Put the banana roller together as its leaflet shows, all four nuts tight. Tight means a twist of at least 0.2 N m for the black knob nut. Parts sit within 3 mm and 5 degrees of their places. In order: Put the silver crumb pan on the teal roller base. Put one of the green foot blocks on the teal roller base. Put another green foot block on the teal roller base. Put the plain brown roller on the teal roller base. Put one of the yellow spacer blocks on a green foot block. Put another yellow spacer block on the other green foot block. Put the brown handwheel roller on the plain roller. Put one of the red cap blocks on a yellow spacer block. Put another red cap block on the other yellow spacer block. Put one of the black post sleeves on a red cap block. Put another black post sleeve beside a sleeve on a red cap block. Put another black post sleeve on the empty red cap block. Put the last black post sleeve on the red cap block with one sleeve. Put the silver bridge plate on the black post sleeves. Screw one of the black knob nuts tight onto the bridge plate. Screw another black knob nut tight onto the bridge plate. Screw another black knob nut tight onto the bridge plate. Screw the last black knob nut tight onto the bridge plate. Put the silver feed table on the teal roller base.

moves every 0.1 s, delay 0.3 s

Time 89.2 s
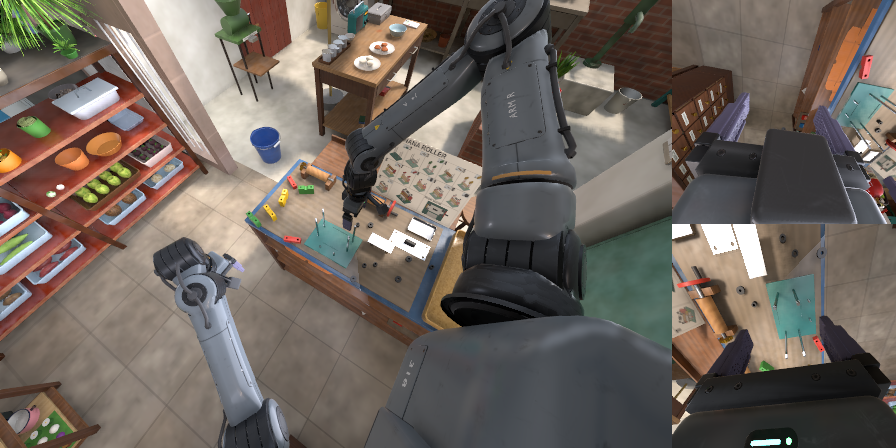C563 R513668346500600500448500414094e563543352 L419662288500600500552500585094e461633212

hold
B504498500
B514494500
B527488500
B540483500
B548479500
B552477500
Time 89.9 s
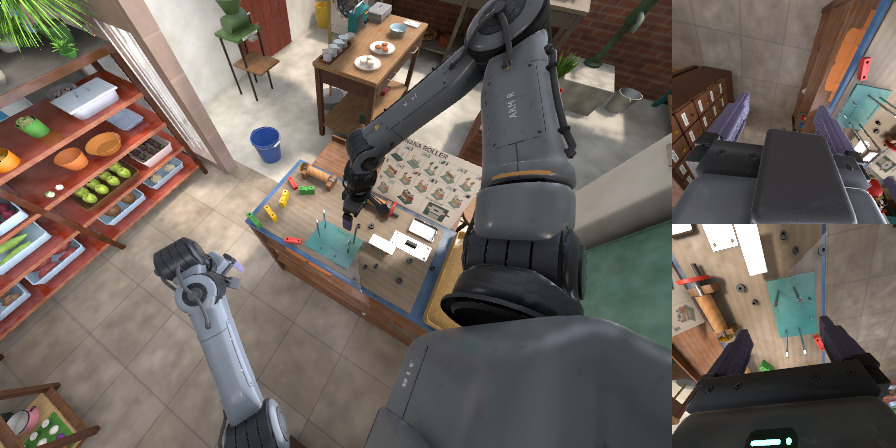C562 R515668350500600500449500414094e565542356 L422662291500600500551500586094e465633215

B552477500
B549478500
B542481500
B531486500
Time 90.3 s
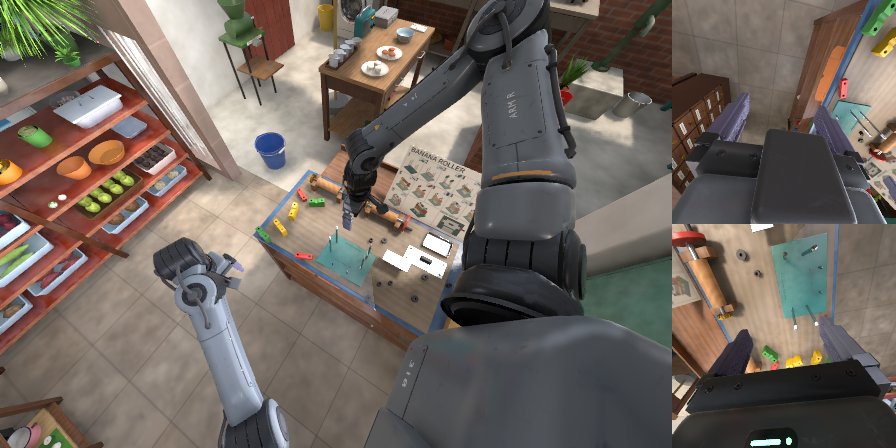C562 R513666347500600500449500414094e564540351 L420660288500600500551500586094e464631210

B517492500
hold
hold
hold
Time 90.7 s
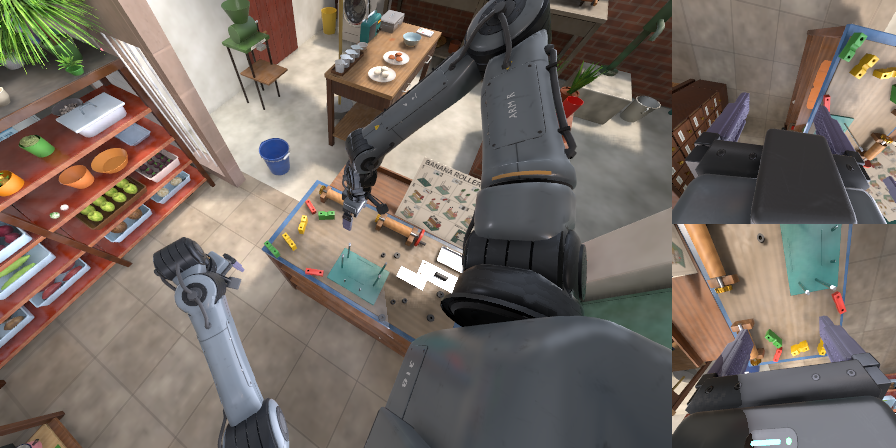C562 R515669350500600500450500414094e565544356 L422663290500600500550500586094e466635214

hold
hold
hold
R517509497500500500495
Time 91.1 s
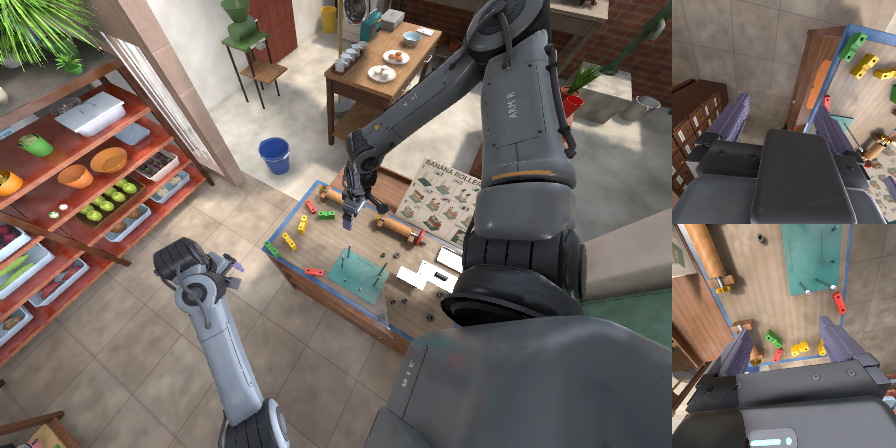C562 R516670349500600500450500414094e565544356 L423663289500600500550500586094e466635214

R535518495
R545522492e536515497
R546523492e533510495
R546524492e523505495
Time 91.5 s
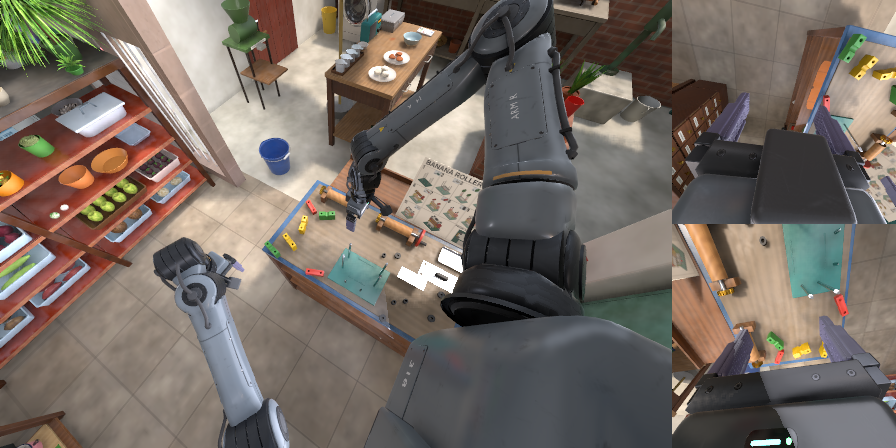C562 R521672349500600500450500414094e568545356 L423663289500600500550500586094e466635214

R547524492e515501496
R547523493e509500497
R547523493e504500499
R548523493
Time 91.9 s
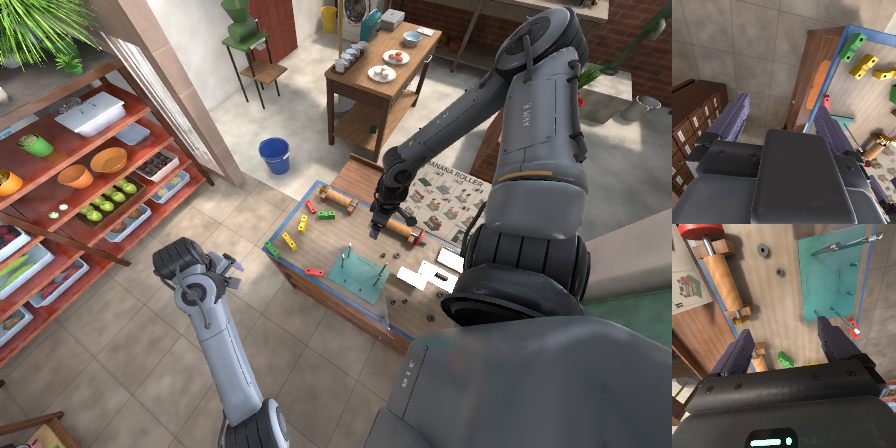C562 R541682345500600500450500414089e581550355 L423663289500600500550500586094e466635214

R548523492
R547524492
R546523493
R547523492
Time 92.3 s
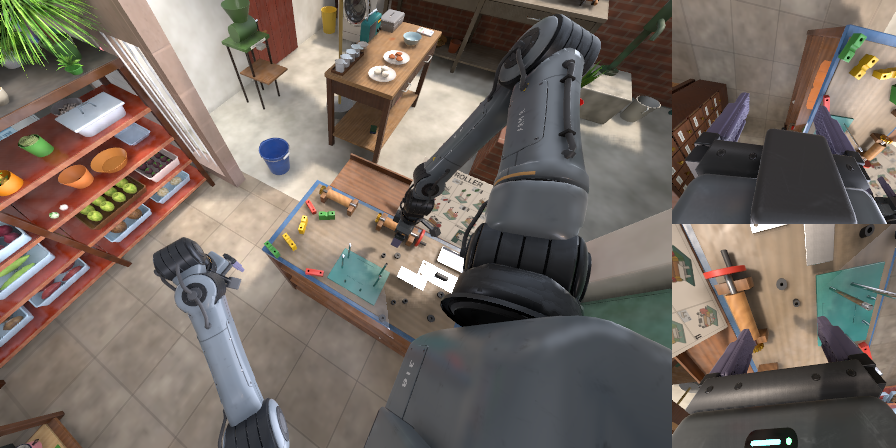C562 R562693342500600500450500414089e584551354 L423663289500600500550500586094e466635214

R547523492
R547524492
R546524493
R547523492
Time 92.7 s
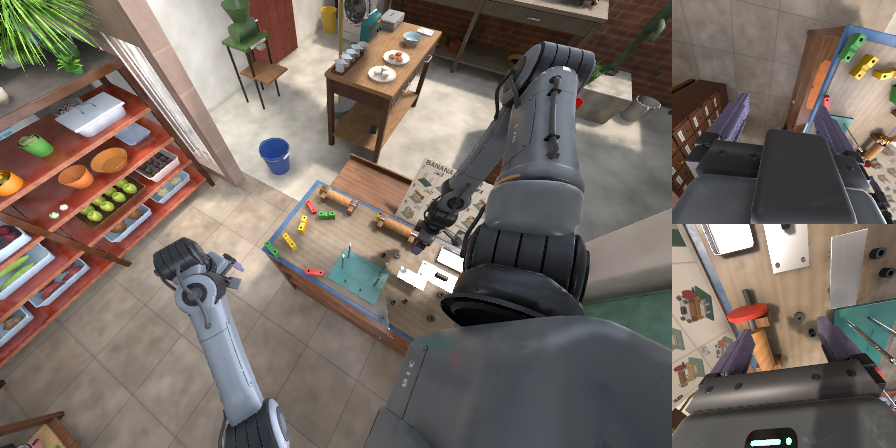C562 R581702340500600500450500414089e589558354 L423663289500600500550500586094e466635214

R547523492
R547523493
R546523493
R541520493
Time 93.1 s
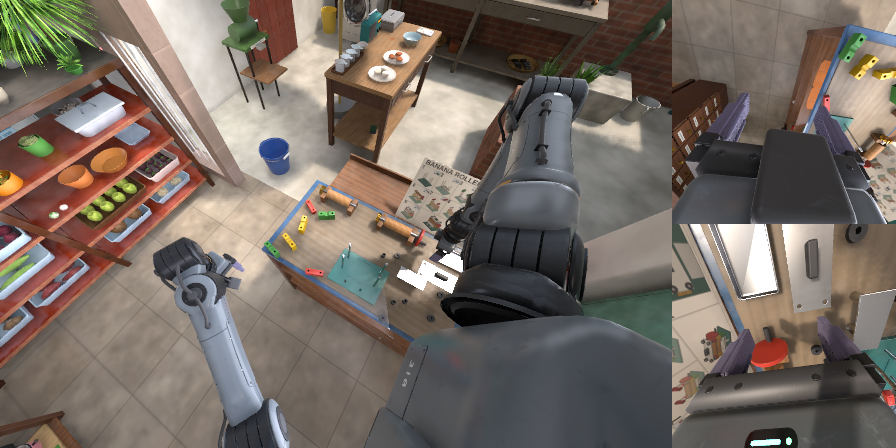C562 R604714336500600500450500414089e596569351 L423663289500600500550500586094e466635214

R535517494
R526513496
R518509497
R510505499
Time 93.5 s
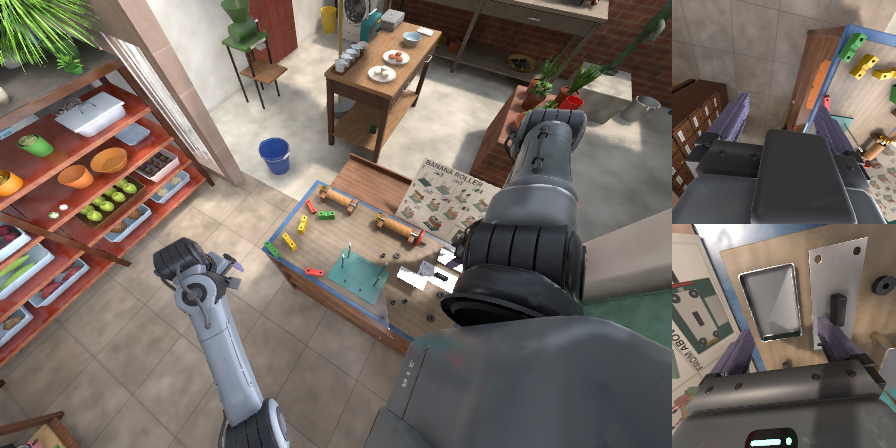C562 R623724333500600500450500414089e605580345 L423663289500600500550500586094e466635214

hold
hold
hold
R500511499500500500505
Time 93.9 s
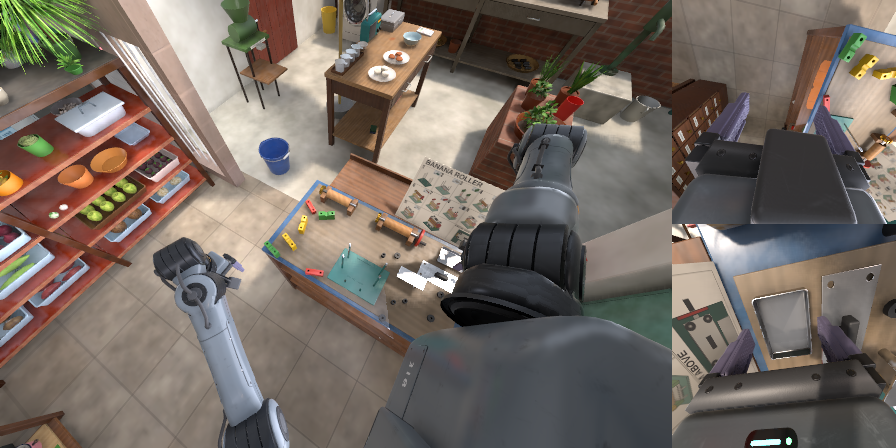C562 R630727332500600500450500414089e609585342 L423663289500600500550500586094e466635214

R499523498
R499526497
R499523499500500500479
R500517500
R500510499
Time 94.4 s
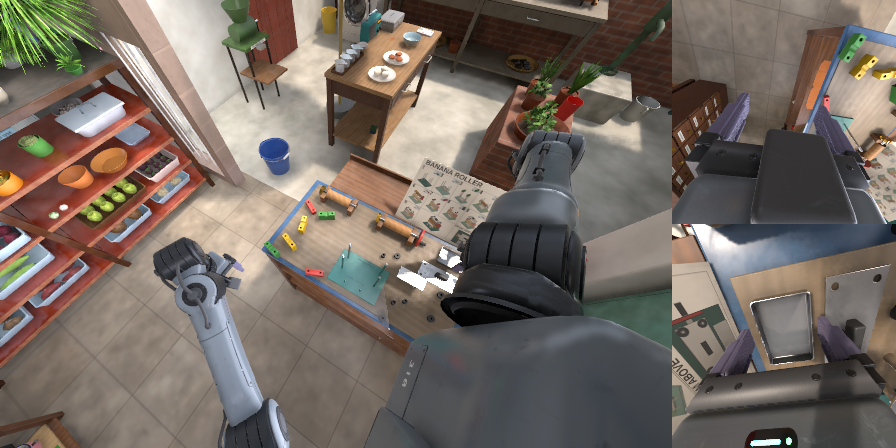C562 R630732332500600500450500414089e610590339 L423663289500600500550500586094e466635214

R500509499
hold
hold
hold
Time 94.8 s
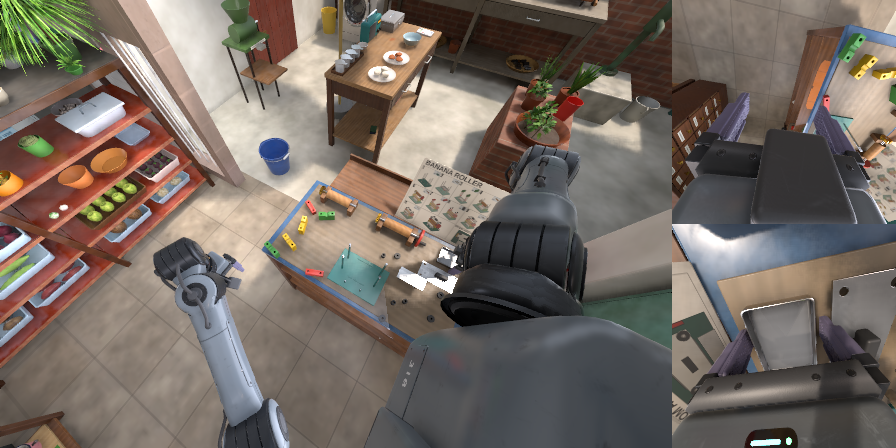C562 R630738331500600500450500414093e612595336 L423663289500600500550500586094e466635214

R498509498500500500500
hold
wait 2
R498507498 L499497499
R498500498e503498494 L499491499e500491500
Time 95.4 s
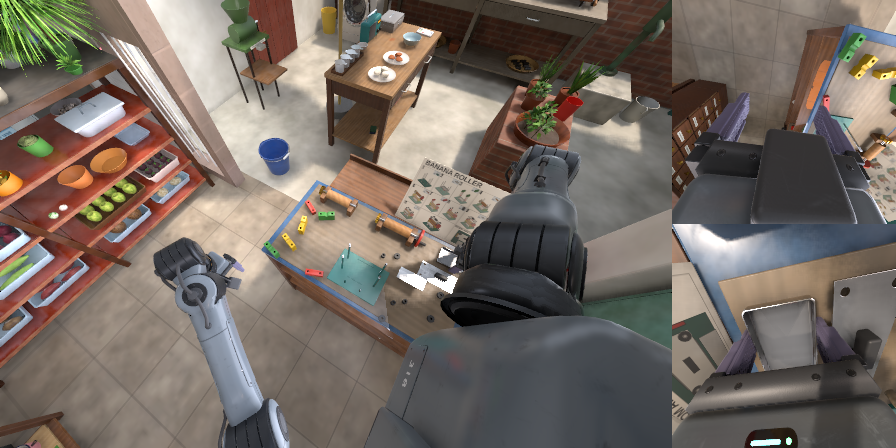C562 R630738332500600500450500414079e612595336 L423663289500600500550500586094e466635214

R498491498e503488494 L499482499e500482500
R500480499e501480499 L500477500e500478500
R500476502e499476502 L501478501e500479500
R501479501e500480500 L500481500e500480500
R500487499e500487498 L500488499e501484499
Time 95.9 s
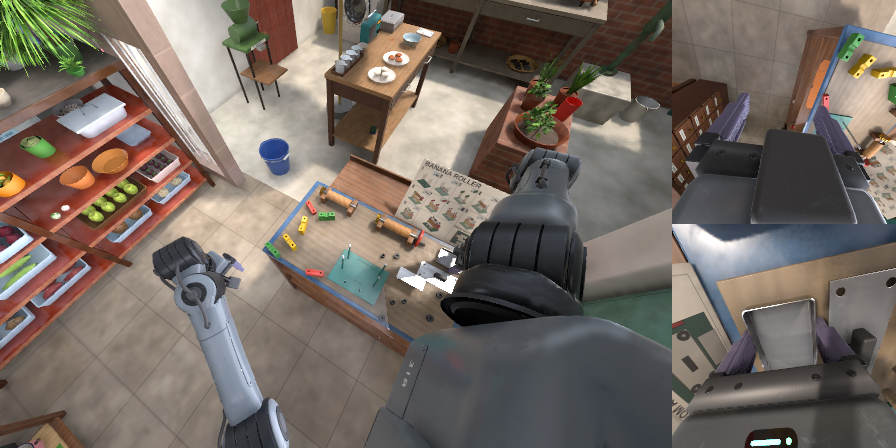C562 R632738326500600500449500414079e615595330 L425661286500600500551500586094e467633211

hold
hold
hold
hold
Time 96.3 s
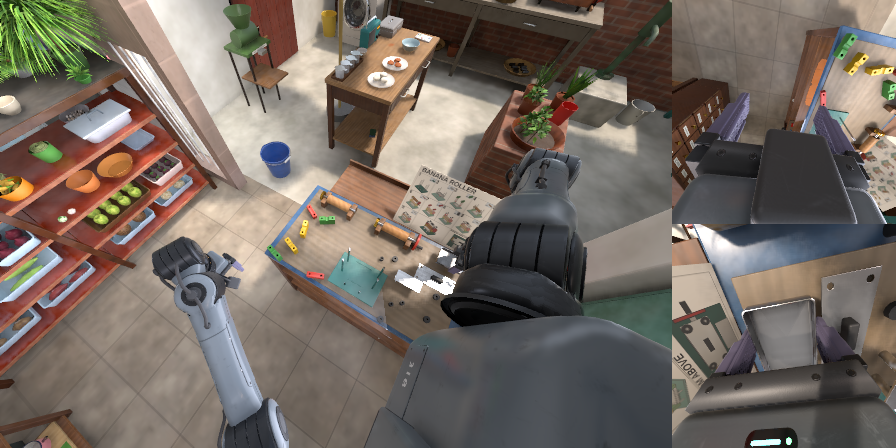C562 R629738326500600500449500414079e612595330 L422661287500600500551500586094e464633211

hold
R499482501501502500500
R496464502503503499500
R491454505505504498500
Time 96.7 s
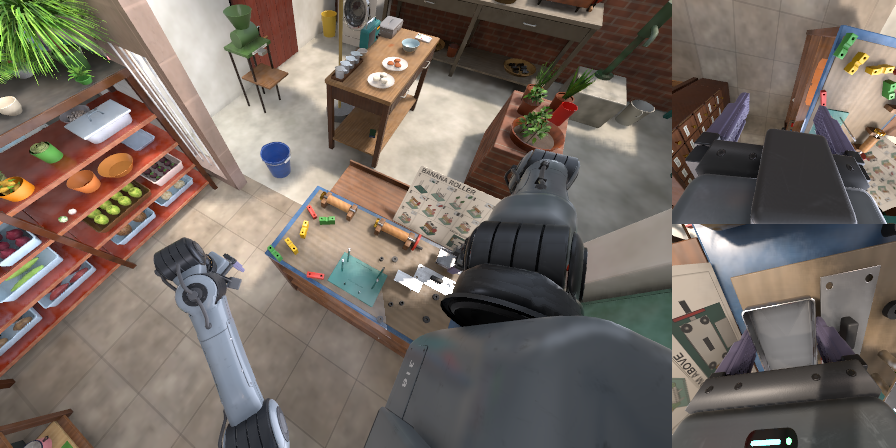C562 R628741328500600500449500414079e610598331 L421664288500600500551500586094e463635212

R484453503506505499500
R482452503506506499500 L499500500
R482451504506506498500
R482451505506506498500
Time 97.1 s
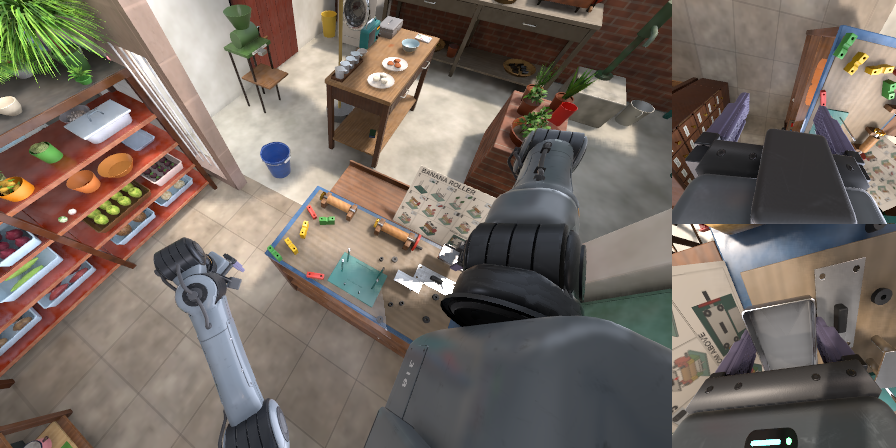C562 R626728329502600504445505416079e607586338 L421664288500600500551500586094e463635212

R482452504506506498500
R483452504506506498500
R484454504506505498500
R487463503504504498500
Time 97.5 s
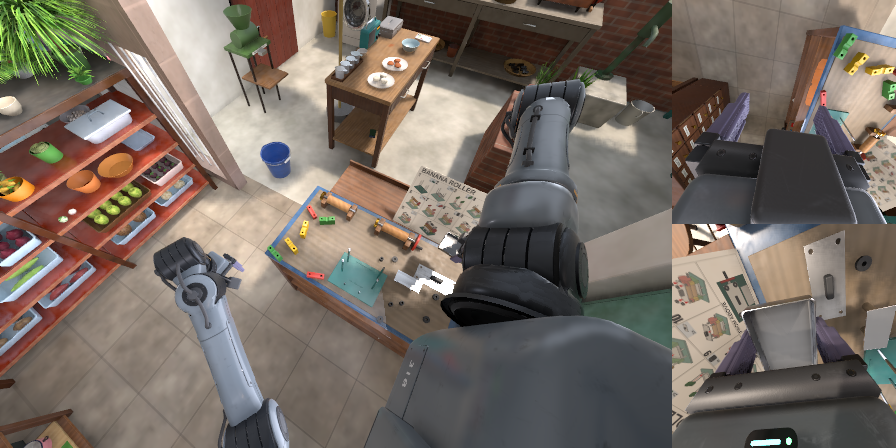C562 R618706330506599513438514423079e594569348 L420664288500600500551500586094e463635212

R490474502503503499500
R494486502502502500500
hold
hold
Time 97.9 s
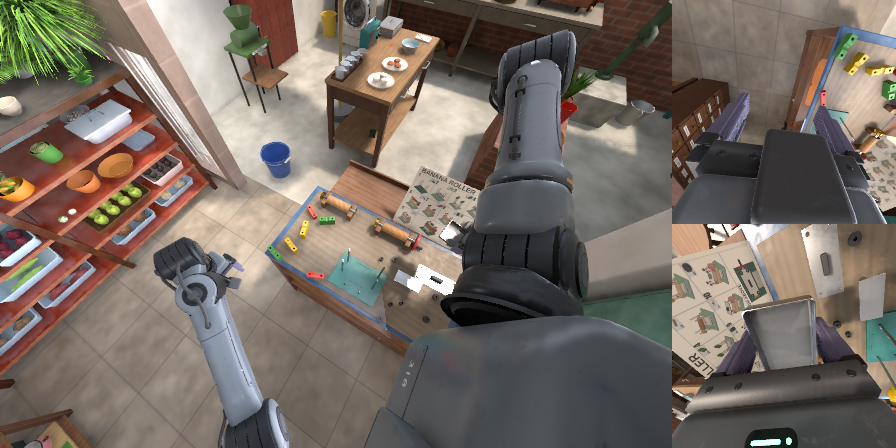C562 R611687332511597520433522429079e581555353 L420664288500600500551500586094e463635212

hold
R500500500 B500501501
B501507508
B504519521
B507532537
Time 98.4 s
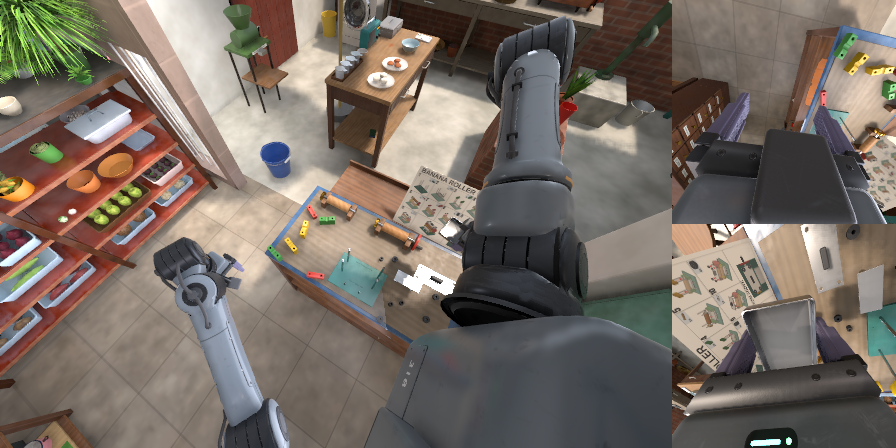C562 R610684332511597522432523431079e578553353 L420664288500600500551500586094e463635212

B507544550
B506552559
B506558565
B508560568
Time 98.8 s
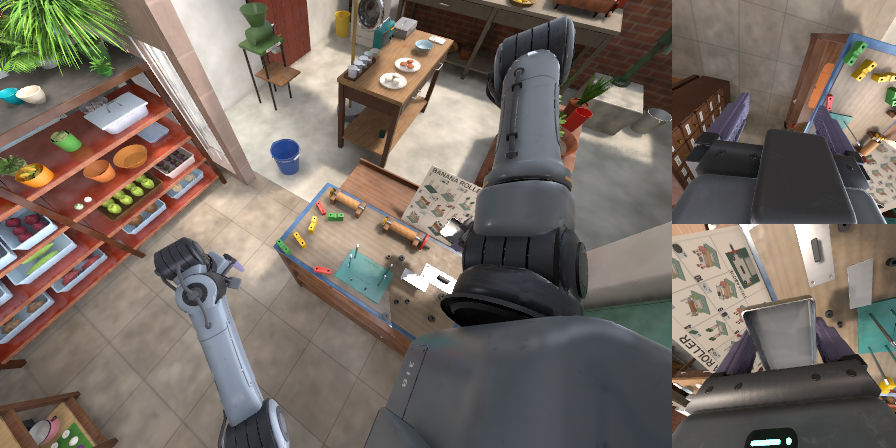C562 R605685329511597522433523430079e573555348 L417666281500600500550500587094e460637206

B510558567
B510553561
B509546553
B507536541
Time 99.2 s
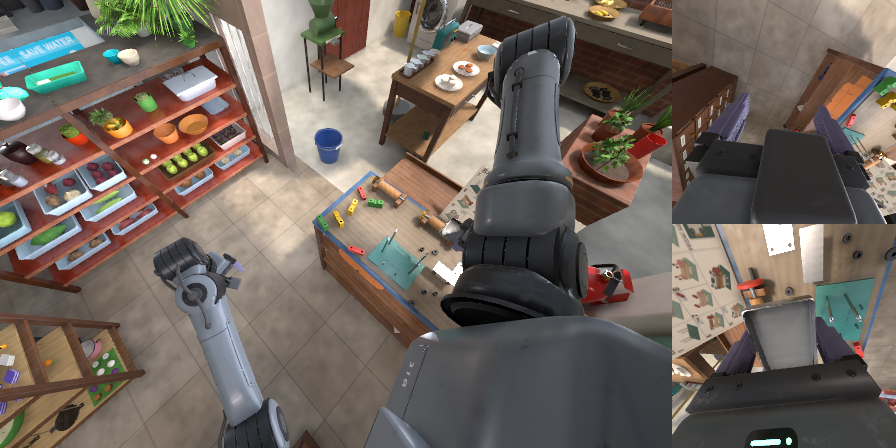C562 R607681331511597522434523429079e575551351 L419662282500600500549500587094e463633208

B505524528
B502510513
hold
hold
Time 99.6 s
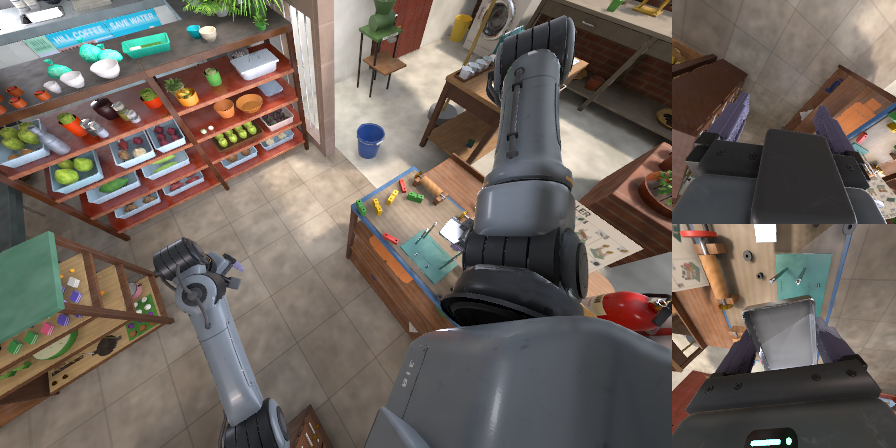C563 R608683332511597522433523430079e577552352 L420664284500600500550500587094e464635210

hold
hold
hold
hold
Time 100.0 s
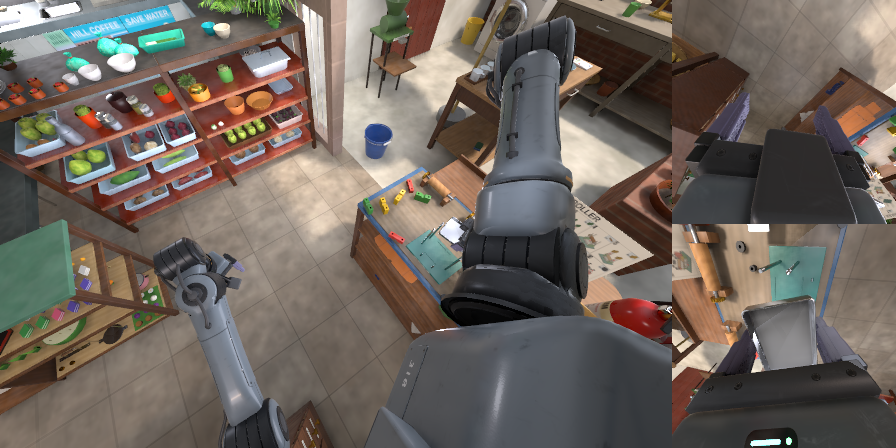C563 R612682332511597522433524430079e580552352 L423663285500600500550500587094e467634211

R506514504496504502500
R512529509492508505500
R514534511490510506500
R513532510491510505500
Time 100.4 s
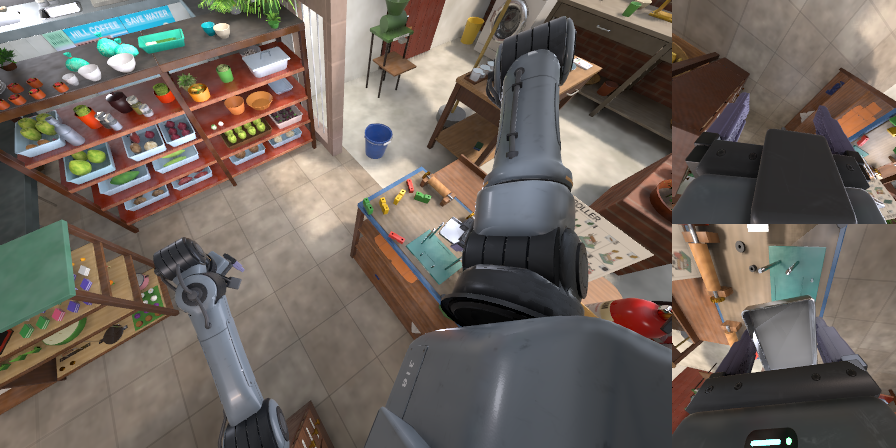C563 R612683332511597521432523430079e580552352 L423663285500600500550500587094e466634210

R511528509492509505500
R509522507494507504500
R506515505496504503500
R504510504498503502500
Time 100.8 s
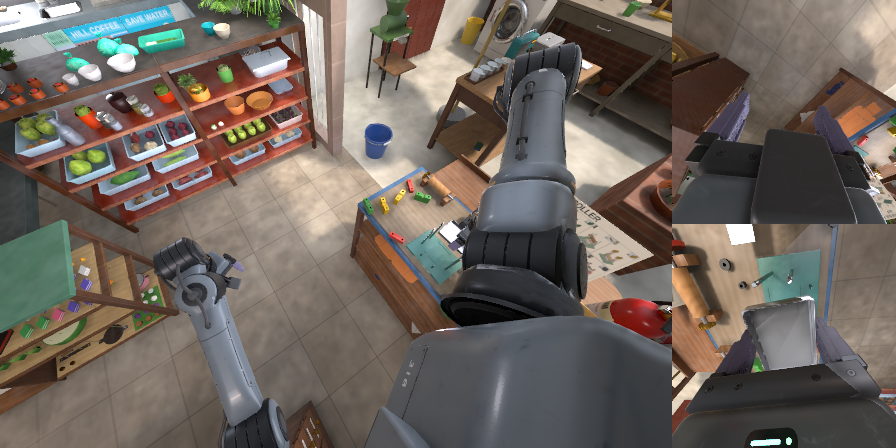C563 R617698337504600506421507439079e588559351 L423663285500600500550500587094e466634210

R502505502499502501500
hold
hold
R499517501
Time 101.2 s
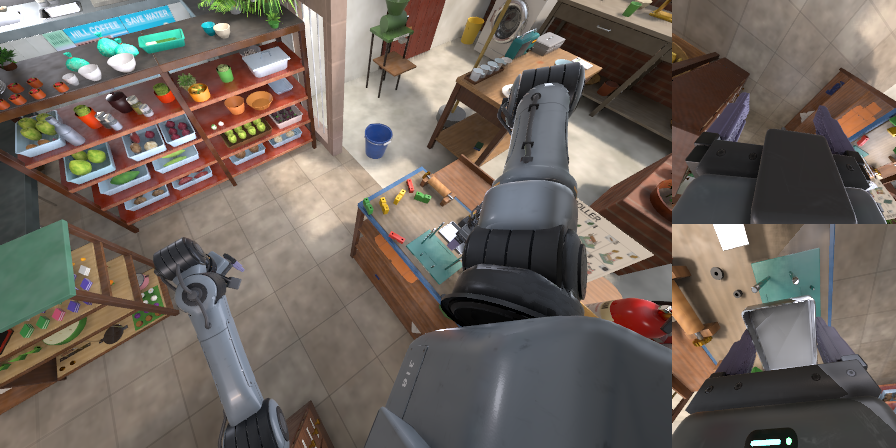C563 R620704339500600500417500444079e593564349 L423663285500600500550500587094e466634210

R499536502500499500500
R499546500
R500549500
R500549500
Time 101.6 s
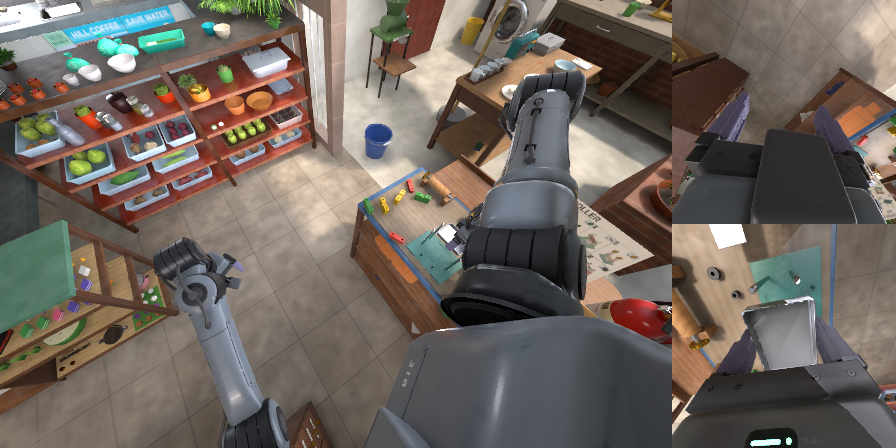C563 R620710339500600500417500444079e595567348 L423663285500600500550500587094e466634210

R500546500
R500539500
R500531501
R500522500
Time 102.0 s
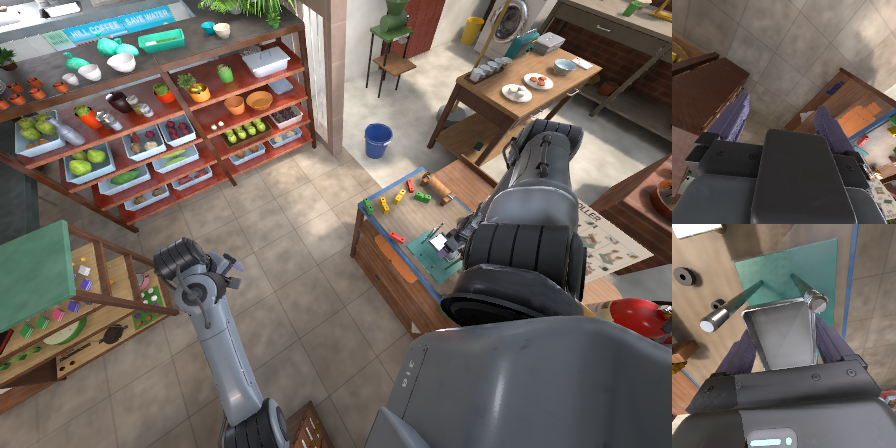C563 R620732339500600500417499444079e606585340 L423663285500600500550500587094e466634210

R500514500
R500506500
hold
hold
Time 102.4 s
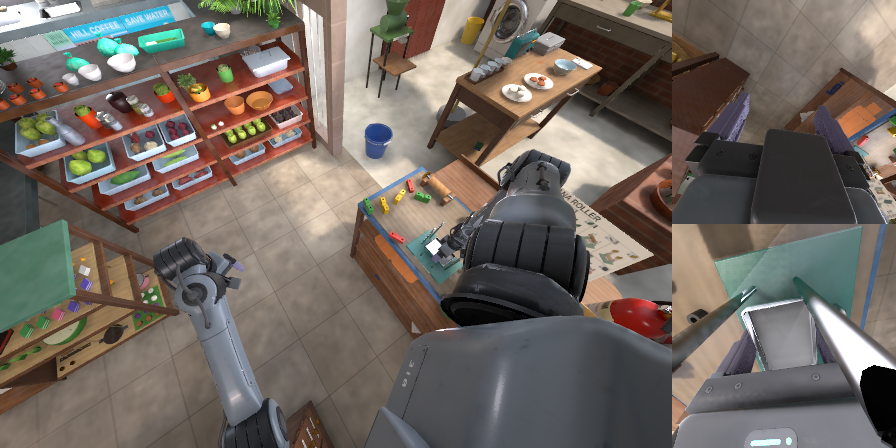C563 R619744339500600500417500444079e609599333 L423663285500600500550500587094e466634210

hold
hold
R501500501
hold
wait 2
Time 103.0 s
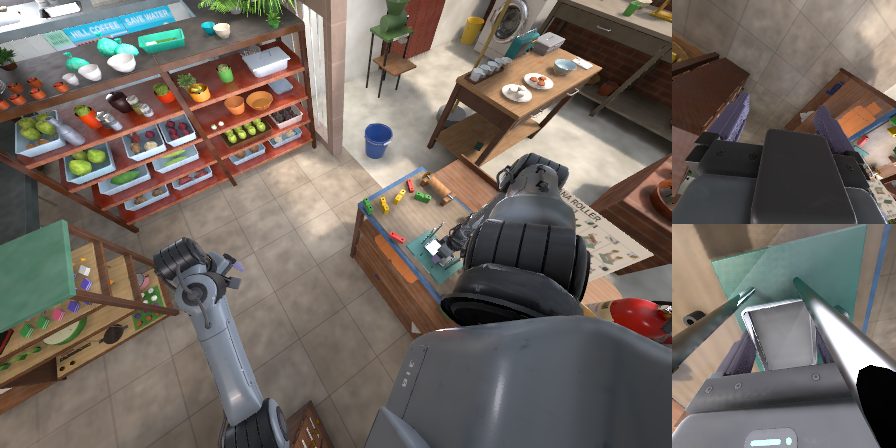C563 R619745339500600500417500443079e609600332 L423663285500600500550500587094e466634210

R500501500
R500502500
R500503500
R500503500
hold
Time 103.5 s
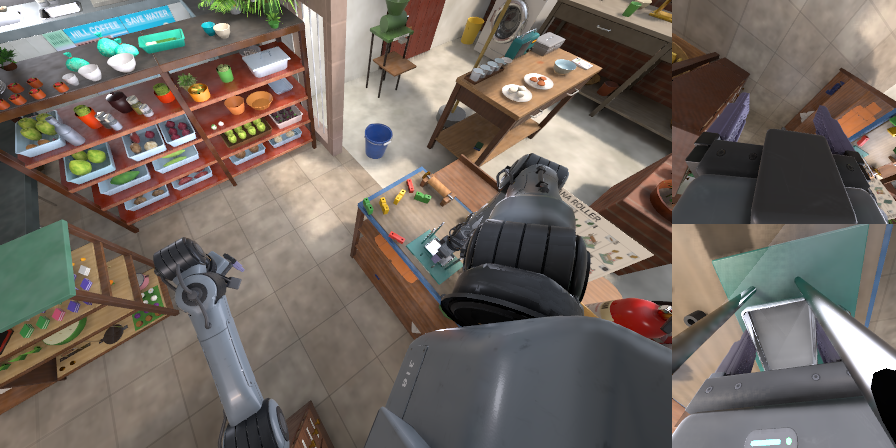C563 R620745339500600500417500443079e609601331 L423663285500600500550500587094e466634210

hold
R500503500500500500510
hold
hold
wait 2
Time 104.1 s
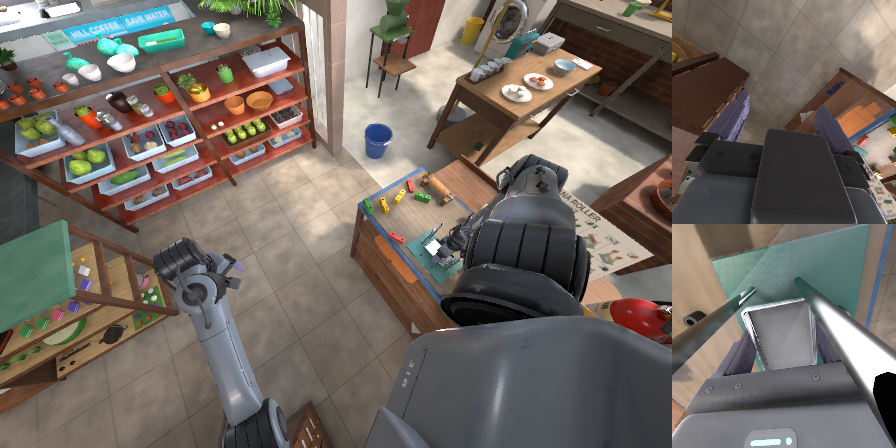C563 R620746339500600500418500443079e609601331 L423663285500600500550500587094e466634210

hold
R498493499
R498475499
R500458501501500500500
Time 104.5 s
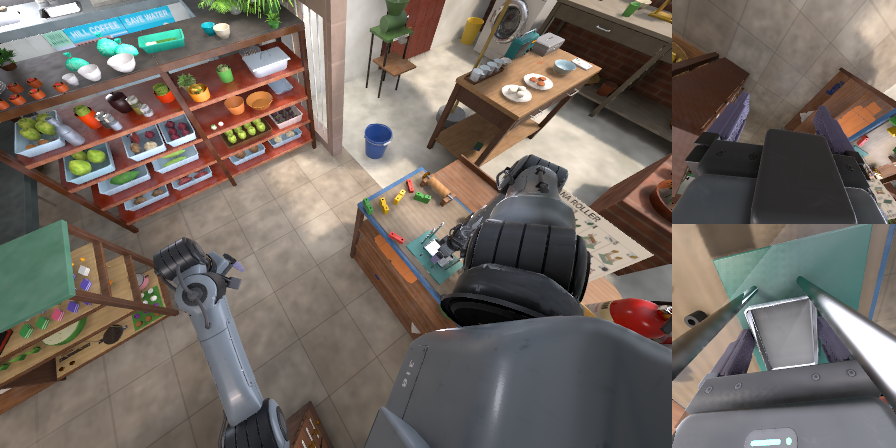C563 R620746340500600500418500443089e609601331 L423663285500600500550500587094e466634210

R500449502502500501500
R495448502504501502500
R486449504506501504500
R476454507507500505500
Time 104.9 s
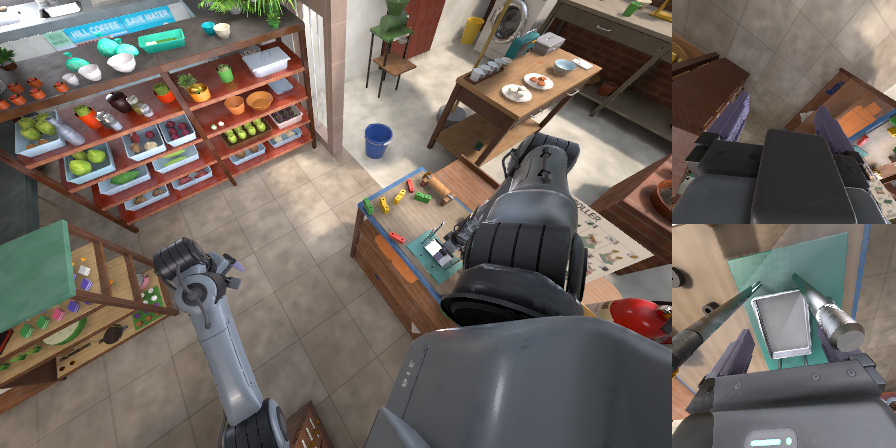C563 R620733340500600501417500444089e608591337 L423663285500600500550500587094e466634210

R464462509508500505500
R455472511508500505500
R450480513508500505500
R448485513508500505500
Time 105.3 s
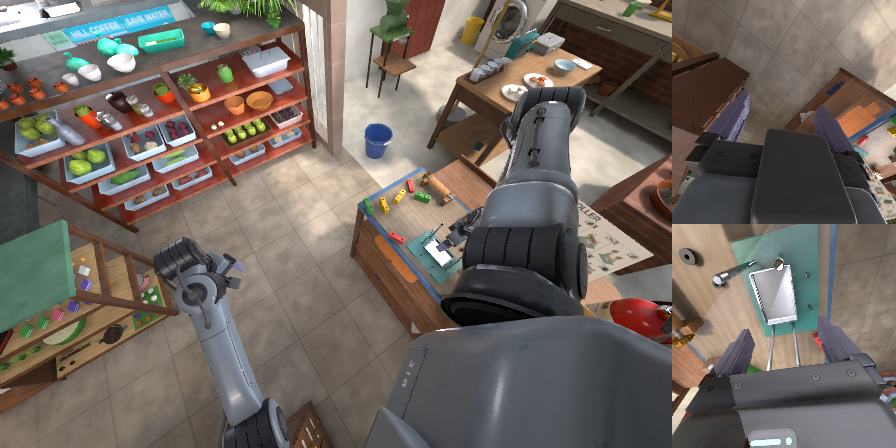C563 R612711342494599510417501444089e598572347 L423663285500600500550500587094e466634210

R448486513508500505500
R448486513508500505500
R447486514508500505500
R447487513508500505500
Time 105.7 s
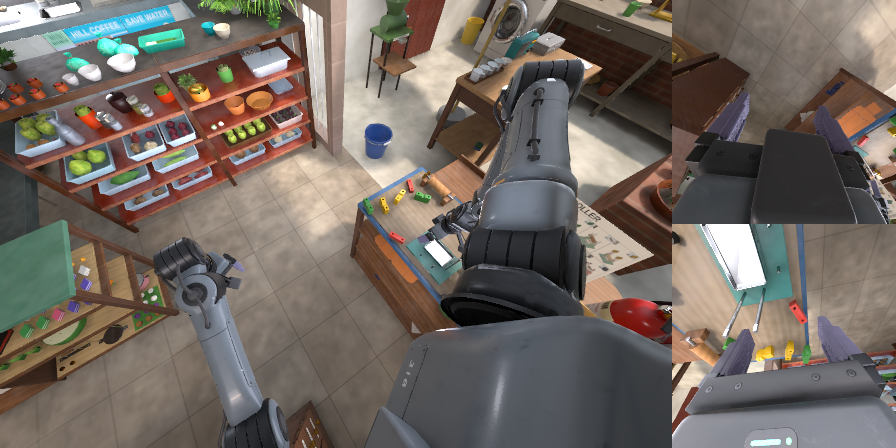C563 R590703347487597522417502445089e591563350 L423663285500600500550500587094e466634210

R448487513508500505500e496499501
R448486512508500505500
R448486513508500505500
R448486513508500505500
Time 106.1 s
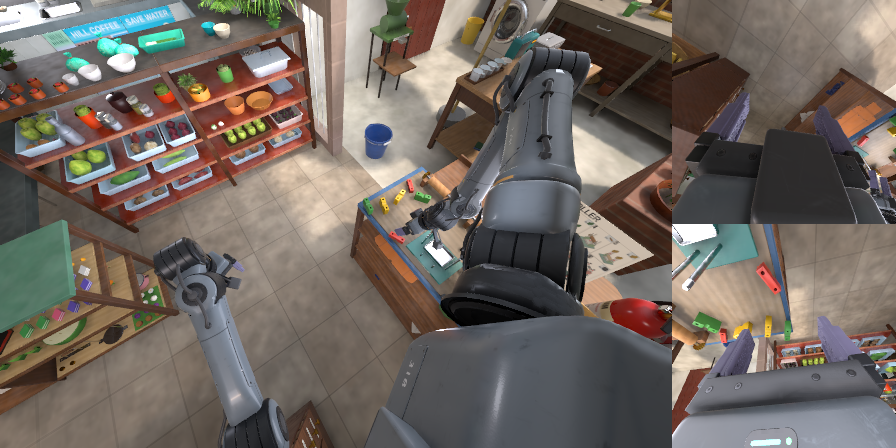C563 R566696352480592534417502445089e589559351 L423663285500600500550500587094e466634210

R448486513508500505500
R454487511507500504500
R464490509505500503500
R477493506503500502500
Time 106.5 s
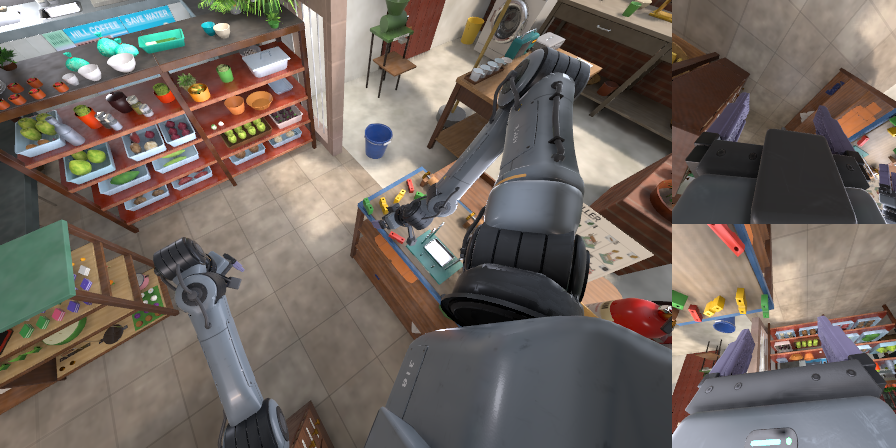C563 R543690358474585545416503445089e589560350 L423663285500600500550500587094e466634210

hold
R498500500501500501500
hold
hold
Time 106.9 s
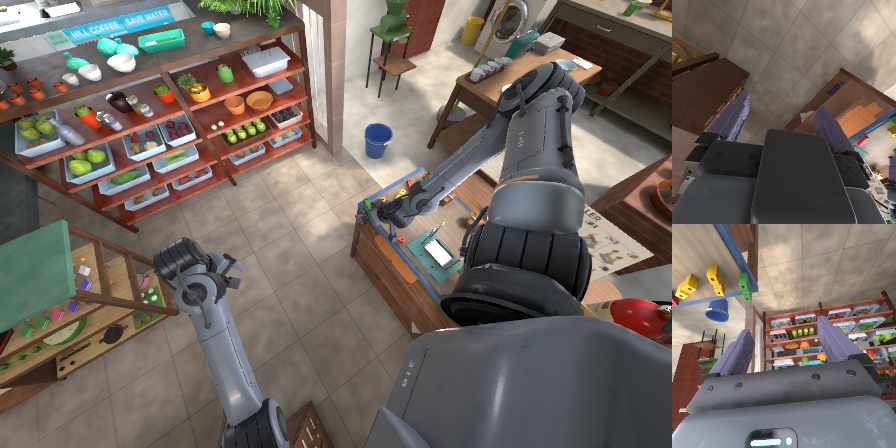C563 R529686361470581550416503446089e593566349 L423663285500600500550500587094e466634210

hold
B499497499
B496489495
B492478490
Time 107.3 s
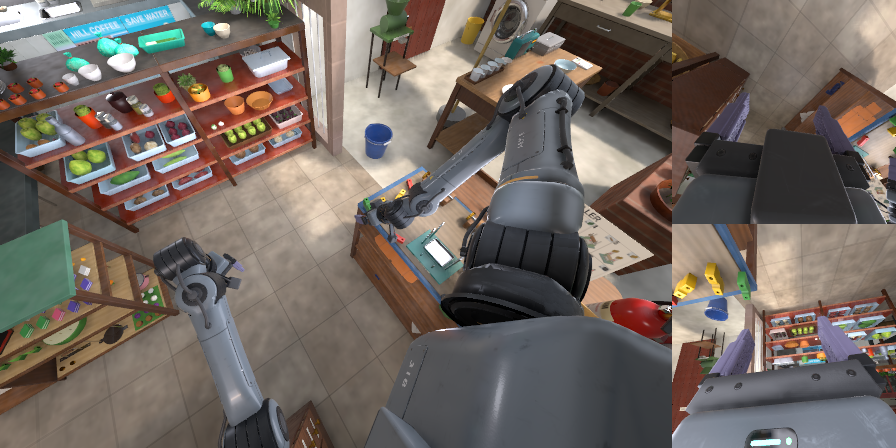C563 R529686361470581551416503446089e593567349 L423663285500600500550500587094e466634210

B488467485
R502499502 B485458481
B482451477
B480445475
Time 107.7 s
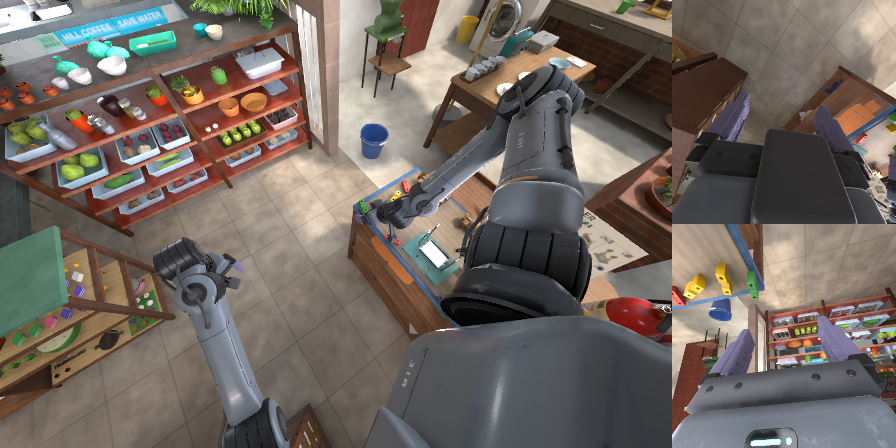C563 R532687363471581551415503447089e594568350 L424664289500600500551500586094e465635212

B478441473
B478440472
B478441473
B479445475
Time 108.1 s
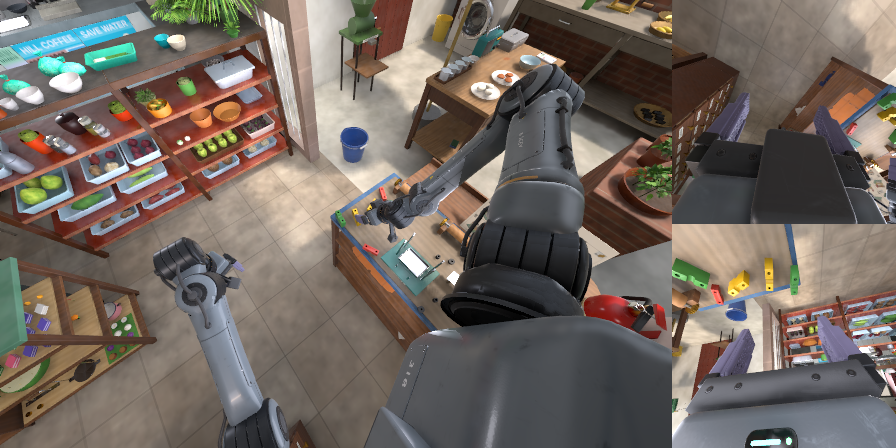C562 R533685364471581552415503447089e593565349 L425661290500600500552500586094e465632211

B481450477
B484457479
B487465484
B491476489
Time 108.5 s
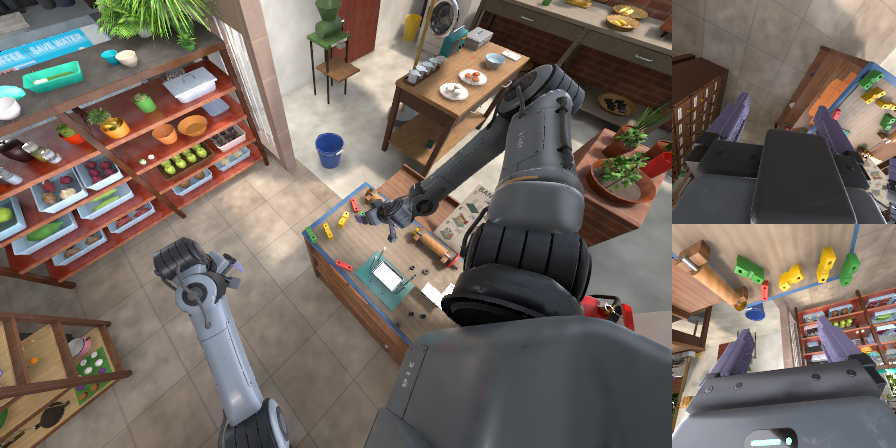C561 R532683365471581552415503448089e591564349 L423660292500600500553500585094e461631213

B496487494
hold
hold
hold
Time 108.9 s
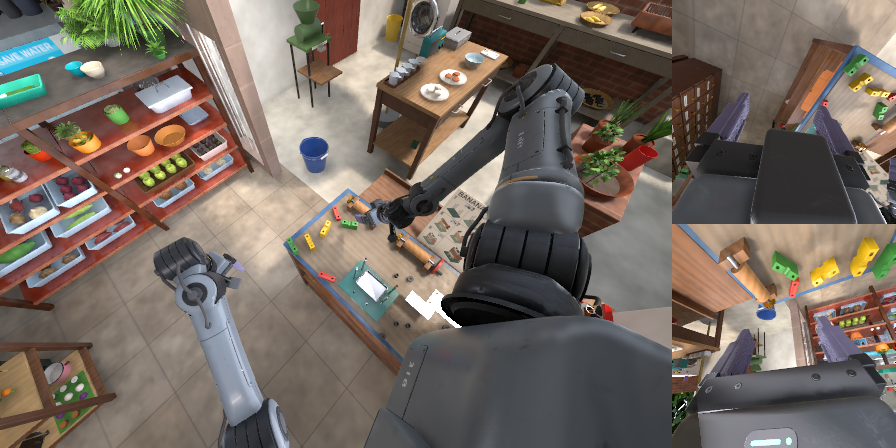C562 R531686362470581551416503446089e594567349 L424663287500600500550500586094e467634211

hold
hold
R484509496499500500460
R468518492499500500460
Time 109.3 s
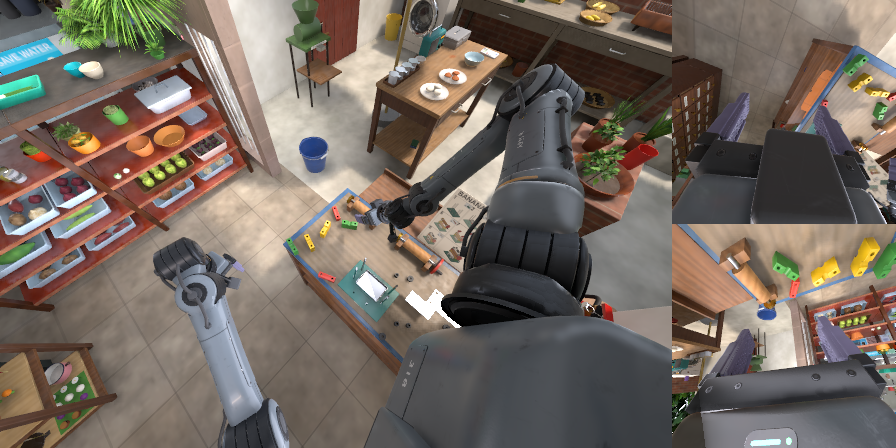C562 R531684363470581551416503447089e594564350 L423661288500600500551500586094e466632213

R460523489498500499460
R458524489
R456524489498501500500
R456524488498501500461
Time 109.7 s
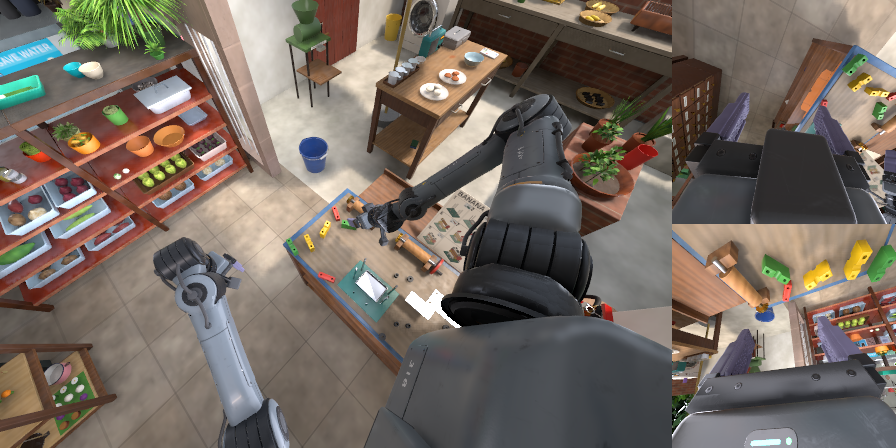C562 R522690360471581550416502447089e599576347 L423661288500600500551500586094e466632213

R457524488498500499500
R456524488
R456524488498500500500e465539486
R456524488498500500500e462532487
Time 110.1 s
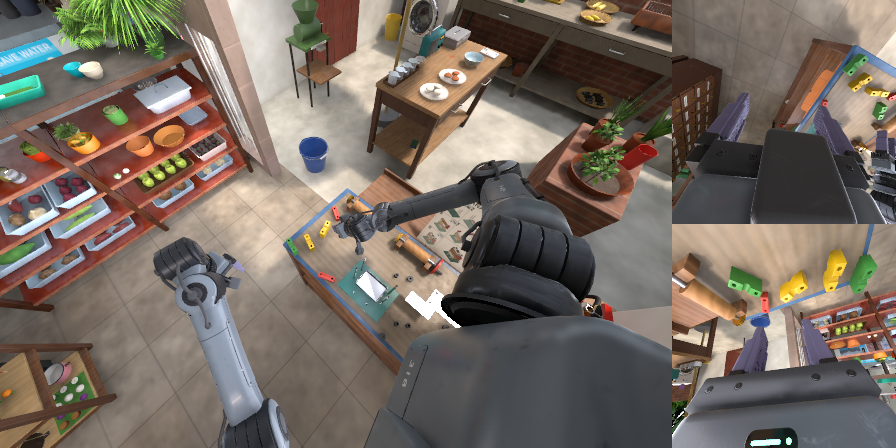C562 R502700356472583548415502447049e598607337 L423661288500600500551500586094e466632213

R457524489498500500500e460529486
R457524488498500500500e458525486
R458523488498500499500
R458523489
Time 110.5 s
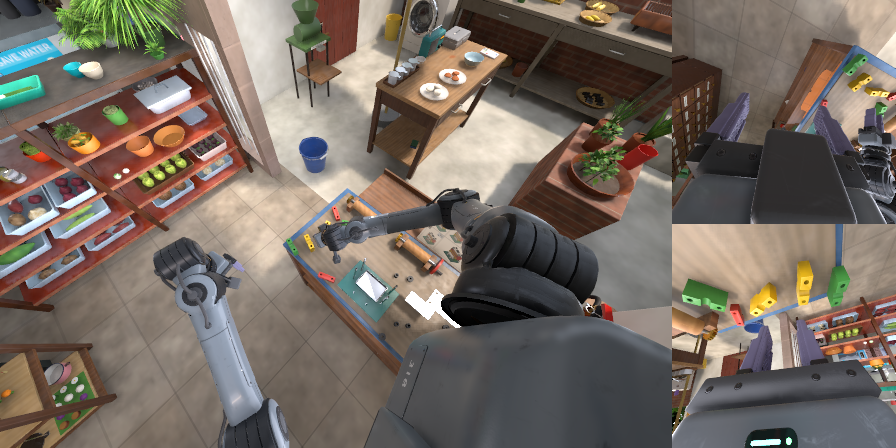C562 R483711350473585546415501447036e582626329 L423661288500600500551500586094e466632213

R463521490499500500500
R470516492499500500500
R478512494499500500500
R484509496499500500500 L500500500
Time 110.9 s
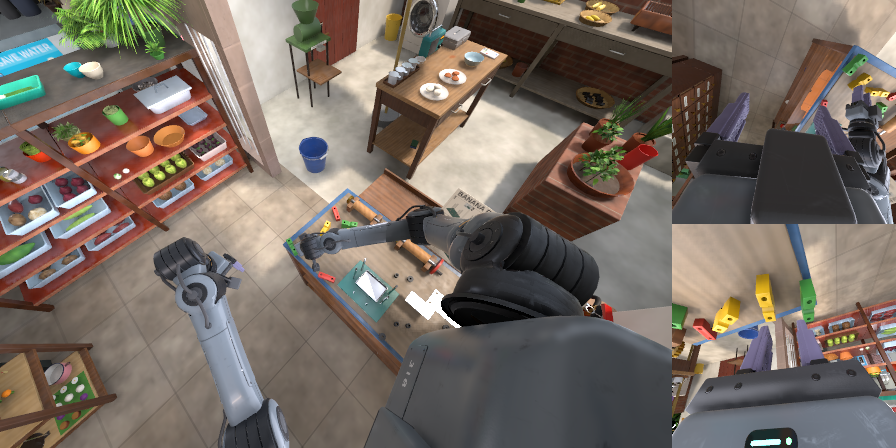C562 R464722345473586544415501447036e563636323 L423661288500600500551500586094e466632213

R492505498
hold
hold
R500512501
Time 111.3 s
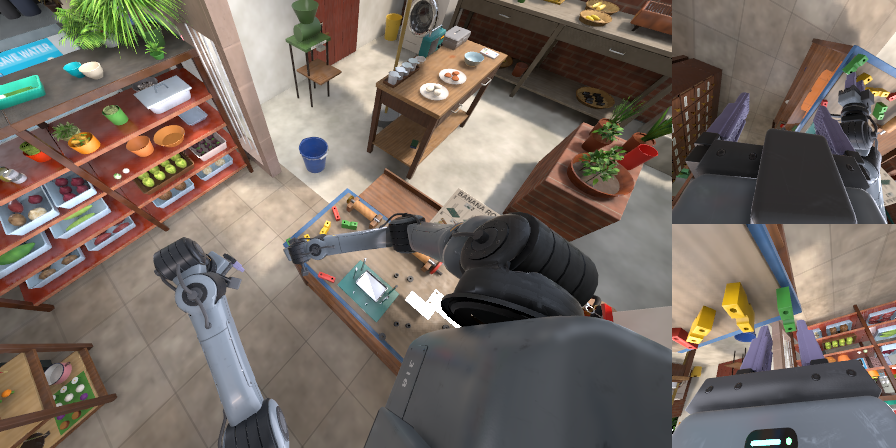C562 R455727343474587543415500447036e551638318 L423661288500600500551500586094e466632213

R498524502
R497527501500499500500
R497524502500499500474
R498518502500499500500
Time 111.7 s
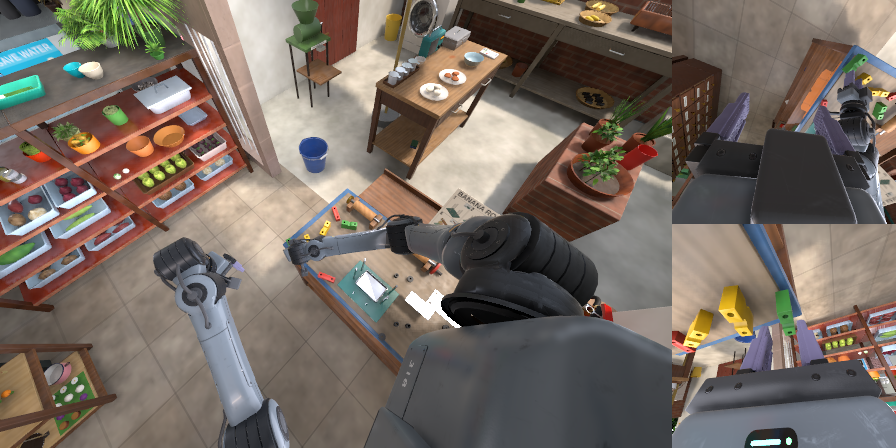C562 R455731344474587543415500447036e549639317 L423661288500600500551500586094e466632213

R498511500
R500505501
R500502500
hold
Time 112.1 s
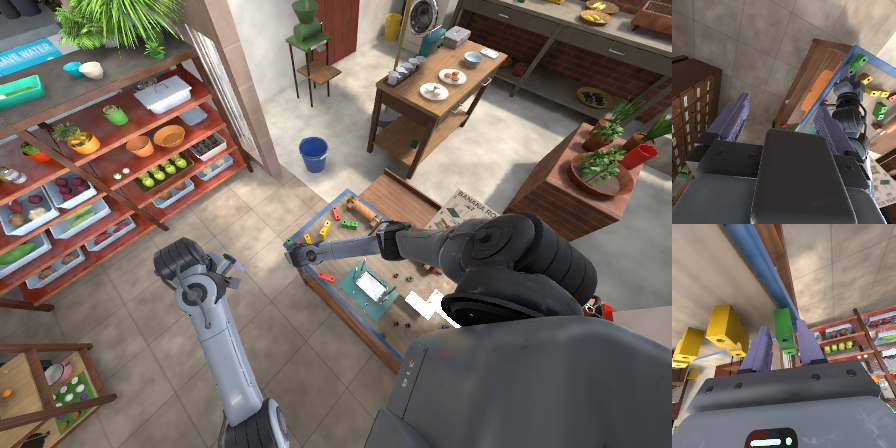C562 R453740344473587542416500446036e542640313 L423661288500600500551500586094e466632213

hold
R507486498500493500500e521496516
R516471496500485500500e542490529
R529467496500478500500e554483534
R536470491500473500500e557476534
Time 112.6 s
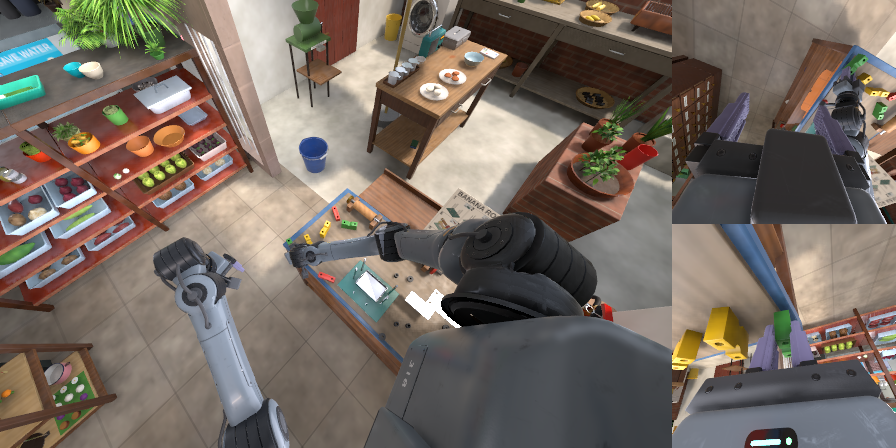C562 R453741344473587542416500446021e541640312 L423661288500600500551500586094e466632213

R541473488500470500500e554469533
R543474487500469500500e549463531
R543474487500469500500e543458529
R543475487499470500500
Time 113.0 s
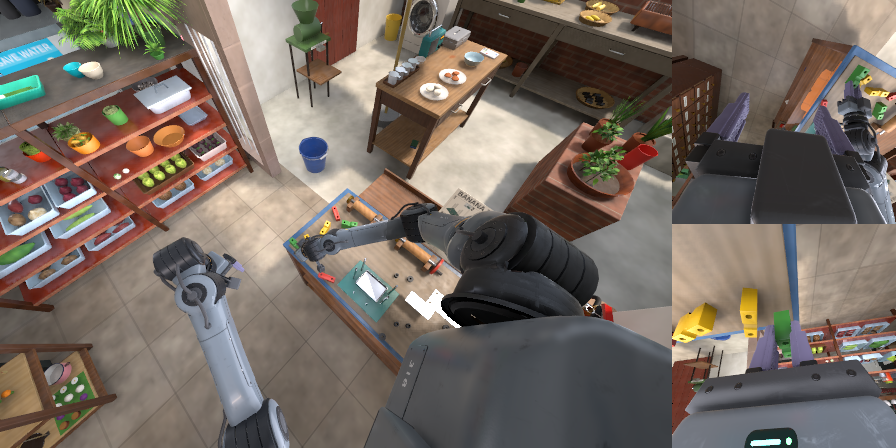C562 R464728341462587532436500423021e562633326 L423661288500600500551500586094e466632213

R544475487499470500500
R544474488500469500500
R545474487500469501500
R545474487499469501500
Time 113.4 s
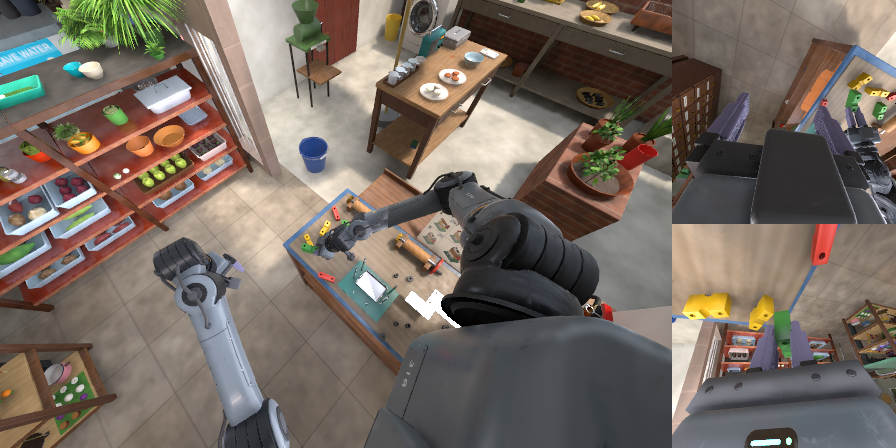C562 R483717336452587511478500403021e581616339 L423661288500600500551500586094e466632213

R546474487499469500500
R545474488500470500500
R543476488500472500500
R540479489500475500500
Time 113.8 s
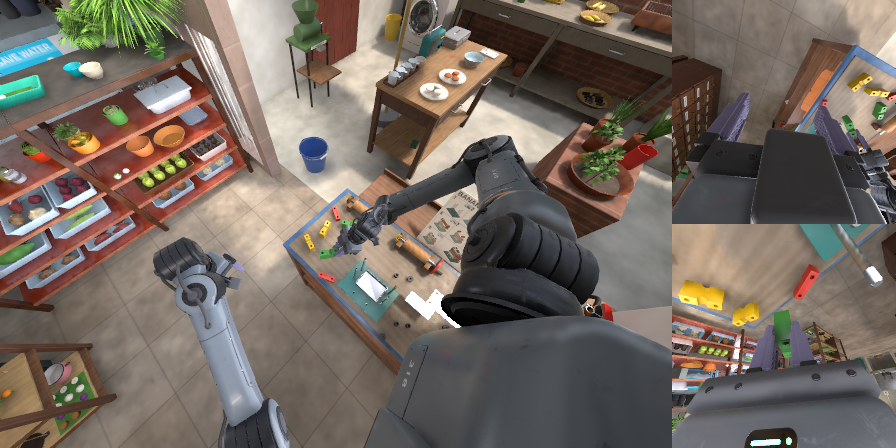C562 R503706330451587488524500403021e592595346 L423661288500600500551500586094e466632213

R533484492500480500500
R526491493499485500500
R516499496499492500500
R507505498
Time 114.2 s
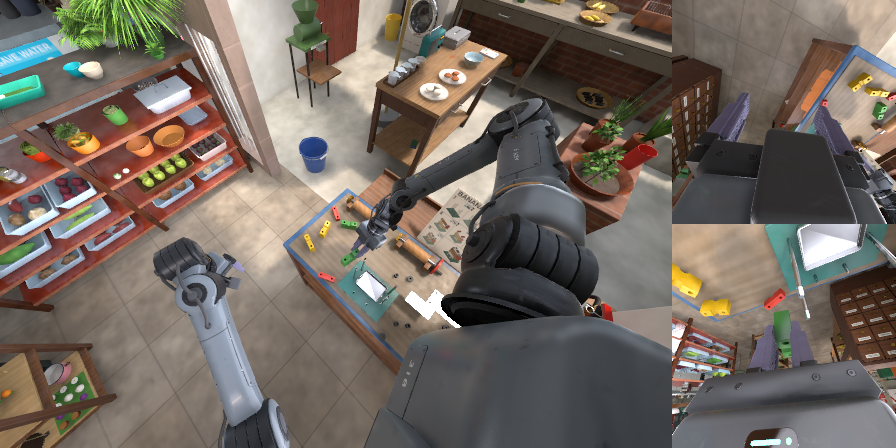C562 R520697326459587471558500419021e597577348 L423661288500600500551500586094e466632213

hold
R500501500
hold
hold
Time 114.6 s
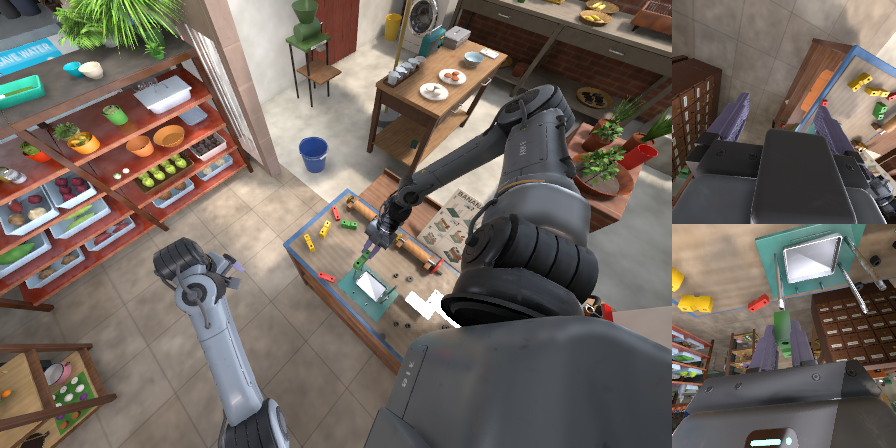C562 R530695323466587464572500431021e597573348 L423661288500600500551500586094e466632213

hold
hold
R499500500
R498500500
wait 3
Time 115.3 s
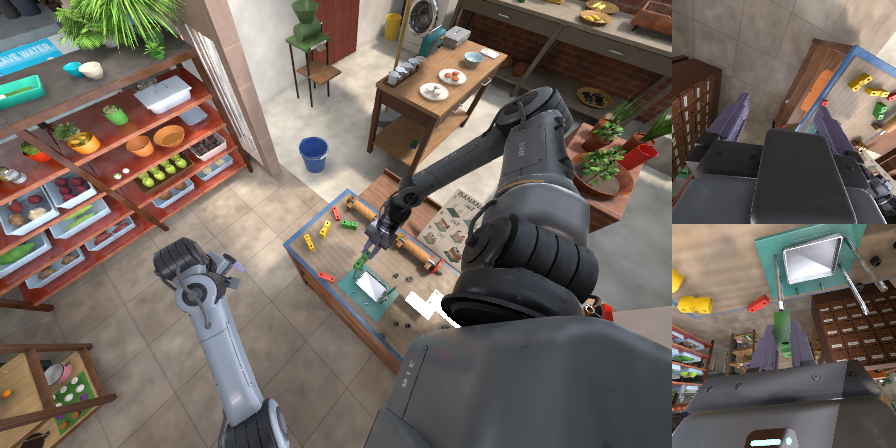C562 R529695323466587464572500430021e597573348 L423661288500600500551500586094e466632213

R500503500500499501500
R500507500
R501510500
R501509500
R500505500
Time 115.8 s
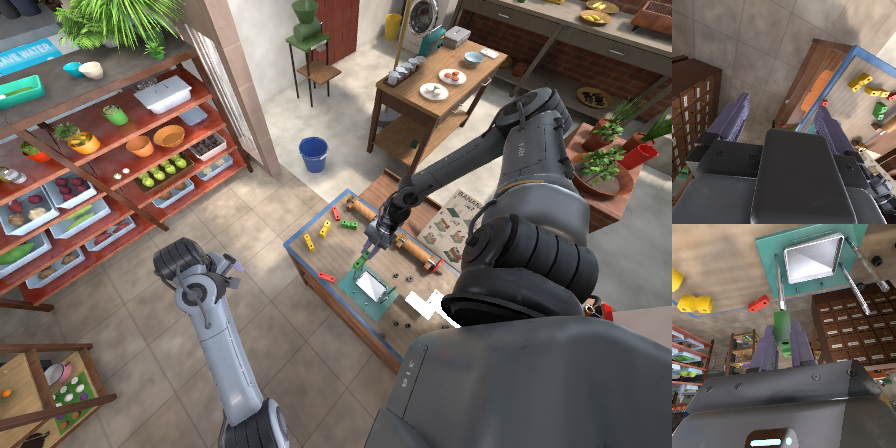C562 R529696323465587464572500431021e597574348 L423661288500600500551500586094e466632213

hold
hold
hold
R500513501
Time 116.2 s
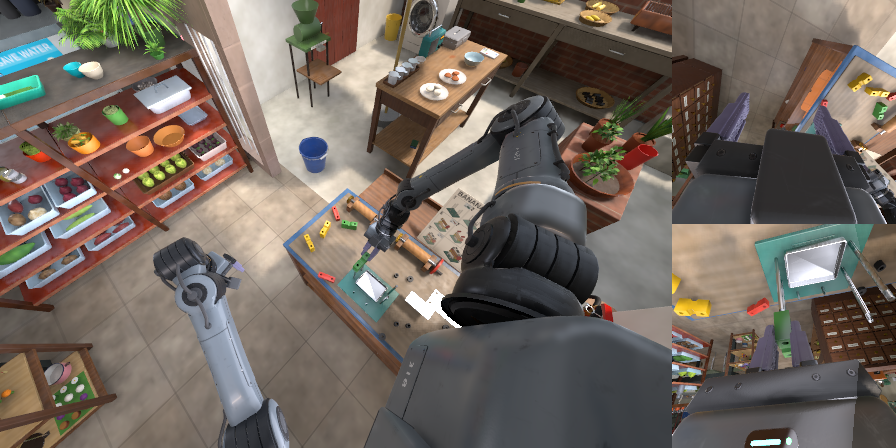C562 R529700323465586464572500431021e597577348 L423661288500600500551500586094e466632213

R500528501
R500536499
R500537499
R500537500
R500538500
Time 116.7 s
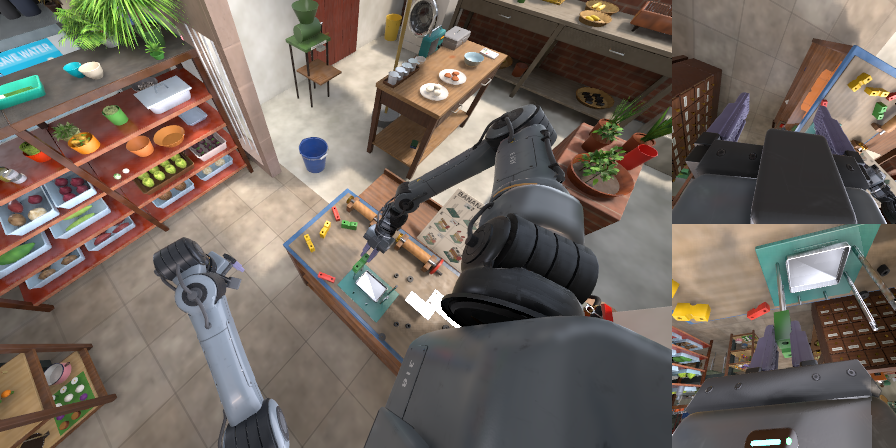C562 R529706323465586464572500431021e596583347 L423661288500600500551500586094e466632213

R500538500
R500535500
R500527501
R500520501
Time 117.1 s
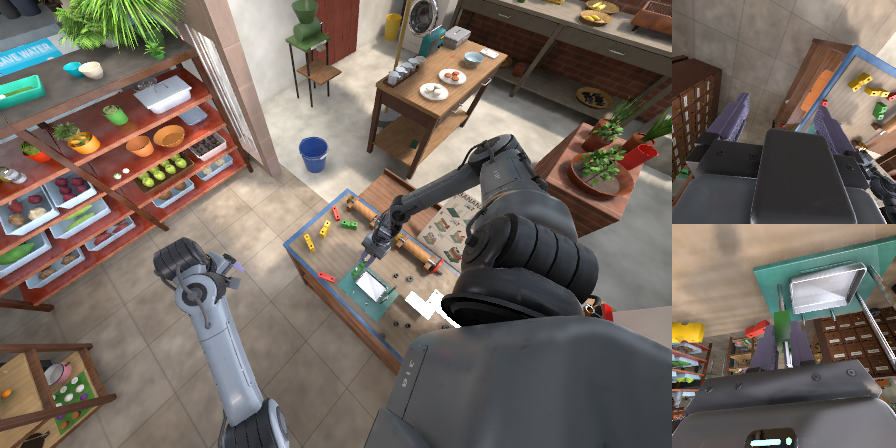C562 R529723323465586463572500431021e593598344 L423661288500600500551500586094e466632213

R500512500
R500506499500500500510
R500502500
R500501500
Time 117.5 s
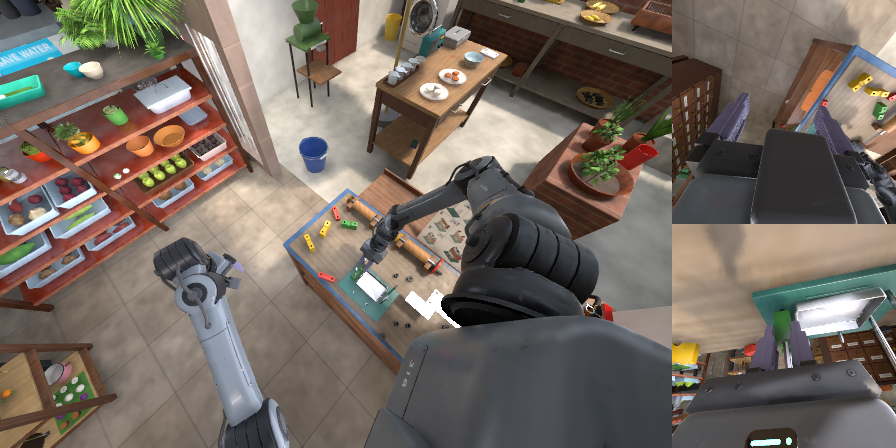C562 R529736323465586464572500431021e590609340 L423661288500600500551500586094e466632213

hold
hold
hold
hold
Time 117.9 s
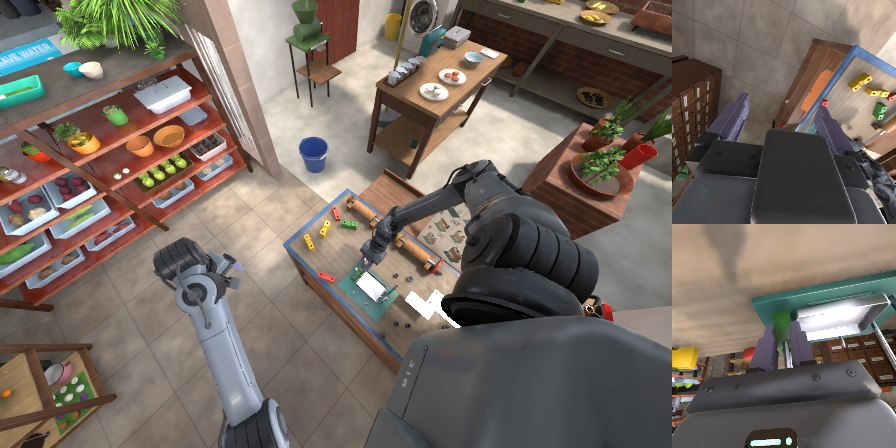C562 R529737323465586464572500431021e589611339 L423661288500600500551500586094e466632213

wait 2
R500481500
R500462500
R501451502
R500448501
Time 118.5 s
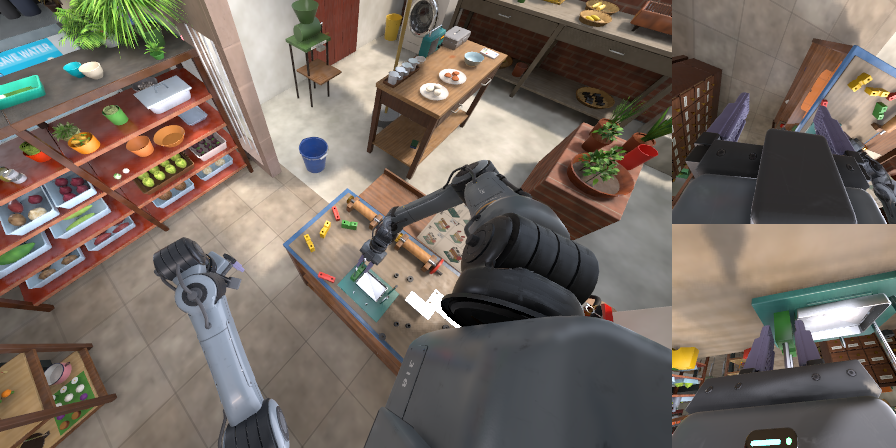C562 R529738323465586464572500431031e589611339 L423661288500600500551500586094e466632213

R499447501500502501500
R497447502501505503500
R493448508503509507500
R485450516505514510500
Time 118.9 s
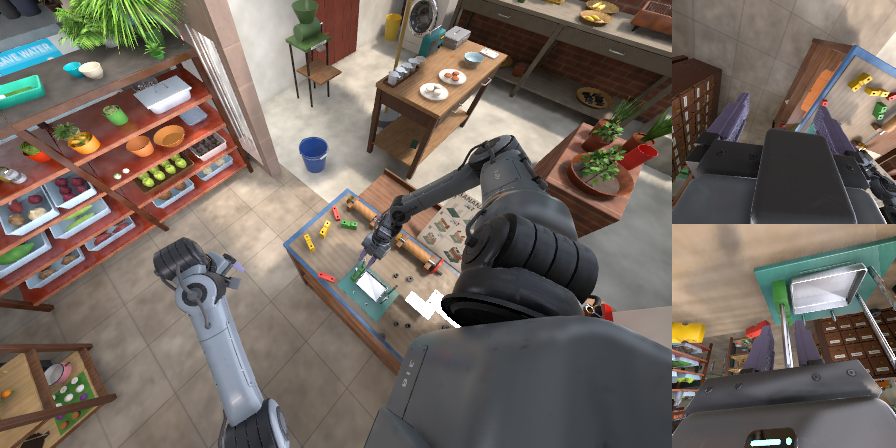C562 R529718323465587464572500431031e595594345 L423661288500600500551500586094e466632213

R476459526506516511500
R469469534507516511500
R465479539508516510500
R466487541508516509500
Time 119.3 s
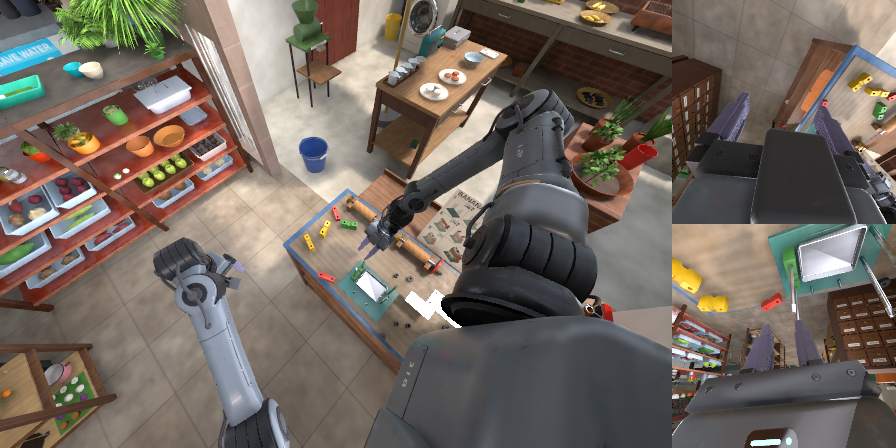C562 R526695327453585474562510422031e598571348 L423661288500600500551500586094e466632213

R472492534507513507500
R480495523505509504500
R490498512503505502500
hold
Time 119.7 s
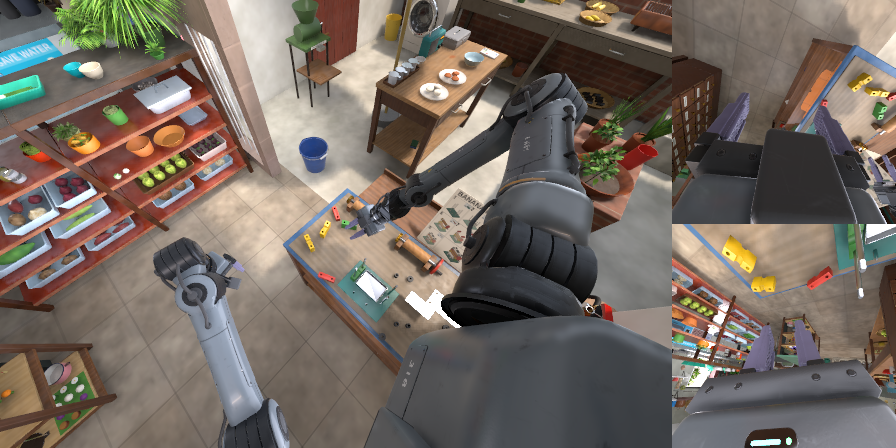C562 R511685343438578497539527412031e598568349 L423661288500600500551500586094e466632213

hold
hold
hold
hold
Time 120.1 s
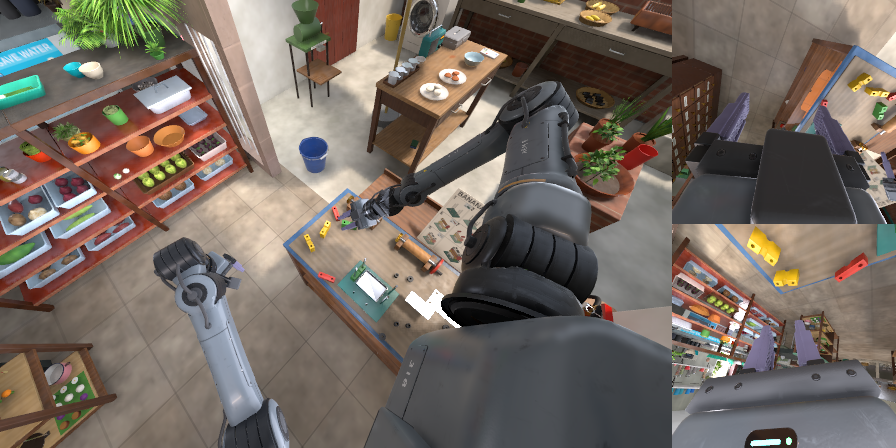C562 R506684350435576506530533410031e598571349 L423661288500600500551500586094e466632213

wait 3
B500501495
B500501481
B500501464
B500500450
R501500500 B499500444
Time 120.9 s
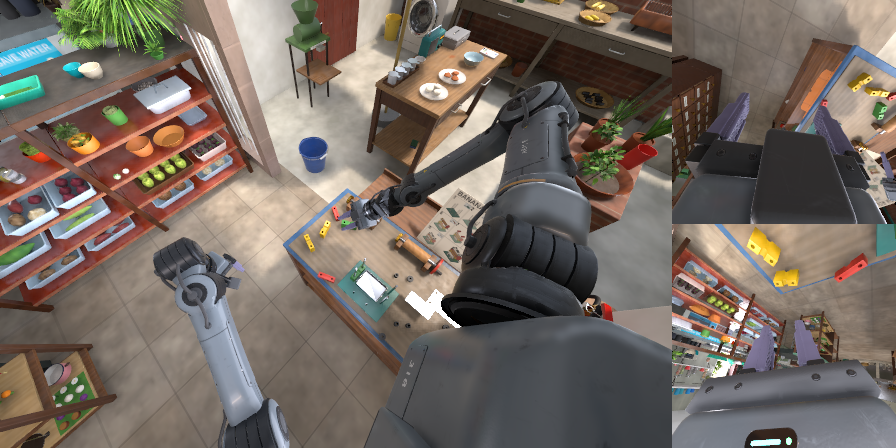C562 R506684350435576506530533410031e598571348 L423661289500600500551500586094e466632213

B499501446
B499501458
B500501475
hold
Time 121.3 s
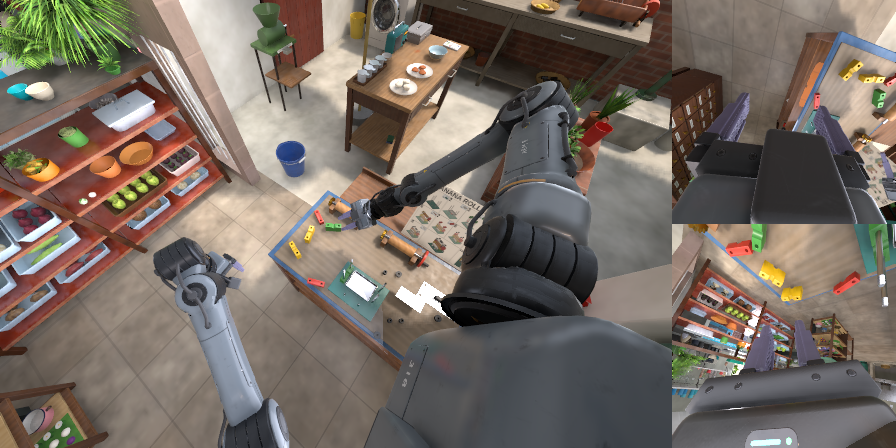C562 R506682347435576508528533410031e598569344 L422659288500600500553500585094e463630212

hold
hold
hold
hold
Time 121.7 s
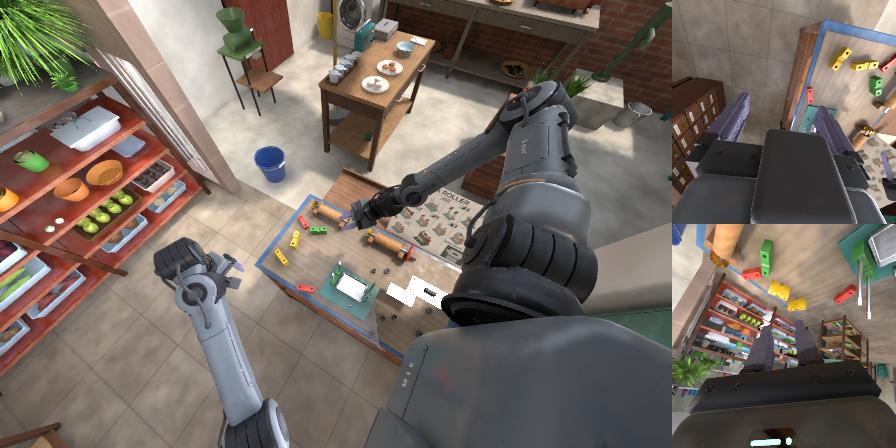C562 R506683348435575506530533411031e597570347 L423660287500600500551500586094e466631212

R494514507497503498505
R488530515494505496500
R483537518493507495500
R483540519493508494500
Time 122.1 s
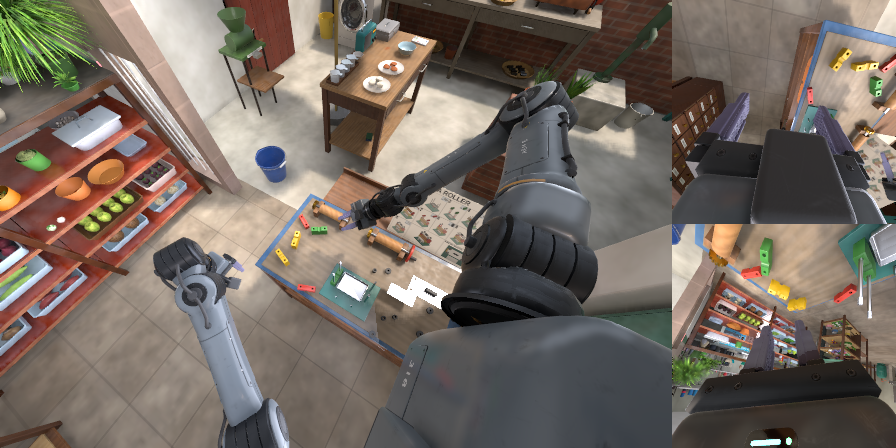C562 R506683348435576506530533411031e598570347 L423660287500600500551500586094e466631212

R483541520492508494500
R483541520491508495500
R483540520492508495500
R484538519492507495500
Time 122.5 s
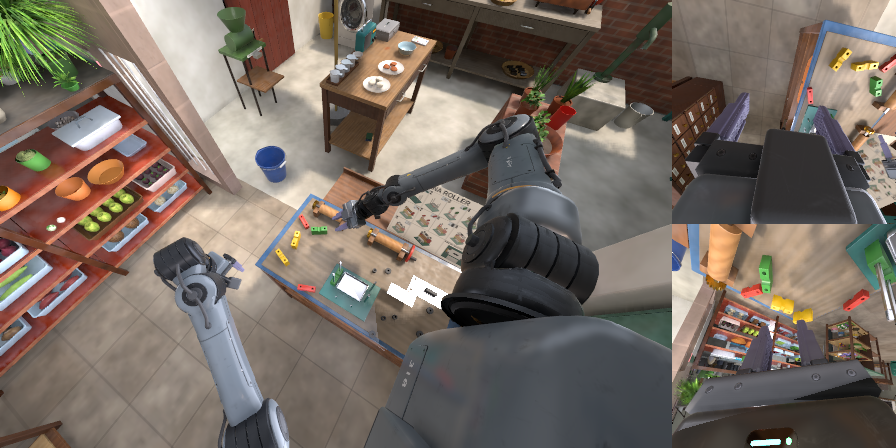C562 R500698356441580504523522405036e594588346 L423660287500600500551500586094e466631212

R485533516493506496500
R488527514495505497500
R492520510496504498500
R495513507497503498500
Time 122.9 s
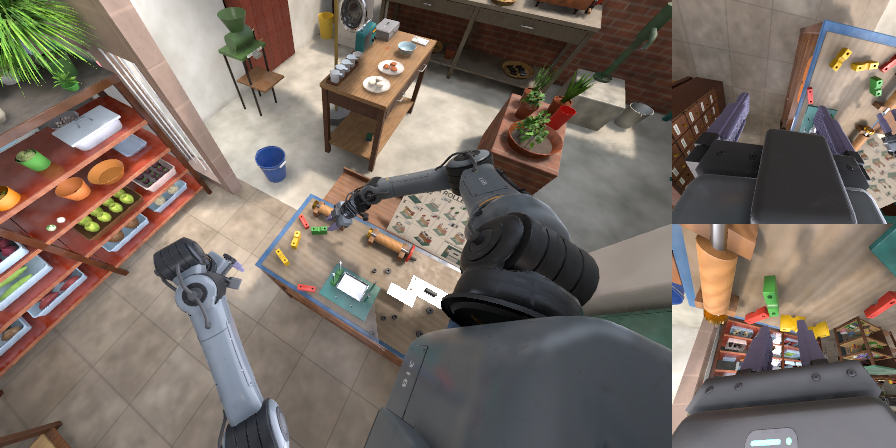C562 R492716364447585499513507401036e582608342 L423660287500600500551500586094e466631212

R498507504
hold
hold
hold
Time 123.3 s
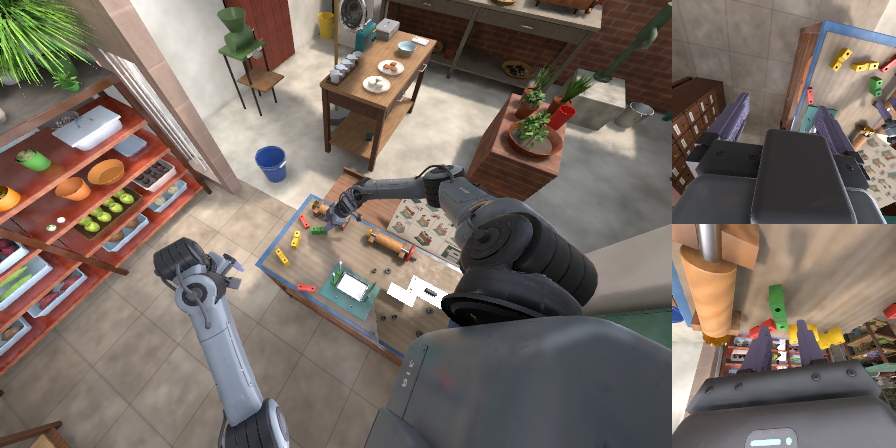C562 R488726369450586496507500400036e570616340 L423660287500600500551500586094e466631212

hold
hold
hold
R500500501
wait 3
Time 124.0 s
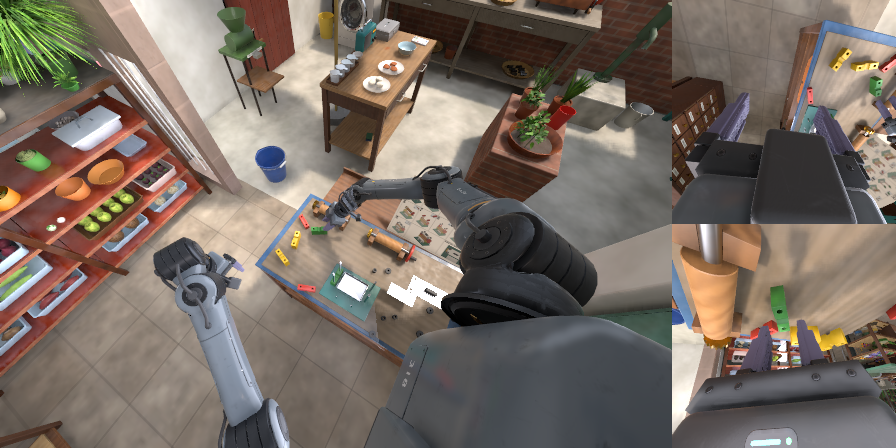C562 R488726369450587497507500400036e570616340 L423660287500600500551500586094e466631212

R500512500500501500500
R499524501500502500500
R498528500500502500500
R499524501500502500474
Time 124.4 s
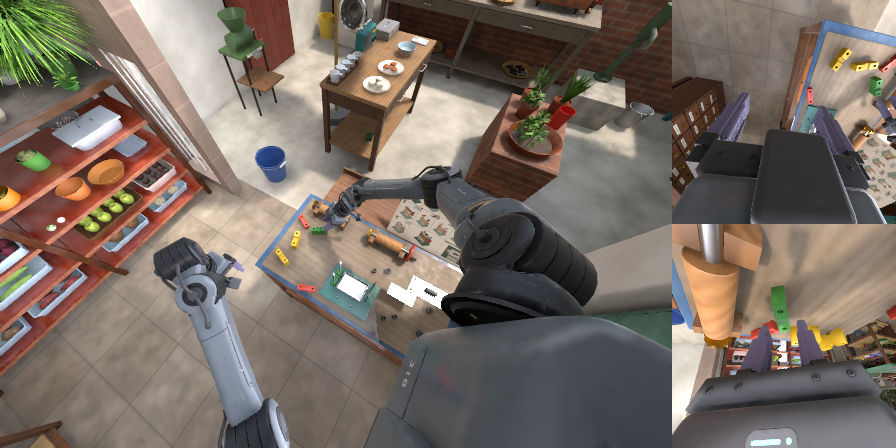C562 R488727370450587497506500400036e570616340 L423660287500600500551500586094e466631212

R500518501
R500511501
R500506500
hold
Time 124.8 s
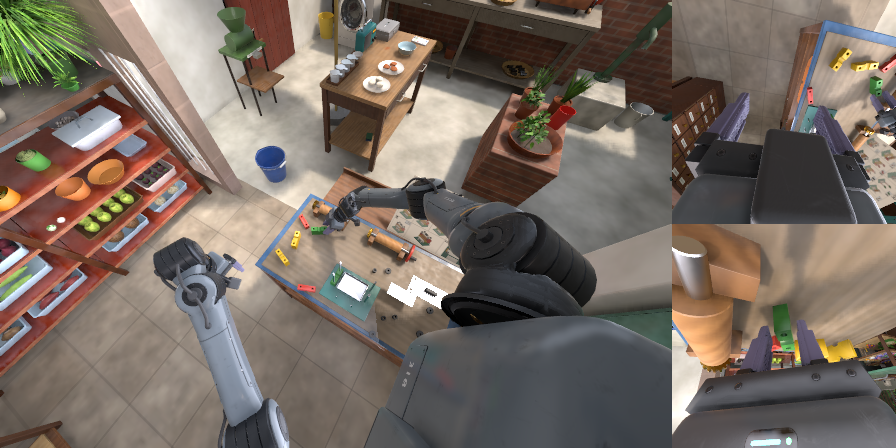C562 R487738370450587498504500400036e561623335 L423660287500600500551500586094e466631212

hold
hold
hold
hold
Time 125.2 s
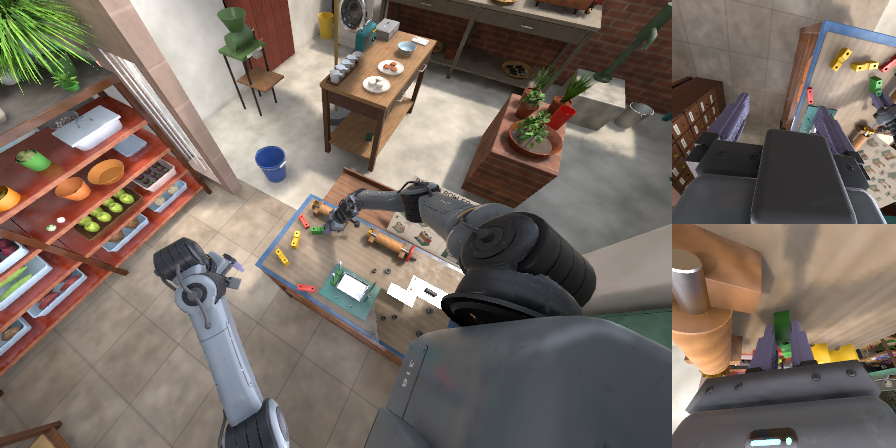C562 R487740370450587498504500400022e558624334 L423660287500600500551500586094e466631212

R500483500
R500464500
R503452500500496500500e535470520
R505450493500490501500e531466520
R510453484500487501500e530465517
R515458476499486501500
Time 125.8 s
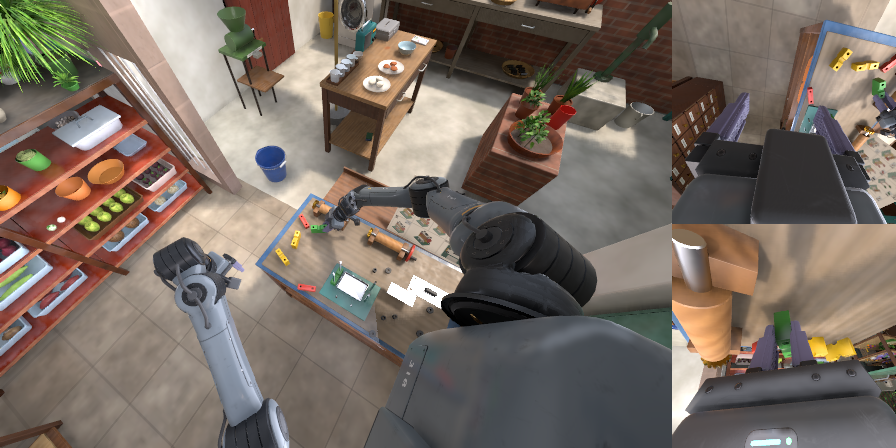C562 R488733370451587498503500400021e565620337 L423660287500600500551500586094e466631212

R520464469499485500500
R523469465499485500500
R526474462499485501500
R528478460499485501500
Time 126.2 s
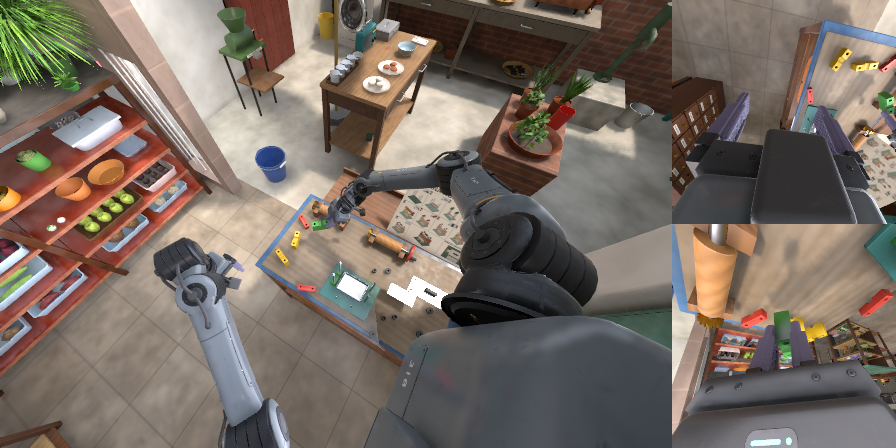C562 R492713364451587490520500402021e579605345 L423660287500600500551500586094e466631212

R528480459500485501500
R528482460500486500500
R529482459499486500500
R529482459499485500500
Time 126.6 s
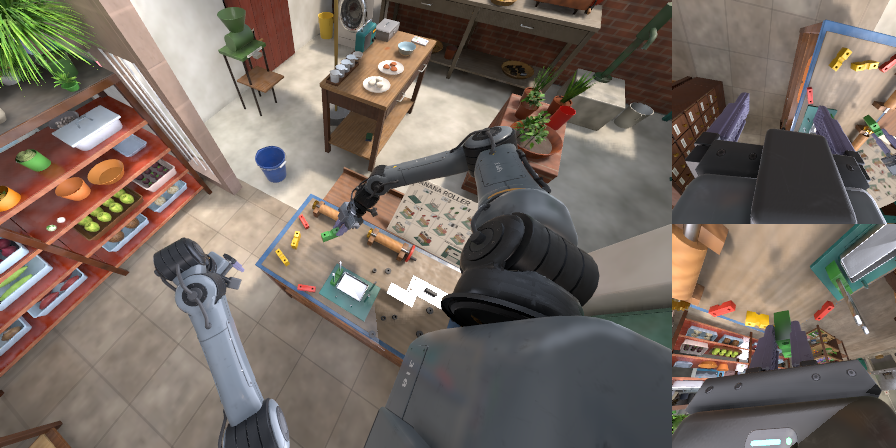C562 R503701347455587479542500409021e590591347 L423660287500600500551500586094e466631212

R529482460499485500500
R529482460499486500500
R529484459500486501500
R529487459500486501500
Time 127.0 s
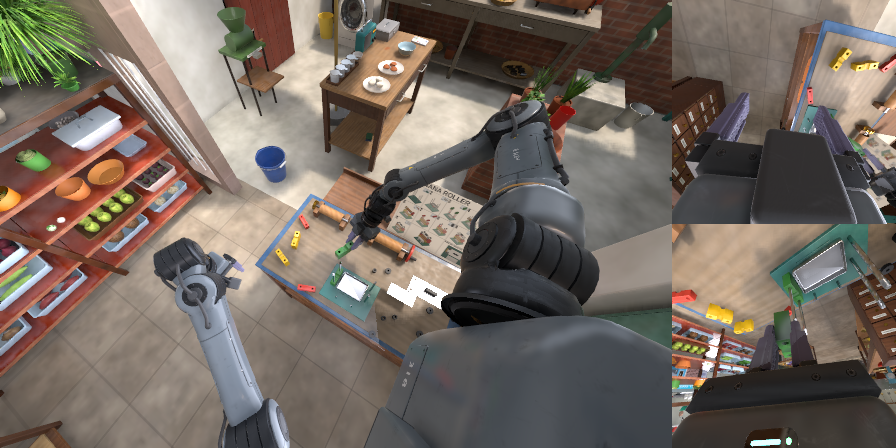C562 R516693329461587470561500421021e596577348 L423660287500600500551500586094e466631212

R527496461499487500500
R524506466499488500500
R517515476500490500500
R510520487500493500500
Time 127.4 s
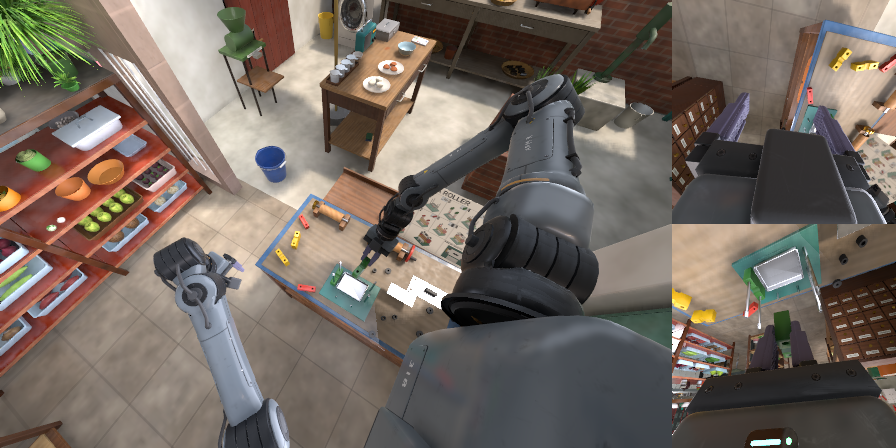C562 R529686311468587462577501436021e598566347 L423660287500600500551500586094e466631212

R504518495499496500500
R501511498
R500505500
hold
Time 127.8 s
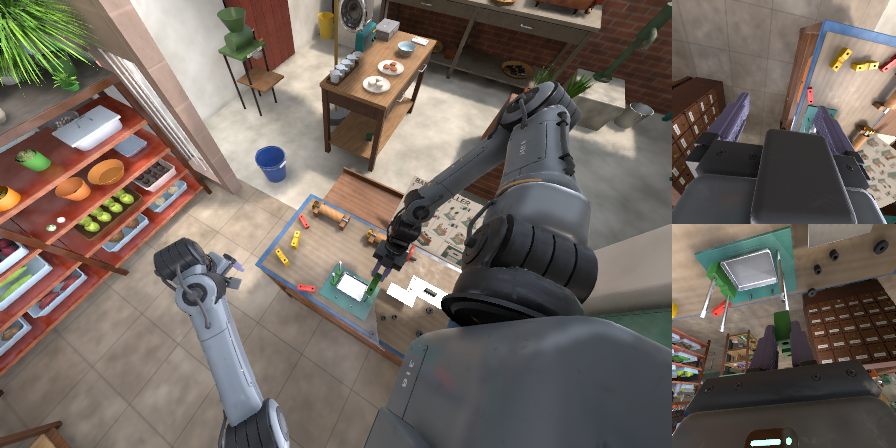C562 R537692300474587458585500448021e598571347 L423660287500600500551500586094e466631212

hold
hold
R500504501
R500508502
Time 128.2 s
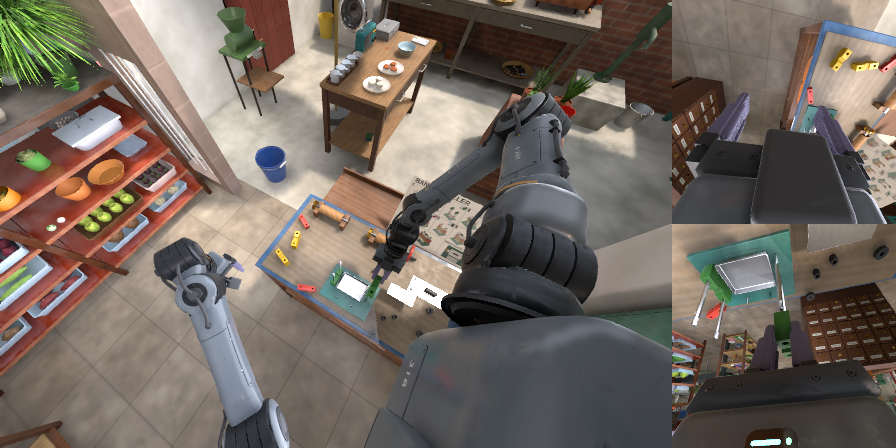C562 R537695300474586457586500449021e598575347 L423660287500600500551500586094e466631212

R501510501500500500500
R501509501
R500505500
hold
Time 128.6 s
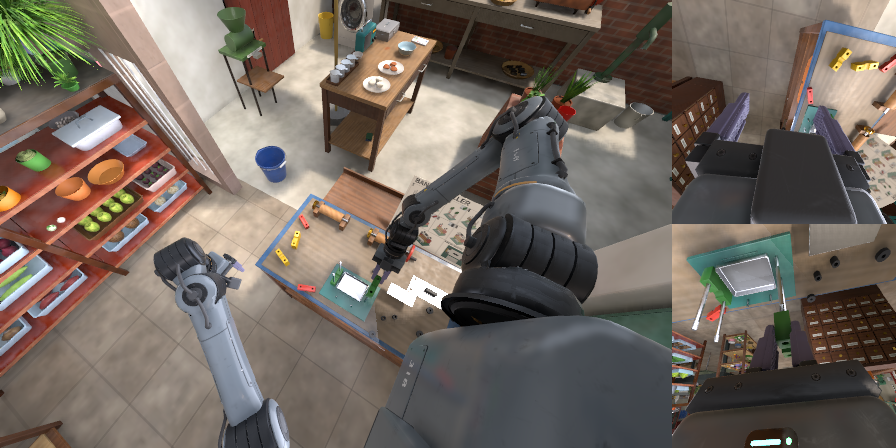C562 R537697300474586457586500449021e598576347 L423660287500600500551500586094e466631212

R500500500
hold
R500502500
R500513500
R500526500
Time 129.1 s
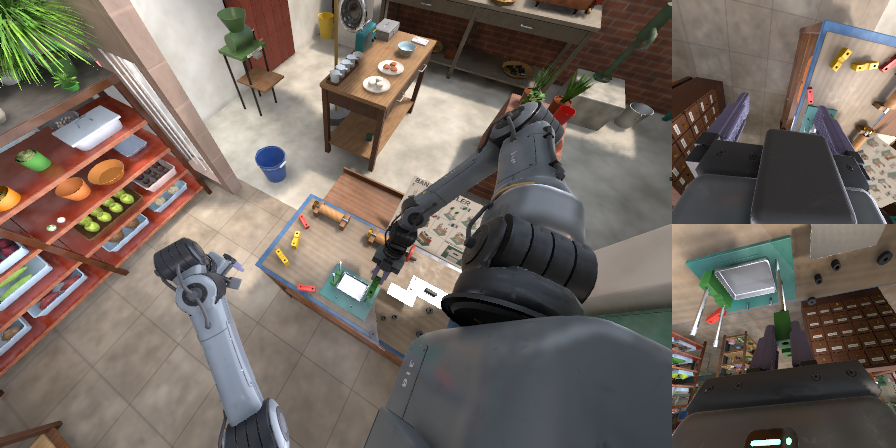C562 R538699300475587457586500449021e598579346 L423660287500600500551500586094e466631212

R500534500
R500539500
R500538501
R500538501
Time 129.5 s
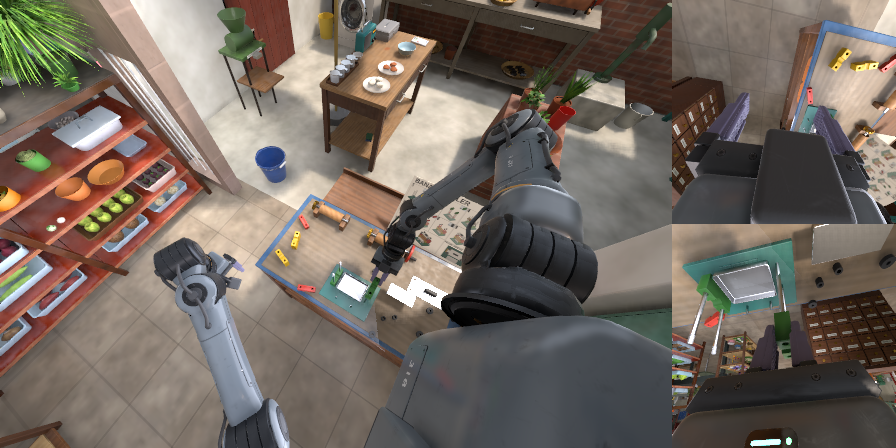C562 R537705300475586456586500449021e598584345 L423660287500600500551500586094e466631212

R500537501
R500535501e490527491
R500528501
R500519501
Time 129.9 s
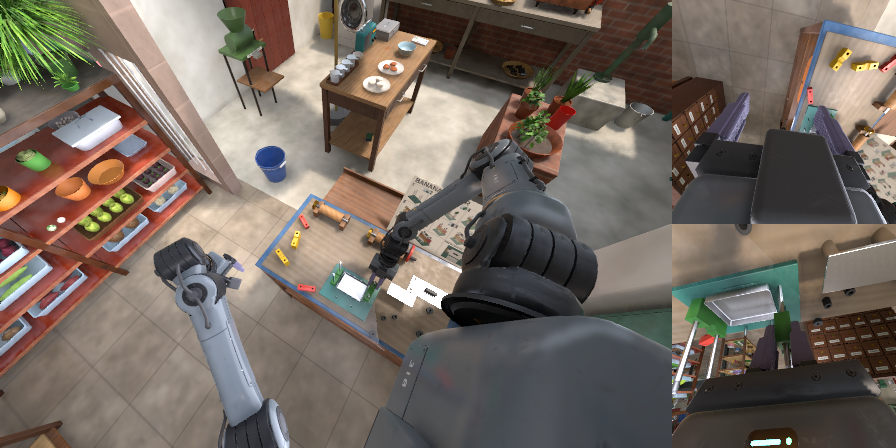C562 R537723300474586457586500449021e596599341 L423660287500600500551500586094e466631212

R500511501
R500506501500500500510
hold
R500501501
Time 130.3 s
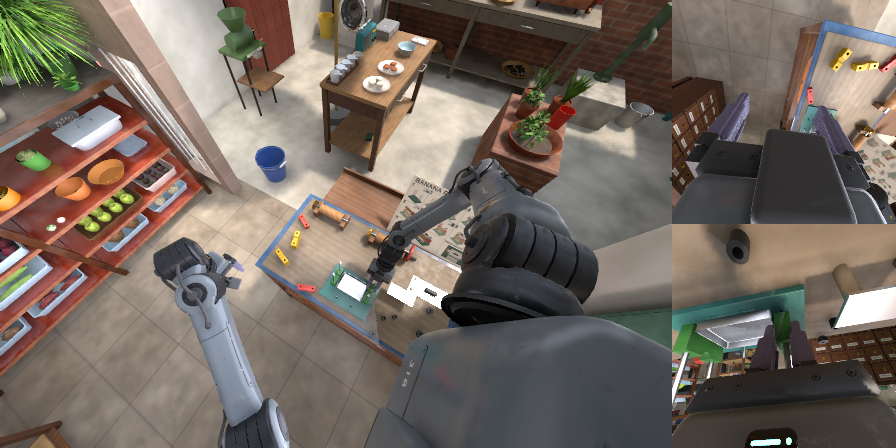C562 R538735300475586457586500449021e592609337 L423660287500600500551500586094e466631212

hold
hold
R500500499
hold
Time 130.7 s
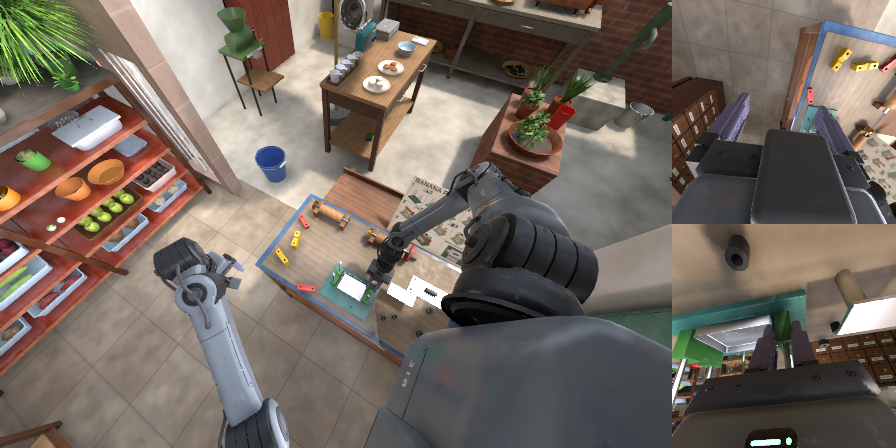C562 R538737300475587457586500449031e591610337 L423660287500600500551500586094e466631212

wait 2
R500481500
R500461500
R501450502
R500448500500501500500
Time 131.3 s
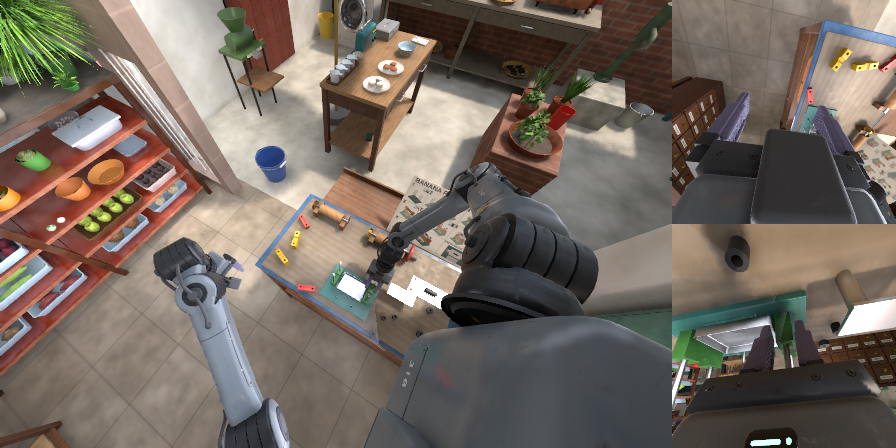C562 R538736300475586457586500449031e591611336 L423660287500600500551500586094e466631212

R500446500500503500500
R499446502501507499500
R494451512502513498500
R487459524502519498500
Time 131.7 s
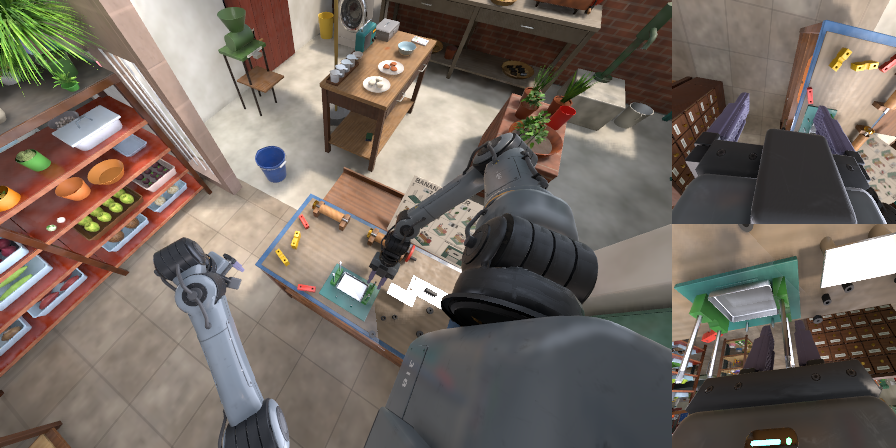C562 R537714300474587458585500448031e596594343 L423660287500600500551500586094e466631212

R481478537502521498500
R477498546502522498527
R476511548502522498500
R476517548502522497500
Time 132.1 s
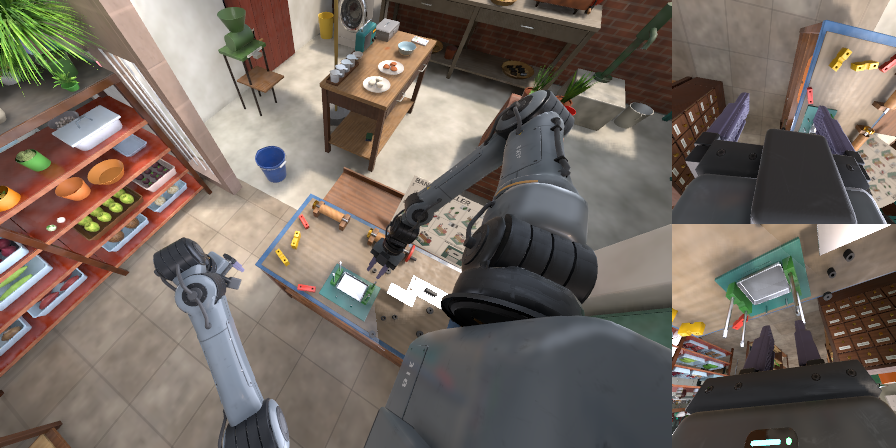C562 R535696306469589465575500433031e598574347 L423660287500600500551500586094e466631212

R477519548502522497500
R477518548502521497500
R478519548501521496500
R477519548501522497500
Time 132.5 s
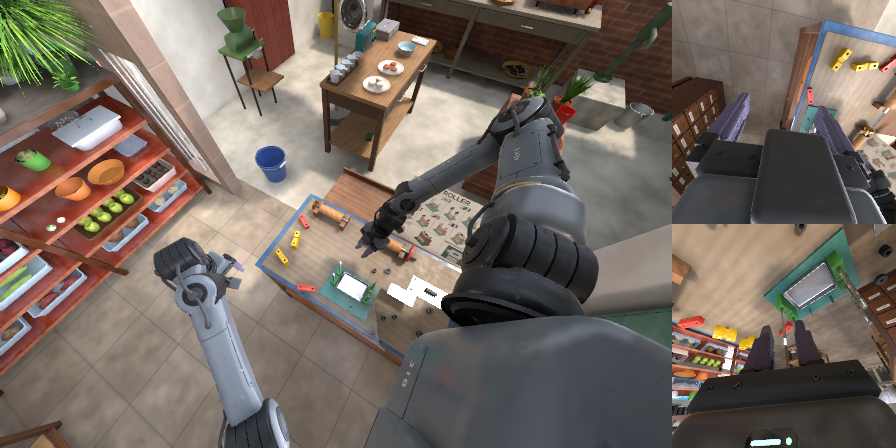C562 R523700329463591481545500411034e597577347 L423660287500600500551500586094e466631212

R477519548501522497500
R479518547501522496500
R478518547501522496500
R478519547500521496500e468529498
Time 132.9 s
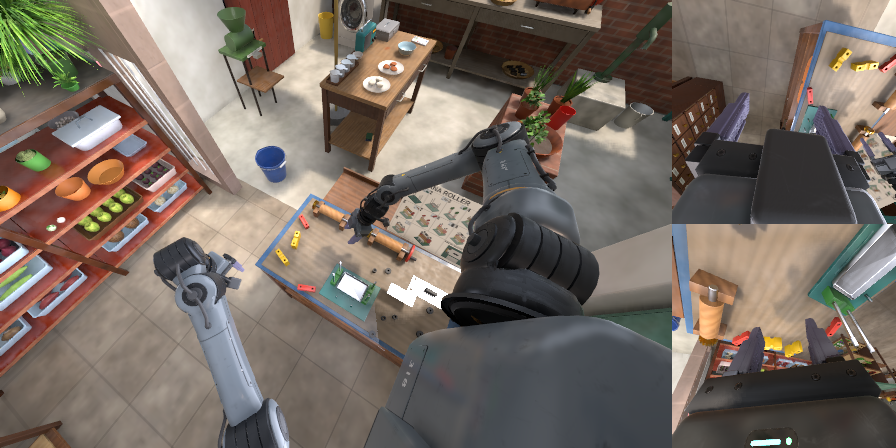C562 R513708350463593495513500401058e593590346 L423660287500600500551500586094e466631212

R478519547500521496500
R479517547500521496500
R482516540499519497500
R484514534500516497500
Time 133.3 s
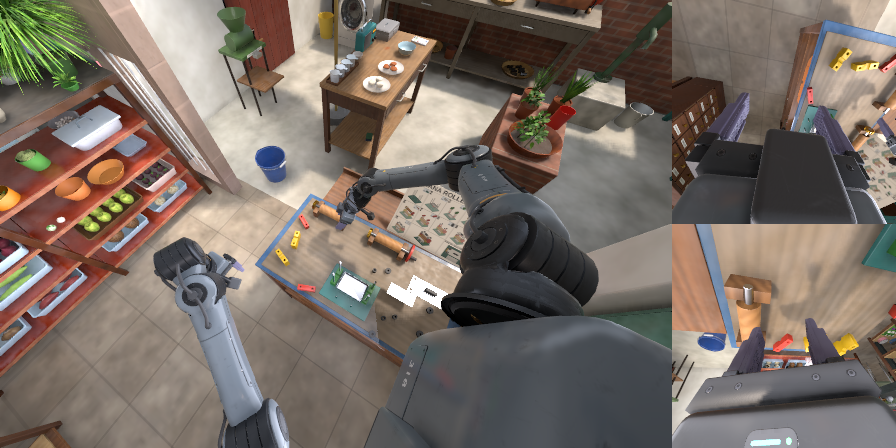C562 R503717371469595506480500402058e582604345 L423660287500600500551500586094e466631212

R488510526500512498500
R492507518500509499500
R497504510
R499501503
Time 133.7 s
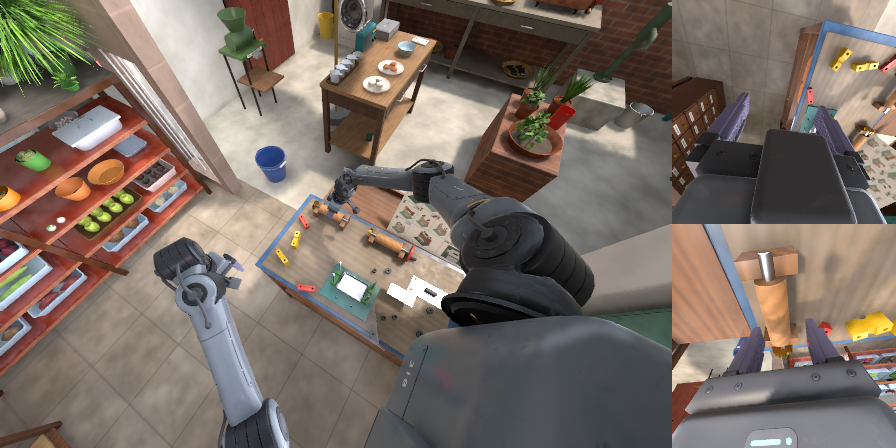C562 R495724388476596512454500411058e563614342 L423660287500600500551500586094e466631212

hold
hold
R500511500500500499500
R500523500
R499526499
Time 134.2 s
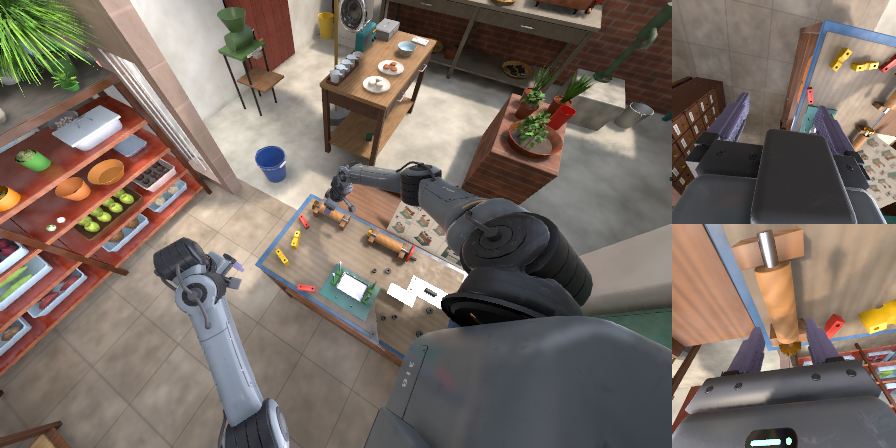C562 R494725392477596513449500414058e556615341 L423660287500600500551500586094e466631212

R500522500500500500474
R501516501
R500510500
hold
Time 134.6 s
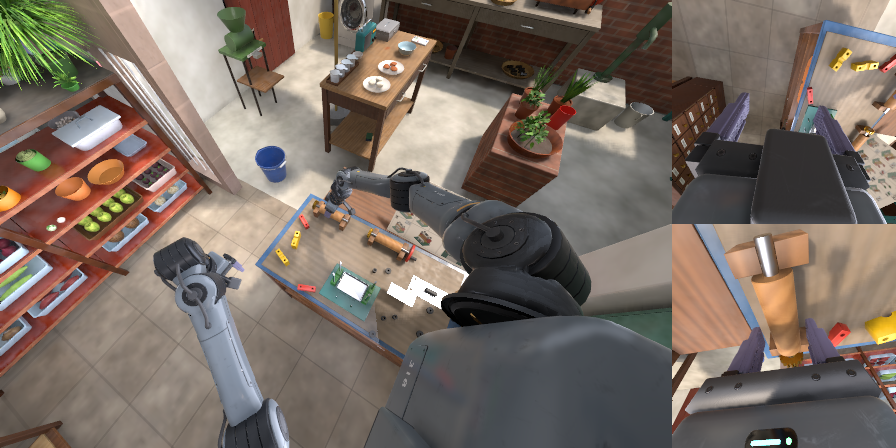C562 R494733392478597513449500414058e547619338 L423660287500600500551500586094e466631212

R500502500
hold
hold
hold
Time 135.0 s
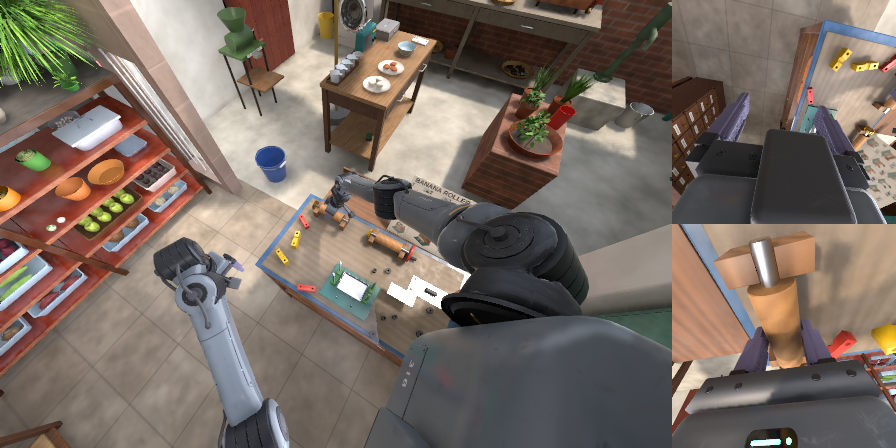C562 R494737391478597513449500414044e538621334 L423660287500600500551500586094e466631212

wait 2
R501491499
R501481499
R501473500
R501470497
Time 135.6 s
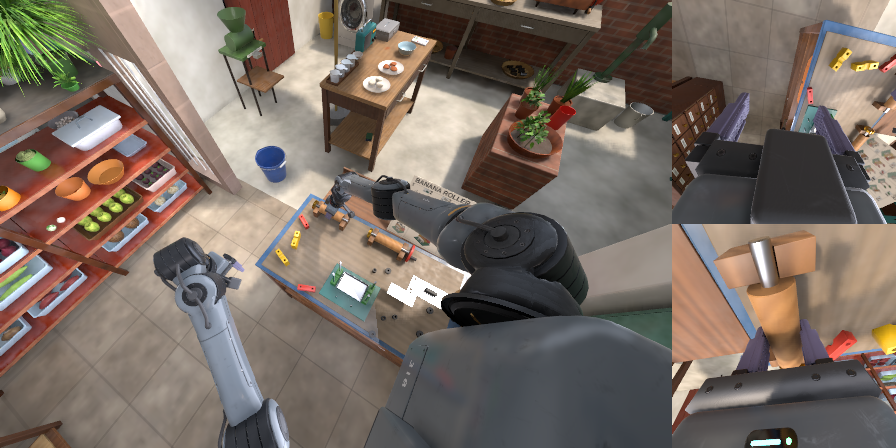C562 R494737392478597513449500414043e537620334 L423660287500600500551500586094e466631212

R502462488
R505458479
R508461469
R510468459
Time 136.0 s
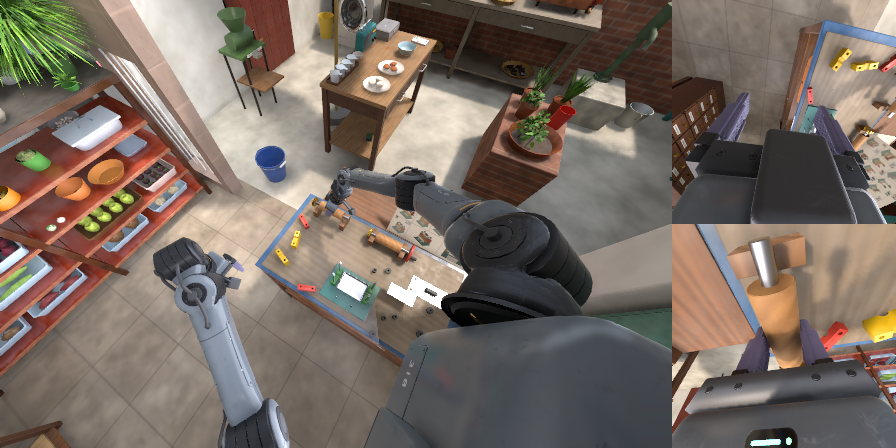C562 R494728390478597513449500414043e554617340 L423660287500600500551500586094e466631212

R511474453
R512480451
R512483450
R512485449
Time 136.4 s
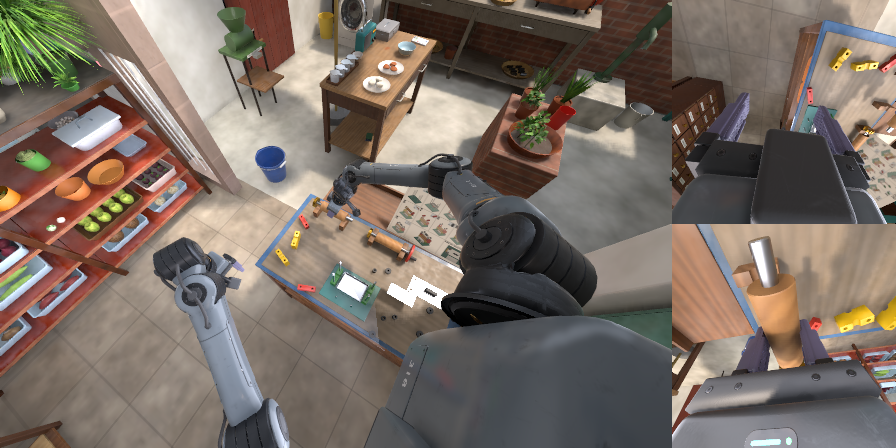C562 R498711377478597514449501414043e575609344 L423660287500600500551500586094e466631212

R512486449
R512486449
R512485449
R513486449
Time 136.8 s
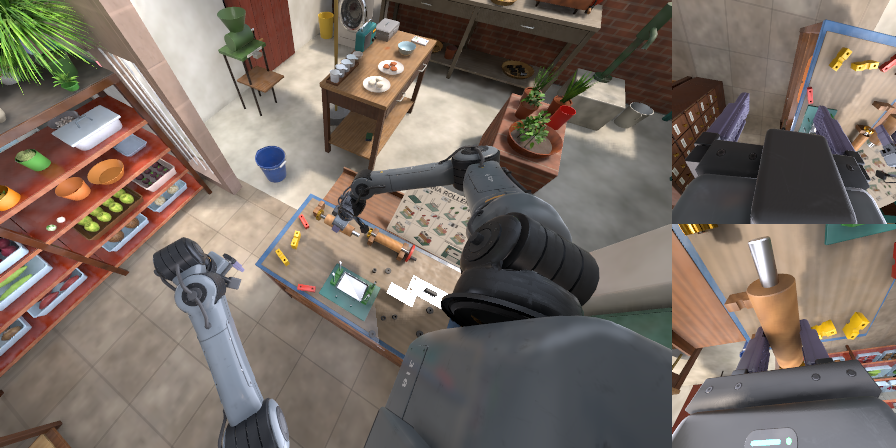C562 R503704355478597513449501414043e586602344 L423660287500600500551500586094e466631212

R513486449
R512486450
R511488452
R511494456
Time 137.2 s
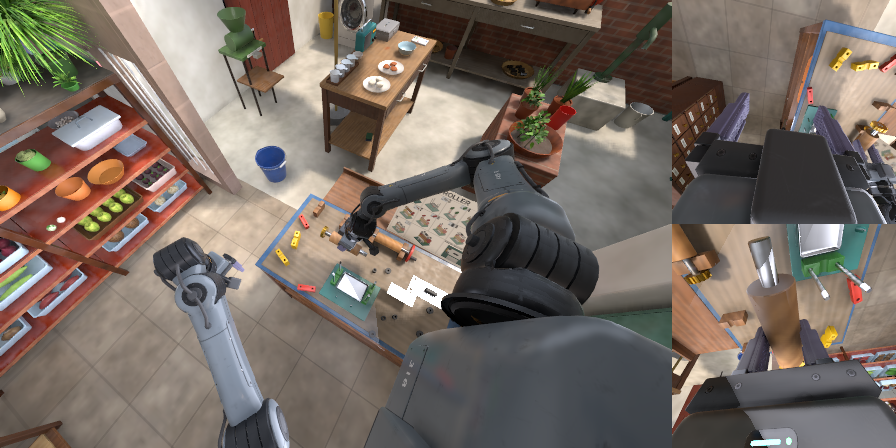C562 R508698335478597513449500414043e591598344 L423660287500600500551500586094e466631212

R508504466
R506512477
R503513489
R502509496
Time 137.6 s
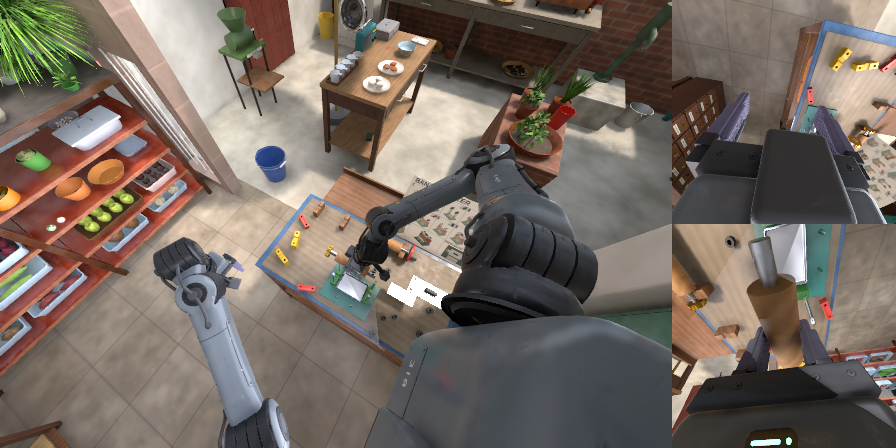C562 R514693311478597513449500414043e593601341 L423660287500600500551500586094e466631212

R501504500
hold
hold
R500501500
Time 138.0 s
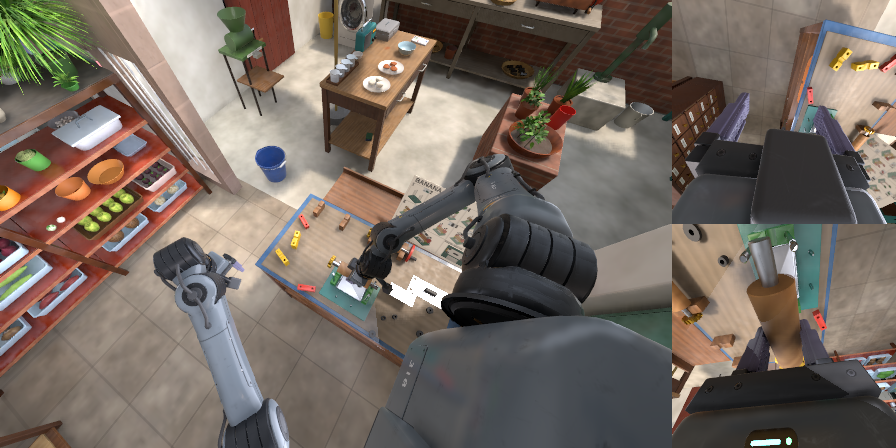C562 R516699305478597513449500414043e594605338 L423660287500600500551500586094e466631212

R500516499
R500533499500500499500
R500542499
R500543500
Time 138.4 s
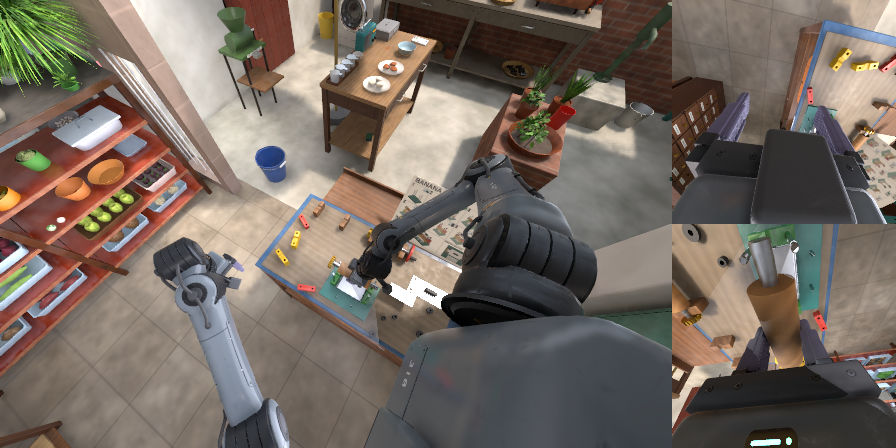C562 R516700305478597513449500414043e594606338 L423660287500600500551500586094e466631212

R501538500
R501530500
R500520500
R500512501
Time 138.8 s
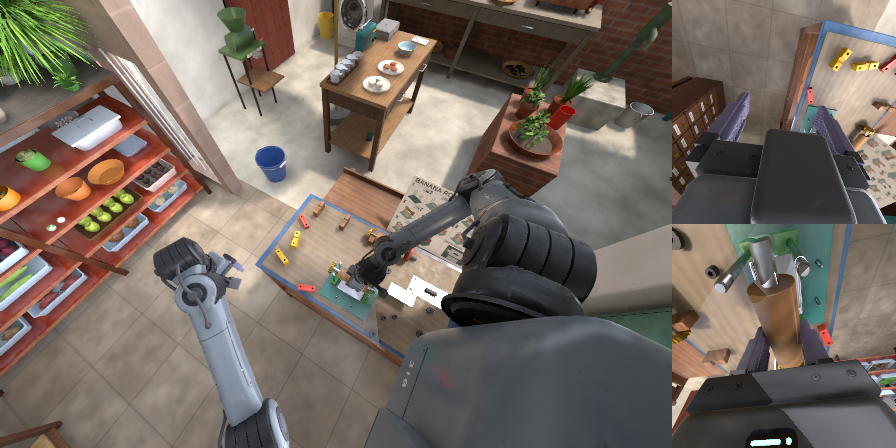C562 R516717304479597513449501414043e593614333 L423660287500600500551500586094e466631212

R500505501
hold
hold
R500506500
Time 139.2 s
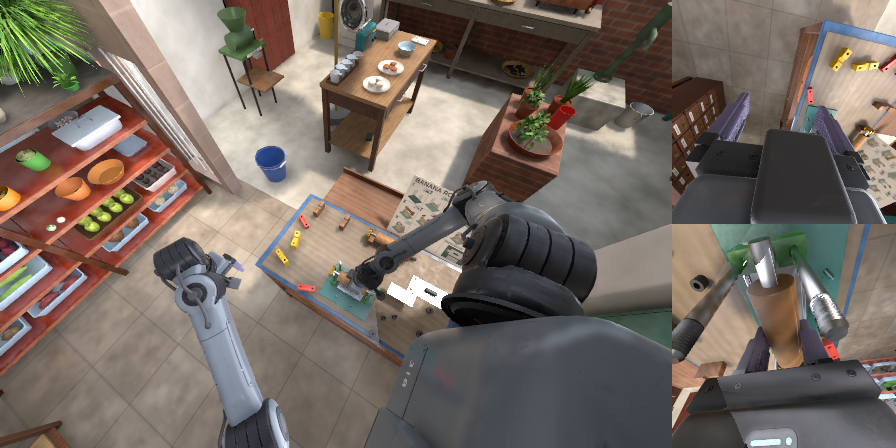C562 R516728304479597513449501414043e592619329 L423660287500600500551500586094e466631212

R500513500499500500500
R500512499
R500508500
R500505500
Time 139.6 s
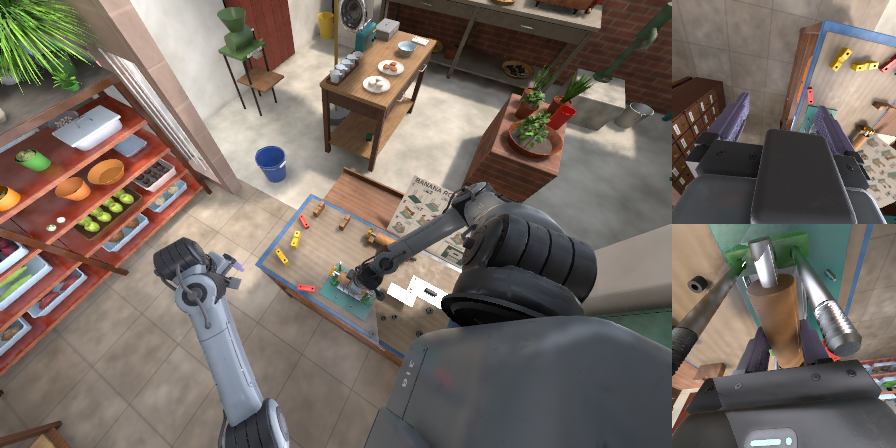C562 R516729304479597513449501414043e591620328 L423660287500600500551500586094e466631212

R499504500500500500510
R499502501
R501502500
hold
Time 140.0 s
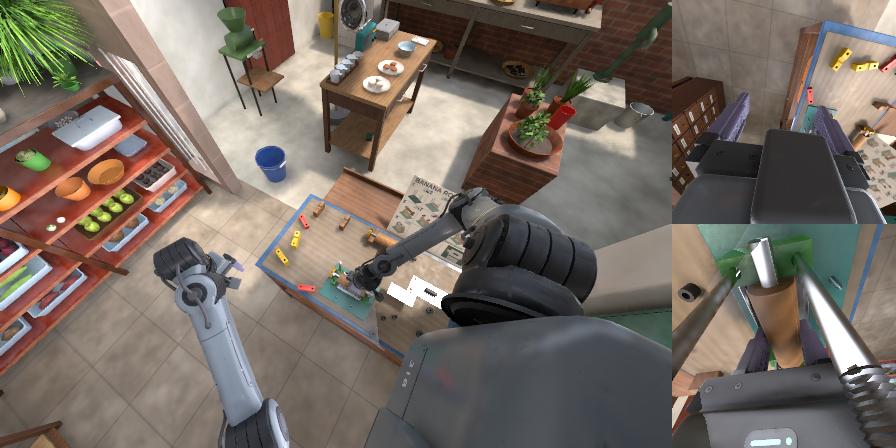C562 R516734304479597512449500414043e590623327 L423660287500600500551500586094e466631212

hold
hold
hold
hold
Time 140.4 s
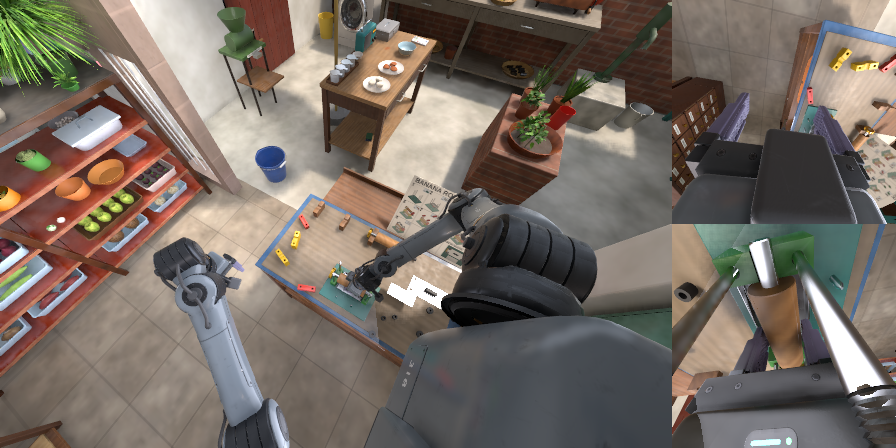C562 R516735304479597512449500414054e590623326 L423660287500600500551500586094e466631212

hold
R500482500
R500462500e507481515
R501452501e508475518
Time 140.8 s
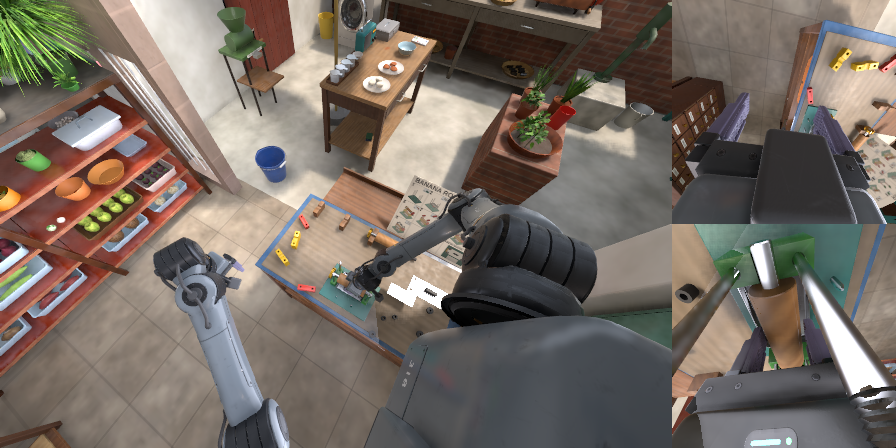C562 R516735304479597512449500414053e590623326 L423660287500600500551500586094e466631212

R499449501e507475517
R496449503500498500500
R491451508501497500500
R480463518501496501500
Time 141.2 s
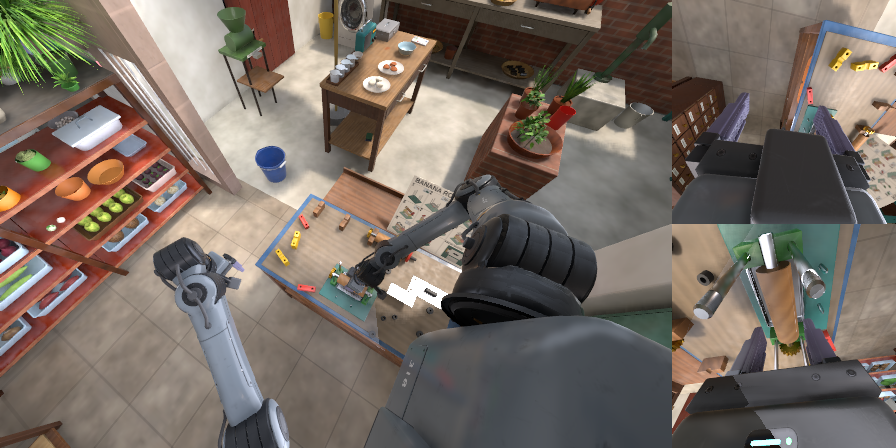C562 R516718304479597512449500414053e593616331 L423660287500600500551500586094e466631212

R469477527500495501537
R463491532500495500500
R461502534500495500500
R461510534500495501500
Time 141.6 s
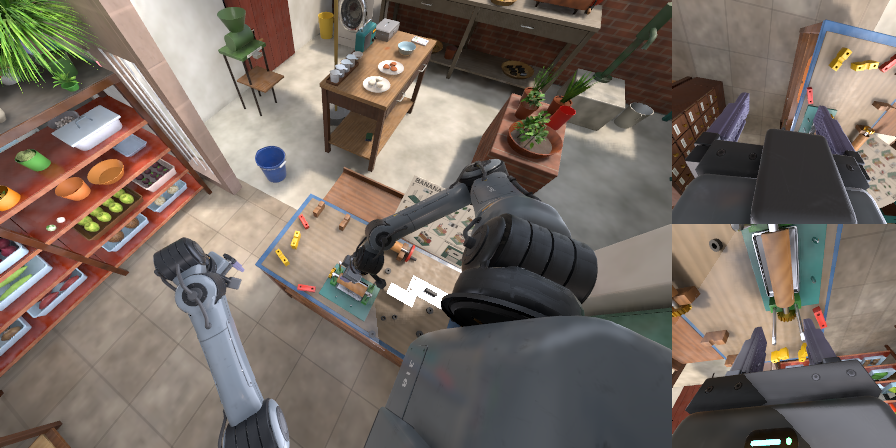C562 R509700310477597512454500411053e592608338 L423660287500600500551500586094e466631212

R461513534501495501500
R461514534501495501500e471513500
R462514533501495501500e470510500
R462514534501495501500
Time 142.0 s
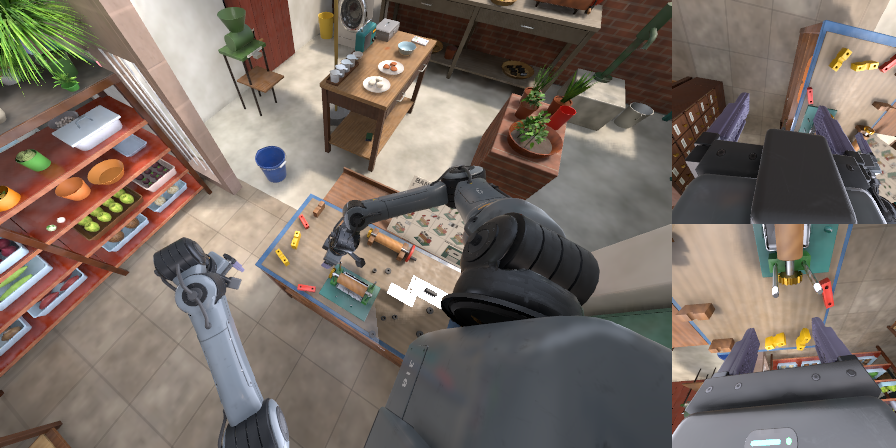C562 R492702325475596510461500408082e582614338 L423660287500600500551500586094e466631212

R462514533501496501500
R462516532501496502500
R463519532500495502500
R467525529500495501500
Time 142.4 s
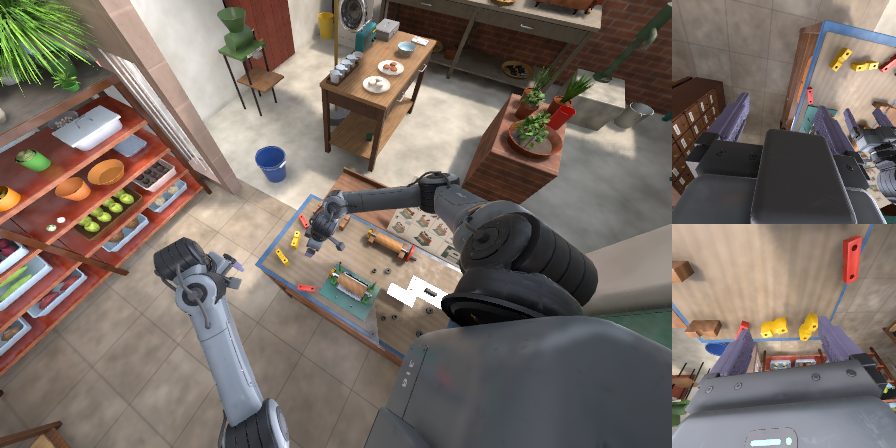C562 R475708339473596509468500405090e568619338 L423660287500600500551500586094e466631212

R471530525501496501500
R480532517501496501500
R489530510501497501500
R496523505
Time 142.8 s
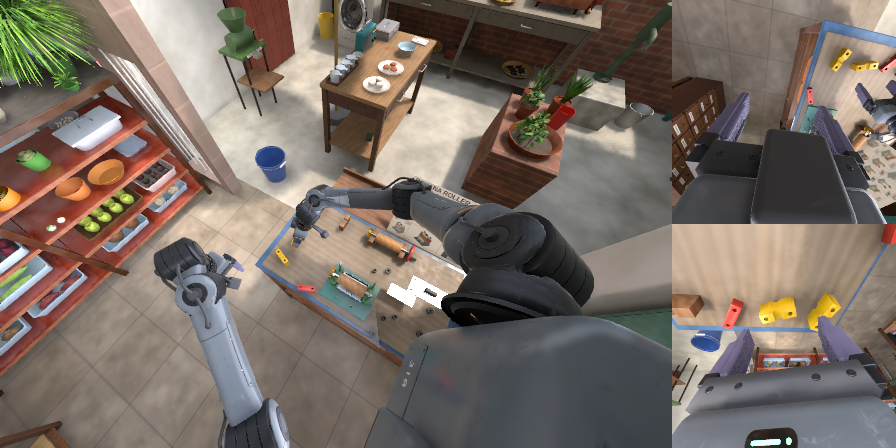C562 R459718353471595507475499403090e551623335 L423660287500600500551500586094e466631212

R499515502
R500508501
hold
hold
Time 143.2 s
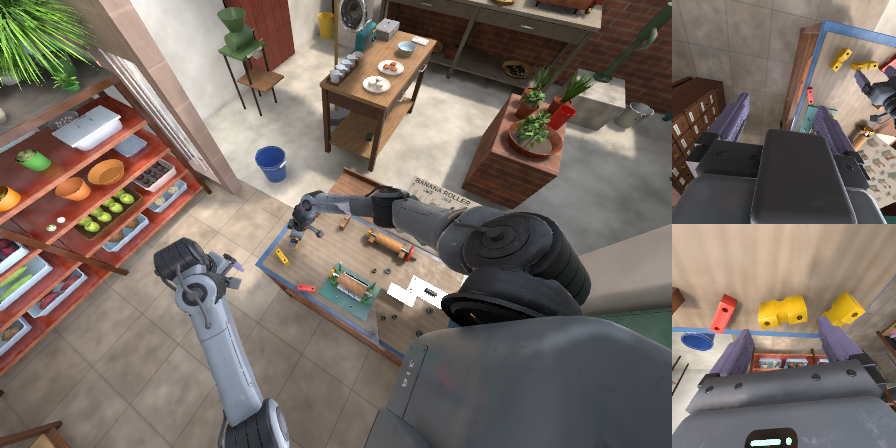C562 R455729357470595506479500402090e537625330 L423660287500600500551500586094e466631212

hold
R500514500500499500500
R500527500500499500474
R500525498
R501517499
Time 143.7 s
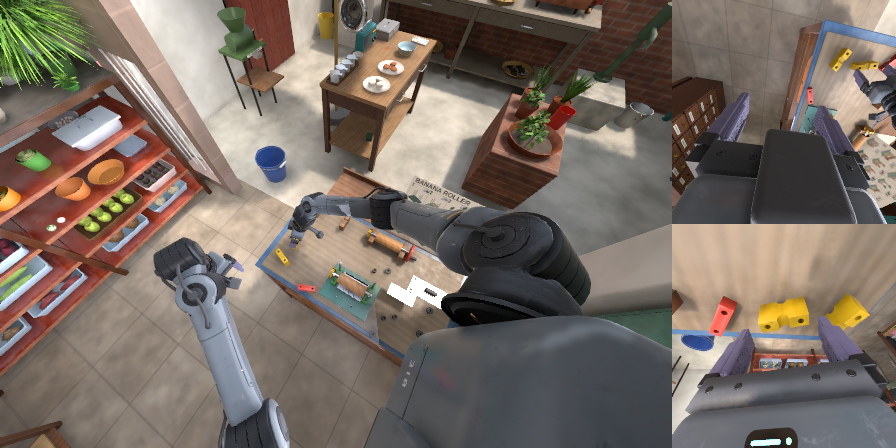C562 R455731357470595507479500402090e536625329 L423660287500600500551500586094e466631212

R501508501
R500503500
hold
hold
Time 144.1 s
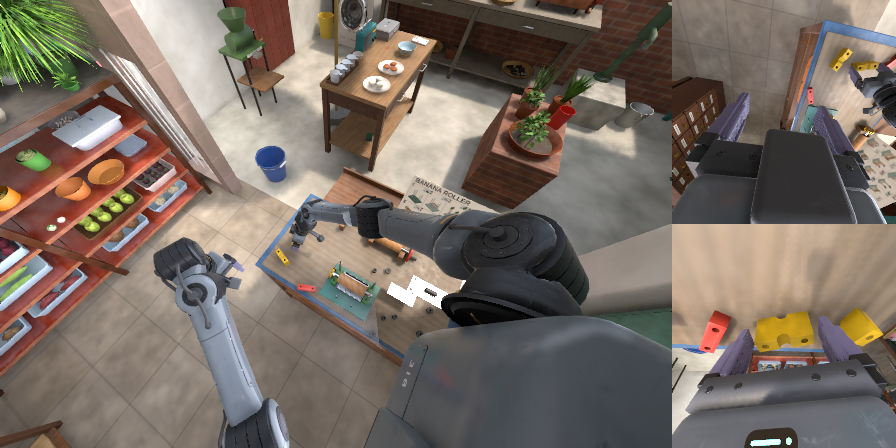C562 R455741357470595506479500402090e525626322 L423660287500600500551500586094e466631212

hold
hold
hold
hold
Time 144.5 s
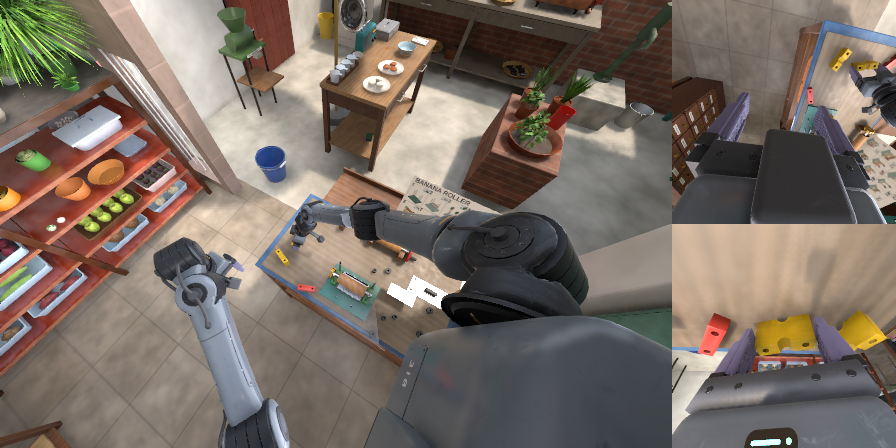C562 R455741357470595506479500402076e524626321 L423660287500600500551500586094e466631212

R503490497500501500500
R507480494
R511476493500502500500
R515474486500504500500e545498518
R522472477500505500500
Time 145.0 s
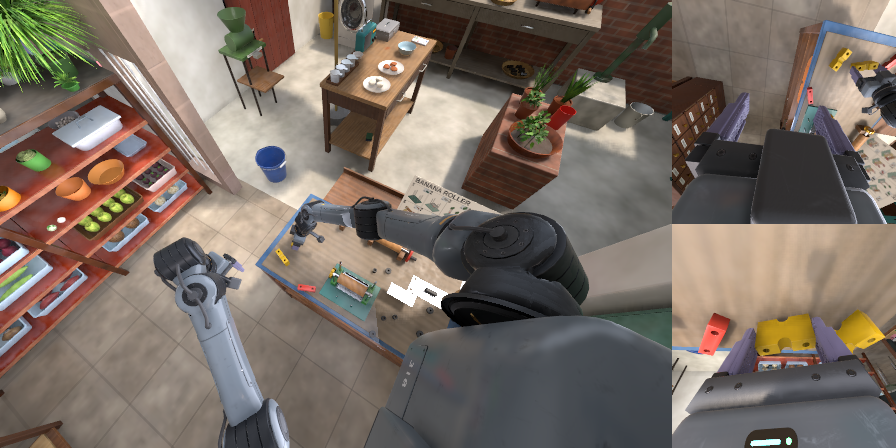C562 R455740356470595506479500402076e528627323 L423660287500600500551500586094e466631212

R530472472499505501500
R531472471499505501500
R530472471500506500500
R530471470500506500500
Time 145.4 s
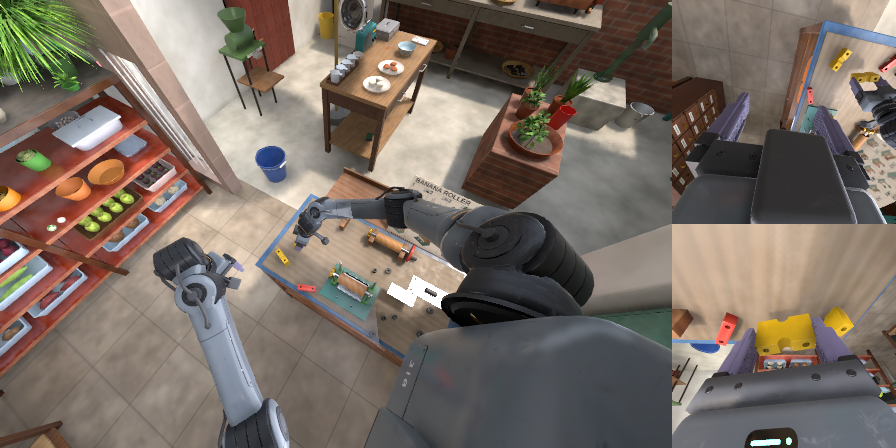C562 R461730351471595509474501403076e549627331 L423660287500600500551500586094e466631212

R531472469499506500500
R531472470499506500500
R531472471500506500500e527484506
R531472470500506500500e525482506
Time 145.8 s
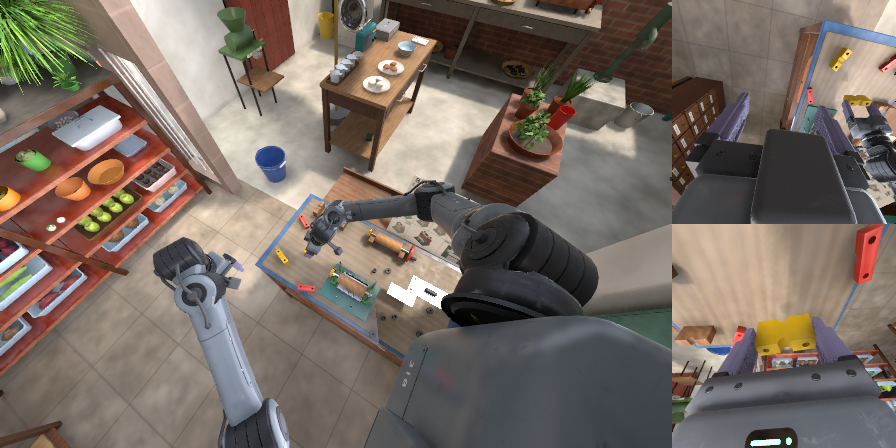C562 R475717339471595511466501406076e569623334 L423660287500600500551500586094e466631212

R529474472499506500500
R527476474499505500500
R523481478500504500500
R519487482500504500500
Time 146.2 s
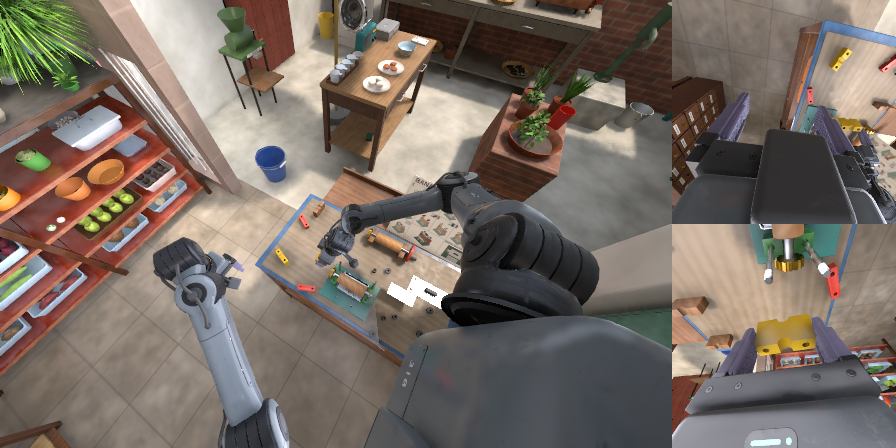C562 R491703324472595514456501410076e582616336 L423660287500600500551500586094e466631212

R513496487
R506504494
R502505498
hold
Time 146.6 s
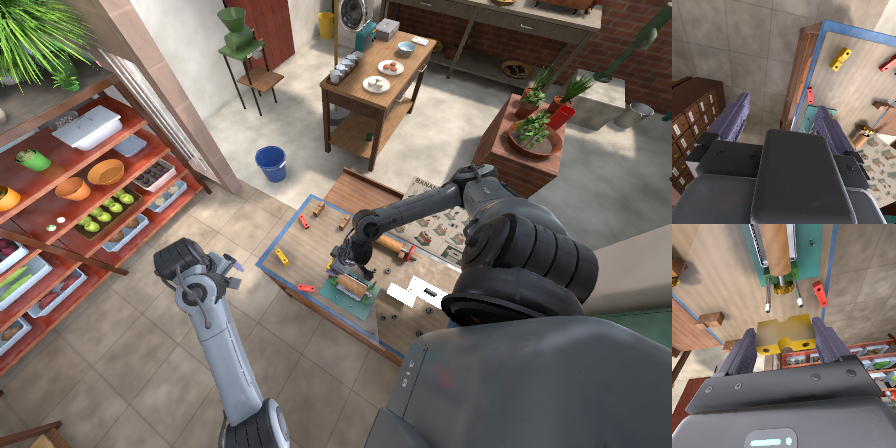C562 R500695315473595516450500413076e588611337 L423660287500600500551500586094e466631212

R500500500
hold
hold
hold
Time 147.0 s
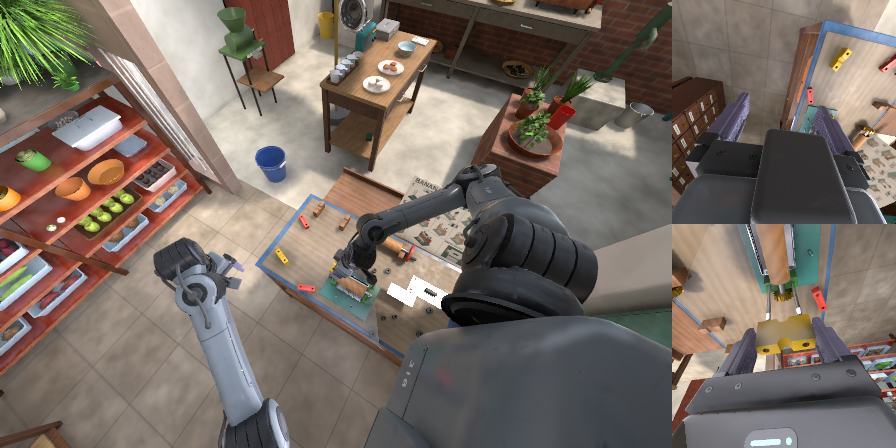C562 R503696312473595516449500414076e590611337 L423660287500600500551500586094e466631212

R500504500
R499508500
R499509499
R500509500
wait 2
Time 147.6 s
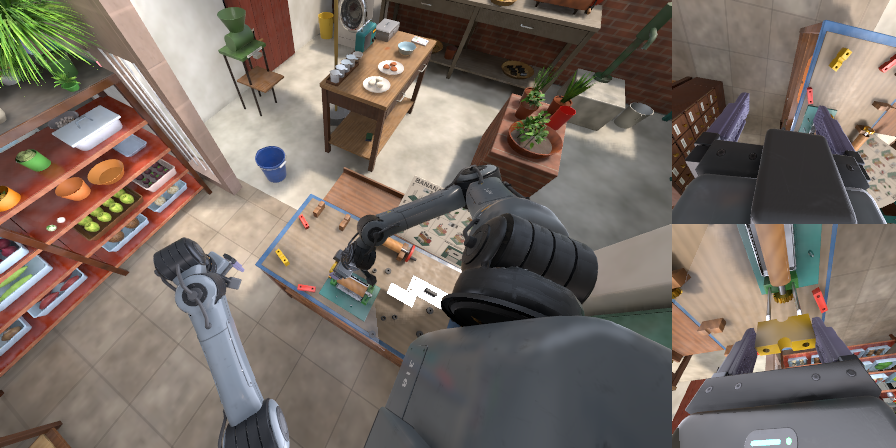C562 R503698312473595515449500414076e590612336 L423660287500600500551500586094e466631212

hold
R500513500
R500526500
R500532499
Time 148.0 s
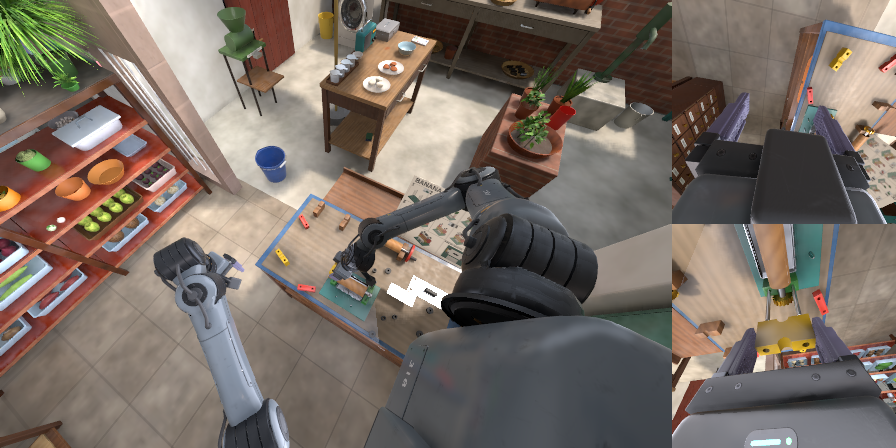C562 R503700312473595515449500414076e590612336 L423660287500600500551500586094e466631212

R500533500
R500534500
R500532500e493512493
R500525500
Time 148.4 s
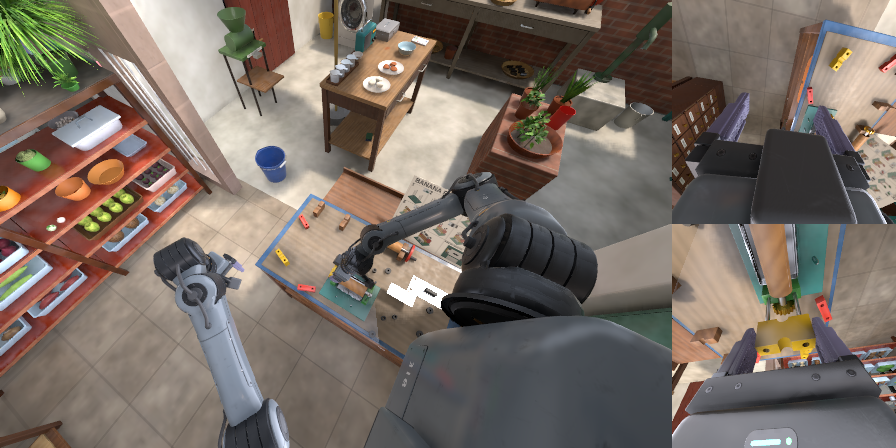C562 R503710312474595515449500414076e590616333 L423660287500600500551500586094e466631212

R500516501
R500509500
R500505500500500500510
R500503500500500500509
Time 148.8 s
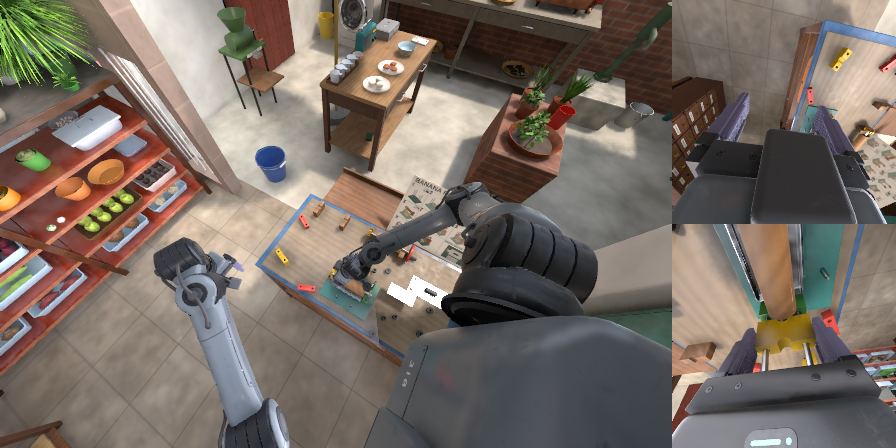C562 R503724312473595515449500414076e587621330 L423660287500600500551500586094e466631212

R500502500
hold
hold
hold
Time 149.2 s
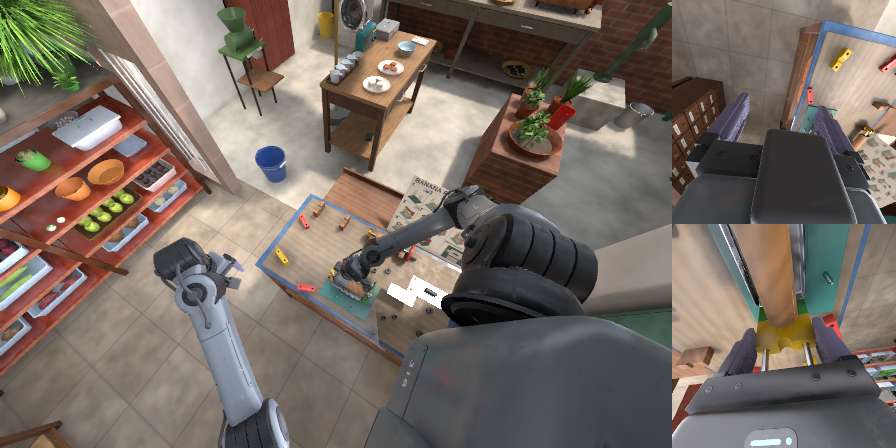C562 R503727312473595516449500414076e587623329 L423660287500600500551500586094e466631212

hold
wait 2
R500483500
R500465500
R500455501501501500500
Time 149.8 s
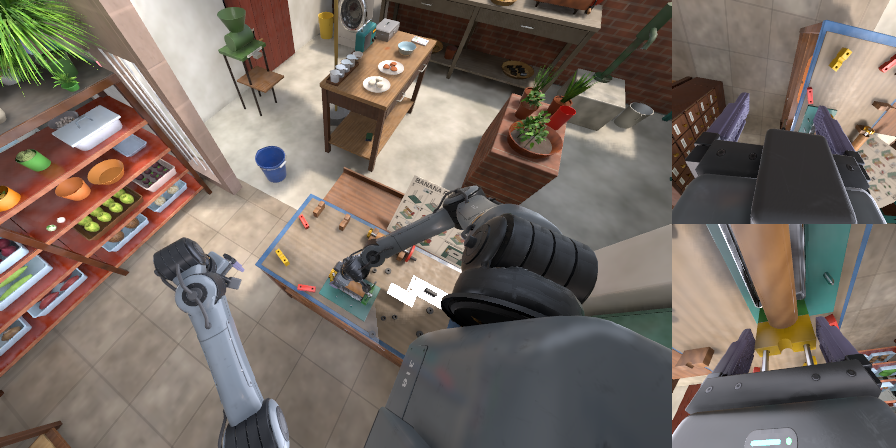C562 R503727312473595516449500414085e587623328 L423660287500600500551500586094e466631212

R498452501501502501500
R491454503501503502500e499487511
R481461507501505502460
R468481510502506503460
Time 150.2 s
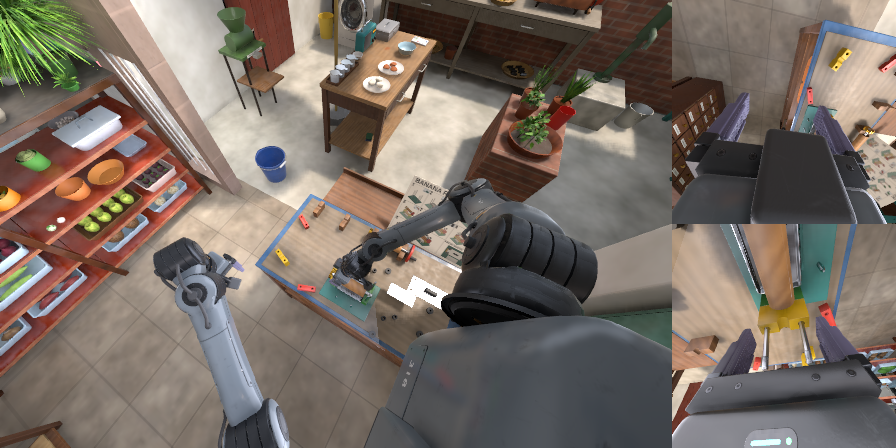C562 R503714312473595516449500414085e590618332 L423660287500600500551500586094e466631212

R459504512502507503460
R457519512502507503500
R457525513503506503500
R460527513503506503460e467517492
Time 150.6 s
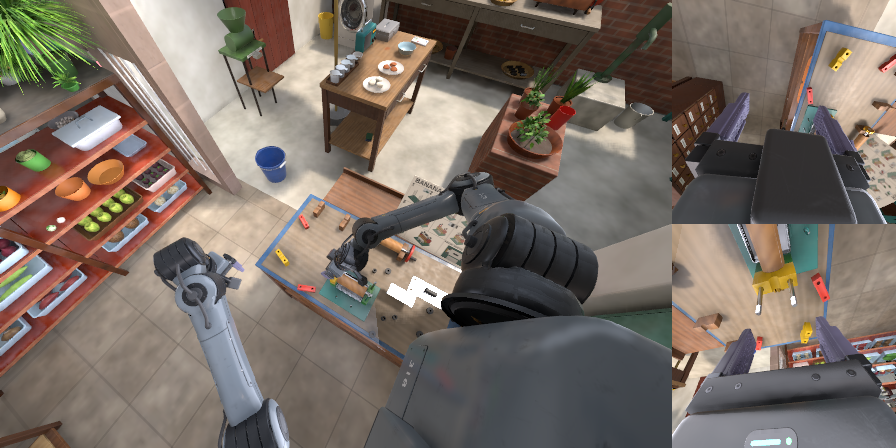C562 R495699315471593520443500418085e586617334 L423660287500600500551500586094e466631212

R460527513503506503500e465514493
R460527513503506504500e464513491
R460527512503506504500e462513490
R461526512503506503500e460511488
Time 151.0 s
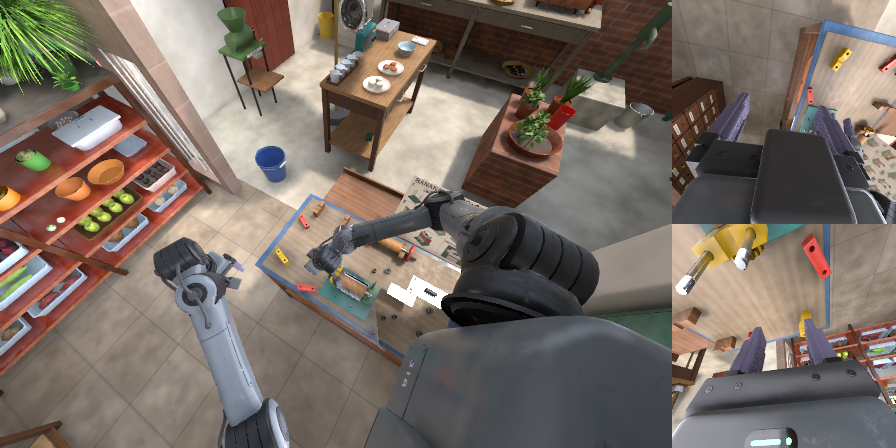C562 R476709320470592526435500424048e573628329 L423660287500600500551500586094e466631212

R461525512503506503500e459509486
R466523511502505503500
R473519509502504502500
R481514507502503501500
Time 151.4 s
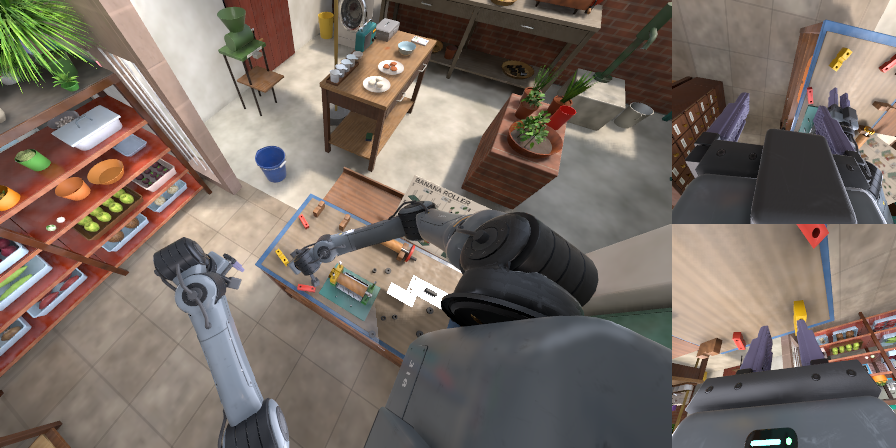C562 R458721326468589533428500430037e555633324 L423660287500600500551500586094e466631212

R486509504501502501500
R493504503501501501500
hold
hold
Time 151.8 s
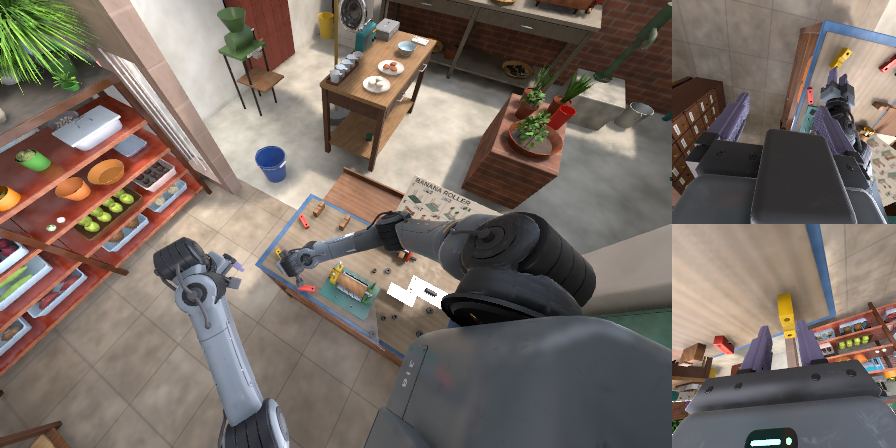C562 R446729330468587538424500435037e541636317 L423660287500600500551500586094e466631212

hold
R500514500
R500527500500501500474
R500525498
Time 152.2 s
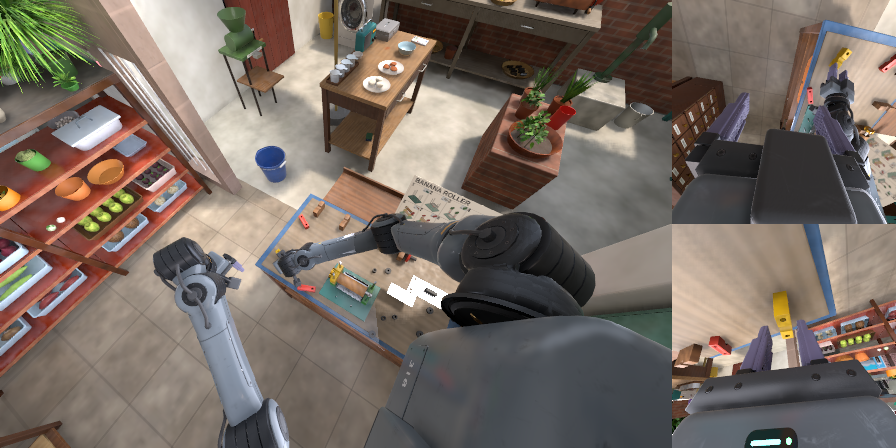C562 R444730330468586539423500436037e539636316 L423660287500600500551500586094e466631212

R500516499
R501508501
R501503500
R500502500
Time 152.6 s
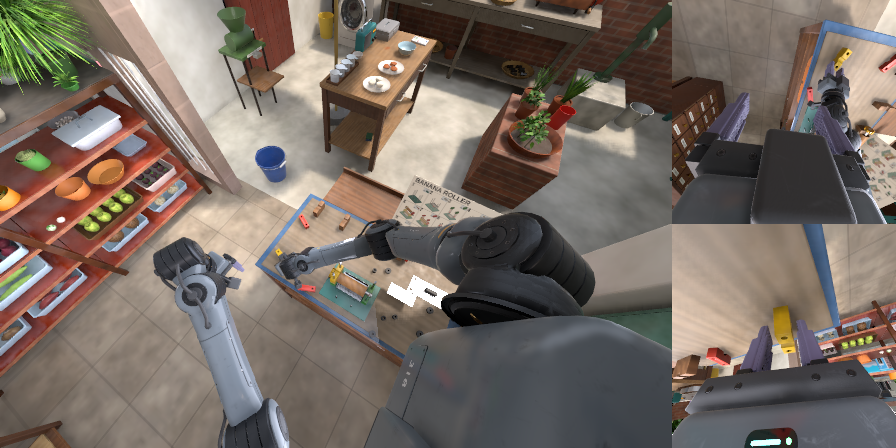C562 R444739330468586539423500436037e534637312 L423660287500600500551500586094e466631212

R500502500499500500500
hold
hold
R500484500
R501466500500499500500e520493522
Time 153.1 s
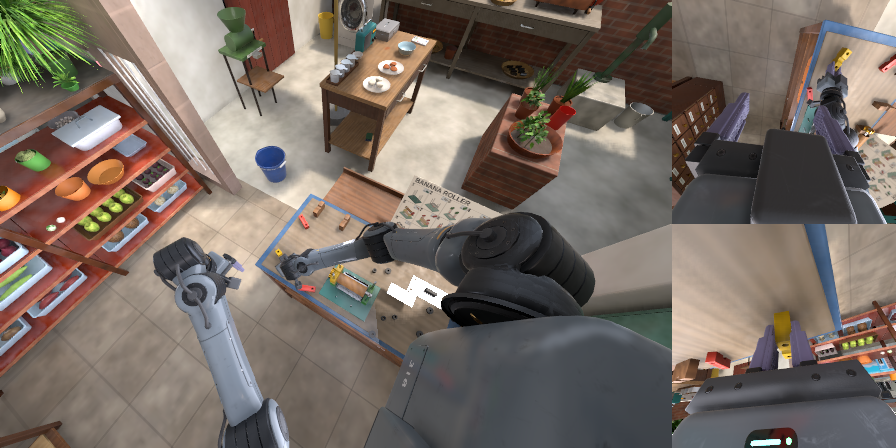C562 R444741330468586539423500437021e533638310 L423660287500600500551500586094e466631212

R503453501500492500500
R506450498500483500500
R515452494500478500500
R525457491500476500500e542478533
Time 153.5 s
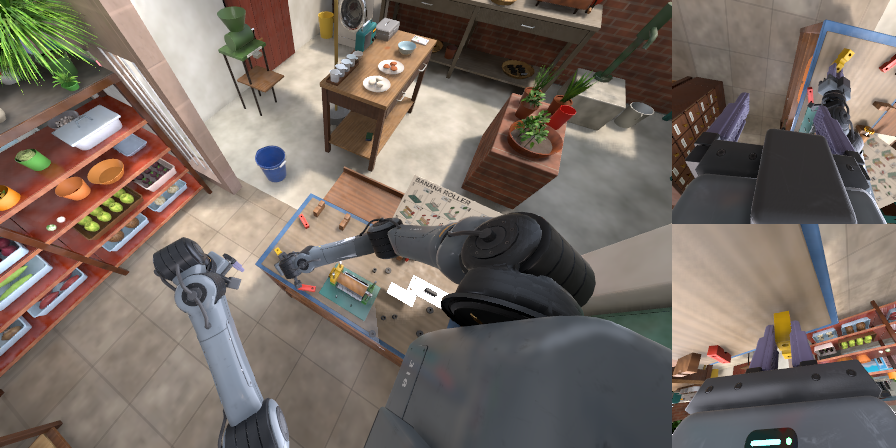C562 R444734330468587538423500436021e538636315 L423660287500600500551500586094e466631212

R534464488500475500500e543473532
R540470486500475500500e544470528
R543476485500475500500e543467525
R546480485500475500500e541464522
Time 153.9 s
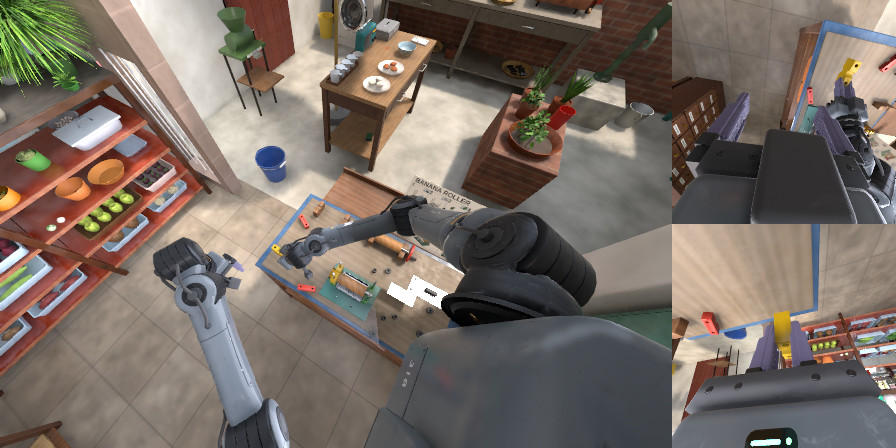C562 R451713327458587527446500416021e554629329 L423660287500600500551500586094e466631212

R547482484500475501500
R548483483500475501500
R548483484500475500500
R548483484500475500500
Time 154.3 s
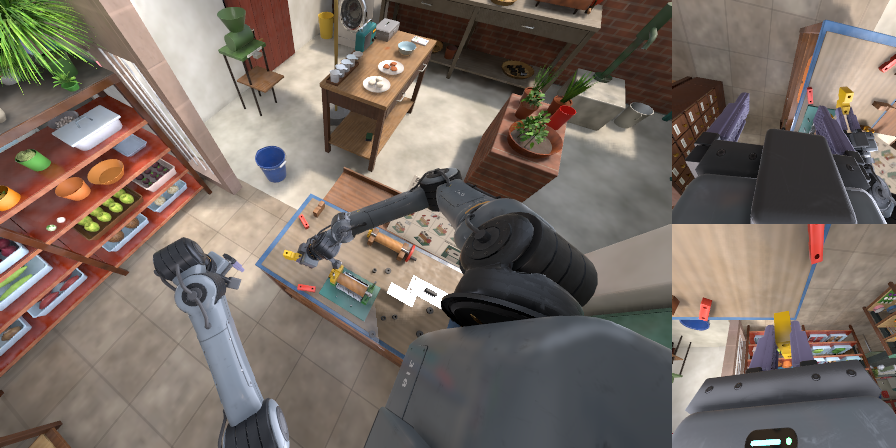C562 R469702321451587510480500402021e572615340 L423660287500600500551500586094e466631212

R549484484500475500500
R549484484499475500500
R548483484499475500500
R549484484500475500500
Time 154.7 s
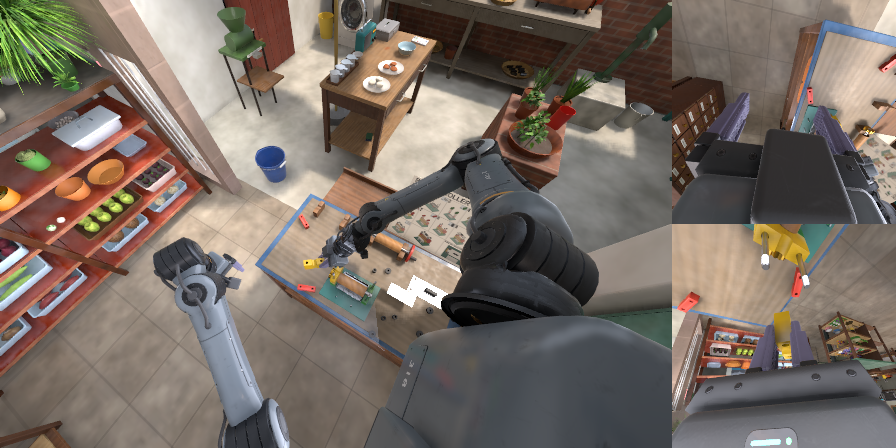C562 R488696315450587494513500401021e587598346 L423660287500600500551500586094e466631212

R550486484500475500500
R550489485500476500500
R547498486500477500500
R541507488499479500500
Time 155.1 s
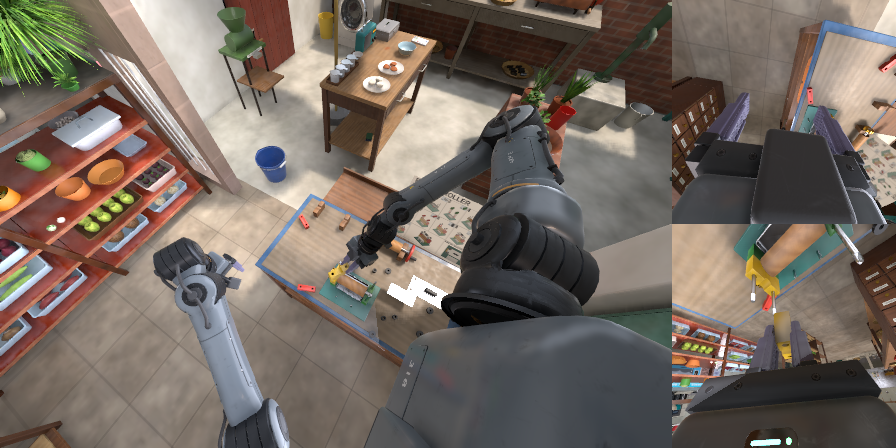C562 R512688307458587473554500416021e596579347 L423660287500600500551500586094e466631212

R529516491499483500500
R517521495500488500500
R507518497500494500500
R502512499500498500500
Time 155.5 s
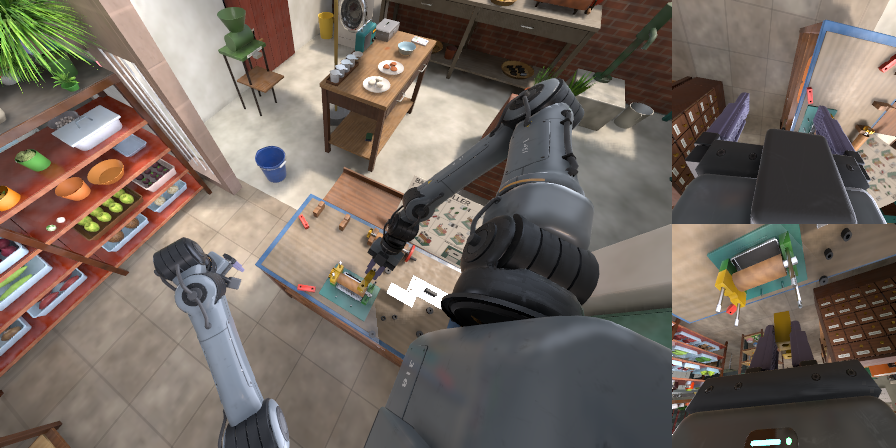C562 R531687301468587461577500437021e598569347 L423660287500600500551500586094e466631212

R500506501
hold
R500499500
hold
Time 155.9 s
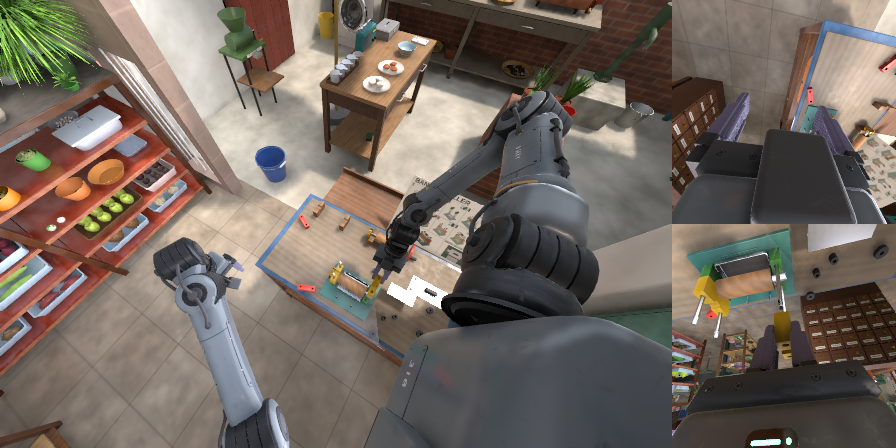C562 R537695299474586457586500449021e598575347 L423660287500600500551500586094e466631212

R500500500
R500503501
R500507501
R500509500
R500509500
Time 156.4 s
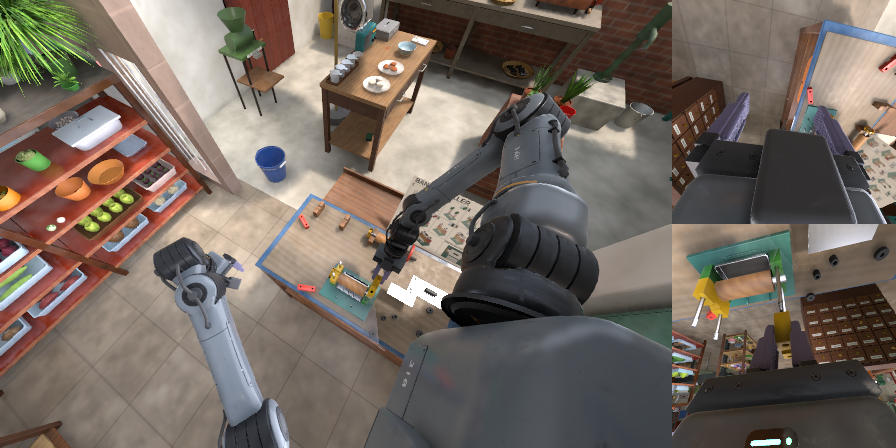C562 R538695300474587457586500449021e598575347 L423660287500600500551500586094e466631212

R500505500
hold
hold
R500512500
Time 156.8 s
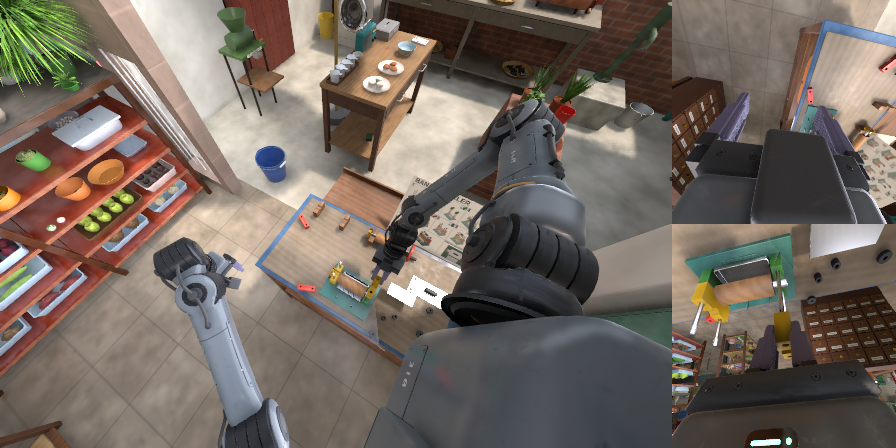C562 R537699300474586457586500449021e598578347 L423660287500600500551500586094e466631212

R500525500
R500532499
R500534500
R500534500
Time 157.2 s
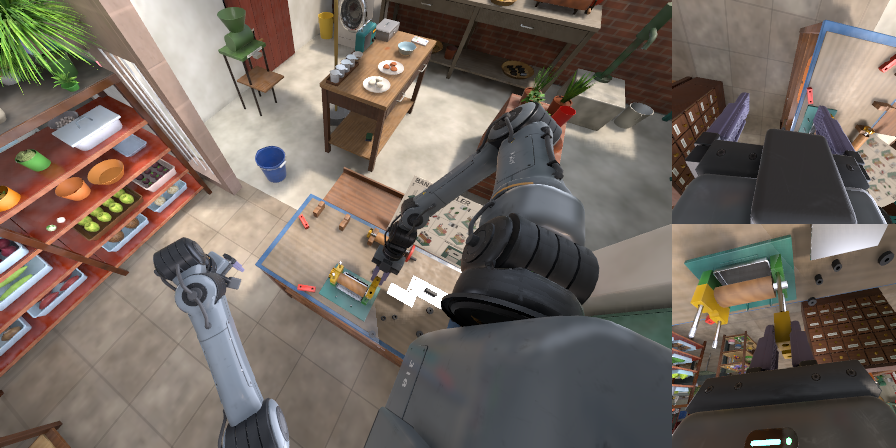C562 R537702300474587457586500449021e597581346 L423660287500600500551500586094e466631212

R500532500
R500525500
R500517501e494513497
R500510501e495507499
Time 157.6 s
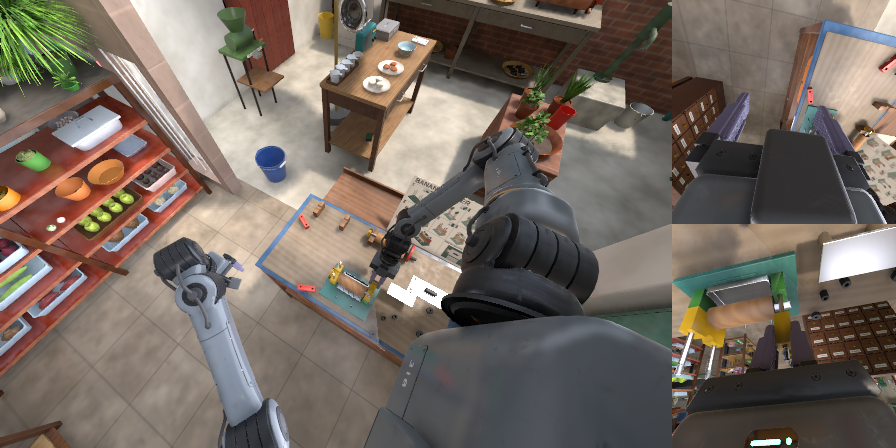C562 R537717300474586457586500449021e595594344 L423660287500600500551500586094e466631212

R499506501500500500510
hold
R500501500
hold
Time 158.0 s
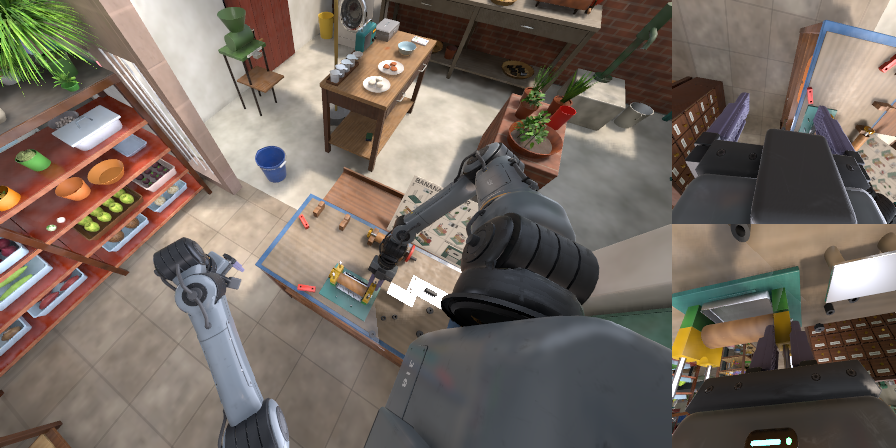C562 R537725300474586457586500449021e593600342 L423660287500600500551500586094e466631212

hold
hold
hold
hold
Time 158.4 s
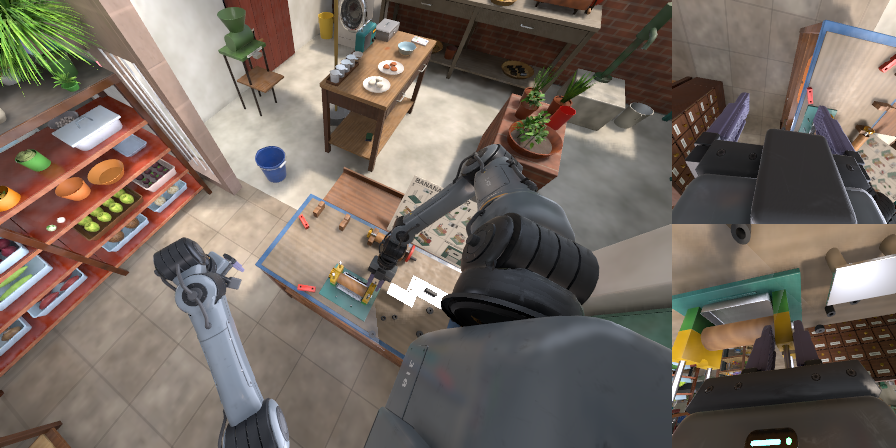C562 R537726300475586457586500449031e593601341 L423660287500600500551500586094e466631212

hold
R500497500 L500498500
R500491500e500490500 L500491500e500491500
R500483500e499482500 L500482500e500482500
R499478501e500478500 L499477500e500478500
R500478500e501478500 L500478500e500479500
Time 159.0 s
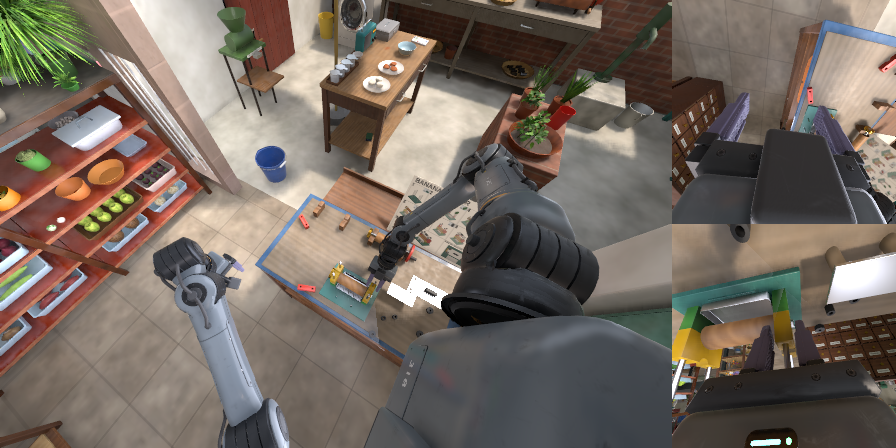C562 R537725300474586457586500449031e593601342 L423659287500600500551500586094e466631212

R501481500e500480500 L500481500e500480500
R500488500e499487499 L500488500e500485500
hold
R500500499
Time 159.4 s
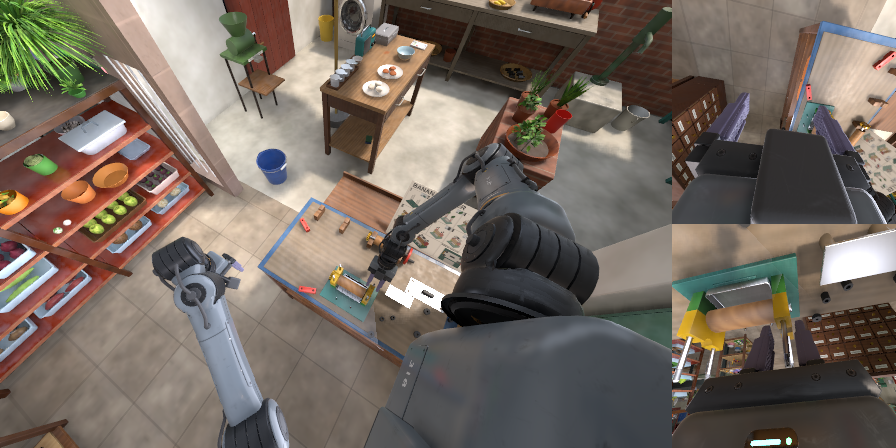C562 R538728298474586457586500448031e593605340 L423662286500600500552500586094e465635211

hold
hold
hold
R510504516505485498527
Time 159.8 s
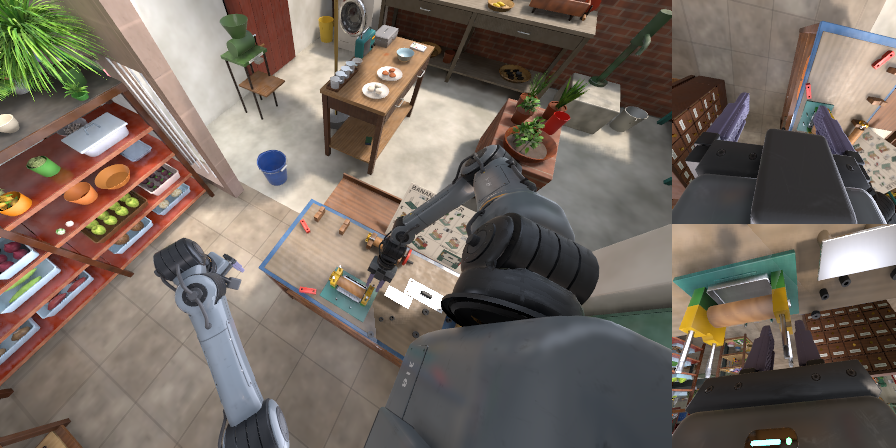C563 R536725298475586457586500449031e591600339 L422659284500600500551500586094e465630209

R521508533510470497500
R524509545512462497500
R527511547514458498500
R526511549515457500500
R527511550515457502500
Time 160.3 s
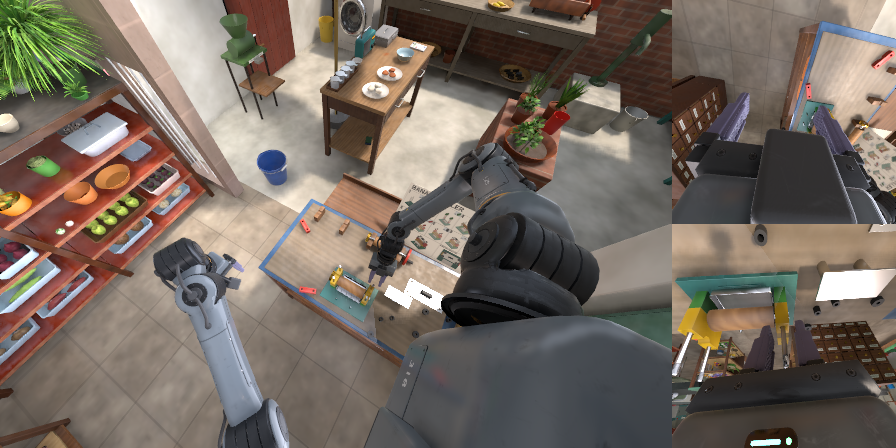C563 R540727305486590459595501470031e589600341 L422659285500600500551500586094e465630209

R525510551514457504500
R522509548513459506500
R518508542510464507500
R515507534508470507500
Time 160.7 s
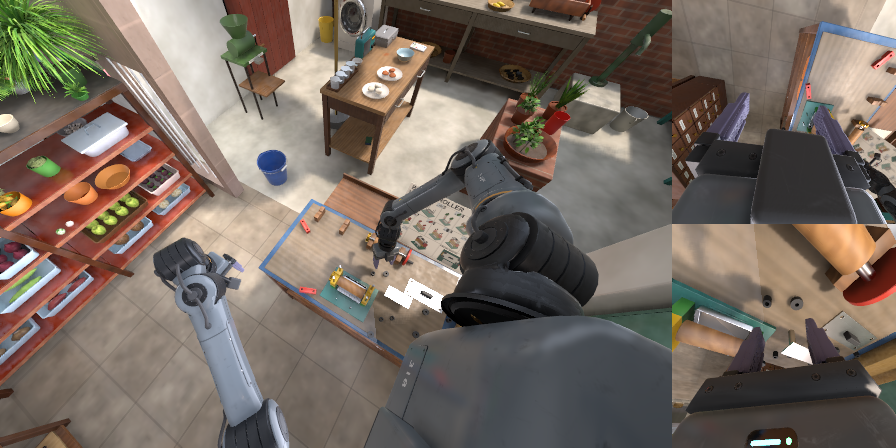C563 R552732326506597478594501533058e585599343 L422659284500600500551500586094e465630209

R511505525506478506500
R507503516503485504500
R503502508501492502500 L500500500
R500500502501498501500
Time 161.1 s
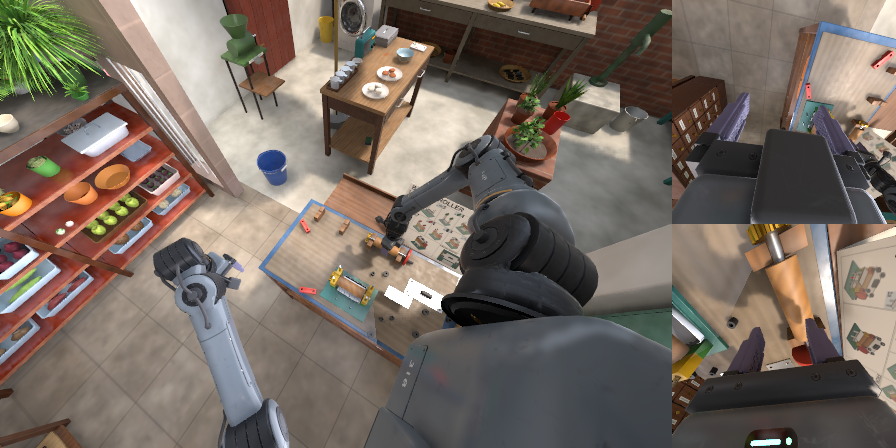C563 R560735345504600497562500578058e587596343 L422659284500600500551500586094e465630209

hold
R500500500
R500502500
R499511500
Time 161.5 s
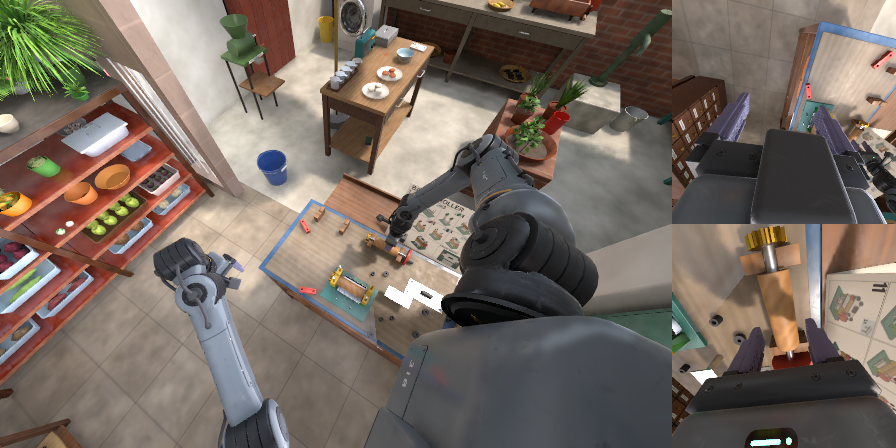C563 R562736349500600500551500586058e588596343 L422659285500600500551500586094e465630209

R499521499
R499524498
R499521499500500500474
R499515500
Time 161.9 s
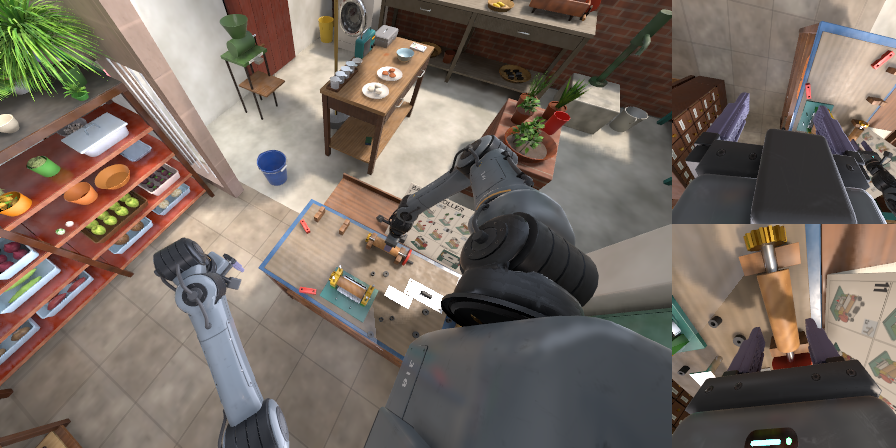C563 R562738349500600500551500586058e587598342 L422659285500600500551500586094e465630209

R500510499
R501505499
R500502500
hold
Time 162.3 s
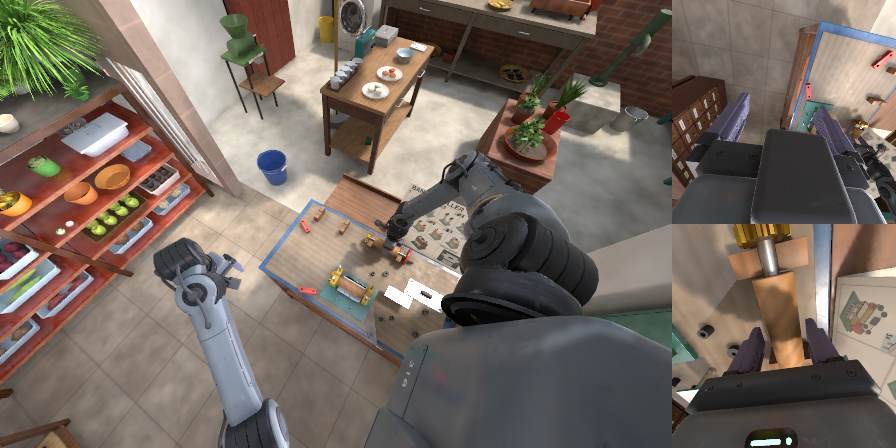C563 R561747349500600500551500586058e583606340 L422659284500600500551500586094e465630209

hold
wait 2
R499481499
R497462498
R492451493
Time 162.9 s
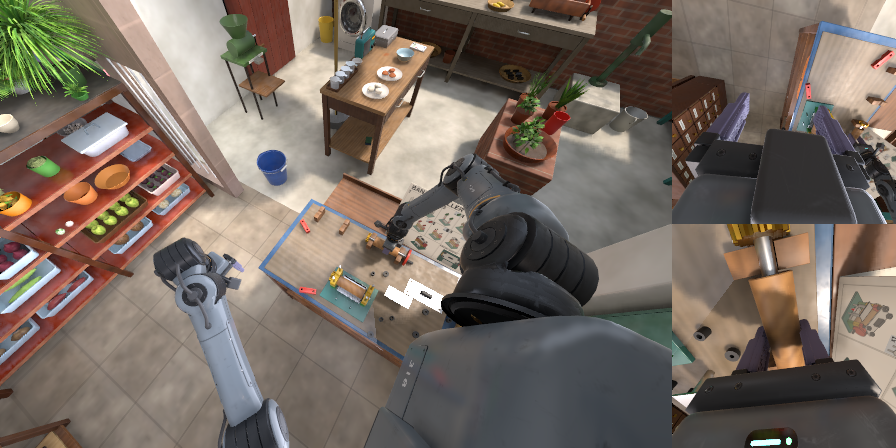C563 R561749349500600500551500586044e583607339 L422659285500600500551500586094e465630209

R486448486
R479454477
R474462472
R469469467
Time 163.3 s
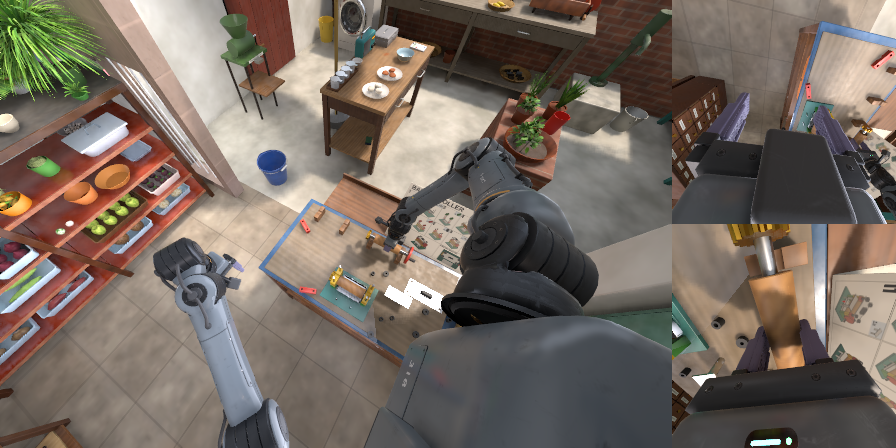C563 R560735347500600500551500586044e588596343 L422659285500600500551500586094e465630209

R467473465
R466477463
R466479462e485510503
R466479462
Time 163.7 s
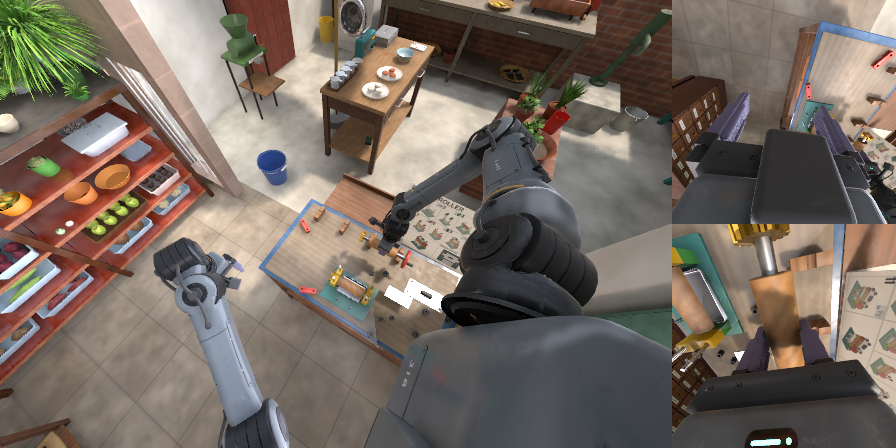C563 R549718334500600500551500586044e591586345 L422659284500600500551500586094e465630209

R465480463
R467482463
R469486466
R476497473
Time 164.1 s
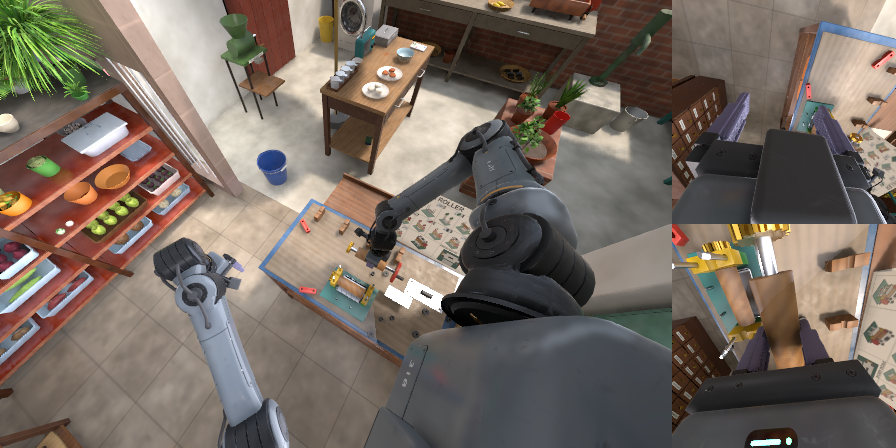C563 R534709318500600500551500586044e585590346 L422659284500600500551500586094e465630209

R482508481
R491511490
R497509496
R500505500
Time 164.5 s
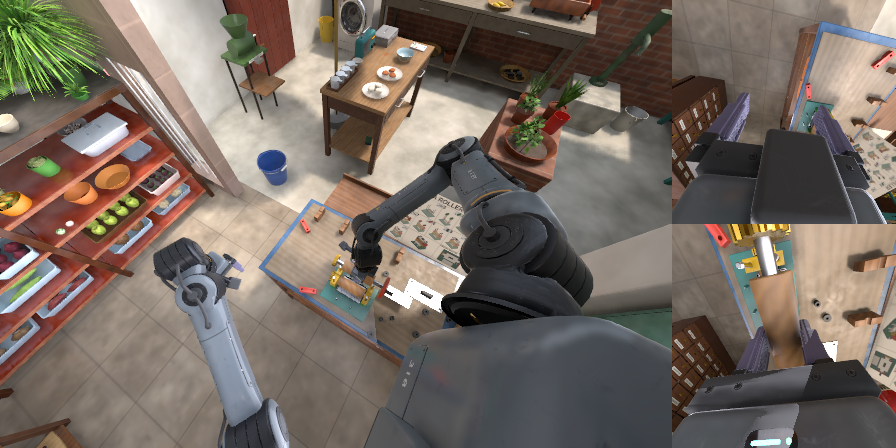C563 R521704303500600500551500586044e574601345 L422659284500600500551500586094e465630209

hold
hold
hold
R500515500500500501500
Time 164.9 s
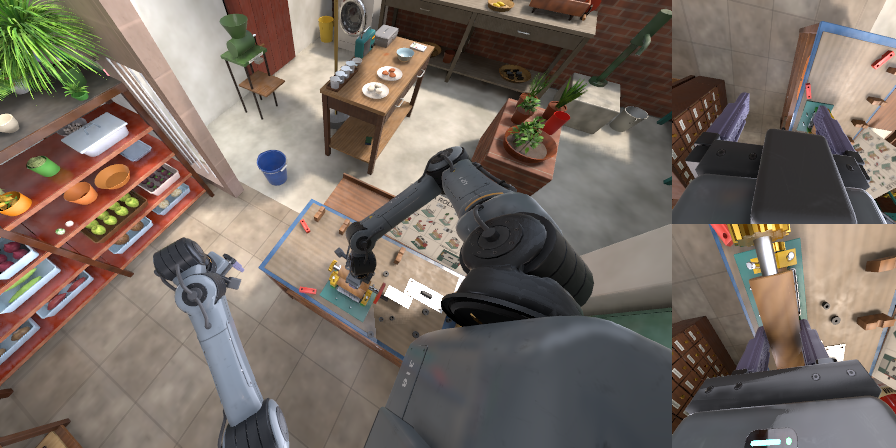C563 R519709300500600500551500586044e571605343 L422659284500600500551500586094e465630209

R500531500
R501535499
R500529500
R500520500
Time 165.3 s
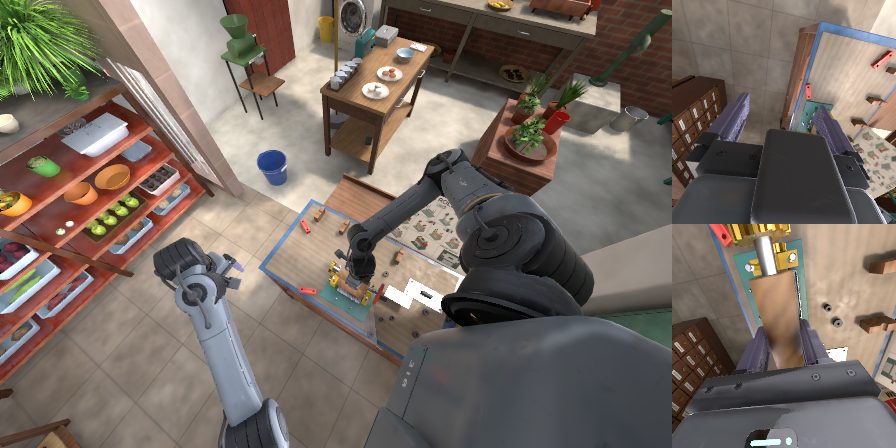C563 R518714300499600500551500586044e571606343 L422659285500600500551500586094e465630209

R501512500
R500505501
hold
hold
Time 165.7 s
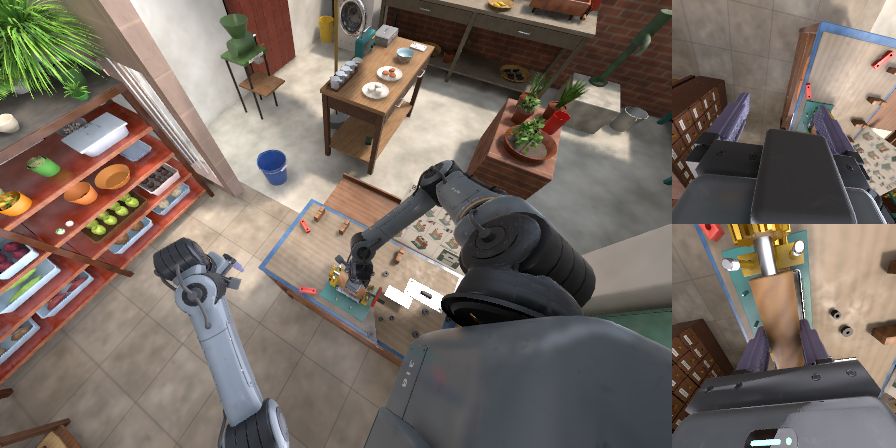C563 R518726300499600500551500586044e570613339 L422659284500600500551500586094e465630209

hold
R500505500
R500512500501500500500
R501512500
R500508501
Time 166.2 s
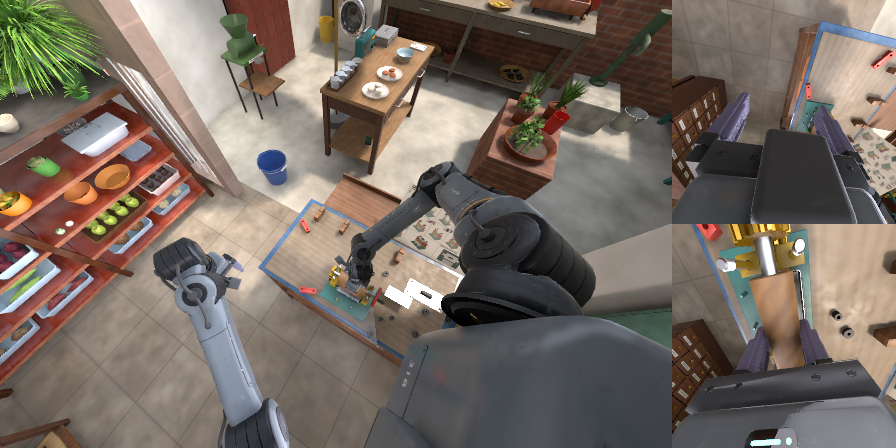C563 R518728300499600500551501586044e569613339 L422659284500600500551500586094e465630209

R500505501
R500504500500500500510
R500503500
hold
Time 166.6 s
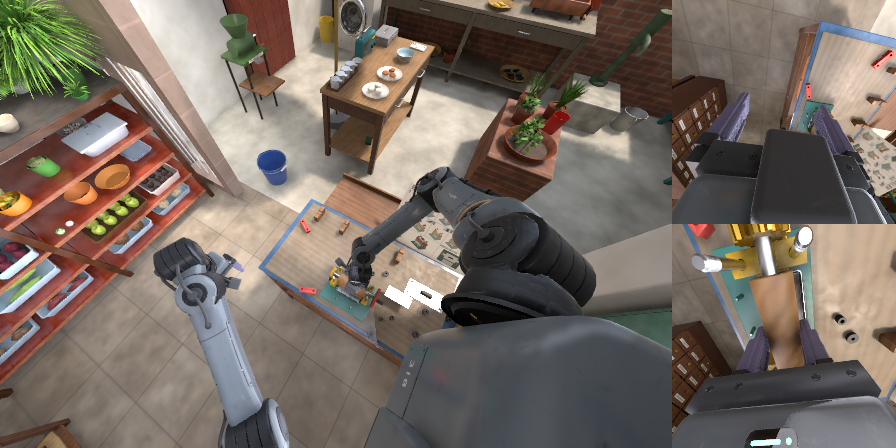C563 R519733300499600501551500586044e568616337 L422659285500600500551500586094e465630209

hold
hold
hold
hold
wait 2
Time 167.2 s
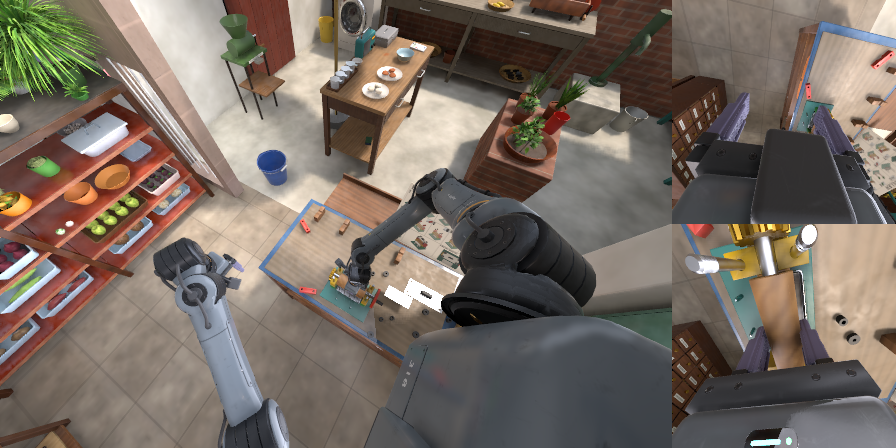C563 R519734300499600501551500586044e568617336 L422659285500600500551500586094e465630209

hold
R502484502500506500500
R503467505500514500500
R507460512500522500500
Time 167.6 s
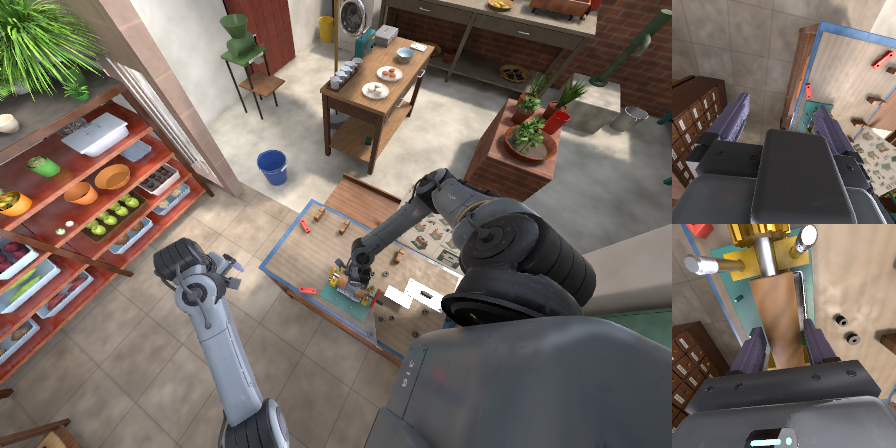C563 R518735300499600501551500586054e568617336 L422659284500600500551500586094e465630209

R511459517499528500500
R516462524499531500500
R519468531500531499500
R521473535500531499500
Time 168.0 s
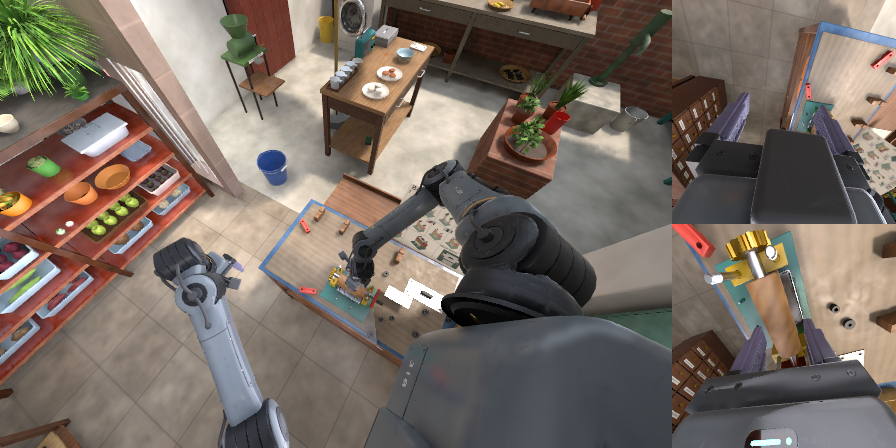C563 R520723302499600501567500574054e573611340 L422659285500600500551500586094e465630209

R522477536500531500500
R523478537499531500500
R523478537499531500500
R522478538500530500500
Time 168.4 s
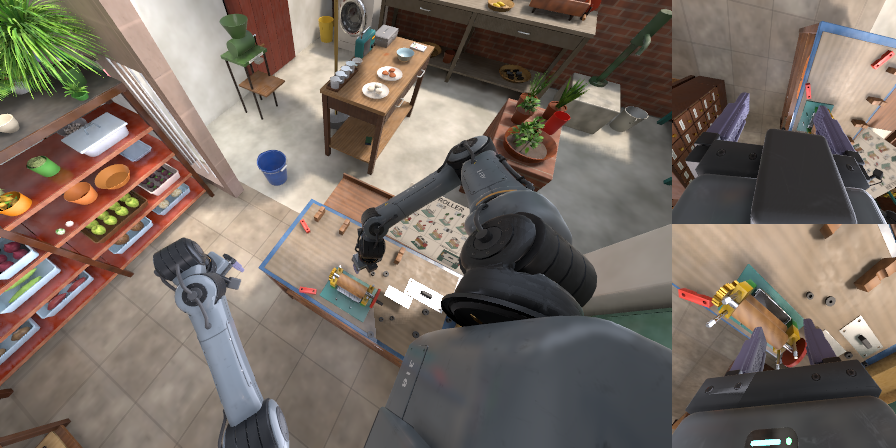C563 R528708315499600501593500536054e583596345 L422659284500600500551500586094e465630209

R523479537500530500500
R522479537500530500500
R521479535499528500500
R517483528499523500500
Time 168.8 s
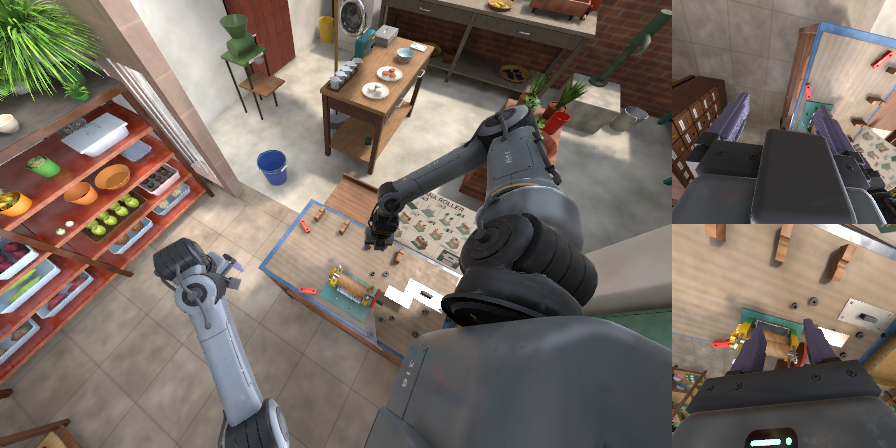C563 R538698332500600501599500489054e592579346 L422659285500600500551500586094e465630209

R512489520500516500500
R506495509500508500500
hold
R500500500
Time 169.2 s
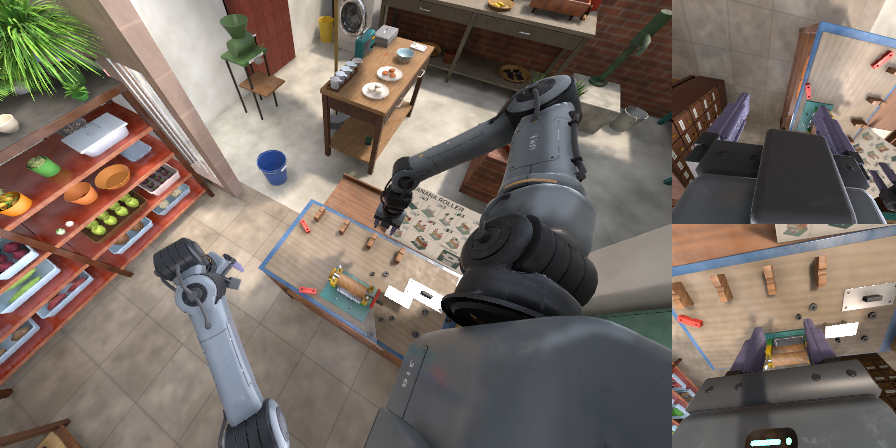C563 R547690347500600500586500449054e597565345 L422659285500600500551500586094e465630209

hold
B500500501
B500500507
B500500518
B500500530
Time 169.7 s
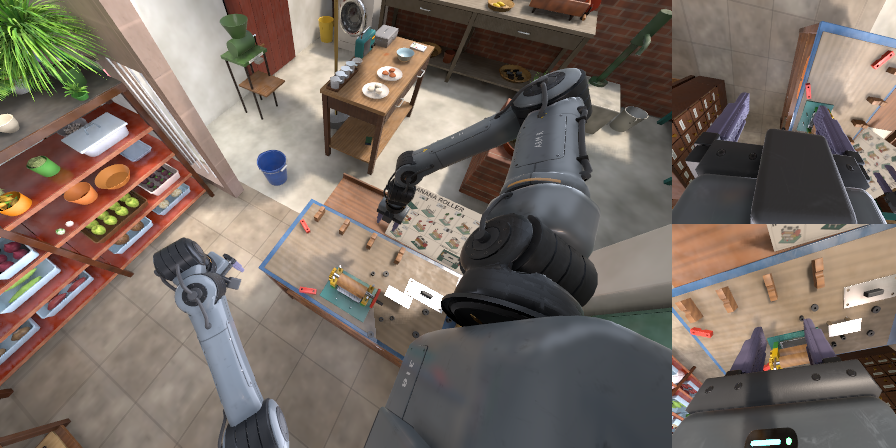C563 R548688349500600500582500443054e598563345 L422659285500600500551500586094e465630209

B500500542
B500500552
B500500561
B500500567
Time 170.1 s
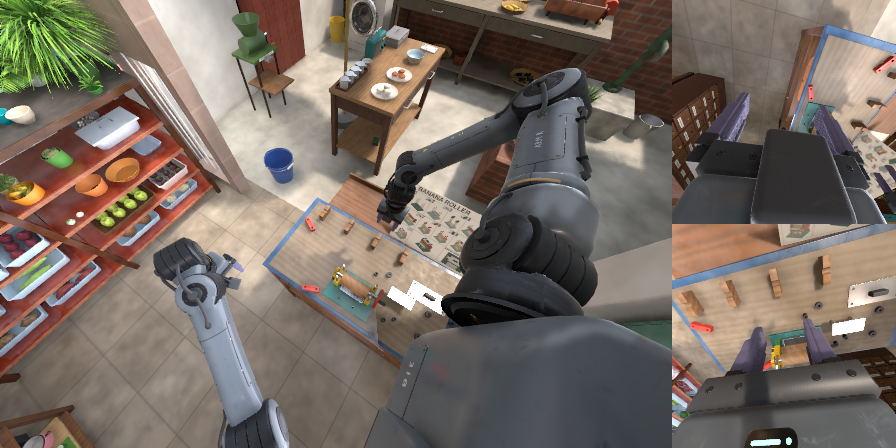C562 R544692352500600500583500445054e594566348 L419662285500600500549500587094e463633211

B500500572
B500500574
B500500575
B500500573
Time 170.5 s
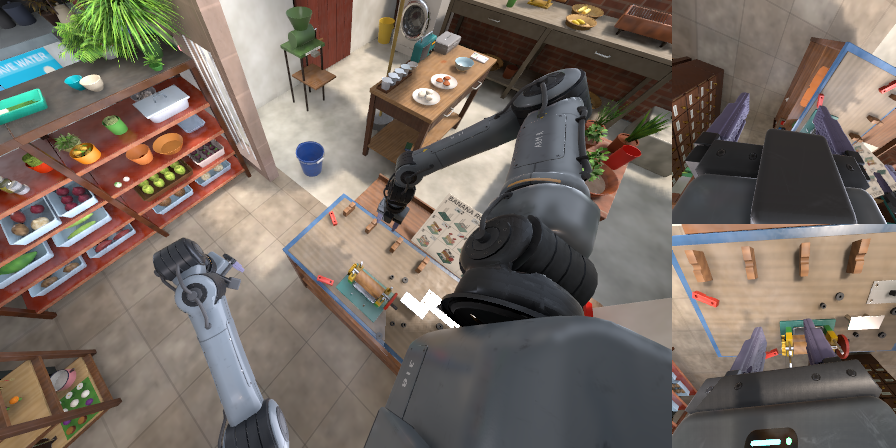C562 R547692350500600500582500443054e593567347 L420662286500600500551500586094e462634209

B500499569
B500499562
B500500554
B500500544
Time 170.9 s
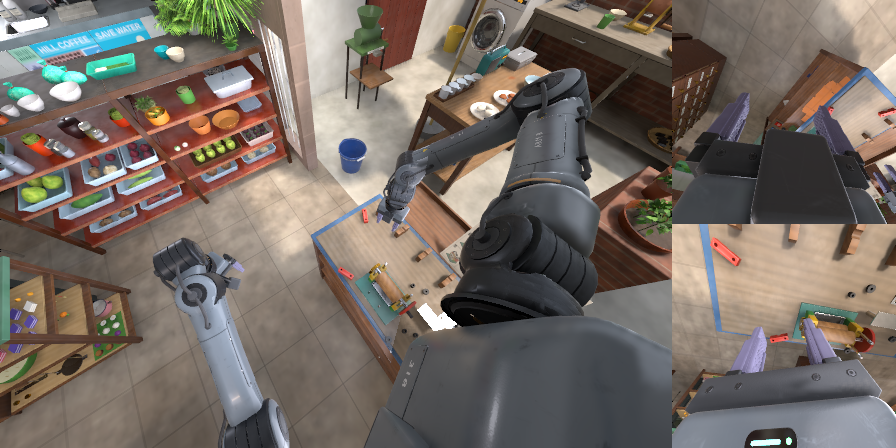C561 R546689350500600500584500445054e596564347 L422659283500600500549500587094e466631209

B500500533
B500500522
hold
hold
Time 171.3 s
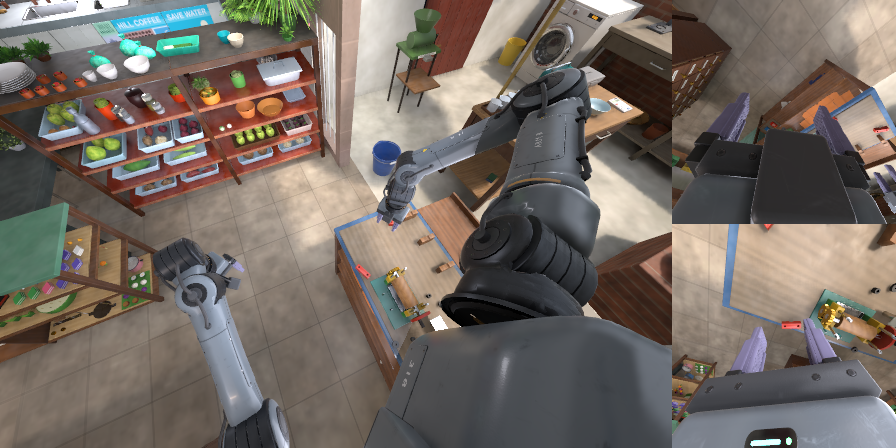C562 R542691348500600500583500444054e592565344 L416661283500600500551500586094e459633208

hold
hold
hold
R508514508502497499483
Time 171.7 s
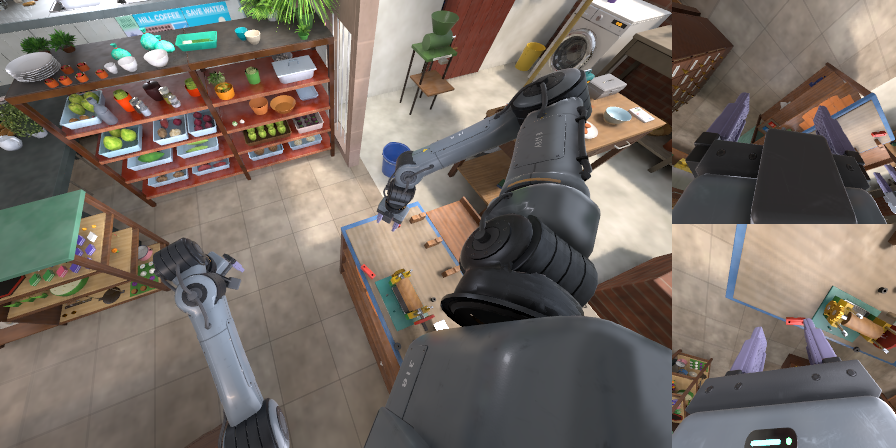C562 R553692351500600500582500443054e603567346 L426663287500600500552500586094e468634212

R516528516503494498500
R519536519504492498500
R520538521504491498500
R521539522505491498500
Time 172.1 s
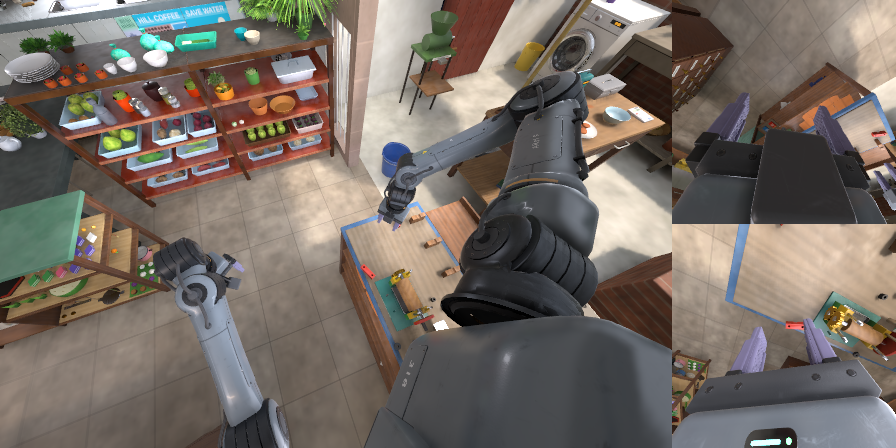C562 R554695352500600501583500444054e602568346 L426663287500600500551500586094e468634212

R522539522505491497500
R522539522505491498500
R521539522505491498500
R521539521506491498500
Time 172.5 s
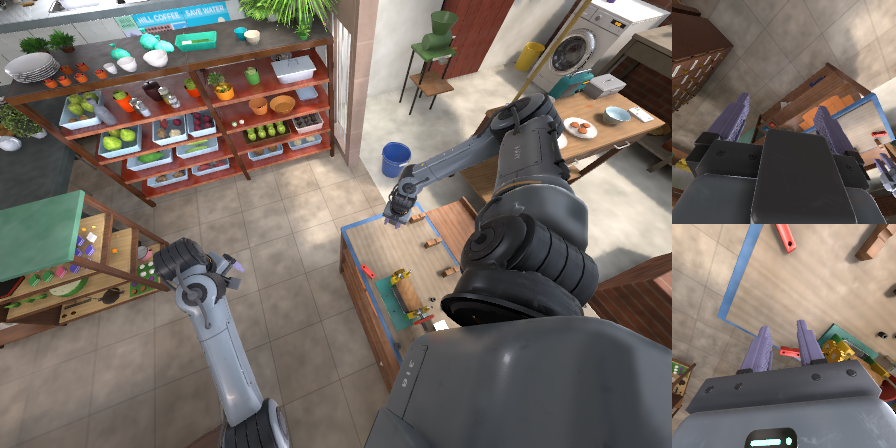C562 R564714362504600508590500457037e600578347 L426663287500600500551500586094e468634212

R520539521506492499500
R521538521505492499500
R520536521505492499500
R517532519505492499500
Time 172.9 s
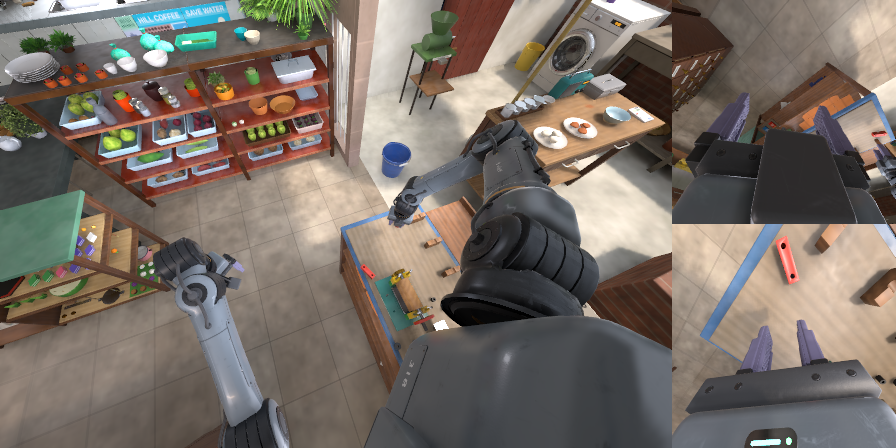C562 R574731372505599516595500470037e597592345 L426663287500600500551500586094e468634212

R513526515504494499500
R510519511503496500500
R507513508502497500500
R504507504
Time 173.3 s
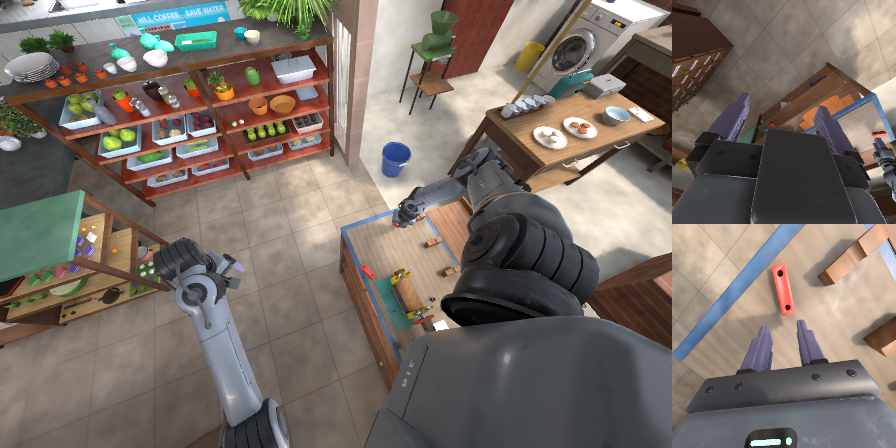C562 R582747381504597523598500482037e593607341 L426663287500600500551500586094e468634212

R500502502501499500500
hold
hold
R500512500
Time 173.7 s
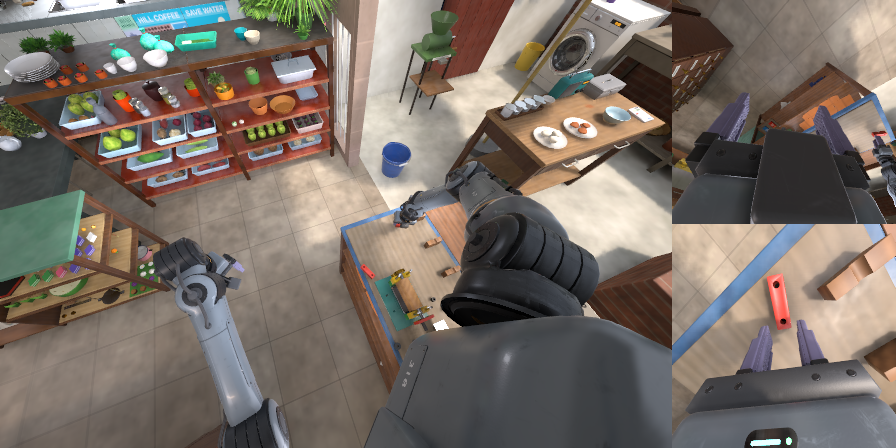C562 R584752383504597525599500485037e590614337 L426663287500600500551500586094e468634212

R500522500500500500473
R499522498
R500514500
R500506501
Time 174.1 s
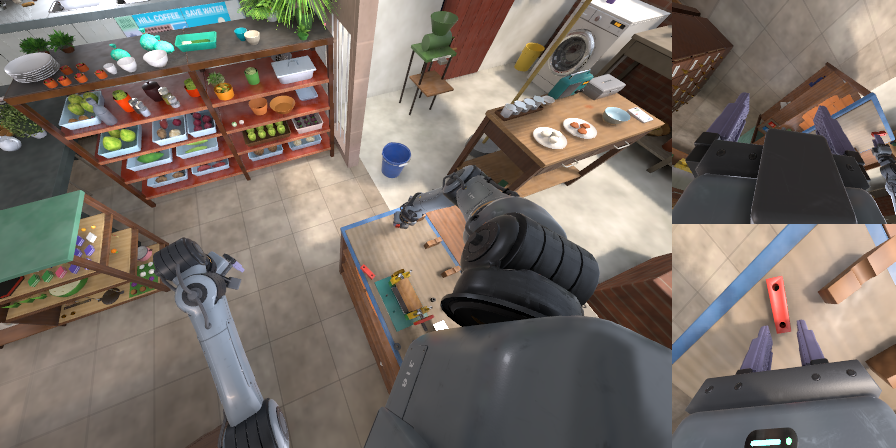C563 R577750383503597526599500487037e581612336 L420658285500600500550500586094e463629210

hold
hold
hold
hold
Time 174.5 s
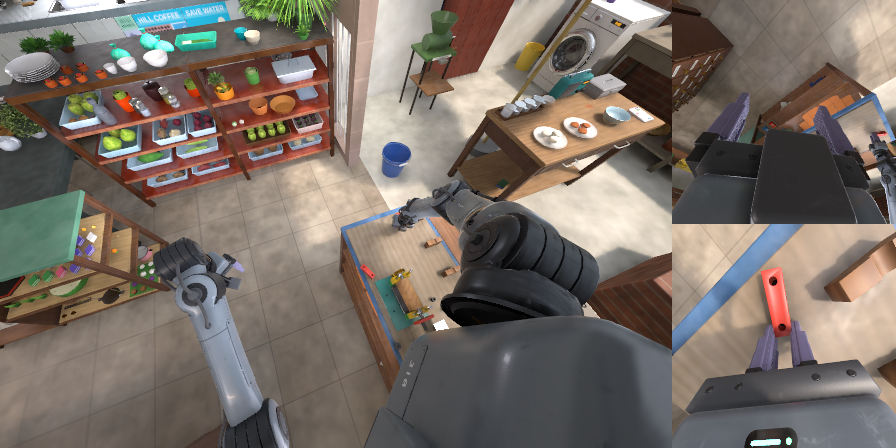C562 R584760383504597526599500486022e583625331 L426663287500600500551500586094e468634212

R499486496500504500500
R498470491500508500500
R497462483500512500500
R493464470500515500500
R489469460500517500500
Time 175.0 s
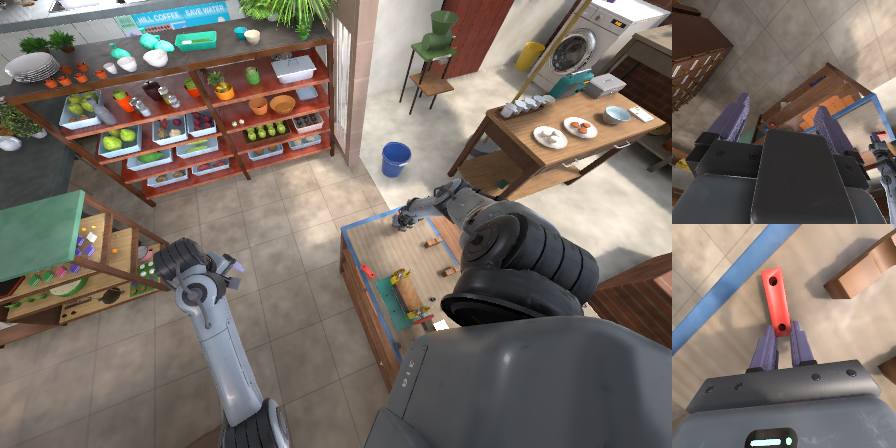C562 R584758382504597525599500483021e585622333 L426663287500600500551500586094e468634212

R489473457499518500500
R489476455499518500500e505479507
R489477454500518500500
R488478454500518500500
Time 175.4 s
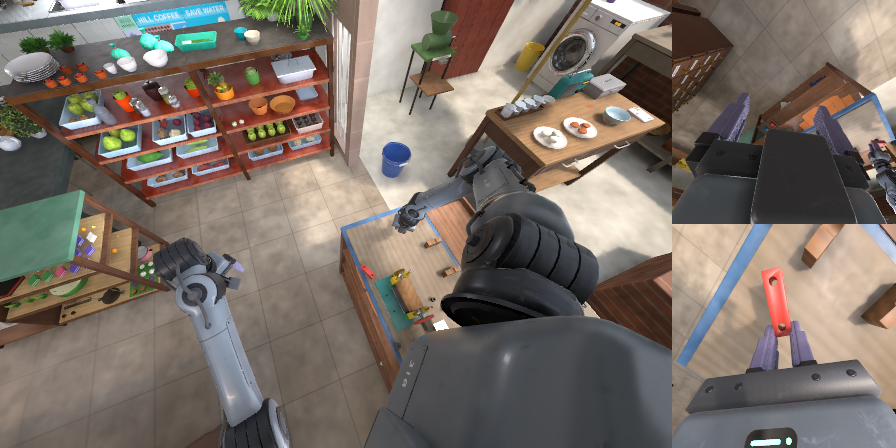C562 R581743371510596525593500463021e596604341 L426663287500600500551500586094e468634212

R488478454500518500500
R488477455500518500500
R489477455499518500500
R489478454499518500500
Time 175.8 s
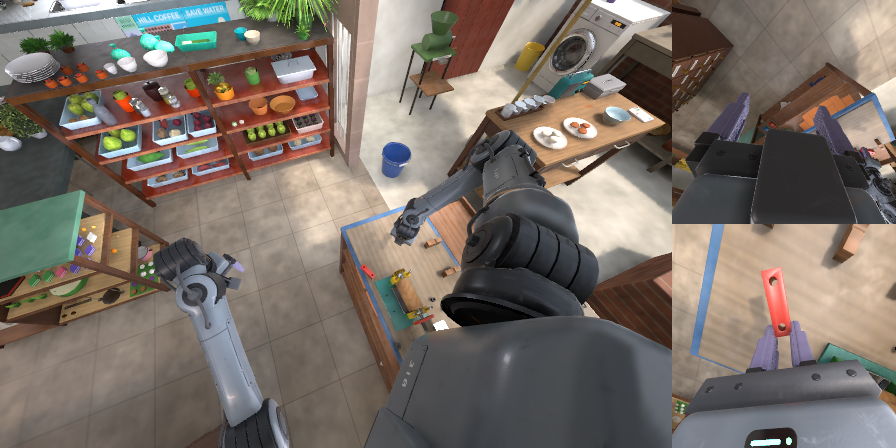C562 R576732351516597521579500439021e599596343 L426663287500600500551500586094e468634212

R488478454500518499500
R488479457500517499500
R489481461500515500500
R491486468500512500500
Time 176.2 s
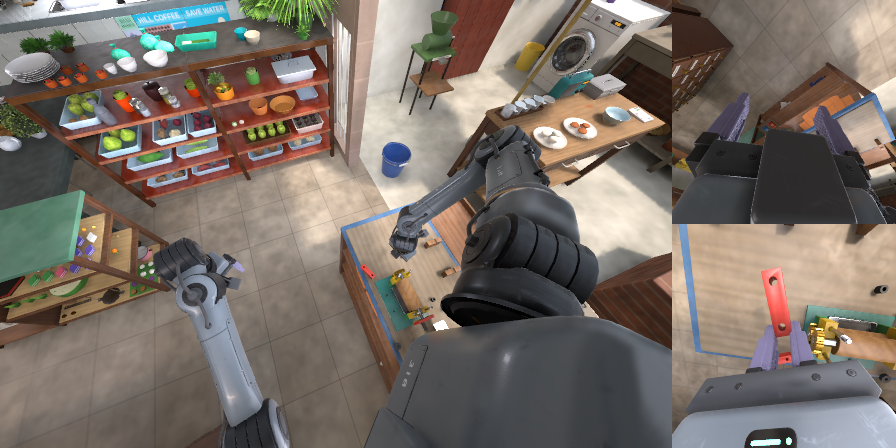C562 R571722330520597515559500419021e599594343 L426663287500600500552500586094e468634212

R493492473500509500500
R495500483500506500500
R498506492
R500505497
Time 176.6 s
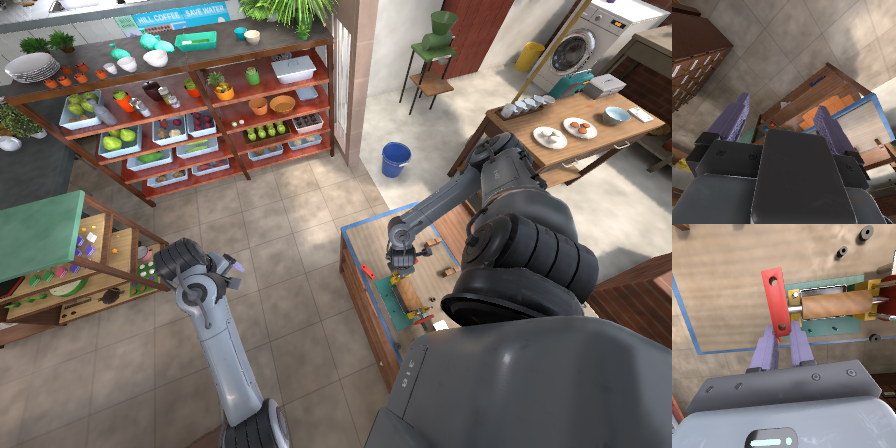C562 R566714313523597511540500408021e598599342 L426663287500600500551500586094e468634212

hold
R500500501
hold
hold
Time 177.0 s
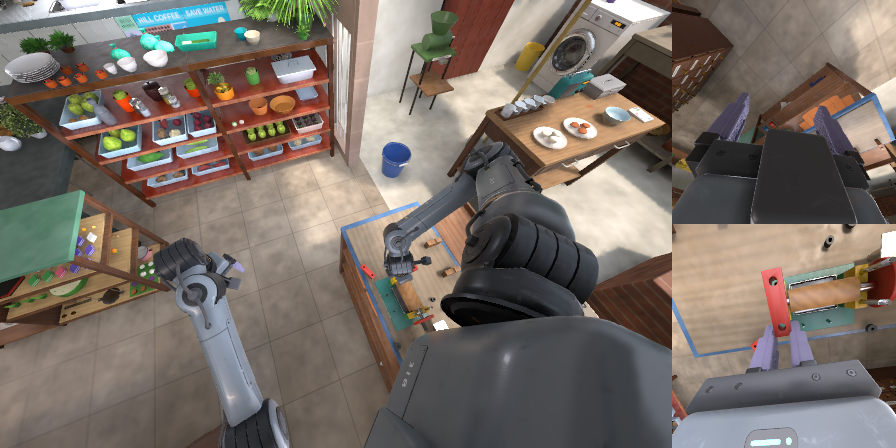C562 R565715308524597509535501406021e597603341 L426663287500600500551500586094e468634212

hold
R500504500
R500508500499500499500
R501510499
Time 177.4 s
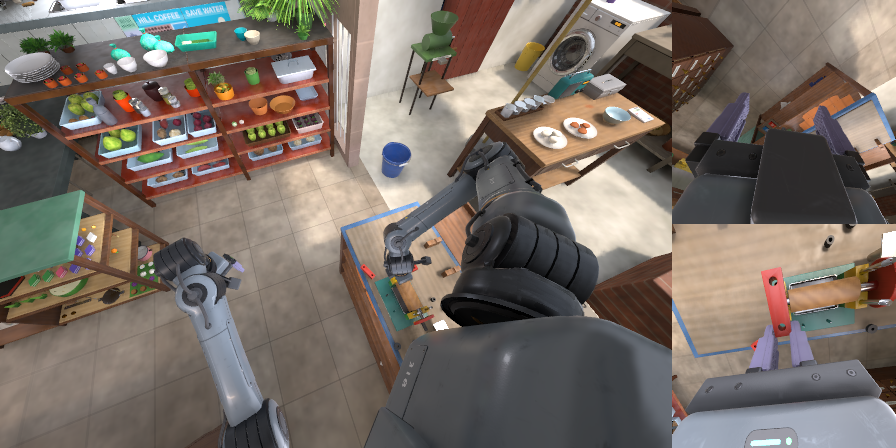C562 R565715308524597509535500406021e597603341 L426663287500600500551500586094e468634212

R500510500
hold
hold
hold
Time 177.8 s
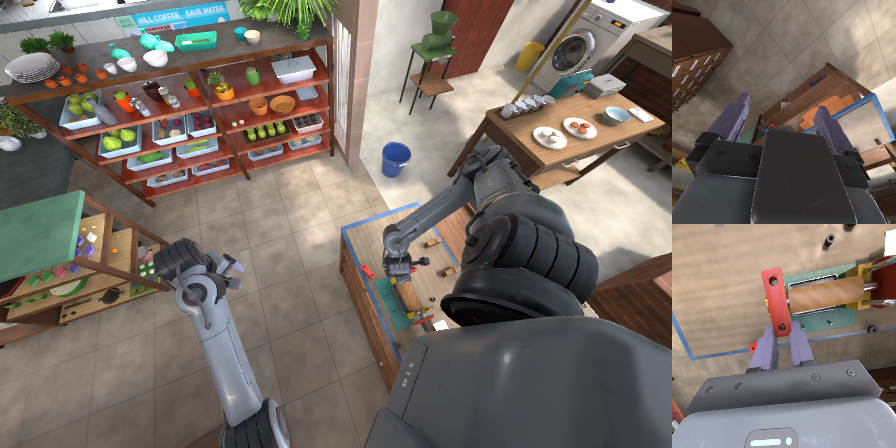C562 R565718308525597508535499406021e596605340 L426663287500600500551500586094e468634212

hold
R500517500
R500533500
R500533499
R500524500e495512495
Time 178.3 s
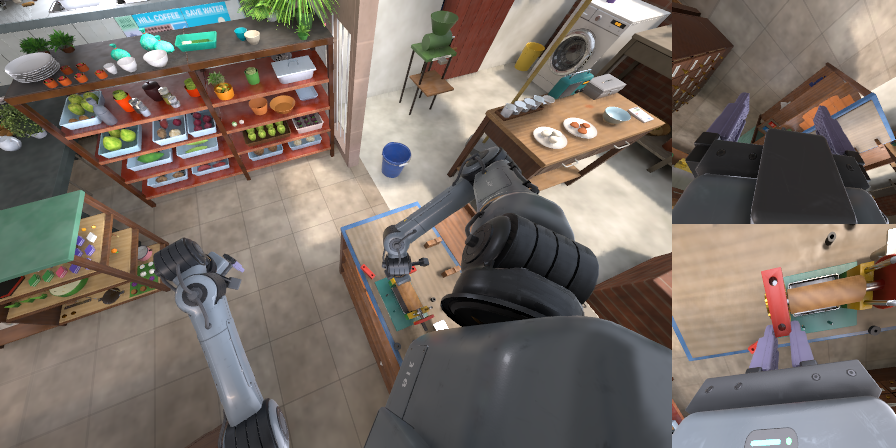C562 R565719308525597508535499406021e596605340 L426663287500600500552500586094e468634212

R500514500e496507498
R500507500500500500510e498503499
R500503500
hold
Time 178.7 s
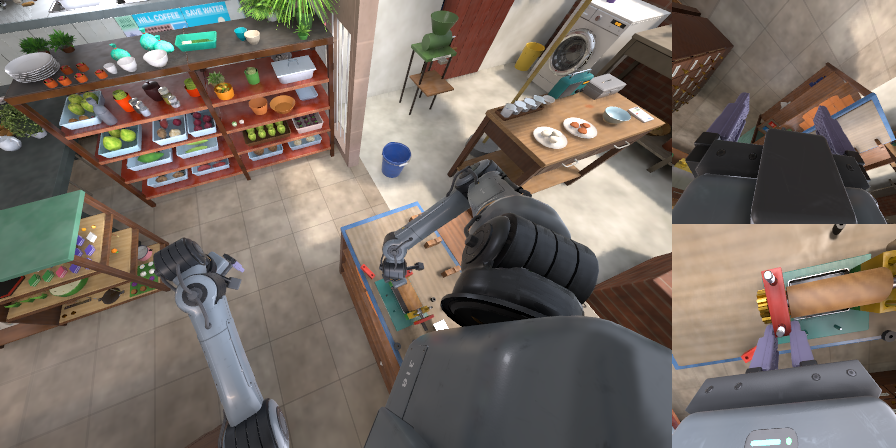C562 R565732308525597508535499406021e594613336 L426663287500600500551500586094e468634212

hold
hold
hold
hold
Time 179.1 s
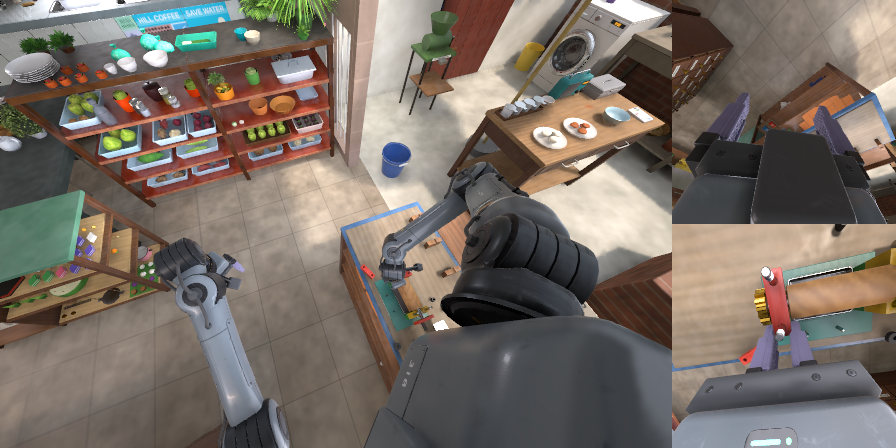C562 R565734308525597508535499406023e593614336 L426663287500600500551500586094e468634212

R500500500
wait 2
R489489508500497502540
R477477516499493505540
R469470522498492506540
R458467532499492507540
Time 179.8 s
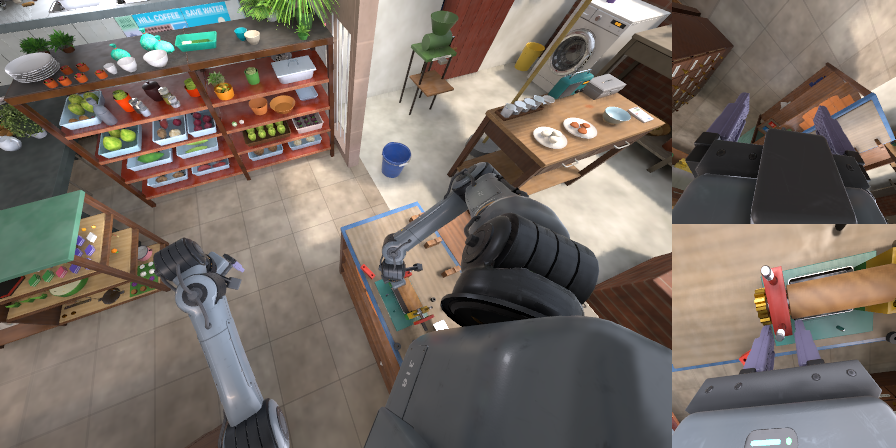C562 R564734308525597508535499406031e593614336 L426663287500600500552500586094e468634212

R461475531498490506540
R468491521497490505538
R476516514497491505500
R487539507497491505500
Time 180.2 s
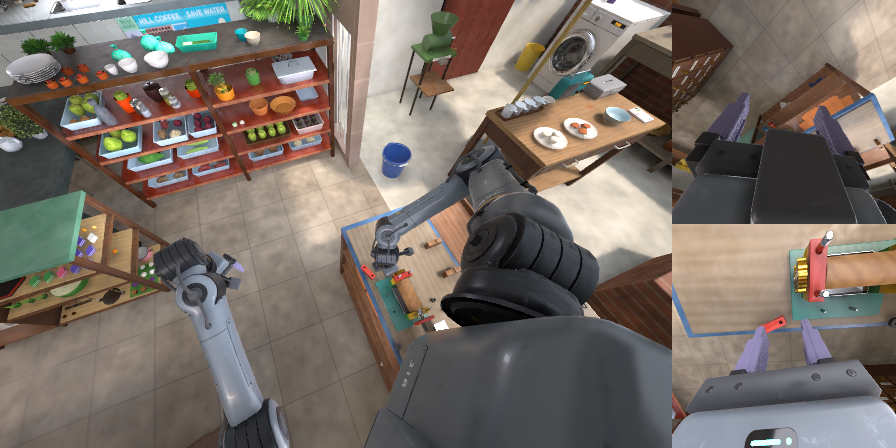C563 R544717318515599508548500412054e586601341 L419658285500600500550500586094e463629210

R496549500496491505500
R499549499496492505500
R499543499497493505500
R500535498498494504500
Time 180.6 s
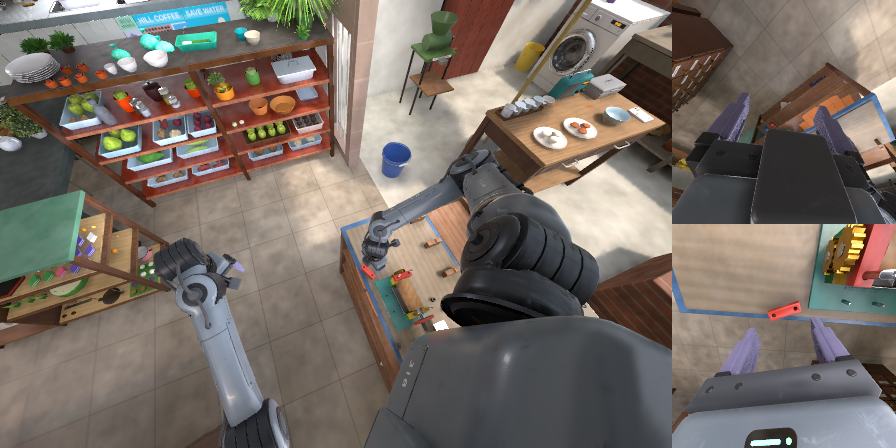C563 R535726322507600504560499420076e583604341 L420658285500600500550500586094e463629210

R500524499499496502500
R501516500
R500508500
hold
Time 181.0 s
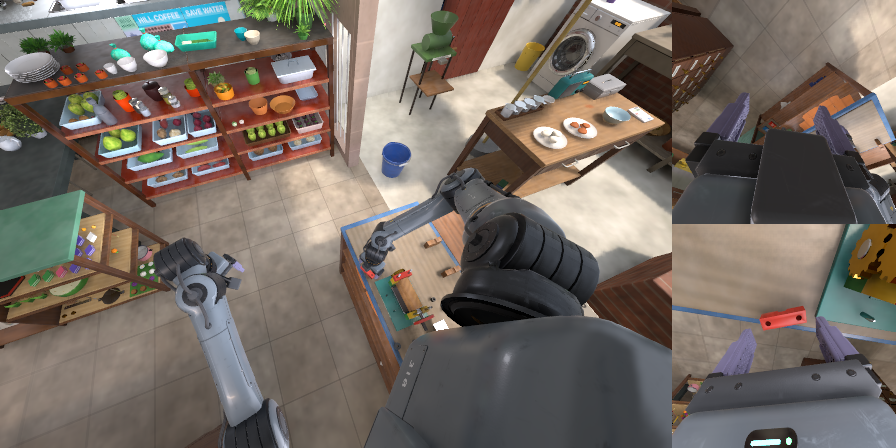C562 R541749323501600500567499426085e587618336 L426663287500600500551500586094e468634212

hold
R499512501
R499524501500500501479
R499523499
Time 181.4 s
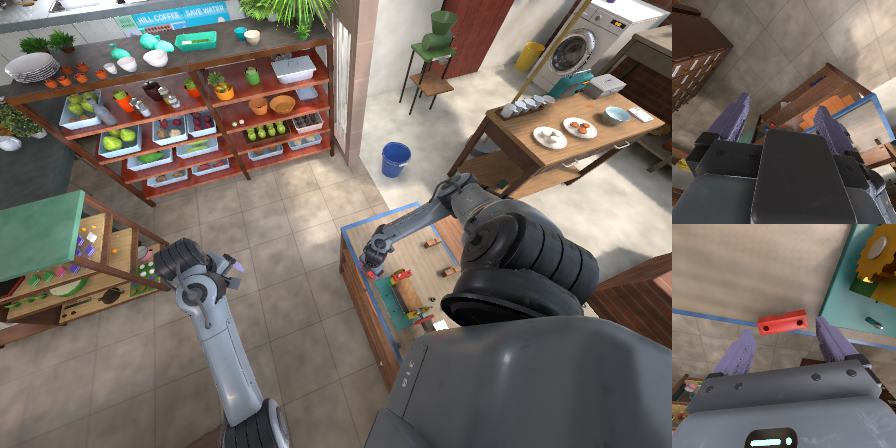C562 R541752323501600500567499426085e586621334 L426663287500600500551500586094e468634212

R500515500
R500508501
hold
hold
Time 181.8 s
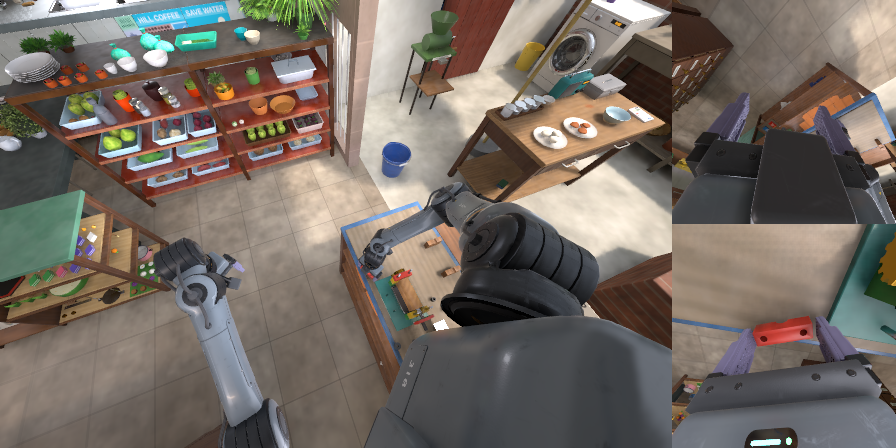C562 R541760323500600500567500426085e583626331 L426663287500600500551500586094e468634212

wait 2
R500484500e505488511
R500465500
R501453502
R501451500500501500500
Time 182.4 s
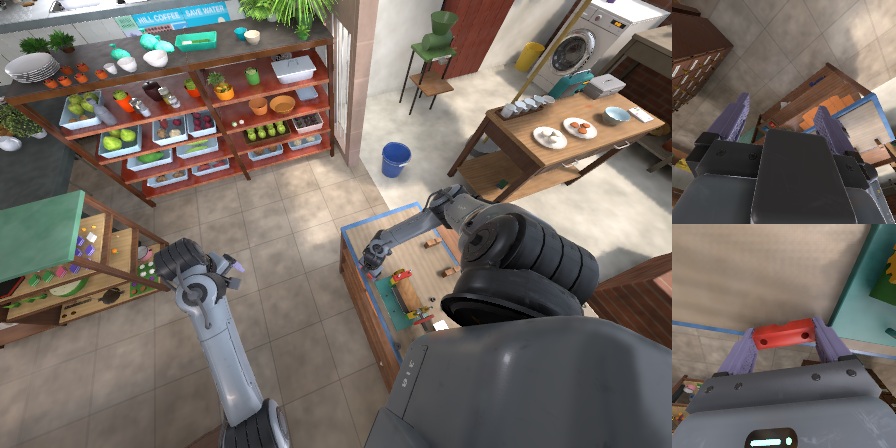C562 R541761323500600500567500426076e582627330 L426663287500600500551500586094e468634212

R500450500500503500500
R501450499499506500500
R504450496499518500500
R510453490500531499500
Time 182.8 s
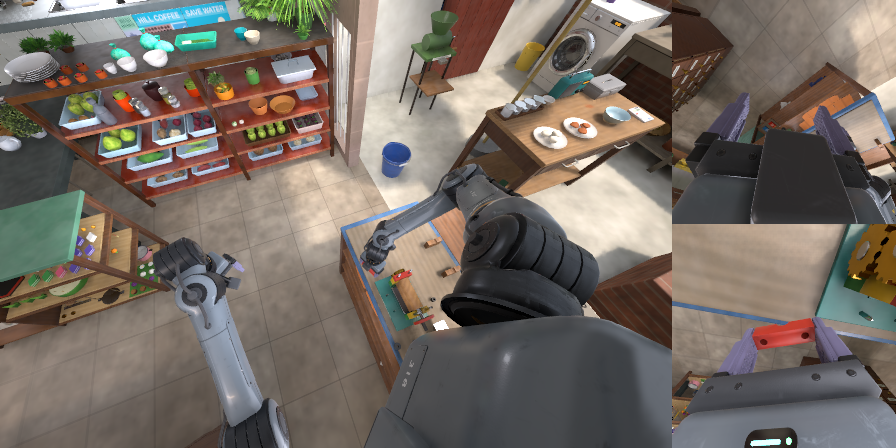C562 R541743323499600500567501426076e589614338 L426663287500600500552500586094e468634212

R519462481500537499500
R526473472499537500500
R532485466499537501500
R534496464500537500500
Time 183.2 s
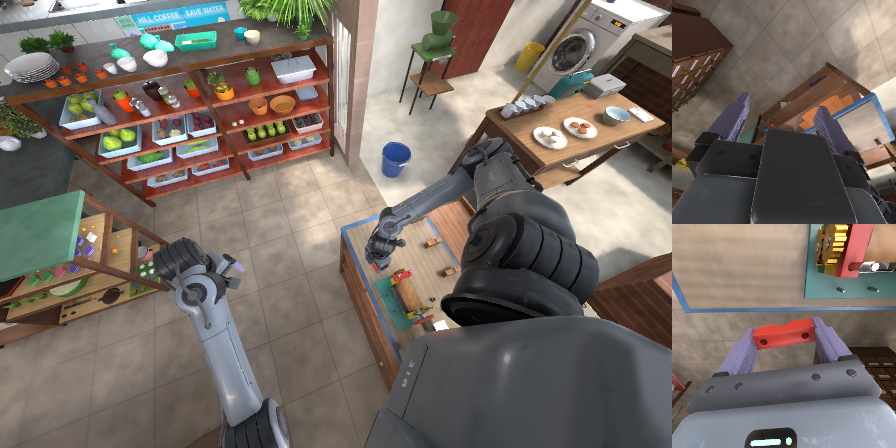C562 R543721321500600500544500410076e595599343 L426663287500600500552500586094e468634212

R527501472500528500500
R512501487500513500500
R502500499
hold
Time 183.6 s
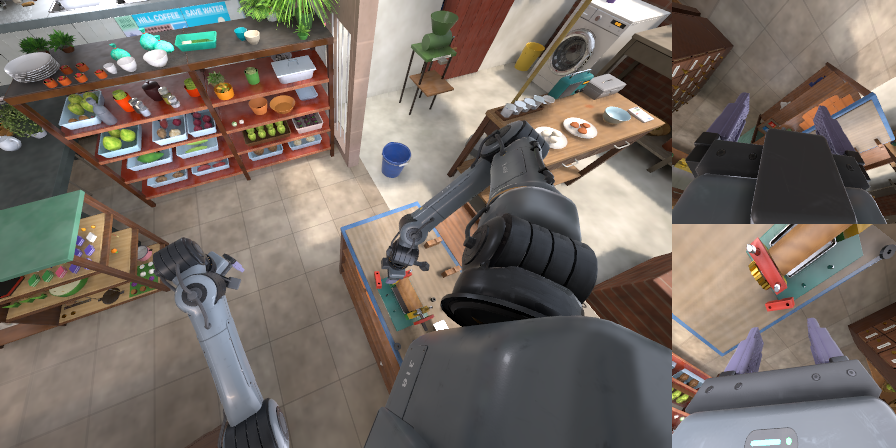C562 R556714308500600500489500401064e601591343 L426663287500600500552500586094e468634212

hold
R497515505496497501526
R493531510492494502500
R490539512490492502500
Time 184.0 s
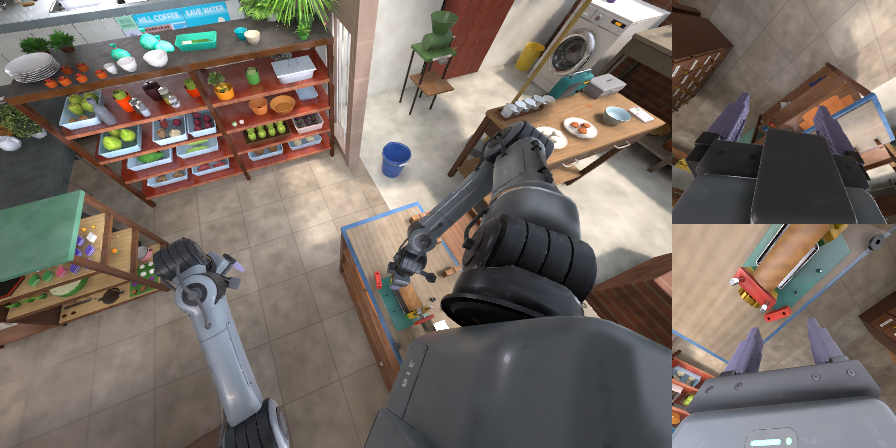C562 R559714304500600500477500403064e602590343 L426663287500600500551500586094e468634212

R490542513489491501500
R490542513489491501500
R491540512490491501500
R493534511491492500500
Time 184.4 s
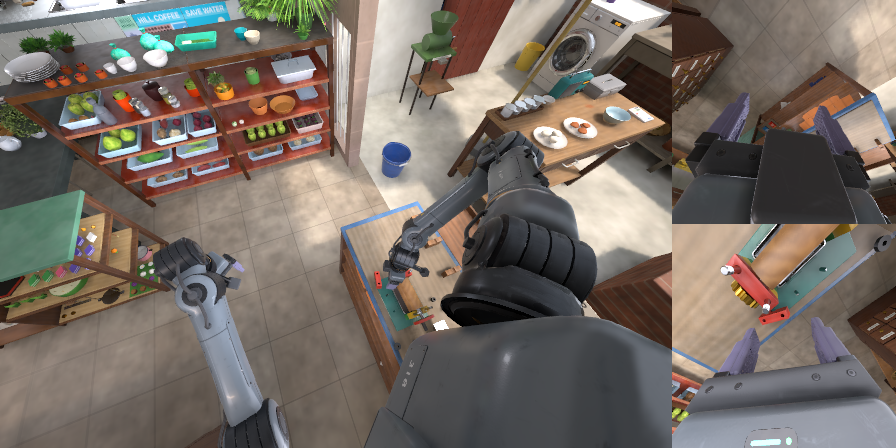C562 R557725308498600490485490402080e601597341 L426663287500600500551500586094e468634212

R494528509493494500500
R496520507495496500500
R498513505497497500500
R499506503
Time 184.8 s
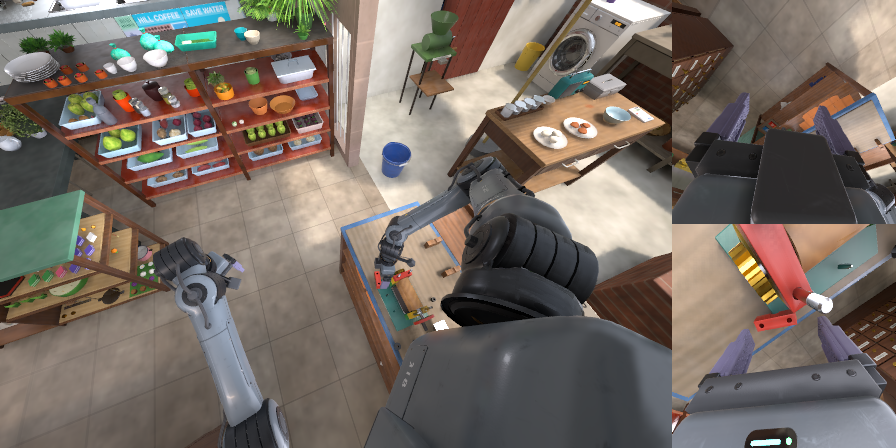C562 R553741313499597476497476403090e594612337 L426663287500600500551500586094e468634212

R499502501
hold
hold
R500511497
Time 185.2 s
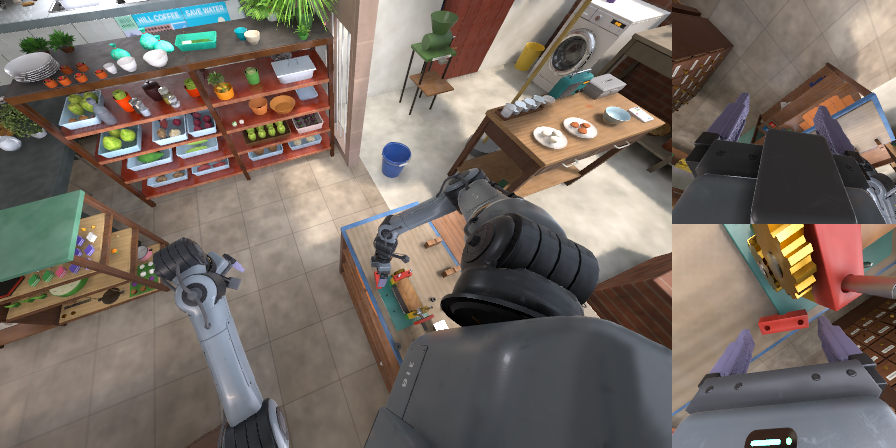C562 R552749315500595469503469405090e589618335 L426663287500600500551500586094e468634212

R501520493500500500474
R500519492
R500512496
R500506499
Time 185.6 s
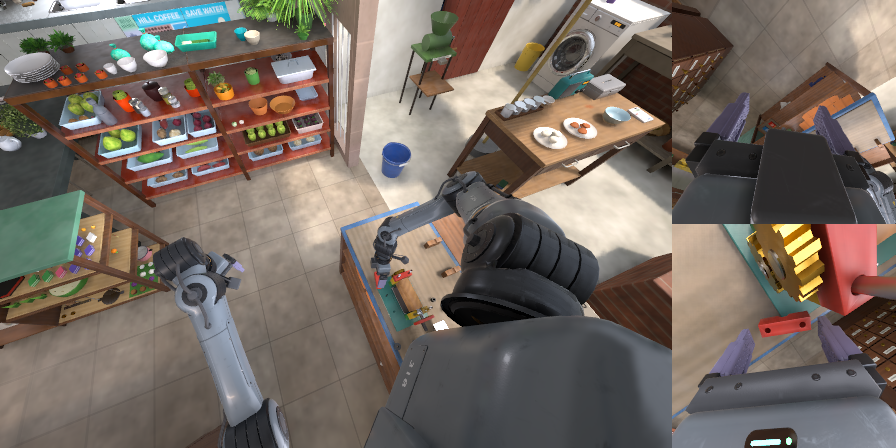C563 R545747314501595469504469405090e581615334 L420658285500600500550500586094e463629210

hold
hold
hold
hold
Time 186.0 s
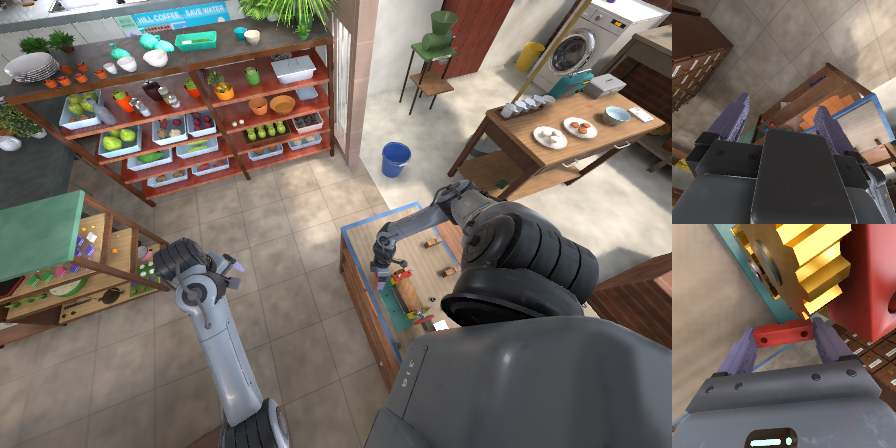C562 R552757313500595469503469405076e586624331 L426663287500600500551500586094e468634212

R500482506
R500463512
R501453518
R499450516500501500500
R499449515500504500500
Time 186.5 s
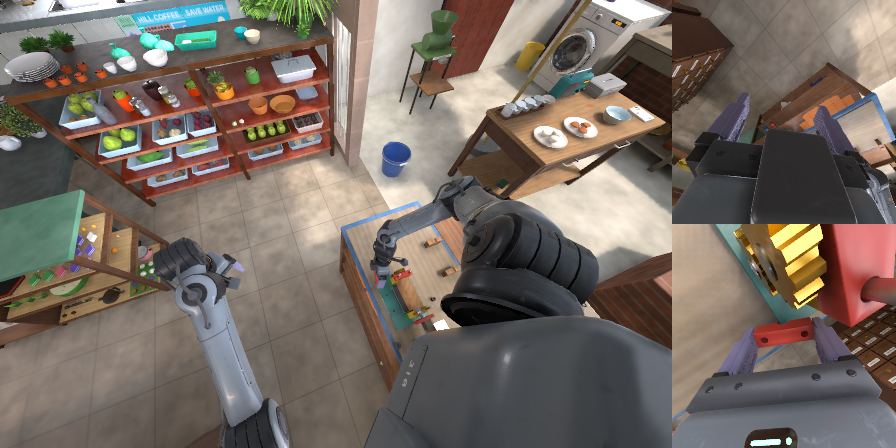C562 R552752314500595470503470405076e588622332 L426663287500600500551500586094e468634212

R501449515501508500500
R506450507504516499500
R512454496505523499500
R520468479506526499500
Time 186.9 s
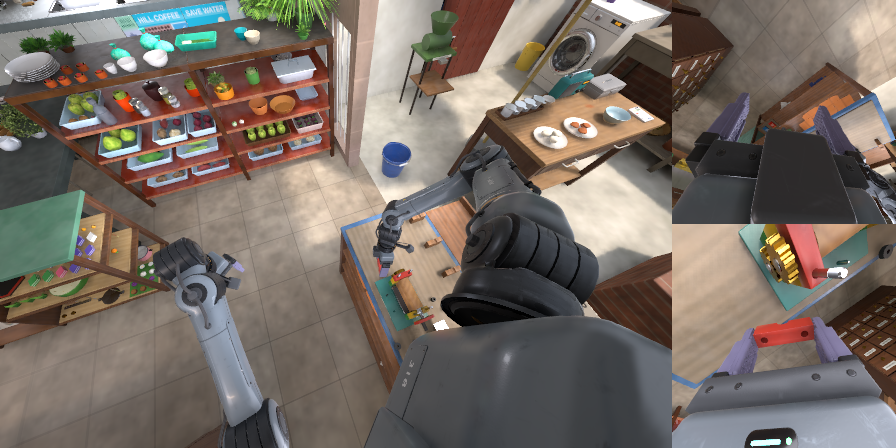C562 R552730322499596471499471404076e595605341 L426663287500600500551500586094e468634212

R526483466506526498500
R529495457505526498500
R529501457505526498500
R530502457505526496500
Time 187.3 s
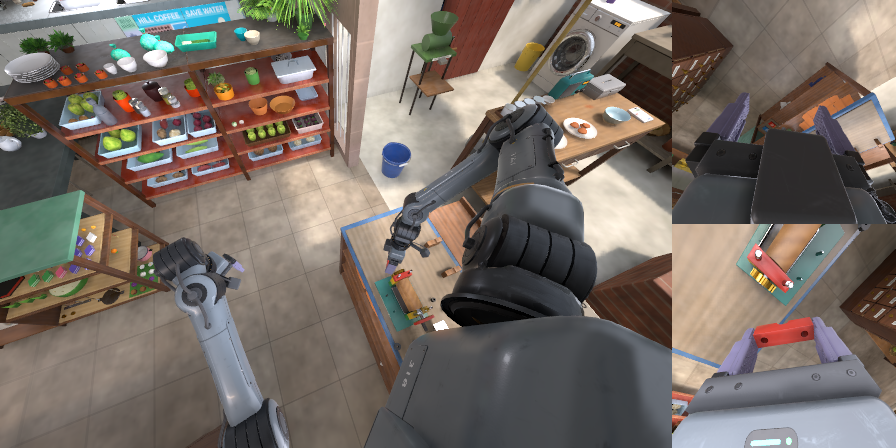C563 R552708316493598481467480408076e594578345 L420658285500600500550500586094e463629210

R530503457505526495500
R529503458505525496500
R528502460504523496500
R525502466503520496500e509522487
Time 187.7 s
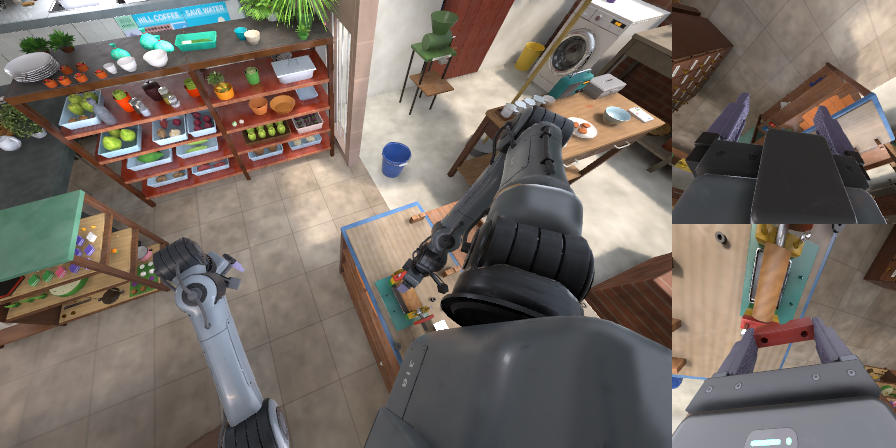C562 R571713298493599492431489429076e605582343 L426663287500600500551500586094e468634212

R519502473502517496500
R513501481501512497500
R510500486501508498500
R506500493
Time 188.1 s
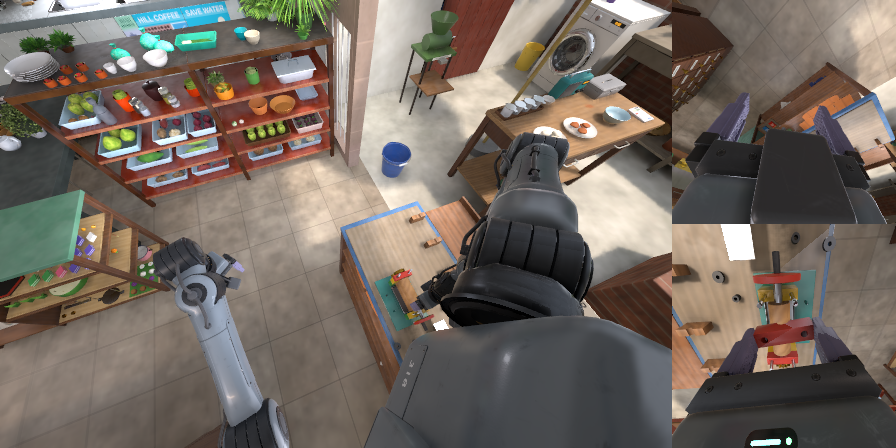C562 R583714281498600499411498455076e610591338 L426663287500600500551500586094e468634212

R501500498500501500500
hold
hold
R500504500
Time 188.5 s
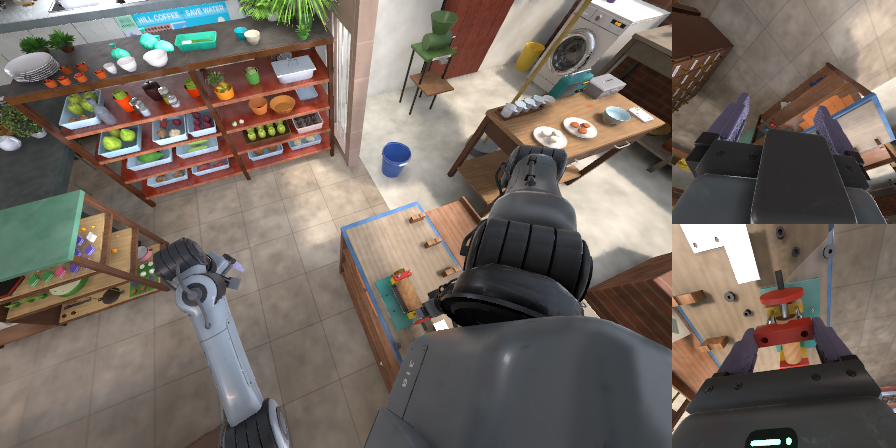C562 R587714276500600500406500465076e612596334 L426663287500600500551500586094e468634212

R500509500
R499511500
R500510500
R500505500
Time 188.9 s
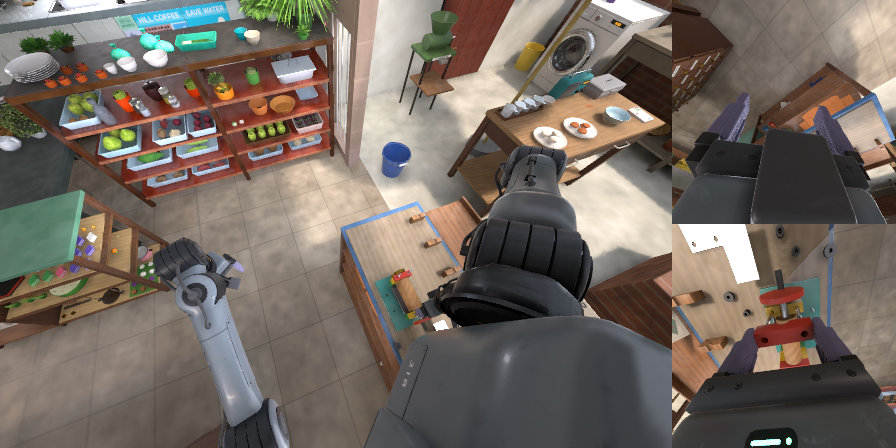C562 R586715276500600500406500465076e612596334 L426663287500600500551500586094e468634212

R500501500
hold
hold
R500517500
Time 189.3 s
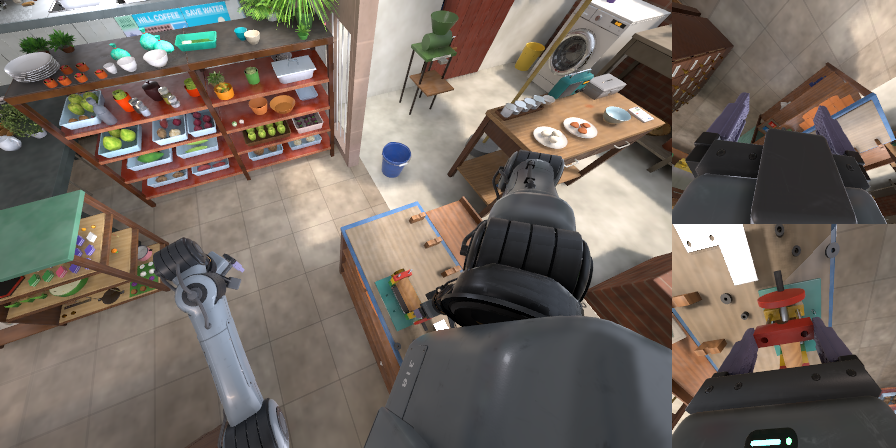C562 R586719276500600500406500465076e612599333 L426663287500600500551500586094e468634212

R500533500
R499533499
R500524500
R500514501
R500507500500500500510
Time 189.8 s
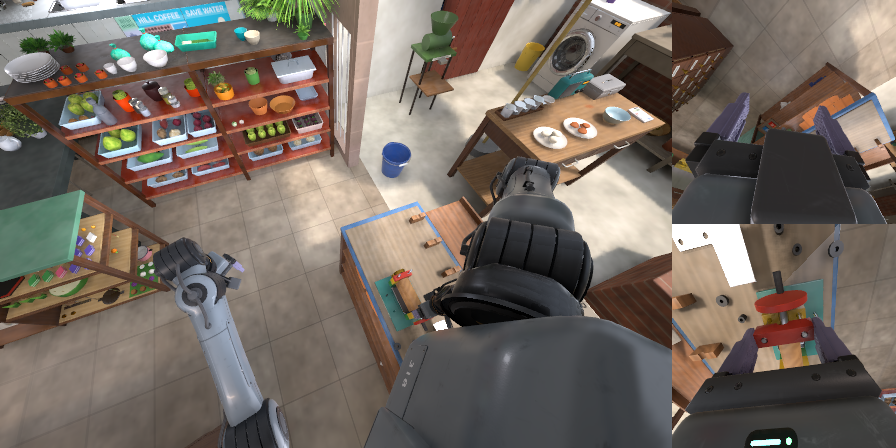C562 R586726276500600500406500465075e612604330 L426663287500600500551500586094e468634212

hold
R499501500
hold
R500500500
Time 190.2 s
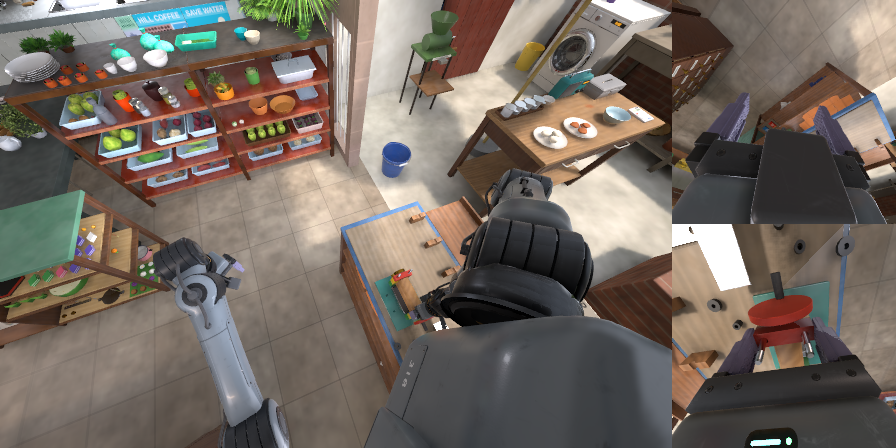C562 R586734276500600500406500465076e611609327 L426663287500600500551500586094e468634212

hold
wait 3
R500481500
R502462502
R510454507
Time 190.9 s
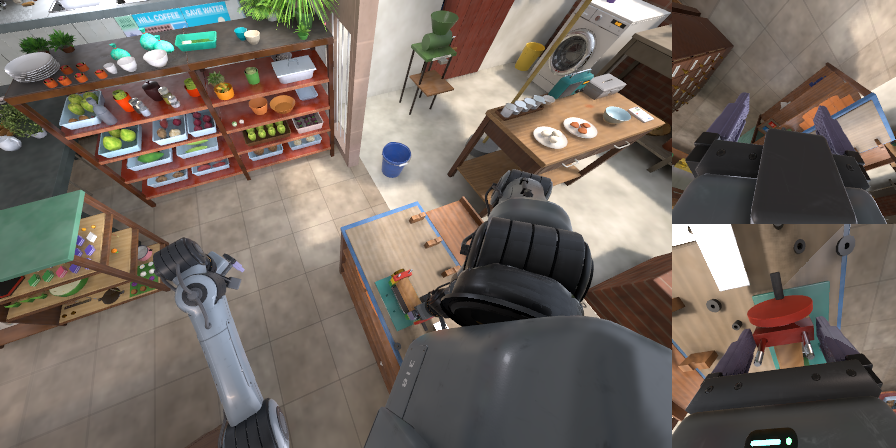C562 R586734276500600500406500465086e611609327 L426663287500600500551500586094e468634212

R519456511500500500460
R531469518500500500460
R540486524500500500460
R542506526
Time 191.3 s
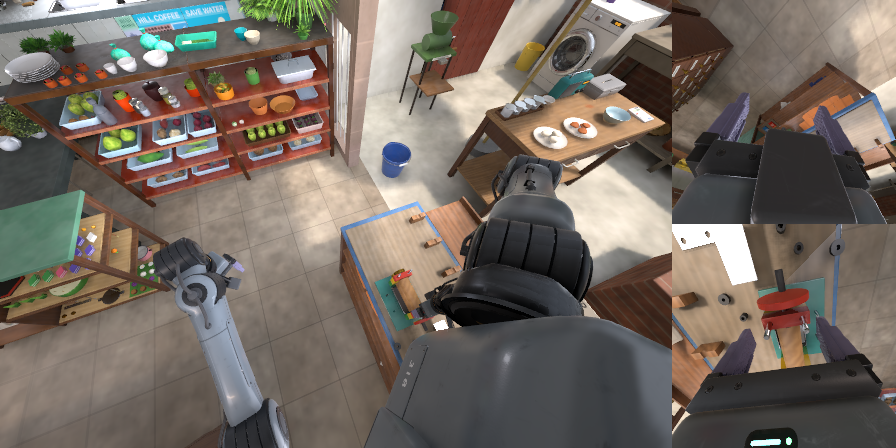C562 R588720278500600500406500465086e612599332 L426663287500600500552500586094e468634212

R539522523
R527537516500500500460
R515547508500500500473
R505552503
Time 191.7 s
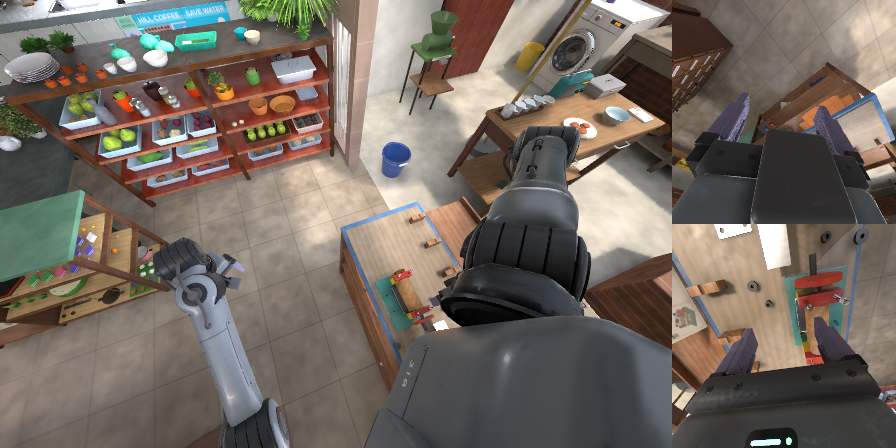C562 R604714287500600500406500465073e611586338 L426663287500600500552500586094e468634212

R501552501e500539480
R499546500e497536482
R499537500
R501526500
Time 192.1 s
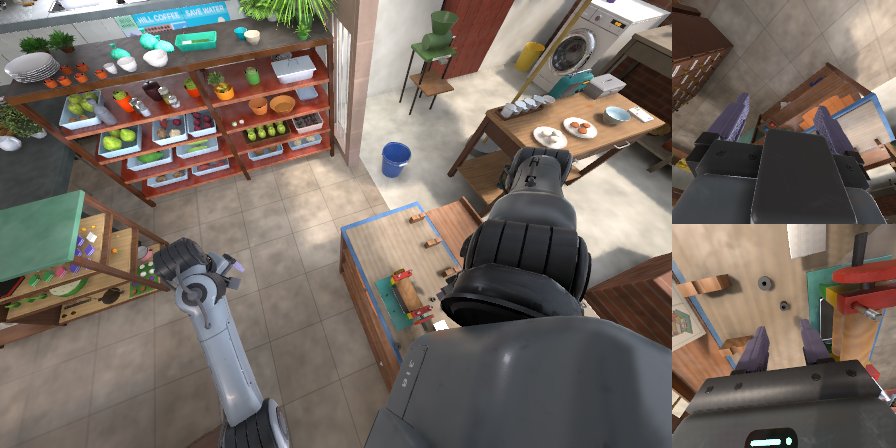C562 R612733292500600500406500465046e614598331 L426663287500600500551500586094e468634212

R501517500
R500509500
hold
hold
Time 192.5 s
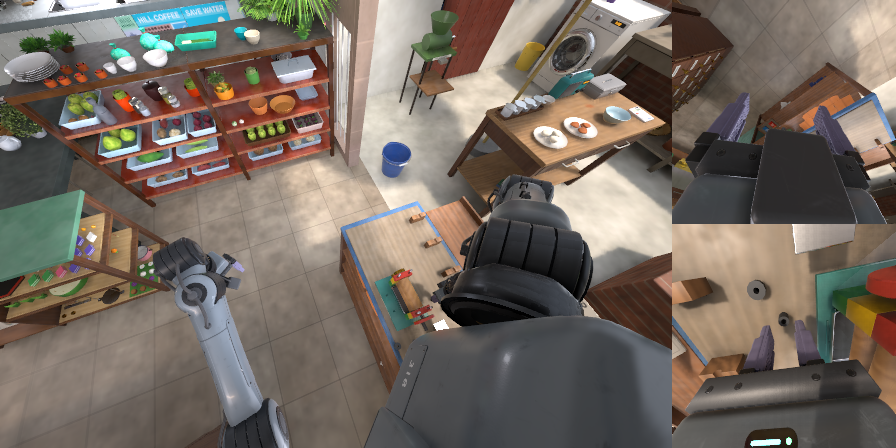C562 R612750292500600500406500465032e613611324 L426663287500600500551500586094e468634212

hold
R500512500
R500523500500500500476
R499521499
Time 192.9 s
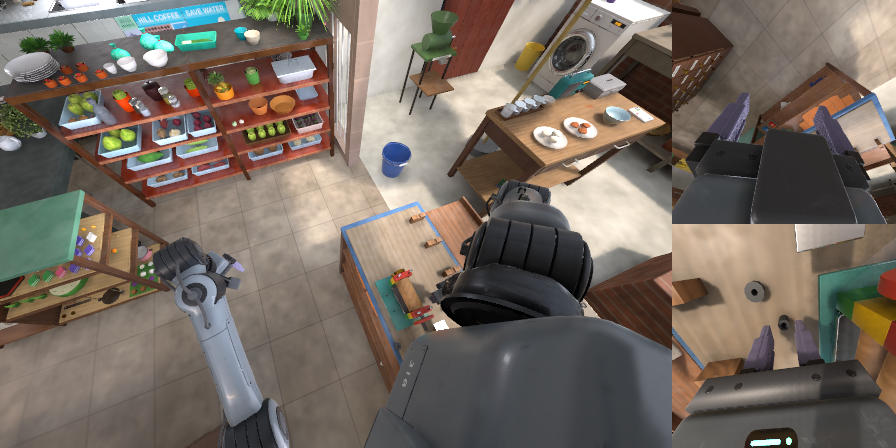C562 R612752292500600500406500465032e612613323 L426663287500600500551500586094e468634212

R501513500
R501507501
hold
hold
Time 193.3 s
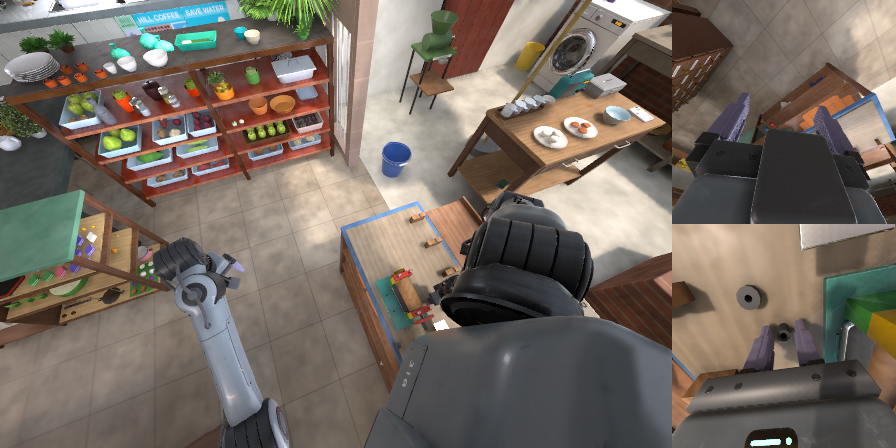C562 R612760292500600500406500465030e611618319 L426663287500600500551500586094e468634212

R498484502
R495468504
R491459508
R486457509
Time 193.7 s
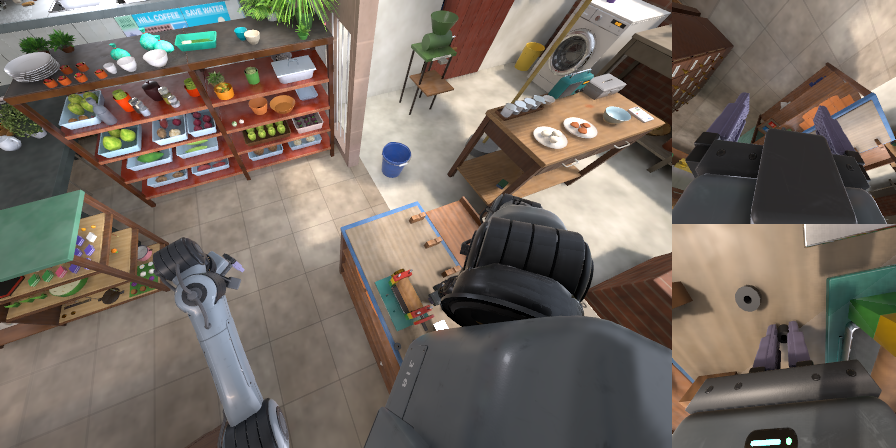C562 R612760291500600500406500465016e611620317 L426663287500600500552500586094e468634212

R480458512
R476461515
R473464518
R472465519
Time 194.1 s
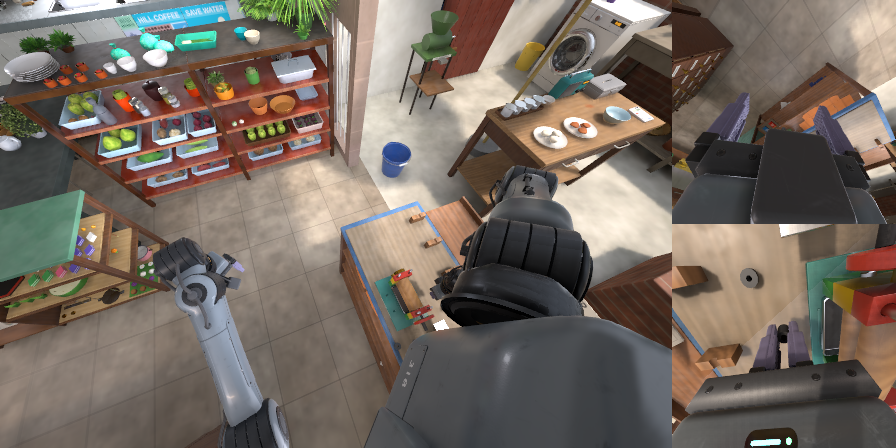C562 R607742295500600500406500465016e613606328 L426663287500600500551500586094e468634212

R470467520
R470469520
R472472519
R475475517
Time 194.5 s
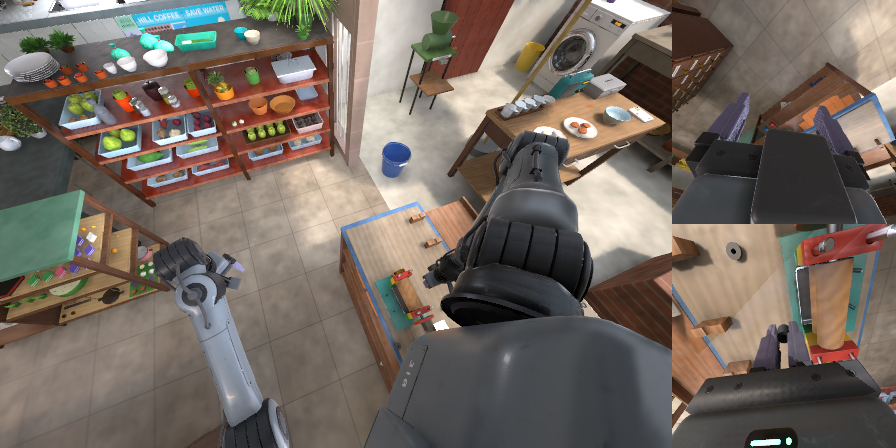C562 R595726303500600500406500465016e609591338 L426663287500600500552500586094e468634212

R479482513
R483490511
R490498507
R495504503
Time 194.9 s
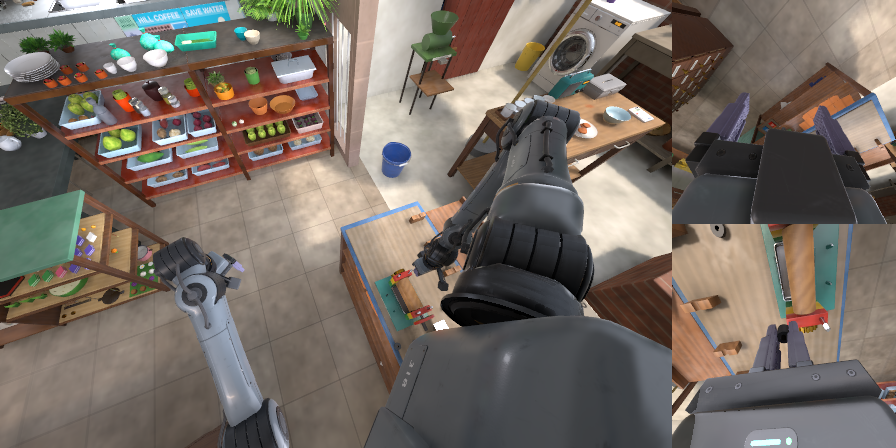C562 R583714311500600500406500465016e605579344 L426663287500600500551500586094e468634212

R498505500
hold
hold
hold
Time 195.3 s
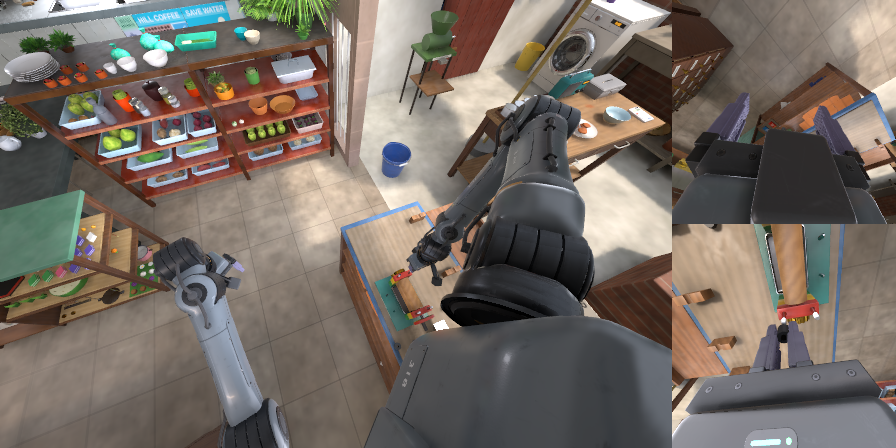C562 R579714314500600500406500465016e604577344 L426663287500600500551500586094e468634212

R501507501
R501513501
R500514500
R500511500
R500506500
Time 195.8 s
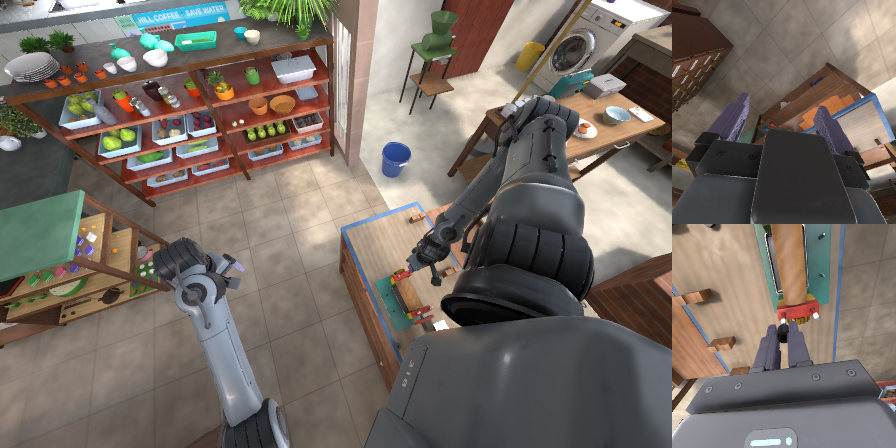C562 R579715314500600500406500465016e604579344 L426663287500600500552500586094e468634212

hold
hold
R500510500
R500519500
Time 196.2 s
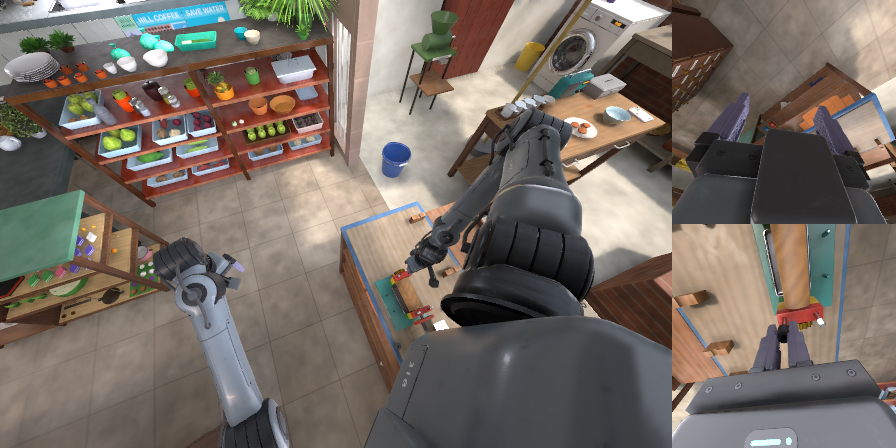C562 R579720314500600500406500465016e605583343 L426663287500600500551500586094e468634212

R500519499
R500515500
R500509500
R500505500500500500511
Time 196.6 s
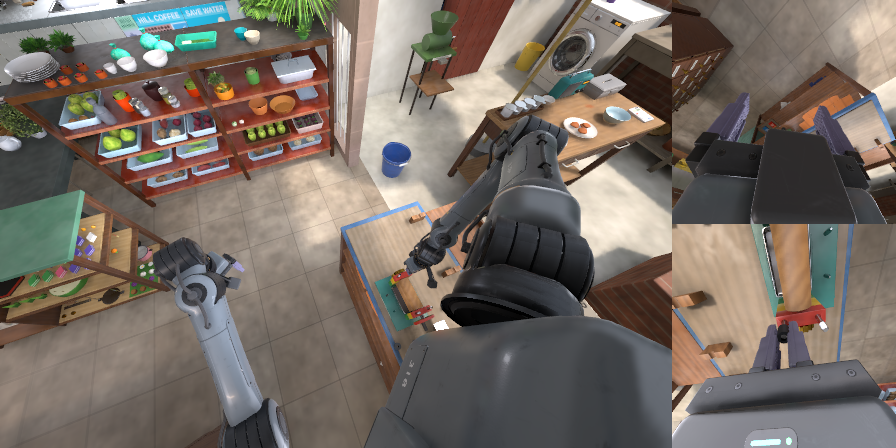C562 R579724314500600500406500465016e605587342 L426663287500600500551500586094e468634212

hold
R500501500
hold
R500501500
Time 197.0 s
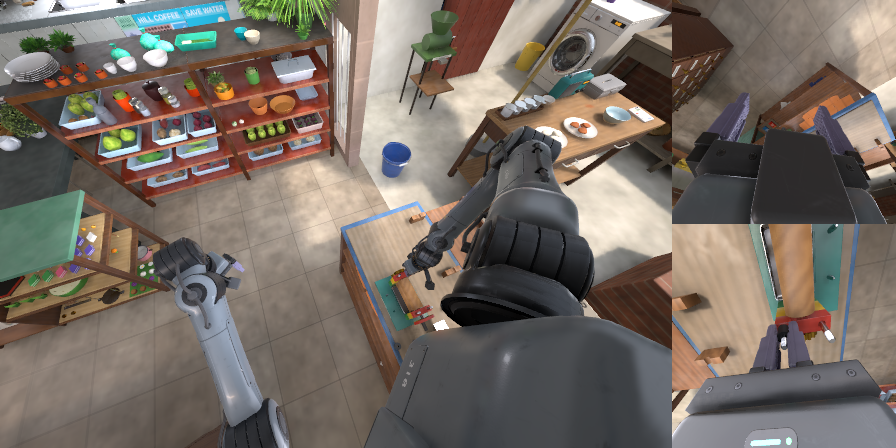C562 R580729314500600500406500465016e606591340 L426663287500600500551500586094e468634212

hold
hold
hold
hold
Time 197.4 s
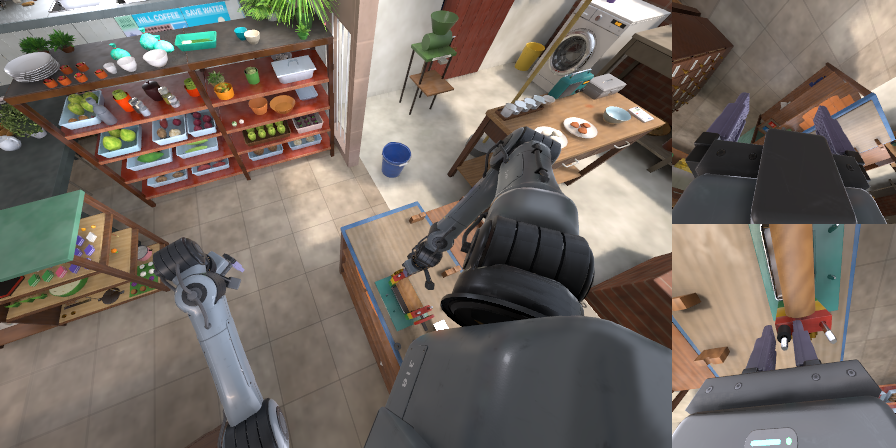C562 R580729314500600500406500465027e606592340 L426663287500600500551500586094e468634212

R501484493500498500500
R503470485500496500505
R507471473500495500500
R509479459500494500500
R511488450500493500500
R511494450500492500500
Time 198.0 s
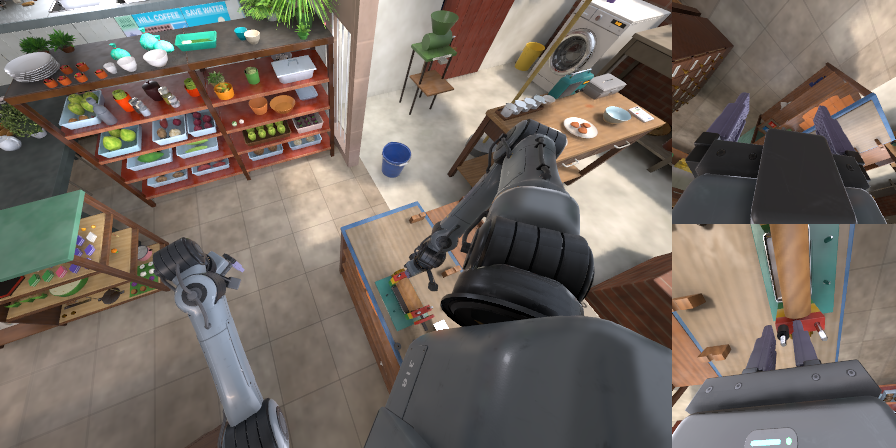C562 R580723311500600500407500462027e606586342 L426663287500600500552500586094e468634212

R511496450500492500500e509523486
R511496450500493500500e510526483
R511496450500493500500e512529478
R512496449500492500500
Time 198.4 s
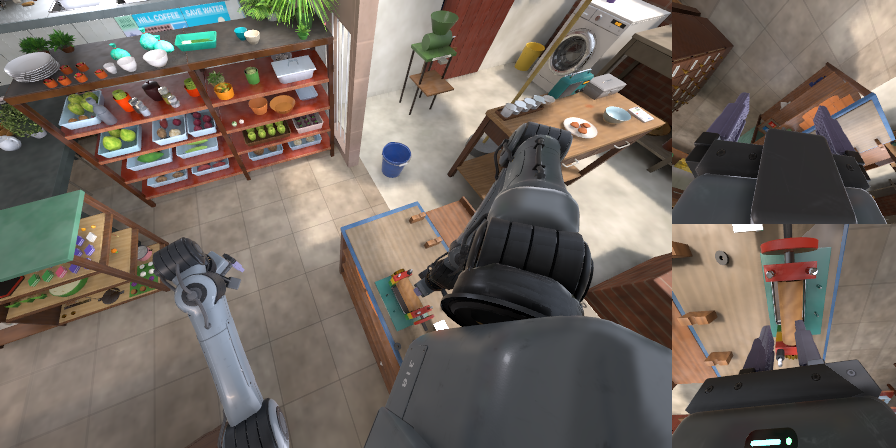C562 R584716294500600500411500454032e609589339 L426663287500600500551500586094e468634212

R511498449500492500500
R511502450501493500500
R511511453501493501500
R509521458500492501500
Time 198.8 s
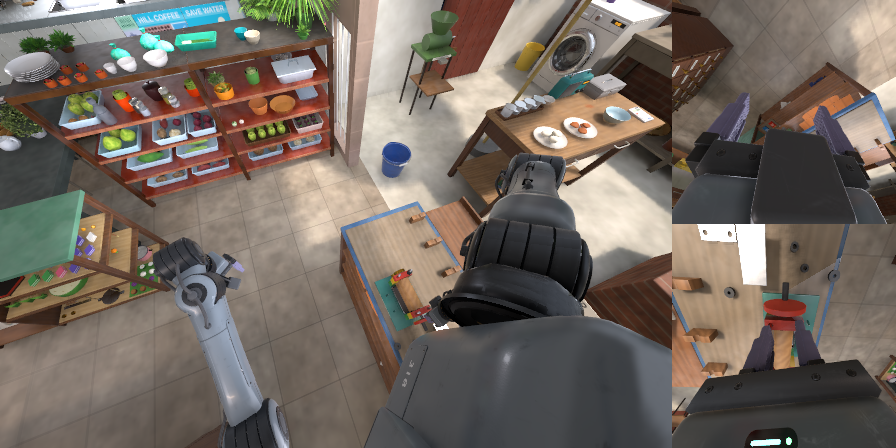C562 R589714268500600499418500443032e614601330 L426663287500600500551500586094e468634212

R506534472500492500500
R503544485500493500500
R500549495500493500500
R500549499500493500500e487521487
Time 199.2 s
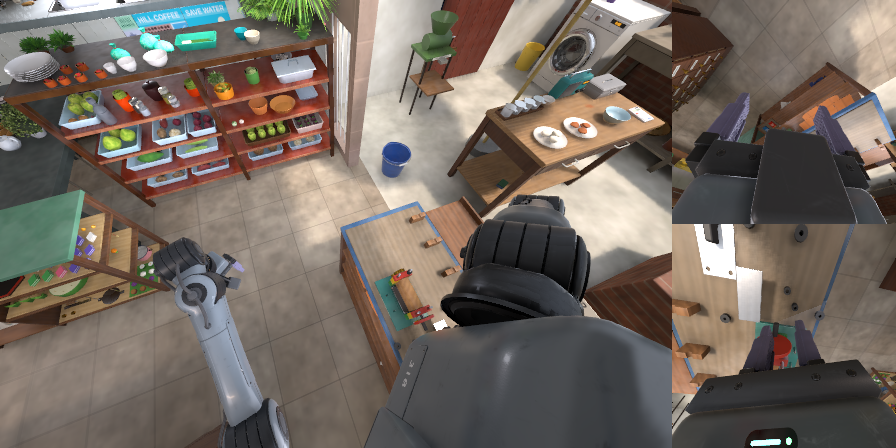C562 R594719248500600500425500434032e619615313 L426663287500600500551500586094e468634212

R500542501500494500500e487519489
R500534501500495499500
R500525500
R500516500
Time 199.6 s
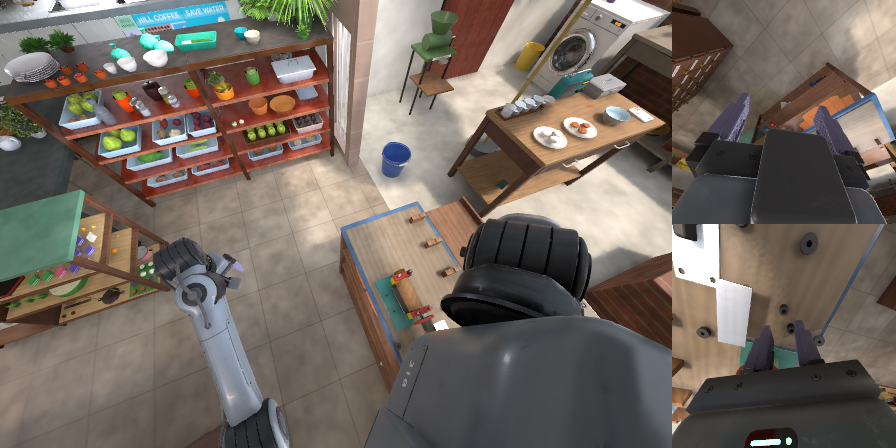C562 R595740243499600500433500426032e615626304 L426663287500600500551500586094e468634212

R500508501
hold
R500500500
hold
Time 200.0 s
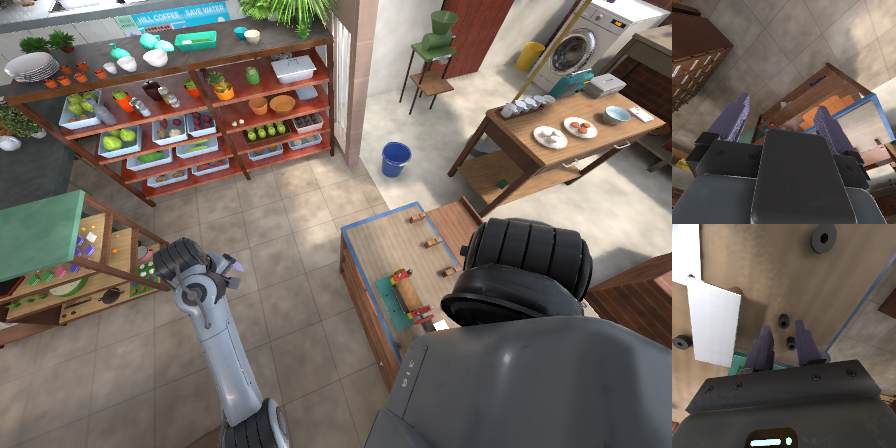C562 R595752244500600501436501423032e612631300 L426663287500600500551500586094e468634212

R500502500
R500512500
R500521500499500501476
R500520500
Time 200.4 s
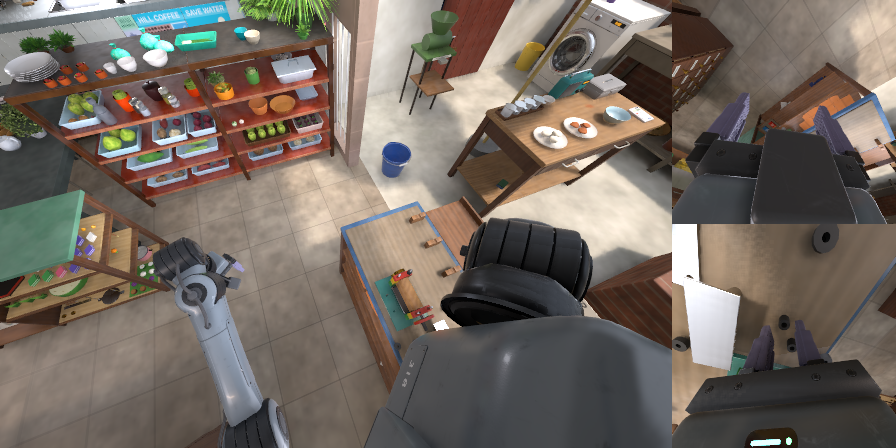C562 R595752244500600500436500423032e611631299 L426663287500600500551500586094e468634212

R500514500
R501507500
R500502500
hold
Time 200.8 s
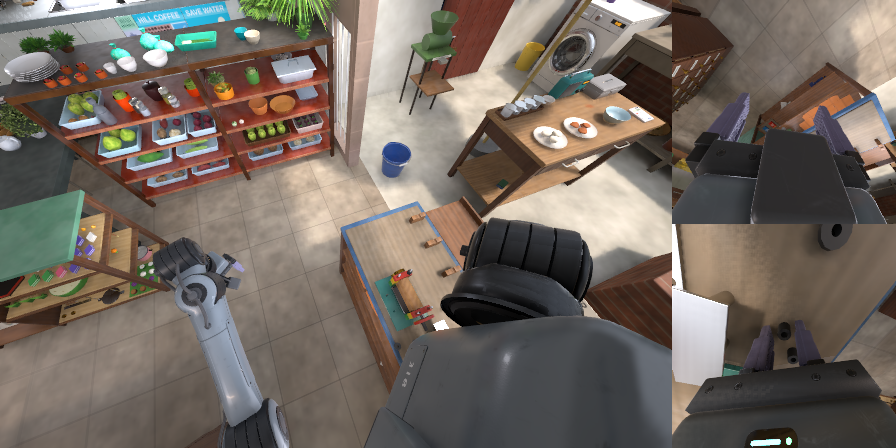C562 R595760244499600500437499423032e610634296 L426663287500600500551500586094e468634212

R500500500
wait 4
R500482500
R500462500e509484521
R502452501e510480524
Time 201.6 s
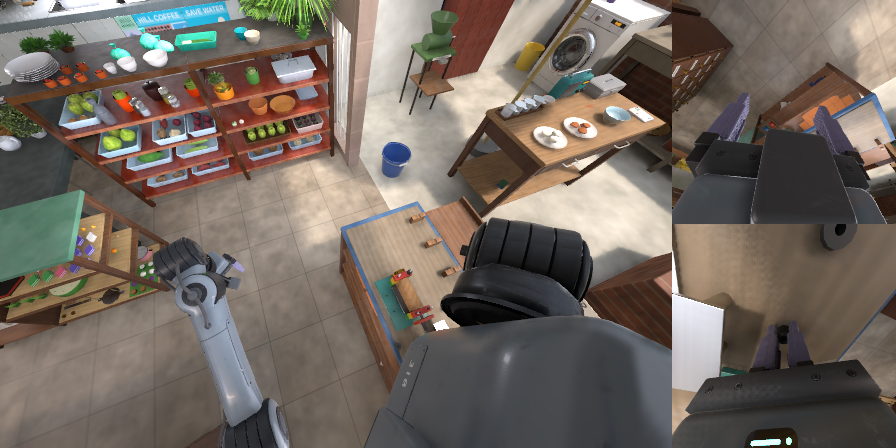C562 R595761244500600500437499423016e609635295 L426663287500600500551500586094e468634212

R500449501e511480522
R500448500501498500500e510480519
R499448502501494500500
R497449508500489500500
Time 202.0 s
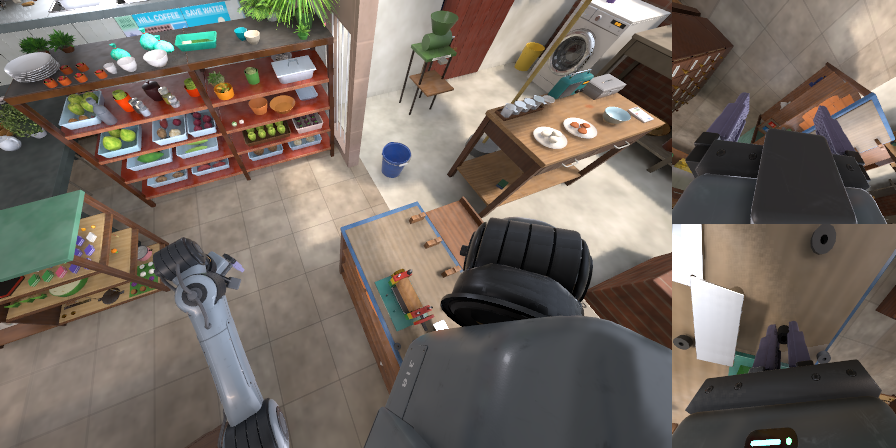C562 R595748244500600499437499423016e612629302 L426663287500600500552500586094e468634212

R493453517500484500500
R488464530501481500500
R483477540501480501500
R480489547500480501500
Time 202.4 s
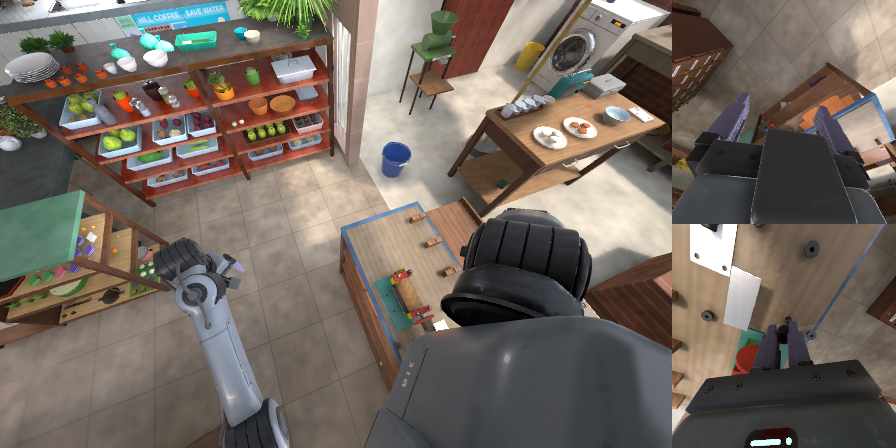C562 R594725245500600499444499417016e616620311 L426663287500600500551500586094e468634212

R479497549500481500500
R479500548500481500500
R479501548500481500500
R480501549499481500500
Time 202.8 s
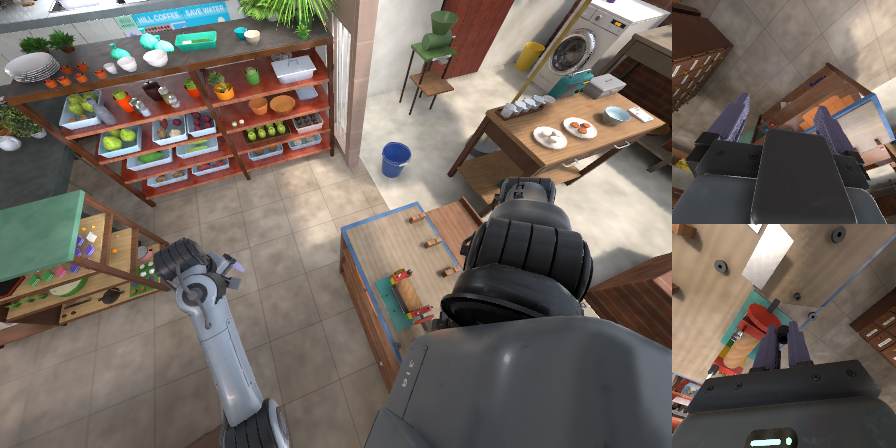C562 R587714261500600500471500404016e613608326 L426663287500600500552500586094e468634212

R480501549499481500500
R481501547500481500500
R482502543500482499500
R485502537500485499500
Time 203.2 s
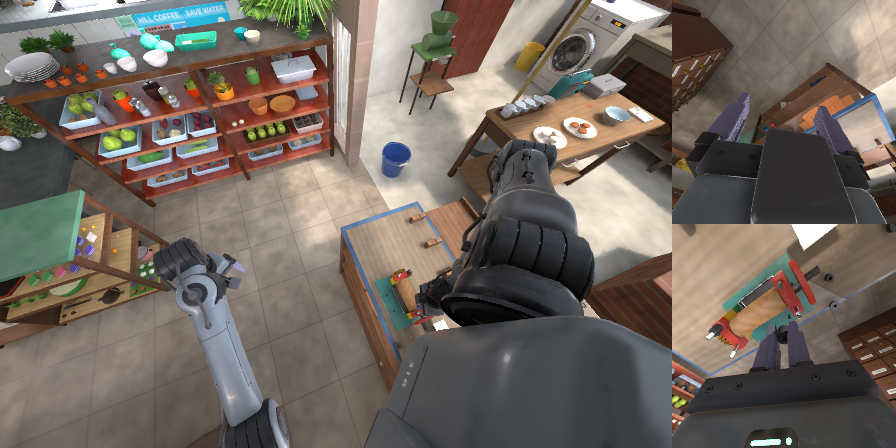C562 R579714280499600500496500400016e607594339 L426663287500600500551500586094e468634212

R487501531500488500500
R491500522500492500500
R493500515500494500500
R497500507
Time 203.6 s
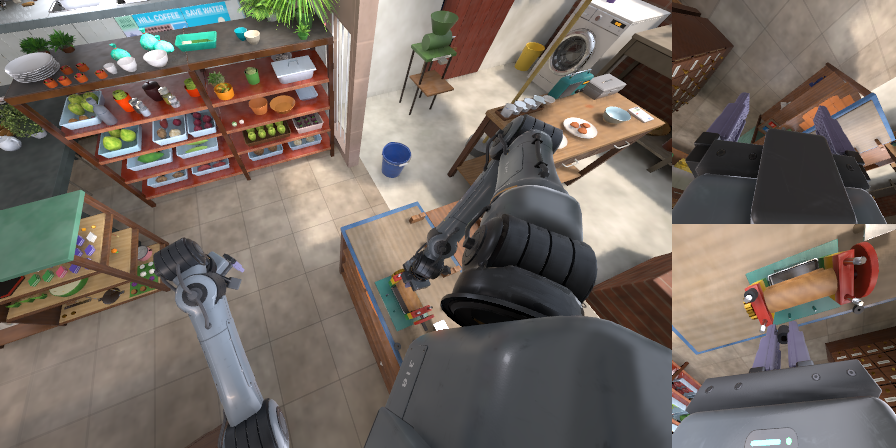C562 R570715302500600500526500403016e603586343 L426663287500600500551500586094e468634212

R499500502
hold
hold
R500508500
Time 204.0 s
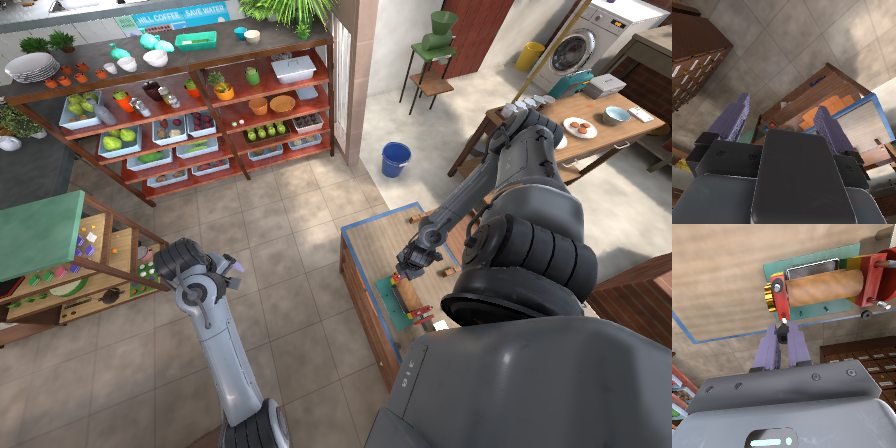C562 R567715309500600500535500406016e603584344 L426663287500600500551500586094e468634212

R500514500
R500514499
R500511500
R500506500
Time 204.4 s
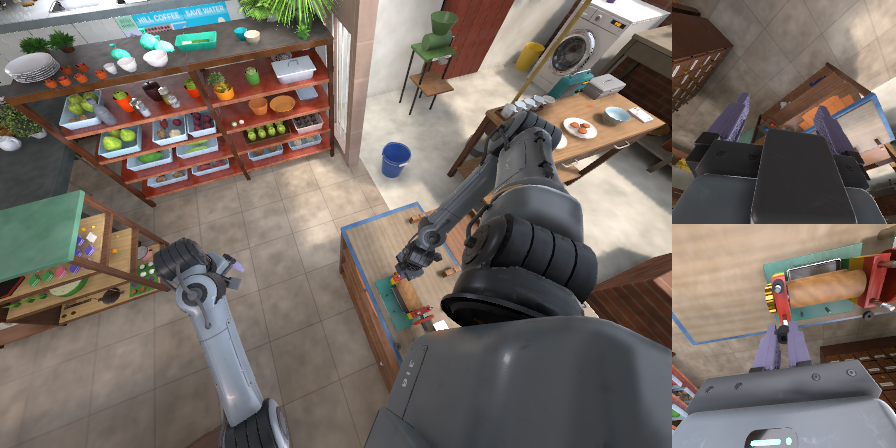C562 R567717309500600500535500406016e602585344 L426663287500600500552500586094e468634212

hold
hold
R500510500
R500519500
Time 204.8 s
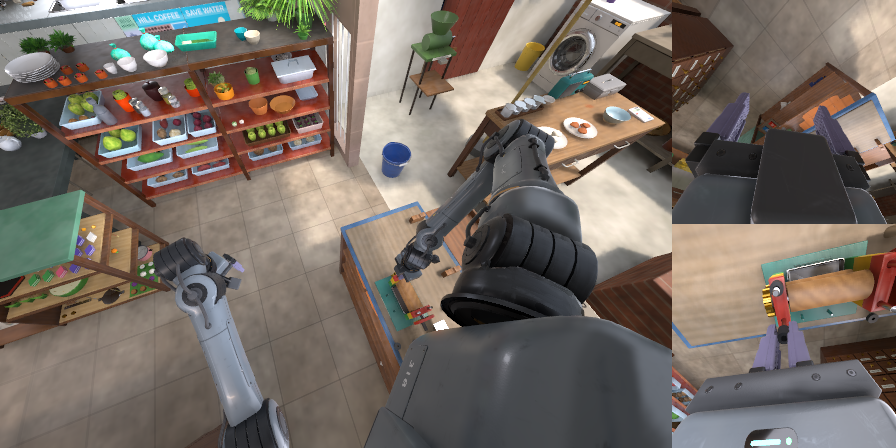C562 R567721309500600500535500406016e602590343 L426663287500600500551500586094e468634212

R500519500
R500513500
R500508500
R500505500500500500511
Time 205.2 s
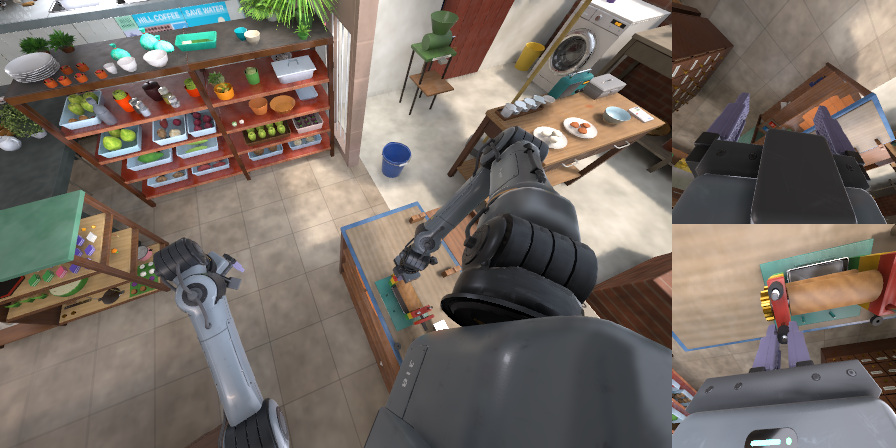C562 R567726309500600500535500406016e602593342 L426663287500600500551500586094e468634212

R500503500
R500502500
hold
hold
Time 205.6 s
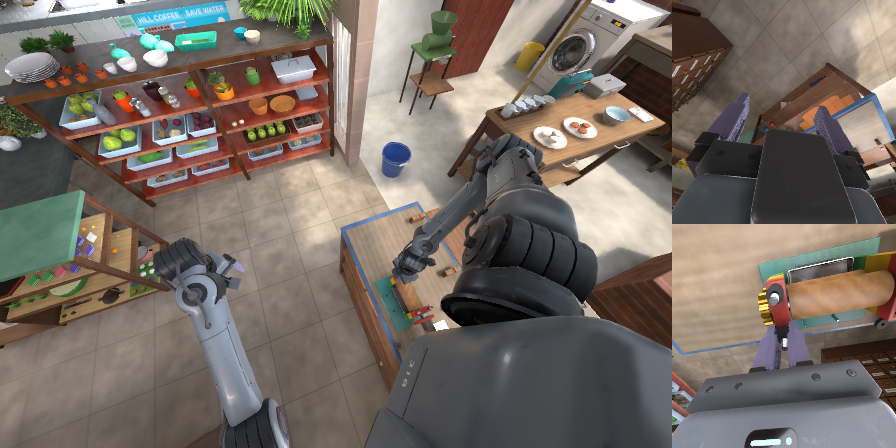C562 R567729309500600500535500406016e601597341 L426663287500600500551500586094e468634212

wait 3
R500481500501503501500
R498461502501506503500
R494453512501509505500
R487454520502513506500
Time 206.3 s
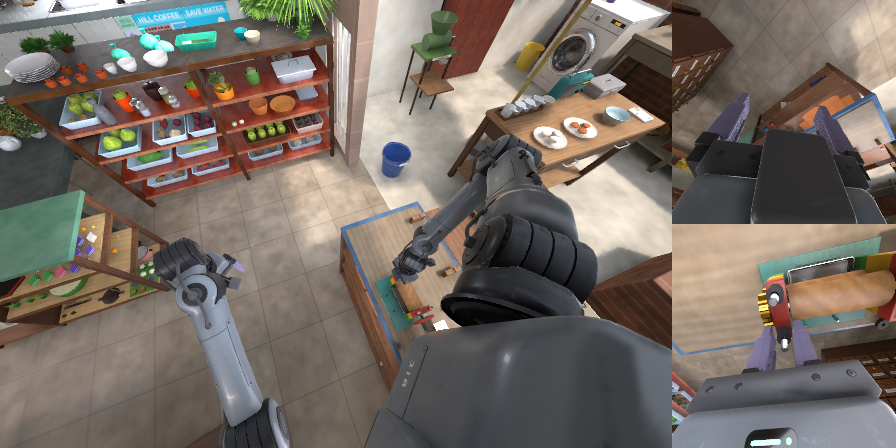C562 R567730309500600500535500406027e601597341 L426663287500600500552500586094e468634212

R480463531502515507500
R475473540502515507500
R471483546503515507500
R470490547503515506500
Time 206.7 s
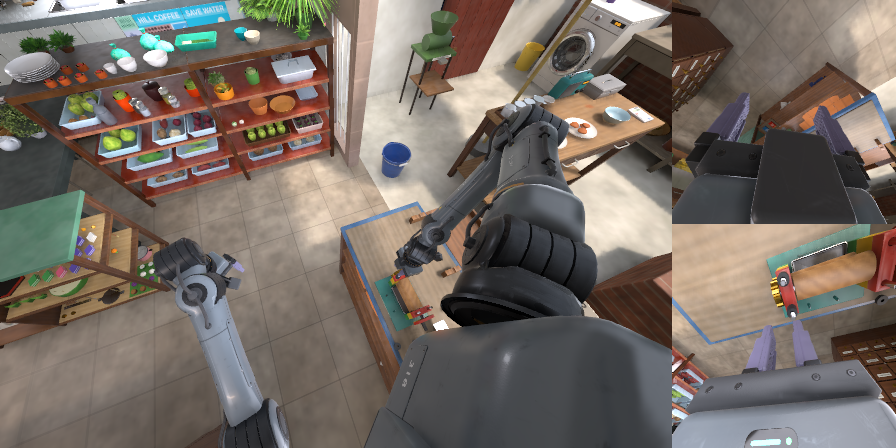C562 R564711314494600503521504402027e603579345 L426663287500600500551500586094e468634212

R471492547504515506500
R472492547504514506500
R477494538503511504500
R483496527503508503500
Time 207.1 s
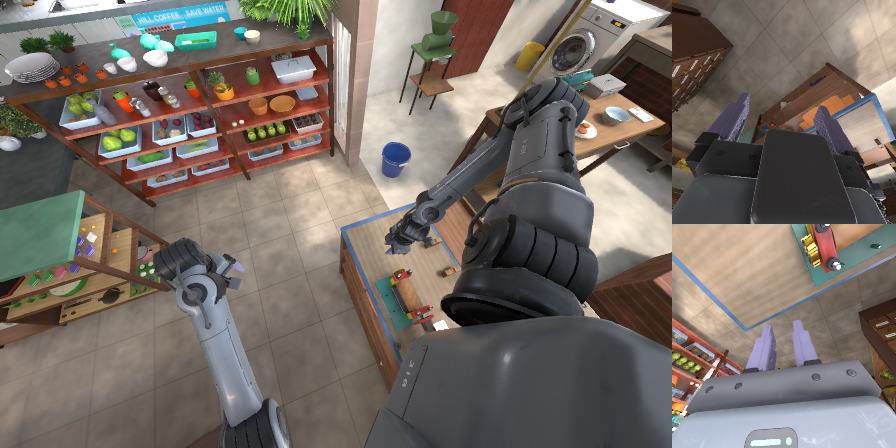C562 R553703333485598509498509400027e602570346 L426663287500600500552500586094e468634212

R492498513502504502500
R498500504
hold
R500500500
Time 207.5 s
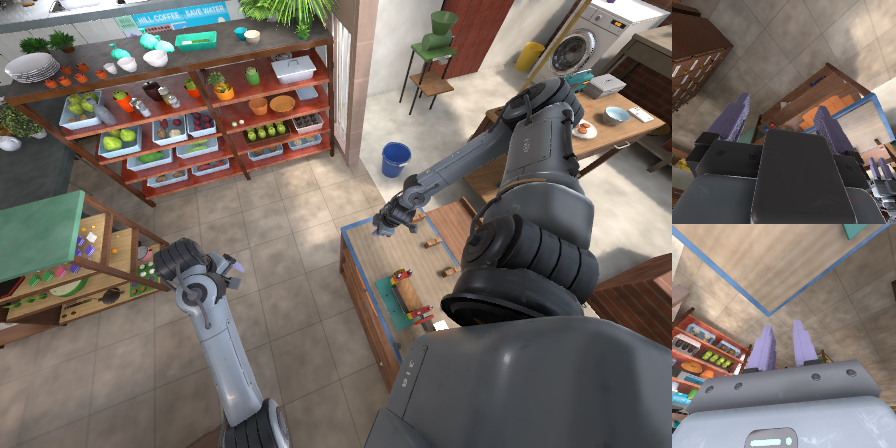C562 R543700348481597516481513403027e601571346 L426663287500600500551500586094e468634212

B499501499
B495505492
B486512480
B477522466
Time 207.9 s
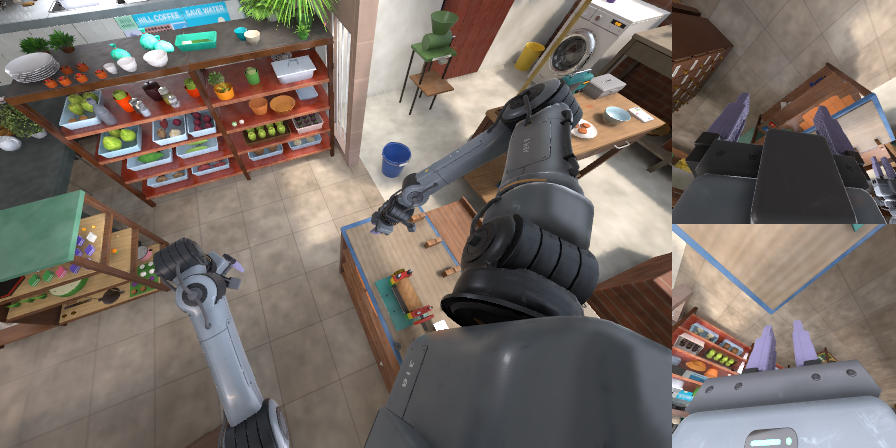C562 R542700350480596518479514403027e601571346 L426663287500600500551500586094e468634212

B468531454
B462537444
B459541437
B457543435
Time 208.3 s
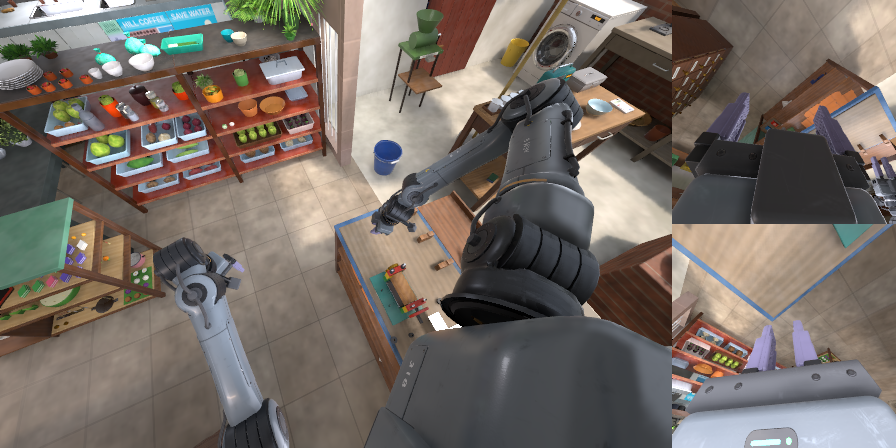C563 R541702346481596518477514404027e600574340 L423666285500600500554500584094e464637208

B457543435
B460540439
B465535446
B472528456
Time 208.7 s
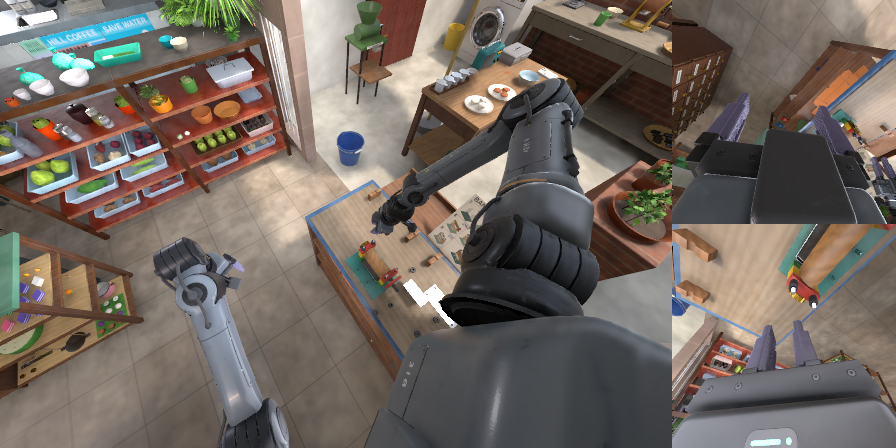C562 R542698347480596518477514404027e602570342 L425661287500600500554500584094e465632210

B480520469
B488511483
hold
hold
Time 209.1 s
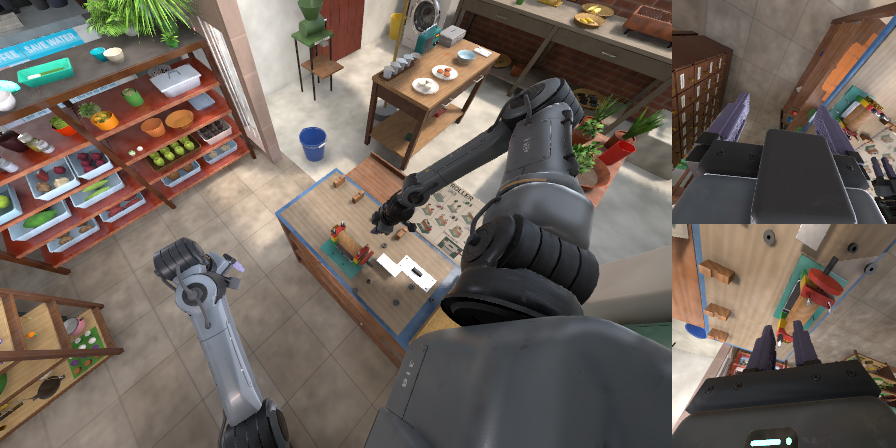C562 R541699349480596518479513403027e601570345 L425662286500600500552500586094e467633211

hold
hold
hold
hold
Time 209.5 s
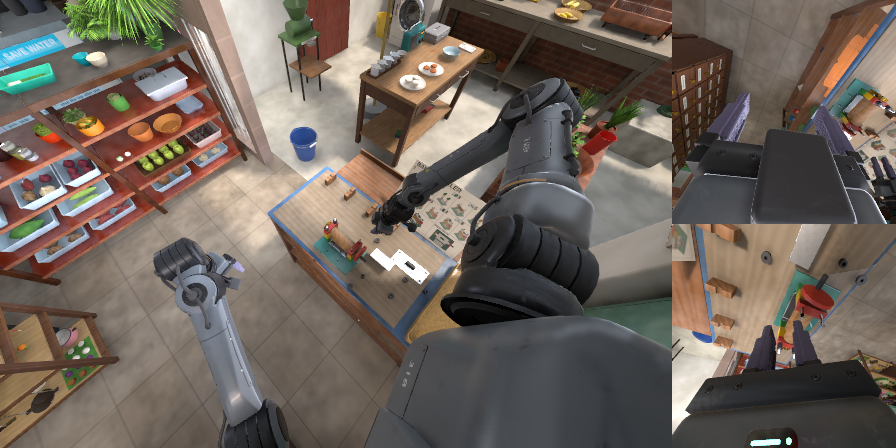C563 R539698350480596518480514403027e599570346 L424661285500600500551500586094e467632210

R496501482499504500505
R492503464498508501500
R490505453498510501500
R490507451498511501500
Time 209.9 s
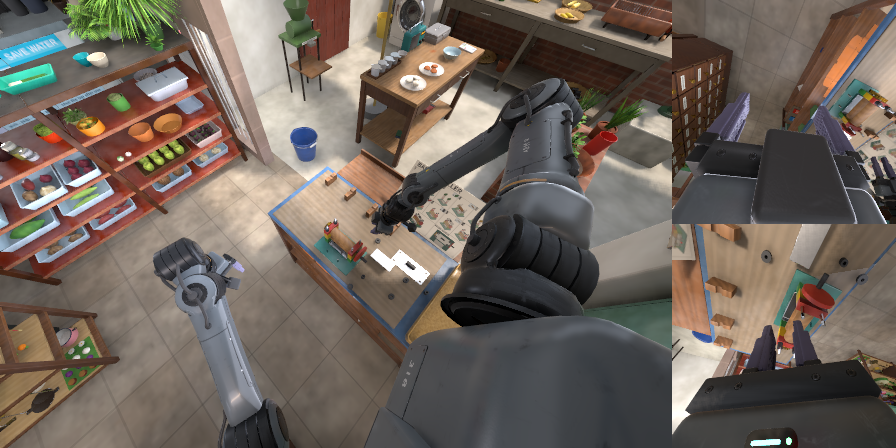C563 R540698349480596518480514403027e599570346 L424661285500600500551500586094e467632210

R490514452497511501500
R490523458497511501500
R493536470498511501500
R497546483498511501500
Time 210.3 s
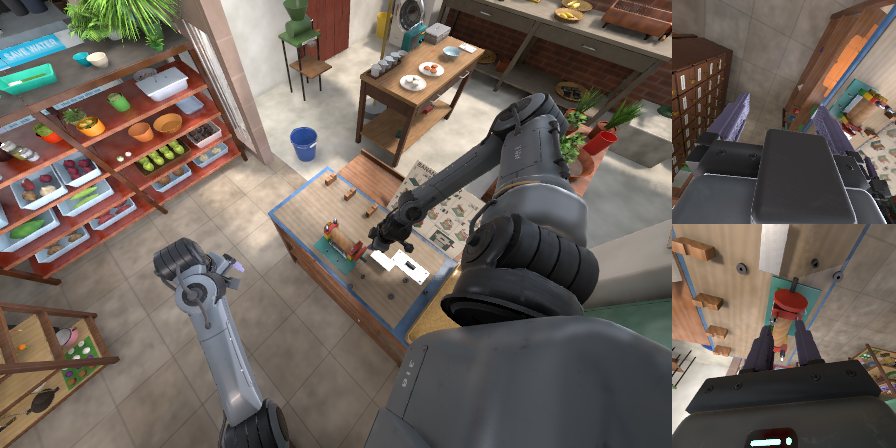C563 R536700331481597518466510407032e598578345 L424661285500600500551500586094e467632210

R499550493498510502500
R499551498498510502500
R500551500498511502500
R500549500498511502500
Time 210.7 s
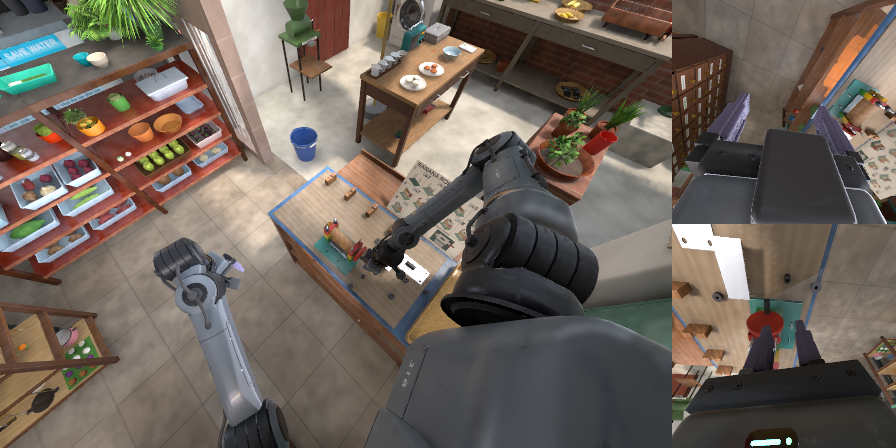C563 R533715317483597517450506413032e596597341 L424661285500600500551500586094e467632210

R501543500498509502500e489528485
R500535500498507501500
R500525501499504501500
R500517499
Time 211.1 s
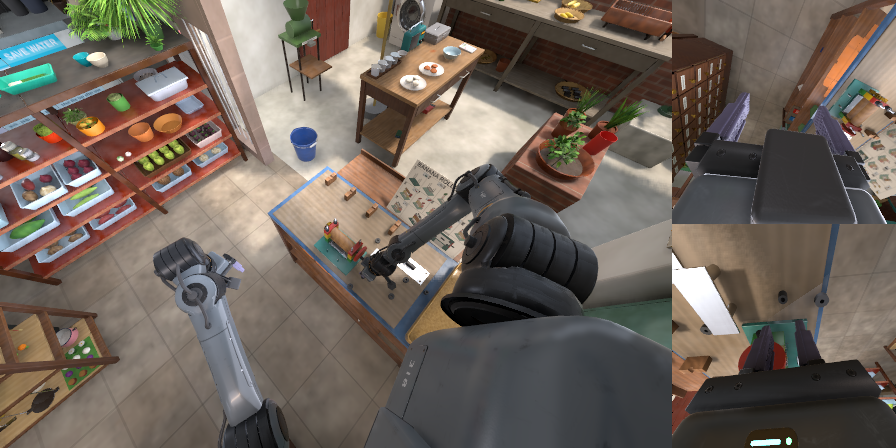C563 R533738317483597517437502423032e593614333 L424661285500600500551500586094e467632210

R501509500
hold
hold
hold
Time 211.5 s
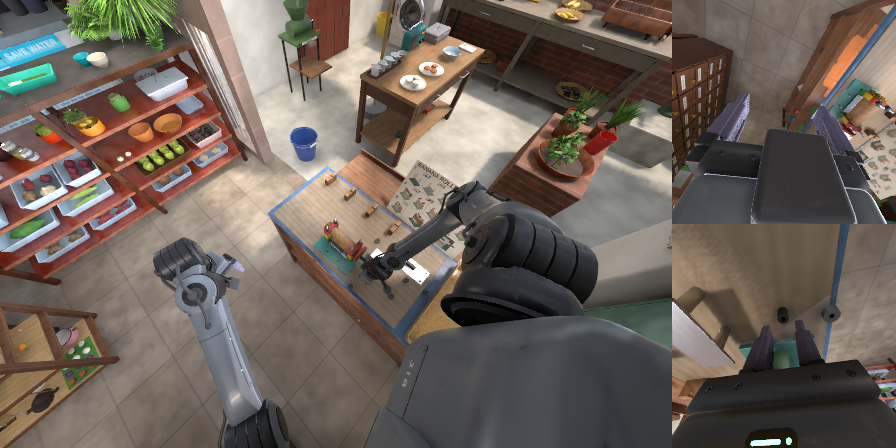C563 R533750317482597516432500427032e589622328 L424661285500600500551500586094e467632210

R500511500500501500500
R500520500500501500476
R499519498
R500512500
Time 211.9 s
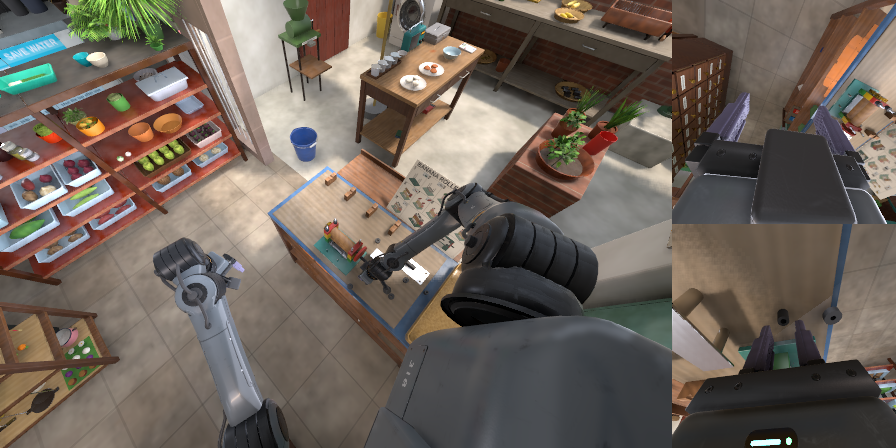C563 R533751317482597516432500427032e589622328 L424661285500600500551500586094e467632210

R500506501
R500502501
hold
hold
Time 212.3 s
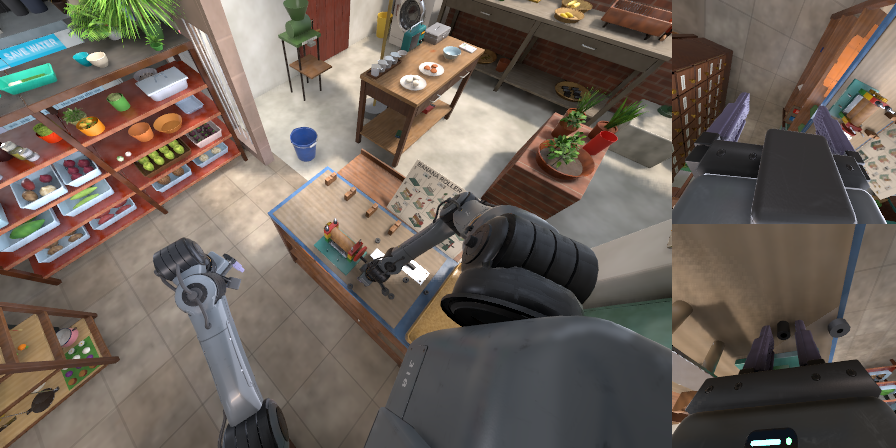C563 R533758317482597516431500428032e586627324 L424661285500600500551500586094e467632210

R500500500
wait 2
R500482500
R500464500
R501454501
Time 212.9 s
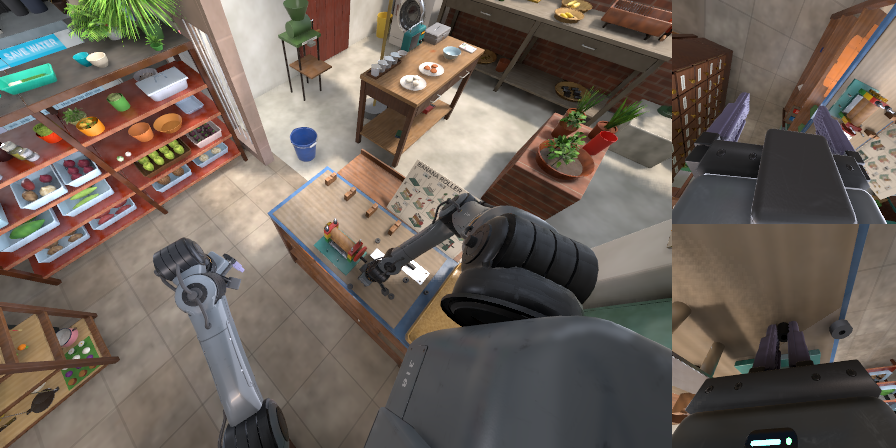C563 R533759317482597517431500428016e586628324 L424661285500600500551500586094e467632210

R500451500e512467522
R499449502
R497450505
R492453511500500499500
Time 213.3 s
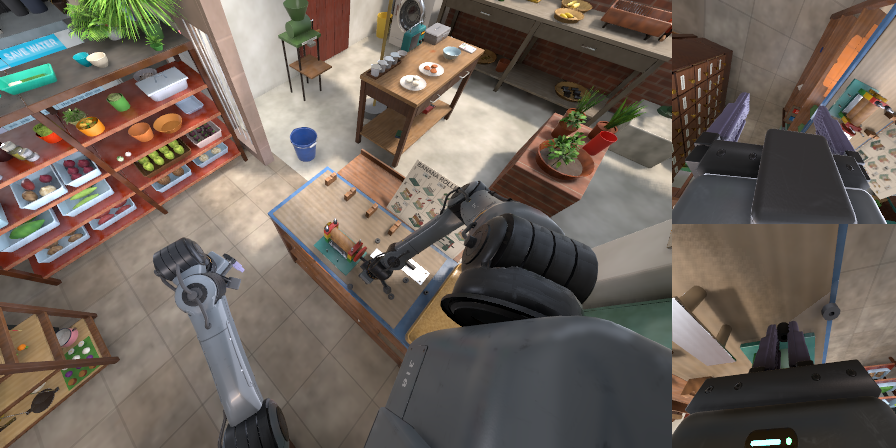C563 R533746317482597517431500428016e591619329 L424661285500600500551500586094e467632210

R485458520
R480468527
R478478530
R480486527
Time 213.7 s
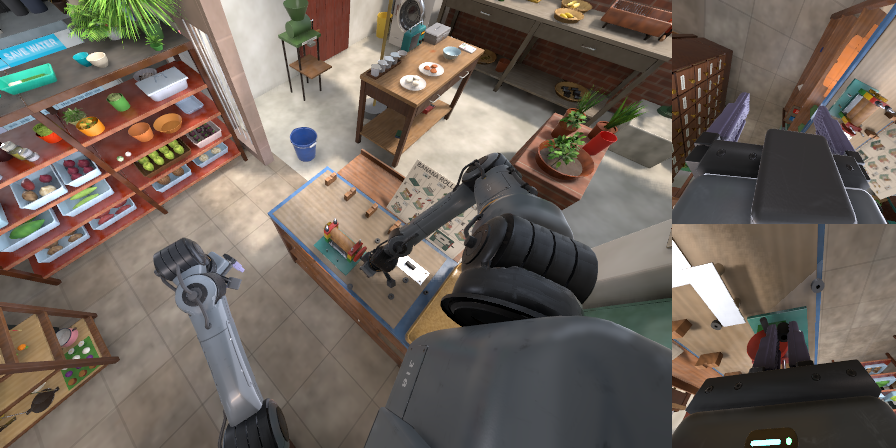C563 R532727318482597517431500428016e595604338 L424661285500600500551500586094e467632210

R483492523
R488496516
R492498510
R496499505
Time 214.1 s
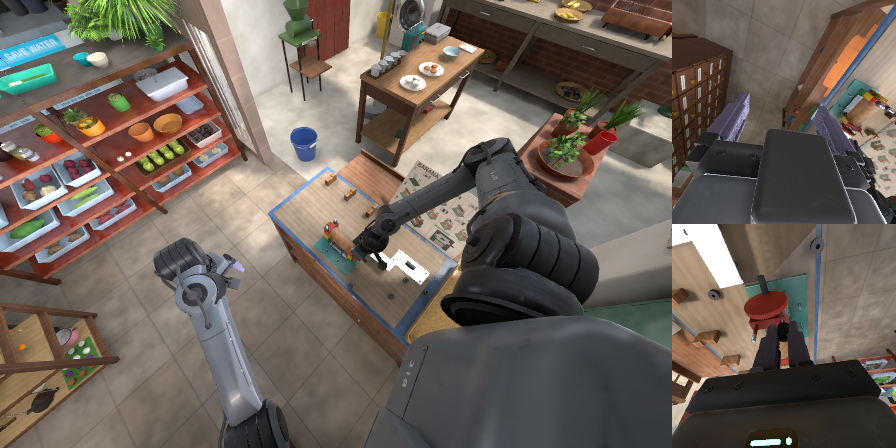C563 R522713331483597517431500428016e593599342 L424661285500600500551500586094e467632210

hold
hold
R500507501
R500514501
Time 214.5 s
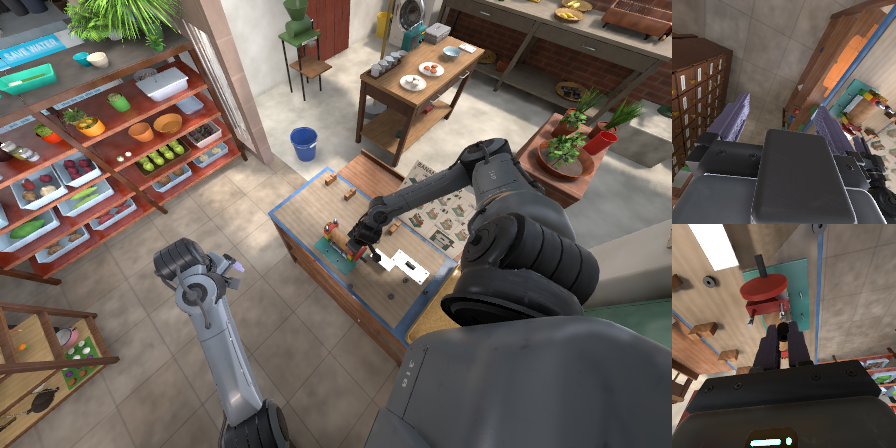C563 R518712336483597517431500428016e591600343 L424661285500600500551500586094e467632210

R500514500
R500511500
hold
R501502500
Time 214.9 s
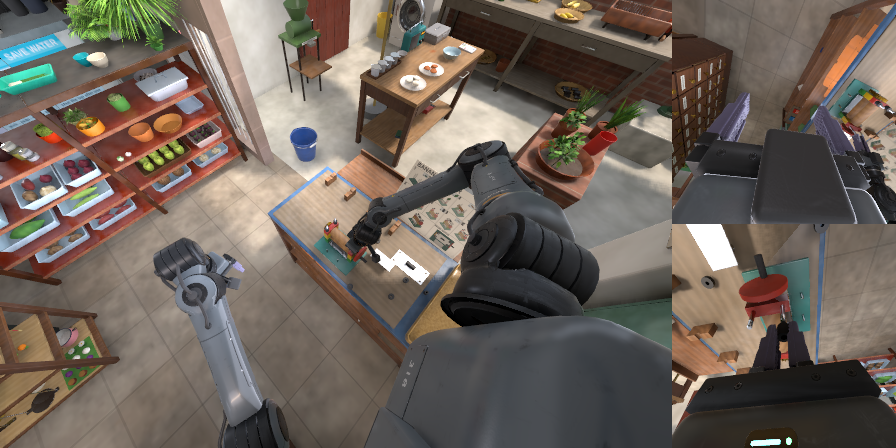C563 R518715336483597517431500428016e590602342 L424661285500600500551500586094e467632210

hold
R500500500
hold
hold
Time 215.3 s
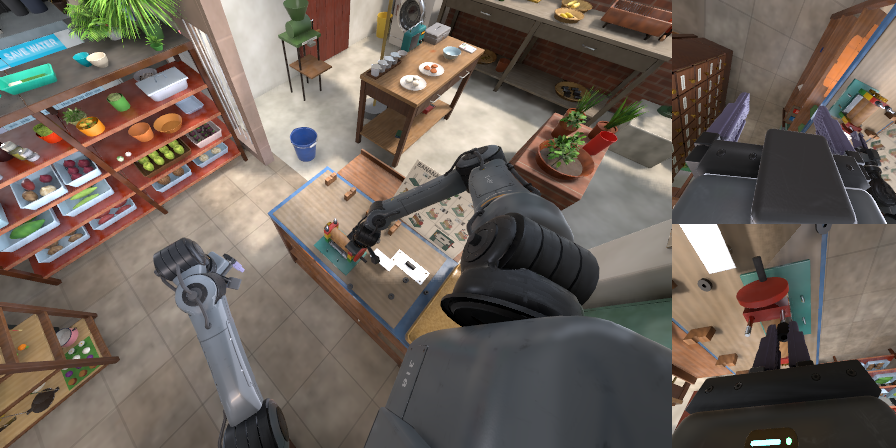C563 R518718337483597517431500428016e590603341 L424661285500600500551500586094e467632210

R499500500
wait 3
R500510500
R500519500
R499519500
R499513500e495507498
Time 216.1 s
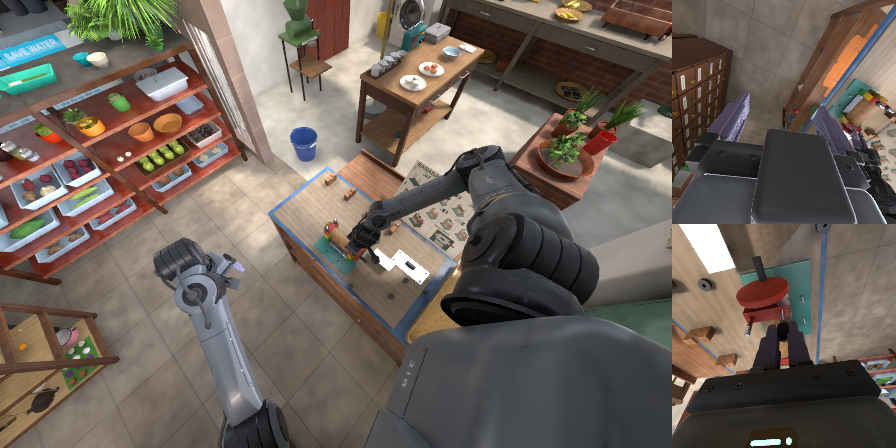C563 R518718337483597517431500428016e590604341 L424661285500600500551500586094e467632210

R499508500
R499505501500500501511
R499503500
R499502500
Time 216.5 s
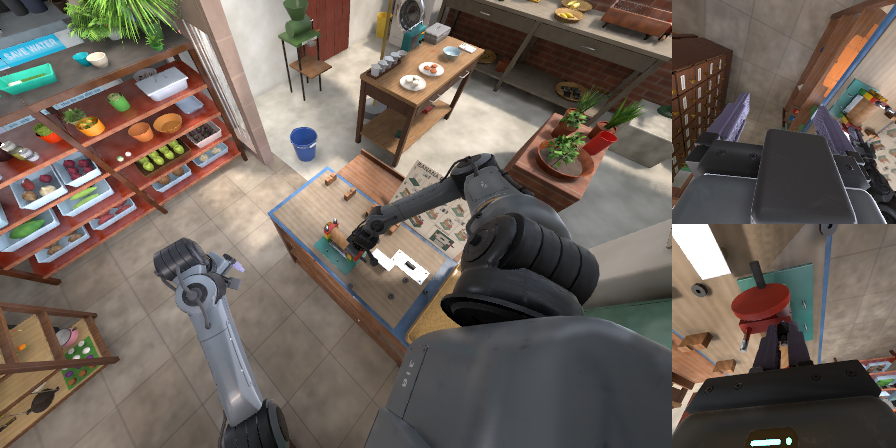C563 R518725336483597517431500428016e588608339 L424661285500600500551500586094e467632210

hold
hold
hold
hold
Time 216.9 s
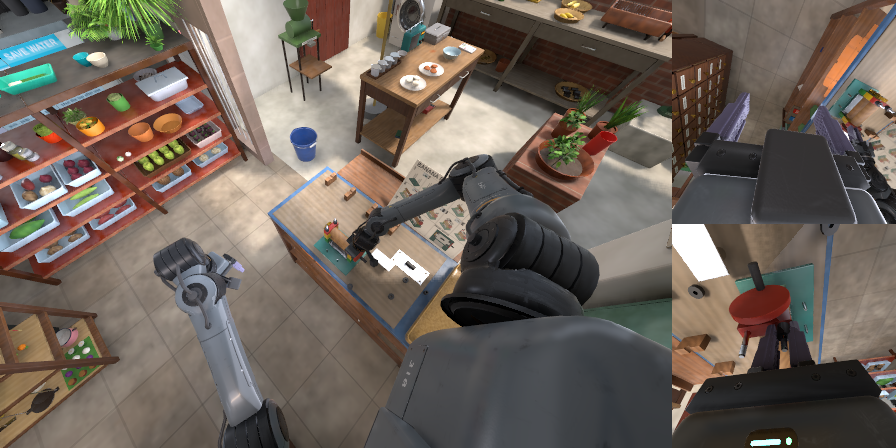C563 R518727337482597517431500428026e588609339 L424661285500600500551500586094e467632210

hold
R501482500500500499500
R504464499
R513458496499500498500
R525465489497500497500
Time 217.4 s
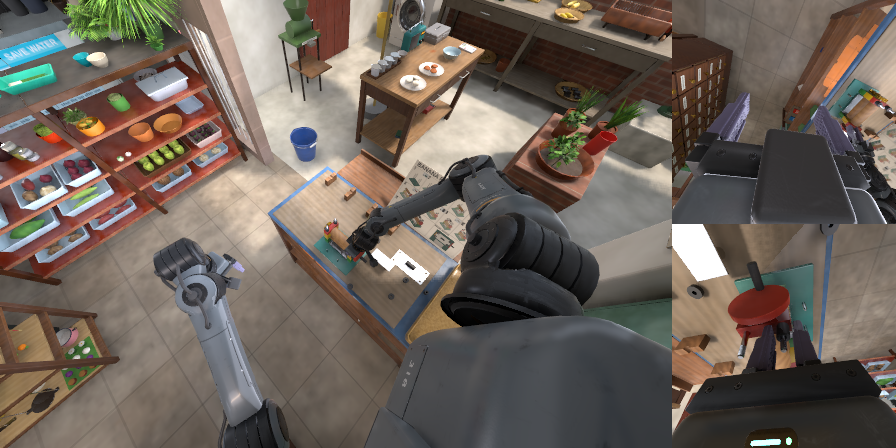C563 R518726336482597516431500428027e588609339 L424661285500600500551500586094e467632210

R536485483497500497500
R544505480497500498505
R546517478497500498500
R546522480498500497500
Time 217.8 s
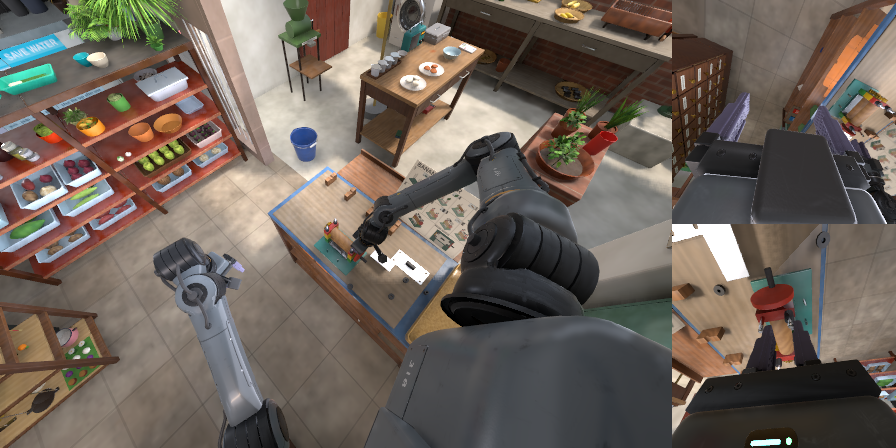C563 R526710334485598515431500428027e593596343 L424661285500600500551500586094e467632210

R545523480498500497500
R545523480498500498500
R544523480498500498500
R544523481498500498500
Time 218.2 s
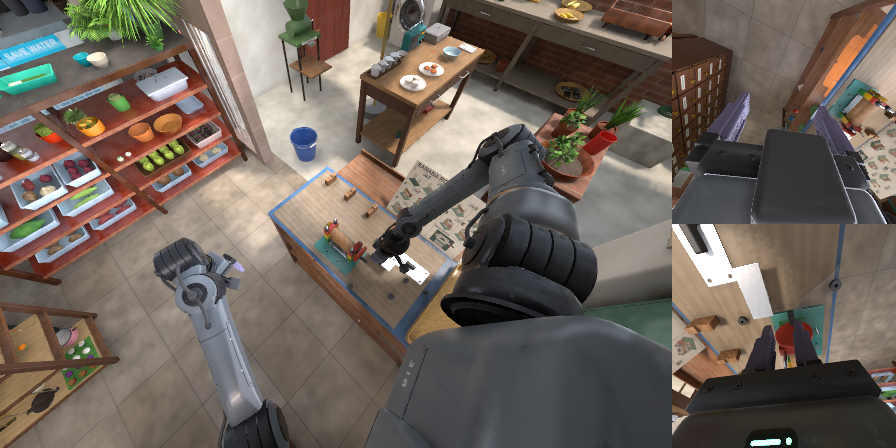C563 R546718324489599511431501428032e598591342 L424661285500600500551500586094e467632210

R544523480497500498500
R544523480497500497500
R544523480498500497500e505513491
R544523480498500498500
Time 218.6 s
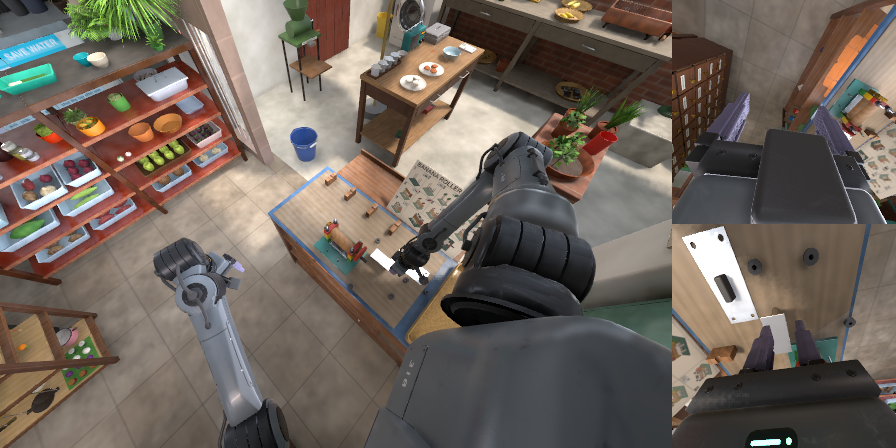C563 R565728316492599507431500428032e602593339 L424661285500600500551500586094e467632210

R543522481498500498500
R543522481498500498500
R538520483498500498500
R532516486498500498500
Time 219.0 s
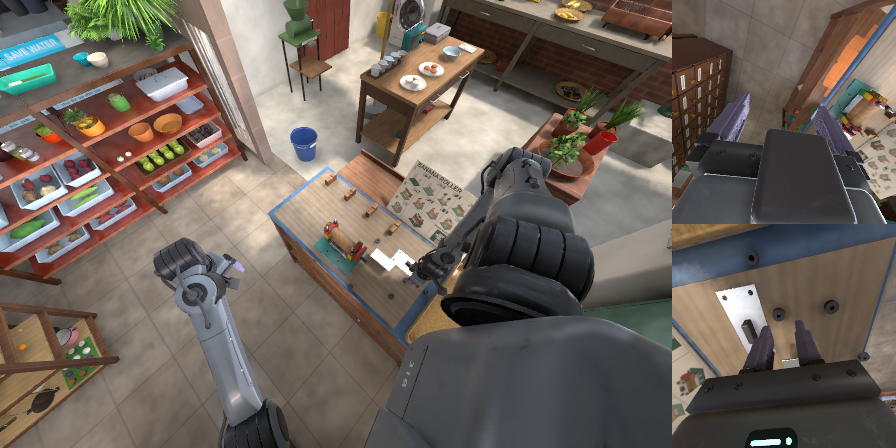C563 R585739307496600504431500428032e605599335 L424661285500600500551500586094e467632210

R524512490
R518508492499500499500
R509504496
hold
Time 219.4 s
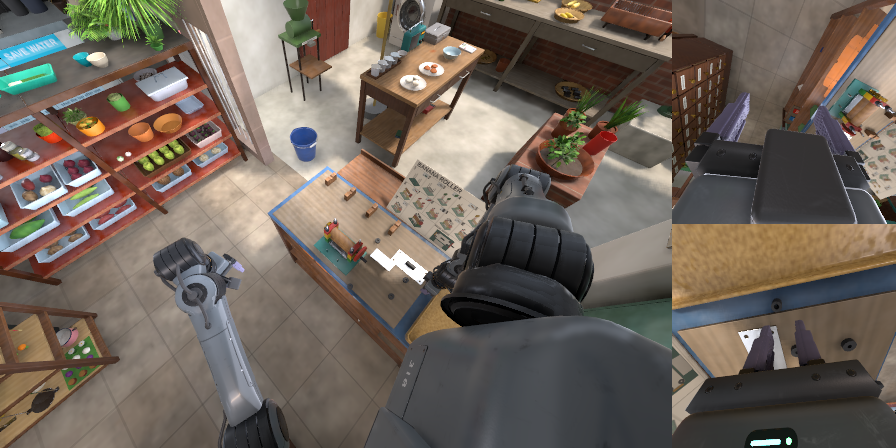C563 R601747301499600501431500428032e608606329 L424661285500600500551500586094e467632210

hold
hold
R500511500
R500522500
R500524499
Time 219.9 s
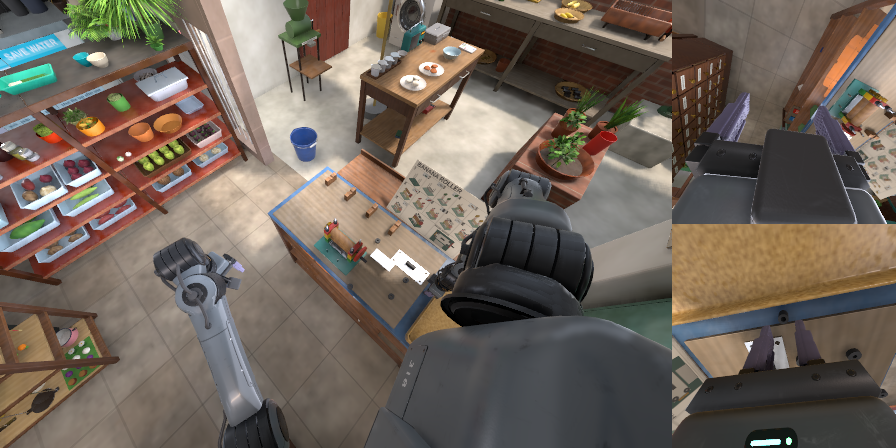C563 R604748299500600500431500428032e609607327 L424661285500600500551500586094e467632210

R500521501500500499476
R500515501
R500510500
R501505500
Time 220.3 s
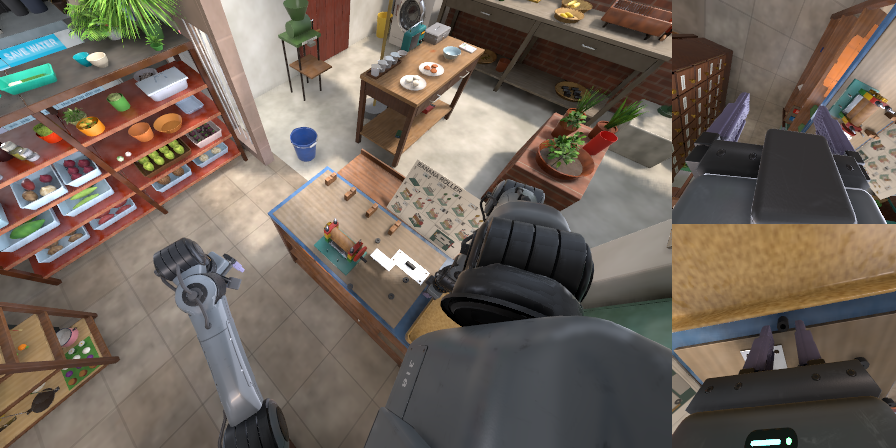C563 R604756299500600500431500428032e608614323 L424661285500600500551500586094e467632210

hold
hold
R496483503500490500500e498487515
R490466507500479500500
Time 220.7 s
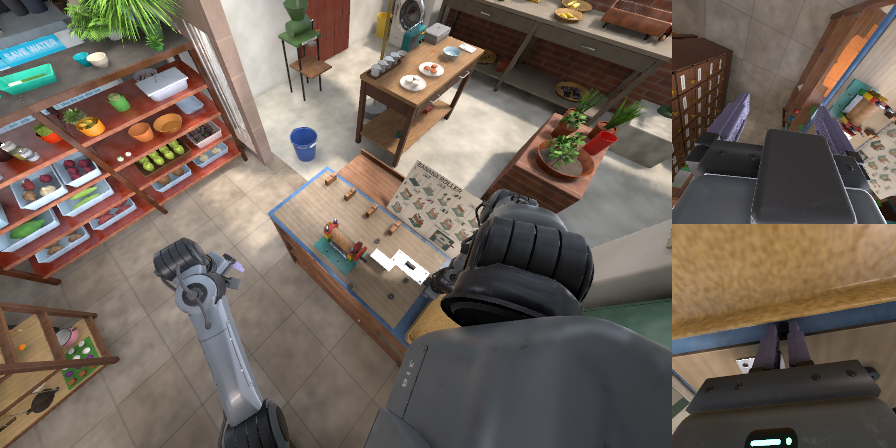C563 R604760299500600500431500428016e607617320 L424661285500600500551500586094e467632210

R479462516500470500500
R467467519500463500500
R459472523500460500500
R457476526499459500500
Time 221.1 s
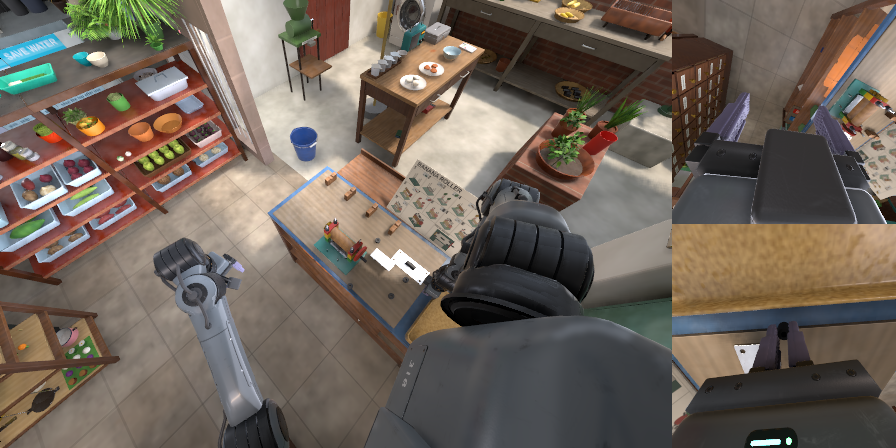C563 R602753301500600500443501418016e606611326 L424661285500600500551500586094e467632210

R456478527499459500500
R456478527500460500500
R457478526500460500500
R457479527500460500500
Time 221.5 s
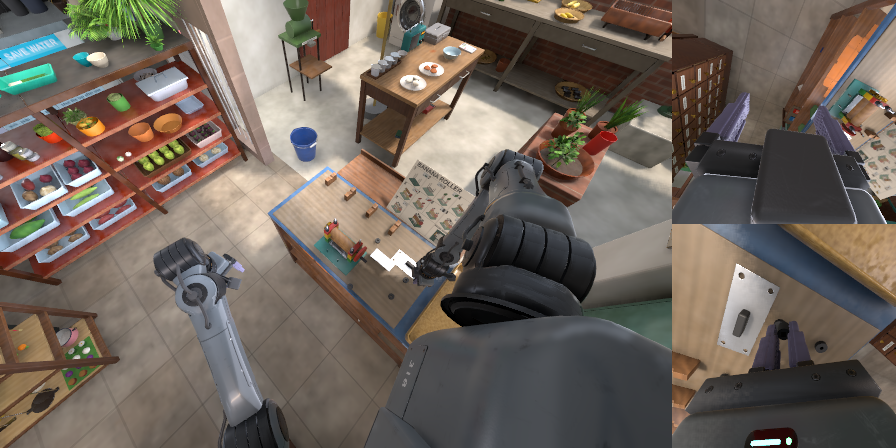C563 R586740310500600500499500400017e602600336 L424661285500600500551500586094e467632210

R456479527500460500500
R456478526500460500500
R456478526500460499500
R457479526500460499500
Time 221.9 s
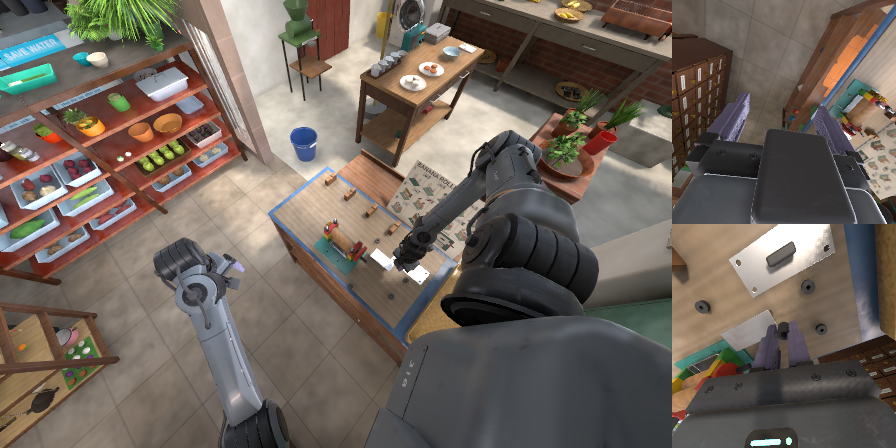C563 R566731322500600500557500418016e597593342 L424661285500600500551500586094e467632210

R458480525500461500500
R460481524500463500500
R465483521500467500500
R471486518500473500500
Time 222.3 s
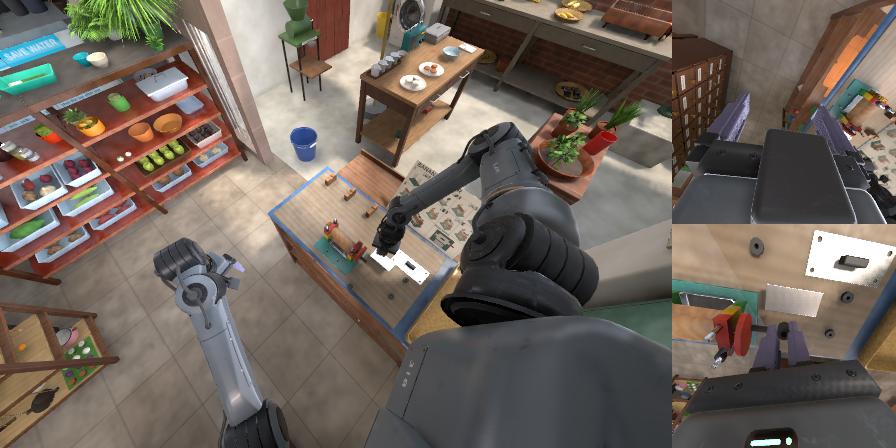C563 R549722332500600500591500459016e592591345 L424661285500600500551500586094e467632210

R479490513500480500500
R485493509500487500500
R492496504500493500500
hold
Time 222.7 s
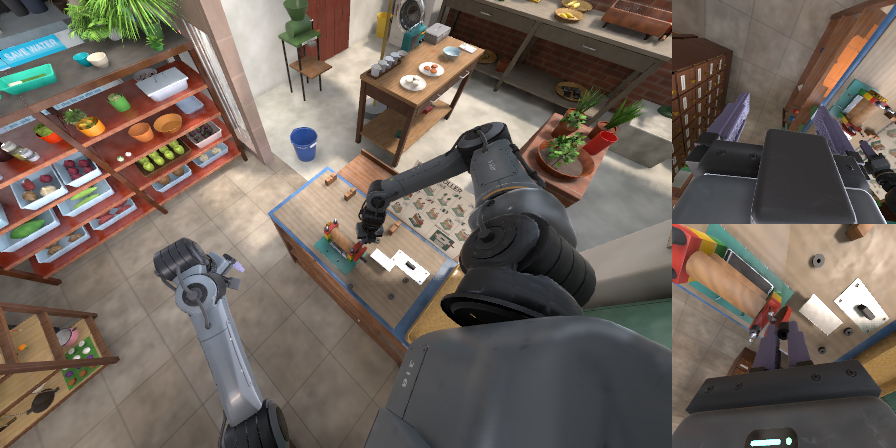C563 R531713343500600500599500516016e586593347 L424661285500600500551500586094e467632210

hold
hold
hold
hold
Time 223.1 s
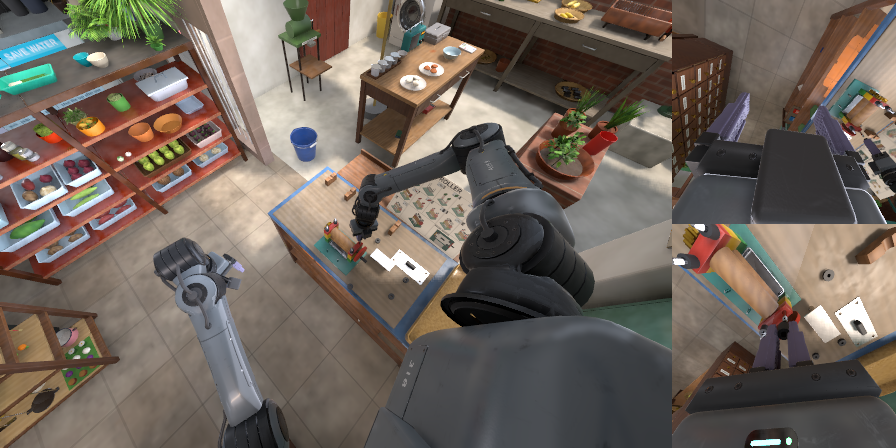C563 R527711345500600500596500529016e584594347 L424661285500600500551500586094e467632210

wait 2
R501507501e496501501
R501513501
R500514500
R500511499
R500506500
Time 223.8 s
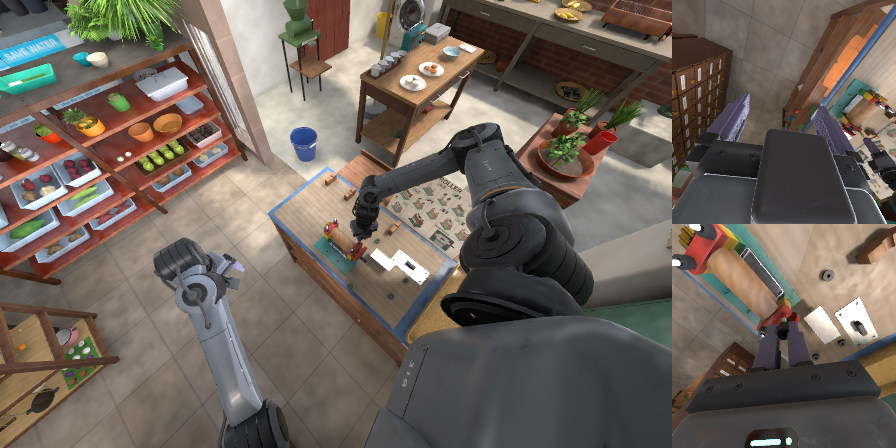C563 R528713346500600500596500528016e584594348 L424661285500600500551500586094e467632210

hold
hold
hold
R500510500
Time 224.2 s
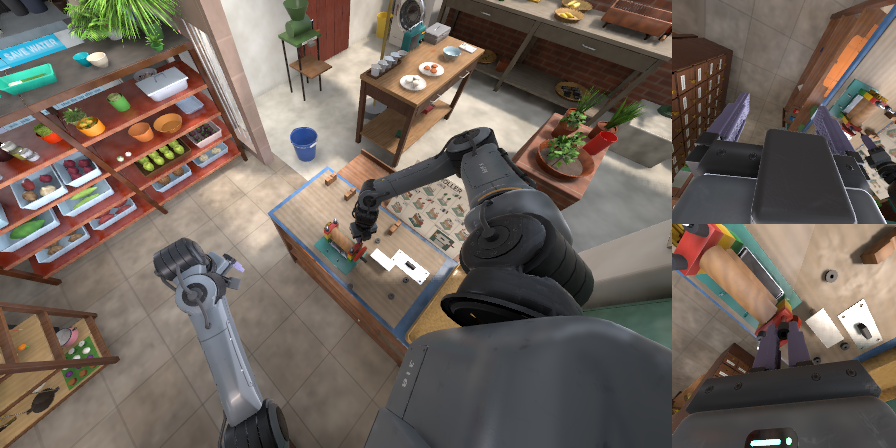C563 R528717346500600500596500528016e582596347 L424661285500600500551500586094e467632210

R500519500
R500519499
R500515499
R500509500
R500505500500500500511
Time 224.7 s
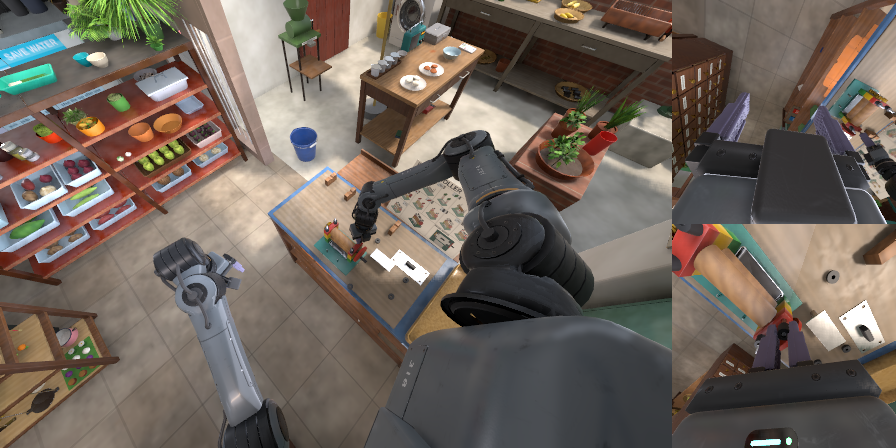C563 R528721346500600500596500528016e581599347 L424661285500600500551500586094e467632210

R500502500
R500501500
hold
hold
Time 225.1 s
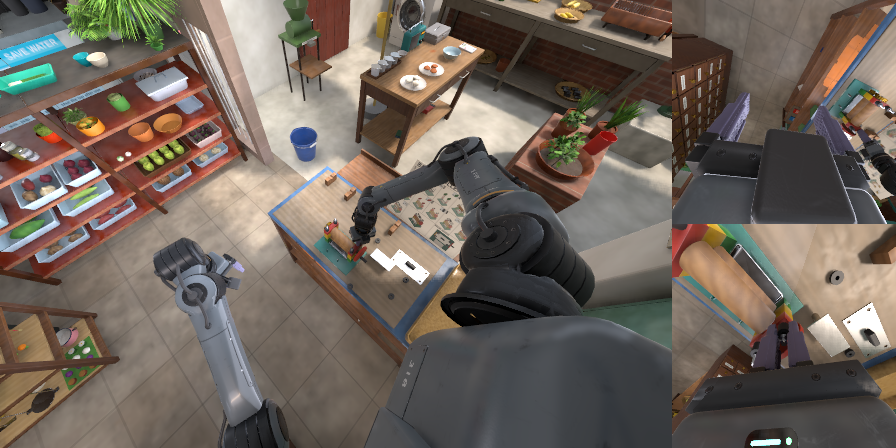C563 R528726346500600500596500528016e579602346 L424661285500600500551500586094e467632210

hold
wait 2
R500483500500499500500
R502465499500497500500
R514461498500494500500
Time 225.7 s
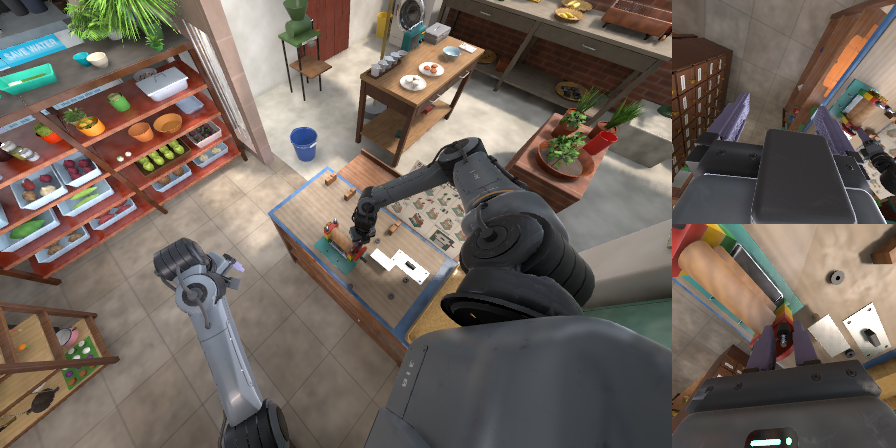C563 R528726345500600500596500528027e579602346 L424661285500600500551500586094e467632210

R526469494499492500500
R537491490499491500500
R542513489500490500503
R543526487500490500500
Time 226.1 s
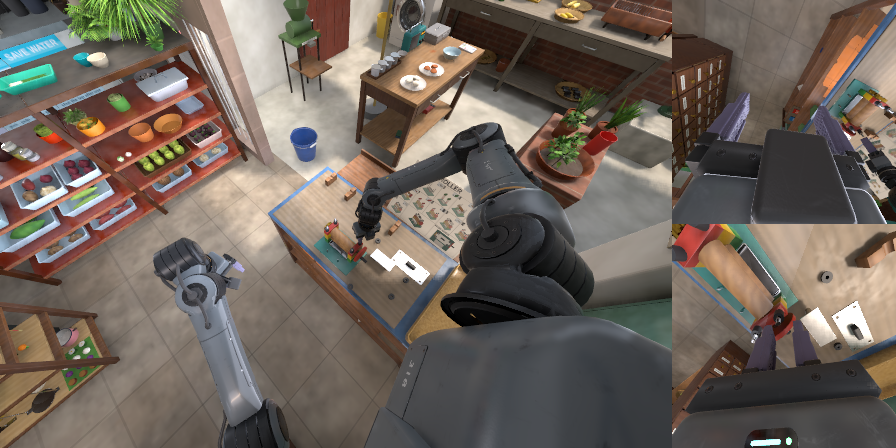C563 R532713344500600501594500535027e585593347 L424661285500600500551500586094e467632210

R541529488500491500500
R542530489500491500500
R542530489500491500500
R542529489500491500500
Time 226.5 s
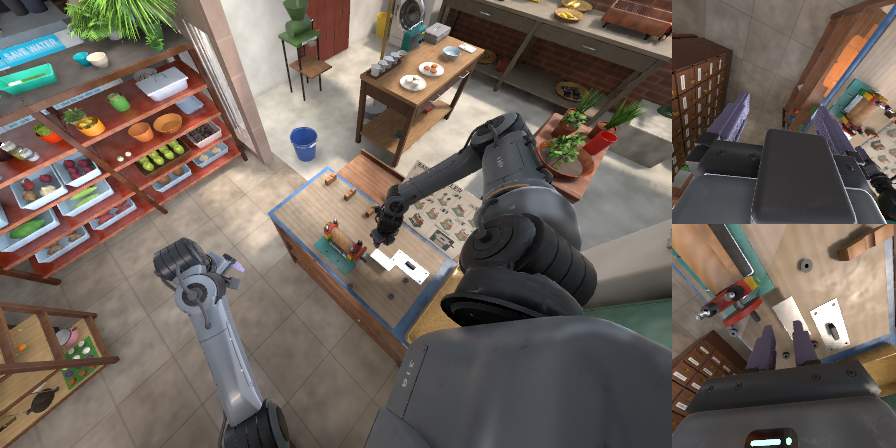C563 R550719340500600500588500548027e592587346 L424661285500600500551500586094e467632210

R541529489500491500500
R541529490500491500500
R539529490500491501500
R535525490500492501500
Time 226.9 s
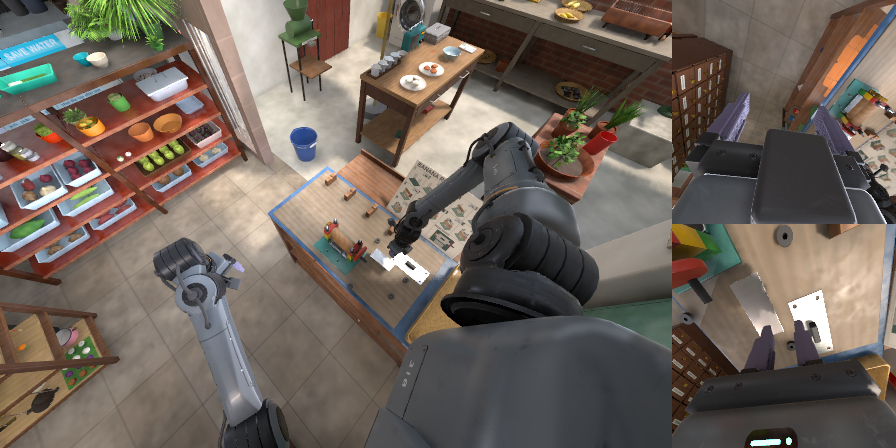C563 R568732335501600500580500560030e595591344 L424661285500600500551500586094e467632210

R529521491500493500500
R521516495500495500500
R515511497500497500500
R508505498
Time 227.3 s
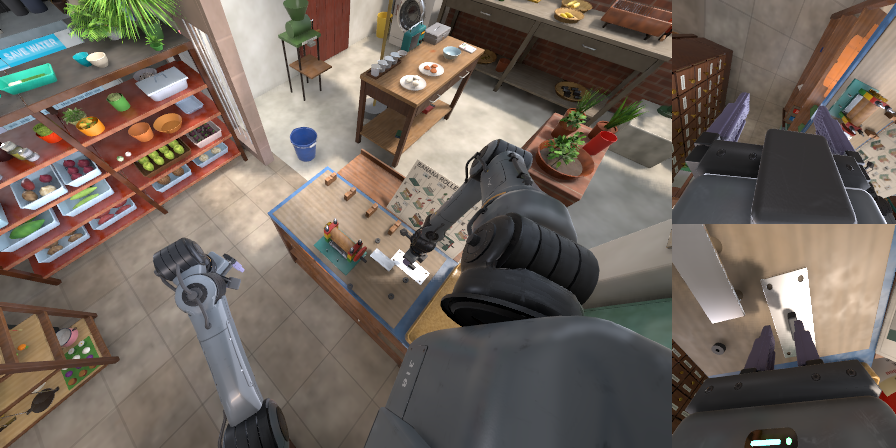C563 R585744331500600500572500570030e596599340 L424661285500600500551500586094e467632210

R502501499
hold
hold
hold
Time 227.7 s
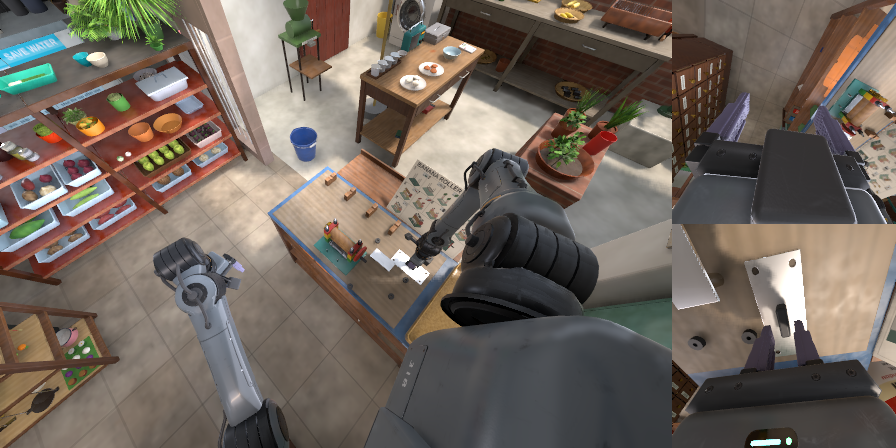C563 R590748329500600500569500573030e597603338 L424661285500600500551500586094e467632210

hold
R500513500
R500525500501500500477e490524492
R499524498
R499515501
R501507502
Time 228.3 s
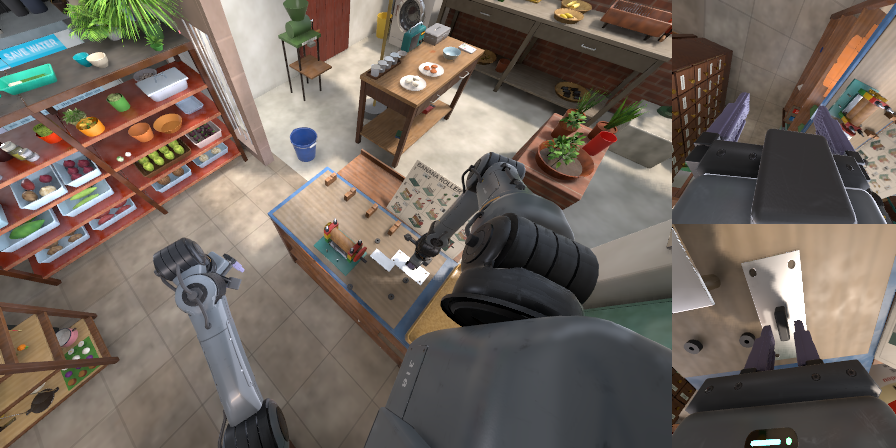C563 R590752329500600500569500572030e596605337 L424661285500600500551500586094e467632210

R500503500
hold
hold
R500483500
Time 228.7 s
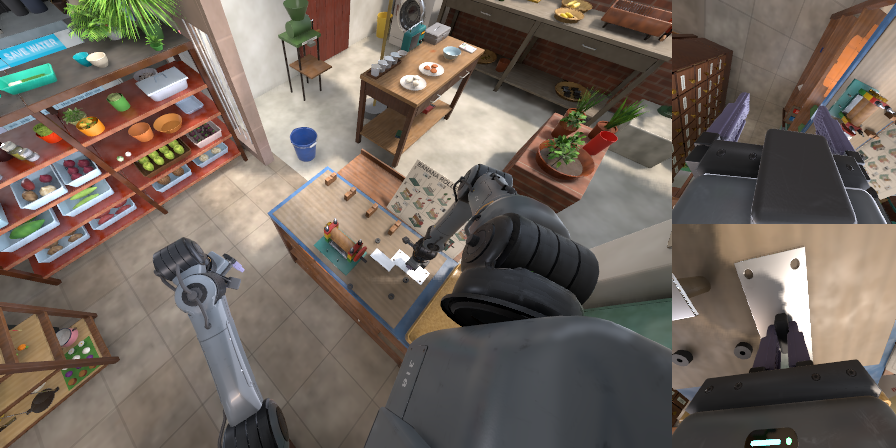C563 R590757329500600500569500573016e593612334 L424661285500600500551500586094e467632210

R500464500
R501451502
R499448500
R496448501499500500500
R491450503
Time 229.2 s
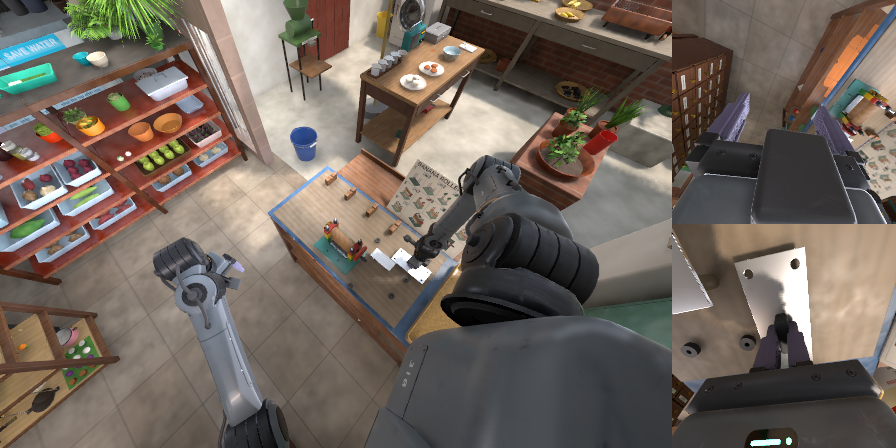C563 R590750329500600501569499573015e596604338 L424661285500600500551500586094e467632210

R480456507
R468463509
R459473512
R454481514
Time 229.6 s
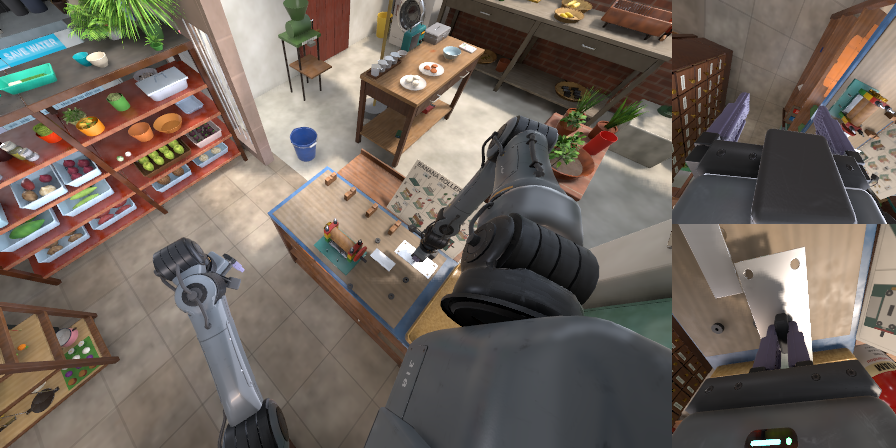C563 R588727330500600501569499573015e600583343 L424661285500600500551500586094e467632210

R451488515
R450493516
R450495516
R449495516
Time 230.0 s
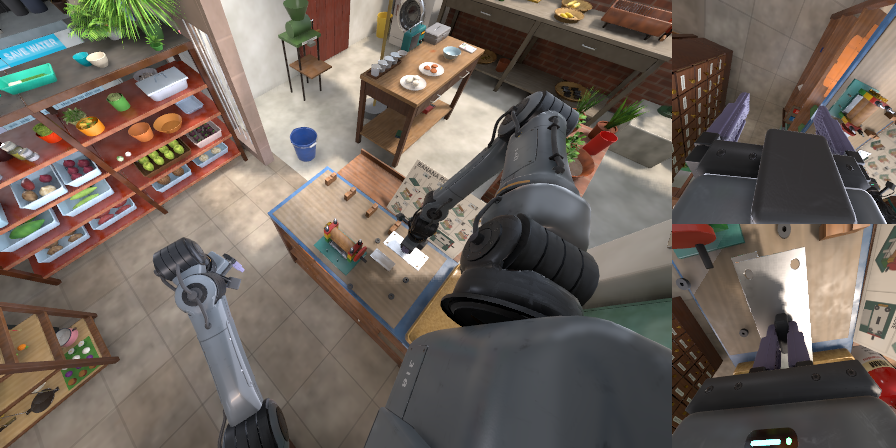C563 R571714335500600500569500573015e600575345 L424661285500600500551500586094e467632210

R450495516
R450496515
R450496515
R450495515e471521504
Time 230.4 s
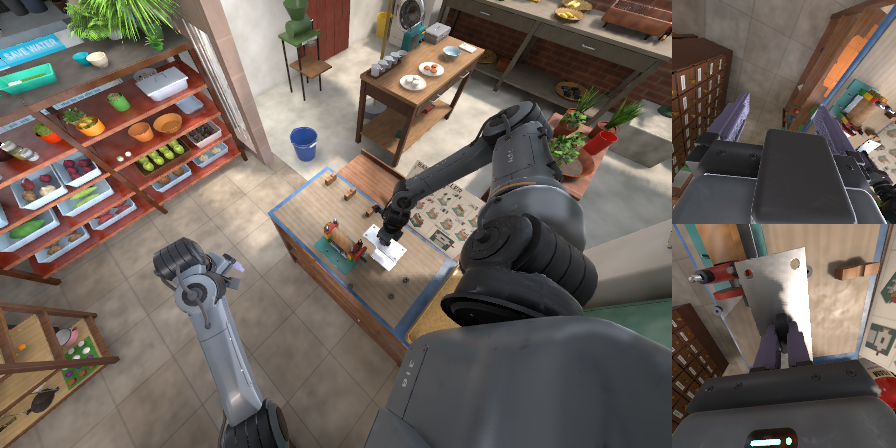C563 R549711342500600500569500573015e595582347 L424661285500600500551500586094e467632210

R453495515e469518504
R457496514
R466500510
R474503508
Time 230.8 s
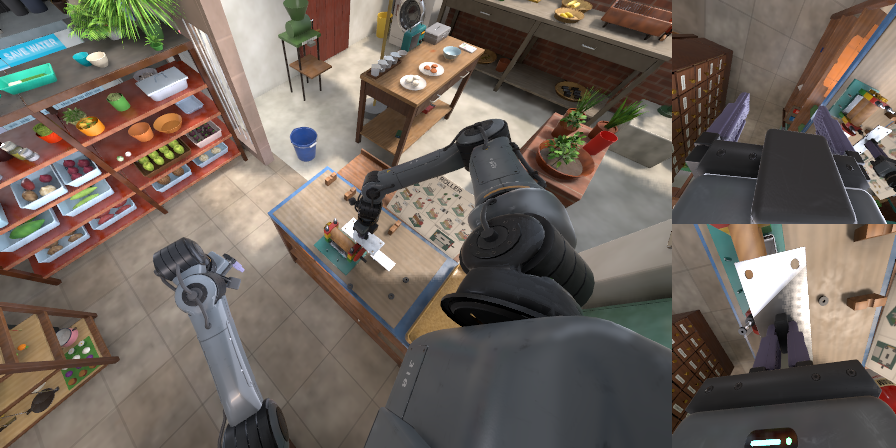C563 R527710348500600500569500572015e584592348 L424661285500600500551500586094e467632210

R485506505
R494507503
R499505501
hold
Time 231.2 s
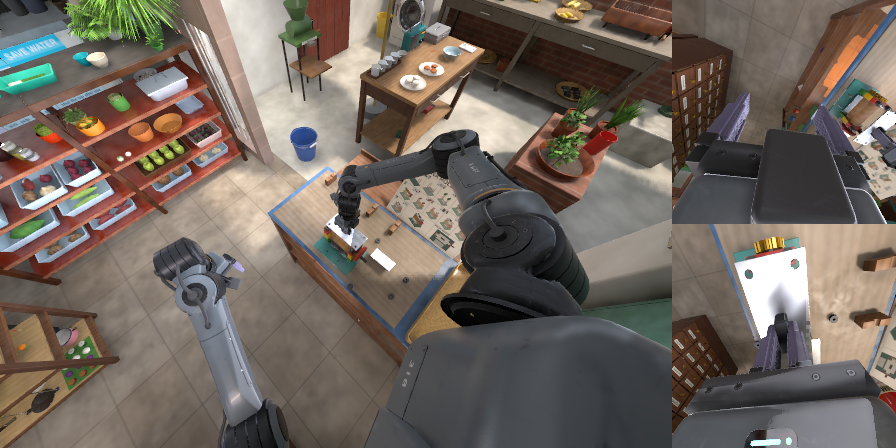C563 R511710353500600500569500573015e572599348 L424661285500600500551500586094e467632210

hold
R500504499
R501508500
R500510500501500501500
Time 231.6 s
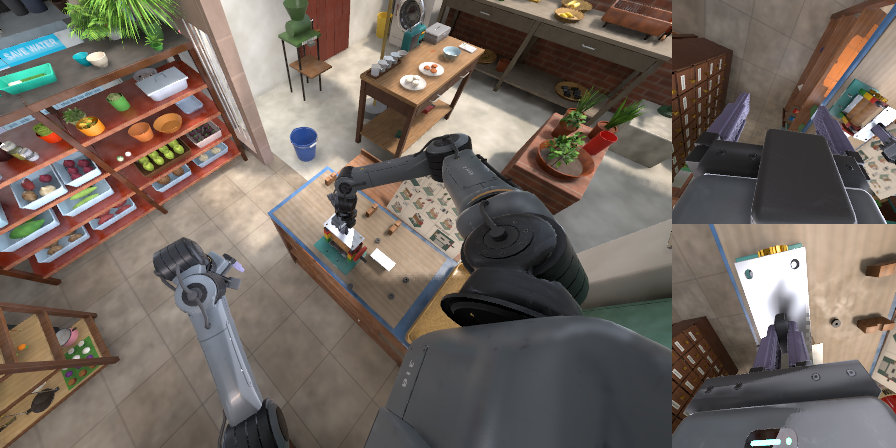C563 R509712354500600500569500572015e570601348 L424661285500600500551500586094e467632210

R500509500
R501505500500500500500
hold
hold
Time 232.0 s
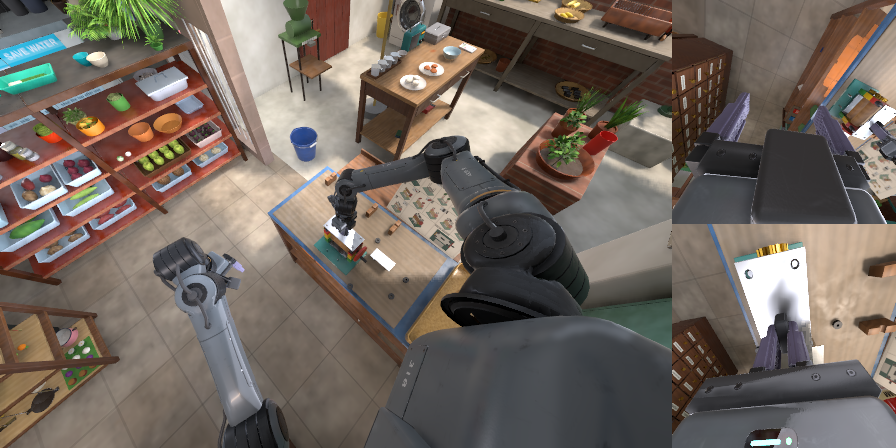C563 R510714354500600500569500573015e570602347 L424661285500600500551500586094e467632210

hold
R499505500
R500510500
R500509499
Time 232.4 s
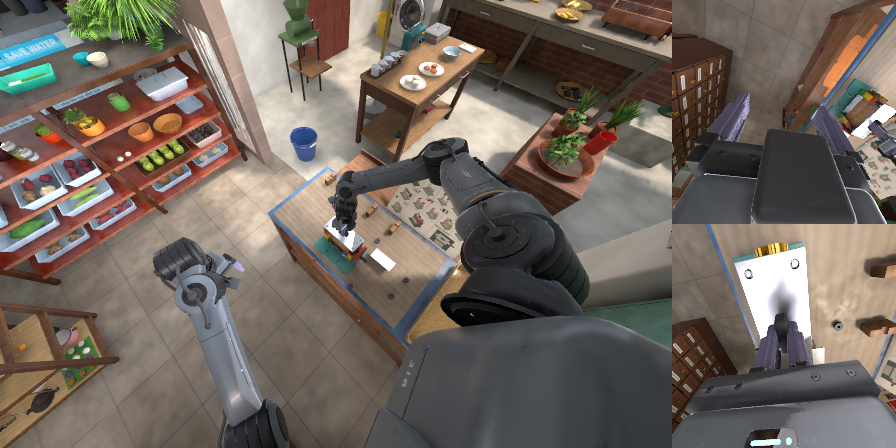C563 R510716354500600501569500573015e570603347 L424661285500600500551500586094e467632210

R500505500500500500510
R500503501
hold
R500502500
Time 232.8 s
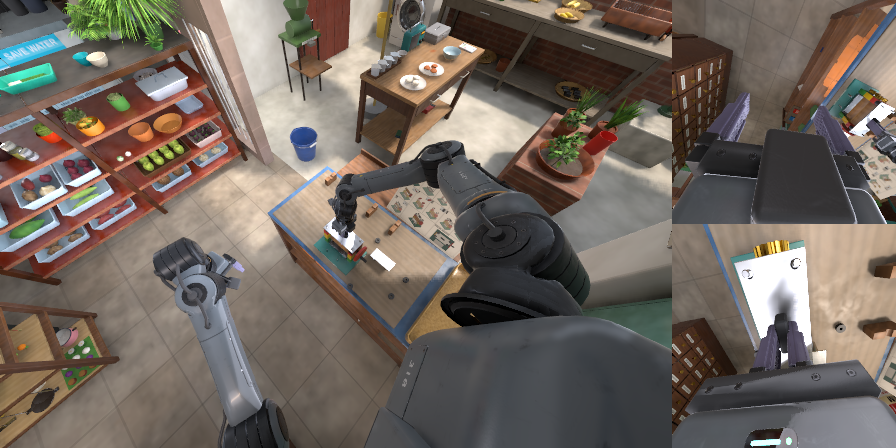C563 R510720354500600501569500573015e568605346 L424661285500600500551500586094e467632210

hold
hold
hold
hold
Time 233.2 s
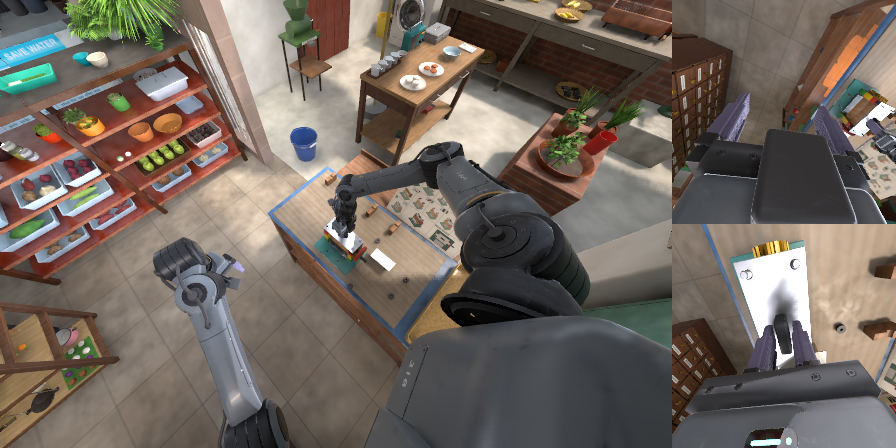C563 R510720354500600501569500573025e568605346 L424661285500600500551500586094e467632210

hold
R501481500
R505464501
R520467505
R535483506
R543505507
R543523508499500500514
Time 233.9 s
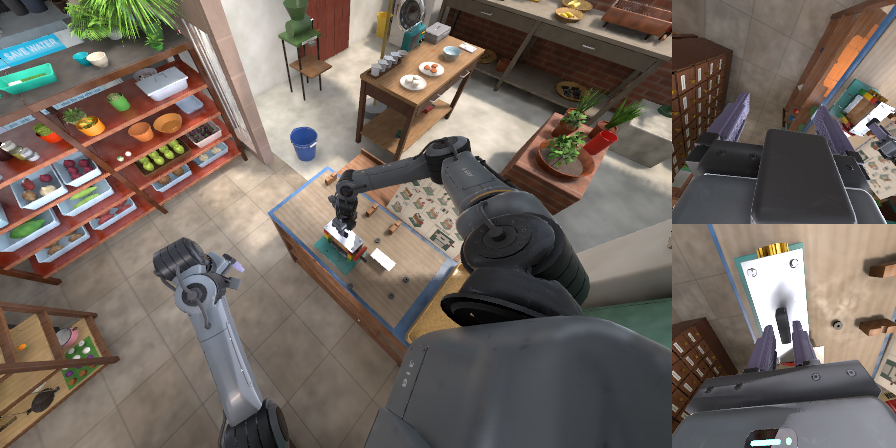C563 R510712354499600501569500573025e572601348 L424661285500600500551500586094e467632210

R542533507
R541535507
R539537507
R536539506
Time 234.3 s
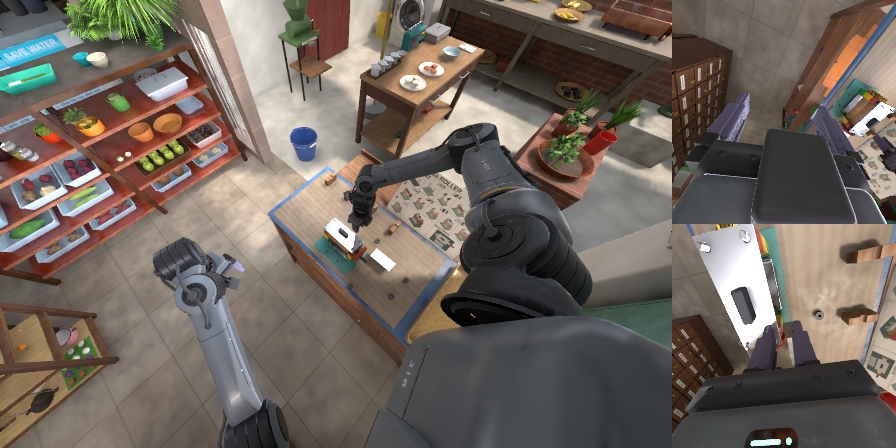C563 R527713357500600500569500572025e582594348 L424661285500600500551500586094e467632210

R532542505
R528543505
R518540504
R510534502
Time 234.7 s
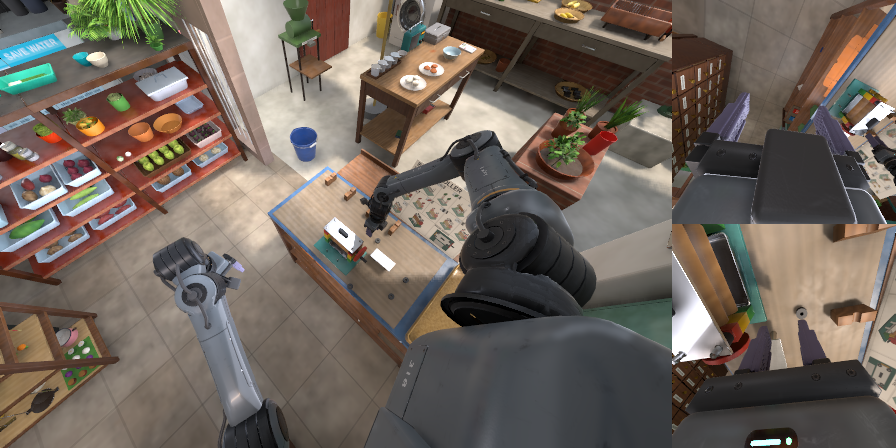C563 R544730360500600500569500573039e585599345 L424661285500600500551500586094e467632210

R505525501
R502516500
R500507501
R500502500
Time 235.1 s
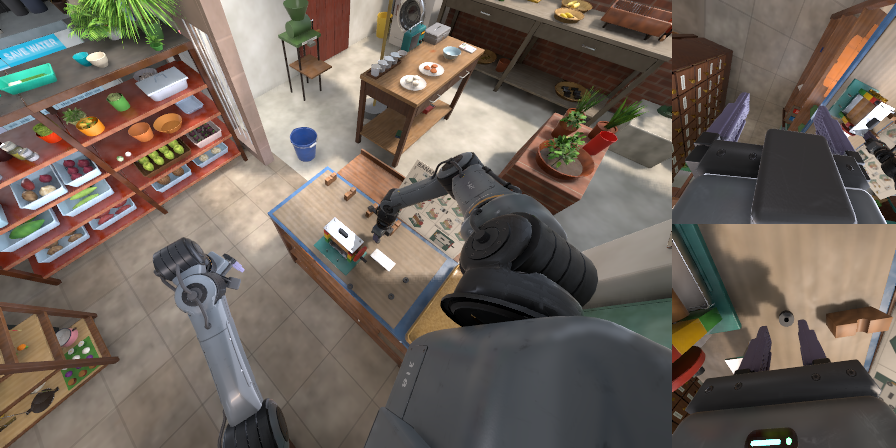C563 R553747362499600500569501573039e581611340 L424661285500600500551500586094e467632210

hold
hold
R500510500
R501520500500500499479
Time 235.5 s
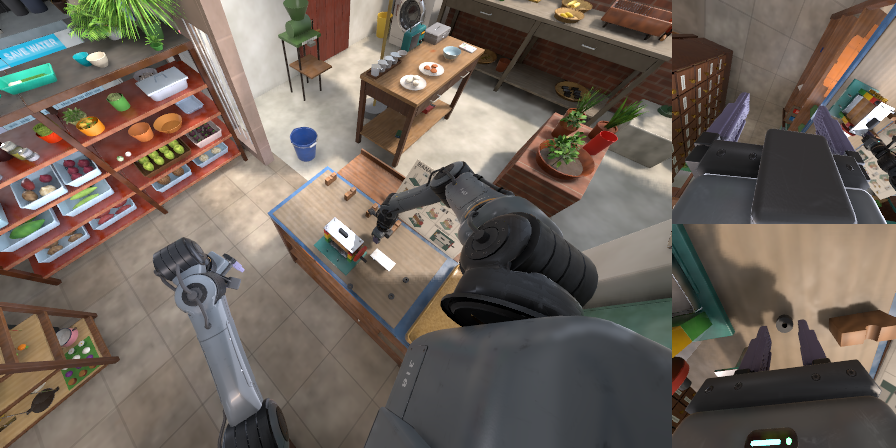C563 R554752362499600500569500572039e578615338 L424661285500600500551500586094e467632210

R500519499
R499512500
R501506502
R500503500
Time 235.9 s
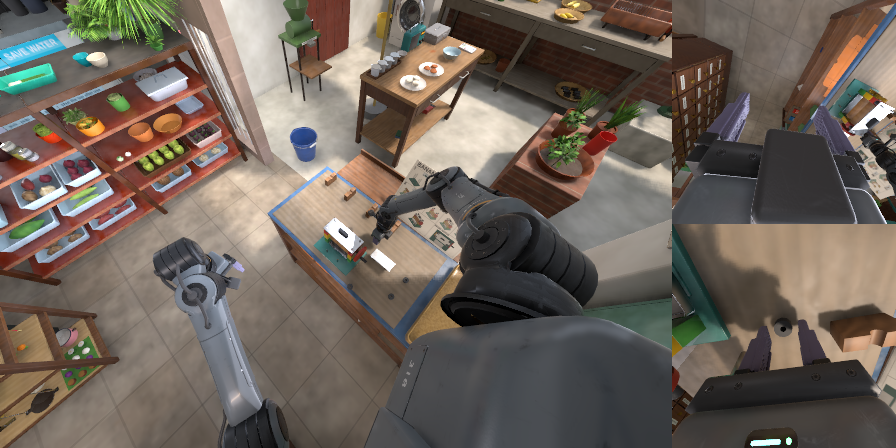C563 R554756362500600500569500573039e575619336 L424661285500600500551500586094e467632210

hold
hold
R500485500
R500467500501499500500
R499455503500493500500
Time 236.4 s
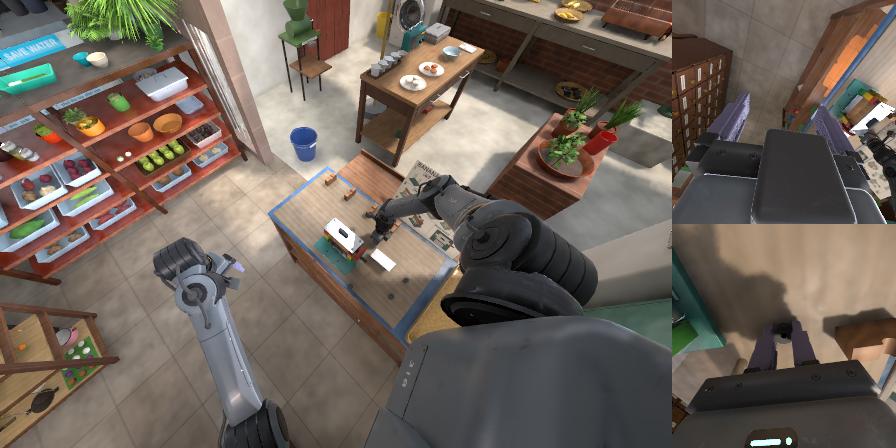C563 R554759362500600500569500573024e572622334 L424661285500600500551500586094e467632210

R495452501499486500500
R486454501499482500500
R478457503499480500500
R468464505499479500500
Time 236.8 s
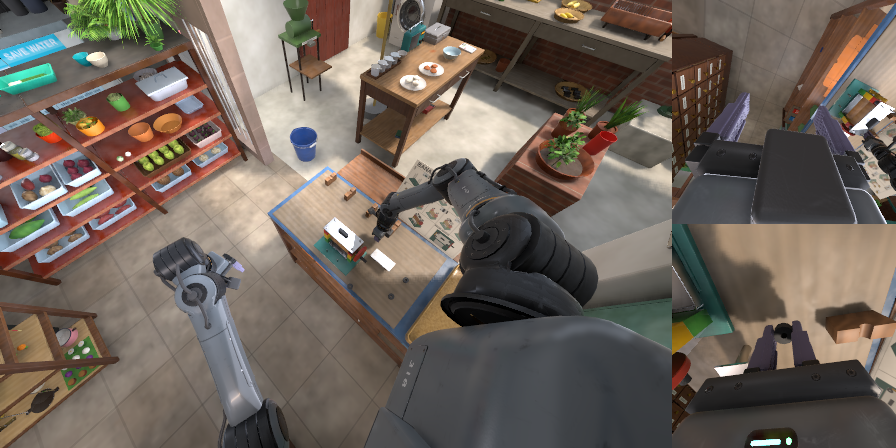C563 R554747362500600501565499576024e581610341 L424661285500600500551500586094e467632210

R461472507500478499500
R456479507500478499500
R453483508499479500500
R453485509500479500500
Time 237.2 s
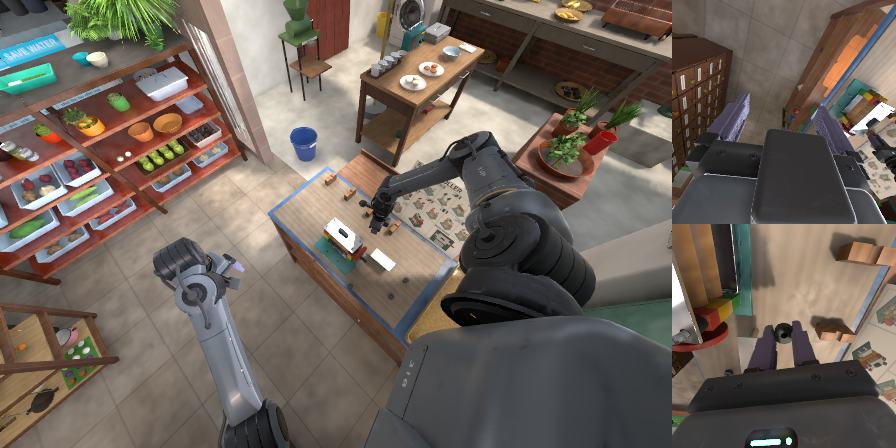C563 R544729364500600500541500591024e584597346 L424661285500600500551500586094e467632210

R454485509500479500500e468502505
R456486507500481500500e468502504
R459487507500483500500
R467490505500485499500
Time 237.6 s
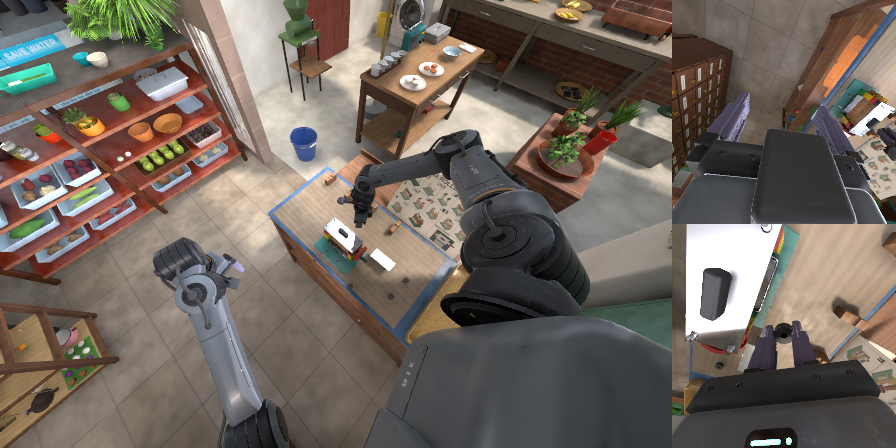C563 R524720367500600500508500600024e574599348 L424661285500600500551500586094e467632210

R473491505500488499500
R480494504500491500500
R487496503500494500500
R494498501500497500500
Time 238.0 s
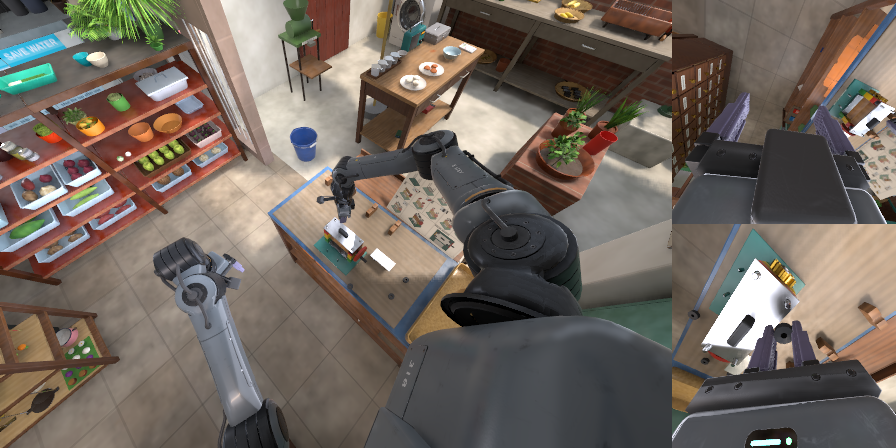C563 R507715370501600500482500598024e561600349 L424661285500600500551500586094e467632210

hold
hold
R500507500
R500512500500502501500
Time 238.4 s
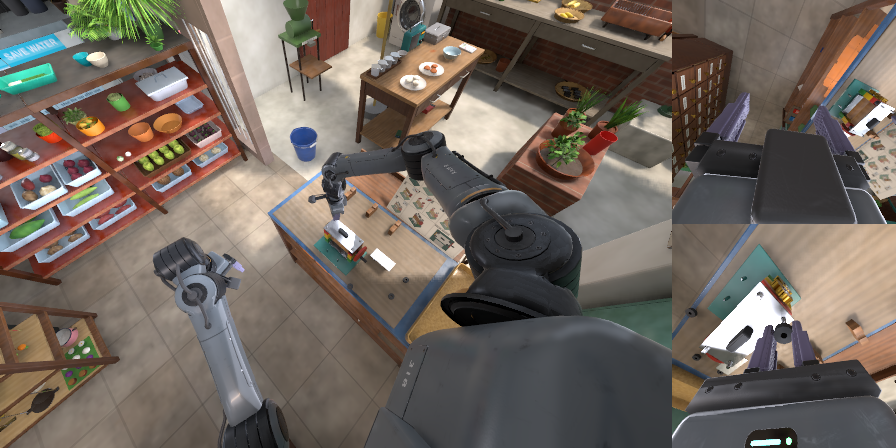C563 R500713371501600500472500596024e555600349 L424661285500600500551500586094e467632210

R500511499500516501500
R500508500500532500500
R500506500500538500500
R500505500500536500500
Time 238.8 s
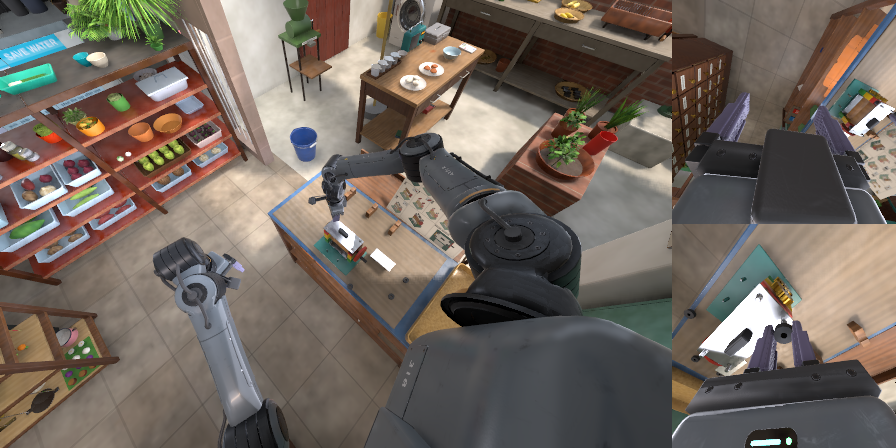C563 R500715371500600500473500596024e555601348 L424661285500600500551500586094e467632210

R500503500500522500500
R500501500500507500500
hold
hold
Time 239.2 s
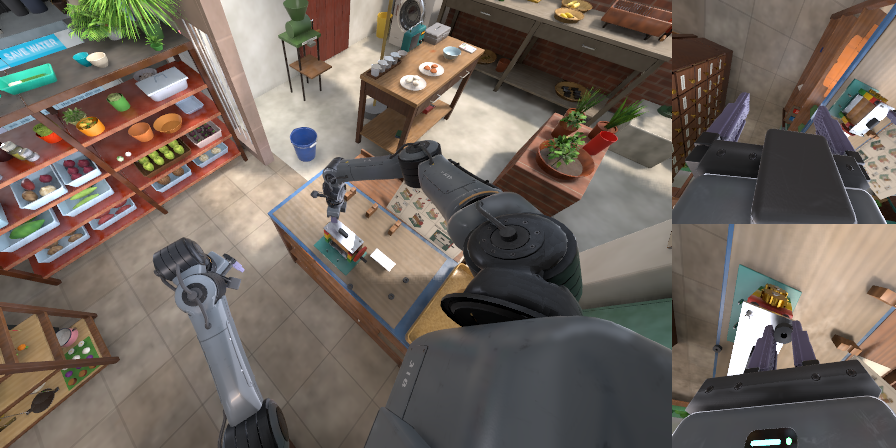C563 R500718371500600500524500597024e554605346 L424661285500600500551500586094e467632210

R500503500
R500506500
R500506499
R499503500500504500500
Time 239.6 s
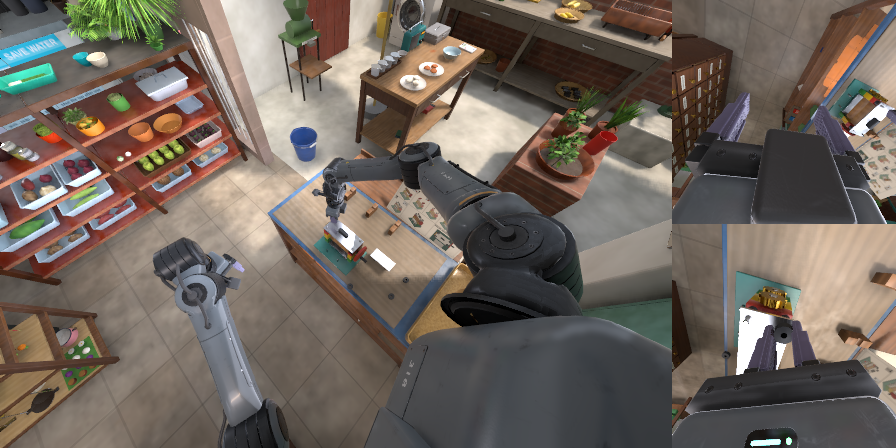C563 R500719371500600500530500595024e554606346 L424661285500600500551500586094e467632210

R499503500500522500500
R499503500500541500500
R499503500500549500500
R499503500501551500500
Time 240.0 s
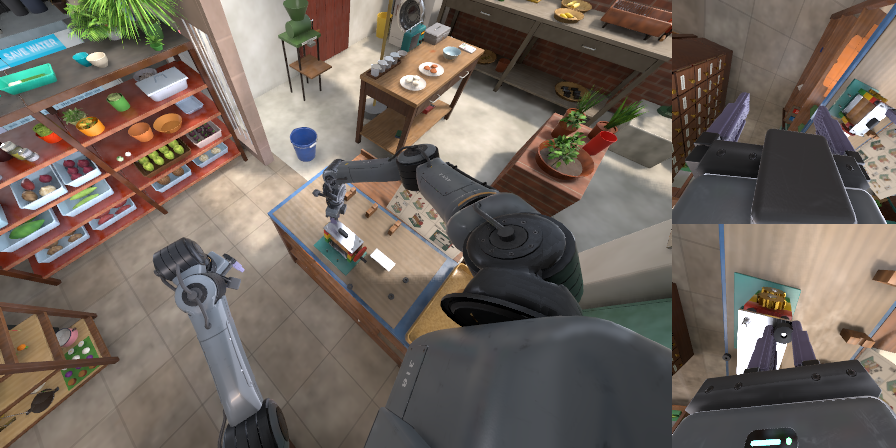C563 R501720371500600500537500593024e554607346 L424661285500600500551500586094e467632210

R499503500501552500500
R499503500500552500500
R499503500500551500500
R499503500501551500500
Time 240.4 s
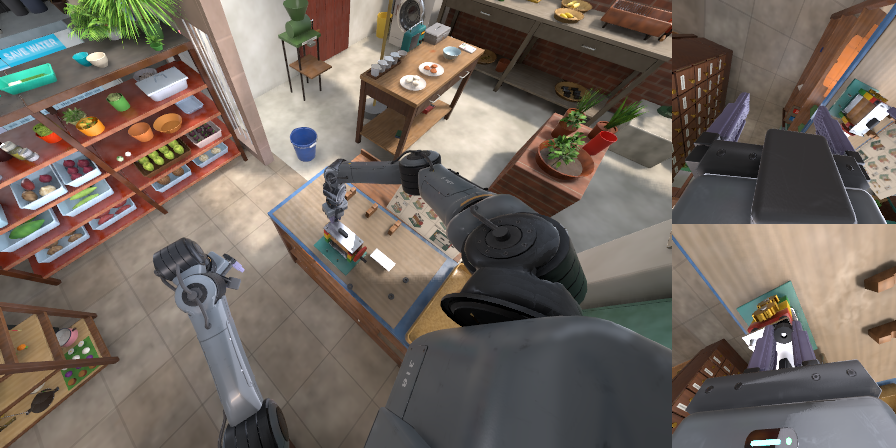C563 R500720371500600500590500544024e555610344 L424661285500600500551500586094e467632210

R499503500500552500500
R500503500500552500500
R500503500501552500500
R500503500500552500500
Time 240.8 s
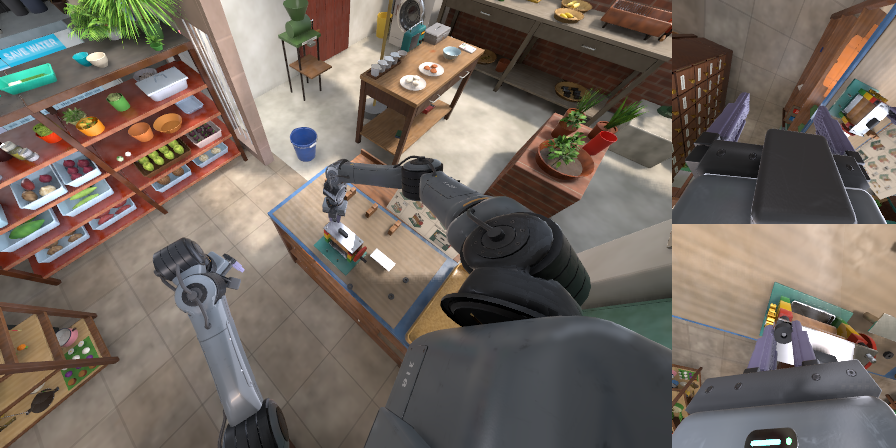C563 R500720371500600500595500468024e557613342 L424661285500600500551500586094e467632210

R500502500500551501500
R500502500501551500500
R500502500500552500500
R500502500500552500500
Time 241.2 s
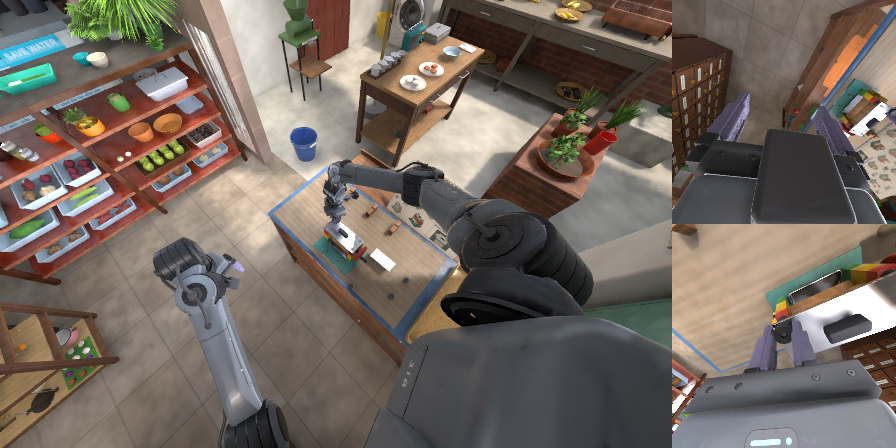C563 R500720371500600500545500411024e558617339 L424661285500600500551500586094e467632210

R500502500500551500500
R500502500500552500500
R500502500500552500500
R500502500500551500500
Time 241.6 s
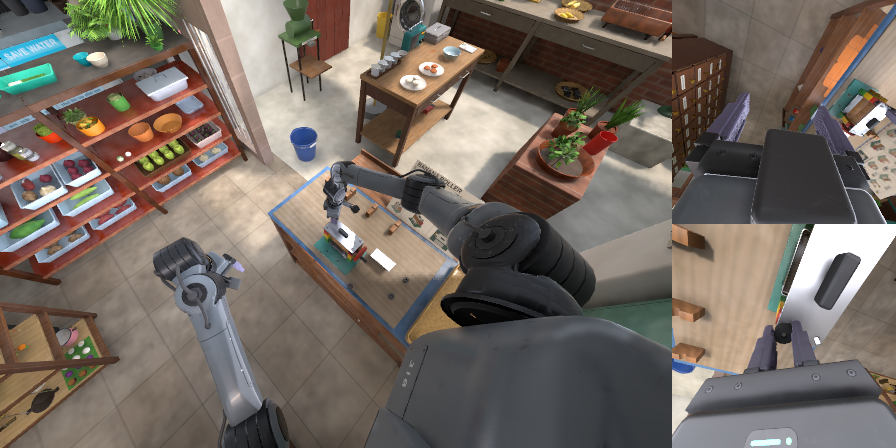C563 R500720371500600500469500405024e559621336 L424661285500600500551500586094e467632210

R500502499500551500500
R500502499500552500500
R500502499500552500500
R500502499500552500500
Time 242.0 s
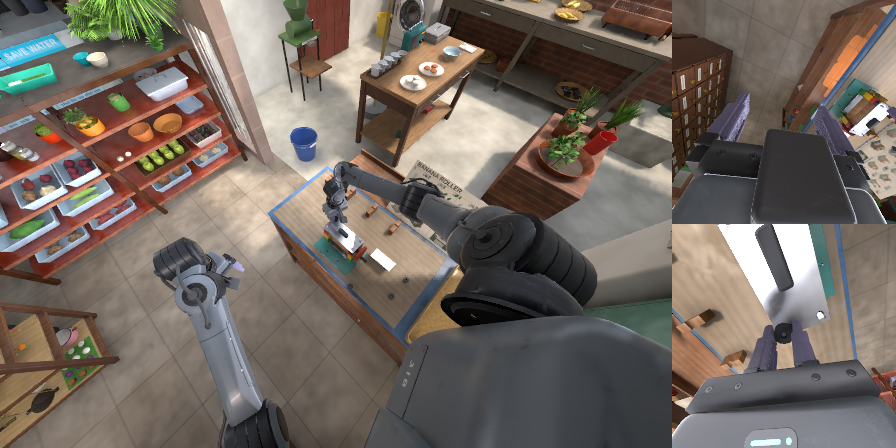C563 R500720371500600500411500454024e559626332 L424661285500600500551500586094e467632210

R500502499500551500500
R500502499500551500500
R499502499500551500500
R499502499500548500512e492519473
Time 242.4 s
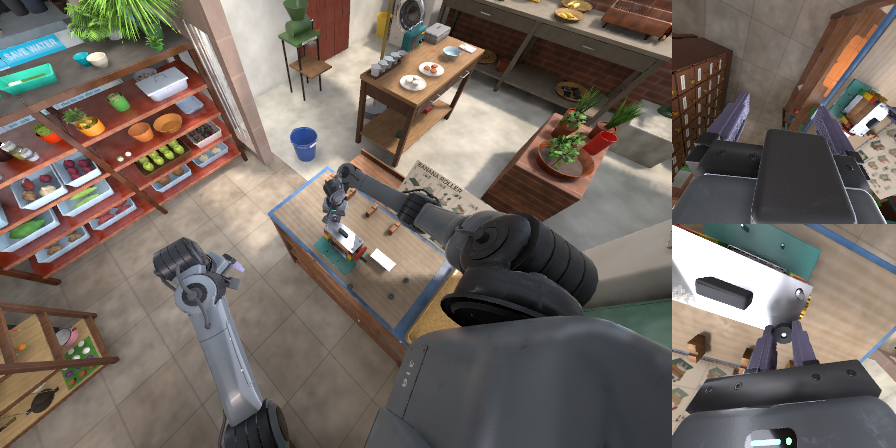C563 R501720371500600500405500530024e558631327 L424661285500600500551500586094e467632210

R500502499500530500500
R500502499500511500500
hold
hold
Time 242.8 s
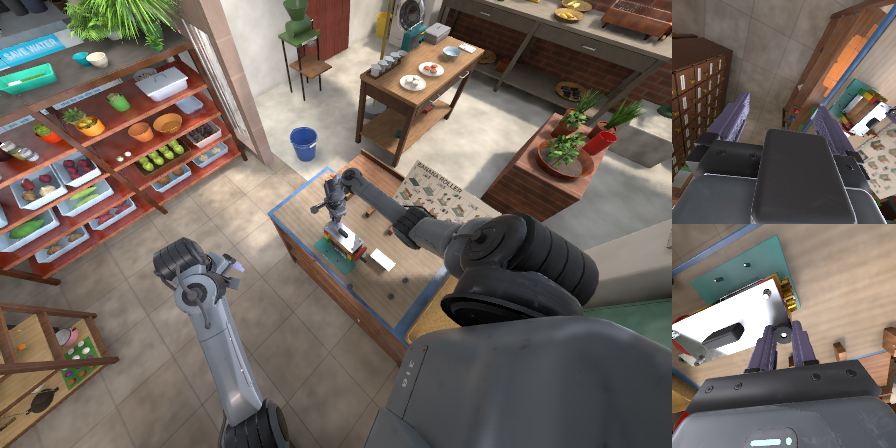C563 R500720371501600500443500582024e556637319 L424661285500600500551500586094e467632210

hold
R500500500500497500500e500502497
R500500500500479500500e501500500
R500500500500459500500
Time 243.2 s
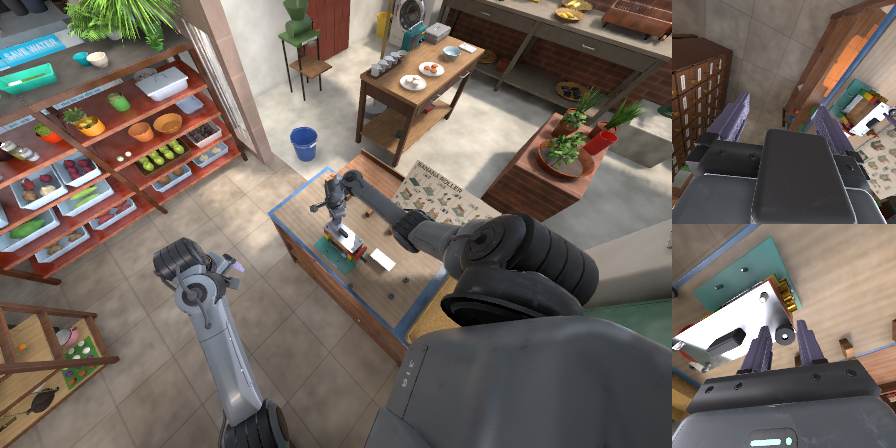C563 R501721371501600500451500587036e555638317 L424661285500600500551500586094e467632210

R500499502500450500500
R500499501500449500500
R500500500500449500500
R500500500500449500500
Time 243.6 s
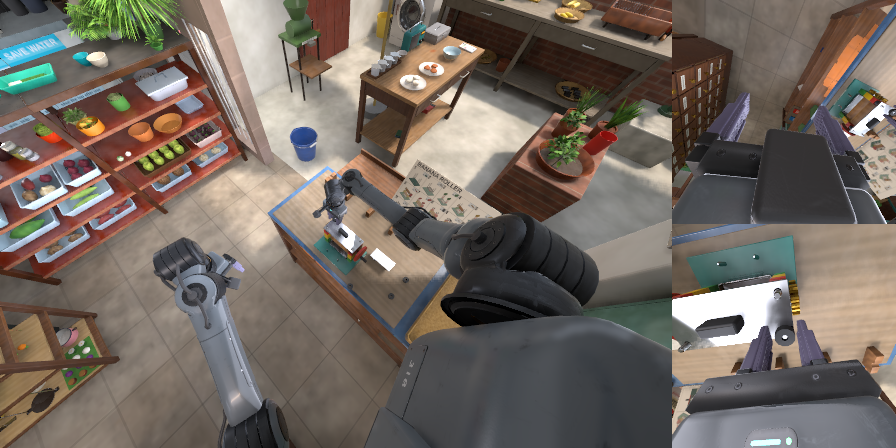C563 R500721371501600501419500559036e556637318 L424661285500600500551500586094e467632210

R500500500499449500500
R500500500499449500500
R500500501500449500500
R501500500500449500500
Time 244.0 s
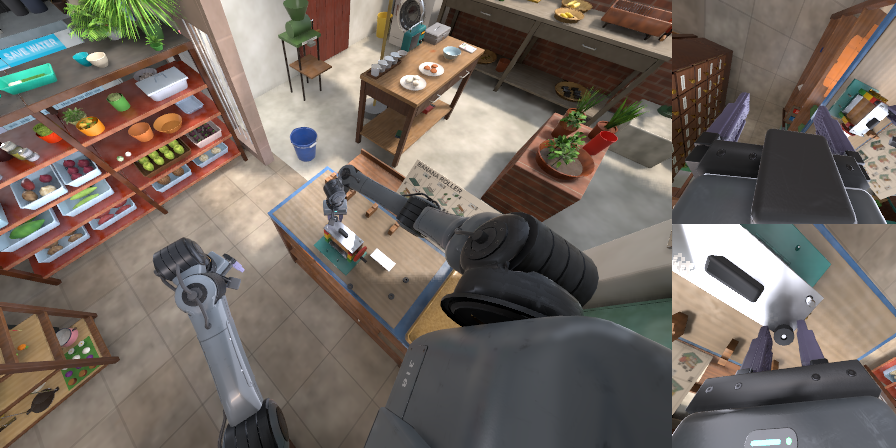C563 R500721371500600501401500485036e558632325 L424661285500600500551500586094e467632210

R500500500500449500500
R500500500500450500500
R499500500500450500500
R500500501500449500500
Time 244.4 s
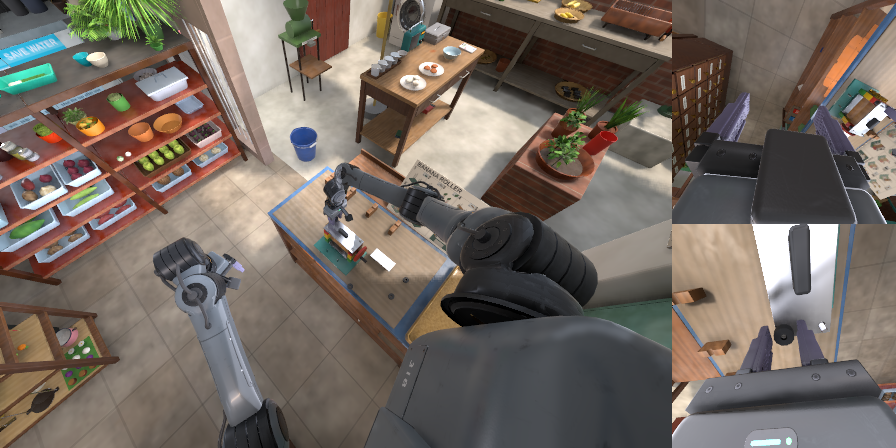C563 R501721371500600501441500419036e559627331 L424661285500600500551500586094e467632210

R499499501500449500500
R500500500500449500500
R500500500500449500500
R500500500500449499500
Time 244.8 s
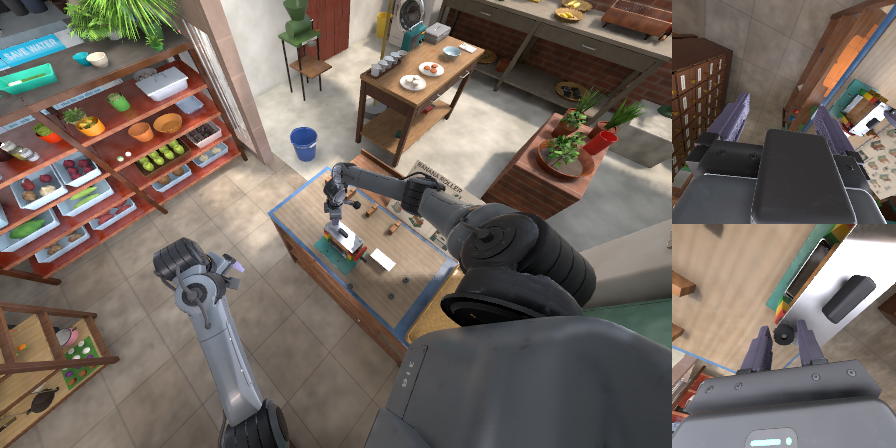C563 R501721371499600501515501401036e559623335 L424661285500600500551500586094e467632210

R499500500500449499500
R500500500500449500500
R500500500500449500500
R500500500500449500500
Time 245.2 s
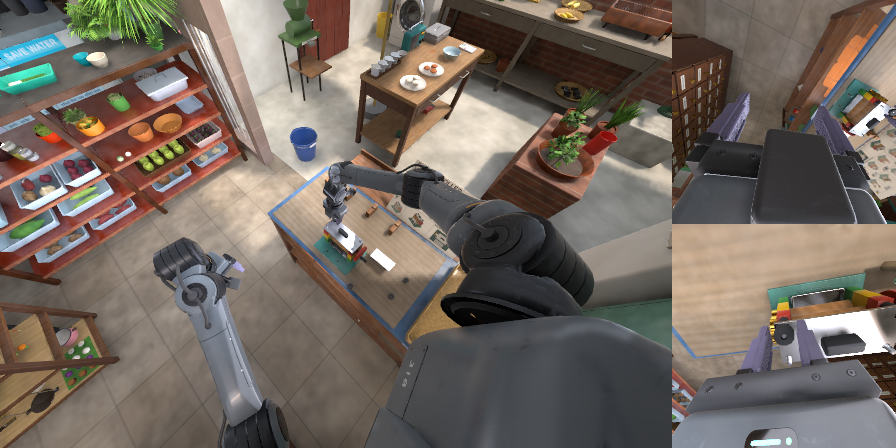C563 R500721371500600500581500441036e558618338 L424661285500600500551500586094e467632210

R499500500500449500500
R500500499500449500500
R500500499500449500500
R501500500500449500500
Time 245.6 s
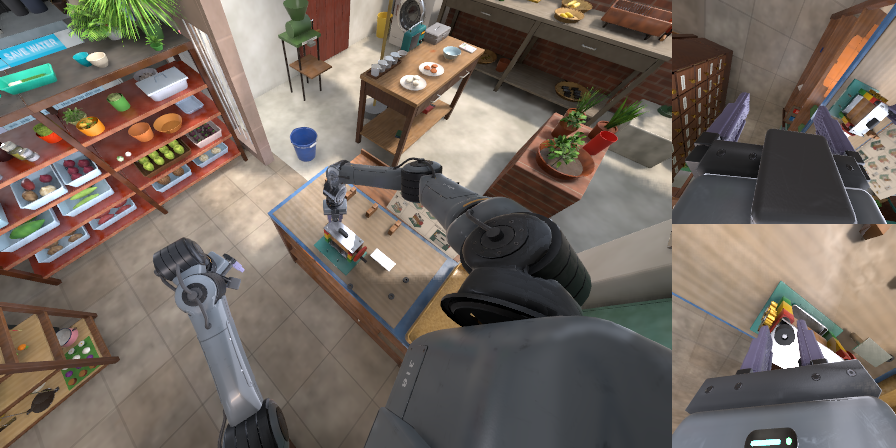C563 R500721371500600500599500515036e557614341 L424661285500600500551500586094e467632210

R500500500500449500500
R499500500500453500500
R500500500500471500500
R501500500500490500500
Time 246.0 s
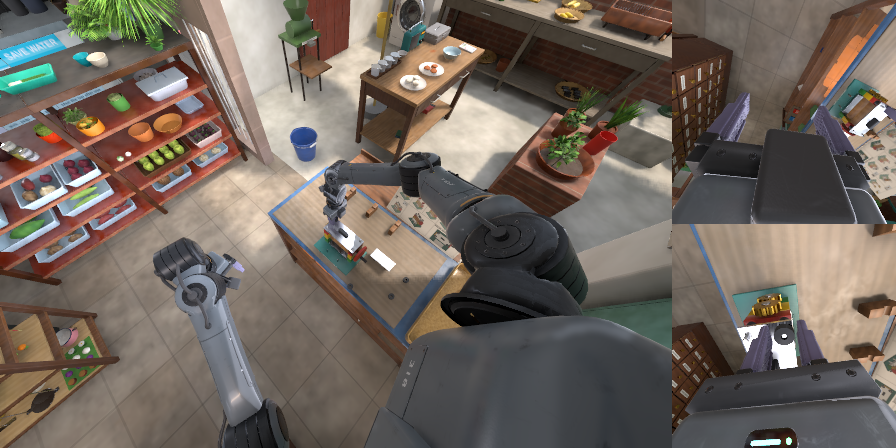C563 R501721371500600500559500581036e555611343 L424661285500600500551500586094e467632210

hold
R499499500500500500482
hold
hold
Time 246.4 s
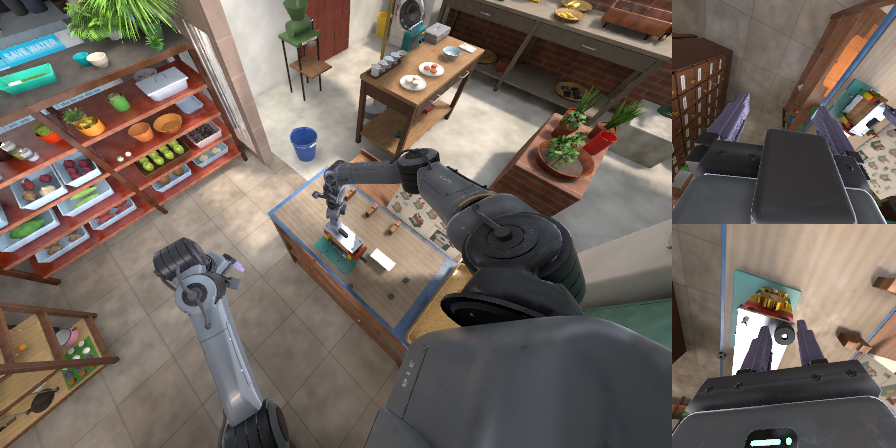C563 R501721371500600500527500596036e554609345 L424661285500600500551500586094e467632210

hold
hold
hold
hold
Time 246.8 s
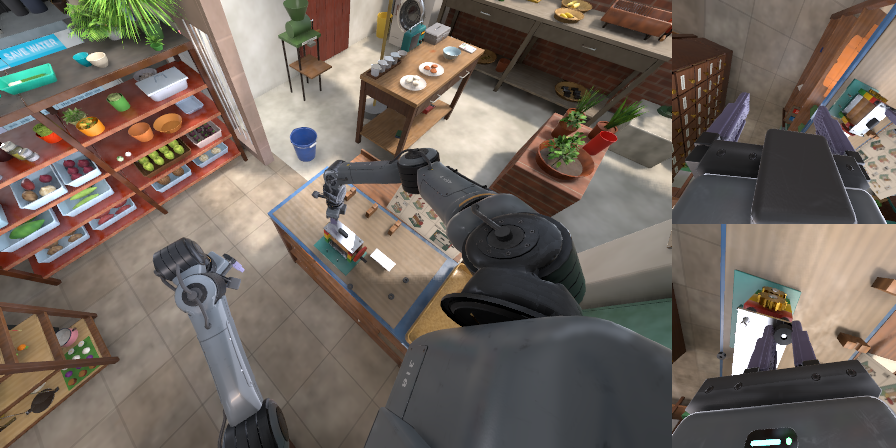C563 R500721371500600500527499596024e554609345 L424661285500600500551500586094e467632210

hold
R500500499500523500500
R500501499500546500500
R500501500500553500500
R499501500500554500500
R499501500500554500500
R499501500500553500500
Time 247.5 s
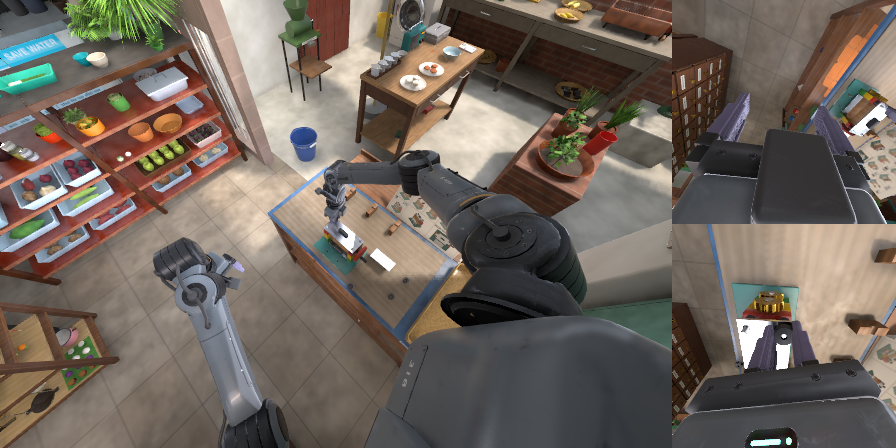C563 R500721371500600500557500582024e555610344 L424661285500600500551500586094e467632210

R500501500500553501500
R500501500500554501500
R500501500500554501500
R499501500500554501500
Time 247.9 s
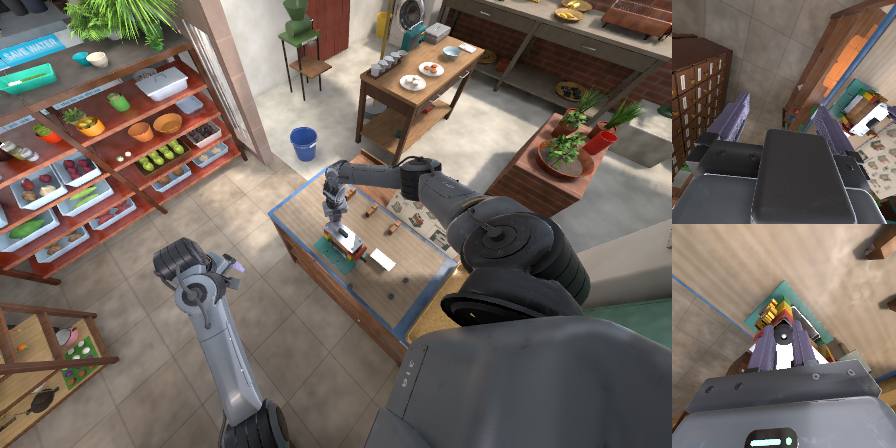C563 R500721371500600500599500515024e556614342 L424661285500600500551500586094e467632210

R499501500500553501500
R500501500500553500500
R500501500500554500500
R500501500500553500500
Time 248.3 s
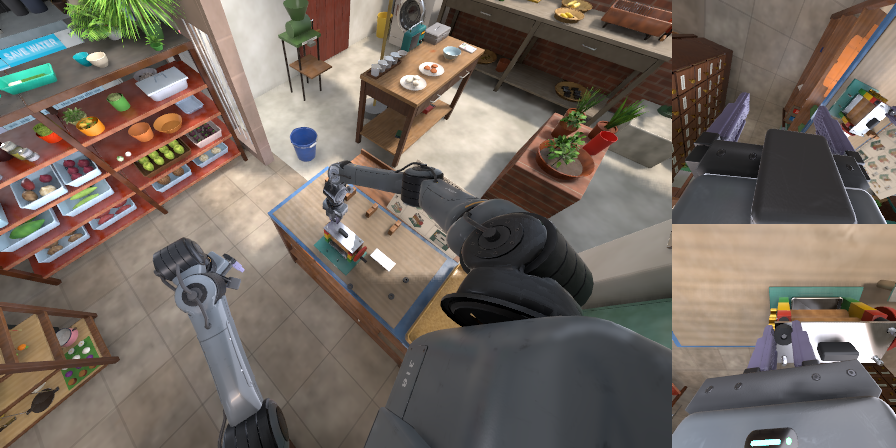C563 R501721371500600500578500437024e557618339 L424661285500600500551500586094e467632210

R500501500500553500500
R500501500501553500500
R500501500501553500500
R500500500500554500500
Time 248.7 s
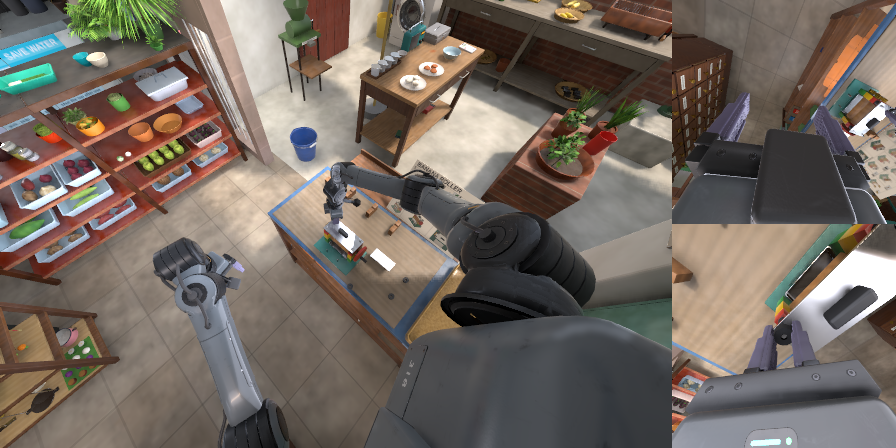C563 R501721371500600500508500400024e558622335 L424661285500600500551500586094e467632210

R500500500500553500500
R500501500501553500500
R500501500501553500500
R500501500500553500500
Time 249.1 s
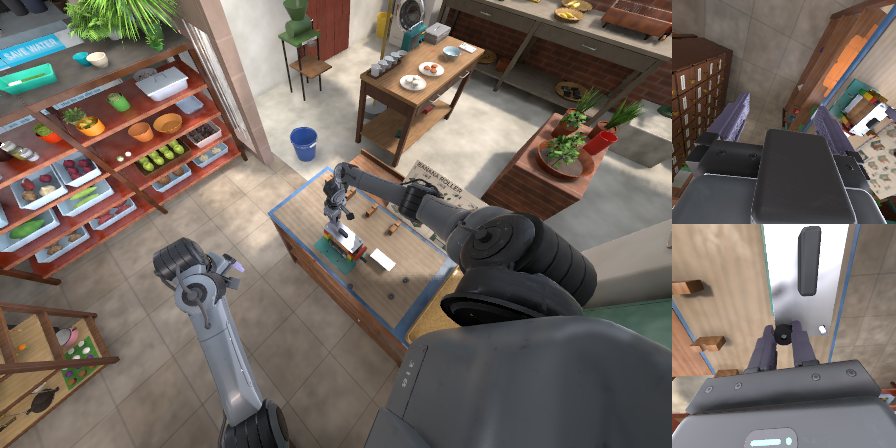C563 R501721371500600500432500426024e558627331 L424661285500600500551500586094e467632210

R500501500500553500500
R500501500500553500500
R500501499500553500500
R500501499500553500500
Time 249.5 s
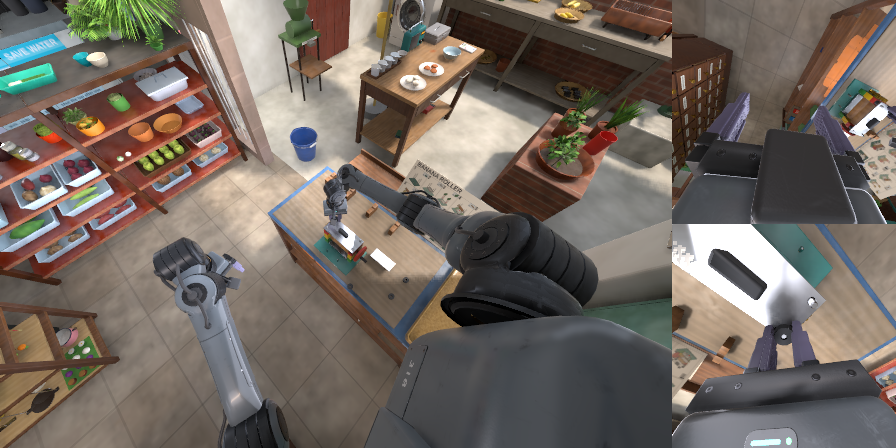C563 R501721371500600500400500498024e558632326 L424661285500600500551500586094e467632210

R499500500501553501500e491519469
R499500500501550500512e488521461
R500500499500531500500
R500500499500510501500
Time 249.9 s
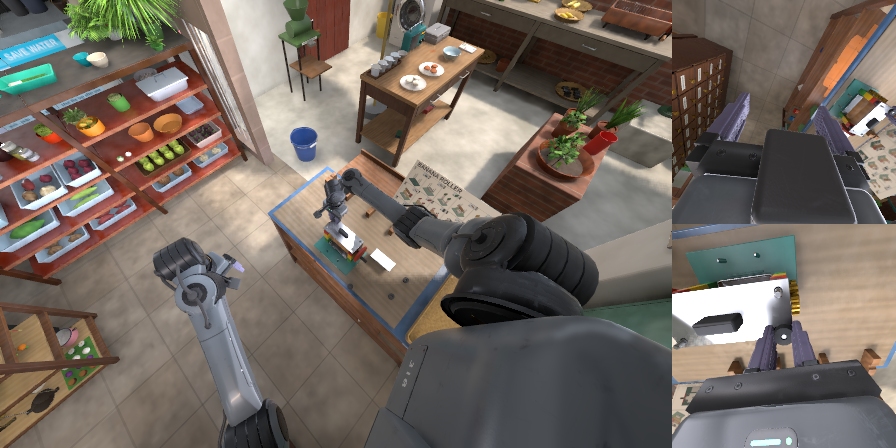C563 R501721371500600500430500572024e556637318 L424661285500600500551500586094e467632210

hold
hold
R499500501500500500500
R499500501500496500500
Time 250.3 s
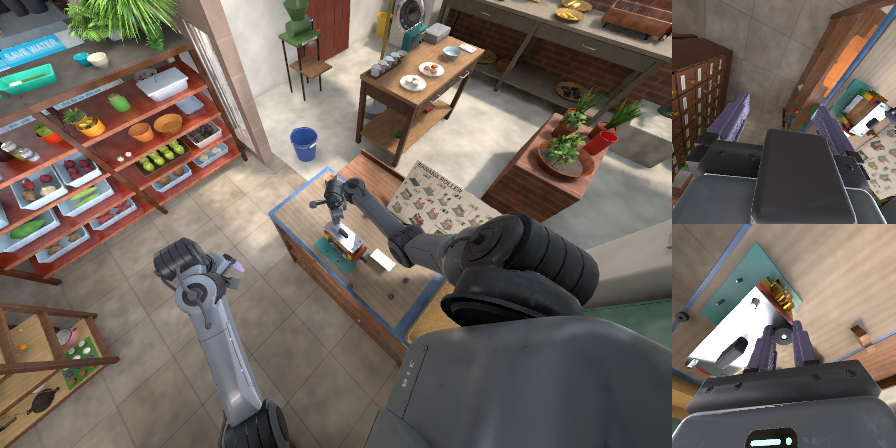C563 R501722371501600500472500596033e553643308 L424661285500600500551500586094e467632210

R500500500500478500500
R500500500500459500500
R500500501500450500500
R500500501500449500500
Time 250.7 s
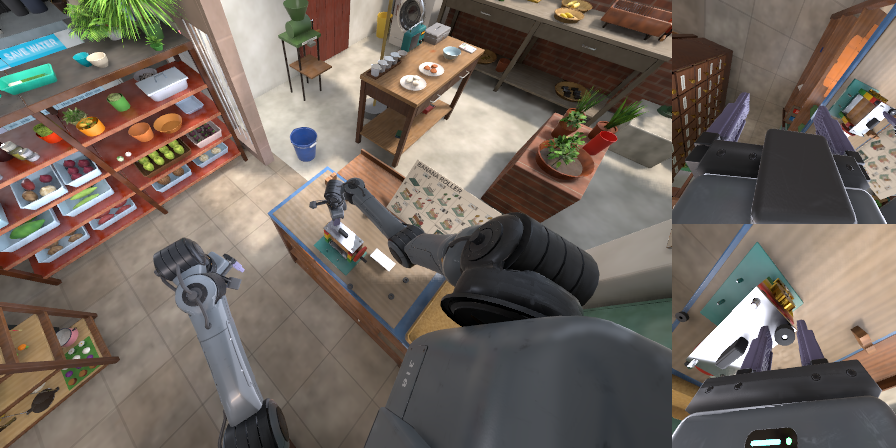C563 R500722371500600500469500595036e553643308 L424661285500600500551500586094e467632210

R500499500500449500500
R500499500499449500500
R500500500499449500500
R500500500500450500500
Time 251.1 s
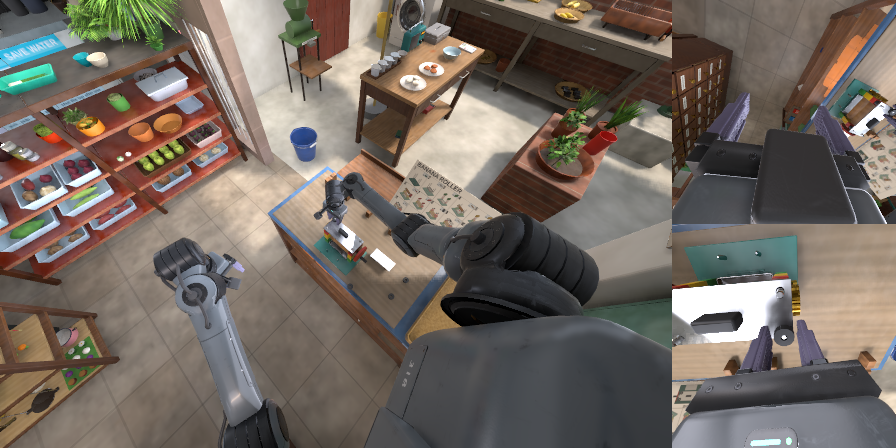C563 R500722371500600501415500553036e555639315 L424661285500600500551500586094e467632210

R500500500500450500500
R500500500500449500500
R500500500500449500500
R500500500500449500500
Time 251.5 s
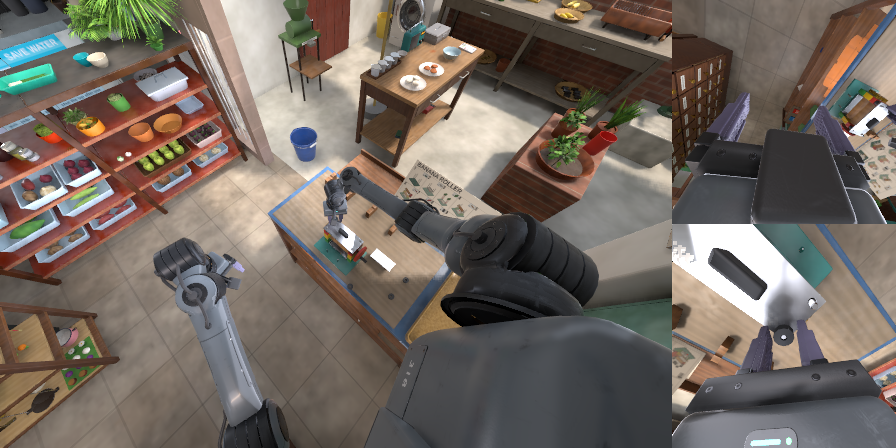C563 R500722371500600501403500477036e558634323 L424661285500600500551500586094e467633210

R500500500500449500500
R500499501500450500500
R500499501500450499500
R499500500500449499500
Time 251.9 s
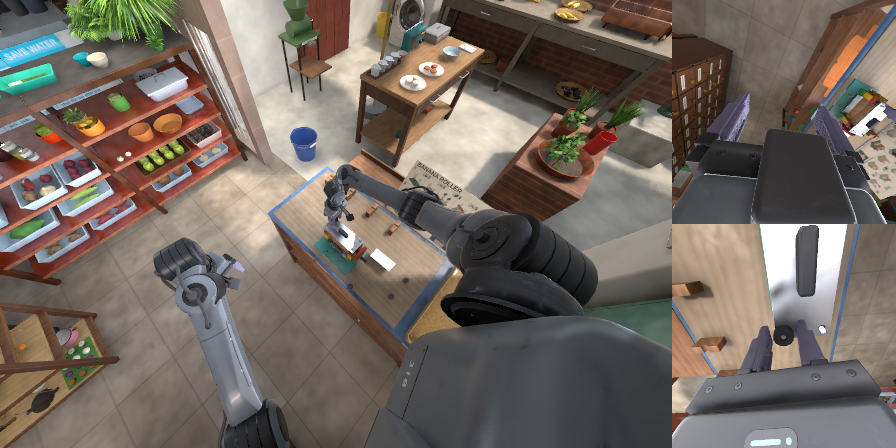C563 R501722371500600501447500415036e559629329 L424661285500600500551500586094e467632210

R500500500499449500500
R500500500499449500500
R500500500500449500500
R500500499500449500500
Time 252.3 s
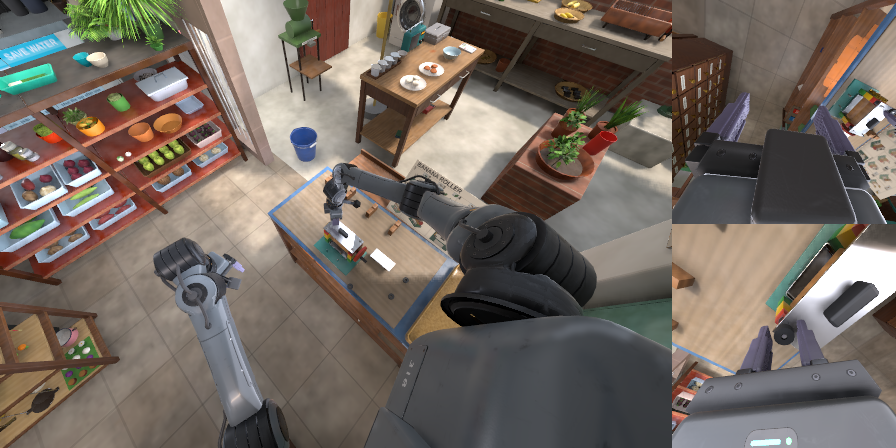C563 R500722371500600501522501403036e558624334 L424661285500600500551500586094e467632210

R500500500500449500500
R499499501500449500500
R500500500500449500500
R500500500500453500500
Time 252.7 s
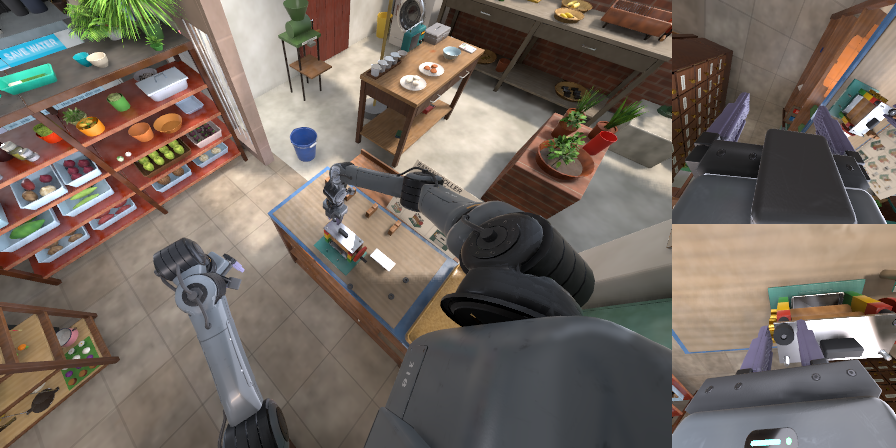C563 R501722371500600500585500447036e558619338 L424661285500600500551500586094e467632210

R500500500500471500500
R500499500500490500500
hold
R500500500500500500483
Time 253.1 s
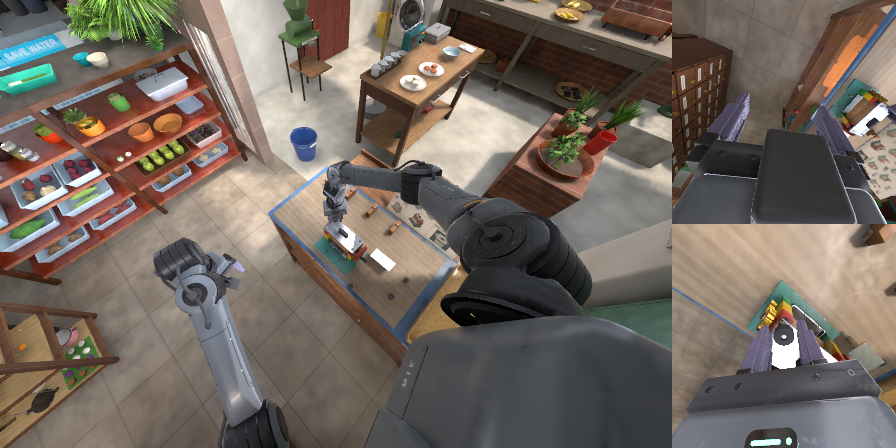C563 R500722371500600500598500520036e556616340 L424661285500600500551500586094e467632210

hold
hold
hold
hold
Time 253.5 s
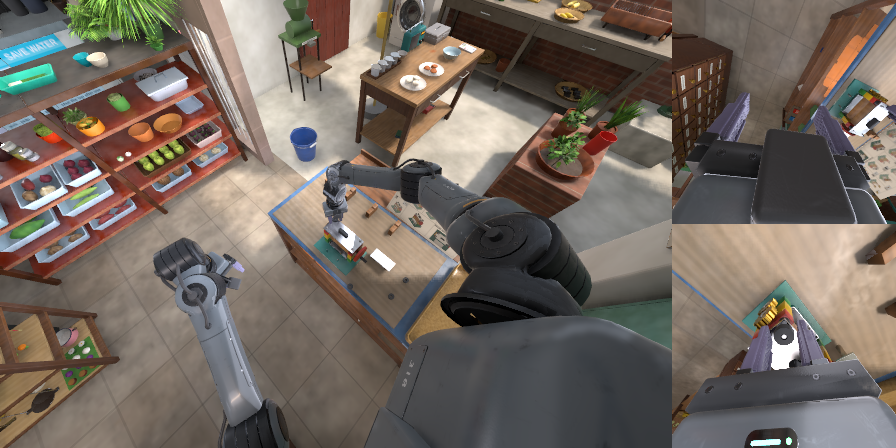C563 R500722371500600500596500529036e556615341 L424661285500600500551500586094e467632210

hold
R499500500500500500494
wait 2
R499500500500523500500
R499500500500545501500
R499500500500552501500
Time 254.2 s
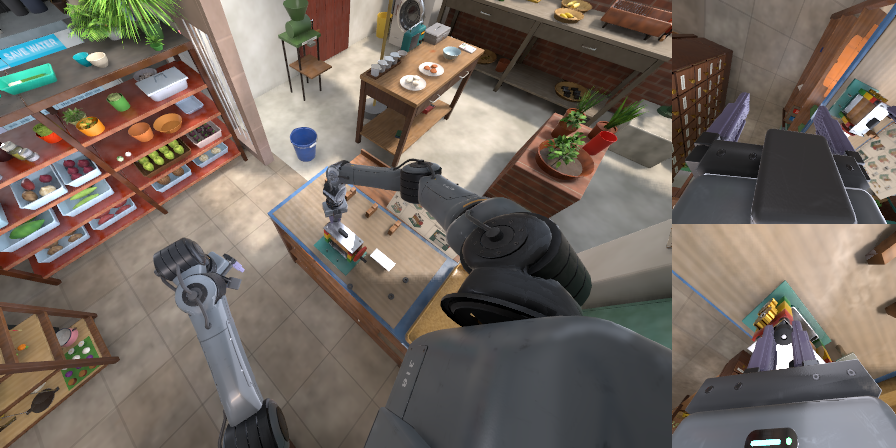C563 R500722371500600500596500529024e556615341 L424661285500600500551500586094e467632210

R499500500500552500500
R499500500500552500500
R500500500500552500500
R500500500500553500500
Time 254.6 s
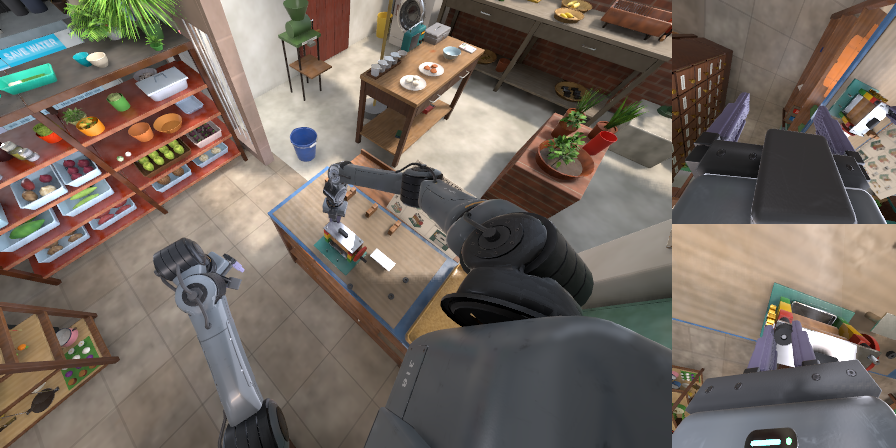C563 R500722371500600500594500466024e557618339 L424661285500600500551500586094e467632210

R500500500500553500500
R500500500500552500500
R500500500501551500500
R500500500501552500500
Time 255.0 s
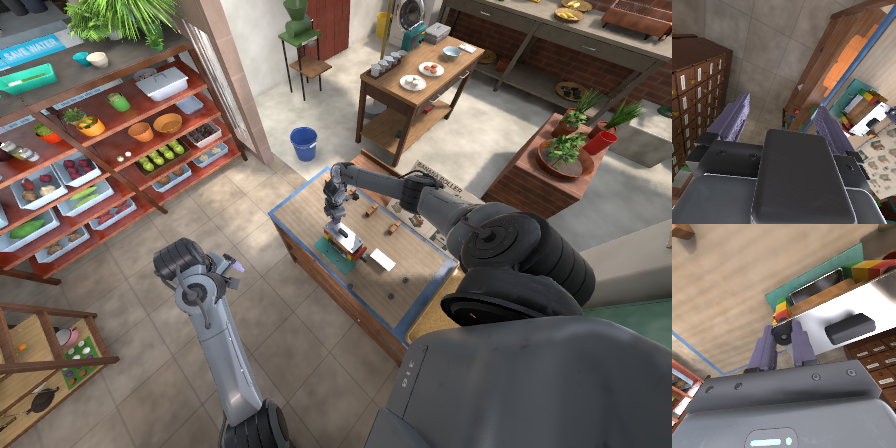C563 R501722371500600500541500409024e558622336 L424661285500600500551500586094e467632210

R500500500500552500500
R500500500500552500500
R500500500500552500500
R500500500500552500500
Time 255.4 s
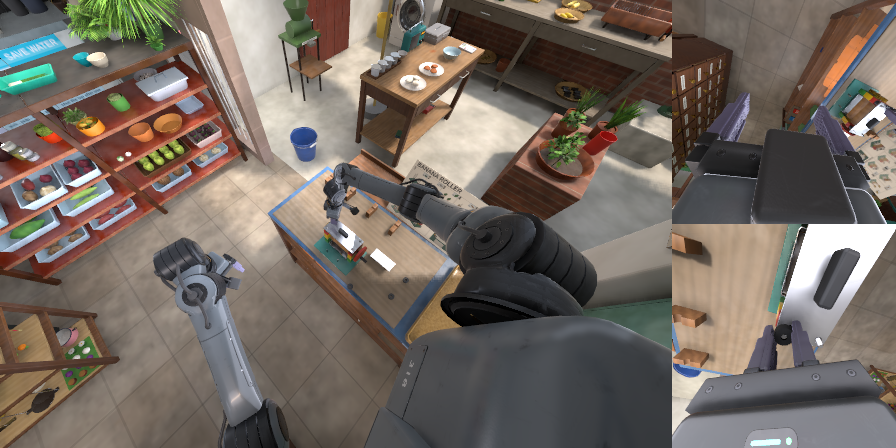C563 R501722371500600500464500407024e558626332 L424661285500600500551500586094e467632210

R500500500500552500500e499515483
R500500500501552500500
R500500500501552500500
R500500500500552500500
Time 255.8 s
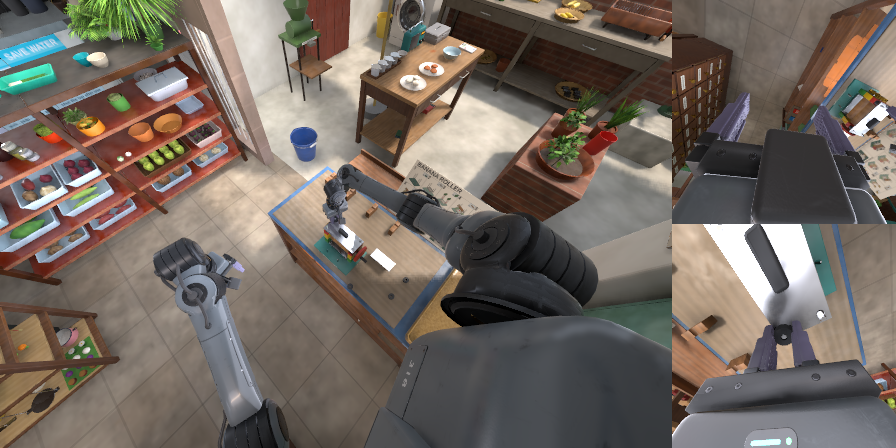C563 R501722371500600500408500461024e558631327 L424661285500600500551500586094e467632210

R500500499500552500500
R500500499500552500500
R500500499500552500500
R499500500500551500500
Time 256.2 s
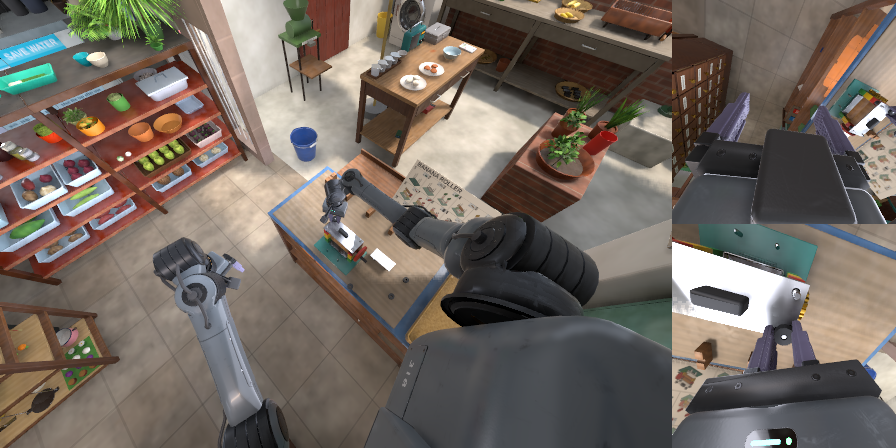C563 R501722371500600500408500539024e556637319 L424661285500600500551500586094e467632210

R499500500501551501500e491513472
R499500500501552500500e488513466
R499500500500549500512e487510470
R500500499500530501500
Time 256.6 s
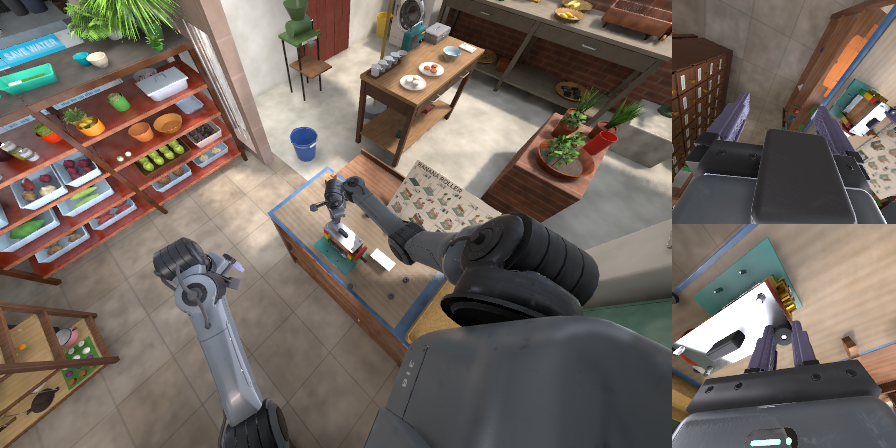C563 R500722371501600500464500593024e553642309 L424661285500600500551500586094e467632210

hold
R500500499500501500500
R499500500
hold
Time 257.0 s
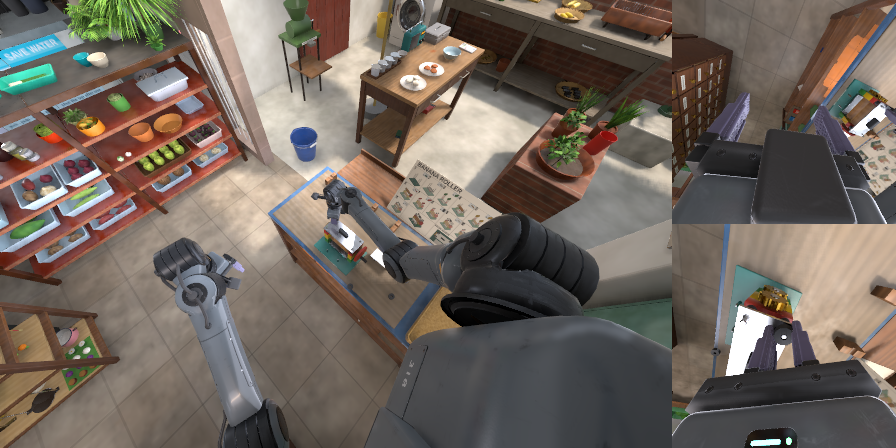C563 R501722371500600500520500598027e549647298 L424661285500600500551500586094e467632210

R499500501500496500500
R499500500500478500500
R499499500500458500500
R500500501500450500500
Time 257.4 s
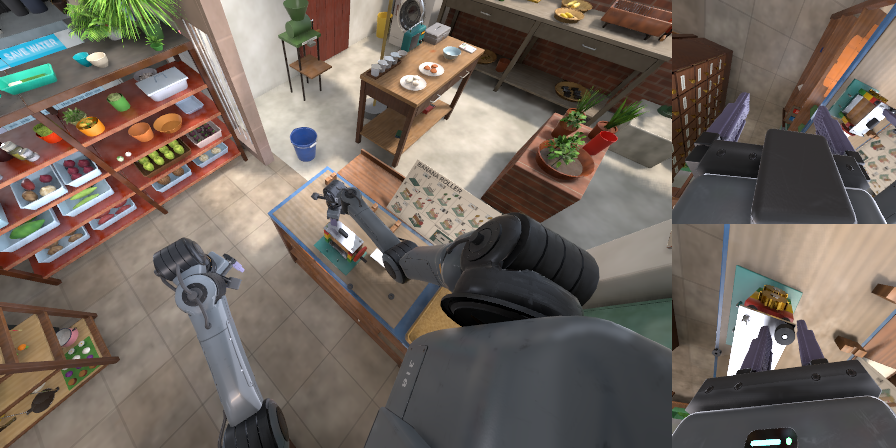C563 R501722371500600500519500598036e548647298 L424661285500600500551500586094e467632210

R500500501500449500500
R501500500500449500500
R500500500499449501500e508492520
R500500500499449500500
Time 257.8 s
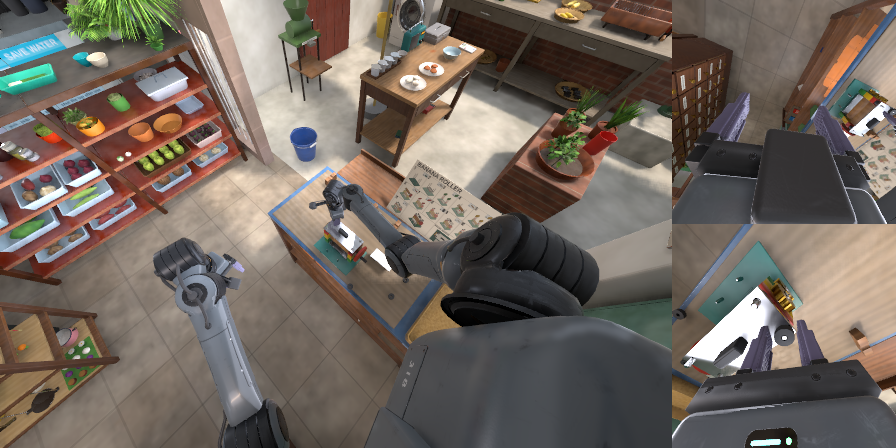C563 R500722371501600501459500591036e550646302 L424661285500600500551500586094e467632210

R500499501500450500500
R500500500500450500500
R501500500499449500500
R500499501499449500500
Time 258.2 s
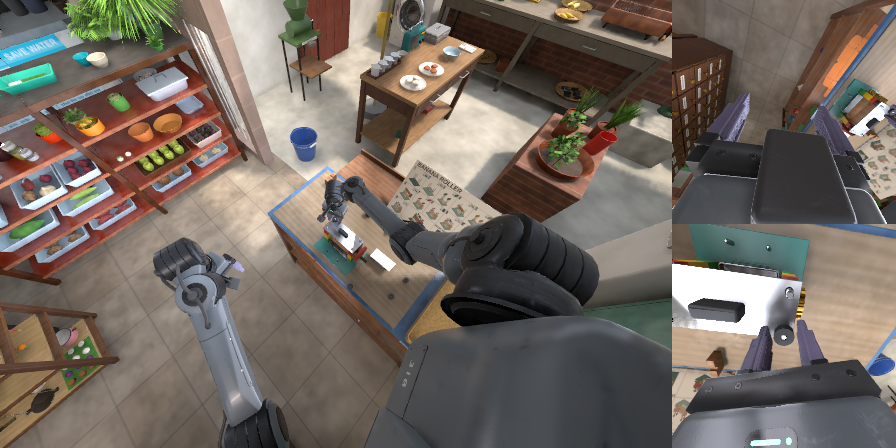C563 R500722371500600501406500535036e554642310 L424661285500600500551500586094e467632210

R500500501500450500500
R500500500500450500500
R500500500499449500500
R499499500500449500500
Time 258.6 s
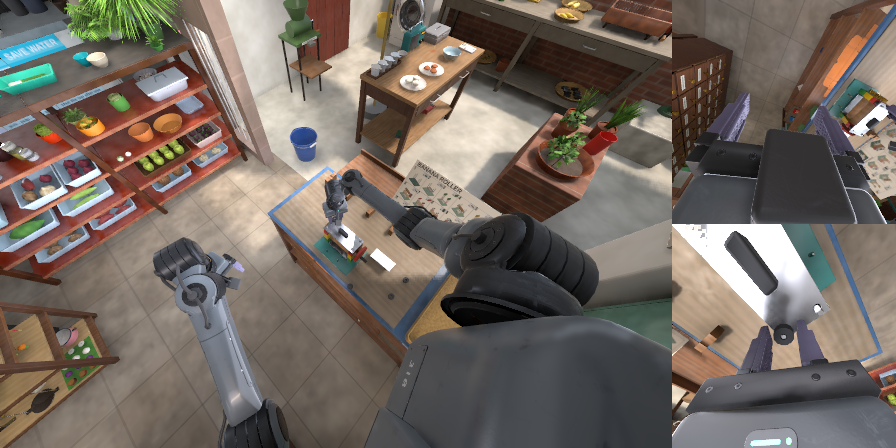C563 R500722371500600501409500458036e556637318 L424661285500600500551500586094e467632210

R500500500500449500500
R500500500500449500500
R500499501500450500500
R500500500500450500500
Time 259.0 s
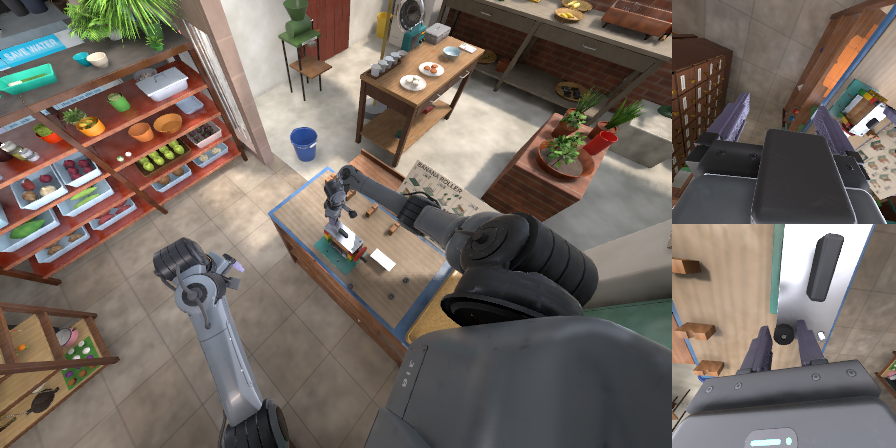C563 R500722371499600501465501406036e558632326 L424661285500600500551500586094e467632210

R500500500500449500500
R500500500500449500500
R500500500500449499500
R499500500500449500500
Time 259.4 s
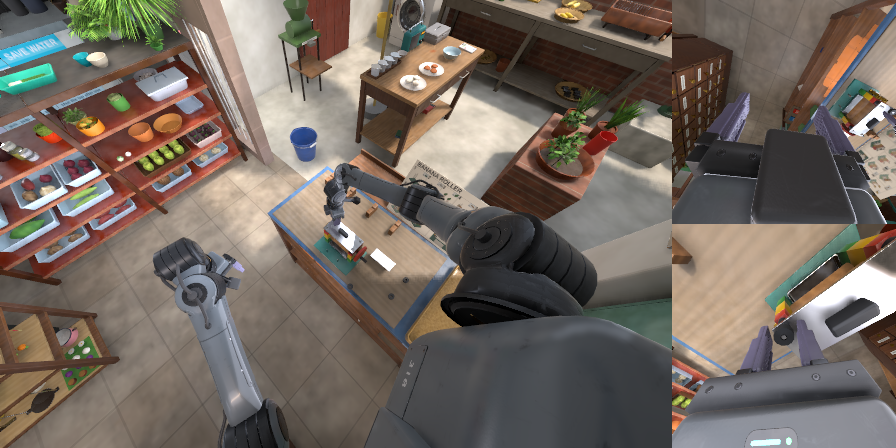C563 R501722371499600500541501409036e559627331 L424661285500600500551500586094e467632210

R499499500500453500500
R500500500500471500500
R500500500500490500500
hold
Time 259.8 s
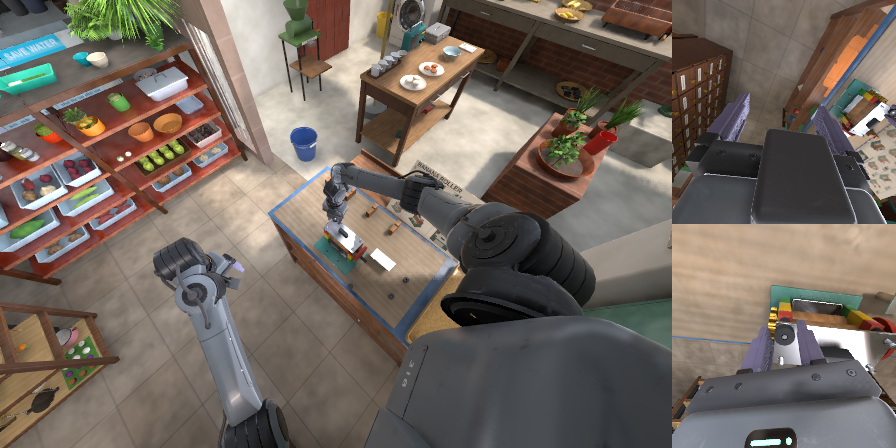C563 R500722371500600500593500464036e558622336 L424661285500600500551500586094e467632210

R500500500500500500483
hold
hold
hold
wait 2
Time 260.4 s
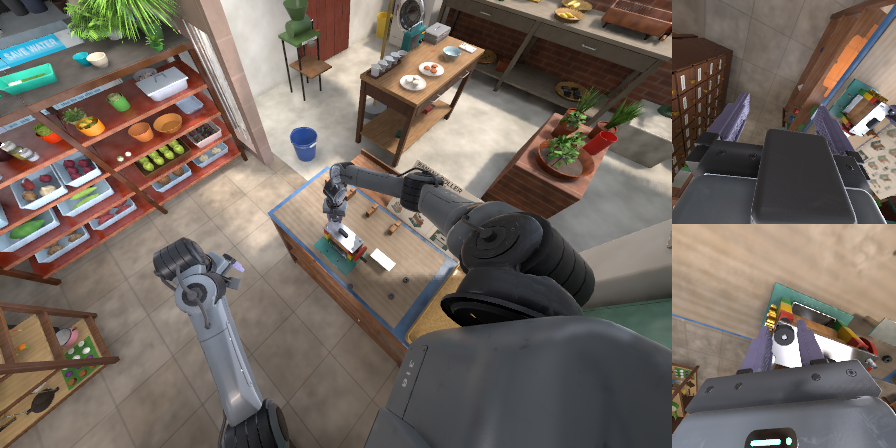C563 R500722371500600500598500481036e558620337 L424661285500600500551500586094e467632210

hold
R500500500500500500494
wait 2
R499500500500521500500
R499500500500542500500
R499500500500549500500
R500500500500550500500
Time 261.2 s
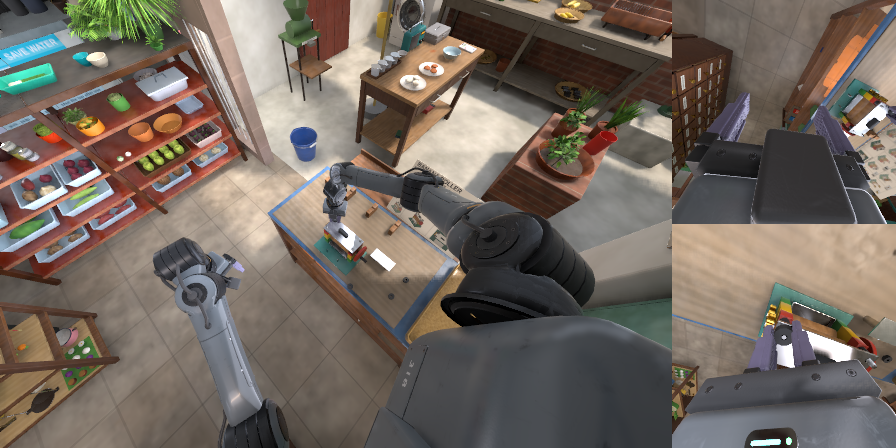C563 R501722371500600500598500481024e558620337 L424661285500600500551500586094e467632210

R500500500500550500500
R500500500500550501500
R500500500500549501500
R500500500500549500500e499512487
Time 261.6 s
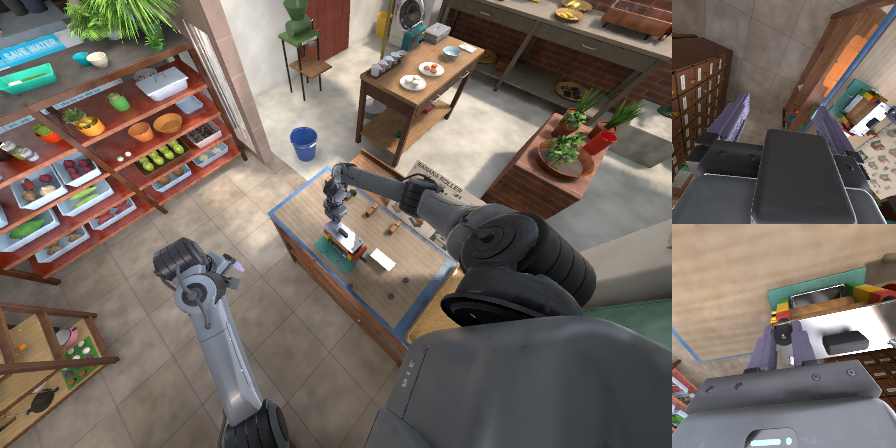C563 R501722371500600500563500422024e558624334 L424661285500600500551500586094e467632210

R500500500500550500500
R500500500500550500500
R500500500500549500500
R500500500500549500500
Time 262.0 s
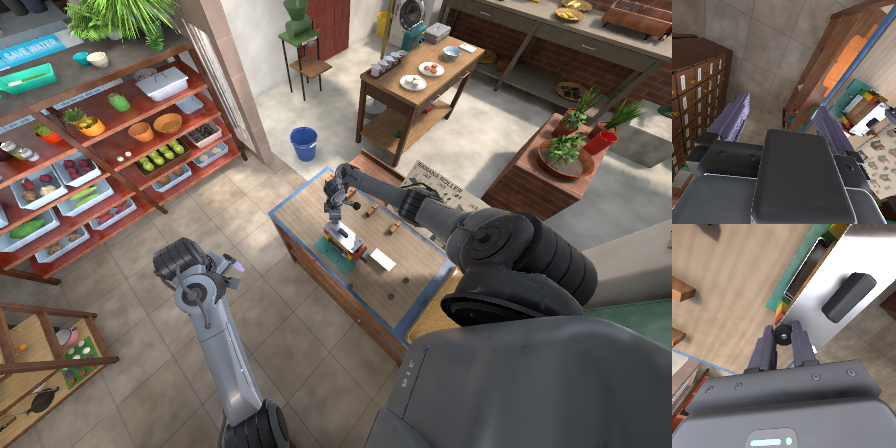C563 R501722371500600500492500400024e558629329 L424661285500600500551500586094e467632210

R500500500500549500500
R500500500500549500500
R500500500500550500500
R500500500501550500500
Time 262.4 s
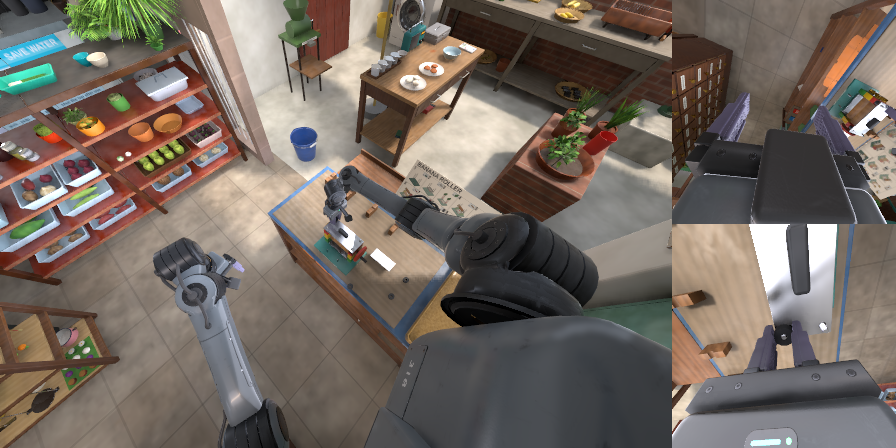C563 R501722371500600500425500434024e557634323 L424661285500600500551500586094e467632210

R500500500501550500500
R500500500500547501500
R500500500500530500500
R500500500500511500500
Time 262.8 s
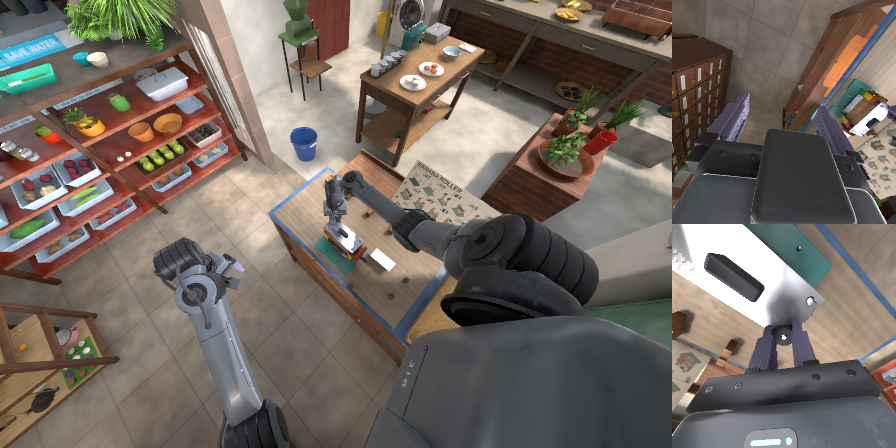C563 R501722371500600501400500502024e555639316 L424661285500600500551500586094e467632210

hold
hold
R501500500500501500510
hold
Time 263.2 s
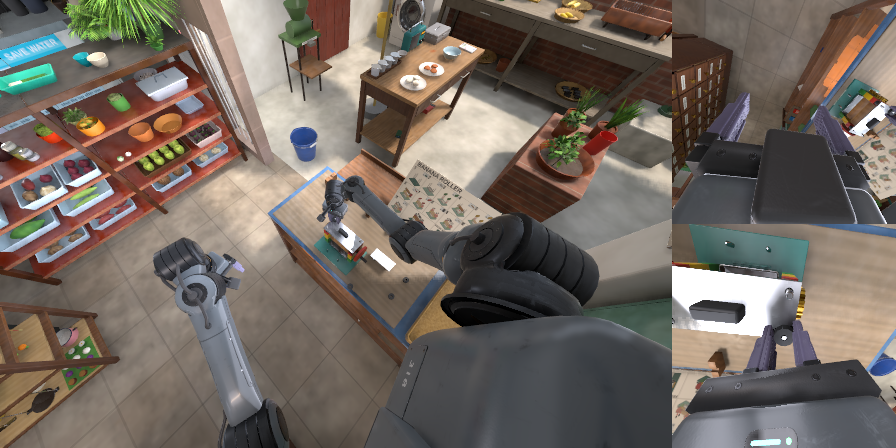C563 R500722371500600500411500545026e554642310 L424661285500600500551500586094e467632210

hold
hold
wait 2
R500492499501502502500
R502477499503507506500
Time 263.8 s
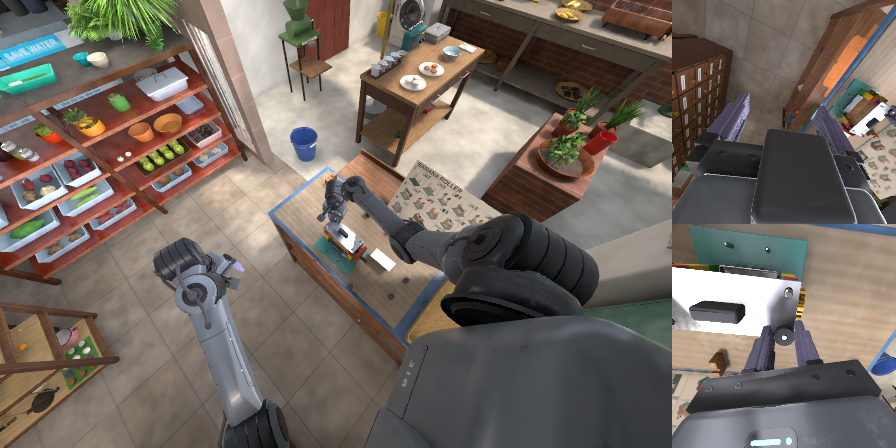C563 R501722371500600500411500546036e554642310 L424661285500600500551500586094e467632210

R509469498505513510500
R520468495508519513500
R532473493510523515500
R539479492512524515500
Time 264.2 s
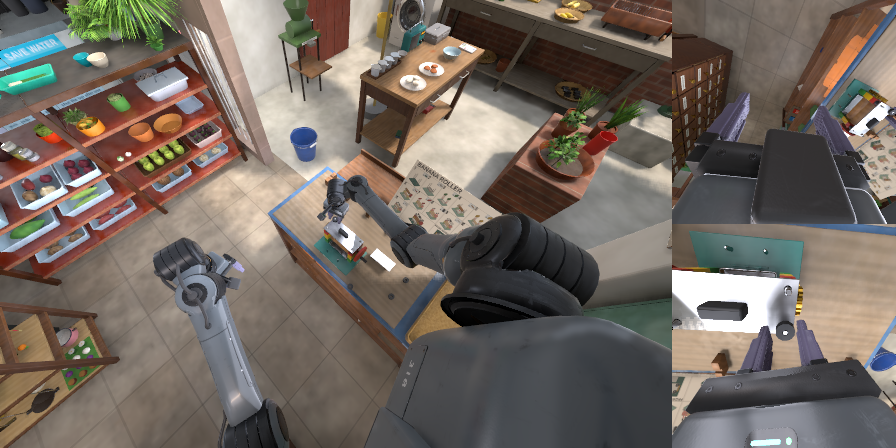C563 R501719371497600501413497548036e555644306 L424661285500600500551500586094e467632210

R541482493514523513500
R540482493514522512500
R534483494513519510500
R525487496511515507500
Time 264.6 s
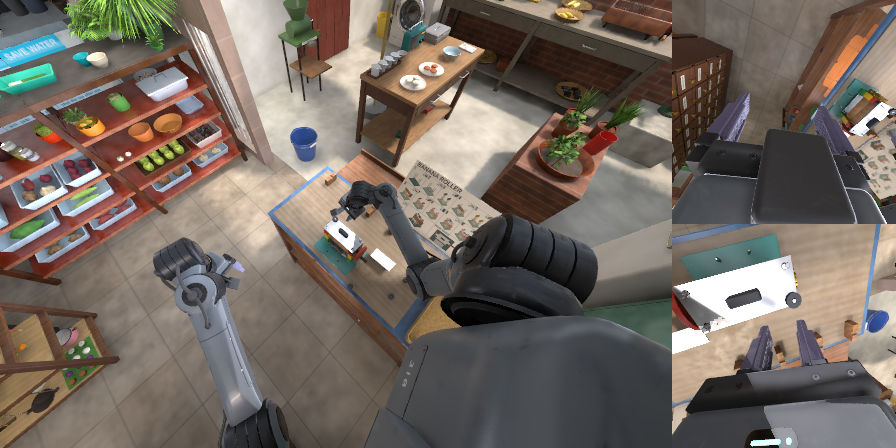C563 R513705368478595521438470572036e567651284 L424661285500600500551500586094e467632210

R515493498507509504500
R506497499503504502500
hold
hold
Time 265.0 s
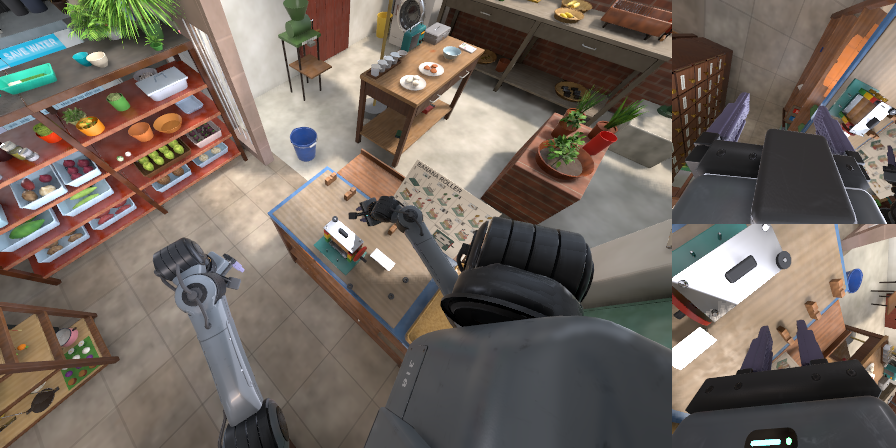C563 R528698366475586545465449579036e586647264 L424661285500600500551500586094e467632210

hold
B502502497
B505508486
B509517470
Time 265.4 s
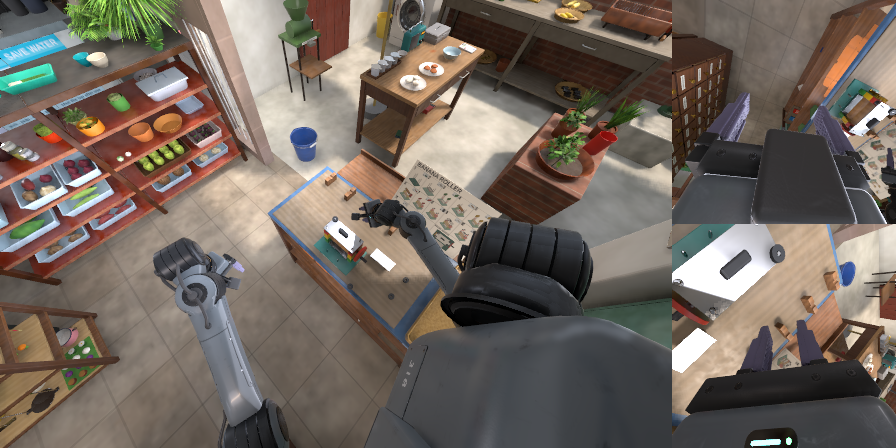C563 R530697366475584548469446578036e588647262 L424661285500600500551500586094e467632210

B514526455
B518532444
R499500500 B521537436
B523539431
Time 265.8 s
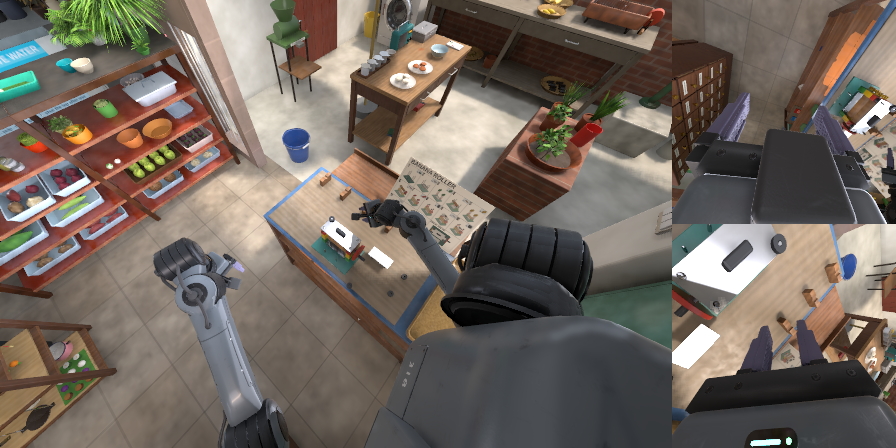C562 R531697366476584549471446579036e587647263 L424661288500600500553500585094e466632212

B523539431
B521537434
B518533442
B515527452
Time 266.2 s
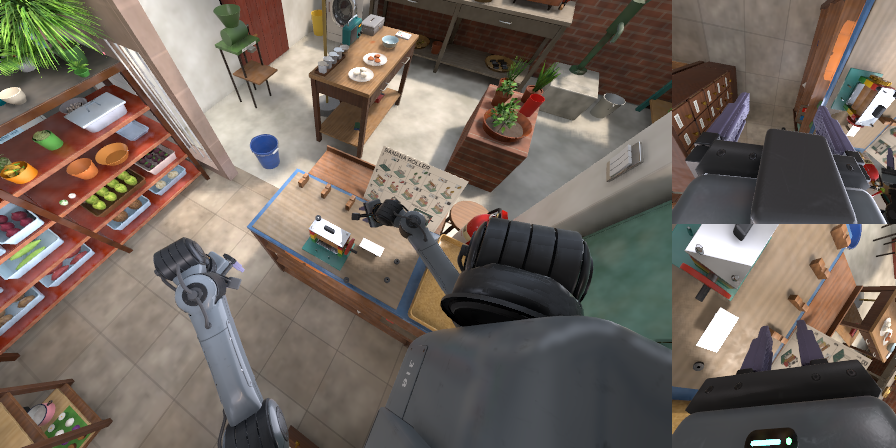C563 R527702365477584549472446580036e581651262 L418666289500600500554500584094e461637211

B511519466
B506511481
hold
hold
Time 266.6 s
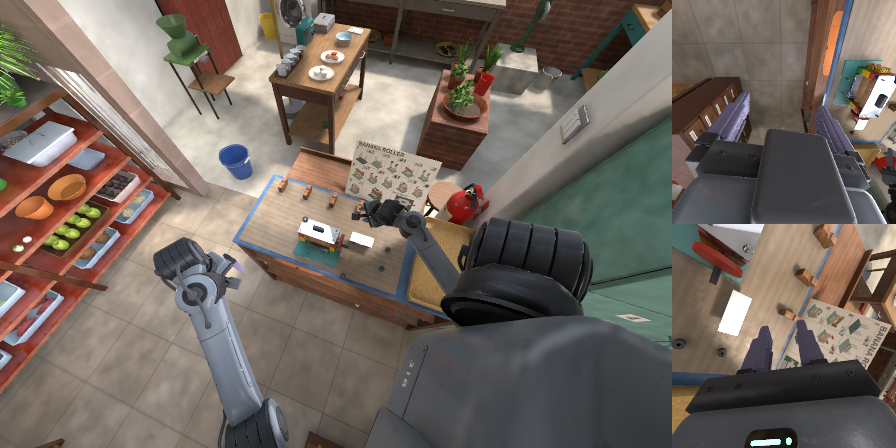C563 R530698369476584549472446579036e584647265 L421662292500600500553500585094e463633216

hold
hold
hold
R510515497496506498504
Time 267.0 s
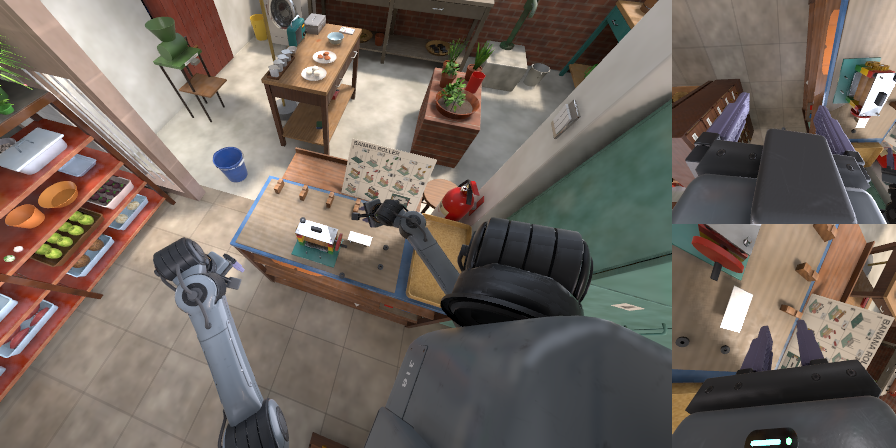C563 R529698370476584548471446579036e584647265 L422662291500600500552500585094e463633215

R520531493492511496500
R524540491489514496500
R526542491488515496500e494503504
R527543490487516497500e493503505
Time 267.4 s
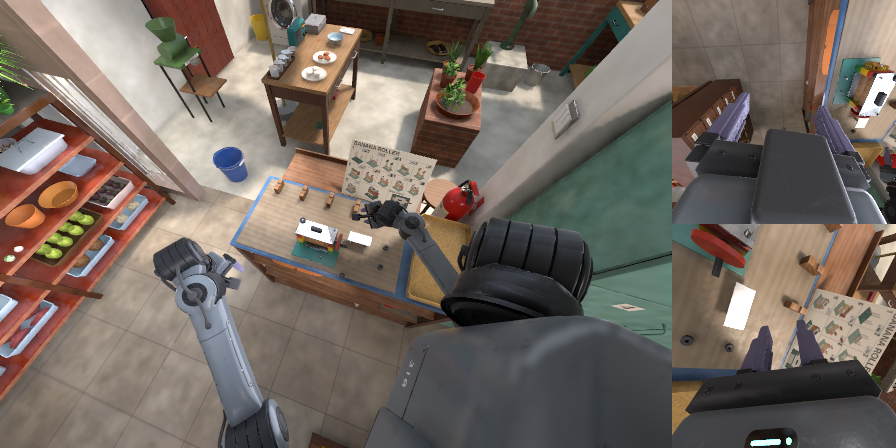C563 R532703369480587546474450583036e584647265 L422662291500600500552500585094e463633215

R528543489487516497500
R526542489487516498500
R526542489487516498500
R525541489488515499500
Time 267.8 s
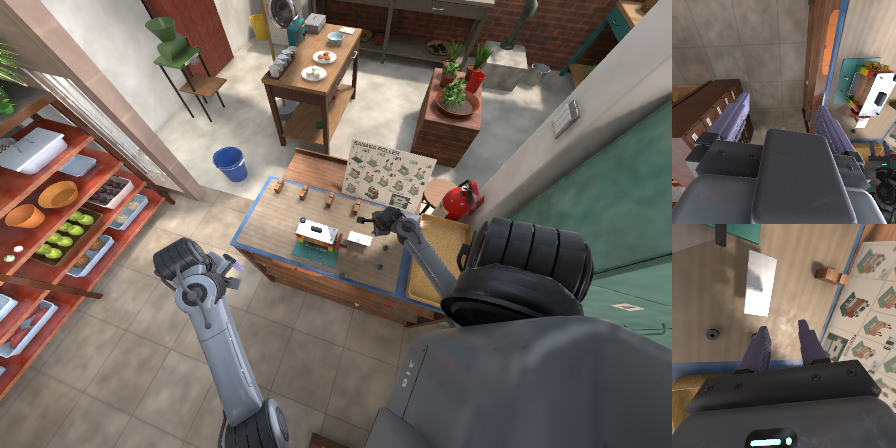C563 R543721365494595532493468594040e581649266 L422662291500600500552500585094e463633215

R524539490488515500500
R521535491489513501500
R516528493491511501500e493501519
R512520495494508500500
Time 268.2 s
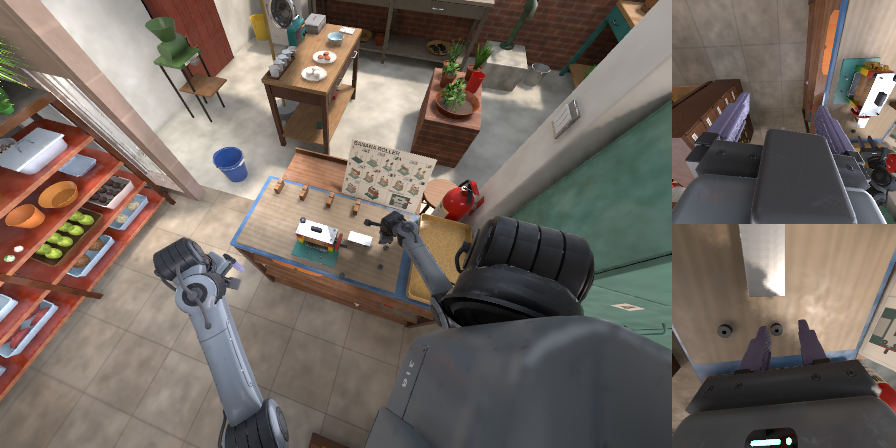C563 R555740360501599513516487598040e574651271 L422662291500600500552500585094e463633215

R509513497496505500500
R504506498
R501502499
R500500499500500500500
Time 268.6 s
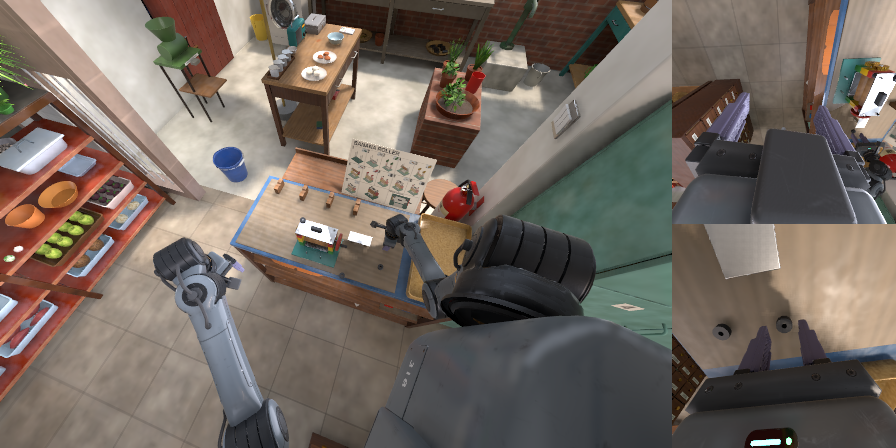C563 R561752357500600501531499595040e570651279 L422662291500600500552500585094e463633215

R500500500
R500502500
R500511500
R500519500500500500479
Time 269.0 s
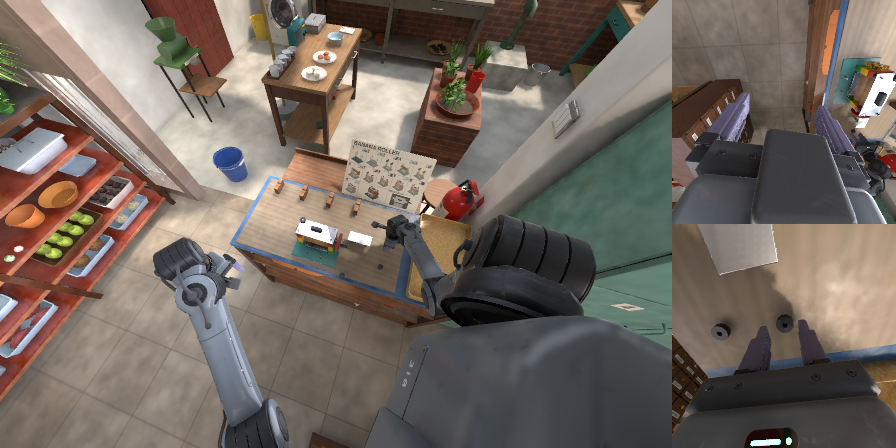C563 R562753356500600500532500595040e570651280 L422662291500600500552500585094e463633215

R500517501
R500511501
R500506500
hold
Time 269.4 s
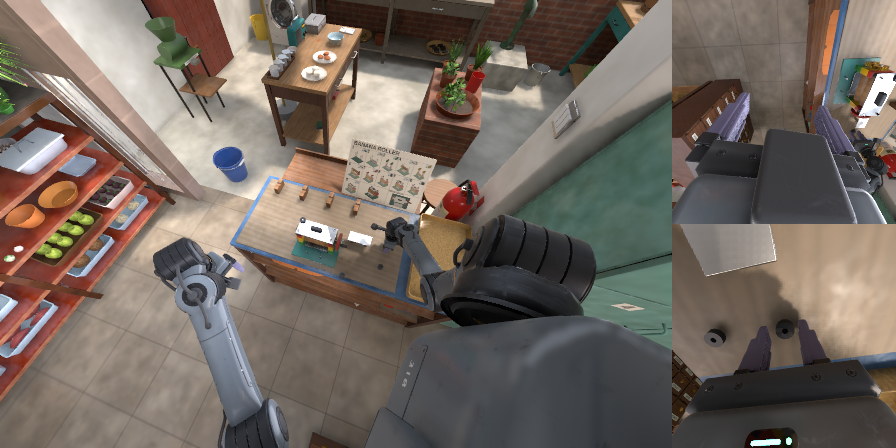C563 R562758356500600500532500595040e569651283 L422662291500600500552500585094e463633215

hold
hold
hold
hold
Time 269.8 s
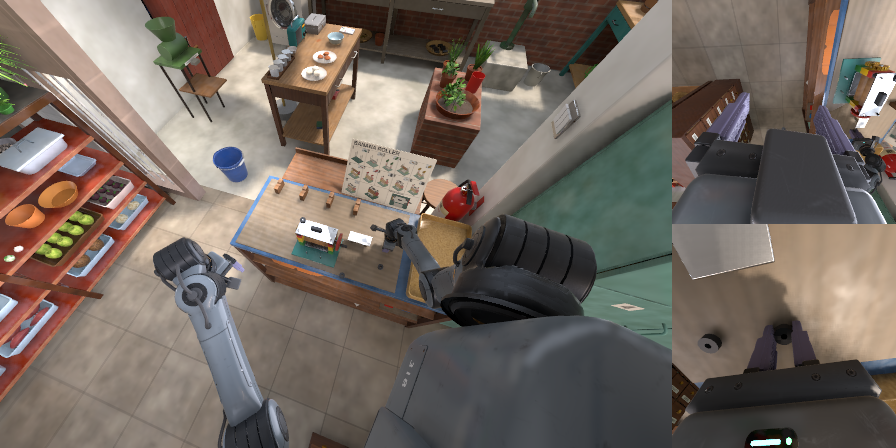C563 R562760357500600500532500595025e569651285 L422662291500600500552500585094e463633215

R499490500500488500500
R497479500500474500500
R494478501500461500500e521496498
R491481501500452500500e524494507
R490482502499448501500e523493512
R488483501499447501500e520492516
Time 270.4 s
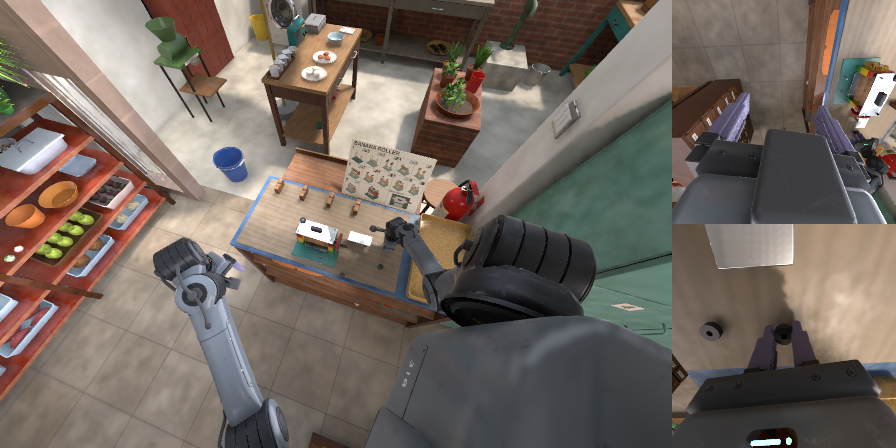C563 R561756356500600500513500599024e572651283 L422662291500600500552500585094e463633215

R486484502500447500500e519491519
R484485502500447500500e517489522
R483487502499448500500e514489525
R483488502499448500500
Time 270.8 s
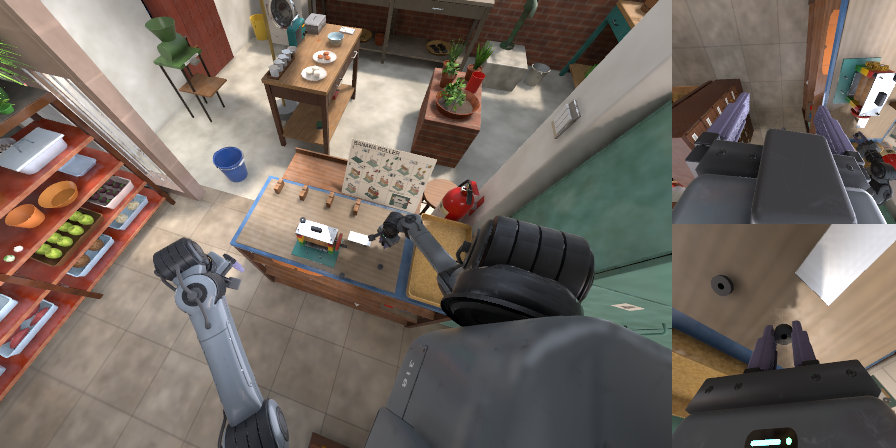C563 R557748357500600500440500580024e582648287 L422662291500600500552500585094e463633215

R483488502499448500500
R482488502499448501500
R482489502500448501500
R482489502500448500500
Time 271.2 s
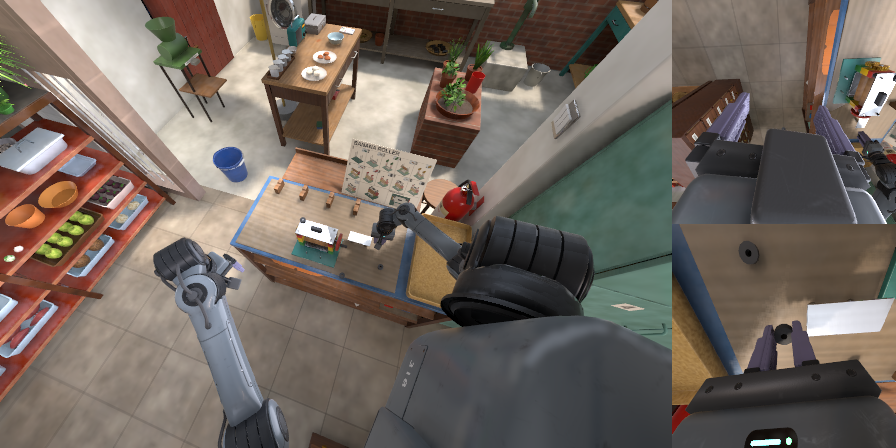C563 R549742358500600501401500512024e589643297 L422662291500600500552500585094e463633215

R482489502500447500500
R482488503500447500500
R482489502499448500500
R481489501499448500500
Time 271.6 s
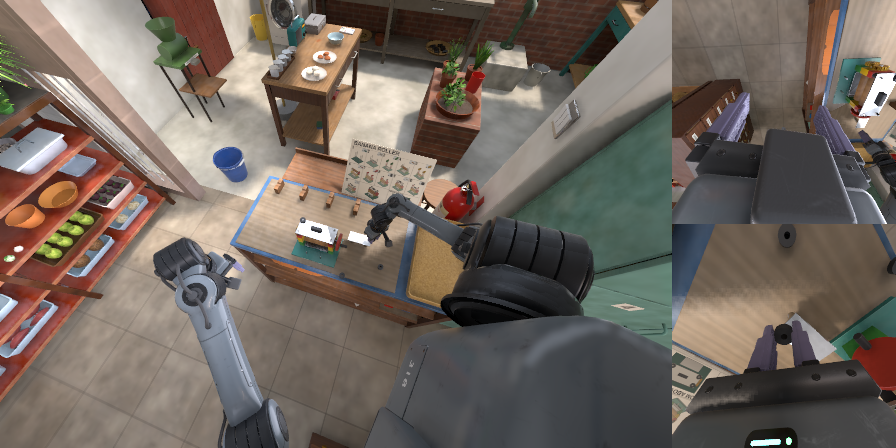C563 R542737358500600500423500437024e592637309 L422662291500600500552500585094e463633215

R482488502500448500500
R483488502500448500500
R482489502500448500500
R482489502500448500500
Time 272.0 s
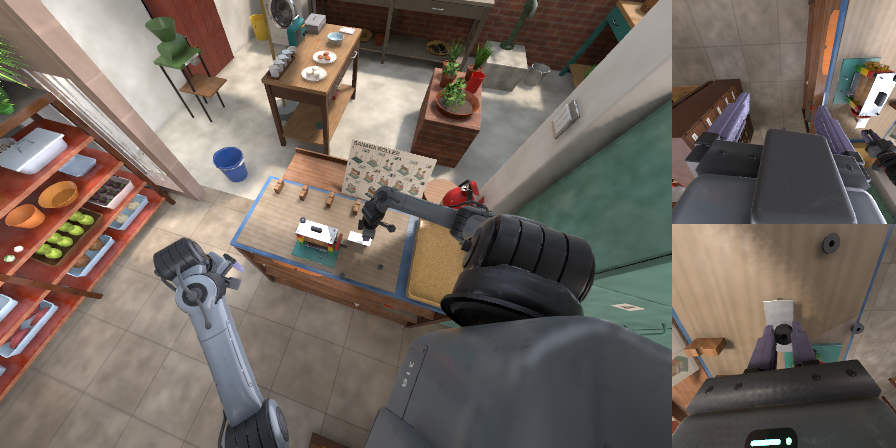C563 R533732359500600500493500400024e590630322 L422662291500600500552500585094e463633215

R482489502500448500500
R482489502500448500500
R482489502500448500500
R482489502499447500500e487493511
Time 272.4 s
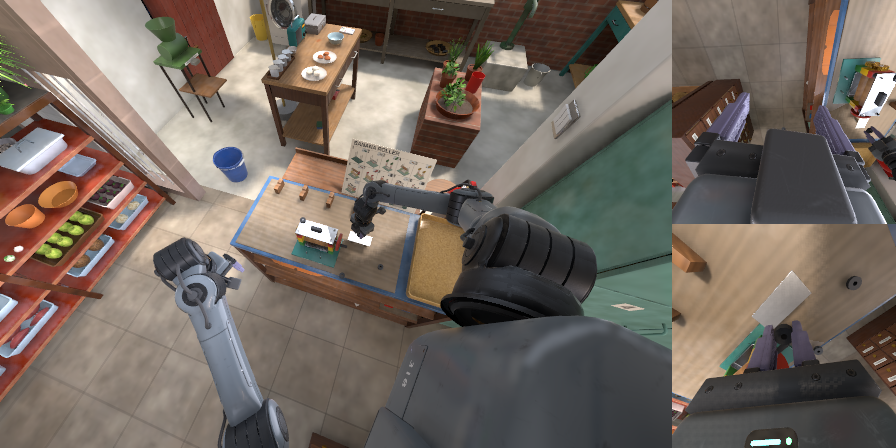C563 R526727360500600500567500426024e586624331 L422662291500600500552500585094e463633215

R482488502499447500500
R482489501500448500500
R482489502500448501500
R482489502500448501500
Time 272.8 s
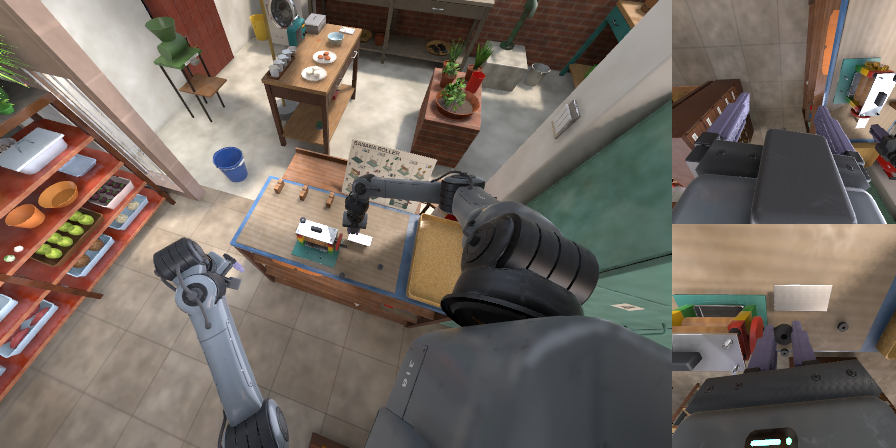C563 R519723361500600500599500487024e580619338 L422662291500600500552500585094e463633215

R482488502500447500500
R482489501500448500500
R483490501500452500500
R485491501500457500500
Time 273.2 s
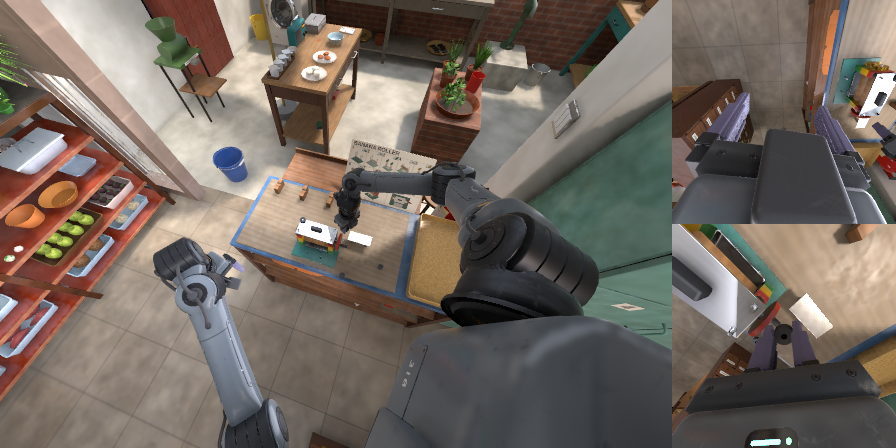C563 R510717362499600500572500570024e574616343 L422662291500600500552500585094e463633215

R486494501500465500500
R488497501500474500500
R492502501500486500500
R495506501500495500500
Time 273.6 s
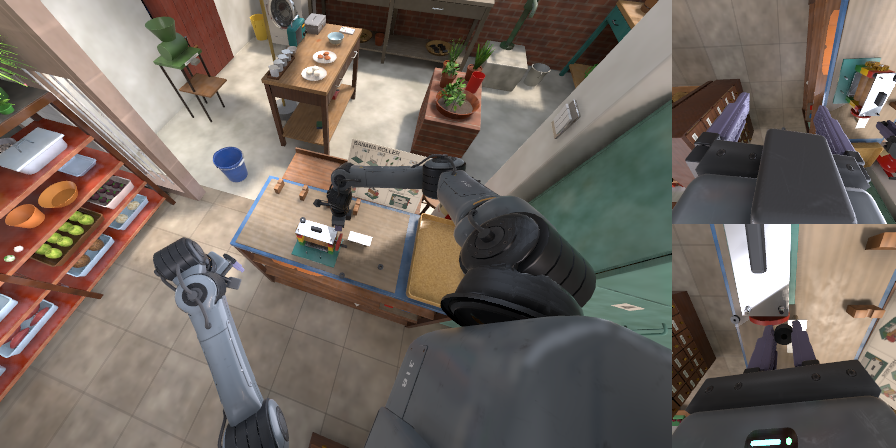C563 R503712363500600500506500600024e568612346 L422662291500600500552500585094e463633215

R498506500
R499502500
hold
hold
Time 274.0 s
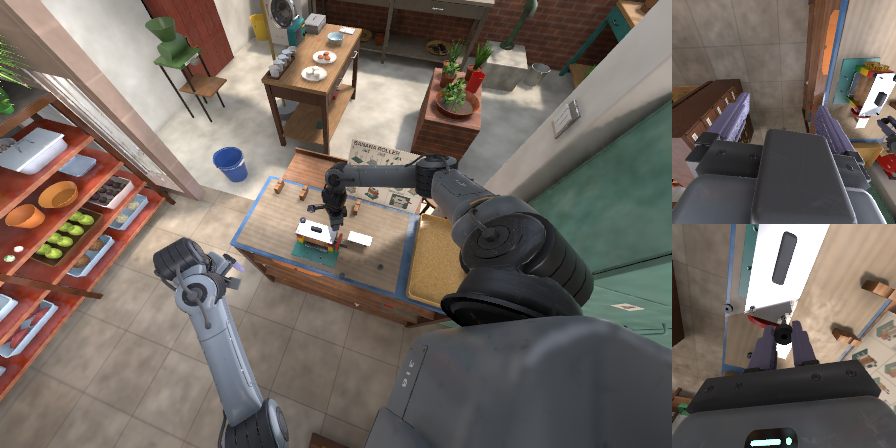C563 R499713363500600500481500598024e563613346 L422662291500600500552500585094e463633215

R500506500
R500512500500503500500
R500512499500517500500
R500508500501531500500
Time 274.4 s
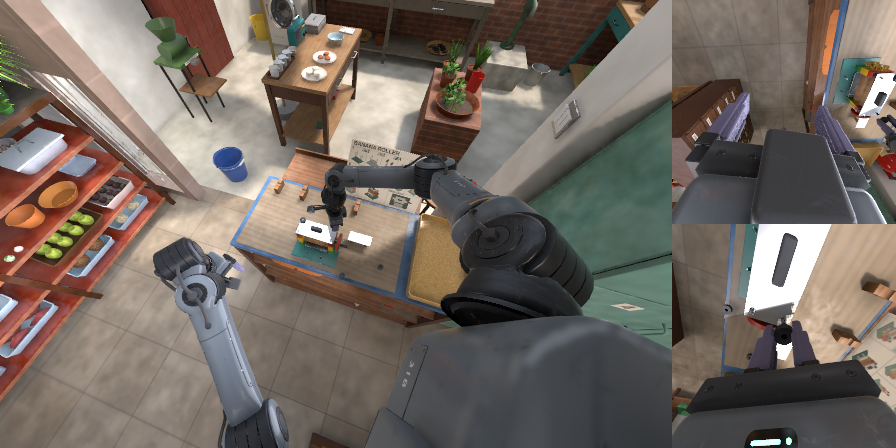C563 R498714363500600500481500598024e563613346 L422662291500600500552500585094e463633215

R500506500500538500500e501512491
R500505500500536500500
R500503500500522500500
hold
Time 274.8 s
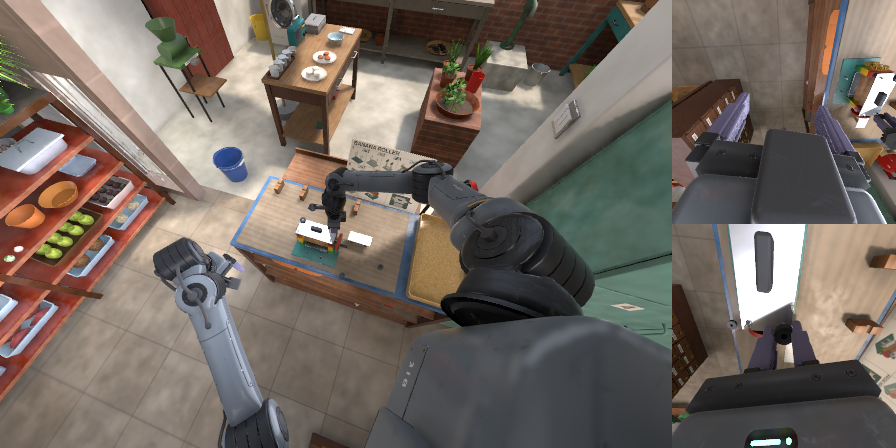C563 R498718363500600500513500599024e562616344 L422662291500600500552500585094e463633215

R500500500500501500500
R500500500
hold
R500503500
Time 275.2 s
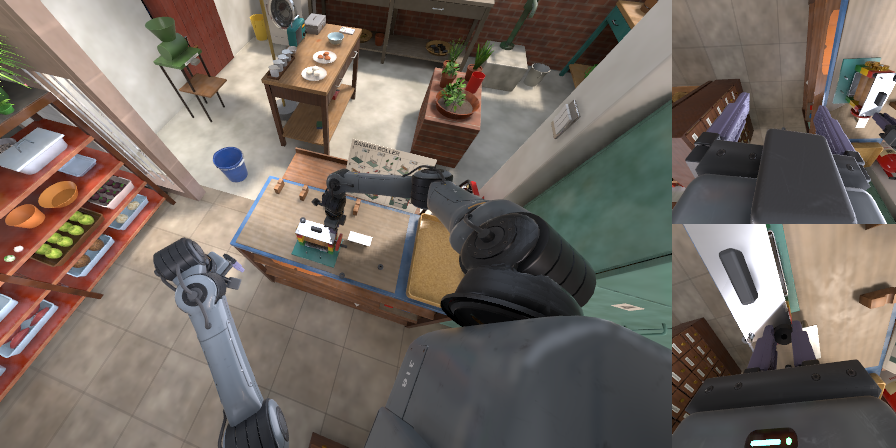C563 R498720363500600500540500592024e562619342 L422662291500600500552500585094e463633215

R500506500
R500506500
R500503500500504500500
R500502500500522500500
R500502500500541500500
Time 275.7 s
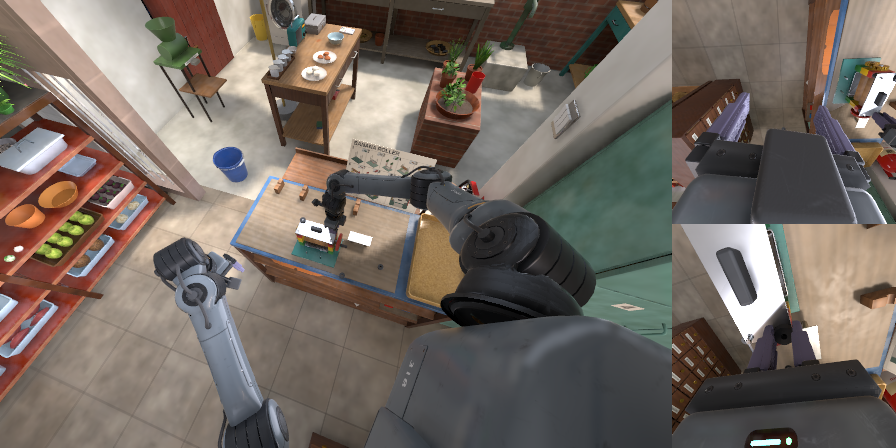C563 R499721363500600500540500592024e562620342 L422662291500600500552500585094e463633215

R500502500500550500500
R500502500500553500500
R500502500500553500500
R500502500500553500500
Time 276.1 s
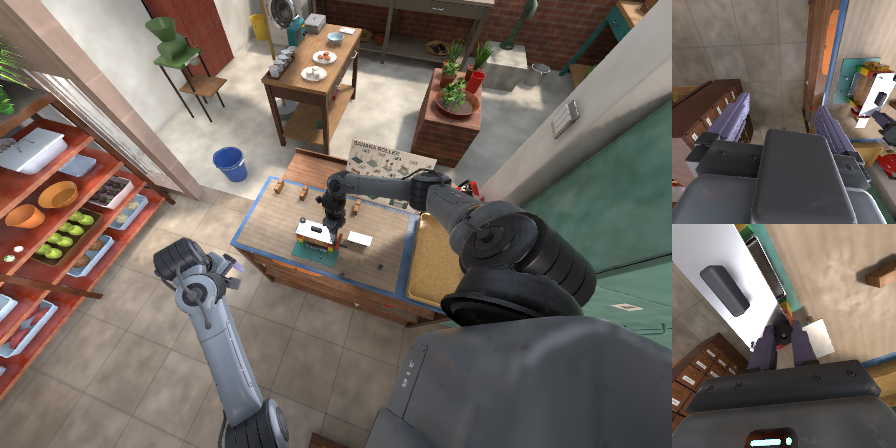C563 R499721363500600500567500575024e562621340 L422662291500600500552500585094e463633215

R500502500500553500500e502514487
R500502500500553500500
R500502500500552500500
R500502500500552500500
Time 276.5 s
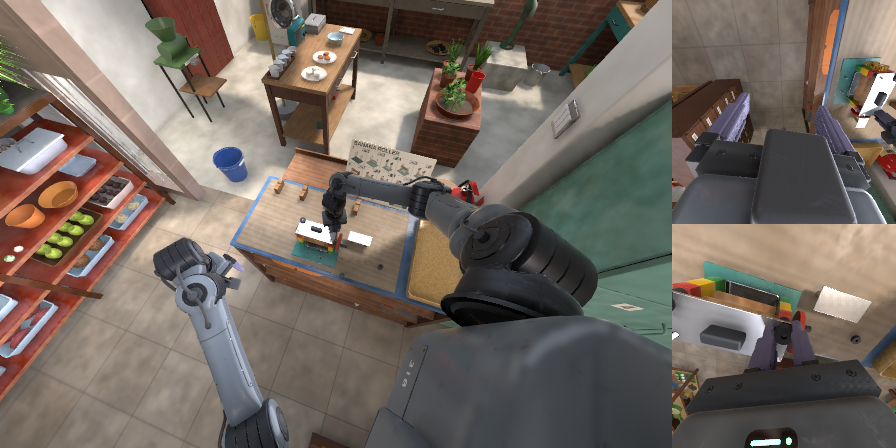C563 R499721364500600500600500505024e562626336 L422662291500600500552500585094e463633215

R500502500500553500500
R500502500500553500500e498514482
R500501500500552500500
R500501500500552500500
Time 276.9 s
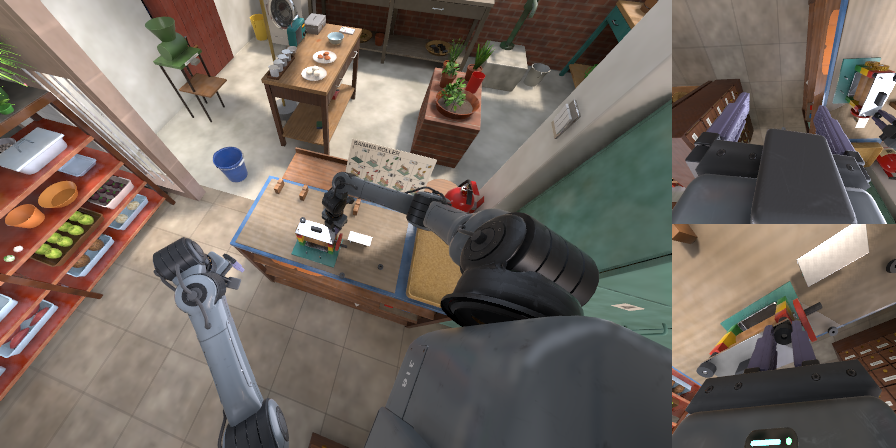C563 R499721364500600500573500432024e562631331 L422662291500600500552500585094e463633215

R499501500500553500500
R499501500500553500500
R499501500500553500500
R499501500500553500500
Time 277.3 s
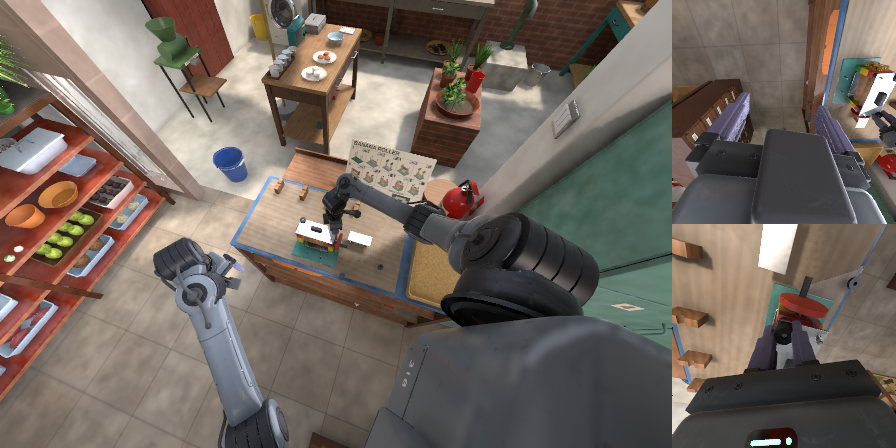C563 R499721363500600500503500400024e561637324 L422662291500600500552500585094e463633215

R499501500500553500500e491514474
R499501500500552500500
R499501500500552500500
R499501500500553500500
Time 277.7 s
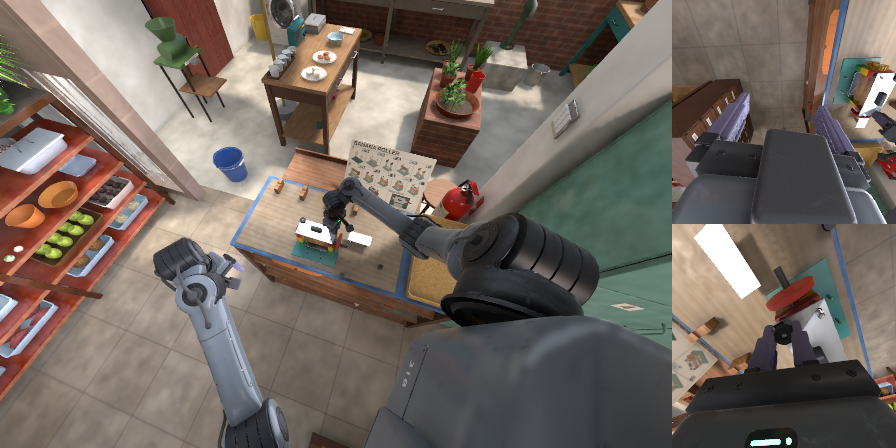C563 R499721363500600500430500428024e558642315 L422662291500600500552500585094e463633215

R499501500500553500500
R499501500500552500500
R499501500500552500500
R499501500500553501500
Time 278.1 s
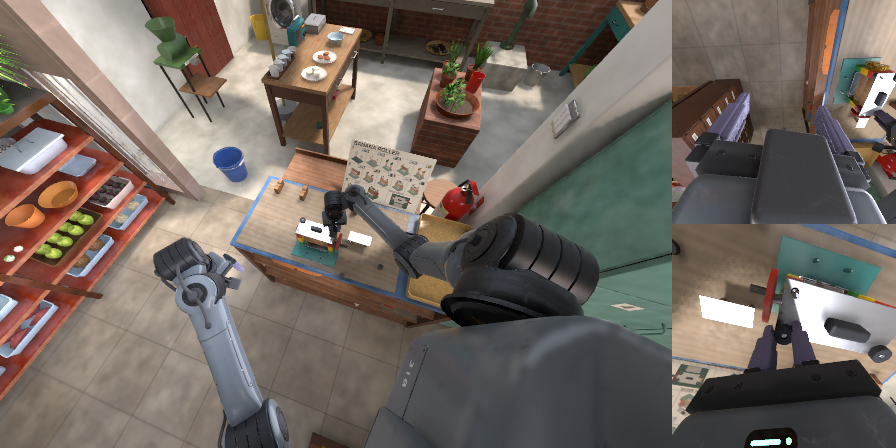C563 R499721363500600500400500500024e553647304 L422662291500600500552500585094e463633215

R500501500500553501500
R500501500500553500500
R500501500500553500500
R500501500500553500500
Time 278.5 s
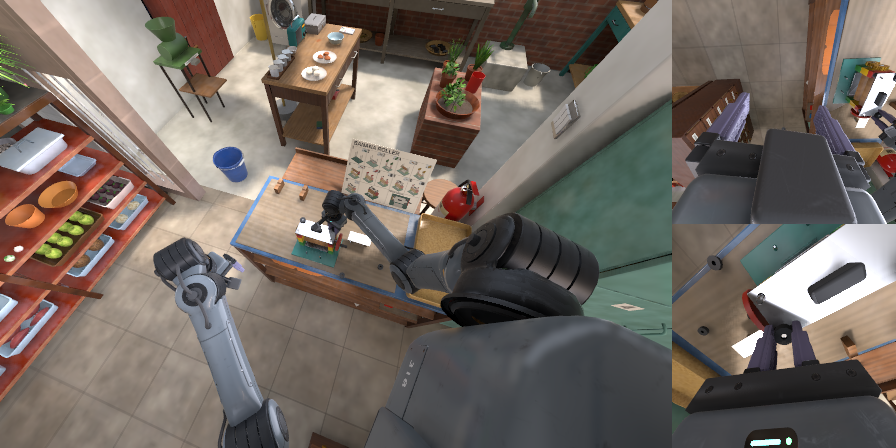C563 R499722363500600500430500571024e551650295 L422662291500600500552500585094e463633215

R500501500500552500500
R500501500500552500500
R500501500500553500500
R500501500500549500512e486499496
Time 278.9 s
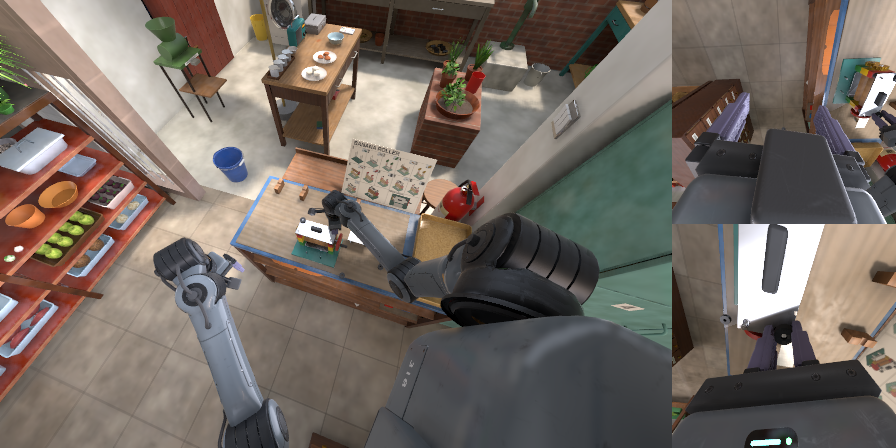C563 R499722363500600500502500600024e548651290 L422662291500600500552500585094e463633215

R500501500500530500500
R500501500500511500500
hold
hold
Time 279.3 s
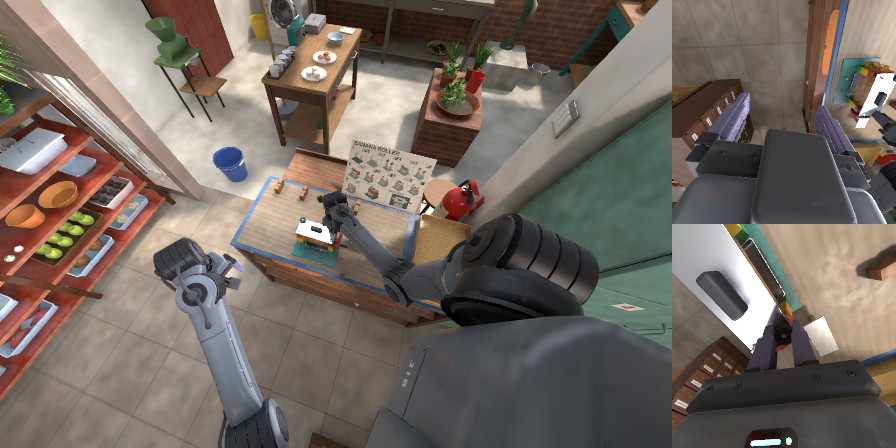C563 R499722364500600500571500571024e544651288 L422662291500600500552500585094e463633215

hold
R500500500500496500500
R500500500500477500500
R500500500500457500500
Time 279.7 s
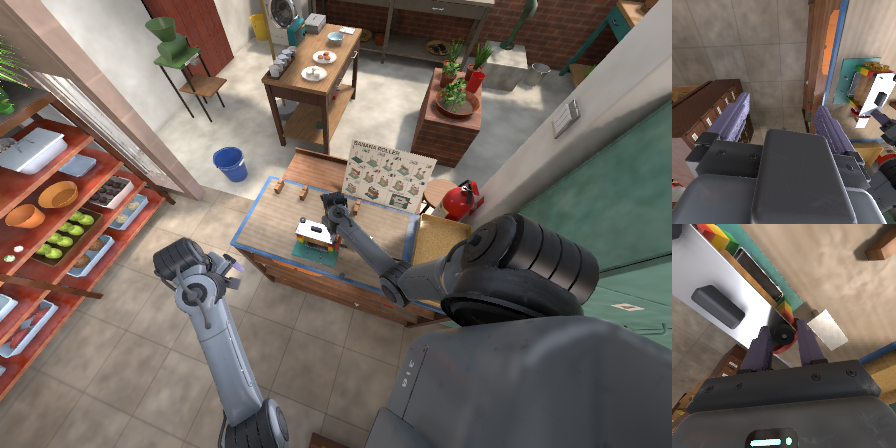C563 R499722364500600500577500563036e543651288 L422662291500600500552500585094e463633215

R500500500500448501500
R500500500500446501500
R500500500500446500500
R500500499500446500500
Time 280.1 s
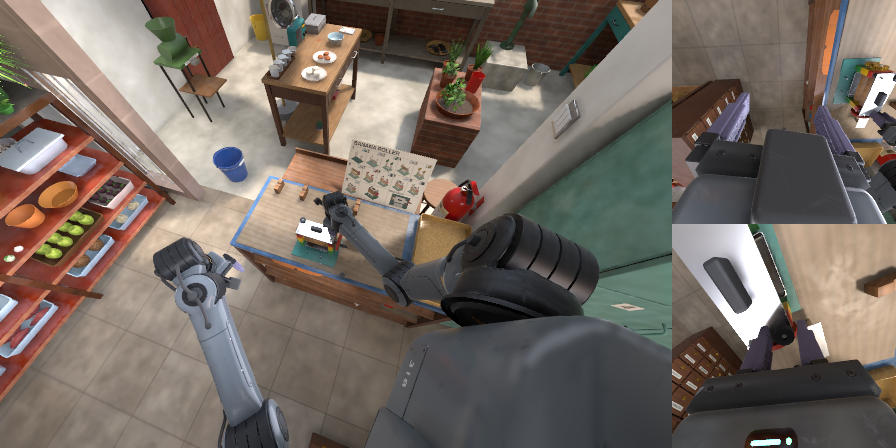C563 R498722363500600500542500591036e545651288 L422662291500600500552500585094e463633215

R501500500500446500500
R501500500500447500500
R500500500499447500500e505498512
R500500500499446500500
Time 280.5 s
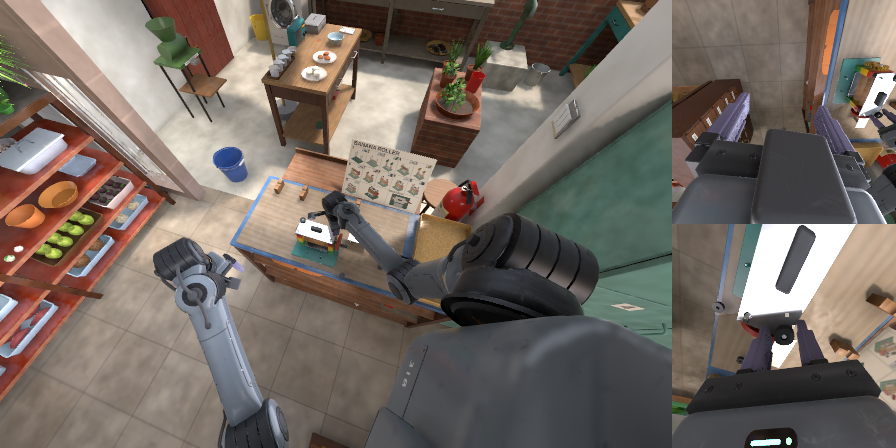C563 R498722363500600500461500592036e548651289 L422662291500600500552500585094e463633215

R500500501500446501500
R500500500500446500500
R500500500499447500500
R500500500499447500500e505493523
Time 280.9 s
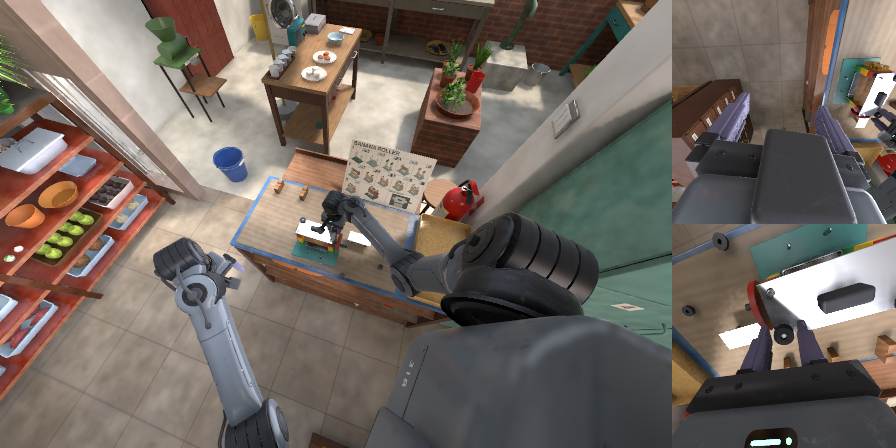C563 R499722363500600501406500533036e551650294 L422662291500600500552500585094e463633215

R500500500500446500500
R500500501500446500500
R499500500499447500500
R500500500499447500500
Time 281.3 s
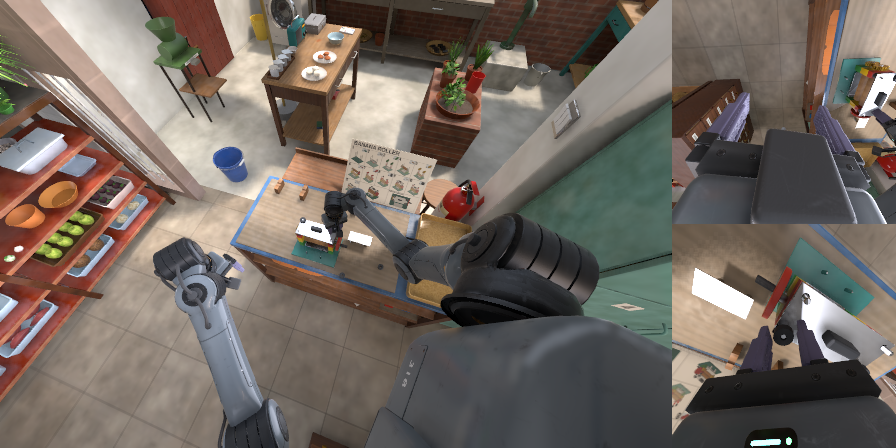C563 R499722363500600501412500452036e554648302 L422662291500600500552500585094e463633215

R500500500500447500500
R500500501500447500500
R500500500499446500500
R500499500500446500500
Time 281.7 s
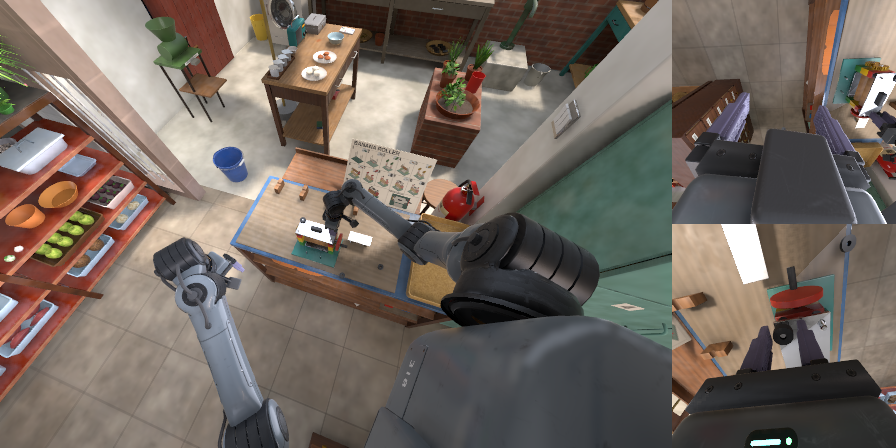C563 R499722363500600500476500403036e558643313 L422662291500600500552500585094e463633215

R500500500500446500500
R500500500500446500500
R500499501500446500500e502489514
R500500500500446500500
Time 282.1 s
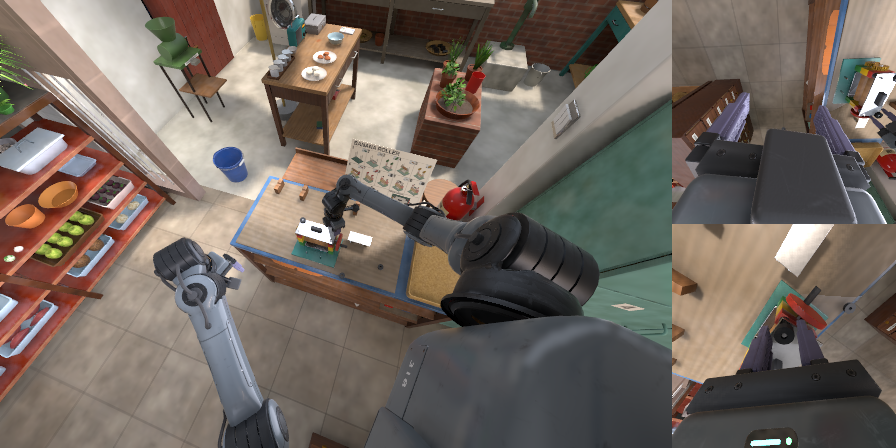C563 R499722363500600501555501417036e561637324 L422662291500600500552500585094e463633215

R499501499499447500500
R499499500500446500500
R500499501500446500500
R501500500500446500500
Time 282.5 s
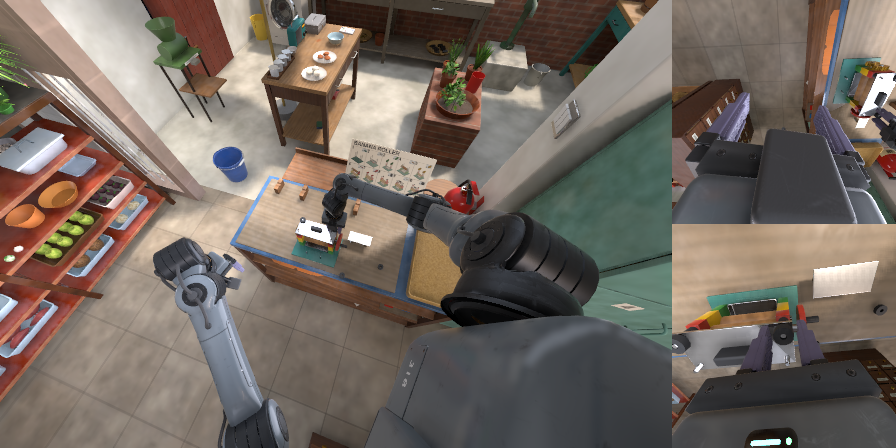C563 R499722363500600500599500485036e562631330 L422662291500600500552500585094e463633215

R500500500500446500500e500490509
R500500500500446500500
R500500500500446500500
R500500501500450500500
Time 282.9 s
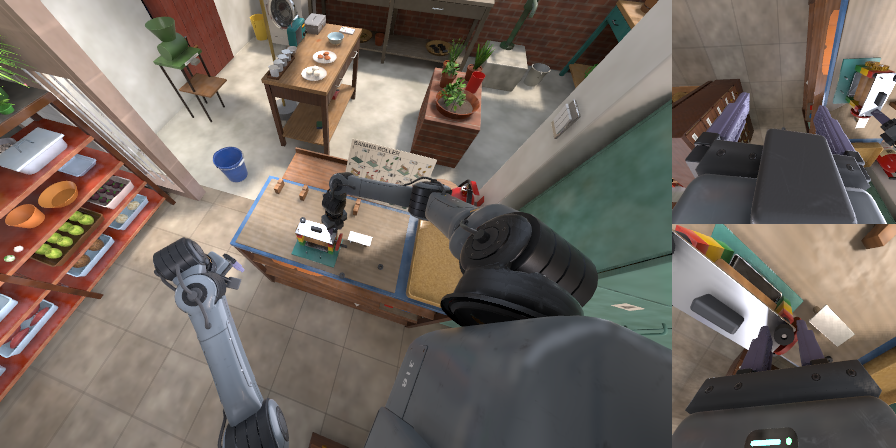C563 R499722363500600500578500563036e562625337 L422662291500600500552500585094e463633215

R500500500499469500500
hold
R500500500500499500500
R500500500500500500482
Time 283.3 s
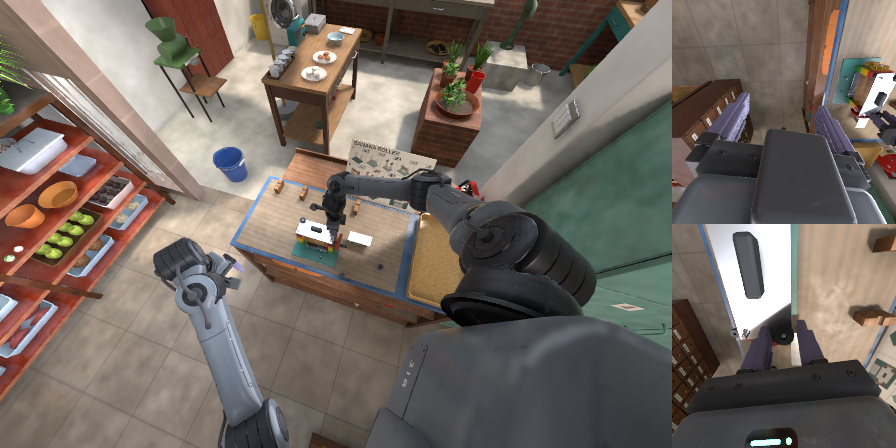C563 R499722363500600500514500599036e562621341 L422662291500600500552500585094e463633215

hold
hold
hold
hold
hold
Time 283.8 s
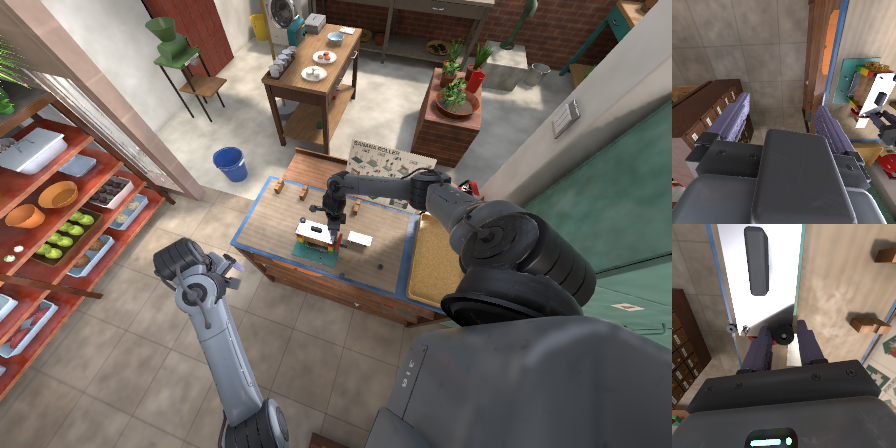C563 R499722363500600500510500600036e561620341 L422662291500600500552500585094e463633215

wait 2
R500500500500523500500
R499500500500546500500
R499500500500553500500e503513489
R500500500500553500500
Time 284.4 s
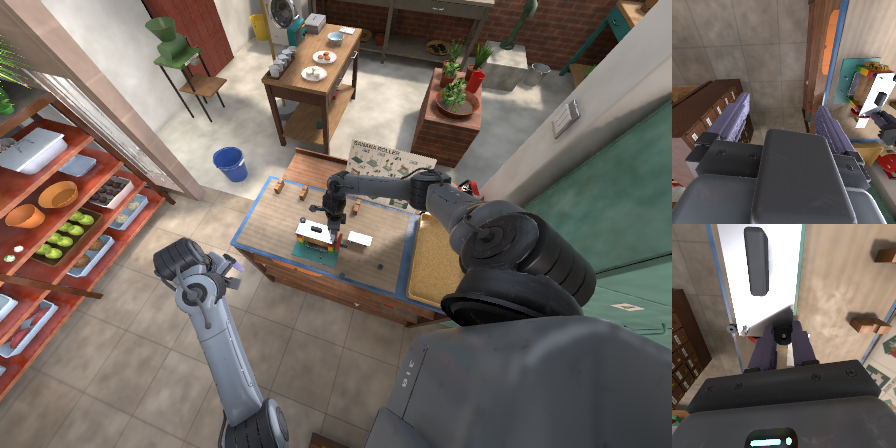C563 R499722363500600500510500600024e561620341 L422662291500600500552500585094e463633215

R500500500500553500500
R500500500500554500500
R499500500500554500500
R499500500500554500500e499513485
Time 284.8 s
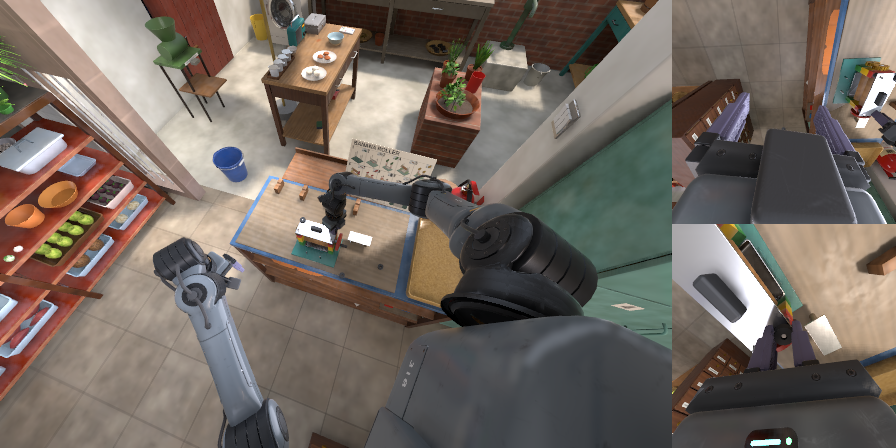C563 R499722363500600500575500566024e562625337 L422662291500600500552500585094e463633215

R500500500500554500500
R500500500500554500500
R500500500500553500500
R500500500500553500500
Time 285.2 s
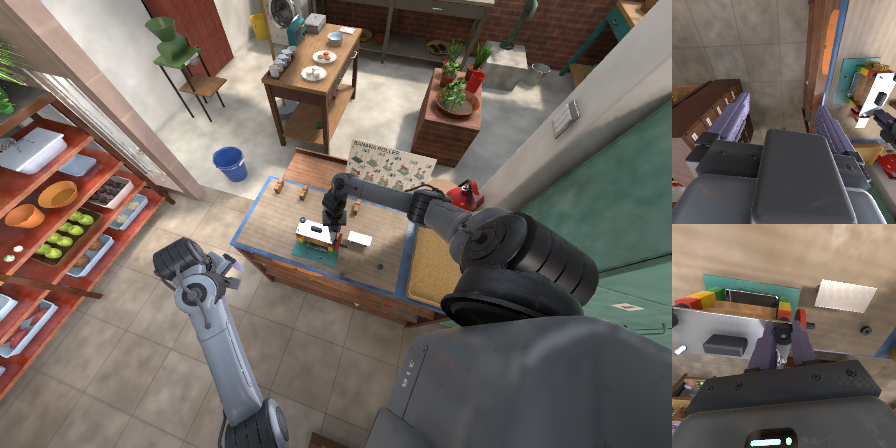C563 R499722363500600500599500490024e562630332 L422662291500600500552500585094e463633215

R500500500500554500500e495515481
R500500500500554500500
R500500500500553500500
R500500500500553500500
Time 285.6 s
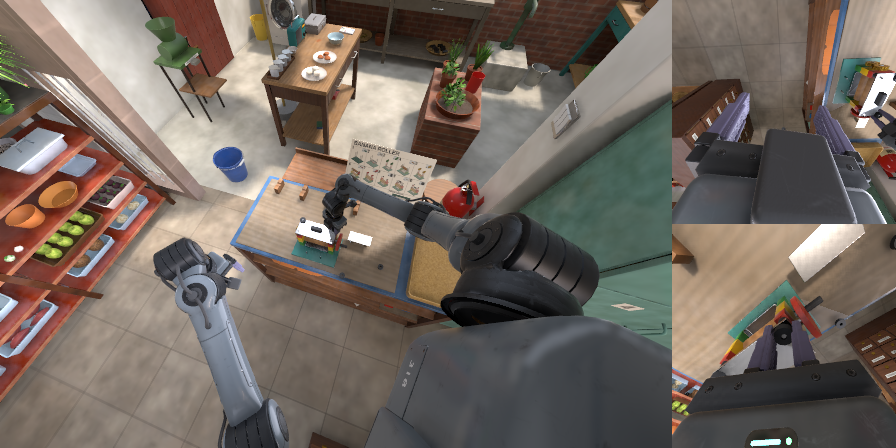C563 R499722363500600500560500420024e562635325 L422662291500600500552500585094e463633215

R499500500500554500500
R500500500500554500500
R500500500500553500500
R500500500500553500500
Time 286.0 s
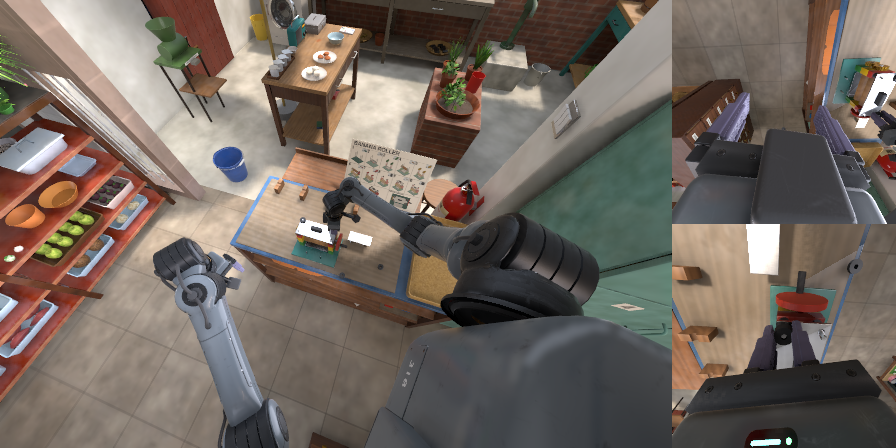C563 R499722363500600500482500402024e559641317 L422662291500600500552500585094e463633215

R500500500500554500500
R500500500500554501500
R500500500500553500500
R499500500500553500500
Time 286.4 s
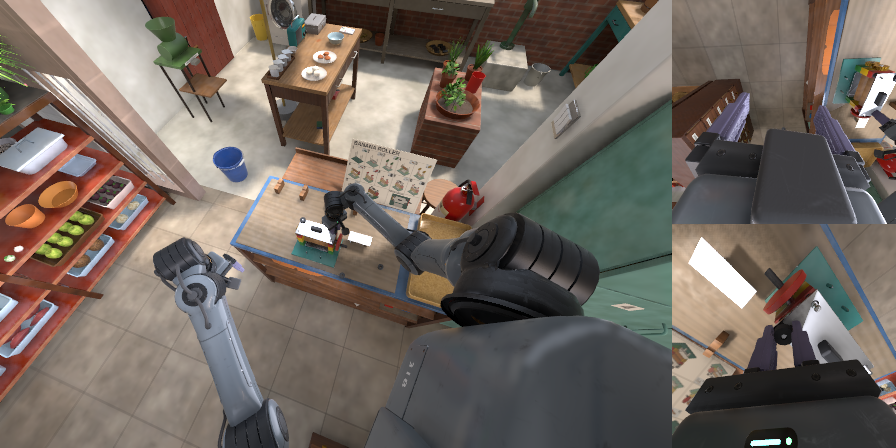C563 R499722363500600500416500446024e555647306 L422662291500600500552500585094e463633215

R499500500500554501500
R500500500500553501500
R500500500500553500500
R500500500500554500500
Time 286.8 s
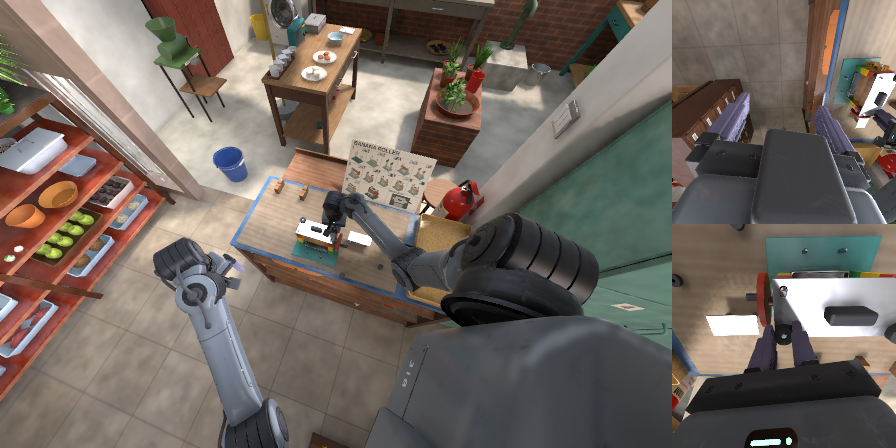C563 R499722363500600500403500525024e551650296 L422662291500600500552500585094e463633215

R499500500500554500500
R499500500500553500500
R499500500500553500500
R500500500500553500500
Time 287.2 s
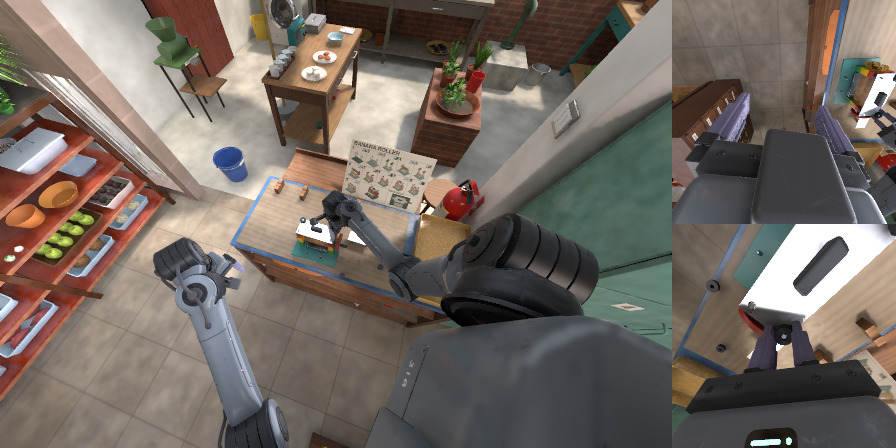C563 R499722363500600500453500588024e549651290 L422662291500600500552500585094e463633215

R500500500500553500500
R499500500500553500500
R499500500500554500500
R499500500501550500512e479495501
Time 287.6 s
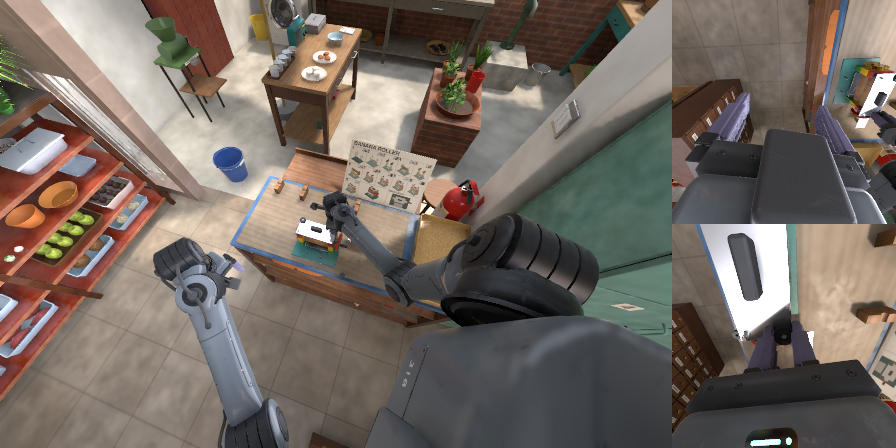C563 R499722363500600500533500594024e545651288 L422662291500600500552500585094e463633215

R500500500501530500500
R500500500500510500500
hold
R499499501500496500500
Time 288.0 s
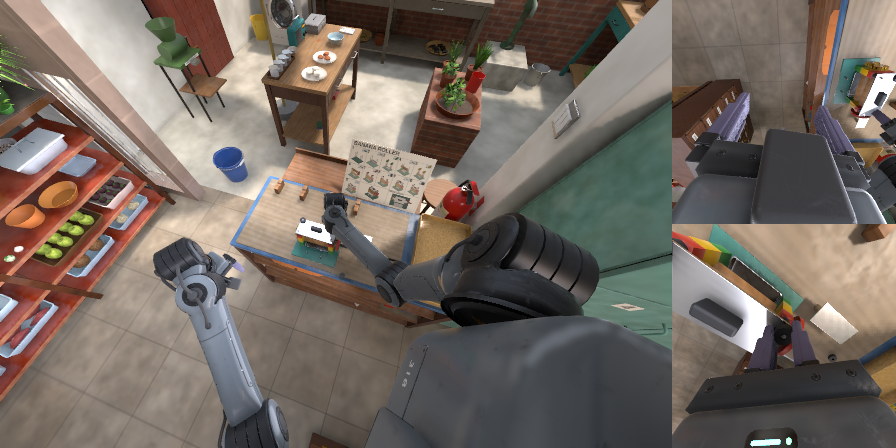C563 R499722363500600500591500542024e539650288 L422662291500600500552500585094e463633215

R499499501500476500500
R500500501500456500500
R501500500501447500500
R500500500501445501500
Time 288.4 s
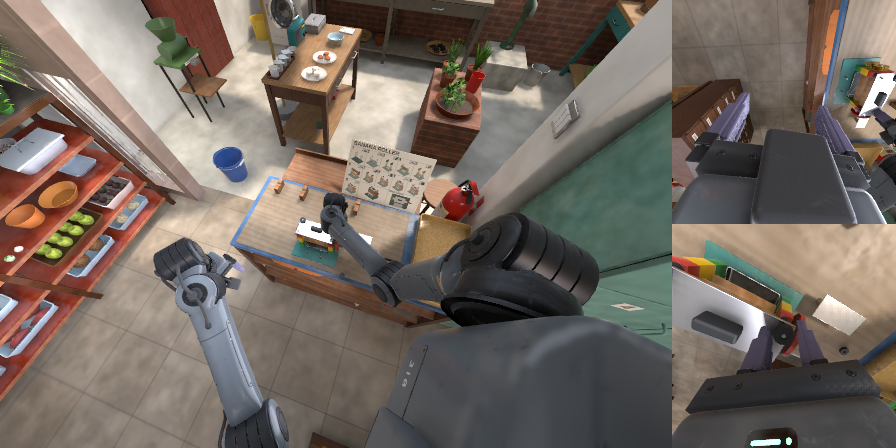C563 R499722363500600500594500535036e537649288 L422662291500600500552500585094e463633215

R500500500500446500500
R500500501500447500500
R500500500500446500500
R500500499499446500500
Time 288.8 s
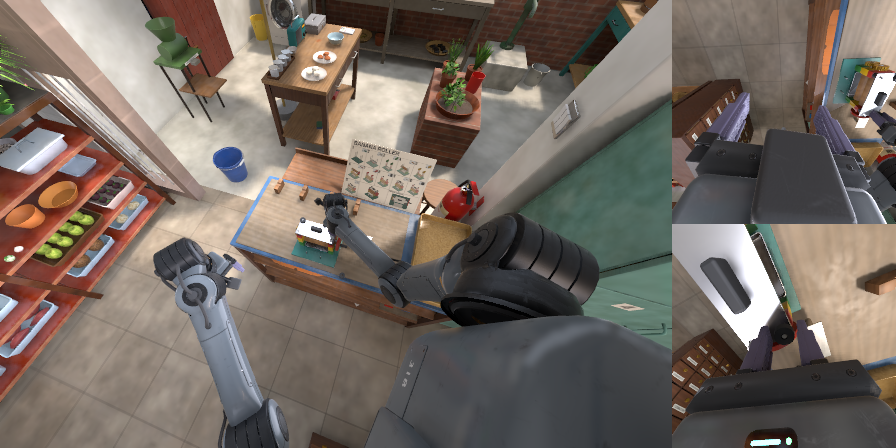C563 R499722363500600500544500590036e543651287 L422662291500600500552500585094e463633215

R500500500499447500500
R500500501500447501500
R500500500500446501500
R500500500500446500500
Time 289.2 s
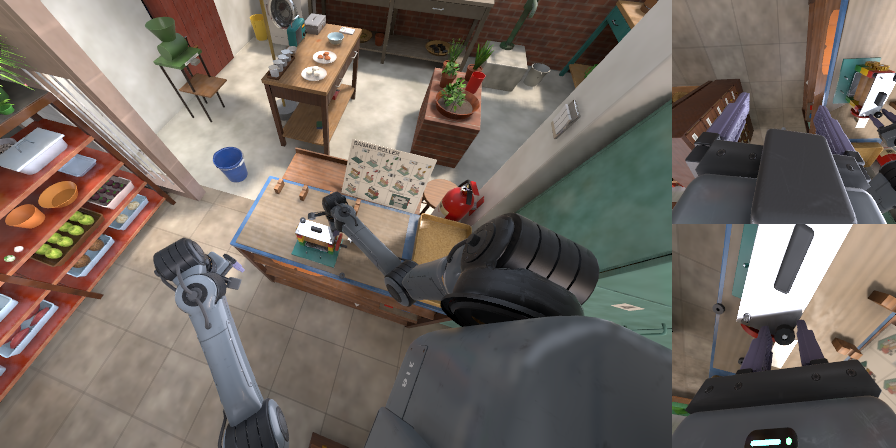C563 R499722363501600500463500593036e547651289 L422662291500600500552500585094e463633215

R500500500500446500500e505498514
R500500500499447500500
R500500501499447500500
R499500500500446500500
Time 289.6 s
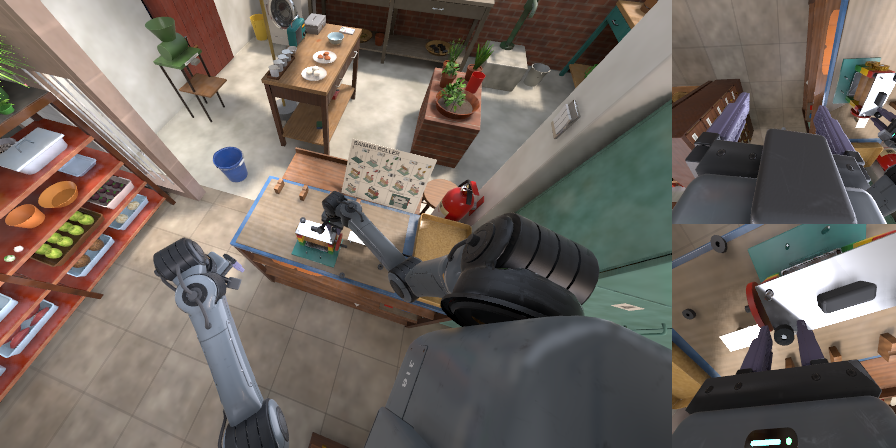C563 R499722363500600501407500536036e550651291 L422662291500600500552500585094e463633215

R500500500500446500500
R500500500499447500500
R499499500499447500500e507491527
R500499500500446500500
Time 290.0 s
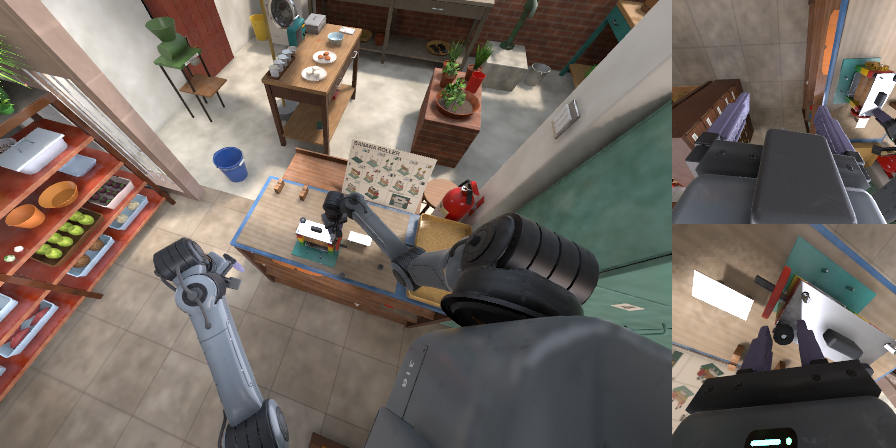C563 R499722363500600501411501455036e553649298 L422662291500600500552500585094e463633215

R501500501500447500500
R500501500499447500500
R499500500499446500500
R500499500500446500500
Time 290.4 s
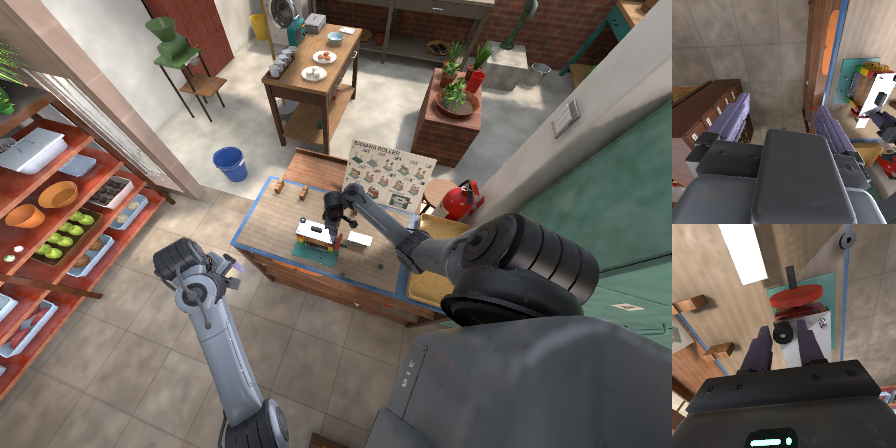C563 R498722363500600501463501407036e556645309 L422662291500600500552500585094e463633215

R501500500500446500500e506487519
R500500500500447500500
R499500500499446500500
R500500501499446500500
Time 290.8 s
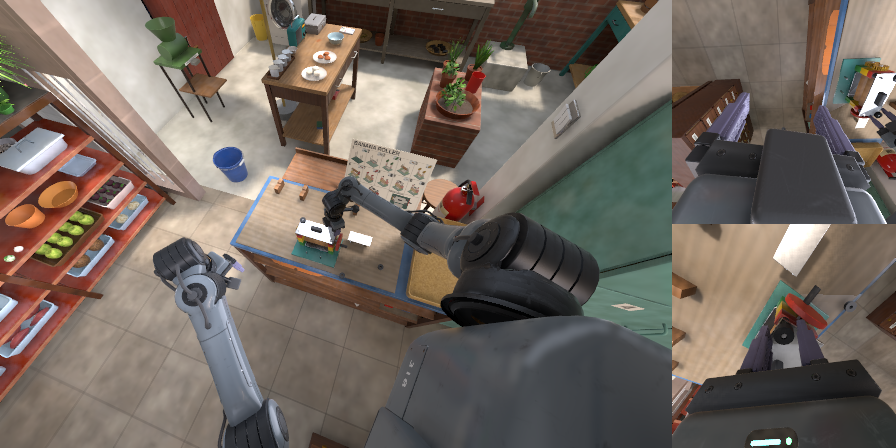C563 R499722363500600501553500415036e560639321 L422662291500600500552500585094e463633215

R500499501500446500500e503489514
R500500499500446500500
R500500499500447500500
R500499501500446500500
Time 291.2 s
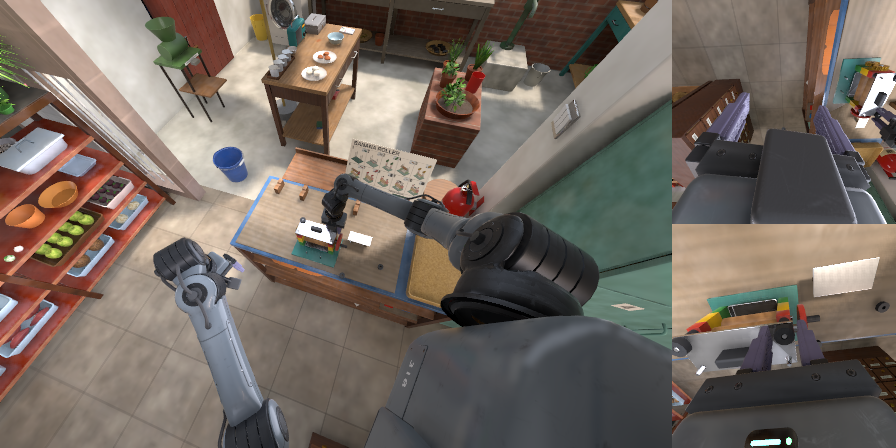C563 R499722363500600500598500482036e562633329 L422662291500600500552500585094e463633215

R500499500500446500500
R499500500499450501500
R500500500499469500500
R500500501500490500500
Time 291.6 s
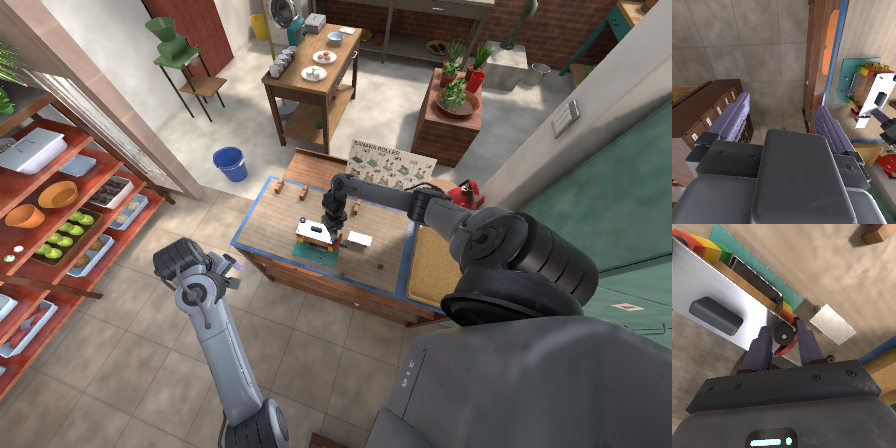C563 R499722363500600500580499560036e562628335 L422662291500600500552500585094e463633215

hold
R500500500500500500483
hold
R500500500
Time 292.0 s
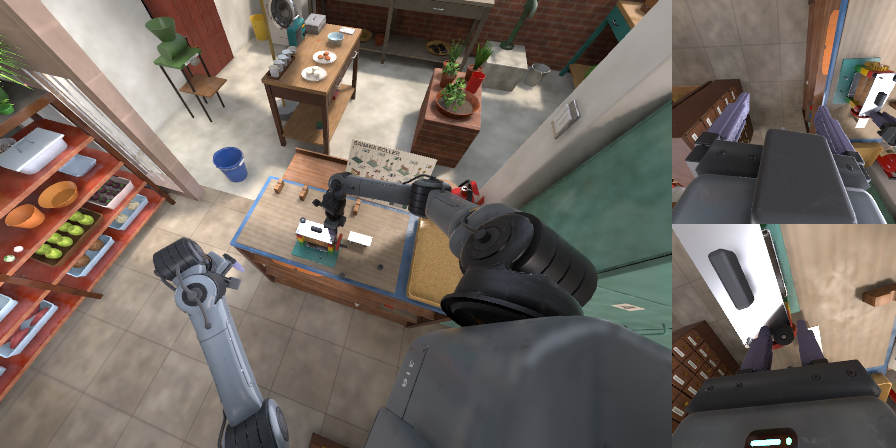C563 R498722363500600500542500591036e562624338 L422662291500600500552500585094e463633215

hold
hold
hold
R500500500500500500494
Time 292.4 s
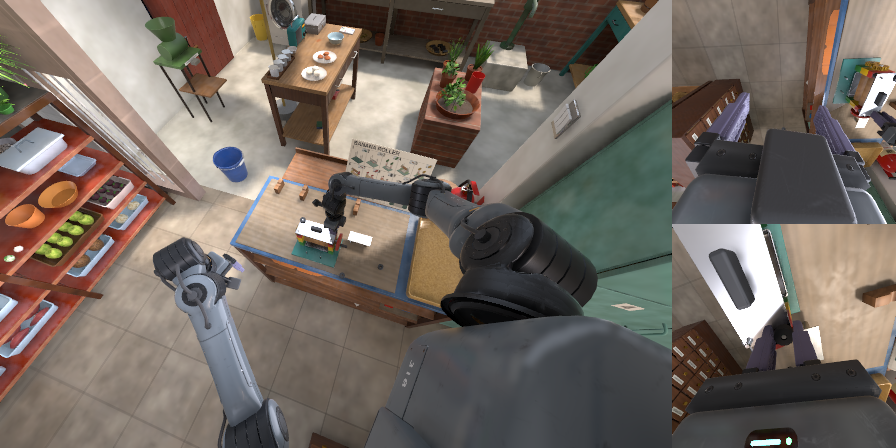C563 R499722363500600500542500591025e562624338 L422662291500600500552500585094e463633215

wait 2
R500500500500523500500e502507492
R500500500500545500500
R500500500500551500500
R500500499500552500500
R500500499500553500500
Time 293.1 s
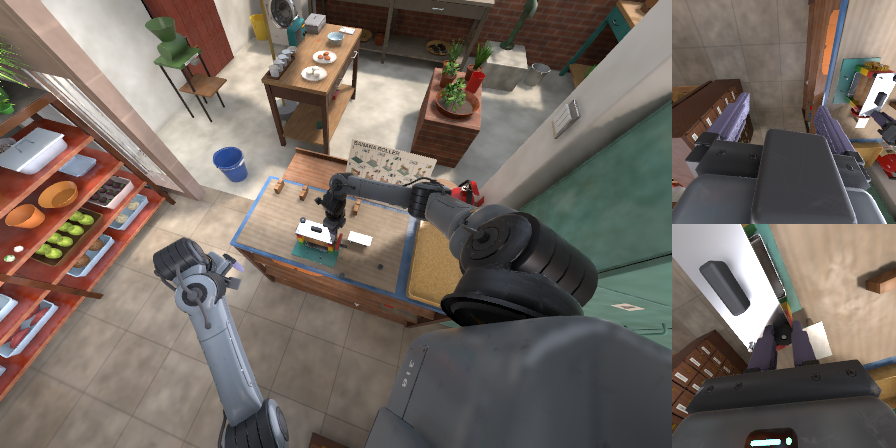C563 R499722363500600500563500578024e562626336 L422662291500600500552500585094e463633215

R500500499500552500500e499514485
R500500499500552500500
R500500499500552500500
R499500499500552500500
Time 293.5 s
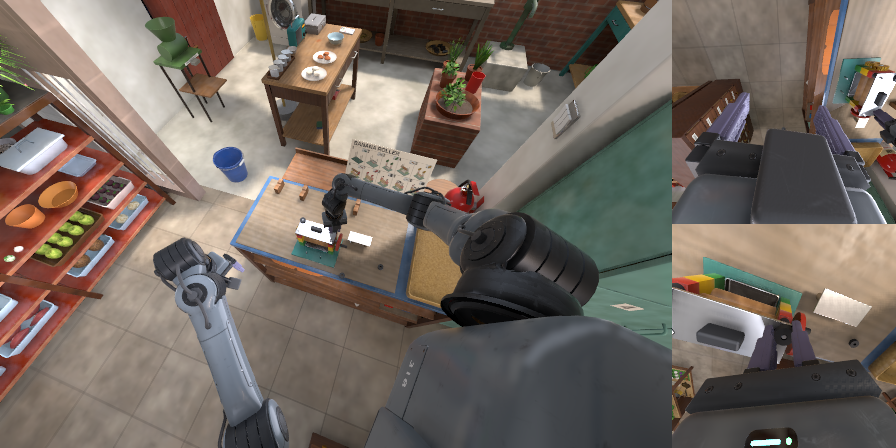C563 R499722364500600500600500509024e562630332 L422662291500600500552500585094e463633215

R499500499500552500500e496514481
R499500499500553501500
R499500499500553501500
R499500500500552500500
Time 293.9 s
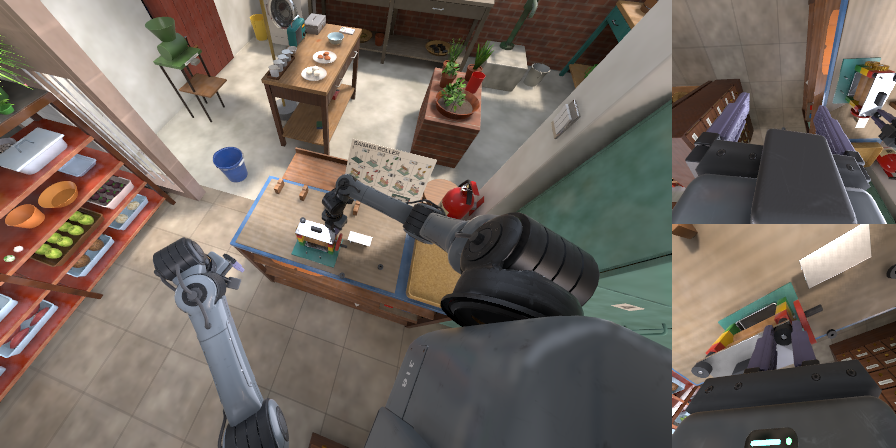C563 R499722364500600500576500435024e561636325 L422662291500600500552500585094e463633215

R499500500500552500500e491513475
R499500500500553500500
R499500500500553500500
R499500500500552500500
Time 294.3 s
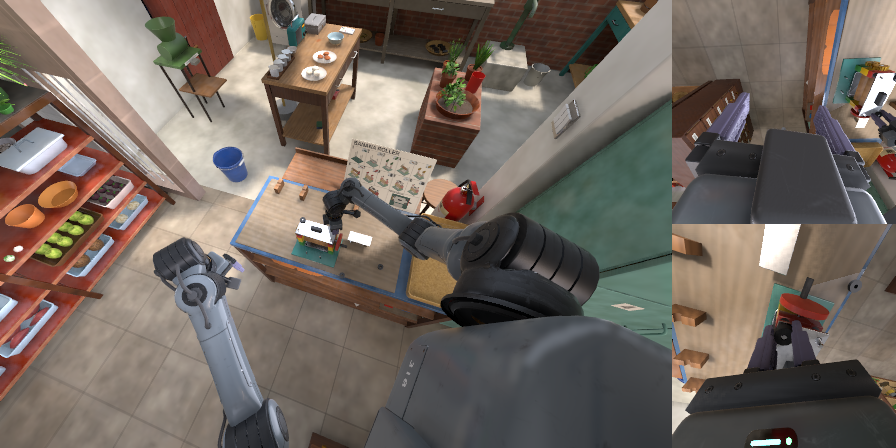C563 R499722363500600500506500400024e558642316 L422662291500600500552500585094e463633215

R499500500500552500500
R499500500500552500500
R499500500500553500500
R499500500500553500500
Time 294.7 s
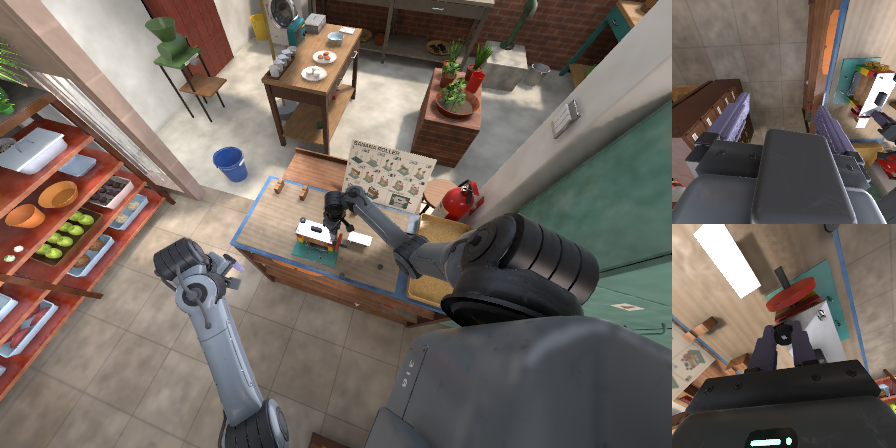C563 R499723363500600500432500427024e554647305 L422662291500600500552500585094e463633215

R499500501500552500500
R499500501500552500500
R500500501500553500500
R500500501500553500500
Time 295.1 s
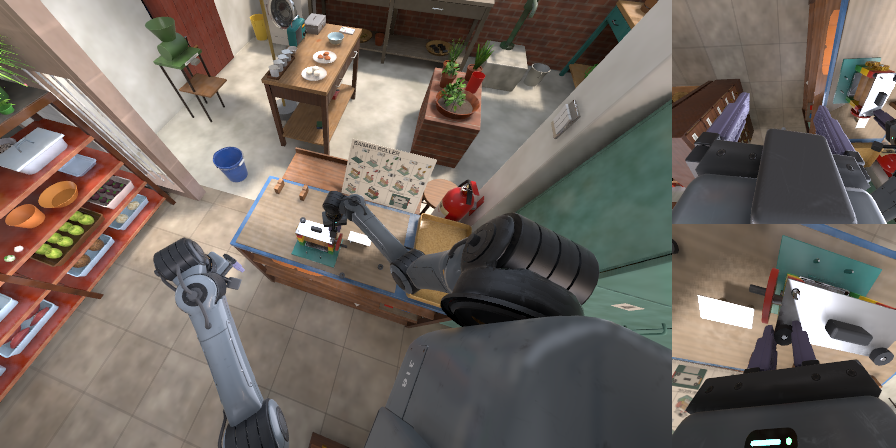C563 R499723363500600500400500498024e551650296 L422662291500600500552500585094e463633215

R500500500500552500500
R500500500500552500500
R500500500500550500500
R500500500500532500500
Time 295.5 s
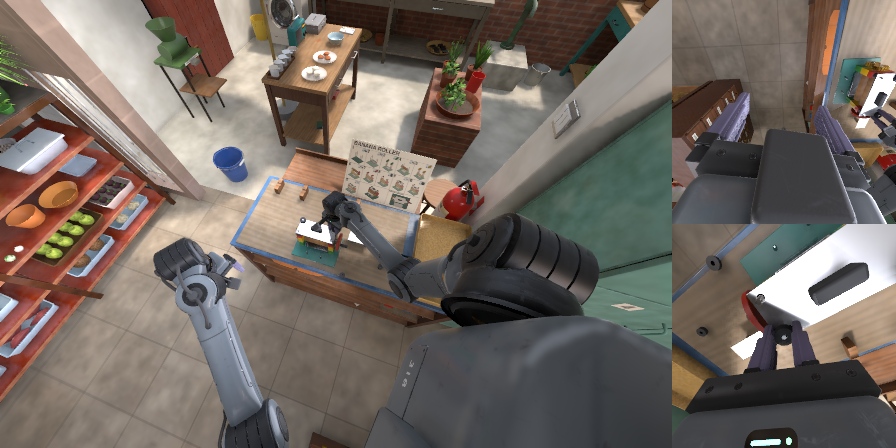C563 R499723363500600500429500570024e549651290 L422662291500600500552500585094e463633215

hold
hold
hold
R500500500501501500504
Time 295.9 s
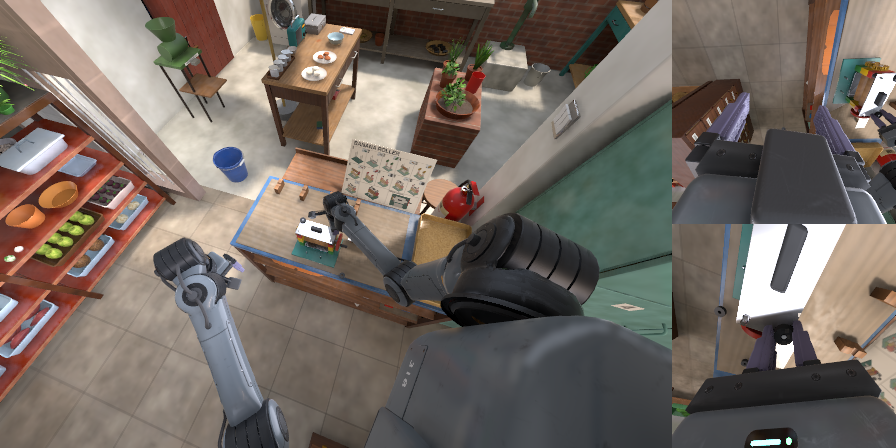C563 R499723363500600500478500598026e546651288 L422662291500600500552500585094e463633215

R500500500500501500510
hold
hold
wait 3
R500497500501499500500
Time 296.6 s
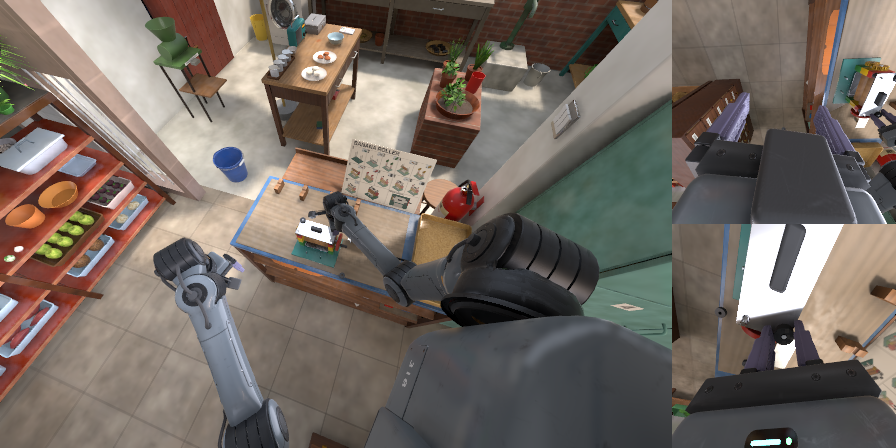C563 R499723363500600500479500598036e546651288 L422662291500600500552500585094e463633215

R500481499501496500500
R501466495500492500500
R504467482499486500500
R507478467499481500500
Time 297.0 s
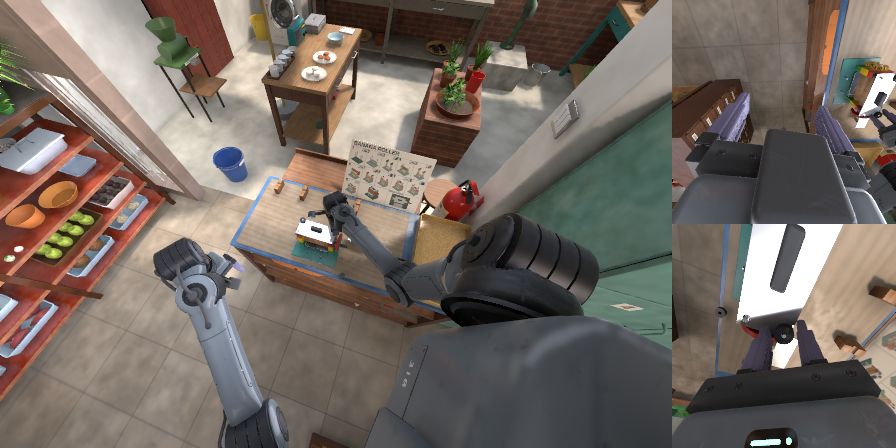C563 R499721363500600500477500597036e546651288 L422662291500600500552500585094e463633215

R509500456500478499500
R509519454500477499504
R509530455499477500500
R508533458500478500500
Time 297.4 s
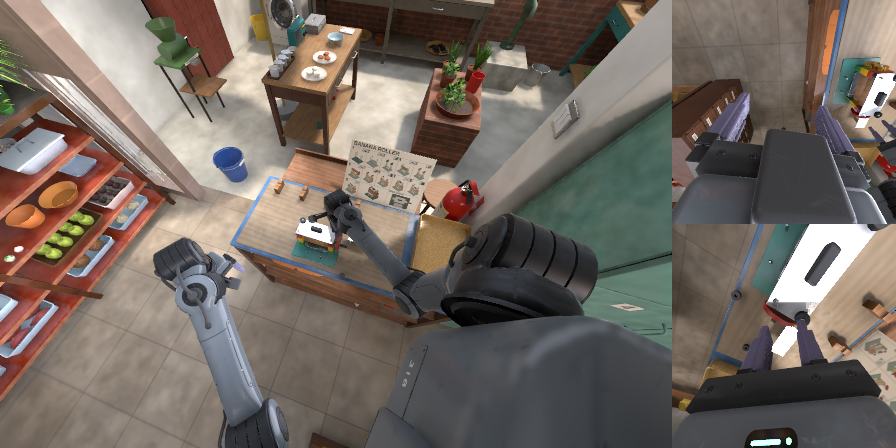C563 R501709353499600500456499590036e552652281 L422662291500600500552500585094e463633215

R508537461500478500500
R508541466500478500500e522498494
R505545472499478500500e518499505
R504546480499479501500e511499513
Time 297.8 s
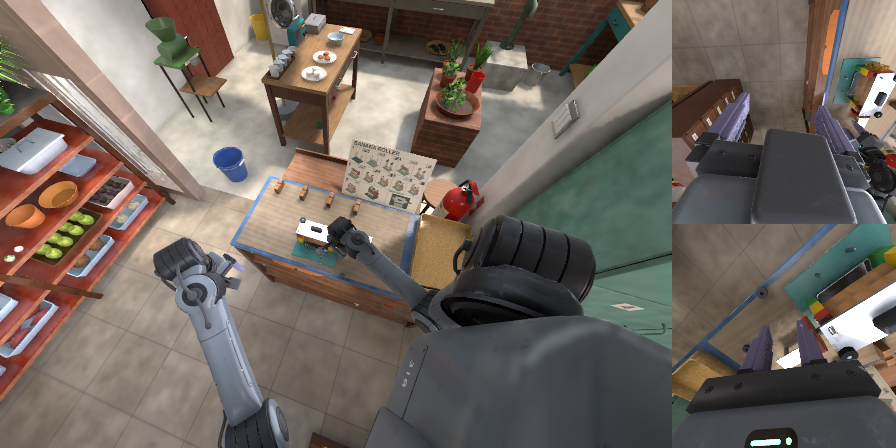C563 R504722334500600501428500569039e563652268 L422662291500600500552500585094e463633215

R502542489500482501500
R501536496500486500500
R500526500500491500500
R499516500
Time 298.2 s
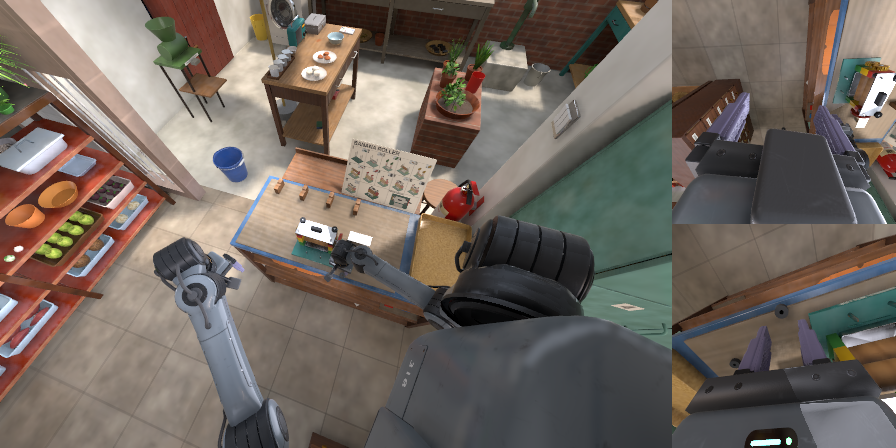C563 R506742323500600500409500542040e570651270 L422662291500600500552500585094e463633215

R500508500
hold
hold
hold
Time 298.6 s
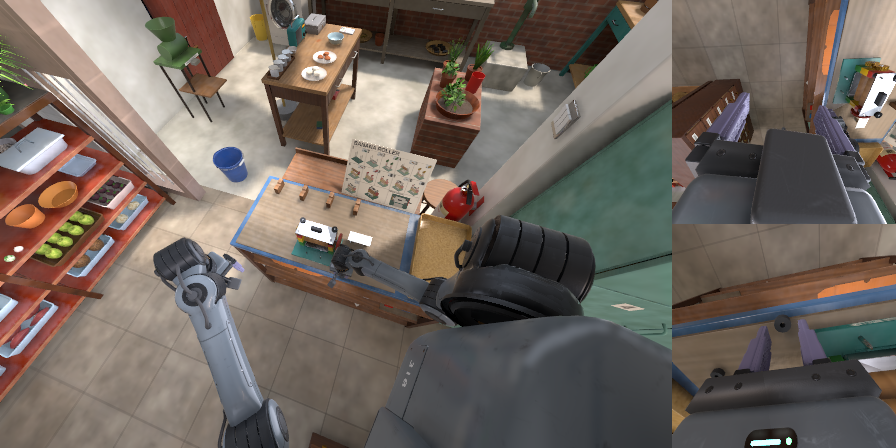C563 R506753322500600500405500532040e569652276 L422662291500600500552500585094e463633215

hold
R501511500
R502520501500500500479
R501518501
R501512500
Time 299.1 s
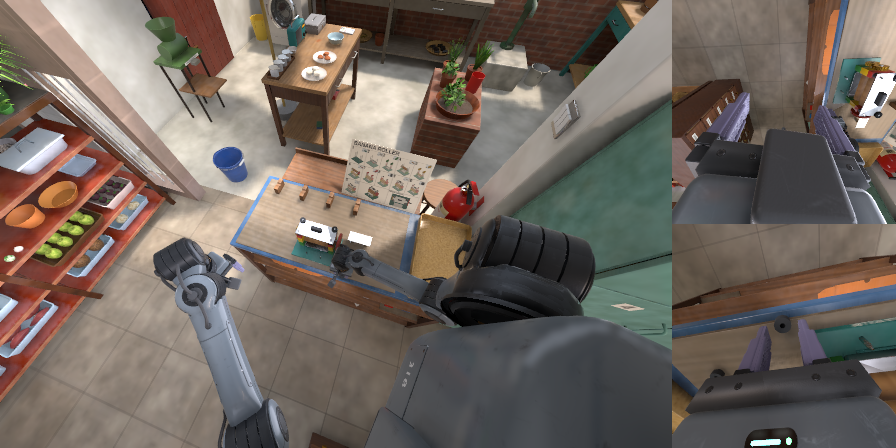C563 R506753322500600500405500532040e569652276 L422662291500600500552500585094e463633215

R500507500
hold
R500500500
hold
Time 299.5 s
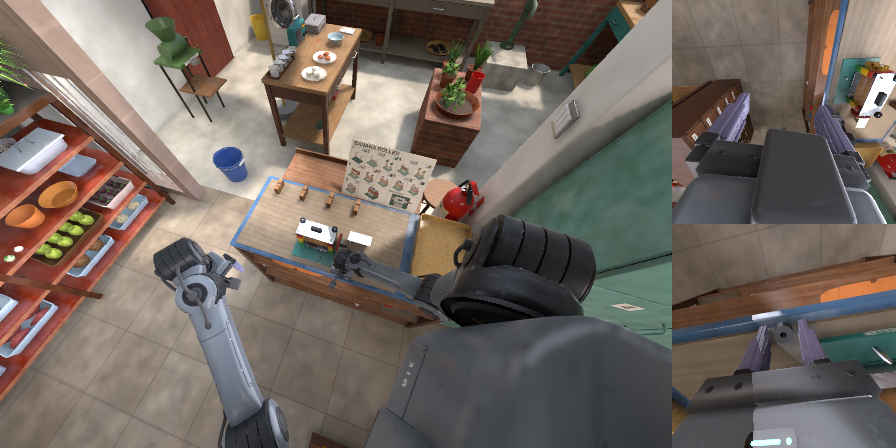C563 R507760323500600500405500532037e565652279 L422662291500600500552500585094e463633215

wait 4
R500483500
R500464500500497501500
R498455502500483500500
R494453505500468500500
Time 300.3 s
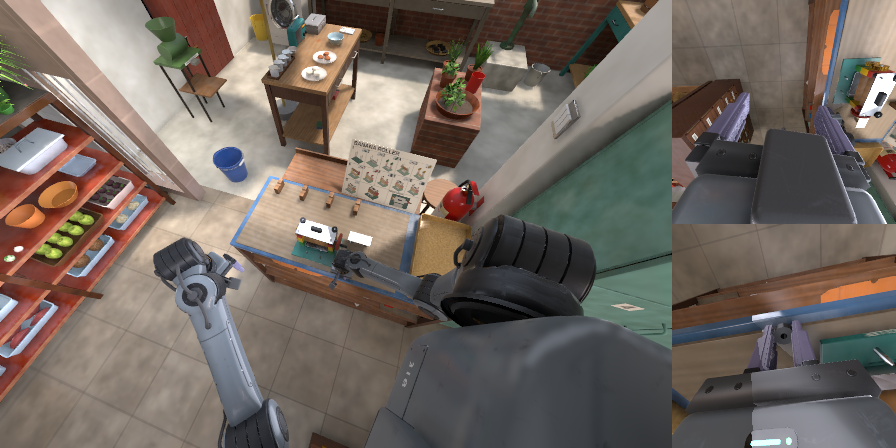C563 R507761323500600500405500532024e565652279 L422662291500600500552500585094e463633215

R487455512500457500500
R480459517499452499500
R473465524500451499500e472503525
R468470527500450500500e464501531
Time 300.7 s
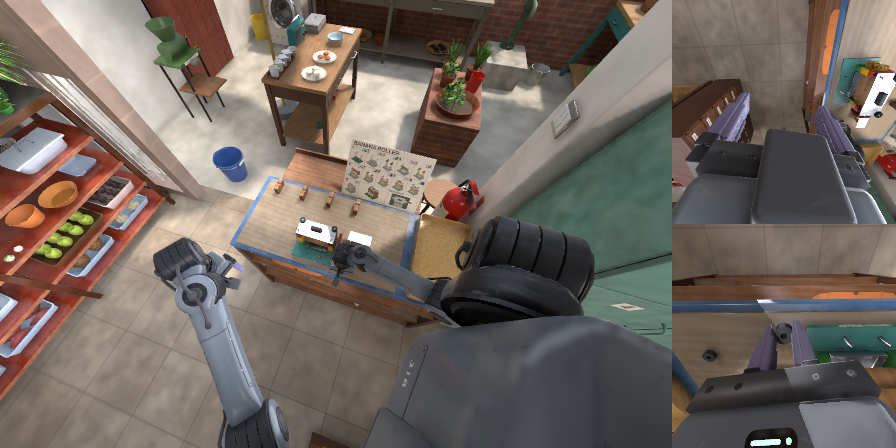C563 R505742324499600501400499508024e573651276 L422662291500600500552500585094e463633215

R466475530500450499500
R463480530500451499500
R462482531500451500500
R463483531500451500500
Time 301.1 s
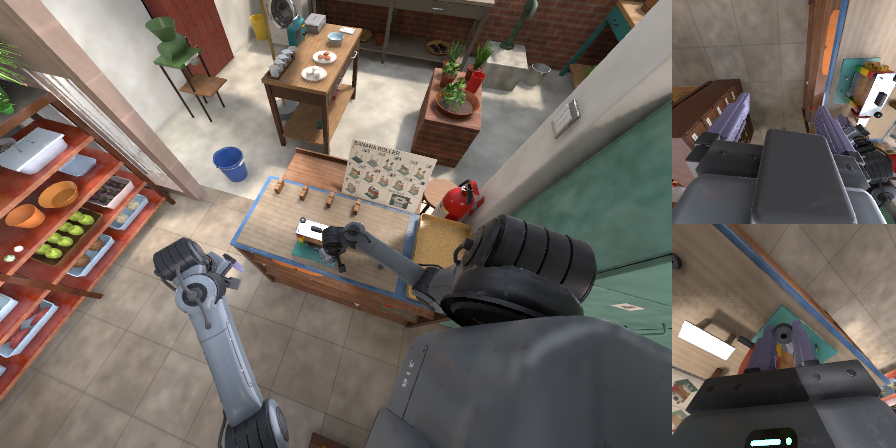C563 R495727333499600501422500438024e563652286 L422662291500600500552500585094e463633215

R464484531500451500500
R465484530500453500500
R468485527500458500500
R472488523500463500500
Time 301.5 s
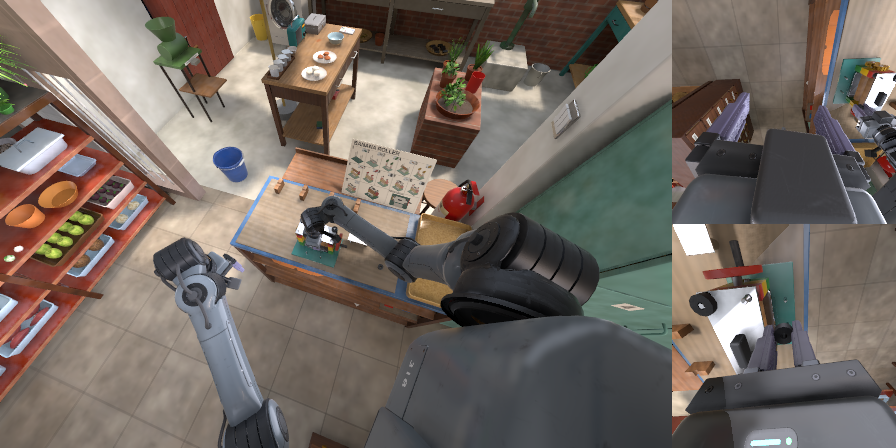C563 R478719346500600500486500401024e546646305 L422662291500600500552500585094e463633215

R477493519500471500500
R482498515500479501500
R489503509500489501500
R495506504500496500500
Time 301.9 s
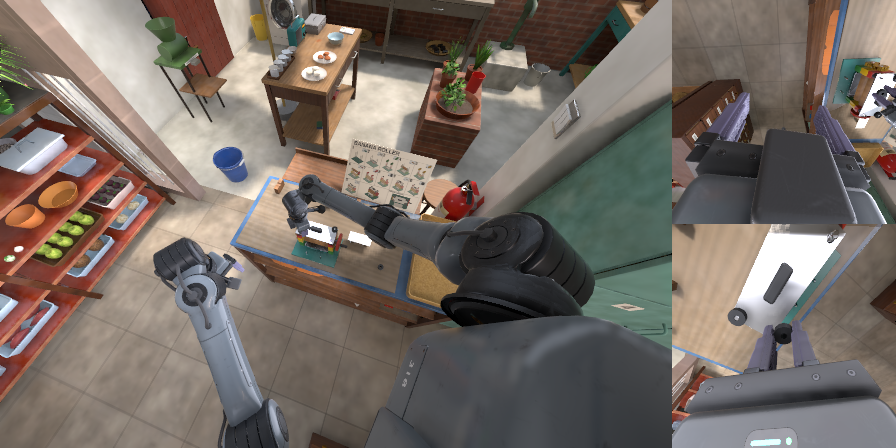C563 R464712359500600500549500413024e532633323 L422662291500600500552500585094e463633215

R499505501
R500502500
hold
hold
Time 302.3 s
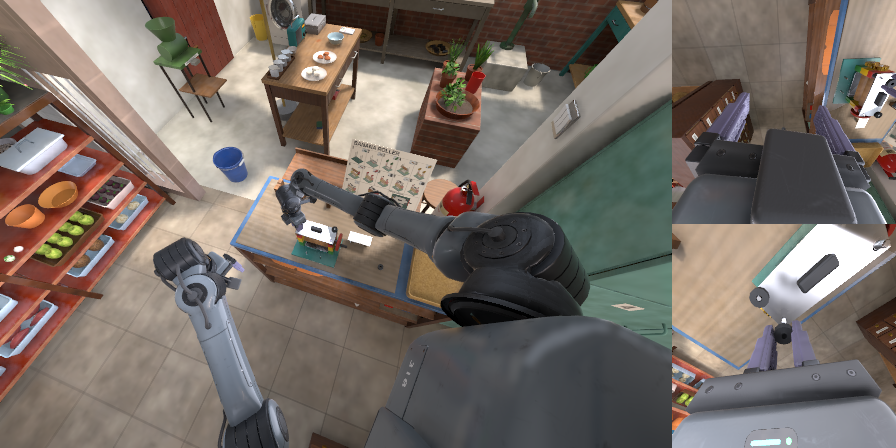C563 R459713363500600500566500425024e525627327 L422662291500600500552500585094e463633215

hold
hold
hold
R500500499
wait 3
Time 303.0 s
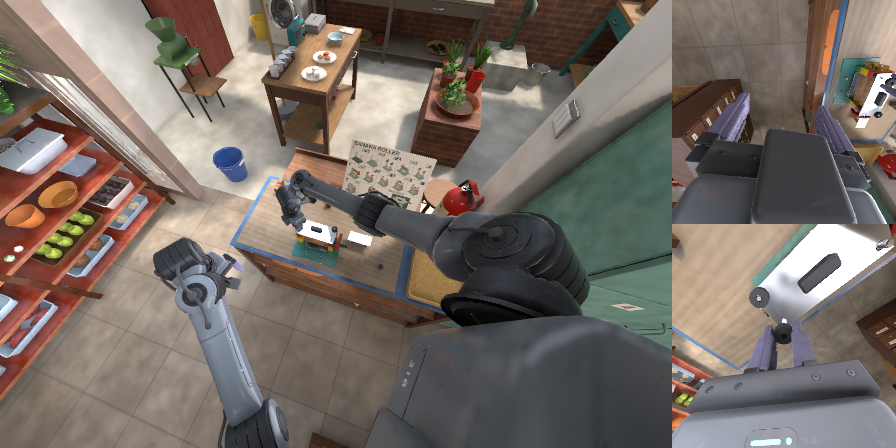C563 R459714363500600500566500425024e525627327 L422662291500600500552500585094e463633215

R500506500
R499512499500503500500
R499511499500517500500
R500508500500532500500
R500506500500538500500
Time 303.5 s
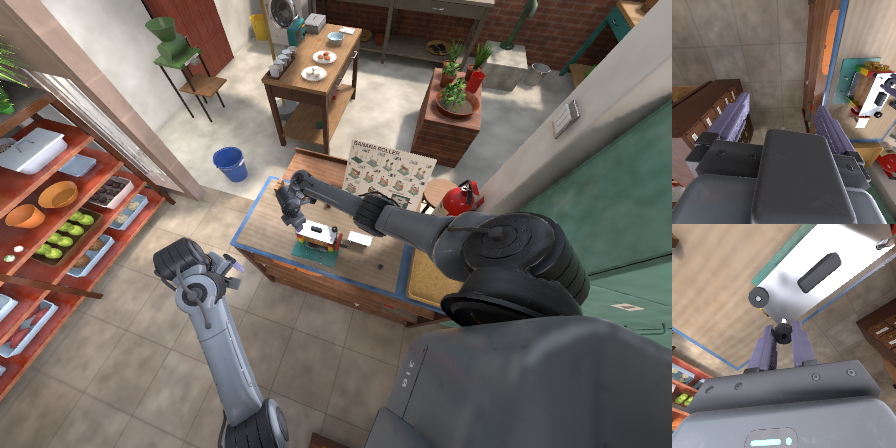C563 R459715363500600500566500425024e525627327 L422662291500600500552500585094e463633215

R500505500501536500500
R500503500501522500500
R500501500500507500500
R500500500
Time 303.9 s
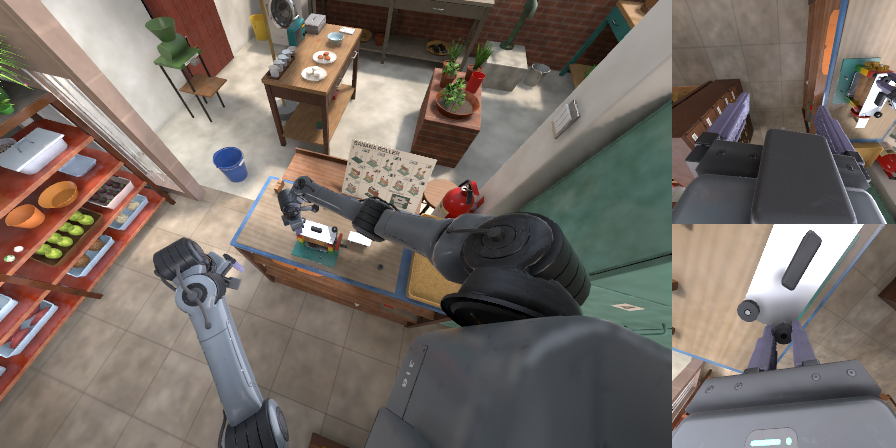C563 R459719363500600499531500405024e525630324 L422662291500600500552500585094e463633215

hold
hold
R500504500
R500507500
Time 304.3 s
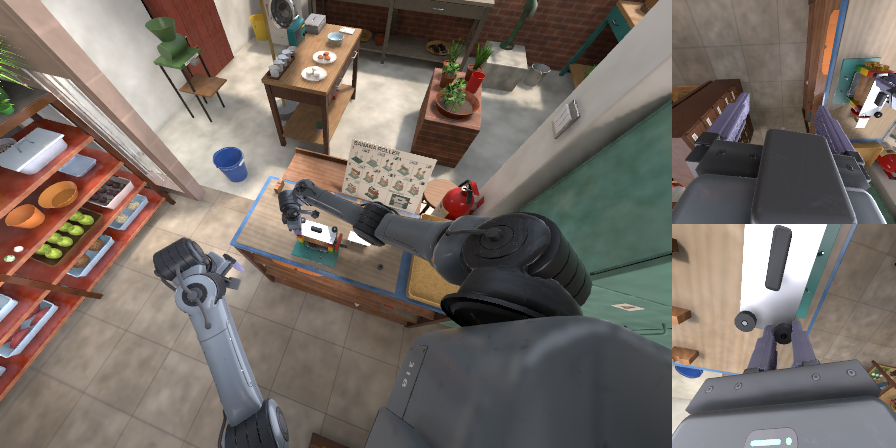C563 R459720363500600500511500401024e526631322 L422662291500600500552500585094e463633215

R500505500
R500502500500504500500
R500502499500523500500
R500502500500543500500
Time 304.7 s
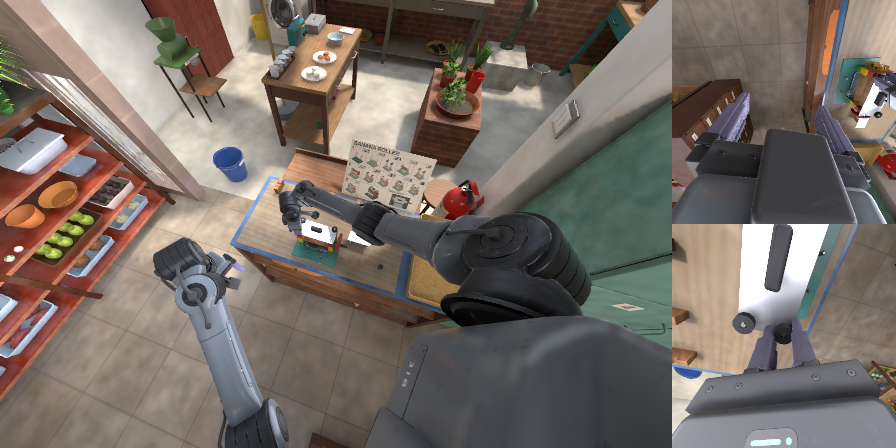C563 R459721363500600500512500401024e525631322 L422662291500600500552500585094e463633215

R500502500500552500500
R500502499500554500500
R500502499500555500500
R500501499500554501500
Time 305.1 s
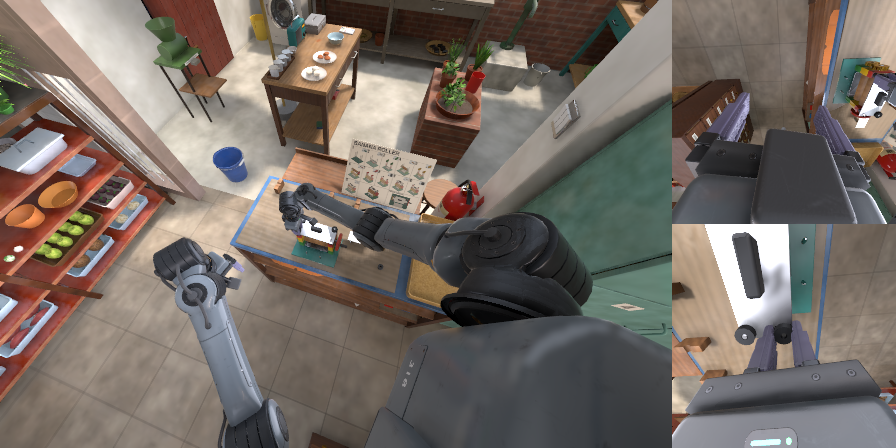C563 R459721363500600500469500405024e526633319 L422662291500600500552500585094e463633215

R500501499500554501500
R500501499500555500500
R500501499499555500500
R500501499499554501500
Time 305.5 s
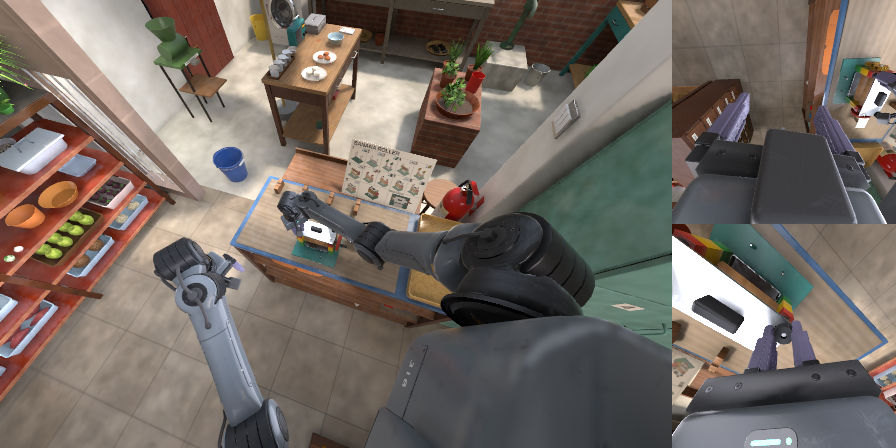C563 R459721363500600501409500458024e526638312 L422662291500600500552500585094e463633215

R500501499500554501500
R500501499500555500500
R500501499500555500500
R500501499500554501500
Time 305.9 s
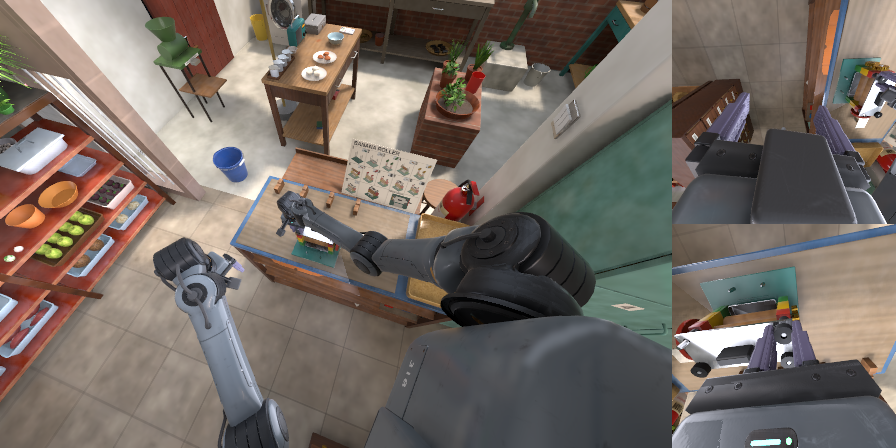C563 R459721363500600501408500538024e524640305 L422662291500600500552500585094e463633215

R500501499500554501500
R500501499500554500500
R500501499500555501500
R500501500500555501500e484490499
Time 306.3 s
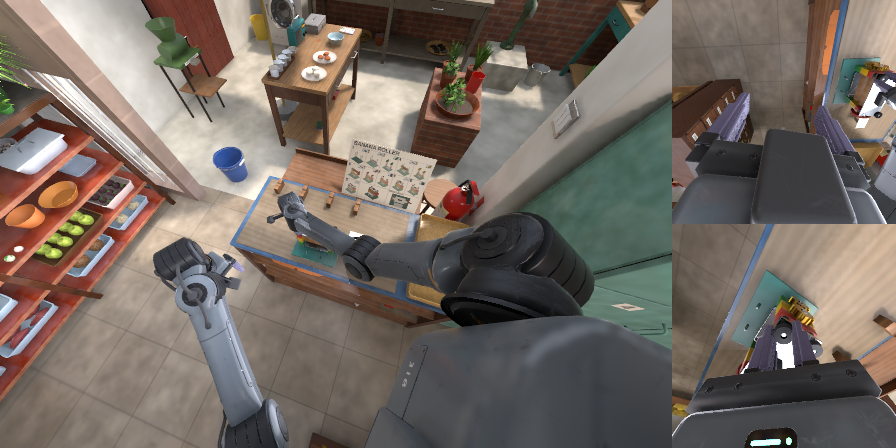C563 R459721363500600500466500594024e518639302 L422662291500600500552500585094e463633215

R500501500500554500500
R500501500500554500500
R500501500500554500500
R500501500500554500500
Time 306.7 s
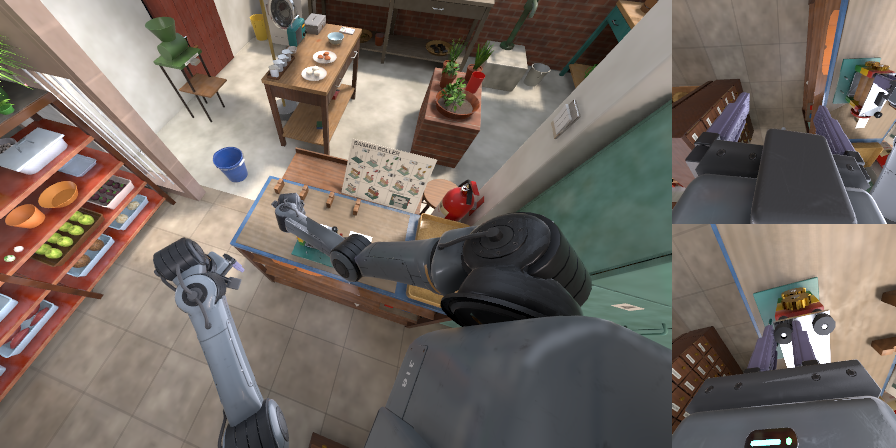C563 R459722363500600500546500589024e510634301 L422662291500600500552500585094e463633215

R500501500500554500500
R500501500500550500512e486482508
R500501500500531500500
R500501500500511500500
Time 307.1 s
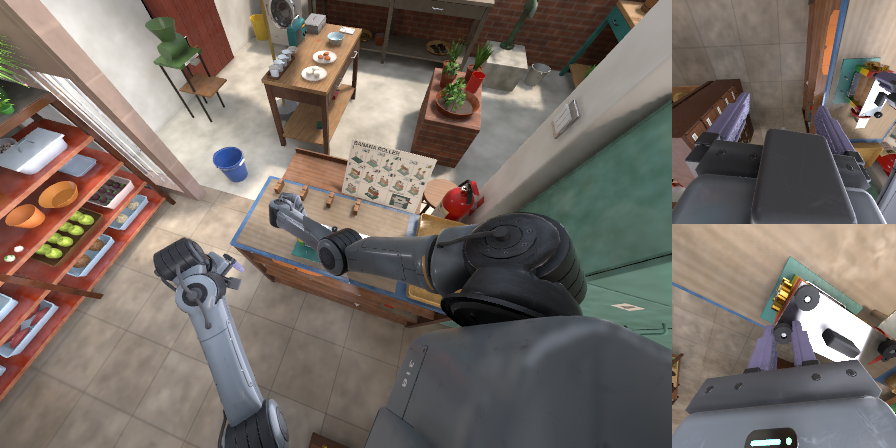C563 R459722363500600500596500527024e503628302 L422662291500600500552500585094e463633215

hold
hold
R500500500
R500499500500496500500
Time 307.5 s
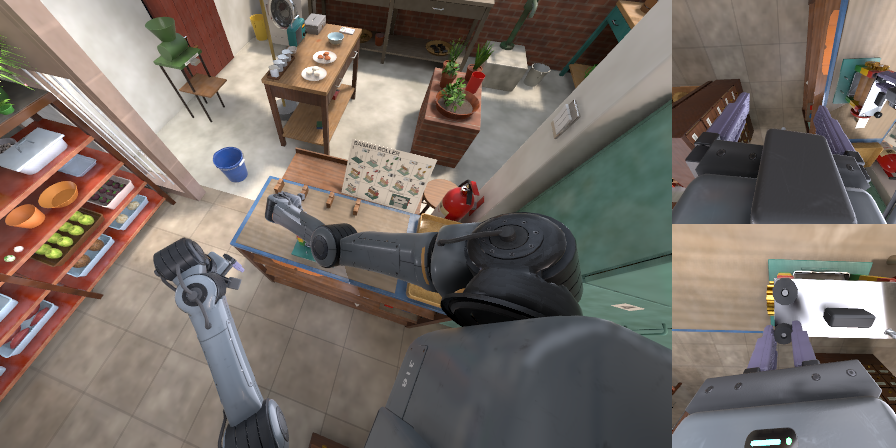C563 R459722363500600500599500488030e499623305 L422662291500600500552500585094e463633215

R500500500500477500500
R500500500500456500500
R501500500500448500500
R500500501500446501500
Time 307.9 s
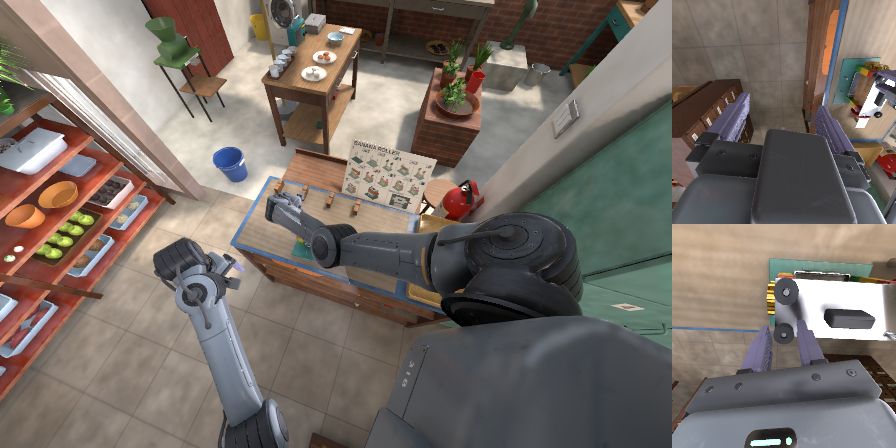C563 R459722363500600500600500496036e499623305 L422662291500600500552500585094e463633215

R500501501500446500500
R500500500500447500500
R500500500500447500500
R500501500500446500500e519516497
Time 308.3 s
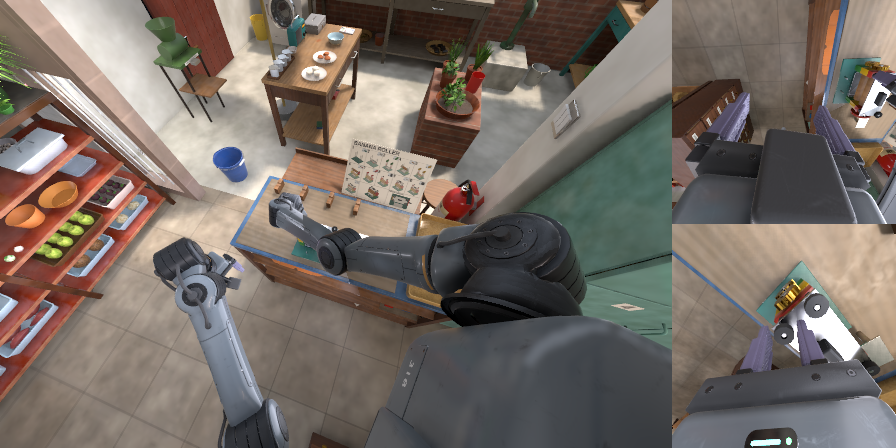C563 R459722363500600500573500568036e503627302 L422662291500600500552500585094e463633215

R500500500500446500500
R500500500500446500500
R500500501500447501500
R500500500499447501500
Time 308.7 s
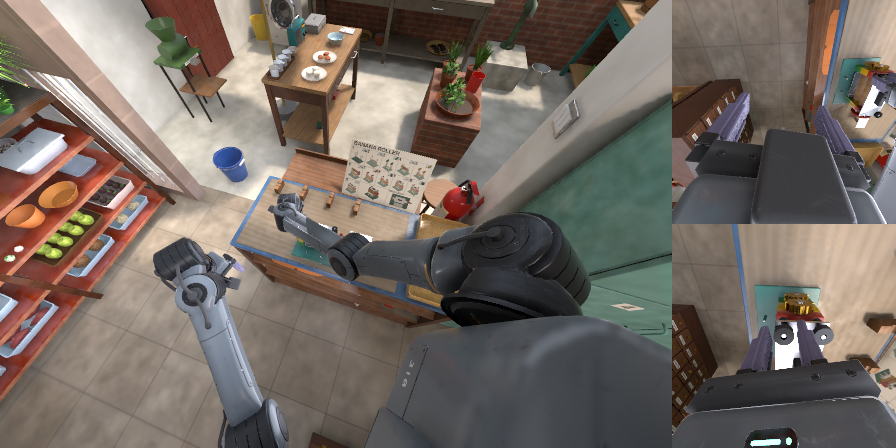C563 R459722363501600500499500600036e509633301 L422662291500600500552500585094e463633215

R500501500499447500500
R499500500500447500500
R500500500500447501500
R500500500500446501500
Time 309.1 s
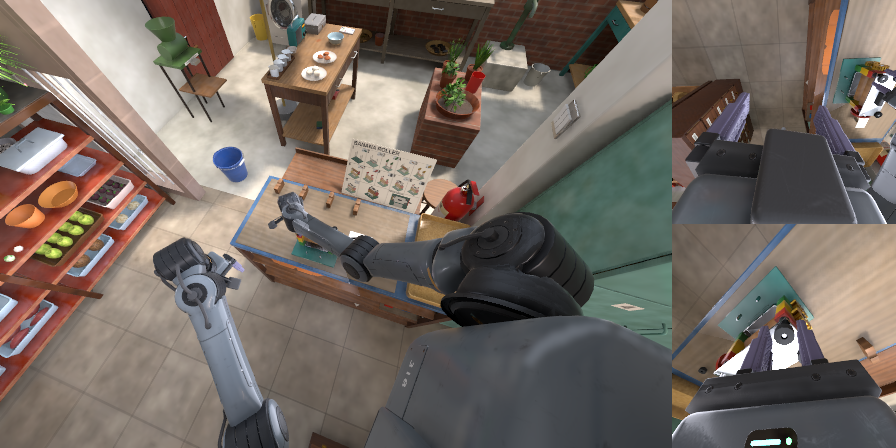C563 R459722363500600500426500567036e517638301 L422662291500600500552500585094e463633215

R500500501500447500500
R500500500500447500500
R500500500499447500500
R500500500499446500500
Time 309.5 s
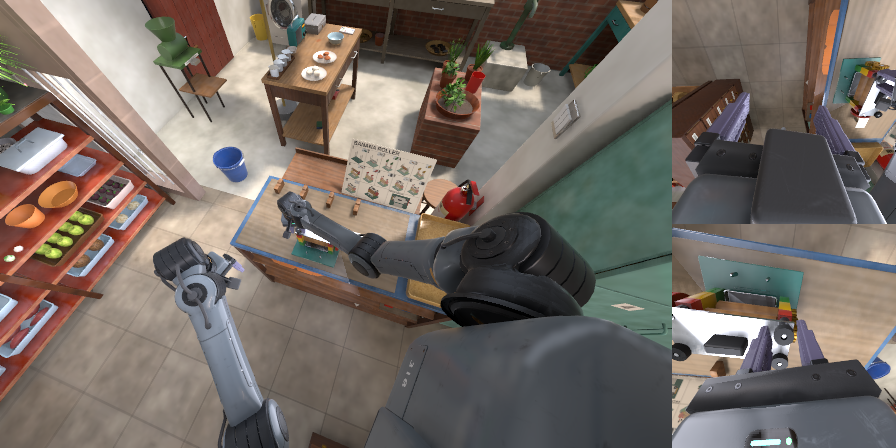C563 R459722363500600501400500490036e523640304 L422662291500600500552500585094e463633215

R499499500500447501500
R500500500500447500500e503491519
R500501500500447500500
R500499501499447500500
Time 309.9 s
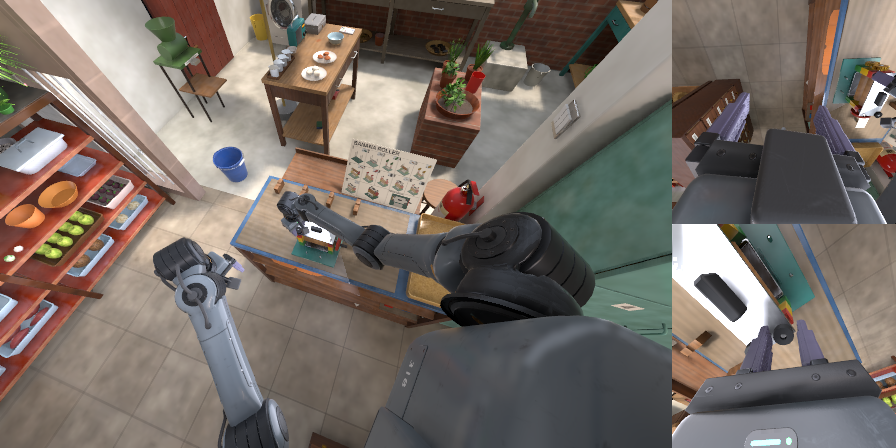C563 R459722363500600501440500420036e525639309 L422662291500600500552500585094e463633215

R500500499499447500500
R500500500500447500500
R501500500500447500500
R500500500499446500500
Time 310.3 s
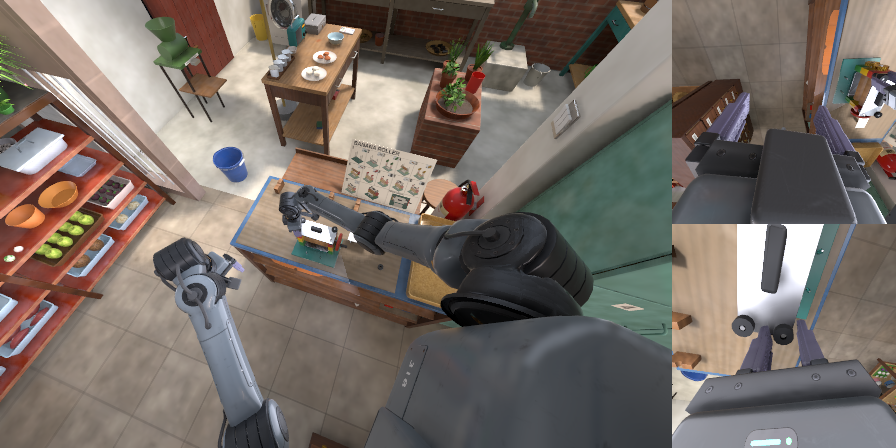C563 R459722363500600500518500402036e526634317 L422662291500600500552500585094e463633215

R500499500500447500500
R500499501500447500500
R500500500500447500500
R499500501500447500500
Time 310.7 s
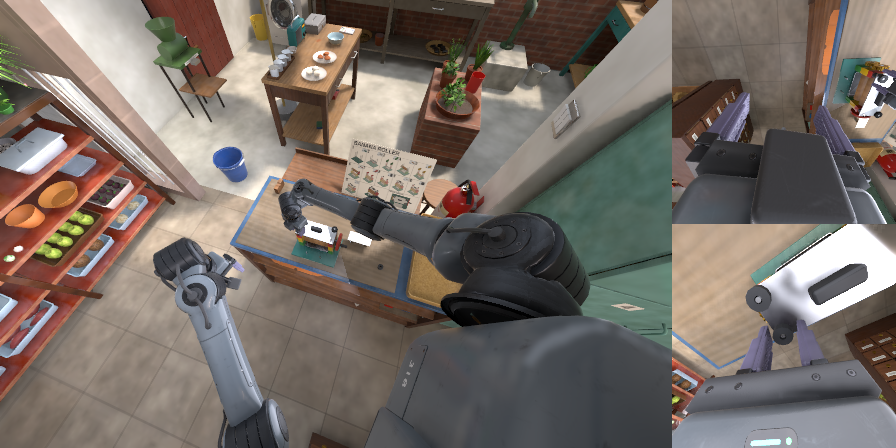C563 R459722363500600500584500446036e524628325 L422662291500600500552500585094e463633215

R501500500500446500500
R500500500500446500500
R500500500500446500500
R499499500500447500500
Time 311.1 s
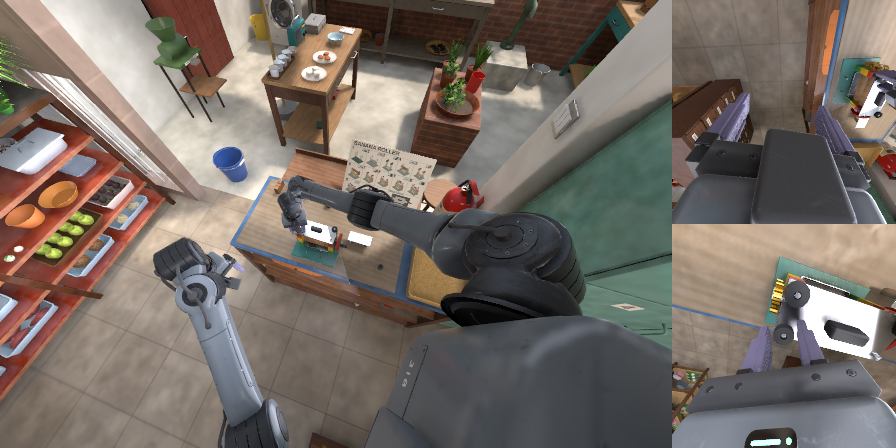C563 R459722363500600500597500525036e521623329 L422662291500600500552500585094e463633215

R500500500500447500500
R500500500500450500500
R500500500500469500500
hold
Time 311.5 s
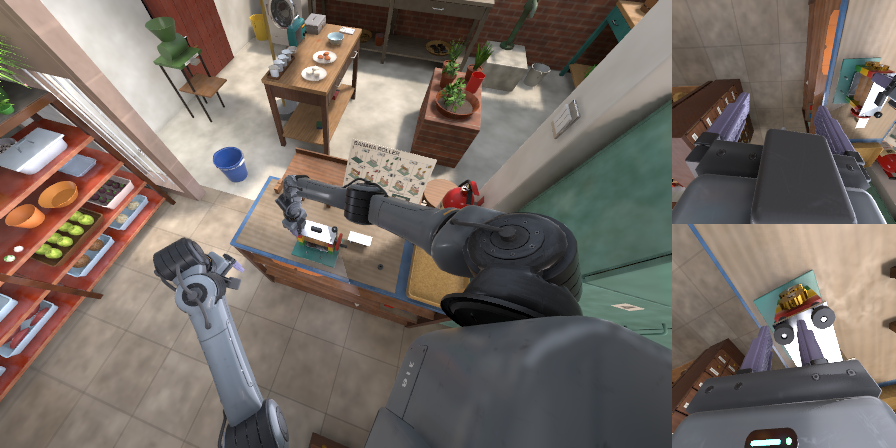C563 R459722363500600500547500588036e518619331 L422662291500600500552500585094e463633215

R500500500500499500500
R500500500500500500482
hold
hold
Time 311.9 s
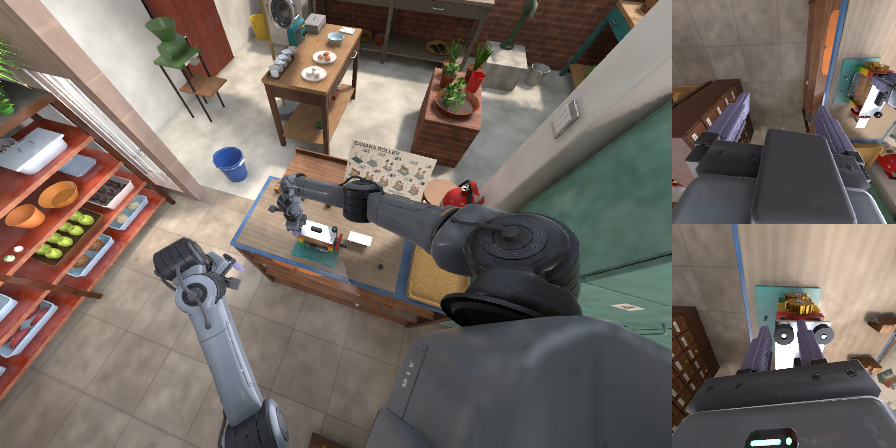C563 R459722363500600500511500599036e516617331 L422662291500600500552500585094e463633215

hold
hold
hold
hold
hold
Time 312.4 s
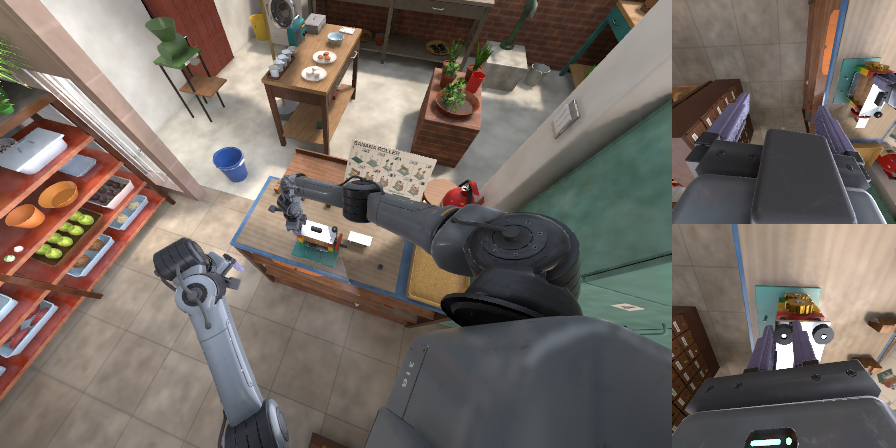C563 R459722363500600500511500599025e516617331 L422662291500600500552500585094e463633215

R500500500500523500500e504505498
R500500500500546500500
R500500499500554500500
R500500499500554500500
R500500499500554500500
R500500499500555500500
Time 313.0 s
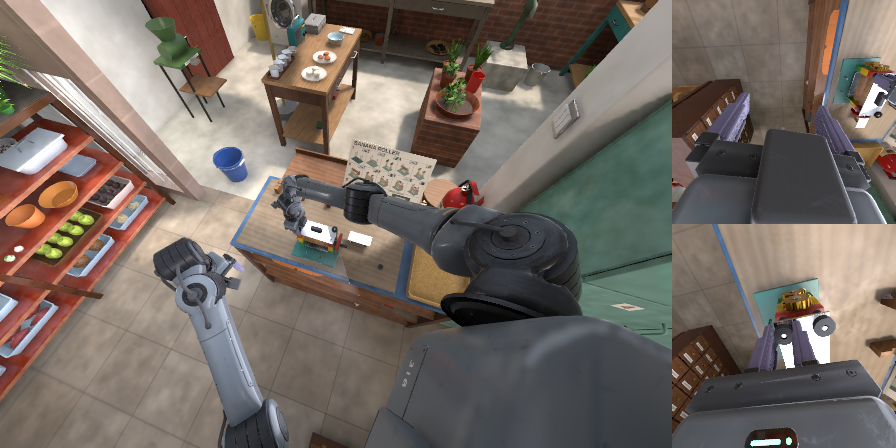C563 R459722363500600500544500590024e518619331 L422662291500600500552500585094e463633215

R500500499500554500500
R500500499500554500500e508513492
R500500499499555500500
R500500499499554500500
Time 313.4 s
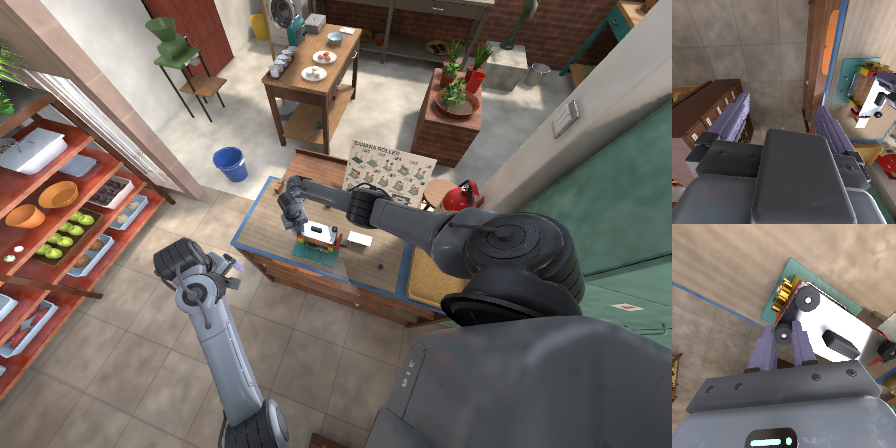C563 R459722363500600500596500527024e520622329 L422662291500600500552500585094e463633215

R500500499500554500500
R500500499500554500500
R500500499500554501500
R500500499500554501500
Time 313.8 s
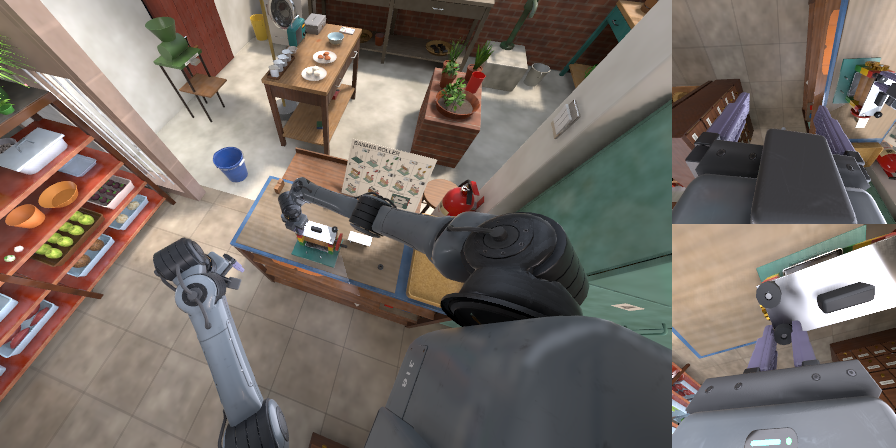C563 R459722363500600500585500447024e523627325 L422662291500600500552500585094e463633215

R500500499500555500500
R500500499500555500500
R500500499500554501500
R500500499500554501500
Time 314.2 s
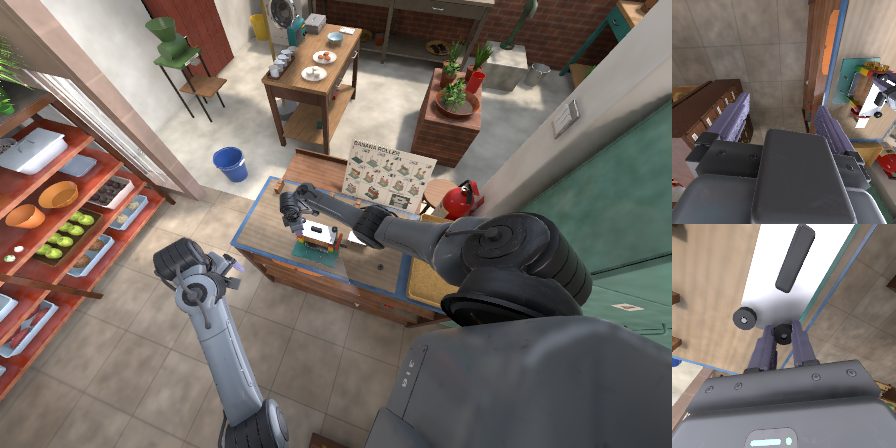C563 R459722363500600500518500402024e526633320 L422662291500600500552500585094e463633215

R500500499500554500500
R500500499500554500500
R500500500500554500500
R500500500500555500500
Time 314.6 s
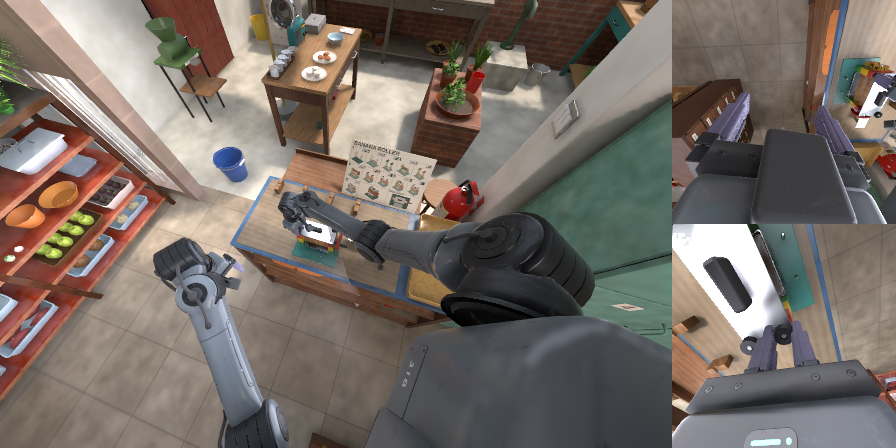C563 R459722363500600500439500421024e526638312 L422662291500600500552500585094e463633215

R500500500500555500500
R500500500500554501500
R500500500500554501500
R500500500500555500500
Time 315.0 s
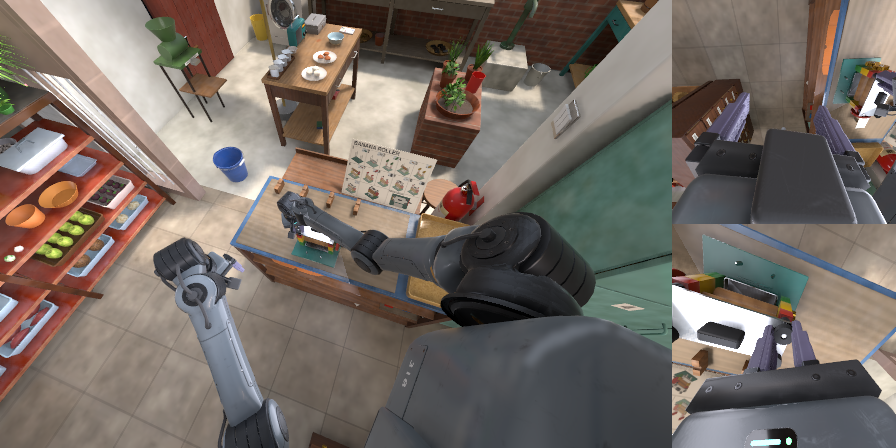C563 R459722363500600501400500492024e524640306 L422662291500600500552500585094e463633215

R500500500500555500500
R500500500500554501500
R500500500500554501500
R500500500500554500500
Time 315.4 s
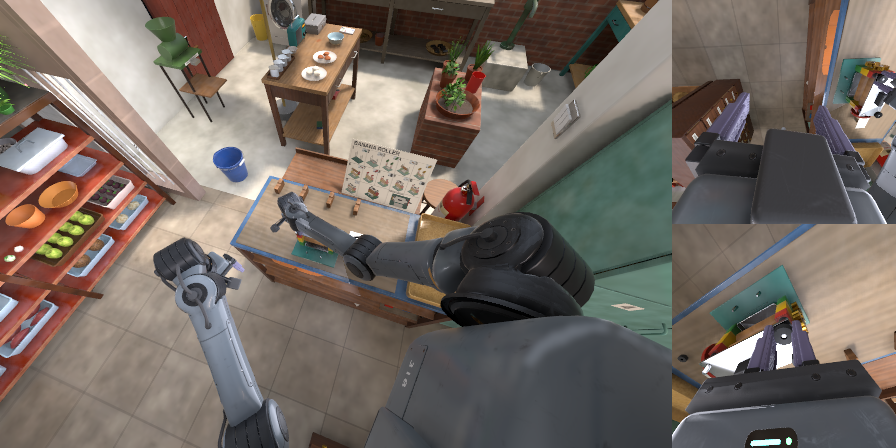C563 R459722363500600500427500568024e518638302 L422662291500600500552500585094e463633215

R500500500500554500500
R500500500500554500500
R500500500500554500500e486487503
R500500500500554500500
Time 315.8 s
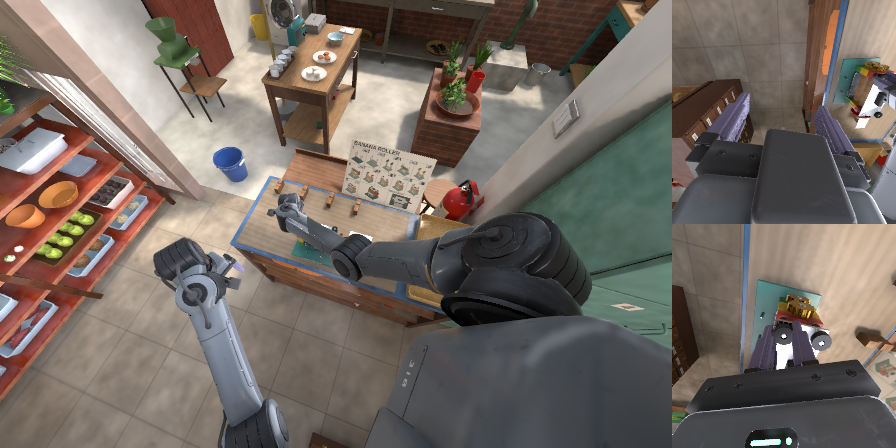C563 R459722363500600500502500600024e510634301 L422662291500600500552500585094e463633215

R500500500500555500500
R500500500500554500500
R500500500500554500500
R500500500500550500512
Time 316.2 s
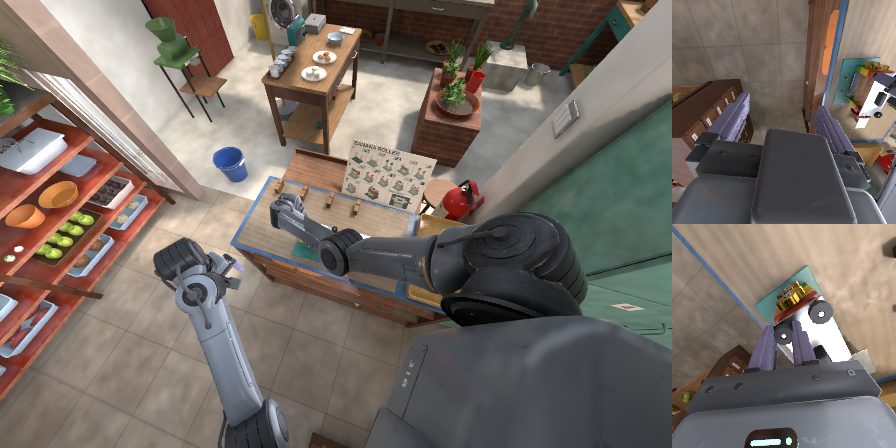C563 R459722363500600500575500566024e503627303 L422662291500600500552500585094e463633215

R500500499500531500500
hold
hold
hold
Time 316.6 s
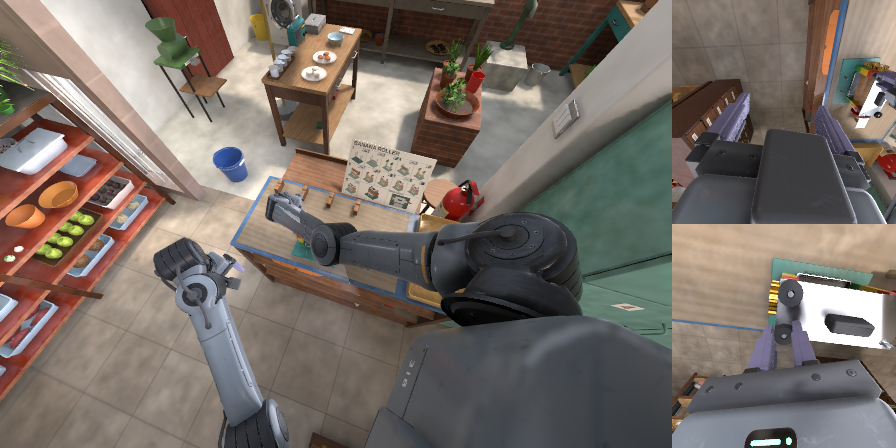C563 R459722363500600500600500491024e499622306 L422662291500600500552500585094e463633215

R500500501500500500500
R500500501500496500500
R500500501500477500500
R500500500500457500500
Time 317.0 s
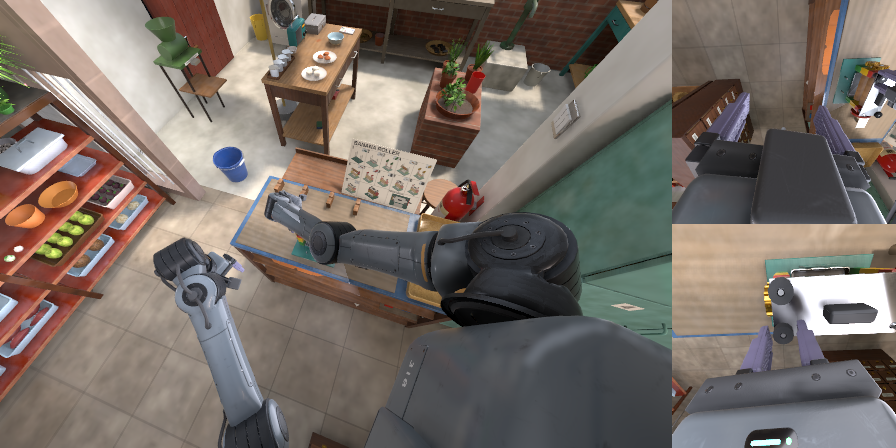C563 R459722363500600500598500482036e498621306 L422662291500600500552500585094e463633215

R500500500500448500500
R500500500500446500500
R500500501500446500500
R500500500500446500500
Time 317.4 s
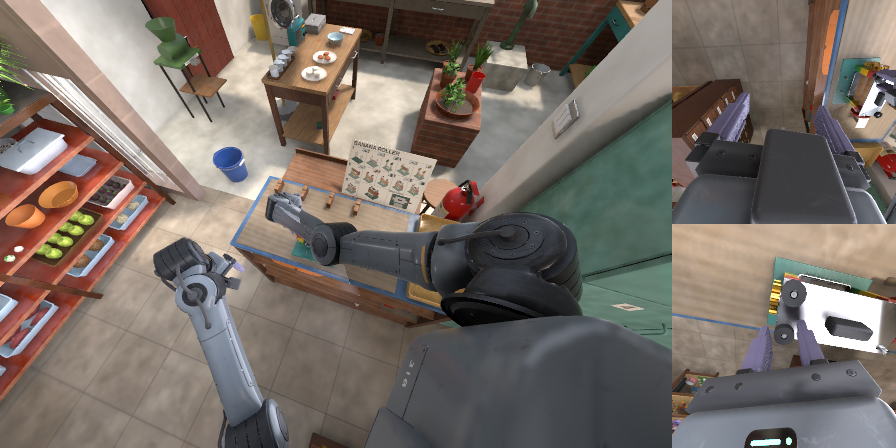C563 R459722363500600500599500516036e499623305 L422662291500600500552500585094e463633215

R500500500500446501500
R500501499500447501500
R500501500500447500500e517515496
R500500501500446500500
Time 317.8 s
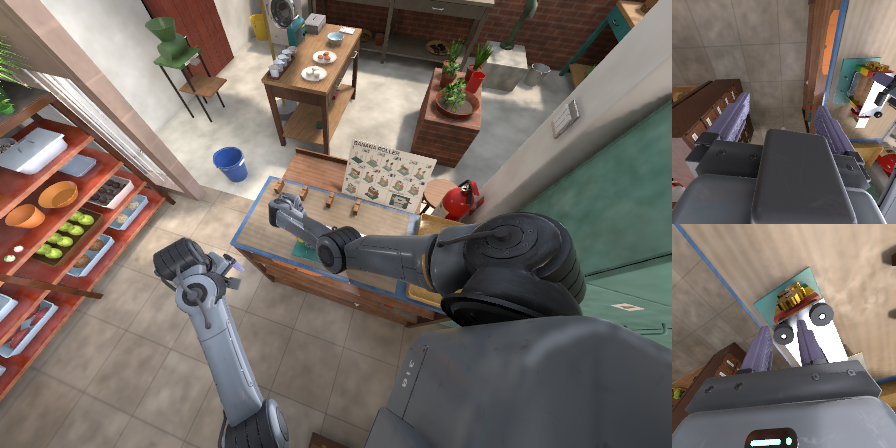C563 R459722363501600500555500584036e503627303 L422662291500600500552500585094e463633215

R501500500500446500500
R500500500500447500500
R500500500500447500500
R499500501500447501500
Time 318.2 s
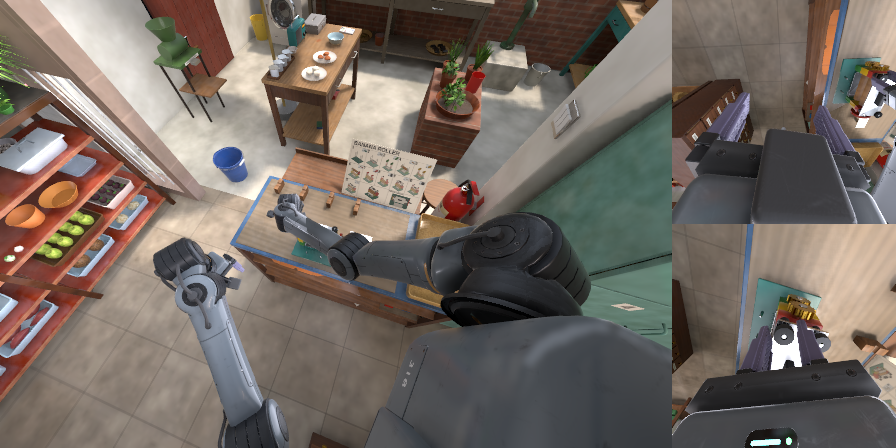C563 R459722363500600500476500597036e510634301 L422662291500600500552500585094e463633215

R500501500500447501500
R500500500500447500500
R500500500500447500500
R500500500499447500500
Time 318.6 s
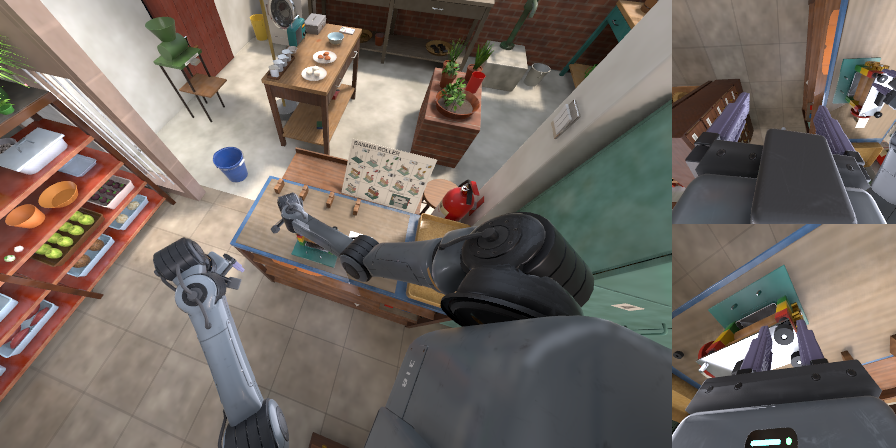C563 R459722363500600501412500548036e517638302 L422662291500600500552500585094e463633215

R500500500499447500500
R500499501500446500500
R500500500500446501500
R500500500499447500500
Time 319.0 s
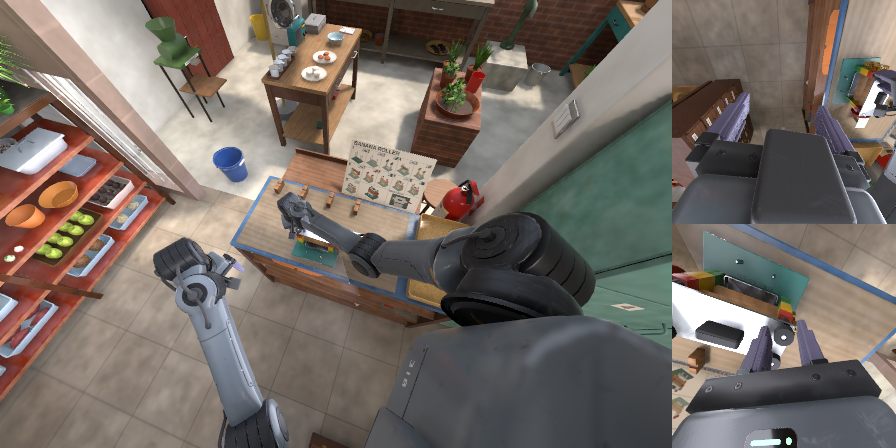C563 R459722363500600501405500468036e523640305 L422662291500600500552500585094e463633215

R499500500499447500500
R499499500500447500500
R501500500500447500500
R500500500499447500500
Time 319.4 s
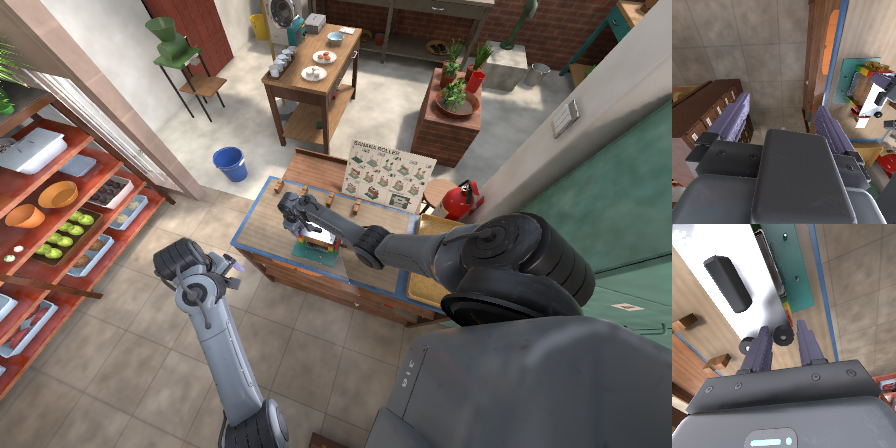C563 R459722363500600501460500408036e526638310 L422662291500600500552500585094e463633215

R500500500499447500500
R500500500500447500500
R500500500500447500500
R500499501499447500500
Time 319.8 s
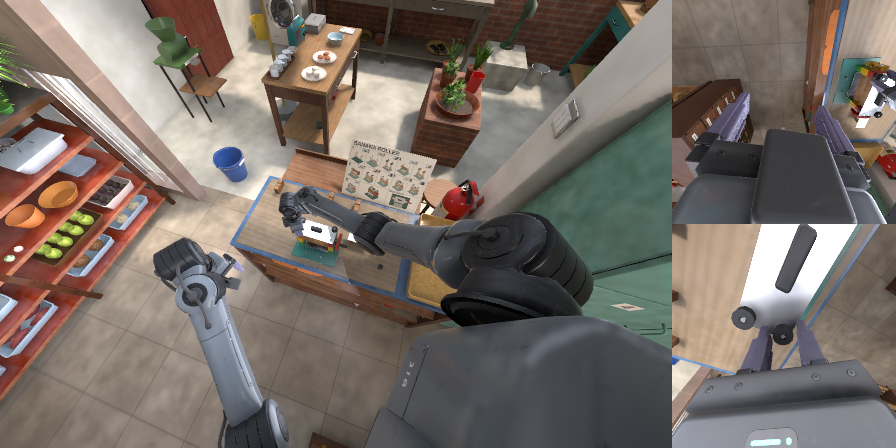C563 R459722363500600500540500408036e526634318 L422662291500600500552500585094e463633215

R500499500499446500500
R500500500500446500500
R500501500500447500500
R500500500500447500500
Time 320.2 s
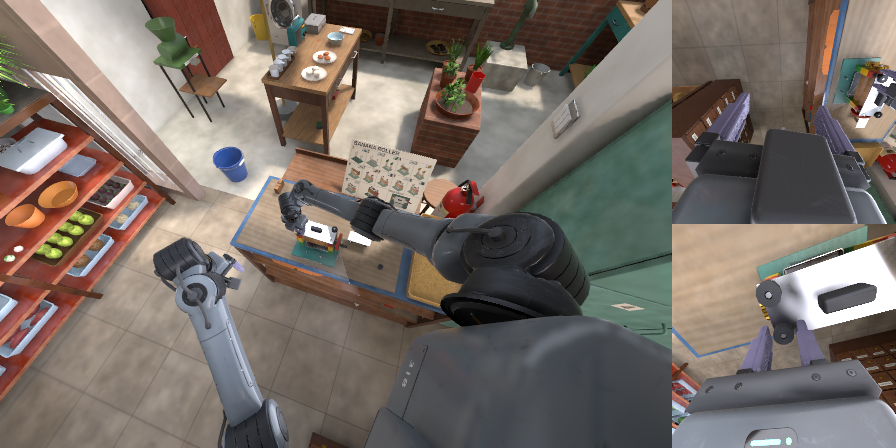C563 R459722363500600500594500467036e523627325 L422662291500600500552500585094e463633215

R500499501500447500500
R500500500500446500500
R500500500500446500500
R500499500500450500500
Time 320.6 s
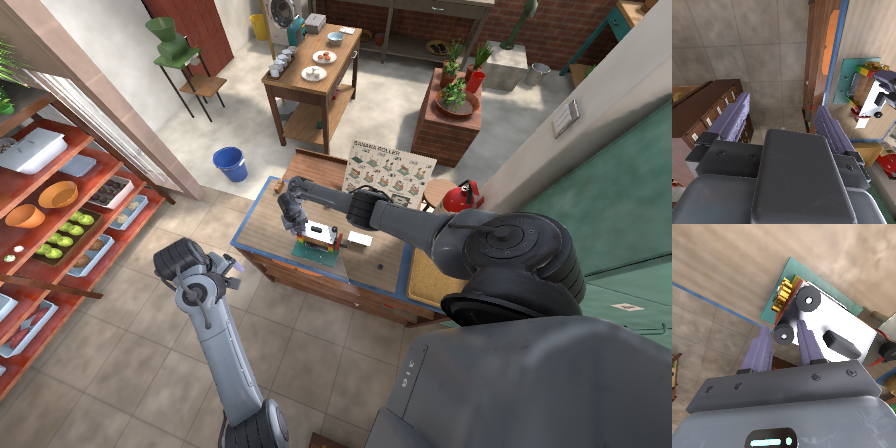C563 R459722363500600500588500547036e520622329 L422662291500600500552500585094e463633215

R500499500500470500500
R500500500499490500500
hold
R499500500500500500483
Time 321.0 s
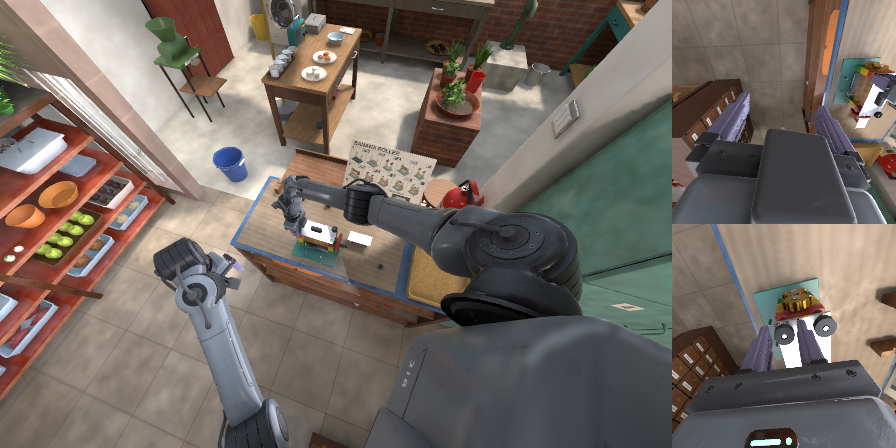C563 R459722363500600500535500594036e517618330 L422662291500600500552500585094e463633215

hold
hold
hold
hold
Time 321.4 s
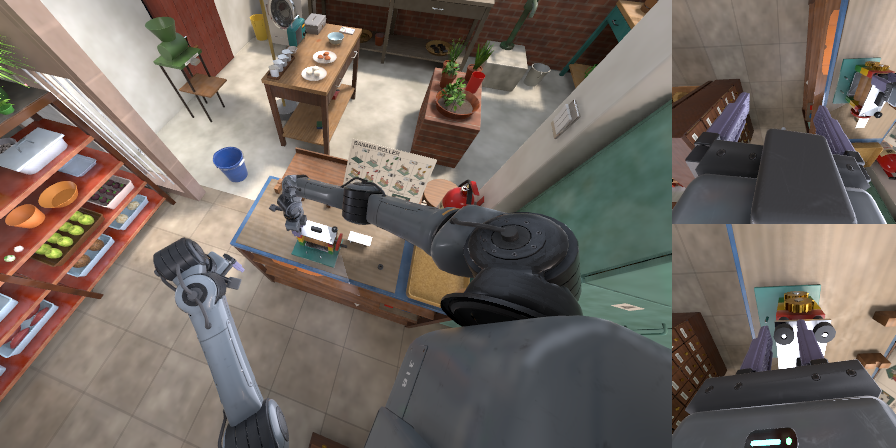C563 R459722363500600500518500598036e516618330 L422662291500600500552500585094e463633215

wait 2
R500500500500501500494
hold
R500500500500500500500
hold
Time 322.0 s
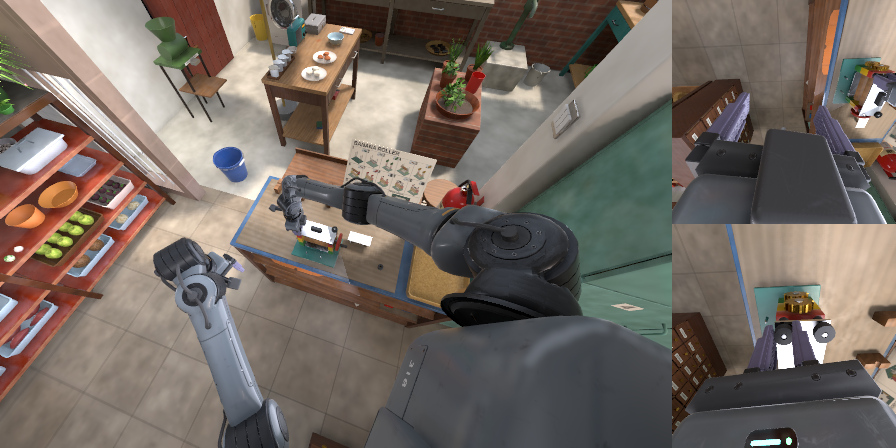C563 R459722363500600500518500598024e516618330 L422662291500600500552500585094e463633215

R500500500500504500500
R500500500500522500500
R500500499500542500500
R500500499500551500500e509511497
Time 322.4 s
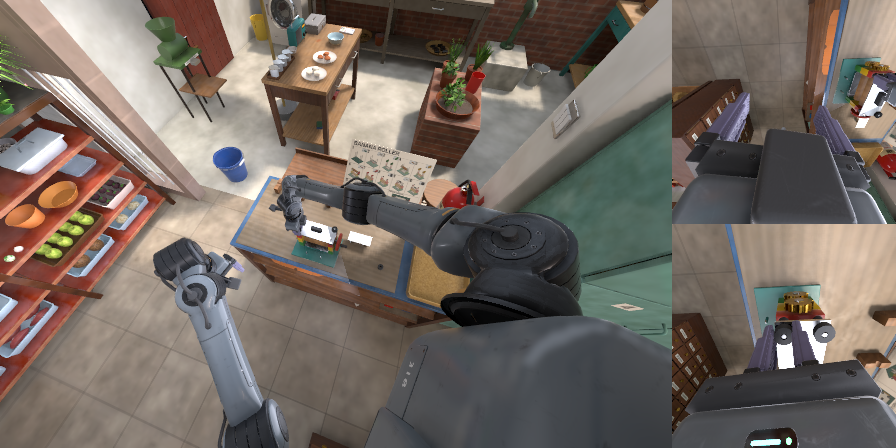C563 R459722363500600500519500598024e516618330 L422662291500600500552500585094e463633215

R500500499500553500500
R500500499500554500500
R500500499500554500500
R500500499500553500500
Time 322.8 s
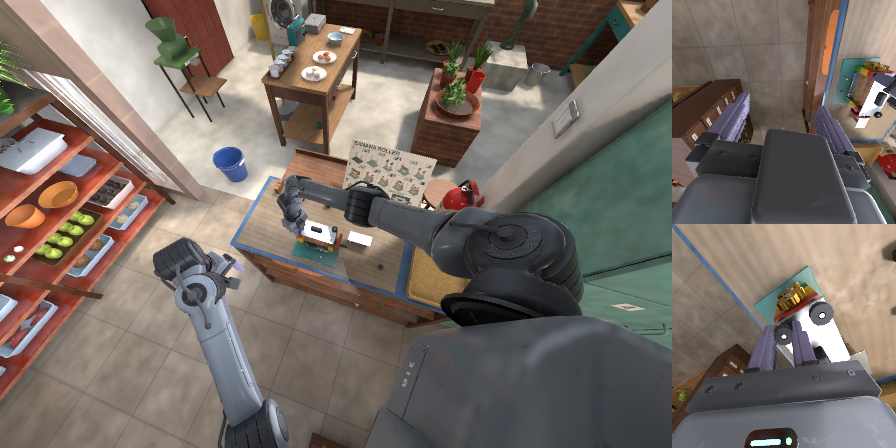C563 R459722363500600500574500568024e518620330 L422662291500600500552500585094e463633215

R500500499500553500500
R500500499500553500500
R500500499500553500500e509515487
R500500499500553501500
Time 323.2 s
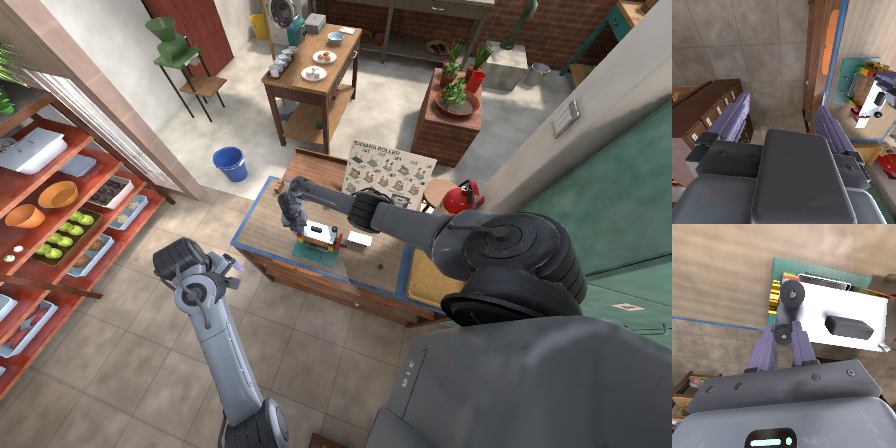C563 R459722363500600500600500493024e521624327 L422662291500600500552500585094e463633215

R500500499500554501500
R499500499500554500500
R499500499500553500500
R499500499500553501500
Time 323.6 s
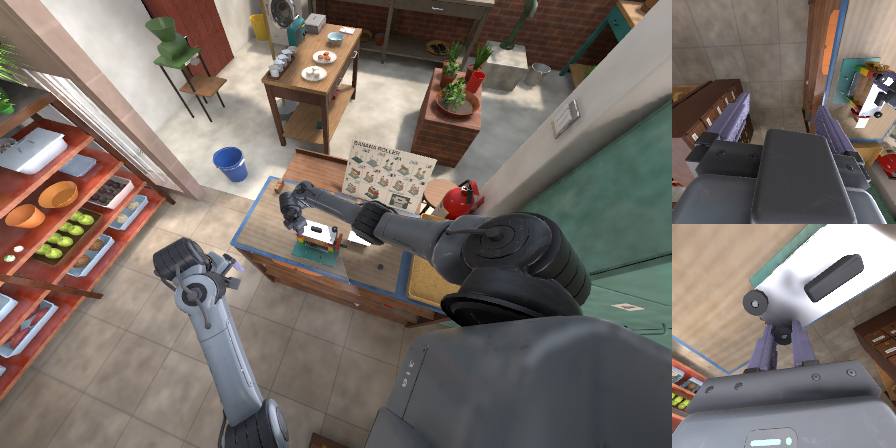C563 R459722363500600500563500423024e525630322 L422662291500600500552500585094e463633215

R500500499500553501500
R500500499500553501500
R499500499500554500500
R499500500500554500500
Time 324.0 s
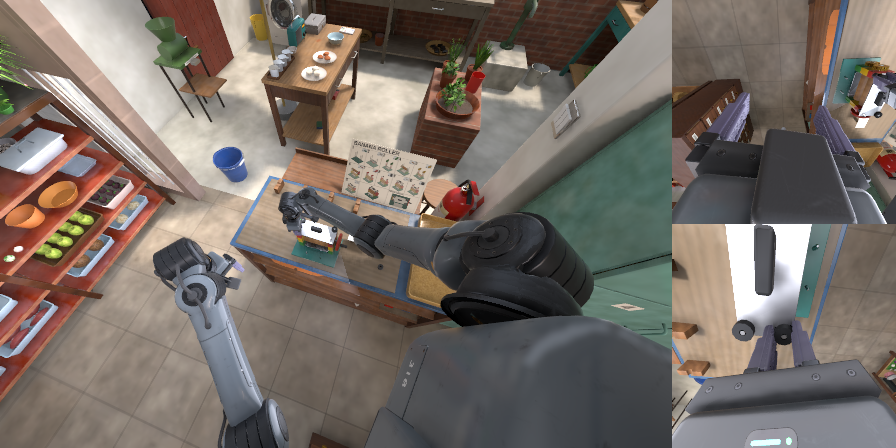C563 R459722363500600500497500400024e526636315 L422662291500600500552500585094e463633215

R499500500500553500500
R500500500500553501500
R500500500500553501500
R500500500500554500500
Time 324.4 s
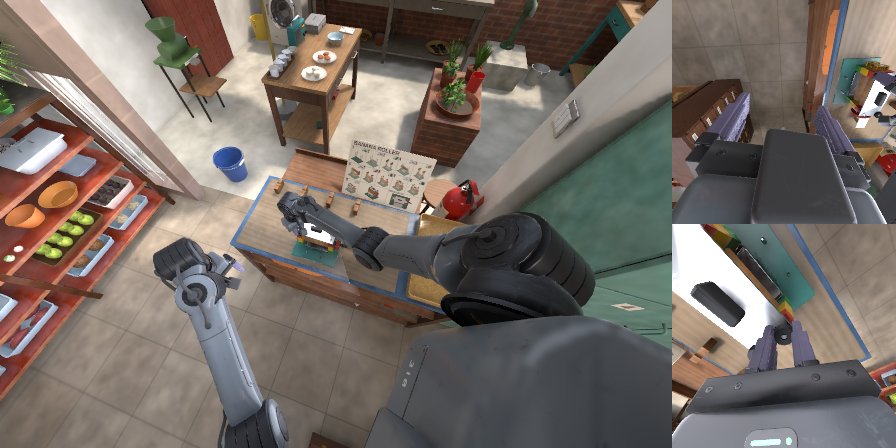C563 R459722363500600500419500442024e525639308 L422662291500600500552500585094e463633215

R499500500500554500500
R500500500500553501500
R500500500500553501500
R500500500500553500500
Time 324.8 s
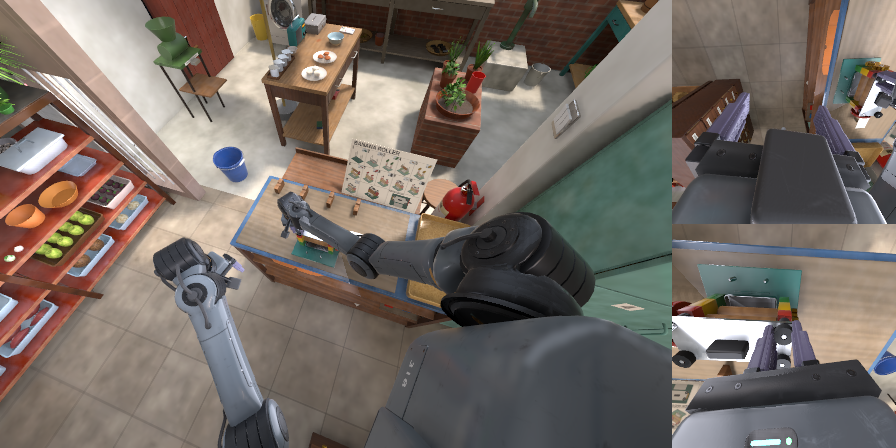C563 R459722363500600500402500519024e521640303 L422662291500600500552500585094e463633215

R500500500500554500500
R500500500500553501500
R500500500500553501500
R500500500500553500500
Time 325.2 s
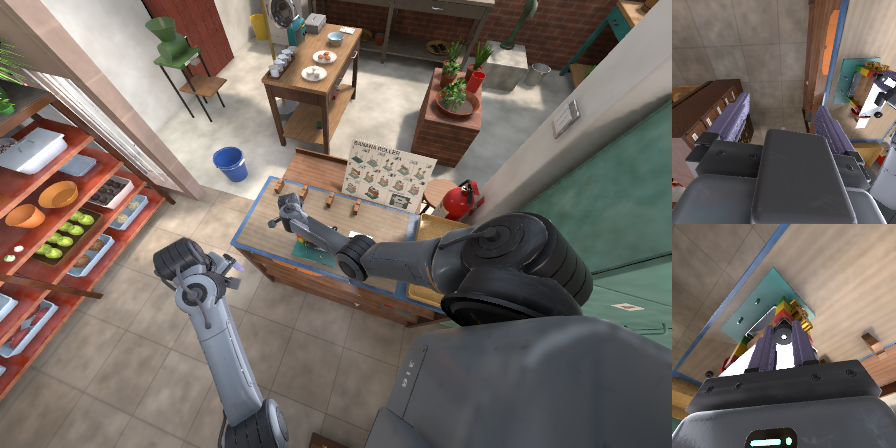C563 R459722363500600500447500585024e514637301 L422662291500600500552500585094e463633215

R500500500500553500500
R500500500500553500500
R500500500500550500500
R500500499500532500500
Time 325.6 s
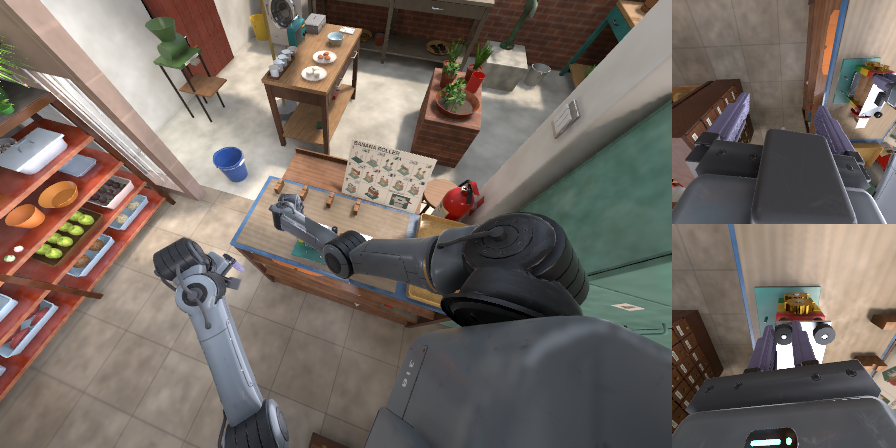C563 R459722363500600500525500597024e506631302 L422662291500600500552500585094e463633215

hold
hold
R500500499499501500510
Re502501500
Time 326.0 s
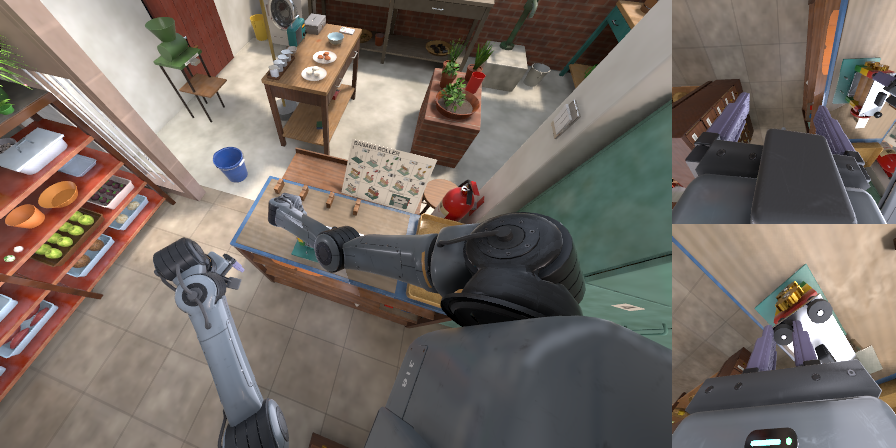C563 R459722363500600500573500568026e501626303 L422662291500600500552500585094e463633215

R500500499500501500500
hold
hold
R500499501
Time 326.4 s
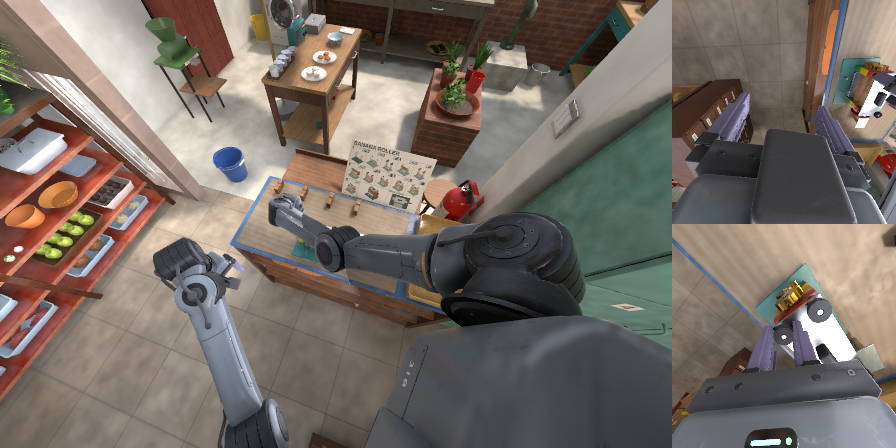C563 R459723363500600500573500568026e502626304 L422662291500600500552500585094e463633215

R500497501500498500500
R502487502500488500500
R505476503500476500500
R509473505500464500500
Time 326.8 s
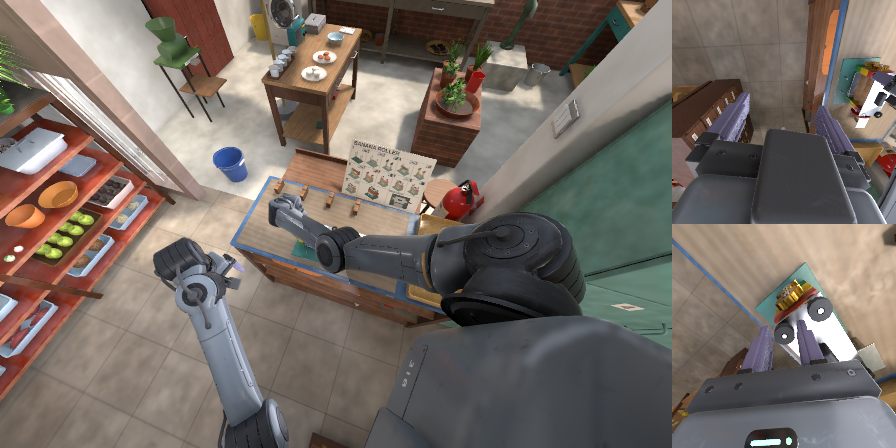C563 R459722363500600500574500568036e502626303 L422662291500600500552500585094e463633215

R513474508500454500500e521518500
R518478511500450500500e530520506
R521482513500449500500e535520509
R524485514500449499500
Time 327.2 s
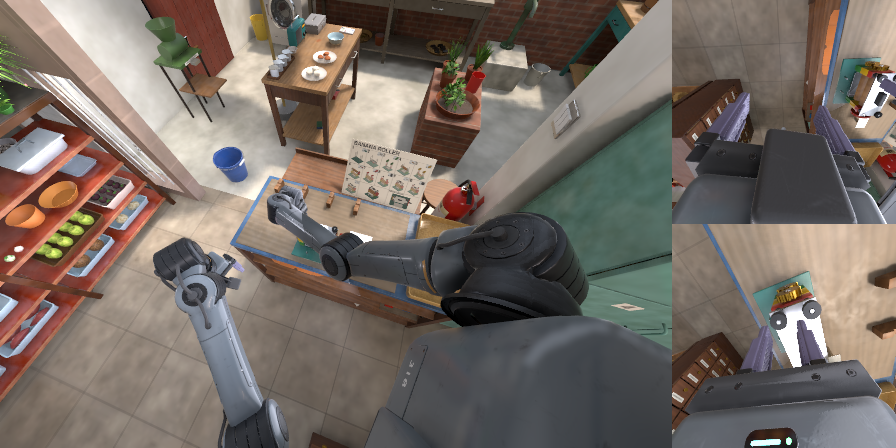C563 R462712365500600500539500592036e504630300 L422662291500600500552500585094e463633215

R525487514500449499500
R525488515499450500500
R523488514499453500500
R518490511500463500500
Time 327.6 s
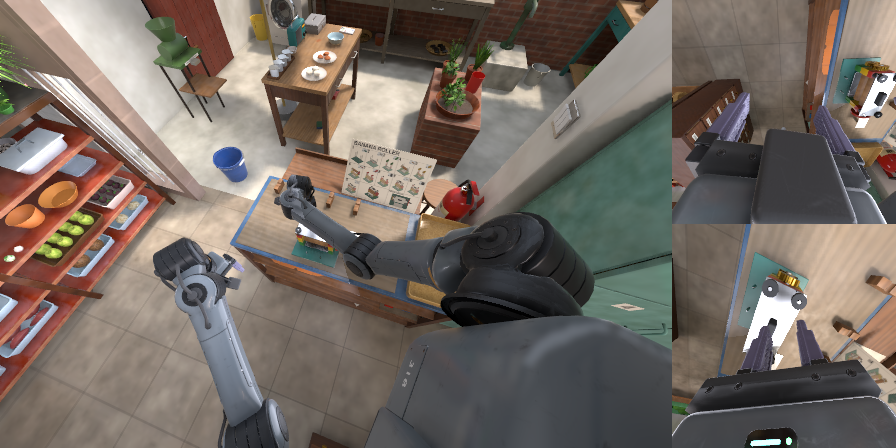C563 R471704370500600501463499593036e519638303 L422662291500600500552500585094e463633215

R513493507500474500500
R507497504500486500500
hold
hold
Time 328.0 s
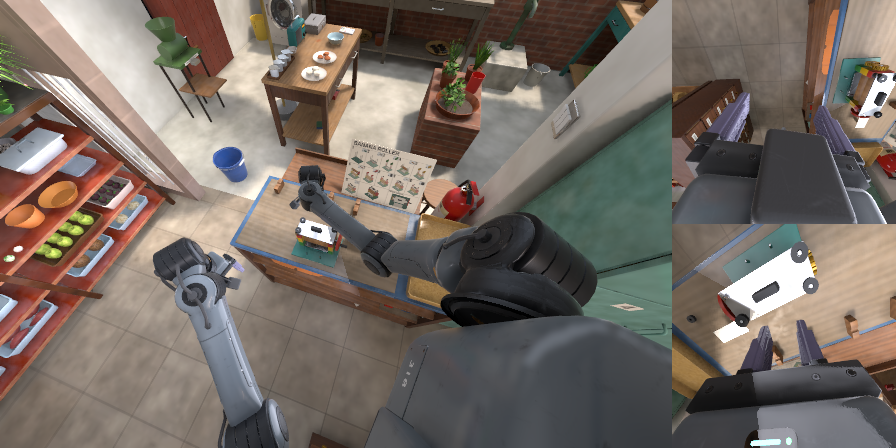C563 R480700375500600500415500553036e531643305 L422662291500600500552500585094e463633215

hold
B501503496
B504511486
B509523470
B514535455
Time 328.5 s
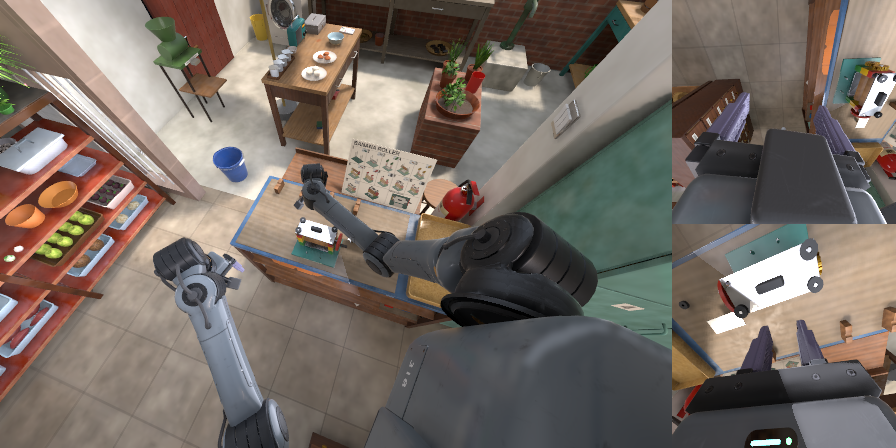C563 R481699376500600500411500546036e533643305 L422662291500600500552500585094e463633215

B518544444
B520550436
B522554431
B522554431
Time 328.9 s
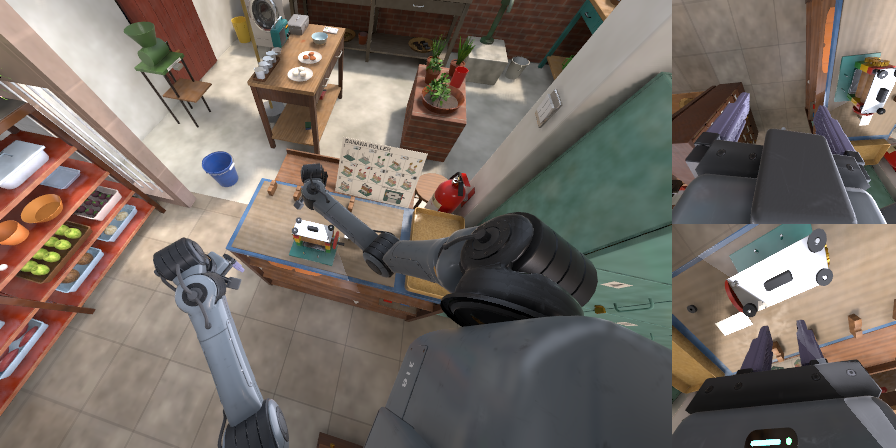C563 R485700371500600500412500547036e535645299 L424663286500600500553500585094e465635210

B521550435
R500499501500500500500 B518544443
B515536454
R500500500 B510525467
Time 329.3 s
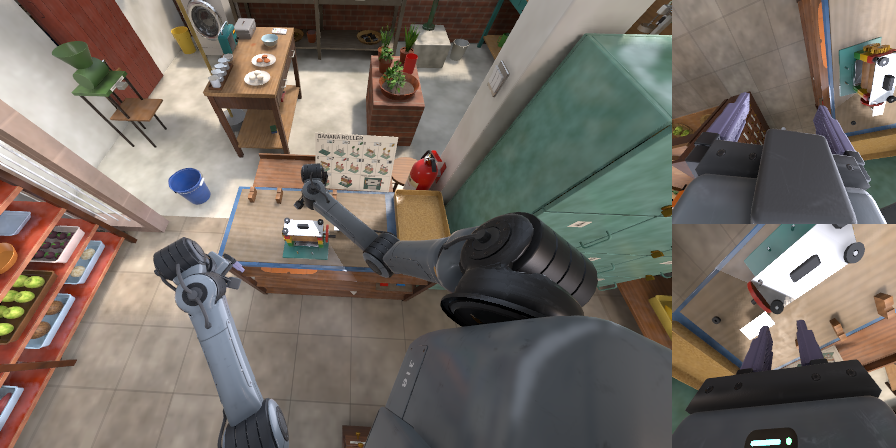C562 R481701372500600500412500548036e532645300 L420664288500600500553500584094e461635211

B505513482
hold
hold
hold
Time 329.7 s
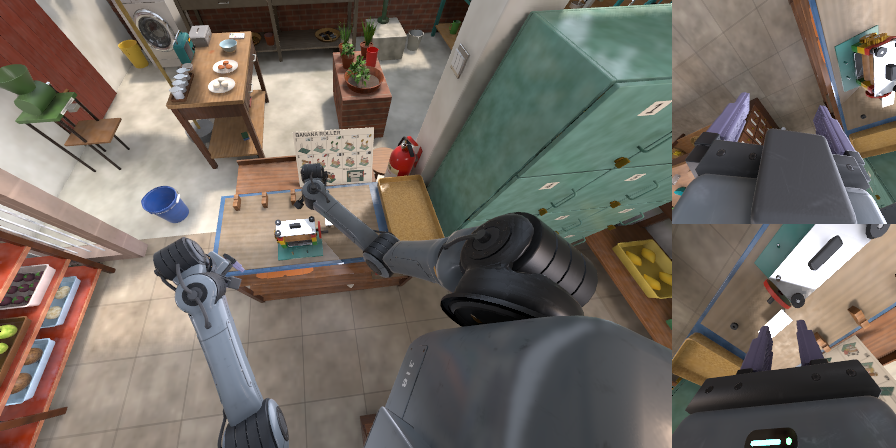C562 R480699370500600500412500547036e532644300 L420662286500600500552500585094e462633210

hold
hold
R512513499500492500504
R525526498500484500500
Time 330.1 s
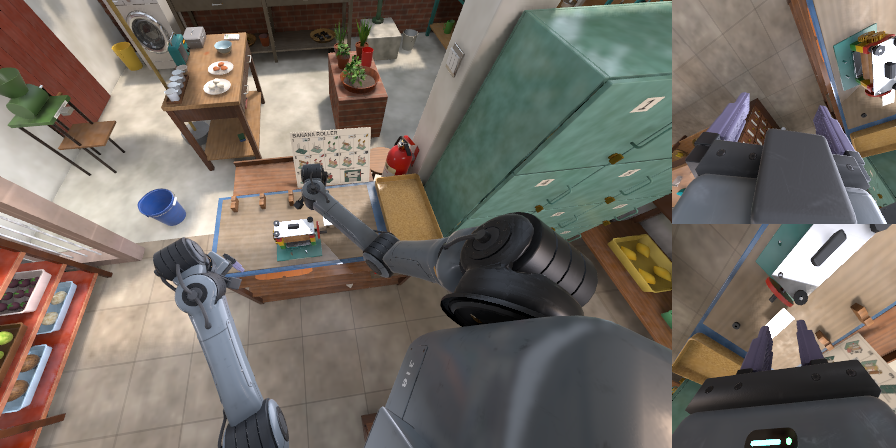C562 R480699371500600500411500546036e532644301 L421662286500600500552500586094e463634210

R533533496500481500500
R534534497500480500500
R535536497500479500500
R535536497500478500500
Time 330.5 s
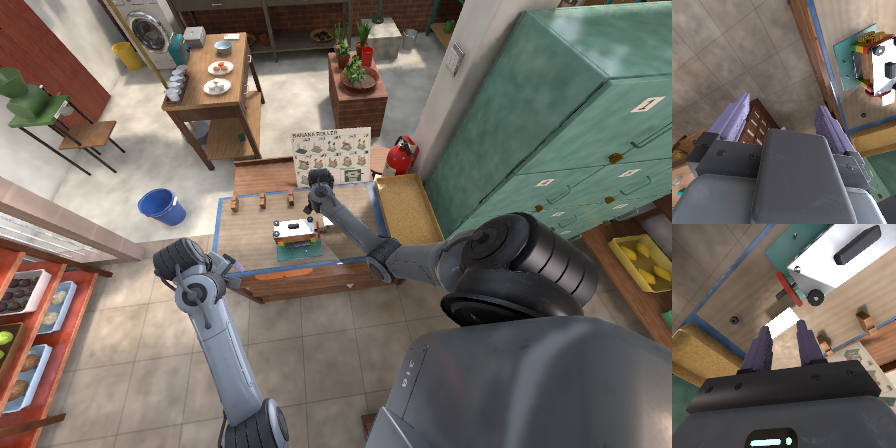C562 R487707370500600500405500531036e534645297 L421662286500600500552500586094e463634210

R535535497500478500500
R535535497500479500500
R535536497500479500500
R534535497501479500500
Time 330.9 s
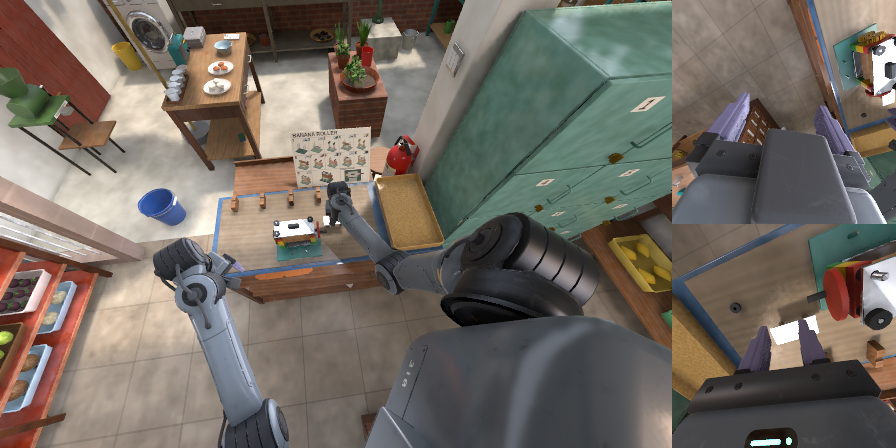C563 R503723370500600500400500502040e543651292 L424664286500600500551500586094e467636211

R534534498501479500500
R534534497500479500500
R530529498500482500500
R524524498500486500500
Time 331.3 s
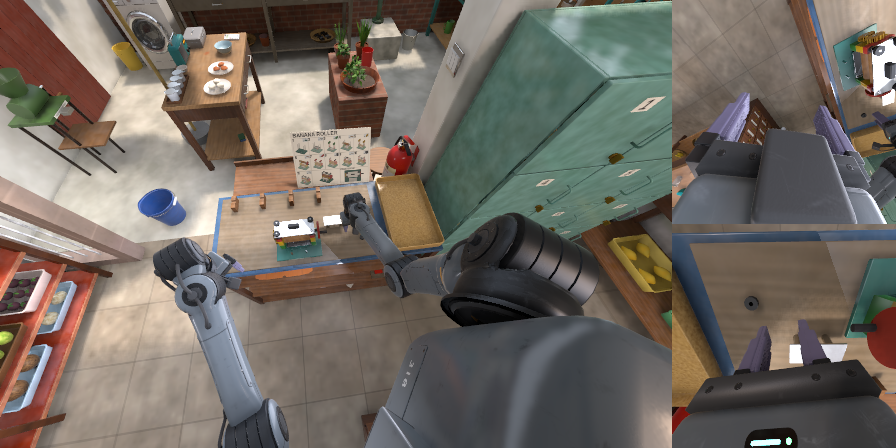C563 R520741369500600500406500465040e549653290 L424664286500600500551500586094e467636211

R517517499500489501500
R512512499500492501500
R507506500
hold
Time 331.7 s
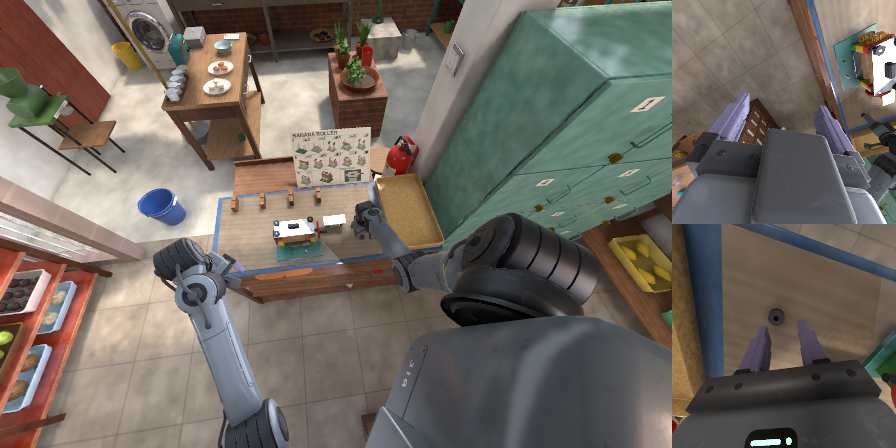C562 R530751366500600500418500443040e552650291 L421662286500600500552500586094e463634210

hold
hold
R500511500500500499500
R499521500500500499479
R499518501
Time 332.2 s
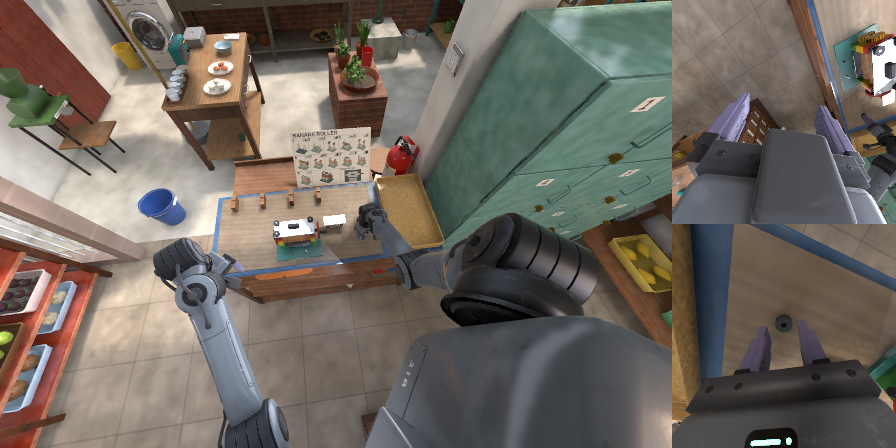C563 R535755368499600500421499438040e557652294 L424664286500600500551500586094e467636211

R500511501
R501506500
hold
hold
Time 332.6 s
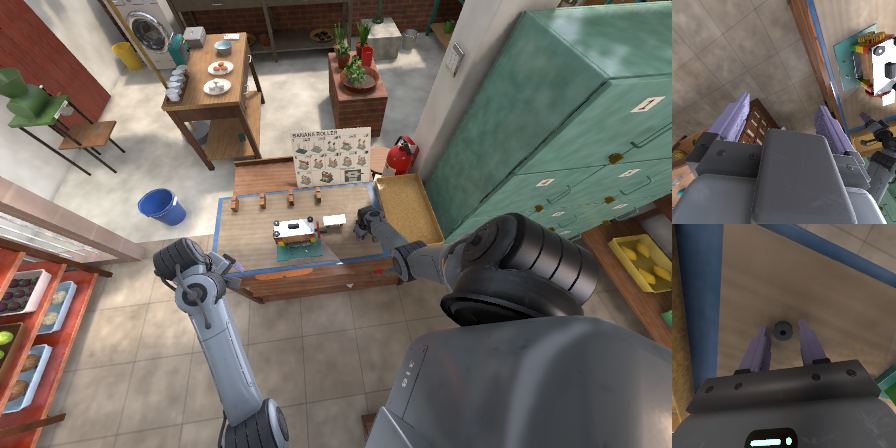C563 R535762368500600500421500438040e555650300 L424664286500600500551500586094e467636211

hold
hold
R496483500500488500500
R492466499500475500500
R484458497500463500500
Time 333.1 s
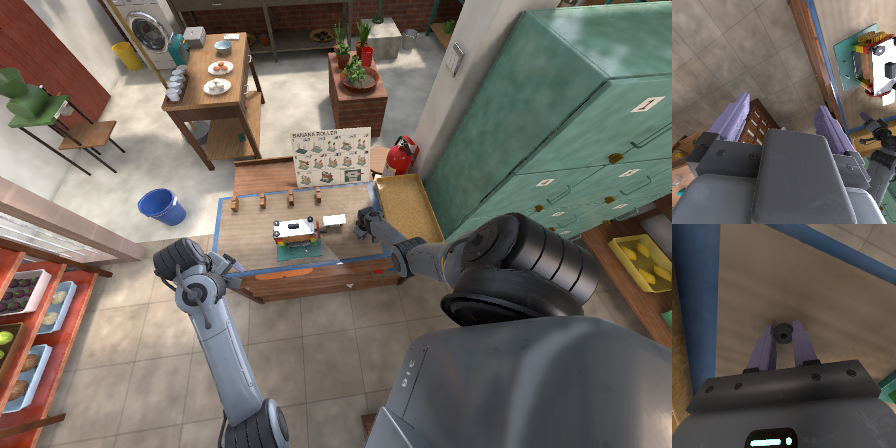C562 R532761367500600500420500439026e551647300 L421662286500600500552500586094e463634210

R475457496500454500500
R467461495499450500500
R462465494499449500500
R457469495499448500500
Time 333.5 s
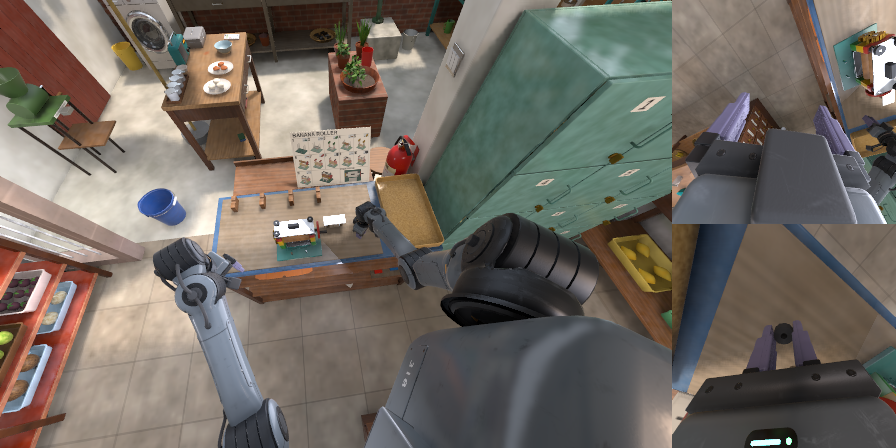C562 R528749366500600500445501416026e557650292 L421662286500600500552500586094e463634210

R455472494499449500500
R454473494499449500500
R453475494499449500500
R454475494500449500500
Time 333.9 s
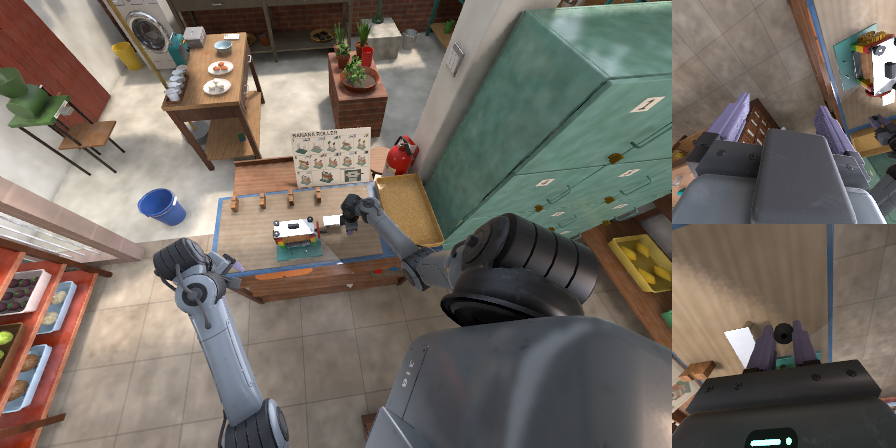C562 R512733363501600500520500402026e558650294 L421662286500600500552500586094e463634210

R455475494500450501500e473490518
R459478494499454500500e472489517
R463480495499460500500
R470485497500469500500
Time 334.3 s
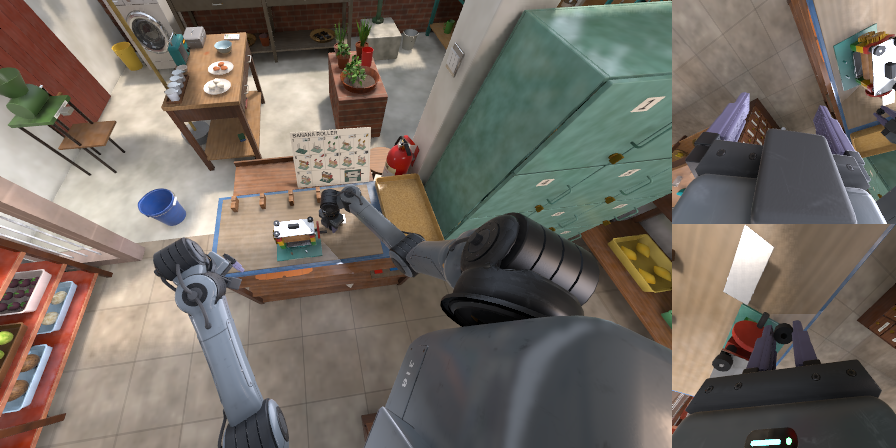C563 R494724361501600501583500445026e553648304 L424664286500600500551500586094e467636211

R476492497500478500500
R485501497499488500500
R493506499
hold
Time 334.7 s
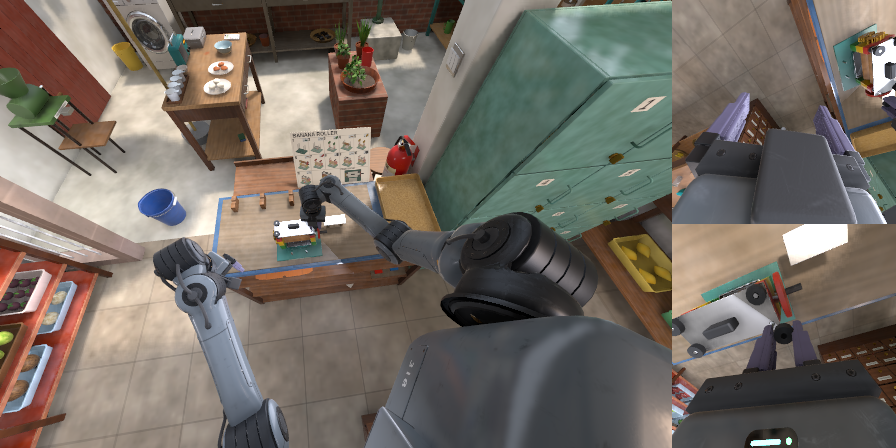C563 R478715359500600501600500503026e542643311 L424664286500600500551500586094e467636211

R500501500
hold
hold
R500506500500499500500
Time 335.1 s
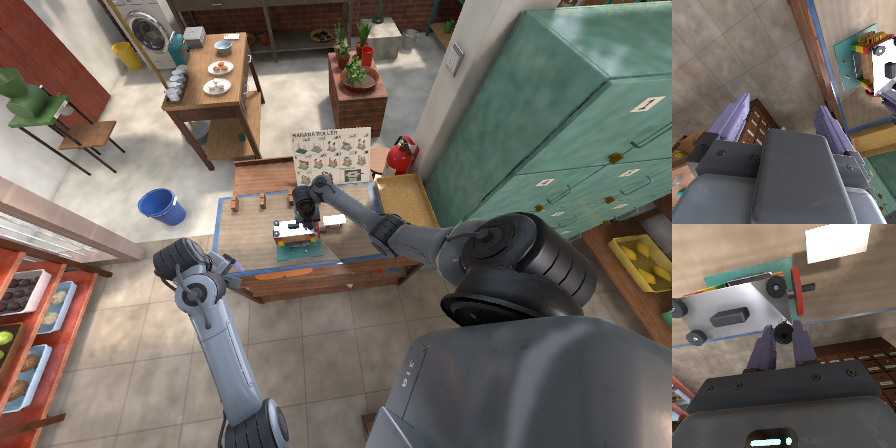C562 R471714358500600500599500512026e536639312 L421662286500600500552500586094e463634210

R500511501501502500500
R500511501501517500500
R500508500500532501500
R500506499500537501500
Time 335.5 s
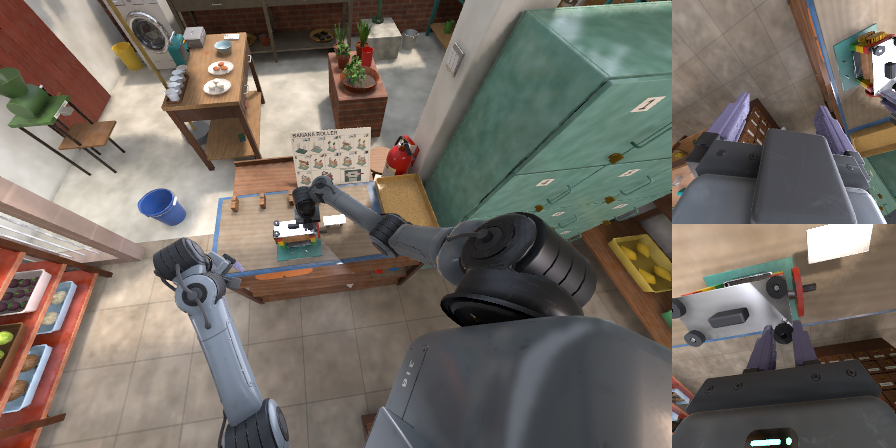C563 R474718358500600500599499514026e539641314 L424664286500600500551500586094e467636211

R501505500500536500500
R500503500500522500500
R500500500501507500500
R500500500
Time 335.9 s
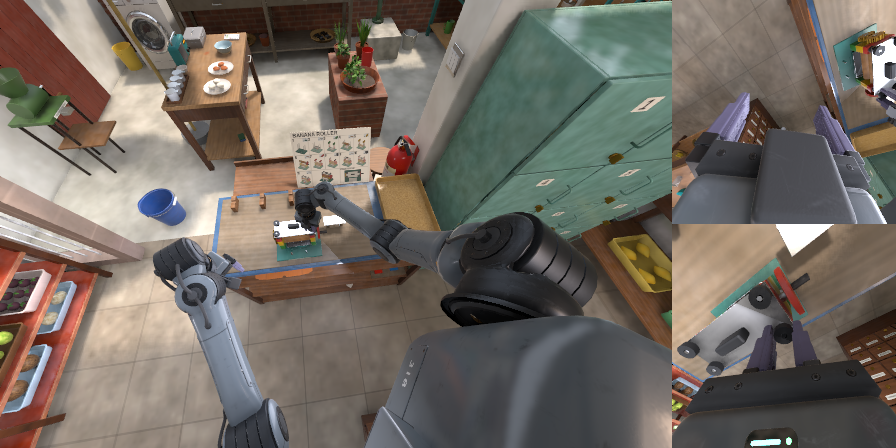C562 R472719358500600500594500467026e537641309 L421662286500600500552500586094e463634210

hold
R500501500
R500503500
R500506500
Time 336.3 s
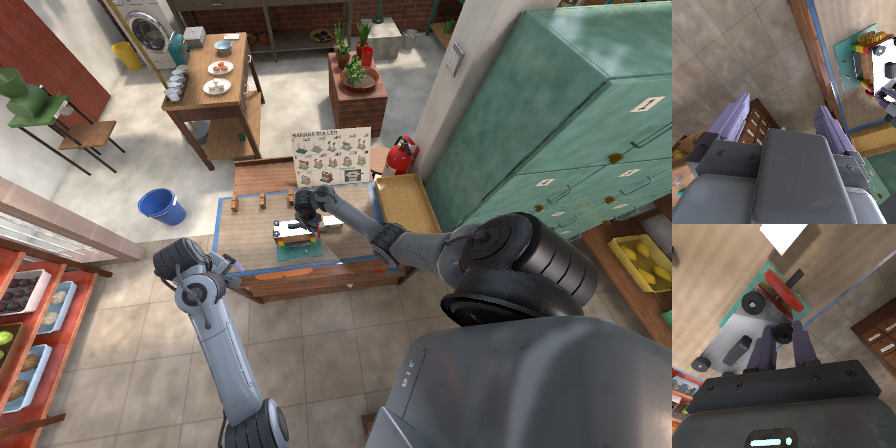C562 R471720358500600501589501455026e537642307 L421662286500600500552500586094e463634210

R500505500
R500503500500504500500
R500503500500523500500
R500503500500543500500
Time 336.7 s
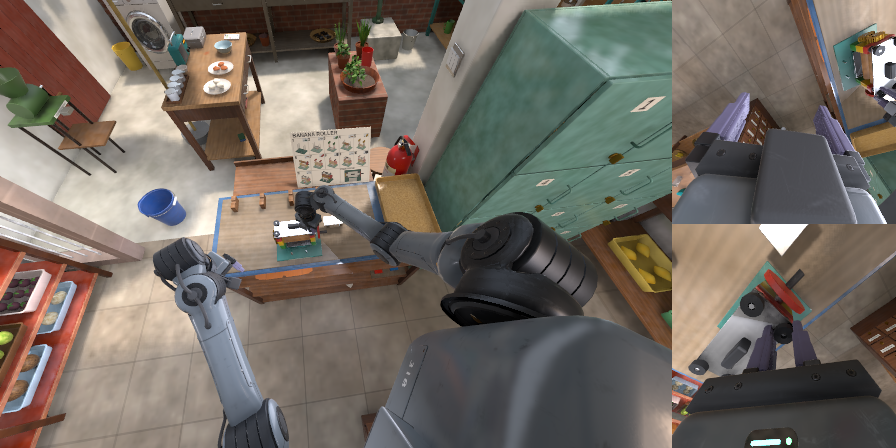C562 R471721358500600501589500455026e537642308 L421662286500600500552500586094e463634210

R500503499500551500500
R500502499500553501500
R500502499500554501500
R500502499500554500500
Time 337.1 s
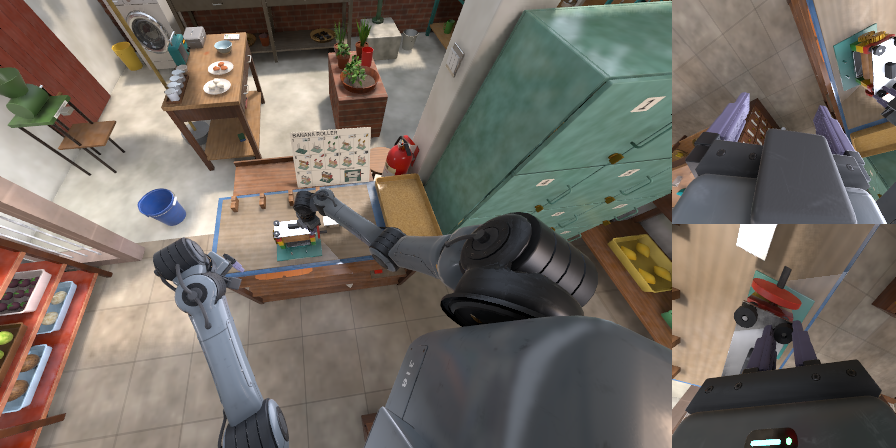C562 R471721358501600501562500421026e536643304 L421662286500600500552500586094e463634210

R500502499500554501500
R500502499500554501500
R500502499500553500500
R500502499500554500500
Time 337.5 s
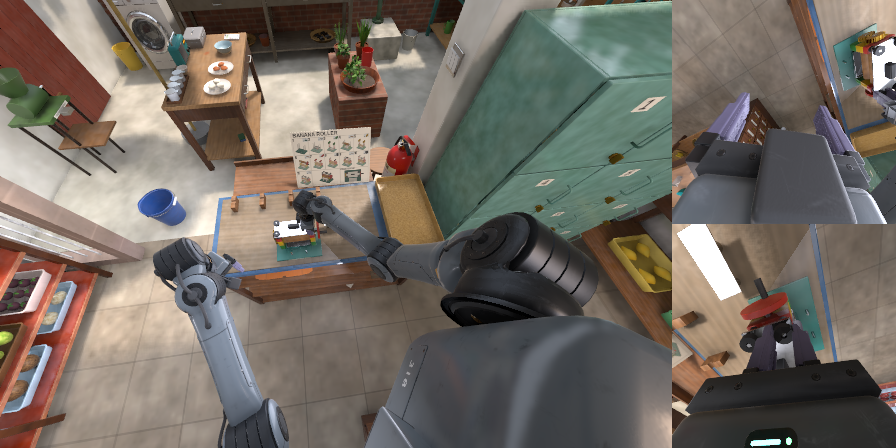C563 R474724359501600501487501401026e538648299 L424664286500600500551500586094e467636211

R500502499500554501500
R500502499500553501500
R500502499500554500500e482495494
R500502499500554501500
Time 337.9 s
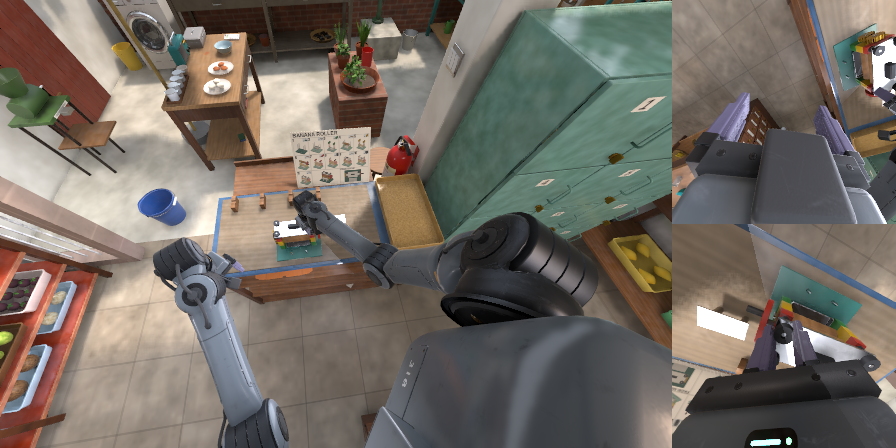C562 R471721358501600500418501443026e532646294 L421662286500600500552500586094e463634210

R499502499500553501500
R499502499500553501500
R499502499500554501500
R499502499500554501500
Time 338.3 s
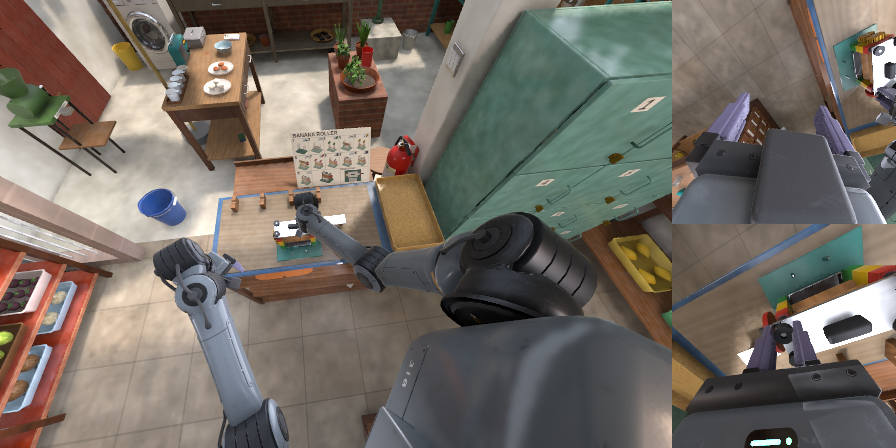C563 R474724359500600500402500519026e529647292 L424664286500600500551500586094e467636211

R499502499500554501500
R499502499500554501500
R499502499500553501500
R499502499500553501500
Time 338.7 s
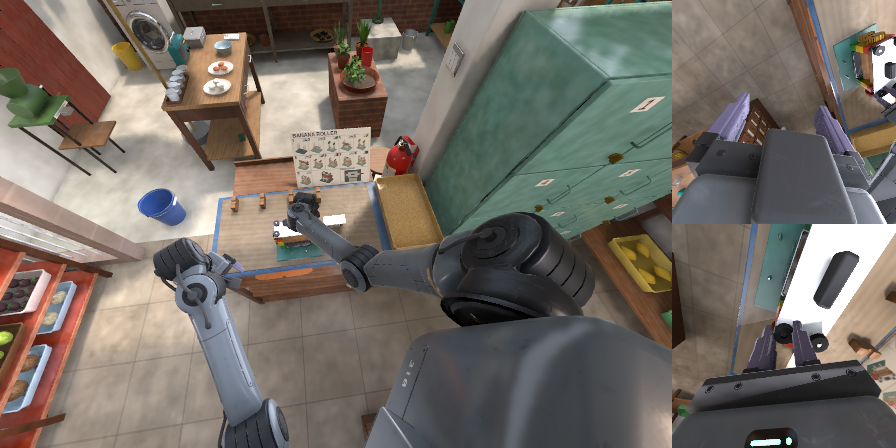C562 R472722358500600500447500585026e516640291 L421662286500600500552500586094e463634210

R499502499500554501500e485489500
R499502499500554500500
R499502500500554500500
R499502500501553501500
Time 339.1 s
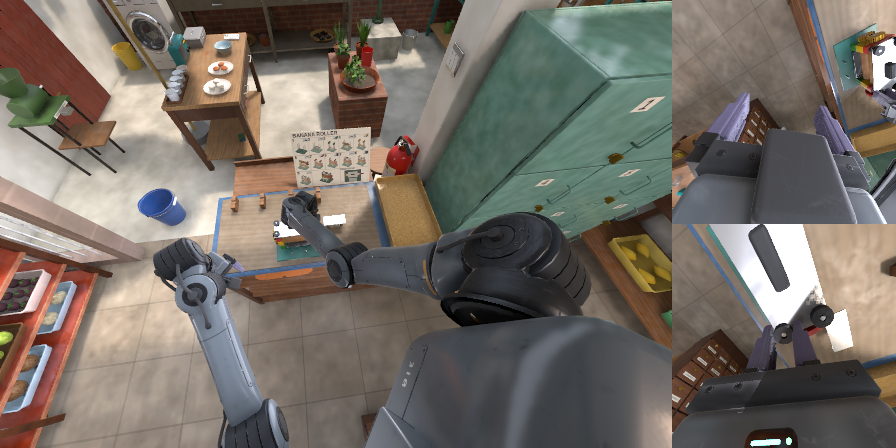C562 R472722358500600500525500597026e507634291 L421662286500600500552500586094e463634210

R499501500501553500500
R499501500500554500500
R499501500500554501500
R499501500500553501500e493491502
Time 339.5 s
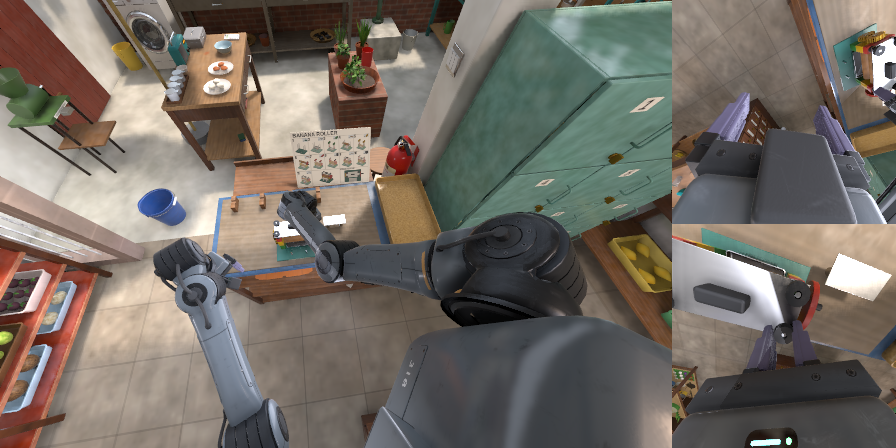C562 R472722358500600501587500549026e501629292 L421662286500600500552500586094e463634210

R500501500500553500500
R500501500500550500510
R500501500500531500500
R500501500500511500500
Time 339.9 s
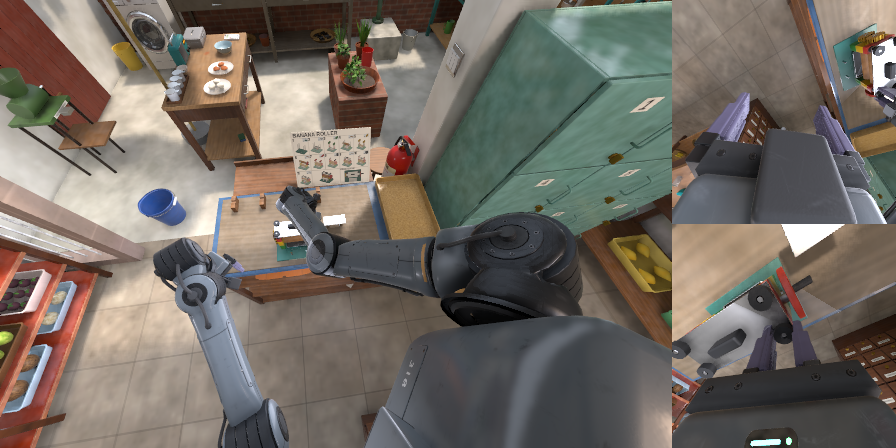C563 R474724359500600501596500471026e500626294 L424665286500600500551500586094e467636211

hold
R500500500500496501500
R500500500500477501500
R500501499500457500500
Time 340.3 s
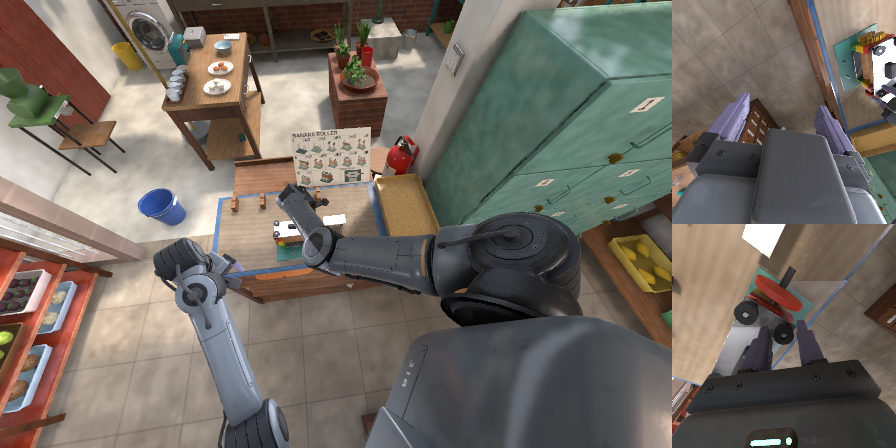C563 R474724359501600500578500437036e498623296 L424665286500600500551500586094e467636211

R500501500500448500500
R500500500500447500500
R500500500500447500500
R500500500500447500500
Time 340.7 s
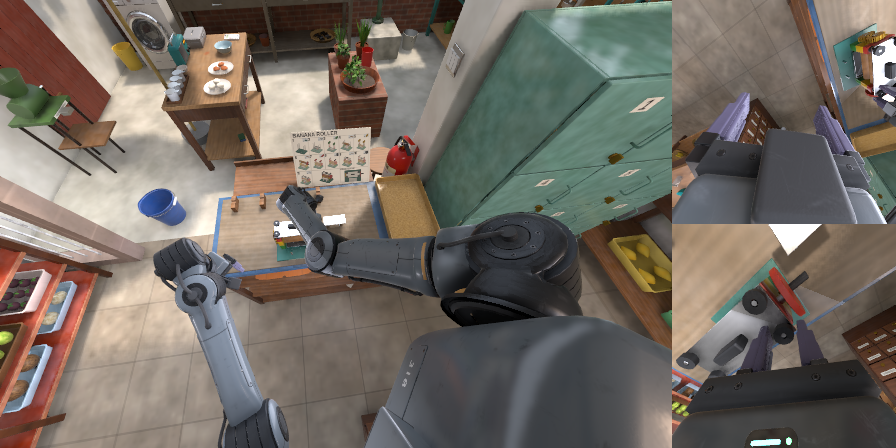C562 R471722358500600500597500475036e495623294 L421662286500600500552500586094e463634210

R500500501500447500500
R500500500500447500500
R500501499500447500500e514515495
R500501500500447500500
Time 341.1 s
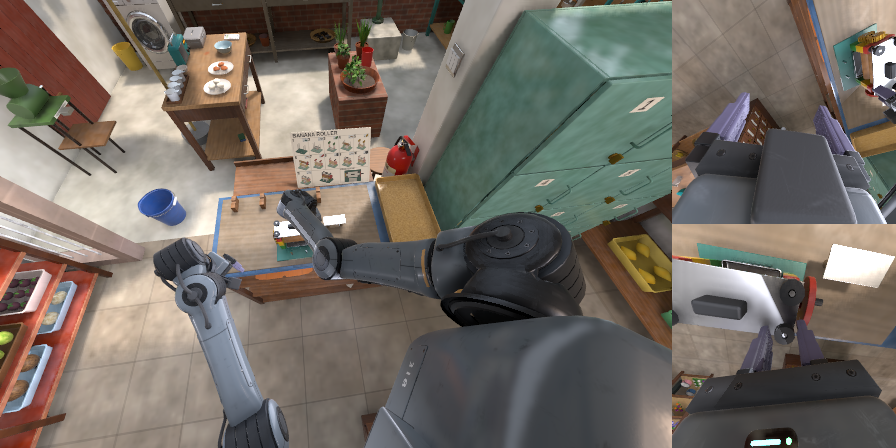C563 R474724359500600500584500555036e503630293 L424665286500600500551500586094e467636211

R500501500500447500500
R499499501500447501500
R500500500500447501500
R501500500500447500500
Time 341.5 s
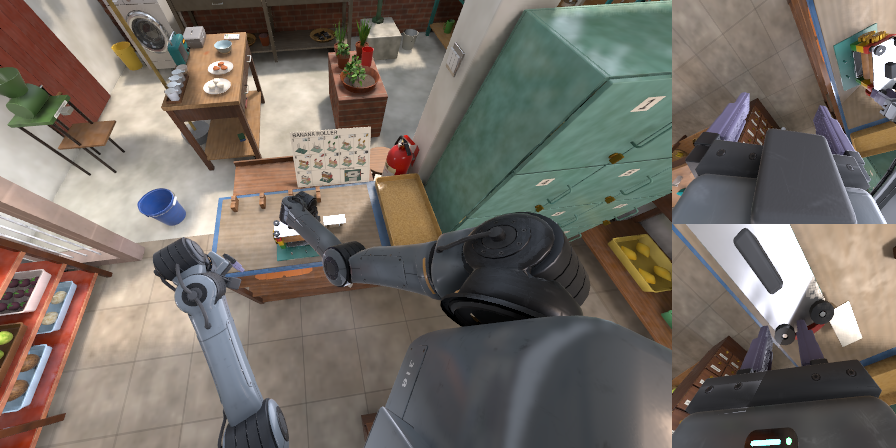C562 R471722358500600500518500598036e505633291 L421662286500600500552500586094e463634210

R500500500500447500500
R500500500500447500500e524513501
R500501500500447500500
R501501500499447500500
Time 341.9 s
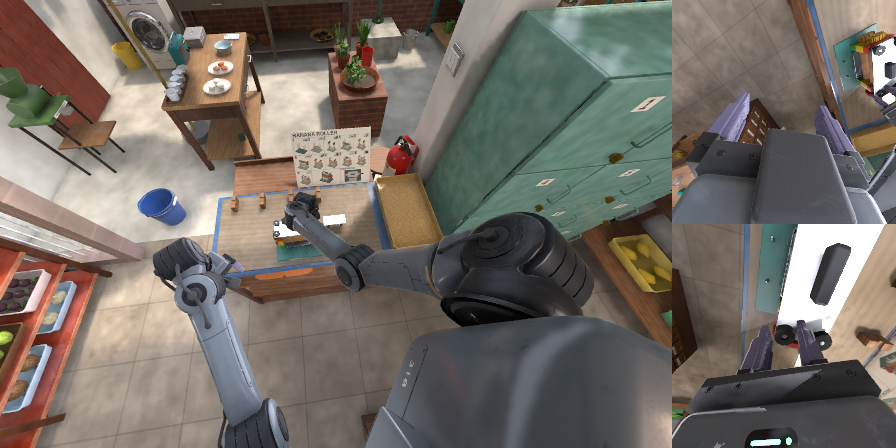C562 R471722358500600500449500586036e512638291 L421662286500600500552500586094e463633210

R500500500499447500500
R500500500500448501500
R500500500500448501500
R500500501500447500500
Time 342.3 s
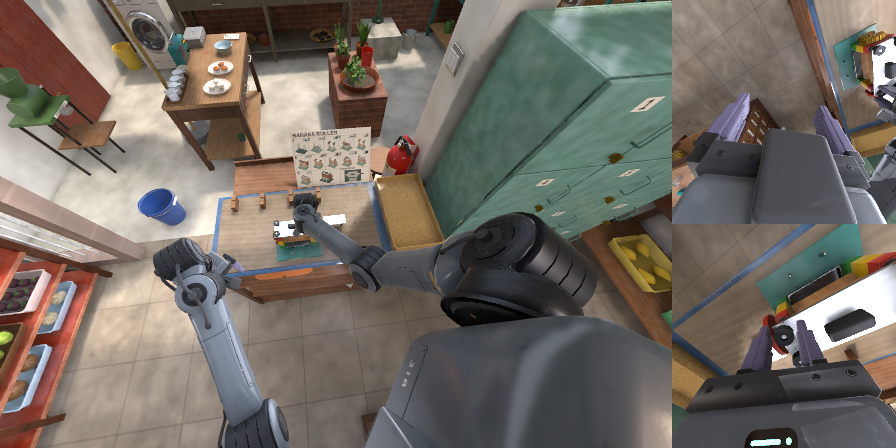C562 R471722358501600500401501511036e522643291 L421662286500600500552500586094e463634210

R500500501500447500500
R500500500500447500500
R500500500499447500500
R500500500499448500500
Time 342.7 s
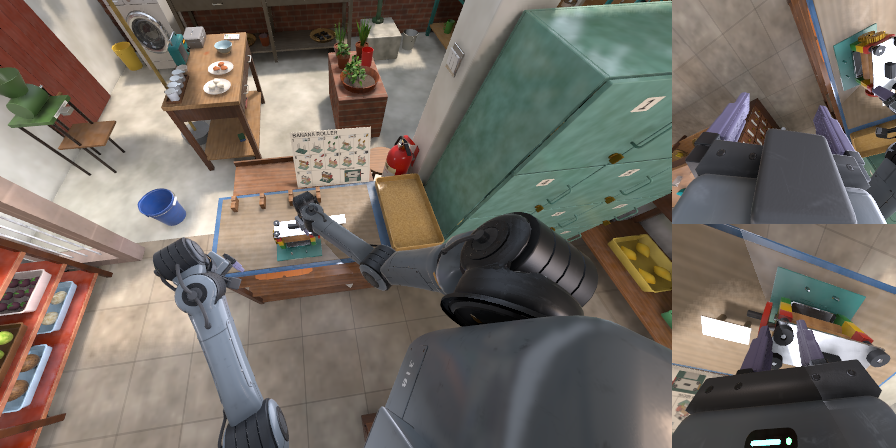C562 R471722358501600500424501435036e529646293 L421662286500600500552500586094e463634210

R500500501500448501500
R500500500500447501500
R500500500499447500500
R499500500499448500500
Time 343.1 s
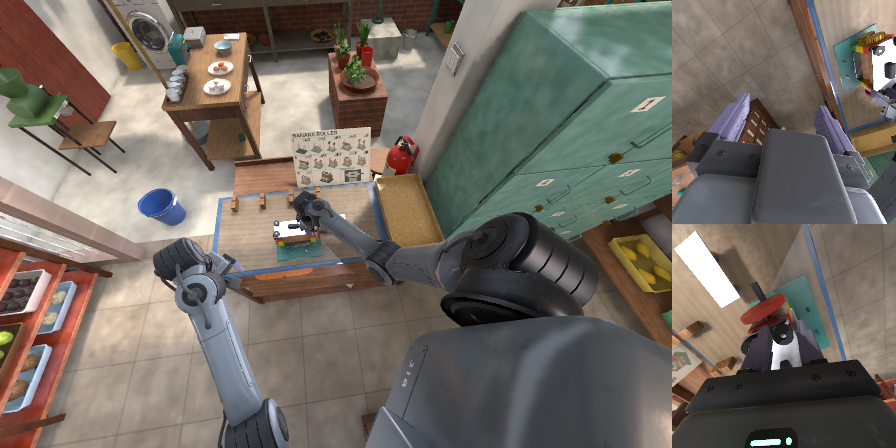C563 R474724358501600501496501400036e537648297 L424664286500600500551500586094e467636211

R499500500500448500500
R500500500500447500500
R500500501499447500500
R500500501499447500500
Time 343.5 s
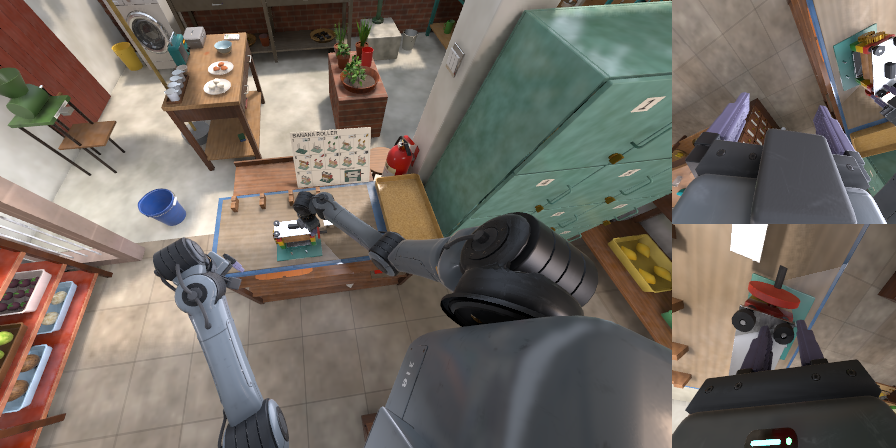C563 R474724359500600501570500429036e539647303 L424664286500600500551500586094e467636211

R500500500500447500500e501490518
R500500499500451500500
R500500499499470500500
hold
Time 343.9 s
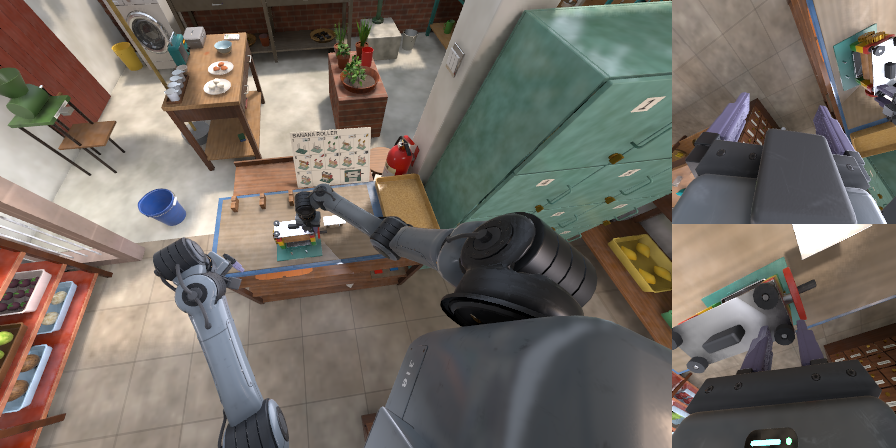C563 R474724359500600501600500503036e540642312 L424664286500600500551500586094e467636211

hold
R500500500500501500483
hold
R500500500500500500500
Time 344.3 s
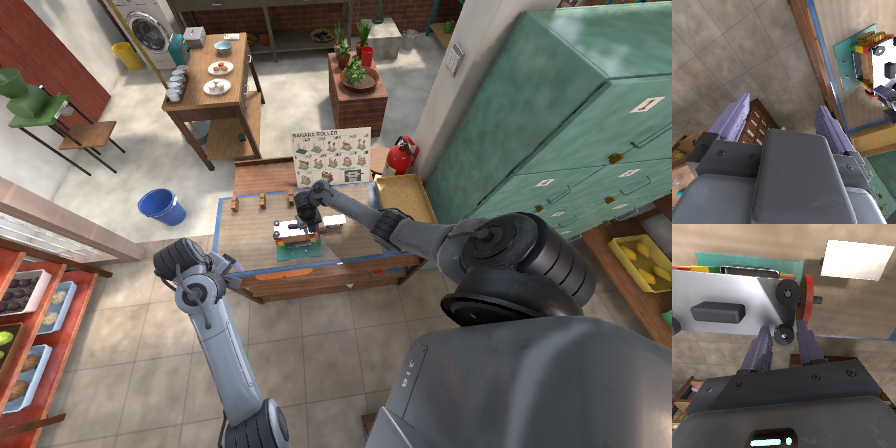C563 R474725358500600500592500539036e540639317 L424665286500600500551500586094e467636211

hold
hold
hold
hold
hold
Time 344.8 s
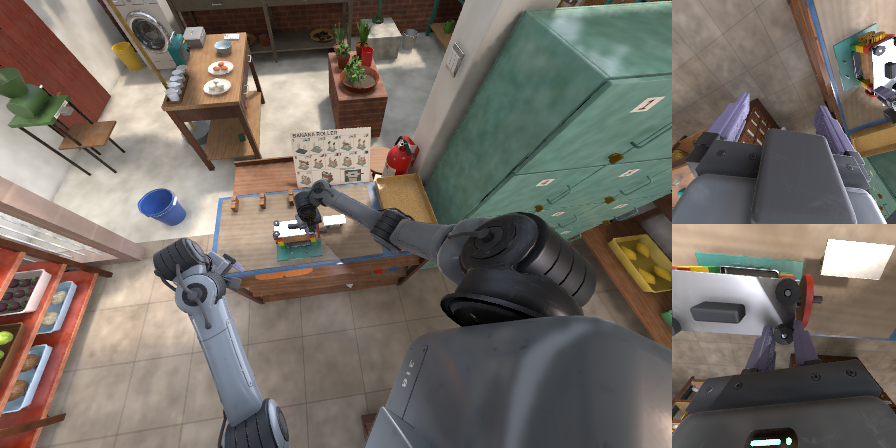C562 R472722358500600500593500538026e537637315 L421662286500600500552500586094e463634210

R499500500500523500500
R499500500500546500500
R499500500500553500500
R500500500500554501500e500513476
R500500500500555501500
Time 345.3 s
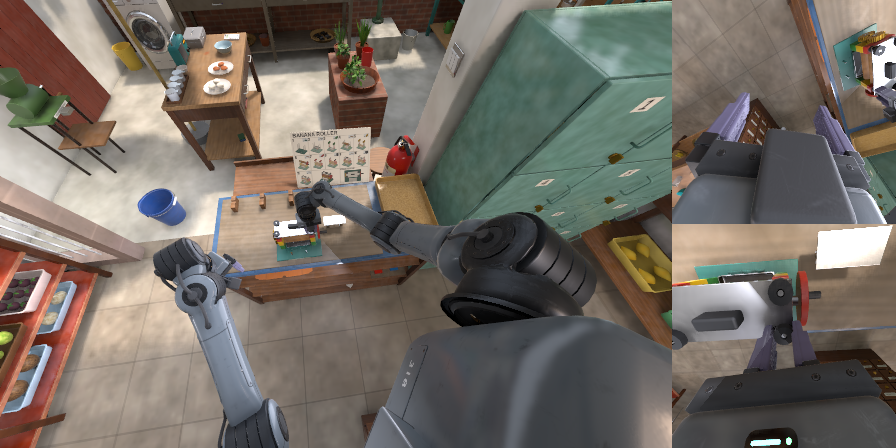C562 R472722358500600500599500515025e537638314 L421662286500600500552500586094e463634210

R500500500500555500500
R500500500500554500500
R500500500500554500500
R500500500500555500500
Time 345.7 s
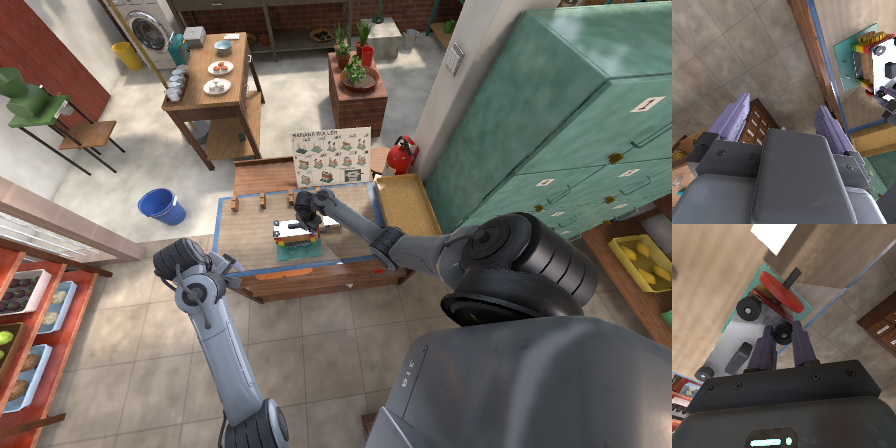C563 R474725359500600500579500439025e540645306 L424664286500600500551500586094e467636211

R500500499500555500500
R500500499500555500500
R500500499500554500500
R500500499500554500500
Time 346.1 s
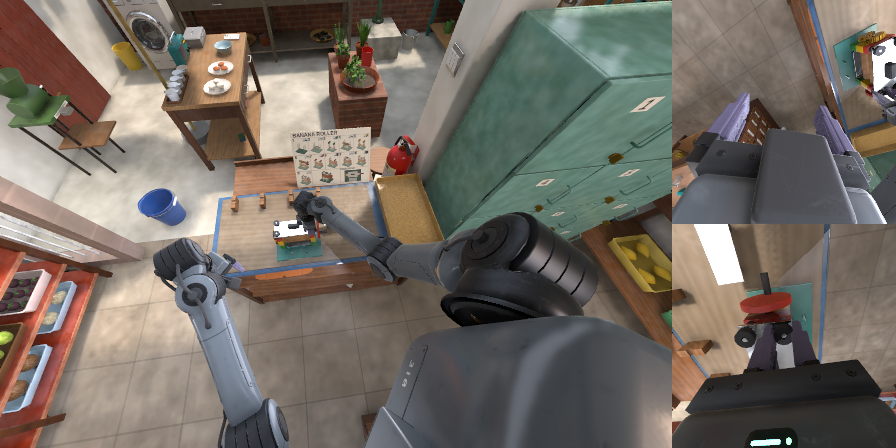C563 R474725359501600500519500402025e538647300 L424665286500600500551500586094e467636211

R500500499500555500500
R500500499500555500500
R500500498500555500500
R500500498500554501500
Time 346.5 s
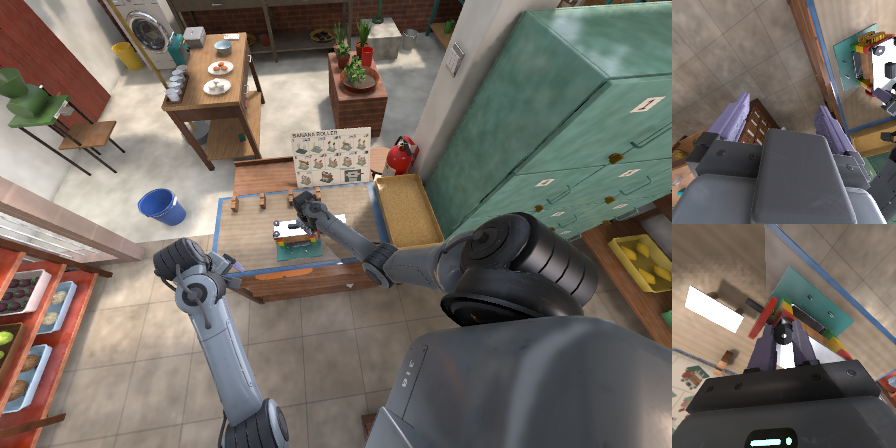C562 R471722358501600500432500426025e531646294 L421662286500600500552500586094e463634210

R500500498500554501500
R499500498500555500500
R499500499500555500500
R499500499499554500500
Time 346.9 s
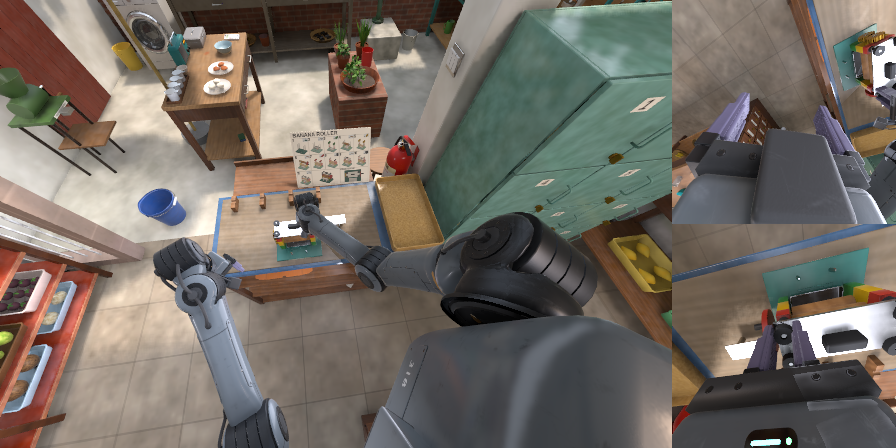C562 R472722358500600500400500499025e526645291 L421662286500600500552500586094e463634210

R499500499500554501500
R499500499500555501500
R499500499500555500500
R499500499500554500500
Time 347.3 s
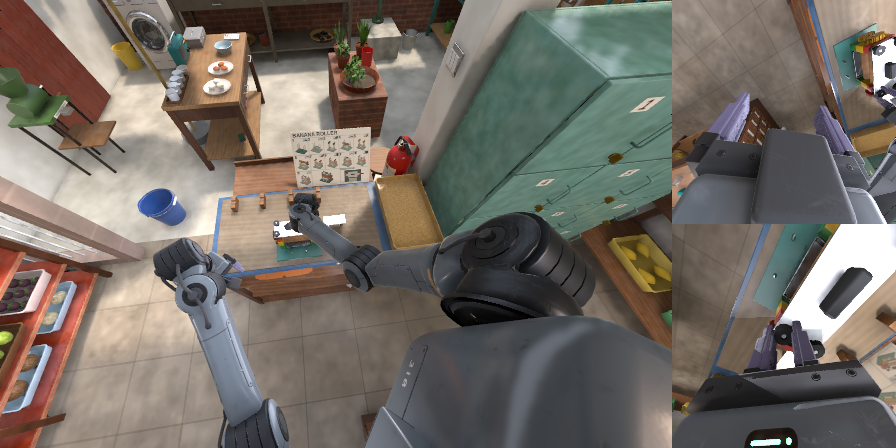C562 R472723358500600500432500573025e517641291 L421662286500600500552500586094e463634210

R499500499500554500500
R499500499500555501500
R499500499500554501500
R499500499500554500500
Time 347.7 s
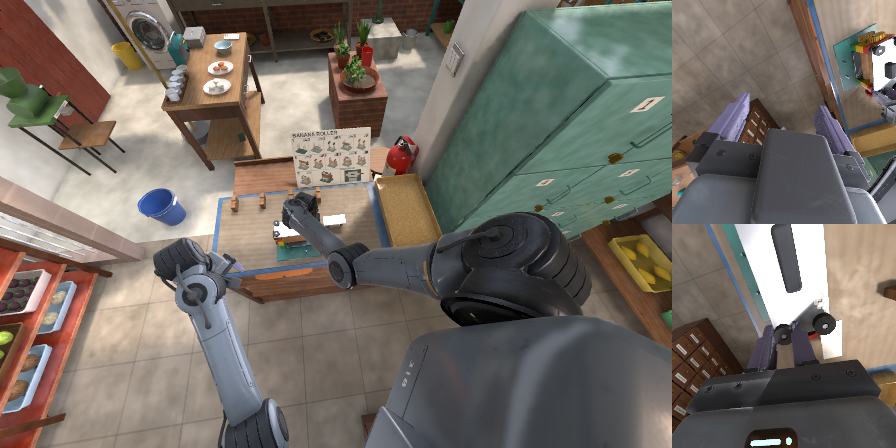C562 R472723358500600501507499600024e508635291 L421662286500600500552500586094e463634210

R499500500500555500500
R499500500500555501500
R499500500500554501500
R499500500500554501500
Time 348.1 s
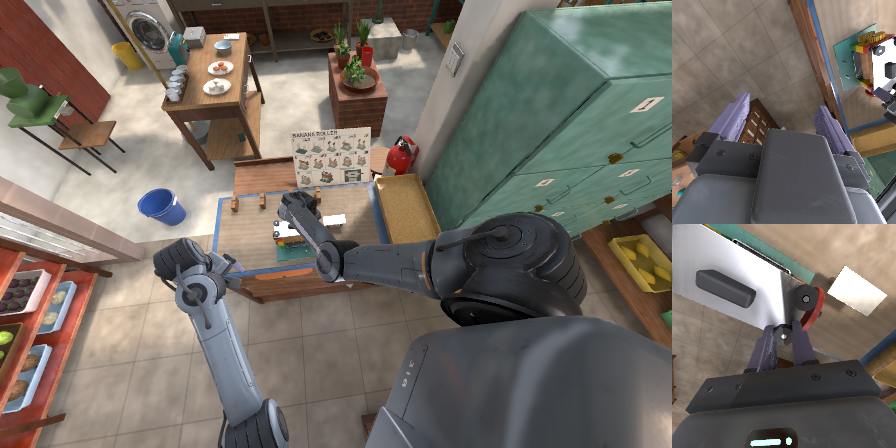C562 R472723358500600501578499562024e501629292 L421662286500600500552500586094e463634210

R500500500500554501500e493491502
R500500500500554501500
R500500500500551501512
R500500499500531501500e491489503
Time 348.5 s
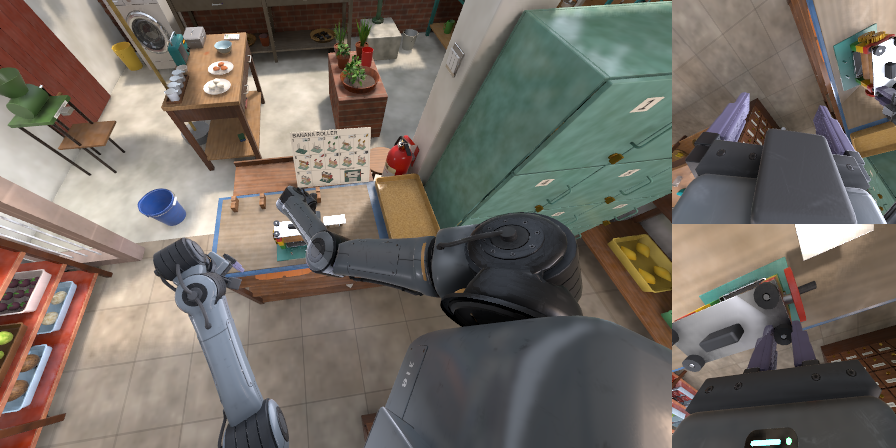C562 R472723358501600501599500485024e496623294 L421662286500600500552500586094e463634210

R500500499500510500500
R500500499500502500500
hold
hold
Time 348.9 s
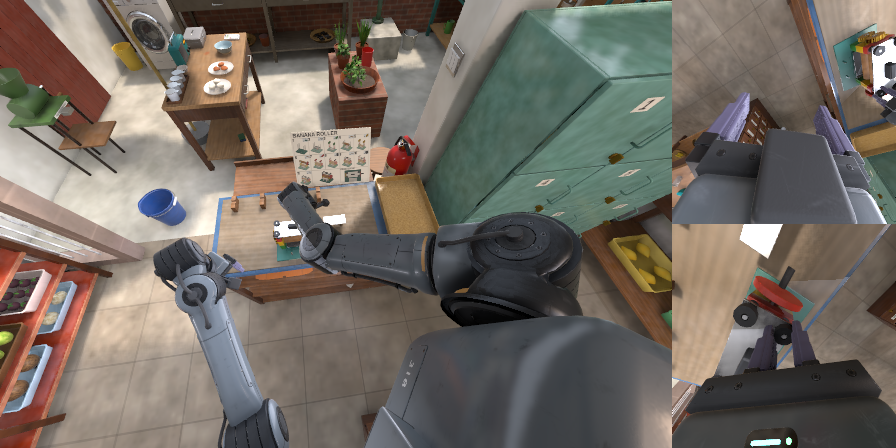C563 R474725359500600500575500434025e496621297 L424665286500600500551500586094e467636211

R499500500500496500500
R500500500500477500500
R500500500500457500500
R500500500500448500500
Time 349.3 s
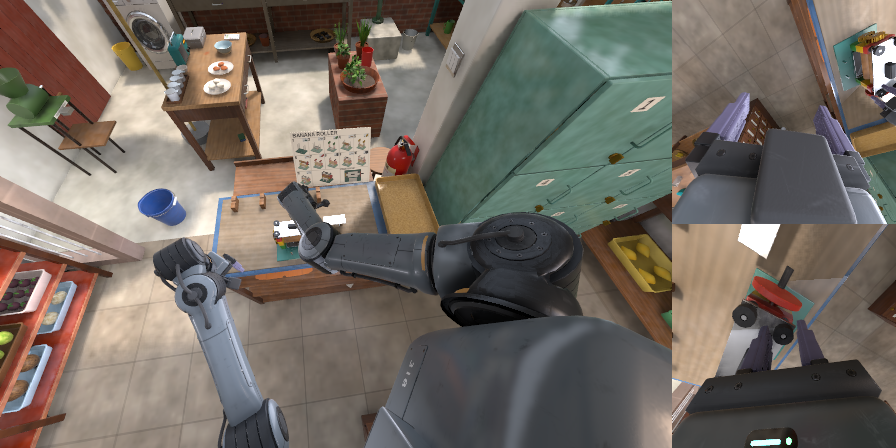C562 R472723358500600500574500433036e492619296 L421662286500600500552500586094e463634210

R500500500500446500500
R500500501500447500500
R500501500500447500500e511514496
R500500500500447500500
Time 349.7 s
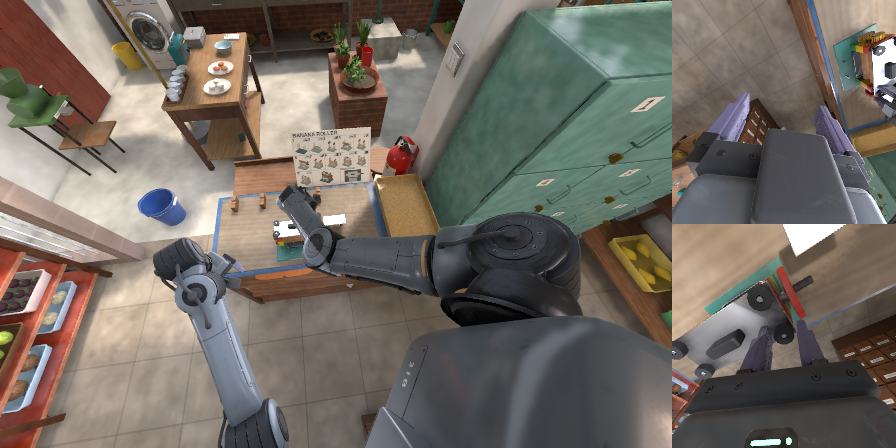C562 R471723358500600501600500491036e494621294 L421662286500600500552500586094e463634210

R501500500500447500500
R500500501500447500500
R500501500500447500500
R500501499500447500500
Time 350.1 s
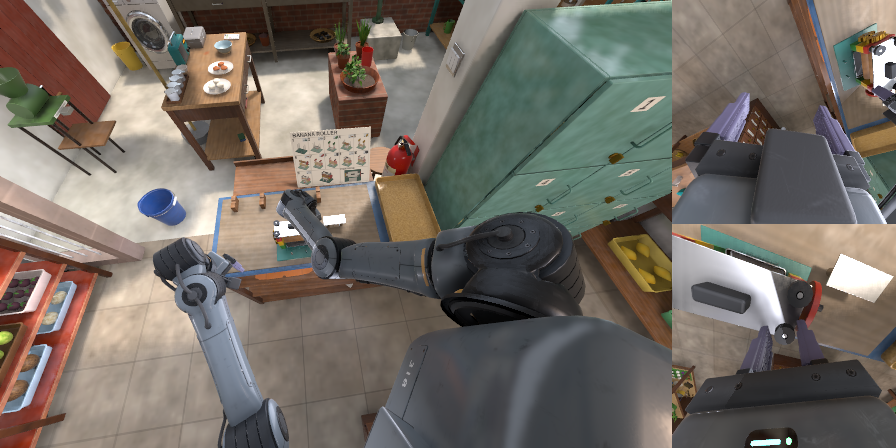C562 R471722358500600501575499566036e499627293 L421662286500600500552500586094e463634210

R500500500500447500500e516514498
R500500500499447500500
R500500500499447500500
R500500500500447501500
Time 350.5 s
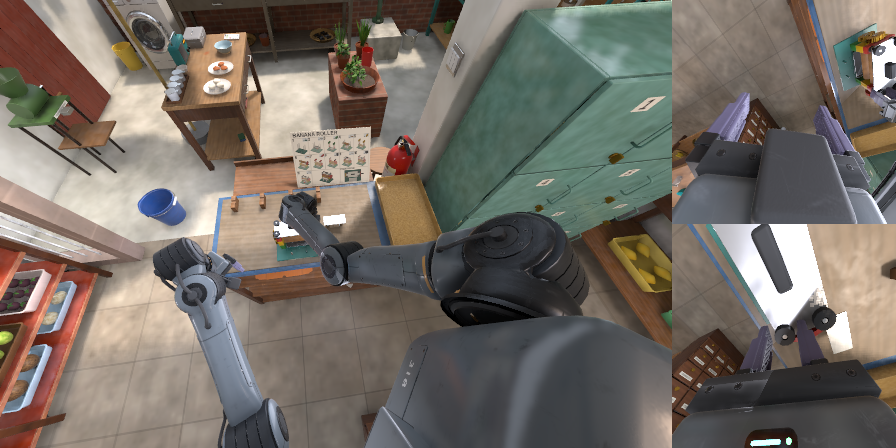C563 R474725358500600501502499600036e507634292 L424664286500600500551500586094e467636211

R500500500500447501500
R500501500500447500500
R500500500500447500500
R500500500500448500500
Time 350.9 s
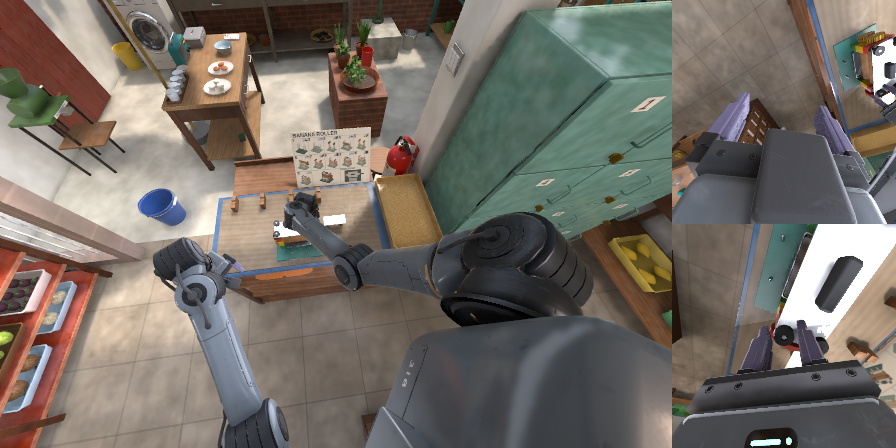C563 R474725358500600500428500569036e515640292 L424664286500600500551500586094e467636211

R500500500500448500500
R500500501500448500500
R501500500499447500500
R501500500499447501500
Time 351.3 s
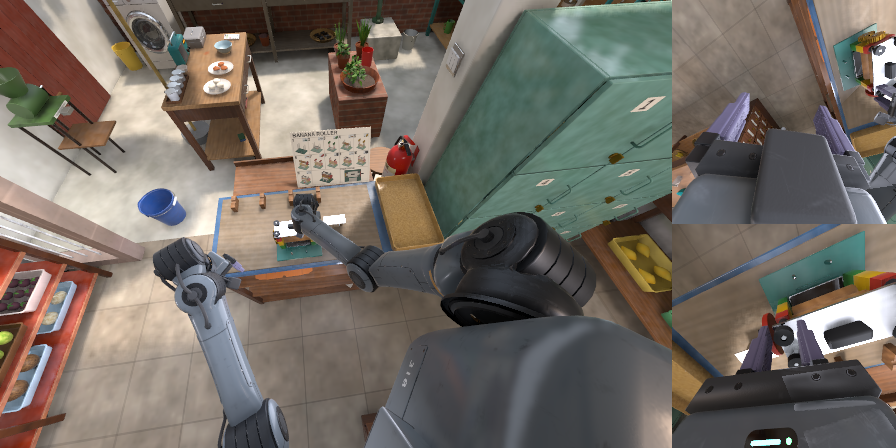C562 R471723358501600500400501496036e520642291 L421662286500600500552500586094e463634210

R500500501500448501500
R500500500500448500500
R499500500500447500500
R500500500500447500500
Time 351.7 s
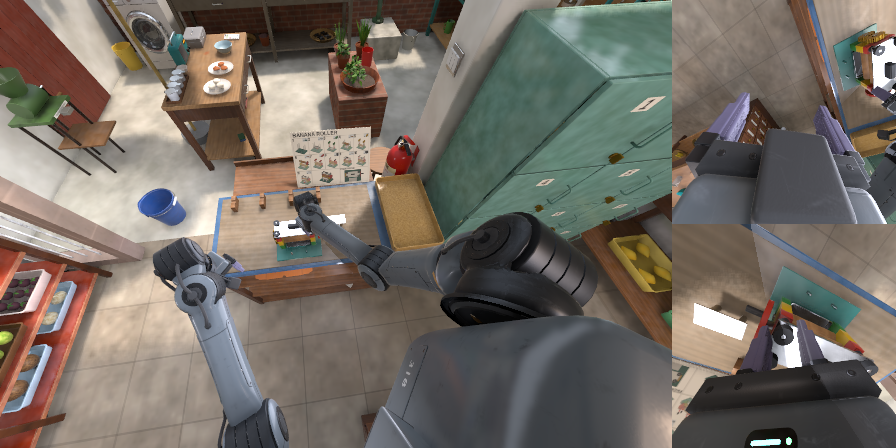C563 R474725359501600500435500424036e531647293 L424664286500600500551500586094e467636211

R500500500499447500500
R500500501499447501500
R499499501500448501500
R500500500500448500500
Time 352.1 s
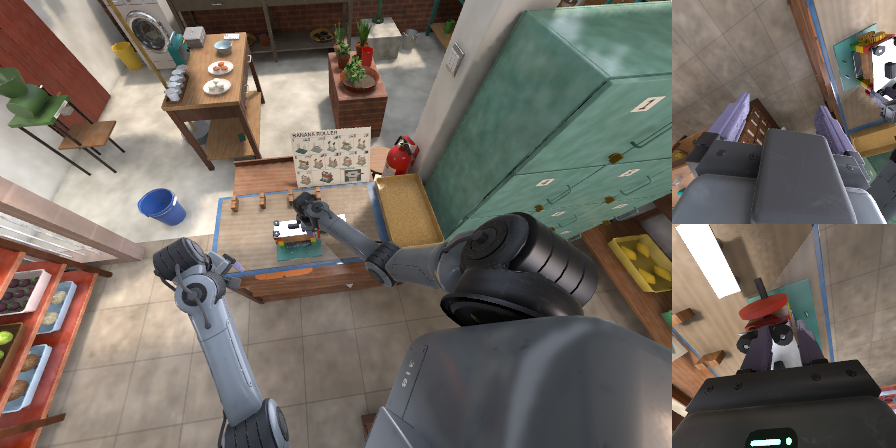C563 R474725358501600501512501401036e537648296 L424664286500600500551500586094e467636211

R500500500499447500500
R500500501499447500500
R500500500500447500500
R500500500500447500500
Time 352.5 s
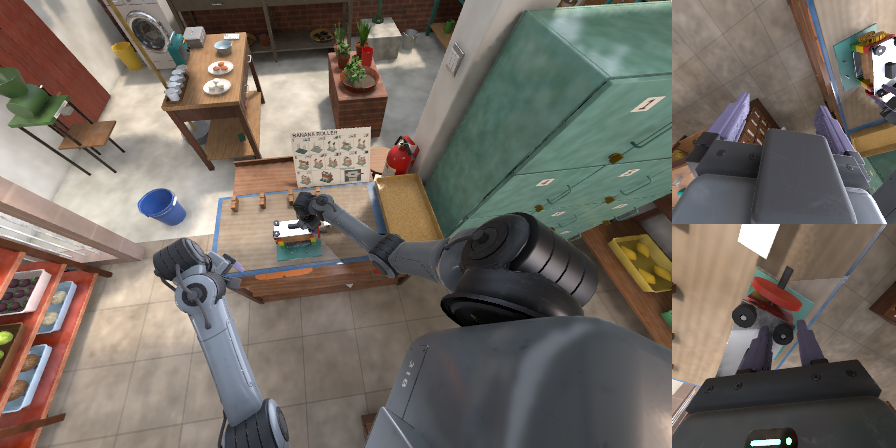C562 R471723358500600501579500439036e536645301 L421662286500600500552500586094e463634210

R500500500499451500500
R500500500499471500500
R500500500500491500500
hold
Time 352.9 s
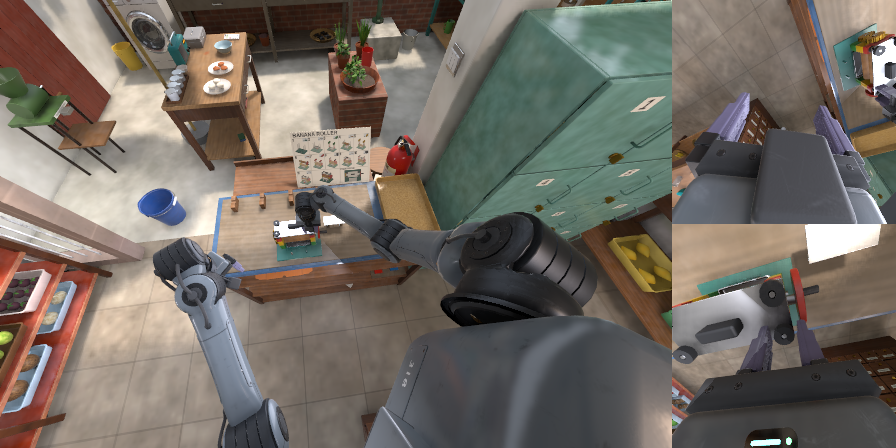C563 R474725359500600501598500518036e540643311 L424664286500600500551500586094e467636211

R500500500500500500482
hold
hold
hold
hold
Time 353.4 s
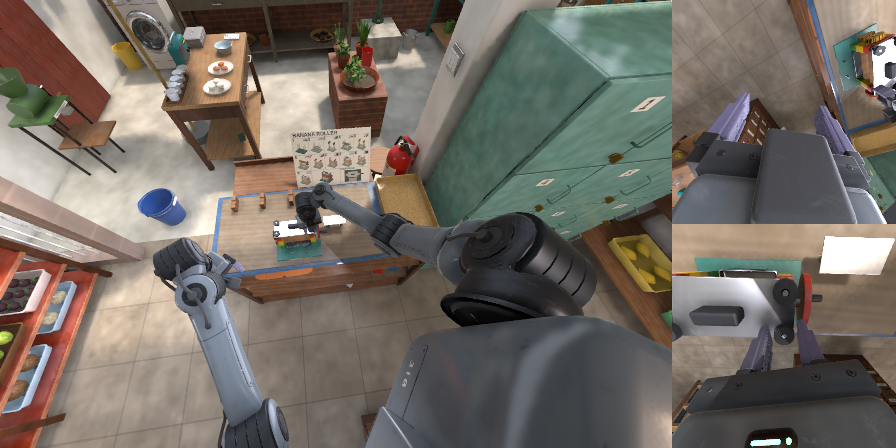C562 R471723358500600501594500533036e537639313 L421662286500600500552500586094e463634210

hold
hold
R500500500500501500504
hold
hold
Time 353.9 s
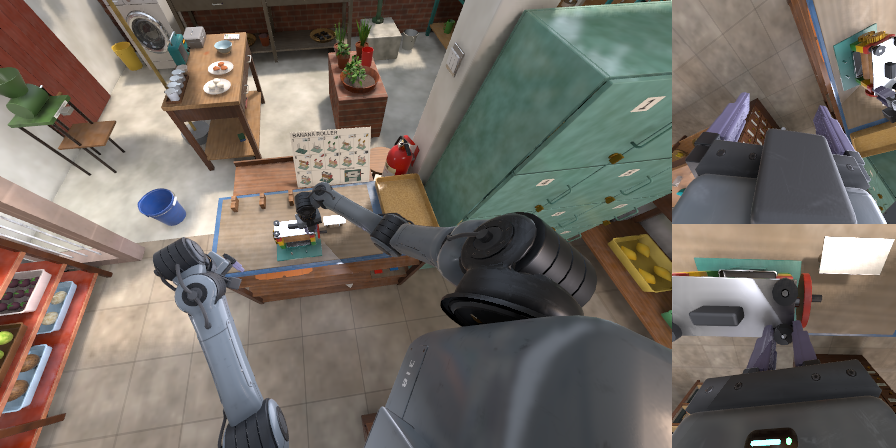C562 R472723358500600501594500533026e537639313 L421662286500600500552500586094e463634210

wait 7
R500500501
hold
hold
R499500501500521500500e499506489
R499500501500543500500
R500500501500551501500
R500500501500552501500
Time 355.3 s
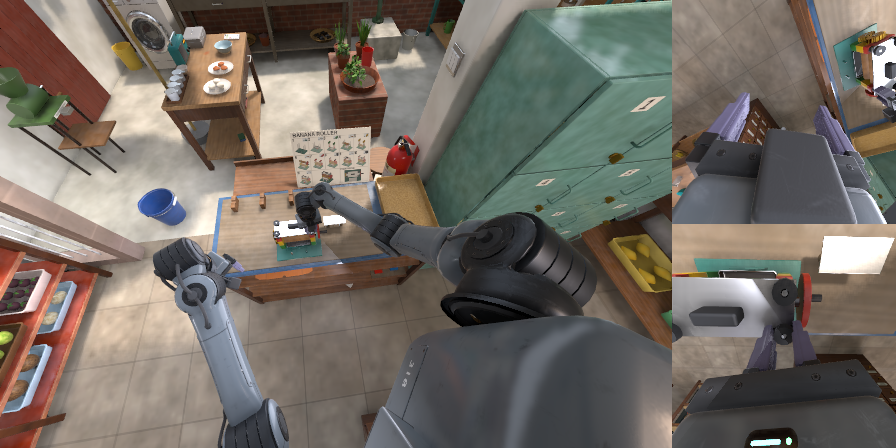C562 R472723358500600501595500532026e537639313 L421662286500600500552500586094e463634210

R500500501500552500500
R500500501500552500500
R500500501500552501500
R500500500500551501500
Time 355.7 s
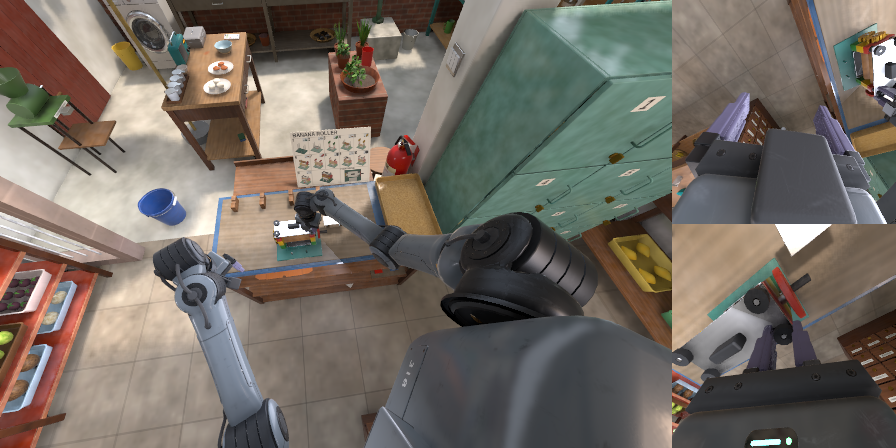C563 R474725359500600501593500464026e540645306 L424664286500600500551500586094e467636211

R500500500500551500500
R500500500500550500500
R500500500500550500500
R500500500500551500500
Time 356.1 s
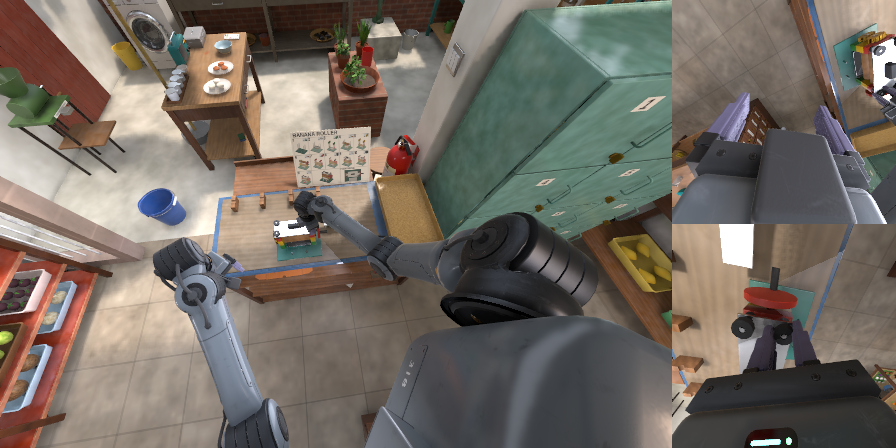C563 R474725359500600500540500408026e538648299 L424664286500600500551500586094e467636211

R500500500500551500500
R500500500500550500500
R500500499500550500500e485496493
R500500499500551500500
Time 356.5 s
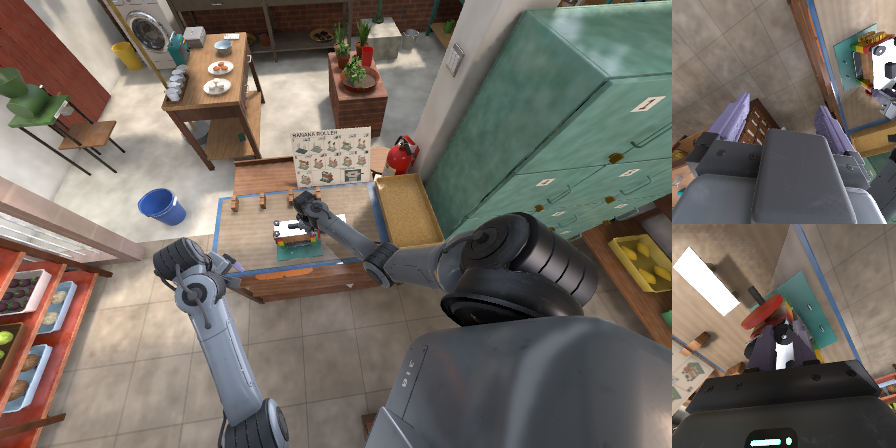C563 R474725359501600500463500407026e535648295 L424664286500600500551500586094e467636211

R500500499500551500500
R500500499500551500500
R500500499500551500500
R499500500500550500500
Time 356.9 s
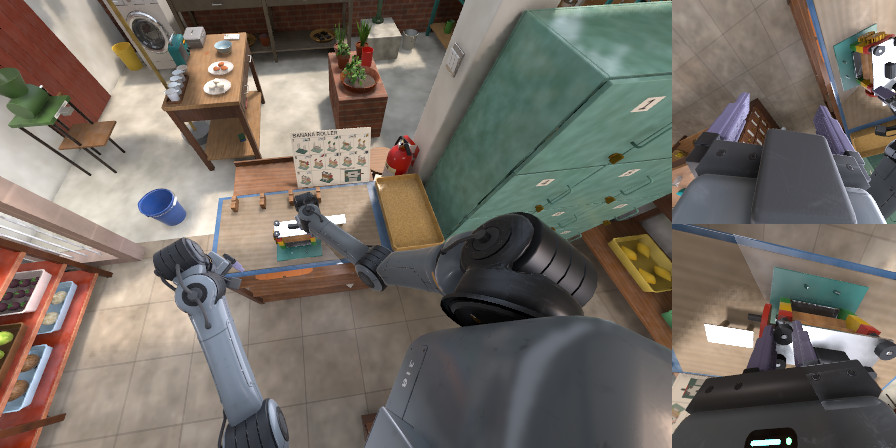C563 R474725359500600500408500460026e529647293 L424664286500600500551500586094e467636211

R499500500500550501500
R499500500500551501500
R499500500500551500500
R499500500500551500500
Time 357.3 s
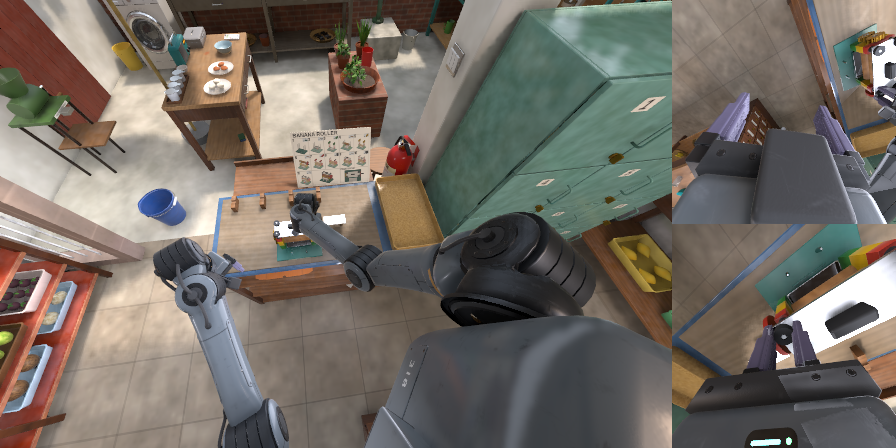C563 R474725359500600500407500537026e521643292 L424664286500600500551500586094e467636211

R499500500500551500500
R499500500500550500500
R499500500500550500500
R499500500500551500500
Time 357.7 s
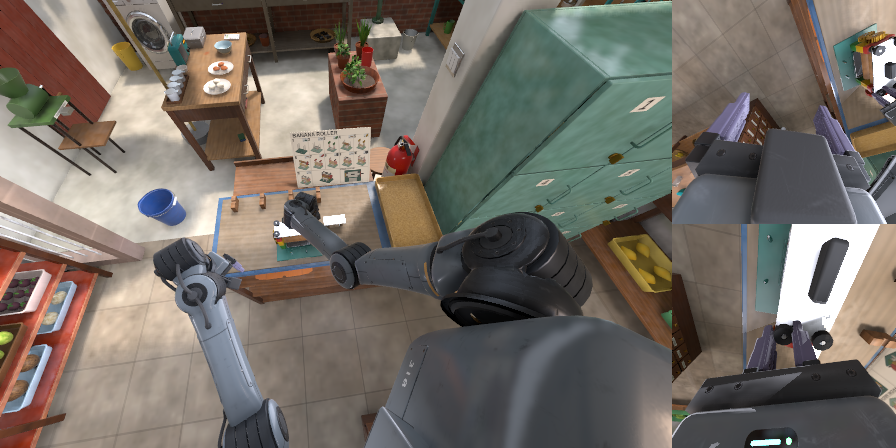C562 R472723358500600500462500592026e508635291 L421662286500600500552500586094e463634210

R499499500501551500500
R499499500501548500504
R500499500500530500500
R500499500500511500504
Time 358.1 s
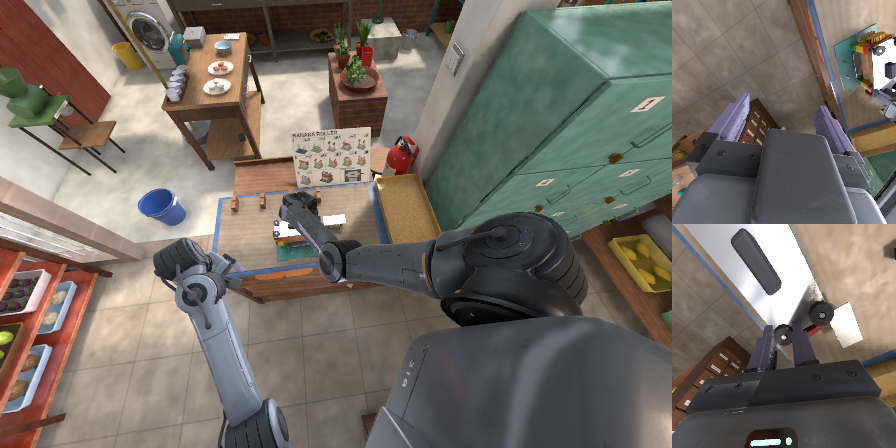C562 R472723358500600500537500593025e502630293 L421662286500600500552500586094e463634210

hold
hold
hold
hold
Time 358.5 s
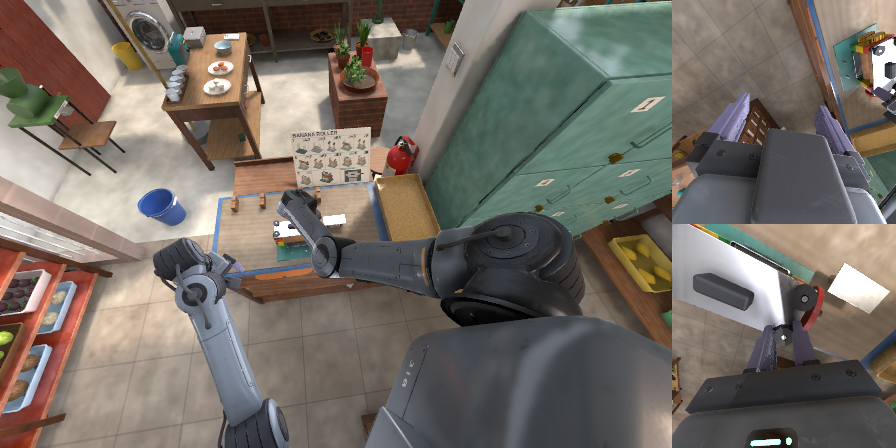C562 R472723358500600501574500567026e499627293 L421662286500600500552500586094e463634210

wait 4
R499498500
hold
hold
R499498500500519500500
R499498500500534501500
R499499500500525501500
R500499500500510500500
hold
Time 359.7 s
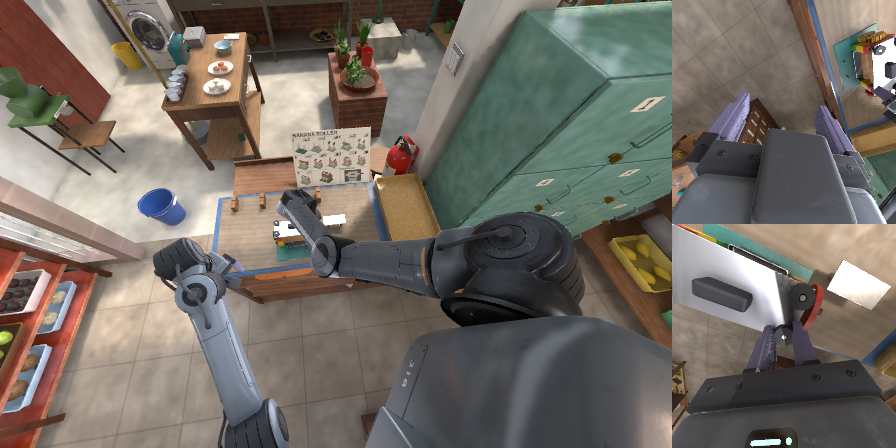C562 R471723358500600501581499558027e498626293 L421662286500600500552500586094e463633210

hold
R500499500500520500500e499498501
R500499500499537500500
R499499500500527500500
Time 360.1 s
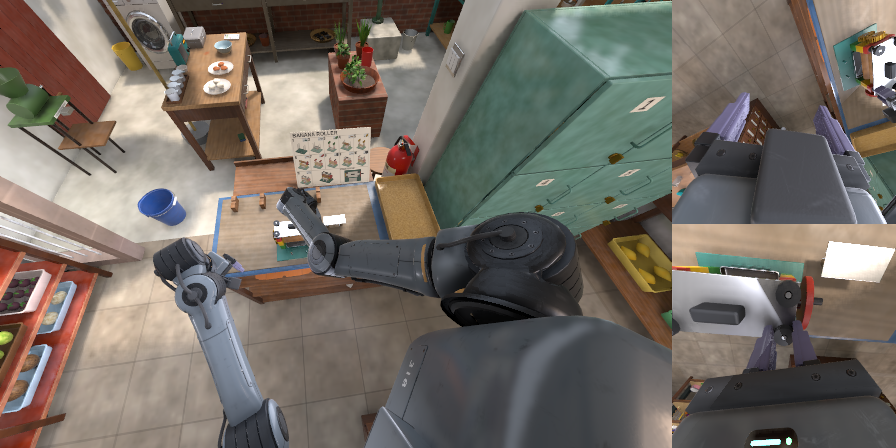C562 R471723358500600501592500539026e497625293 L421662286500600500552500586094e463634210

hold
hold
hold
R499499500500501500511
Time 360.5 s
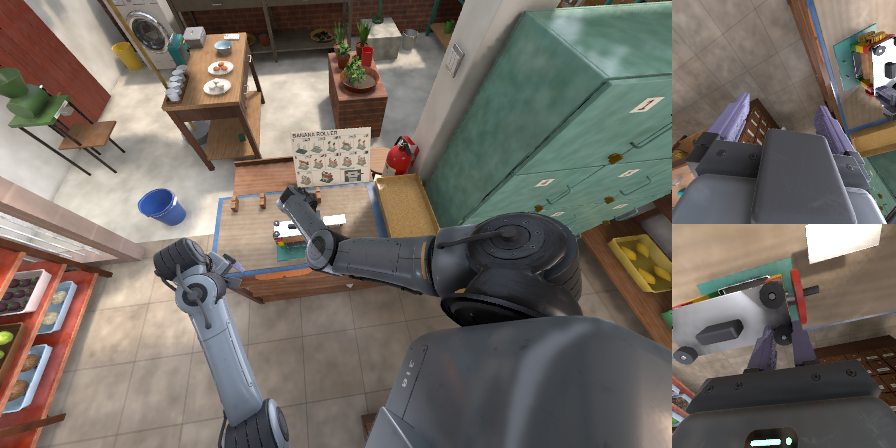C562 R472723358500600501600500506025e496623294 L421663286500600500552500586094e463634210

hold
hold
hold
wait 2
R501495500499494501500
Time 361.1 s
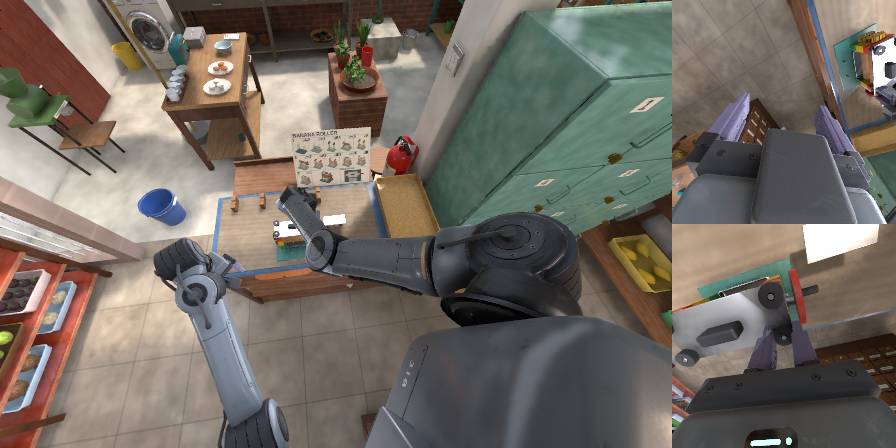C562 R472723358500600501600500504025e496623294 L421663286500600500552500586094e463634210

R502487500499483501500
R502482501500470502500
R502484501499458503500
R503486502498452502500
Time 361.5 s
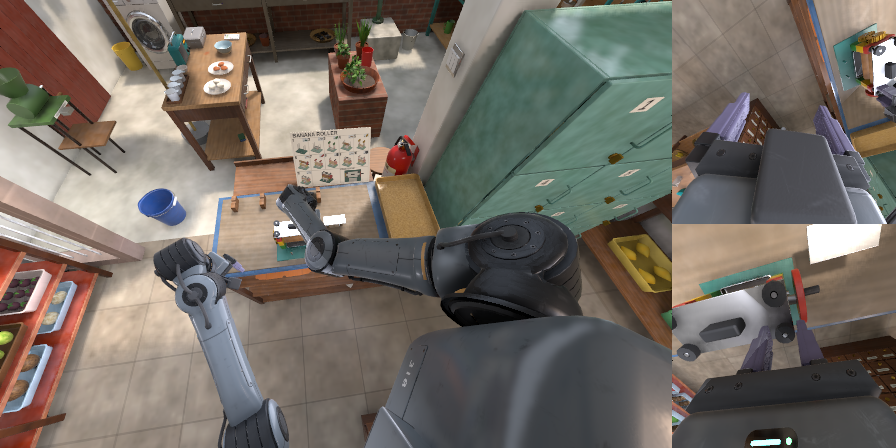C563 R474723359499600500599501513036e499625295 L424665286500600500551500586094e467636211

R505487504498451502500
R506488504497451502500
R509490506497450501500
R511493507497450501500e514505520
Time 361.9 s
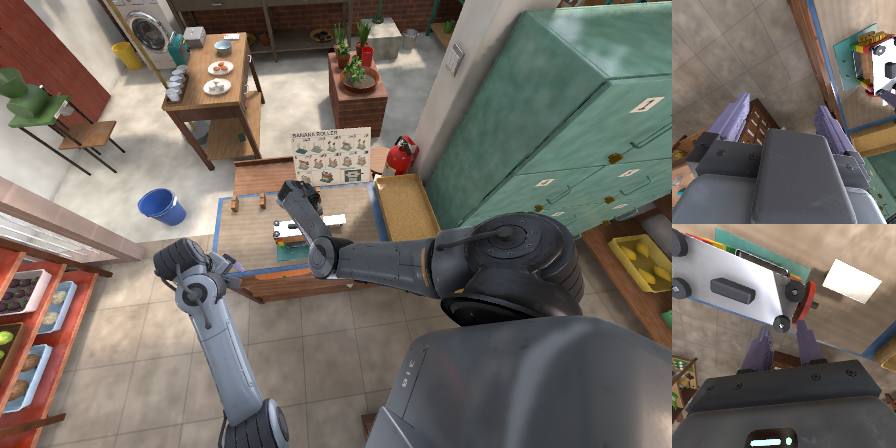C562 R473714359497600497573504569036e497625292 L421663286500600500552500586094e463634210

R512495508496450500500e514503521
R513497508496450499500
R513499510496451499500
R513501510497451499535
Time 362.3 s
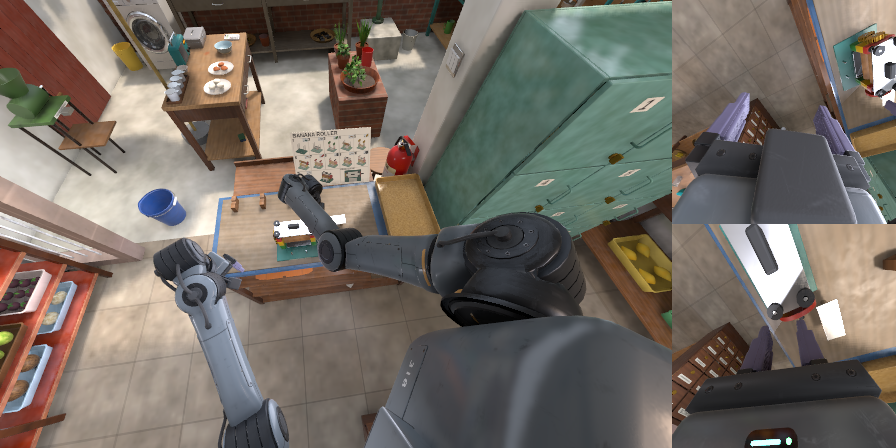C563 R479712362500600491504509600036e505629300 L424665286500600500551500586094e468636211

R513502510497450499500
R513504509497450498500
R512504511499451497500
R512504511499451497500
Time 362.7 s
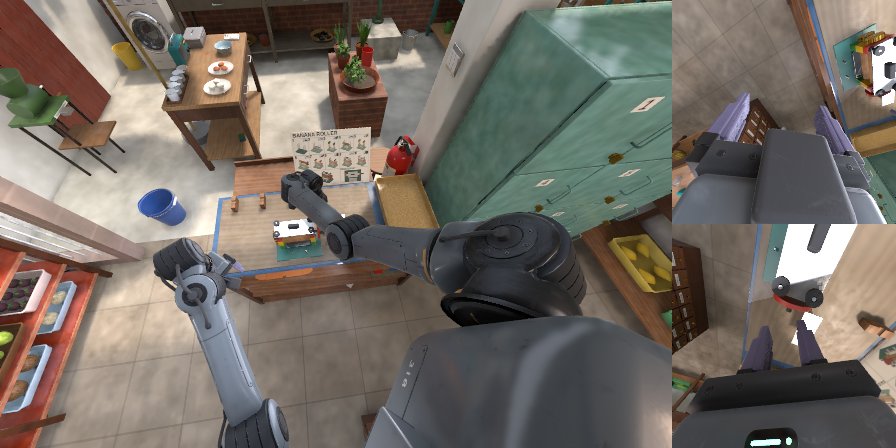C562 R482709366510599489435514575036e507627307 L421662286500600500552500586094e463634210

R512504511499450497500e522519493
R512504513501450497500
R511505511501451497500
R510505512501451497500
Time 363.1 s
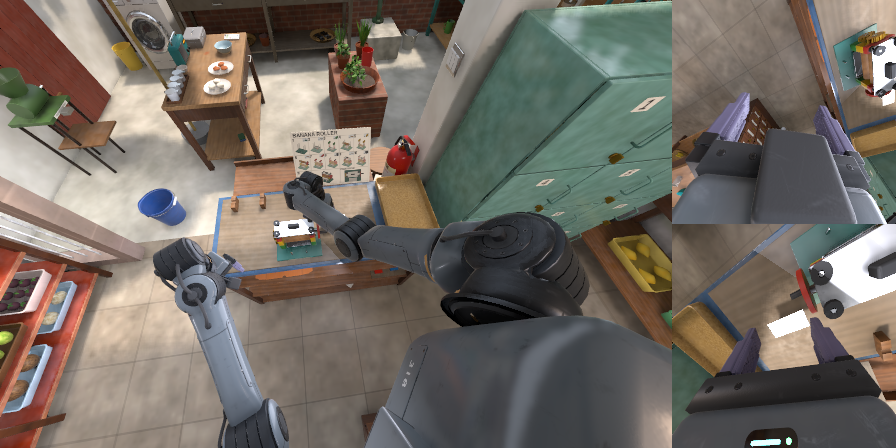C563 R490713372520598498402520508071e515633308 L424664286500600500551500586094e467636211

R510504513502451497500
R510504512503451498500
R508505511503451499500
R508504511503455500500
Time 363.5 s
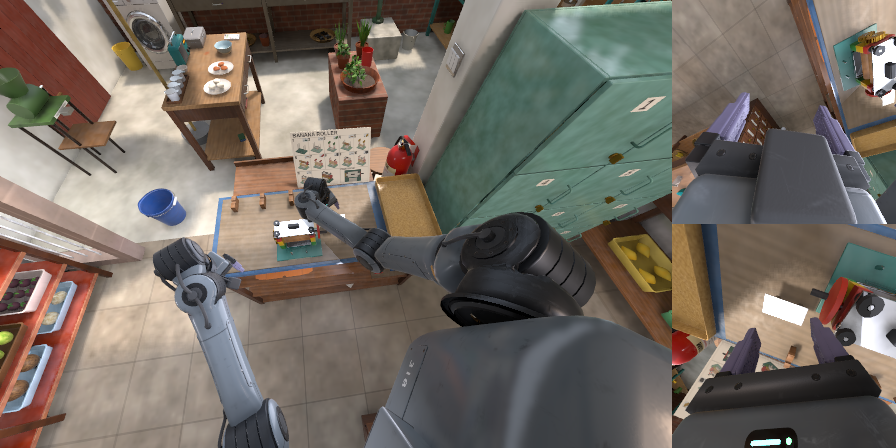C563 R495715377519597515425525438071e528642304 L424664286500600500551500586094e467636211

R506503509503462500500
R505502507503469500500
R503502505502477501500
R502501504501486501500
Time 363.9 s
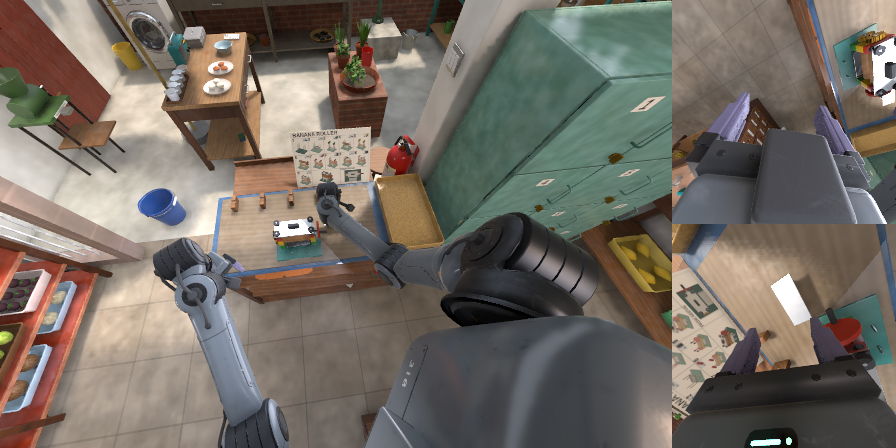C562 R496715381506596528483529406071e540648294 L421662286500600500552500586094e463634210

hold
hold
hold
hold
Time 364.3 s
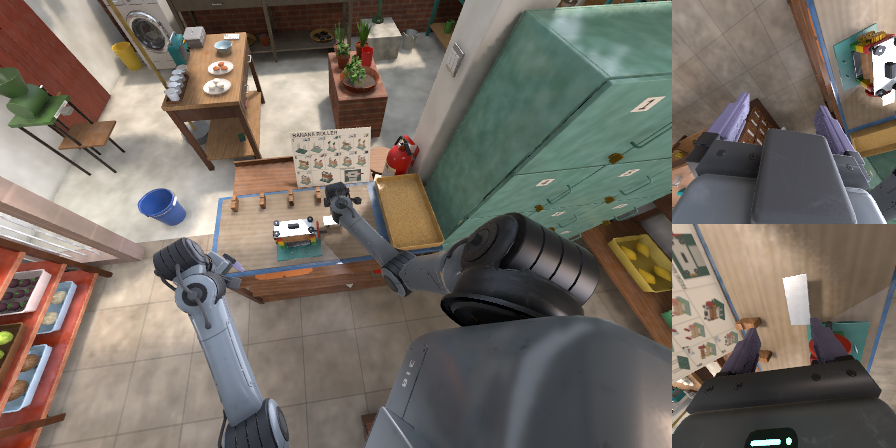C562 R497715383497595531512531406071e544650290 L421662286500600500552500586094e463634210

hold
R500501500
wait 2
R500500500
hold
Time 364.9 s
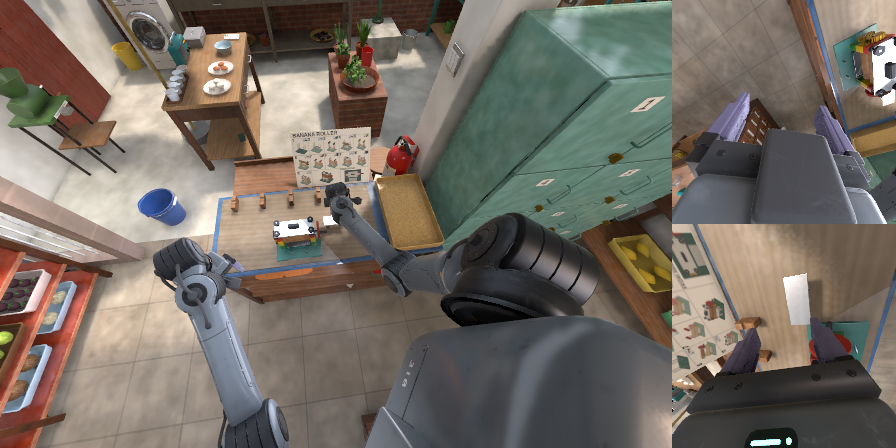C562 R497716383497595531511531406071e544650289 L421662286500600500552500586094e463634210

R500501500500499500500
R500504500e498504498 L500504500e500504500
R500511500e498512498 L500511500e500511500
R500518500e500518499 L500519500e500518500
R501524500e500521500 L500524500e501521499
R501525500e499521500 L500525500e501522499
R500523500e500521500 L500523500e501521499
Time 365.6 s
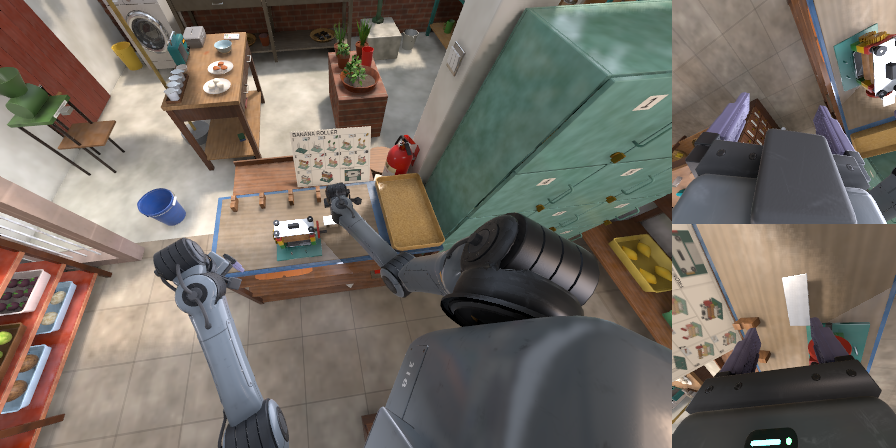C562 R499718383496595531512531406071e545652289 L422664286500600500552500586094e464635210

R500521500e500520500 L500522500e500521500
R501520500e500520500 L501521500e500520500
R500520500e500520499 L500519500e500520500
R500520500e500520500 L500519500e500520500
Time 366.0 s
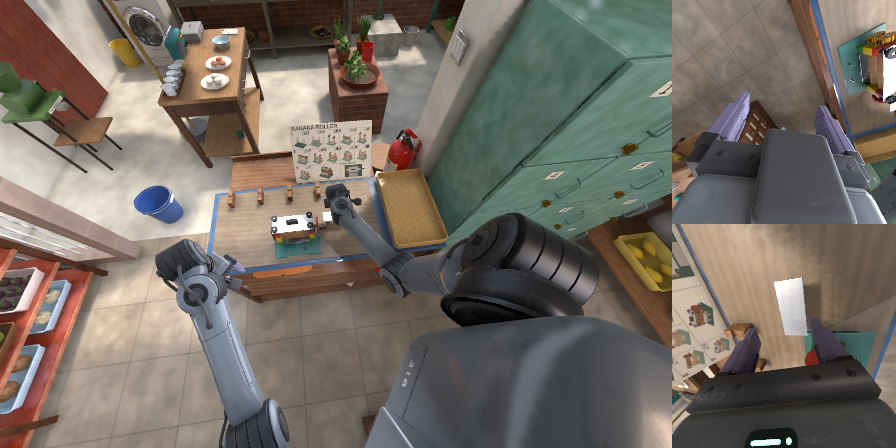C562 R502721383496595531512531406071e548654290 L425668286500600500552500586094e468638211

R500518500e501520500 L500517500e500520500
R500512500e502519500 L500512500e499518501
hold
hold
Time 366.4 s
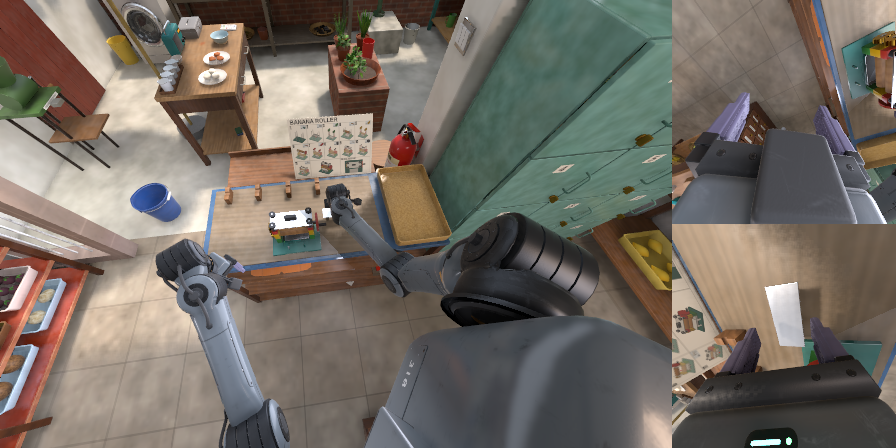C563 R498719383496595531513531406071e544651290 L422665286500600500551500586094e465635210

hold
hold
hold
R499512503
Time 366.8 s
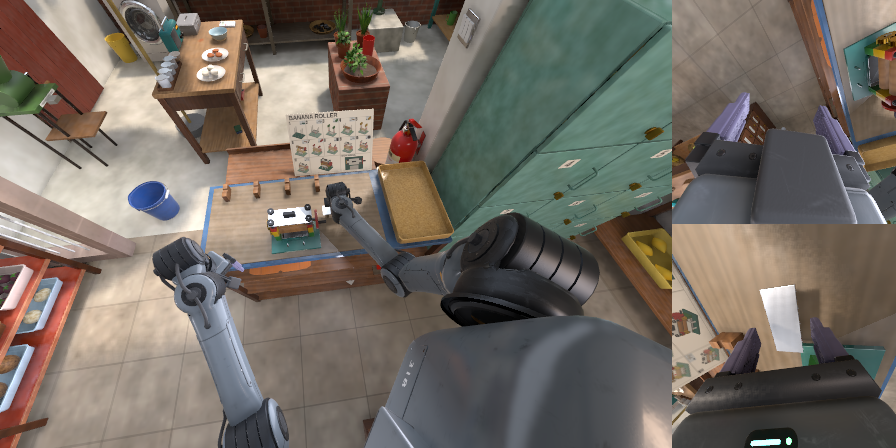C562 R500717384496595531513531406071e547651290 L424663286500600500551500586094e467635211

R499522507500500500466
R499521506
R499514505
R499507502
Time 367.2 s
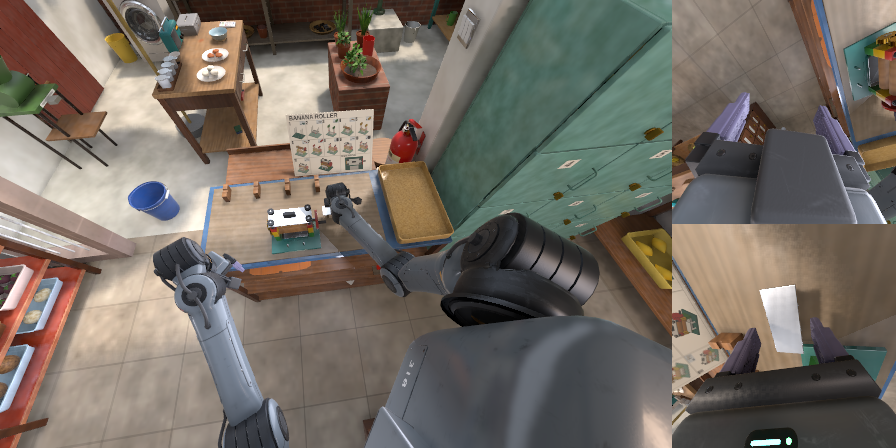C562 R500719384496595531513531406071e546651291 L424664286500600500551500586094e467635211

R500502501
hold
hold
R500484494
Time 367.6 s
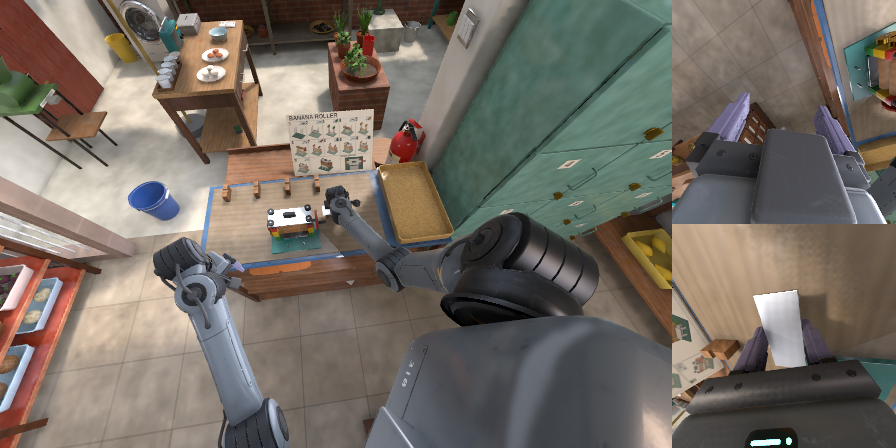C562 R499726386496595531513531406048e544650294 L424664286500600500551500586094e467635211

R501466488
R502456485
R503452486
R502450486 L500500500
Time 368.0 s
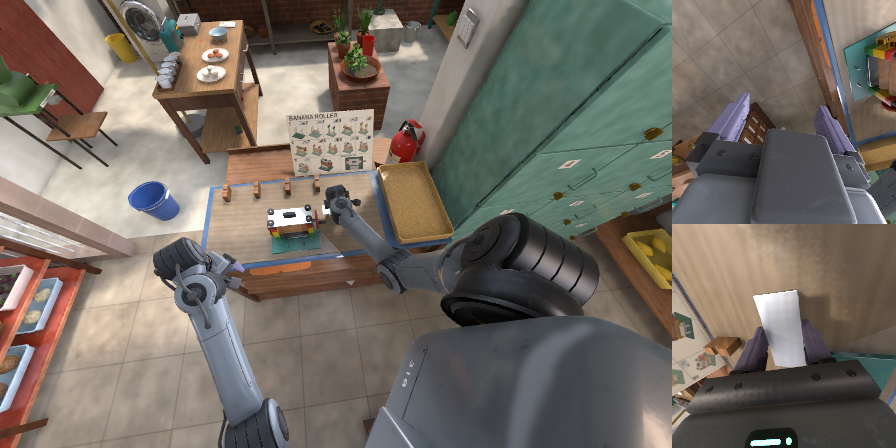C563 R498720383496595531512531406048e542649290 L422663285500600500552500585094e464634210

R502451484
R502451484
R501451483
R496453480
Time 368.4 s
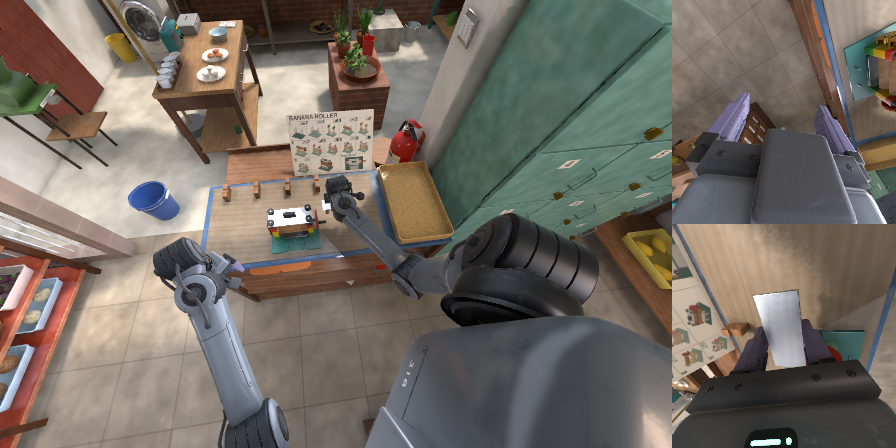C562 R500700378496595531513531406048e555652289 L424664286500600500551500586094e467635211

R491459475e519492523
R480475470e512492522
R470492466
R464505465
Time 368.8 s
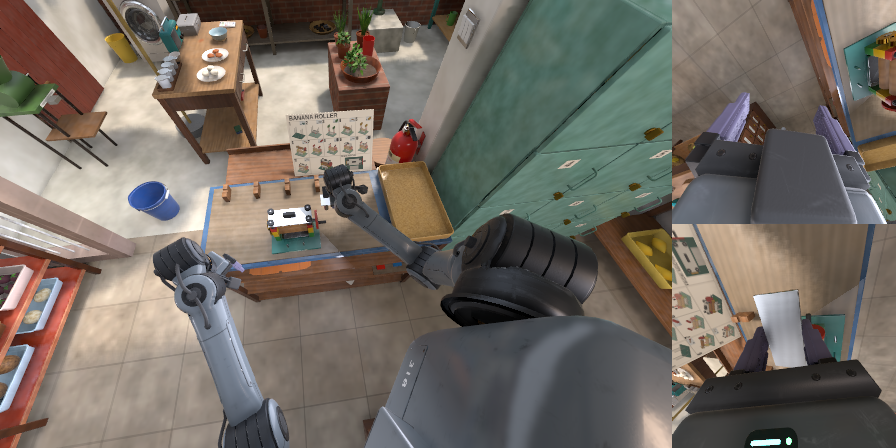C562 R500679370496595531513531406048e565651295 L424664286500600500551500586094e467635211

R464514468
R464520470
R464523471500500501500
R464524472
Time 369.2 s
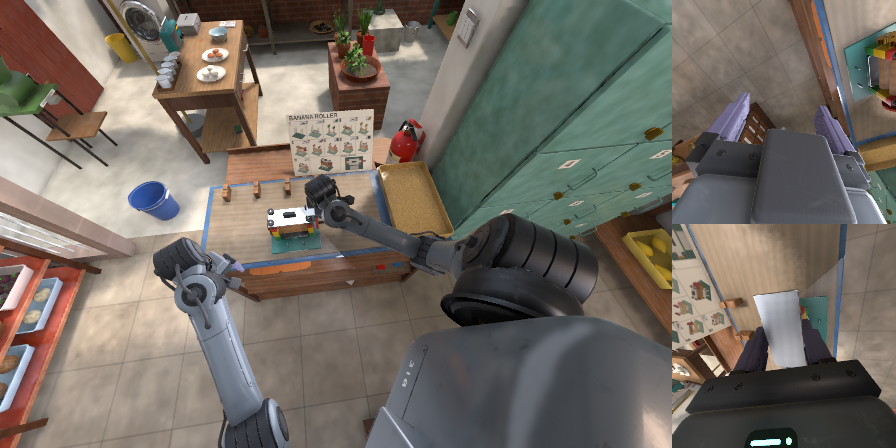C563 R485676354497595531512531406048e565647300 L422662285500600500552500585094e464634210

R464526474
R466530480
R469535487
R476537499
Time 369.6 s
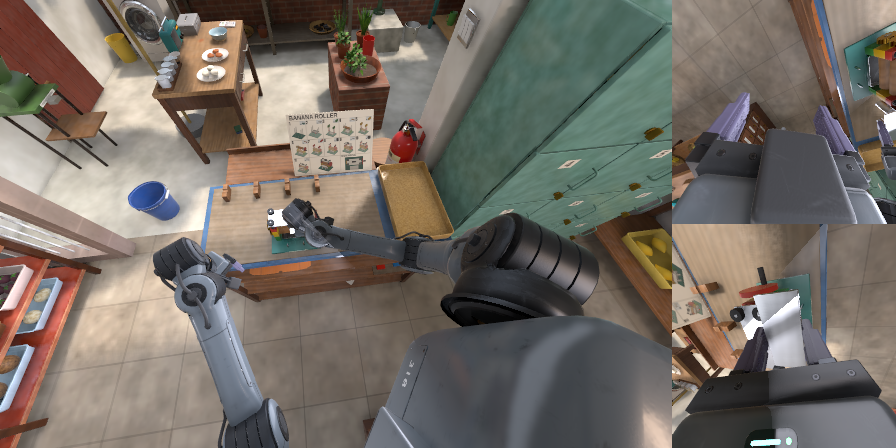C562 R471688343496595531513531406048e559648303 L424664286500600500551500586094e467635211

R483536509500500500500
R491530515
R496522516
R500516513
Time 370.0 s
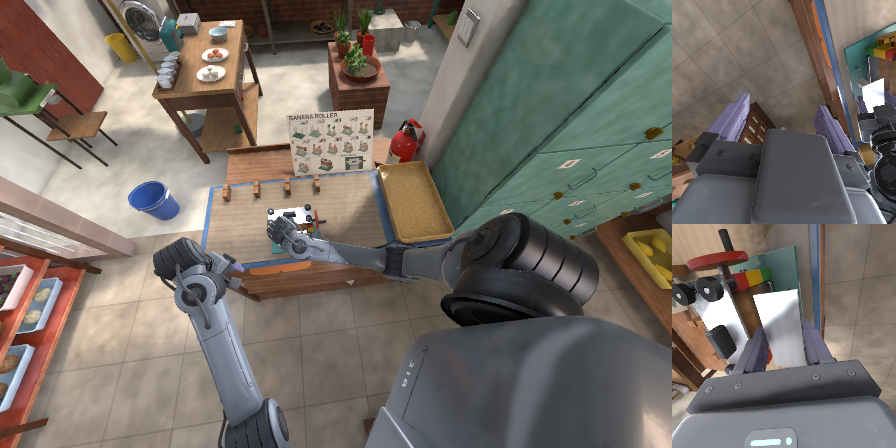C563 R457702338497595531511531406048e545648295 L422662285500600500552500585094e464634210

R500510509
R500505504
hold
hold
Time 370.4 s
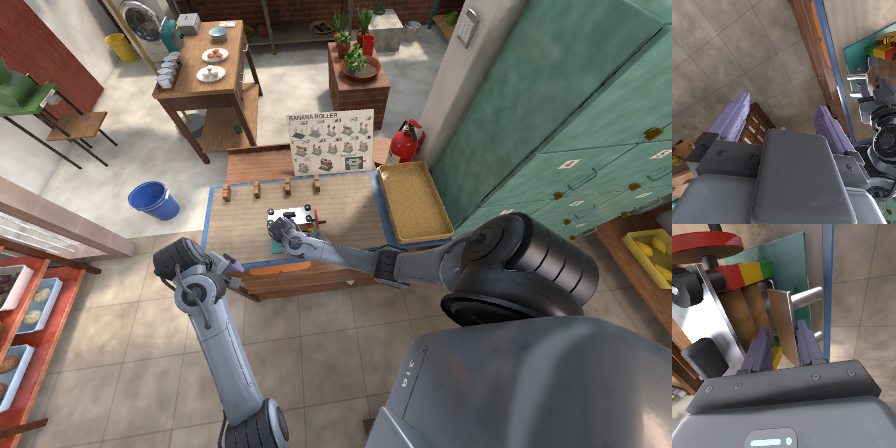C562 R457713345496595531513531406037e541649294 L424664286500600500551500586094e467635211

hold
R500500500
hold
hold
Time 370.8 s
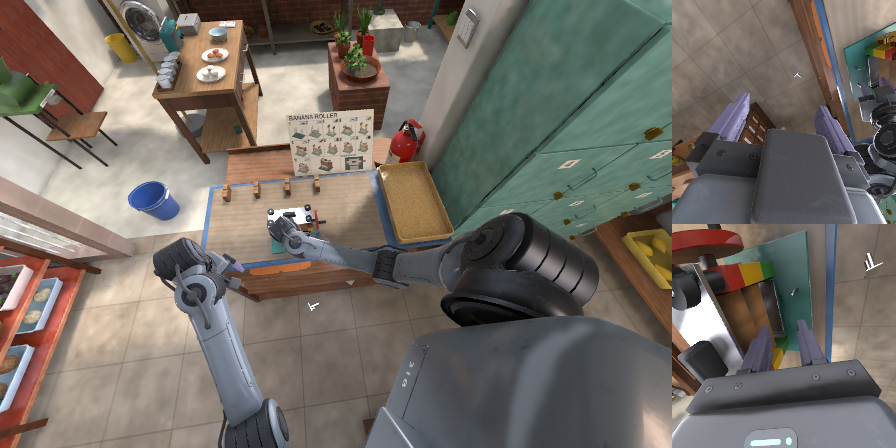C562 R457714345496595531513531406037e540649294 L424664286500600500551500586094e467635211

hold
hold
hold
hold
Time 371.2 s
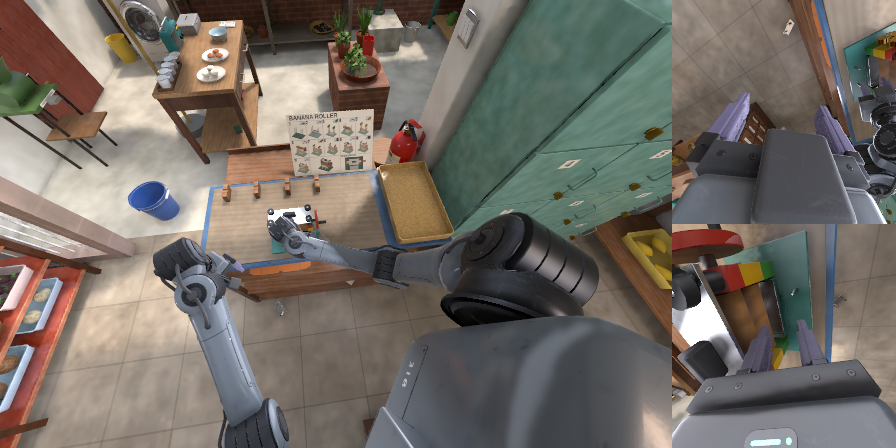C562 R457714345496595531513531406037e540649294 L424664286500600500551500586094e467635211

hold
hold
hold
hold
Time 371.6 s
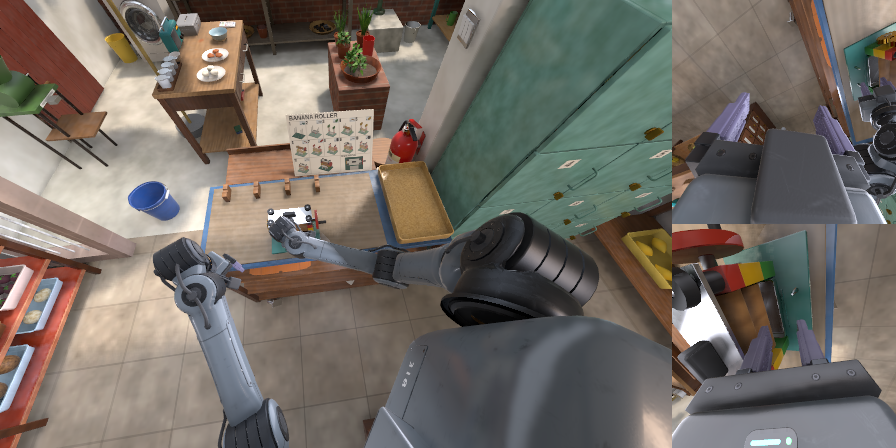C562 R457714345496595531513531406037e540649294 L424664286500600500551500586094e467635211

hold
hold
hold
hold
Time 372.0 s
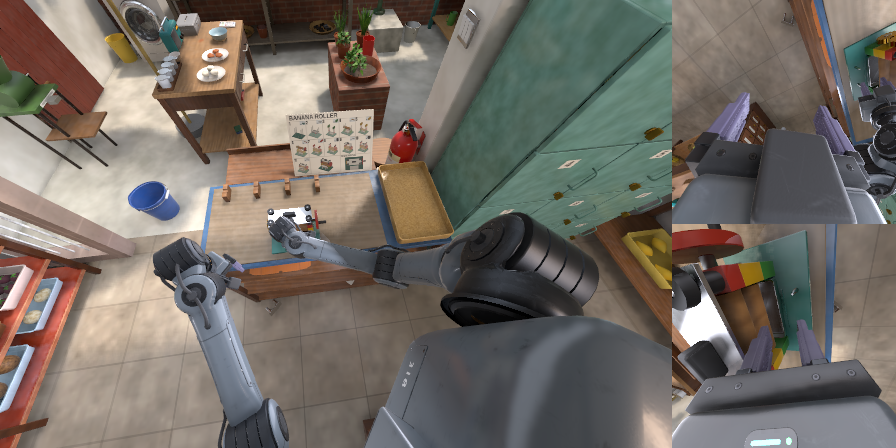C562 R457714345496595531513531406037e540649294 L424664286500600500551500586094e467635211

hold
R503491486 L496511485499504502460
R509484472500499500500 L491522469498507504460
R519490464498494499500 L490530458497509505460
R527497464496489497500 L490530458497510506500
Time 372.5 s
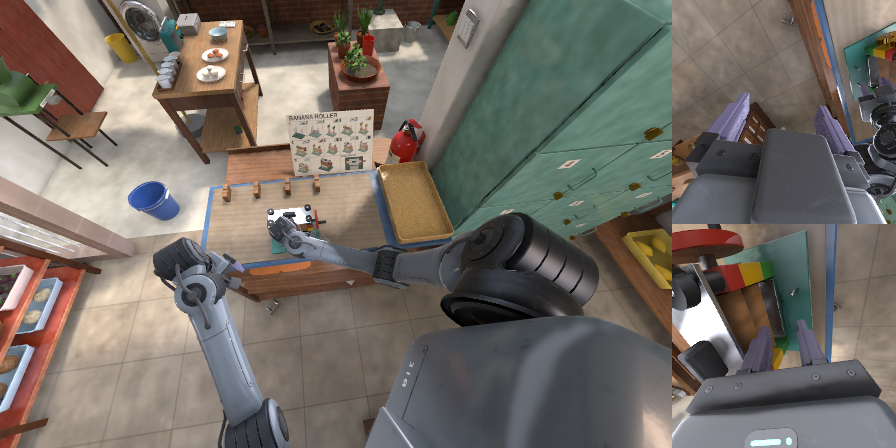C562 R457714345496595531513531406037e540649294 L424664286500600500551500586094e467635211

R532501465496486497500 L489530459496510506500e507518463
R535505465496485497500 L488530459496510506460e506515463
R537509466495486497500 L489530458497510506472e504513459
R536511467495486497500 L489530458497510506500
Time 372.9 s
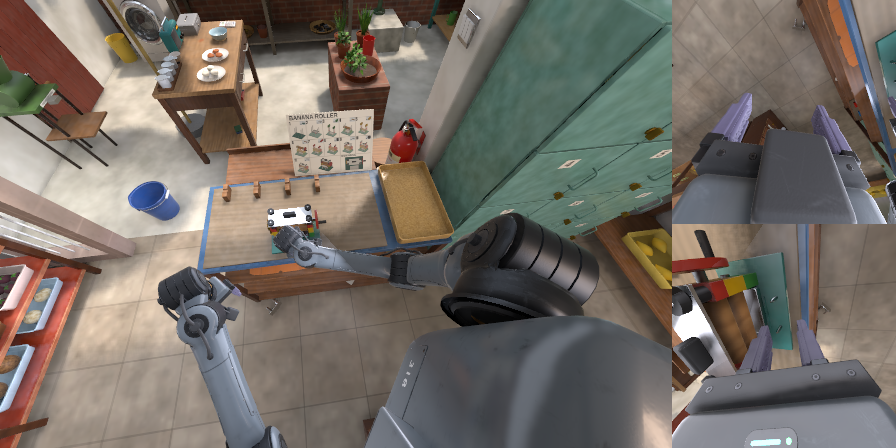C563 R462708331495596528520529406037e550651290 L417674269492600497562507578080e465642195

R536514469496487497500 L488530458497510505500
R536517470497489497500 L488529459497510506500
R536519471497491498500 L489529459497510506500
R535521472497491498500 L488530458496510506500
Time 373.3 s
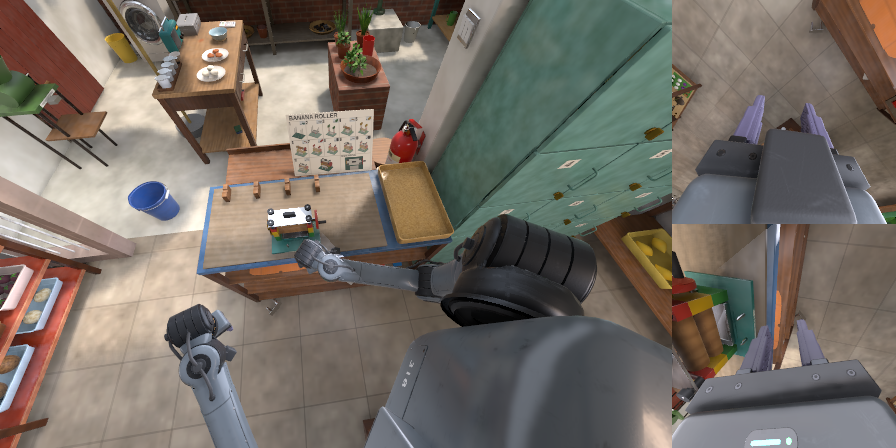C562 R478711319494597521541522411037e570653283 L416686253483598494570516569054e471649178

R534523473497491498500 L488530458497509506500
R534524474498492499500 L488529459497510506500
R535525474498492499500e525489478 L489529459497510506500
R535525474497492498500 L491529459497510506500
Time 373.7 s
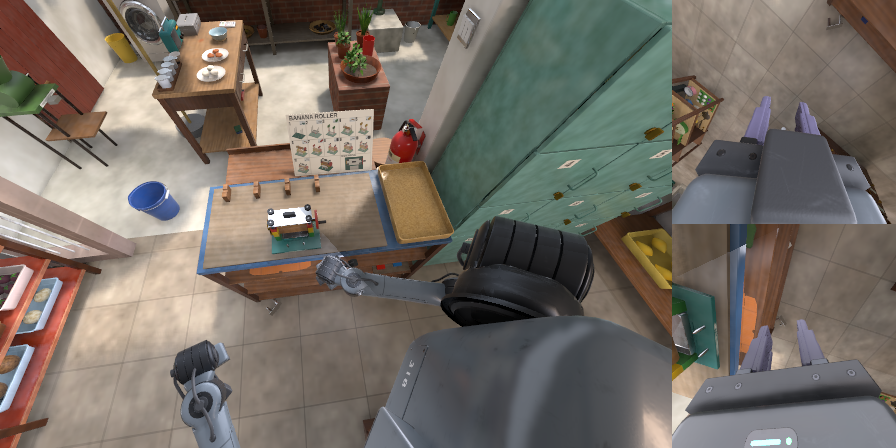C562 R494719305494599516556516418037e585650274 L411700235474596492578526557038e473651160

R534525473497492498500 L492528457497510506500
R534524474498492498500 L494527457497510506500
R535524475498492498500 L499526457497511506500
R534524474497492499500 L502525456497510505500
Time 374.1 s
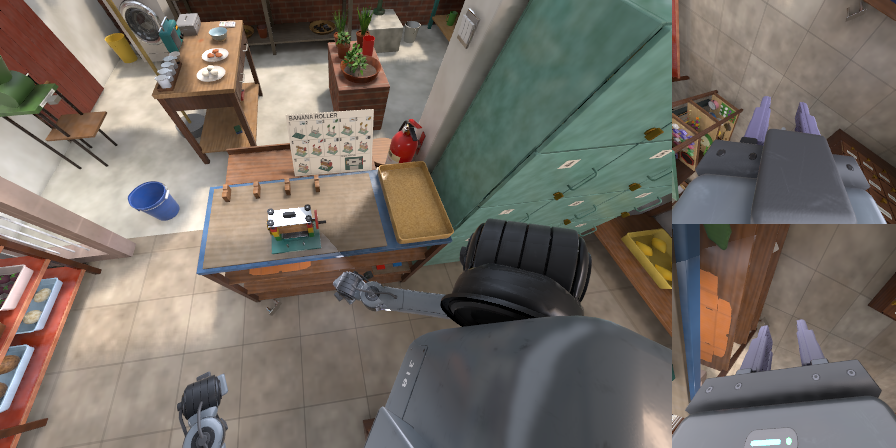C562 R512731292495599510567511427037e596646265 L405715214463592492583537541038e472647142

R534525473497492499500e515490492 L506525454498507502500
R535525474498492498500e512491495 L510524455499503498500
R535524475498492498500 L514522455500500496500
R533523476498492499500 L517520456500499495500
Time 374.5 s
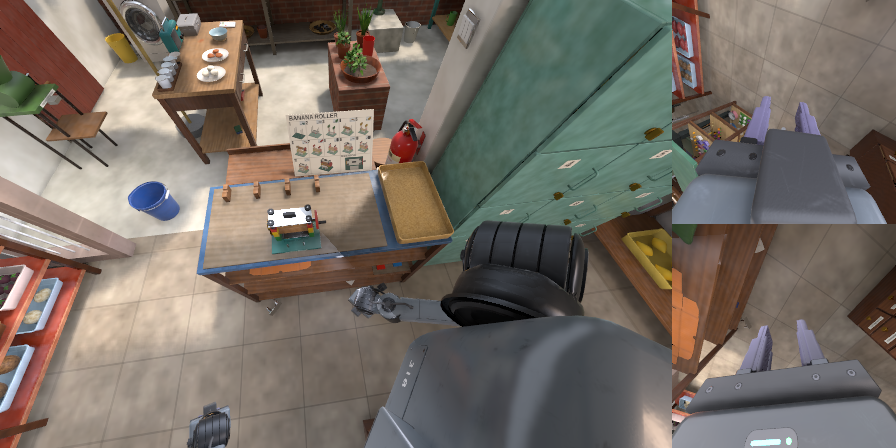C563 R524741279497600506575507434037e602640258 L400725195454589495586546524038e463638124

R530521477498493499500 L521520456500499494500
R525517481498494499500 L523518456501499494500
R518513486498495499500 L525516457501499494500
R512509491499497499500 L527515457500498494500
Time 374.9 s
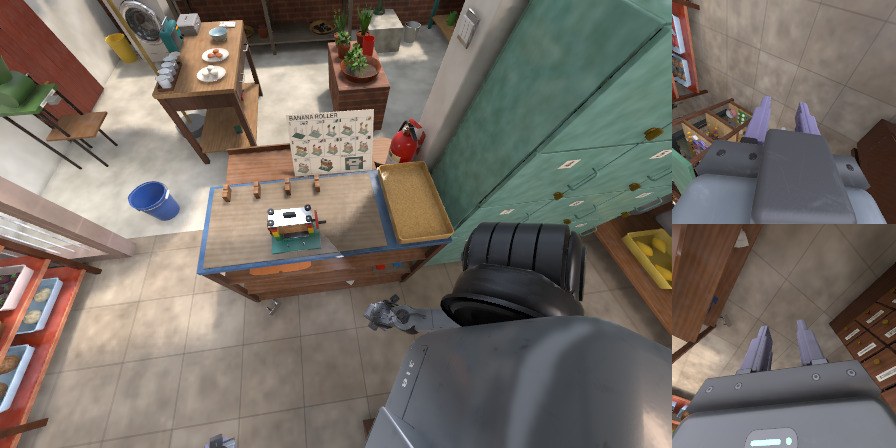C563 R537751269498600503582503443037e606636257 L405734177457590495588543522038e467633114

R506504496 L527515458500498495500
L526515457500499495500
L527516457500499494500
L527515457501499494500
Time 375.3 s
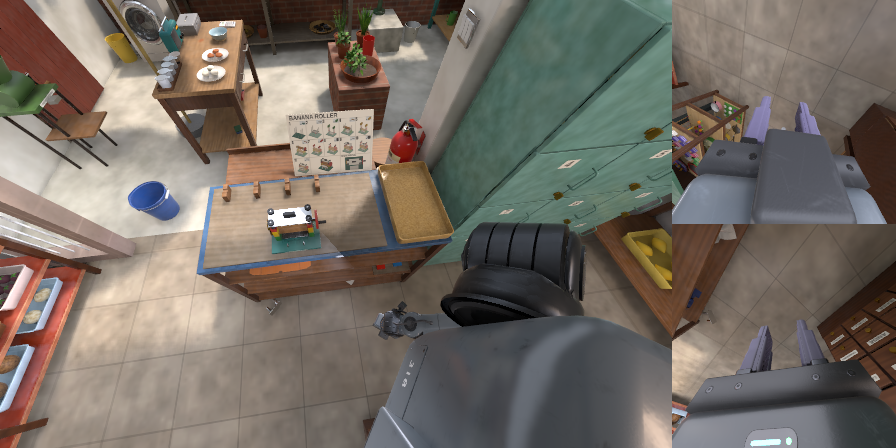C562 R551759263500600500587500452037e611636261 L422744156467594495591534525038e477628107

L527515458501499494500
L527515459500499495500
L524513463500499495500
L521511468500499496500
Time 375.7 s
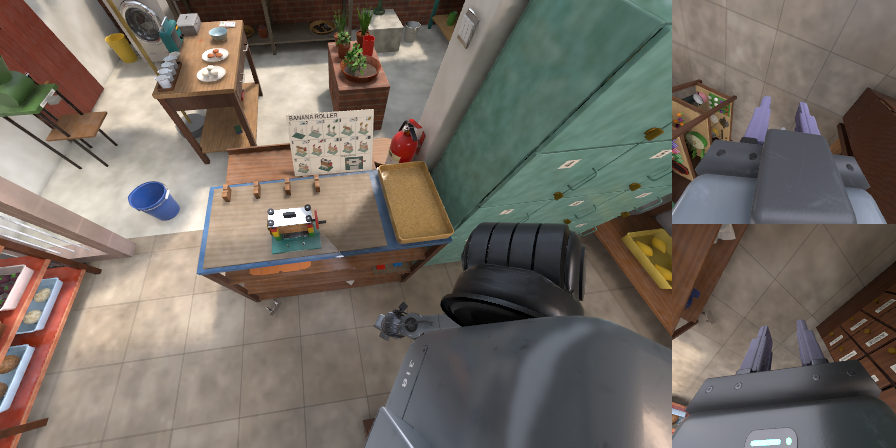C563 R548758260500600500587500450037e608635258 L429750136475597495593526526038e475622100

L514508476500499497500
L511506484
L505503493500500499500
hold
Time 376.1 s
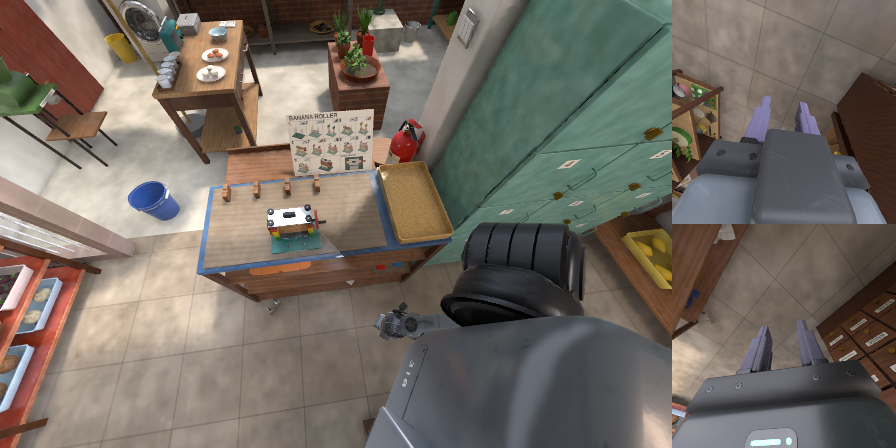C562 R551759263500600500588500452037e611636261 L444756120482598495594519529038e483620099

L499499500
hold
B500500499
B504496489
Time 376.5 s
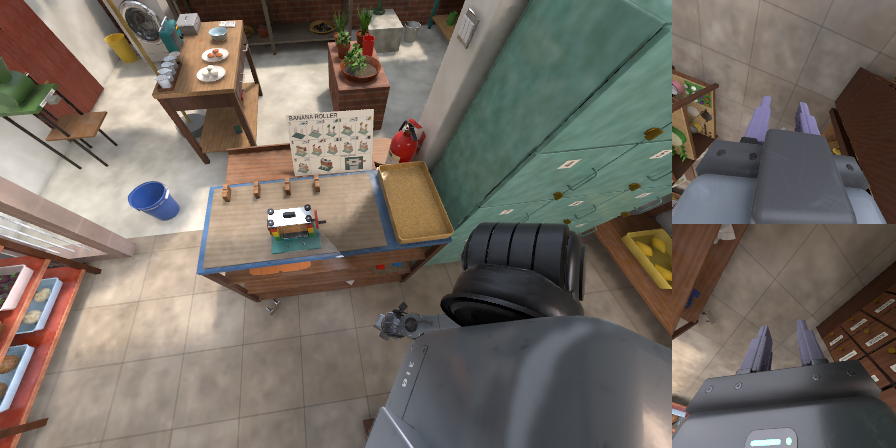C562 R551759263500600500588500452037e611636261 L447758116484599495594517529038e484620098

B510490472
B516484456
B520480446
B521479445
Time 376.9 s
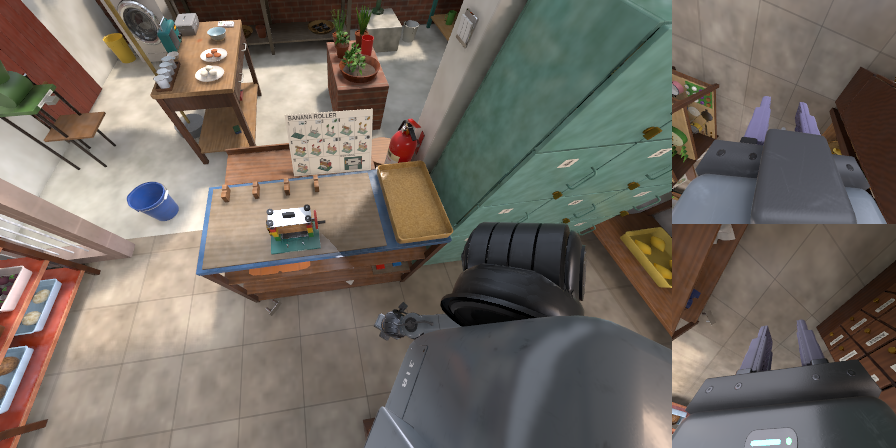C562 R552759263500600500587500451037e611636261 L447758116484599495594517528038e483620099

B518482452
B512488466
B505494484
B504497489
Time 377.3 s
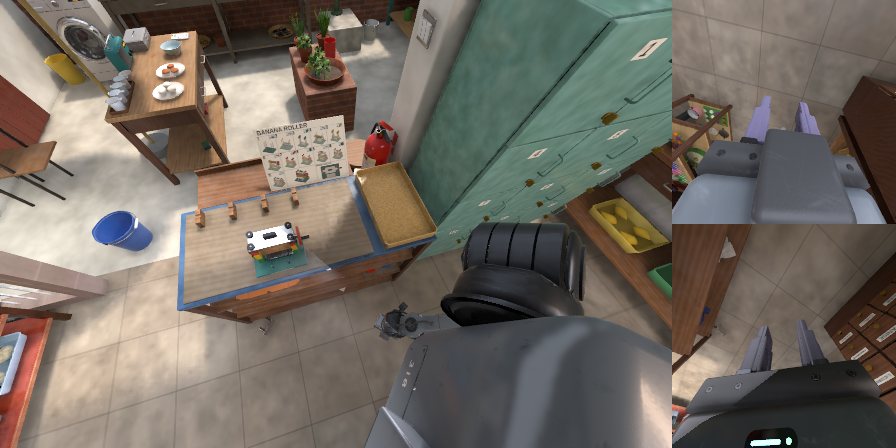C563 R553763258500600501586500450037e612640255 L446762114483599495595517527038e482624095

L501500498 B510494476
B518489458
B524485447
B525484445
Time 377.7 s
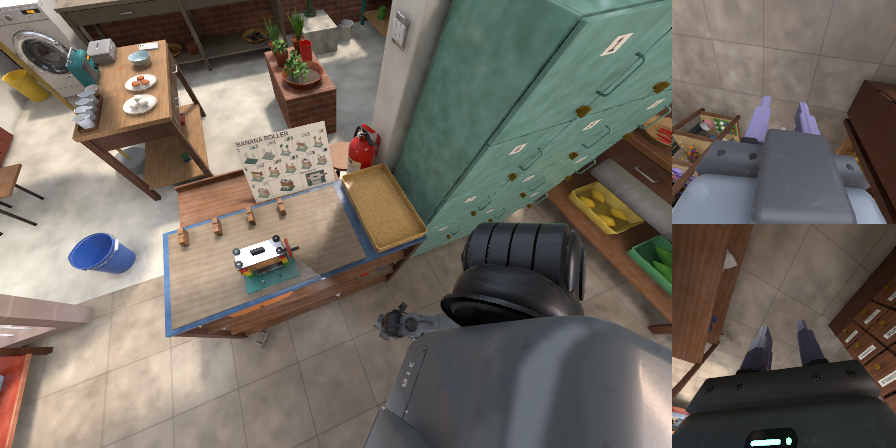C562 R548754267500600500587500451037e608631265 L444753120484599495594517529038e480615103

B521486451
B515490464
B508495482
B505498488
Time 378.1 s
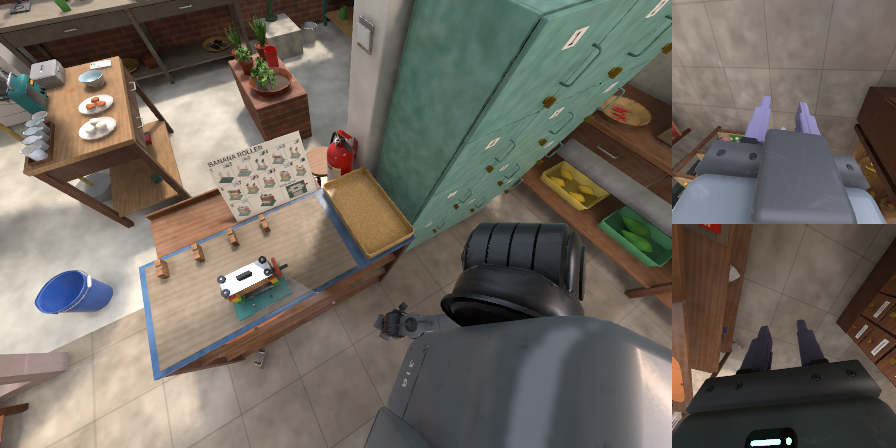C562 R546754266500600501586500449037e605631262 L437752122483599496595517526038e474615103

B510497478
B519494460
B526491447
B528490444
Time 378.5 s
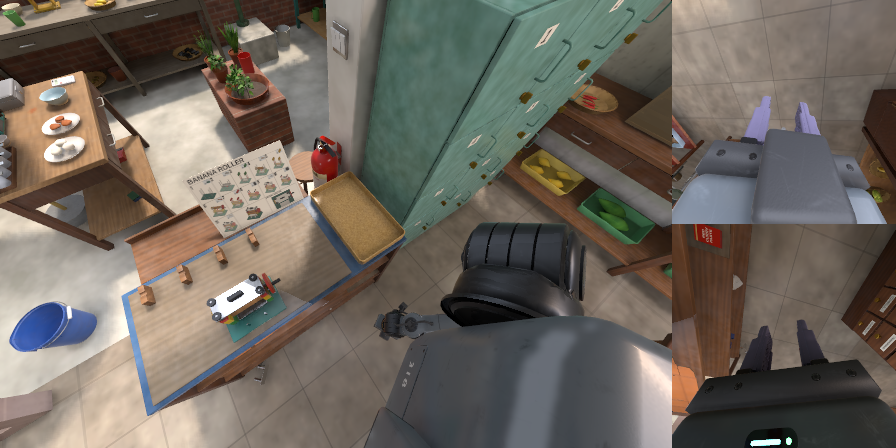C562 R546760262500600500587500451037e605637260 L440758117484599495595517528038e476621099

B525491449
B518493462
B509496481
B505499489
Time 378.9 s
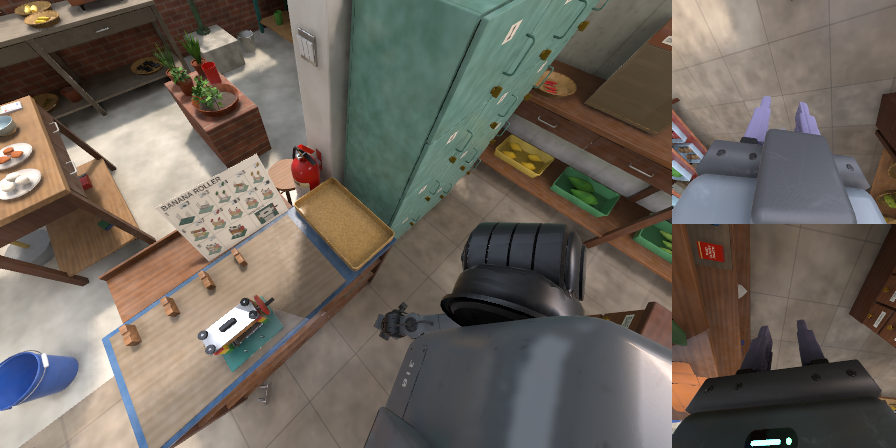C561 R548757266500600501587500451037e608634263 L443755120483598495594517528038e477618104

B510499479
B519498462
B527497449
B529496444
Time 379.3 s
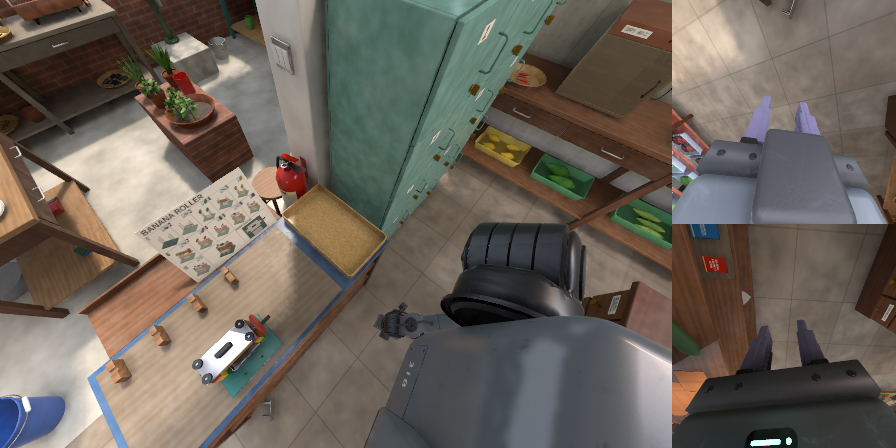C562 R550758265500600501587500451037e610635262 L446757118484599495594517529038e482619101

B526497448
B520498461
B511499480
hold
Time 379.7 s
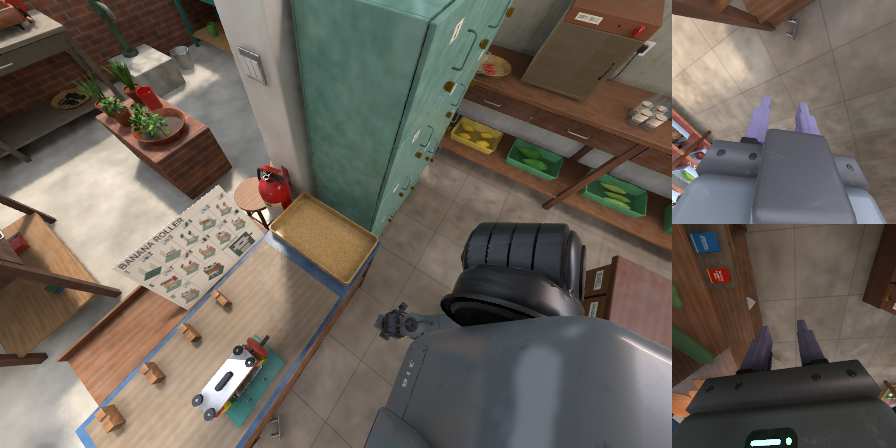C562 R548759266500600500588500452037e607636264 L445757118483598495594517530038e478620103

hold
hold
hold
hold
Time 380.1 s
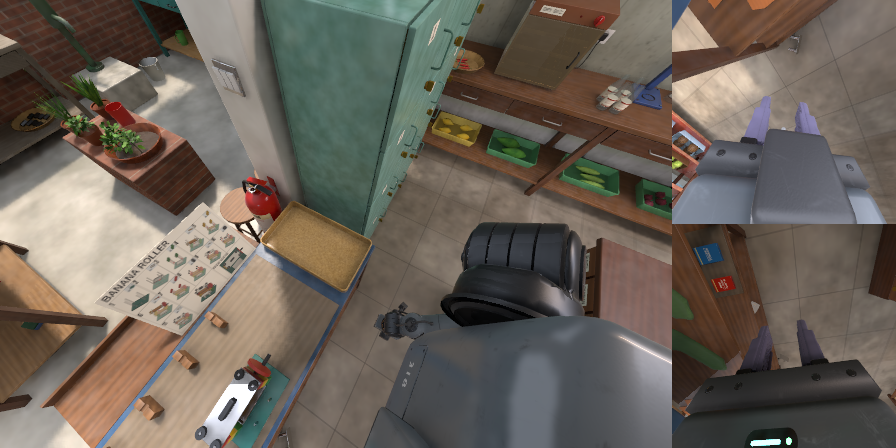C562 R547758262500600500587500451037e607635260 L442756116484599495594517528038e479619098

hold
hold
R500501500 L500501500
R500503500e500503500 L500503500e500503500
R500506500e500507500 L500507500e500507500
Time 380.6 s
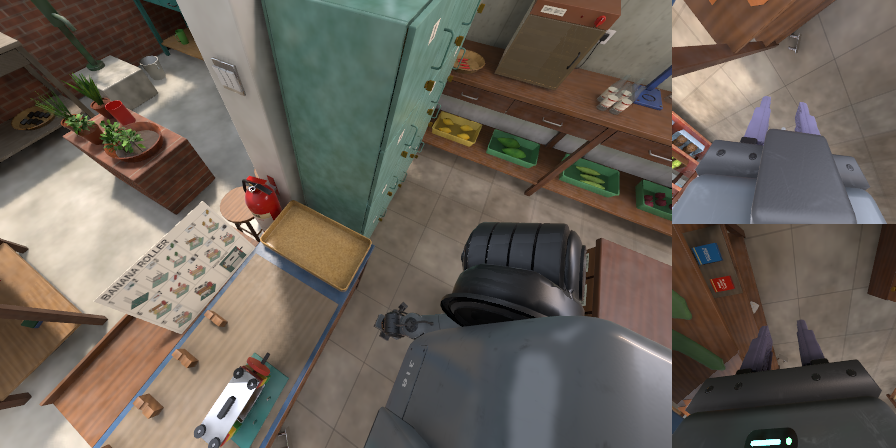C562 R548758262500600500587500451037e607635260 L442756116484599495595517528038e479619098

R500510500e501510500 L500510500e500510499
R500513500e500513500 L500512500e500513499
R500516500e500516500 L500515500e500515499
R500518500e500519500 L500519500e500519500
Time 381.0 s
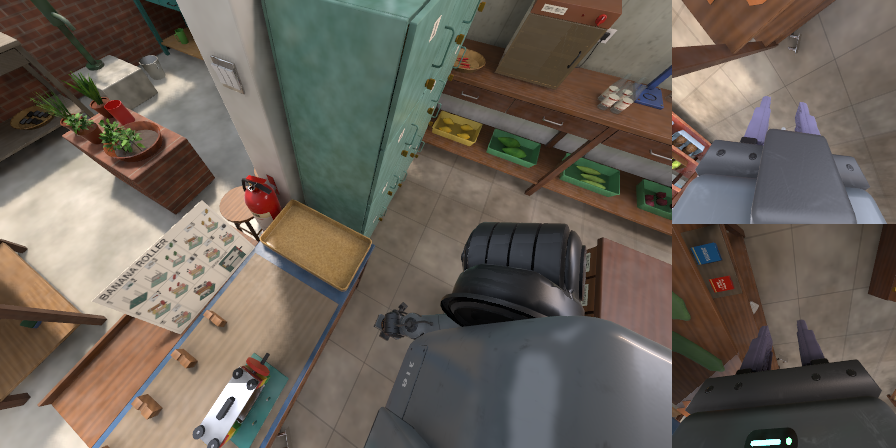C563 R553759257500600500587500451037e612635255 L449758110484599495594517529038e485619093

R500521500e500521500 L500522500e500522501
R500524500e498522500 L500524500e500524502
R500525500e497523500 L500525500e500524503
R500523500e498522500 L500523500e500523502
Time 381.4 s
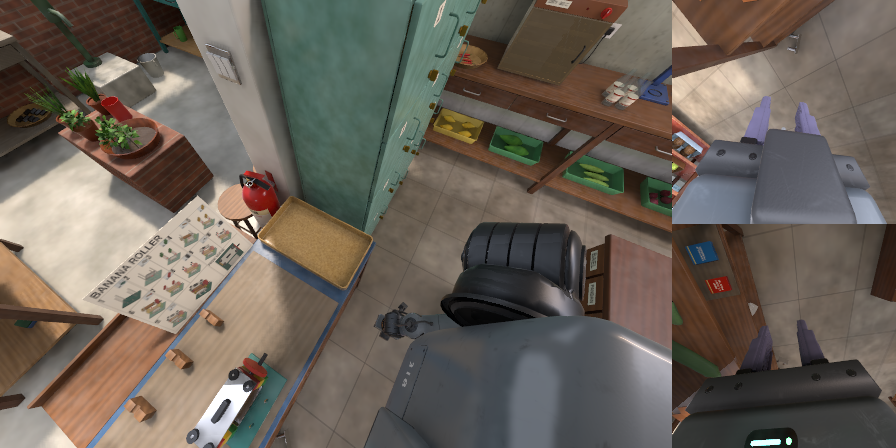C562 R551760265500600500588500452037e610635263 L447758118484599495594517529038e484619101

R500521500e500520500 L500520500e501520500
R500519500e500520500 L500519500e500519499
R500519500e501520500 L500520500e500520500
R500520500e500520500 L500520500e500520500
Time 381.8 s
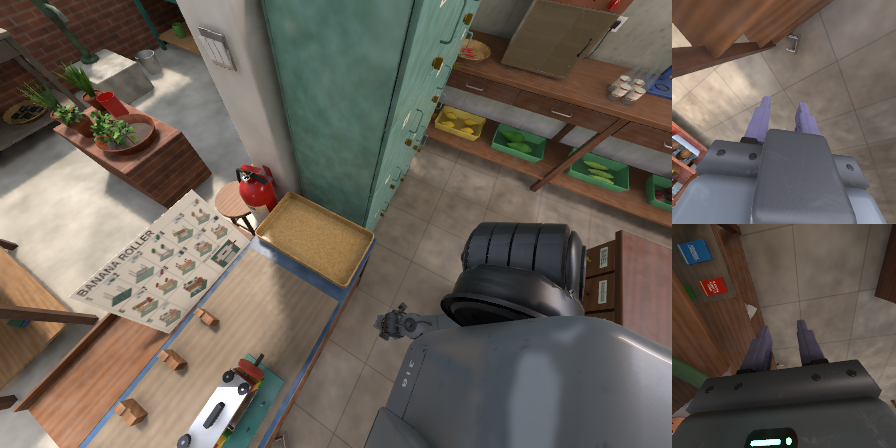C563 R548758262500600500587500450037e606632259 L441756117484599495595517527038e477617100

R500521500e499521500 L501521500e500521500
R500521500e499521500 L500521500e500521501
R500520500e500520500 L500520500e500520500
R500519500e501519500 L500519500e500519499
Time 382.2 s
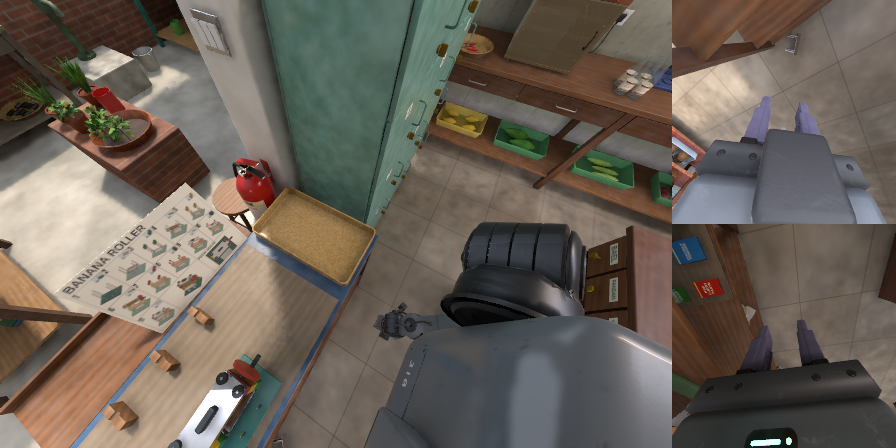C562 R548760263500600500587500451037e607634261 L444758116484599495594517529038e481619100

R500520500e500520500 L500520500e500520500
R500520500e500520500 L500520500e500520500
R500519500e500520500 L500519500e500520500
R500519500e500520500 L500519500e500519500
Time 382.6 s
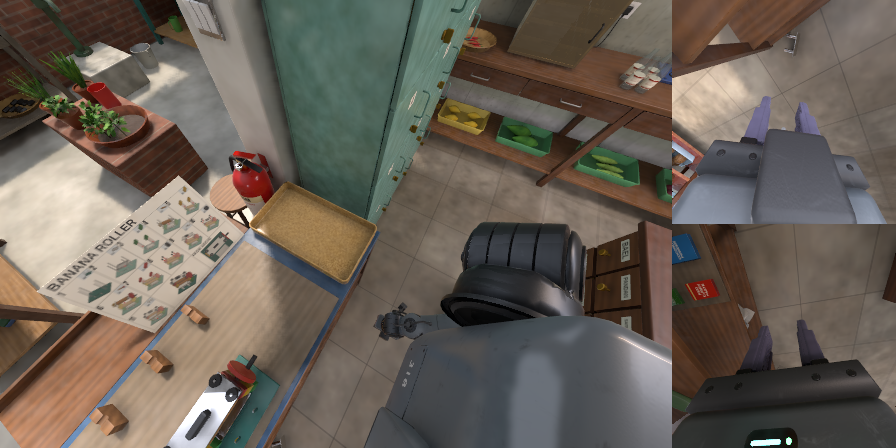C562 R547762266500600500587500451037e606636264 L443760120484599495594517528038e479621103

R500520500e500520500 L500519500e500519500
R500520500e500520500 L500520500e500520500
R500519500e501520500 L500519500e500520500
R500519500e501519500 L500519500e500519499
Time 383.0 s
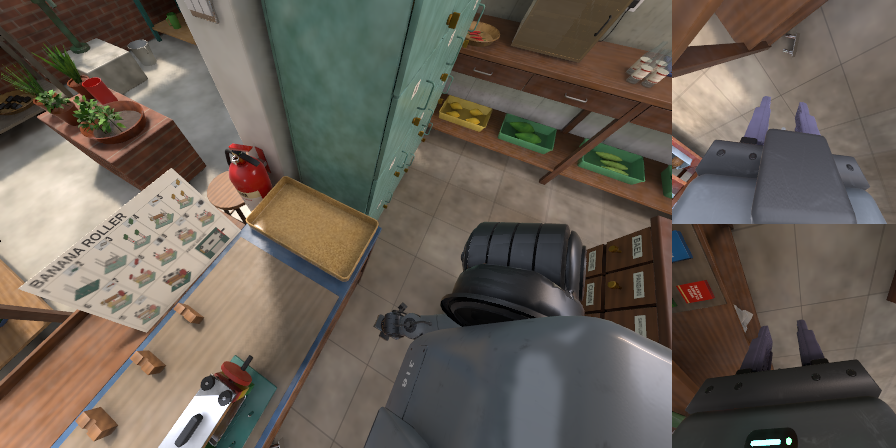C562 R549763262500600500588500452037e607638261 L446762114484599495594517530038e483623098

R500521500e500520500 L500521500e500521501
R500521500e500520500 L500521500e500521501
R500519501e501520500 L500519500e500519500
R500518500e501519500 L500518500e500519499
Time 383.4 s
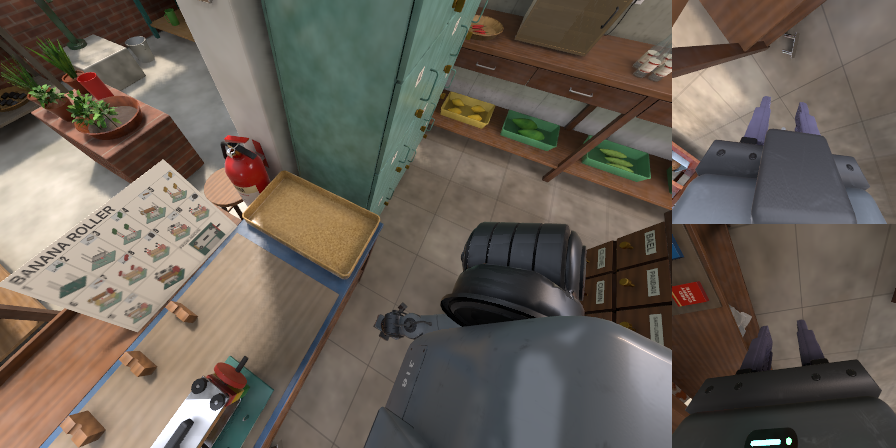C563 R544760263500600500588500452037e603635261 L440758116484599495594517529038e477619099

R500520500e500520500 L500520500e500520500
R500520500e500520500 L500520500e500520500
R500520500e500520500 L500520500e500520500
R500521500e500520500 L500521500e500521501
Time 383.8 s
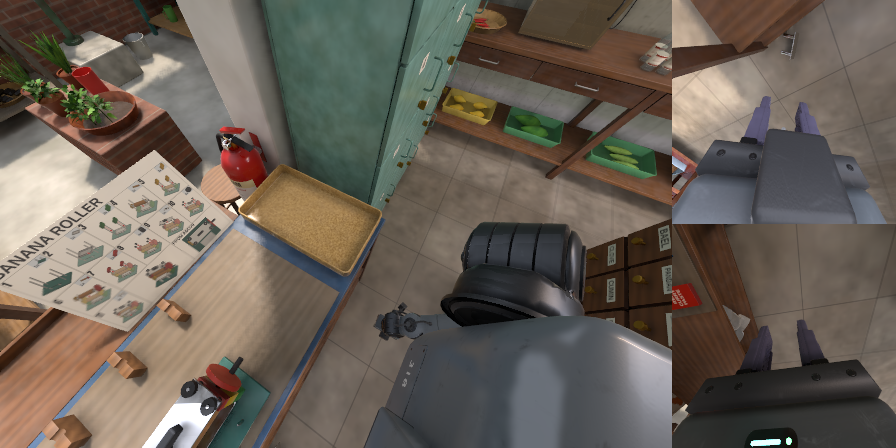C562 R549762262500600500587500451037e607637260 L444760116484599495594517528038e481621099

R500521500e500520500 L500521500e500521501
R500520500e500520500 L500520500e500520500
R500519500e501520500 L500519500e500519499
R500520500e501520500 L500520500e500520499
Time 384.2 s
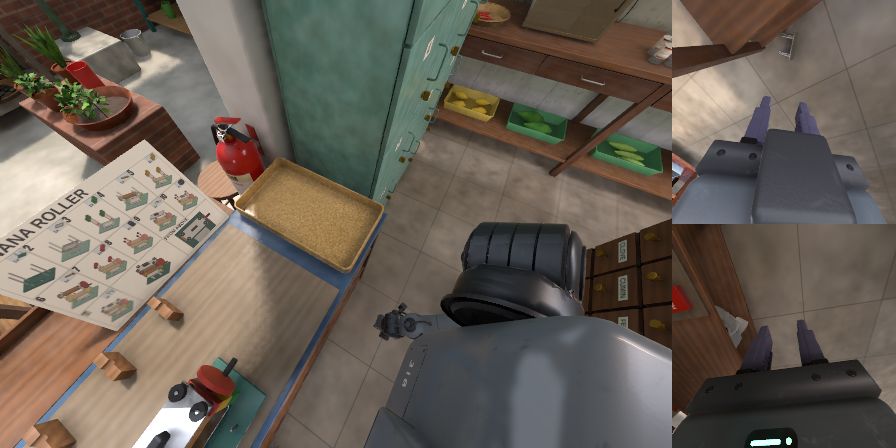C563 R554758263500600500588500453037e612632262 L452756115484599495594517530038e489617099

R500520500e500521500 L500520500e500520500
R500520500e500520500 L500520500e500520500
R500520500e500520500 L500520500e500520500
R500520500e500520500 L500520500e500520500
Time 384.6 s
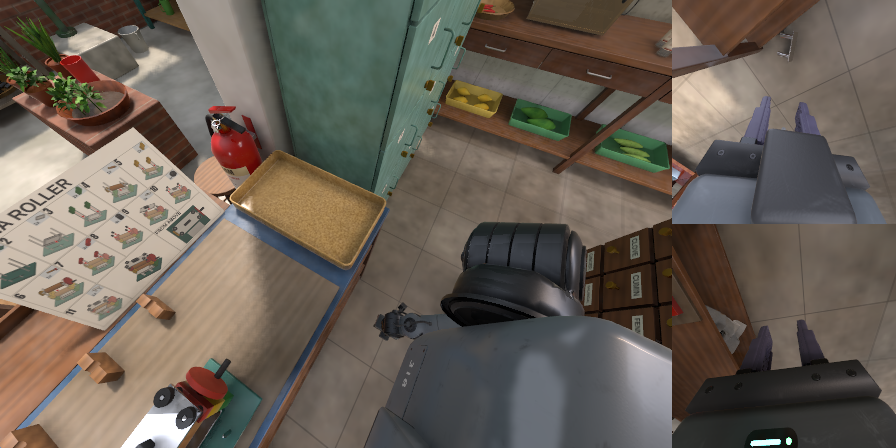C562 R549760263500600500587500451037e607635261 L444759117484599495594517528038e481620100

R500519500e501520500 L500519500e500519500
R500518500e501519500 L500518500e499518499
R500517500e502518500 L500517500e499517498
R500514500e503516500 L500514499e499514497
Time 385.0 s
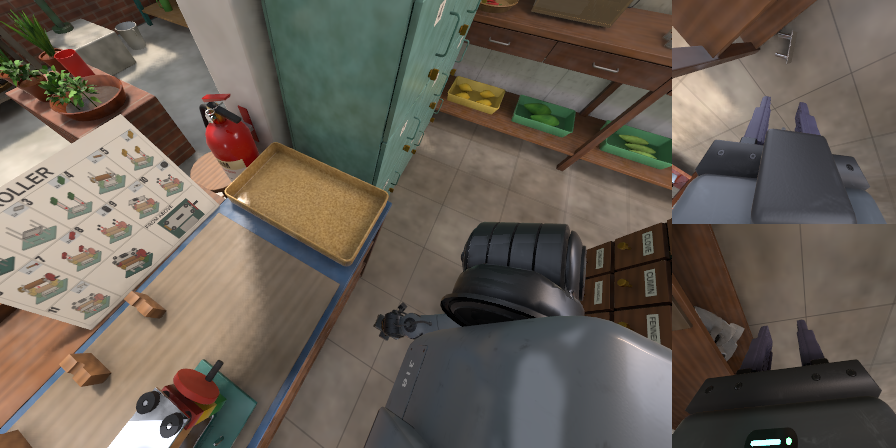C562 R547759266500600500587500451037e606634264 L443757120484599495594517528038e479618103

R500510500e503512500 L500510499e500511497
R500507500e501507500 L500507500e500507499
hold
R500502500
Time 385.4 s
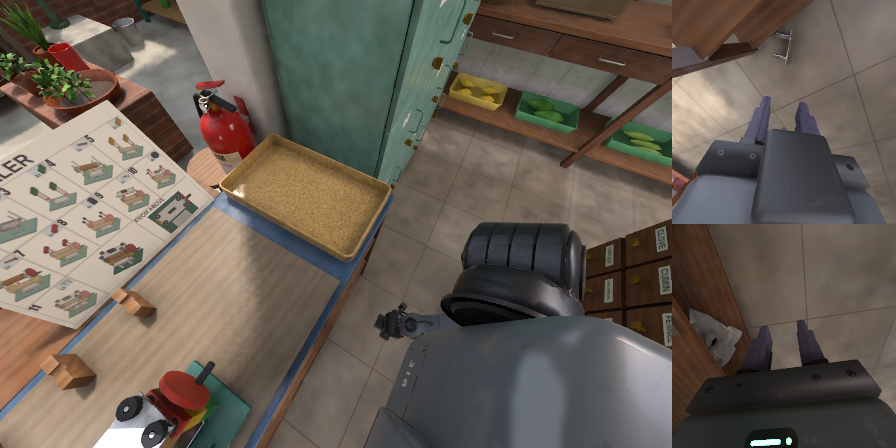C562 R550762267500600500587500451037e609638265 L446760120484599495594517528038e482622103

hold
L500501500
hold
hold
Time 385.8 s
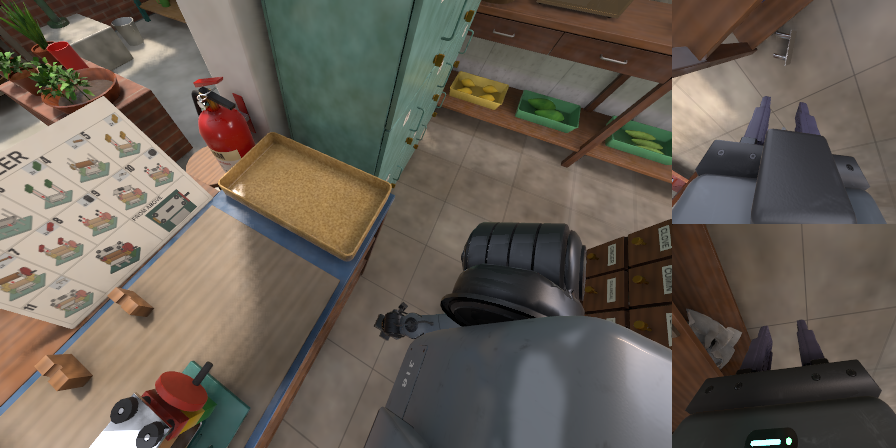C563 R549758261500600500587500450037e608635258 L442756116484599495595517527038e479619097

R500501500 L500502500
R500505500e500505500 L500505500e500505500
R500510500e501510500 L500509500e500509499
R500514500e501514500 L500513500e500514499
R500517500e500517500 L500518500e500518500
R500522500e499521500 L500522500e500522502
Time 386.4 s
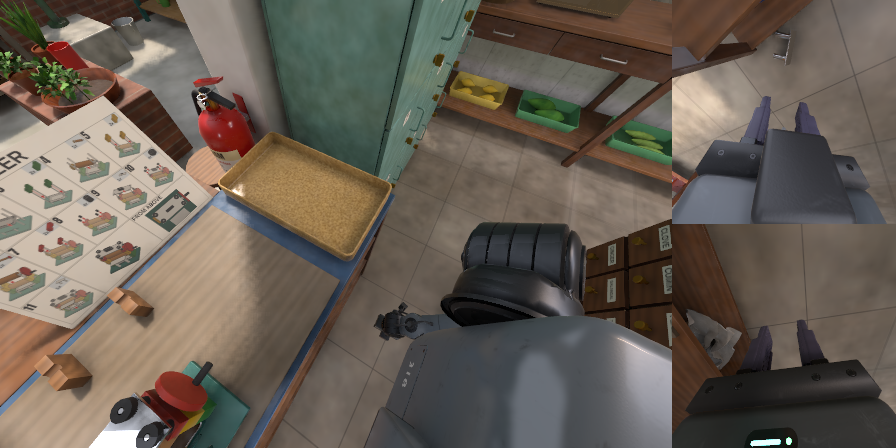C563 R549759261500600500587500450037e608636258 L442757116484599495595517527038e479620098

R500525501e497523500 L500525500e501525503
R500524500e498522500 L500525500e501524503
R500521500e499521500 L500521500e500521501
R500520500e500520500 L500519500e500520500
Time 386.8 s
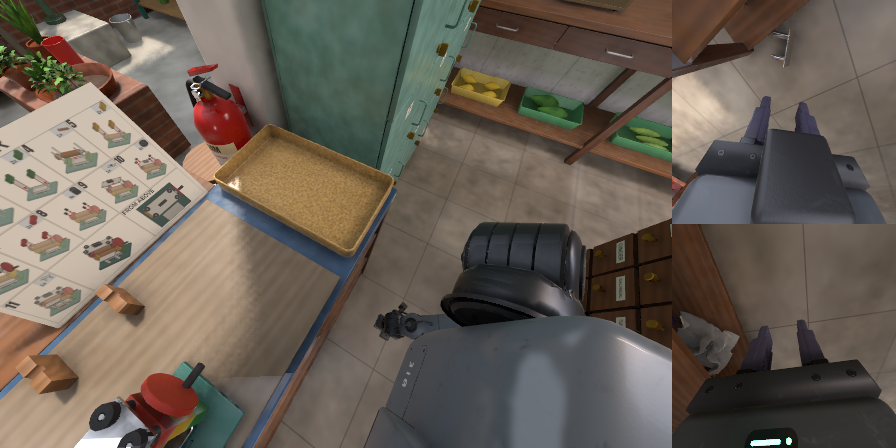C562 R547761263500600500587500451037e606637261 L442759117484599495594517528038e479621099

R500520500e500520500 L500520499e500520500
R500521500e500521500 L500521500e500521501
R500520500e500520500 L500520500e500520500
R500518500e501519500 L500519500e500519499
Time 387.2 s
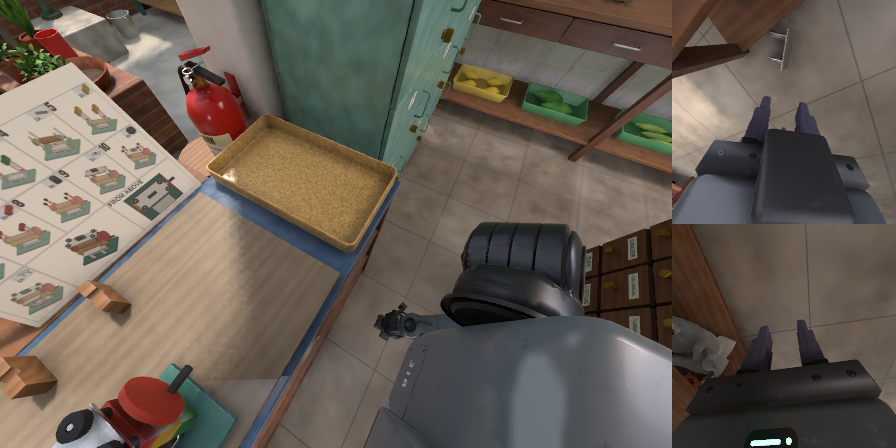C562 R551761265500600500588500452037e609636264 L448759118484599495594517530038e485621101

R500519500e500520500 L500519500e500520500
R500520500e500520500 L500520500e500520500
R500521500e500520500 L500521500e500520500
R500520500e501520500 L500520500e500520499
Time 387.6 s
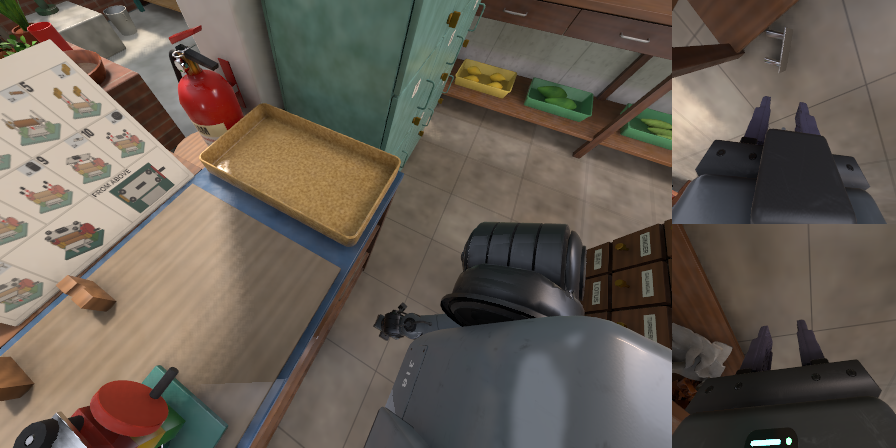C562 R548761262500600500587500450037e607637260 L442759117484599495595517527038e479621100

R500520500e501520500 L500520500e500520499
R500520500e500520500 L500520500e500520500
R500521500e500520500 L500520500e500520500
R500520500e500520500 L500520500e500520500
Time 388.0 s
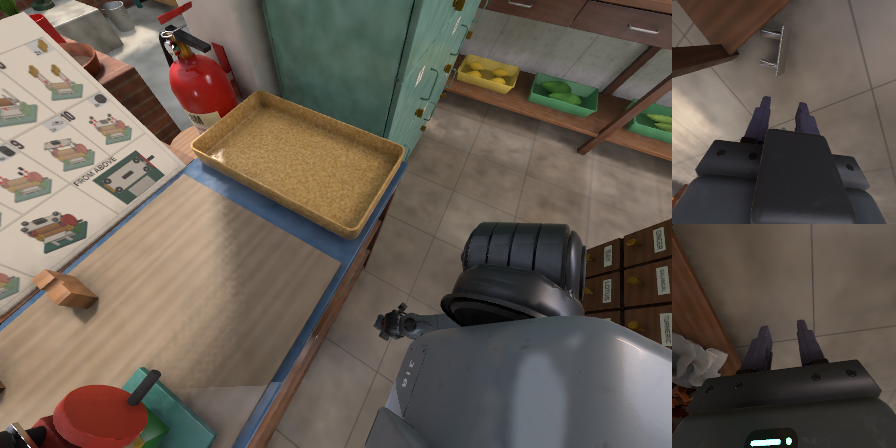C562 R550758265500600500587500451037e608634263 L446757119484599495594517529038e482619102

R500521500e500520500 L500521500e500521500
R500521500e500520500 L500521500e500521500
R500521500e500521500 L500521500e500521500
R500520500e500521500 L500521500e500521500
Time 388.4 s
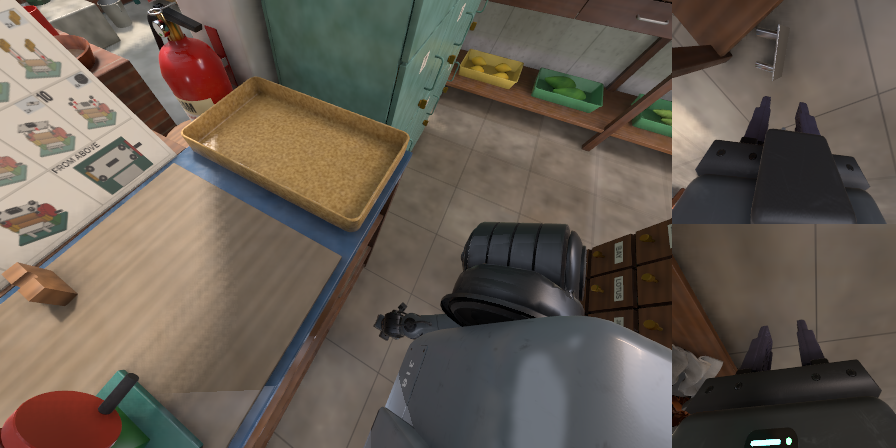C563 R548761260500600500587500451037e606637257 L443760114484599495594517528038e480622097

R500520500e500520500 L500520500e500520500
R500518500e501519500 L500517500e500518499
R500514500e504517500 L500513500e499514496
R500509500e504512500 L500509500e499510496
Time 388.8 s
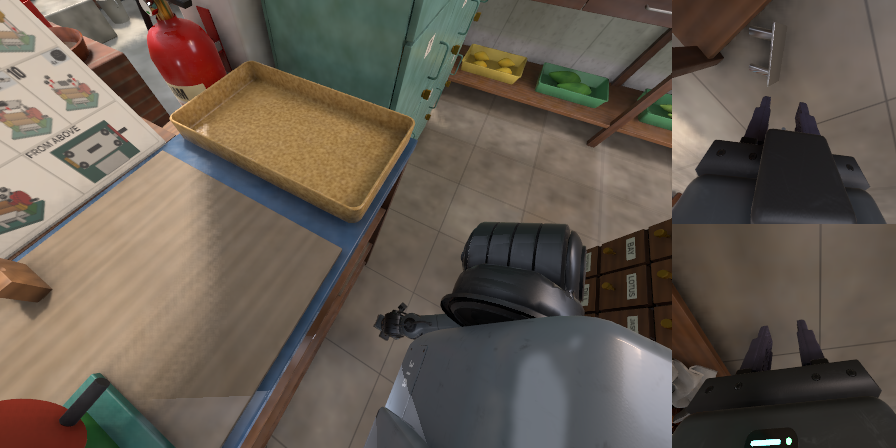C562 R550760265500600500587500451037e609636264 L446759119484599495594517528038e483621103

L500504500
hold
hold
hold
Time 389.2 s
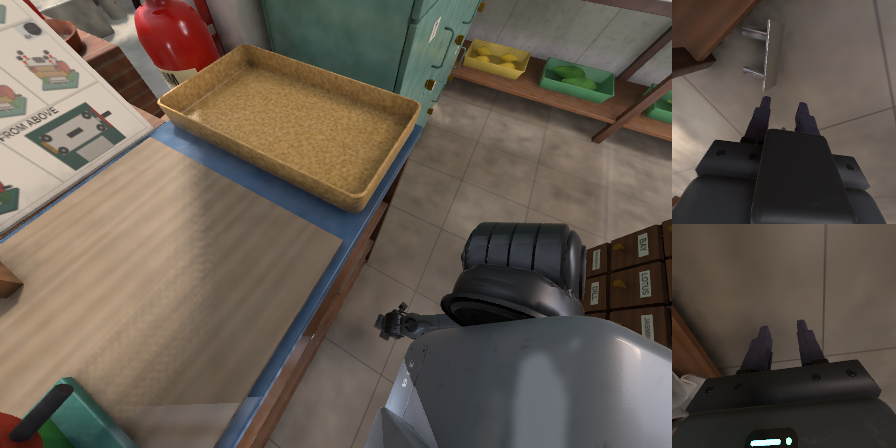C562 R550763263500600500587500451037e610640261 L445761117484599495594517528038e481623099

R500501500
L500501500500500500520
L494508504
L486517509
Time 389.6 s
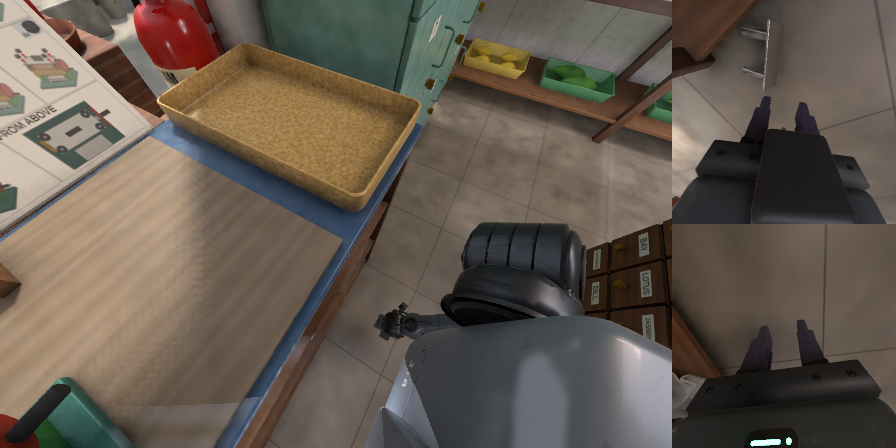C562 R550762263500600500587500451037e610639261 L445761117484599495594517528038e481623099

L481523514
L479525515
L483525511
L489524505
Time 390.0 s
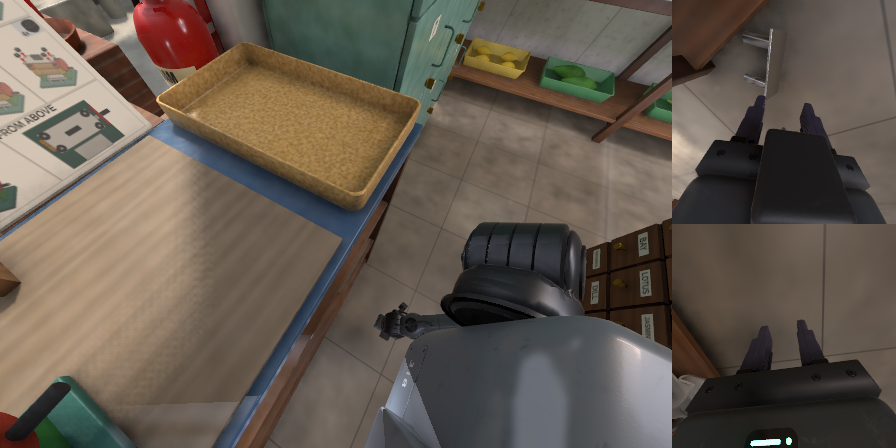C562 R550762263500600500587500451037e610639261 L441766120484599495594517528058e481627103

L494522500
L497520498
L498516499
L498511501
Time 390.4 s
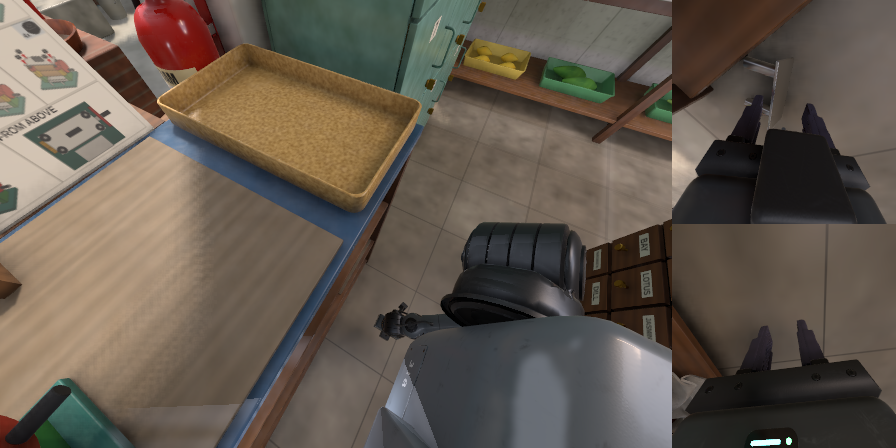C562 R550762263500600501587500451037e610639260 L434777124484599495595517528058e477638115

L498505500
hold
hold
L501500499500500500460
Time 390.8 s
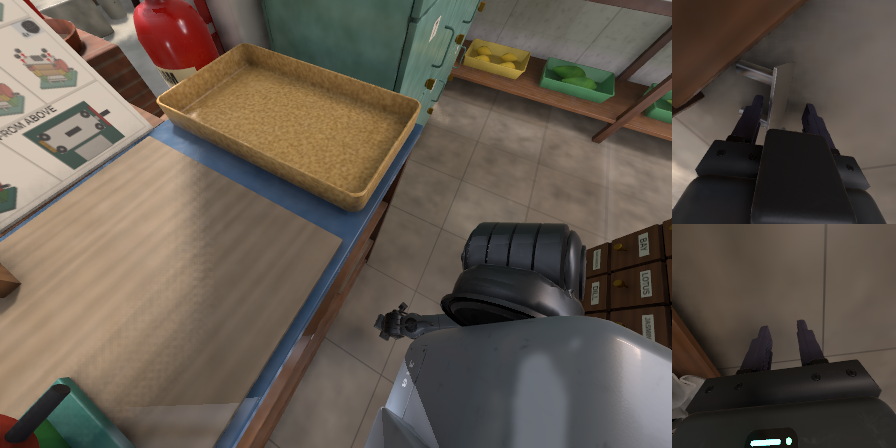C562 R550762263500600501587500451037e610639261 L433783124484599495595517528058e474644125

L501500500500500500460
L500501501500500500460
hold
L500500500500500500460
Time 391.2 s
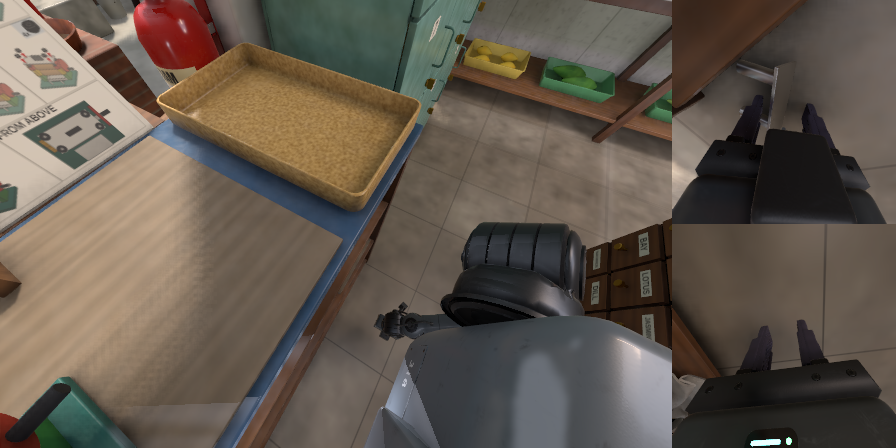C562 R550762263500600500587500451037e610639261 L433783123484599495594517528058e474644126

L501500500500500500471
hold
R501500500
hold
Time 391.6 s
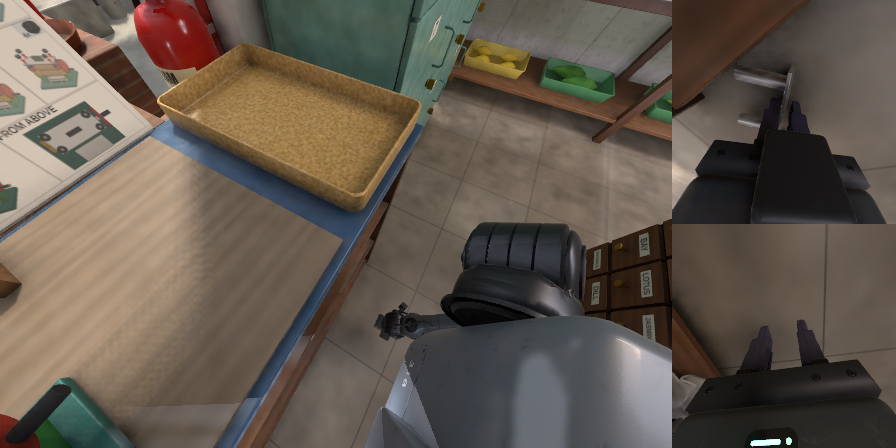C562 R550762263500600500587500451037e610639261 L433783123484599495594517528018e474644126

hold
hold
hold
L508494497
L517488494
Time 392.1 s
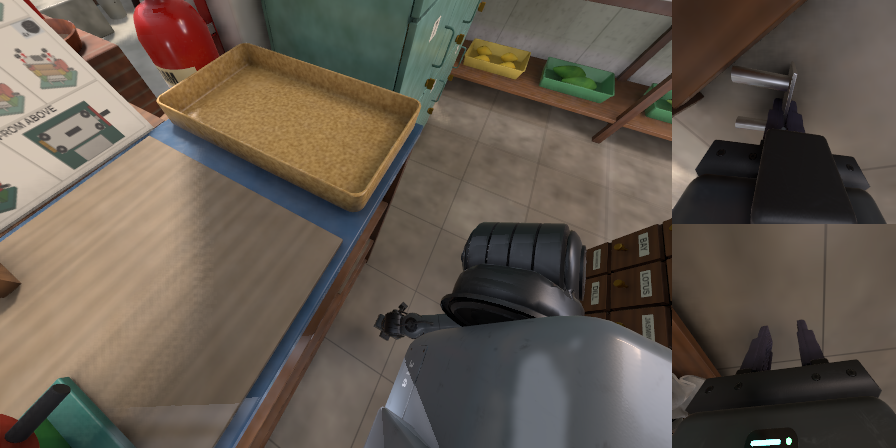C562 R550762263500600500587500451037e610639261 L433783123484599495595517528008e474644126

L521482490
L520477491
L517471492
L513469495
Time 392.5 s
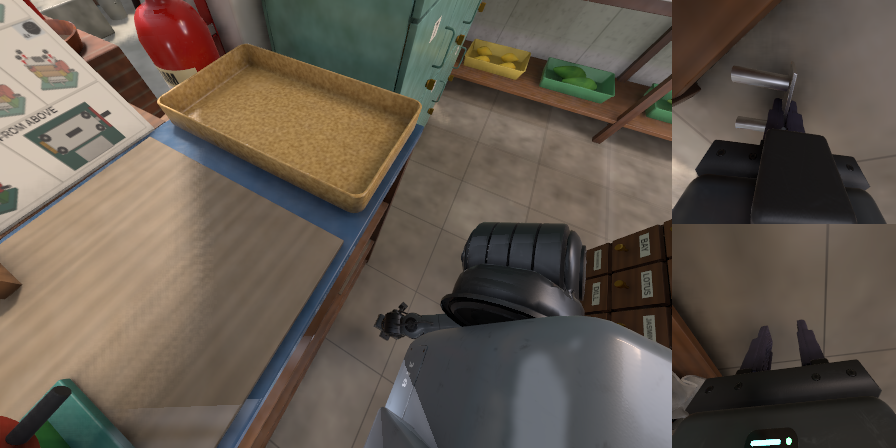C562 R550762263500600501587500451037e610639260 L438780122484599495594517528008e478642120

L510472497
L509477498
L507484498
L505490498
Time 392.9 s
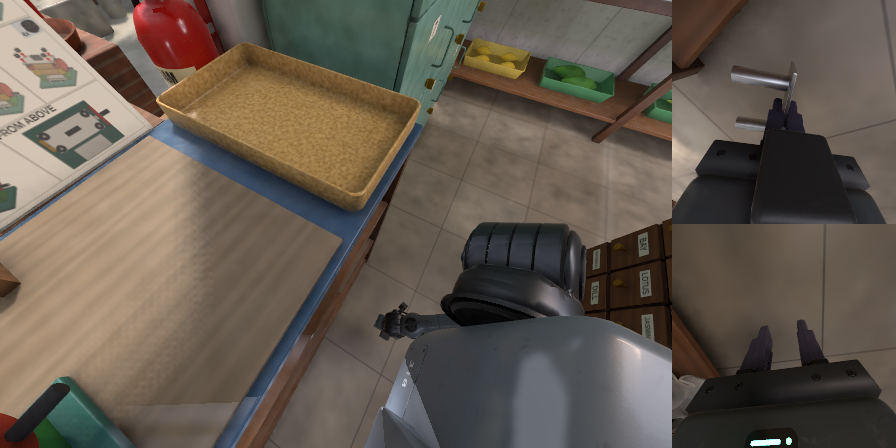C562 R550762263500600500587500451037e610639261 L445768119484599495594517528008e483630105

hold
L500499500
hold
hold
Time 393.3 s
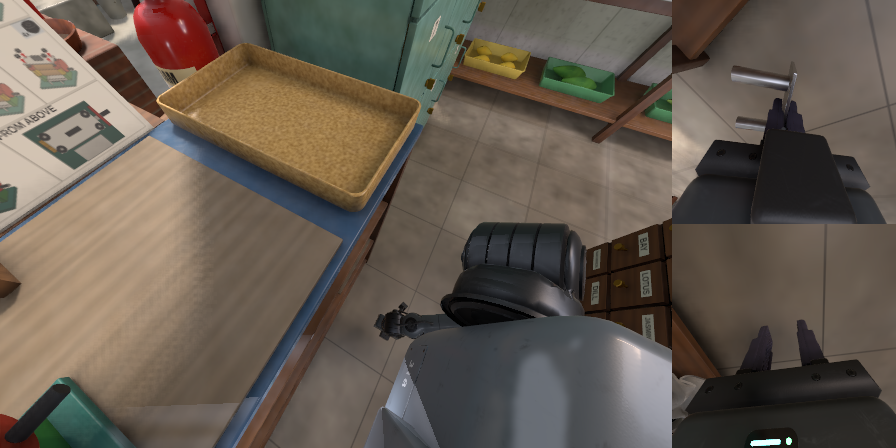C562 R550762263500600500587500451037e610639261 L448760118484599495595517528008e483623099

hold
R500498500 L500498500
R500495500e500495500 L500495500e498495500
R500492500e499492500 L500492500e498491500
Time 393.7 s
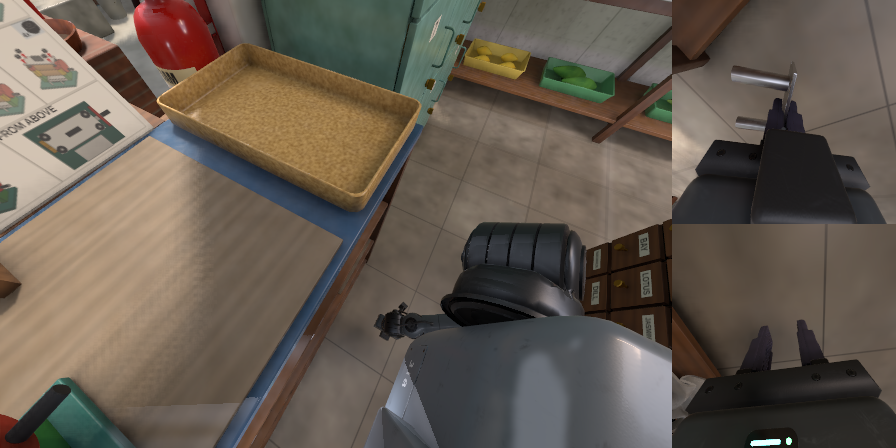C562 R550762263500600500587500451037e610639261 L448761118484599495594517528008e483623098

R500490500e499489500 L500489500e499489501
R500487500e499486500 L500486500e500486500
R500483499e500483500 L500482500e500483500
R500480499e500481500 L500480500e500480499
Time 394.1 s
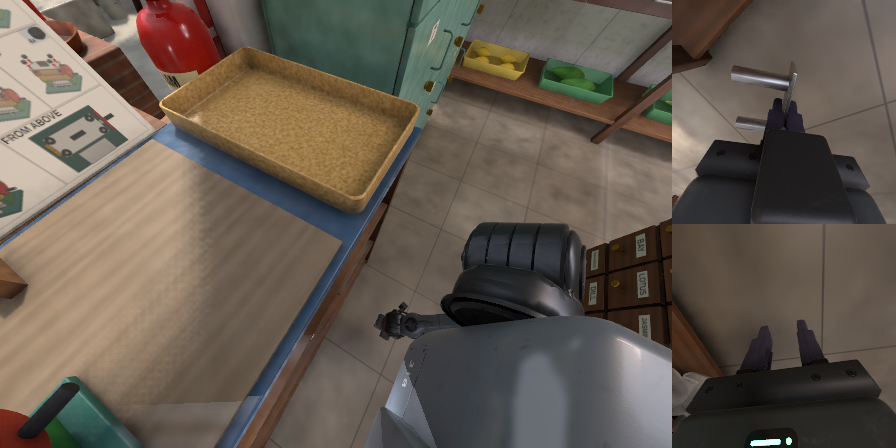C562 R551756264500600500587500451037e611633262 L449754119484599495594517528008e484617099

R500477500e502479500 L500477499e500478498
R500475500e503478500 L500474500e499475497
R500477500e502478500 L500476500e499477498
R499480500e500480500 L500480500e500480500
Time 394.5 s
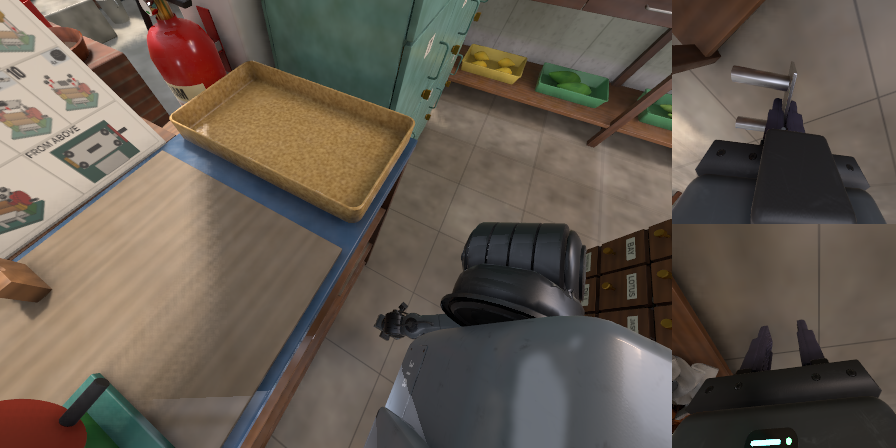C562 R550757265500600500587500451037e610634264 L449755120484599495594517528008e484617100

R500482500e499481500 L500482500e501482501
R500480500e500480500 L500479500e500480500
R500479500e500479500 L500478500e500479499
R500479500e500479500 L500479499e500479500
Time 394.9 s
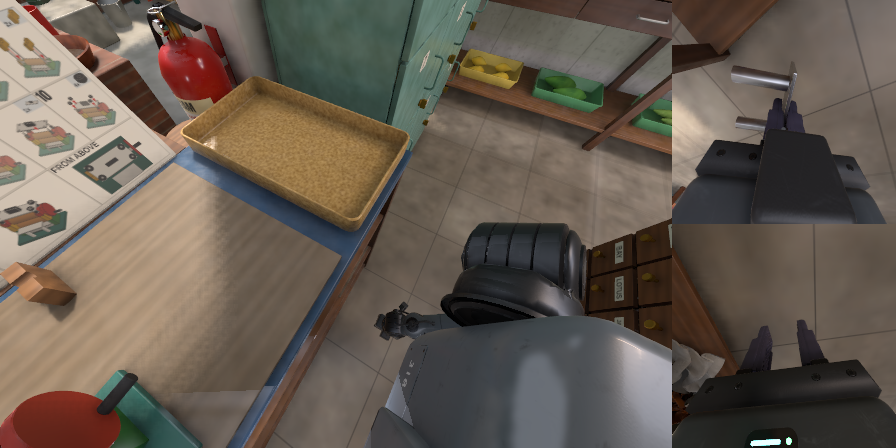C561 R546755268500600500587500451037e607634265 L444753123484599495594517528008e479616102

R500481499e499480500 L500481500e500481501
R500480500e500480500 L500480500e500480500
R499480500e500480500 L500480500e500480500
R500479500e500480500 L500479500e500479500
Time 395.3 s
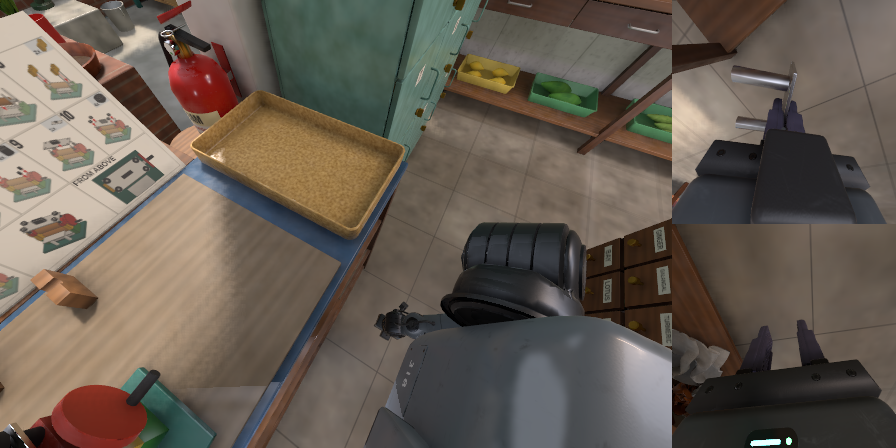C562 R550752265500600500587500451037e610631263 L449751119484599495594517529008e483614099

R500480500e500480500 L500480500e500480500
R500481500e500481500 L500480499e500481500
R500481500e500481500 L500481500e500481500
R500481500e500481500 L500480500e500481500
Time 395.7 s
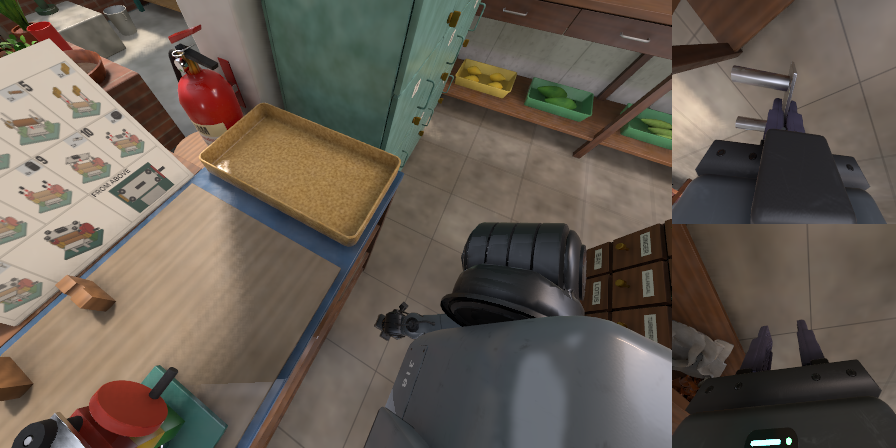C562 R548755262500600500587500450037e609634260 L445753118484599495595517527008e480617097

R500481500e500481500 L499480500e500481500
R500481500e500481500 L500480500e500481500
R500481500e500481500 L500481500e500481500
R500481500e500481500 L500481500e500481500
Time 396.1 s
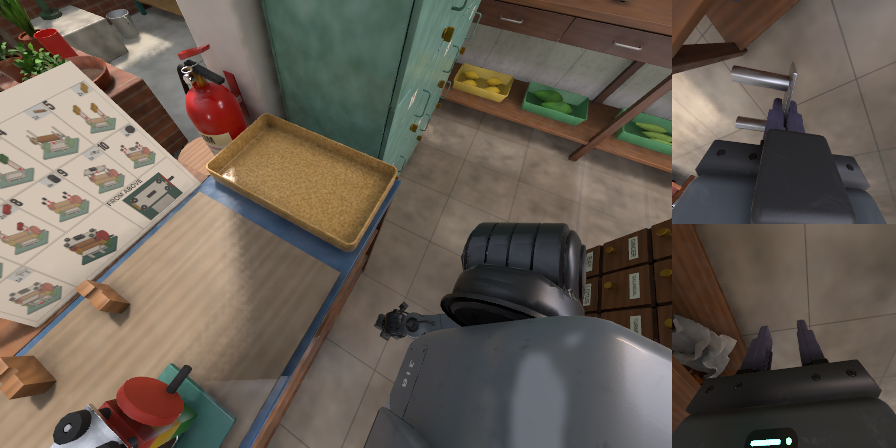C562 R551756265500600500588500452037e612634264 L452754119484599495594517530008e486616099

R500481500e500481500 L500481500e500481500
R500481500e500481500 L500480500e500480500
R500481499e499481500 L500480500e500480500
R500481499e499481500 L500481499e500481501
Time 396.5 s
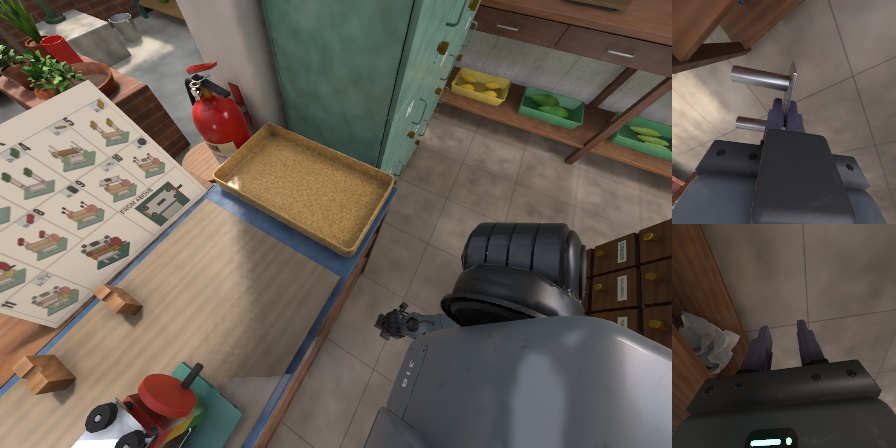C562 R548755264500600500587500451037e608634261 L446754119484599495594517528008e480617098

R499479500e500480500 L500480500e500480500
R499480500e500480500 L500480500e500480500
R500480500e500480500 L500479500e500480500
R500480500e500480500 L500479500e500479500
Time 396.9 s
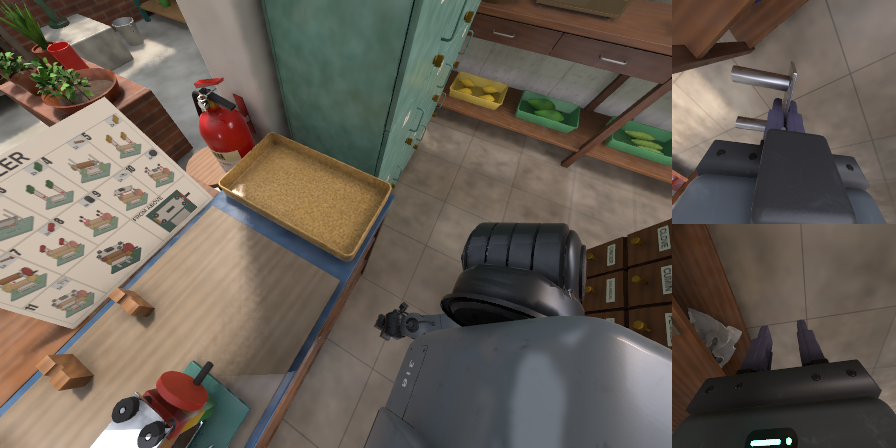C563 R549756261500600500587500450037e609634258 L446755117484599495595517527008e480617096

R500480500e500480500 L500479500e500479500
R500480500e500480500 L499480500e500480500
R500480500e500480500 L499481500e500481500
R500480500e500480500 L500480500e500480500
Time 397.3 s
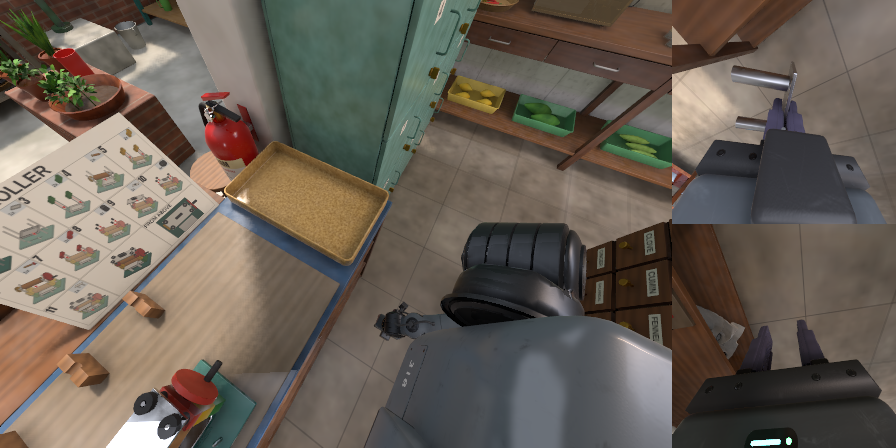C562 R547753266500600500587500451037e608632264 L446751121484599495594517528008e480615100

R500480500e500480500 L501479500e500479500
R500480500e499480500 L500479499e500480500
R500481500e499480500 L500480499e500480500
R500480500e500480500 L500480500e500480500
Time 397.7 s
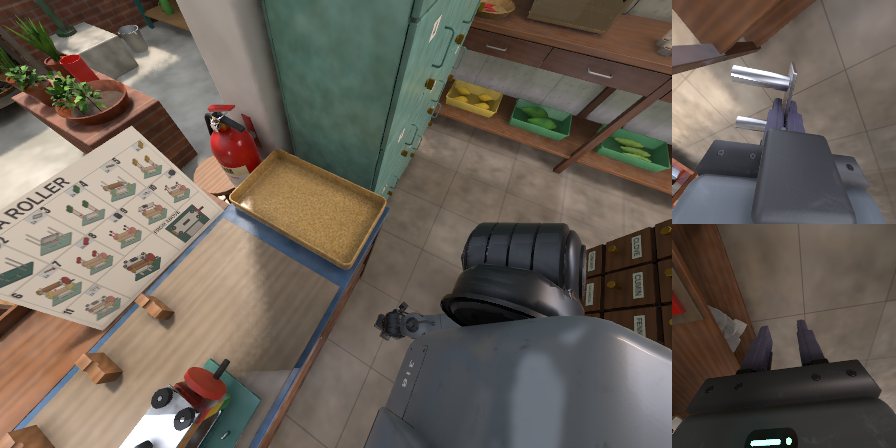C562 R545753262500600500587500450037e605632259 L442751117484599495595517527008e476614096

R500479500e500480500 L500479500e500480500
R500481500e499480500 L500480500e500481501
R500484500e497481500 L500483500e501483503
R499487500e497484500 L500487500e501487503
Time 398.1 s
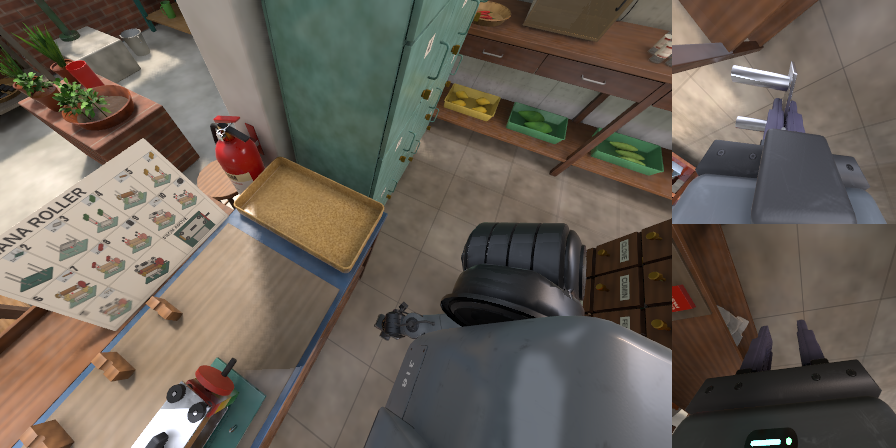C563 R554752263500600500588500453037e614631262 L455750115484599495594517530008e490614096

R499490500e499489500 L500490501e500490502
R500493500e500493500 L499493500e500493500
L499495500
R501498500 L500498500
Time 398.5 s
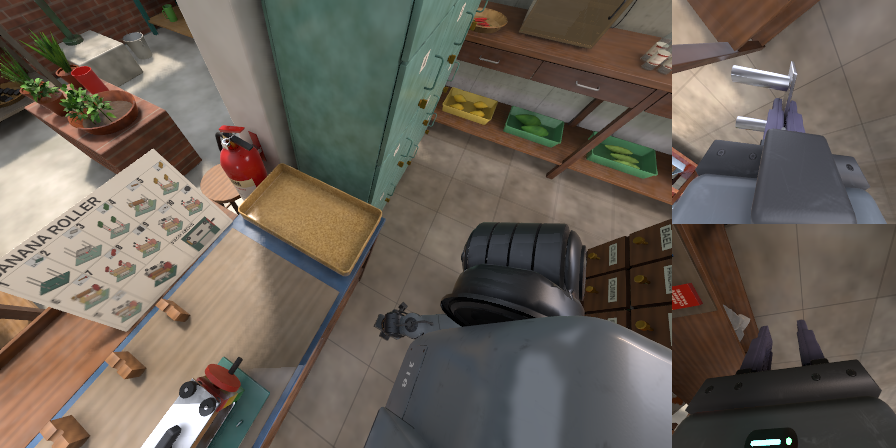C562 R550759262500600500587500451037e609636260 L449757117484599495594517528008e484620097

hold
R500499500
hold
hold
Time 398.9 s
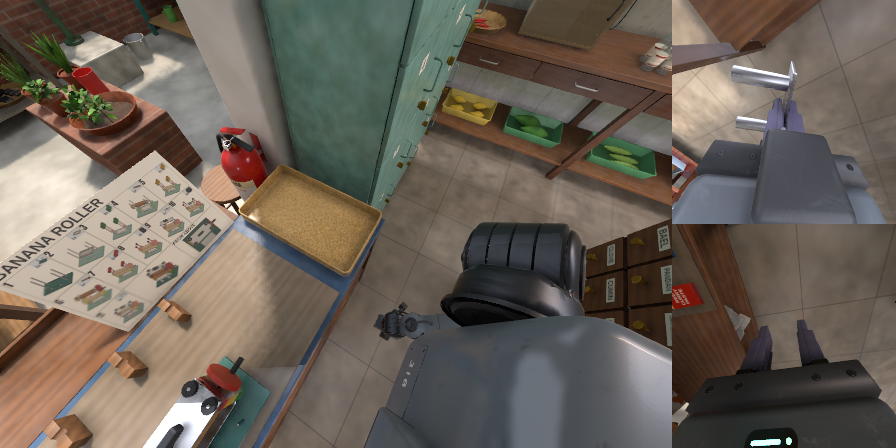C562 R549759262500600500587500451037e608636260 L447758117484599495594517528008e482620097

R500498500 L499498500
R500495500e500495500 L500494500e499494500
R501491500e499490500 L500489499e500489500
R500486500e499485500 L500485500e500486501
R499482500e500482500 L500482500e500482501
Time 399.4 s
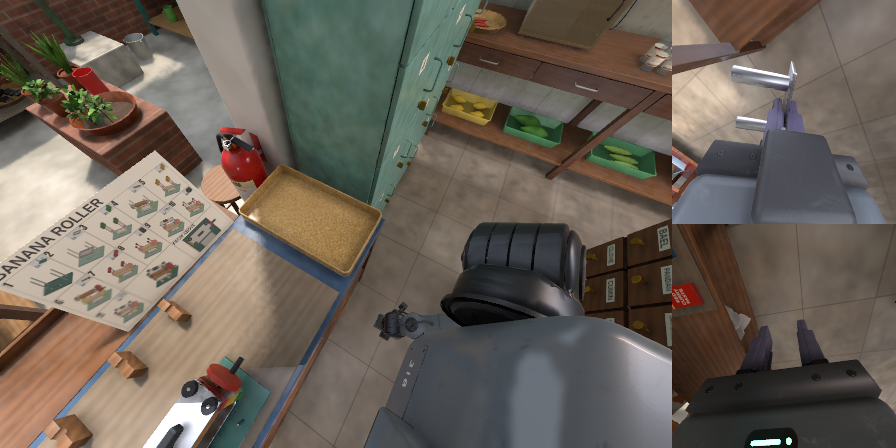C562 R549759262500600500587500451037e608636260 L447757117484599495594517528008e482619097

R500478500e501479500 L500478500e500478499
R500474500e503477500 L500474500e499475497
R500475499e503477500 L500474500e499475497
R500478500e501479500 L500478500e500479499
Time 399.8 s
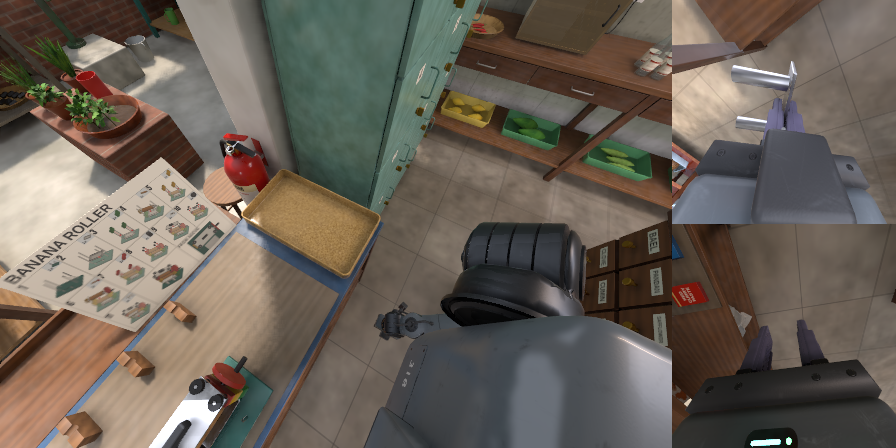C563 R544756263500600500587500452037e604634261 L443754117484599495594517529008e478617097

R500480500e500480500 L500480500e500480500
R500480500e500480500 L500480500e500480500
R499479500e500480500 L500479499e500479499
R499480500e500480500 L500480499e500480500
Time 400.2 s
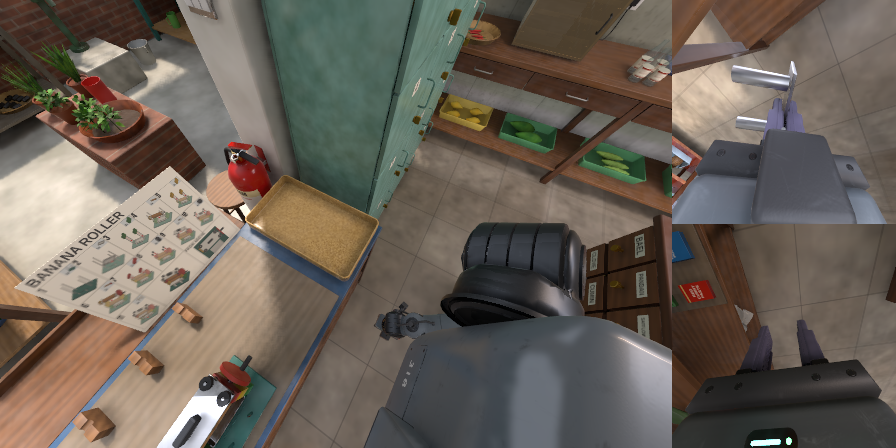C562 R549756264500600500587500451037e610635262 L447755119484599495594517528008e482618098

R500480500e500480500 L500479500e500480500
R500481500e500480500 L500480501e500480500
R500481500e499480500 L500481500e500481501
R500480499e500480500 L500480500e500480501
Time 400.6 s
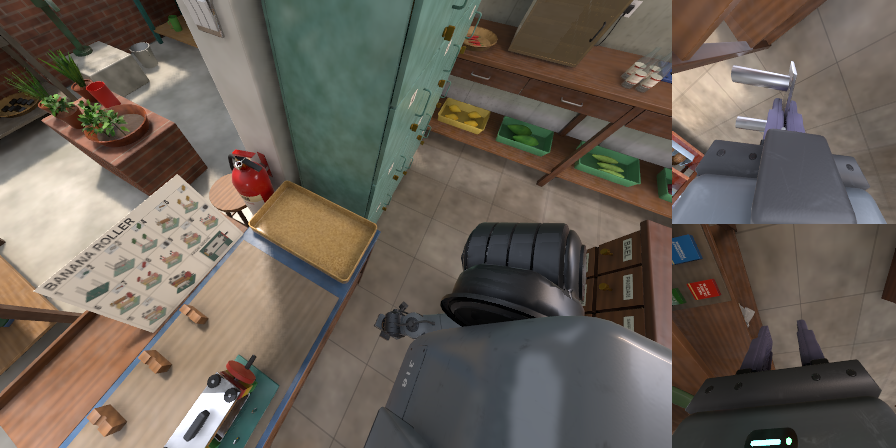C562 R547756266500600500587500451037e608635264 L446754120484599495594517528008e480617100

R500479500e501479500 L500478500e500479499
R500480500e500480500 L500480499e500480500
R500480500e500480500 L500480499e500480500
R500480500e500480500 L500479500e500480500
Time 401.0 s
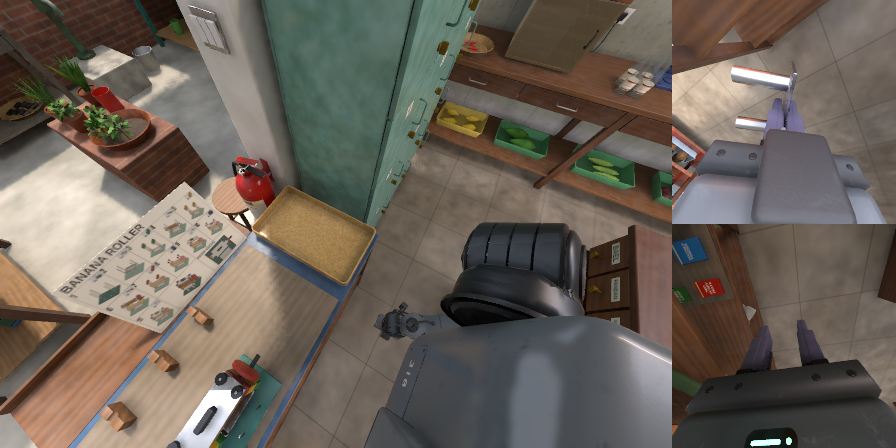C563 R550756261500600500587500451037e611635259 L449754115484599495594517528008e483618095

R500480500e500480500 L500480500e500480500
R500480500e500480500 L500480500e500480500
R500480500e500480500 L500479500e500480500
R500479500e500479500 L500478500e500479500
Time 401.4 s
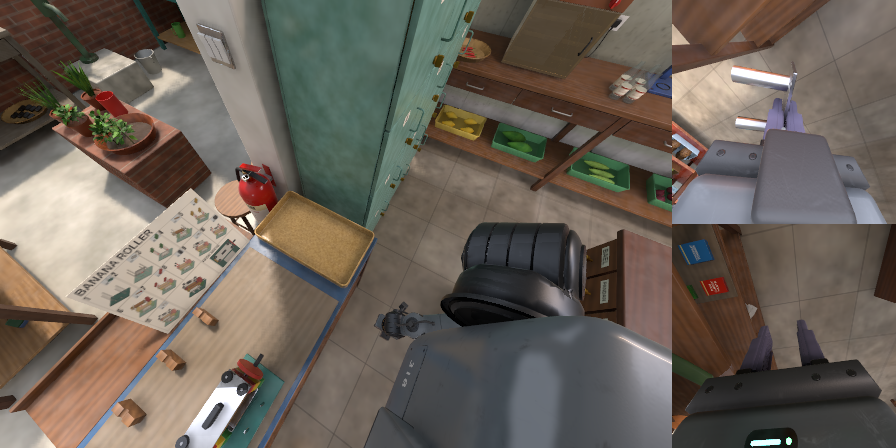C563 R549755262500600500587500451037e609634260 L448753116484599495594517529008e483617096

R500479500e500479500 L500479500e500479500
R500480500e499480500 L500480500e500480500
R500483500e498481500 L500483500e500482502
R500487499e496484499 L500486500e501486504
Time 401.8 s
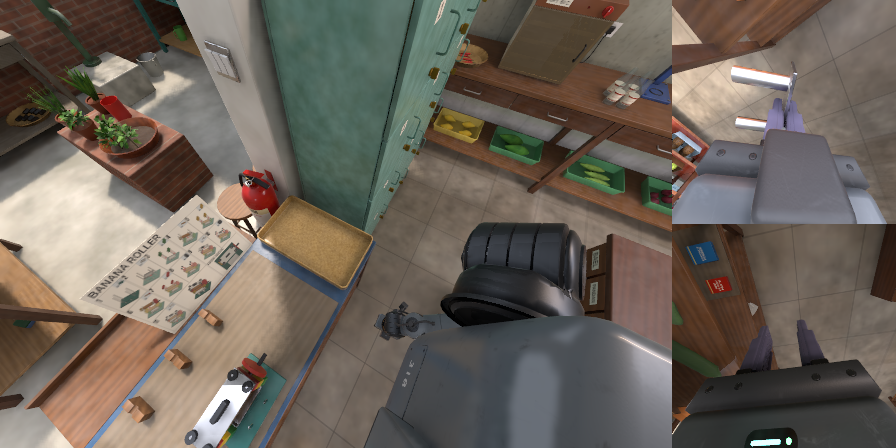C562 R551755265500600500588500452037e612634264 L451754119484599495594517529008e485617099

R499492500e497490499 L500491500e501491503
R500496500
hold
hold
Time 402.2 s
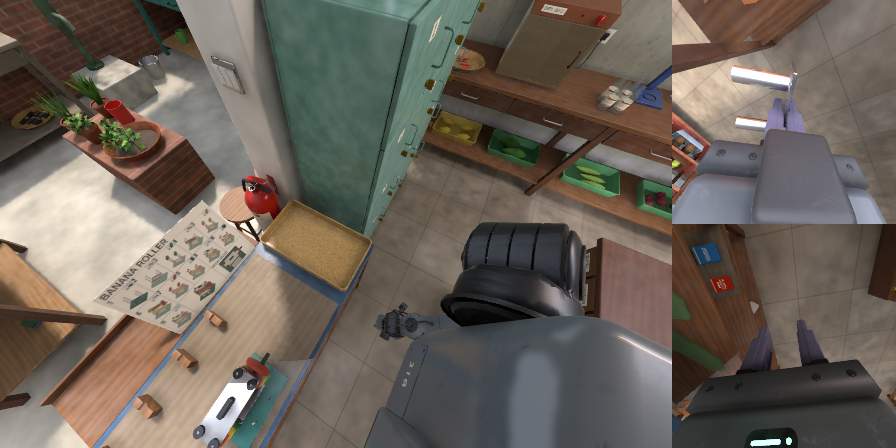C563 R553758257500600500587500451037e613635255 L452756111484599495594517529008e487618092

L499498500
hold
L500498500501499500500
R500500500 L500493502506496499500
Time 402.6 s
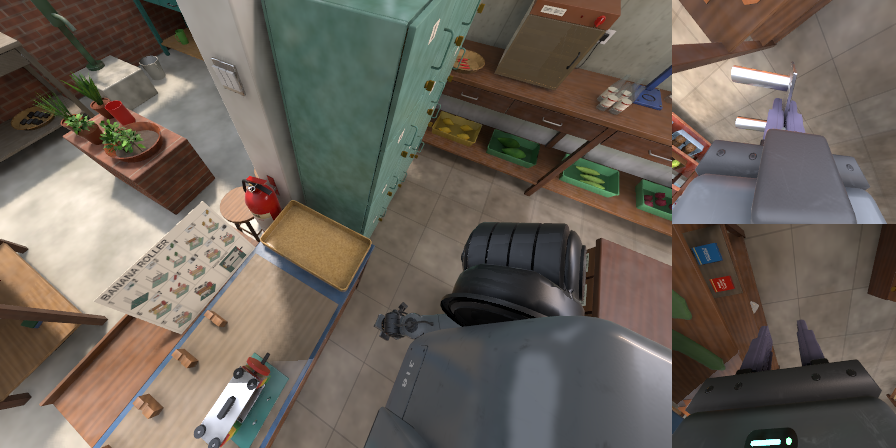C562 R548758262500600500587500451037e607635260 L446756117484599495595517528008e480618098

L500486504512492498500
L499482505515490497500
L499482505515490497500
L499482506516490497500
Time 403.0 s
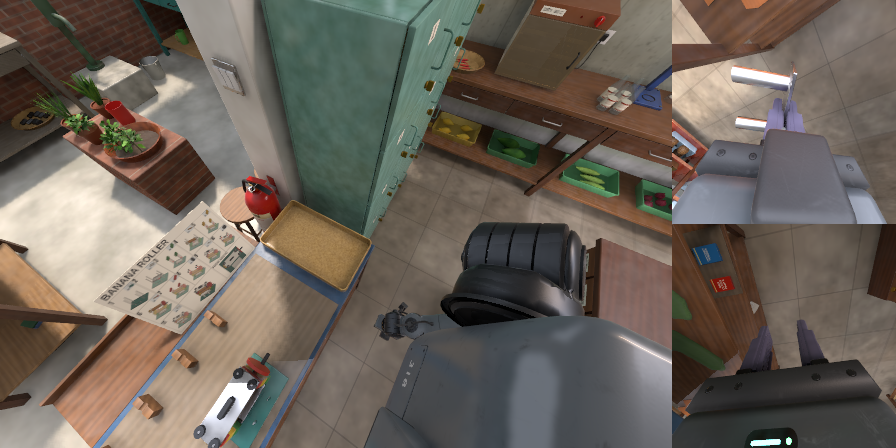C562 R548758262500600500587500451037e607635260 L445754118485599501593514533008e480617096

L499481506516490498500
L499481505516490498500
L498482506516490498500
L498482507515490497500
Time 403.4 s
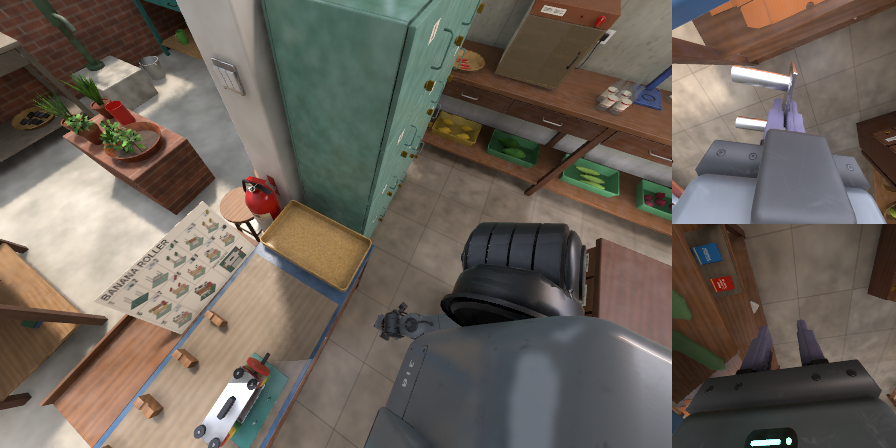C562 R548758262500600500587500451037e607635260 L445746120487597522587500549008e480609092

L499482507515490497500
L499483507516490498500
L499484508516490498500
L499484509515490498500
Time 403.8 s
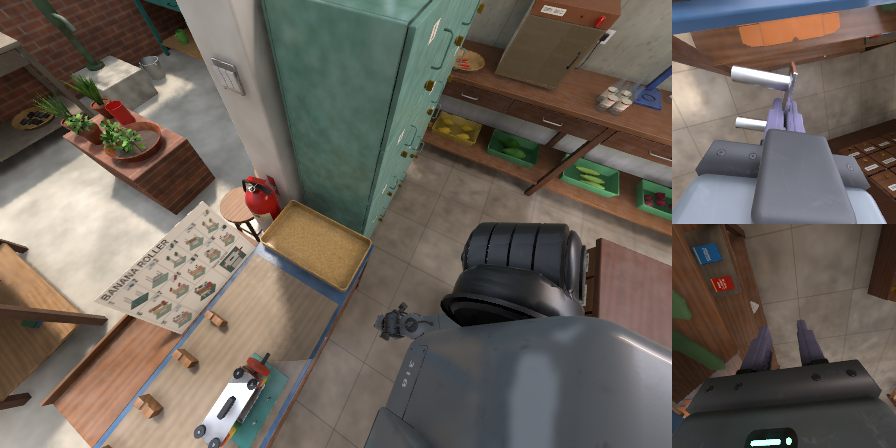C562 R548758262500600500587500451037e607635260 L444738123486590542578484560008e482605089

L498484510515490498500
L498485510516490497500
L498485511516490497500
L498486512516490498500
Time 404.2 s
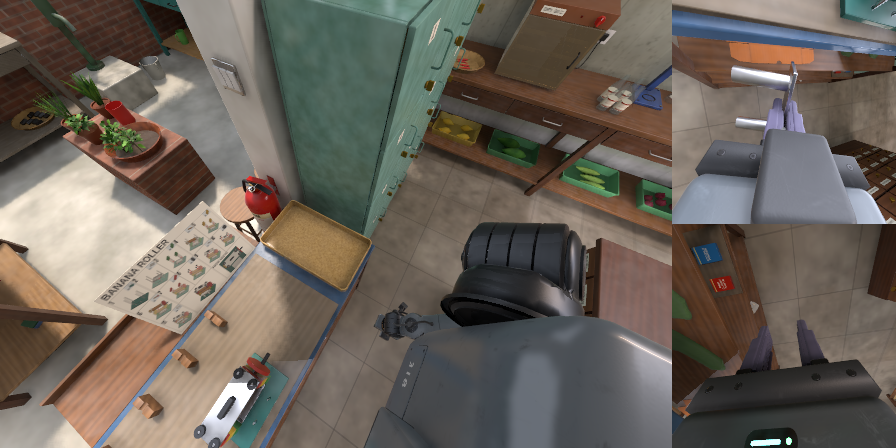C562 R548758262500600500587500451037e607635260 L444731127481578559567466566008e486604088

L498486512516490498500
L498487512515490498500
L498487513515490498500
L499486518515489498500
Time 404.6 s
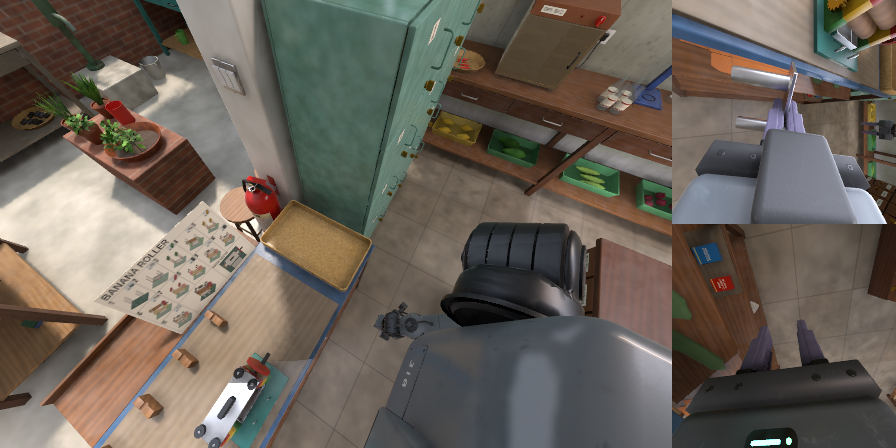C562 R548758262500600500587500451037e607635260 L443724132474563573555448565008e492606089

L499485522514488497500
L499485525514488497500
L499487527514488497500
L499489529514488497500
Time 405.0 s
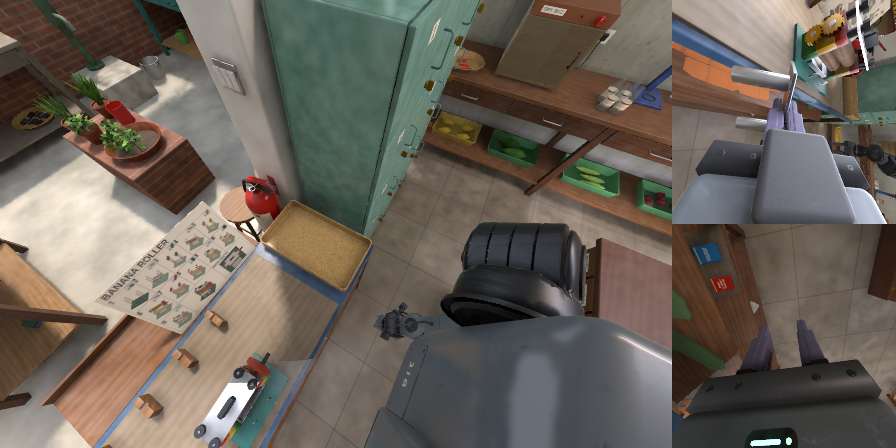C562 R548758262500600500587500451037e607635260 L442718139463546580543432559008e499610092

L499490531513487497500
L499492533513487497500
L500494535514488497500
L500495537514488497500
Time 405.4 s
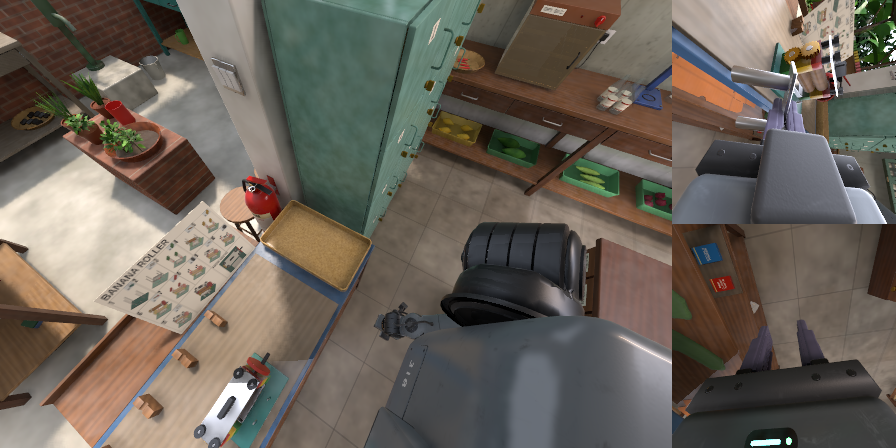C562 R548758262500600500587500451037e607635260 L442713151450532580528418550008e511616097

L500496538513488497500
L501497538513488497500
L501497537514487497500
L501498537514487496500
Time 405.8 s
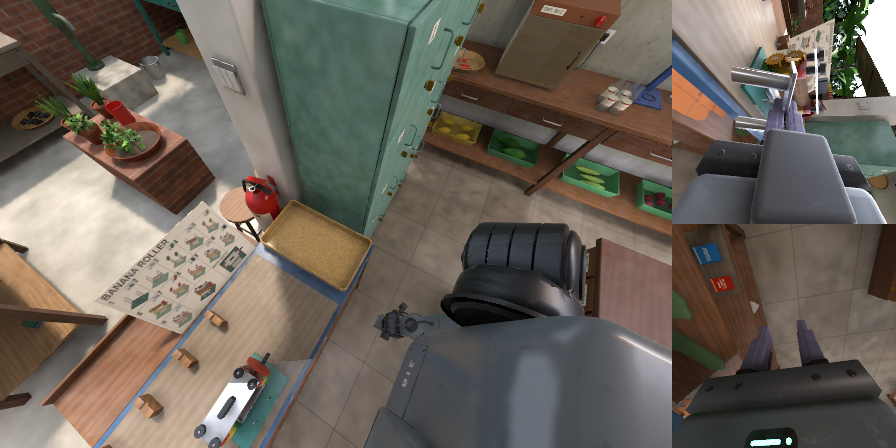C562 R548758262500600500587500451037e607635260 L442710167436518575515408536008e523624109

L500498537513488496500
L499498535513488497500
L497498534513488497500
L493499532509491498500
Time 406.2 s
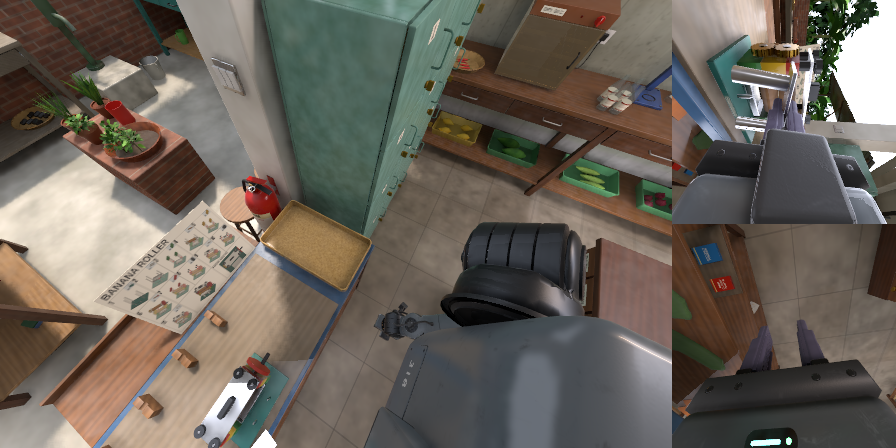C562 R548758262500600501587500451037e607635260 L442709184423508564505402518008e532631125

L488500528505495499500
L487501519
L489501511
L495501505
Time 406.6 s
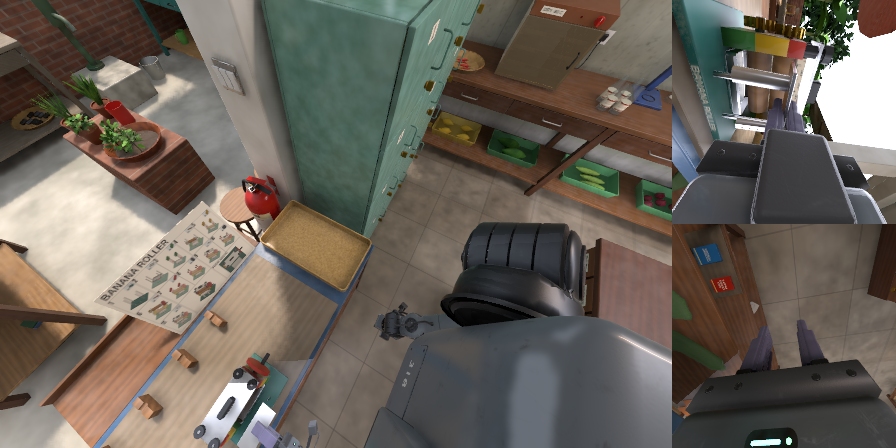C562 R548758262500600501587500451037e607635260 L440709198414501552500400502008e537637143

hold
L500500500
hold
hold
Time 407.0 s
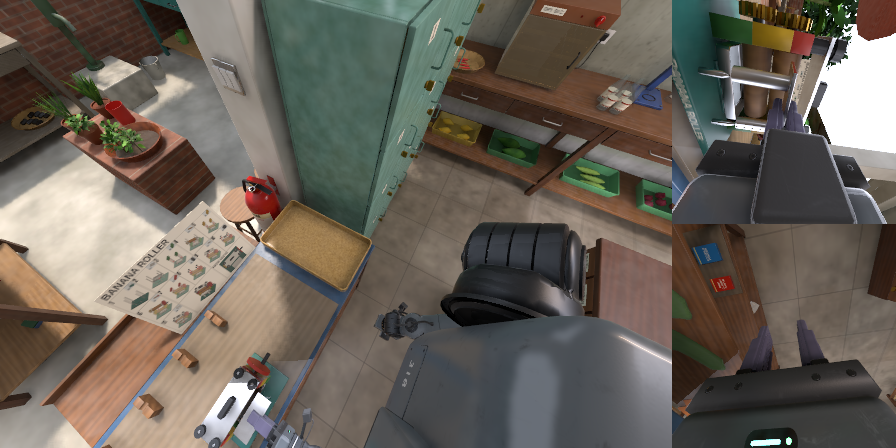C562 R548758262500600500587500451037e607635260 L436709203414501551499400501008e535639147

L501500499501500500500
L502501499501500499500
L501503499
L500503500
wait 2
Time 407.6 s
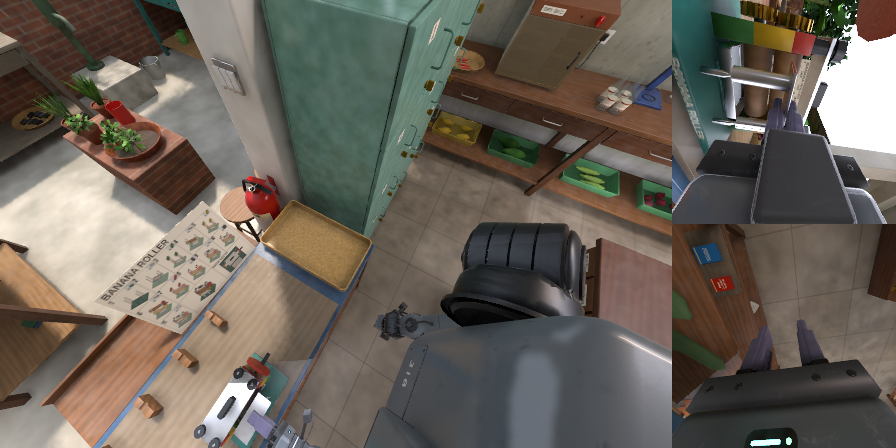C562 R548758262500600500587500451037e607635260 L436709203414501551499400500008e535639147

hold
L500502500
L501505500
L500506500
L500505500
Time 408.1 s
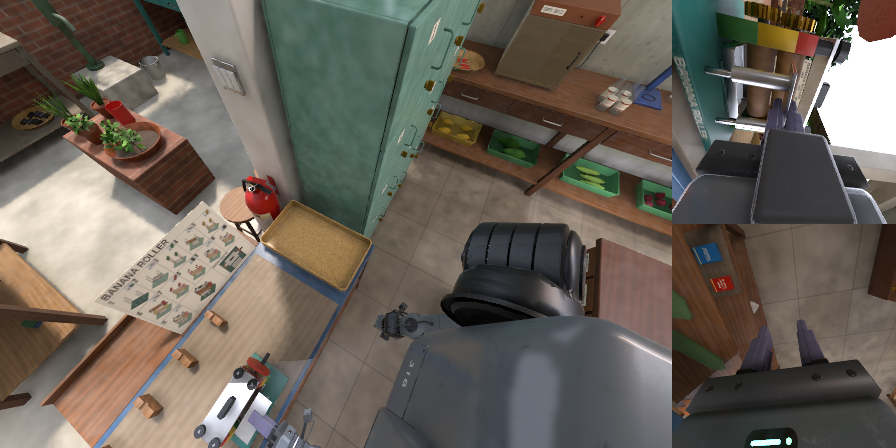C562 R548758262500600500587500451037e607635260 L437710203414502551498400500008e534640148

L500503500
hold
hold
hold
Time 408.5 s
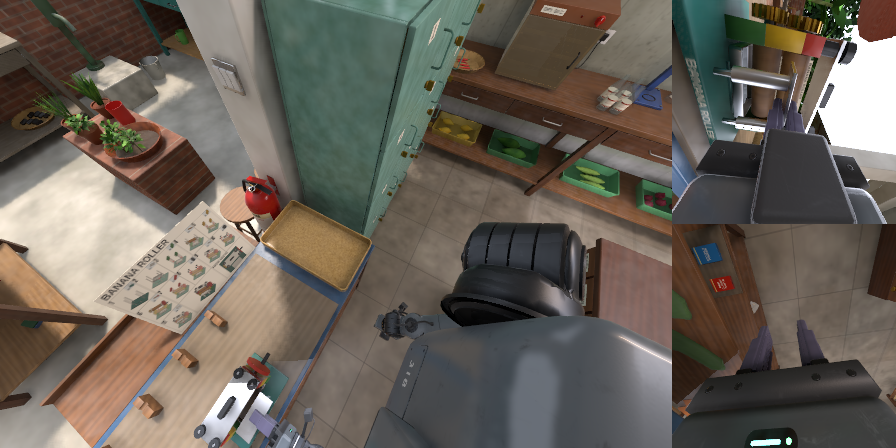C562 R548758262500600500587500451037e607634260 L437713203414501551499400500008e533640148

L500504500
L500508500
L499509500
L499508500
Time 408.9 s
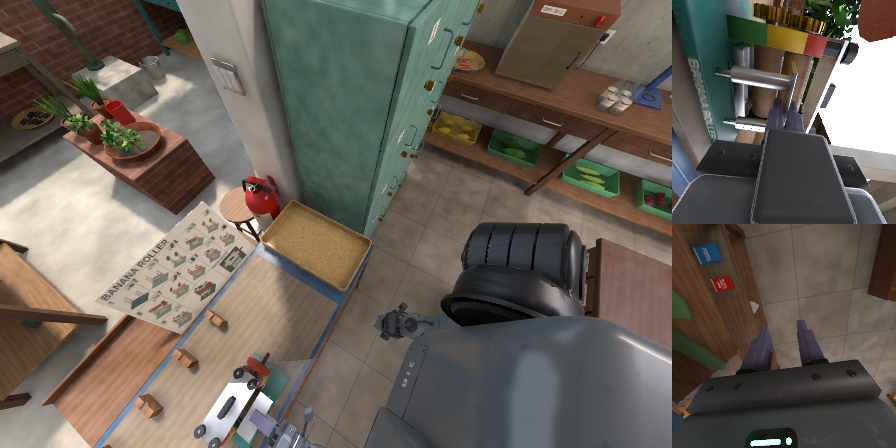C562 R548758262500600500587500451037e607635260 L437713203414501551498400500008e533641148

L500505500
L500503500
L500502500
hold
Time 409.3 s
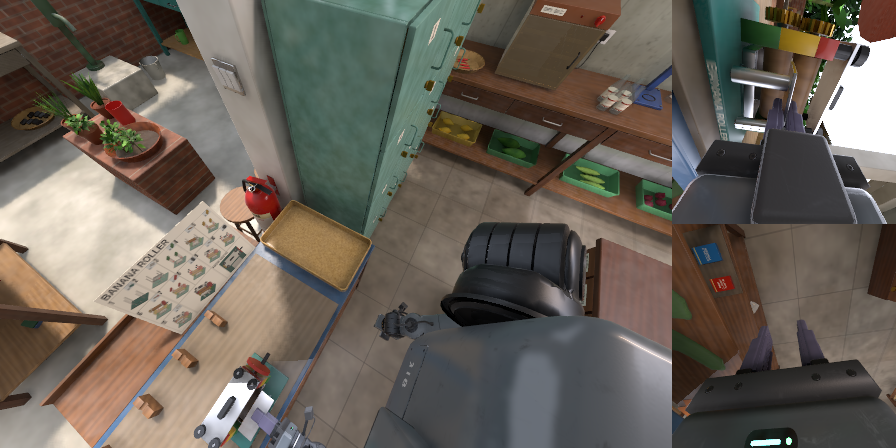C562 R548758262500600500587500451037e607635260 L437717203414501551498400500008e530642149

hold
L500501500500500500516
hold
hold
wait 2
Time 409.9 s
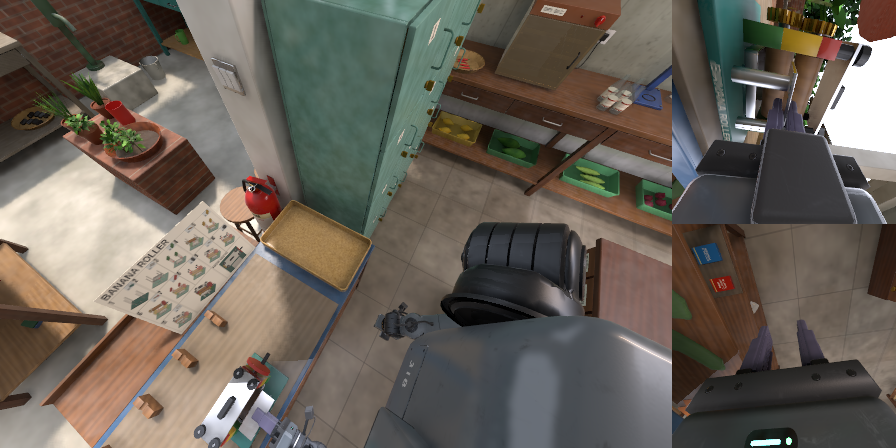C562 R548758262500600500587500451037e607635260 L437717203414501551499400500008e529643149

hold
hold
hold
L510500494
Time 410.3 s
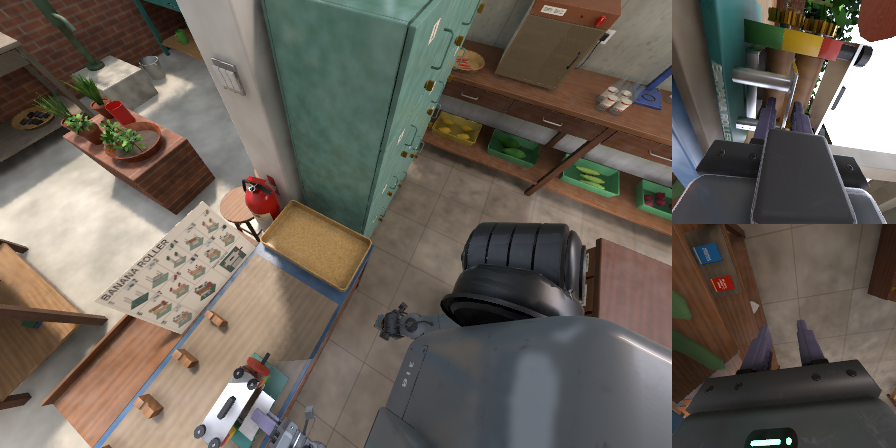C562 R548758262500600500587500451037e607635260 L437718203414501551499400500024e529643149

L521500488
L527500484
L526498485
L526490485
L526483484
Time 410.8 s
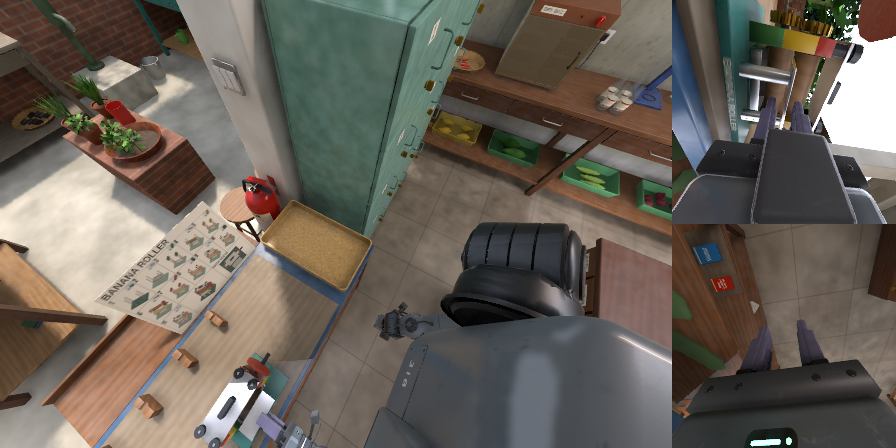C562 R548758262500600500587500451037e607635260 L443718199414501551499400500024e532641148

L524480486
R500500500 L518480489e519480488
L512484493e513485490
L508490495
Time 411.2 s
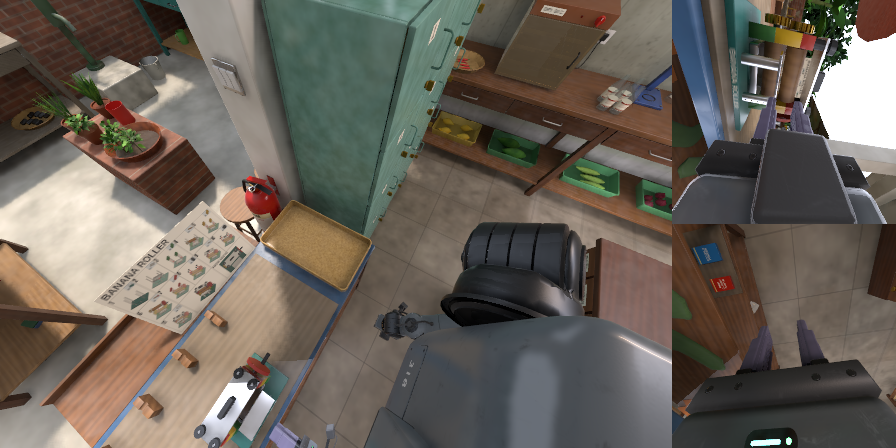C562 R548758262500600500587500451037e607635260 L454713192414502551498400501024e540635143

L504495498
hold
hold
hold
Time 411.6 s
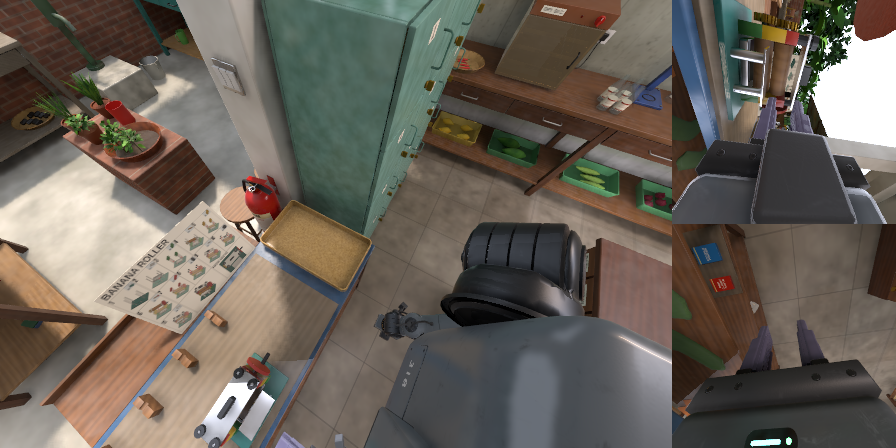C562 R548758262500600500587500451037e607635260 L459707189414501551499400501024e546628139

hold
hold
hold
hold
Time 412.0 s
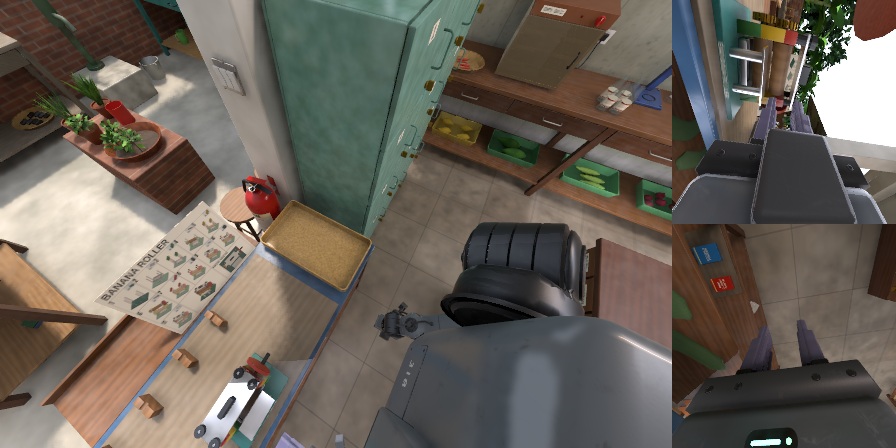C562 R548758262500600500587500451037e607635260 L459706189414501551499400500024e547628139

hold
hold
hold
hold
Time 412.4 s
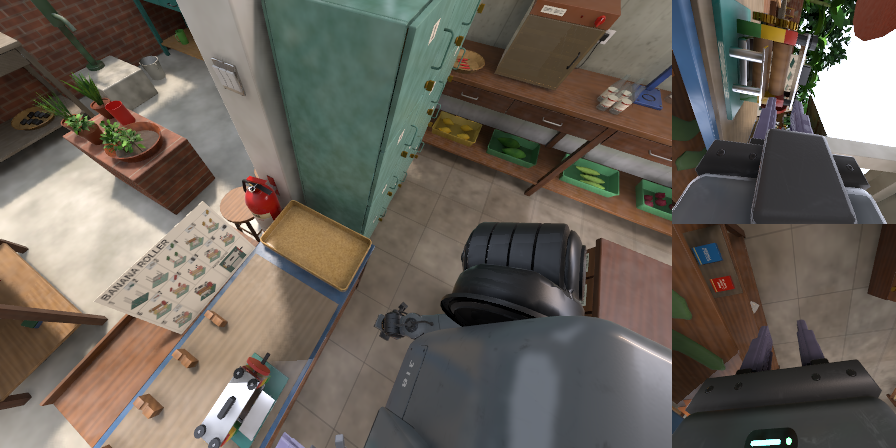C562 R548758262500600500587500451037e607635260 L459706189414501551499400500024e547628139

done
